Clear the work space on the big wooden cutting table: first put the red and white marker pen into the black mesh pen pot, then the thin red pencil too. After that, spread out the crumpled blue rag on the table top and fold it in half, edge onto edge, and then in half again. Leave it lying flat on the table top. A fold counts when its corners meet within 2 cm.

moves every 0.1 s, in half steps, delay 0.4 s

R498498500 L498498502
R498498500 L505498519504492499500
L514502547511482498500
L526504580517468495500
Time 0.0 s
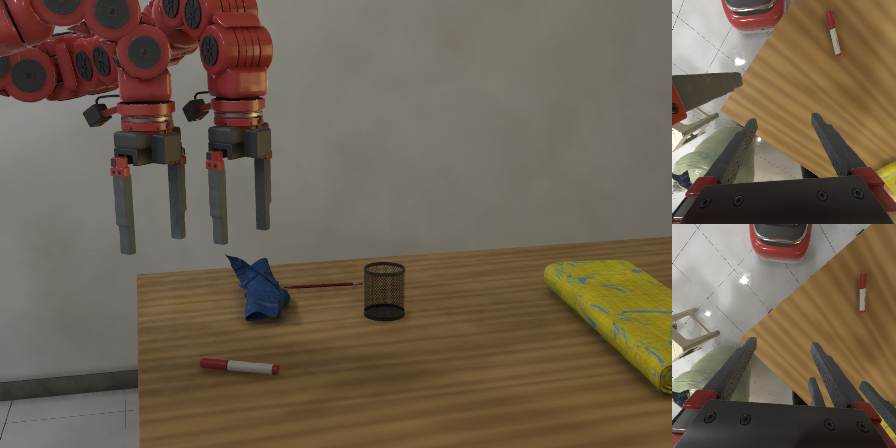C513 R442572521500600500553500585080e394503509 L469572534500600500553500585080e437506572

L533506606522458494500
L538506621525452495500
L540506625527450495500
L540508625526450493500e523496527
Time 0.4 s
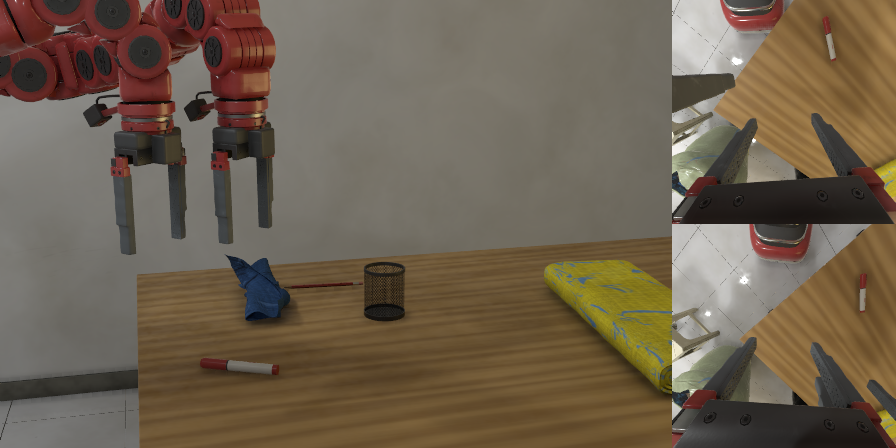C513 R442572521500600500553500585080e394503509 L470573538500600504548497588080e437506573

L540506625524450490500e522508533
L539506627524450490500
L537504627529450495500
L535506629533448498500
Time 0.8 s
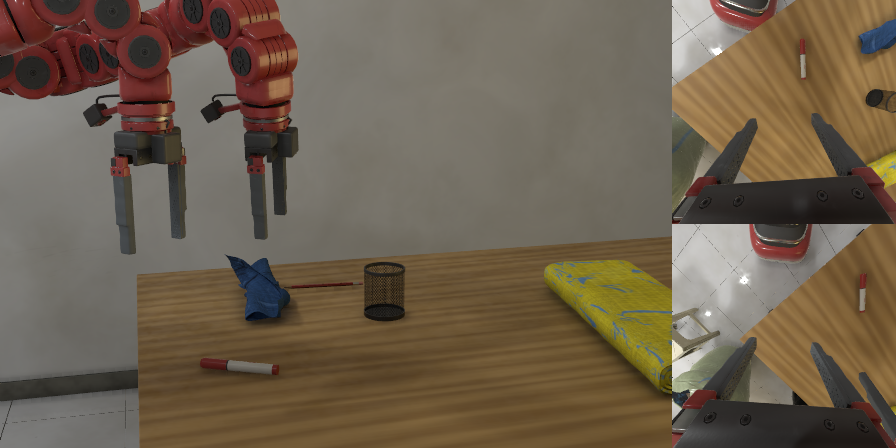C513 R442572521500600500553500585080e394503509 L477574559500598519520482596080e440504579

L534504624531450498500
L530502611527454495500
L524502598523460496500
L513502570517472497500
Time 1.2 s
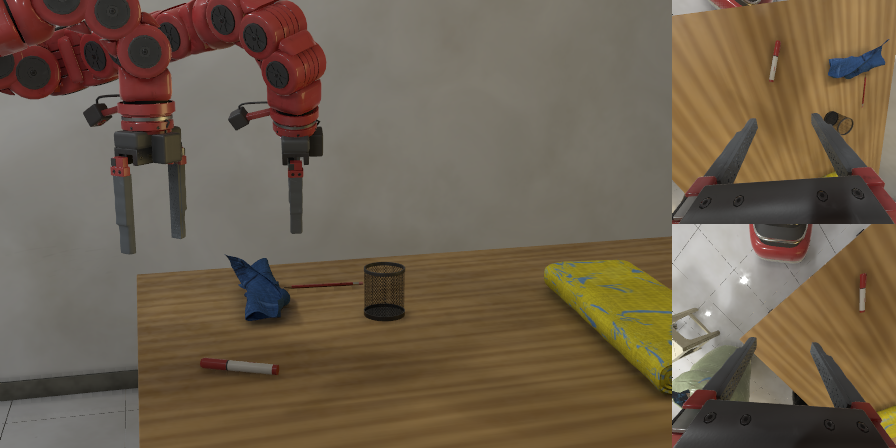C513 R442572521500600500553500585080e394503509 L485576582496594534489466593080e445505584

L503502539511486498500
hold
L496496501502500498500
L494496499
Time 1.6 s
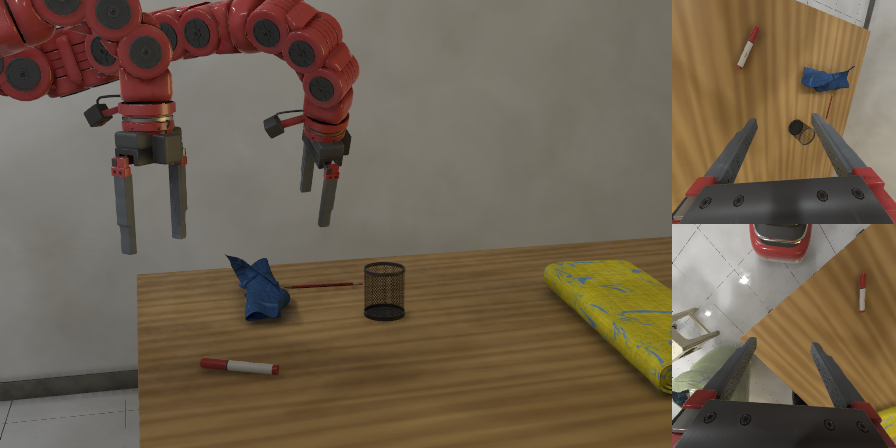C513 R442572521500600500553500585080e394503509 L491577602486588545464453580080e453504584

L494498499500500500496
L491512494496506499500
L484534489490514500500
L473558483482524501494e473510544
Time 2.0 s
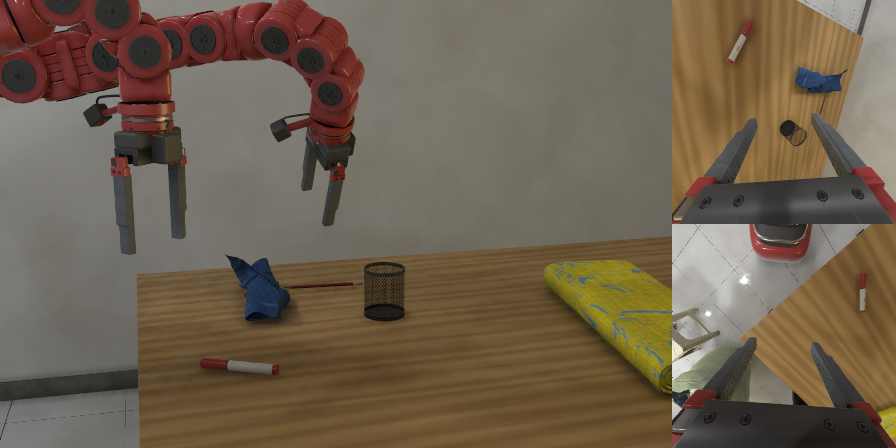C513 R442572521500600500553500585080e394503509 L492577605485587547460451577080e455507584

L459582480475532501500e460542560
L454592473469538502494e452570570
L449600468466538506500e456576563
L450602464465538512494
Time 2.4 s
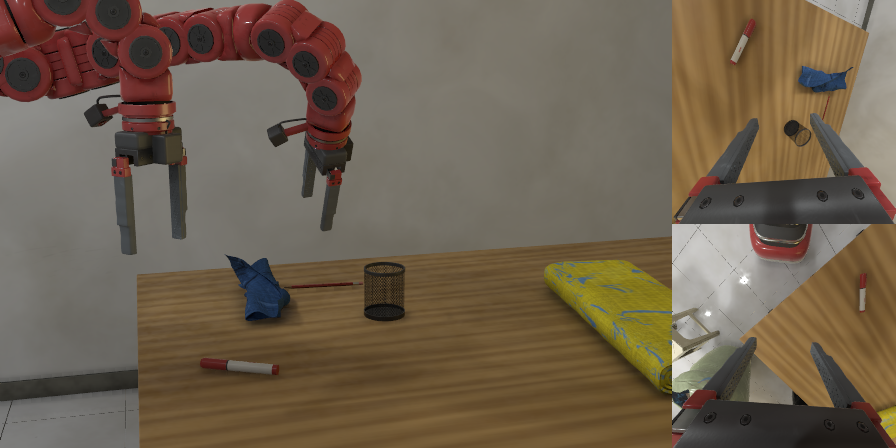C513 R442572521500600500553500585080e394503509 L490581604487588545464453581071e454506586

L450602464467538514500
L450602464466538516493e488548530
R496498499 L451598466467538514500e497524518
L455590471466536510497e501514514
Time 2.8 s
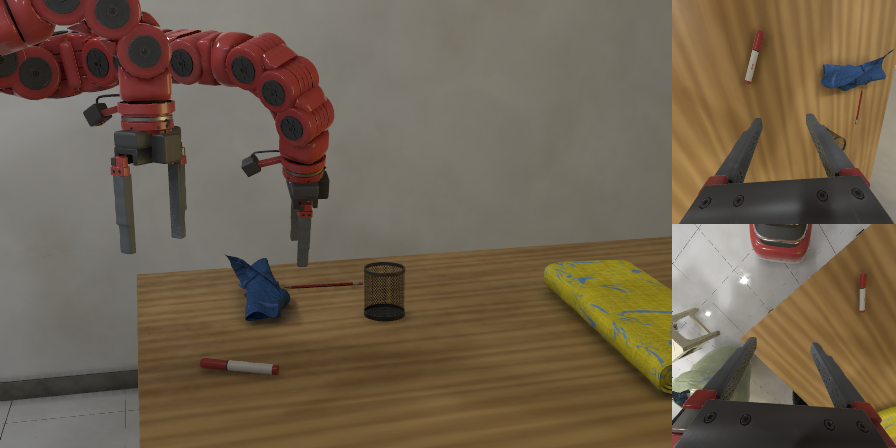C513 R442572521500600500553500585080e394503509 L483598599493595532485467593059e446515597

L460578472469532504500e499508506
L466562477473526501500e499514506
L480534486484516499500e500510502
R498498500 Le502506502
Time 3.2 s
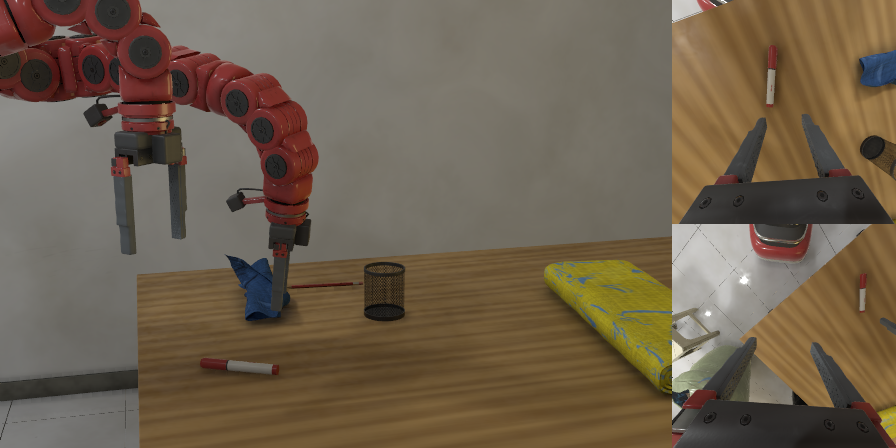C513 R442572521500600500553500585080e394503509 L475617593489598515510486599049e443524602

hold
hold
hold
hold
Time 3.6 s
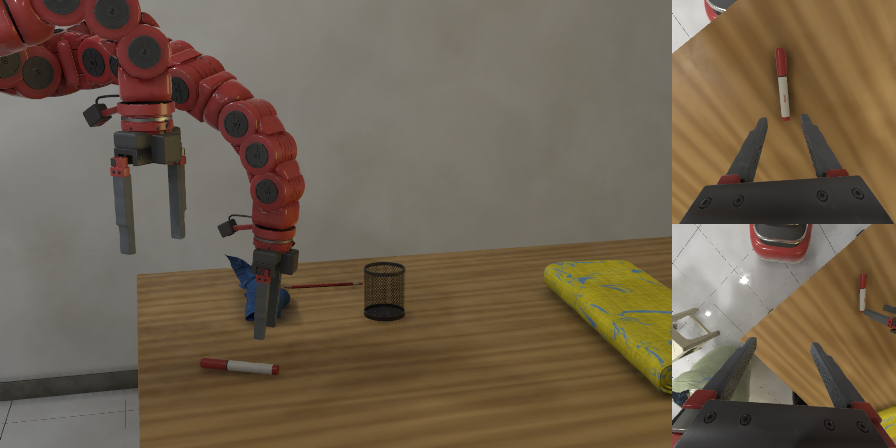C513 R442572521500600500553500585080e394503509 L470627590489599502524501597049e443526603

L498512500499500496500
L498528500497500493500
L498546500498502489500e503520484
L498554500498502487500e504520476
L500550500499502486500e502520478
L500542500498500487500
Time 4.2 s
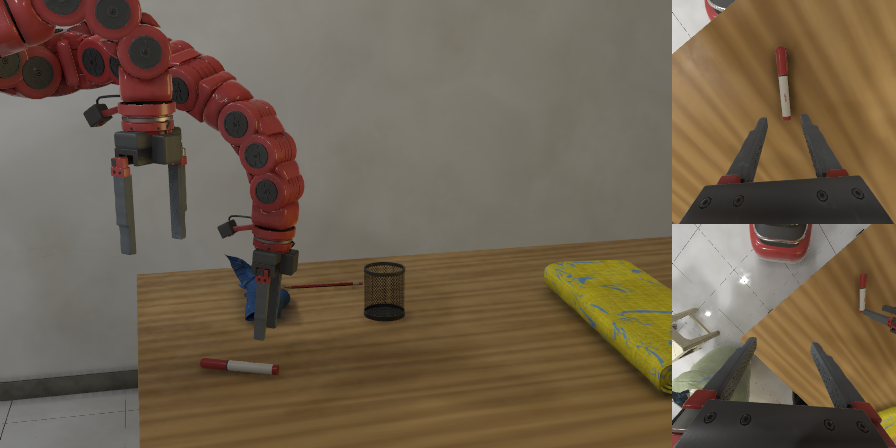C513 R442572521500600500553500585080e394503509 L470628590489599502524501597049e443526604

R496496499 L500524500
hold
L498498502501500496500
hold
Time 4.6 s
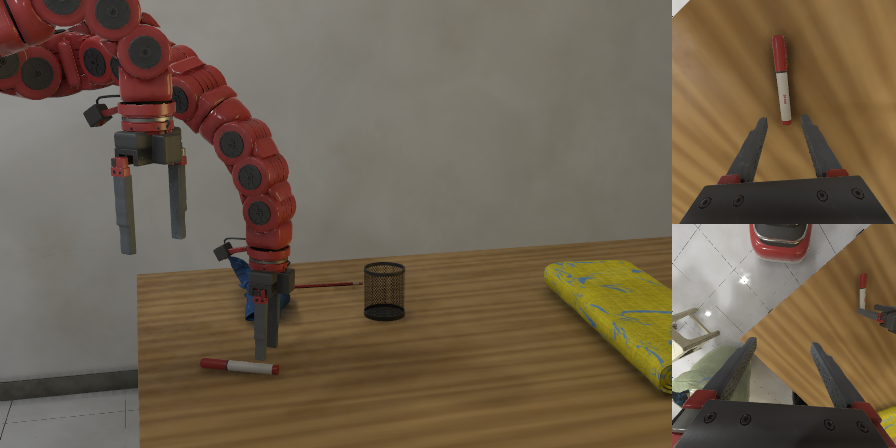C513 R442572521500600500553500585080e394503509 L470637590496600500525501597049e443530601

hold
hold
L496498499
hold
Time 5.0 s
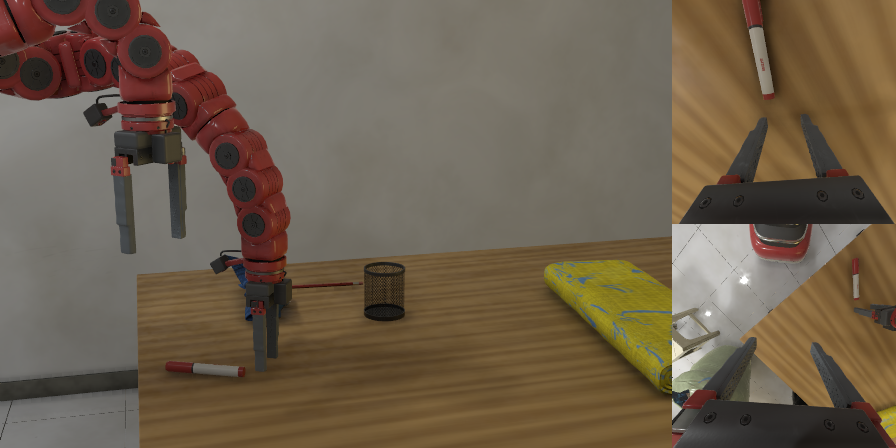C513 R442572521500600500553500585080e394503509 L470641590499600500525501597049e443532601

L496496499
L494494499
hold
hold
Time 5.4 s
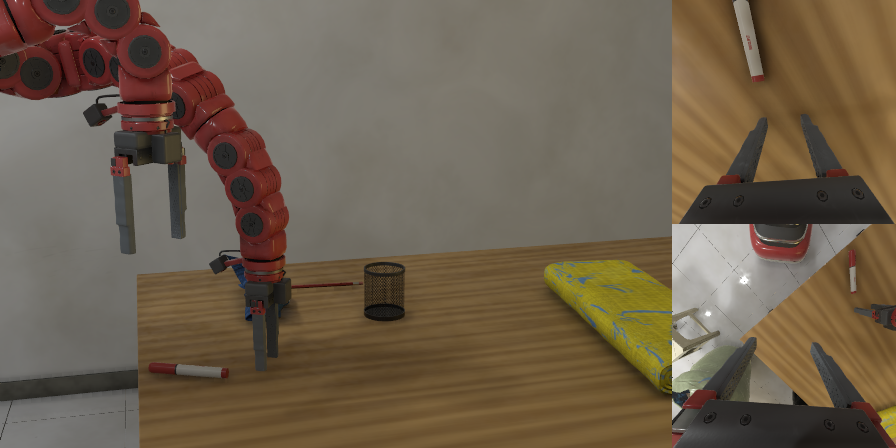C513 R442572521500600500553500585080e394503509 L470641590500600500525500597049e442531600

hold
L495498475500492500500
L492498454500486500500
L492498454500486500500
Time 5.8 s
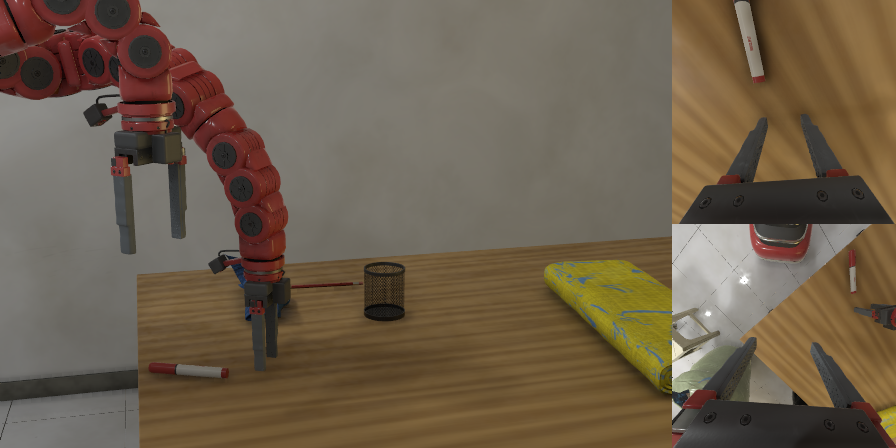C513 R442572521500600500553500585080e394503509 L470641590500600500525500597049e442531600

L495496475
hold
hold
hold
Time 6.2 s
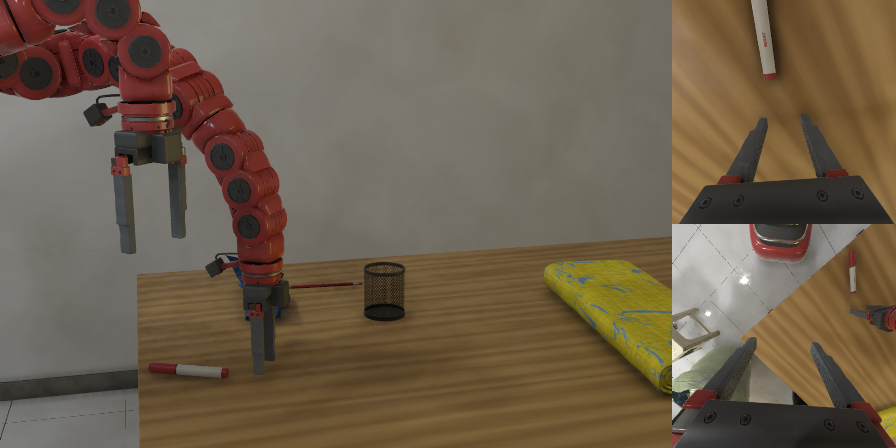C513 R442572521500600500553500585080e394503509 L469641585500600500520500598049e442531597

hold
hold
hold
L498496500
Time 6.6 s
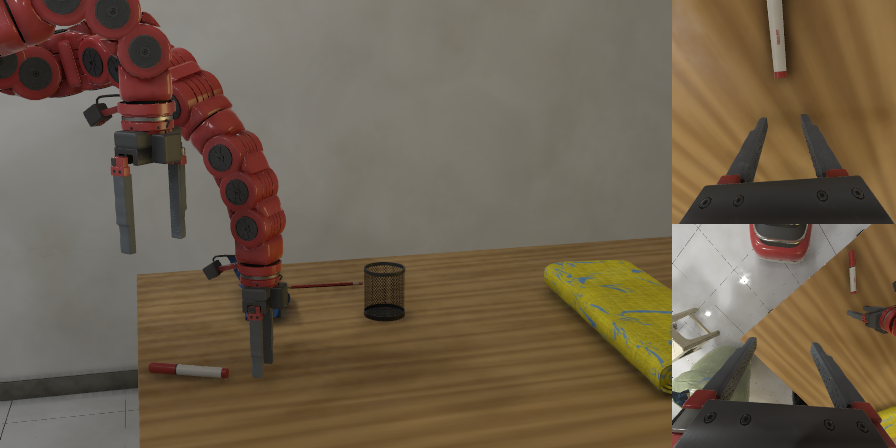C513 R442572521500600500553500585080e394503509 L469641583500600500518500598049e442531595

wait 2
L496508497500506500500
L495518495500510500500
L495518495500510500500
L496508497
hold
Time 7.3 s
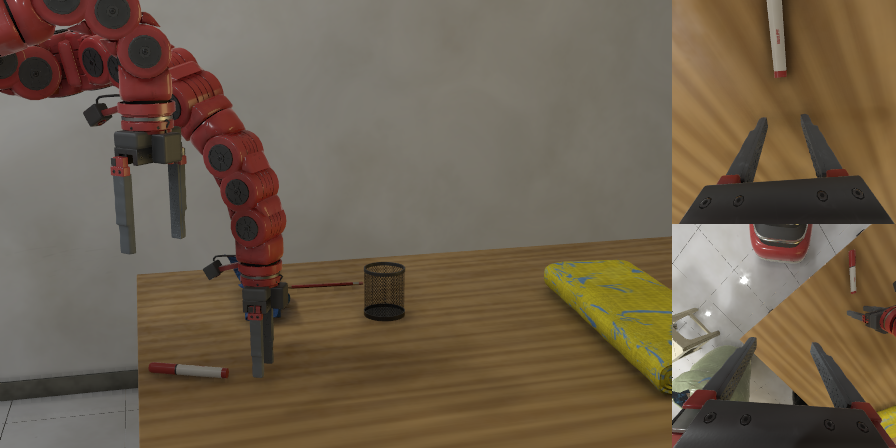C513 R442572521500600500553500585080e394503509 L469641583500600500518500598049e442531595

hold
L498496500
hold
L498502500
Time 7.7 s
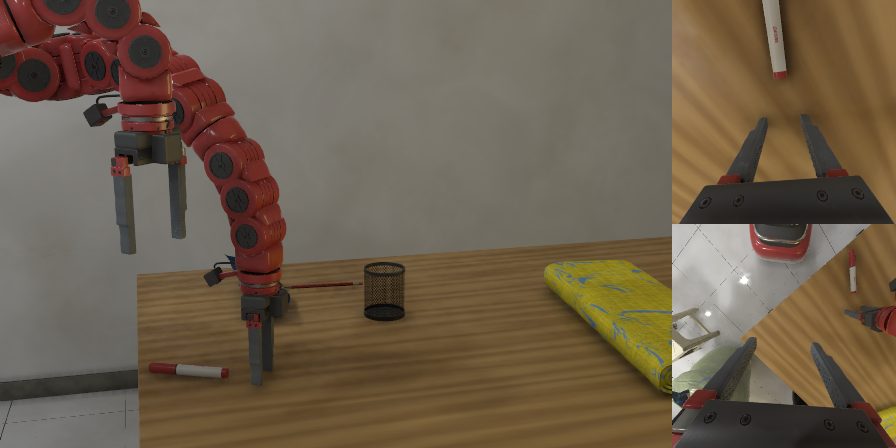C513 R442572521500600500553500585080e394503509 L469644582500600500523500597049e443534594

L498506500
L498510500
L498510500
L498510500
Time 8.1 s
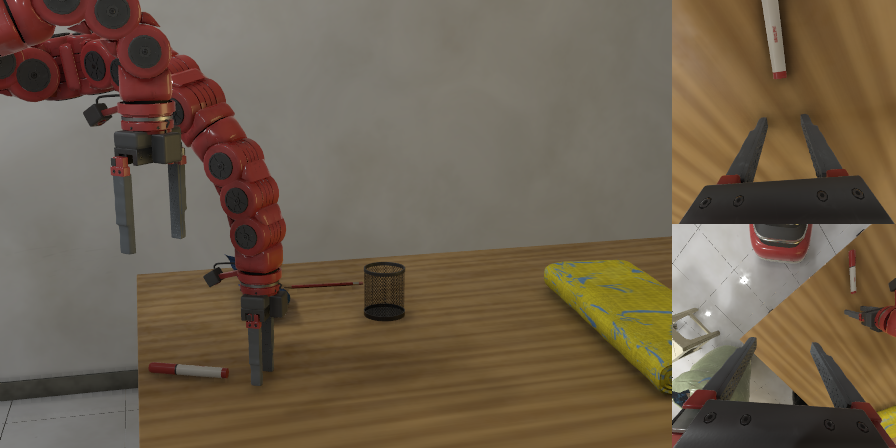C513 R442572521500600500553500585080e394503509 L469644582500600500523500597049e443534594

L498496500
hold
hold
hold
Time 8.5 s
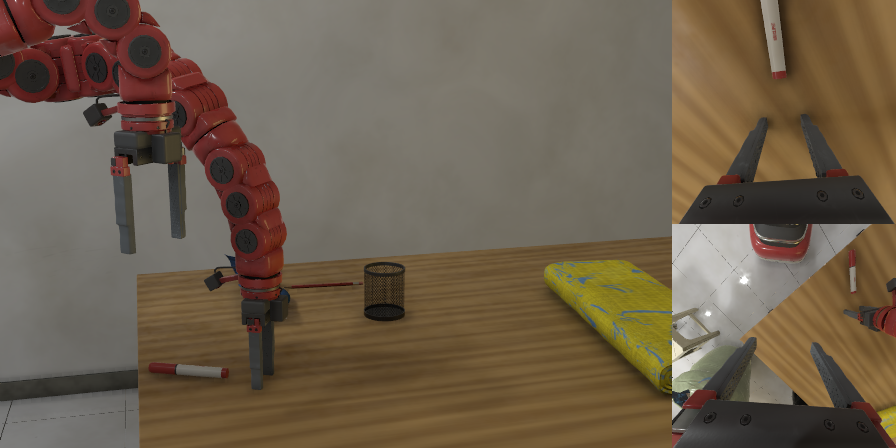C513 R442572521500600500553500585080e394503509 L469646582500600500523500597048e444535594

hold
hold
L498494500
L498492500500500500460
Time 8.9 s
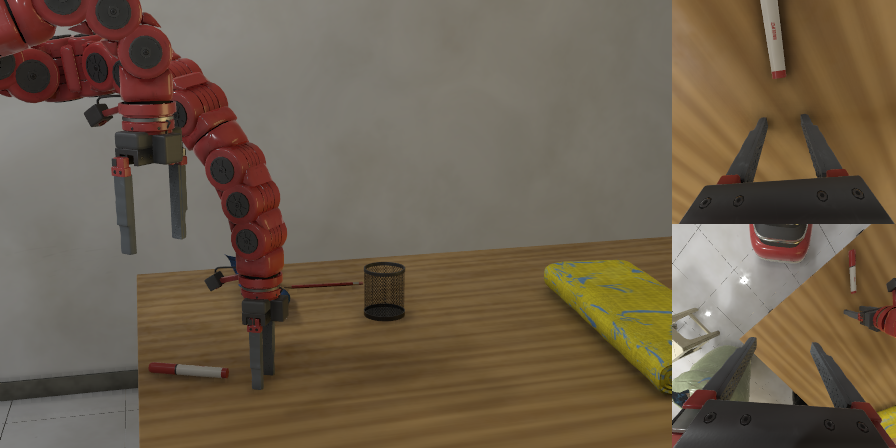C513 R442572521500600500553500585080e394503509 L469646582500600500523500597049e444535594

L498492500500500500460
L496494499500500500460
L496496499500500498463
hold
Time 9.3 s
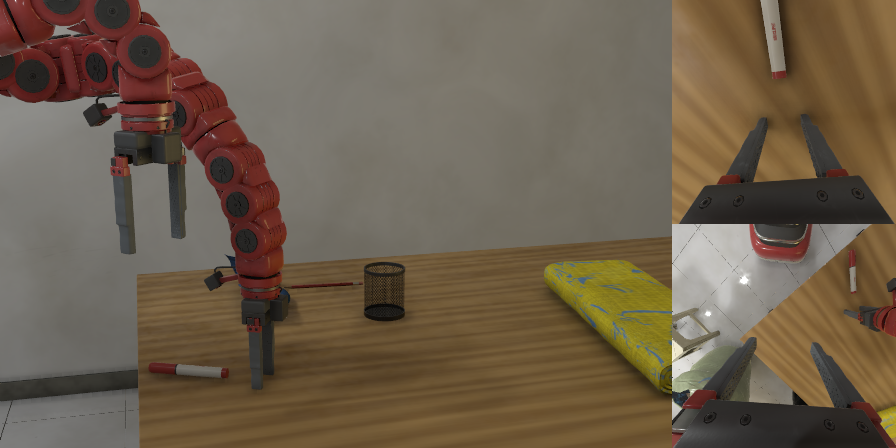C513 R442572521500600500553500585080e394503509 L469645582500600500523500597049e444535594

hold
L498496500500500500500
hold
hold
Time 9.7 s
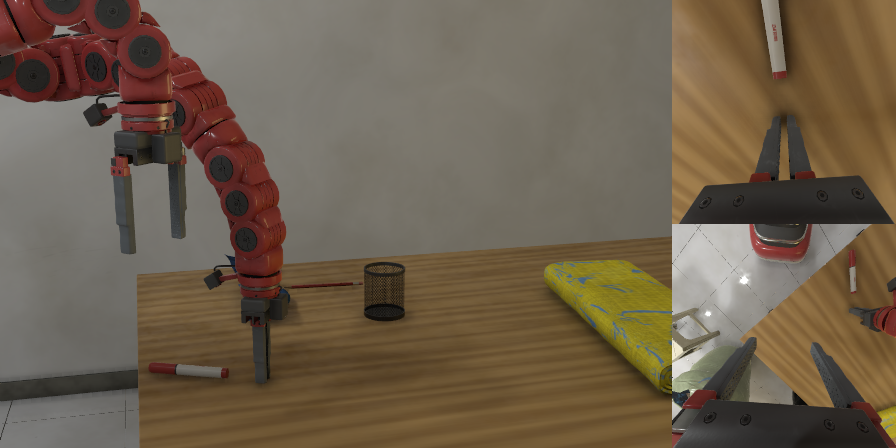C513 R442572521500600500553500585080e394503509 L469645582500600500523500597007e443534594

hold
L498482500500500500520
L496468501500500500539
L479460504503500507500
L455466510503498515534
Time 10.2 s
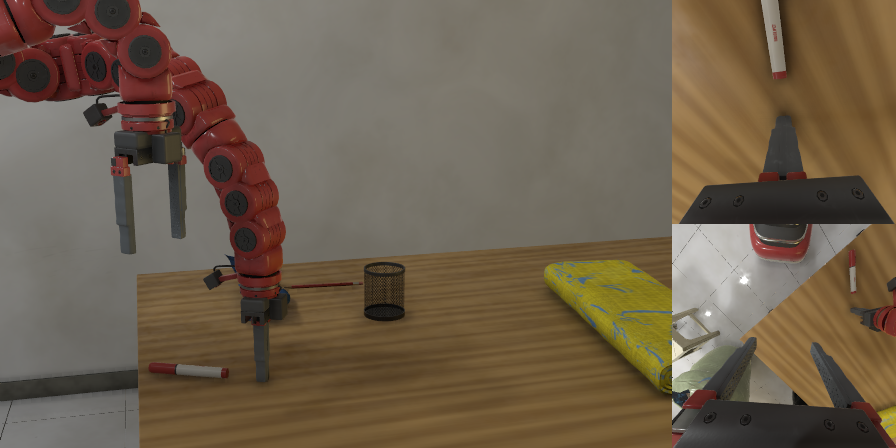C513 R442572521500600500553500585080e394503509 L469645582500600500523500597000e443534594

L428478515505498527500
L413490520506498532509
L410496522508498534500
L421498518507498528500
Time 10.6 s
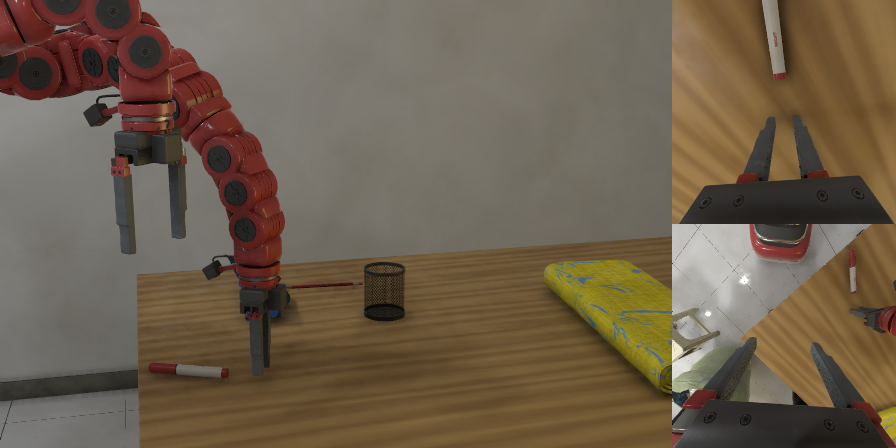C513 R442572521500600500553500585080e394503509 L468640583498600501523499597032e442531594

L447498510505498519500
hold
hold
hold
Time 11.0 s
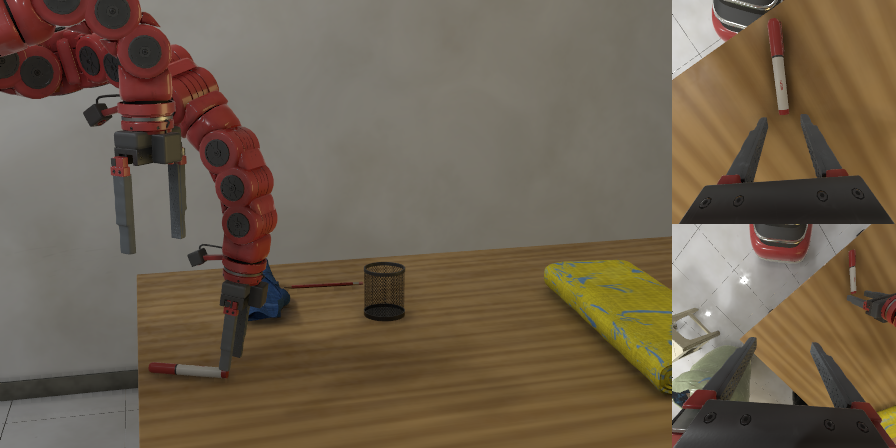C513 R442572521500600500553500585080e394503509 L454639586481598504522500598048e440530595

L494508501500500502500
L494520501
L492528500
L494526499500498500500
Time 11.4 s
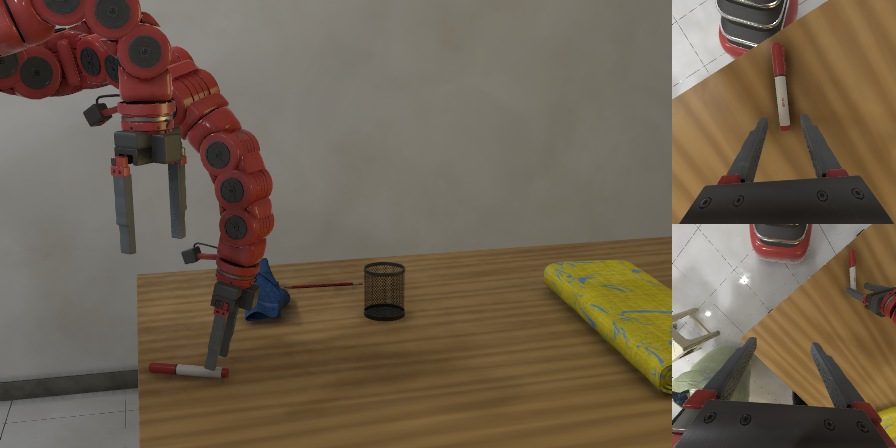C513 R442572521500600500553500585080e394503509 L450639587475597505521500598048e441531595

L496516499
hold
hold
L498498500500500500460
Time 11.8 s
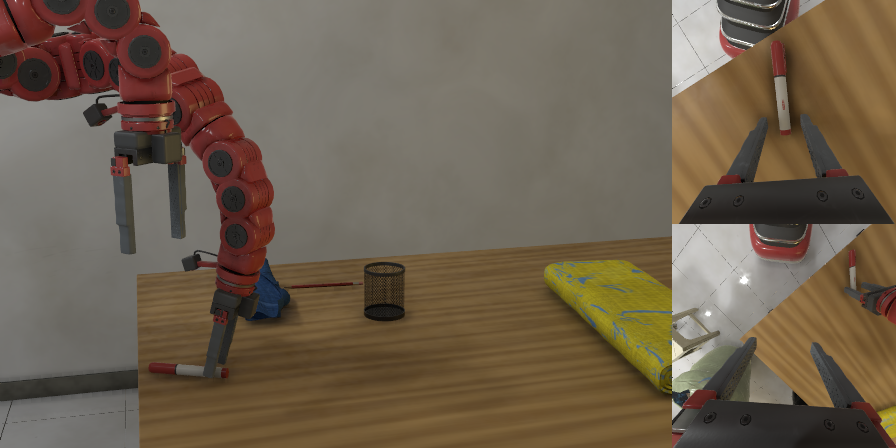C513 R442572521500600500553500585080e394503509 L449643587474596505521500598048e442533595

L498498500500500500460
L498498500500500500460
L498496500500500500460
hold
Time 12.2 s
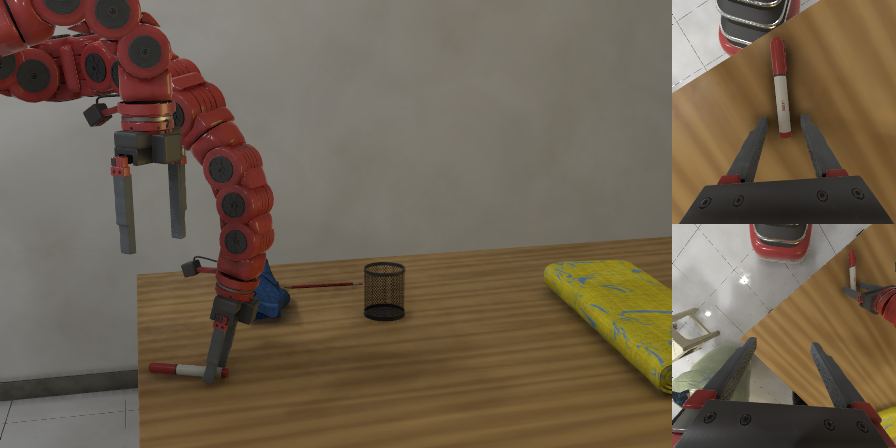C513 R442572521500600500553500585080e394503509 L449644587474596505520500598048e443535595

hold
hold
hold
L498472500
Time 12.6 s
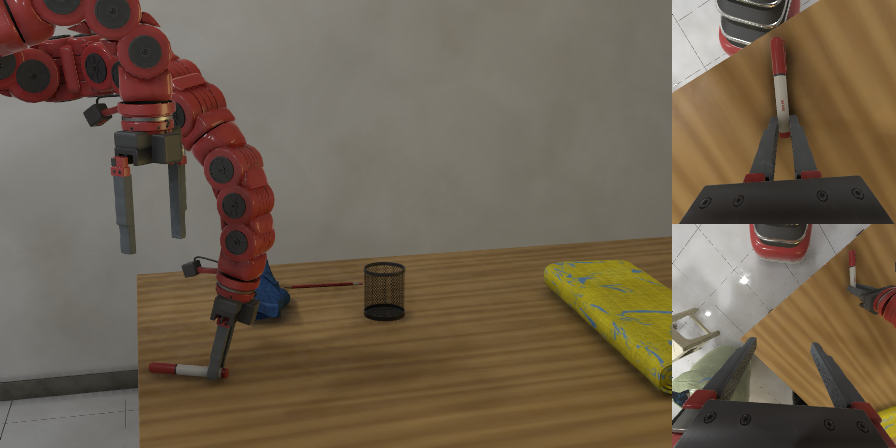C513 R442572521500600500553500585080e394503509 L449645587473596505520500598016e443535595

L498446500501500504500
L499416506504500513500
L504400513504500523500
L519392528503498519500
L537390542502494511500e521436539
L551390552500492500500e515434548
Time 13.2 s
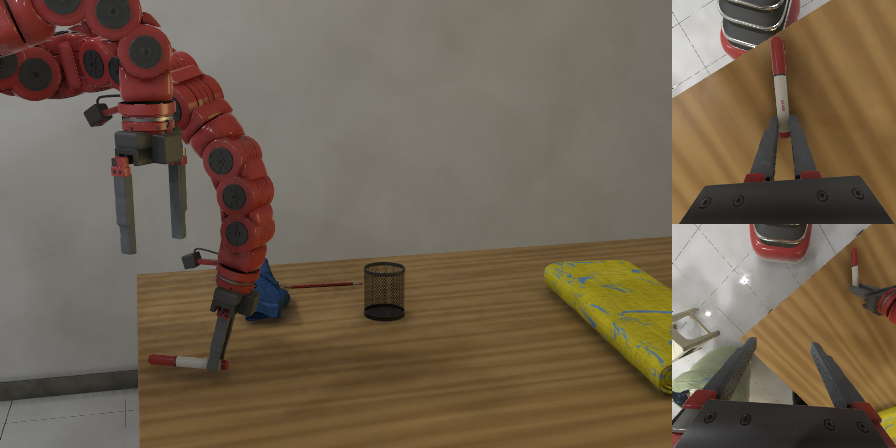C513 R442572521500600500553500585080e394503509 L449639587473596505520500598016e442532595

L554392557500492498500e514440556
L556396557497492495500e509456573
L561396556496494491500e498474589
L560400558492494486500e487498603
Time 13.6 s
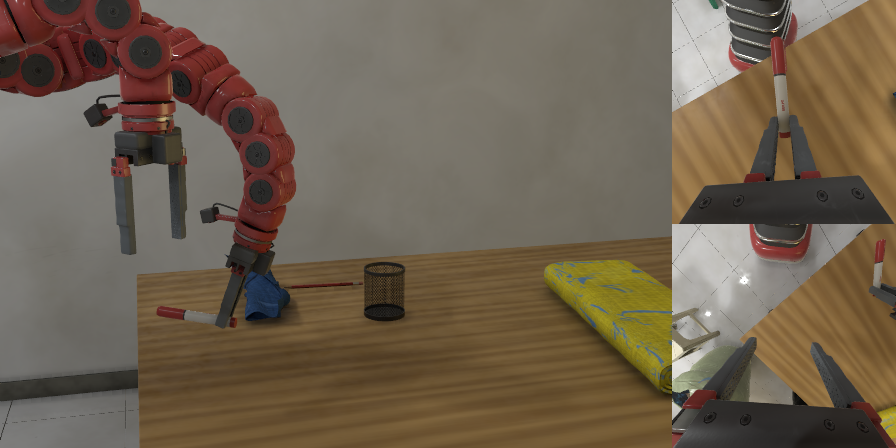C513 R442572521500600500553500585080e394503509 L454621592465593506518500598016e445522598

L562398560491492482500e488498595
L564398563492490478500e485482583
L564398561490492476500
L568402560491494470500
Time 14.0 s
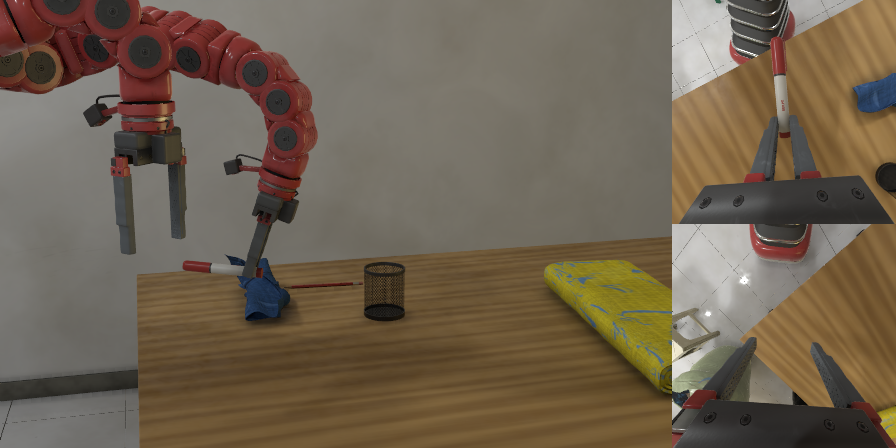C513 R442572521500600500553500585080e394503509 L464603602468595503514501599016e445513610

L570404562490494466500
L579412568488494457500
Re506500501 L584420573485494450500e466518571
L586432575488494445500e463534566
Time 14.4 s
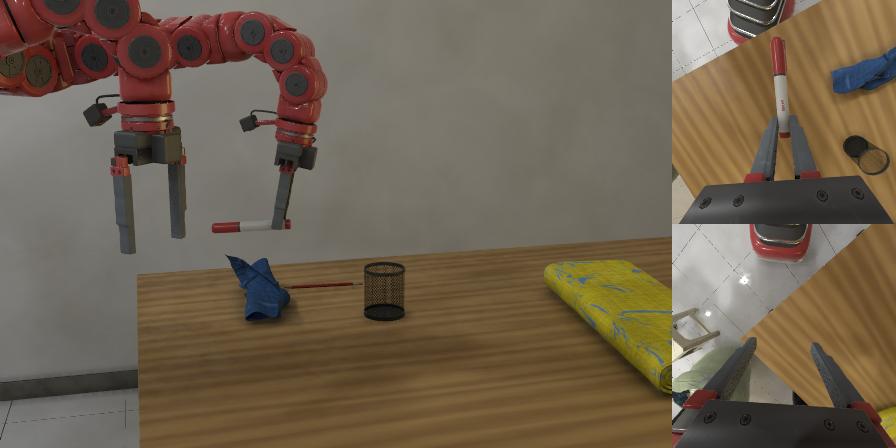C513 R442572521500600500553500585080e394503509 L476586612482598497510505599016e441510626

L586444573490494443500e465556544
L586454573497492442500e476568518
L584466575502490445500e487584492
L583470581508486447500e495582475
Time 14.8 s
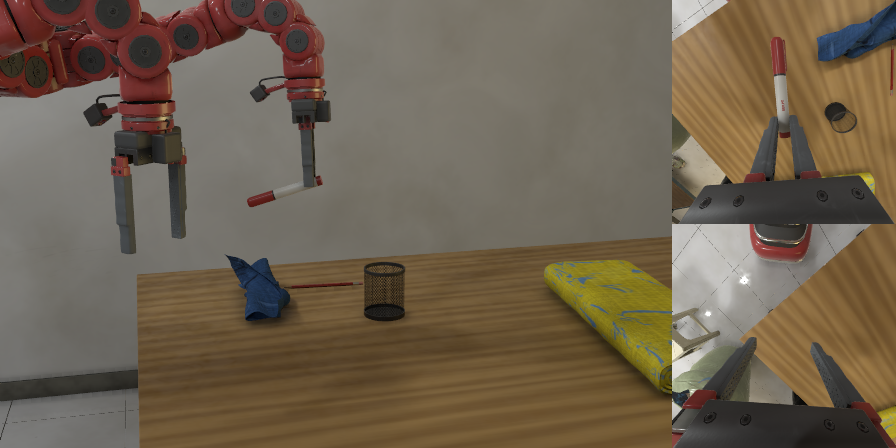C513 R442572521500600500553500585080e394503509 L490571624508599489509510599016e437506638

L587474588510482445500e502580470
L594474597511480441500e510586469
L599474602512480437500e512590480
L593478599513482439500e510582500
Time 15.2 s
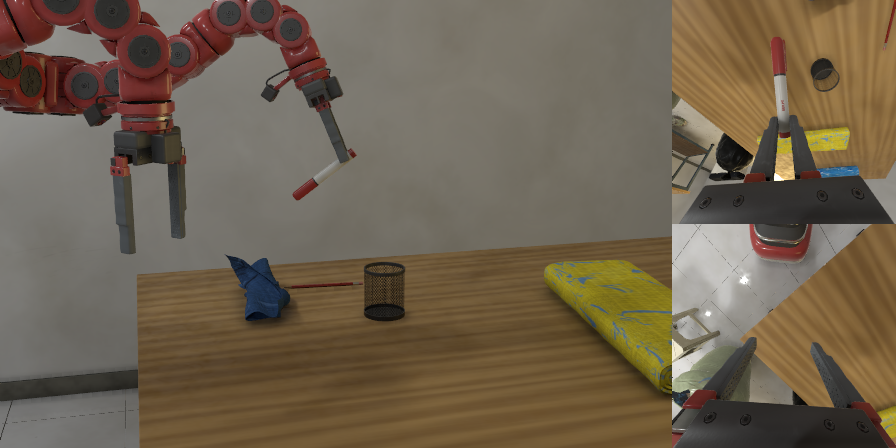C513 R442572521500600500553500585080e394503509 L506563637541590488508509599016e432517643

L583490581511486453500
L567502555506492471500
L540506528
L516502513
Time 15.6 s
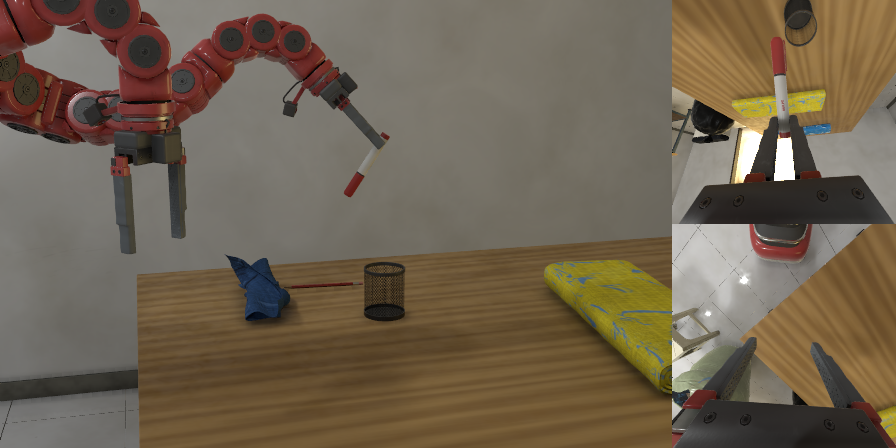C513 R442572521500600500553500585080e394503509 L523559653570572498500503600016e433531639

L500498502
hold
hold
hold
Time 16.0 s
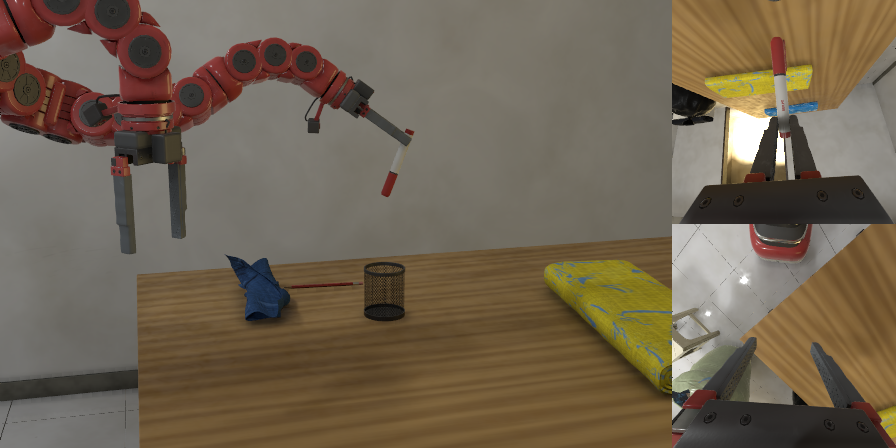C513 R442572521500600500553500585080e394503509 L534559663581559504495500600016e434537645

hold
hold
L496496501
hold
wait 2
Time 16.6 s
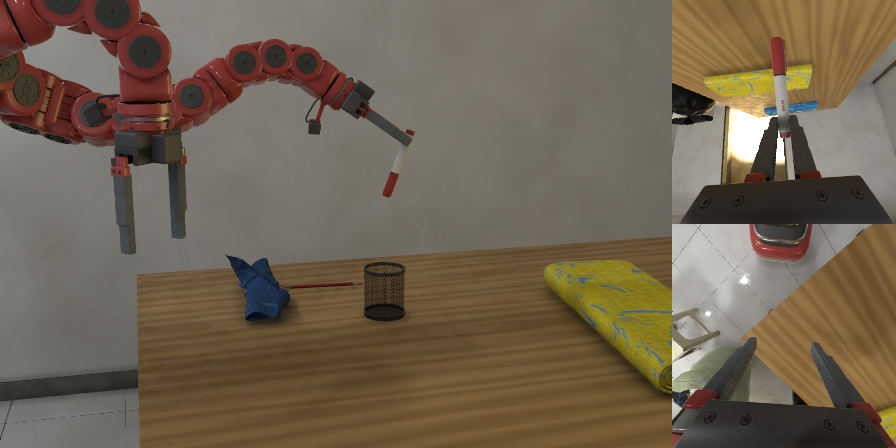C513 R442572521500600500553500585080e394503509 L534559663581558504495500600016e434537645

L496498499
R496506499e504508501 L496506499e500510500
R496520499e504522501 L496518499e500522500
R496538499e504538501 L498536500e500540500
R498552500e504552501 L498550500e500552500
R498564500e504560501 L498564500e500562498
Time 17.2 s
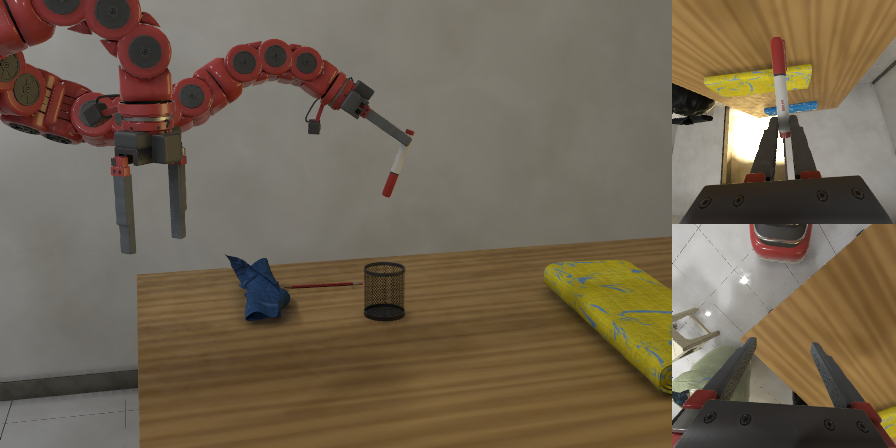C513 R442572521500600500553500585080e394503509 L534559663581558504495500600016e434538645

R496558499e502554500 L496556499e498556498
R496552499e502550500 L496550499e500552498
R494544499e502546500 L496540499e500546500
R496548499e504552501 L496546499e502550500
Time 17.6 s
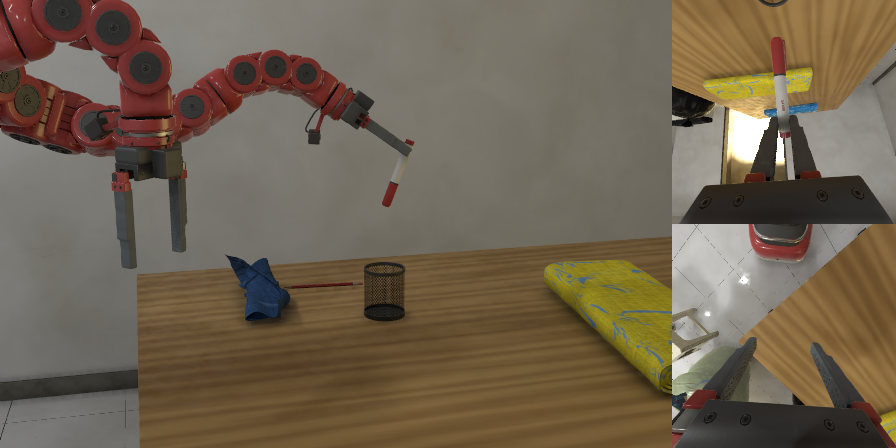C513 R442578521500600500553500585080e394509509 L534566663581558504495500600016e434544645

R496548499e504550501 L498544500e500548500
R498546500e504548501 L498544500e500548500
R496546499e504548501 L498544500e500548502
R496542499e504548501 L496542499e500548502
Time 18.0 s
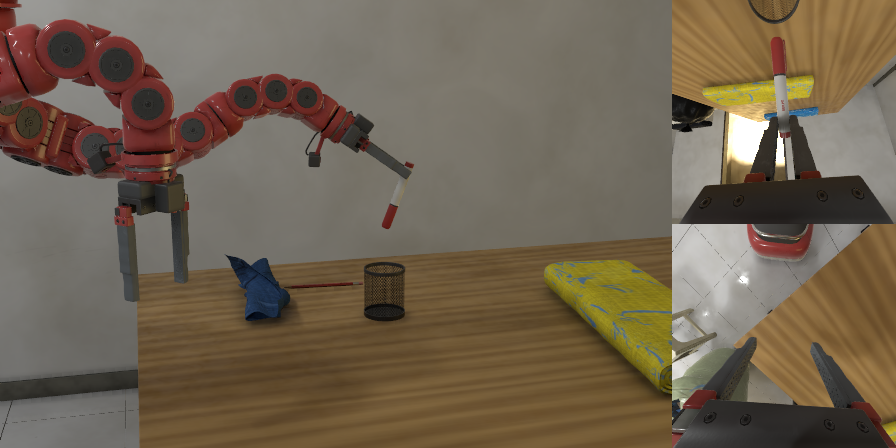C513 R442588521500600500553500585080e394518509 L534576663581558504495500600016e434554645

R496534499e504544501 L496532499e502540502
R498518500 Le500520502
L498502500
hold
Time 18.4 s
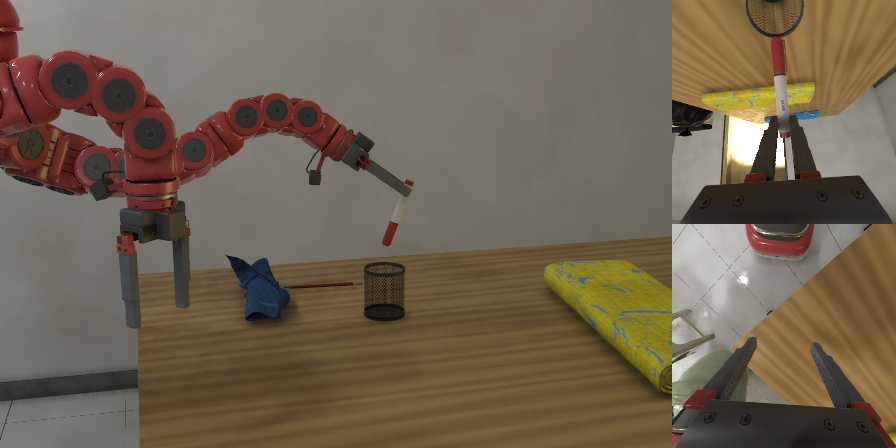C513 R442597521500600500553500585080e394527509 L534585663581558504495500600016e434562645

hold
hold
L498520500
L500542502
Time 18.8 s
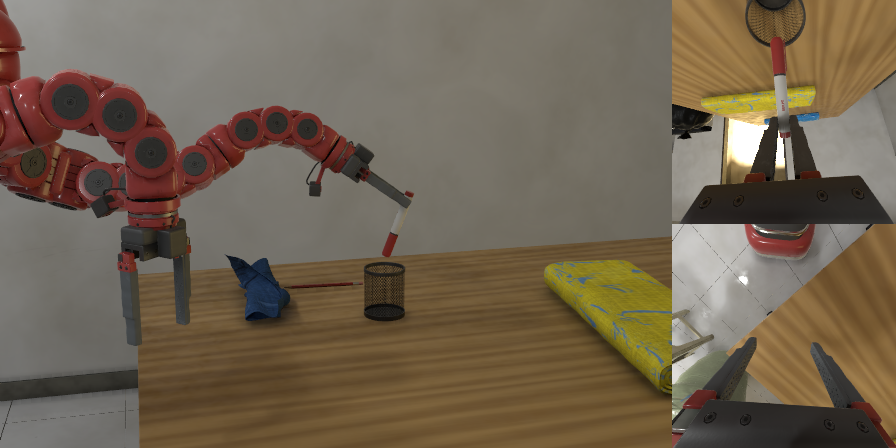C513 R442602521500600500553500585080e394533509 L534589663581558505495499600016e434567645

L495568503
L489578502500498498500
L484586499
L482586497
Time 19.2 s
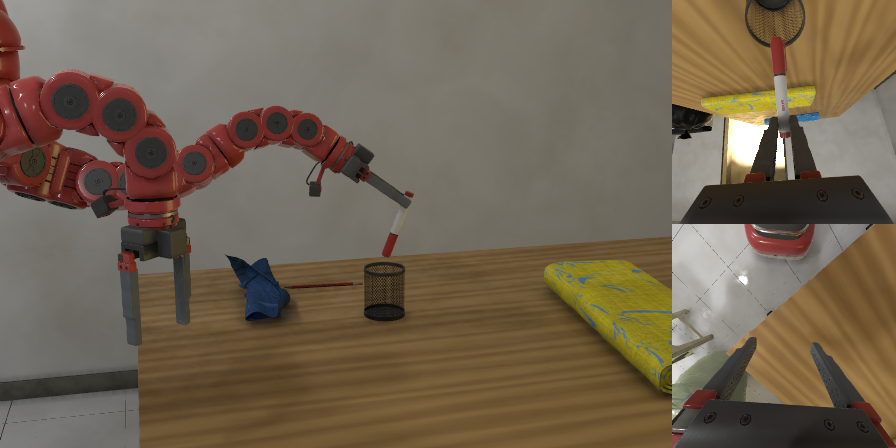C513 R442602521500600500553500585080e394533509 L534590663581558504495500600016e434568646

L486572499500500500500
L486560499
L488542500
L488530500500500500526
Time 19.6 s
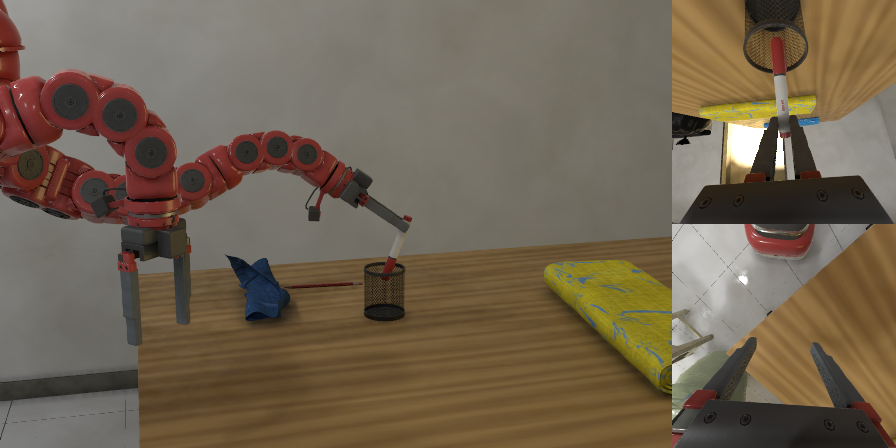C513 R442602521500600500553500585080e394533509 L533604664581558505494500600016e432577643

L490516498
hold
hold
hold
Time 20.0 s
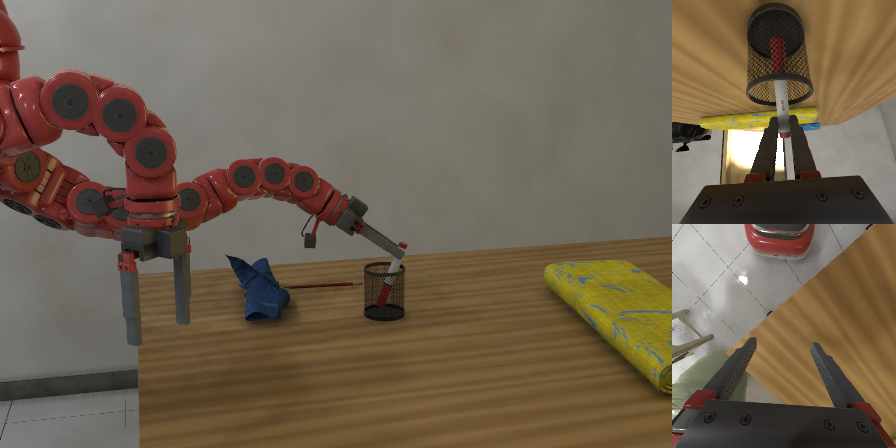C513 R442602521500600500553500585080e394533509 L531616664581558505494500600016e430585641

L498498500
hold
hold
hold
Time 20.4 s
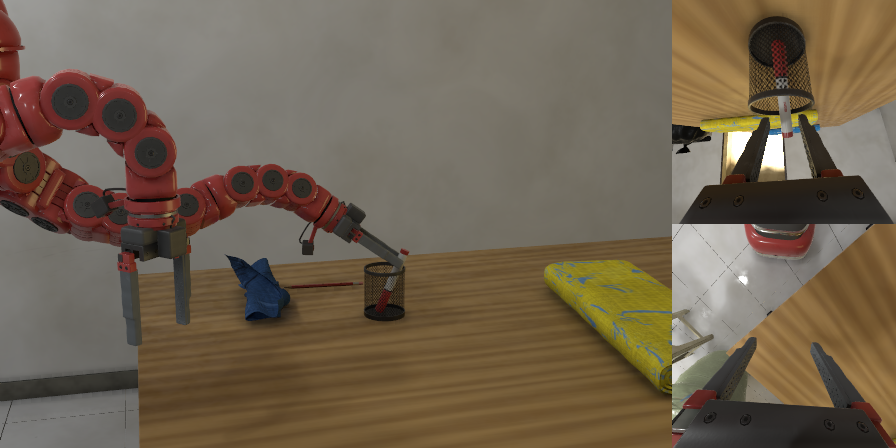C513 R442602521500600500553500585080e394533509 L530618663581558505494500600042e429587640

hold
hold
hold
L498494498
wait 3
L488476500
L476454500
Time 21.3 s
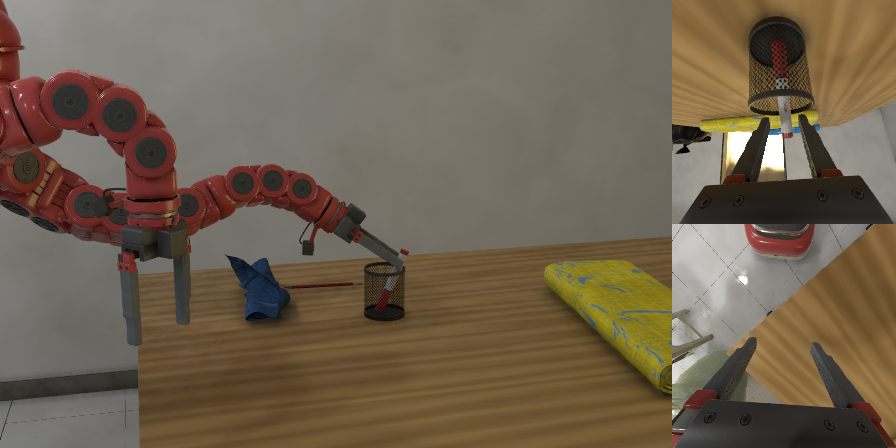C513 R442602521500600500553500585080e394533509 L530618663581558505494500600042e429587640

L462428499e492476476
L451420501500500502500
L438428525500498512500
L428448548498496524500
L421478573495496536500
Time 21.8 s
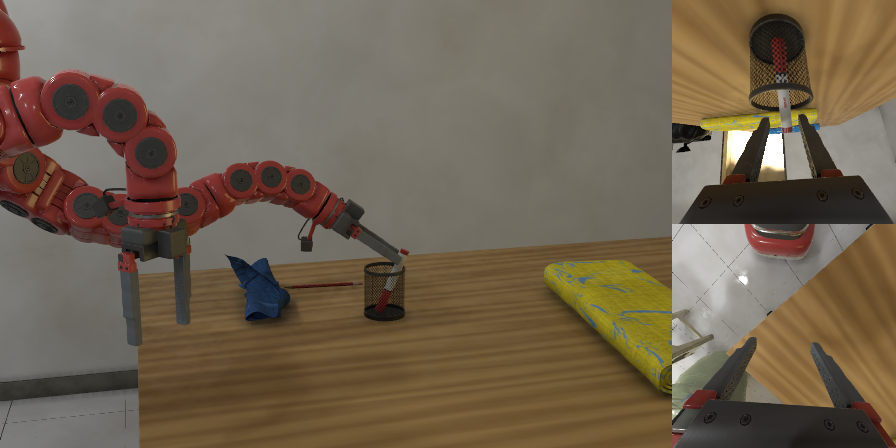C513 R442602521500600500553500585080e394533509 L529615664581558505494500600042e429587639

L418498592496494542497
L416512602495494548497
L414516602495494548500
L412520600495492550500
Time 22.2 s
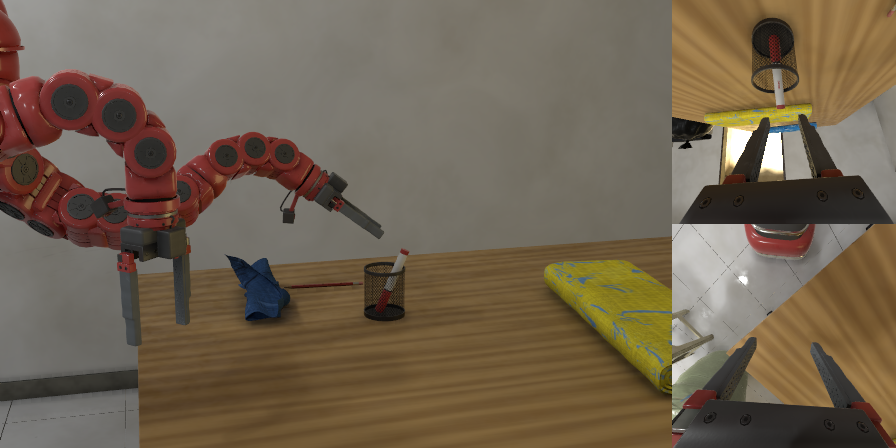C513 R442602521500600500553500585080e394533509 L519603666578562505493500600042e428580637

L413524598495492550500
L418538588493492546500e492414598
L426552582495494538500
R496498499 L442570560498496522500
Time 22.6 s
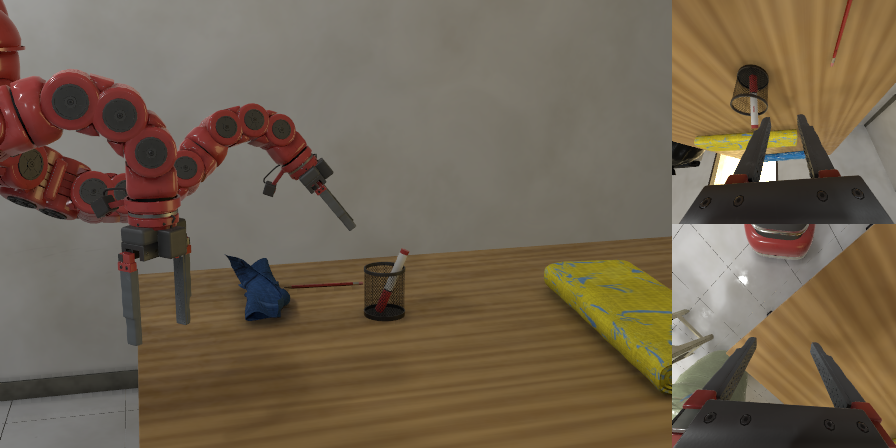C513 R442602521500600500553500585080e394533509 L505605683558581506489501599039e427570655

L460580541
R496498497 L475592526500500502500
L480594519
L485584515e493540507
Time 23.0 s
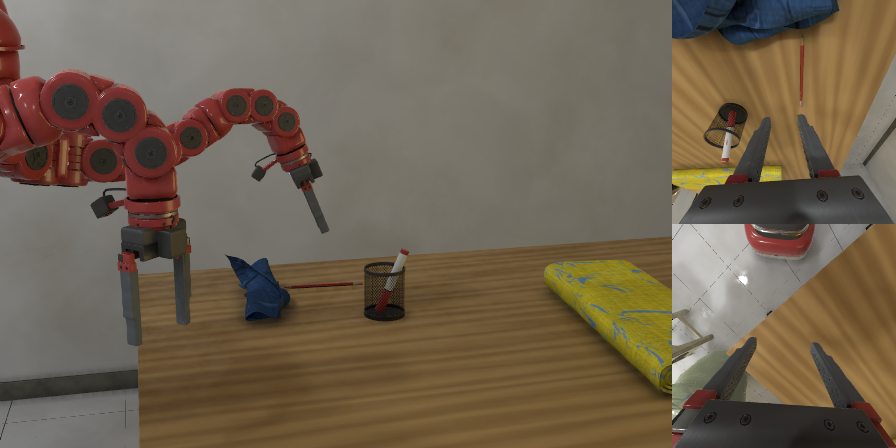C513 R442602521500600500553500585080e394533509 L491612700533594505484500599039e425556673

L488568510e495532505
L493540507
hold
hold
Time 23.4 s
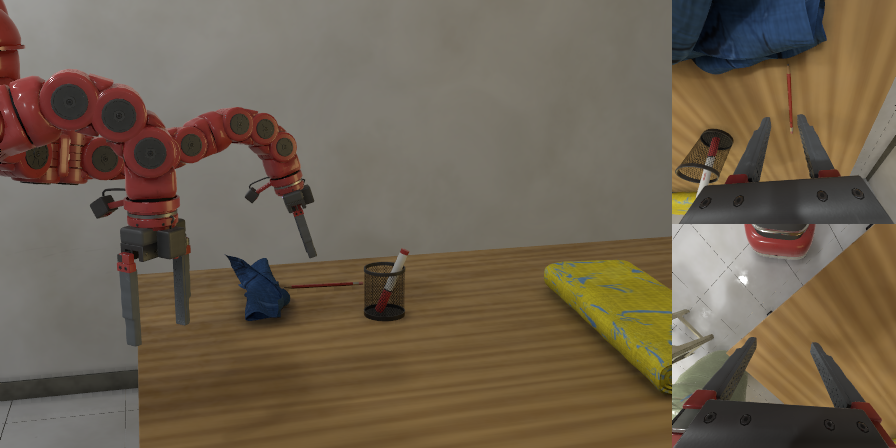C513 R442602521500600500553500585080e394533509 L485628706529596504484501599039e423562677

hold
hold
L496516501502502500500
L495532503502504500500
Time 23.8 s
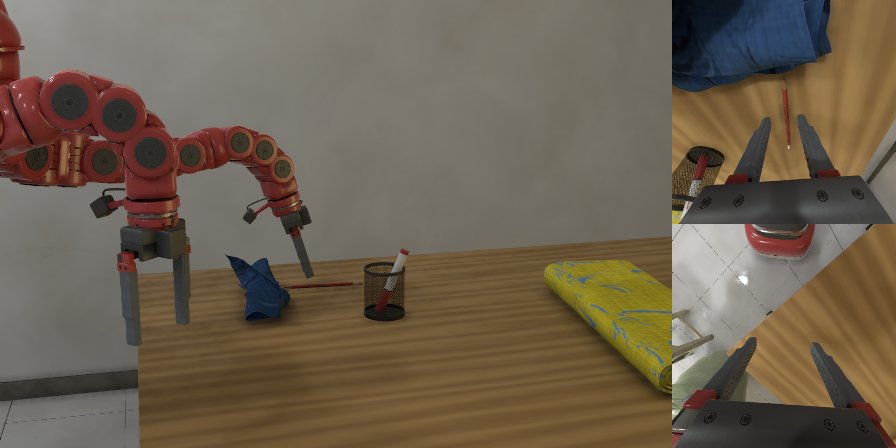C513 R442602521500600500553500585080e394533509 L484638708529596504484501599039e422567677

L495538503
L496528501
L496516499
hold
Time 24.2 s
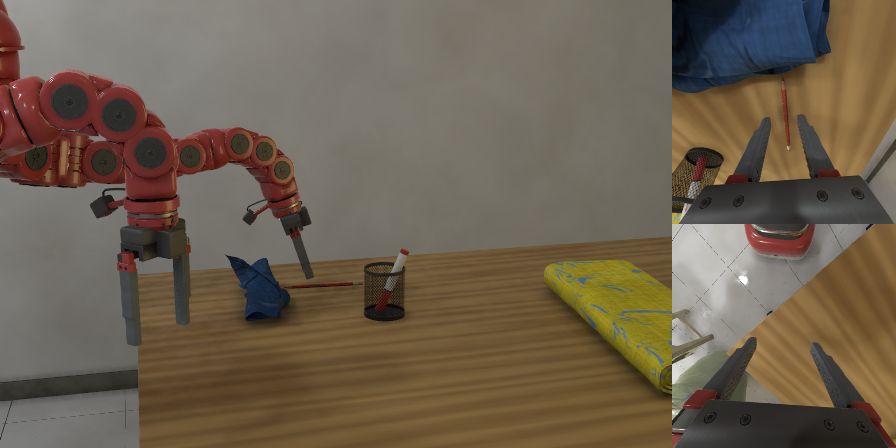C513 R442602521500600500553500585080e394533509 L484639708529596505485500599039e422567677

L498498500
L498496500500500498461
hold
hold
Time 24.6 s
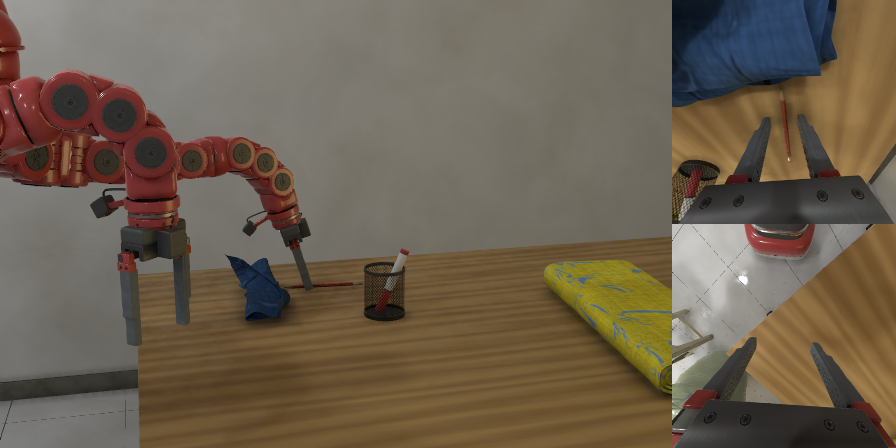C513 R442602521500600500553500585080e394533509 L483645708529596505486500599039e423569678

hold
hold
hold
hold
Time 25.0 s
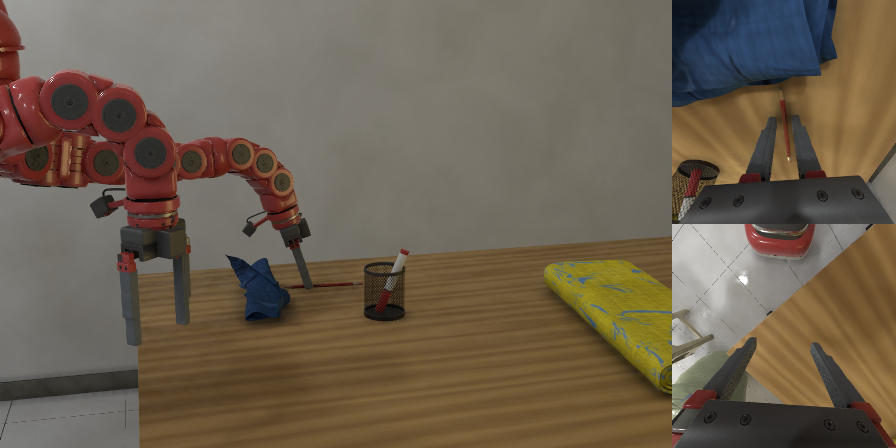C513 R442602521500600500553500585080e394533509 L484644708529595505486500599015e423569678

hold
L496474499
L498448498
L501416494e500456502
L506402489502504502500e508438500
L509404485513518508500
L511416484527536517500
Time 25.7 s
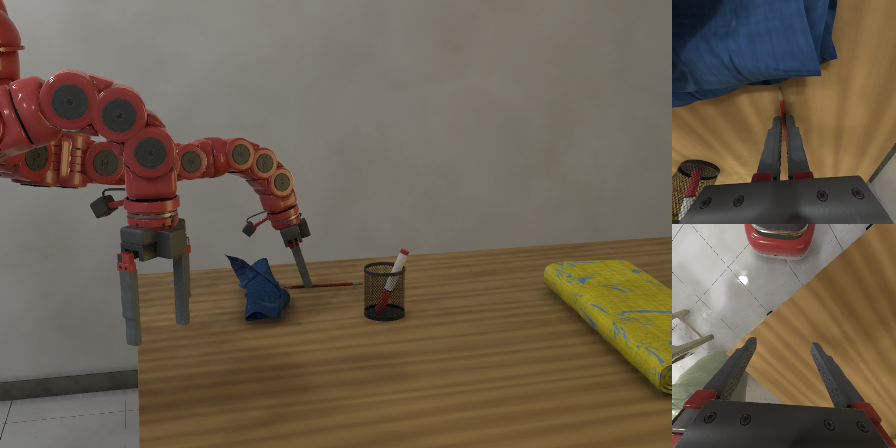C513 R442602521500600500553500585080e394533509 L484644708529596505486500599007e422569678

L519420483539548522500
L522422478542554524500
L524416478545554523500
Re502498500 L523418476543554522500e538444438
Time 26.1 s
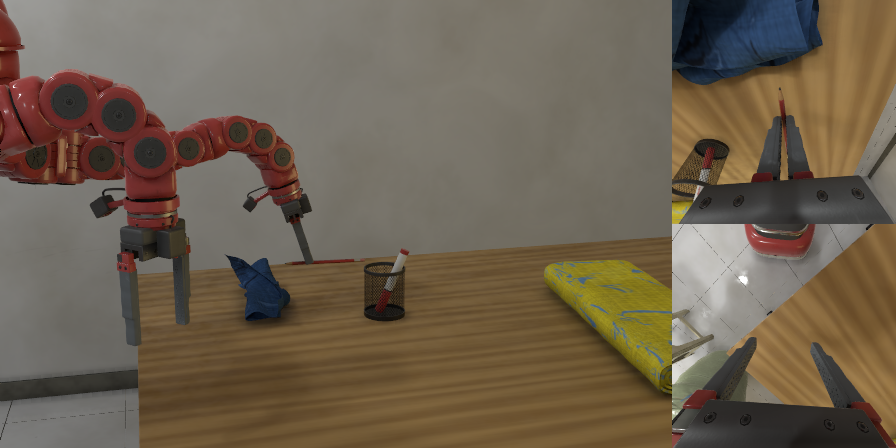C513 R442602521500600500553500585080e394533509 L485629707528596506488497599007e423562677

Re502498500 L525416476543552522500e535472435
Re500498500 L527416477543552522500e533486433
Re502498498 L531414475543552522500e531480433
Re502500498 L527418475543550522500e524480435
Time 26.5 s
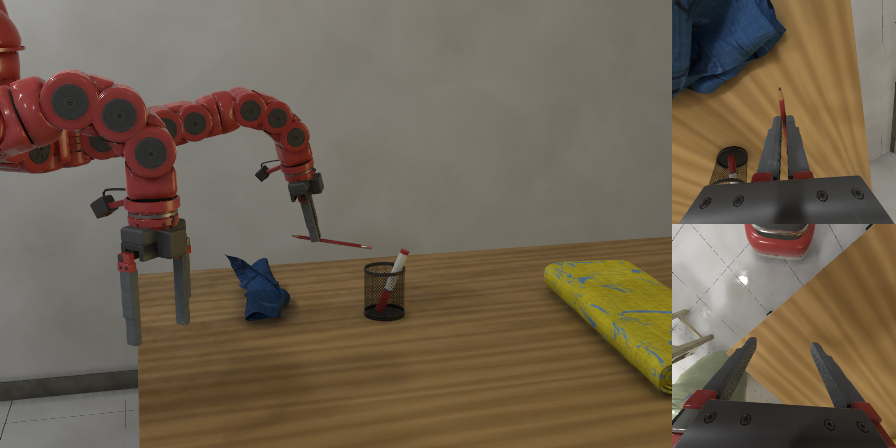C513 R442602521500600500553500585080e394533509 L489615704520595523521473594007e429547669

L529420473543550522500e520482439
Re504498503 L530428471545552523500e516498438
Re502496500 L532432471545552523500e513512439
Re502498500 L534438470543552522500e511522441
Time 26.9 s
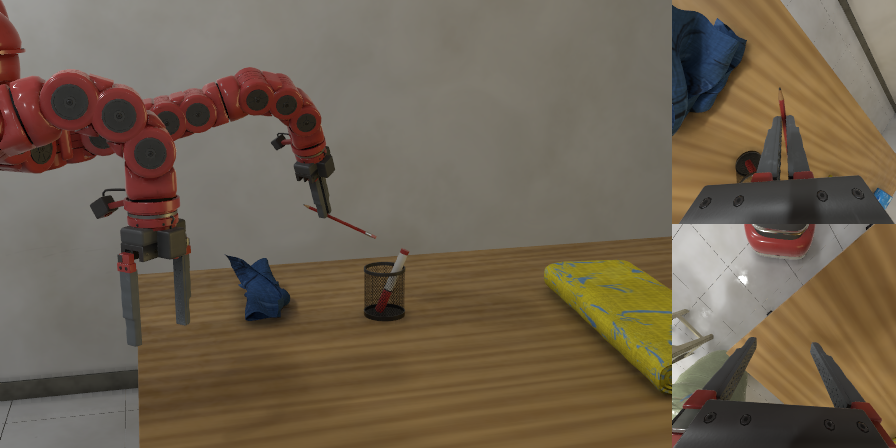C513 R442602521500600500553500585080e394533509 L494601700517590541554457572007e434542658

Re500500500 L537444464543552522500e509526441
L540450461543552522500e509530443
L543456453543552522500e505534440
L544464451543552522500e502534445
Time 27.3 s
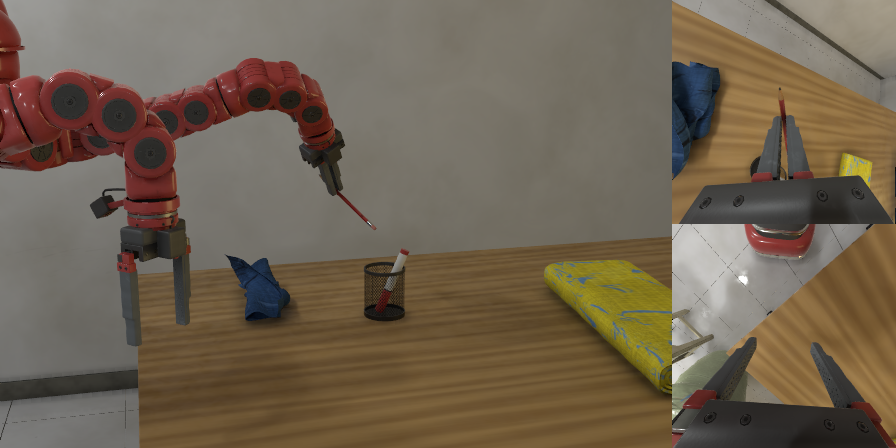C513 R442602521500600500553500585080e394532509 L500588695521579558579451538007e437541647

L548476448545554521500e497550442
L549482444543554520500e500562435
L549492444543552520500e504572434
L547496444543552522500e502568435
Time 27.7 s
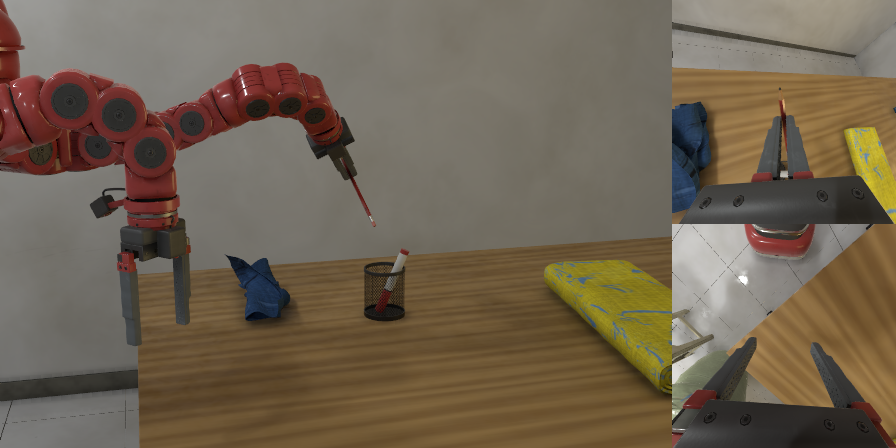C513 R442602521500600500553500585080e394532509 L508579688531566568591459498007e438545637

L548506448543550520500e498564447
L543518455537546517500e495560460
L533542476524530511500e504566468
L522558492e511566476
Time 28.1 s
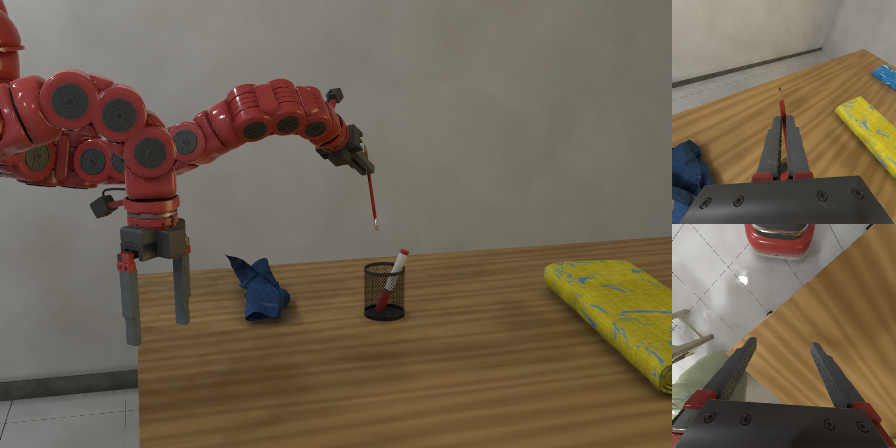C513 R442602521500600500553500585080e394532509 L517576678546553571588477460007e438555626

L509548504504504501500e511550486
Le505526493
hold
hold
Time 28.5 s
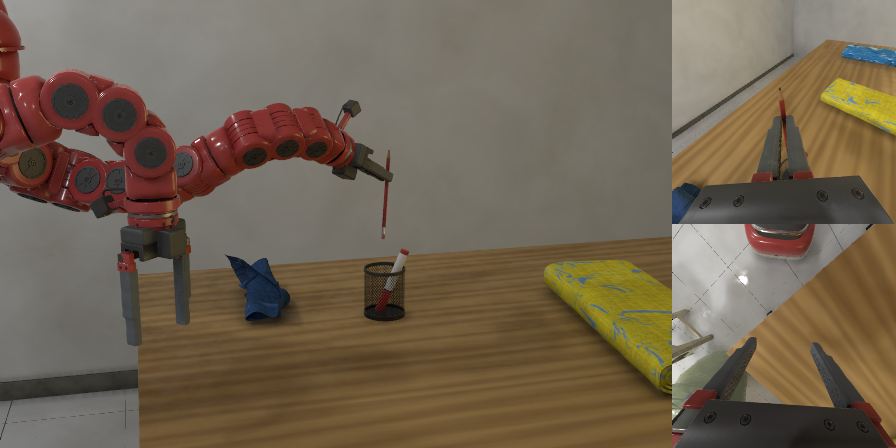C513 R442602521500600500553500585080e394532509 L525579670560544567575498434007e437566618

hold
hold
hold
L495516495
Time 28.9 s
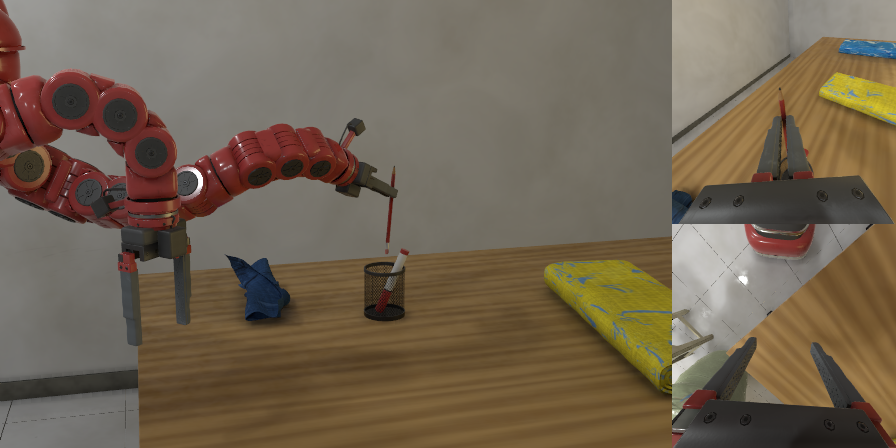C513 R442602521500600500553500585080e394532509 L527586671561543567574500433007e438572616

L493538493502500500500
L493564493
L493578493
L493584495
L493582495
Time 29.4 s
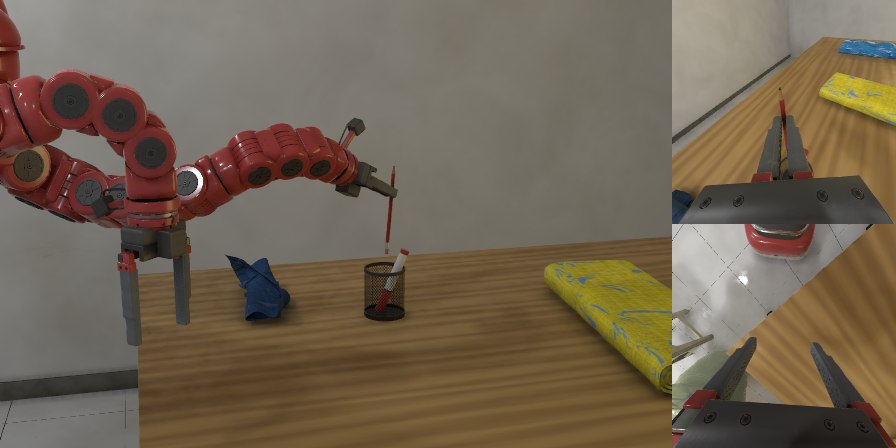C513 R442602521500600500553500585080e394532509 L526586671561543567574500433007e438572616

L494568497
L495554495
L494540497
L494530497500500500526
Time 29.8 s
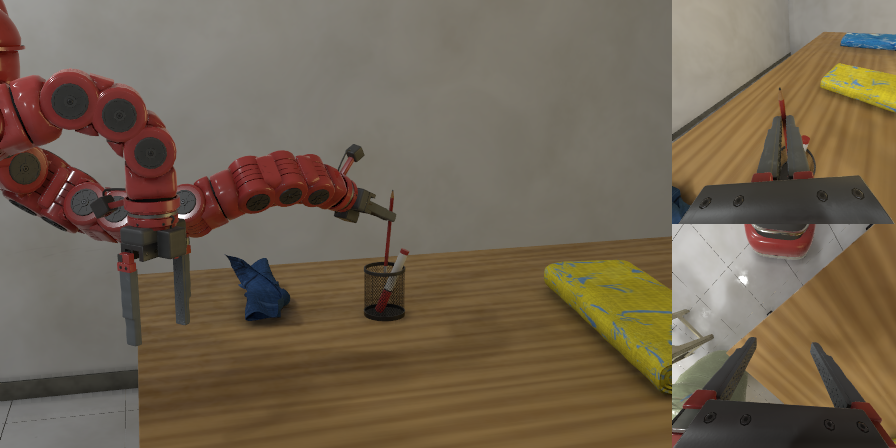C513 R442602521500600500553500585080e394532509 L526599670560543567574501433007e437582613

L494518499
hold
hold
hold
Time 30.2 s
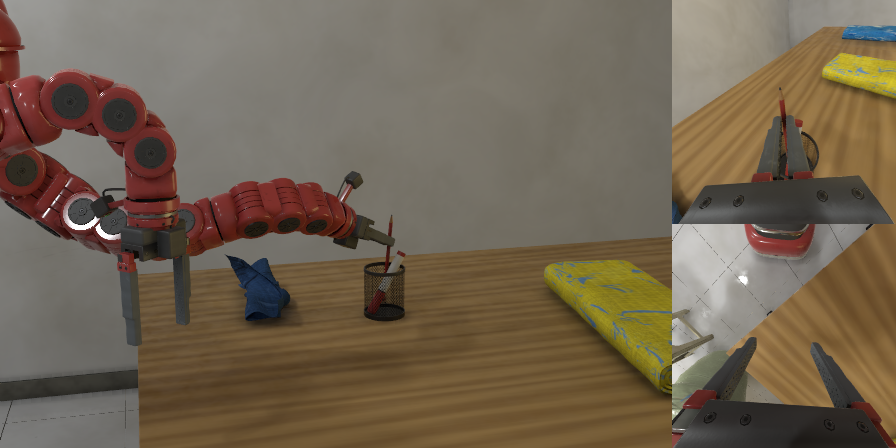C513 R442602521500600500553500585080e394532509 L525611669561543567574501433006e435589612

hold
hold
hold
L486480485
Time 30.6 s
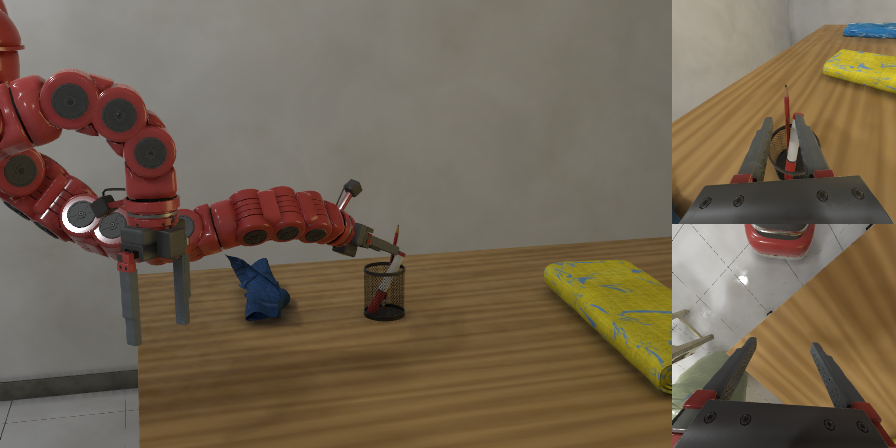C513 R442602521500600500553500585080e394532509 L525613669560543567574501433033e435591612

L475464471
L457446457
L443438457
L428434462
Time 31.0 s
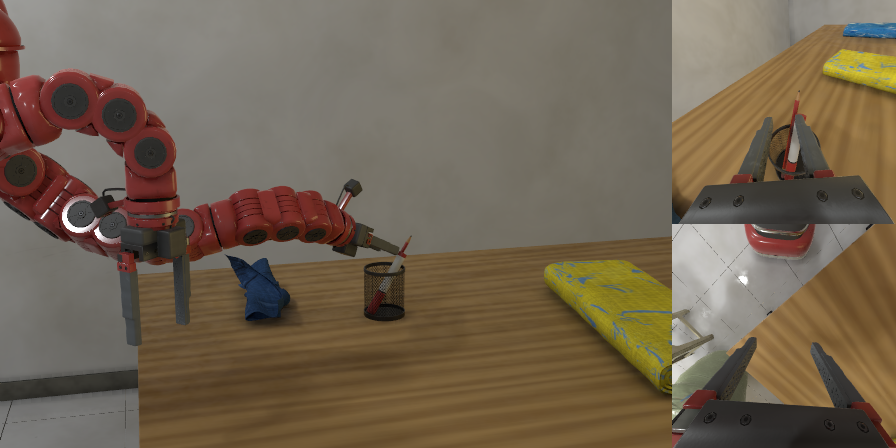C513 R442602521500600500553500585080e394532509 L525613669560543567574501433033e435591612

L418436472
L415446486
L424458494
L449474499
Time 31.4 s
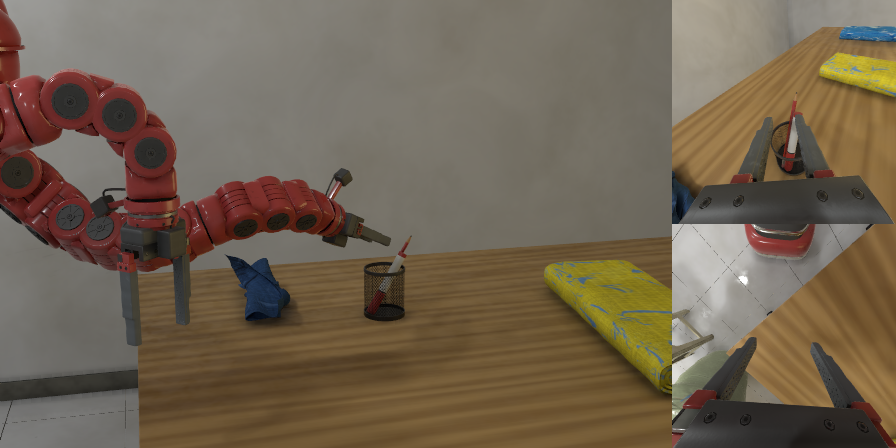C513 R442602521500600500553500585080e394532509 L519606663561543567574500432033e431589602

Le509536496
hold
hold
L500488500
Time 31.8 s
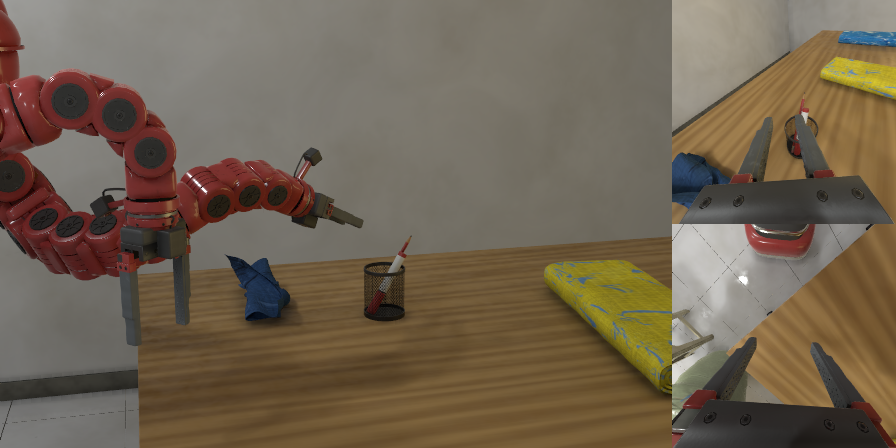C513 R442602521500600500553500585080e394532509 L505596659561543566574500432033e423583590

L496496499
R496496499
R498490500e504498499 L496490499e504500501
R498476500e504482501 L498476500e502486502
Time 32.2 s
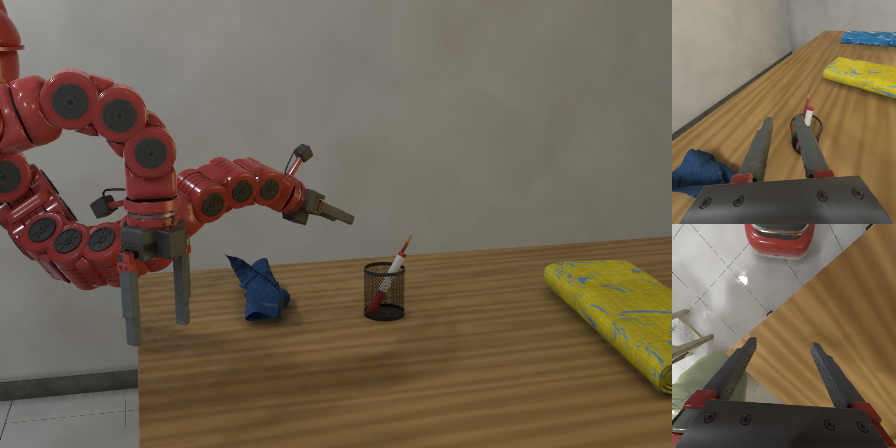C513 R442602521500600500553500585080e394532509 L503595659561543567574501433033e424587589

R498460500e502466498 L498458500e502468500
R498444500e502450498 L498444500e502450498
R498432500e504442499 L496430499e504440499
R498434500e502440498 L496432499e502440498
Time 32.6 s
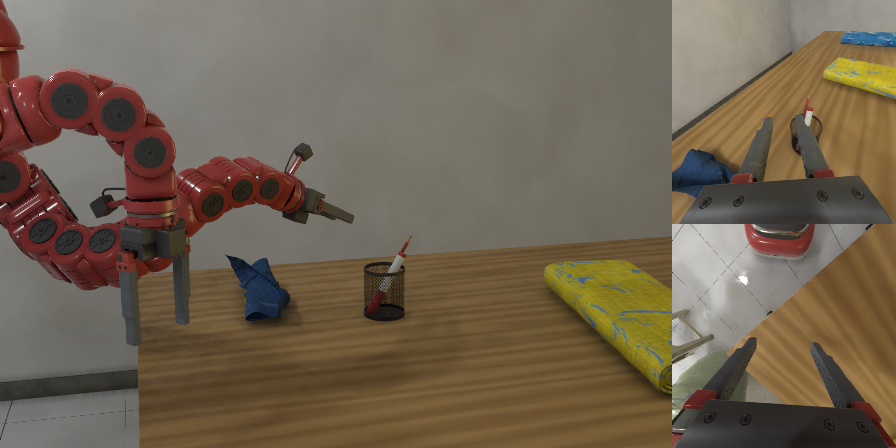C513 R442601521500600500553500585080e394532509 L503595659560543567574501433033e424587589

R498438500e504442499 L498436500e502442500
R496444499e502444498 L498444500e500448500
R496442499e502444498 L498442502e500446500
R496442499e504446501 L496442499e498446498
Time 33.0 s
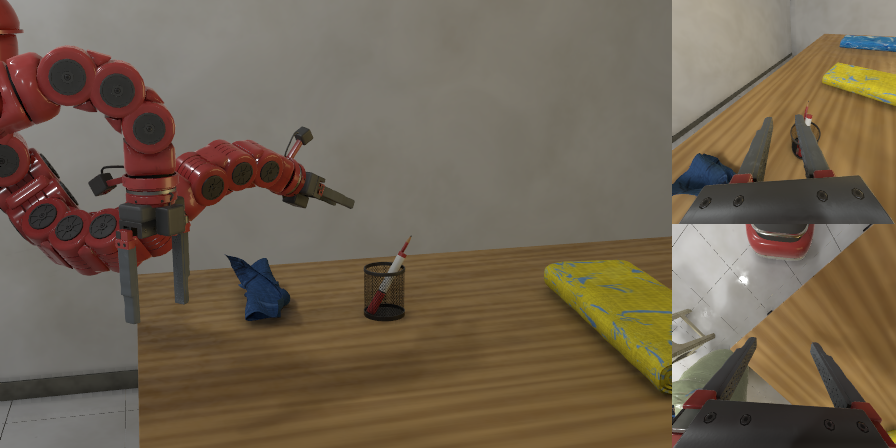C513 R442593521500600500553500585080e394525509 L503586659560543567574501433033e424580589

R498444500e504446501 L496444499e498446498
R498448500e504448501 L496448499e498450500
R496456499e502452498 L498456500e498458500
R496470499e502466500 L498468500e498468502
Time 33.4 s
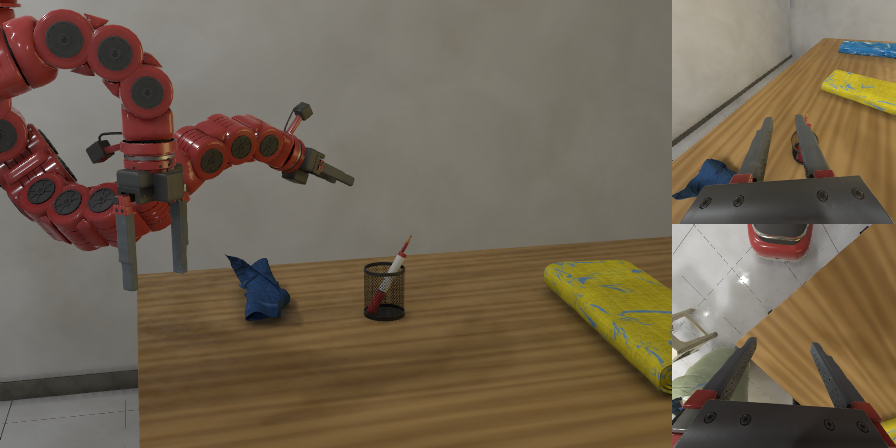C513 R442582521500600500553500585080e394514509 L503576659560543567574501433033e424569589

Le500486502
hold
hold
hold
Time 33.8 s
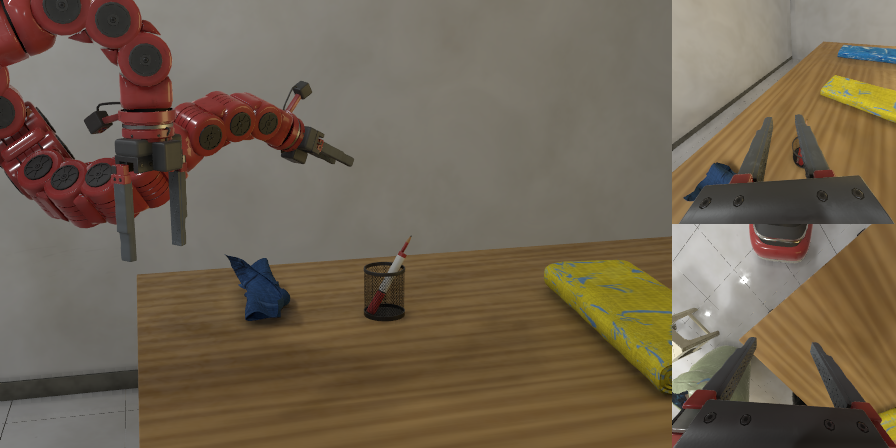C513 R442573521500600500553500585080e394505509 L503567659560543567574501433033e424560589

hold
L479506514487492492500
L460516529473484483500
L439530545456474473500
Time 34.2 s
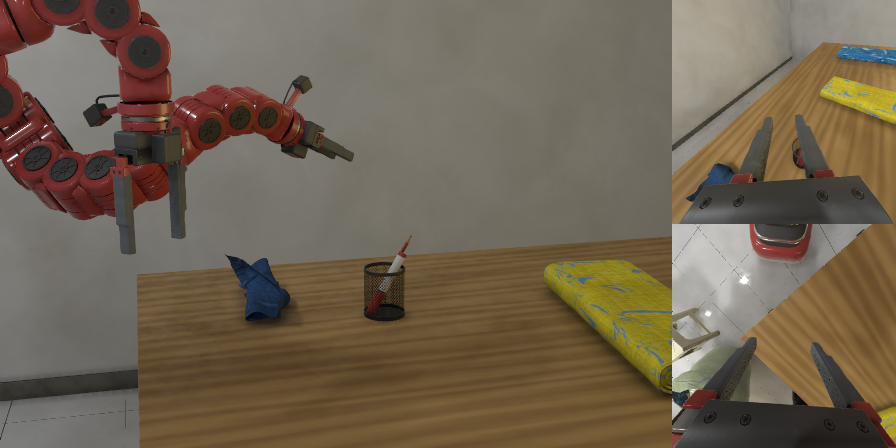C513 R442572521500600500553500585080e394503509 L503565659560543567574501433033e424558589

L428534556449468468500e481502523
L422540559443466465500e482506531
L420542560443464465500e484516542
L420542558443464465500
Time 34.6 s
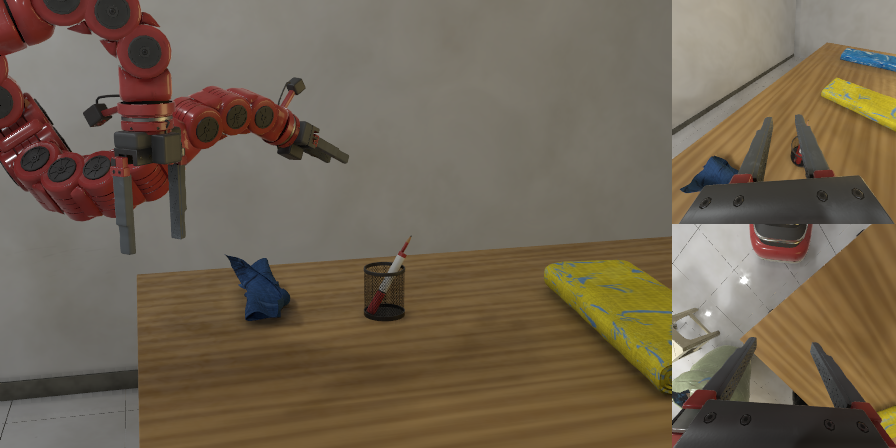C513 R442572521500600500553500585080e394503509 L499568662559546566577490438033e423558590

L422540559443464465500e485508550
L424540557441466467500e484504554
L423540555441466467500e482508562
L425540551441466467500e480508561
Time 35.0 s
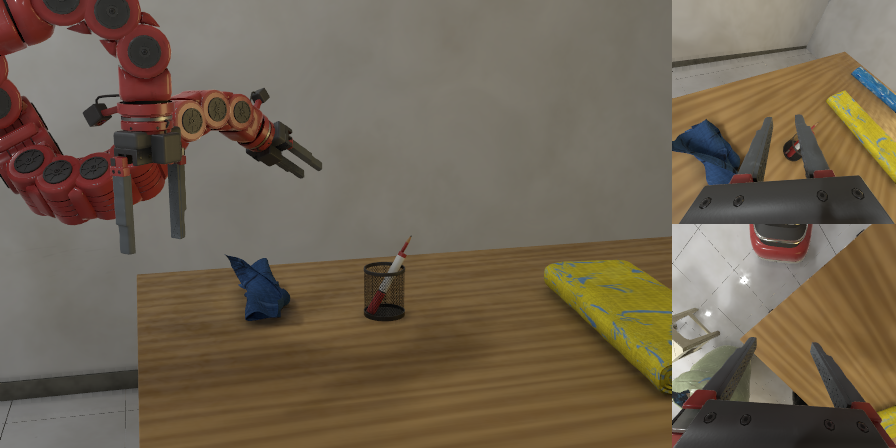C513 R442572521500600500553500585080e394503509 L486575672557555561582455464033e420559594

L424542545443466467500e476512561
L425542541445466467500e473512556
L426544537449472470504e469514555
L418550536465490479500e458524559
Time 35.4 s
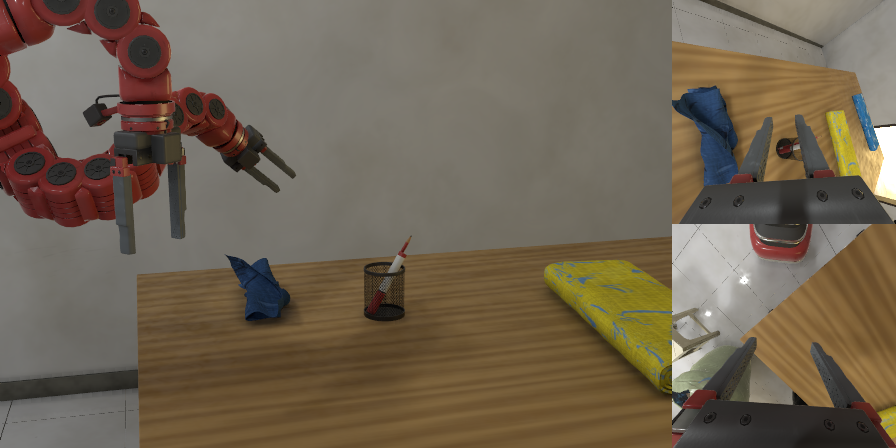C513 R442572521500600500553500585080e394503509 L472583683558563552573431501033e416560604

L408560536484510489506e445540565
L400564532500522492500e425562561
L398570524506526491505e417570554
L399568518512524492500e409580542
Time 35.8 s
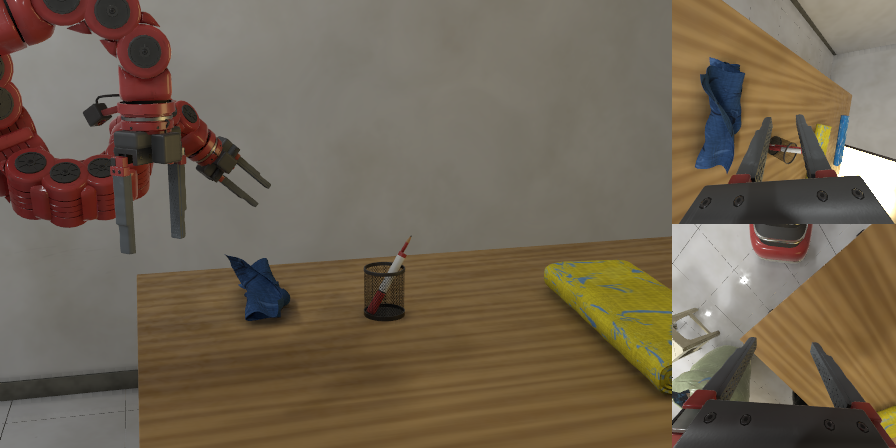C513 R442572521500600500553500585080e394503509 L460591690562566542554425538037e411563614

L402568512511522494500e404584533
L411562510511520496500e407580529
L425552508507518495500e418566527
L453532501e446540518
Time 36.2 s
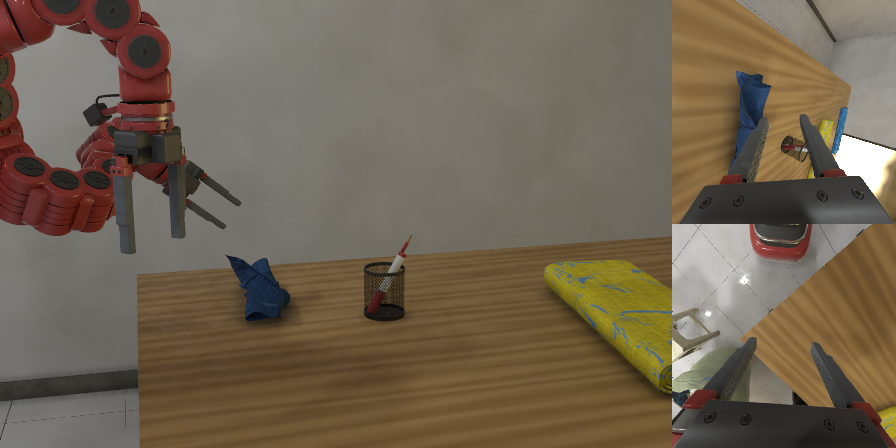C513 R442572521500600500553500585080e394503509 L442603695571563533554422533046e399572625

L478514500500506498503
hold
hold
hold
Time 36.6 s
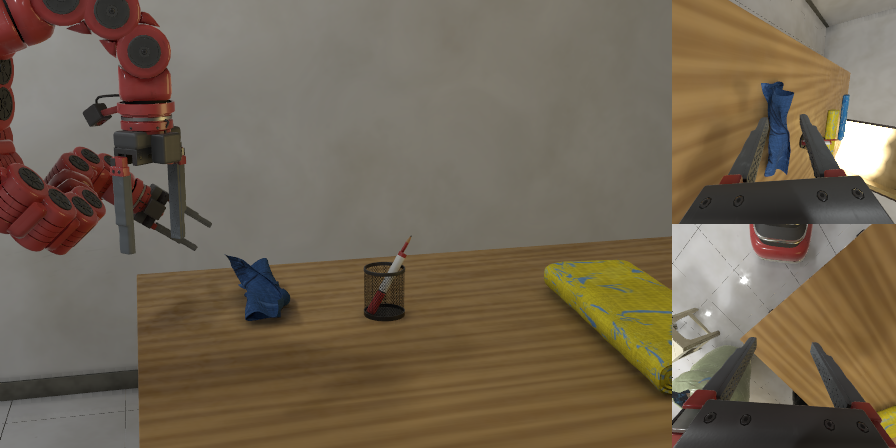C513 R442572521500600500553500585080e394503509 L428614697576558528554419521046e383586630

hold
hold
L508502501491494506500e503500507
L520508504479490512500e507498518
L533516506466484518500
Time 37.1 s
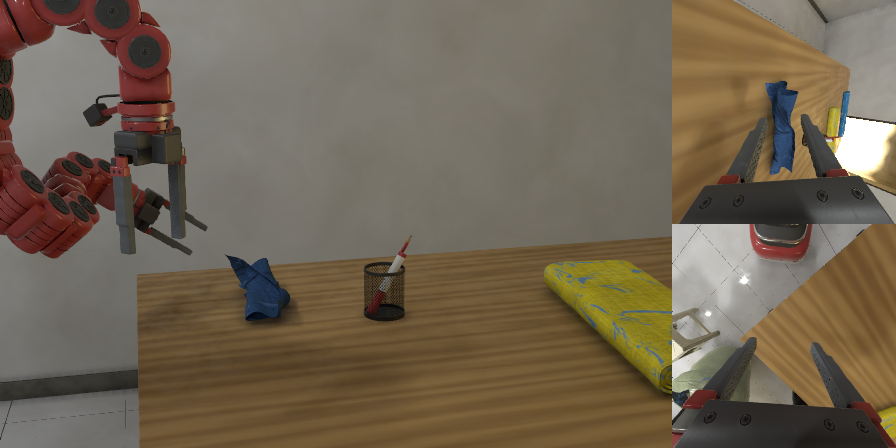C513 R442572521500600500553500585080e394503509 L426615697577558527554419520049e379588632

L539520507459480521500
L541522510455478522500
L540526505457478522500e558462548
L541532508471484515500e549474534
L542538506
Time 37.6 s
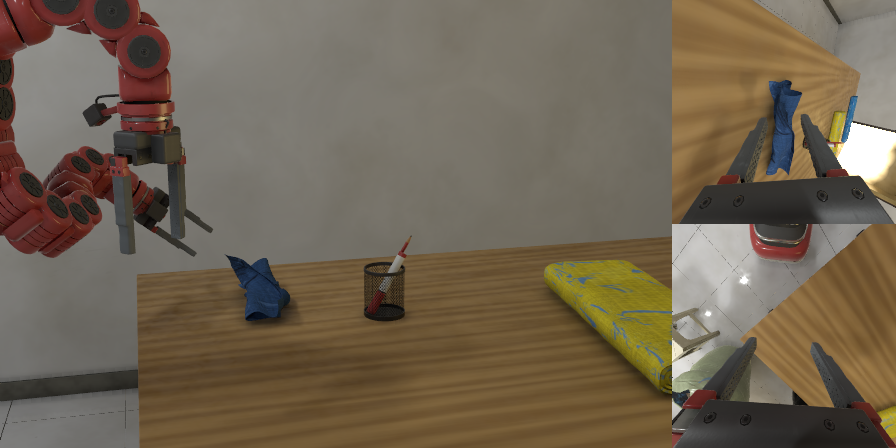C513 R442572521500600500553500585080e394503509 L429617698572565524558425531049e381588635

L535542507495498503500
L528536505500500500460
L516522503500500500460
L506510503502500498460
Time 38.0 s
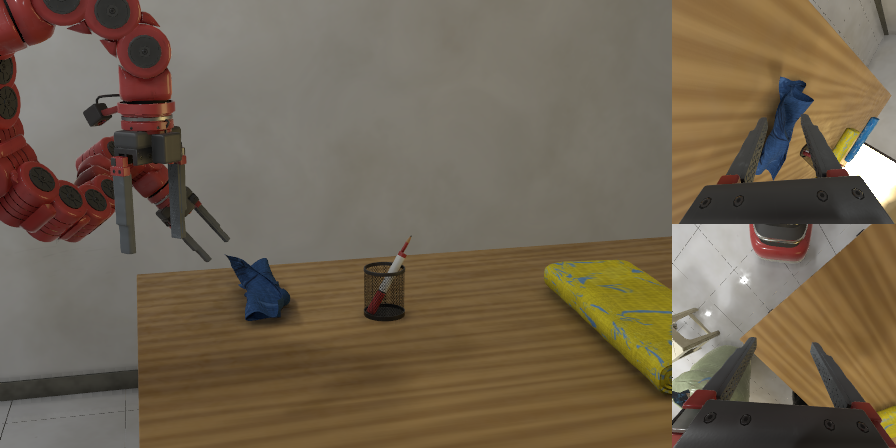C513 R442572521500600500553500585080e394503509 L438622699560579514561444556049e390582643

L498500500502500500460
L496498499500500500470
L496496497500500500500
hold
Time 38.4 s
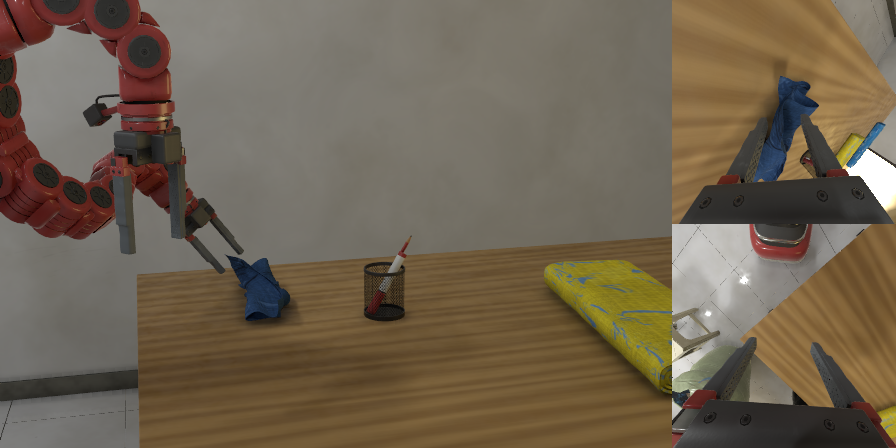C513 R442572521500600500553500585080e394503509 L444629701559580513561446558045e392583645

hold
L498498500
hold
L498498500
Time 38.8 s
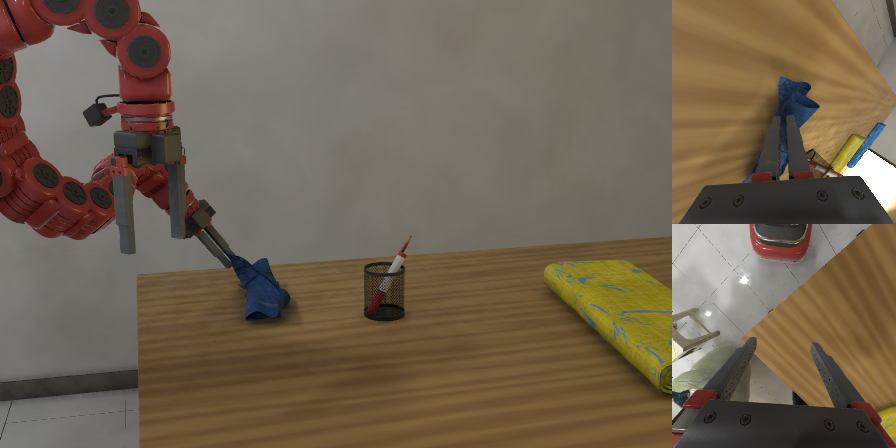C513 R442572521500600500553500585080e394503509 L444629701559580513561446558007e392583645

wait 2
L503476494500498502500
L508454487499494504500
L516428481499492508500
L521414477498490510500e548452485
L523406476498490512500e555444490
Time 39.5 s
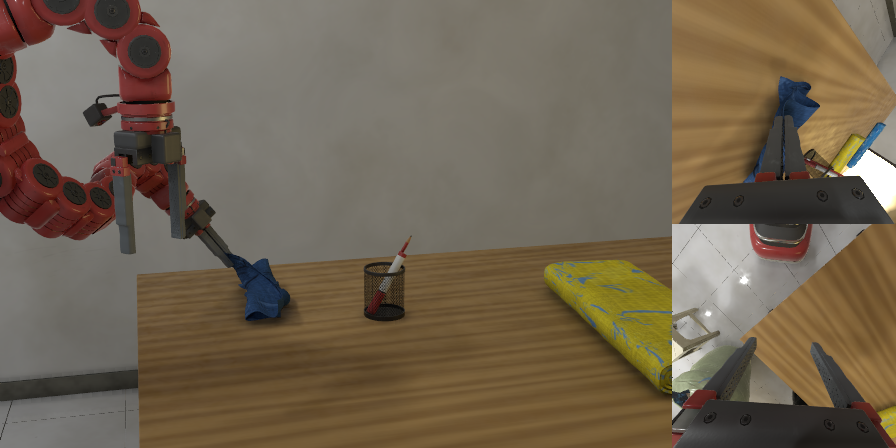C513 R442572521500600500553500585080e394503509 L444629701559580513561446557002e392583644

L525404476498488512500e561436487
L526406472497488514500e578416476
L526406468496488511500e585398459
L528404460495486507500e581390448
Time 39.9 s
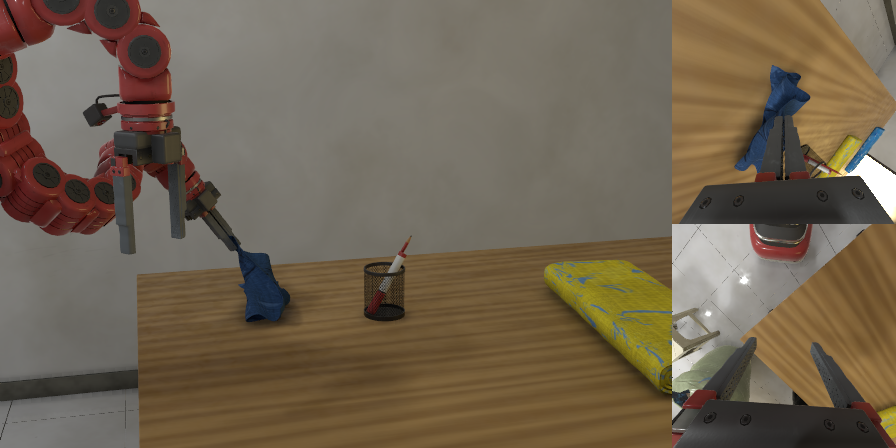C513 R442572521500600500553500585080e394503509 L447618697554583516561449561002e397578642

L531404453494482501500e566398441
L538400448497476493500e552412426
L542400441499472486500e541426412
L547402436497470481500e533440411
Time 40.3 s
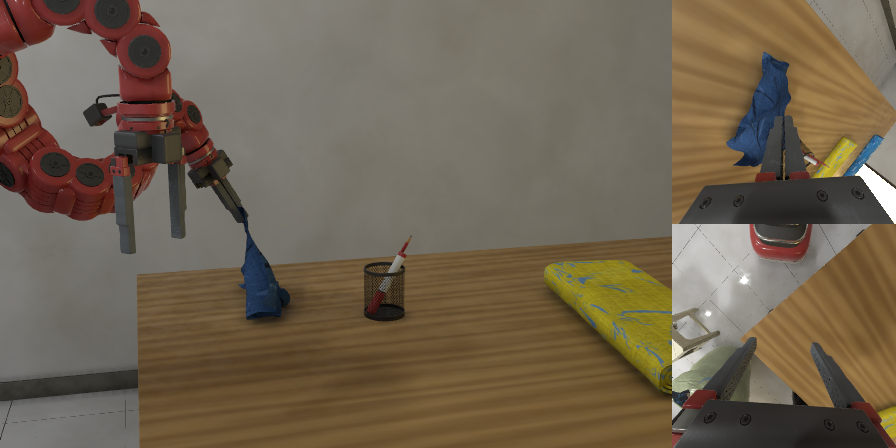C513 R442572521500600500553500585080e394503509 L451602692547587518560454566002e409565638

L547406432493472480500e529442420
L547406432491474482500
L548406430489476482500
L548410430489474482500
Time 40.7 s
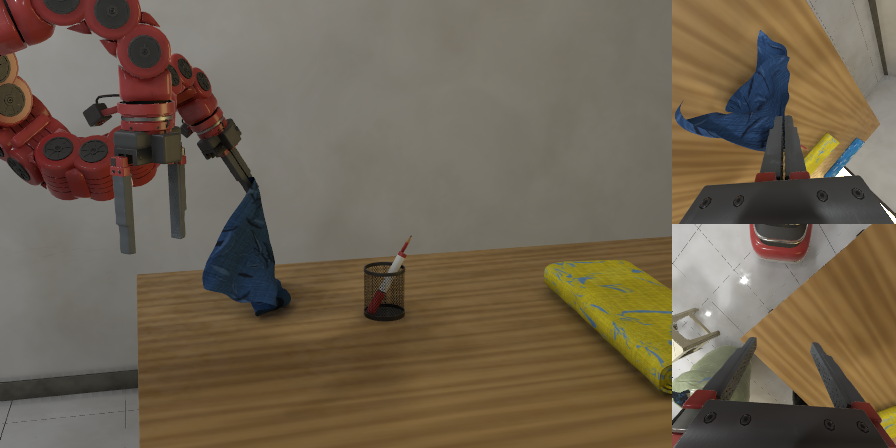C513 R442572521500600500553500585080e394503509 L459584683548585523547453575002e419548625

L548410428487476481500
L547414423485476485500
L543416421480478486500
L542422416480478486500e507448440
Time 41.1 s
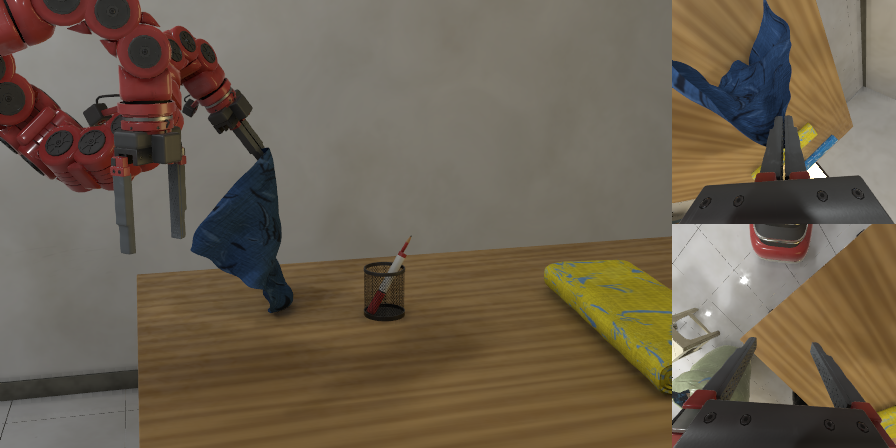C513 R442572521500600500553500585080e394503509 L467568670553580527529453583002e424538612

L538430416483478483500
L536438415483480481500
L533446413484482479500
L531452410481484480500
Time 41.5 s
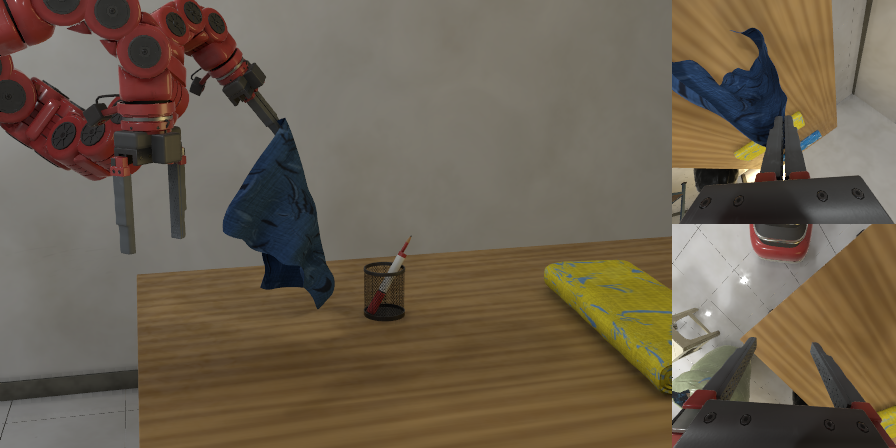C513 R442572521500600500553500585080e394503509 L476554657556578527512460591002e428529601

L529456408479484484500
L528462407476486487500
L526464407474486489500
L526468405474488489500
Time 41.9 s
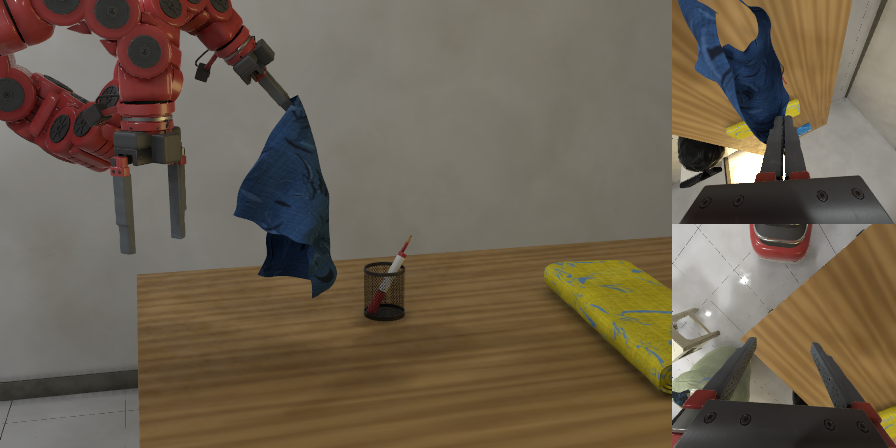C513 R442572521500600500553500585080e394503509 L483543642561574527496469595002e427523590

L524466405476486487500
L524466405478486486500
L524468407478486486500
L520474416480488488500
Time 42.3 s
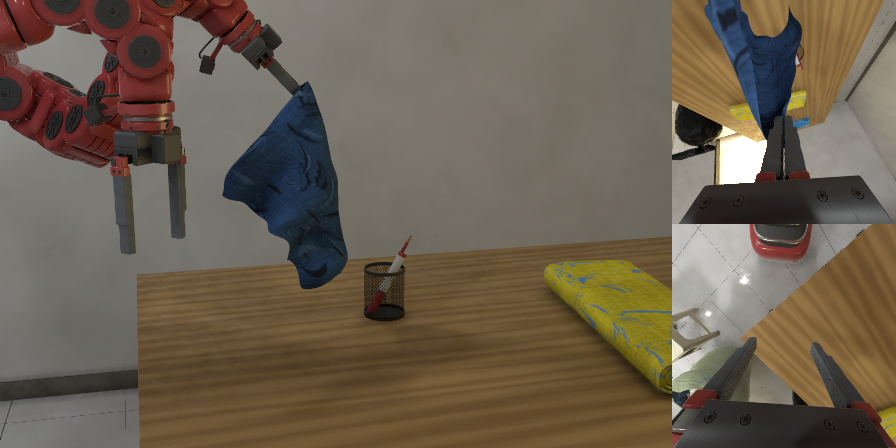C513 R442572521500600500553500585080e394503509 L489536625565573522485483597002e426519580

L515480430483490491500
L509486443487492492500
L505490452491494494500
L504494458493494495500
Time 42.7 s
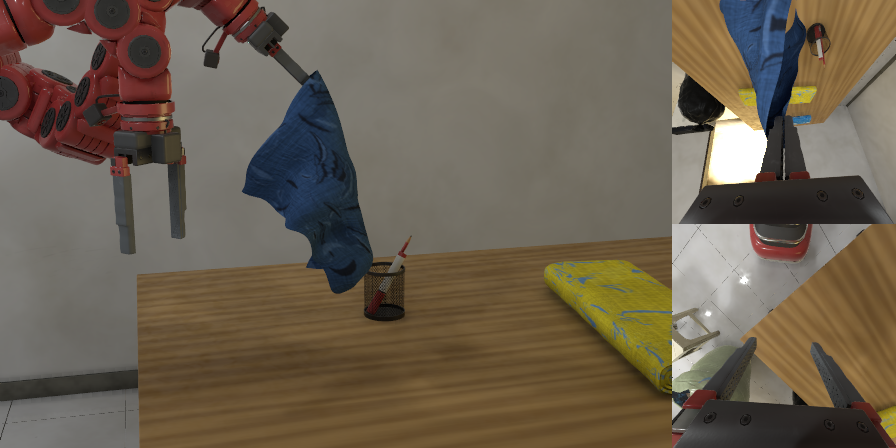C513 R442572521500600500553500585080e394503509 L494531608569570519476498597002e424517572

L502496466495496495500
L500498478
hold
hold
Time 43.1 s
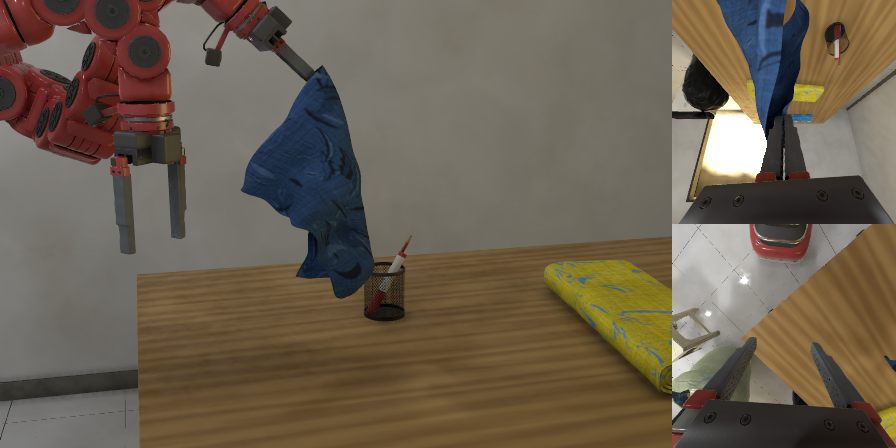C513 R442572521500600500553500585080e394503509 L496529598571569517471507595002e422517566

hold
hold
hold
hold
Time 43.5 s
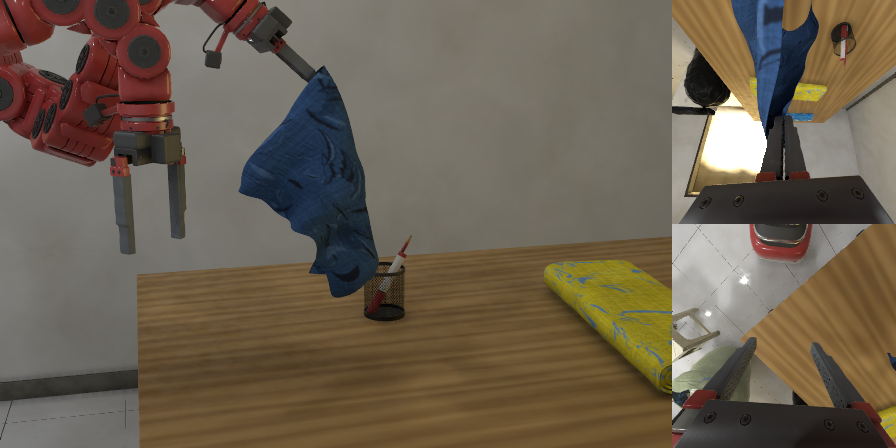C513 R442572521500600500553500585080e394503509 L496529594572568516470509595002e420518563

hold
hold
hold
hold
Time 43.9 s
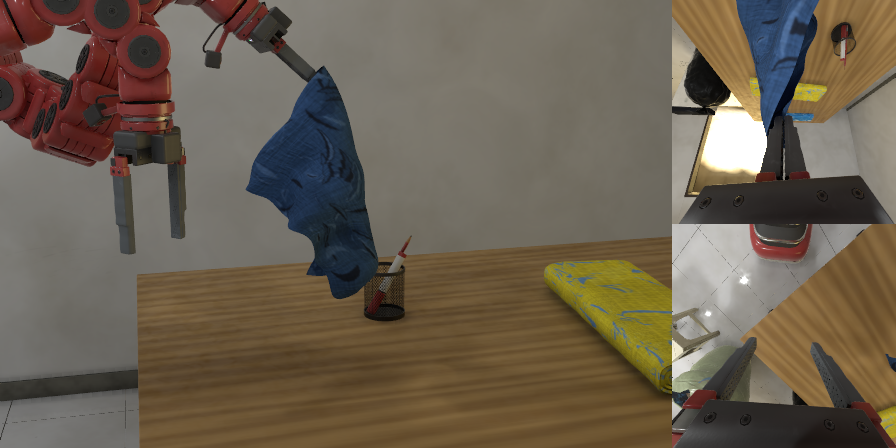C513 R442572521500600500553500585080e394503509 L496529594572568516470509595002e420518563

hold
hold
hold
hold
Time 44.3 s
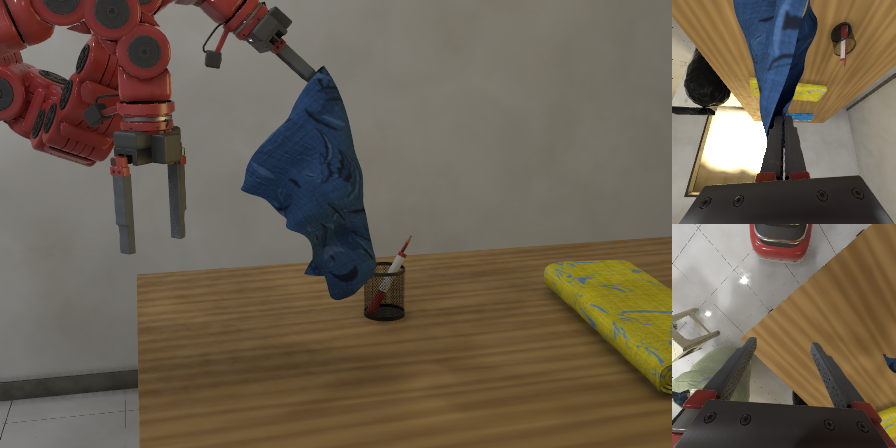C513 R442572521500600500553500585080e394503509 L496529594572568516470509595002e420518563

hold
hold
hold
hold
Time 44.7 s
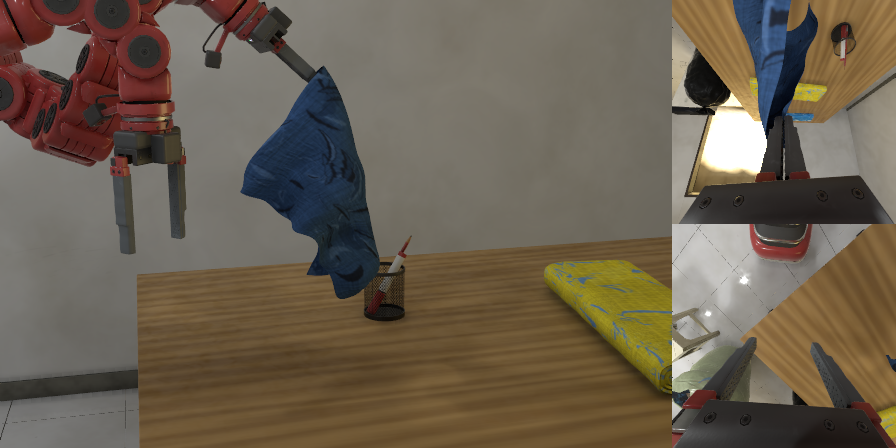C513 R442572521500600500553500585080e394503509 L496529594572568516470509595002e420518563

hold
hold
hold
hold
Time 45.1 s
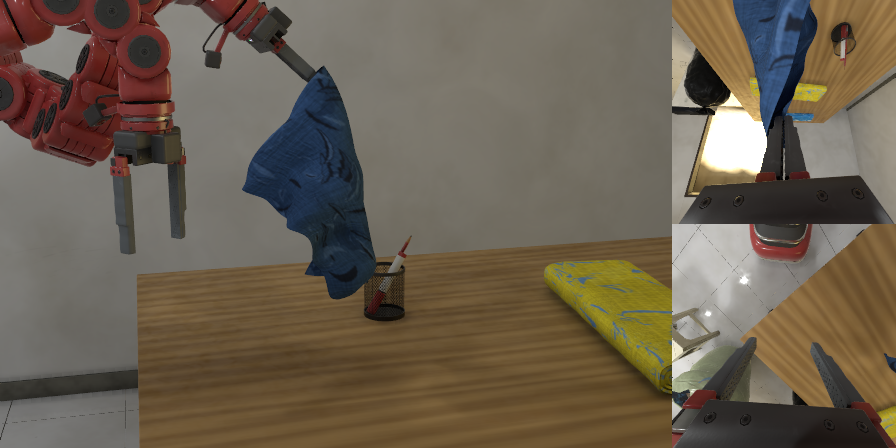C513 R442572521500600500553500585080e394503509 L496529594572568516470509595002e420518563

hold
hold
hold
hold
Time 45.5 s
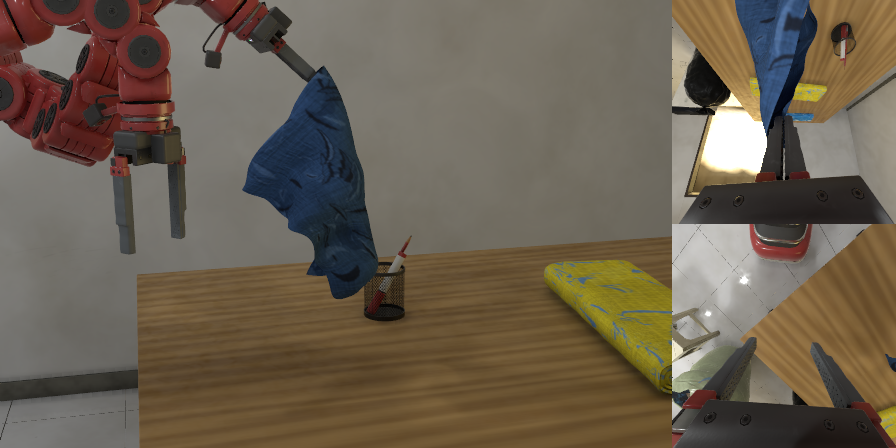C513 R442572521500600500553500585080e394503509 L496529594572568516470509595002e420518563

hold
hold
hold
hold
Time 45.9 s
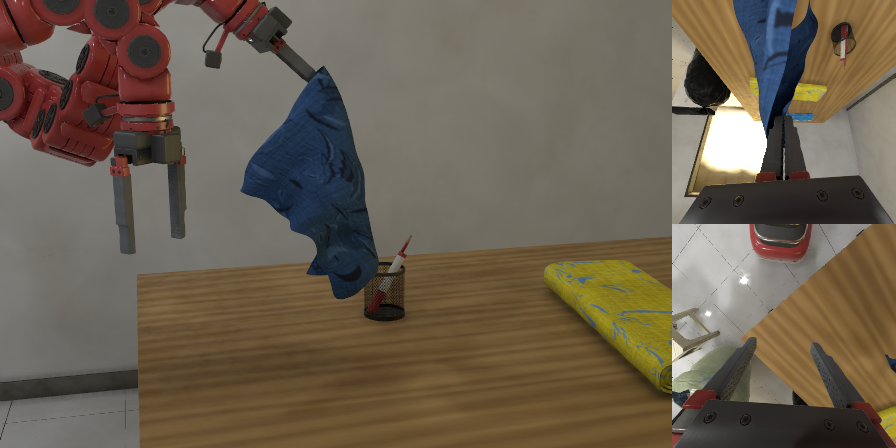C513 R442572521500600500553500585080e394503509 L496529594572568516470509595002e420518563

hold
hold
hold
hold
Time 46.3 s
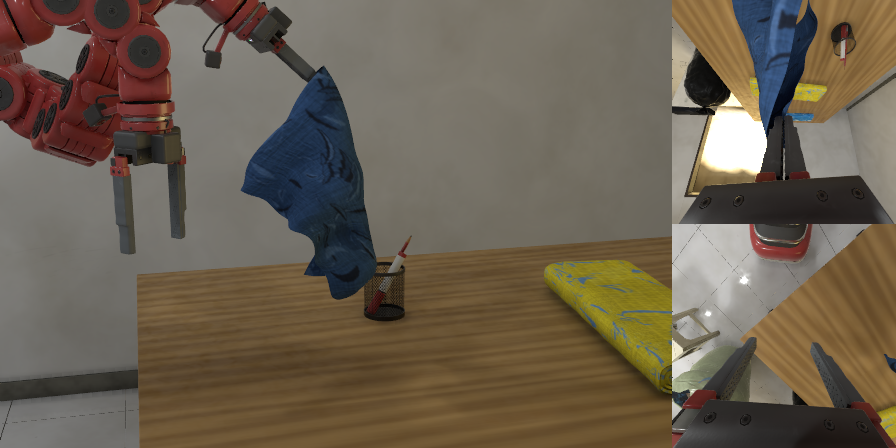C513 R442572521500600500553500585080e394503509 L496529594572568516470509595002e420518563

hold
hold
hold
hold
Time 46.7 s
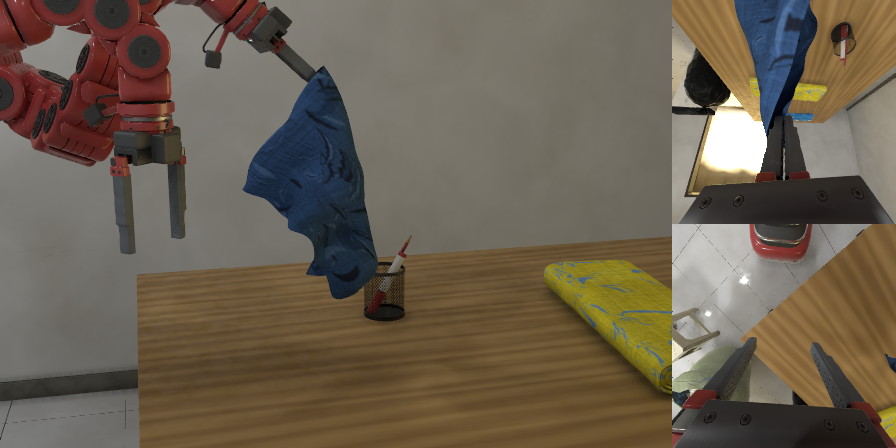C513 R442572521500600500553500585080e394503509 L496529594572568516470509595002e420518563

hold
hold
hold
hold
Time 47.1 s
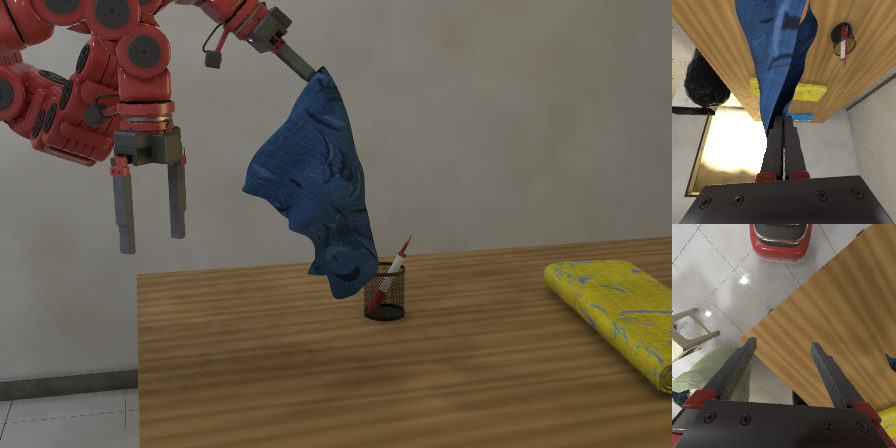C513 R442572521500600500553500585080e394503509 L496529594572568516470509595002e420518563

hold
hold
hold
hold
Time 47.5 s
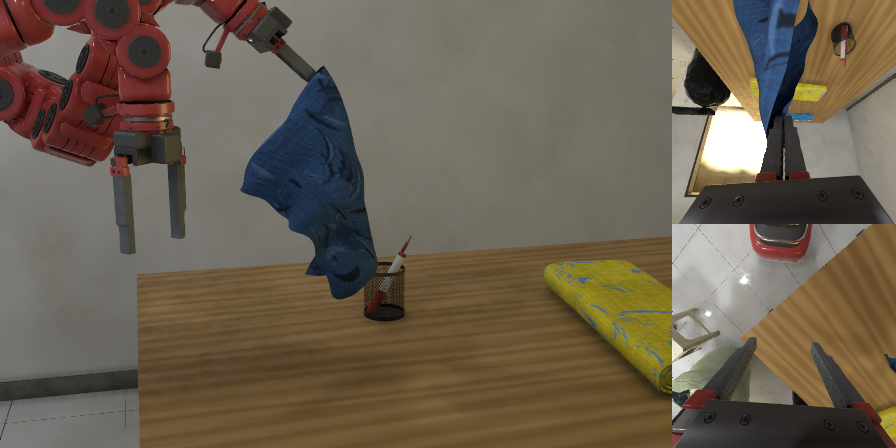C513 R442572521500600500553500585080e394503509 L496529594572568516470509595002e420518563

hold
hold
hold
hold
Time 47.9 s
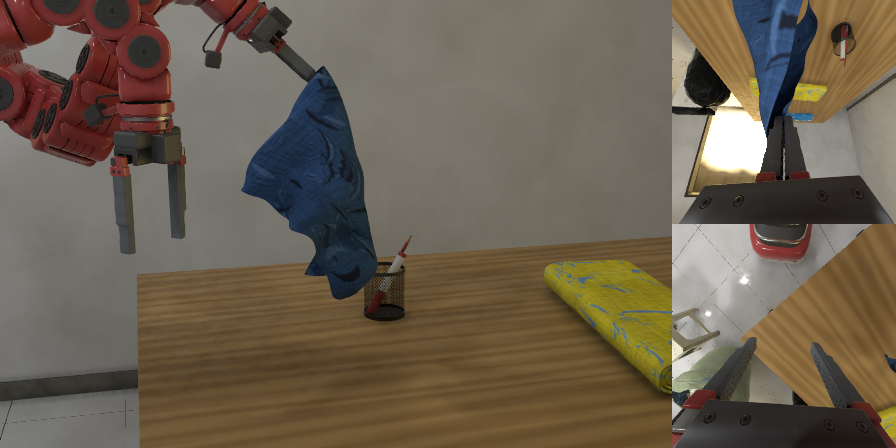C513 R442572521500600500553500585080e394503509 L496529594572568516470509595002e420518563

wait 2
R520490524510496492500e510520502 Le502504500
R542480547517492485497e516530503 Le502504500
R570470574529488475500
R581464586534486470500 L498496500
R595458591540484463500
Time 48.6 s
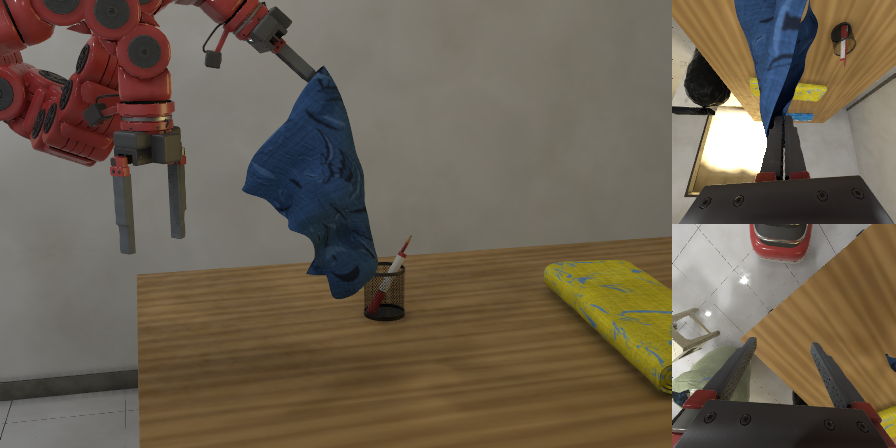C513 R442572521500600500553500585080e394503509 L496529594572568516470509595002e420518563

R599458592542486459495e520516493 Le502504500
R604462585545488456500e516526489 Le504502501
R606466577544492451496
R608486563543498447500
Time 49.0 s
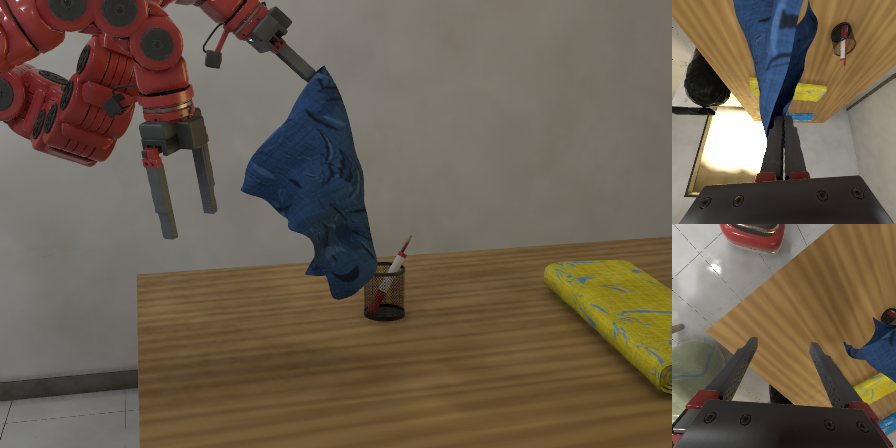C513 R454566534514597518545478586077e397508510 L496529594572568516470509595002e421518563

R603514550537502444496
R585558526524508446500
R557590511512510449496
R524612500496510455500
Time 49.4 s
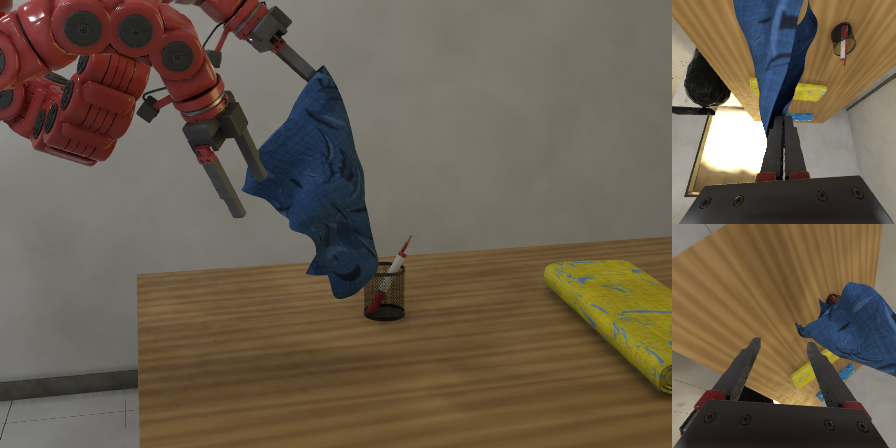C513 R473561549535583544529446579068e401512509 L496529594572568516470509595002e421518563

R498612498485508459497
R481588503480502466500e434594547
R477558506480500474500e447582567
R475542503481498482500e460572582
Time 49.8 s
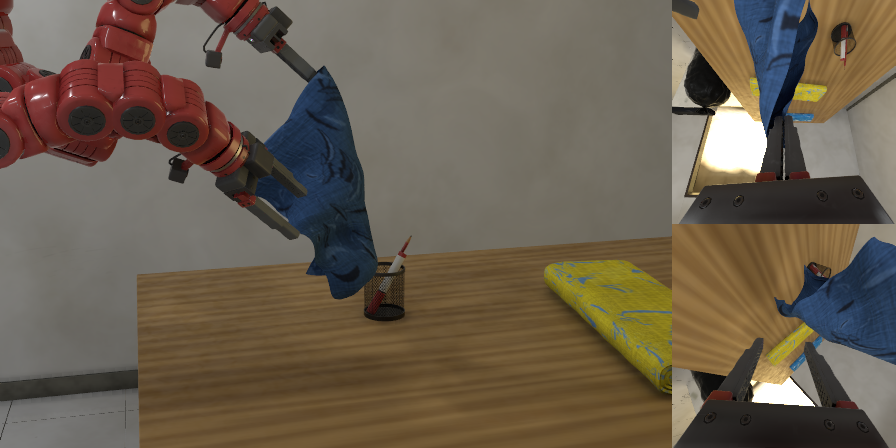C513 R487572553559562552512430570060e399532511 L497529594572568516470509595002e421518563

R473546503480500486500e465564589
R468548506476498485497e463554591 L498498500
R454552516469492480500e453550599
R439554523462486475500e441556611 Le502504500
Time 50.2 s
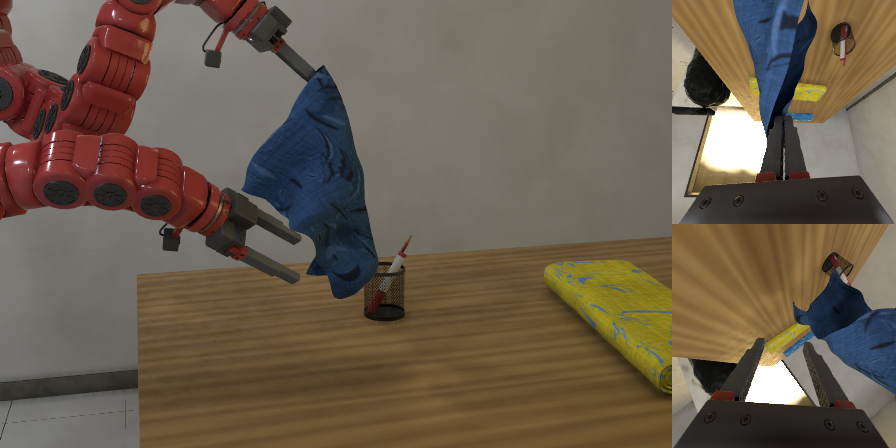C513 R485587554571554545500437577057e387551520 L496529594572568517470509595002e421518563

R424554539457480471500e428566611 Le502502500
R415546551451474470495e421576597
R412530567451468468500e414568581 L496496499
R413514573453466469500e414554567
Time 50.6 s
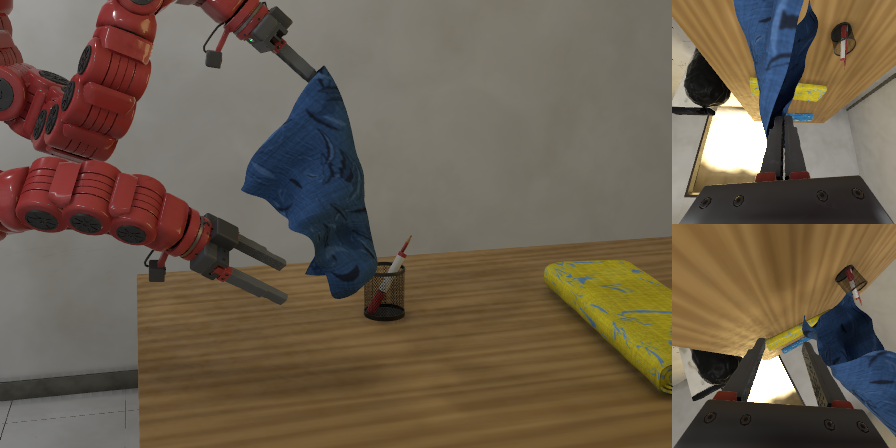C513 R479596555575553539491449586054e380561537 L497529594572568516470509595002e421518563

R419504574460466472500
R430500568468470476500
R456496549481478484500 L496496499
R478496529
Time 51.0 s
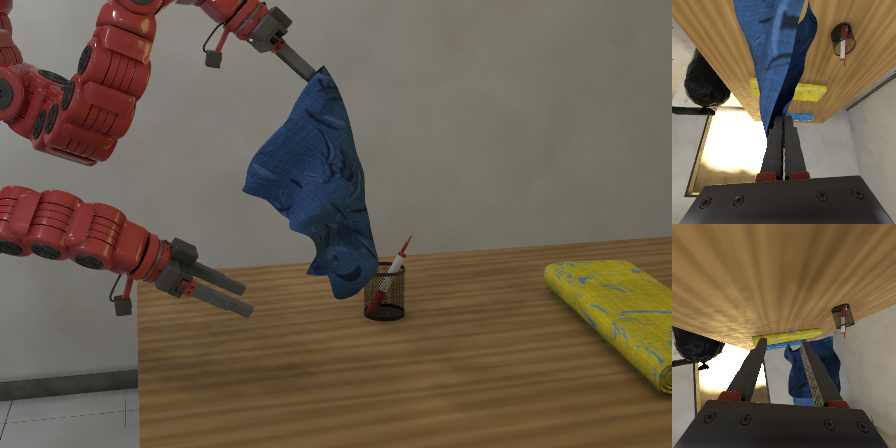C513 R464604563578550537470478593049e366573555 L496529594572568516470509595002e421518563

R494494509
hold
hold
hold
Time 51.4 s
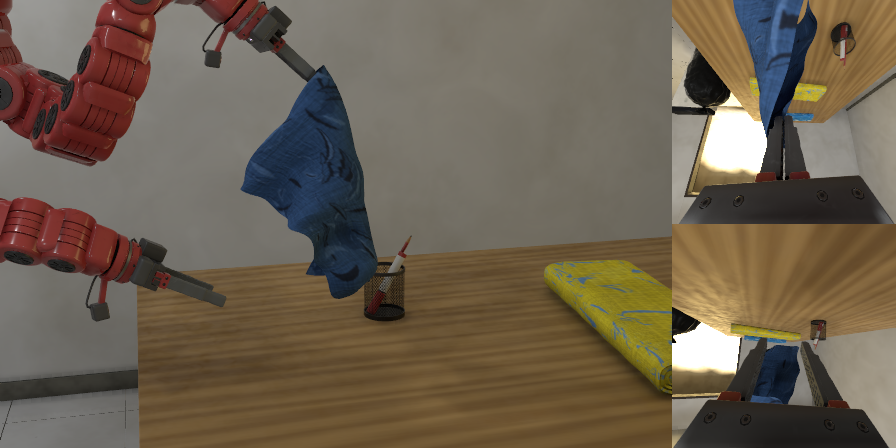C513 R453606574578547541454500589049e353579562 L496529594572568516470509595002e421518563

hold
hold
R496494499
hold
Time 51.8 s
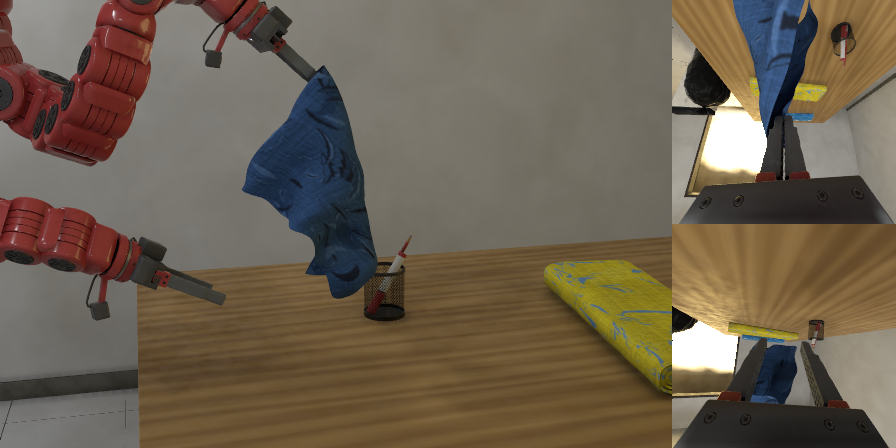C513 R453605574578547542453500588049e353579563 L496529594572568516470509595002e421518563

L496498499
hold
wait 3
R511492516500504498500
R526488533501506496500
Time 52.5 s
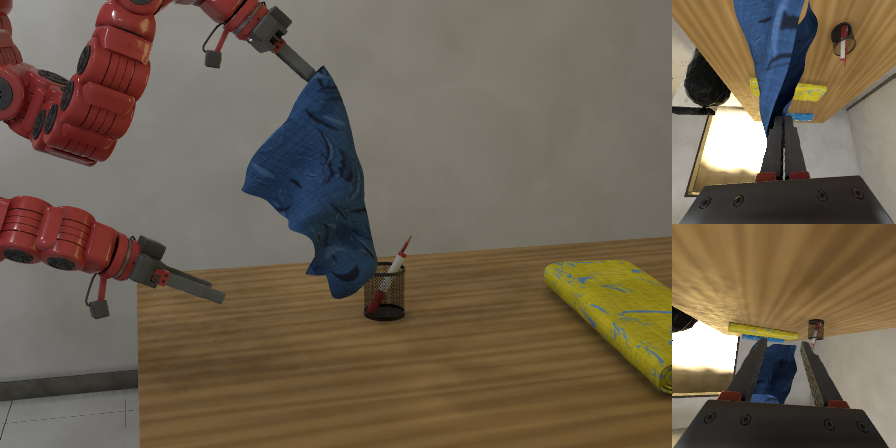C513 R453605574578547542453500588049e353579563 L496529594572568516470509595002e421519563

R545482555501510494500
R553478565501512494500
R560474572503512494500
R562472573503512493500e539486520
R562472571503514493500e544490514
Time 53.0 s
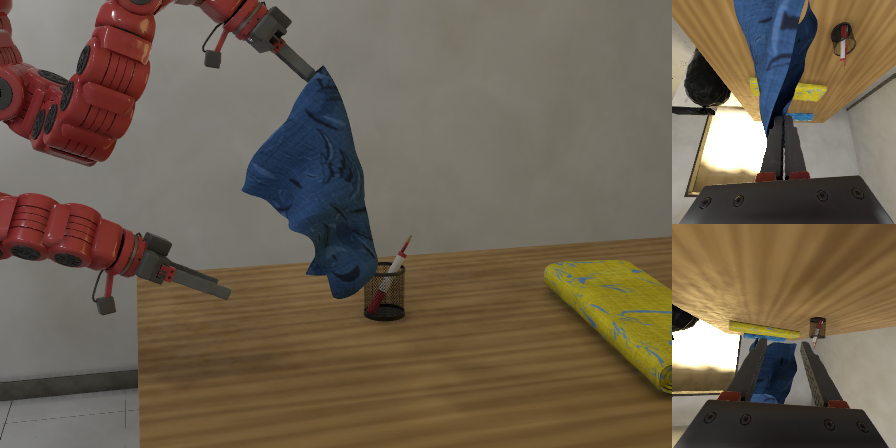C513 R456604578579546540455500589049e353579564 L496529594572568516470509595002e421519563

R558472568501514492500e546486513 Le504502501
R551472565501512492500
R541478554501508492500
R524486535
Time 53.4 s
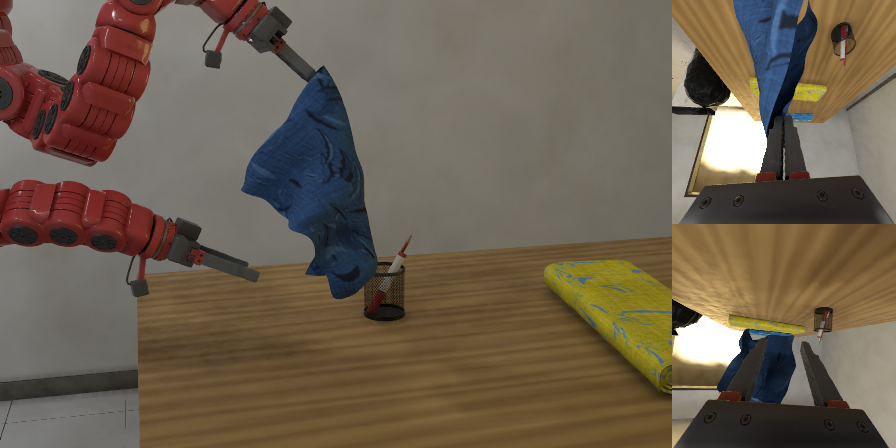C513 R467600590584543534462500592049e359575569 L496529594572568516470509595002e421519563

hold
R500496502502502500500 L496496499
hold
hold
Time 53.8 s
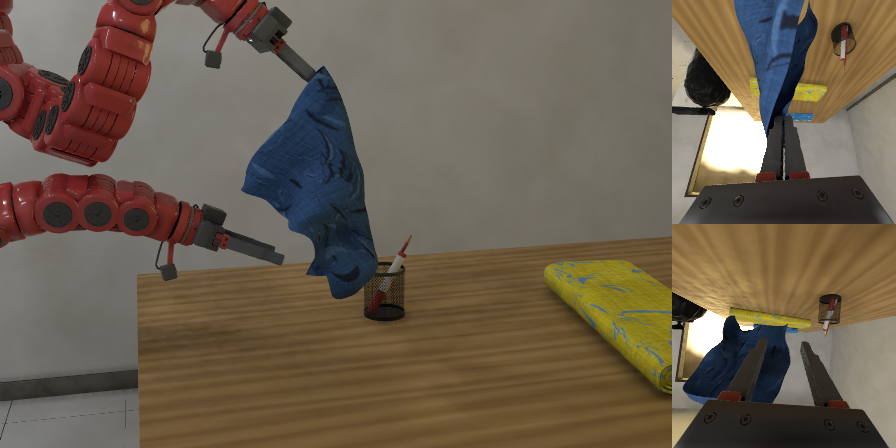C513 R476597601587539529469501595049e366573571 L496529594572568516470509595002e421519563

hold
hold
hold
hold
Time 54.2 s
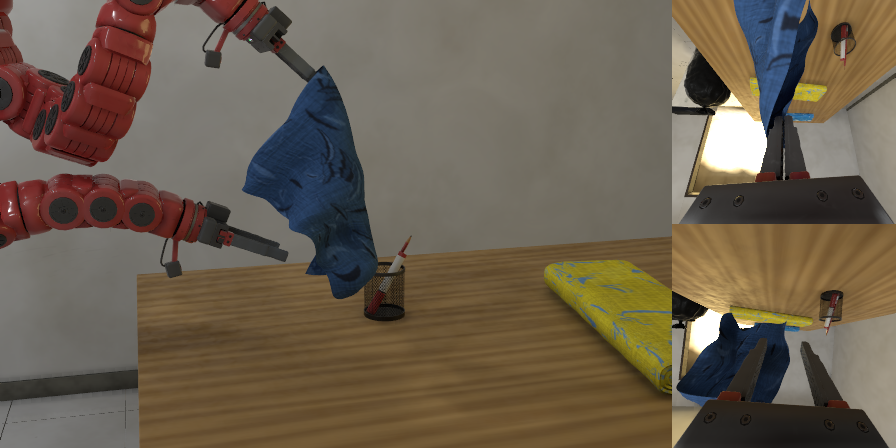C513 R477596602588539528470500595049e368573571 L496529594572568516470509595002e421519563

hold
hold
R498498500
hold
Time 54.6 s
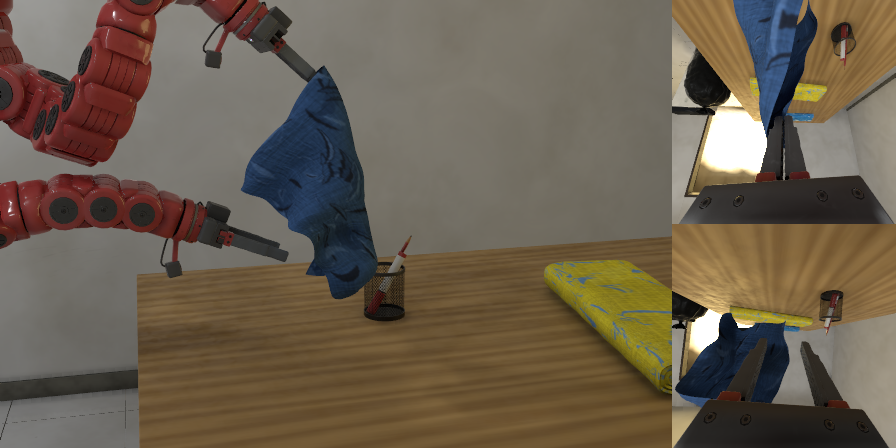C513 R477596602588539528470500595049e368573571 L496529594572568516470509595002e421519563

R504500503
R513504505
R526510511
R540516514
R548522517500498500500
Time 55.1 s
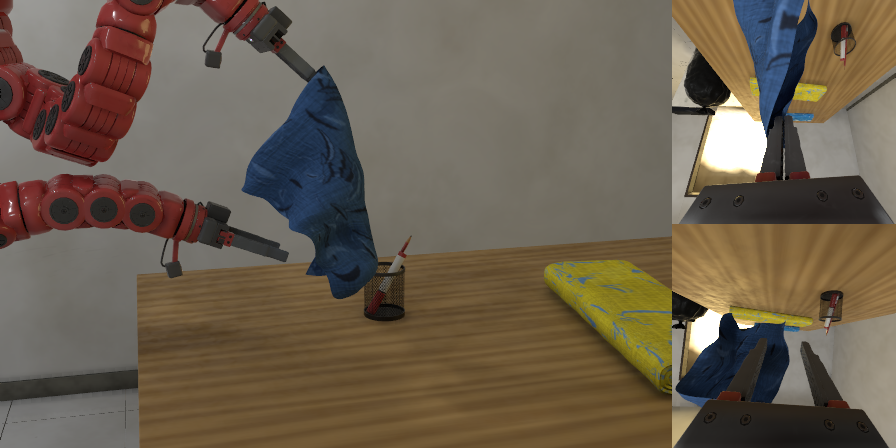C513 R477596602588539528470500595049e368573571 L496529594572568516470509595002e421519563

R550522514
R546522513
R543516510
R531510508
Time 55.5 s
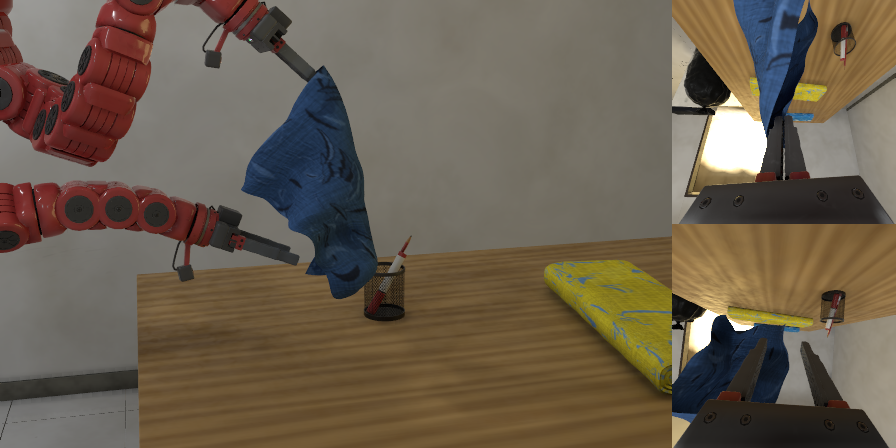C513 R483599604588539528470500595049e374573569 L496529594572568516470509595002e421519563

R515504505
hold
hold
R496496501500500500460
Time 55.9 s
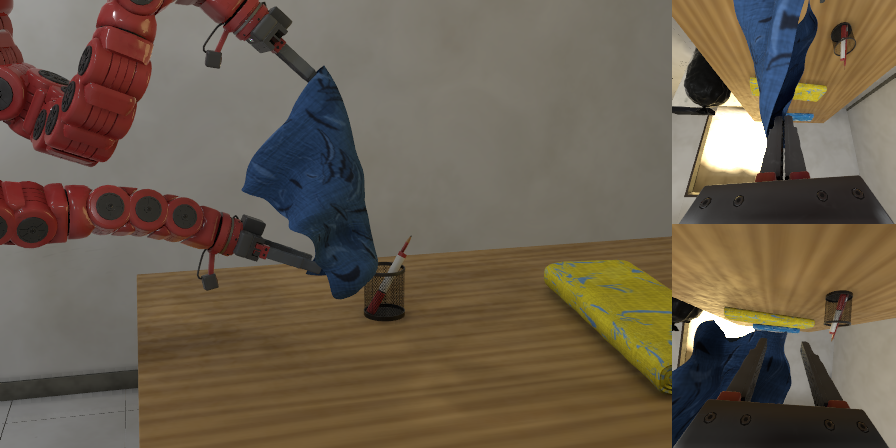C513 R492603607588539529469500595049e385571567 L496529594572568516470509595002e421519563

R498496502500500500460
R498496502500500500460
R498496500500500500469
hold
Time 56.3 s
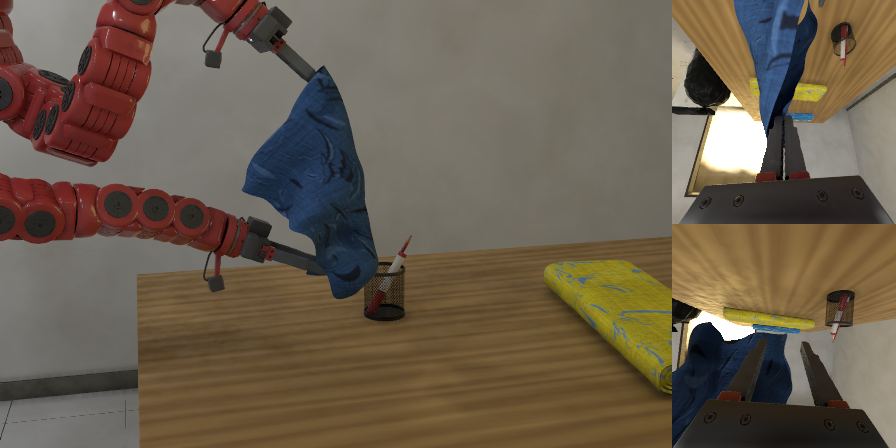C513 R493604607588539529469500595049e388570567 L496529594572568516470509595002e421519563

hold
R496498499
hold
hold
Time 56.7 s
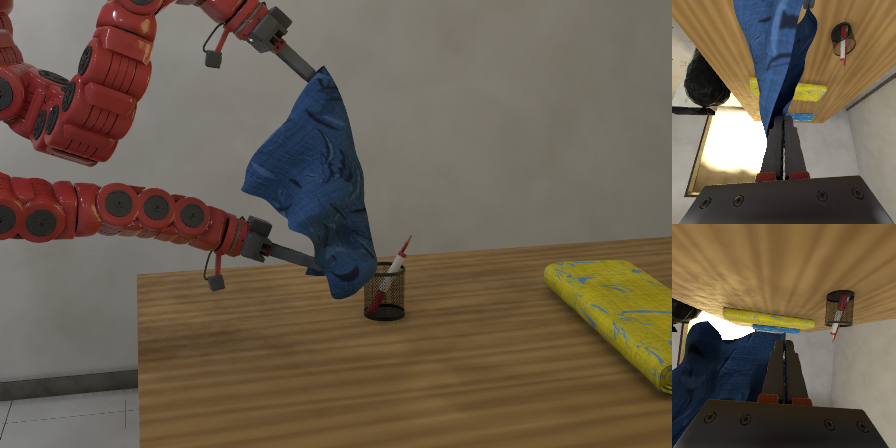C513 R493604607588539528469500595002e388569567 L496529594572568516470509595002e421519563

hold
R498492477495500503500 L504496513494498501500
R499484453491500506500 L509498526488496500500
R501476427484500509500 L518498544482494499500
R504470415481498513500 L521500551478494498500
R505468407479498514500 L524500555477492494500
R504466405479498514500 L525504551477492492500
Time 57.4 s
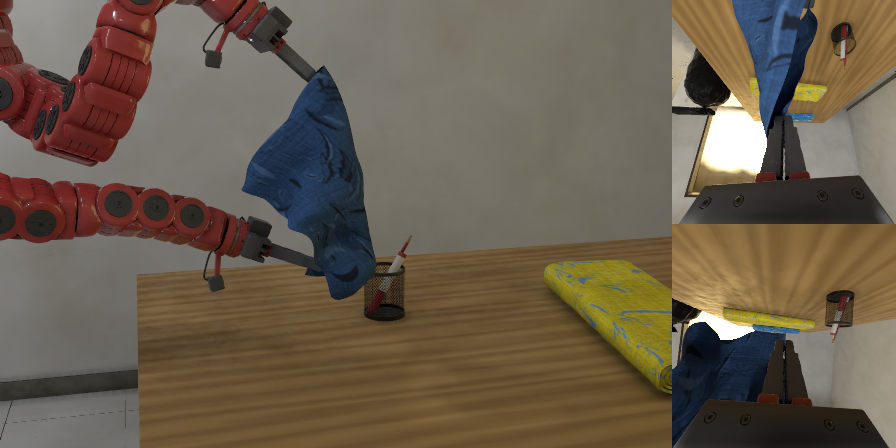C513 R493604607587540528469500595002e388569567 L497529595572568516470509595002e421519564

R502466405479498516500 L528508544477490492500
R500462404477498516500e524436439 L532512536475490493500
R497462408472498517500e531432445 L534516527470490496500
R495462416468496516500e530424447 L535520519466490498500
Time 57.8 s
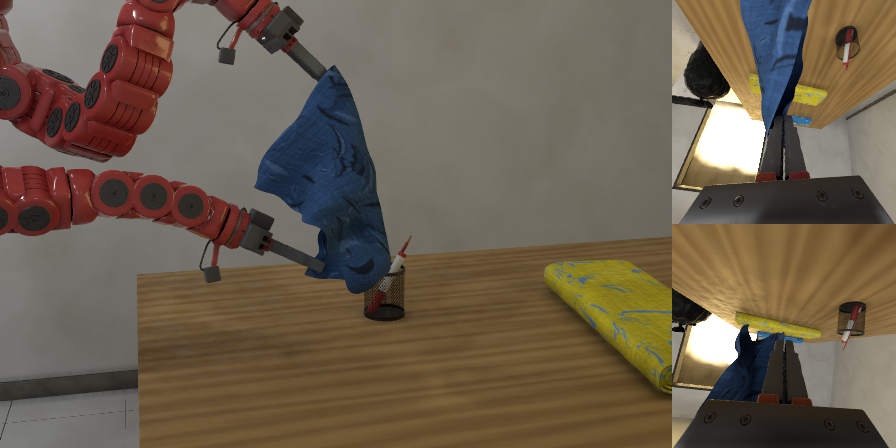C513 R494600593584548524469508595002e389563558 L501530603572569511466521592002e427518575

R495462420466496518500e529420453 L535524509461492503500
R495456420466496518500e533420455 L538528503456494508500e530518601
R494454426468496516500e531422463 L538532495454500518500e541508638
R493456429468496516500e530424469 L536536494454502530500e548490668
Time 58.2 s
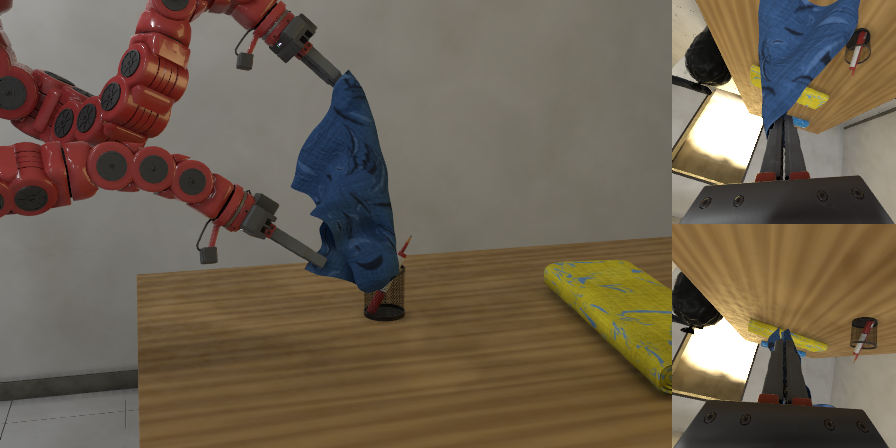C513 R494594576579559517467518592002e392553549 L507532610574568506461535585002e431522586

R493456431468494516500e528424471 L532550492455504534500e537478672
R494452432468494516500 L528562493457500533500e534478647
R494452434468492516500 L525572488462496529500e529484607
R495450438470490517500 L525580484466496530500
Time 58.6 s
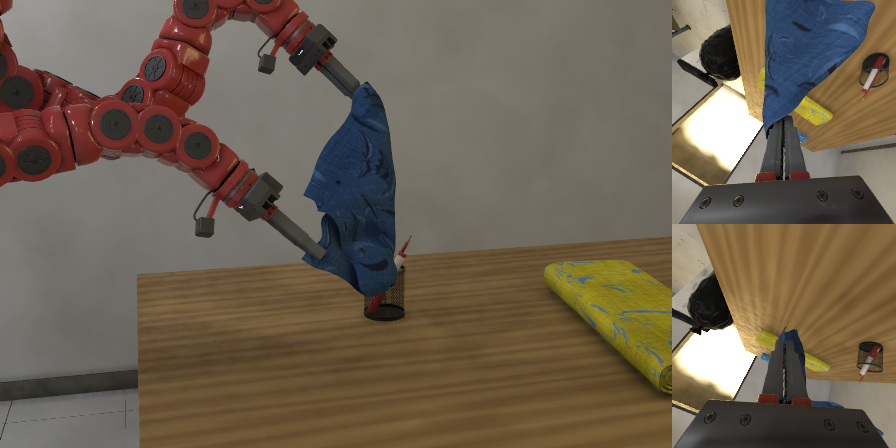C513 R494587563572569506462533586002e397540541 L515537611570571492455553572002e436524603

R495454442471490515500 L526586480470496531500
R495456448473490515500 L526584482472494529500
R498456459475492512500e521456506 L521576486477494526500e547474511
R496464465480494510500 L517562487479494523500
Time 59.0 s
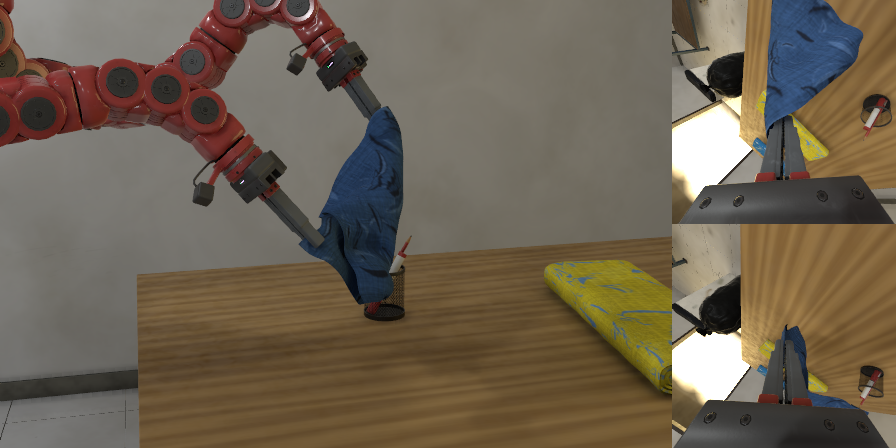C513 R494579551566575495455544577002e401527536 L521548610554580473444558559002e442520628

R495476475486496508500 L510534490487496514500
L504512491
Re507510507
L494496497
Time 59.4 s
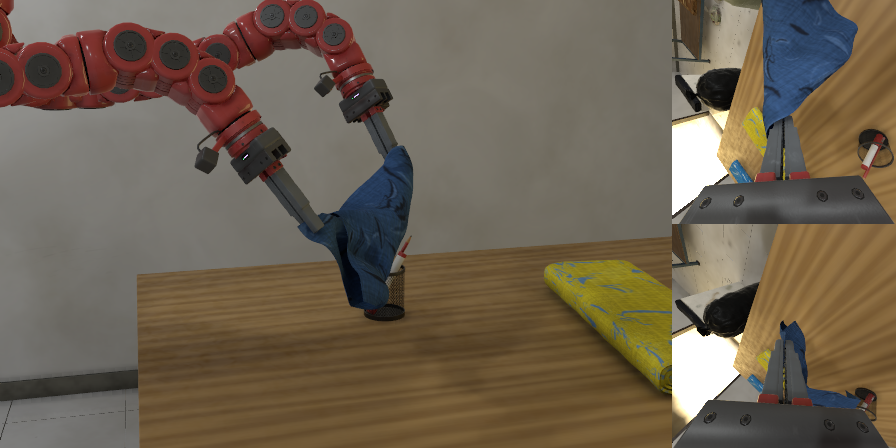C513 R493571541559579486446552566002e405516535 L526564607539583460431555547002e450516636

hold
R498496500
L494498499
R496498501
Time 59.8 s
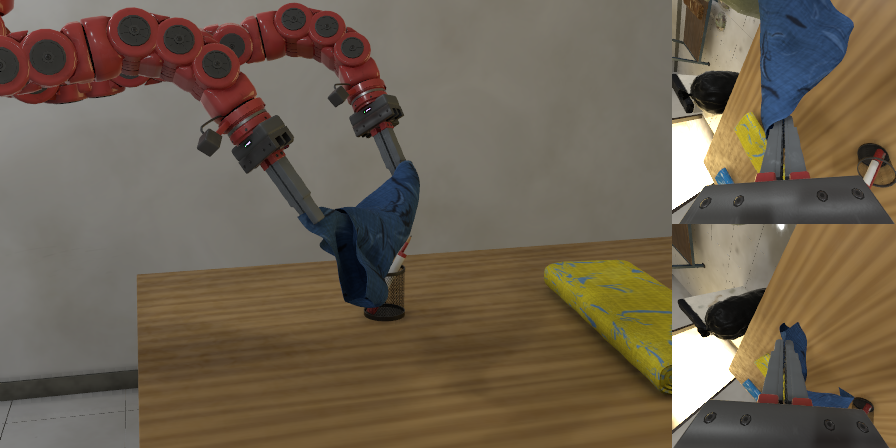C513 R493569538557580482443554562002e406513536 L528569606535583456427553542002e454512635

hold
R494500499
L494498499
hold
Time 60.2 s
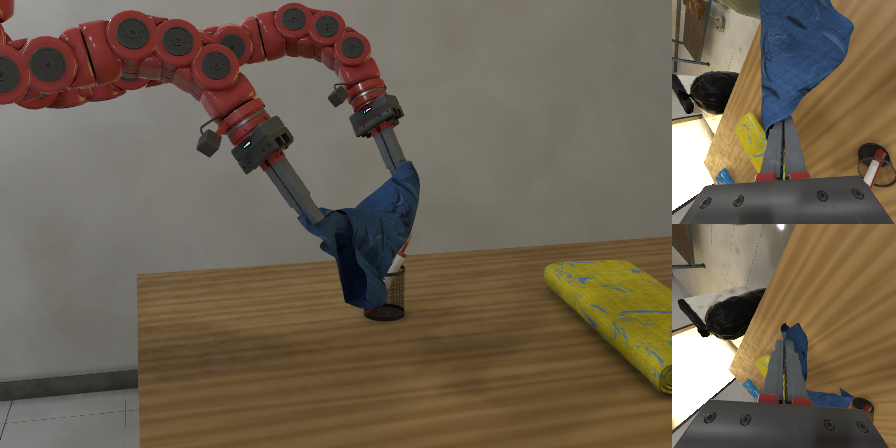C513 R493569538557580482443554562002e406515536 L528569606535583456427553543002e454512635

hold
hold
hold
hold
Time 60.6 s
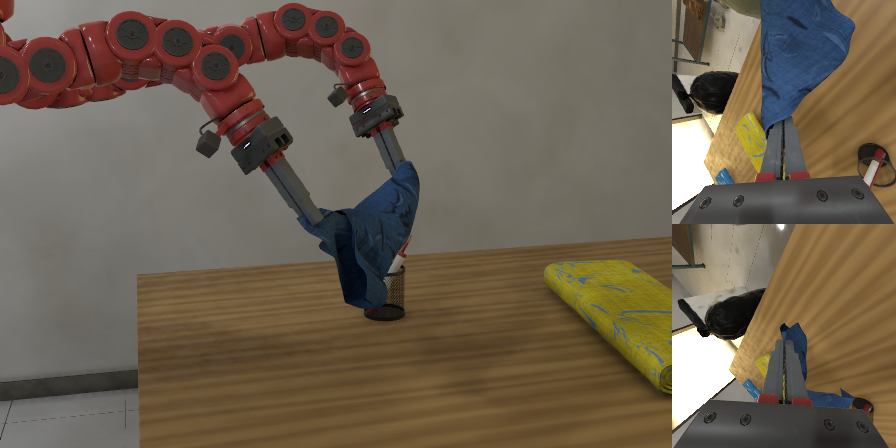C513 R493569538557580482443554562002e406515536 L528569606535583456427553543002e454512635

hold
R497516506505502495500 L484482497503502496500
R498536512514502490500 L471466494506502491500
R496558520523504484500 L455446490507504485500
R498566522530506481500 L446432486507506483500
R497576526533508478500 L444424483508508481500
R497578526533508478500 L442426483507508483500
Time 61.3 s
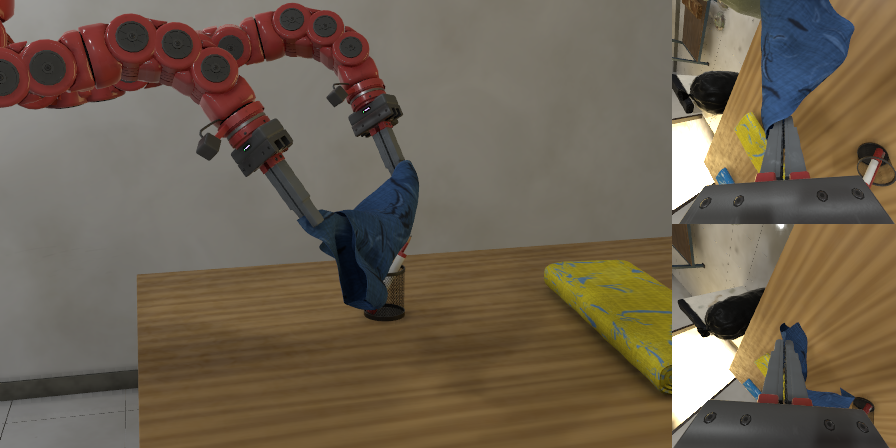C513 R493571539558580483444554563002e406516536 L527568606535583457427553544002e453512635

R500574531533508476500 L444428481507508485500
R502568535535506478500e464602506 L445428479508510487500
R502562545540504481500e471604515 L445436469507516495500
R503554549544502484500e475592512 L445446459506520503500
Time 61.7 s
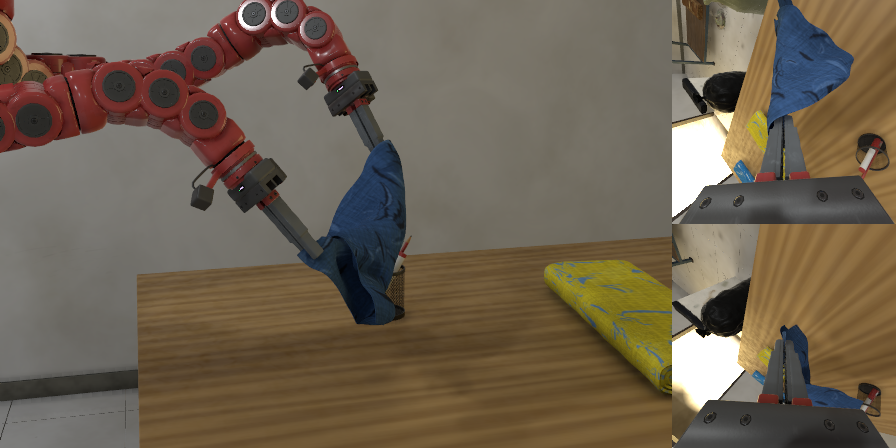C513 R493583543566575494452548574002e401530533 L518557604543581461435558549002e443518637

R503550560545500486500e486570501 L446452449504524509500e509452498
R506542564545498486500e496548489 L446456441504524511500e507440505
R505536570547498486500e504530480 L447458437506524511500e506432503
R501530571547498488500e513516476 L449460437506522511500e510436490
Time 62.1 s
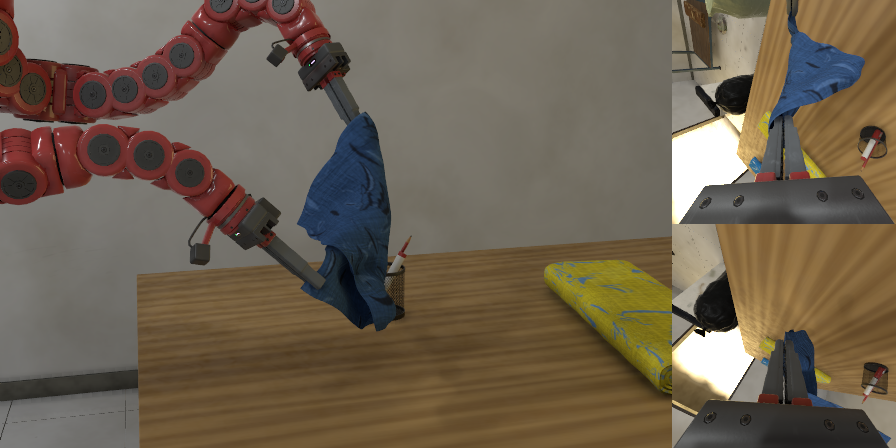C513 R494596550574567508460535585002e395547533 L509546600545580461442560556002e436517633

R495526572544498492500e515506483 L461464438509520508500e513448476
R490518573540500495500e514506499 L473474436507516503500e516458466
R482512576535502500500e510496512 L493484438507512495500
R470506582528502505500e499496526 L509494441504508489500
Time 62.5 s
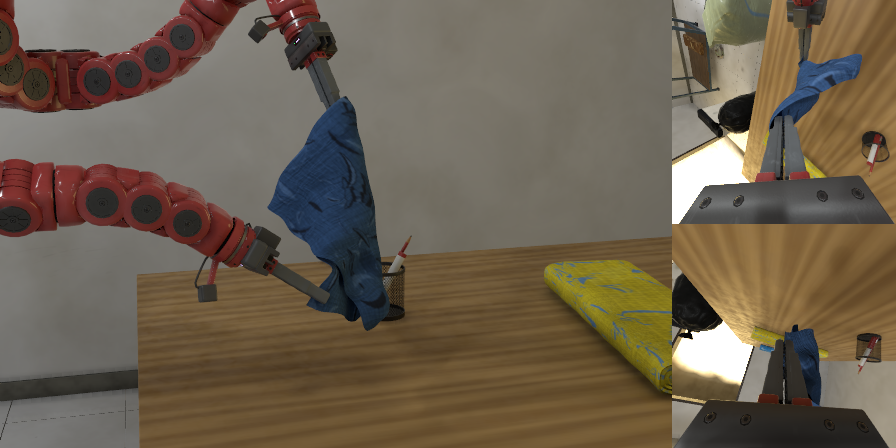C513 R496604562578557525461513591002e393558533 L500538590534584458447554565002e437508632

R460492584521502510500e482510541 L523502441503506482500e507512450
R452484585518502512500 L531508441502504480500e508528447
R447474576516506513500 L544520441502504476500e503542440
R448470561512508514500 L551524444503502472500e500554435
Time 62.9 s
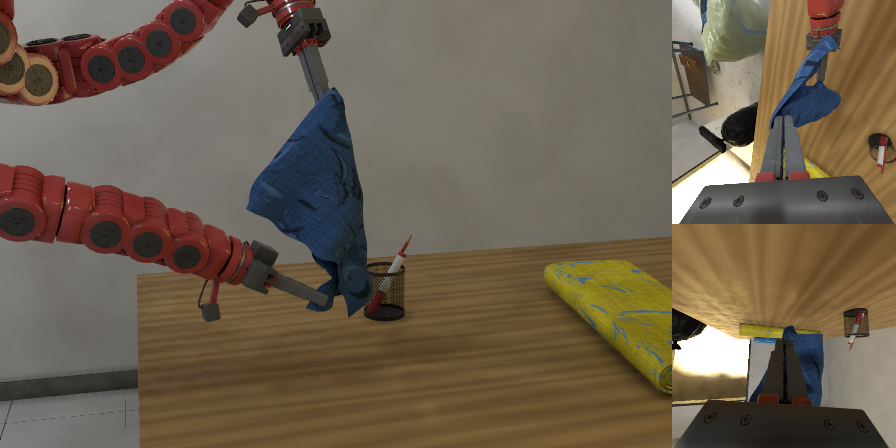C513 R494608575580547537462492592002e395560533 L497535579529587459452550572002e438500627

R455474543506506511500 L543522457504500470500e494576422
R467482524502506509500e467512559 L530510469502496470500e484590399
R477488516501504506500e480510543 L520508481501492474500e477590386
R479490516503504505500e482508539 L515514486502490476500e473576385
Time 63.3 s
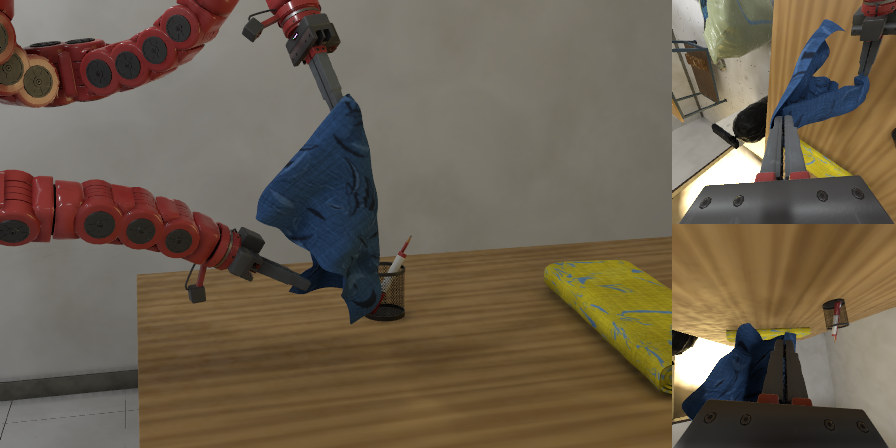C513 R486605590577549541464479591002e389563542 L504537568538583460461554575002e439503618

R484492511502502502500e489504526 L509516494503490482500e478554412
hold
R493498503500500502500
hold
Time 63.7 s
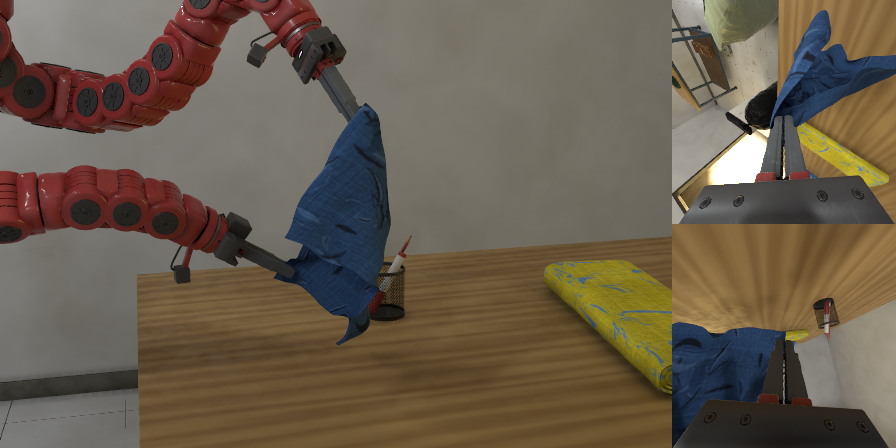C513 R481603595575553540469475592002e381566554 L510540563552576461469560574002e438517603

hold
hold
hold
hold
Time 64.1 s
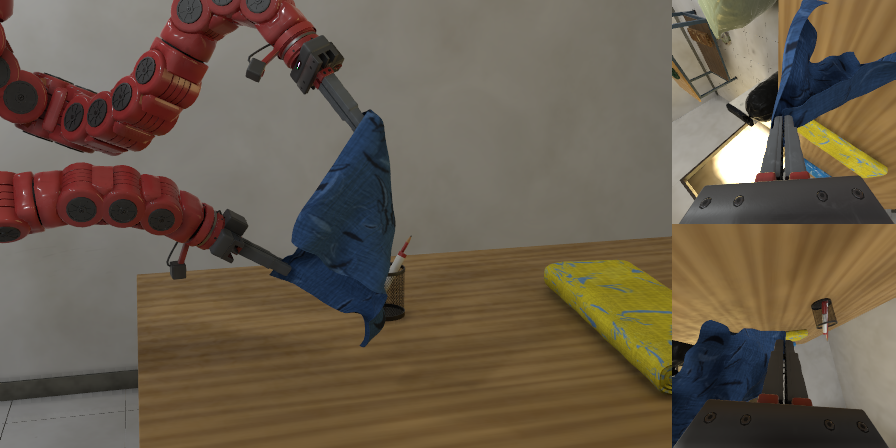C513 R479602596575553540470475592002e379566558 L511542563558573464470560574002e434524591

R498494498 L496498499
hold
hold
hold
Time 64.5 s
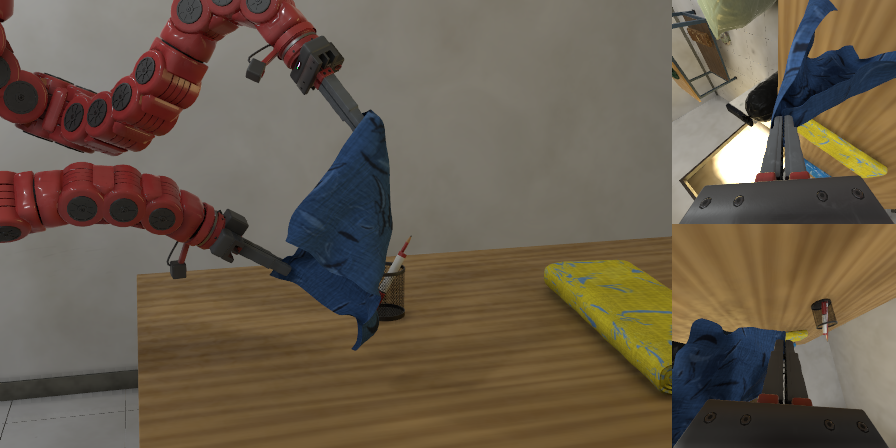C513 R480602596575553540470474592002e379566558 L511542562558573464470560574002e434524591

R496496499
hold
hold
hold
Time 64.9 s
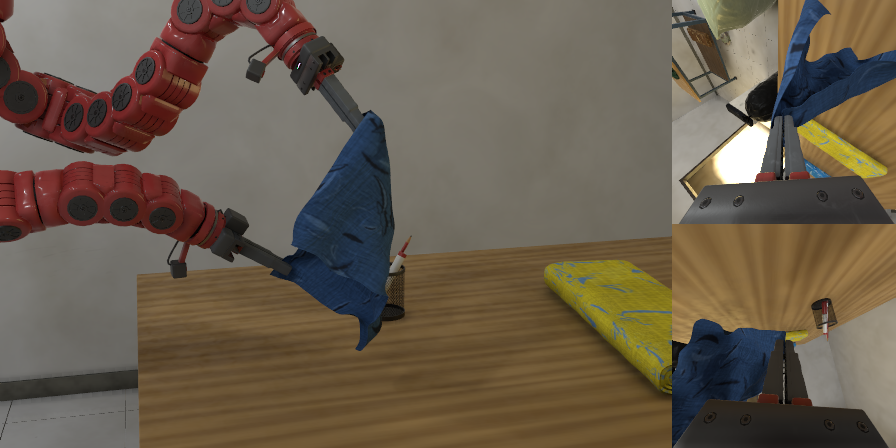C513 R480602596575553540470474592002e379566557 L511542562558573464470560574002e434524591

hold
hold
hold
hold
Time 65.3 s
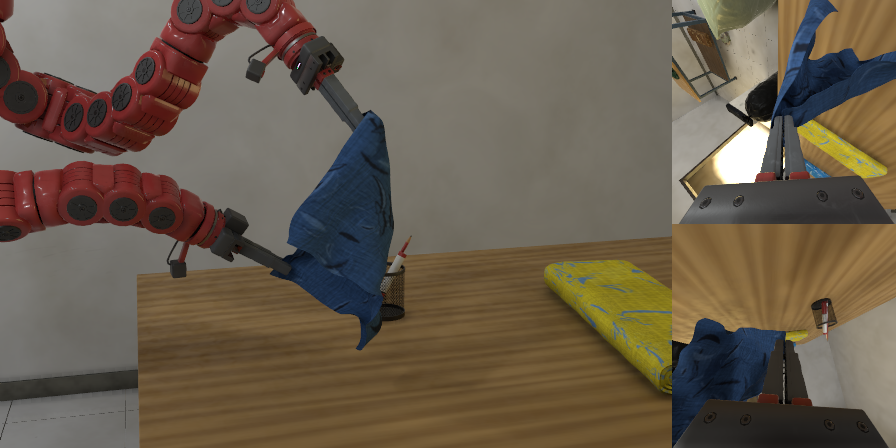C513 R480602596575553540470474592002e379566558 L511542562558573464470560574002e434524591

hold
hold
hold
hold
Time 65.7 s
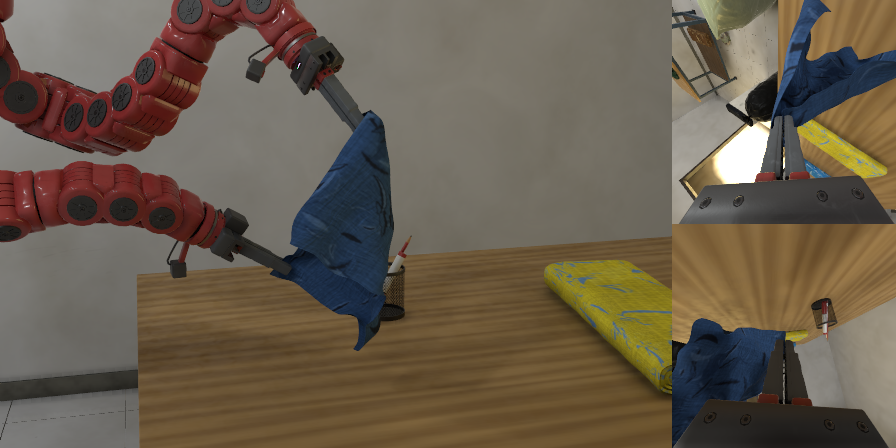C513 R480602596575553540470474592002e379566557 L511542562558573464470560574002e434524591

hold
hold
hold
hold
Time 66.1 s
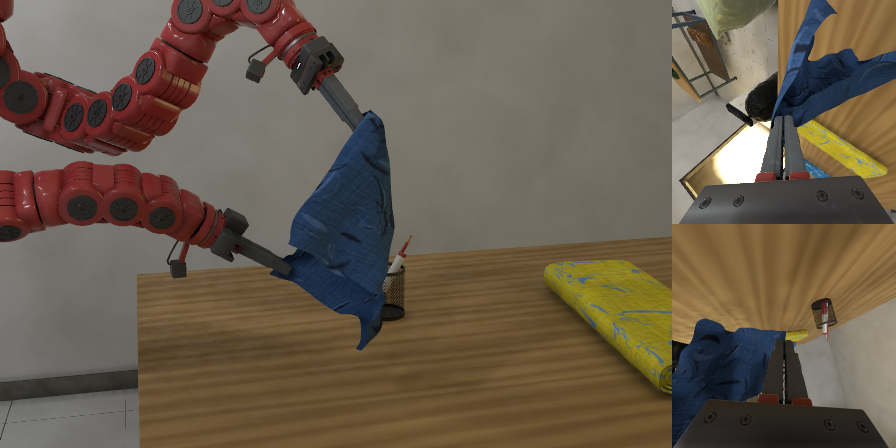C513 R480602596575553540470474592002e379566558 L511542562558573464470560574002e434524591

hold
hold
hold
hold
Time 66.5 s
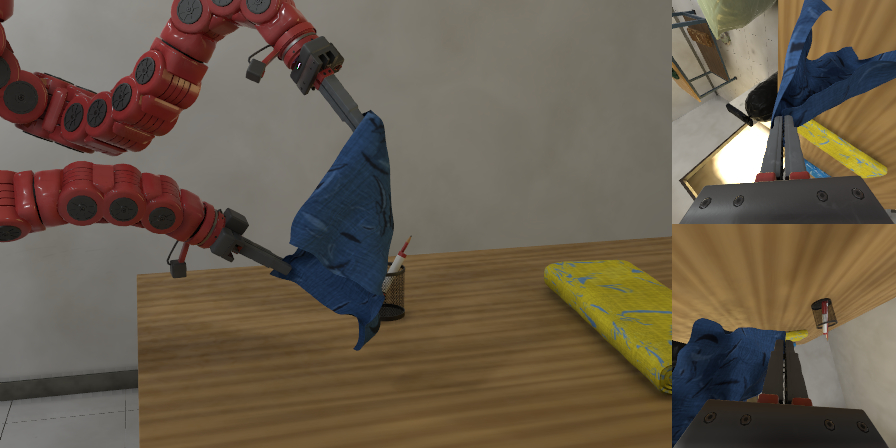C513 R480602596575553540470474592002e379566557 L511542562558573464470560574002e434524591

hold
hold
hold
hold
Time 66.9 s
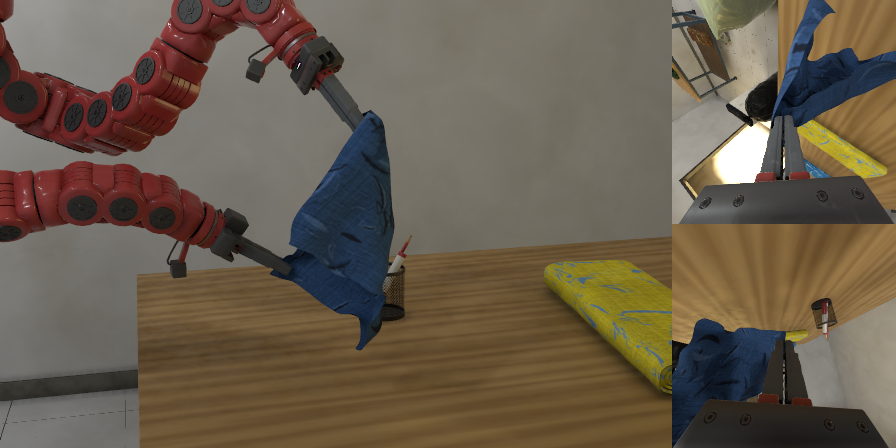C513 R480602596575553540470474592002e379566557 L511542562558573464470560574002e434524591

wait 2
R484486489496500499500 L510504510495496505500
R470478478490498500500e471502533 L527512521488490510500
R454468465484498501500 L544518539483482517500
R446466461479496502500 L552518546478478520500
R441462454477498502500 L557522553473476523500
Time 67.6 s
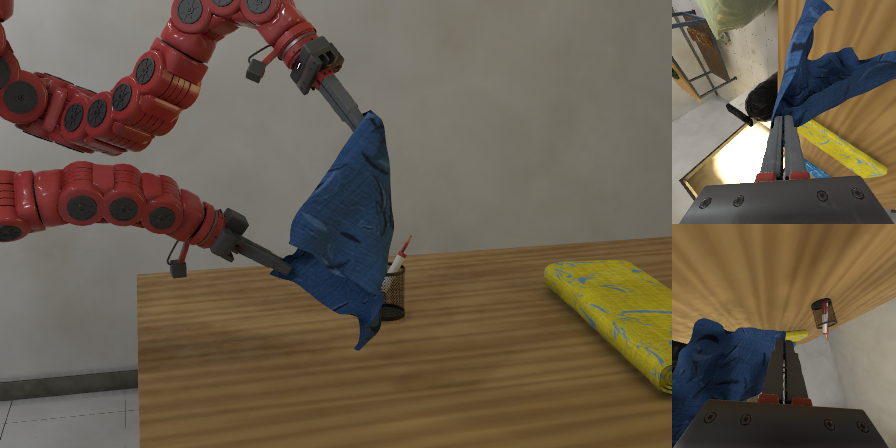C513 R480602596575553540470474592002e379566557 L511542562558573464470560574002e434524591

R444458449475496501500 L557526555473474523500
R458452439471494503500 L550528560475476524500
R474454432466492506500 L542526561480478521500
R492452423464492507500 L531526563482480519500
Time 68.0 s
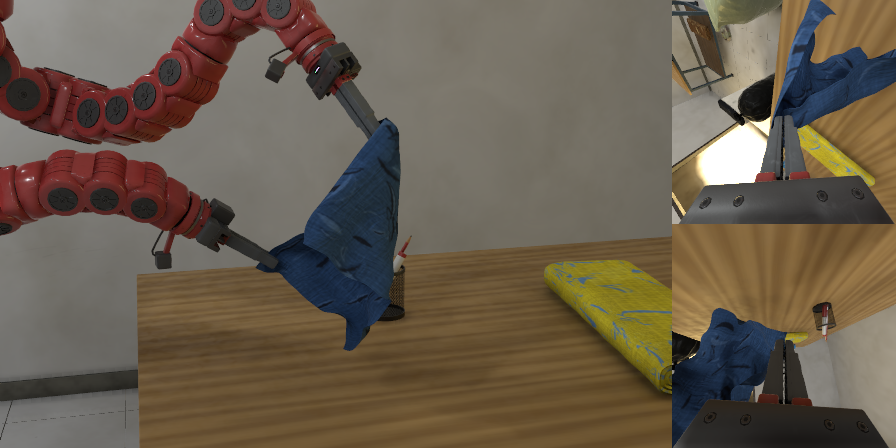C513 R473597591574556537468482593002e373565564 L517546567554576463458562566002e442523601

R505452420464490509500 L523526561486482518500
R512452415464490509500 L517530560488484518500
R514452415464488509500 L516530558491486517500
R518458416464488509500 L512528557489484514500
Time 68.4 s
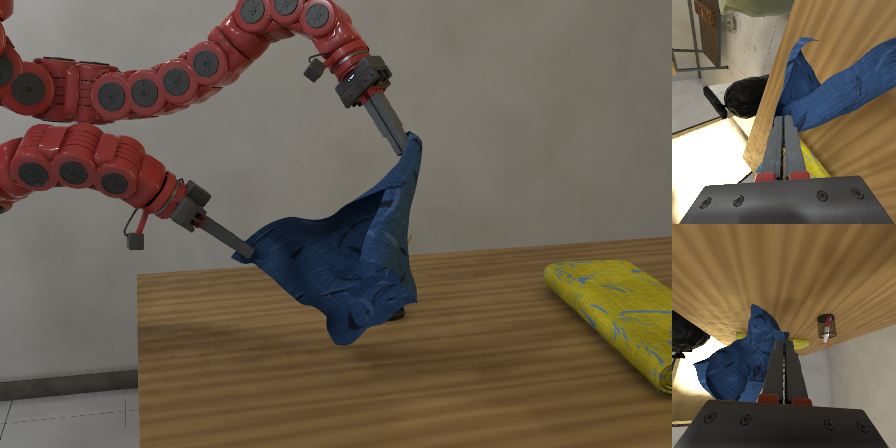C513 R466590581572563530465496593002e368559569 L527552578547578459440563549002e450519616

R525458419464488507500 L504530554490484510500
R540464426462490507500e578478443 L499528549493486507500
R551470434462490507500 L495526540497492504500
R561472436462492505500 L490524533499494504500
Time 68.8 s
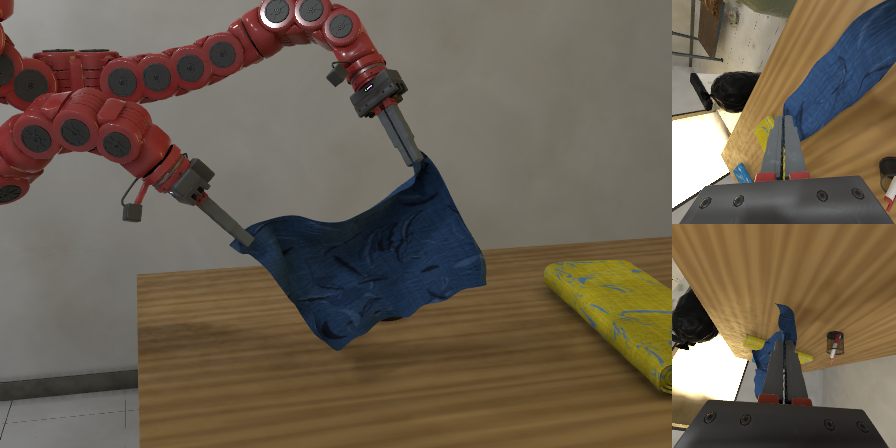C513 R467582567567572519458515590002e377553564 L531557588543580457429559538002e454514624

R565474437464492506500 L489522528499496504500
R564476439464492506500 L485522528499498506500
R564476441464492506500 L485520528499498506500
R559478448469492504500 L485518526499498506500
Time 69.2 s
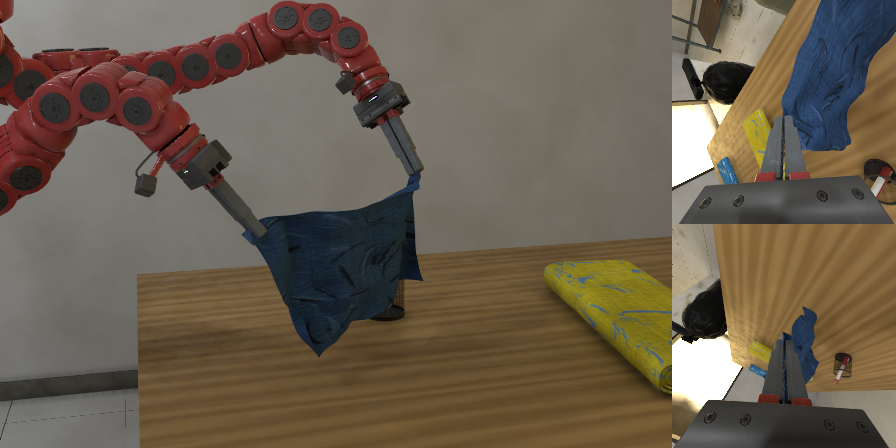C513 R474576554562578506451533581002e389548554 L532563597542580457423557529002e454516629

R549482456475492503500 L486516520
R529486473484494501500 L490508512
R510492488 L491502504500500502500
hold
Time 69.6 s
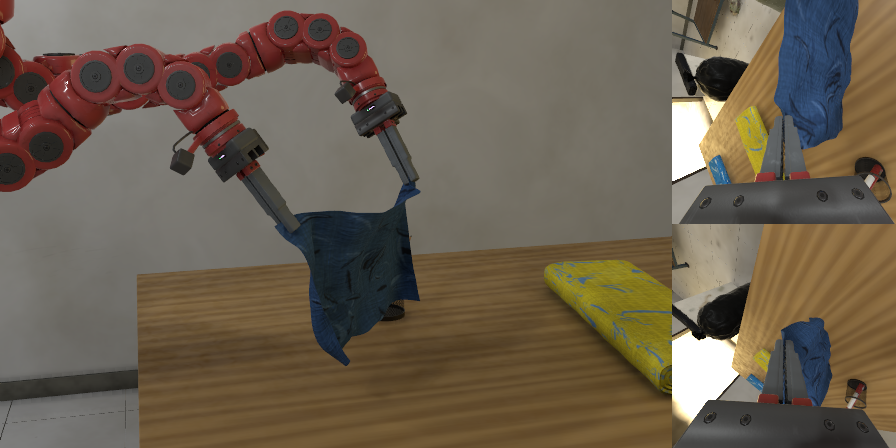C513 R487572542558581490446547570002e401537545 L531568603540581457421554527002e453520633

R498498502500500498500
R498498502
hold
hold
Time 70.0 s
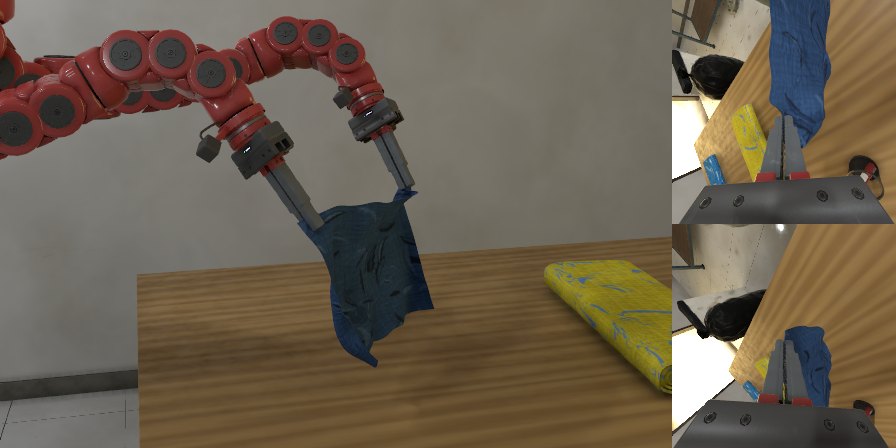C513 R493570536557581482443554562002e407528540 L529570605539581457420553527002e453522634

hold
hold
hold
hold
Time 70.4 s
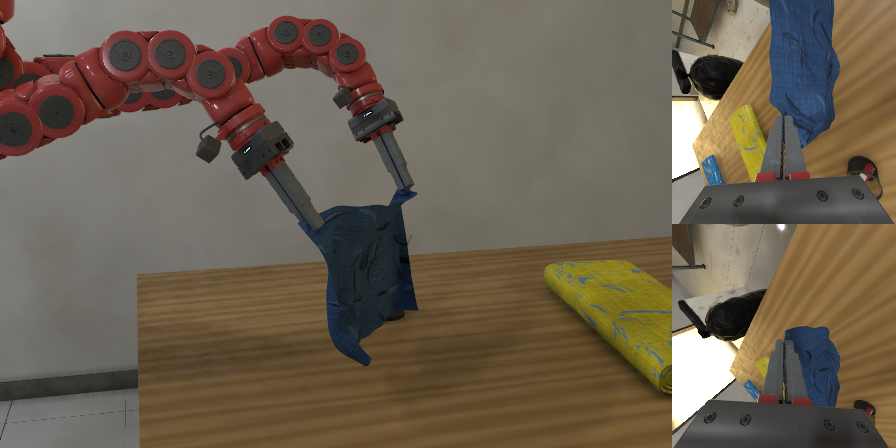C513 R494570536557580482443554562002e407528540 L529570605539581457419553526002e453522634

hold
hold
hold
hold
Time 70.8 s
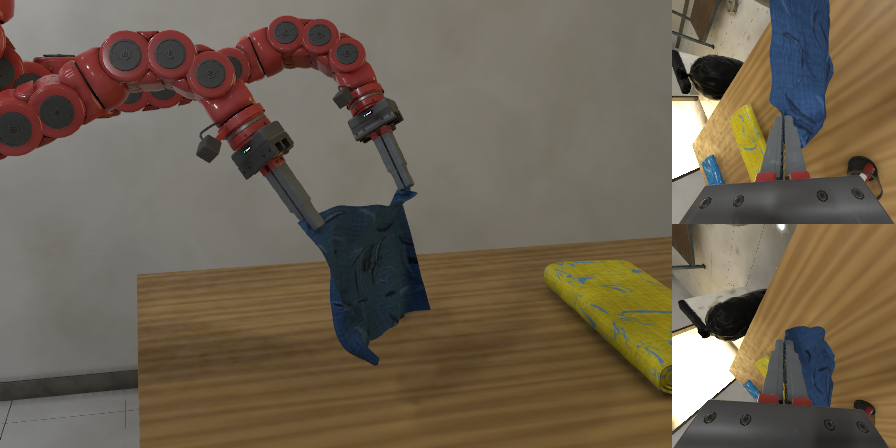C513 R494570536557580482443554562002e407528540 L529570605539581457419553526002e453522634

hold
hold
R495498495 L499496504
R492498490 L500496508
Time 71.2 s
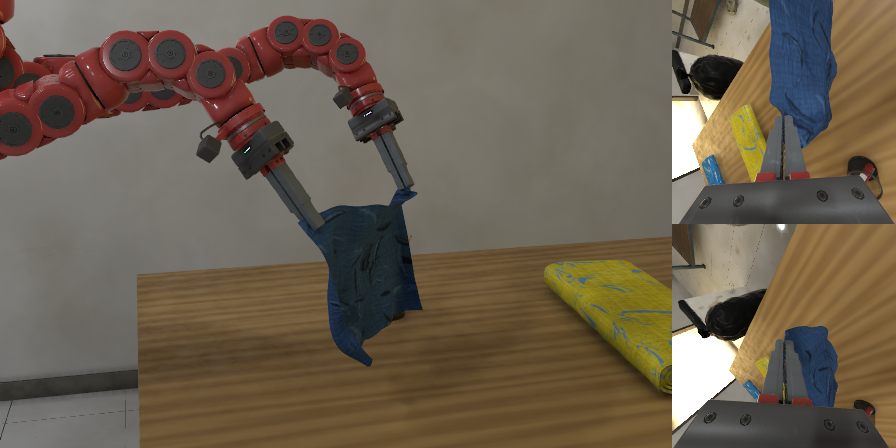C513 R494570537557580482443554562002e407528540 L529570605539581457419553526002e453522634

R490498488 L502496511
R490496486e501502494 L502496511e505476507
R490496486e501504496 L502498511e503474507
R490496486 L504496513
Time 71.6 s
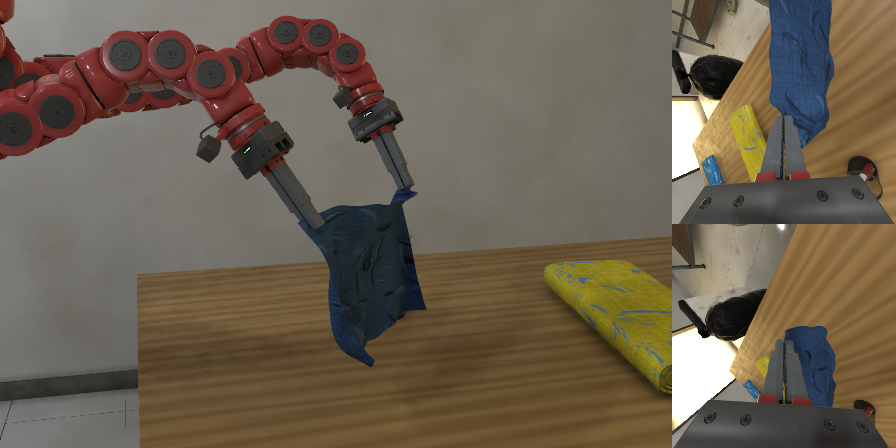C513 R494570536557580482443554562002e407528540 L529570606539581457419553526002e453521634

R488500488 L503498515
R498496500 L494496497e502496498
Le496512499
hold
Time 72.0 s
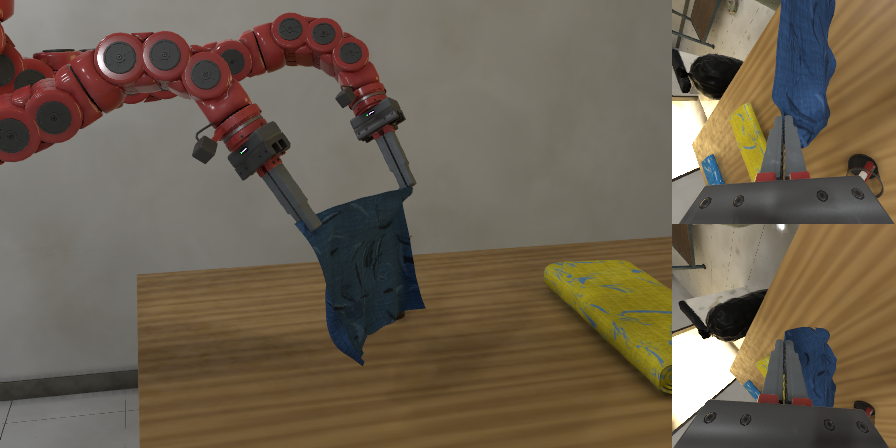C513 R493570534557580482443554562002e406530540 L530570608539581456419553526002e453518636

hold
R496494497 L496494499
hold
hold
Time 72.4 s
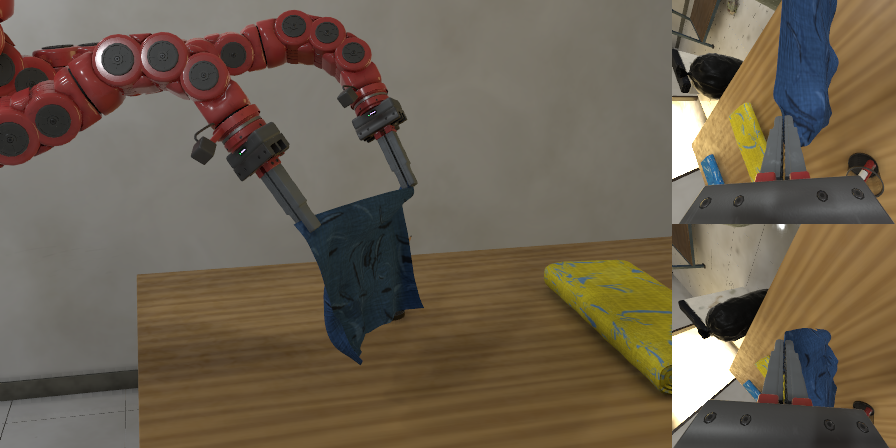C513 R492570534557580482443554562002e406530540 L531571608539581457419553526002e454516636

R496498499
hold
hold
hold
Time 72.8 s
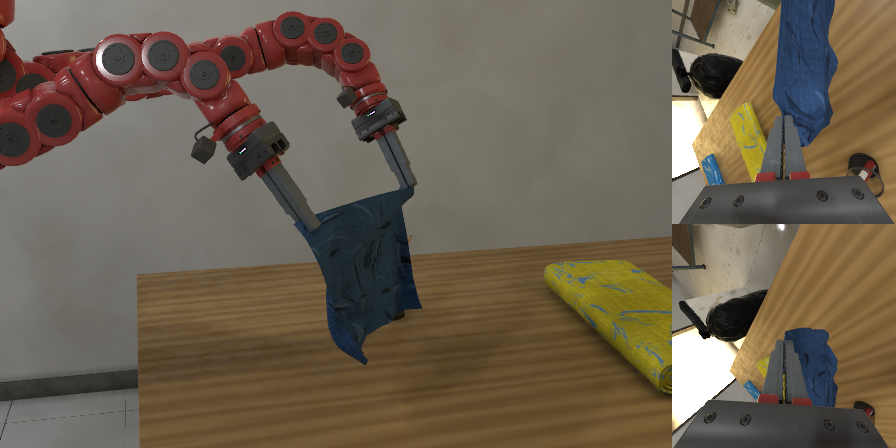C513 R492570534557580482443554562002e406531539 L531570608539581456419553526002e454517636

hold
hold
hold
hold
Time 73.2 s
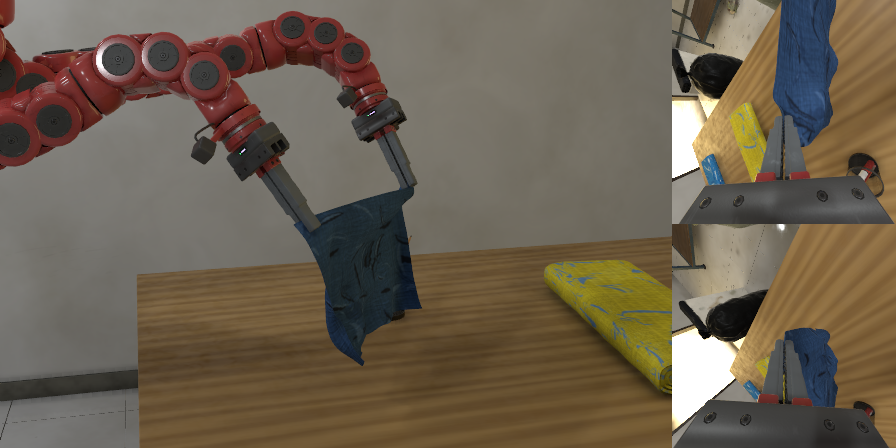C513 R492570534557580482443554562002e406531539 L531570608539581456419553526002e454516636

hold
R489510504 L487508504501500496500
R482524511 L478522506503502496500
R474540518502500500500 L469538513503504494500
R467548522 L463546515503504494500
R458554527504498503500 L454554520503506493500
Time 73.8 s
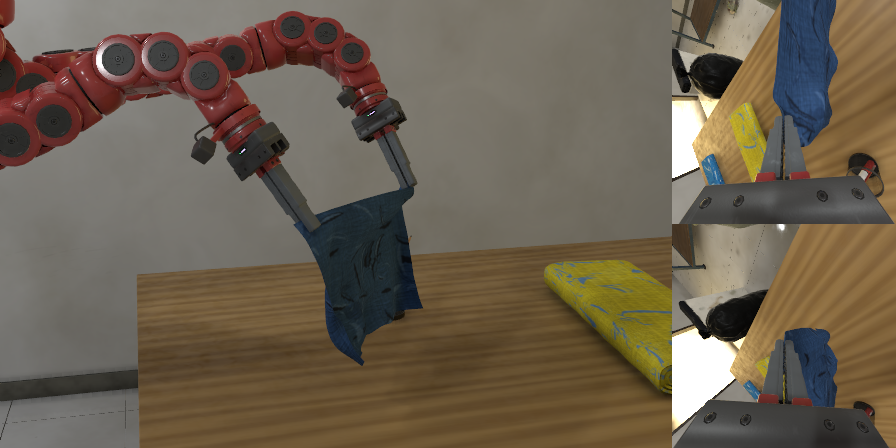C513 R492570534557580482443554562002e406531539 L531570608539581456419553526002e454516636

R449556533 L448554527503506493500
R443552534504498501500 L441554532505506493500
R440554538504498501500 L439552533505506493500
R439550533504500501500 L437554533505506493500
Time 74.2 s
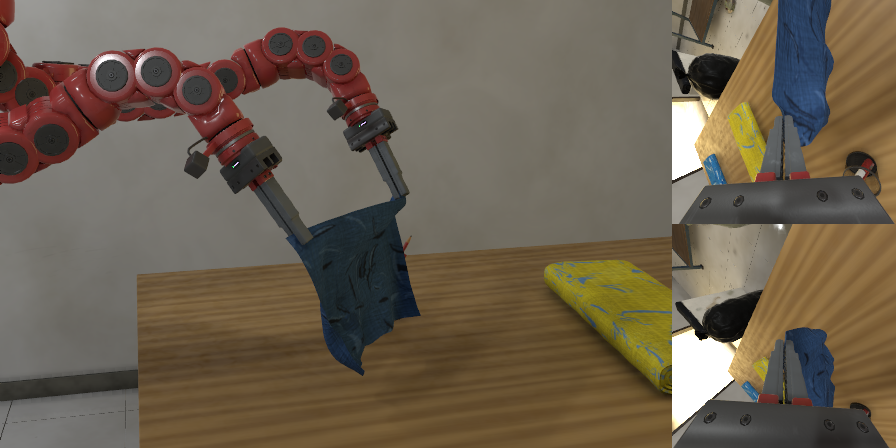C513 R489576536557580483443554562002e403538543 L526576610540581458421554529002e449529637

R438552535 L439554533505506493500
R436556537504500503500 L438556535507506493500
R436554535 L438556537507508493500
R436556535504498503500 L436556535507508493500
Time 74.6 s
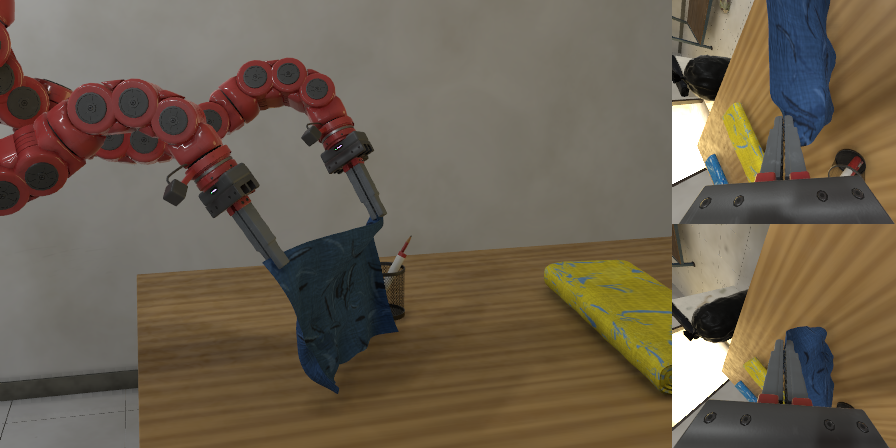C513 R480587542556581486442551563002e394549551 L517586615543580459425558533002e441548636

R436554537 L436556535506508491500
R436554537504498501500 L436556537506508491500
R436556537504500501500 L436558537506508491500
R438558537504500503500 L438560535505508493500
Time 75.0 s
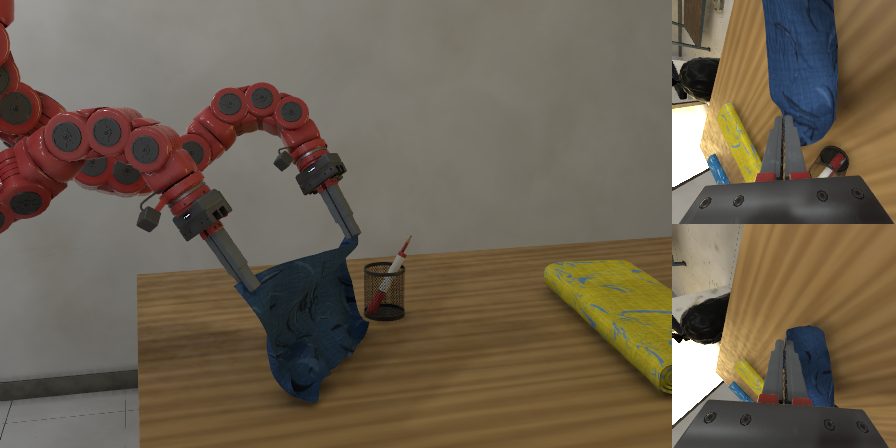C513 R469597549556582488441549564002e384559560 L506596622546579460429560537002e432562635

R440562538504500503500 L443560534505506493500
R443560532504498501500 L445562534505506493500
R445562530504498501500 L447564531505506493500
R448566529 L449564531505506493500
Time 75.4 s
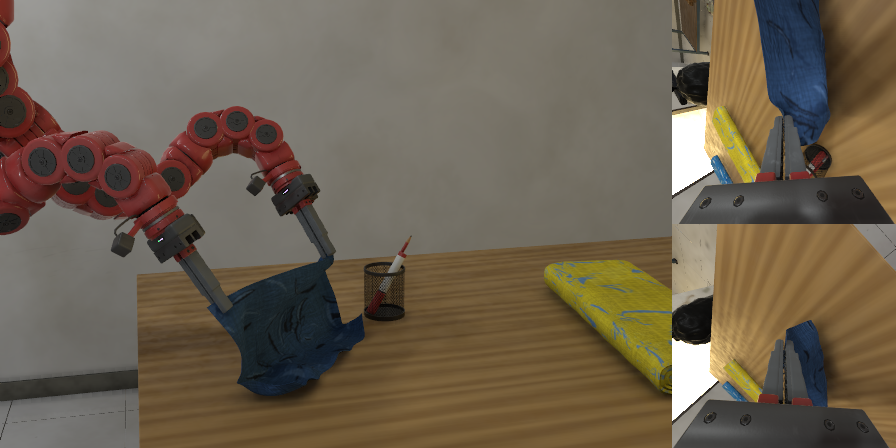C513 R458607555556582491440548565002e373566568 L495607628548578461434562543002e422574636

R452566530504500503500 L450566527505506495500
R456566526 L456564526505504495500
R463562522504498501500 L461562521505504495500
R466562520 L468562518505502495500
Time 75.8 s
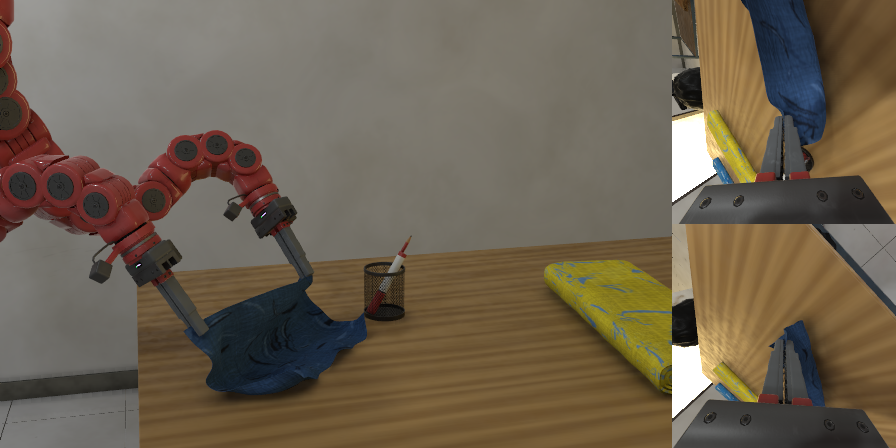C513 R448618561555583493439546565002e362573573 L485618634550577461439564547002e411583638

R470560517 L473560515503502494500
R477552514502500500500 L477552512503502496500
R482544509 L484540511503502496500
R489526504502500500500 L488522508
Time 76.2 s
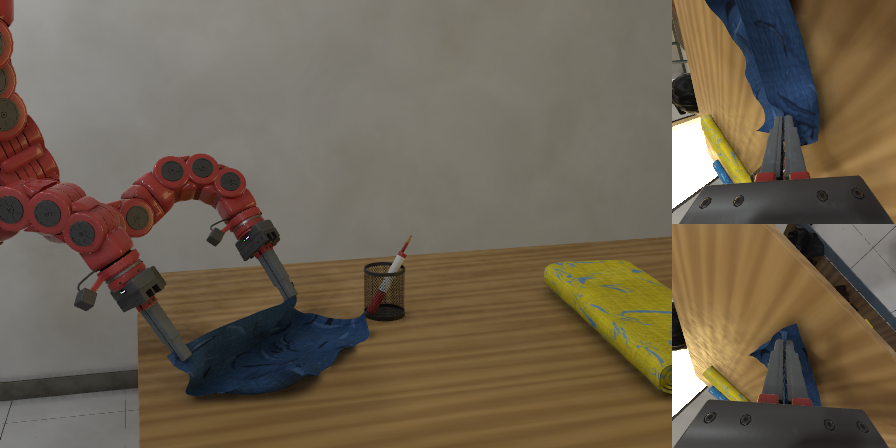C513 R440630566554584495439544566002e354579575 L478630639552577462442564551002e403590639

L493510503
hold
hold
hold
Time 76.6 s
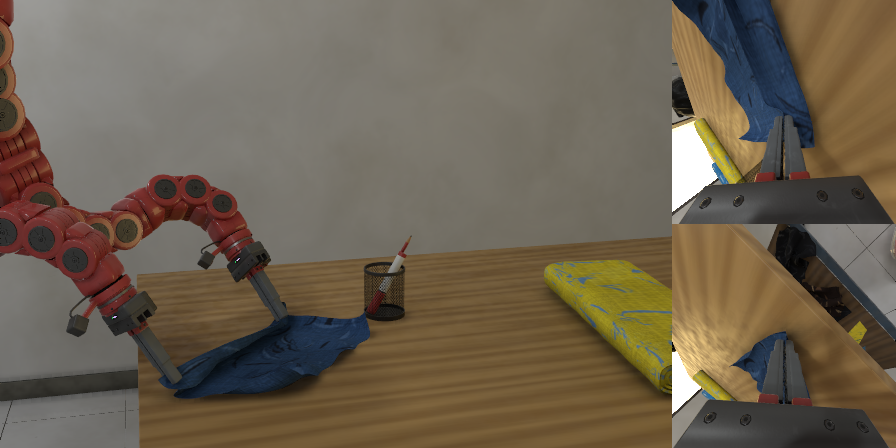C513 R436640569554584496438543566002e349584575 L474640642553576462444565552002e397595640

hold
hold
hold
L500496500
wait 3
R496494497500500500514
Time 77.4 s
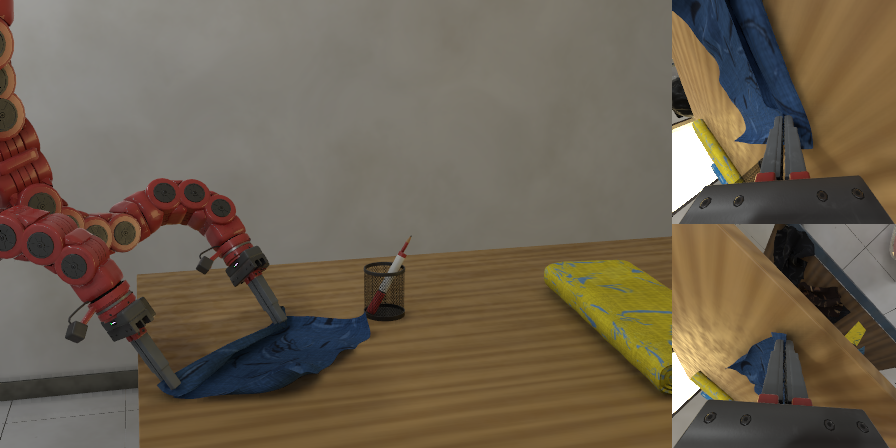C513 R436642569554584496438542566002e349585574 L473642642553576463445565553002e396596640

R496490497500500500527
R494484499
R492476500500500498519
R486462501
R482448501
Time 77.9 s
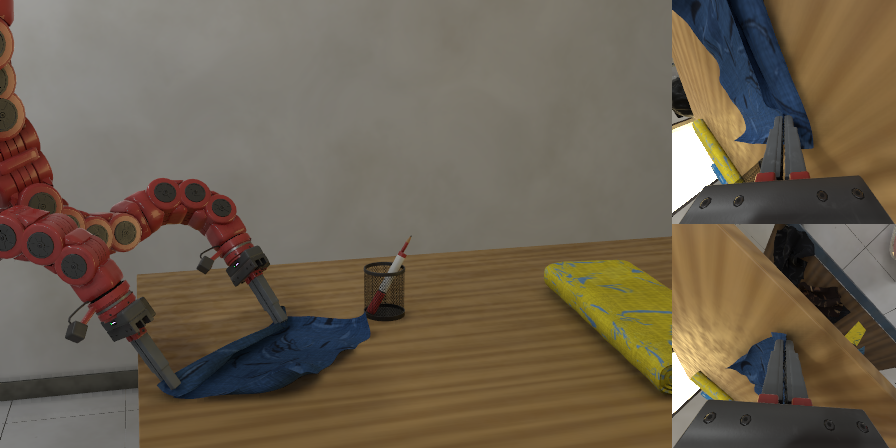C513 R436642569554584496438542566003e349585574 L473642642553576463445565553002e397596640

R492430500
R511422498502504500500e521454516
R535438496511514504500
R556464496521528506503
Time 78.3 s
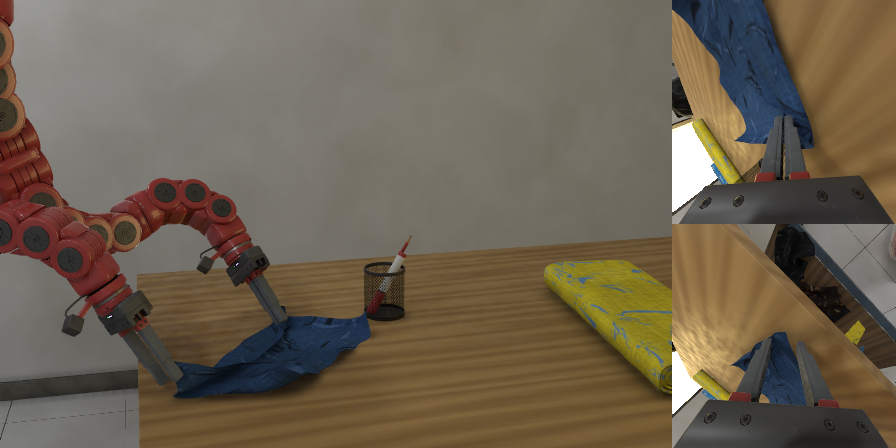C513 R435638569554584496438543566036e348583575 L473642642553576463445564553002e397596640

R572484495528536505500
R583494493529540506500
R589498494532540504500
R591500493532540504504
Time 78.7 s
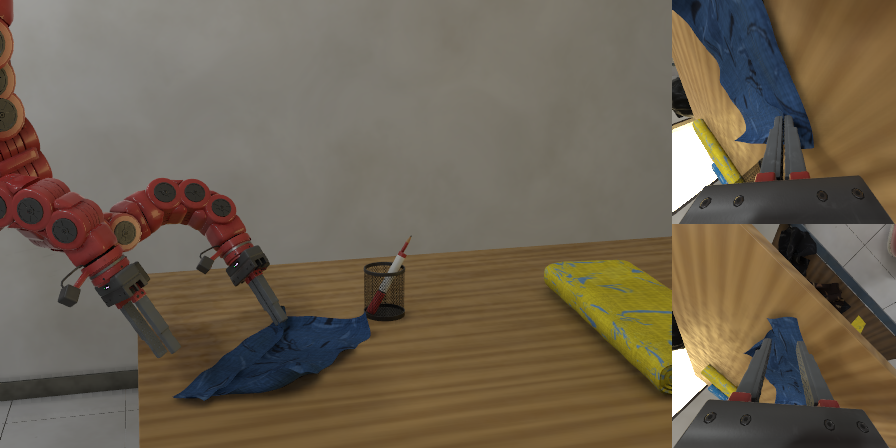C513 R436626569554584497440541569036e350576578 L473642642553576463445565553002e397596640

R591500493532540504500
R587500490532538504500
R577500490530534504500
R561500491526528503500
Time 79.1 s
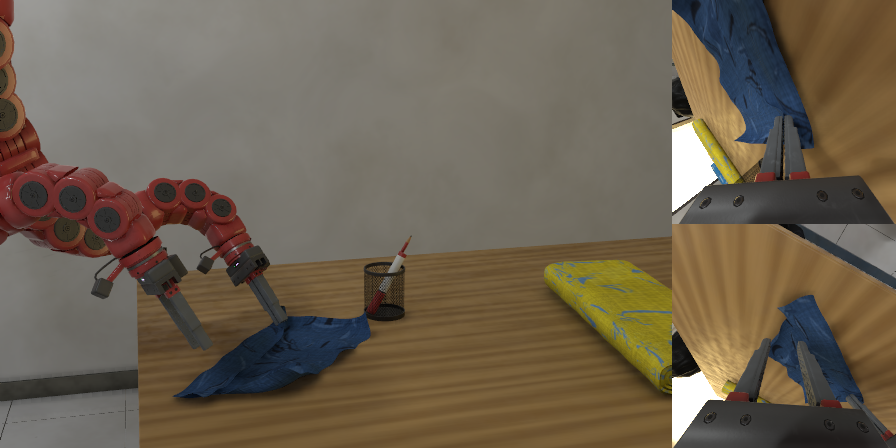C513 R450625568550587499457526586039e366573571 L473642642553576463445564553002e397596640

R538500495516518501500
hold
R502496500504502501500
hold
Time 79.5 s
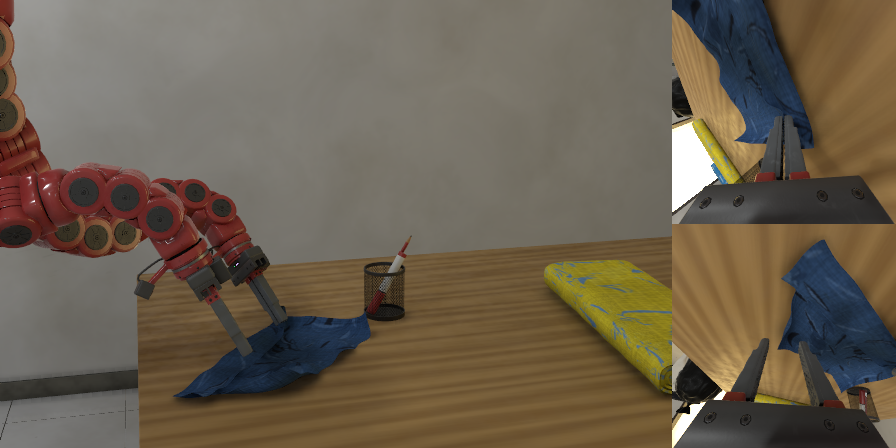C513 R466626567547588503478509597043e384568558 L474642642553576463445564553002e397596640

hold
hold
R496498499
hold
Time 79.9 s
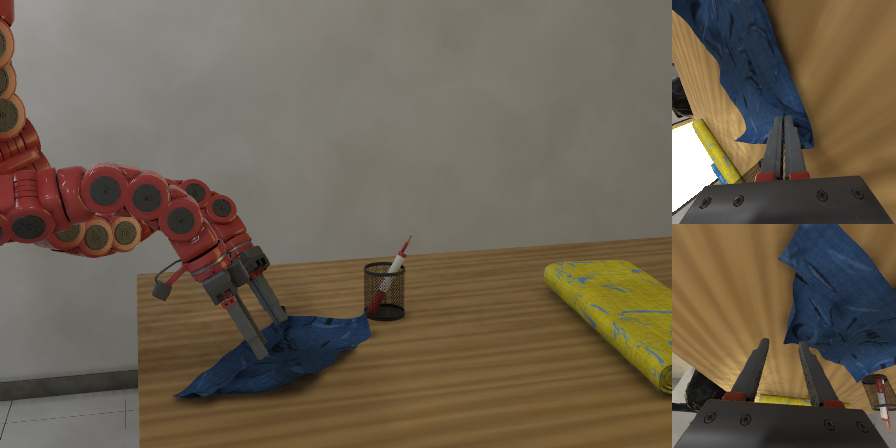C513 R471626567547588505486502599043e390565553 L473642642553576463445565553002e397596640

R502504502502498498500
R511514504511492498500
R521526510517486497500
R526536511525480499500
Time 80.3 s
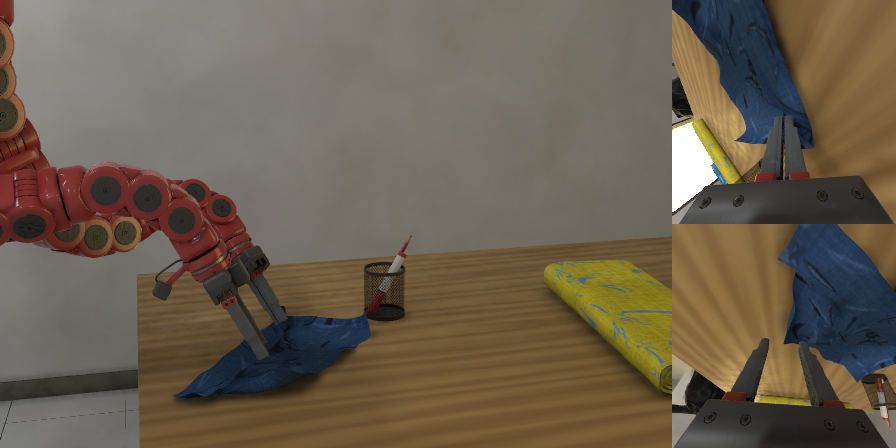C513 R471626566546588506486501599043e390565552 L473642642553576463445564553002e397596640

R528540513523482498500e558472431
R524546511e558470462
R522542512507498495500e539490499
R520534514503504486500e514508513
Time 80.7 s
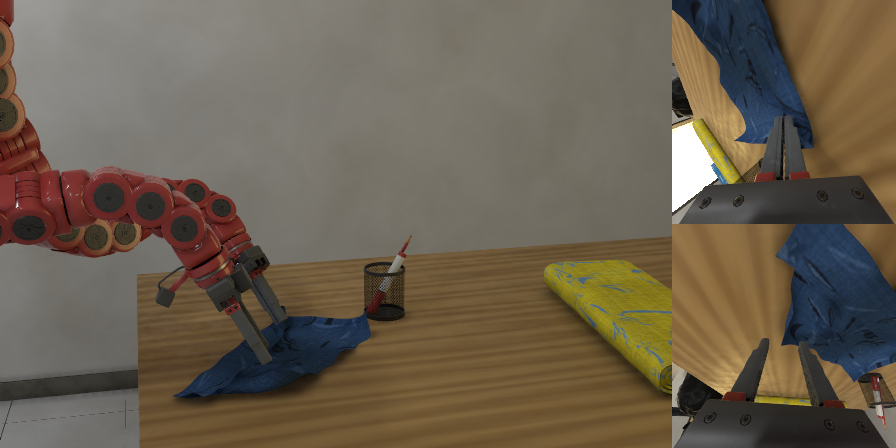C513 R473629568547588511482497598043e392565548 L473642642553576463445565553002e397596640

R514522511501504484500
R507508507
hold
L498498500
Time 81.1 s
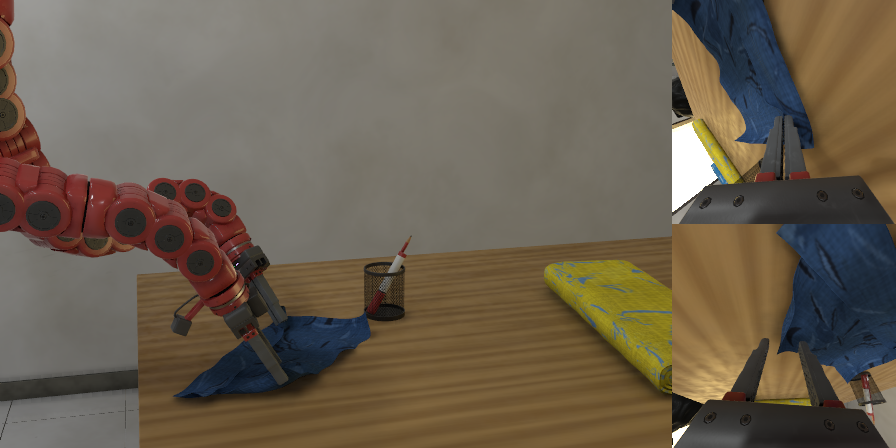C513 R478637570546586523475487596043e401560540 L474642642553576463445564553002e397596640

R498496500500500498460
R496498499500500498460
R496498499500500498460
hold
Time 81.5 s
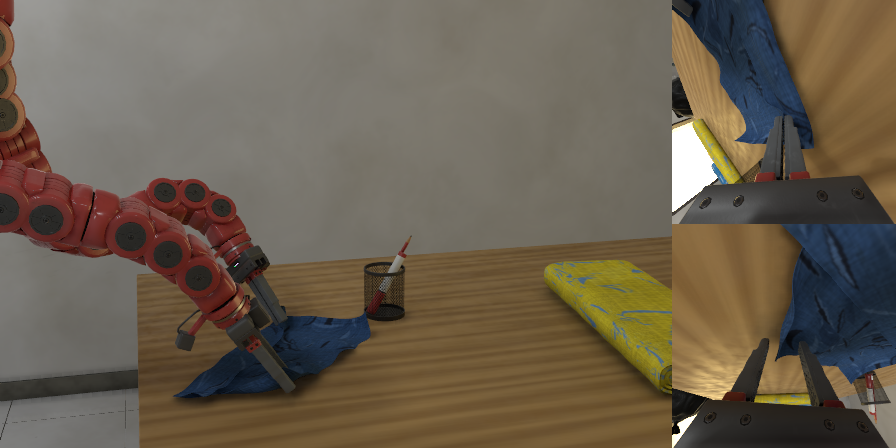C513 R480640571552582523476489596043e401563542 L473642642553576463445565553002e397596640

R496496501500500500472
hold
hold
hold
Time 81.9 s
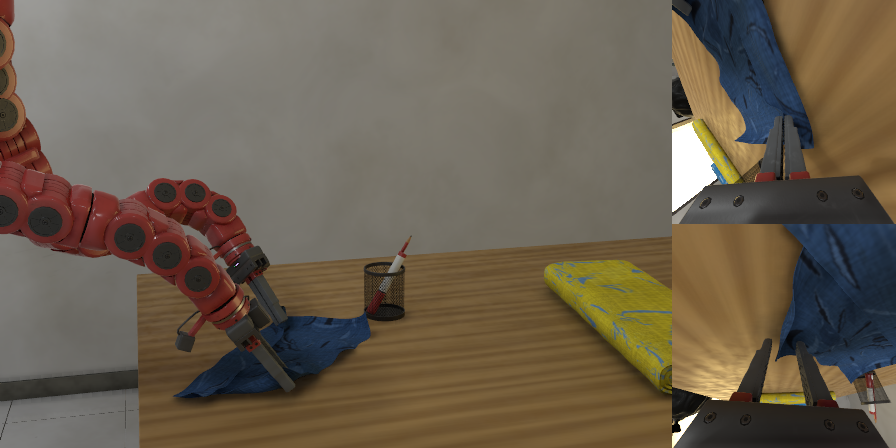C513 R480640571553582523476489596028e401563542 L473642642553576463445564553002e397596640

hold
hold
R498494500 L498494500
Re500504498 Le501506504
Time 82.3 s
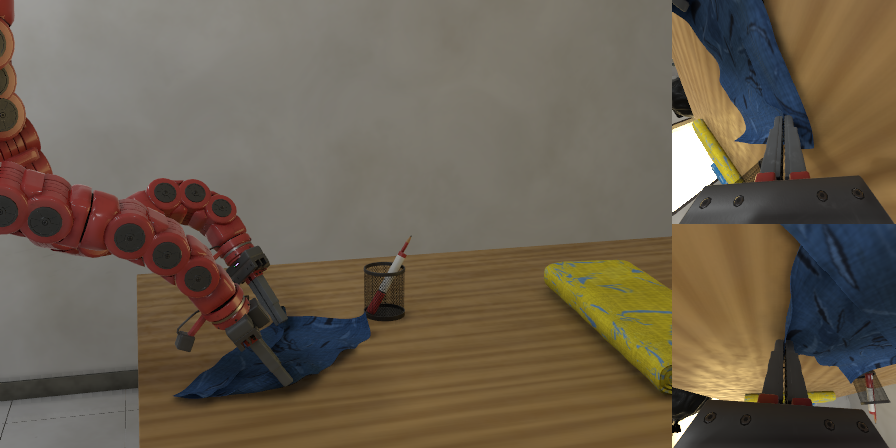C513 R480640572553582523476489596002e401563542 L473642642553576463445564553002e397596640

Re499510496 Le503512505
Re495518493 Le506520503
Re493524493 Le507524503
Re493528493 Le509526504
Re493530495 Le509526506
Re493528497 Le509526504
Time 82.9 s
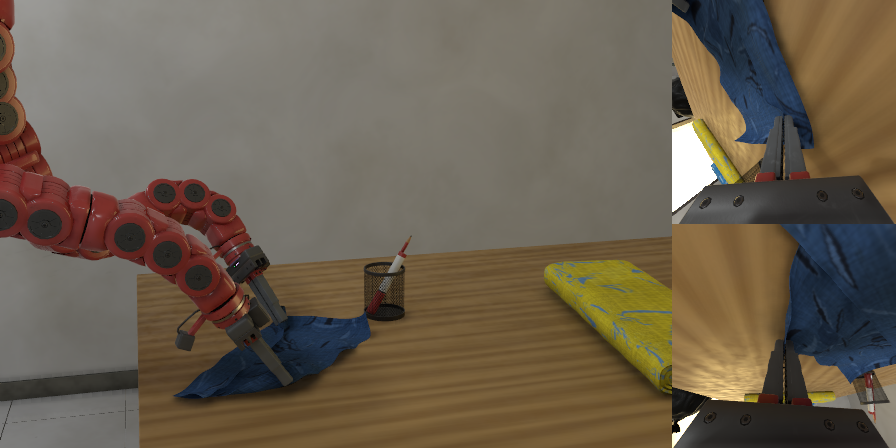C513 R480640572552582523476489596002e400564542 L473642642553576463445564553002e397597640

Re496524497 Le509522504
R496498499e498520498 L498498500e509518504
R496500499e500512500 Le506510503
hold
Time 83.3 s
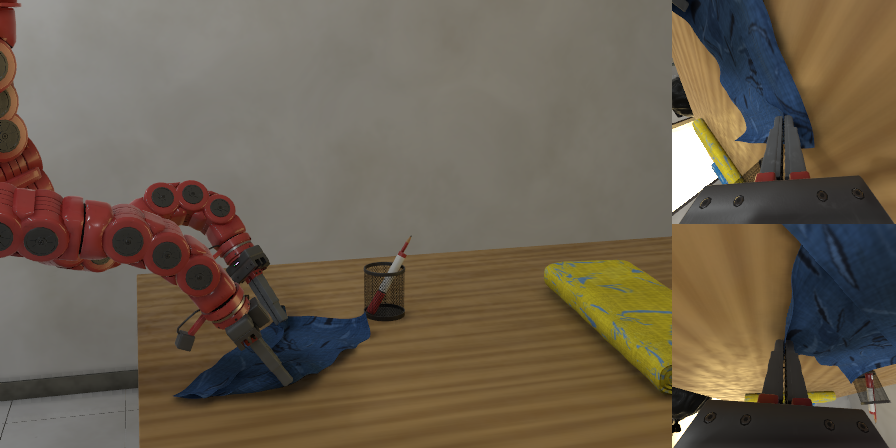C513 R480640571553582523476489596002e399569540 L473642642553576463445564553002e398601640

hold
L498498500
hold
hold
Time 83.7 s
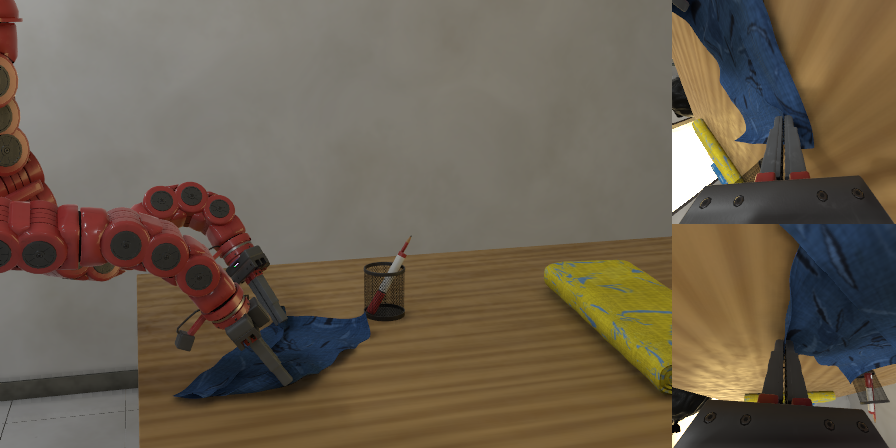C513 R480640572552582523476489596002e398573540 L473642642553576463445564553002e399605641

R501500484 L498490502500506498500
R506502467498500500500 L495482503500512498500
R512506445496502501500 L495478507501516496500e505488538
R516508436494502501500 L494478509498518498500e504486543
R517506432494502501500 L494488511499518496500e502490543
R517502432494502501500 L494498509498518498500e501492537
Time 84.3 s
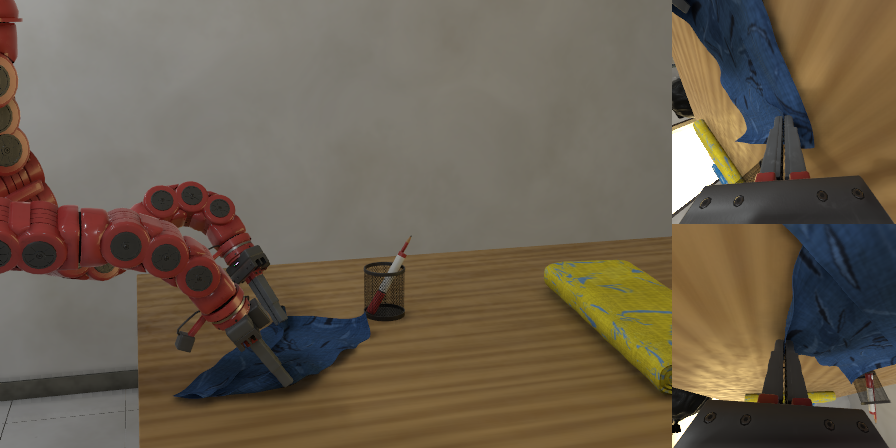C513 R480641570553582523476489596002e398573540 L473641642553576462446565554002e399605641

R514498435494502501500 L492508509500516498500e498496532
R511500441 L492512509500512498500e497498528
R509500451 L495514507500508498500e496500520
R508498459 L495514503500506498500e495502513
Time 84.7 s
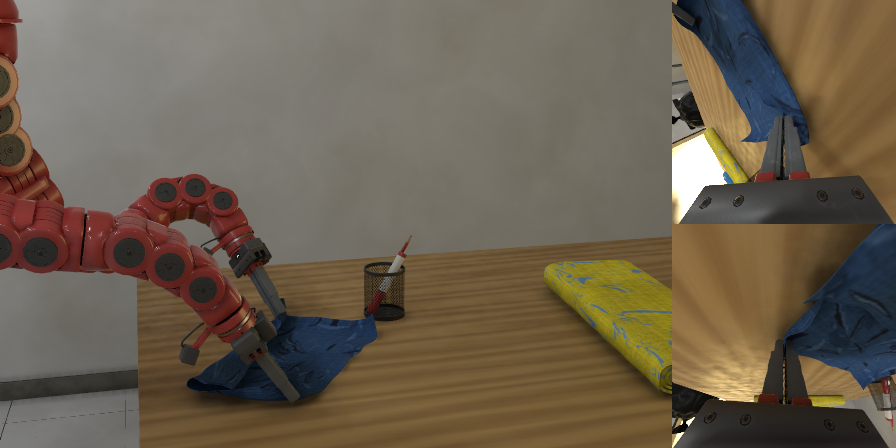C513 R484642559552583520477492597002e401571534 L473639644550575456453566559002e400602648

R506496471 L496512501e498502510
R505496474498502500500 L495508503502504500500e496498511
R503496484 Le499498506
hold
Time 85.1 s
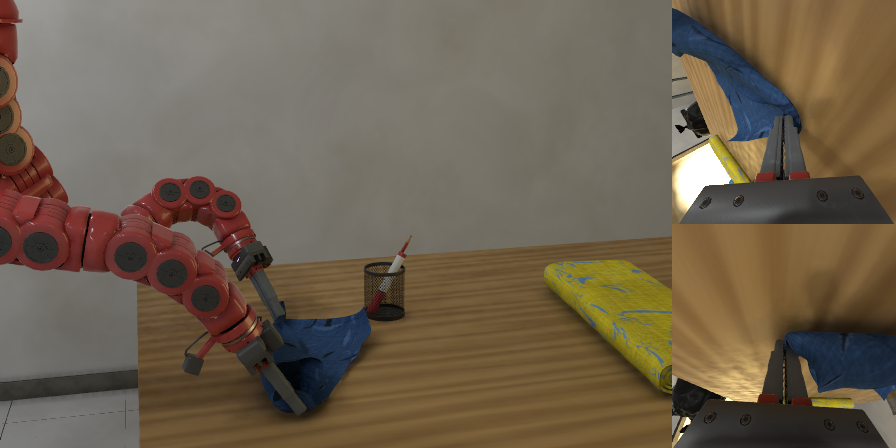C513 R486643550552584518477494597002e404569529 L472641645547574452458567562002e399602653

hold
hold
hold
hold
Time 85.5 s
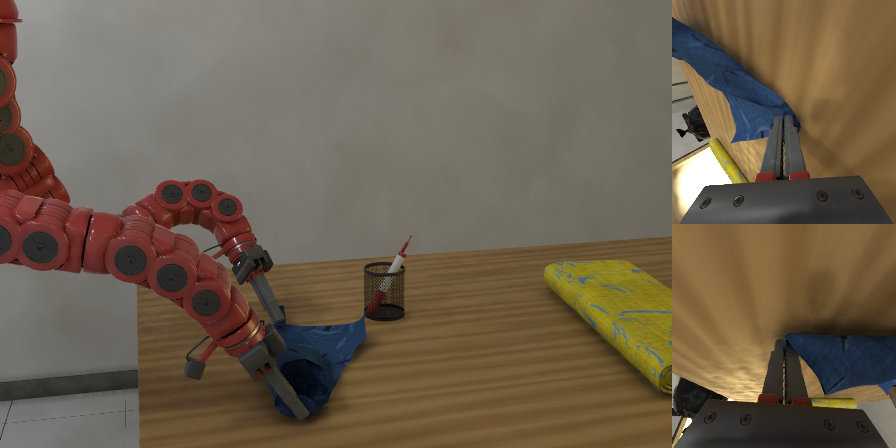C513 R487643546552584517477494597002e405569527 L472643645546574451460567563002e398602655

hold
hold
hold
hold
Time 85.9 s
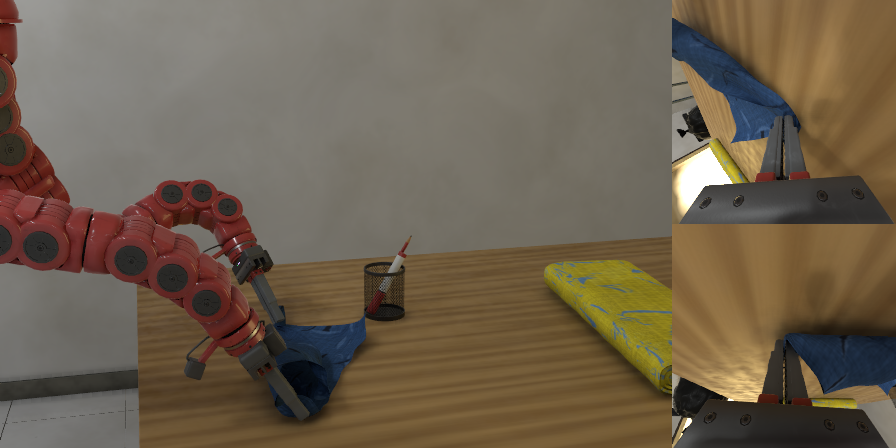C513 R487643546552584517477494597002e405569527 L472643645546574451460567563002e398602655

hold
hold
hold
Re497520507
Re490532512
Re489538516
Re493532517
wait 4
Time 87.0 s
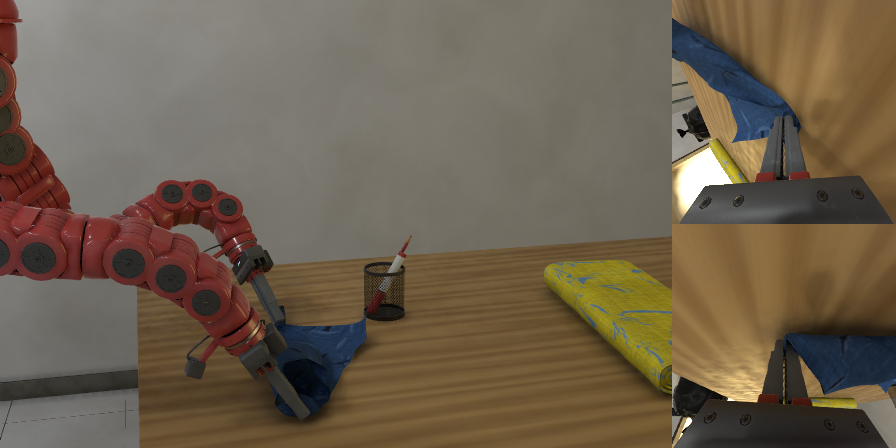C513 R488643546552584518477494597002e403573529 L472643645546574451460567563002e398602655

hold
hold
R478498496500500498500 L510498500507504497500
R456498494502498498500 L525496495513510494500
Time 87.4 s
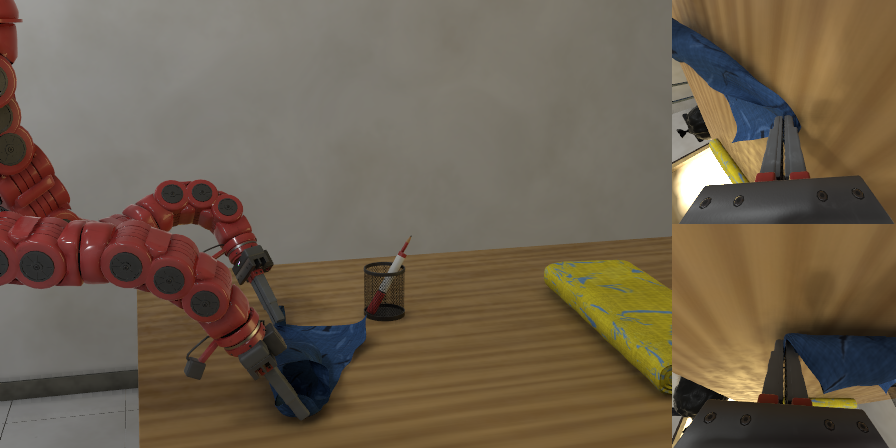C513 R488643546552584517477494597002e403576530 L472643645546574451460567563002e398602655

R430498493505496497500 L543496490522518490500
R418498493505494497500 L552494485527520489500
R409500497505494497500 L557496480529524487500
R409500499505494497500 L557496476529524489500
R407502505507494497500e422556516 L556498472529524487500
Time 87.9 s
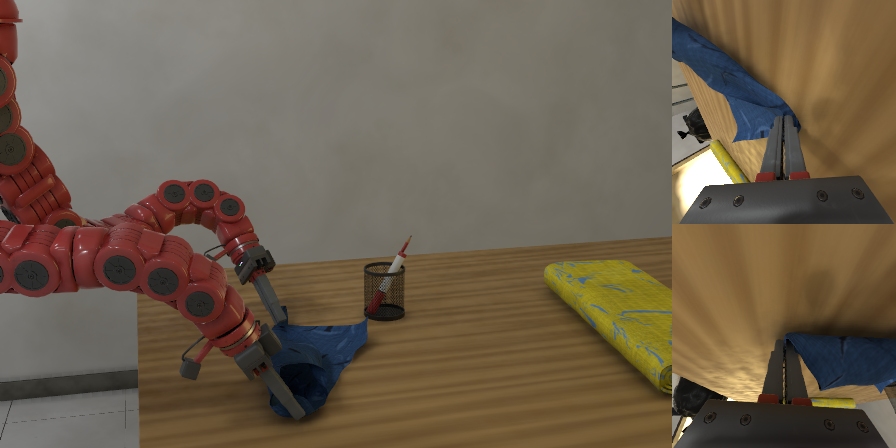C513 R485642546552583518477493597002e399581531 L474643645545575451462566565002e400601655

R407502509507494497500 L557496468529524487500
R408500515507492497500 L556496462529526485500
R409500518507492497500 L555498457531526487500
R410502524508492500500 L552500453531526487500
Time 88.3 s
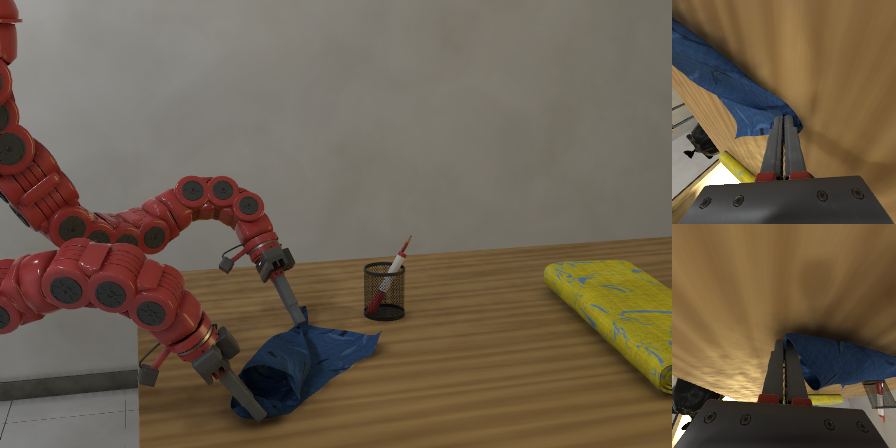C513 R470642545554581523473491596002e384594535 L484643641544579457477556579002e409598652

R414500525506492499500 L550500450529524487500
R426498525507494497500 L544500451527522487500
R437502523504494499500 L534500460522518490500
R459500515 L519502475516510493500
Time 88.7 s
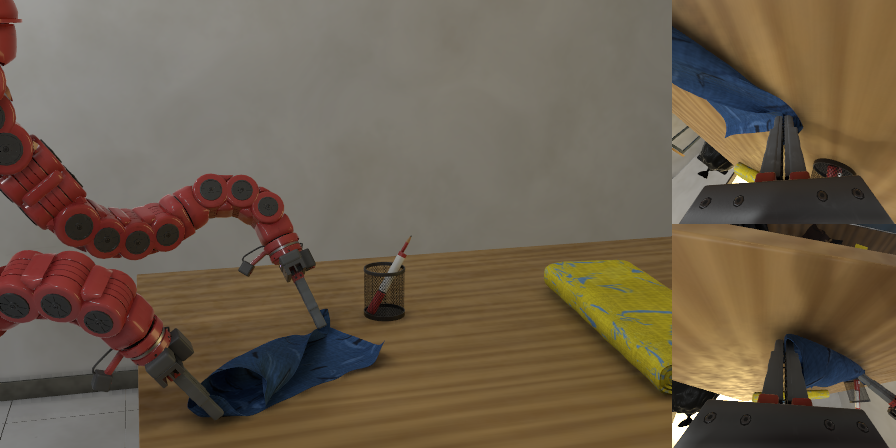C513 R454642547555579528469488594002e370602538 L494642635544582464494543590002e417595645

hold
L502502500
hold
hold
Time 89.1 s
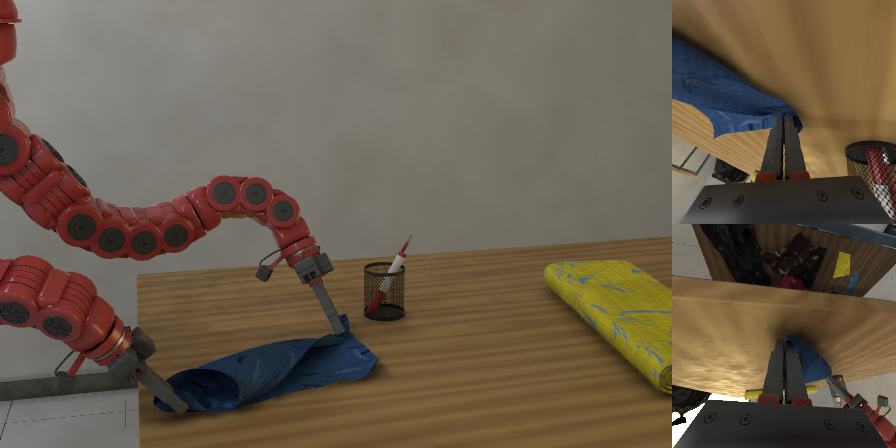C513 R441642552555577533465485593002e358606542 L502642627545585471511528596002e424593637

hold
hold
R500498500
R502498502502500500510
R505498505502500500508
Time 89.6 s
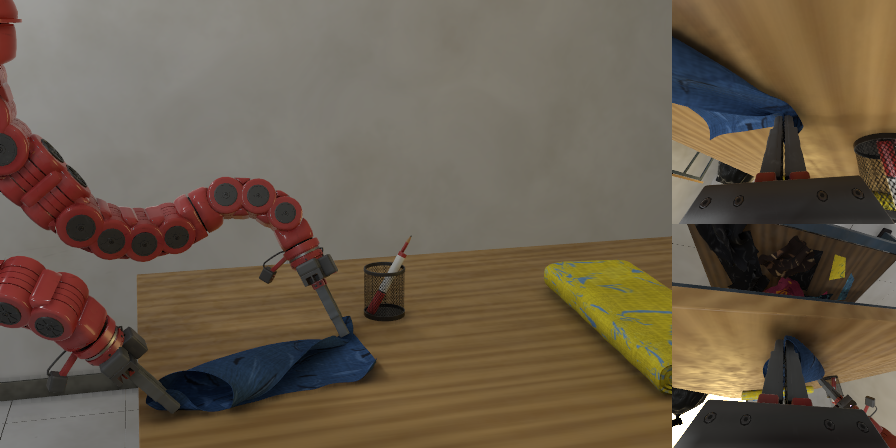C513 R439642553554577534464484592002e357606542 L503642625545585472513525596002e425593635

R503498505500500500524
R501498504
R498494502500500500522 L496500499500500500500
R487482493
R477466483500500500515
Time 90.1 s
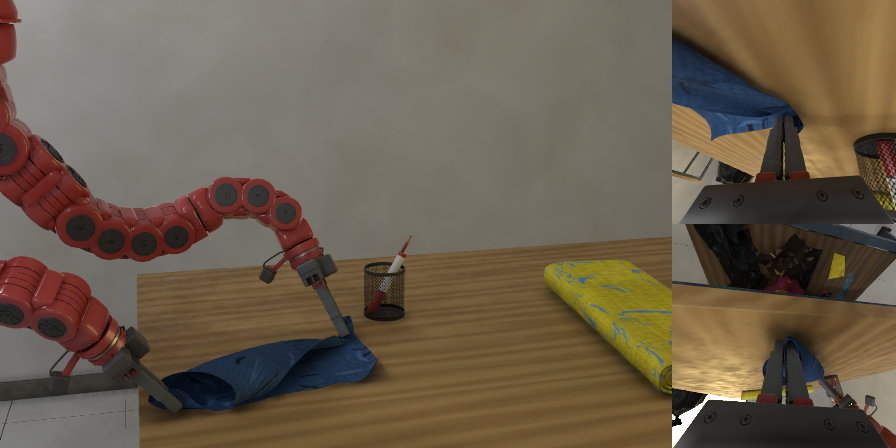C513 R440643554554576535464484592010e357606542 L503642625545585472513524596002e425593635

R474452477498498498500
R484448475497492495516
R521450475494480487500 L498502502
R557454478490468480511
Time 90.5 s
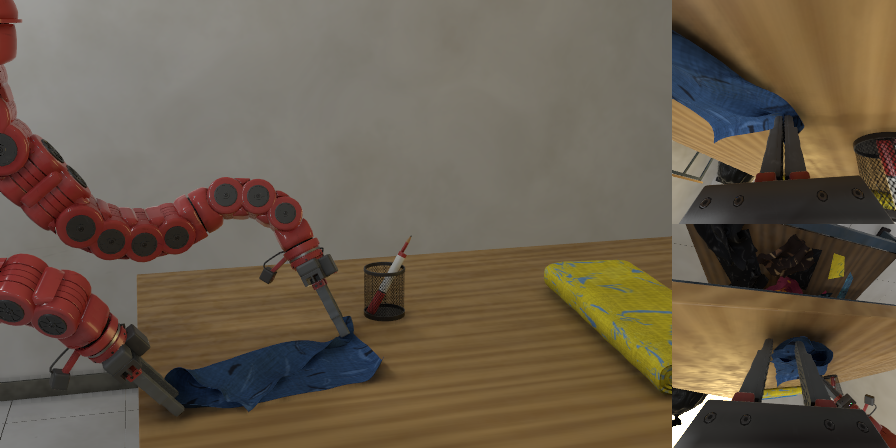C513 R439641554554577535464484592038e357606543 L504642625545585473513524596002e424593635

R573464481488464477500
R568468484488468479500
R543478490492480486500
hold
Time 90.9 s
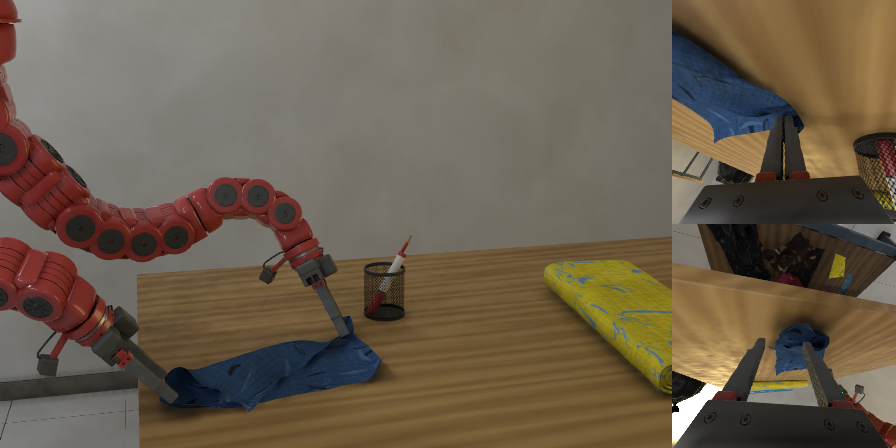C513 R439632549556575536457488590061e358603540 L503642625545585472513524596002e424593635

hold
hold
hold
hold
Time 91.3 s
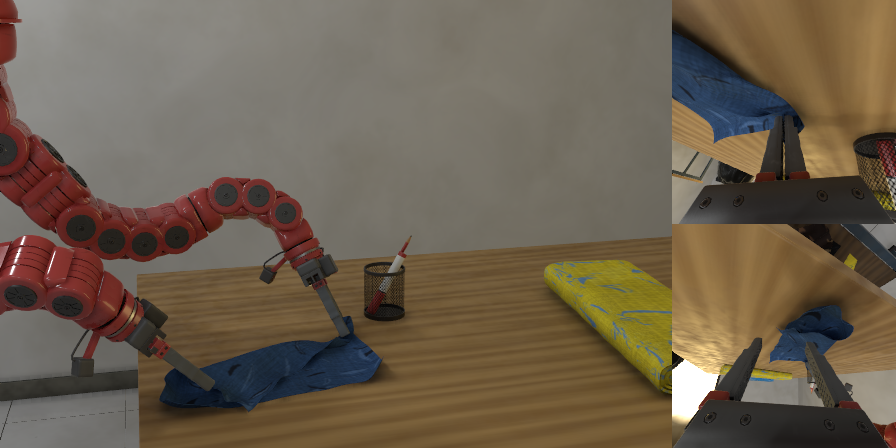C513 R450628547556571542441499581064e368600531 L504642625545585472513524596002e424593635

hold
R500498502
R500500502
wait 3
L498498500500500500500
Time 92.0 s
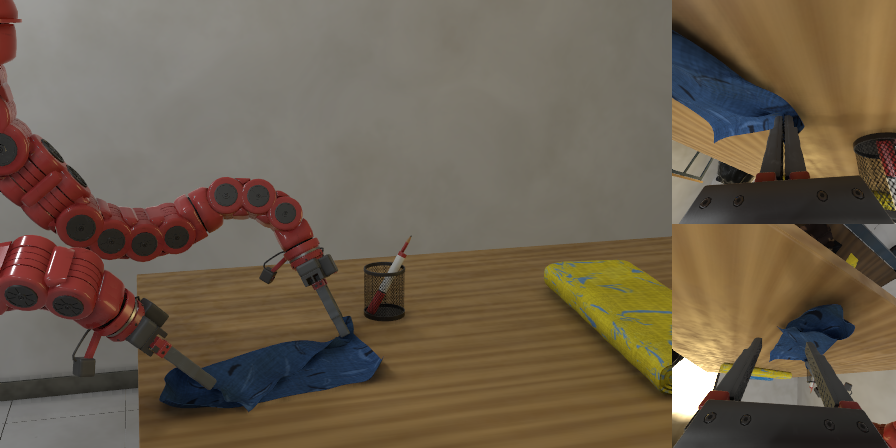C513 R450628547557571542441499581064e368600531 L503642625545585472513524596002e424593635

hold
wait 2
L498496500
hold
hold
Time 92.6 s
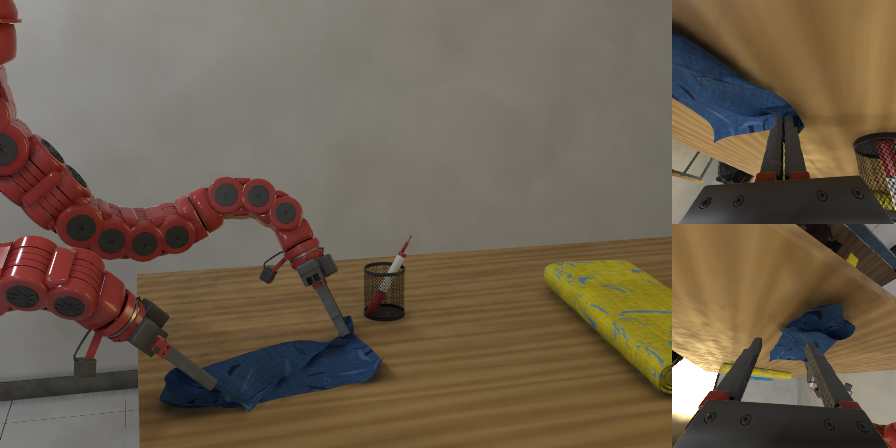C513 R450628547557571542441499581064e368600531 L504642625545585472513525596002e425593635

hold
R498496500500500500497 L498498500500500500510
L498498500500500500508
R498498500500500500493 L496500501500500500516
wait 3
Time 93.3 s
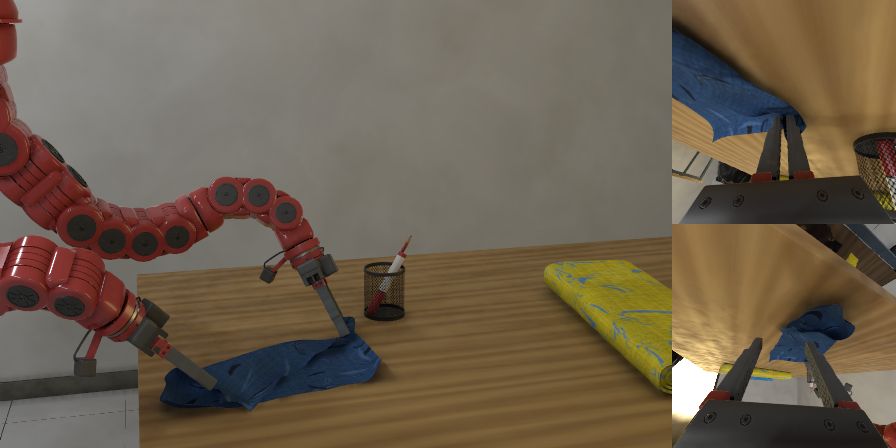C513 R450628547557571542441499581061e368600531 L504642625545585472513525596012e425593635

L498496500
hold
R498496500500500498496 L498496500500498500507
R496496499509506506500 L489482504
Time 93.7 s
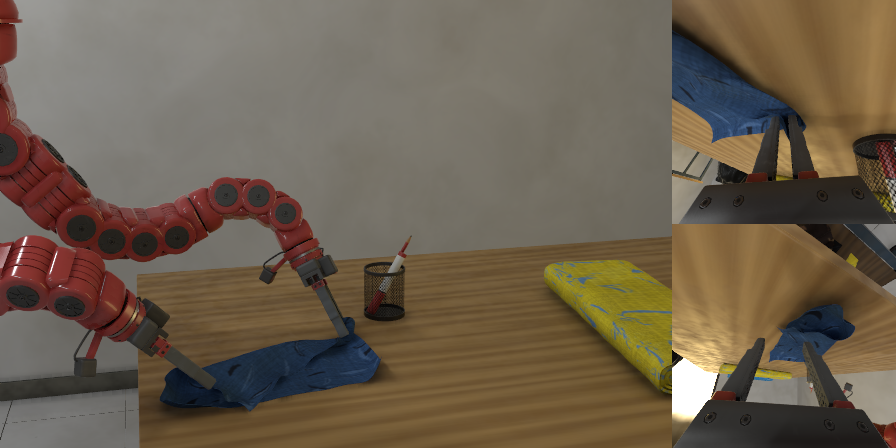C513 R450628547557571542441499581056e368600531 L503642625545585472513525596020e424593635

R492494500521514516492 L478462510500500500506
R487494504536524527500 L471442511500498500500
R485494505543530532496 L473436505500494502503
R484496507546532535500 L491440484495478507500
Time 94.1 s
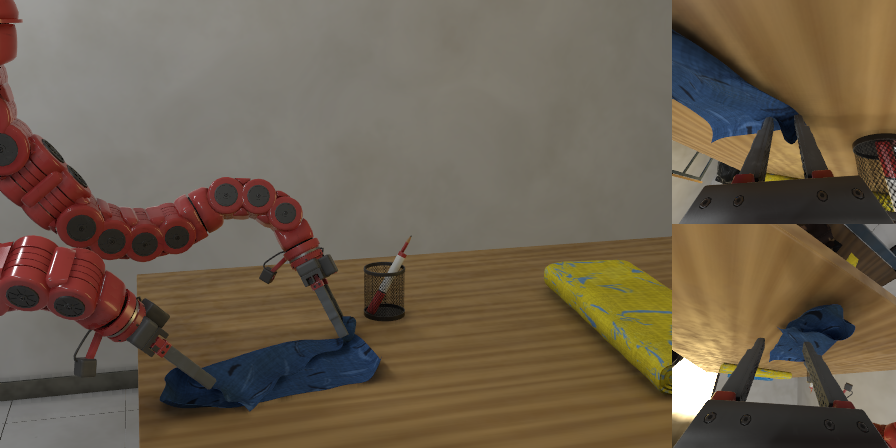C513 R450628547557571542441499581052e368600531 L503642625545585472512525596030e424593635

R486498508548534537497 L510452457490458512500
R488500508548534537500 L531460433485442517500
R490502510548534537497 L538470418482436519505
R492502511548532536500 L536474415482434521500
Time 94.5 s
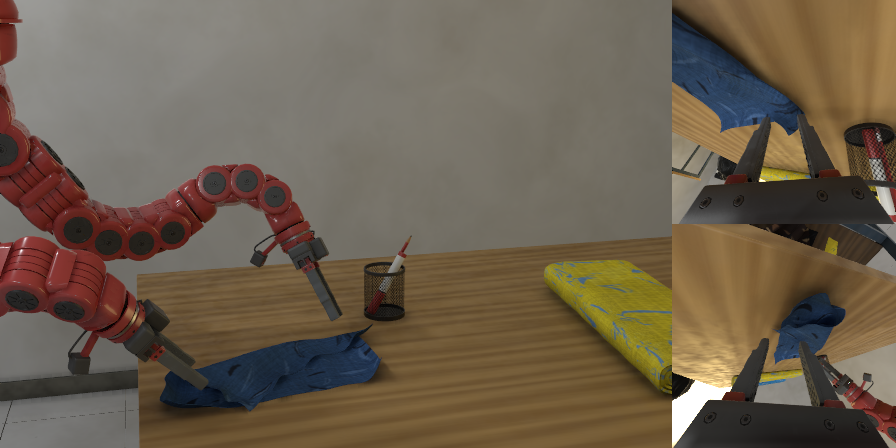C513 R448627548552570549456473586044e370598531 L499633627546585474510525596039e422592637

R493502513548532536500 L532482416482434519500
R495506515543530532500 L528486416484436519500
R499508518537526529500 L524496417485440517500
R503510519532524524500 L516504415487442516500
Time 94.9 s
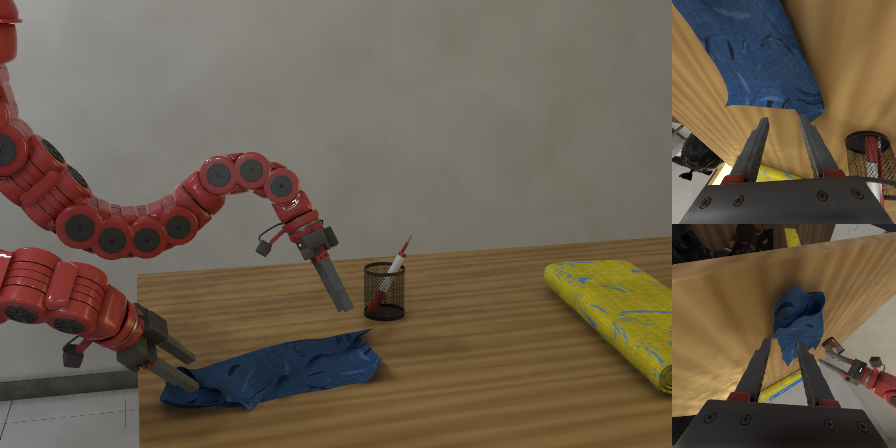C513 R447628550548566558484441579038e371596530 L504627615544588481474533591044e428587627

R506514523530522522500 L512514415487444516500
R506514523527520521500 L507516420487448514500
R507512520523516517500 L505516432490456512500
R503508515518512514500 L499512451492468509500
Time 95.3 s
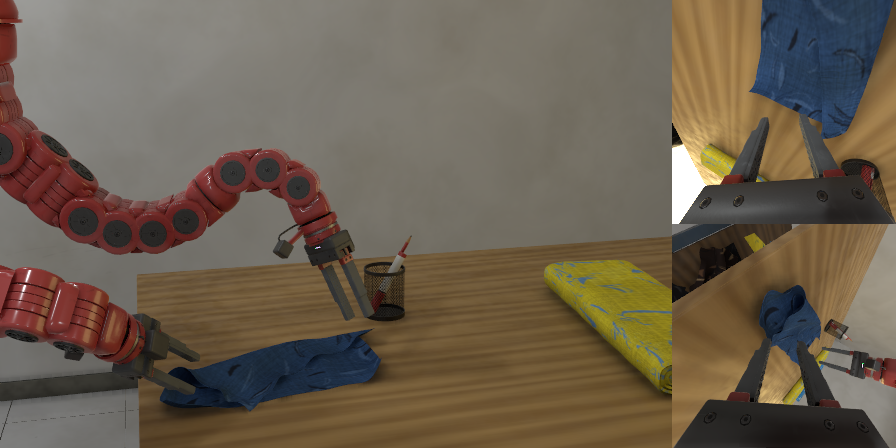C513 R447629552547559566511422562038e371596530 L510626601539591488438536570044e436582612

L500502476
R498498502
L498496500
hold
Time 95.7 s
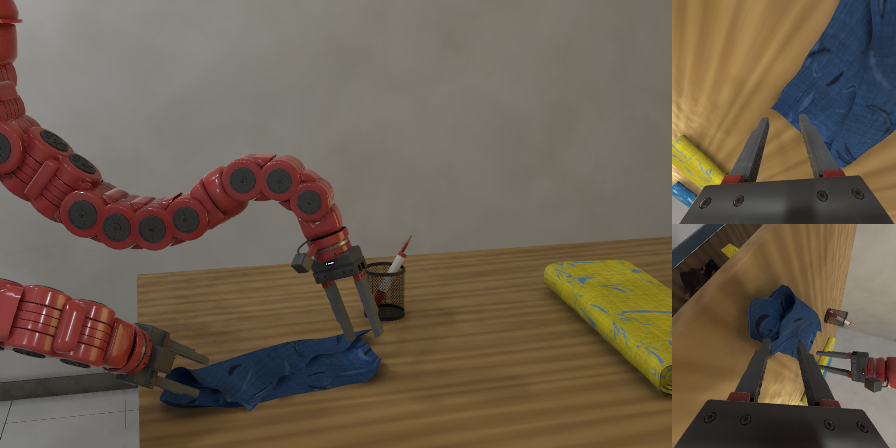C513 R448632556547554570527416547038e371597530 L511629587534594493417533545044e440578598

hold
R499500504 L500502498
R504506511 L505510497
R508512522 L511518496
R513518527 L513526494498500500500
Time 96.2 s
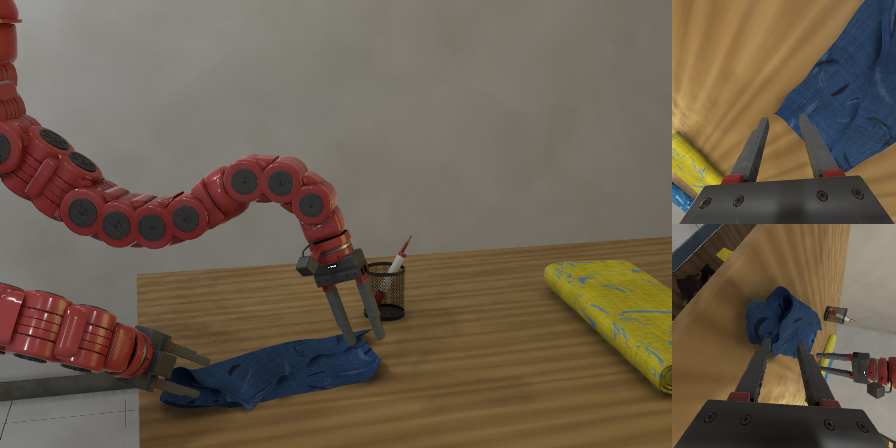C513 R448633557547553570530415544038e371597530 L512630585533594493415533541044e441578595

R514518531 L513528494
R517514530498500498500 L511528494
R520506526498500498500 L509524496
R522504524 L505522497
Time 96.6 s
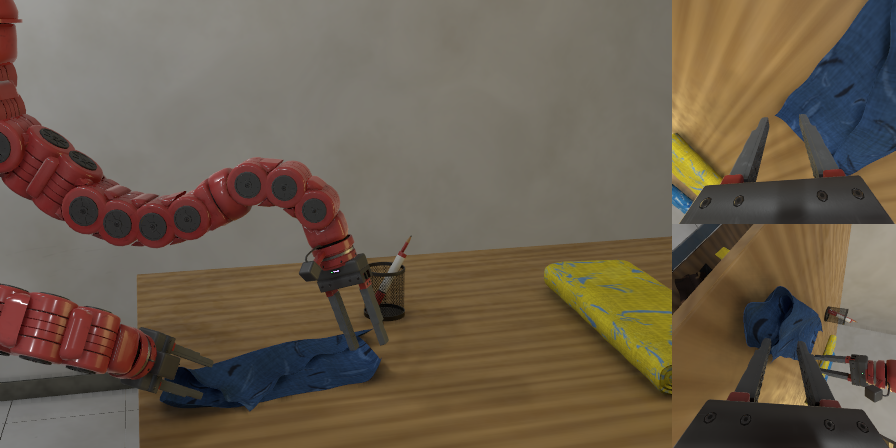C513 R450634559547553570530415544038e371598530 L513632585533594493415533541044e442578595

R523500519 L504520499
R529498507 L504516499
R526498503 L504510499500500498500
R523498496 L502506498
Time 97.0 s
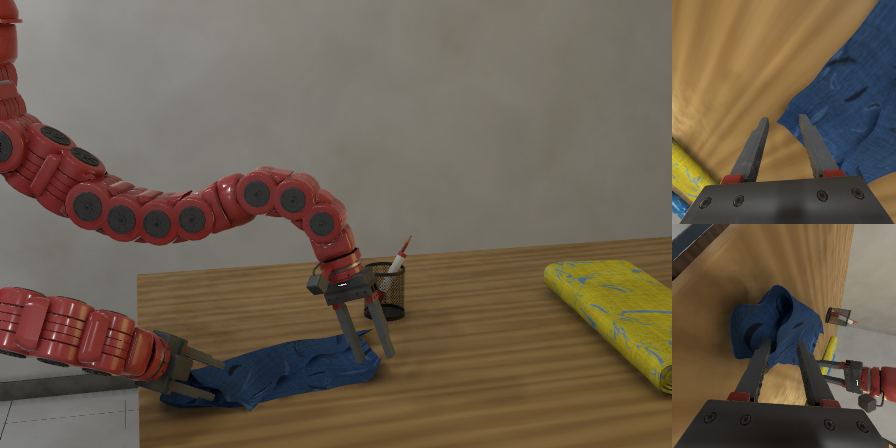C513 R453637565547553570529415544038e373598532 L516638584533594493415533541044e444578595

R515498495 L500502498
hold
R500498498 L498498500
R498498498500500500462 L498498500500500500460
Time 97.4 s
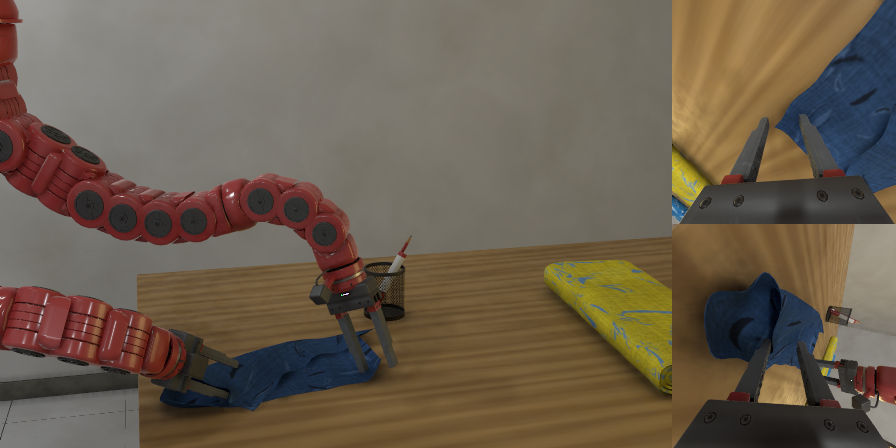C513 R458638567547553570529415544038e376596528 L517641584533594493415533541044e444578595

L498498500500500500460
L498496500500500500460
R498496500 L498496500500500500490
L498496500500500500487
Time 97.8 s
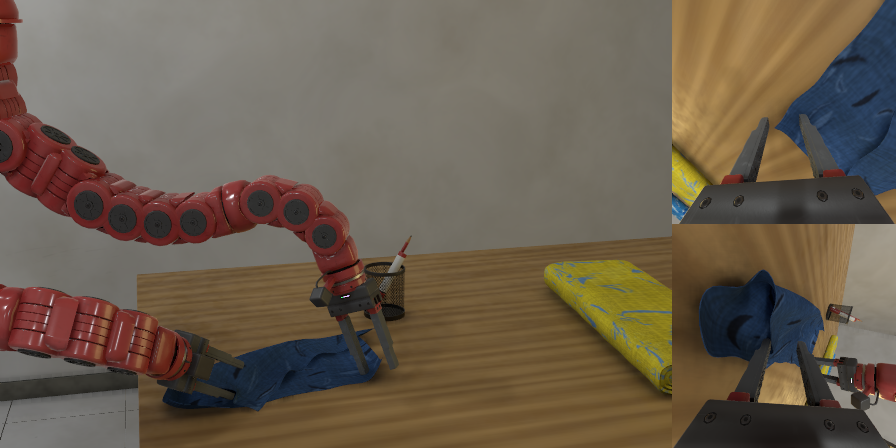C513 R460638566547553570529415544038e378595526 L517642584534594493415534541044e444579595

hold
hold
hold
hold
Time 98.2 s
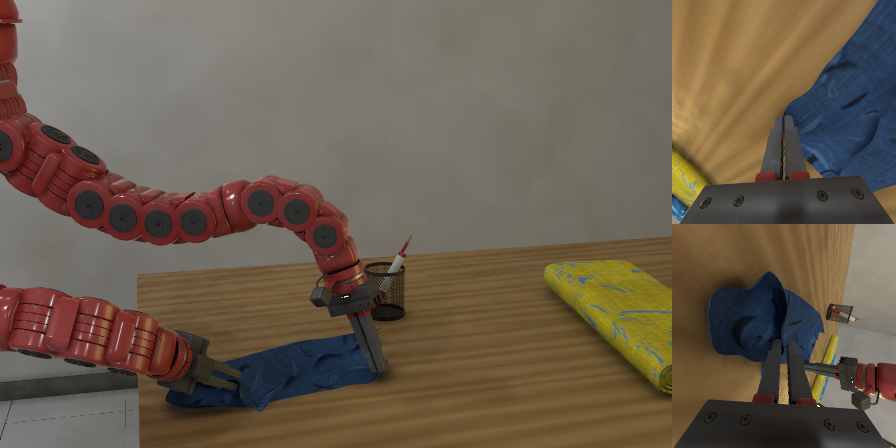C513 R460638566547553570529415544002e378595525 L517642584533594493415533541003e444579595

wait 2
R495482505490492488500
R490466510478484476500
R483448517467472461500 L498496500500502498500
R478440522460468454500
R477440524454464451500
R476446528450464450500 L498498500
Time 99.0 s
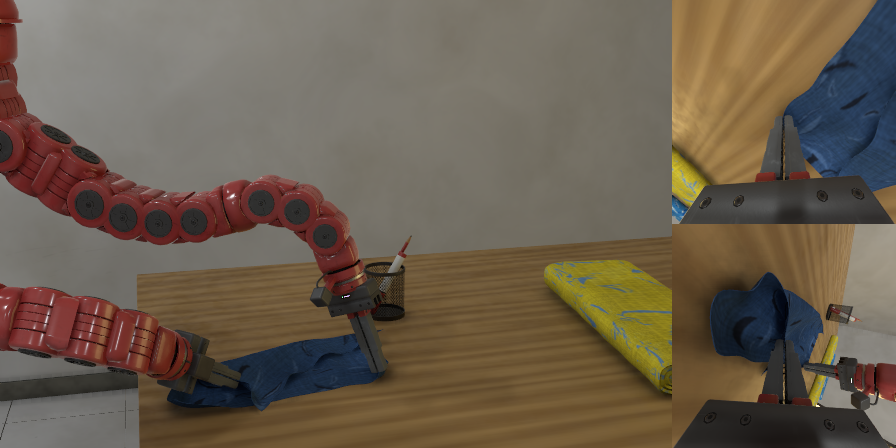C513 R460637566547553570528415545002e378595526 L517642584533594493415533541002e444579595

R474452532450464452500
R472454531448466452500
R472460531448464452500 L498496502
R472468531448464452500 L499496504500498500500
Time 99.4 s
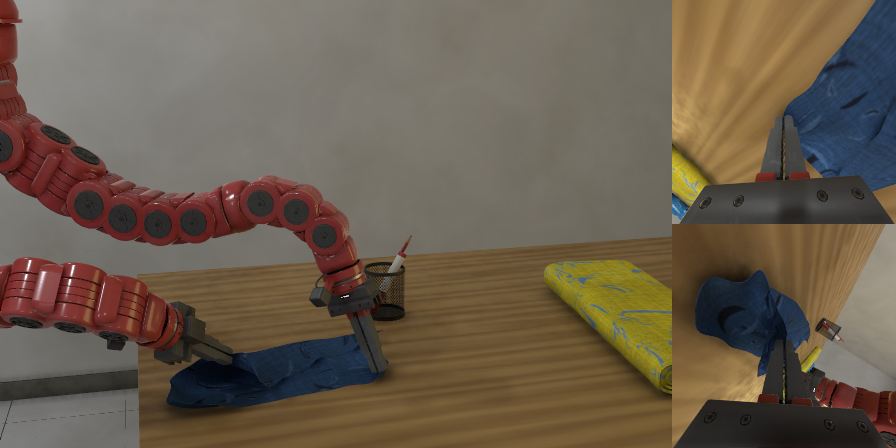C513 R457628569550556566497425566002e375593538 L517642584534594492416534542002e444579595

R474476532448462452500 L501496506500496500500
R474482532450462454500 L504498509498494500500
R474488530450462454500 L504498511498492500500
R472496527449462456500 L504498513498492498500
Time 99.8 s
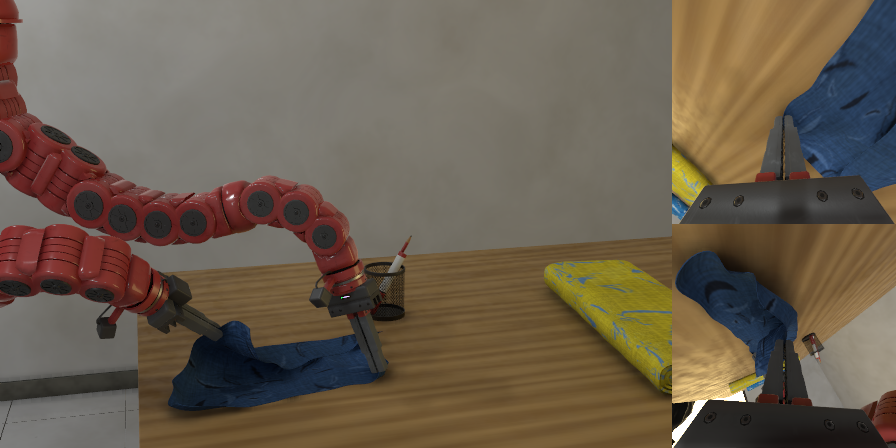C513 R452620574553561559463454581002e370592549 L517642584534594493416534542002e444579595

R473504525450462454500 L504496513498492498500
R473512525449460456500 L503496515498492498500
R471524525449460456500 L505496517498490500500
R471528523451460456500 L507498518498488500500
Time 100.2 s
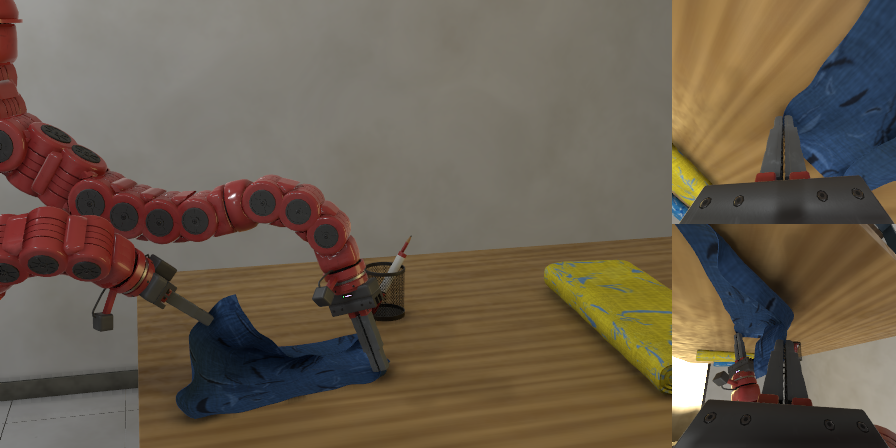C513 R448617580558562552437494577002e364595554 L518642585534594493414534539002e445578596

R472534519451460456500 L507498520498488500500
R473540515451458456500 L507496520496488499500
R475544512451458456500 L508496524496486499500
R477548506453456457500 L509496528496484497500
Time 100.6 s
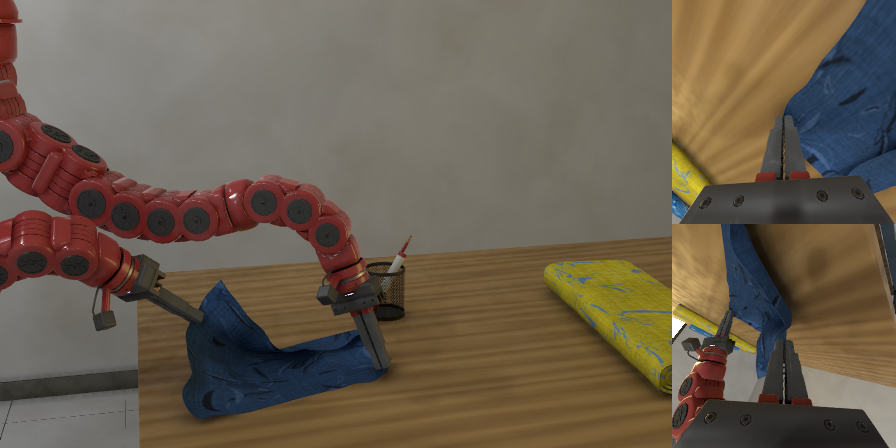C513 R443619585563562548424535555002e357602554 L519642588535593494413535534002e445578597

R480550498455454457500e476532434 L508498534494480497500
R485554491459450460500e484526424 L507500538494478497500
R495550481464450465500e504514413 L508500546492472499500
R506544469471450470500e525500409 L508500554492468499500
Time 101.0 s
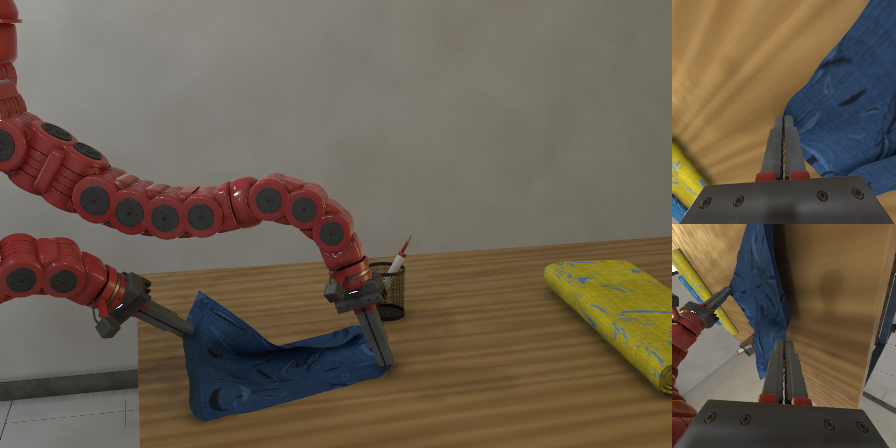C513 R439626588567558546429567520002e350610547 L520642592535593495410535526002e446577599

R521532455479454480500 L507500562490464498500
R530522447488458488500 L504498564491462496500
R537512446493462493500 L500498563491460496500
R540502449497464495500 L496498562491462496500
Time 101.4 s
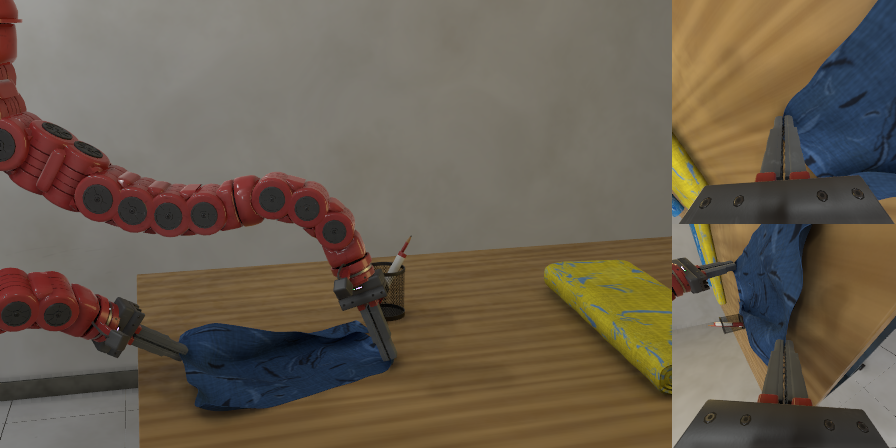C513 R436636587567554551448583481002e347615534 L522642598537593496408538513002e447577603

R537500454498468498500 L494500556491466496500
R531496463500474500500 L493500546493472497500
R516498479500484500500 L495498528496482497500
hold
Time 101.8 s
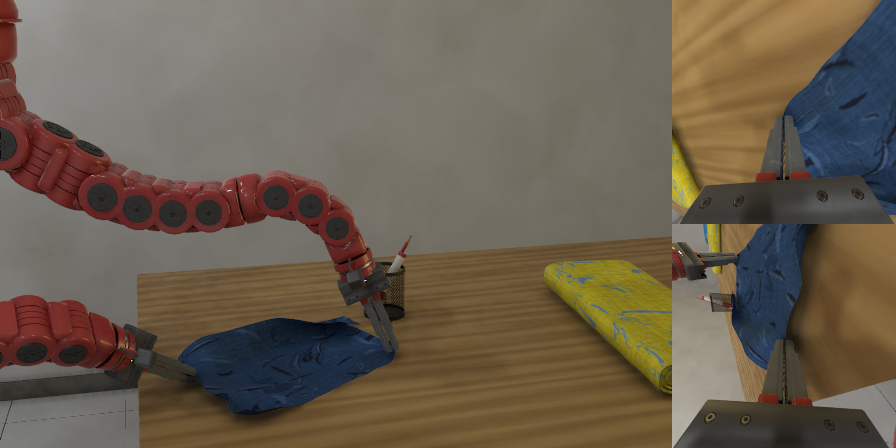C513 R442642579557553563464585461002e355612521 L524642609539592499409539490002e447577608

R498500498
R500496500498500500500 L500498500
L500498500500500500500
hold
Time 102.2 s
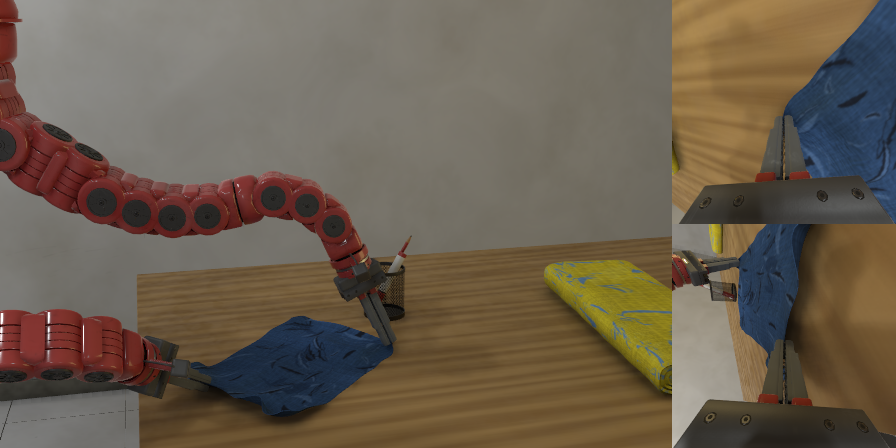C513 R448641572546552572472585456002e367608516 L523642618541591502413540471002e445579612

R498498500
hold
R496498497 L502498500
R494498497500498500500 L506498503500500498500
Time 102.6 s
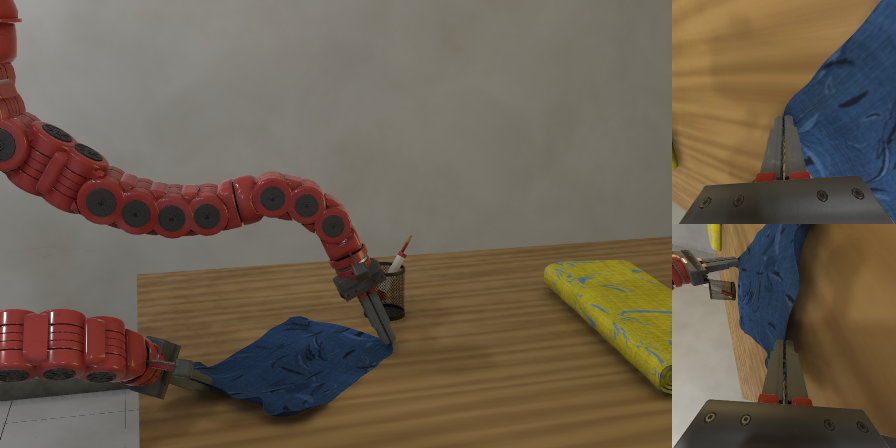C513 R448642571545553572472585455002e367608516 L523642618541591503413540470002e445579612

R493500497 L509500506501498496500
R493500497500496500500 L511500506
R491500494 L511500506501498496500
R491500494500496500500 L511500506501498496500
L509502506501498494500
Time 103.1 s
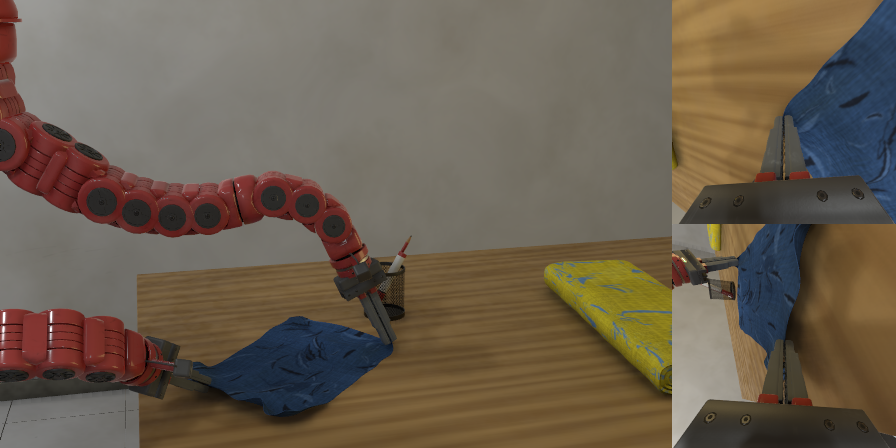C513 R448642571545553572472585455002e367608516 L523642618542591503414540470002e445579613

R493498497500496500500 L507502505
hold
hold
hold
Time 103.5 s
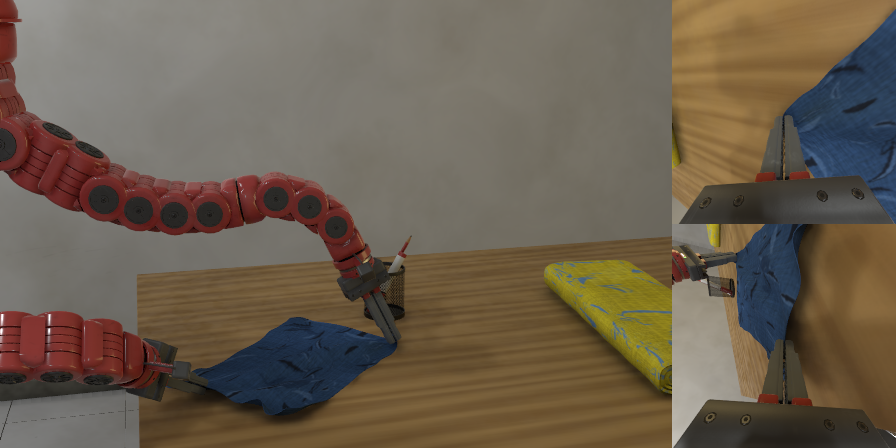C513 R446642570543553573473585454002e367608515 L525643620544590504415542468002e446579613

hold
R498498500
R496498499 L502502502
L506502503500500498500
R494498497 L507502505
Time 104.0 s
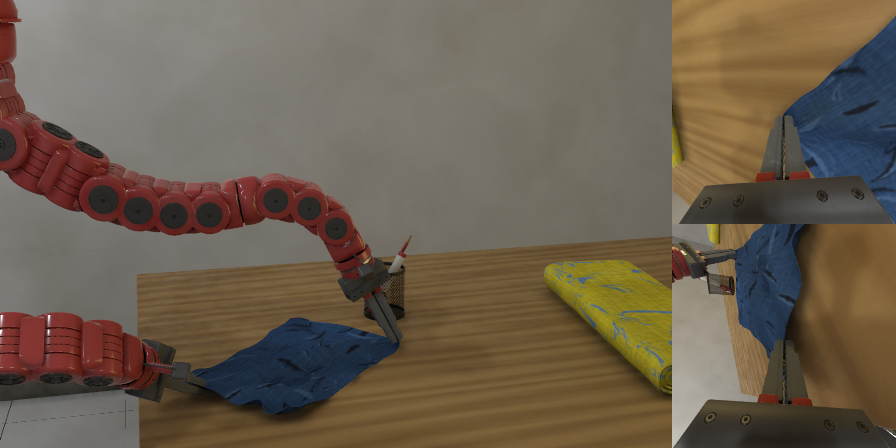C513 R446642570542553573473585454002e367608515 L526643620545589504416544468002e446579613

L507502505
R494500497 L507504505500502498500
L506504503
R494498497 L504504503
L502504502500500500500
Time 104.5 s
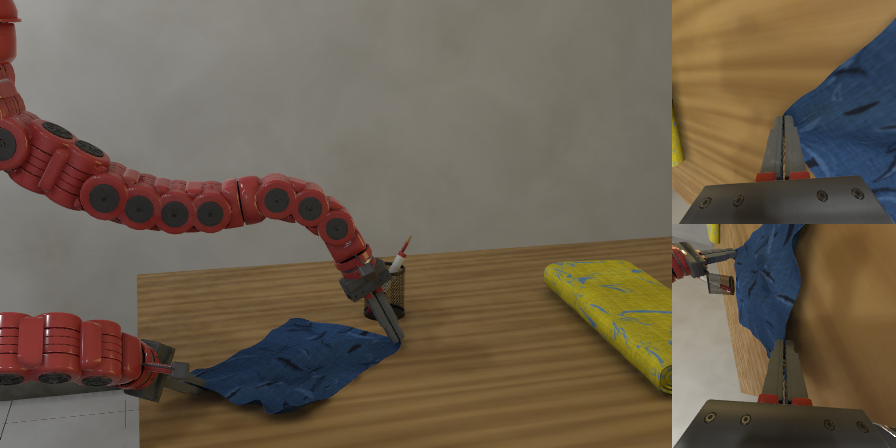C513 R445642570542553573473585454002e367608515 L527643621546589504416545468002e446579613

hold
L498504500500500500500
hold
hold
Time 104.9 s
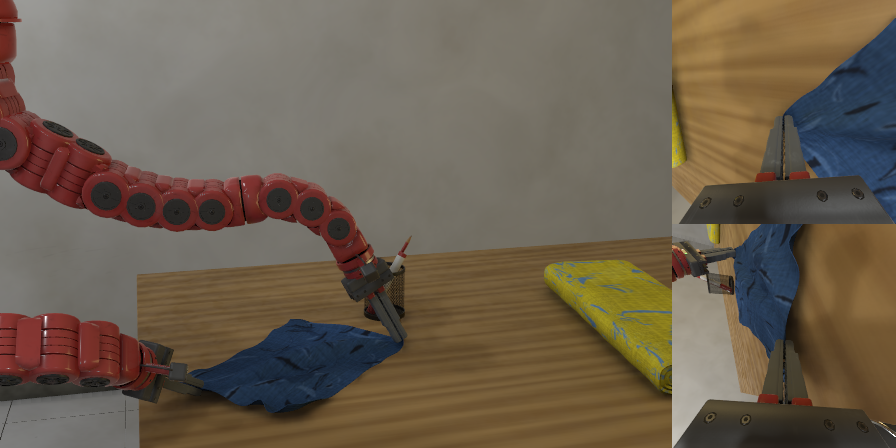C513 R445642569542553573473585454002e366608514 L528643621547588504417545469002e447578614

R503494505 L496500497
R509490508500500500513 L493496497500500500516
R509490508
R504492503
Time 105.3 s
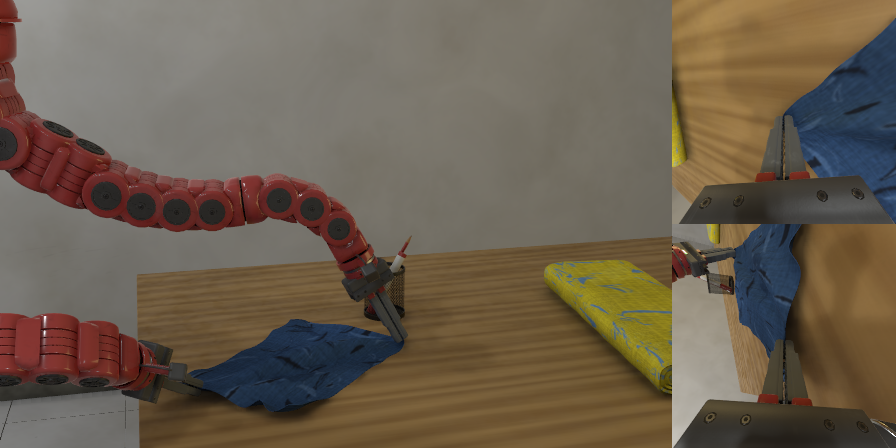C513 R445642569542553573473585454002e366608514 L528643622547588504417546468002e447578614

hold
R498496498 L498494498500502500506
R492496488 L496490497
R486496479 L492484499500500500511
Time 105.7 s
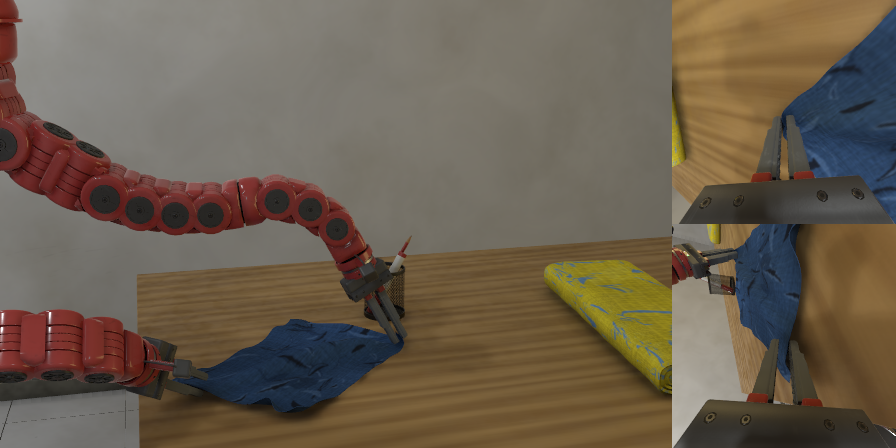C513 R446641570542553573473585454015e367607515 L528643621547588504417546468014e446579614

R480494466 L488476500
R477492461500502500504 L484472499500500500506
R483486458503512507500 L484470499
R491478464506524513506 L488472500
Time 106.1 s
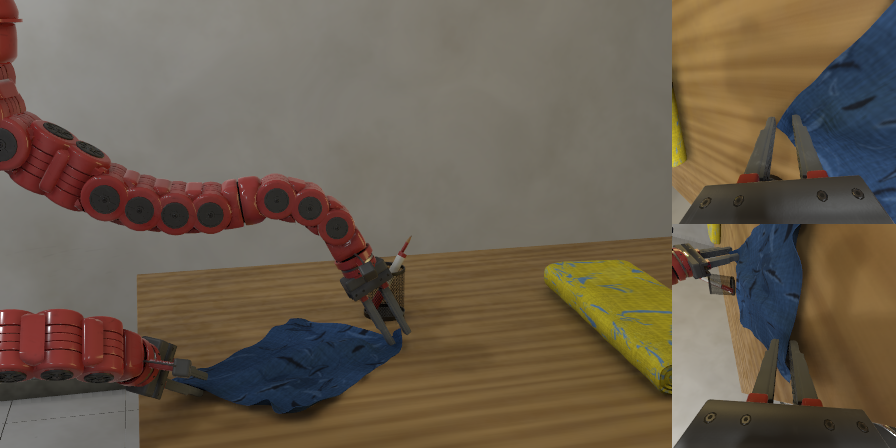C513 R446641569542553573473585454015e367607515 L528642621547588504417546469030e446579614

R506468471510540524500 L488480500
R515464474513550531504 L490484500
R521460477516558536500e496472489 L492484499
R520460479515560537505e503468494 L492486499500500500503
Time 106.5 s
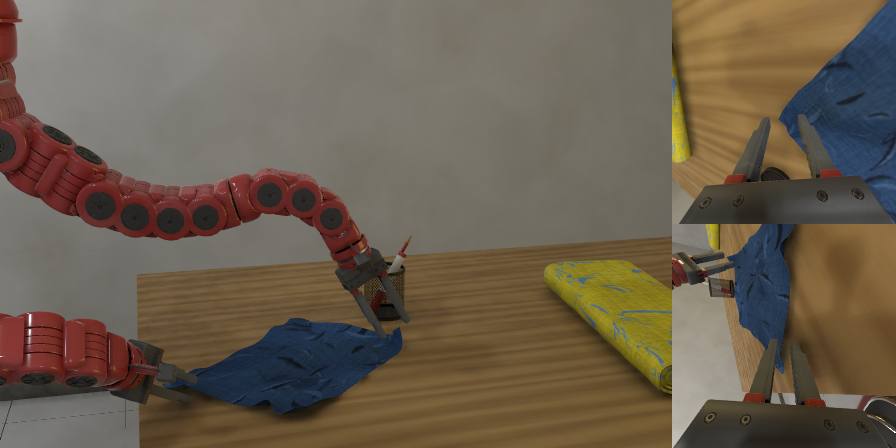C513 R443640563544554572470584456023e363608510 L525637621547588504417546468041e443580614

R522460480515562537500e512466502 L492486499
R522460480516562536504e521466510 L492488499
R524468482517562538500 L492486499
R523470484517560538504 L492488499
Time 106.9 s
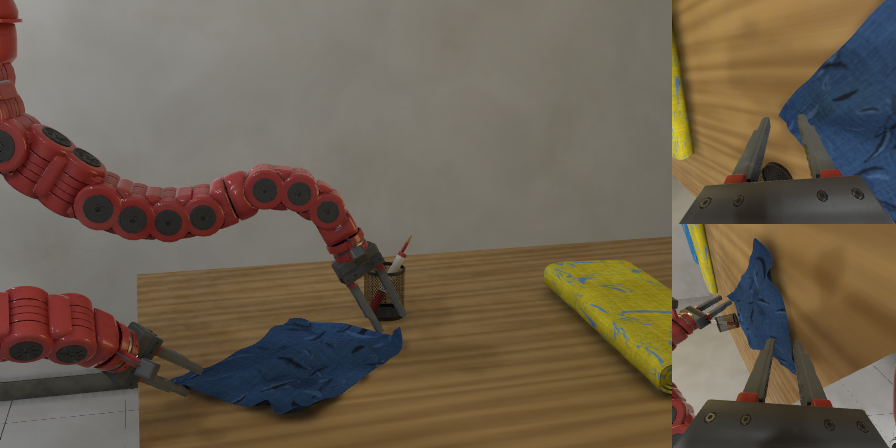C513 R445634558554558561443578475032e360605508 L524635621547588504417546468041e442580615

R528476483517562538500 L494486499
R532478484516562534504 L496488499
R535486486519564530500 L496490499
R539488489522564522503 L496492499
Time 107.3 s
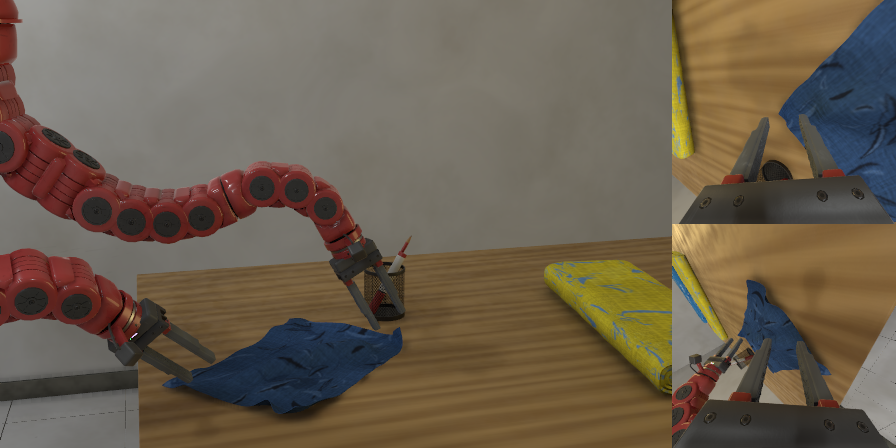C513 R450628555559567545423564508040e363599509 L523633621547588504417545468044e442580615

R542492492525566519500 L496492499
R546498492525568517503
R550502495525568519500 L496494499
R552506495523568517504
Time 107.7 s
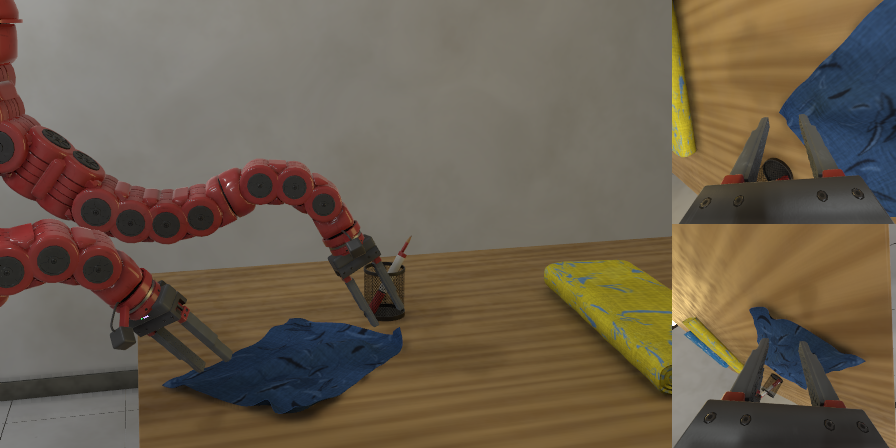C513 R456624552559575530422544544047e371593515 L522632621547588504417546468044e441580615

R554508496523566517500
R549510497523566517500
R545506498521558516500
R535504498516548513500
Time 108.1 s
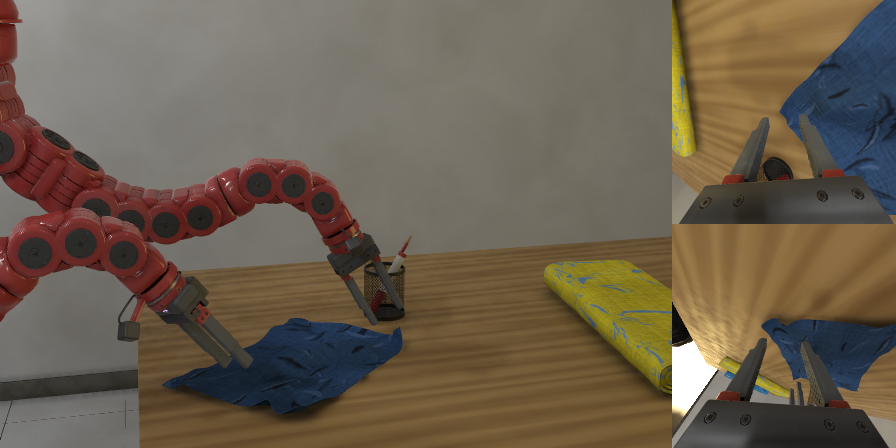C513 R465625551560578517443526578054e378591524 L522631621547588504417546468044e441580615

R523500498509530506500
R507500497504516503503
hold
hold
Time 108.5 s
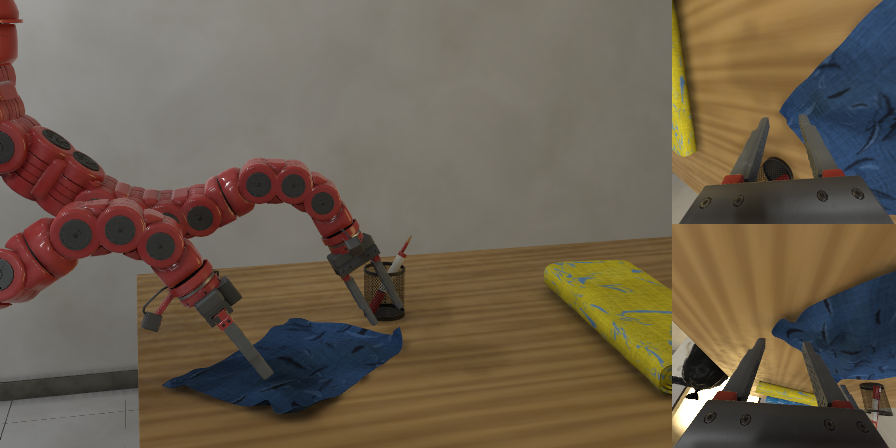C513 R474627551556583506475509596054e388586535 L522631621547588504417546468044e441580615

R500496500
hold
hold
hold
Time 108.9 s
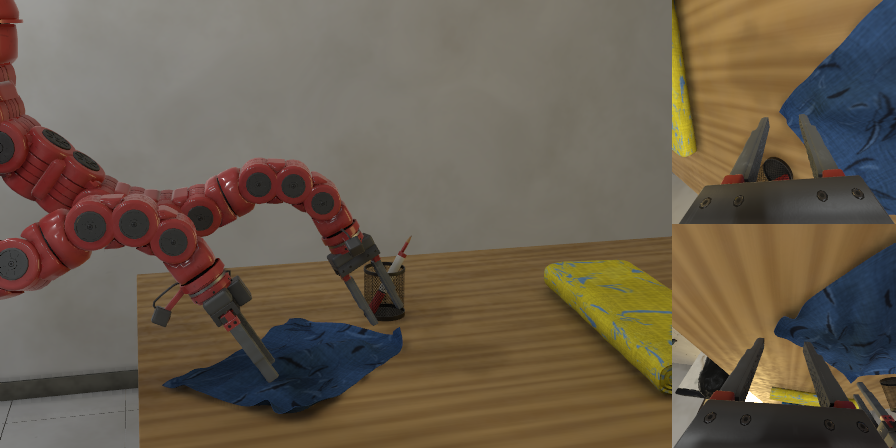C513 R476627550554584503485506599057e391583539 L522631621547588504417546468044e441580615

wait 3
R498496498
hold
hold
R506508499502498498500 L502502500500500500496
R516522499506498499503 L508510501502500500489
R527538497508498501500 L516520503
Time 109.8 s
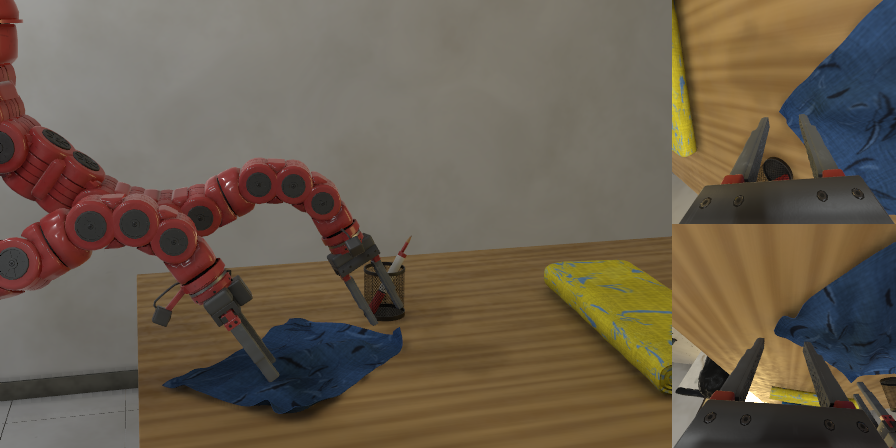C513 R476627550554584503485506599057e391583539 L522631621547588504417546468044e441580615

R531546498510498502500 L520524502
R531544500508496500500 L518526501
R522540502 L514526503
R516534503 L512520502
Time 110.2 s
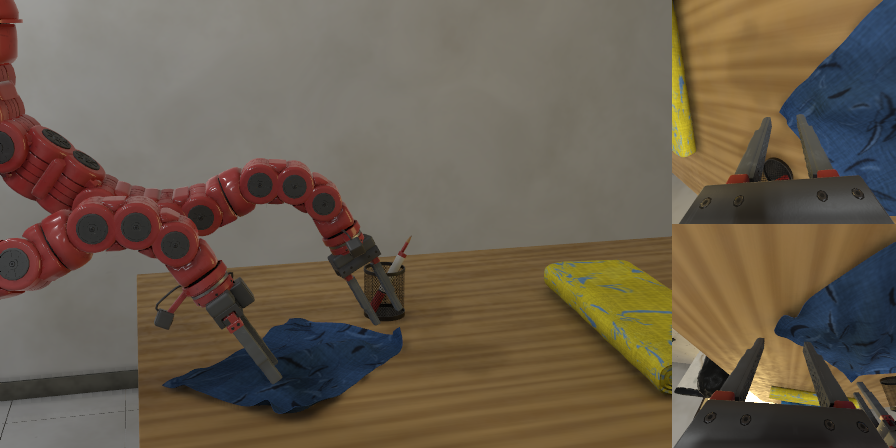C513 R478629550555583504484505599057e392583539 L523632621547588504417545469033e442580615

R514530503 L510520502
R510528502 L510516500
R510520502 L506516499
L502510498
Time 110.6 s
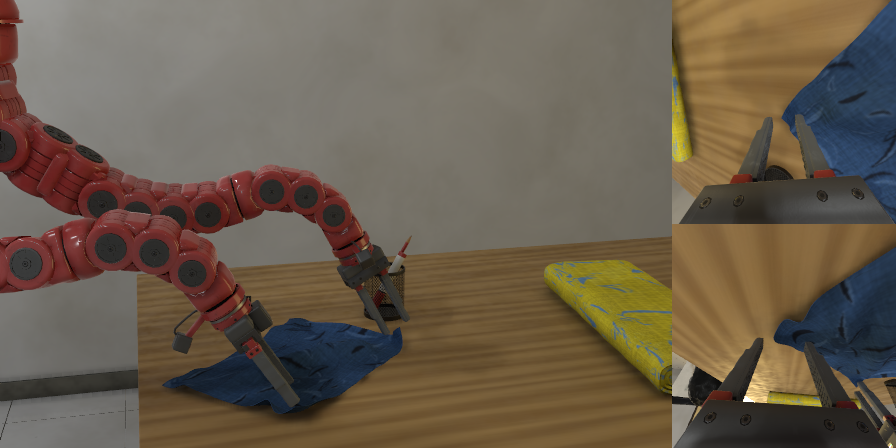C513 R484637550554584510482500598060e396582540 L527637622546588504416545469033e445579614

hold
R498498500
R498498500502500500460 L498498502500500500468
R498498500502500500460 L498498502
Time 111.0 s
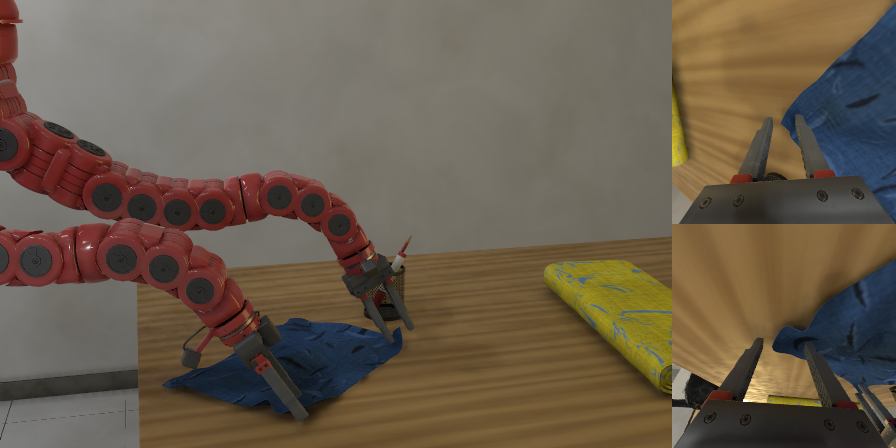C513 R486642550554584510482500598060e399581541 L528642622546589504416545469033e447577614

R498498500500500500460
hold
R496498499500500500460
R496498499500500500470
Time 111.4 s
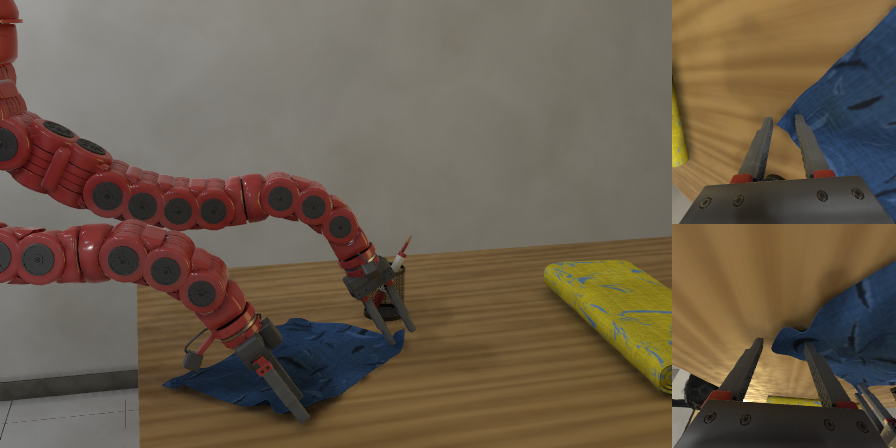C513 R487643551554584510482500598060e399580542 L529642622547588504417546469027e447577613

hold
hold
hold
hold
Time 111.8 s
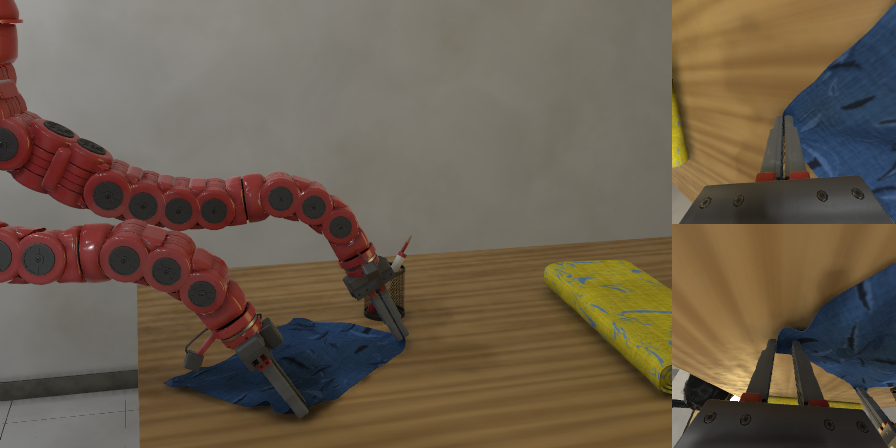C513 R487643551554584510482500598020e399580542 L529642622547588504417545469002e447577614

hold
R489480504498492502500 L489480504502508500500
R480464510496482501500 L478462510506516503500
R468442516493472503500 L466442516509528504500
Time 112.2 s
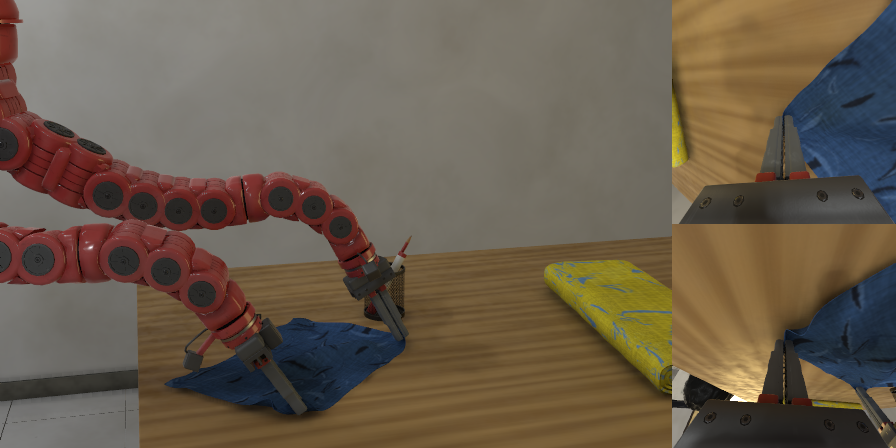C513 R487643551554584510482500598002e399580542 L529642622547588504417545469002e447577614

R463430522493466503500 L458434519513534507500
R459428525491460504500 L455428522515538509500
R456432526491458506500 L453430524515540509500
R454438528488454508500 L450436525514544511500
R452440528488452508500 L448442527516546511500
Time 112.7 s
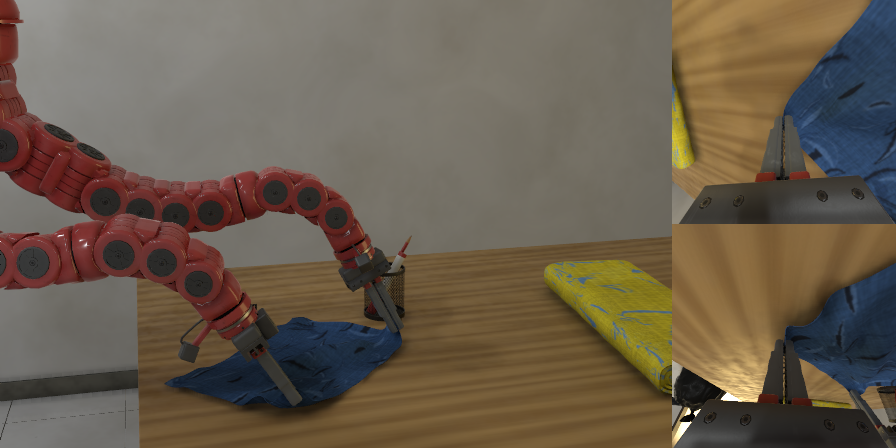C513 R484638552552584512474502597002e398581540 L526637623546589503414545477002e444578616

R449446531489450506500 L446446529516548511500
R449452531489450506500 L442452530516548511500
R447464531488448508500 L443460530517548509500
R447470531488448508500 L443470530517548509500
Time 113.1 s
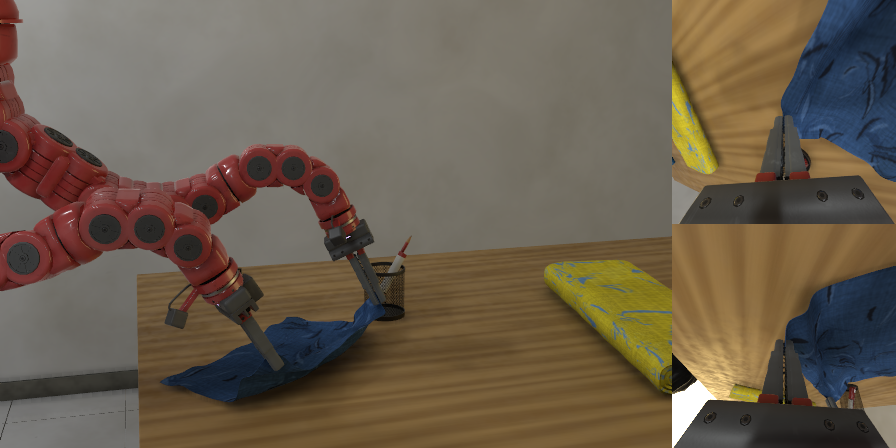C513 R476627557546587519451507587002e396578537 L518626627542591501409542502002e441576621

R448484529489450506500 L446484529518550512500
R448498529489450506500 L446496527518550512500e478486541
R450512527489450506500 L447512525518550512500e474494540
R450522529488450508500 L446520527517548509500e466500538
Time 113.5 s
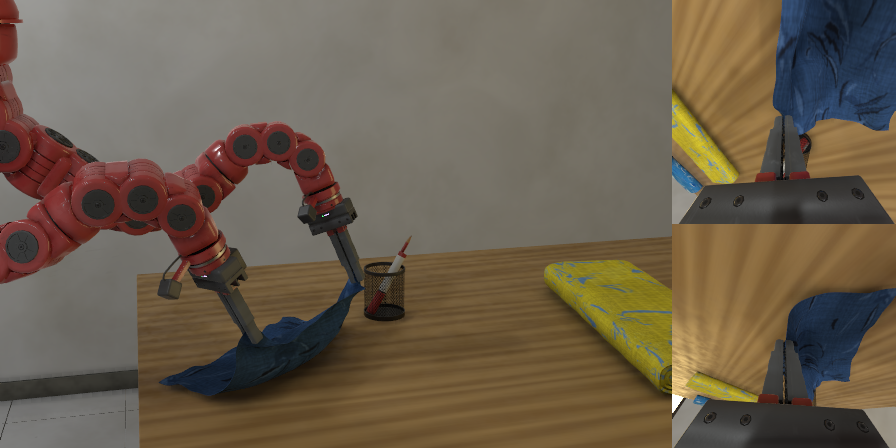C513 R468619562536590525428510568002e397574537 L508618632537593498412535532002e438573628

R450530529488450508500 L447532525517548509500
R452534530489450506500 L449536525517546509500
R457534524489456504500 L453534522515542509500
R464526520491464504500 L462524519513534507500
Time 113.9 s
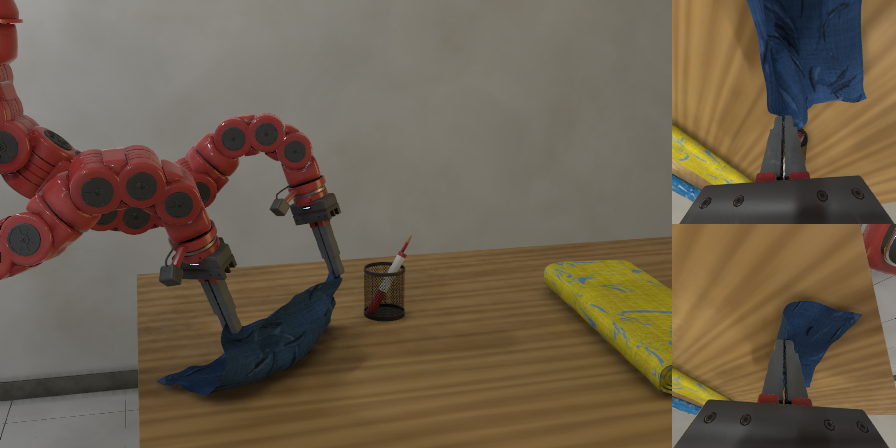C513 R459618567525593528410512542002e397572538 L499617637530595499424525560002e434572634

R475514512493478503500 L475516512507522505500e479484516
R487504506 L487506506504510503500
L496496501
R498498498
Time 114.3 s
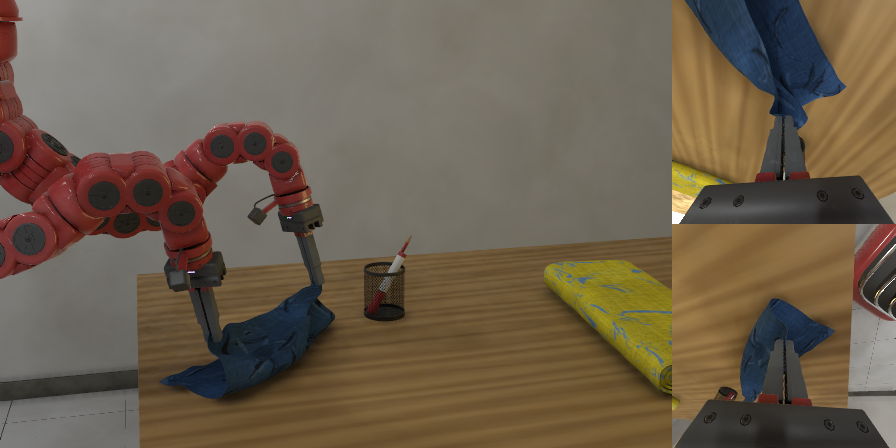C513 R451624573513595527401510513002e397573542 L490623642525597500443514581002e428575639

hold
R498498498 L498498500
hold
L498496500
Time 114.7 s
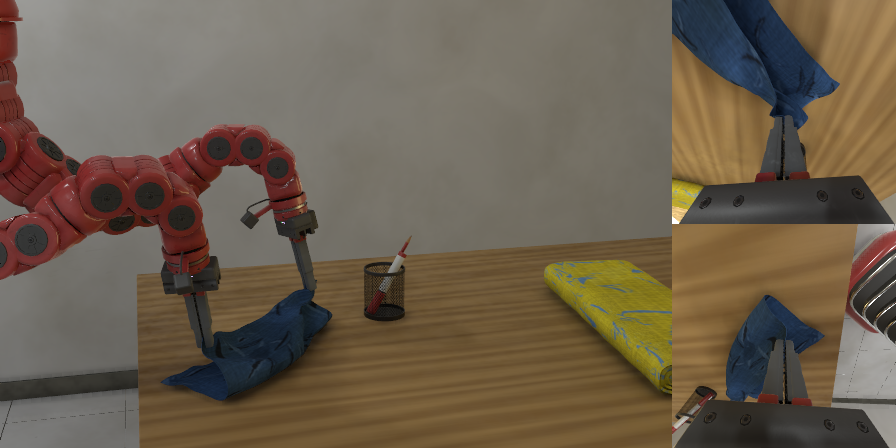C513 R448626574509596525400509503002e396574544 L487626643522597501451510587002e425573641

hold
R498494500 L498490502
R496490499 L497476506498498500500
R496484499e502498500 L495458513494494497500e497466516
R494480499 L494438519491490494500
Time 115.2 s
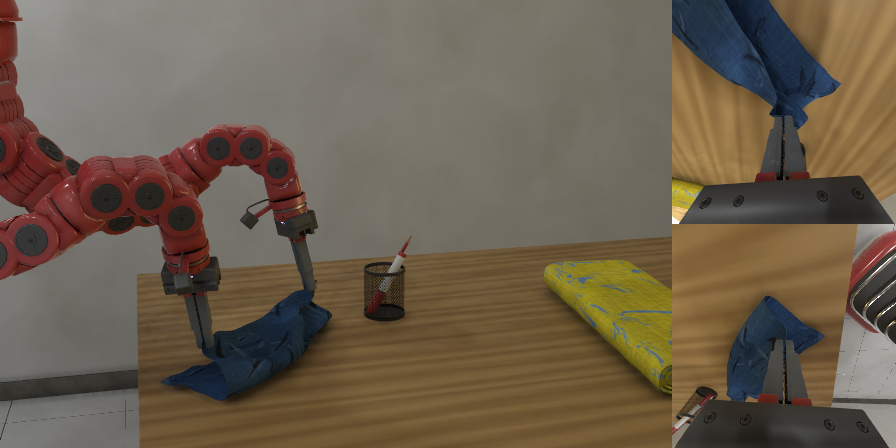C513 R448626574509596525400509503002e396574544 L487626643522597501451510587002e425573641

R494476499 L492428523490490490500
R494474501 L490422521489490484500
R493476503 L486430518489490482500
R494478501 L483440515489488484500
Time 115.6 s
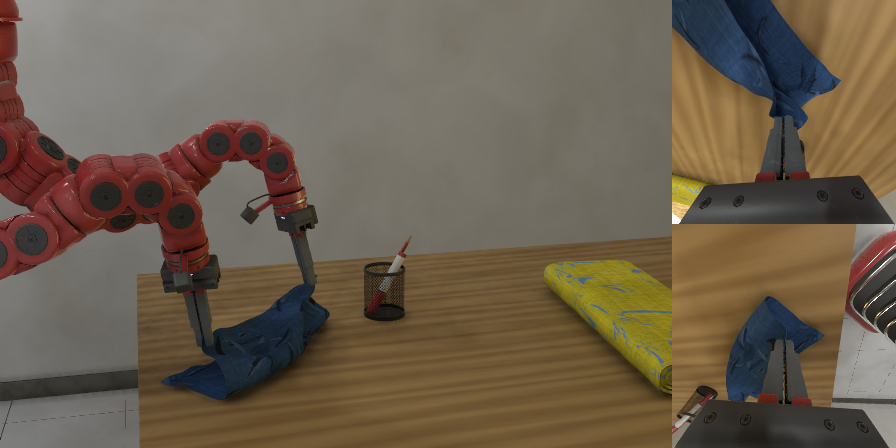C513 R448625574509596525400509503002e396574544 L487622644523597500450512586002e425571642

R494482501 L486452510490492488500
L491470504493494493500
hold
hold
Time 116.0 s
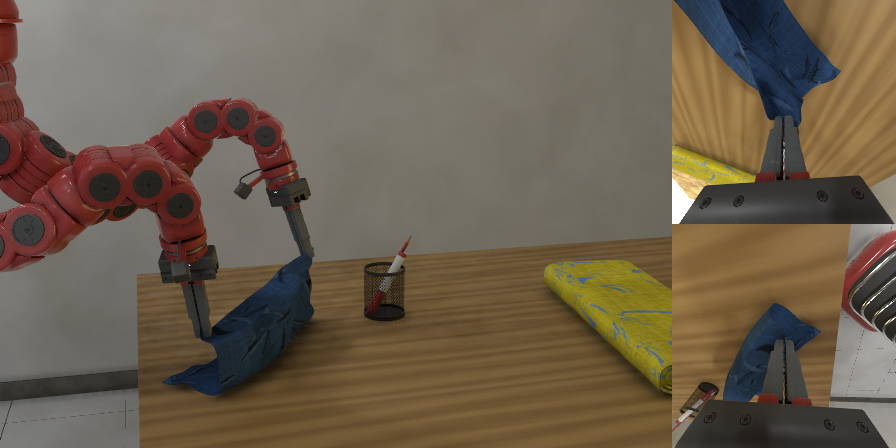C513 R447621574509596525400509503002e397571543 L486610648531595496446521581002e419565650

hold
hold
hold
L498496502
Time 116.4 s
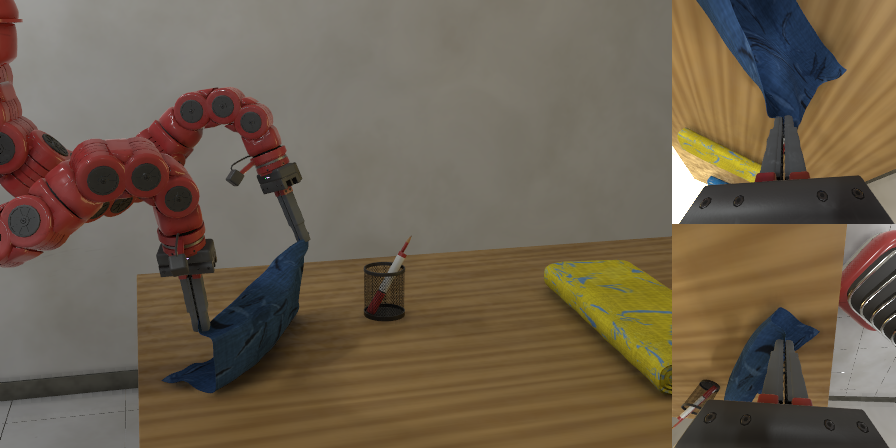C513 R447619574509596525400509503002e396569542 L484604649537593494444528578002e416563655

R496498499
L498494502
hold
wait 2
R510498492498506498500e501488506 L511506494499496504500
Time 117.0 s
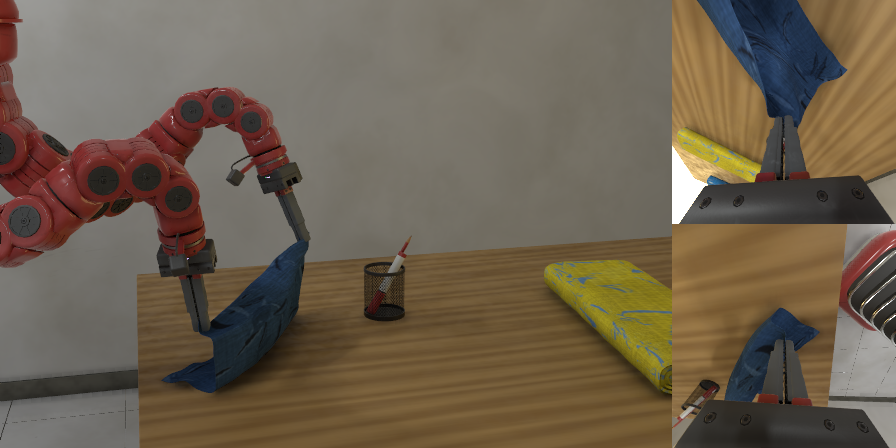C513 R447619574509596525400509503002e396569542 L484604649537593494444528578002e416562655

R525496486495512493500e496482511 L529514487500492508500
R541496477492520488500e494478519 L547524476501488514500
R548498472490524486500e493480525 L557528470503486517500
R553500469492528486500e499484526 L557536468501480516500
R551506469494532489500e503488529 L555540468498476510500e573486402
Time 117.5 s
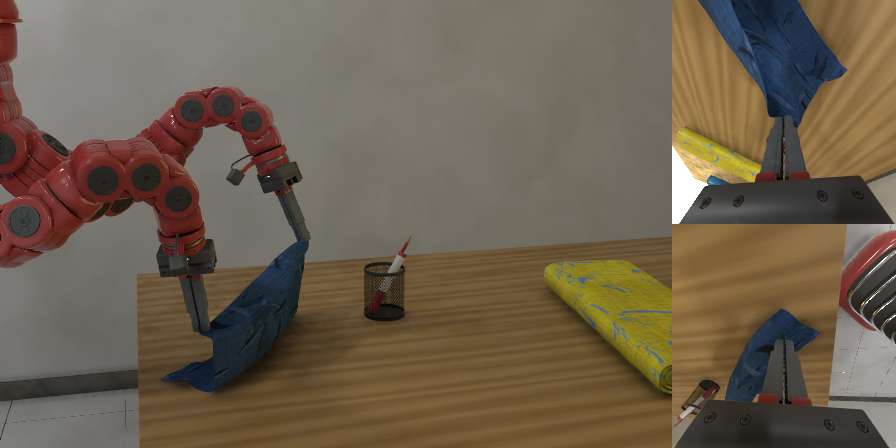C513 R447620574510596525400509504002e396569542 L485604649536593494443527578002e416562654

R553510469494534489500 L549544468497470506500e557494415
R548516470496534491500 L546544472496468499500
R542516473496532491500 L539540477496470499500
R532516480497526493500 L534534482496476497500
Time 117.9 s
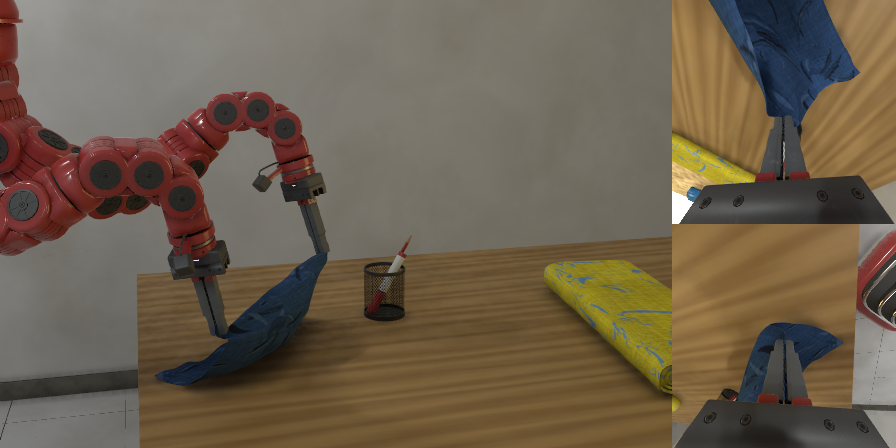C513 R455620570518596519403515516002e396565546 L495610645527596495435522572002e431561641

R521508488497516495500 L518520489498484498500
R507502493498508498500
L498498498500496498500
hold
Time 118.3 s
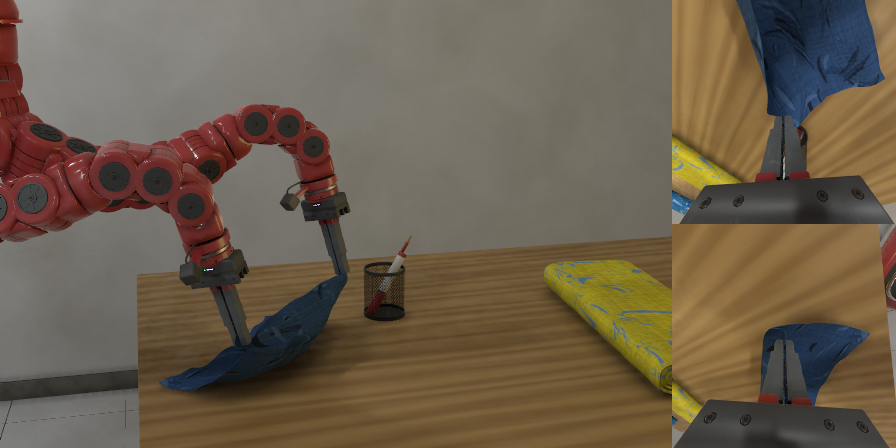C513 R465623565526596513409520535002e397563550 L503618640525597496422522559002e439560628

hold
L498498500
R496496499502500500500 L496496501498500500500
R489490506510494502500 L482490509494502501500
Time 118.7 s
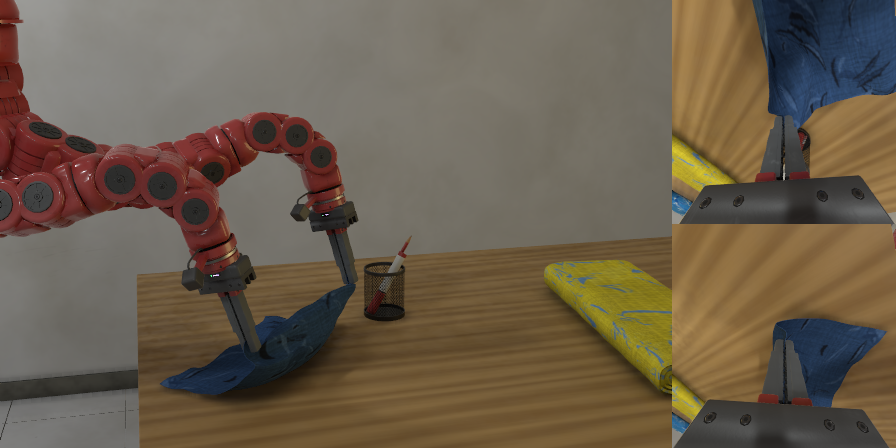C513 R468624563529595510412523541002e398563552 L506621638526597497419523553002e441561625

R477480512518488503500 L464480518485504503500
R466472520528480505500 L444472528478506506500
R454468526531474506500 L433468534474508507500
R450470529531468506500 L424476537476514510500
R441482532525464507500 L420486536479520512500
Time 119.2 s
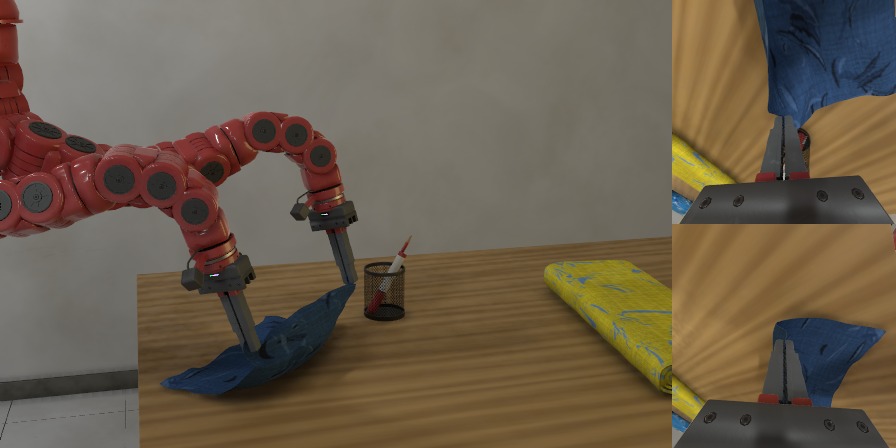C513 R467624564529595511411522541002e398563551 L506621638526597496419524553002e441561626

R435498531513462507500 L420500536487530516500
R433510530501460504500e490514490 L420514534493540517500e507486530
R436520529493460505500 L425526533497544516500e514486513
R436530527491460504500 L428534525498544512500e514488501
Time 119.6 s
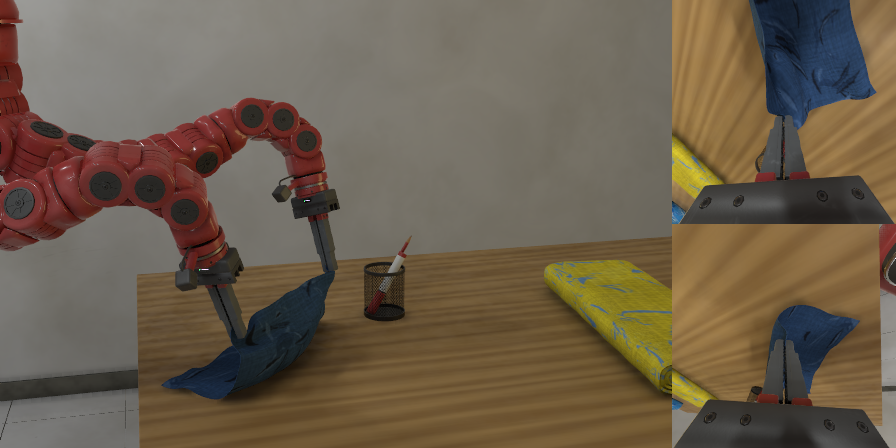C513 R461619568524592530406514531002e396564541 L495616644521596482420528554002e435557637

R443538522487464504500 L439540521502540511500e509500496
R450540519487466502500 L448546519503536507500e509504494
R458540517487472502500 L456546516505530505500e510508490
R467534512489478502500 L465538514504524503500e508506491
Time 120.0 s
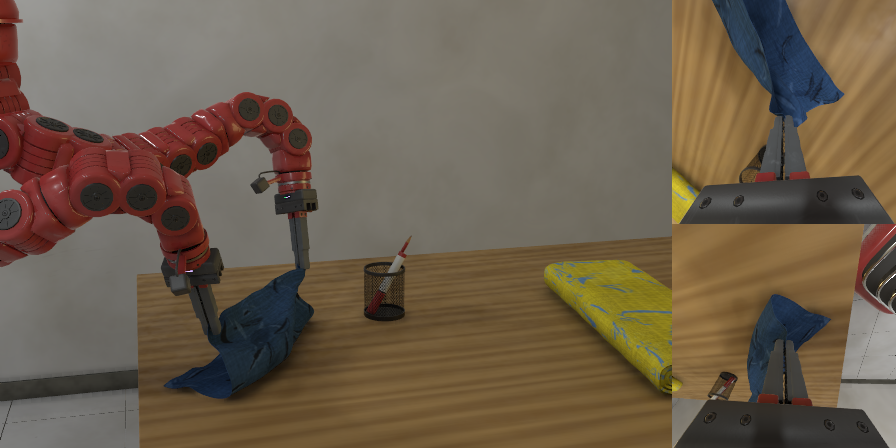C513 R450621573513592538401510509002e394567536 L482619650508596473431525568002e434555643

R478522506493486503500 L478522508e507504493
L489508504502506500500
hold
hold
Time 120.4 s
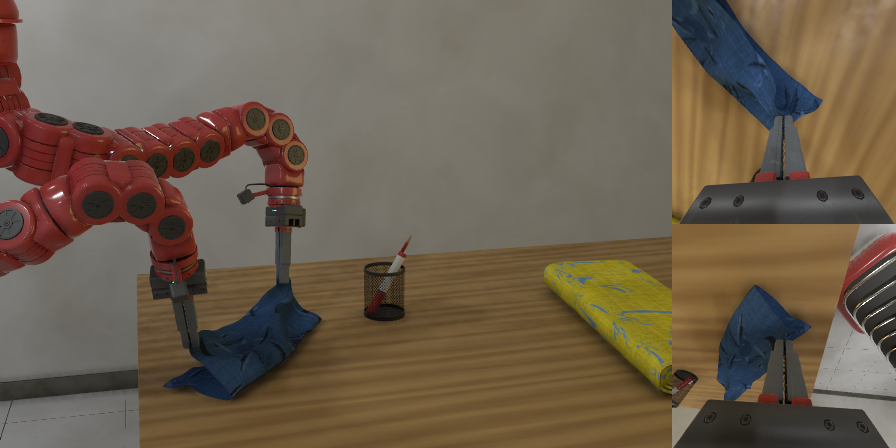C513 R441628577504595532401508487002e392572539 L472627654497596472447522582002e436555643

hold
hold
hold
L498496498
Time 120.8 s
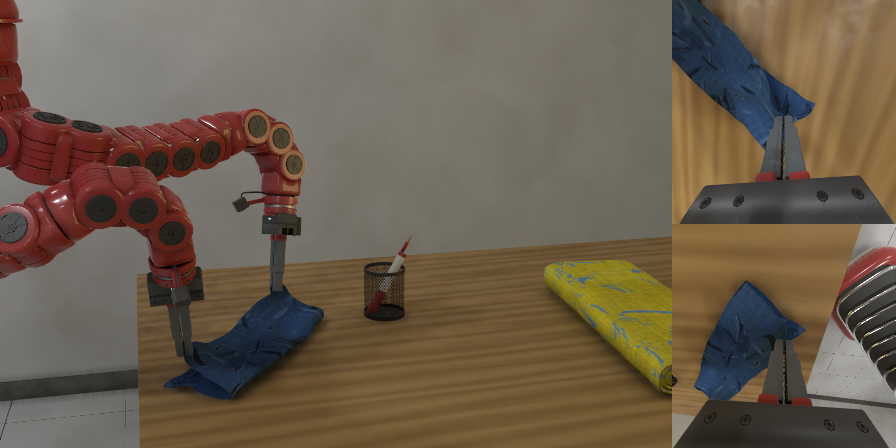C513 R439631577501595530402507481002e392573541 L470630655494596474452520585002e436556642

hold
L498496498500502500500
hold
L496498499
L496498499
R498500500498500500500 L496500499
R497508504494496499500 L492506500505500505500
R497516507488492500500 L485518503510502510500e515508485
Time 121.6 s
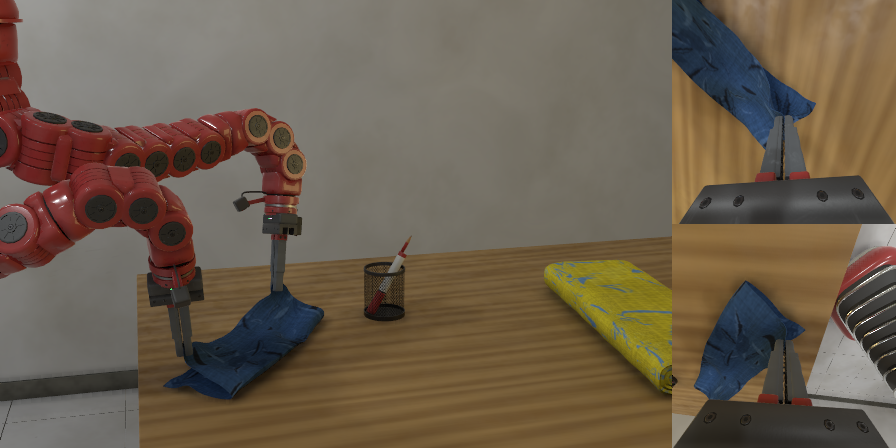C513 R439631577501595530402507481002e392573541 L470630655494596474452520586002e436556642

R496526509482490501500 L478528506518502512500e514508466
R496532509477488502500 L474536507523504508500e509506451
R496536509478488500500 L476538508526504505500e506502444
R495538507482490501500e498496565 L480540507524502504500e507504452
R493536505486492499500e496498552 L487536504518500499500e505498464
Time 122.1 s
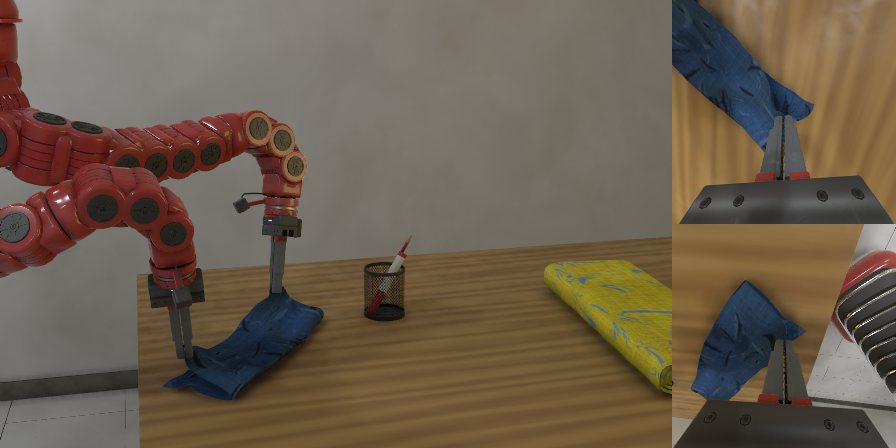C513 R439633578500596527402506479002e392573544 L469632655491597477452516586002e437557641

R494530501488494500500 L489530502511500494500e499498473
R496518501 L494518501e494494487
hold
L498498498500500498500
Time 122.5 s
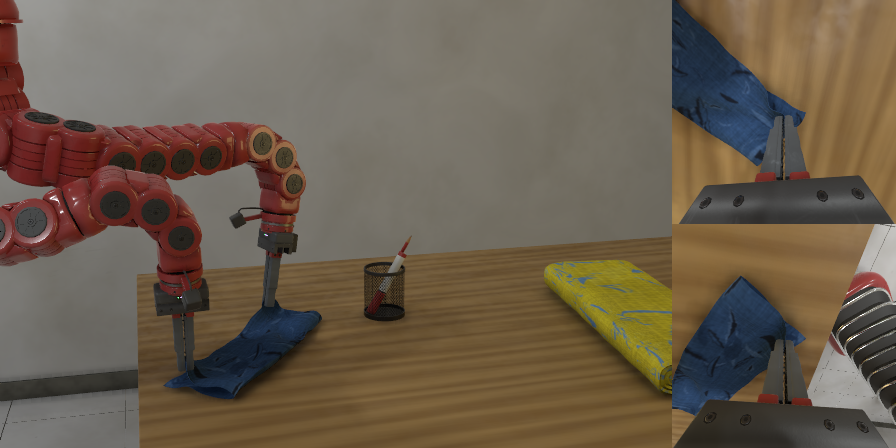C513 R438639580497599515404502472002e393573555 L465639656487599490453503588002e438557633

R498498500
hold
R496498499500500500514 L498498500500500500514
R496498499
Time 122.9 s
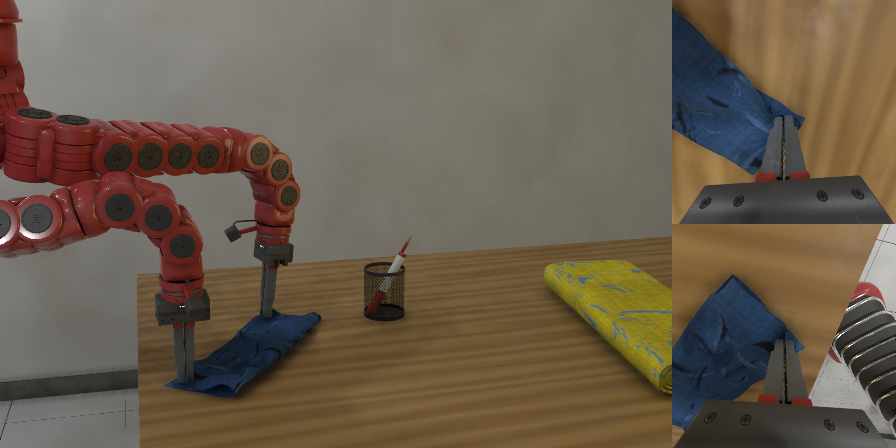C513 R438643580497600509405500469002e392573560 L464643657489599494453500588002e437556629

hold
L498496500
hold
R491500496 L495498505
R483500495e487506492 L490500512
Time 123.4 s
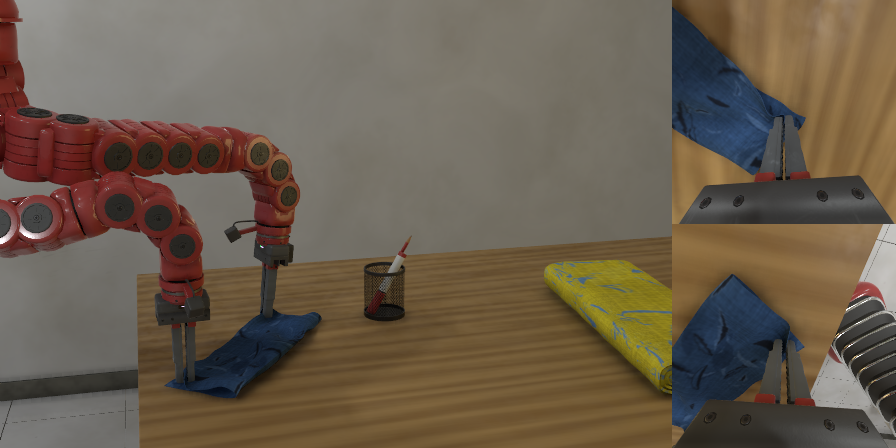C513 R438644580497600509405500469013e392573560 L464644656490599494453500588009e437556629

R473500491e478506486 L486500522
R467498490e475506479 L483498525
R465498489e475510471 L483496527
R465496489 L483494525
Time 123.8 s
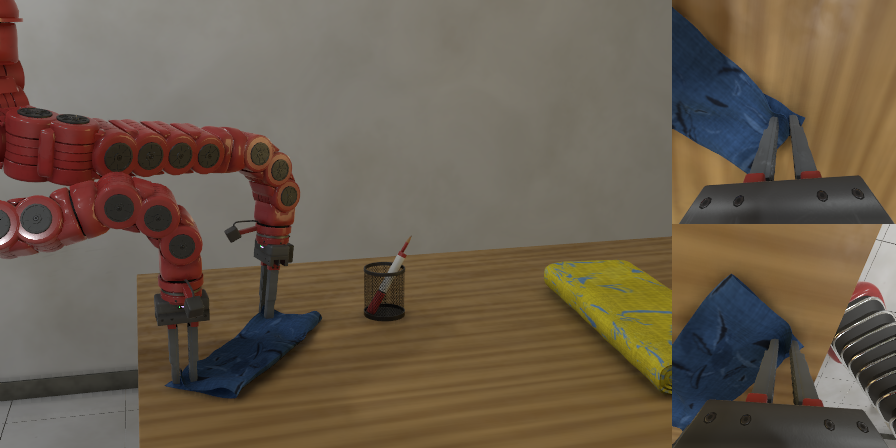C513 R437644580497600509405500469016e392573560 L464644657490599494453500588016e437556629

R468488488 L485486524e501484518
R477472494 L488474518e507454516
R484460497 L492460511e514420523
R490454498 L493452503e511408527
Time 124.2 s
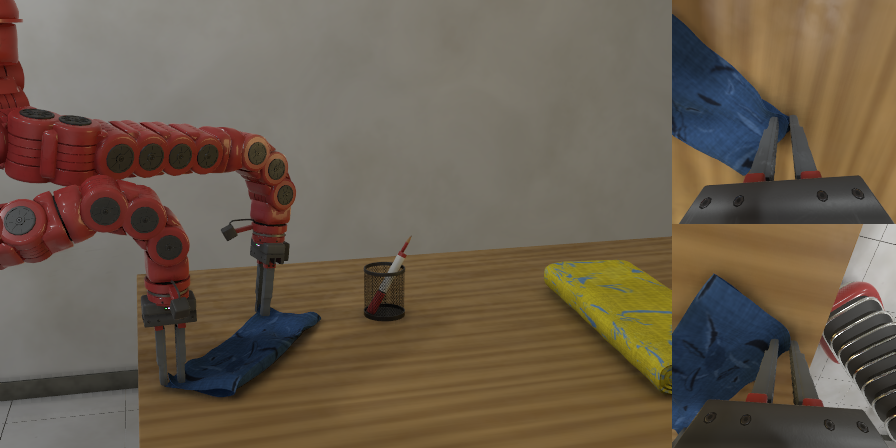C513 R432644578497600509405500469016e388575556 L462644661490599494453500588016e436557632

R496450497 L498450500e505414527
R498466500 L498464500e500442520
R498484500 L498482502
L498492500
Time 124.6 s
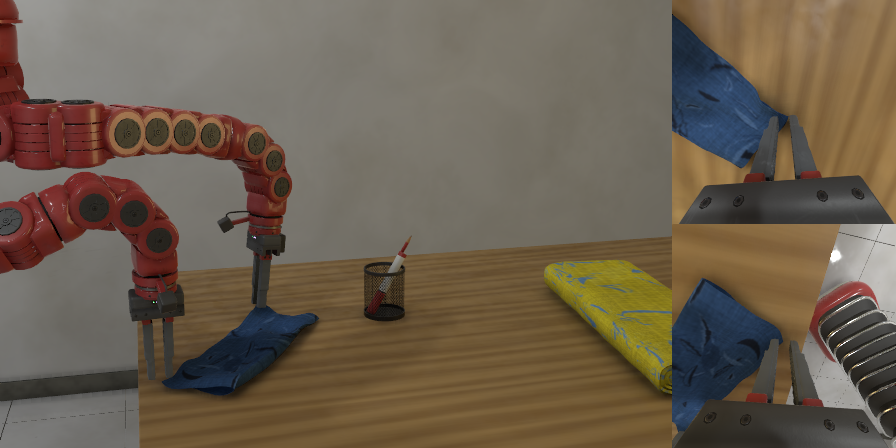C513 R429640577497600509405500469016e386575550 L460640665490599494453500588016e437550636

hold
hold
hold
hold
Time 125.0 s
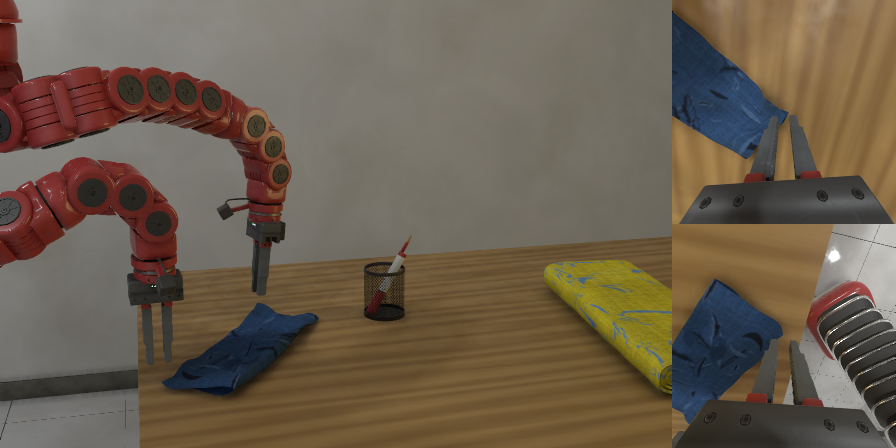C513 R429634577497600509405500469016e386571549 L460634665490599495453500588016e437538639

R496494499 L498494500
R498482500e503490496 L498482500e502486500
R498466498e503472496 L498464500e502468500
R498448498e503454496 L498446500e502450500
R496436497e500442498 L496434499e500442500
R496432499e502440500 L496432499e500442498
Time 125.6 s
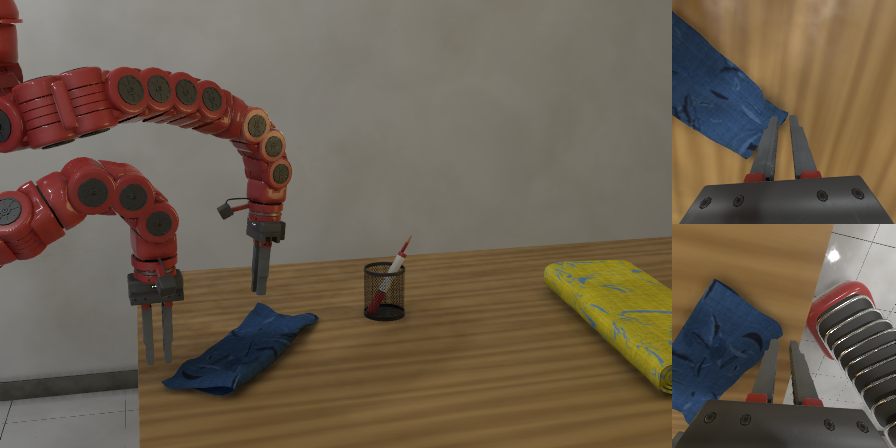C513 R429634577497600509405500469016e387571549 L460634664490599494453500588016e437538639

R496436501e500442502 L496436499e500444498
R496442499e500444502 L498442502e502448500
R498446500e500446502 L498446502e502450502
R498448500e500448502 L498448500e504452503
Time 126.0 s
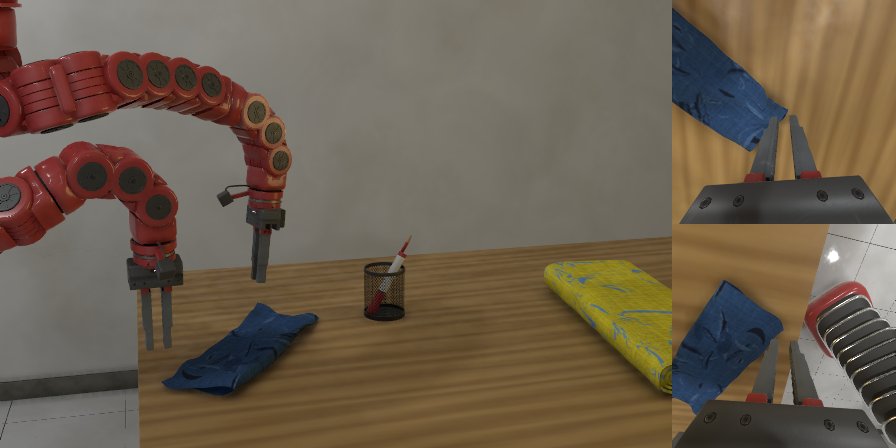C513 R429627577497600509405500469016e387565548 L460626664490599494453500588016e437530639

R498458500e499454504 L496458499e504456503
R496472499e498468502 L498472500e504472503
R496488499e496486501
Re498498502
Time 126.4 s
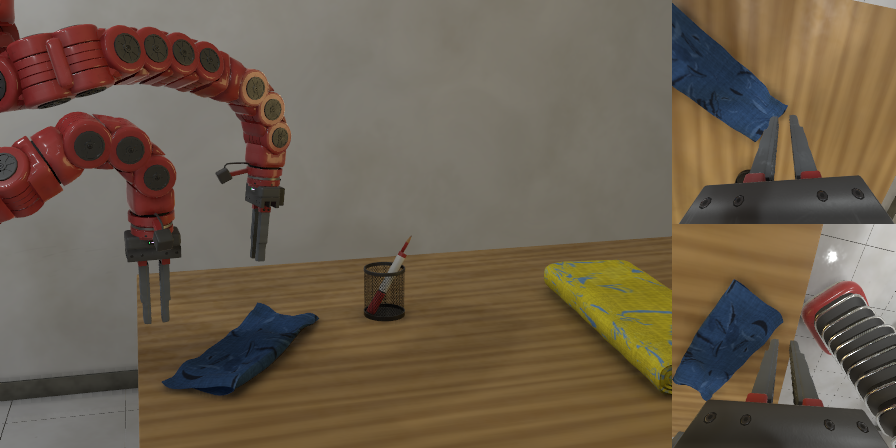C513 R429616577497600509405500469016e387554548 L460616664490599494453500588016e437520639

hold
hold
hold
hold
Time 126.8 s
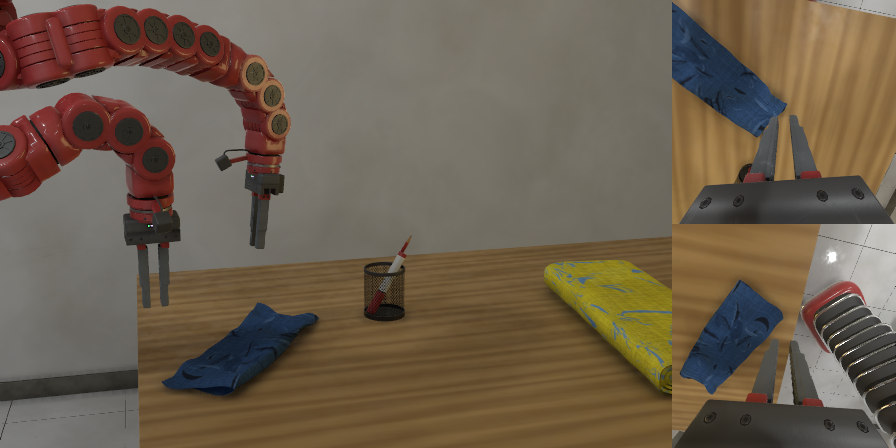C513 R428611577497600509405500469016e387548549 L460611665490599494453500588016e437514640

L496496499
hold
hold
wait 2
L497496504
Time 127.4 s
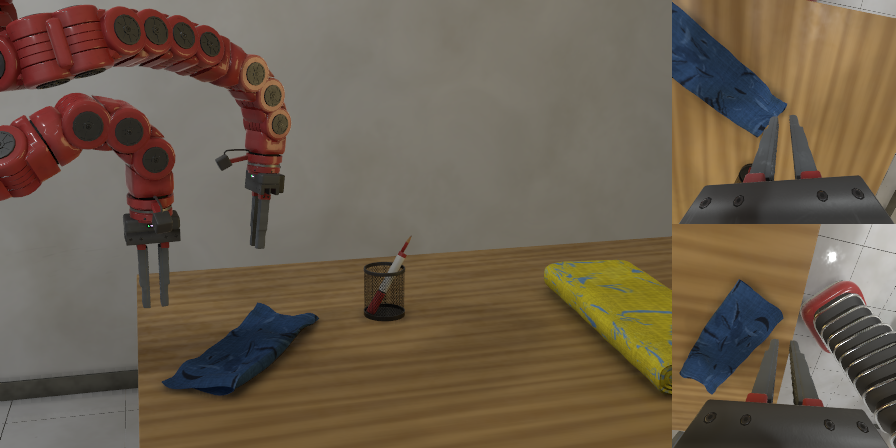C513 R429611577497600509405500469016e387548549 L460611664490599494453500588016e437514639

L497494514502500498500
L497492526506500499500
L499488540508500500500
L501484551512500502500
L503482562512500502500e510516510
L502484565514502501500e509528508
L504486568514504501500e508534512
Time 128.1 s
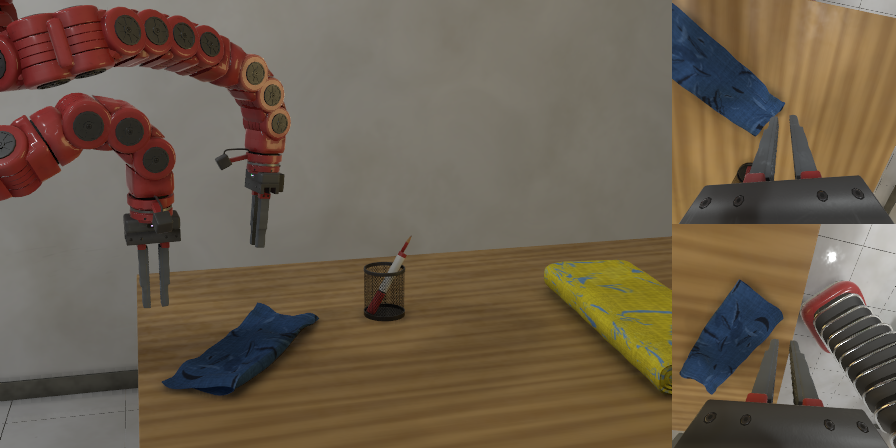C513 R429611577497600509405500469016e387548549 L460610667490599496453499588016e437514640

Re503500505 L508484567516508501500e508534510
Re502502502 L511490561516512503500e510540512
Re502500502 L517494552514516503500e508548510
L515506537511520504500e502556509
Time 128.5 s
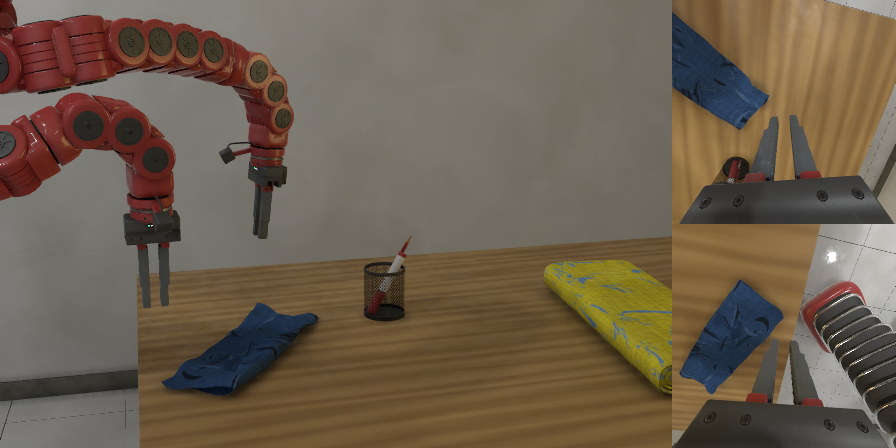C513 R429611577497600509405500469016e387548549 L461608677489599502453492588016e438517642

L520516522508524501500e501564506
L518530503504528503500e495574505
L513546484499530504500e489586504
L514554470495534503500e483588505
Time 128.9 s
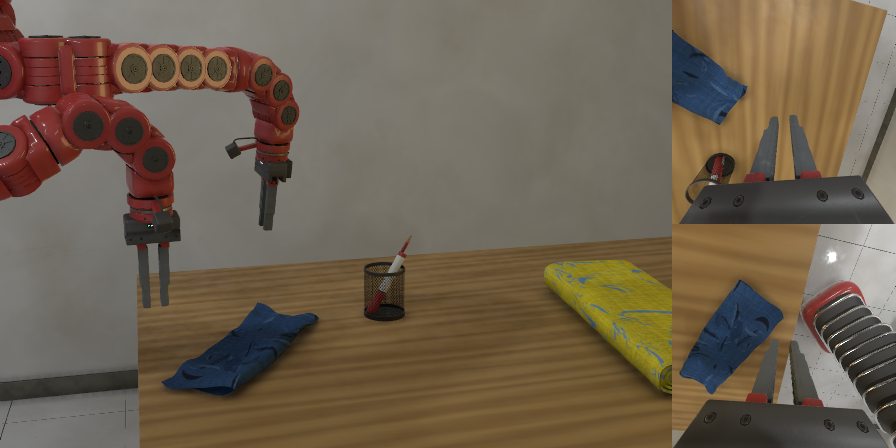C513 R429611577497600509405500469016e387548549 L463606688487598512459484590016e440523644

L513558462492534500500e476586508
L514550466491534494500e469574513
L514540470492530490500e463568515
L516530470493528484500e457560514
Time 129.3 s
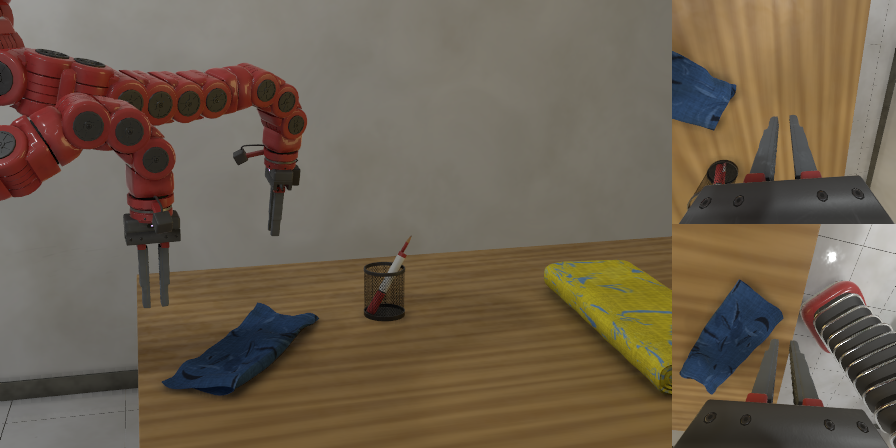C513 R429611577497600509405500469016e387548549 L467611690487598517474480595016e439536645

L515526464491528482500e457556514
Re502500502 L510522455489528482500e453554512
Re502500502 L504518448487528483500e451552509
L497516442486526485500e454546506
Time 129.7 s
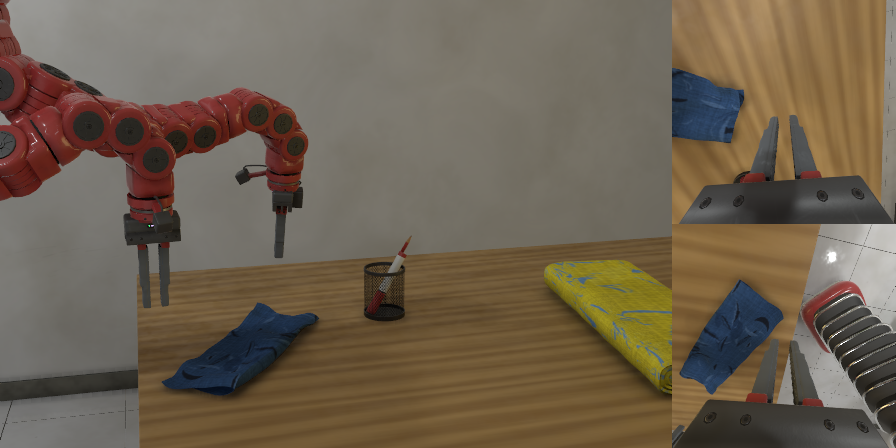C513 R429611577497600509405500469016e387548549 L470621684492599515494485599016e434550647

L497512442487524483500e455542502
L493508442486522485500
L490504445488518486500
L489500449488516488500
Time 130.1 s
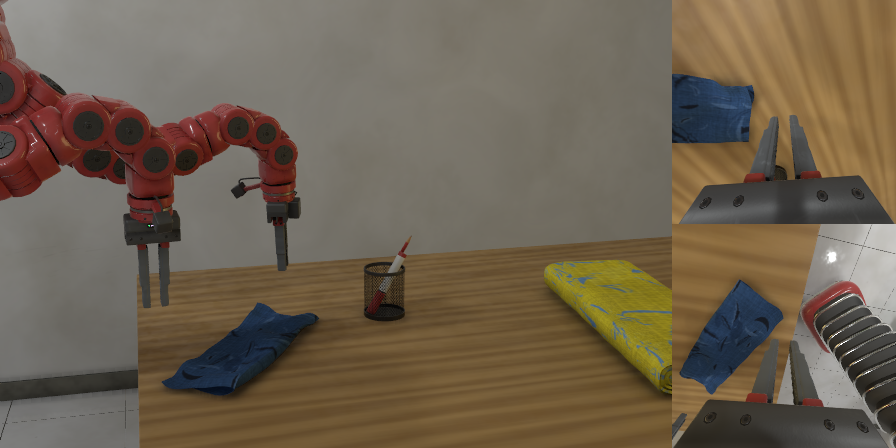C513 R429611577497600509405500469016e387548549 L472626676504599509510490599016e425560649

L488498453490514488500
L491494462492512490500
L492496468493510493500
L494496477495508495500
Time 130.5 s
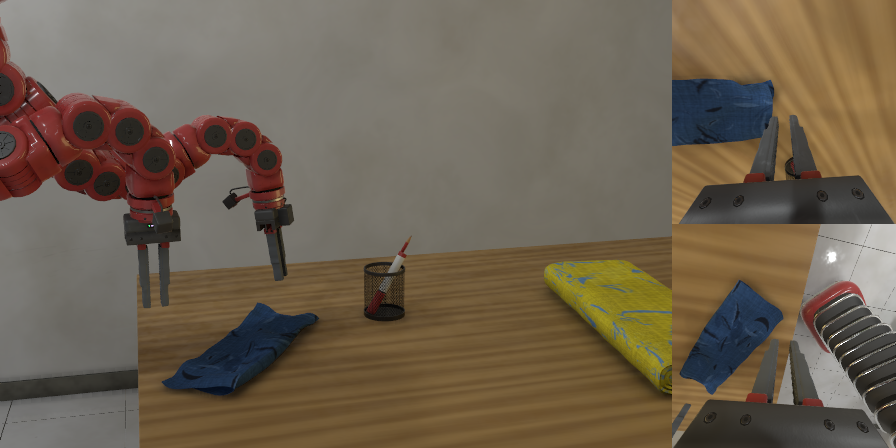C513 R429611577497600509405500469016e387548549 L471628666514599501524496597016e416567648

L494496487
hold
hold
hold
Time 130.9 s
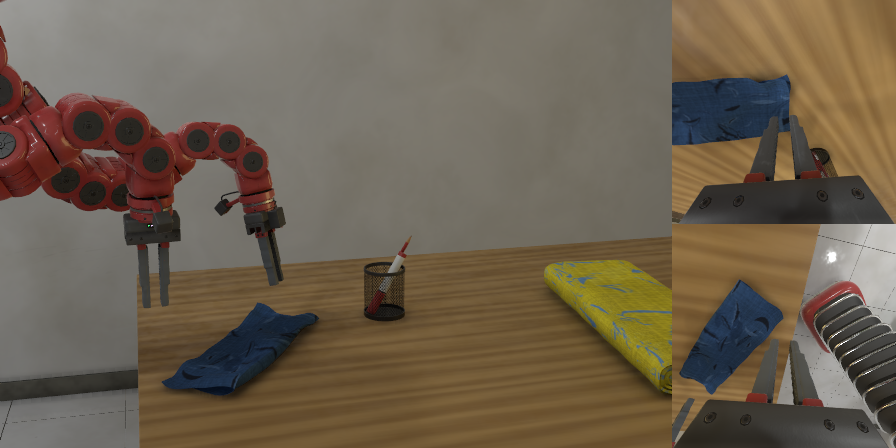C513 R429611577497600509405500469016e387548549 L470627659520598495531499595016e411571647

R505506507509510498506 L498498500498500500506
R514516515517522497514 L498500500498500500514
R522528524525534497500 L498504500
R529532532529540495508 L498506500500500498522
R530536534534544494500 L498506500
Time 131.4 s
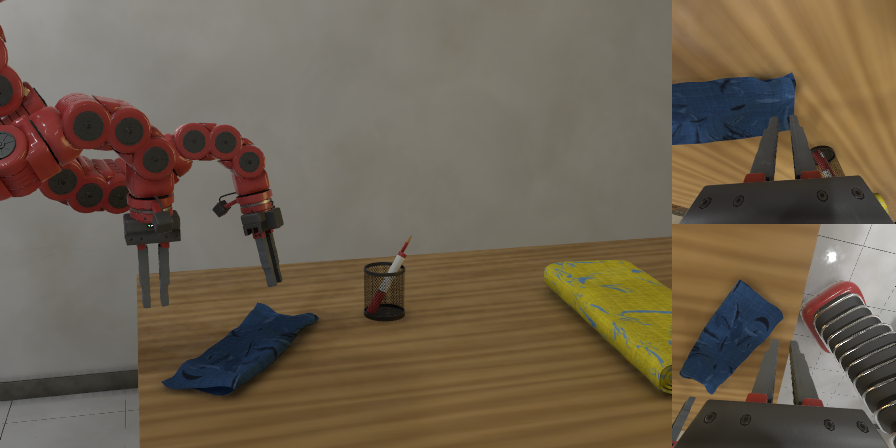C513 R429611577497600509405500469016e387548549 L469627657521598493533500594016e410572647

R534534535534546492509 L498506500500500500515
R536534535536546493500 L498506500
R536534533534546492508 L498506500500500500508
R535534533536546494500 L498506500
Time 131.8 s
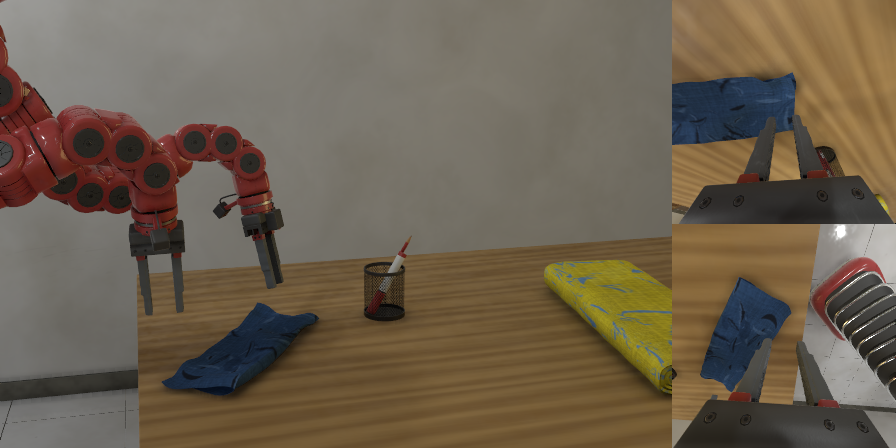C513 R432615581501598522401504486037e387552545 L470628657521597492533501594031e410572647

R535532533534546492508 L498504500500502498509
R537532531536546493500 L498504500
R537532529534546492506 L498504500500500500505
R532530524532542494500 L498504500
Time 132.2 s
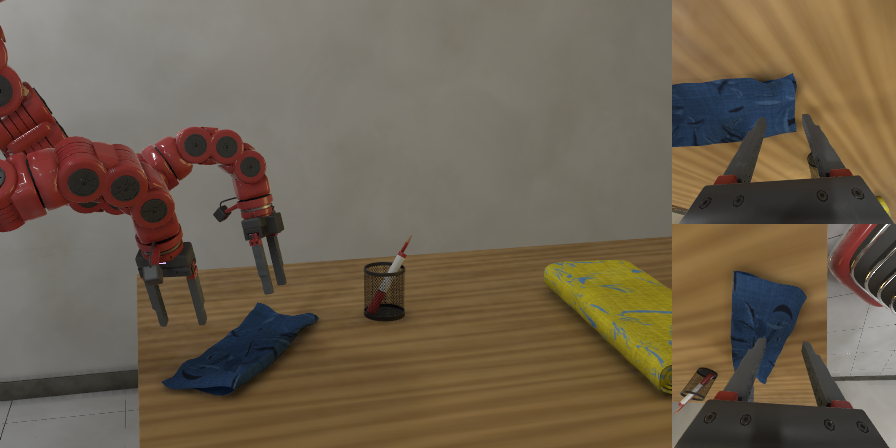C513 R438622587512591539401507514054e384560541 L470630657521597492533501594054e409573647

R527522521525534495500 L498504500
R516512511515522495500
R507504507
hold
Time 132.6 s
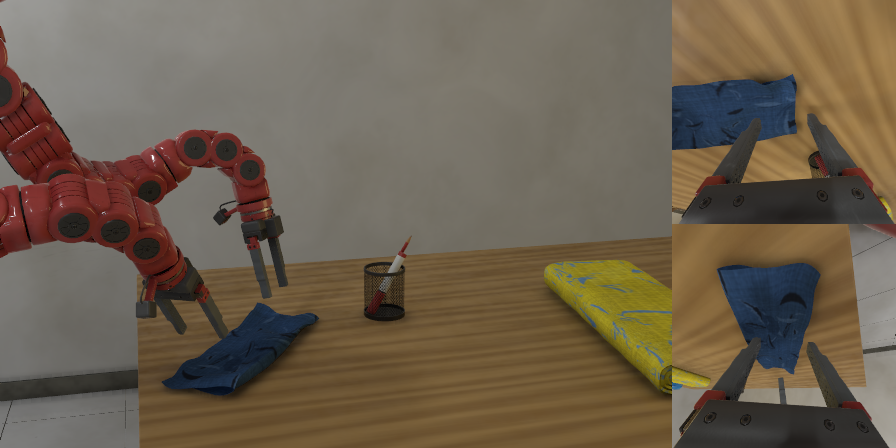C513 R445628593527581552409504542068e380569538 L470632657521597492533501594068e409574647

hold
hold
R506506511 L493506507498500500497
R514516523502500500500 L487516514496500501492
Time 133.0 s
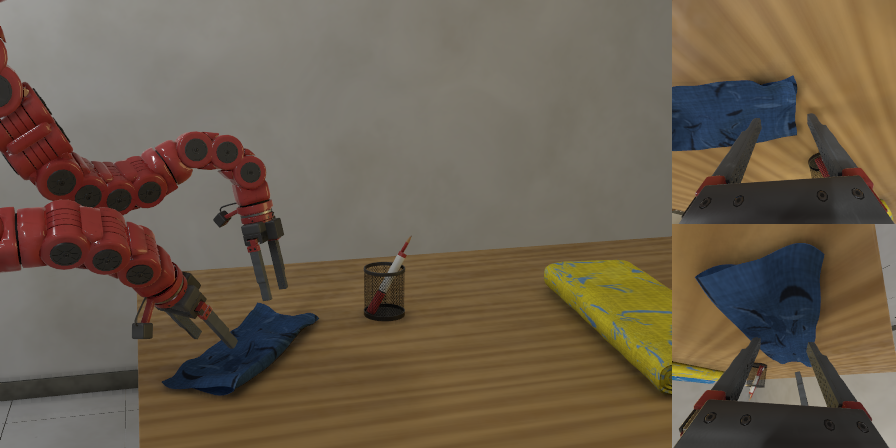C513 R449632595537574555417500556068e377575539 L470633657521597492533501594068e409574647

R522528537 L481528525494500501500
R525534541 L481534527491500502500
R520536534 L482538519
R512532523 L490534508
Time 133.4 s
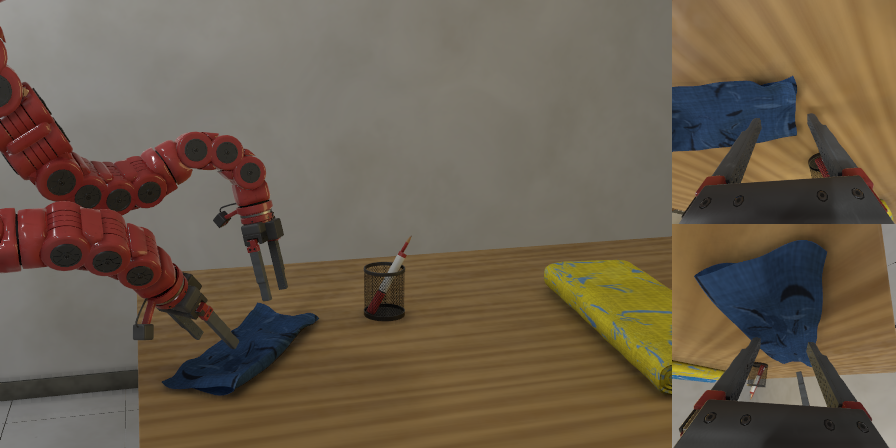C513 R450633596538574555417500556068e377575539 L469633658521597491533501594065e409574647

R504526509 L494530501
R501518504 L496524499
R499510504
L498504500
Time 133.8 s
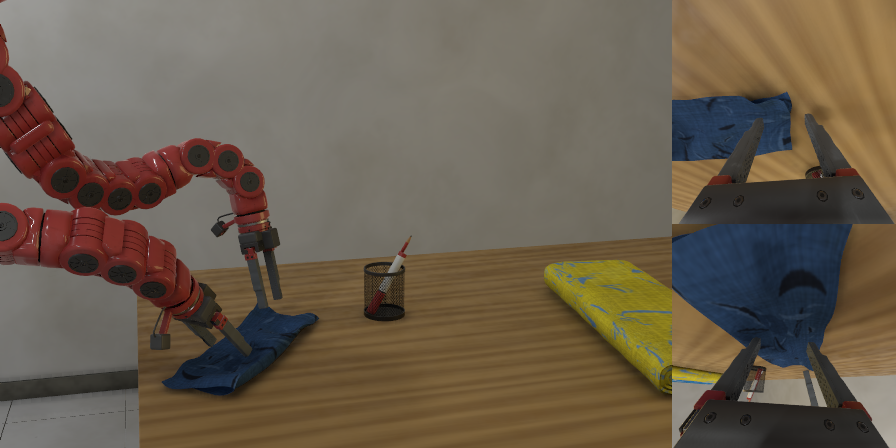C513 R454639603537574556417499556068e382575550 L467640662520597487533506594060e408575650

R498500500
hold
hold
hold
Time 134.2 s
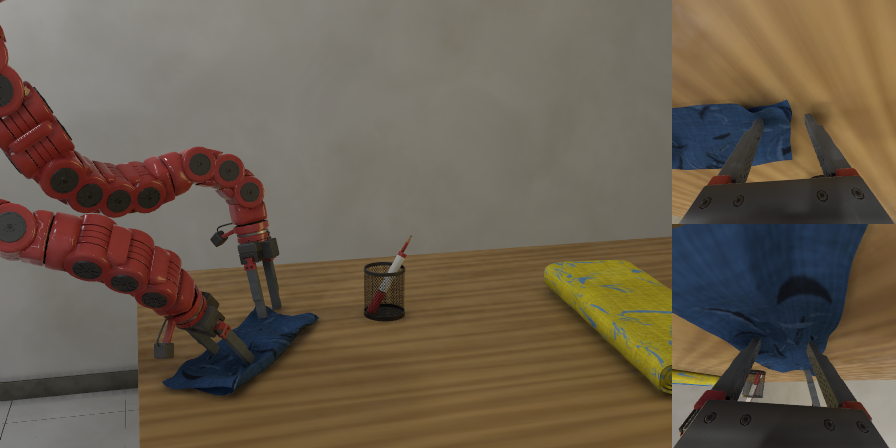C513 R455643604537574556417499556068e383575553 L466644662520597487533506594060e408577650

L498496498500500500490
L497496495
L496496491500500500481
L492498488
L492498486498500500490
L492498486
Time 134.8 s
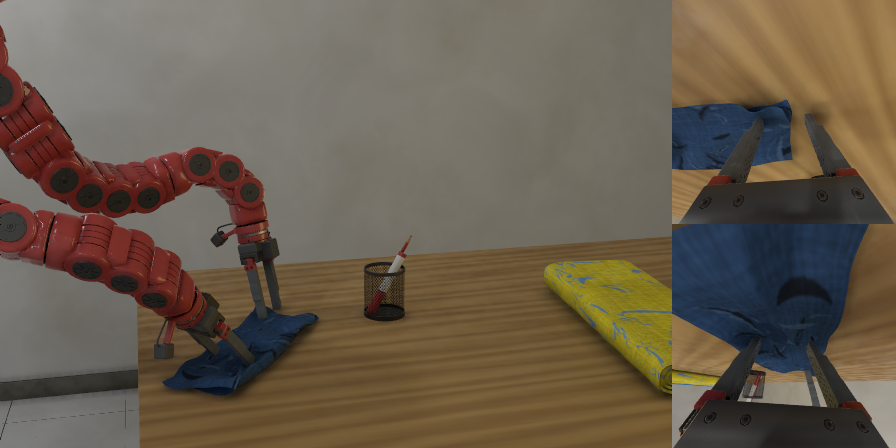C513 R455643604538574556417500556068e384575553 L466644662520597487533506594060e408577650

L494498489500500500490
L494500489
L494502487500500500490
L495502485
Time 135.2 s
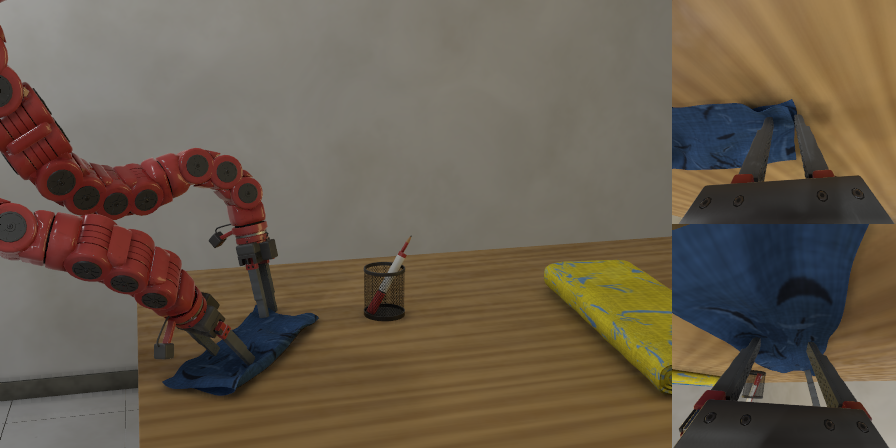C513 R455643604538574556417500556068e384575553 L466644660520597487533506594031e407578649

L494504487500500502493
L492504486500500502493
L492504486500500500494
L494504489500500500494
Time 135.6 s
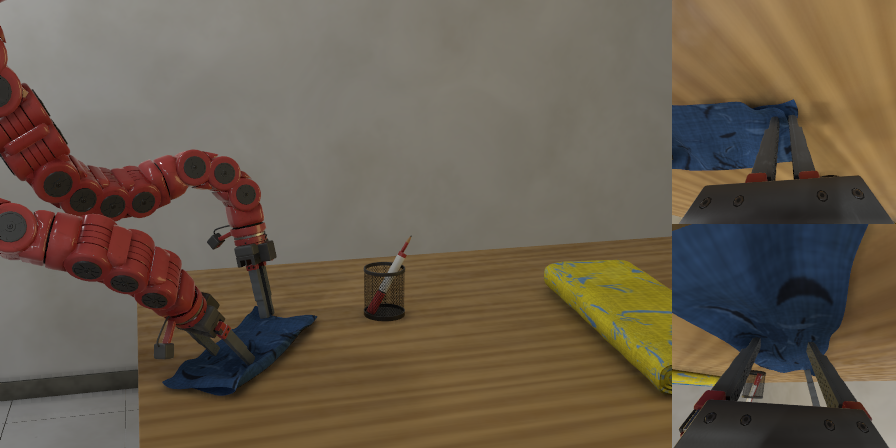C513 R455643604538574556417500556068e384575553 L465644658520597487533506594014e406579648

L495504495500500500494
hold
hold
hold
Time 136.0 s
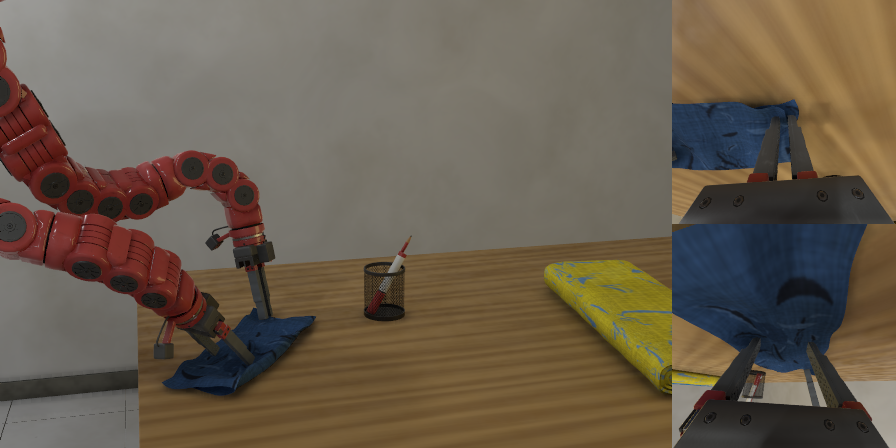C513 R455643604538574556417500556068e384575553 L464644656520597487533506594011e405579647

L496500497500502502513
L496498499500502502524
L499494506500500500500
L500490512500500500510
R496496499 L501480514500500508500
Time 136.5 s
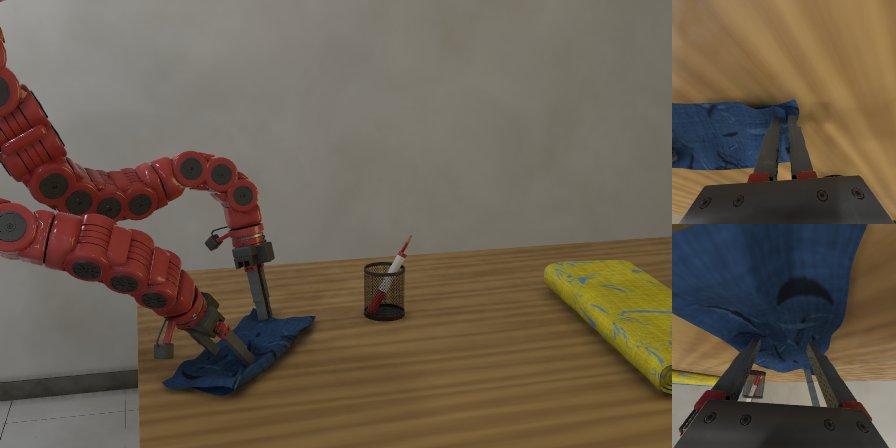C513 R455643604538574556417500556068e384575553 L464644655520597487533506594020e405580646

L503472515503502519505
L504470513503502525500
L502472511503502525500
L497482506
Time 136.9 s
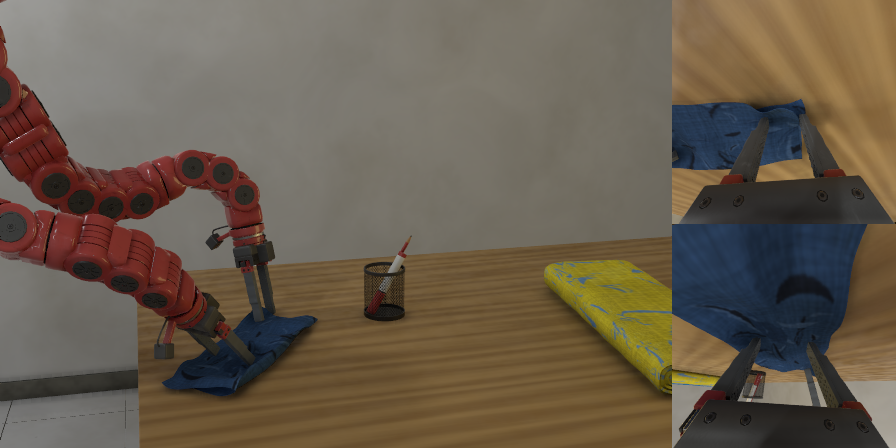C513 R455643604538574556417500556068e384575553 L464644656519597487533507594045e405579647

hold
L494496501502500502500
hold
hold
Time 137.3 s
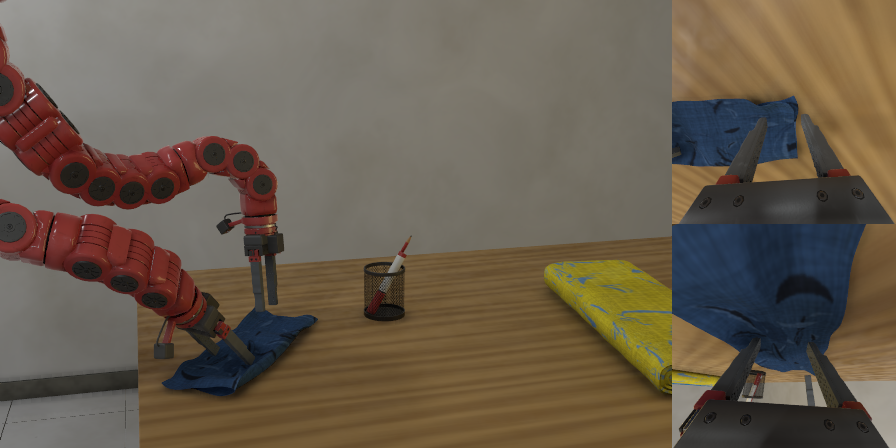C513 R455643604538574556417500556068e383575553 L465639659505599488533510594050e415572648

L498508500
L500518500
L500526500
L500524500
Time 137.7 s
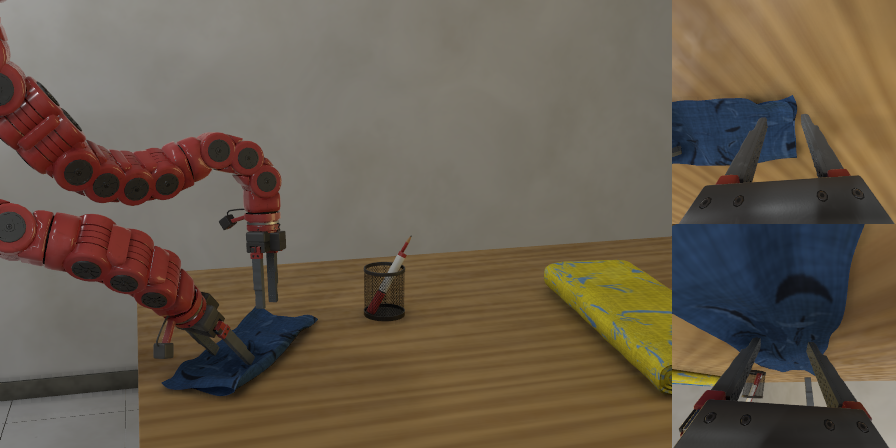C513 R455643604538574556417500556068e383575553 L465639659503599489533510594050e417570648

L498518500
L496512499
hold
L498500500
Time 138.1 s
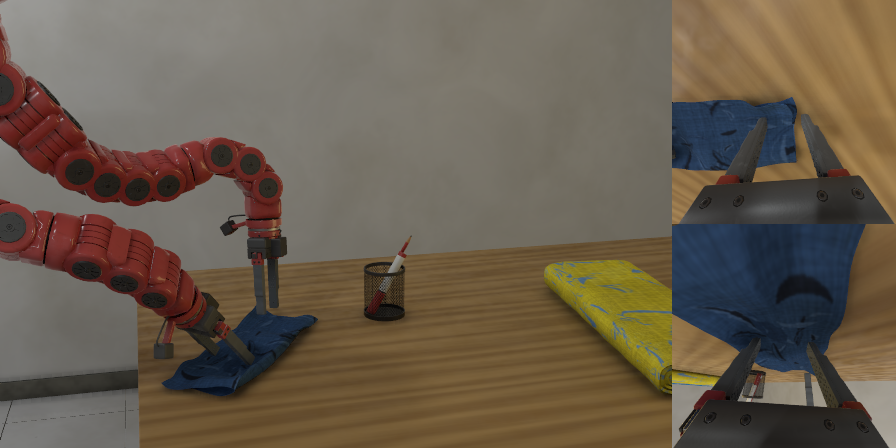C513 R455643604538574556417500556068e383575553 L465642659503599489533510594050e418571647

L498500500
hold
hold
hold
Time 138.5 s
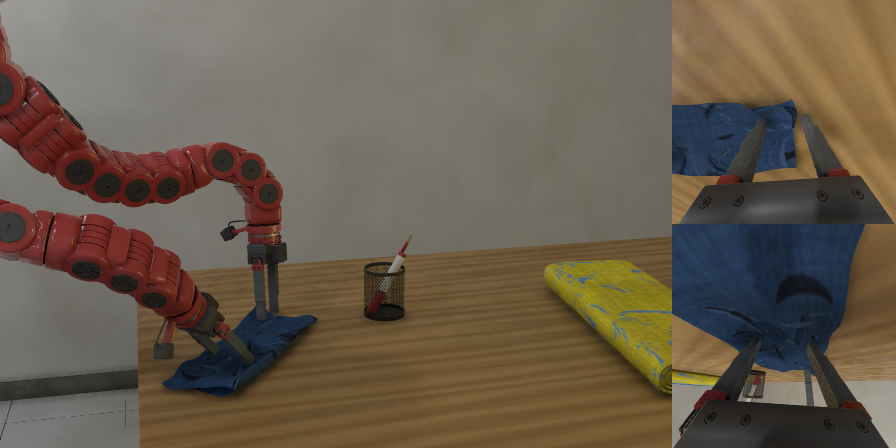C513 R455643604538574556417500556068e383575553 L465645659503599489533510594050e418572647

L498502500
L498504500498498500500
hold
L496504497498500500494
L495504493
L496504491500500500487
L494502487
L493502482498500502492
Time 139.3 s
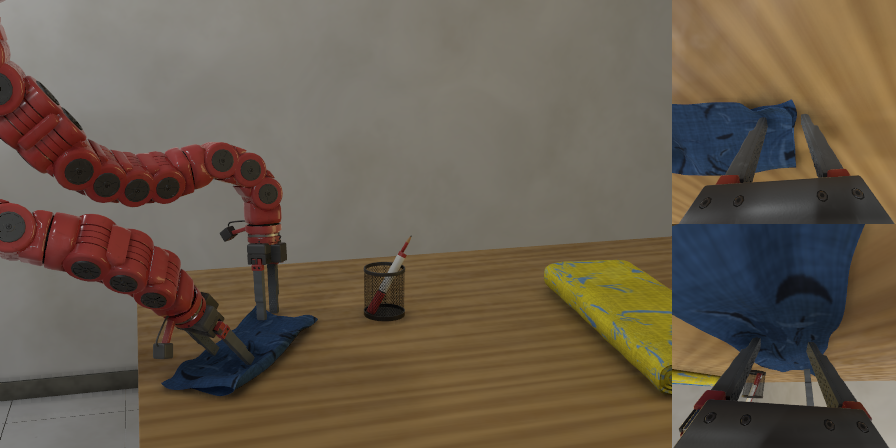C513 R454643604538574556417500556068e383575553 L465645659503599489533510594050e418572647

L493502482
L493500484496500501494
R498498500 L495502485
L495500483496500499492
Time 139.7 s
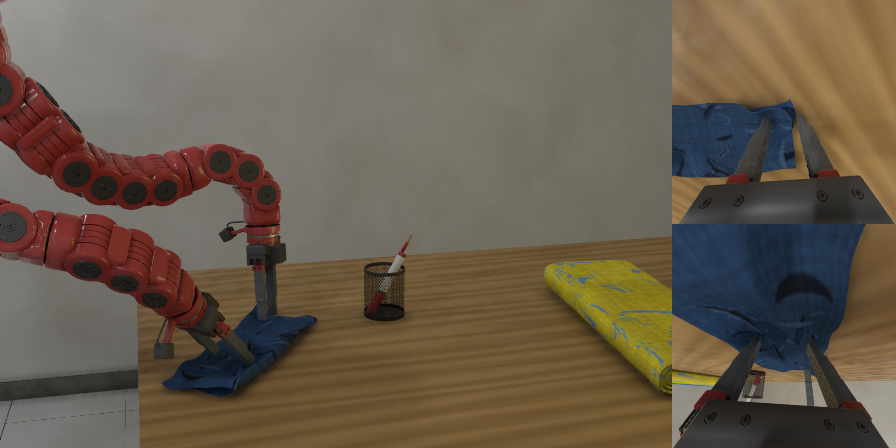C513 R455643604538574556417500556068e383575553 L465645659504599490533508594031e417573646

L495500483
L495500483498500500491
L495500485498500500491
L494502489498500500495
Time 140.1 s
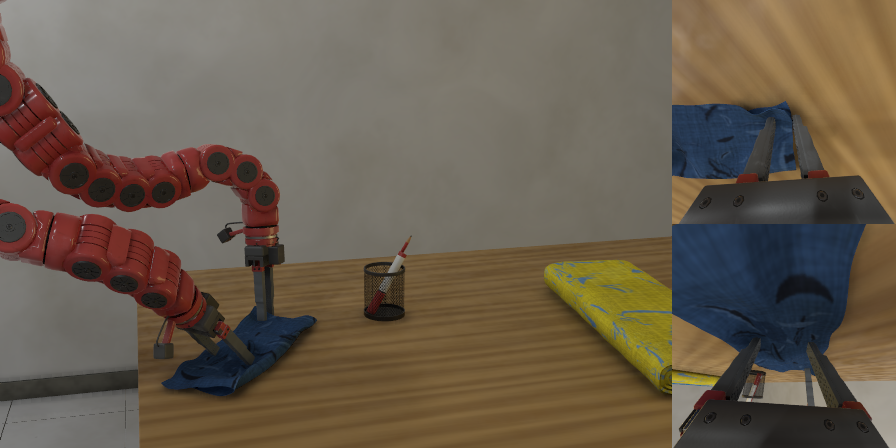C513 R455643604538574556417500556068e383575553 L464645657503599490532509594019e416574646

hold
L497502495
hold
L497504495
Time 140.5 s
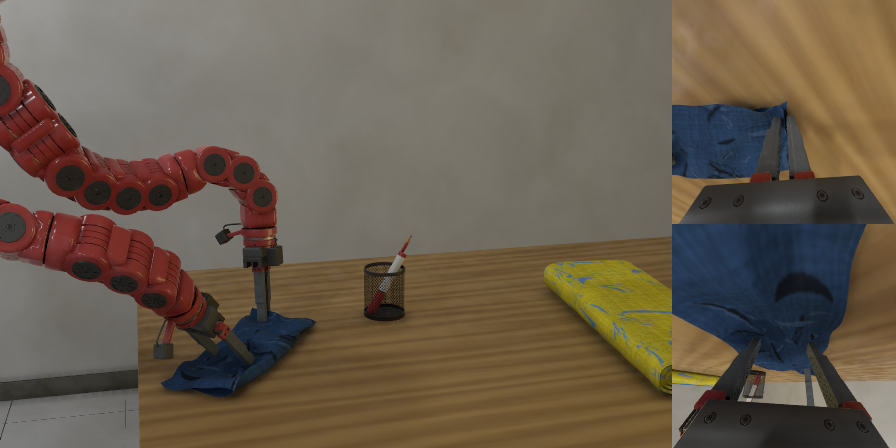C513 R455643604538574556417500556068e383575553 L464645654504599489532509594003e415575644

hold
hold
L496504497
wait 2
R498500500 L496502497500500502518
R498502500 L496502497500500502522
L498500502
L500498508500500500521
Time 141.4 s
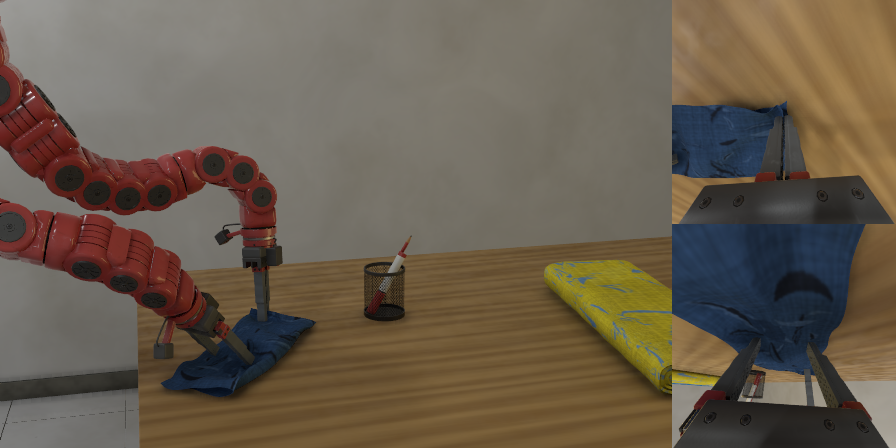C513 R455643604538574556417500556068e384575553 L464645654504599489533509594002e415575644

L502490513
L504480513498500500512
L508466512
L516458511
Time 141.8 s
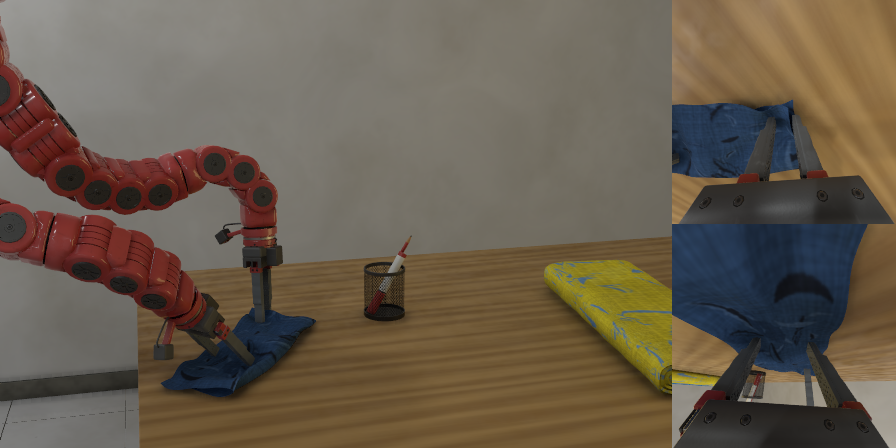C513 R455643604538574556417500556068e384575553 L464645654503599489533509594030e415575644

L535460509494500499500
L556466504490500498504
L571472499484498497500
L576474496485498495500
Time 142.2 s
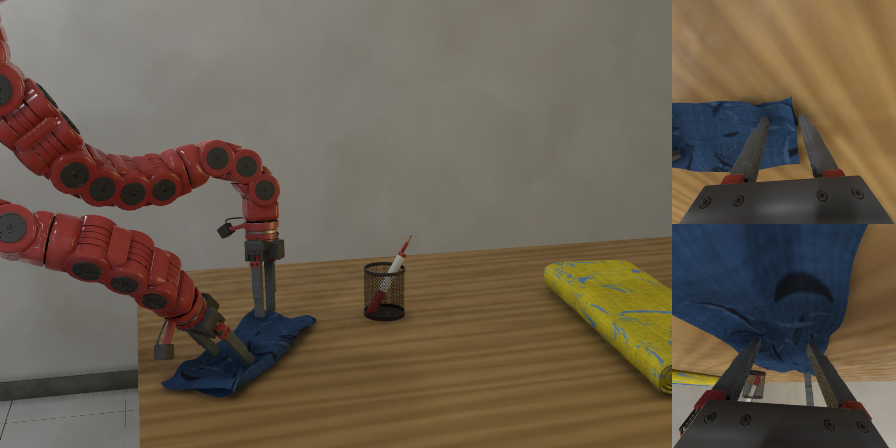C513 R455643604538574556417500556068e383575553 L465641656503599488533510594044e416573646

L564478496487500495500e579424513
L554482496491500496500e570422515
L533486498e550438514
L514490499498500500503e528462511
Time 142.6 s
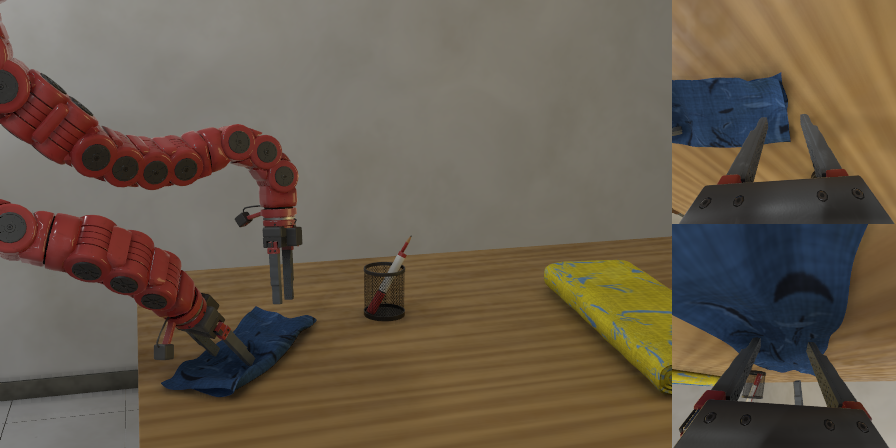C513 R455643604538574556417500556068e383575553 L475636657504598481532516593048e426564648

Le509486504
hold
hold
hold
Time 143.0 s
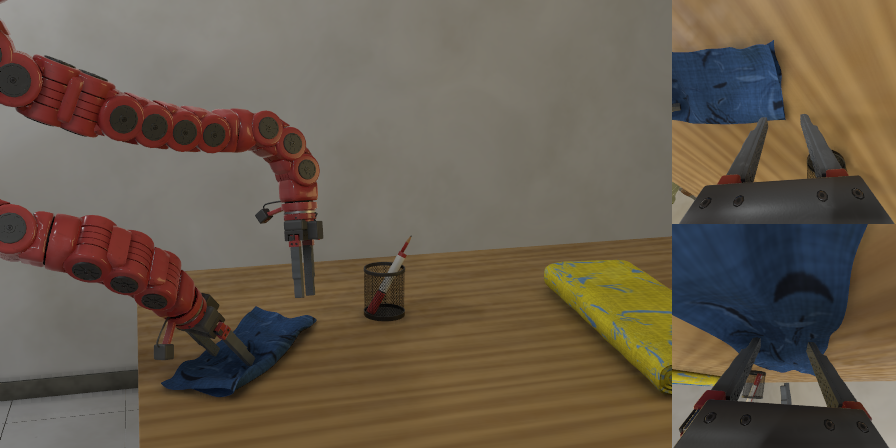C513 R455643604538574556417500556068e383575553 L484634657505597475532522592048e438551651

L498496498
hold
hold
hold
L480498498500498498500e480524488
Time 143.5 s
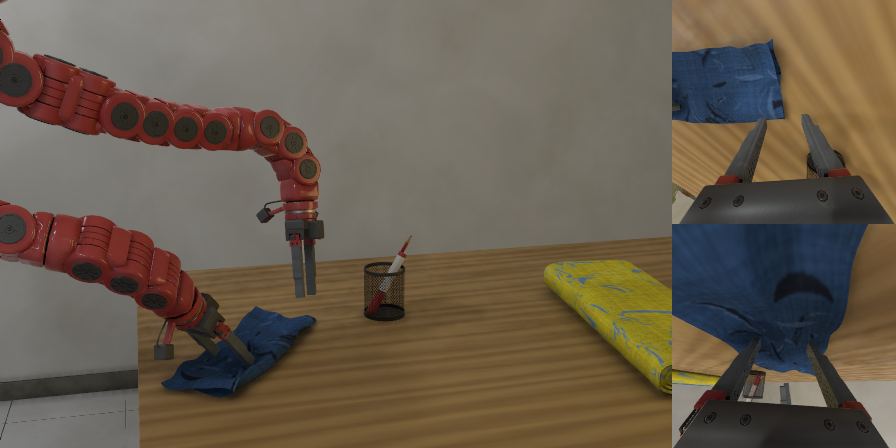C513 R455643604538574556417500556068e383575553 L484634657506597475532521592051e439550651

L462498499505498497503e453550479
L438496503507500497500e422562483
L428494505511500496505e407558499
R498500500 L430494505509500496500
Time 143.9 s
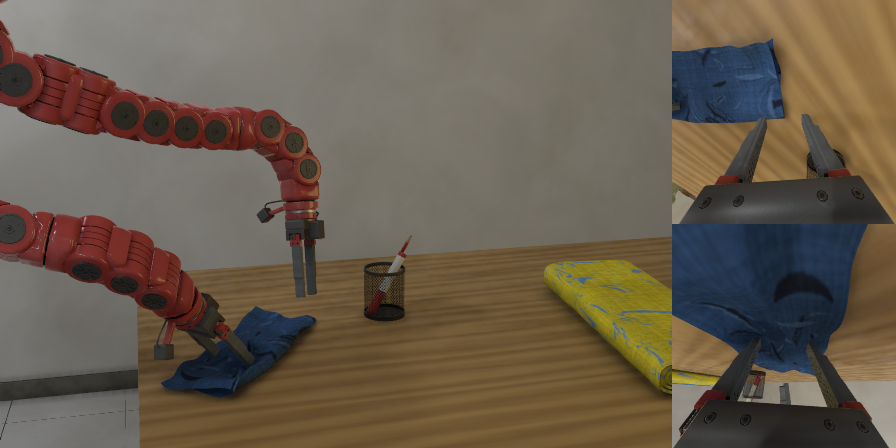C513 R455643604538574556417500556068e383575553 L484633657506597476532521592051e439549651

L436496502507500497500
L459498500
L478500500502500500500
hold
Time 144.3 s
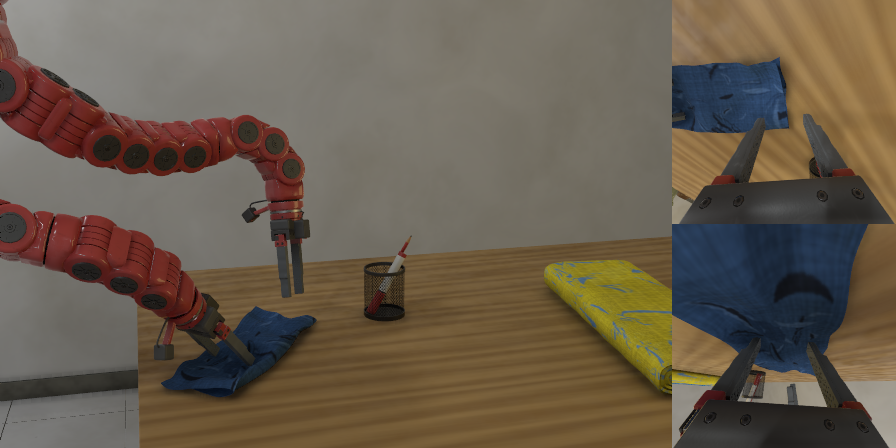C513 R455643604538574556417500556068e383575553 L476633657508597479532517593056e427559649

hold
L496498497
hold
L498498498
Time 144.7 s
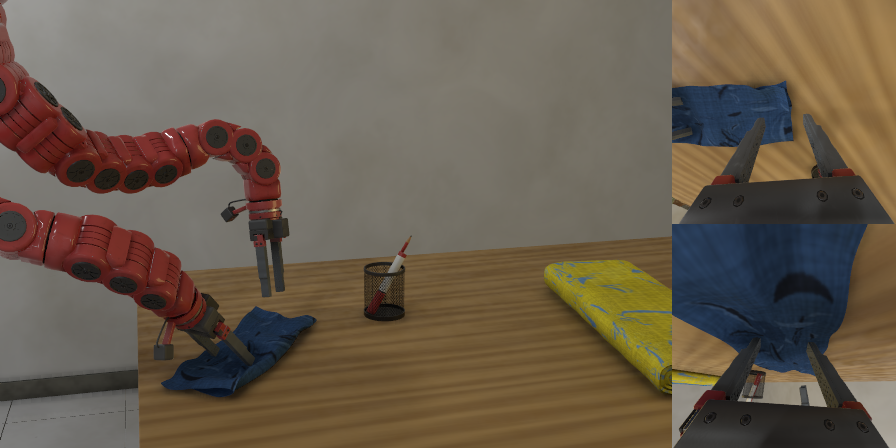C513 R455643604538574556417500556068e384575554 L468633658509598483532513594056e416564652

L514502492502500500500
L536506484504500499500
L560512473508502500500
L575514467511502498500
L573522467513500498500
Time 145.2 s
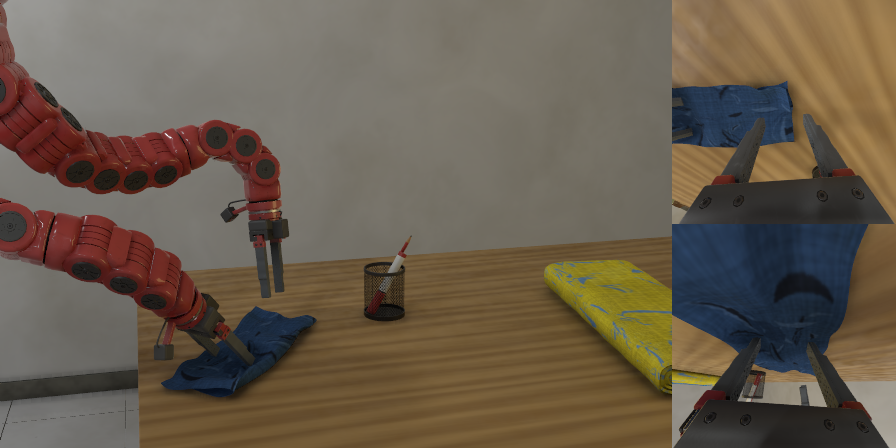C513 R455643604538574556417500556068e384575554 L468633657509598483532513594056e416565651

L560530471511500498500
L540534481509500498500
L518536493
L502530498
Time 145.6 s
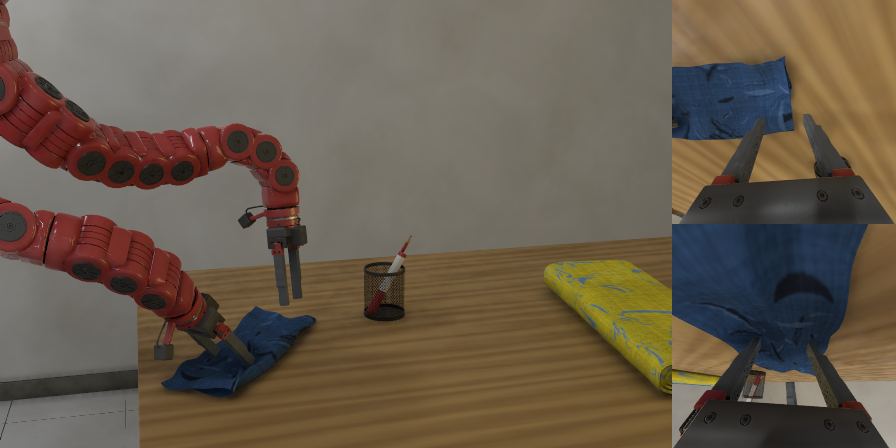C513 R455643604538574556417500556068e384575554 L479636653509599487533510594056e425562644

L498520502
L500508500
hold
hold
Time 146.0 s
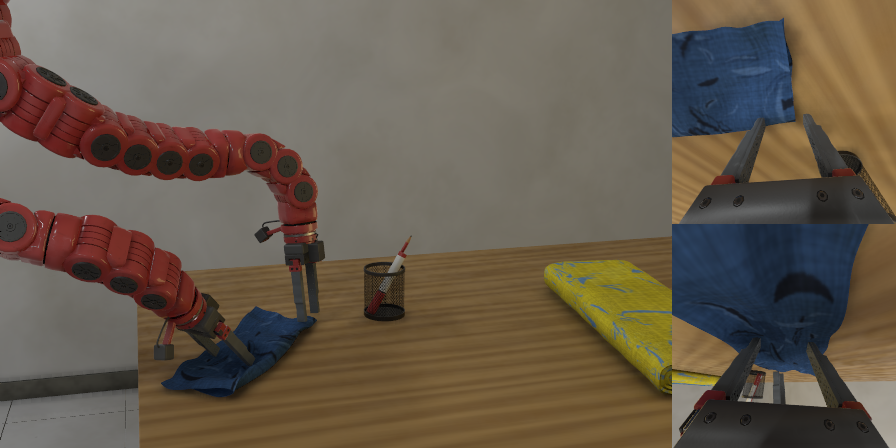C513 R455643604538574556417500556068e383575554 L486643650509599491533506594056e436559636

hold
hold
L498498500500500498500
L498500500503500496500
L498502500
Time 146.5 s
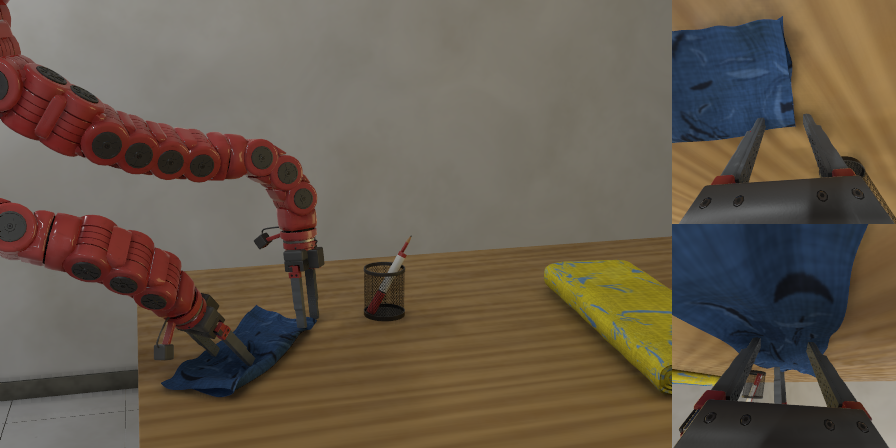C513 R455643604538574556417500556068e384575554 L486645650509599491533505594056e436560636

L498502500500500498491
L496502497500500500500
L495502493500500500484
L494502489
L492502490500500500490
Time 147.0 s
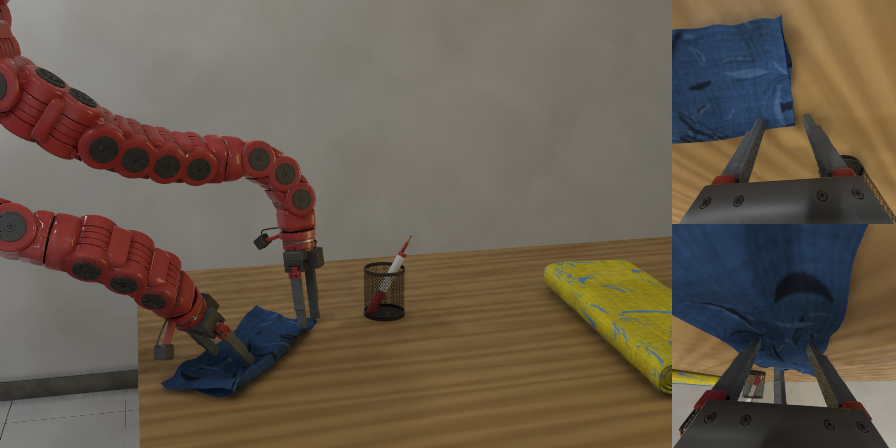C513 R455643604538574556417500556068e384575554 L486645650511599492533504594056e435562636

L492502488
L492504488500500500493
L492504486
L492504486500500500490
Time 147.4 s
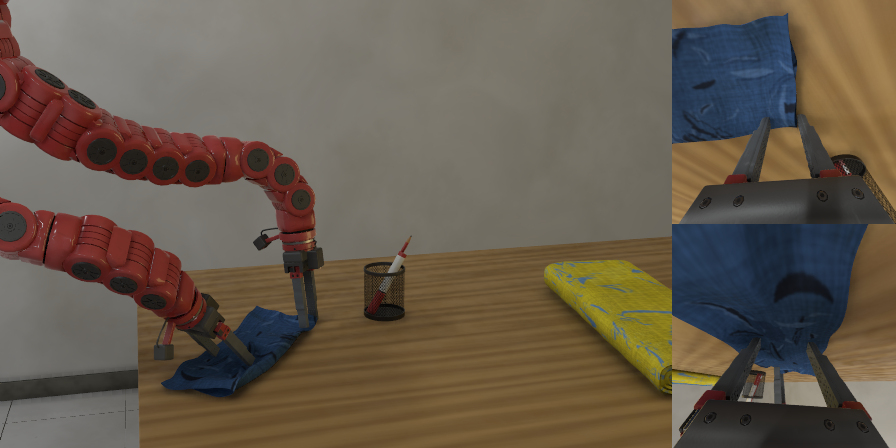C513 R455643604538574556417500556068e384575554 L486645649511599492533504594040e434562635

L490504486500500502490
L490506488500500502491
L490506488500500502491
L492508490500500500494
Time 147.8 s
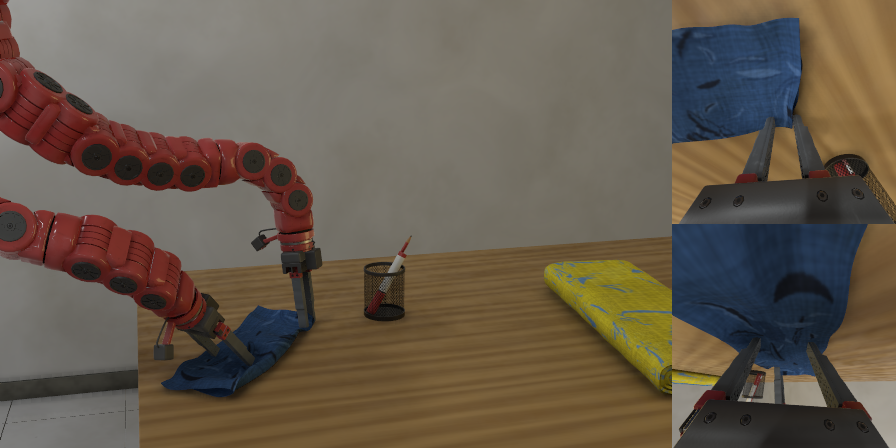C513 R455643604538574556417500556068e384575554 L485645647511599492533503594026e432564635

L491506492500500500495
L495506495
hold
hold
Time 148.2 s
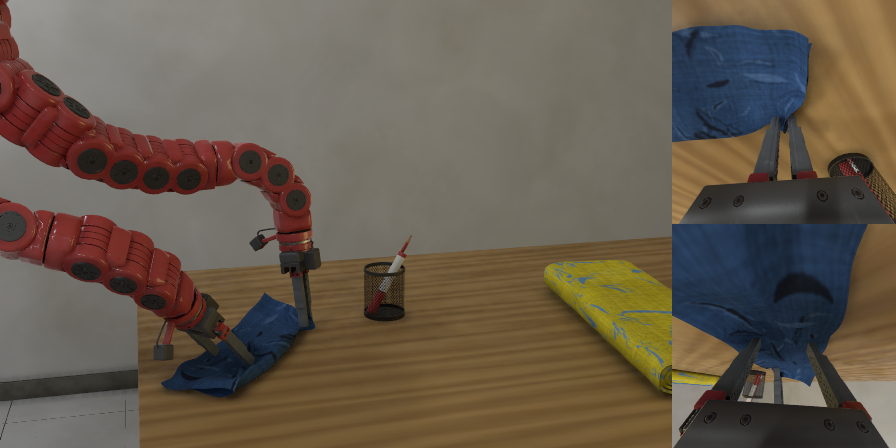C513 R455643604538574556417500556068e384575554 L484644645511599492533504594011e431565634

hold
hold
L498504500
hold
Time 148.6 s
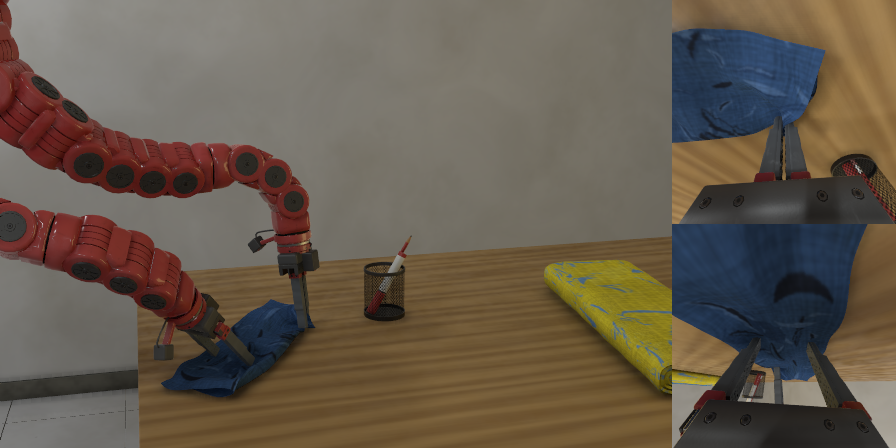C513 R455643604538574556417500556068e384575554 L484645644511599492533504594003e430566634

hold
hold
hold
hold
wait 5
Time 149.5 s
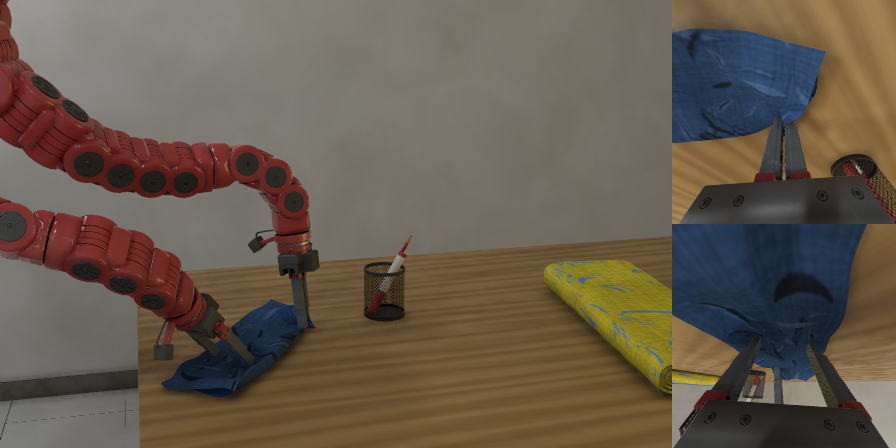C513 R455643604538574556417500556068e384575554 L484645644511599492533504594003e430566634

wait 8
L498504500
hold
hold
hold
hold
L498502500
hold
hold
L498504500
hold
hold
hold
L498502500
hold
hold
L498504500
hold
hold
hold
L498502500
hold
hold
L498504500
hold
hold
hold
L496502499
hold
hold
L496492499
L496480497
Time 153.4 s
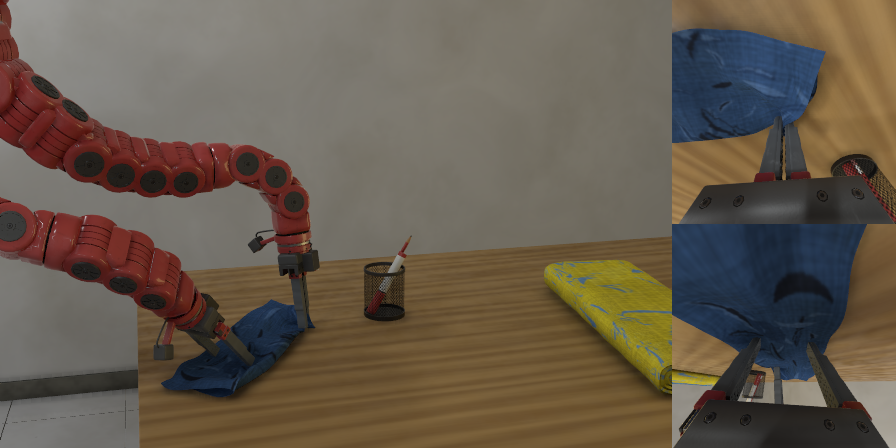C513 R455643604538574556417500556068e384575554 L484645644511599492533504594003e430566634

L497464495
L495450493498500498500
L494438487501500496500
L489430482503500494500
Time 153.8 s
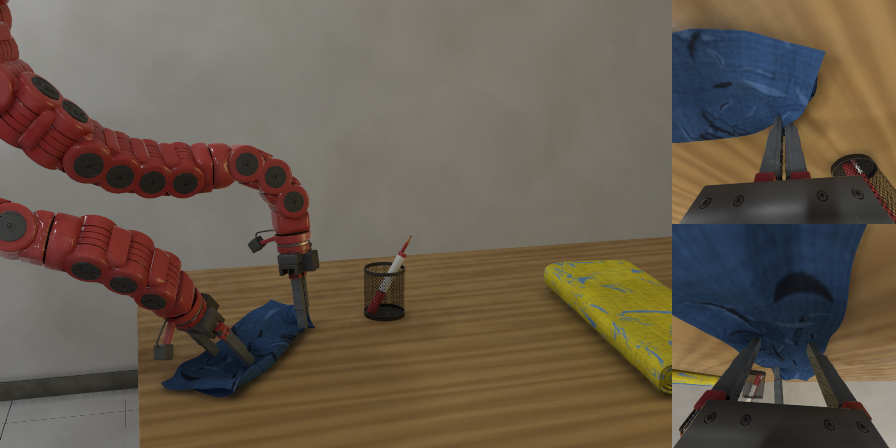C513 R455643604538574556417500556068e384575554 L484645644511599492533504594003e430566634

L489424471507500493500
L488424467509500494500
L486434465507500493500
L487444469507500495500e486482499
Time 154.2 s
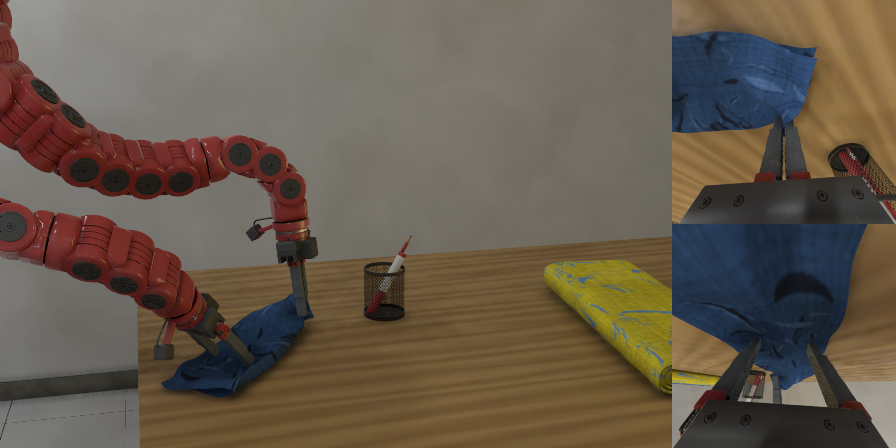C513 R455643604538574556417500556068e384575554 L483637643512599492533503594003e427566636

L492464480e491482502
hold
L497494495
hold
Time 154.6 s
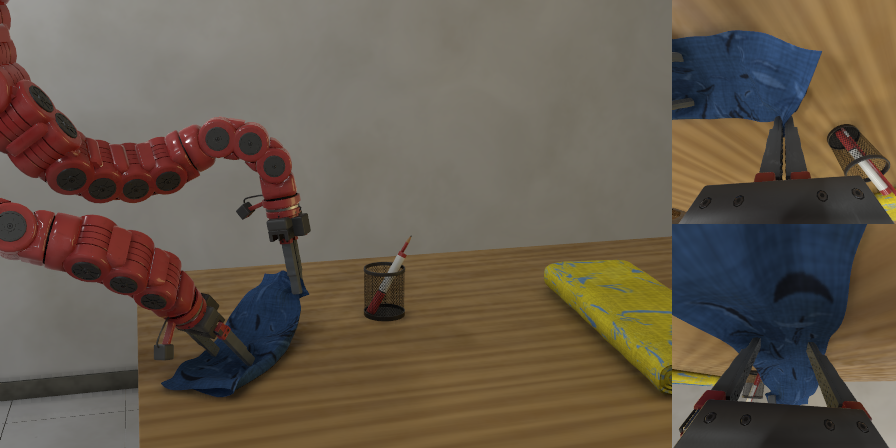C513 R455643604538574556417500556068e384575554 L481624638517599498533497594003e421565637

hold
L496498499
hold
hold
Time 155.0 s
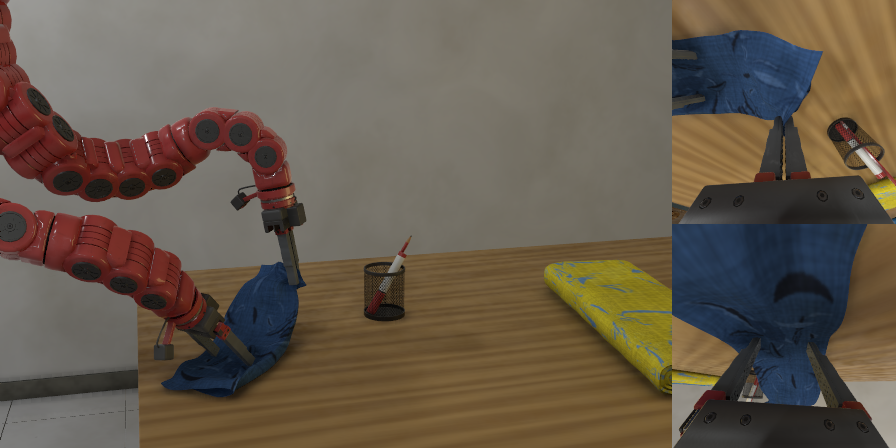C513 R455643604538574556417500556068e384575554 L481620635518598499533495594003e420562637

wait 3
L493482484502500498500
L488468467505500495500e486486497
L480454443507500493500e481476494
L474452430507500493500e481466492
L471454417507502493500e486464485
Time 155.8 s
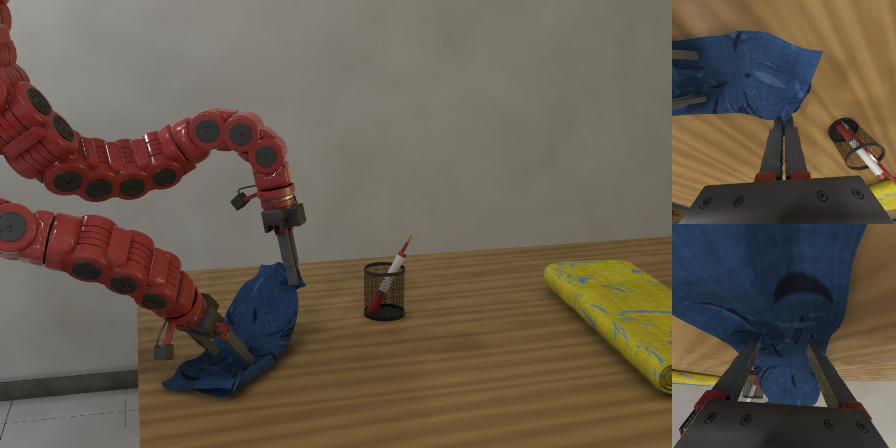C513 R455643604538574556417500556068e384575554 L480620635518598499533495594003e420562637

L469462415509502494500e490466478
L470472419509502496500e493478472
L476478434507500495500e499488471
L486484457
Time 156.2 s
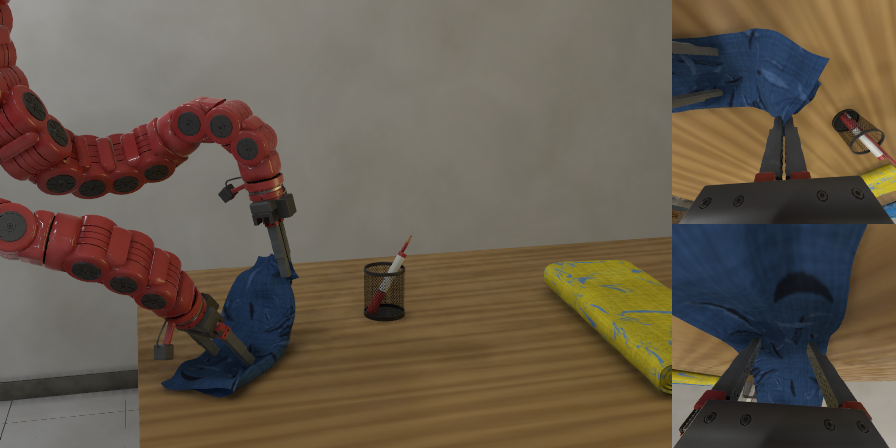C513 R455643604538574556417500556068e384575554 L477613625522598504533489594003e417559636

hold
hold
hold
hold
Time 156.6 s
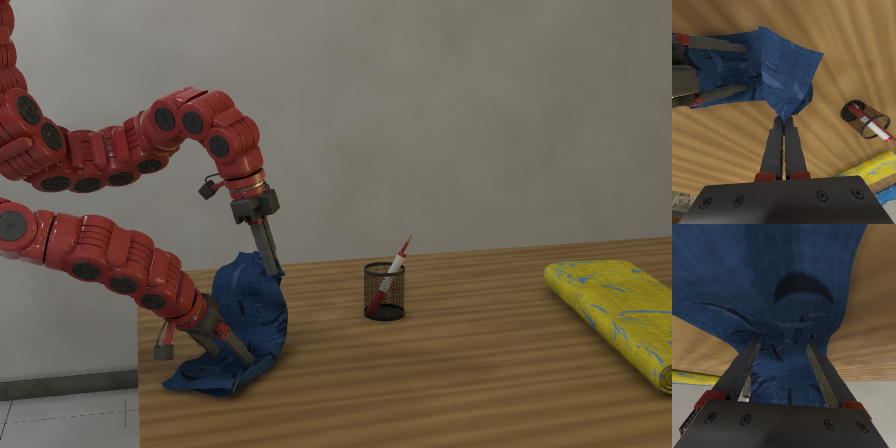C513 R455643604538574556417500556068e384574554 L472608612525596509533482593003e415555632

hold
hold
L498498500
hold
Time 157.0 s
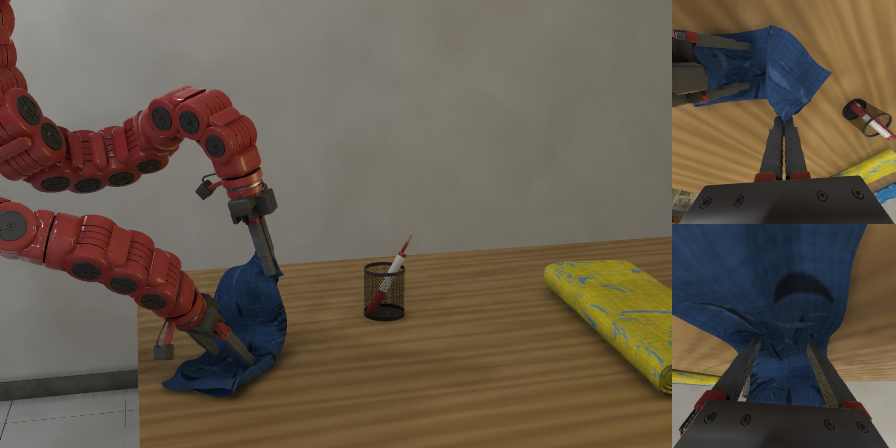C513 R455643604538574556417500556068e384574554 L472608611525596509533483593003e415554631

hold
R496496499 L495498485501492496500
R496494497 L489500471500482492500
R494486489 L484504456498474487500
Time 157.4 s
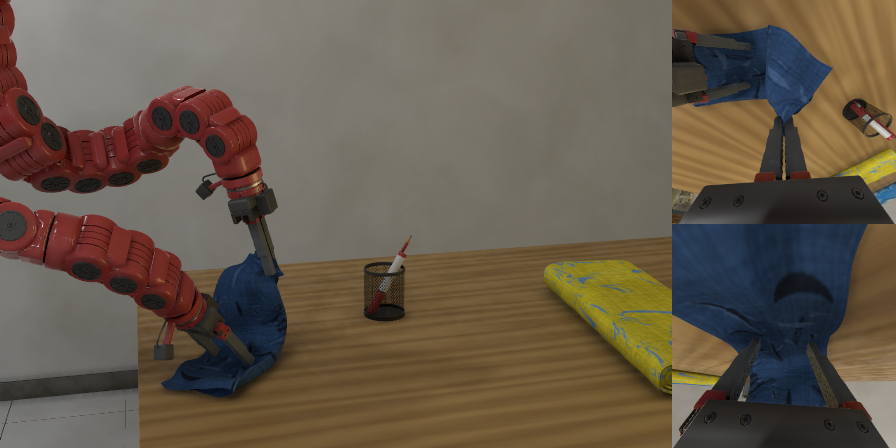C513 R455643604538574556417500556068e384574554 L472608611525596509533483593003e415554631

R488476475 L479506449498470487500e489512470
R477462447 L479510449496470489500e496506469
R466450420500500500500 L479512449496472491500e496506469
R460448399500502500500 L482514456497478493500
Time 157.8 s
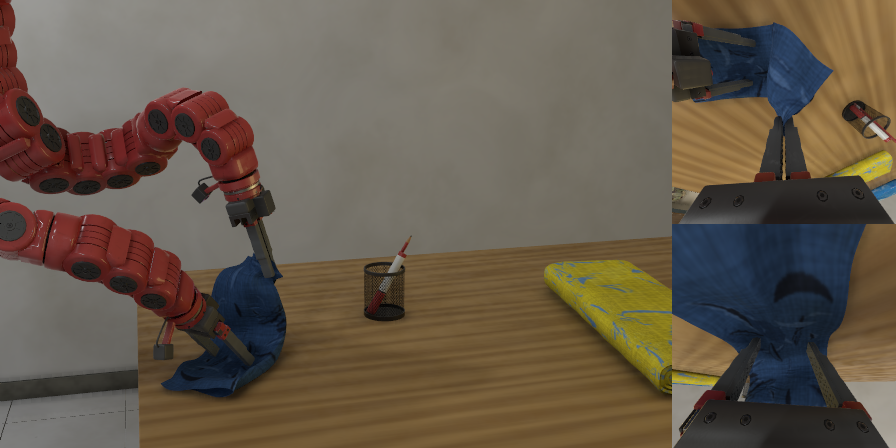C513 R455643604538574556417500556068e383575554 L471608608527596511526482595003e415555630

R461450393 L485516461499484496500
R464458387502504502500 L487516469500490498500
R469462384502504502500 L490514478
R471464383502506500500 L490514480500496500500
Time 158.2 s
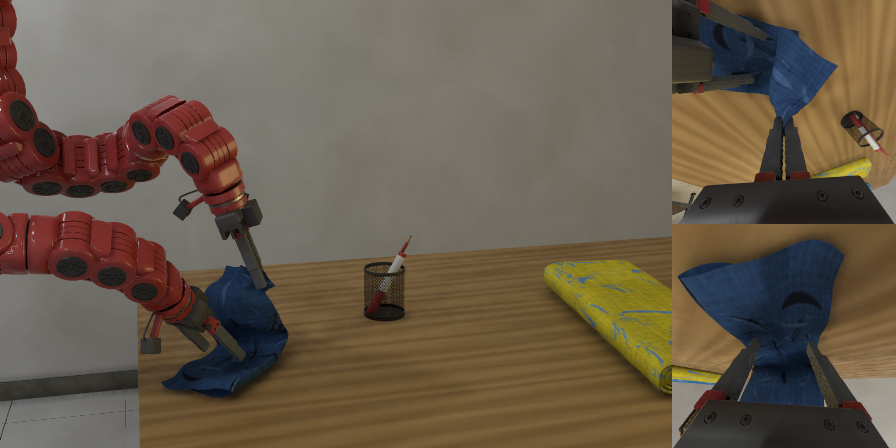C513 R451636594538574555418500557068e379576543 L468611599532594514508483598003e413557624

R471464383502506500500 L490514480502496500500
R472464381502506500500 L488514477502496500500
R472466379500506502500 L490514480502496500500
R474464379500506500500 L490516480502496500500
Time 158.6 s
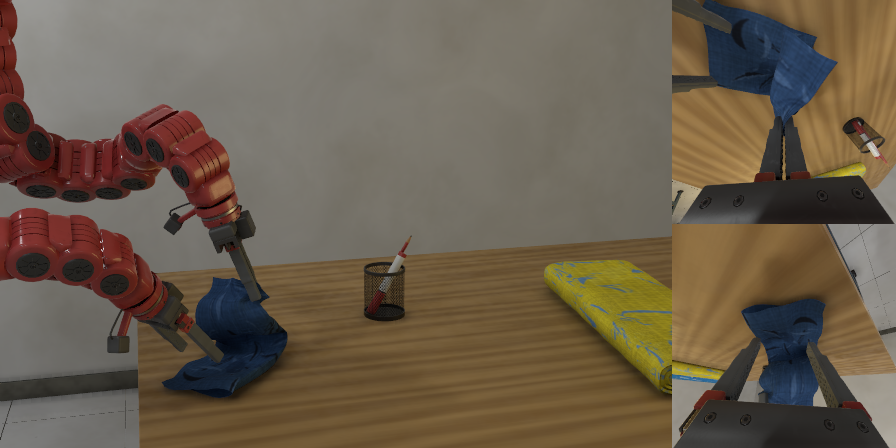C513 R445630574539575554419500559068e372575522 L467614594532593516501483598003e413560619

R474464379500508500500 L490516480504496501500
R473462381502506500500e462490432 L490516478504496501500
R473464383502506500500e465494438 L490514480504496501500
R477466394500506500500 L491512482502496500500
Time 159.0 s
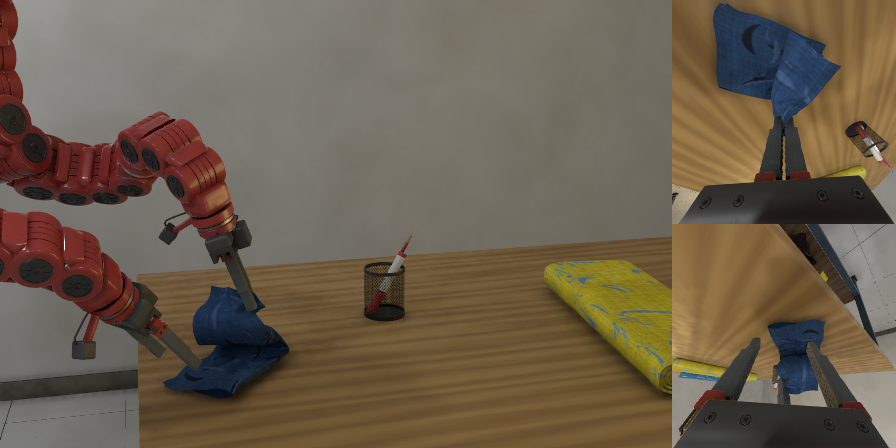C513 R440624553541575552422500562068e364572506 L465617590531593518499482598003e413562615

R480474413 L493510484502496500500
R488484447
hold
R497496495
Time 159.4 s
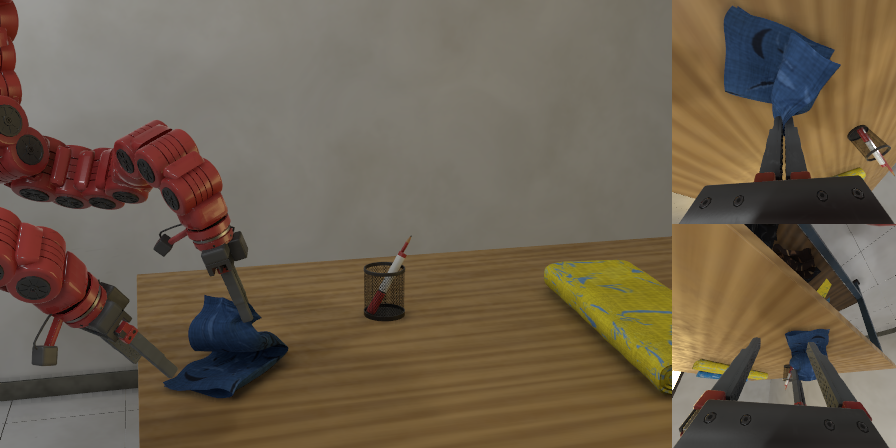C513 R436618532544574550425500566068e357570494 L463620586530593521496479598003e413564610

hold
R498496500500502500500 L498498500
R498498500
hold
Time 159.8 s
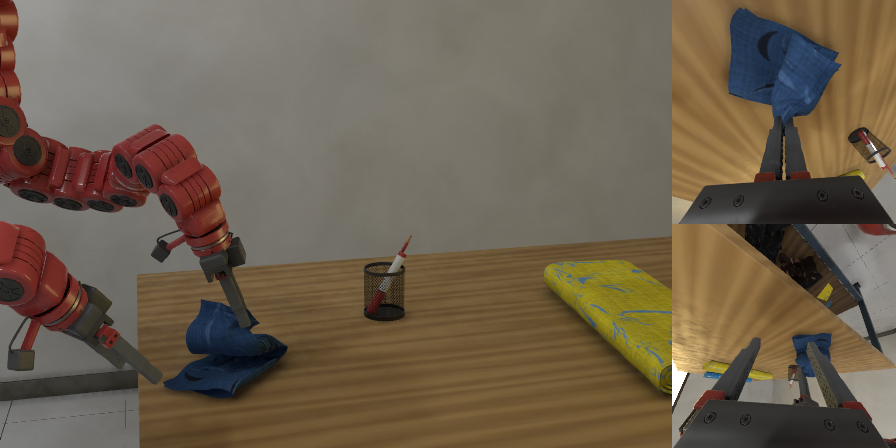C513 R434615523544575550425500567068e354568488 L463621585529593522495478597003e413565608

L498498500500498500500
L498500498496486497500
L498502498493472495500e504500491
L497502495490454490500e502498488
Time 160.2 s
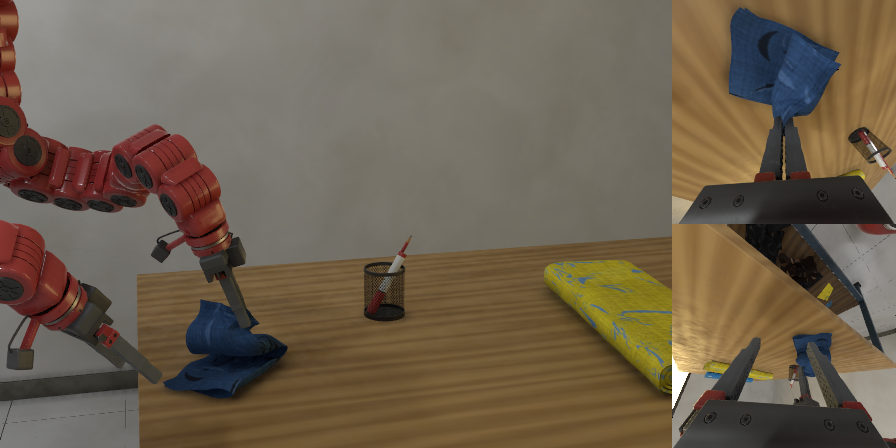C513 R434615523545575549426500567068e354568488 L463621585529593522495478598003e413565608

L497504495486444487500e505498487
L495506493483440485500e500502492
L495506493481440484500e498500498
L495506493481440484500
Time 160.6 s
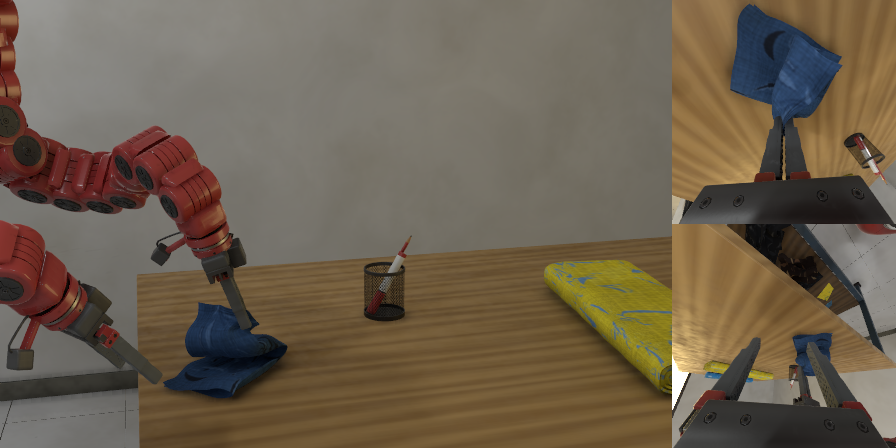C513 R434615523544575549426500567068e354568488 L463622584529593523484481597003e413565607

L495506495483438485500e502502490
L495506495482438486500
L495506495482438486500e504502489
L495504493484446489500
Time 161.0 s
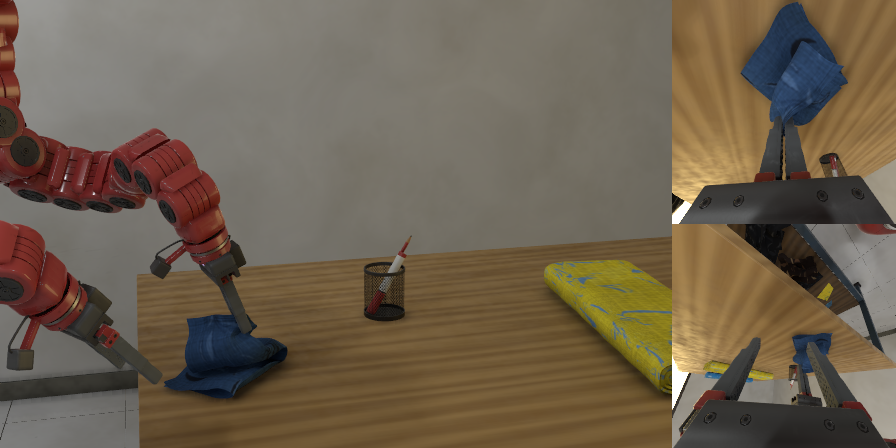C513 R434615523544575549426500567068e354568488 L463623583529593523450494586003e413565606

L497504495488454490500e506494491
L497502495493472495500
hold
L498496500
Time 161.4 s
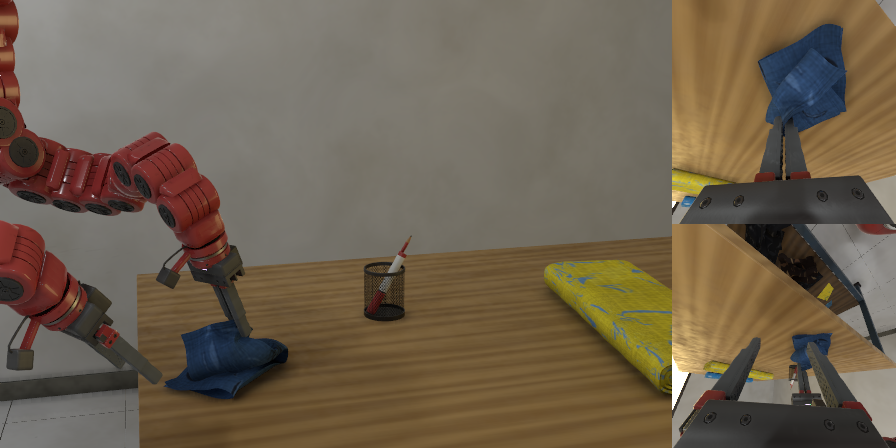C513 R434615523544575549426500567068e354568488 L462625582528593524421508561003e414566604

hold
hold
hold
hold
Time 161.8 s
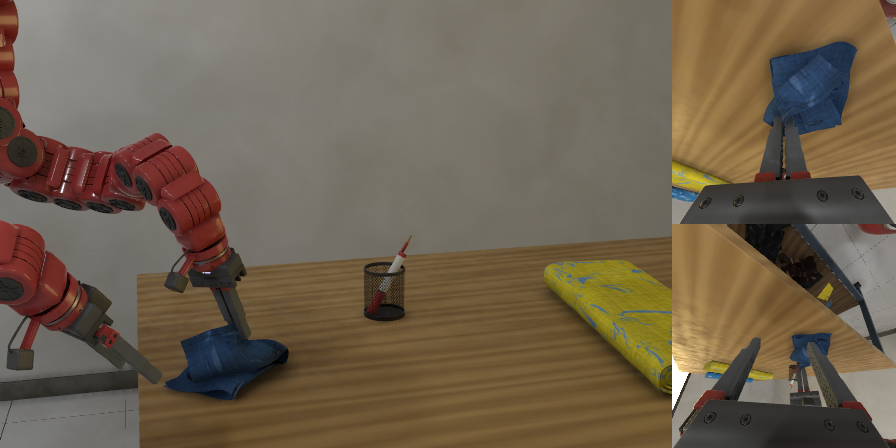C513 R434615523544575549426500567068e354568488 L462626581526593525412512547003e414565603

L500486510500512502500
L504474523499528506500
L507462536500544510500
L510456545500552512500
L511454549501558514500e505474562
L511454551499558514500
L512460555495552513500
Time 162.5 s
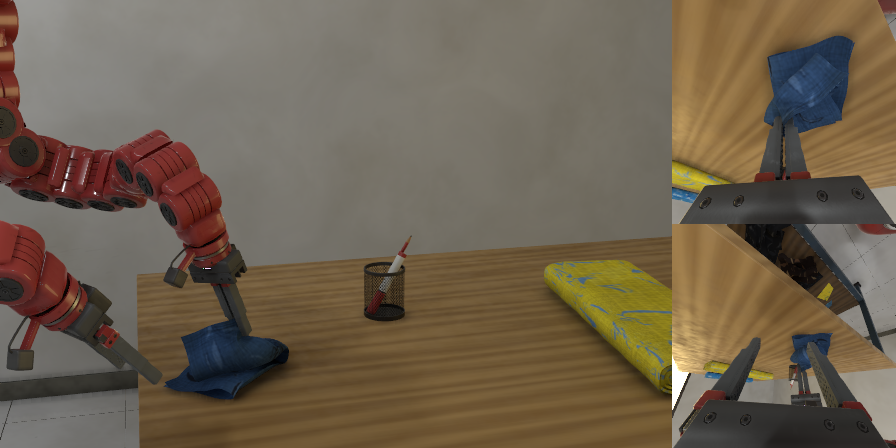C513 R434615523544575549426500567068e354568488 L462624583527593523416511552003e414564606

L516466566492542513500
L520474577485530514500
L523482584481522513500
L523488586479516512500
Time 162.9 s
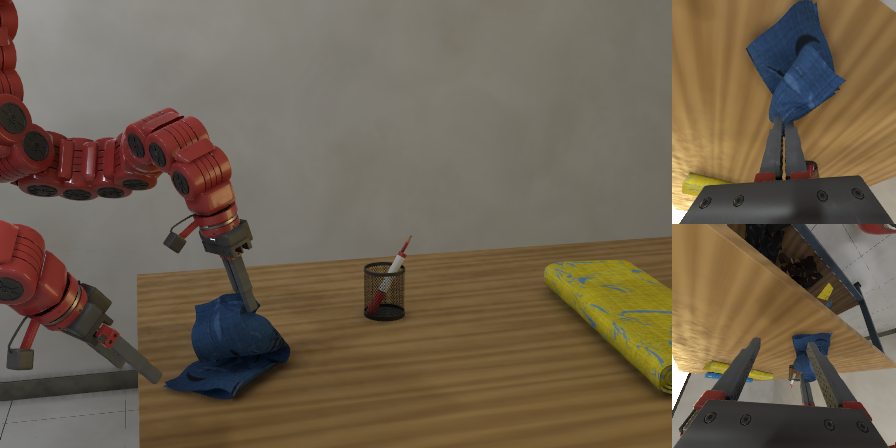C513 R434615523544575549426500567068e354568488 L464616591526596514437505578003e415559617

L525490586479512512500
L522490577484510511500
L516494564486508510500
L509496540
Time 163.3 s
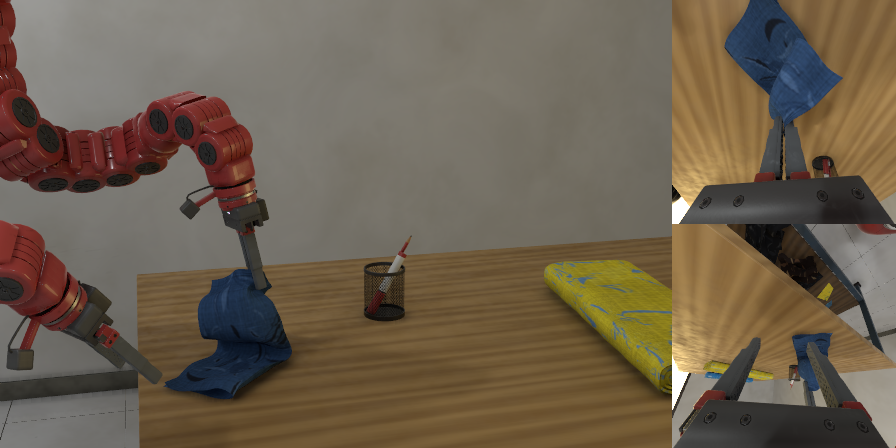C513 R434615523545575549426500567068e354568488 L468611603519598501455507589003e416554630

hold
hold
hold
hold
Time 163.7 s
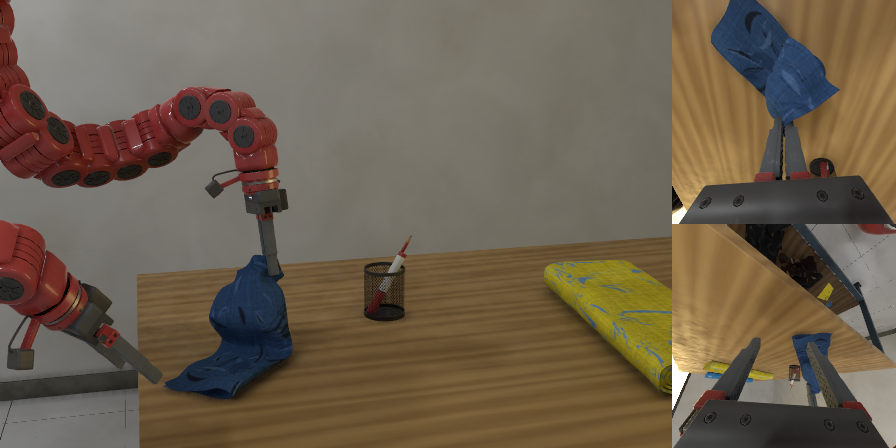C513 R434615523544575549426500567068e354568488 L472610618511599489460515591003e418553638

hold
hold
hold
hold
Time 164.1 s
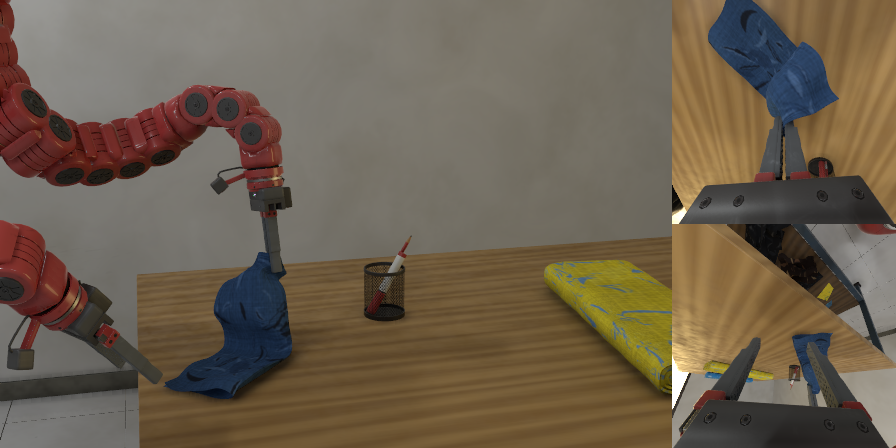C513 R434615523544575549426500567068e354568488 L473610620511599487461516591003e418552639

hold
hold
hold
L498496498500492500500
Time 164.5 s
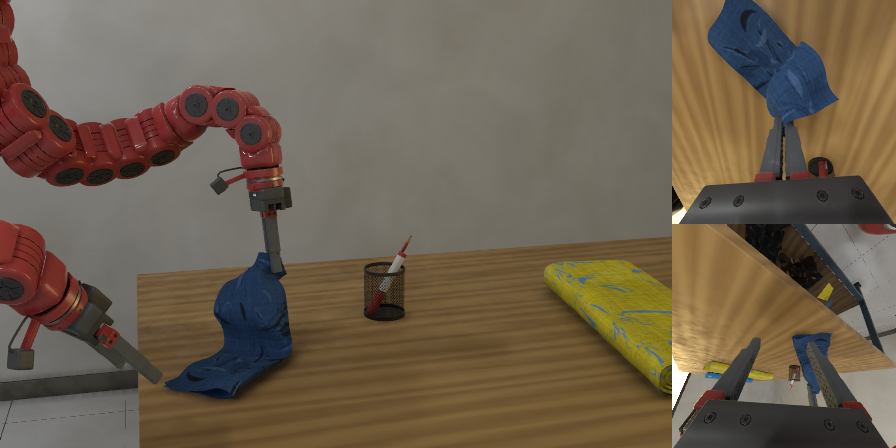C513 R434615523544575549426500567068e354568488 L473610620511599488461516591003e418552639

L499494496500480502500
L498492491500468502500
L498492489499462504500
L496492489501458504500
L498492489499456504500
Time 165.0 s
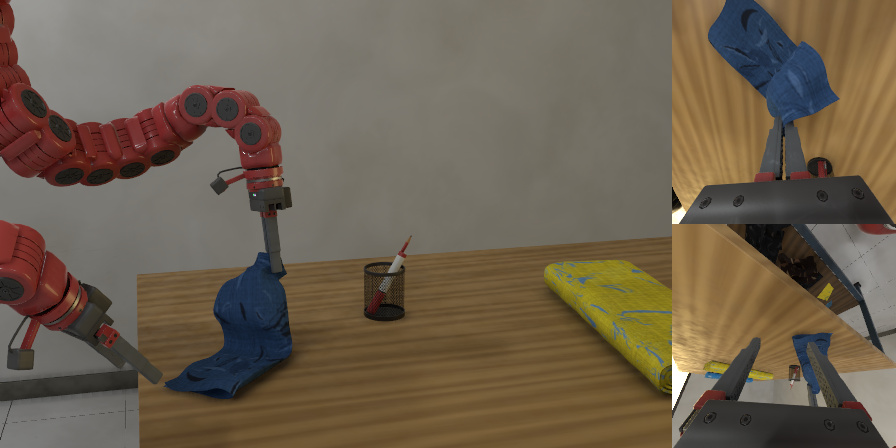C513 R434615523544575549426500567068e354568488 L473610620511599488459516590003e418552639

L498492489500456500500
L496492489496456497500
L496490489496458497500
L496490487496458499500
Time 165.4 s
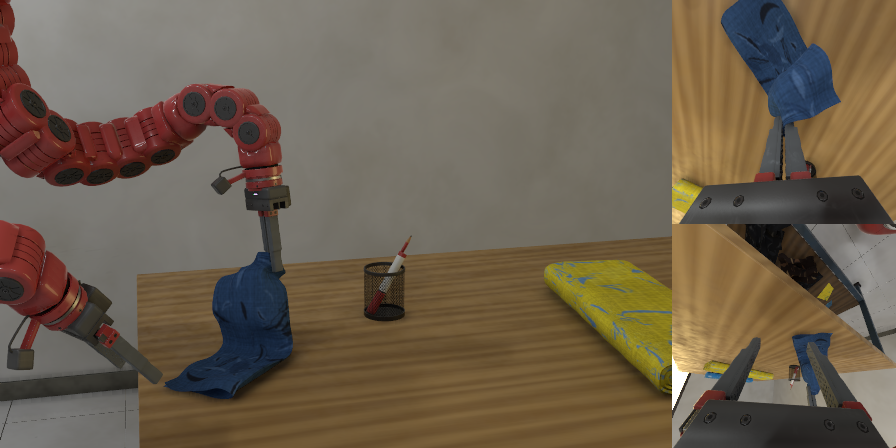C513 R434615523544575549426500567068e354568488 L473609618511599491439514578003e419552638

L498490487496462499500
L498494489496468499500
L499494496498480500500
hold
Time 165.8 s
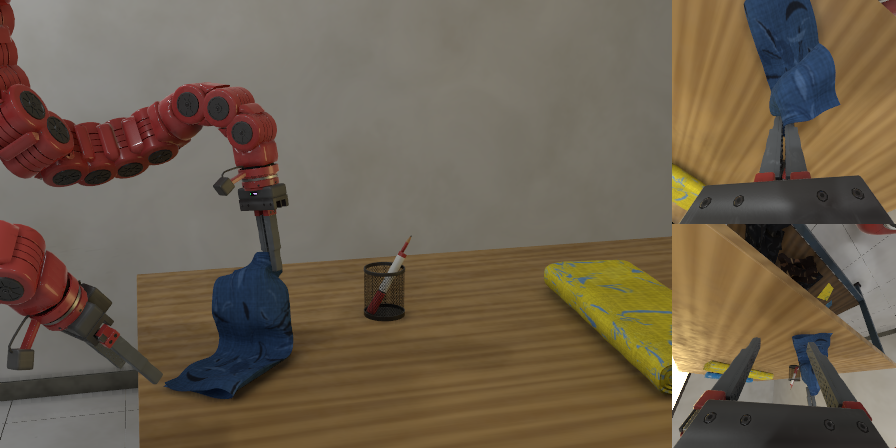C513 R434615523544575549426500567068e354568488 L472608616514599493420516558003e418551637

L498496500
hold
hold
hold
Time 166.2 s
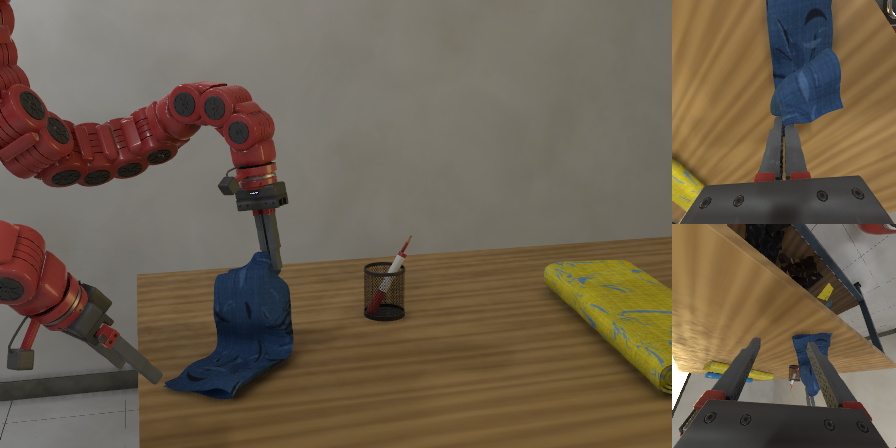C513 R434615523544575549426500567068e354568488 L473607615515599494411516543003e418551637

hold
L494498491504510499500
L491500482511522496500
L487502471518536493500
L484502466520542490500
L483502462520546490500e491516474
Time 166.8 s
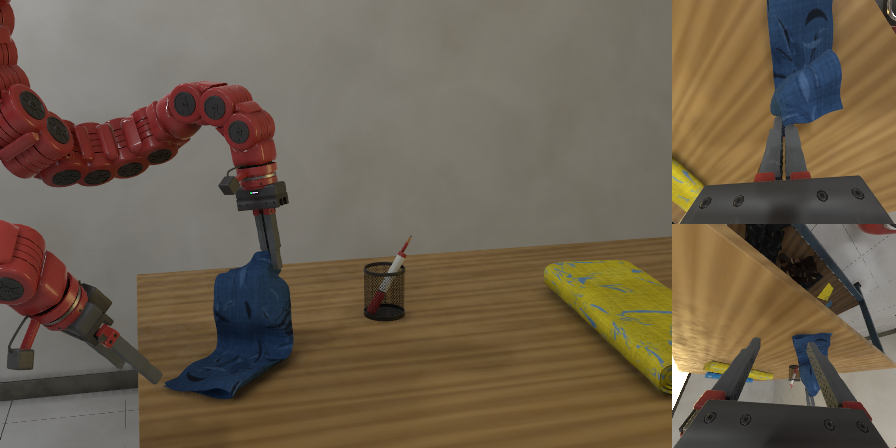C513 R434615523544575549426500567068e354568488 L473607614515599494411516543003e418551637

L483504462520546492500e491518472
L485504461522548492500
L485508461522546492500
L482514454524542492500
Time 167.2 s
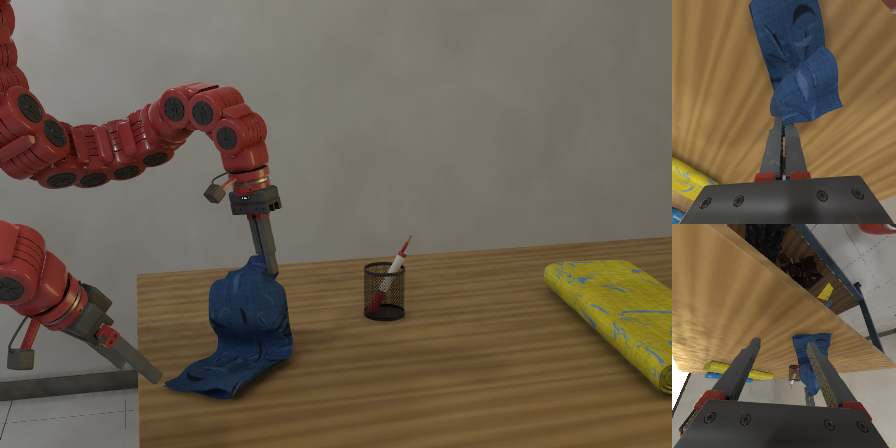C513 R434615523544575549426500567068e354568488 L471608610519598501423515562003e417552634

L477522447524534492500
L473534436524524490500e488536435
L472546430524516490500e484546424
L472554430524510490500
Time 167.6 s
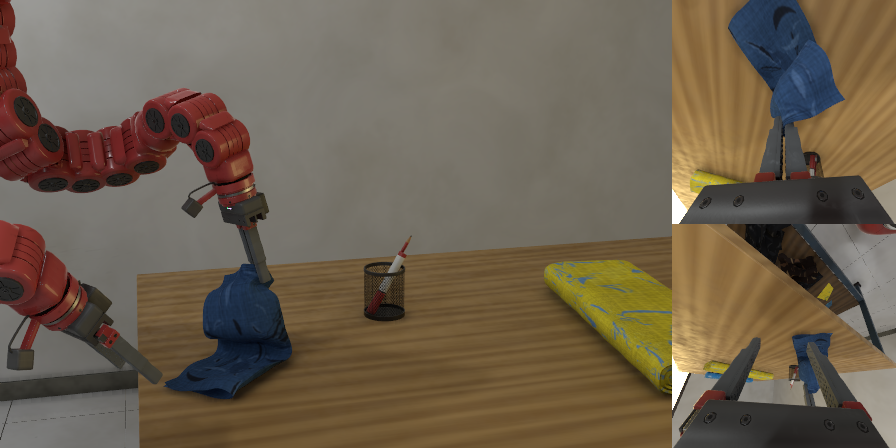C513 R434615523544575549426500567068e354568488 L468610602525596507445508583003e415554629

L473558436524506492500
L478558445522504494500
L480558456519500495500
L484554466515500497500
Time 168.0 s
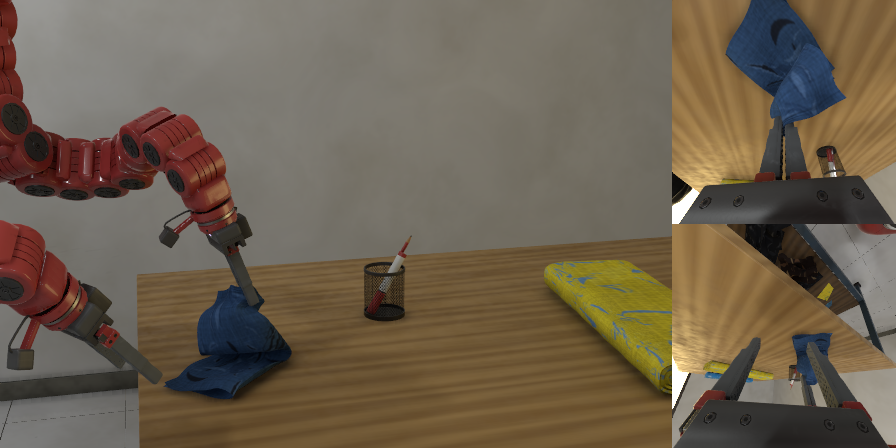C513 R434615523544575549426500567068e354568488 L464617591532593517458498591003e413559619

L487542473509500496500
L491526484505500497500
hold
hold
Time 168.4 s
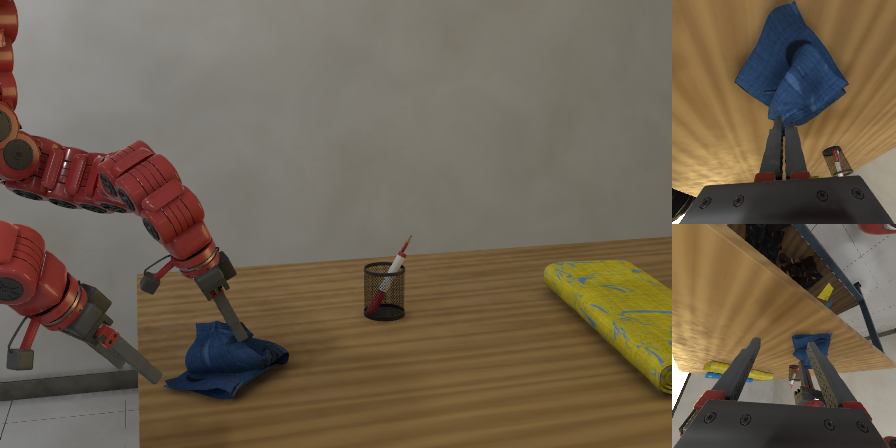C513 R434615523544575549426500567068e354568488 L461628582536589529459487590003e410567605

hold
hold
hold
L498500502
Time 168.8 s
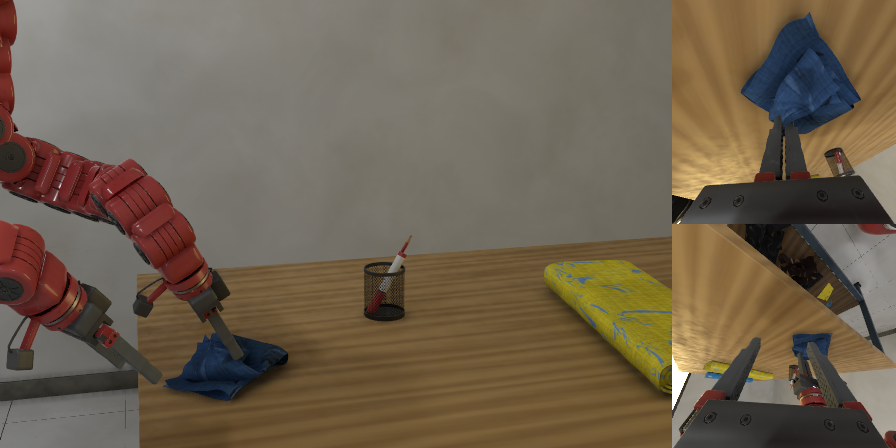C513 R434615523544575549426500567068e354568488 L460632579537587532459484590003e409571599

hold
hold
L500498502
hold
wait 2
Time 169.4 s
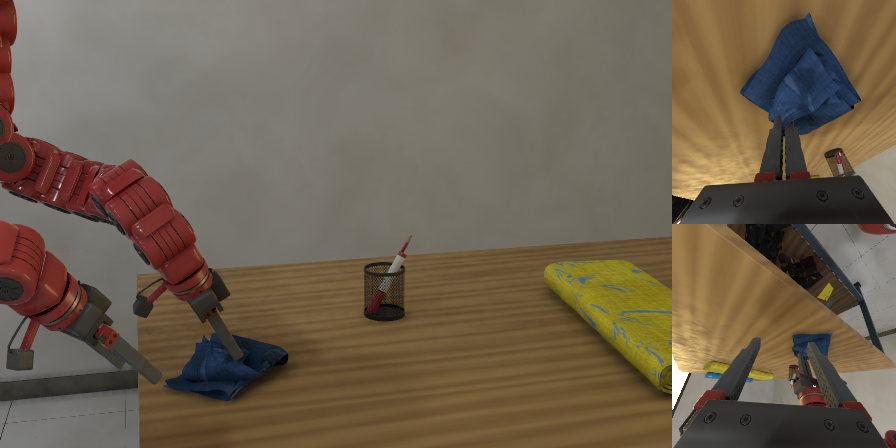C513 R434615523544575549426500567068e354568488 L459633579537587532459485590003e409571599

hold
L498498502500500500521
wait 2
L498498500
L494490497
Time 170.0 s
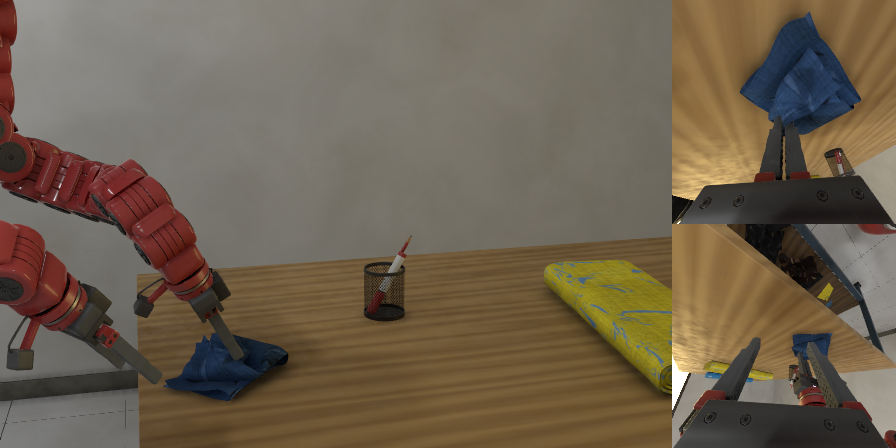C513 R434615523544575549426500567068e354568488 L460633579537587532459485590003e409571599

L487474492
L482458488494506499503
L478446490486516497500
L475450501486528501512e490472565
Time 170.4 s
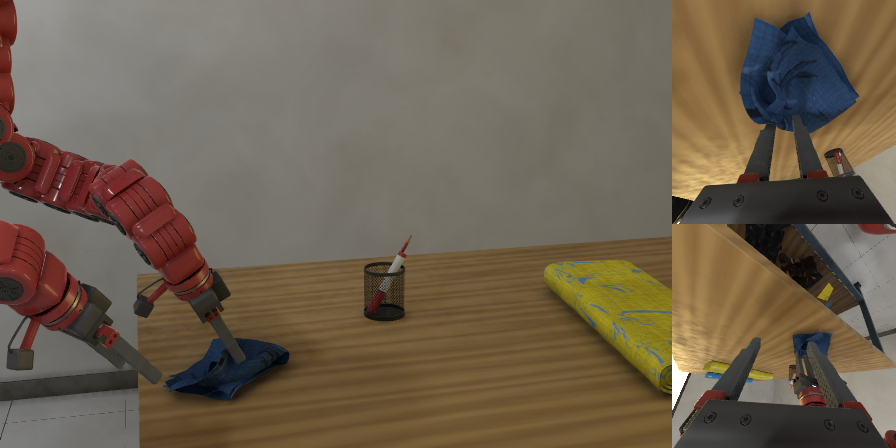C513 R434615523544575549426500567068e354568488 L460633579537587532459484590024e409571599

L475460512492540511500
L478472520501550518511
L481480527506554523500
L482480529504556523512
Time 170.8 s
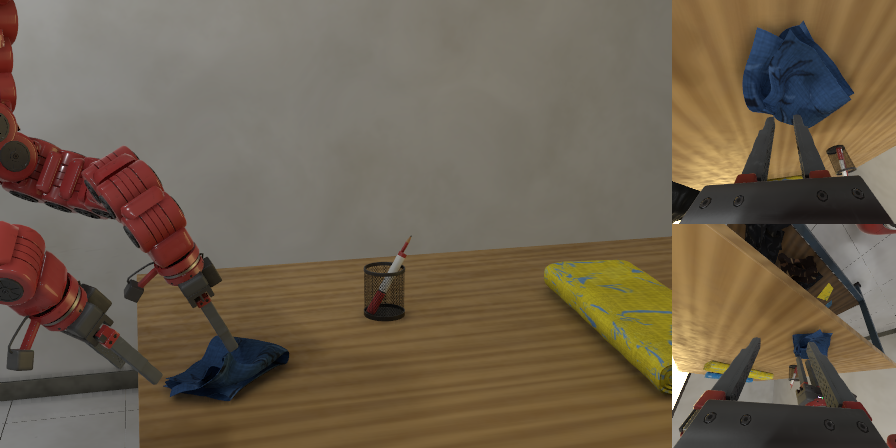C513 R434615523544575549426500567068e354568488 L457626577540588526464489593034e408569602

L482480531500558522500
L482480529496556520507
L483484525495550515500
L484488519496536511500
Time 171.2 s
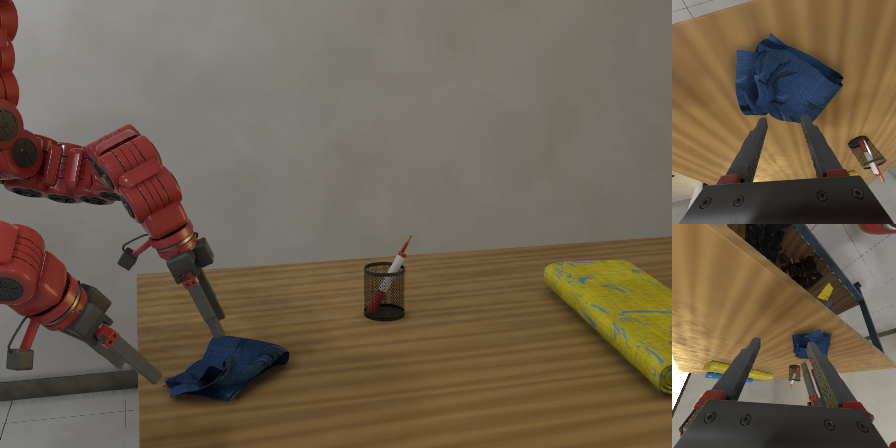C513 R434615523544575549426500567068e354568488 L453621581536592514494487599056e407563613

hold
L495496503
hold
L498498500500500500500
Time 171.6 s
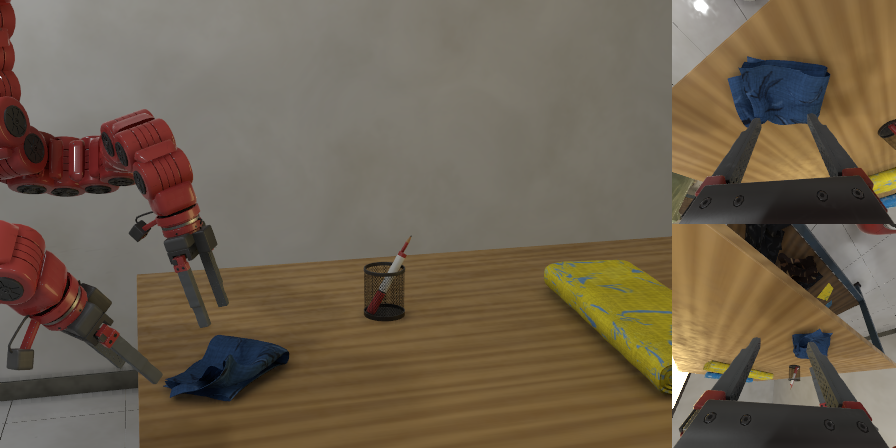C513 R434615523544575549426500567068e354568488 L450618586528596502528490596068e406559625

hold
R502498509503506505500 L499496506498500502495
R510500520508516514500 L501492516493500503500
R522502537514530525497 L503488529489500504488
R529504550520540534500 L505484540487500504500
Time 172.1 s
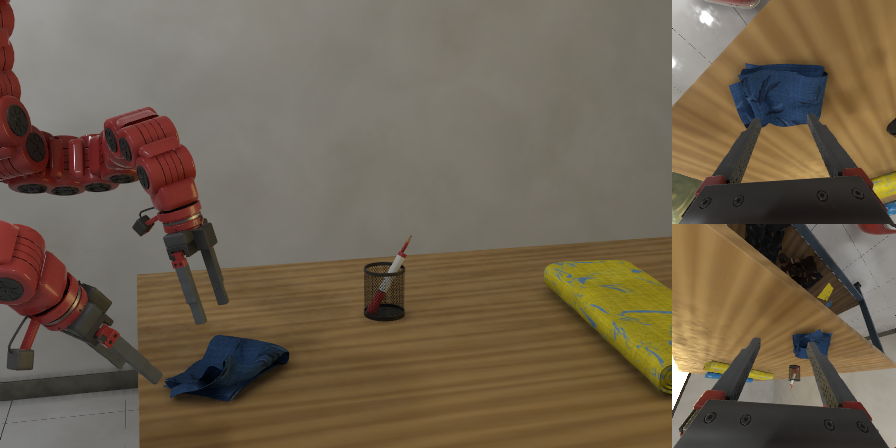C513 R434615523544575549426500567068e354568488 L449617586526597500533491594068e406559628

R534504557523548539500 L506482546485500505493
R536504560523550541497 L505482548483500505500
R535504562522550543500 L505482550483500505493
R535506562522550543500 L503482549483500505500
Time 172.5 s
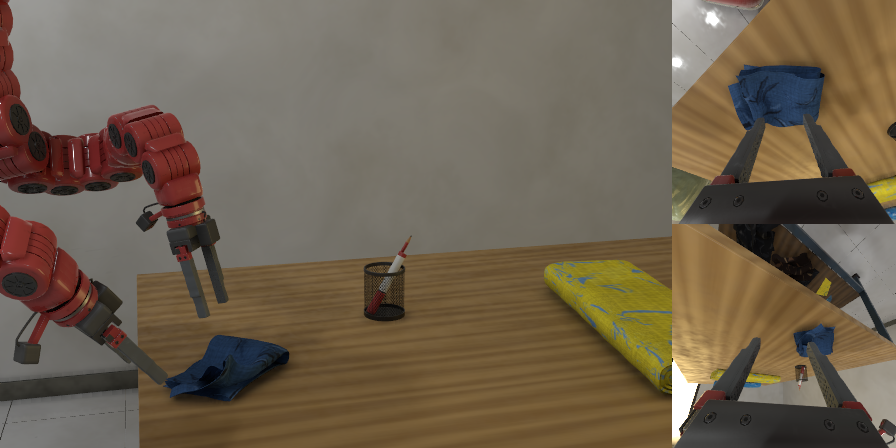C513 R436616527543576548435489575068e356567490 L450616589524597496533496594056e405558630

R535504562522552543500 L503482549484500507493
R535502562523552541500 L503482547484500507500
R534504559523552541496 L503480547485500505493
R536504560523552541500e559474576 L505480548483500505500
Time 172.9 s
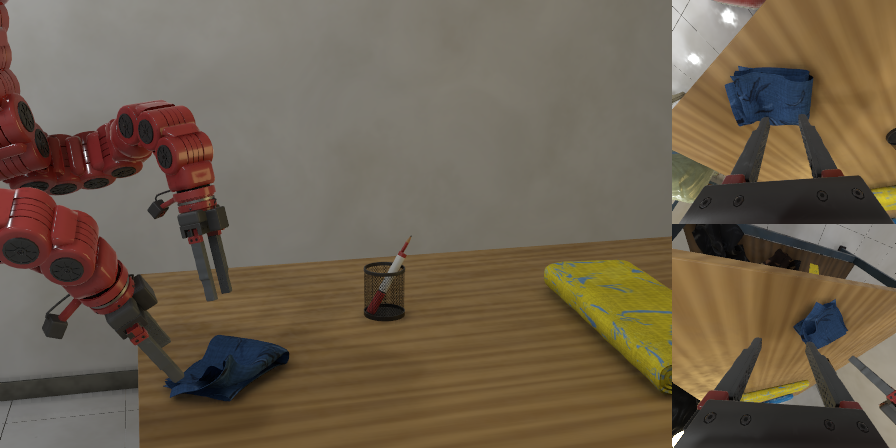C513 R443617537536580548466464587065e367566498 L451613598521597486533506594042e402558639

R532504555521548539500 L504480545485500505496
R529502552518542534500 L505482538487500506500
R519500538514530525500 L501488527491500502500
hold
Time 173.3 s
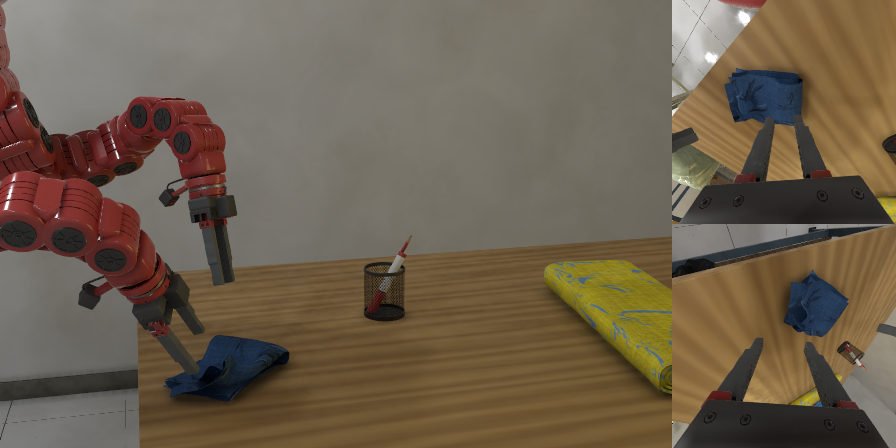C513 R450618549531581549505447585061e378564509 L452611607517596476533517593028e400558647

L495496503
L496496499500500500500
hold
hold
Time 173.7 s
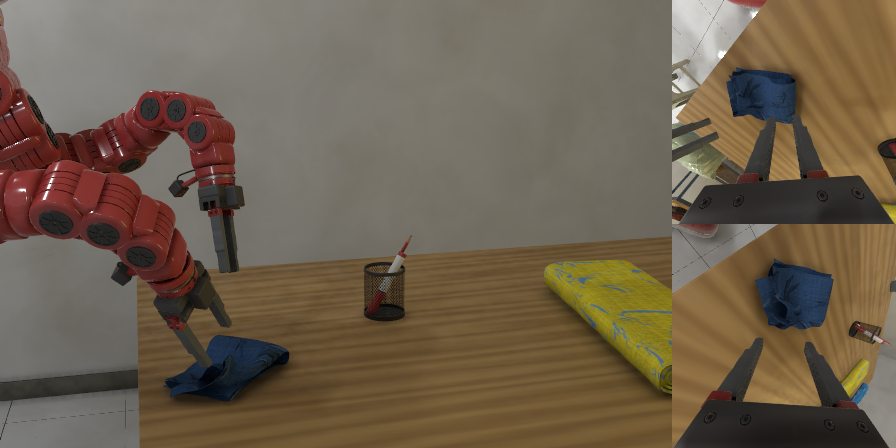C513 R455619557526582552536442573061e387559522 L453608613515594468532526591024e400558652

R486512501509496496491
R473528501520492492478
R456548498531488487500
R450554497537486485484
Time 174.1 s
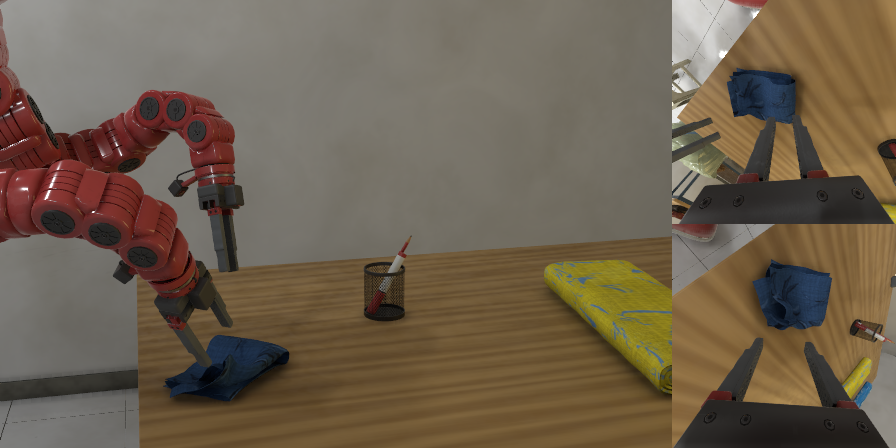C513 R455619557526582551537442573061e387558523 L453608613515594468532526591024e399558652

R445558498542484483500
R447558500540484483500
R460550507531488486500
R473544513518492491500
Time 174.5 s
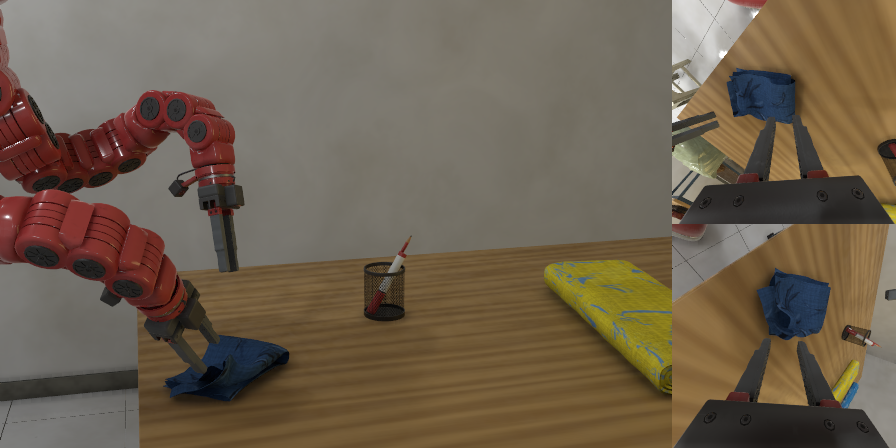C513 R450625558527574562530432567032e384565518 L453608613514594468532526591024e399558652

R488532520509496496500
R497524526502498498497
R505512529
R506506532
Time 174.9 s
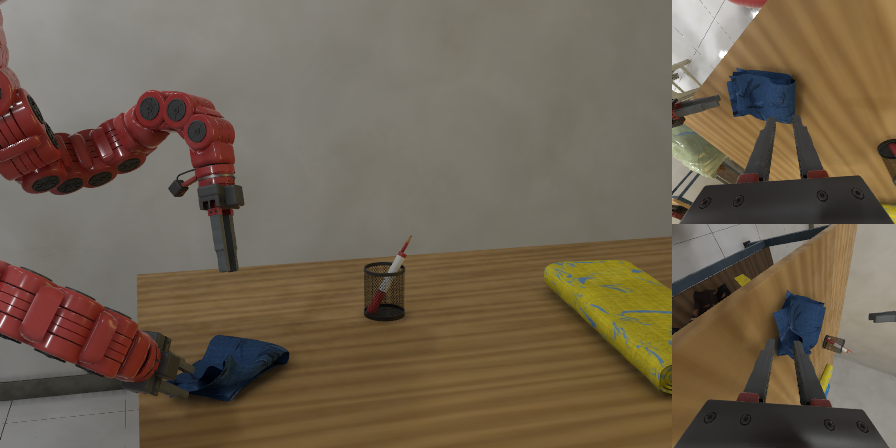C513 R442636558527555579518417552026e378578511 L453608613515594468532526591024e399558652

R507500528
R506498523
R501498514
hold
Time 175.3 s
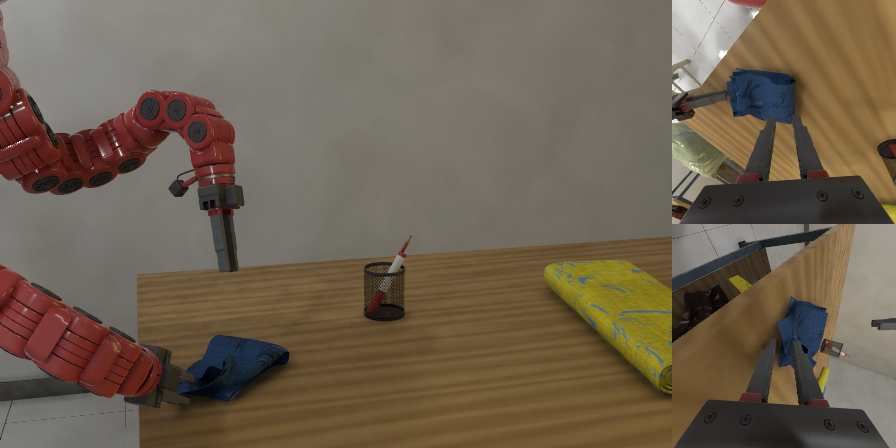C513 R442640563526553581516415550023e381579513 L453608613514594468532526591024e399558652

R498496502
hold
hold
R498498500500500500477
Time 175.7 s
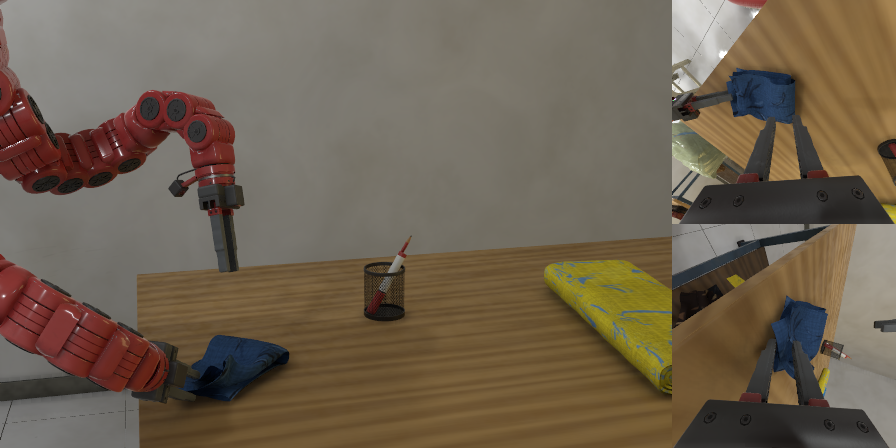C513 R444640566526553581516415551023e382579516 L453608613514594468532526591024e399558652

hold
hold
hold
hold
hold
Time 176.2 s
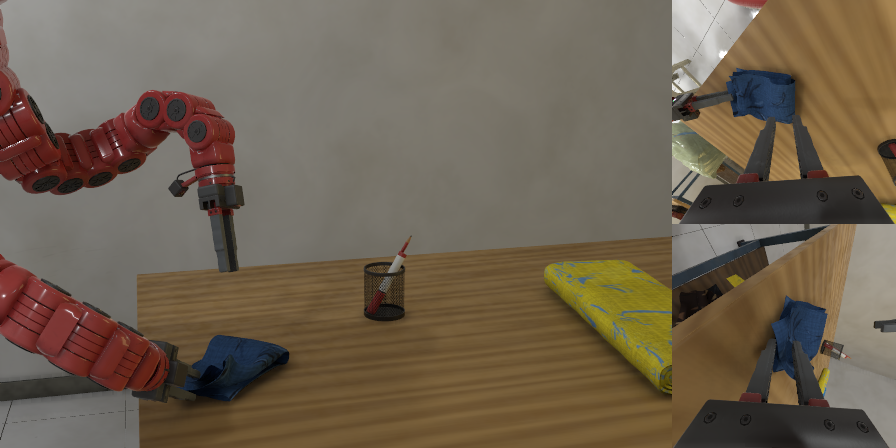C513 R444640567526553580516415551023e382579517 L453608613514594468532526591024e399558652

hold
hold
R496496499500502500500
R495496503500506500500
R488492508500510500500e463520503
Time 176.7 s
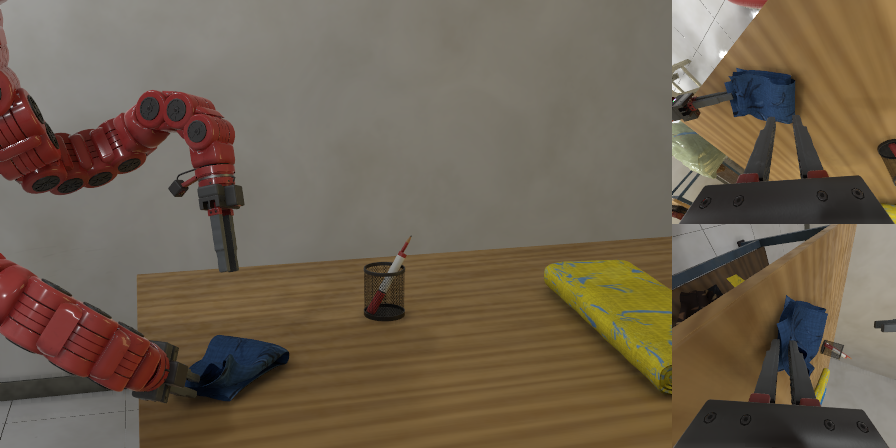C513 R444640566526553580516415551005e383579517 L453608613514594468532526591024e399558652

R485492514500514500500e447530500
R484484519500516498500
R481490523502516500500
R479490527502516500500
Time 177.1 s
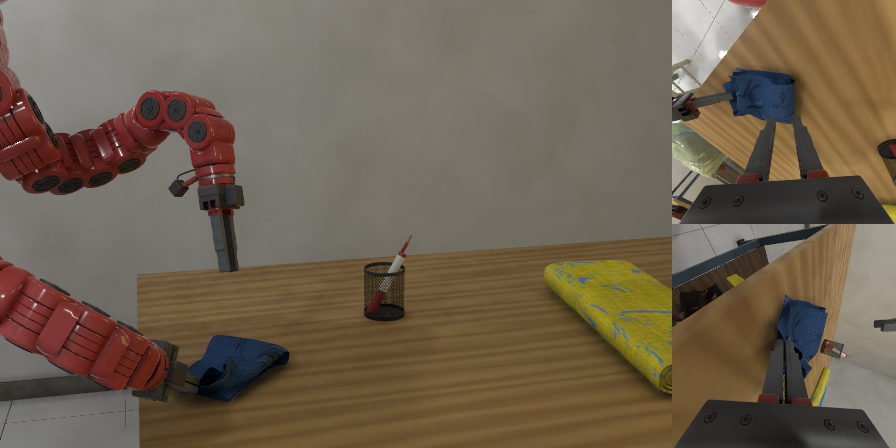C513 R444640567527553580517415551002e381580516 L453608613514594468532526591024e399558652

R483496525502518498500
R483498527502516498500
R485498524502516498500
R486498520502512498500
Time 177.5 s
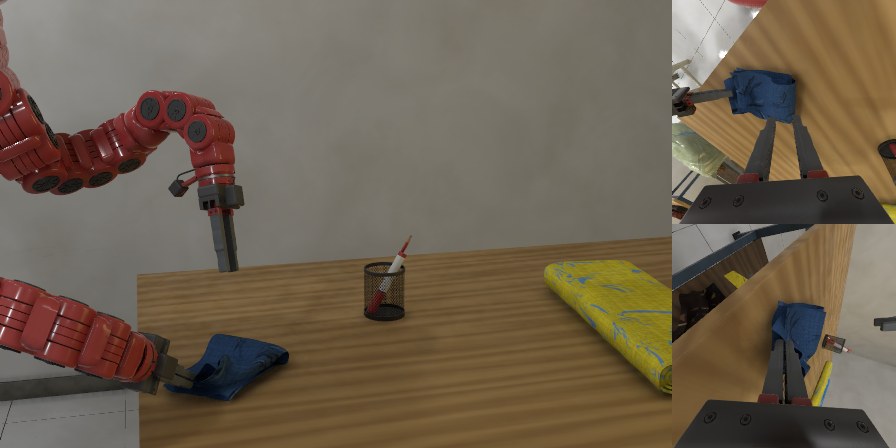C513 R441639570534554577522416550002e371585516 L453608613514594468532526591024e399558652

R492498513
hold
hold
hold
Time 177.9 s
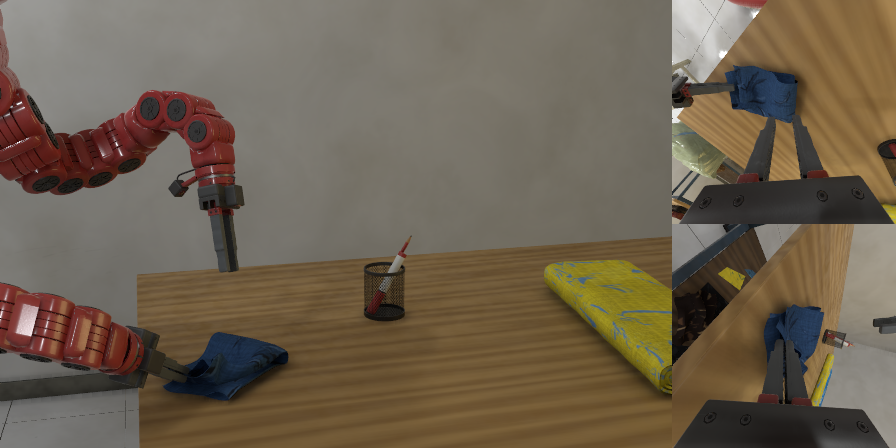C513 R438638574541553574526415547002e362589517 L453608613514594468532526591024e399558652

L492512476498500502497e495500493
L485526450495500503500e493510482
L478544421491500502494e494528468
L475552406489500502493
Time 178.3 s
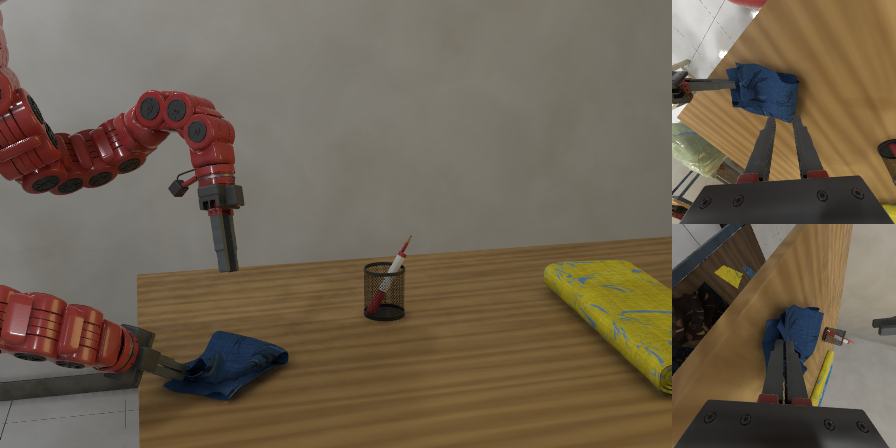C513 R438638576544553573527415545002e360590517 L453608613514594468532526591024e399558652

L472556399489500504500
L474558400489498504500
L479556408489498502500
L484554422492500500500
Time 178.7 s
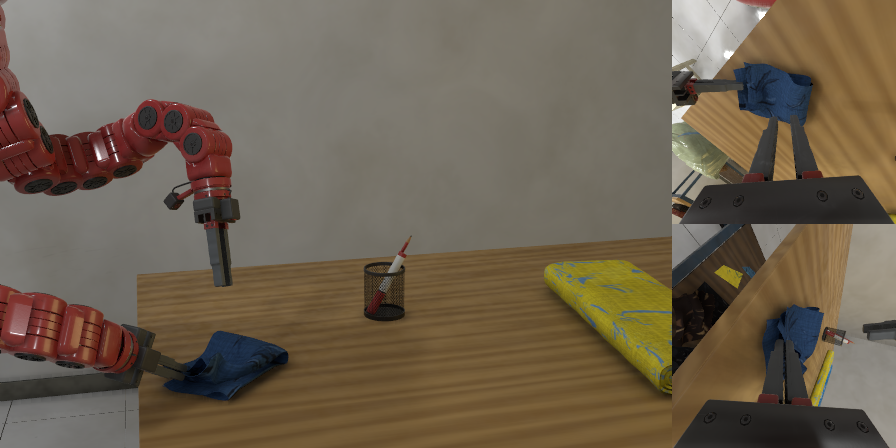C513 R438638576544553573527415545002e360590517 L451614604513593465532530590014e399560650

L491548441
L500542459498500500497
L508532469
L518524471
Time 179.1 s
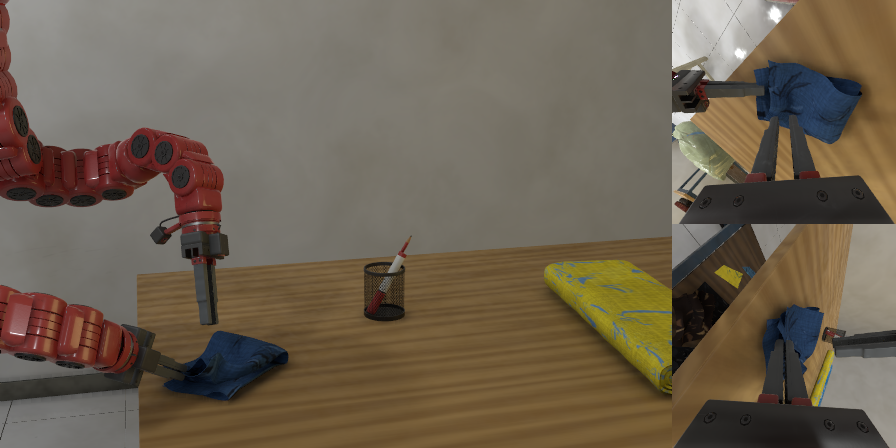C513 R438638576544553573527415545002e360591517 L447625587511591459530536588014e398568641

L524516472
L525514474
L525516476
L522518478
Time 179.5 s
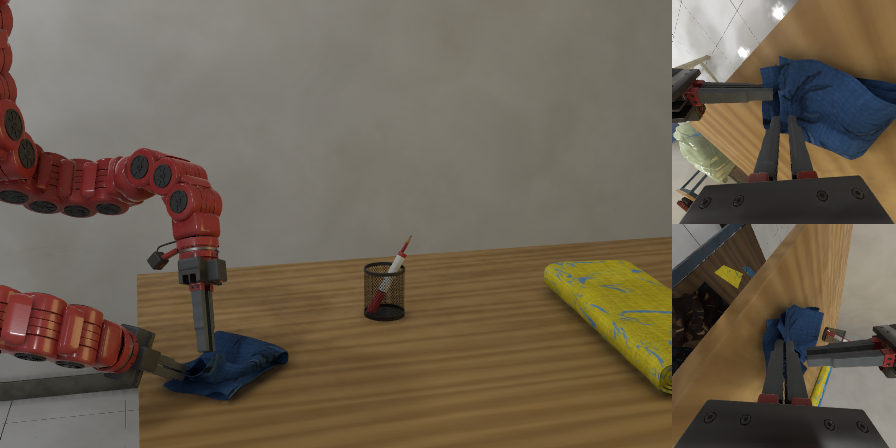C513 R438638576544553573527415545002e360591517 L448632579510590458530537588011e398574635

L518520479
L516520479
L514522482
L511520484
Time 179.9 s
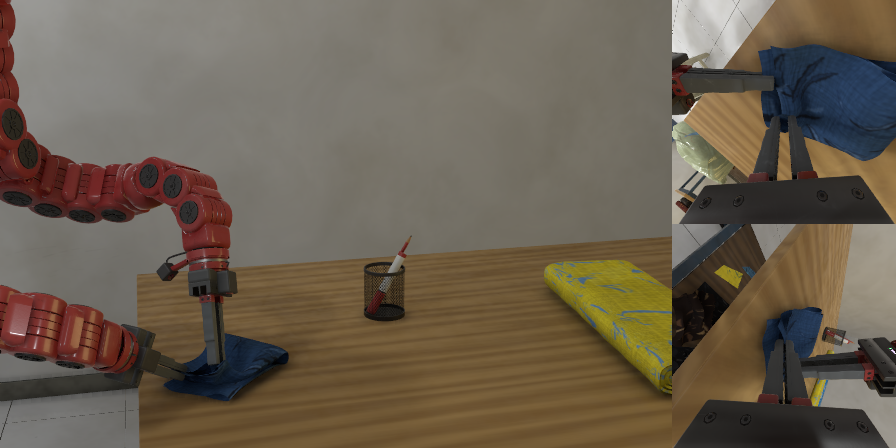C513 R438638576544553573527415545002e360591517 L452636575510590458530538588011e402576630

L508518487
L504514489
L501508494
L498504498
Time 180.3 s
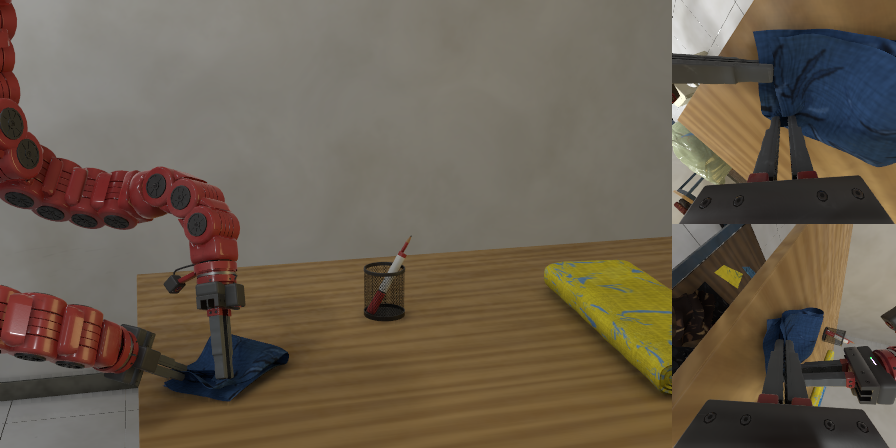C513 R438638576544553573527415545002e360591517 L456640571510590458530538588011e405578626

L498500500
hold
hold
hold
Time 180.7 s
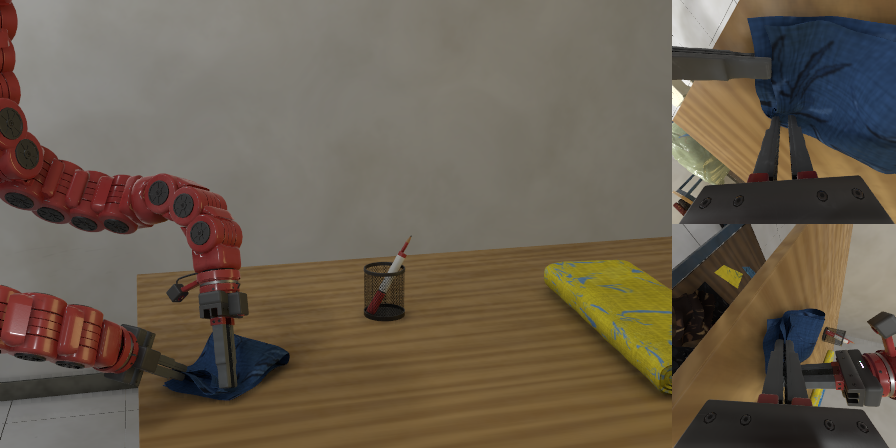C513 R438638576544553573527415545002e360591517 L457642569511590458531537588011e406580623

R505500497500498502500
R509502498500494502512
hold
R502500500500496500500
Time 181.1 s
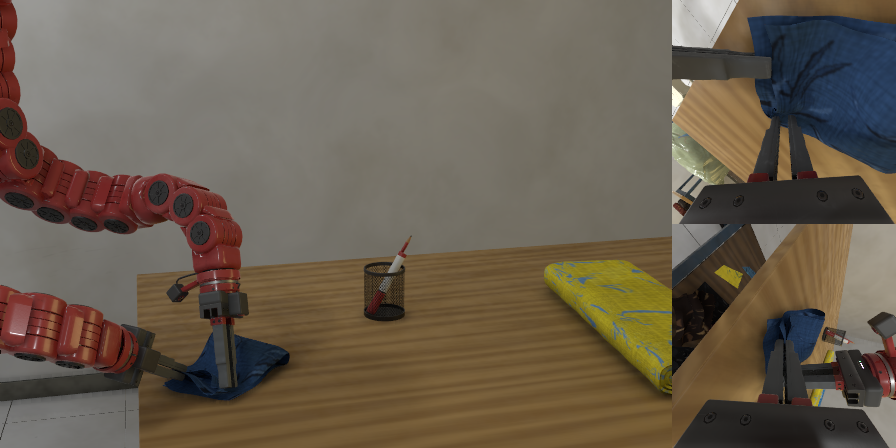C513 R438638576544553573527415545002e360591517 L457642569511590458531537588011e406580623

hold
R498498498
R492498488
R486496477
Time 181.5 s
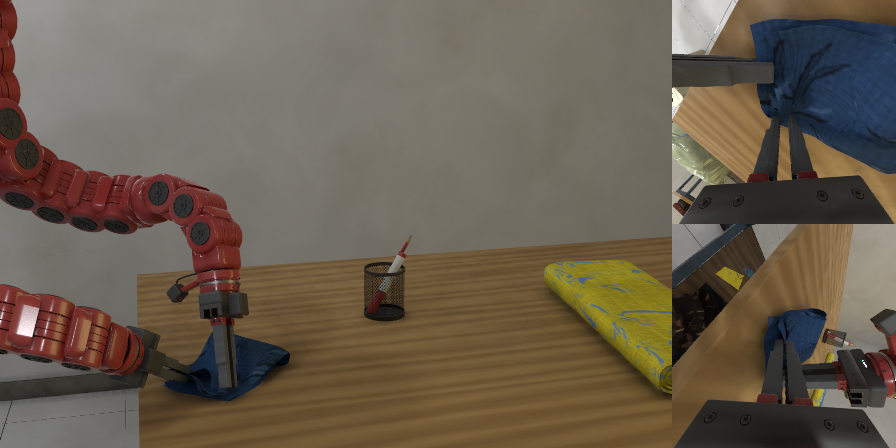C513 R439639576541553574527415546010e362590518 L457643569511590458531537588011e406580623

R480492466
R477486459
R474472452
R475462450
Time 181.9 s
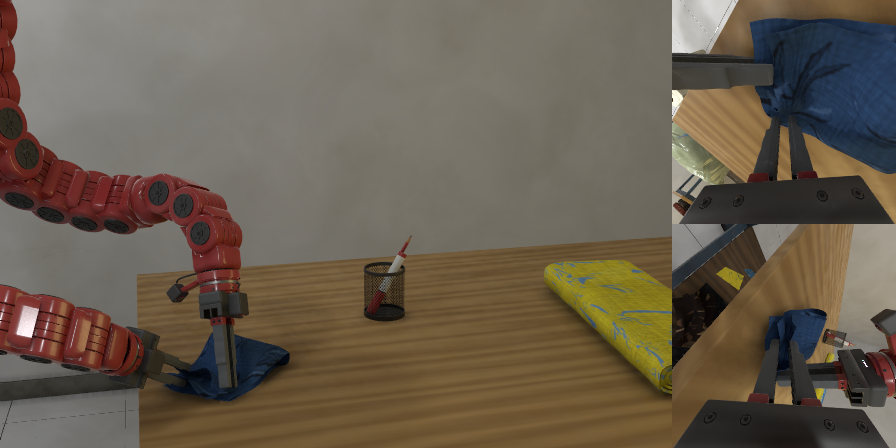C513 R438639575541553574527415546014e363590518 L457643569511590458531537588011e406580623

R480468464
hold
R496494497
hold
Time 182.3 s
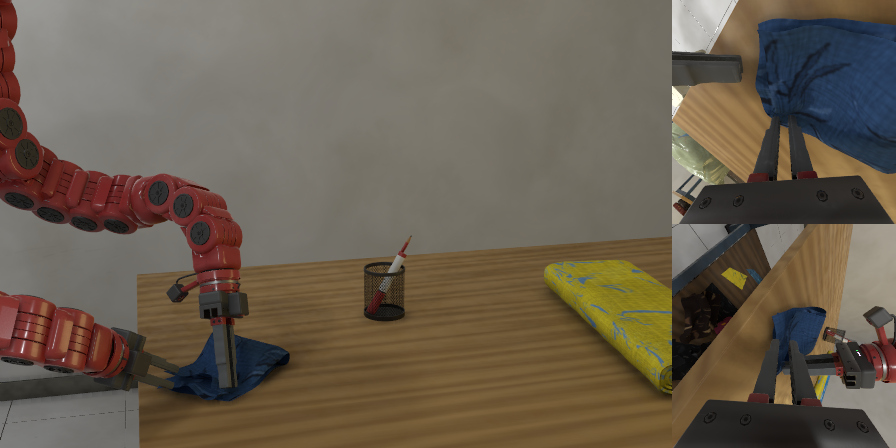C513 R435636567542553574527415546014e358589512 L457643569511590458531537588011e406580623

hold
hold
hold
hold
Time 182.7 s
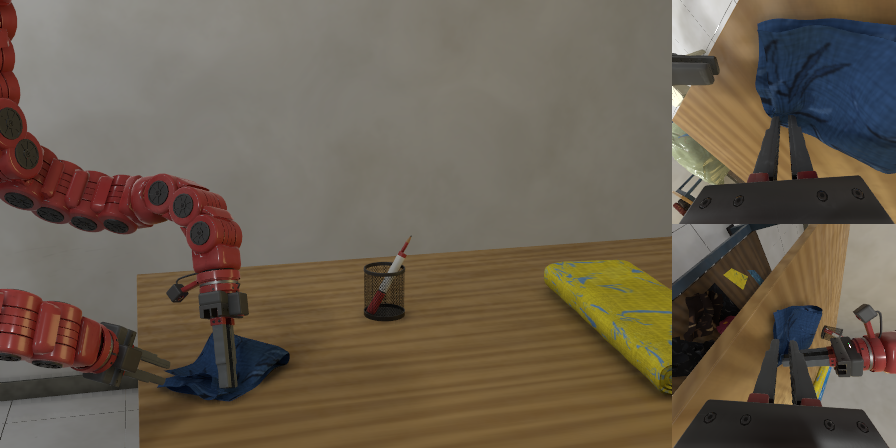C513 R433633564541553574527415546014e356588507 L457643569511590458531537588011e406580623

hold
L498496500
L498490502
L499468506
L501444514500500500505e510468520
L502424533
L500420553504500499514
L494428574507500497500
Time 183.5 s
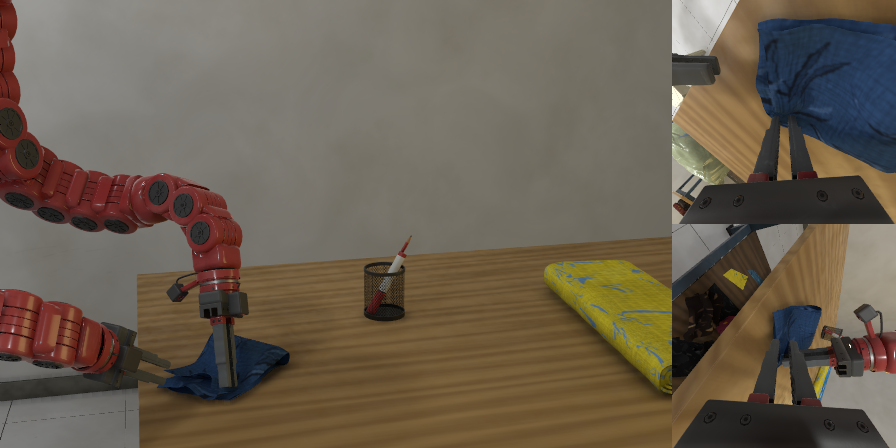C513 R433633564541553574527415546014e356588507 L457642569511590458530537588011e406579623

L493434590511500498509
L490438598511502496500
L489442602511502498506
L491448592509502498500
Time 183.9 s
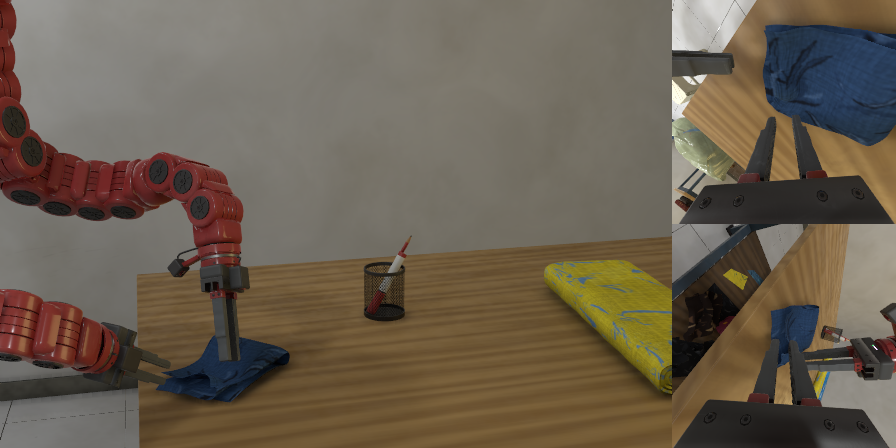C513 R433633564541553574527415546014e356588507 L457631574511590459530536588025e407573628

L492456576508500500500
L493472548506500499500
hold
hold
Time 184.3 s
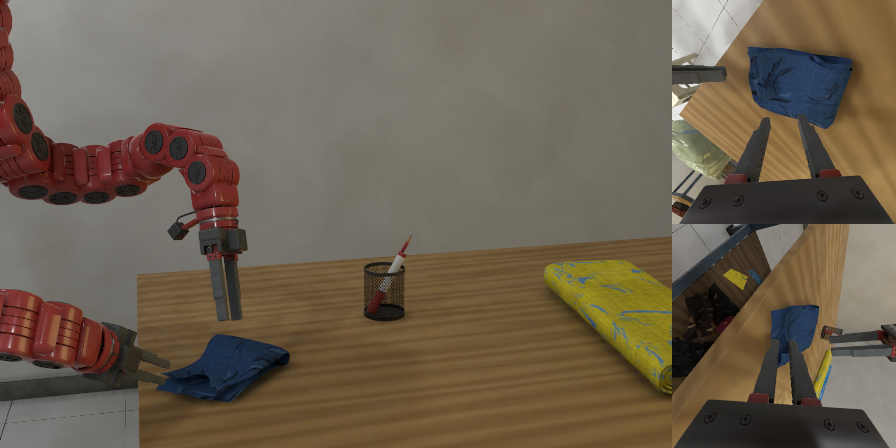C513 R433633564541553574527415546014e356588507 L456620591514593465532530590040e404565639

hold
hold
hold
L516516493508500500496
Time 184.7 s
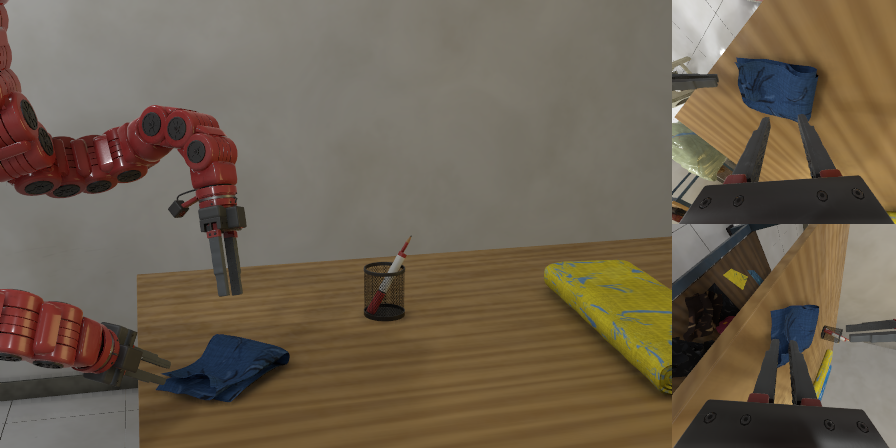C513 R433633564541553574527415546014e356588507 L455615601514594468532526591040e402561645

L537536487519500497489
L559558477529502497500
R500498500 L570570474535502496486e562524400
L564574475533502496500
L550572481529500495500
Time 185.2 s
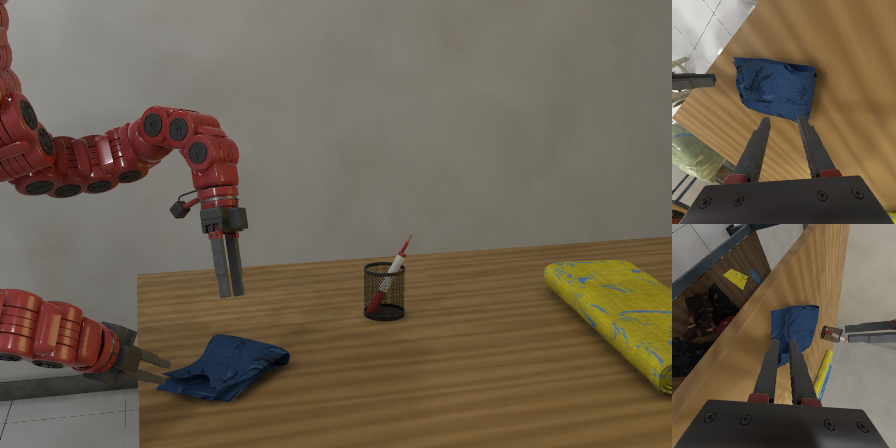C513 R433633564541553574527415546014e356588507 L457616600514594470532524592040e403561644

L530562493
L512552502
L504540511
L503532515
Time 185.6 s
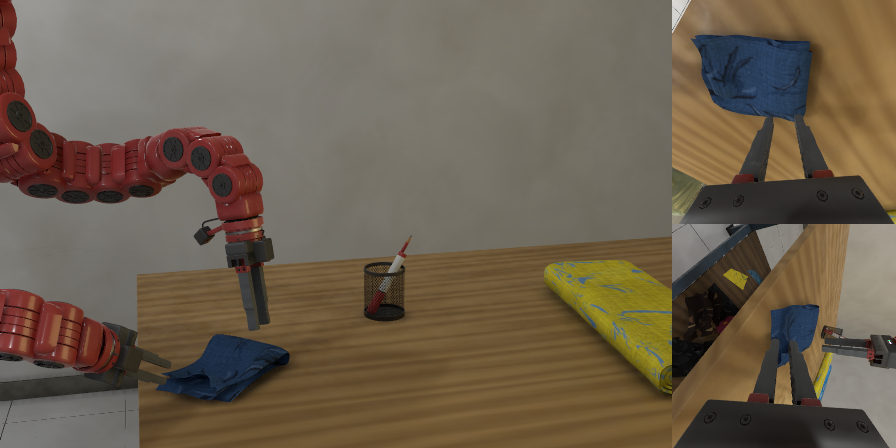C513 R433633564541553574527415546014e356588508 L468629596515598488533506594026e413565629

L503528517502500498500
L501526514
L500522508
L499516504
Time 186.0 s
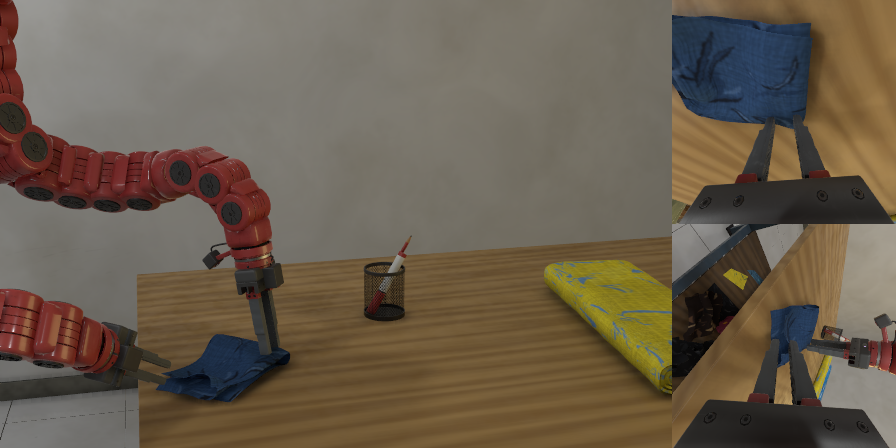C513 R433633564541553574527415546014e356588508 L472638597516599493533501594026e415569622

hold
hold
hold
hold
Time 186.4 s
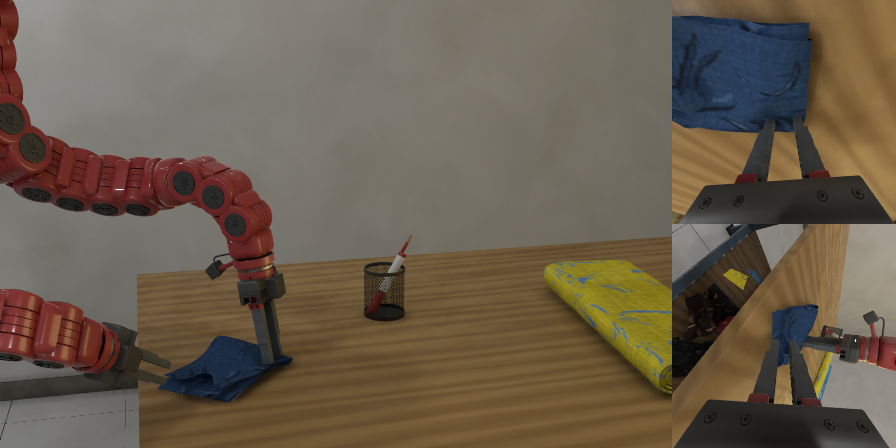C513 R433633564541553574527415546014e356588508 L472643599516599494533500594026e415571621

L498498502
L496490501
L484464499
L468440498
L441438501
L422462504
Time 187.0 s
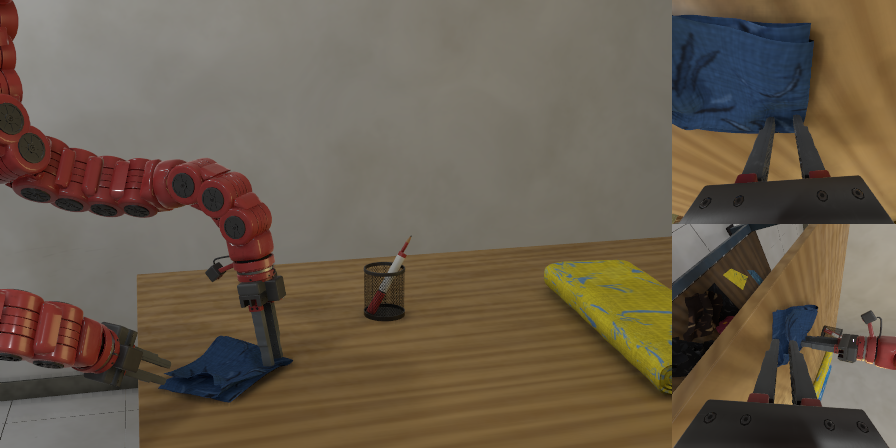C513 R433633564541553574527415546014e356588508 L472644599516598494533500594026e415572621

L434496506
L464522506
L492534513
L507532520
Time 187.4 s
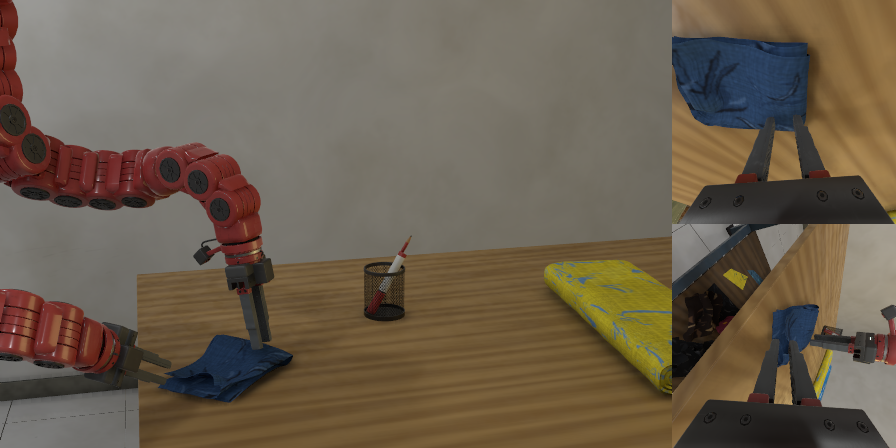C513 R433633564541553574527415546014e356588508 L466635599517598495533499594026e412569626

L509526526
L507522526
L505520519
L502518509
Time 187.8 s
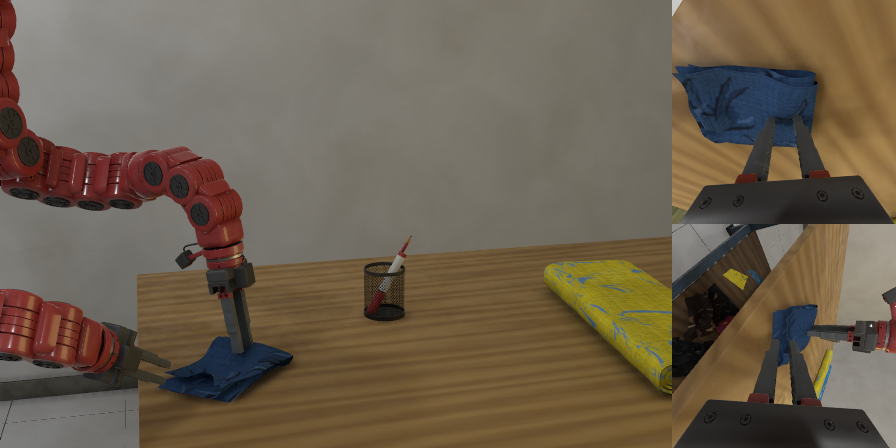C513 R433633564541553574527415546014e356588508 L460639601516599494533500594026e406570630

hold
hold
L498496500
L494482499
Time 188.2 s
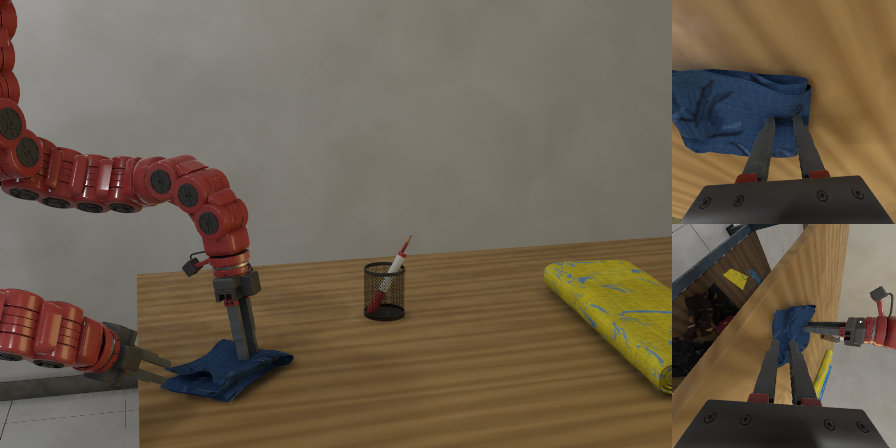C513 R433633564541553574527415546014e356588508 L461644605516599494533500594026e406572631

L481456494e490490510
L463432493
R496496499 L440436497
L425460500
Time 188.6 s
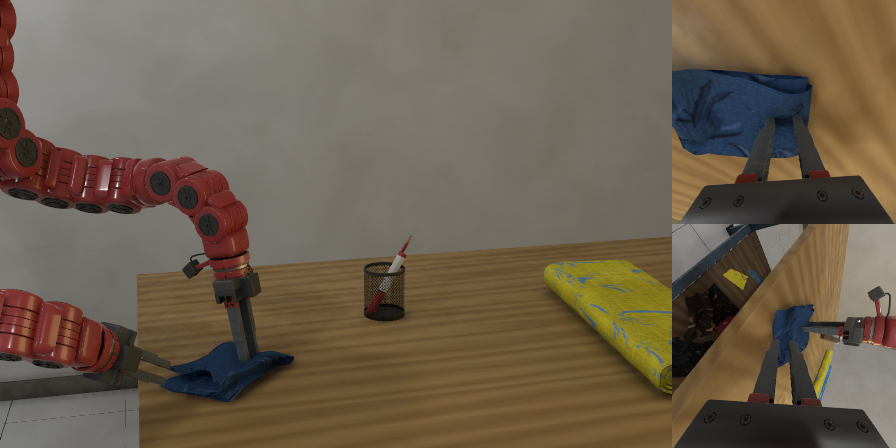C513 R433633564541553574527415546014e356588508 L461644605516599495533500594026e406573630

L436498502
L462524505
L489538514
L504536523
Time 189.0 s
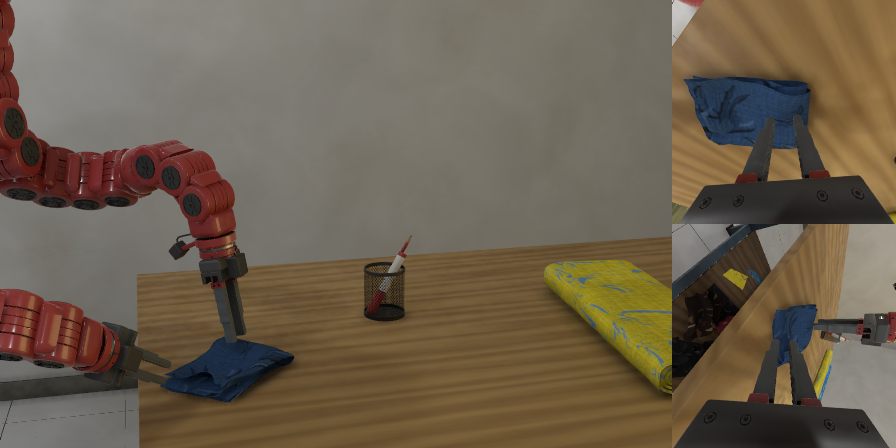C513 R433633564541553574526415546014e356588508 L455634604517598495533499594026e402570634

L513532531
L513526529
L506524522
L502518511
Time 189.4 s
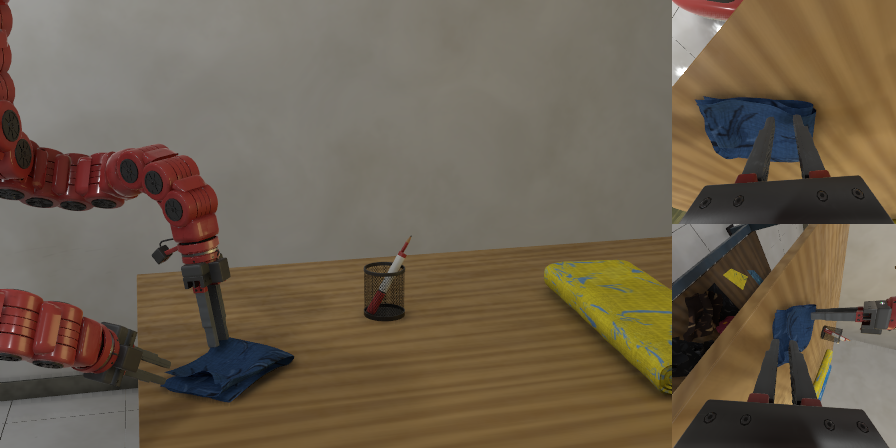C513 R433633564541553574527415546014e356588508 L449638605516599494533500594026e396571636

L500510502
hold
hold
hold
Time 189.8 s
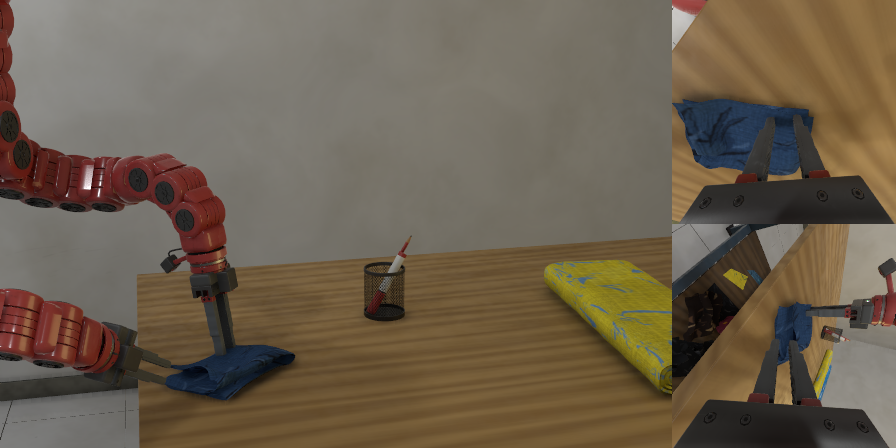C513 R433633564541553574527415546014e356588508 L451644610516599494533500594026e396573637

hold
R502490509491500504494 L498494500
R507484520484500507486 L498484500500500500495
R511480537480502508500e532456514 L497478504501504504500
R513482549482502509500e536460525 L495474507504510509487
R515486560e536472537 L492480513509518516500
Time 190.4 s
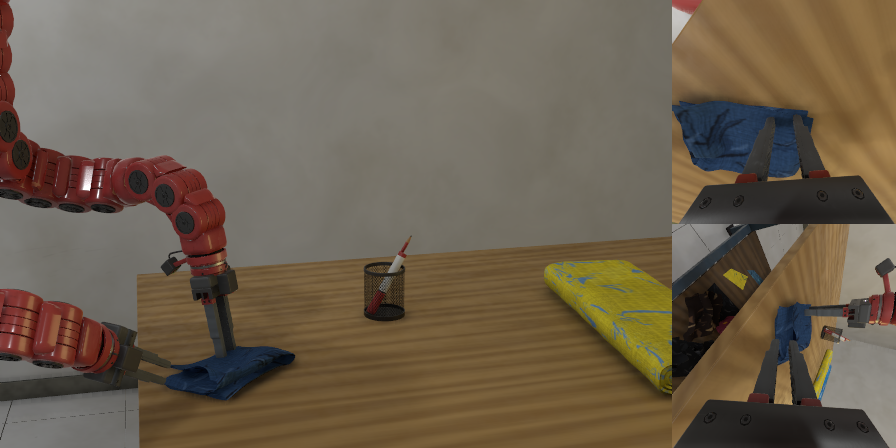C513 R433633564541553574527415546014e356588508 L451644610516599494533500594026e396574637

R518490566 L489486516510524520494
R520496569 L486492518512528525500
R520500569 L486494520512528525497
R517504562 L489500514511522518500
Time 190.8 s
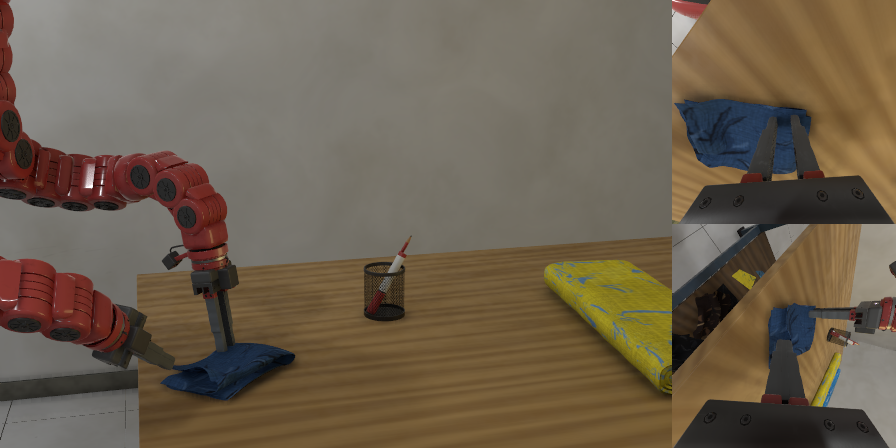C513 R435631569539562568531422554000e360582510 L451642611514599495535500594013e397572637

R513512551 L492510511508516514506
R509516540 L493520507505508507500
R508518534 L495522503
R507516526 L498522500
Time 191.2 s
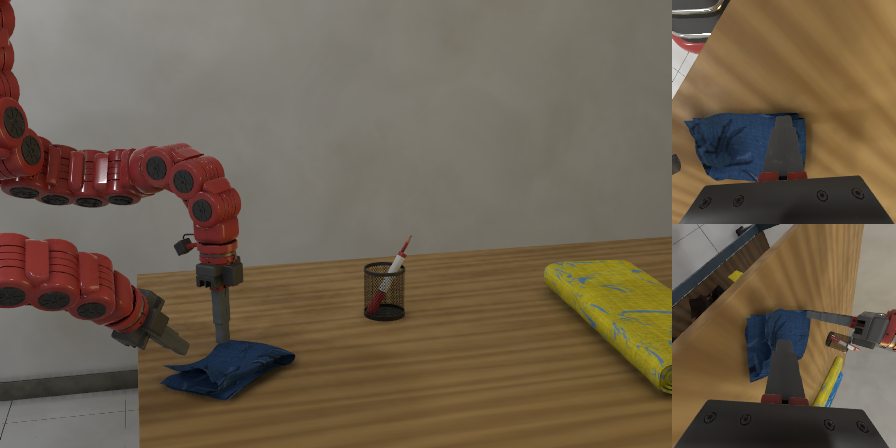C513 R439630582538564567532423555000e366581518 L449640614500600500550500587000e404569635

R507512520 L498518500
R504506511
R501502506
L498508500
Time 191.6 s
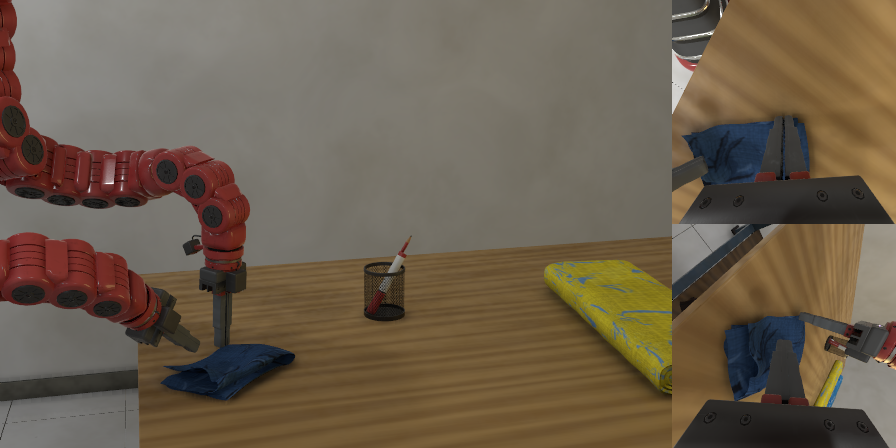C513 R441633590538564567532423556000e369582526 L448643615494600503556501583002e407570633

hold
hold
R503516507 L496508501
R506534513498500502500
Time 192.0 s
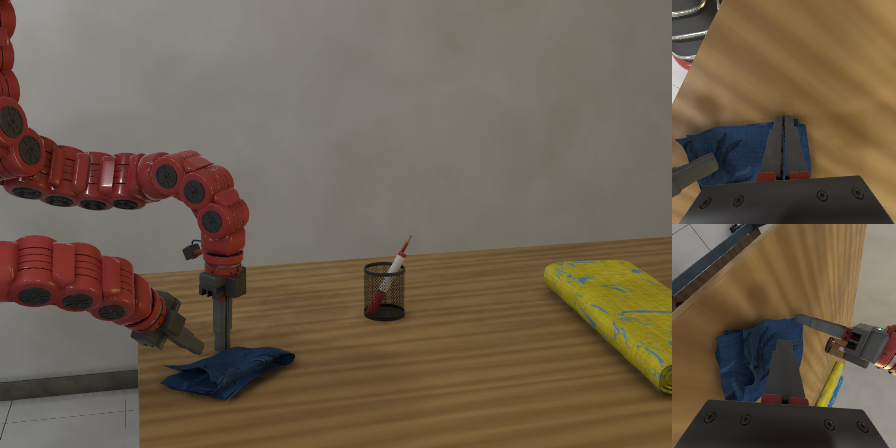C513 R442635593538564567532423556000e370583530 L448645615495600504556500583002e407571632

R506540513 L494508501
R500534502 L494508501500500502500
R497516495
R492506488
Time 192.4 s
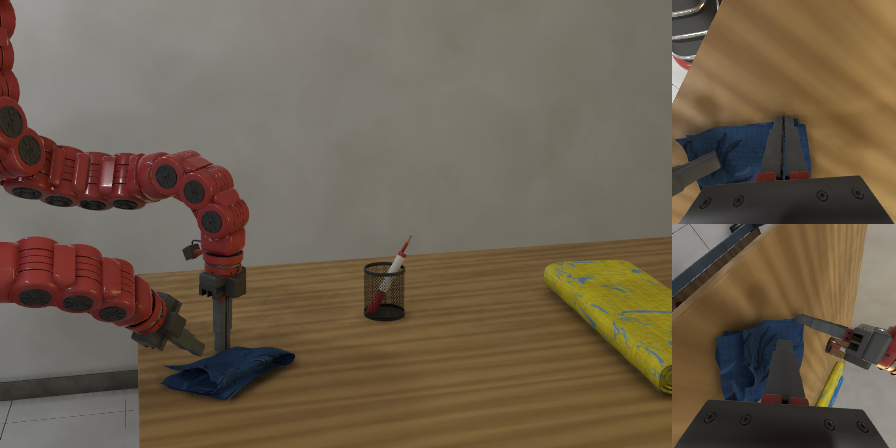C513 R443636593538564567532423555000e370583530 L448645615495600504556500583002e407571632

R487498481
R482498474
R480498468
R476500463
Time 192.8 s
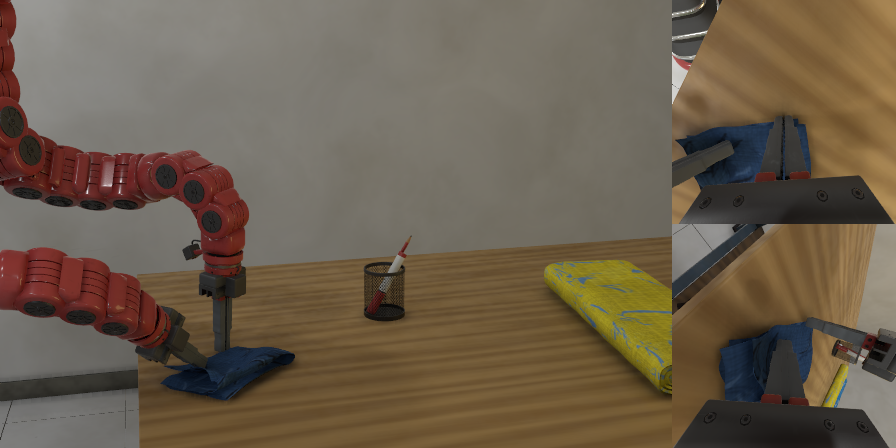C513 R443642594538565566532424556000e371585534 L448645615495600504556500583002e407571632

R474500463
R476498465
R477496469
R479498470
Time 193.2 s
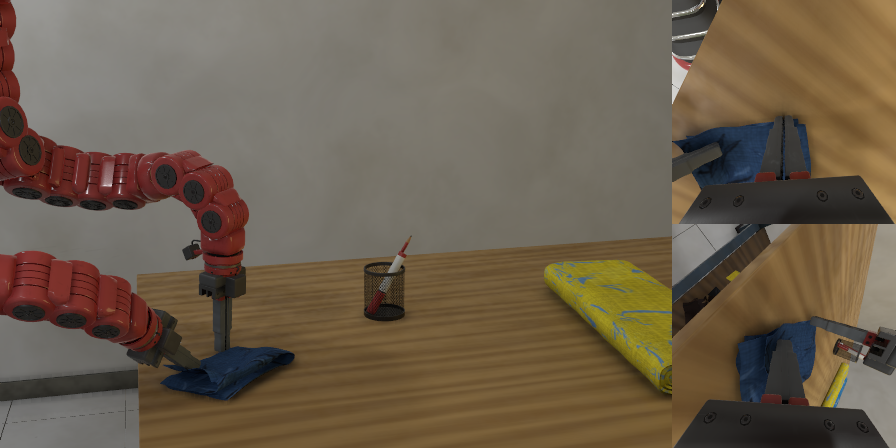C513 R440642589538565566532424557000e368586530 L448645615495600504556500583002e407571632

R486500479
R494498489
hold
hold
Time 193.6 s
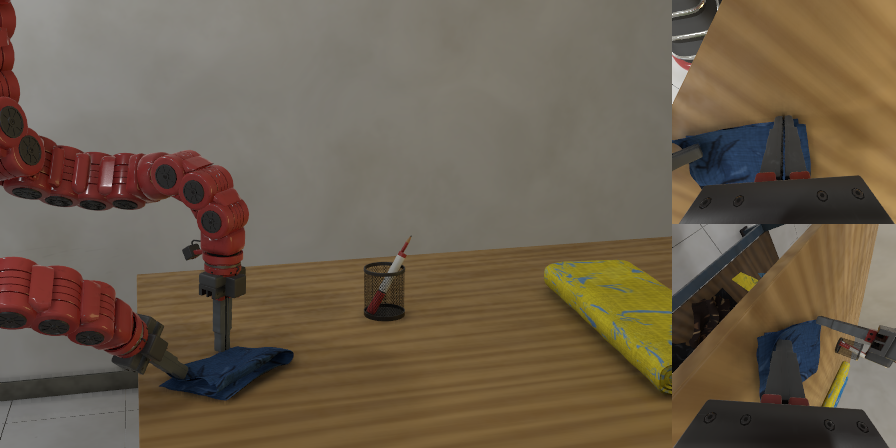C513 R436642583538565566532424556000e364587523 L448645615495600504556500583002e407571632

hold
hold
R498490500 L496502501
R498482500502500500510 L494494501502500502500
R497466493504492499509 L493482503
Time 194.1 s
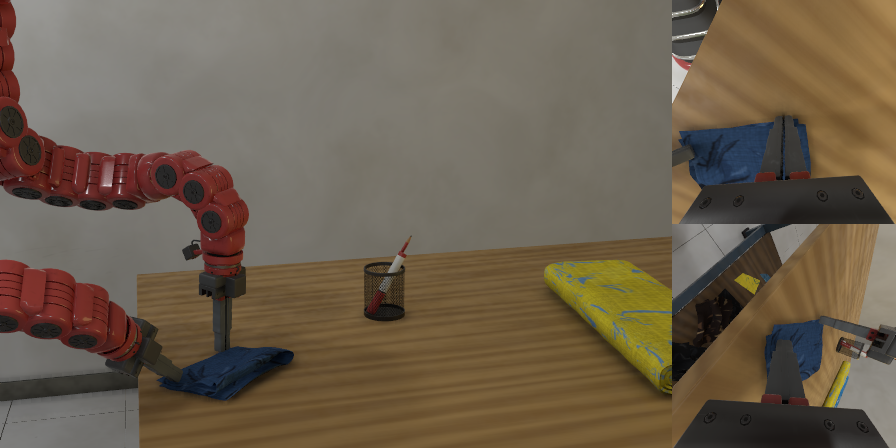C513 R435642581538565566532424556000e362587521 L448645615495600504556500583002e407571632

R497454485509482496524 L491472502
R493456470511472494500 L493474503
R491468460513468494500 L494490501
R492486458513466496500 L495512503
R496494465513466496500 L496526501
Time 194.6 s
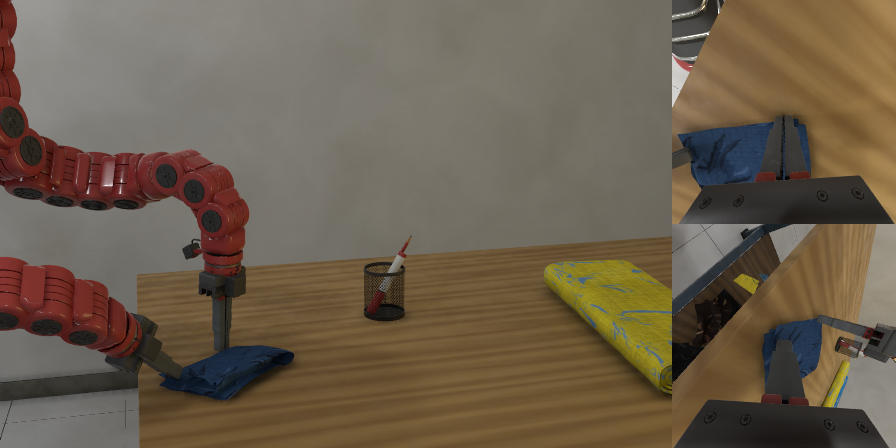C513 R435640581537565567532424556003e362586520 L448644615494600504556500583002e407571632

R498502477511470496500 L498526502
R498502487509478496500 L498520500
R494502497506486499500e537480509
R494502499502494500500 L496508501500500500500
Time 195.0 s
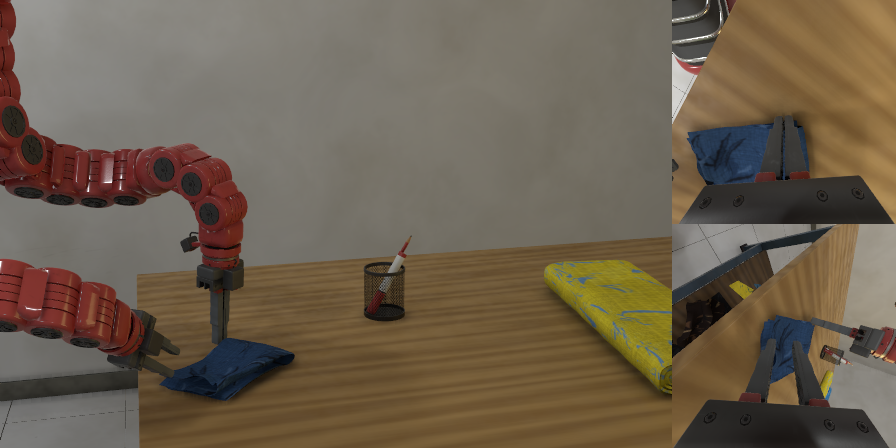C513 R434634575527558577519419555024e367584515 L447642616494600505556500583002e406570633

R498498500
hold
hold
R507496538496508501476
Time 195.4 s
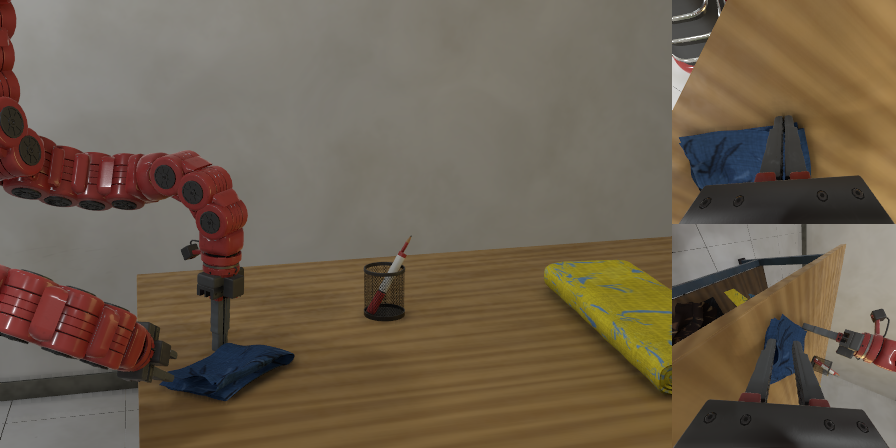C513 R434634572516552584509415552024e376581515 L447645616494600504556500583002e406571632

R514496576491516502500
R517504605489520504500
R519518603489522502500
R516530576492516500500
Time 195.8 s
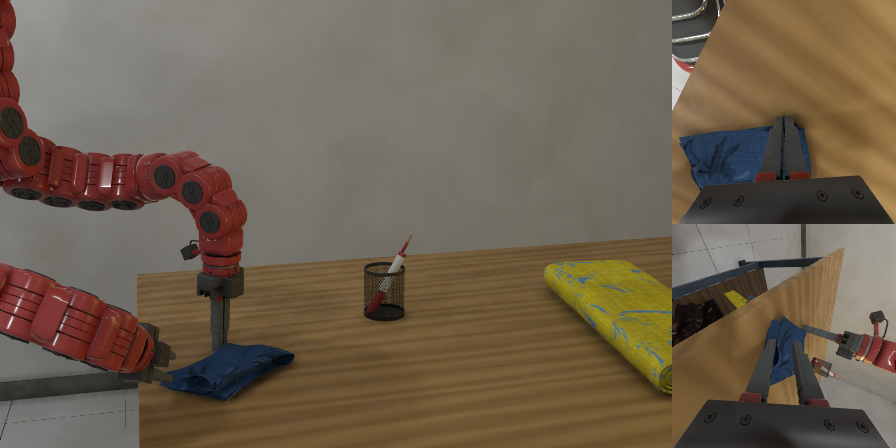C513 R434634572515552584509415552024e377580516 L447645616494600504556500583002e406572633

R508538546
R503534515
R500524502
R499510494
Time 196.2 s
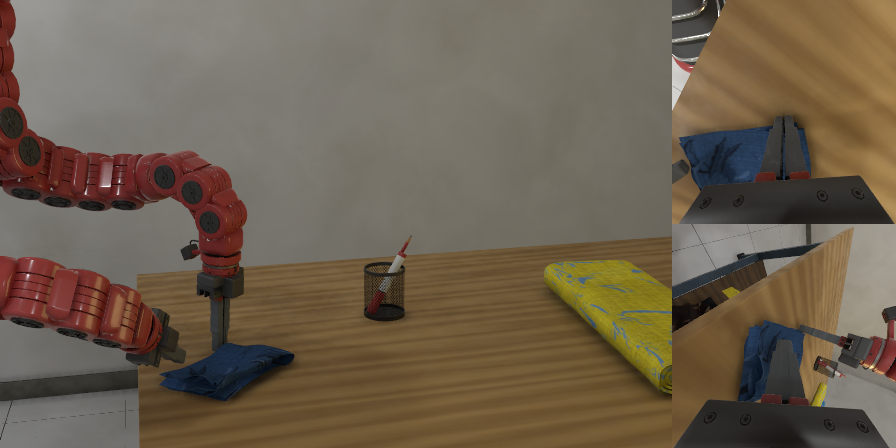C513 R437636586522558579516418555000e374583524 L447645616494600504556500583002e406572633

R496504487
R494498477
R494498468
R493498462
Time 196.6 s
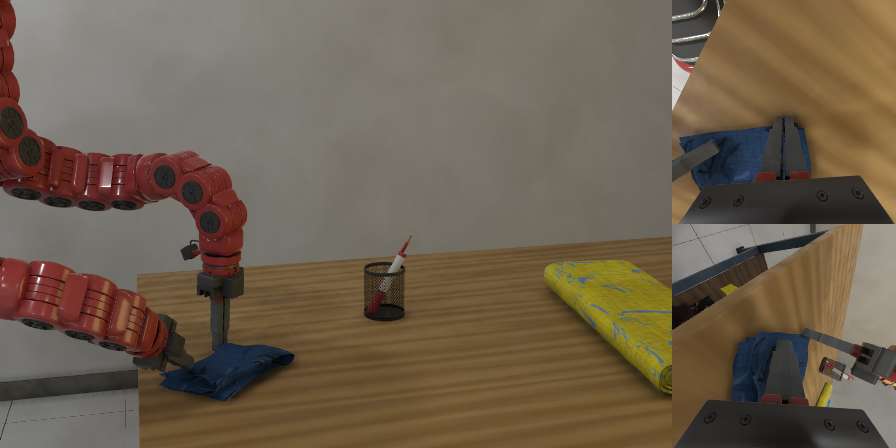C513 R438642592525559577518419556000e374585530 L447645616494600504556500583002e406572633

R493498462
R493498464
R492498468
R494494477
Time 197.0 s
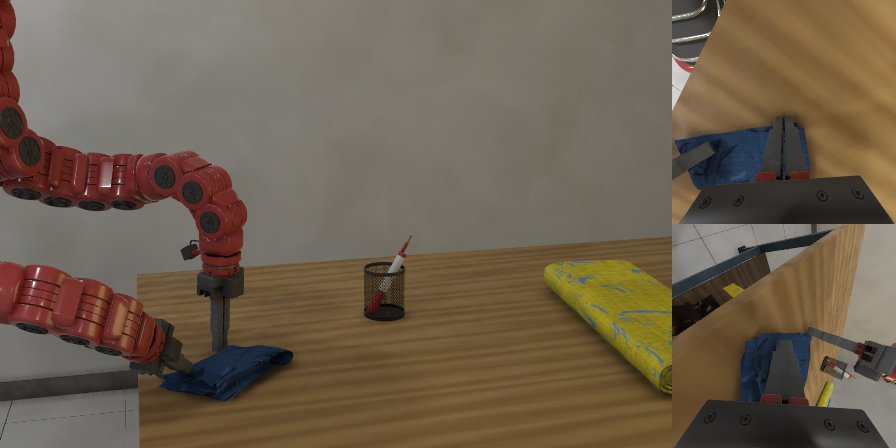C513 R437642589525559577518419556000e373586528 L447645616494600504556500583002e406572633

R496488487e500488488 Le501506496
R500470488
R499452484
R494446468
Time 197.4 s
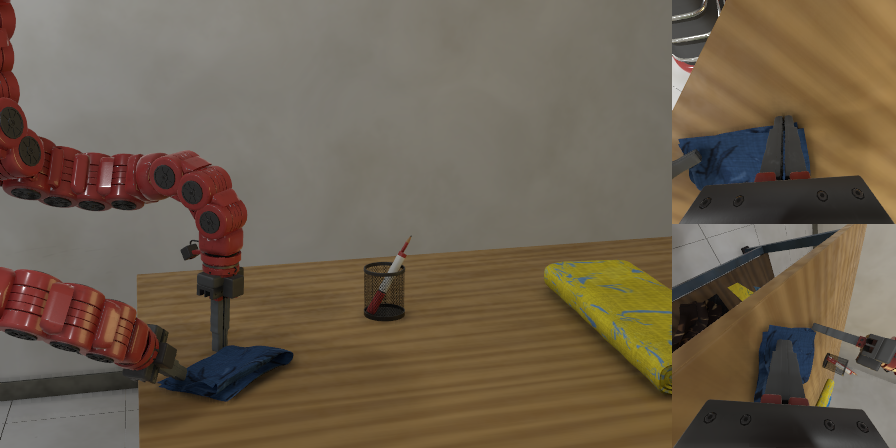C513 R436642582525559577518419556000e372586523 L447645616494600504556500583002e406572633

R488454457
R491470464
hold
R496496497
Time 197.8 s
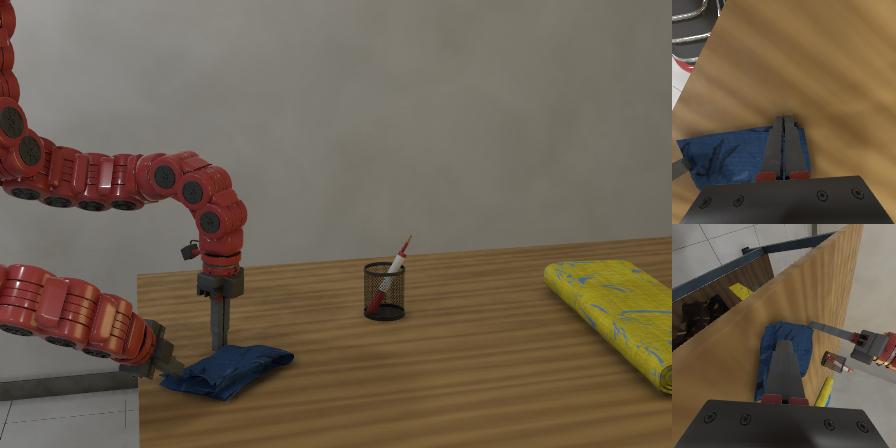C513 R436638579525559576518419556000e371584520 L447645616494600504556500583002e406572632

hold
hold
L498504500
L498496500
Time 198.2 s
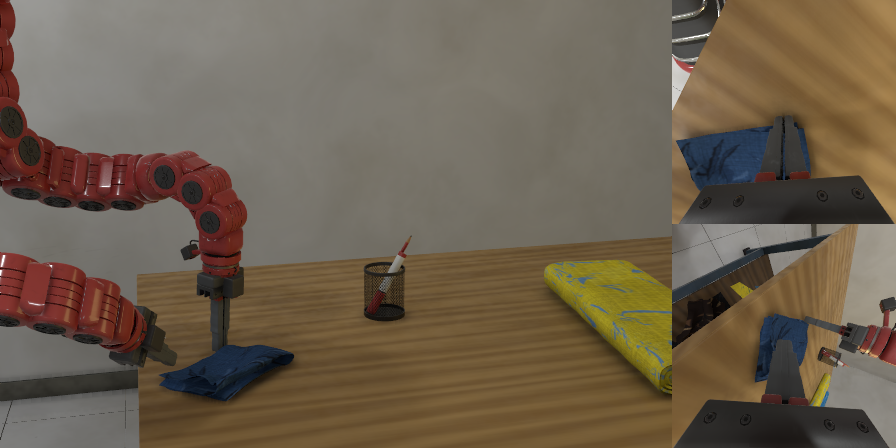C513 R434632573526559576518420557000e368582514 L447645616494600504556500583002e406572632

L498476500
L498454500500500500506
L498430498496498499500e504462521
L497422495490494498513e507458528
L499428494482486497500e495466538
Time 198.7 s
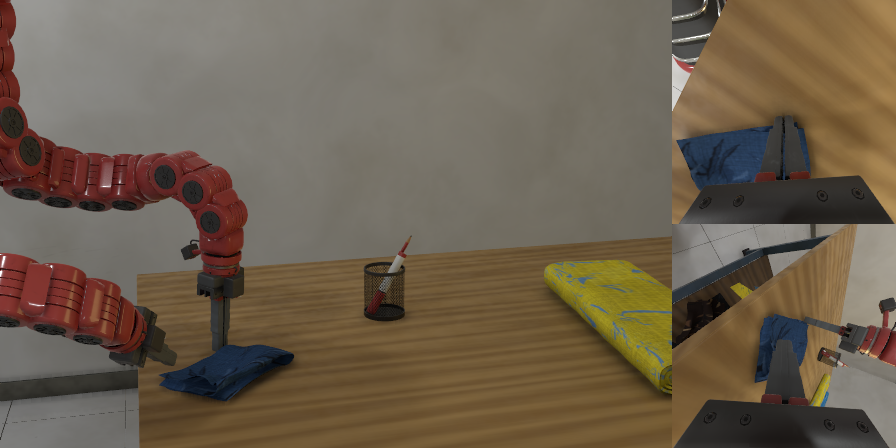C513 R434632573525559577518419556000e368582514 L447645616494600504556500583002e406572632

L502436488473480493510e488478543
L505442485467476492500e481482547
L505444485465474491509e479484549
L505442485467474492500
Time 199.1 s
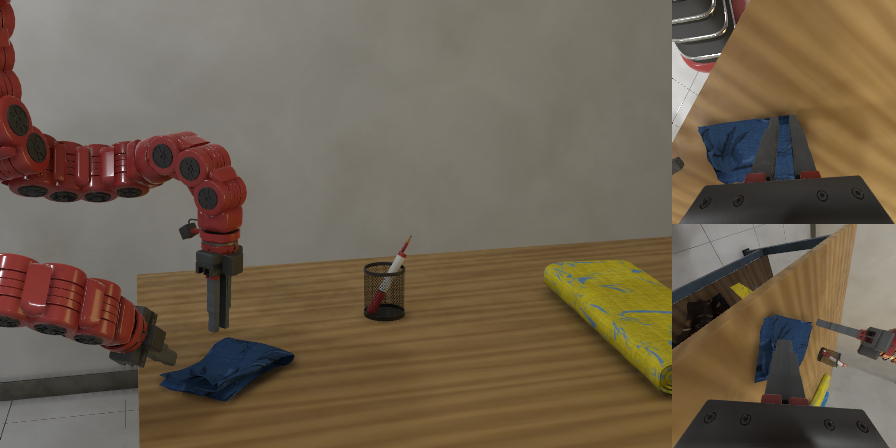C513 R434632573525559577518419556000e368582514 L447633616494600501555502584015e407566636

L505444485467476492506
L503448486471480493500e475490536
L502458490475482493500
L501472494484488497500
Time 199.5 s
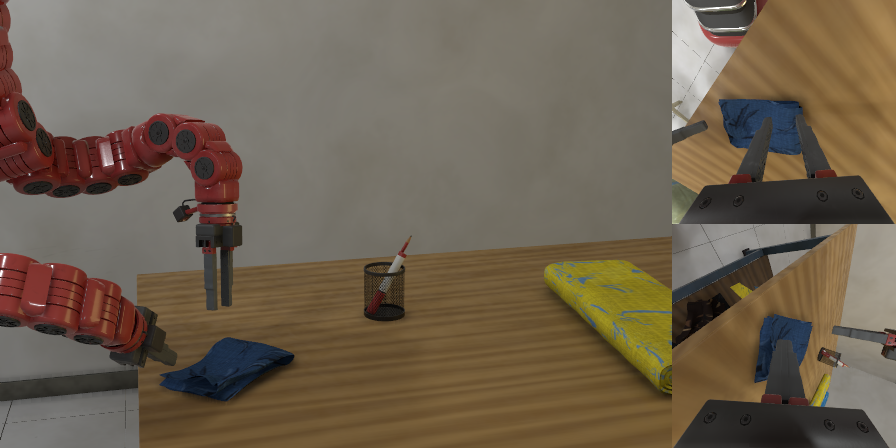C513 R434632573525559577518419556000e368582514 L448623613501598482543516589034e403562644

hold
hold
hold
hold
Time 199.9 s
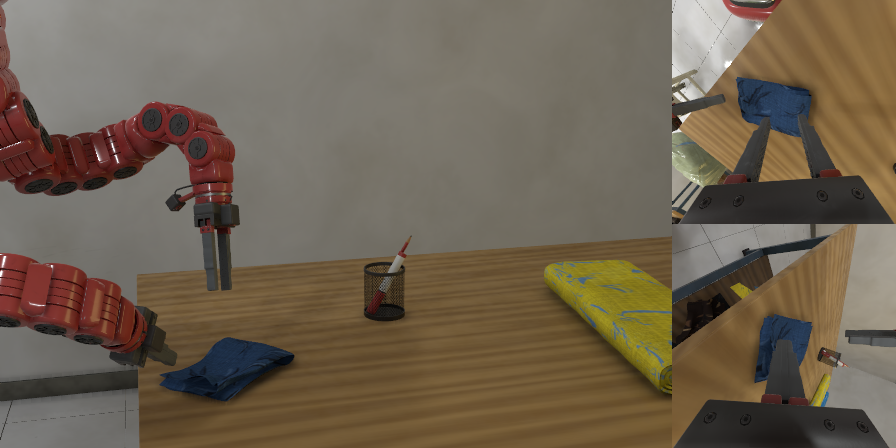C513 R434632573525559577518419556000e368582514 L449615611508594467532529590040e399560651

R502496500500502500500 L483512481498500500492
R510496502500504500500 L469528460497502504480
R516494501498508502500 L453548436497502506500
R520492502498510502500 L445558425497504507473
R522492504498512502500 L438564417495502507500
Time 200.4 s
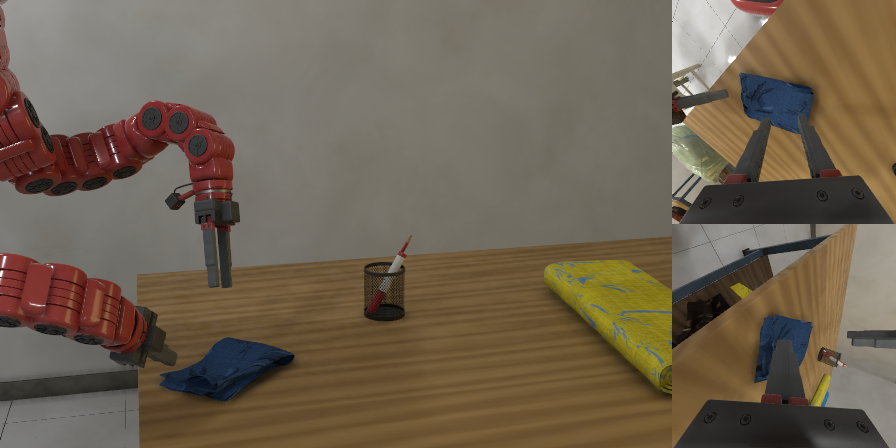C513 R434632573525559577518419556000e368582514 L449614611509593465531531590040e398560651

R521494506498510500500 L441564416495502507500
R521498508498508500500 L447562425495502505500
R519500510498506500500 L458558439497502506500
R515506515498504500500 L472554456e490526476
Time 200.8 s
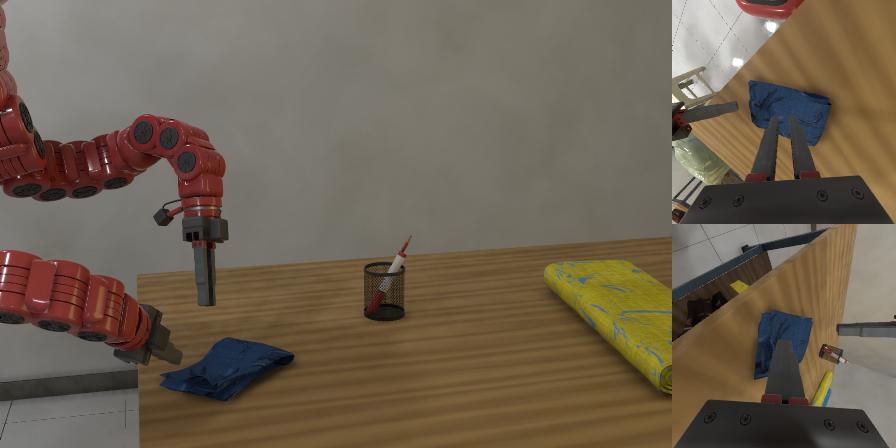C513 R437631574527560575521420556000e369581515 L443622602506593463531533589009e395566647

R512510521 L486548469500500502503
R507512520 L494538478500500500503
R503510517 L499528484500500498503
R500510508 L502520488500500498495
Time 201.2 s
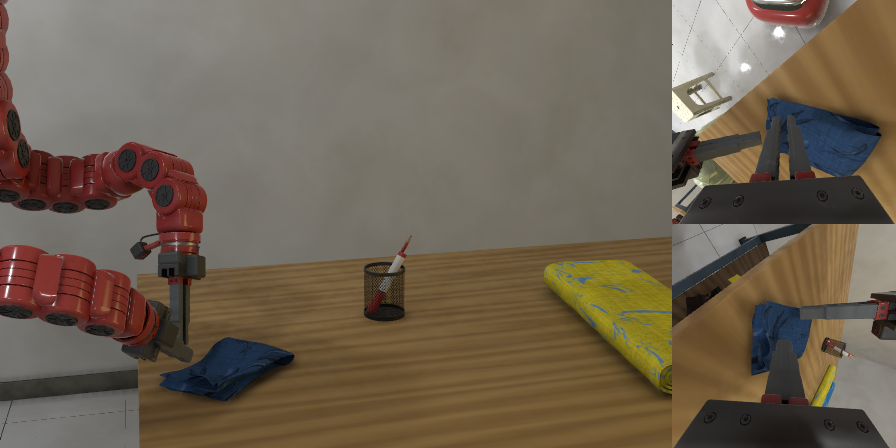C513 R441631575531561573524421556000e371581517 L434633588502592461531537588009e390574640

R499512504 L501514492
R499522504 L501508496
R499532504
R500536502
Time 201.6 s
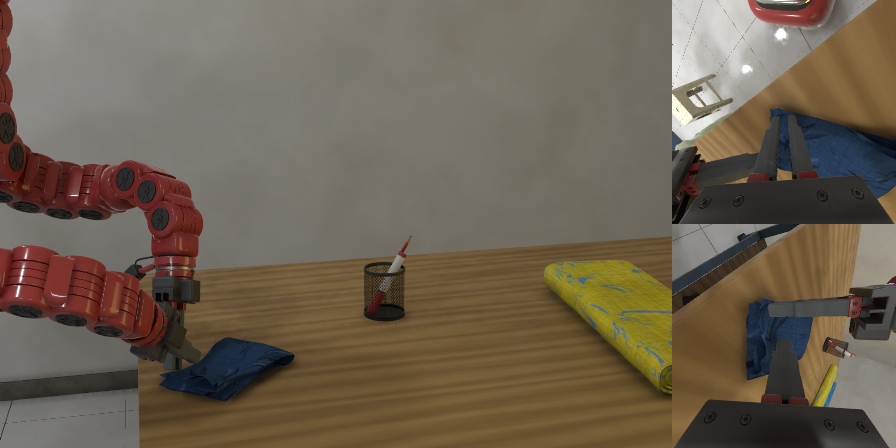C513 R443633578532561572525421556000e373581521 L432641583501592460531538587012e390577637

R500530500
R502518498
R503510496
R512502490
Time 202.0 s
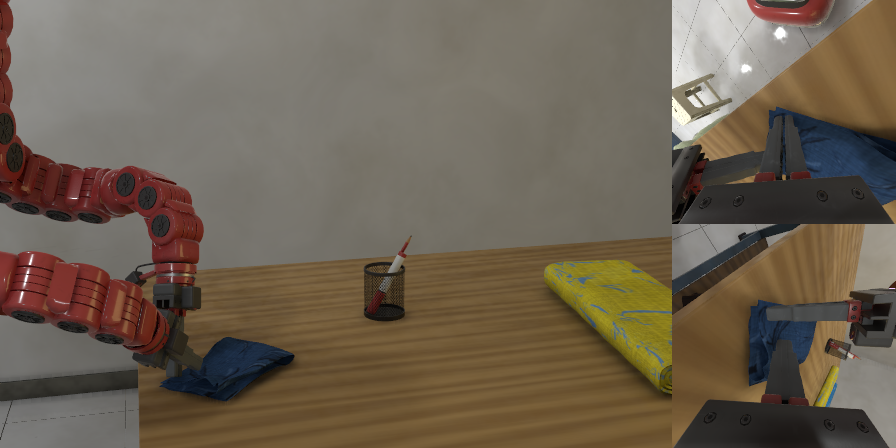C513 R443637579532561572525421556000e374582523 L433643582501592460531537588003e391578636

R519500483
R528498479
R531500473e547462511
R536496472
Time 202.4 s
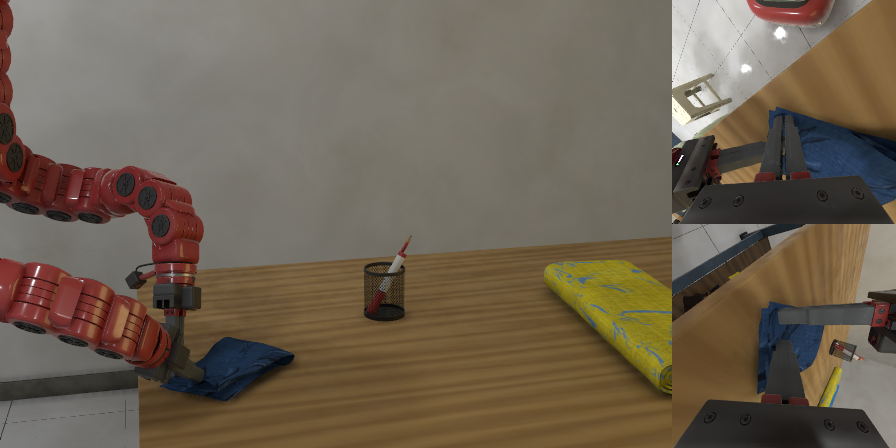C513 R444642579532561572525421556000e375583525 L433643582501592460531537588003e391578636

R531498473
R531498475
R526496479
R519490483
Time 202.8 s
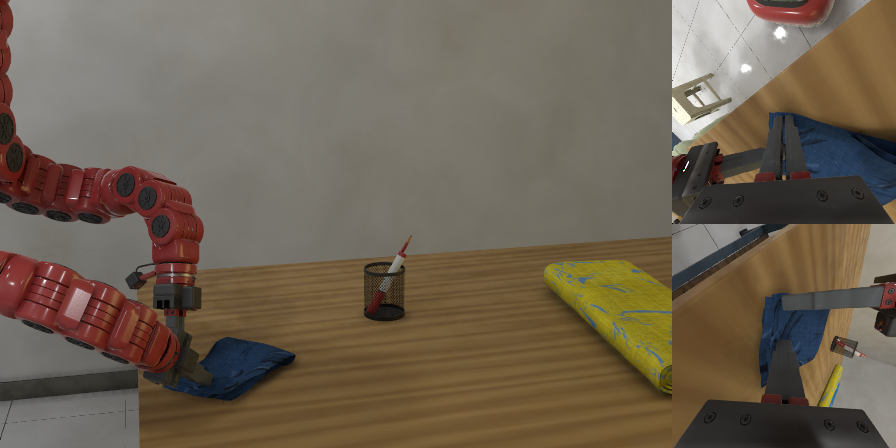C513 R449642576532561573524421556000e381580526 L433643582501592460531537588003e391578636

R508486487
R502468488
R494452487e501462516
R492448488e497458518 L496494499
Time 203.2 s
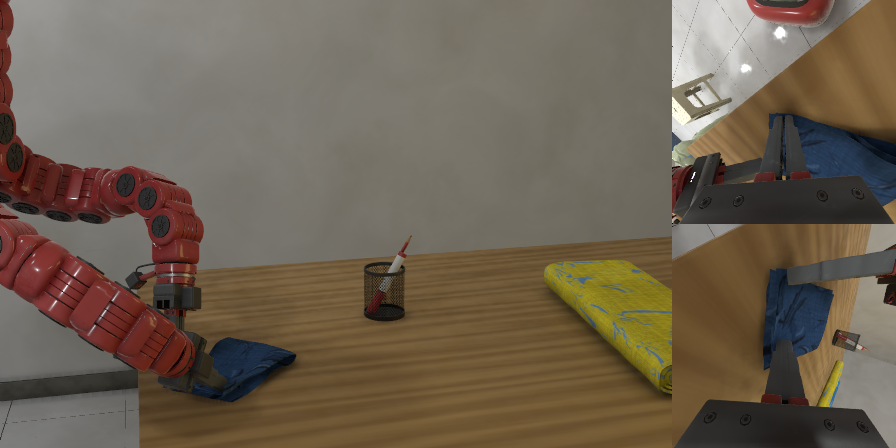C513 R455642572532561573525421555000e392572526 L433643582501592460531537588003e390578636

R487458492e497464514 L498486502
R476470487e490474510 L501468504
R463472483500500500510e481470513 L506448511500500500505
R449472480500500502507 L516428525500500498500
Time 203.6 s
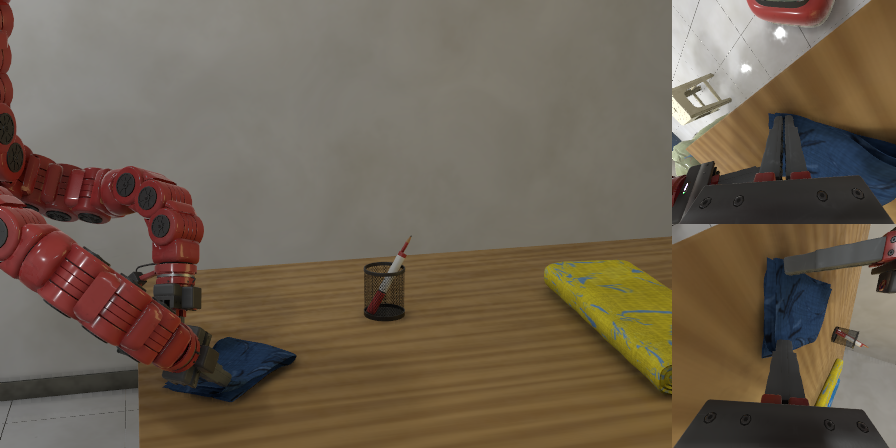C513 R456638569532562572525421556000e393567526 L433643582501592460531537588003e390578636

R443474481498498502517e479454512 L525416541501500496514
R446482486e491458506 L536418560501500494500
R453486491498496500528e498460502 L548424572503498493512
R458494494498496502500 L550432581503498493500
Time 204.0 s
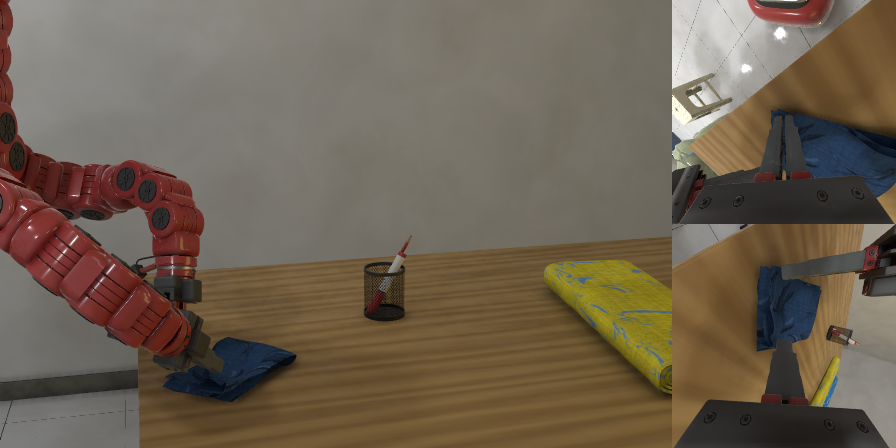C513 R453632567532561572525421556002e391560529 L434639583501592461531537588006e391576637

R460496495498496502536e514454480 L554432581505498493508
R464498497497496504500e524452472 L545440574503498493500
R472492499498494502500e524452468 L538448560503498493500
R482492499e514472480 L522468537
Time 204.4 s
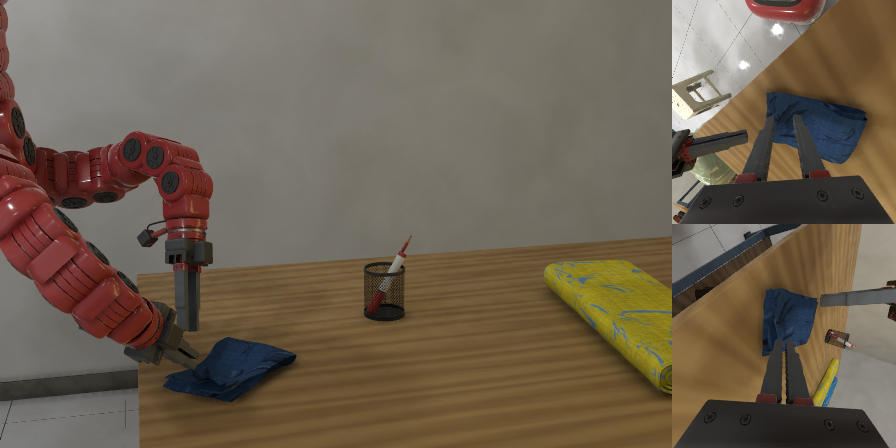C513 R444629564532562571525422557004e388552531 L439625592504592461531536588032e394569643

hold
R496496499 L500494502
hold
hold
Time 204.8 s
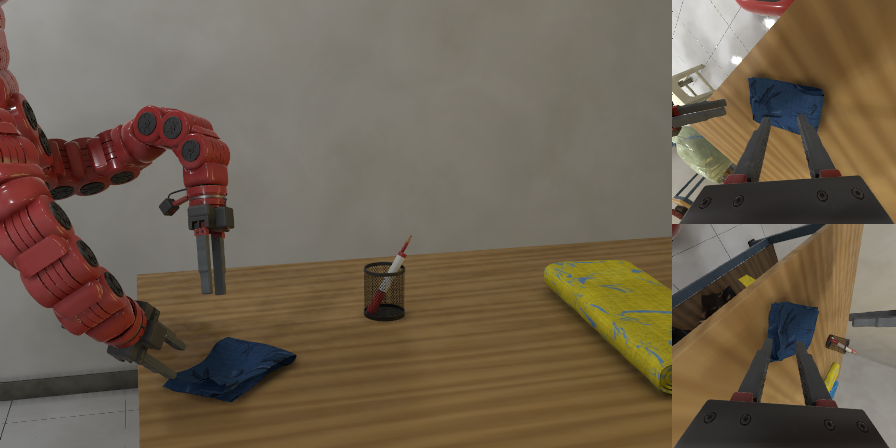C513 R438628564530563571524423559040e391544527 L448615606509593464532532589040e398562650

hold
hold
hold
L498496498
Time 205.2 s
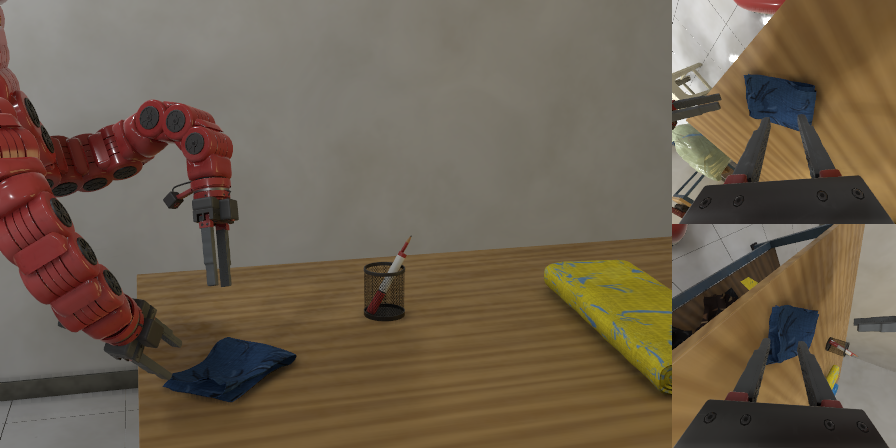C513 R437628563528564571524423560040e391543526 L449613608510593464532531589040e398561651

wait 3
R506498503492488486497e510498500 L505506495502500500496
R515498507485474473492e521490498 L514516488502500500489
R528498511476458457500e528486505 L524526480
R534498513469450447493e525494517 L531532475500500502493
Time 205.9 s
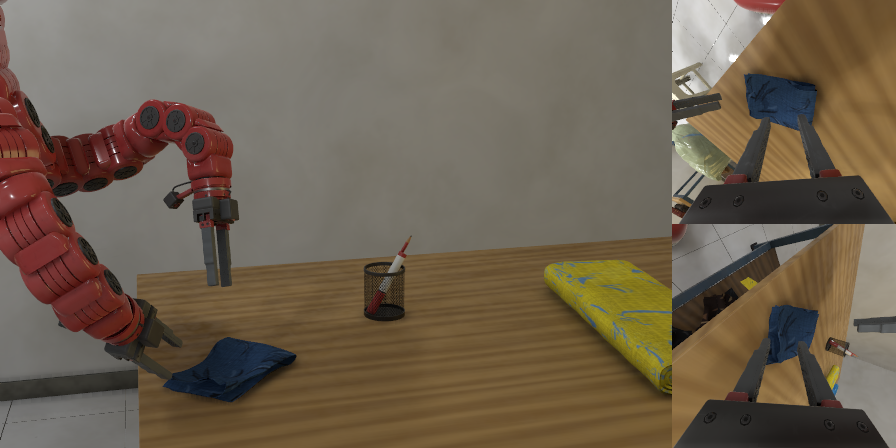C513 R437628564528564571524423560040e391543526 L450613608510593464532531589040e398561650

R536500513466446443500e522494522 L535532474
R536500515464444440495e514498531 L535532474502500502493
R536498515466444441500e513500529 L533534474
R538498515466444441495e508508534 L534534472504500501494
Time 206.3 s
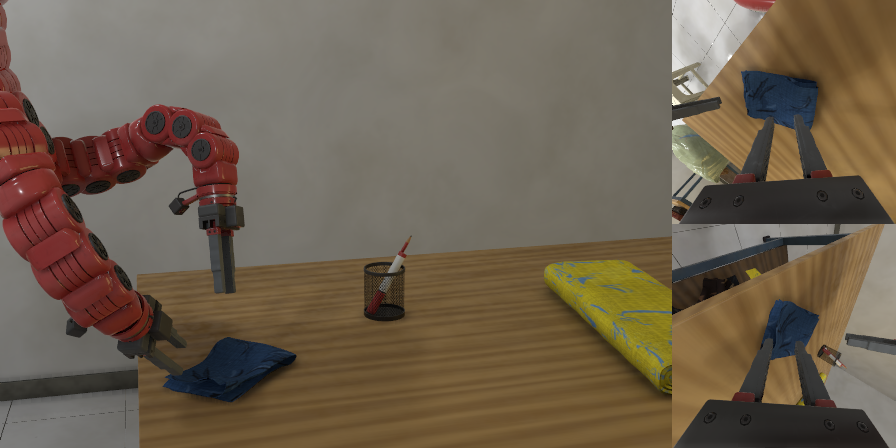C513 R440628565528566570500427569028e394541526 L453616606509593465532531590023e401562648

R538498515466444441500e501514539 L533534474
R537500517466444441496e496526544 L535534474502500500500
R539500520468450445500 L533536476
R538504525472456452500 L529542477
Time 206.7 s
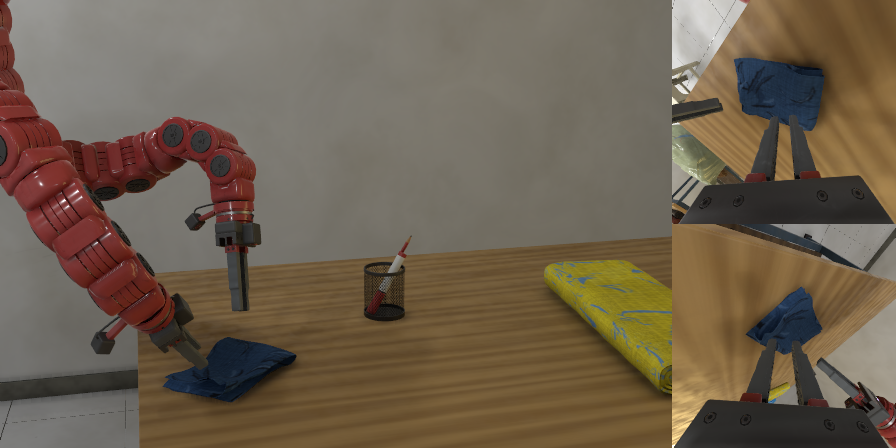C513 R447628568529570565452452573018e397541531 L460623601507593464531532590009e407565642

R536512533482472468500 L522548480
R533518541 L515554486502500500503
R526524537 L508550491502500498503
R519524530 L503544496502500498503
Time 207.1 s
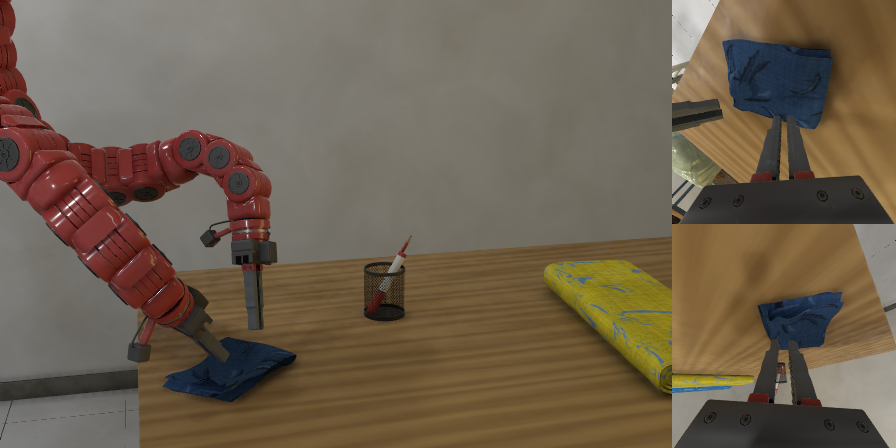C513 R455629571533572561419488557014e397544537 L466630596506593465531531590008e413568634

R511522518 L500532498500500498496
R504520511 L498524500
R499528504
R498536500 L498504500
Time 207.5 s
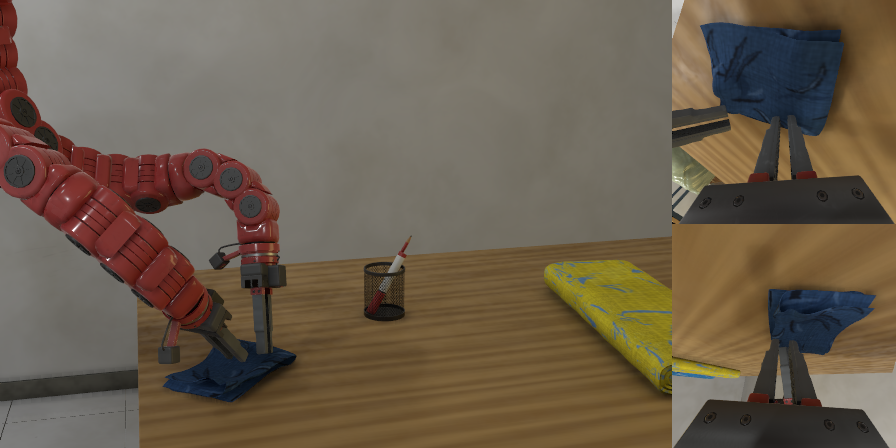C513 R461633578534572560413500549014e398551542 L469639594506594465531531590011e417572628

R496536499
R497528495
R493518493
R492504486
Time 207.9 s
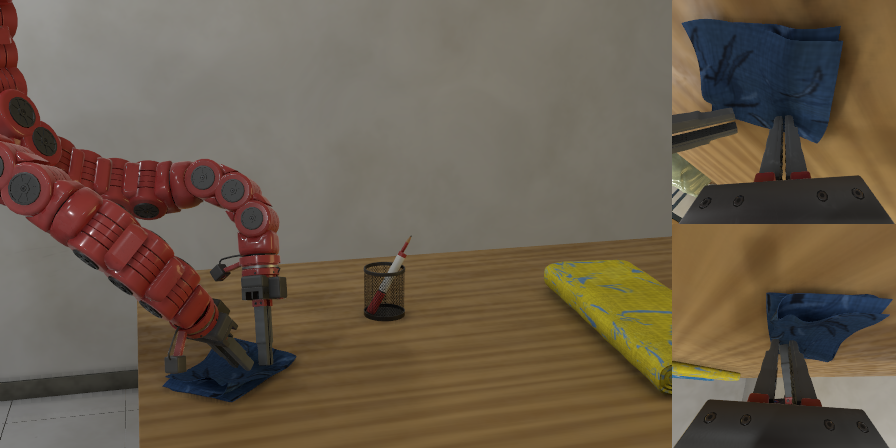C513 R462638580534572560413500550014e398557542 L470643594506594465532531590003e416574627

R486498477
R480498468
R476498463e480506486
R475498461e481504482
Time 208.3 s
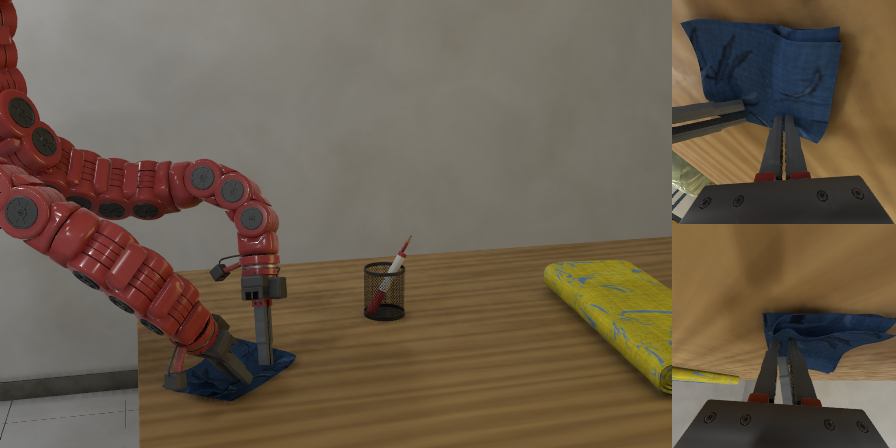C513 R462643579535572560413500550014e397564539 L470643594506594466532531590003e416574627

R475498461e481502482
R479496461e483502481
R483492470
R489484484
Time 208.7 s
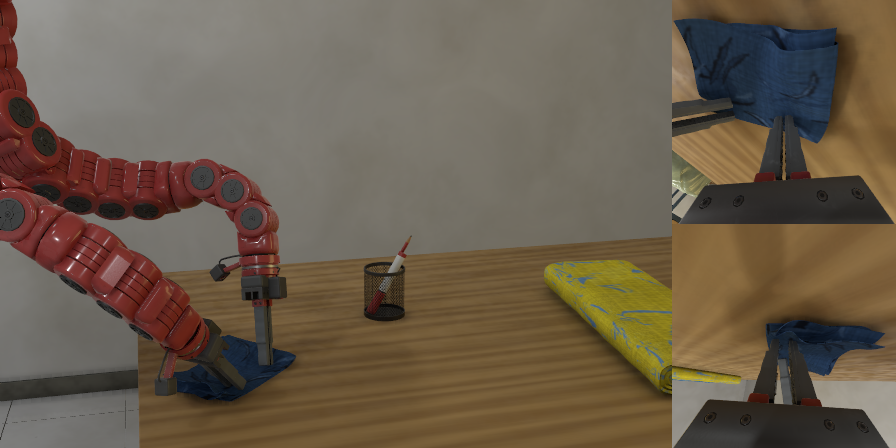C513 R459643574535572560414500550014e393566537 L470643594506594466532531590003e416574627

R489464492
R491448492
R493452495
hold
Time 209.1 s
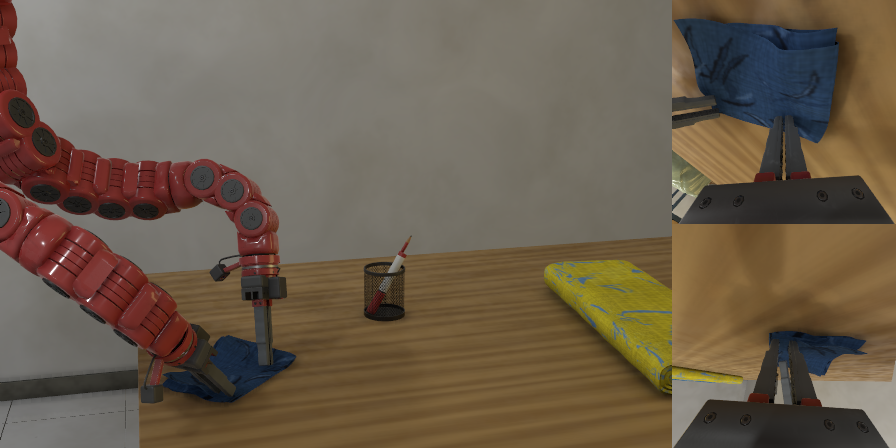C513 R456642568535572560414500550014e390566534 L470643594506594466532531590003e416574627

hold
hold
R494482491502500500508 L496472501
R490464480500500500522 L491442506500498500518
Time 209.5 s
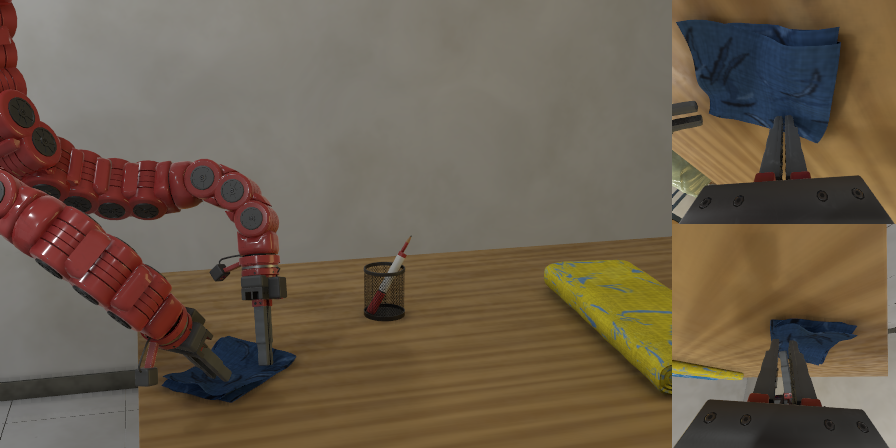C513 R455635567535572560414500550014e389560536 L470643594506594466532531590003e416574627

R487448471498500502500 L481412517
R488442465493500503523e507444497 L467404526498500498539
R493452464493502503500e523426496 L464416530498500498500
R493462474493500503500e538412491 L469438527e486480534
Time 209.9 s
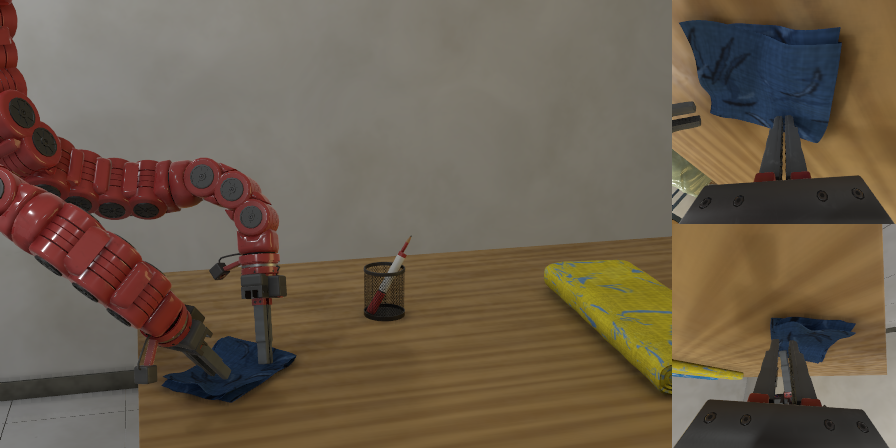C513 R454634566535572560414500550017e389559536 L469641594506594466531531590003e416574627

R490472486495498503500e539418485 L476454520e488474530
R494472489495496503500e532430480 L479460516
R492476488495498503500e524448478 L477460516498500500500
R490476486495500503508e517450477 L477458516498500500514
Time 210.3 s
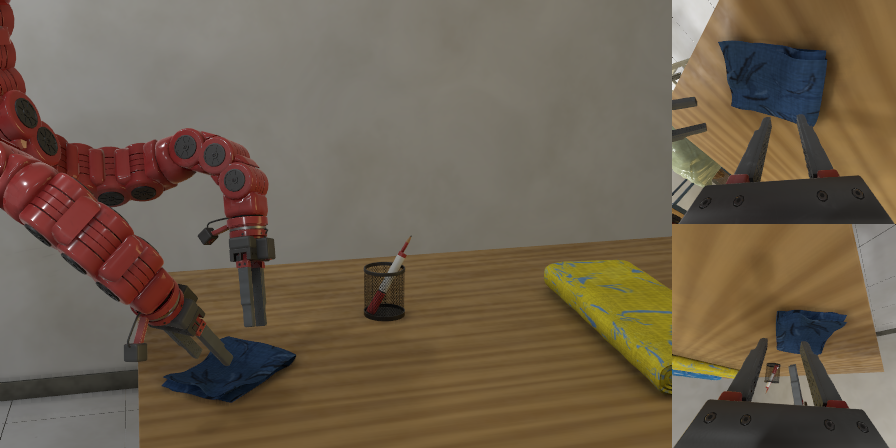C513 R453625560535574558414500551048e389549535 L465626598509594466531530590042e412567635

R491470482495500503500e516444468 L472452521498500500500
R492462480495500505500e515436462 L469444527498500498500
R493470482e512452468 L474454521
R494482491498498502500
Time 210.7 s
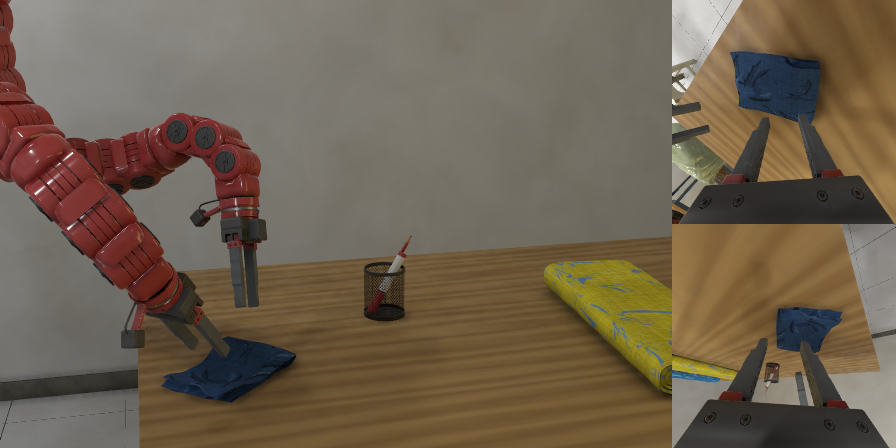C513 R452621558532576556413500550048e394536533 L461619601509593466531530590042e410563641

L496492501500500502500
hold
R498498498
hold
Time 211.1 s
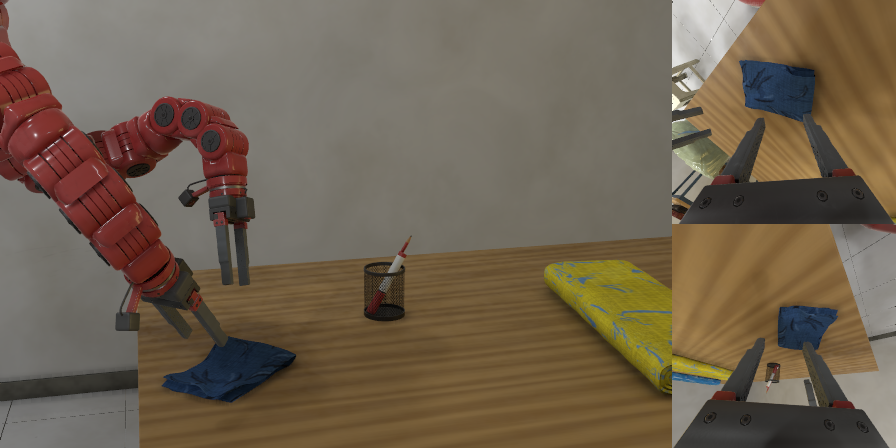C513 R451616555531578554414499550056e397526527 L457611605510593465531530590056e405559647

hold
hold
hold
hold
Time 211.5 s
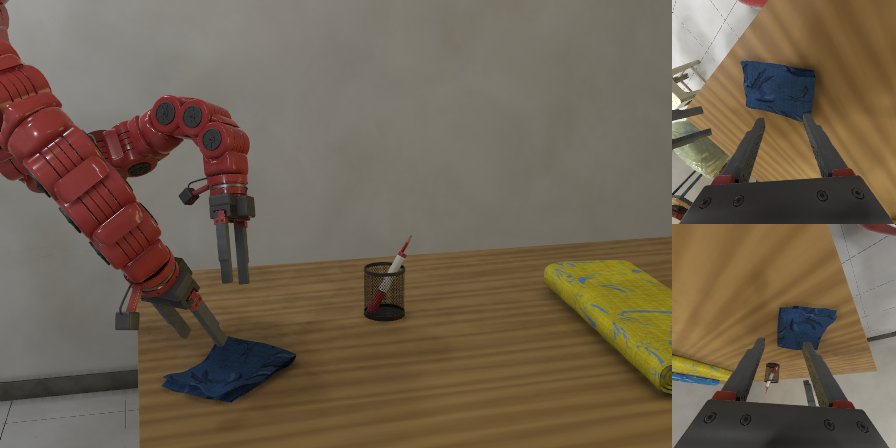C513 R451616554531578554413500550056e397525526 L457611605509593465531531590056e406559647

hold
hold
hold
hold
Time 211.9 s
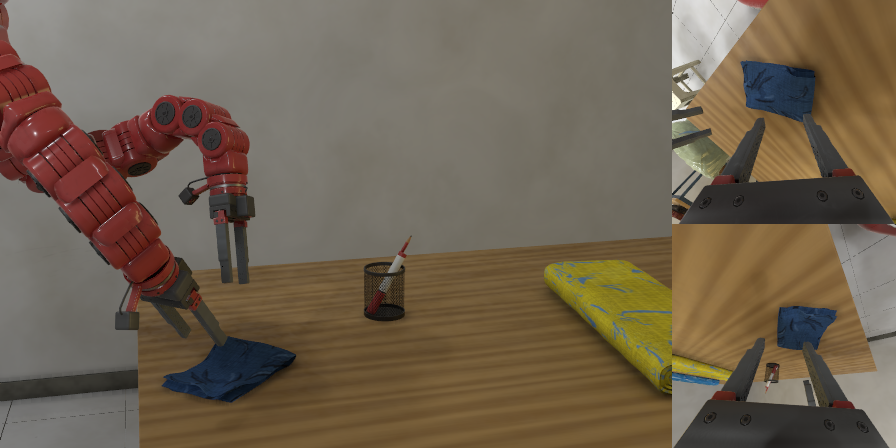C513 R451616554531578554413500550056e397525526 L457611605509593465531531590056e406559647

hold
hold
hold
hold
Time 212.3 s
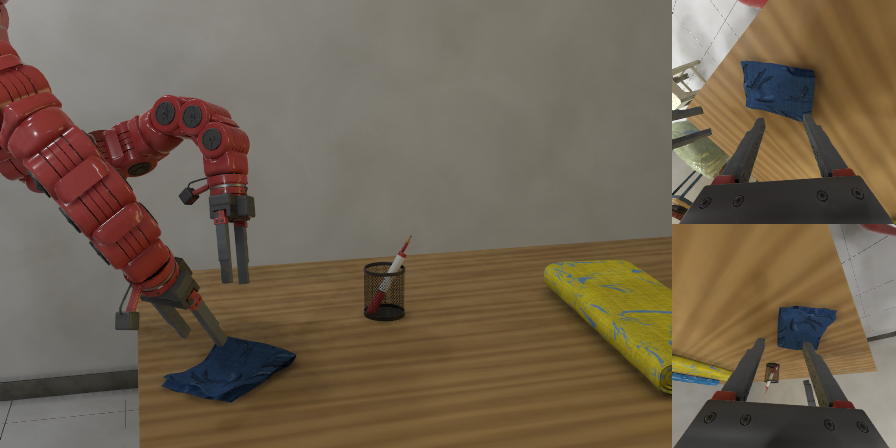C513 R451616554531578554413500550056e397525526 L457611605509593465531531590056e406559647

done
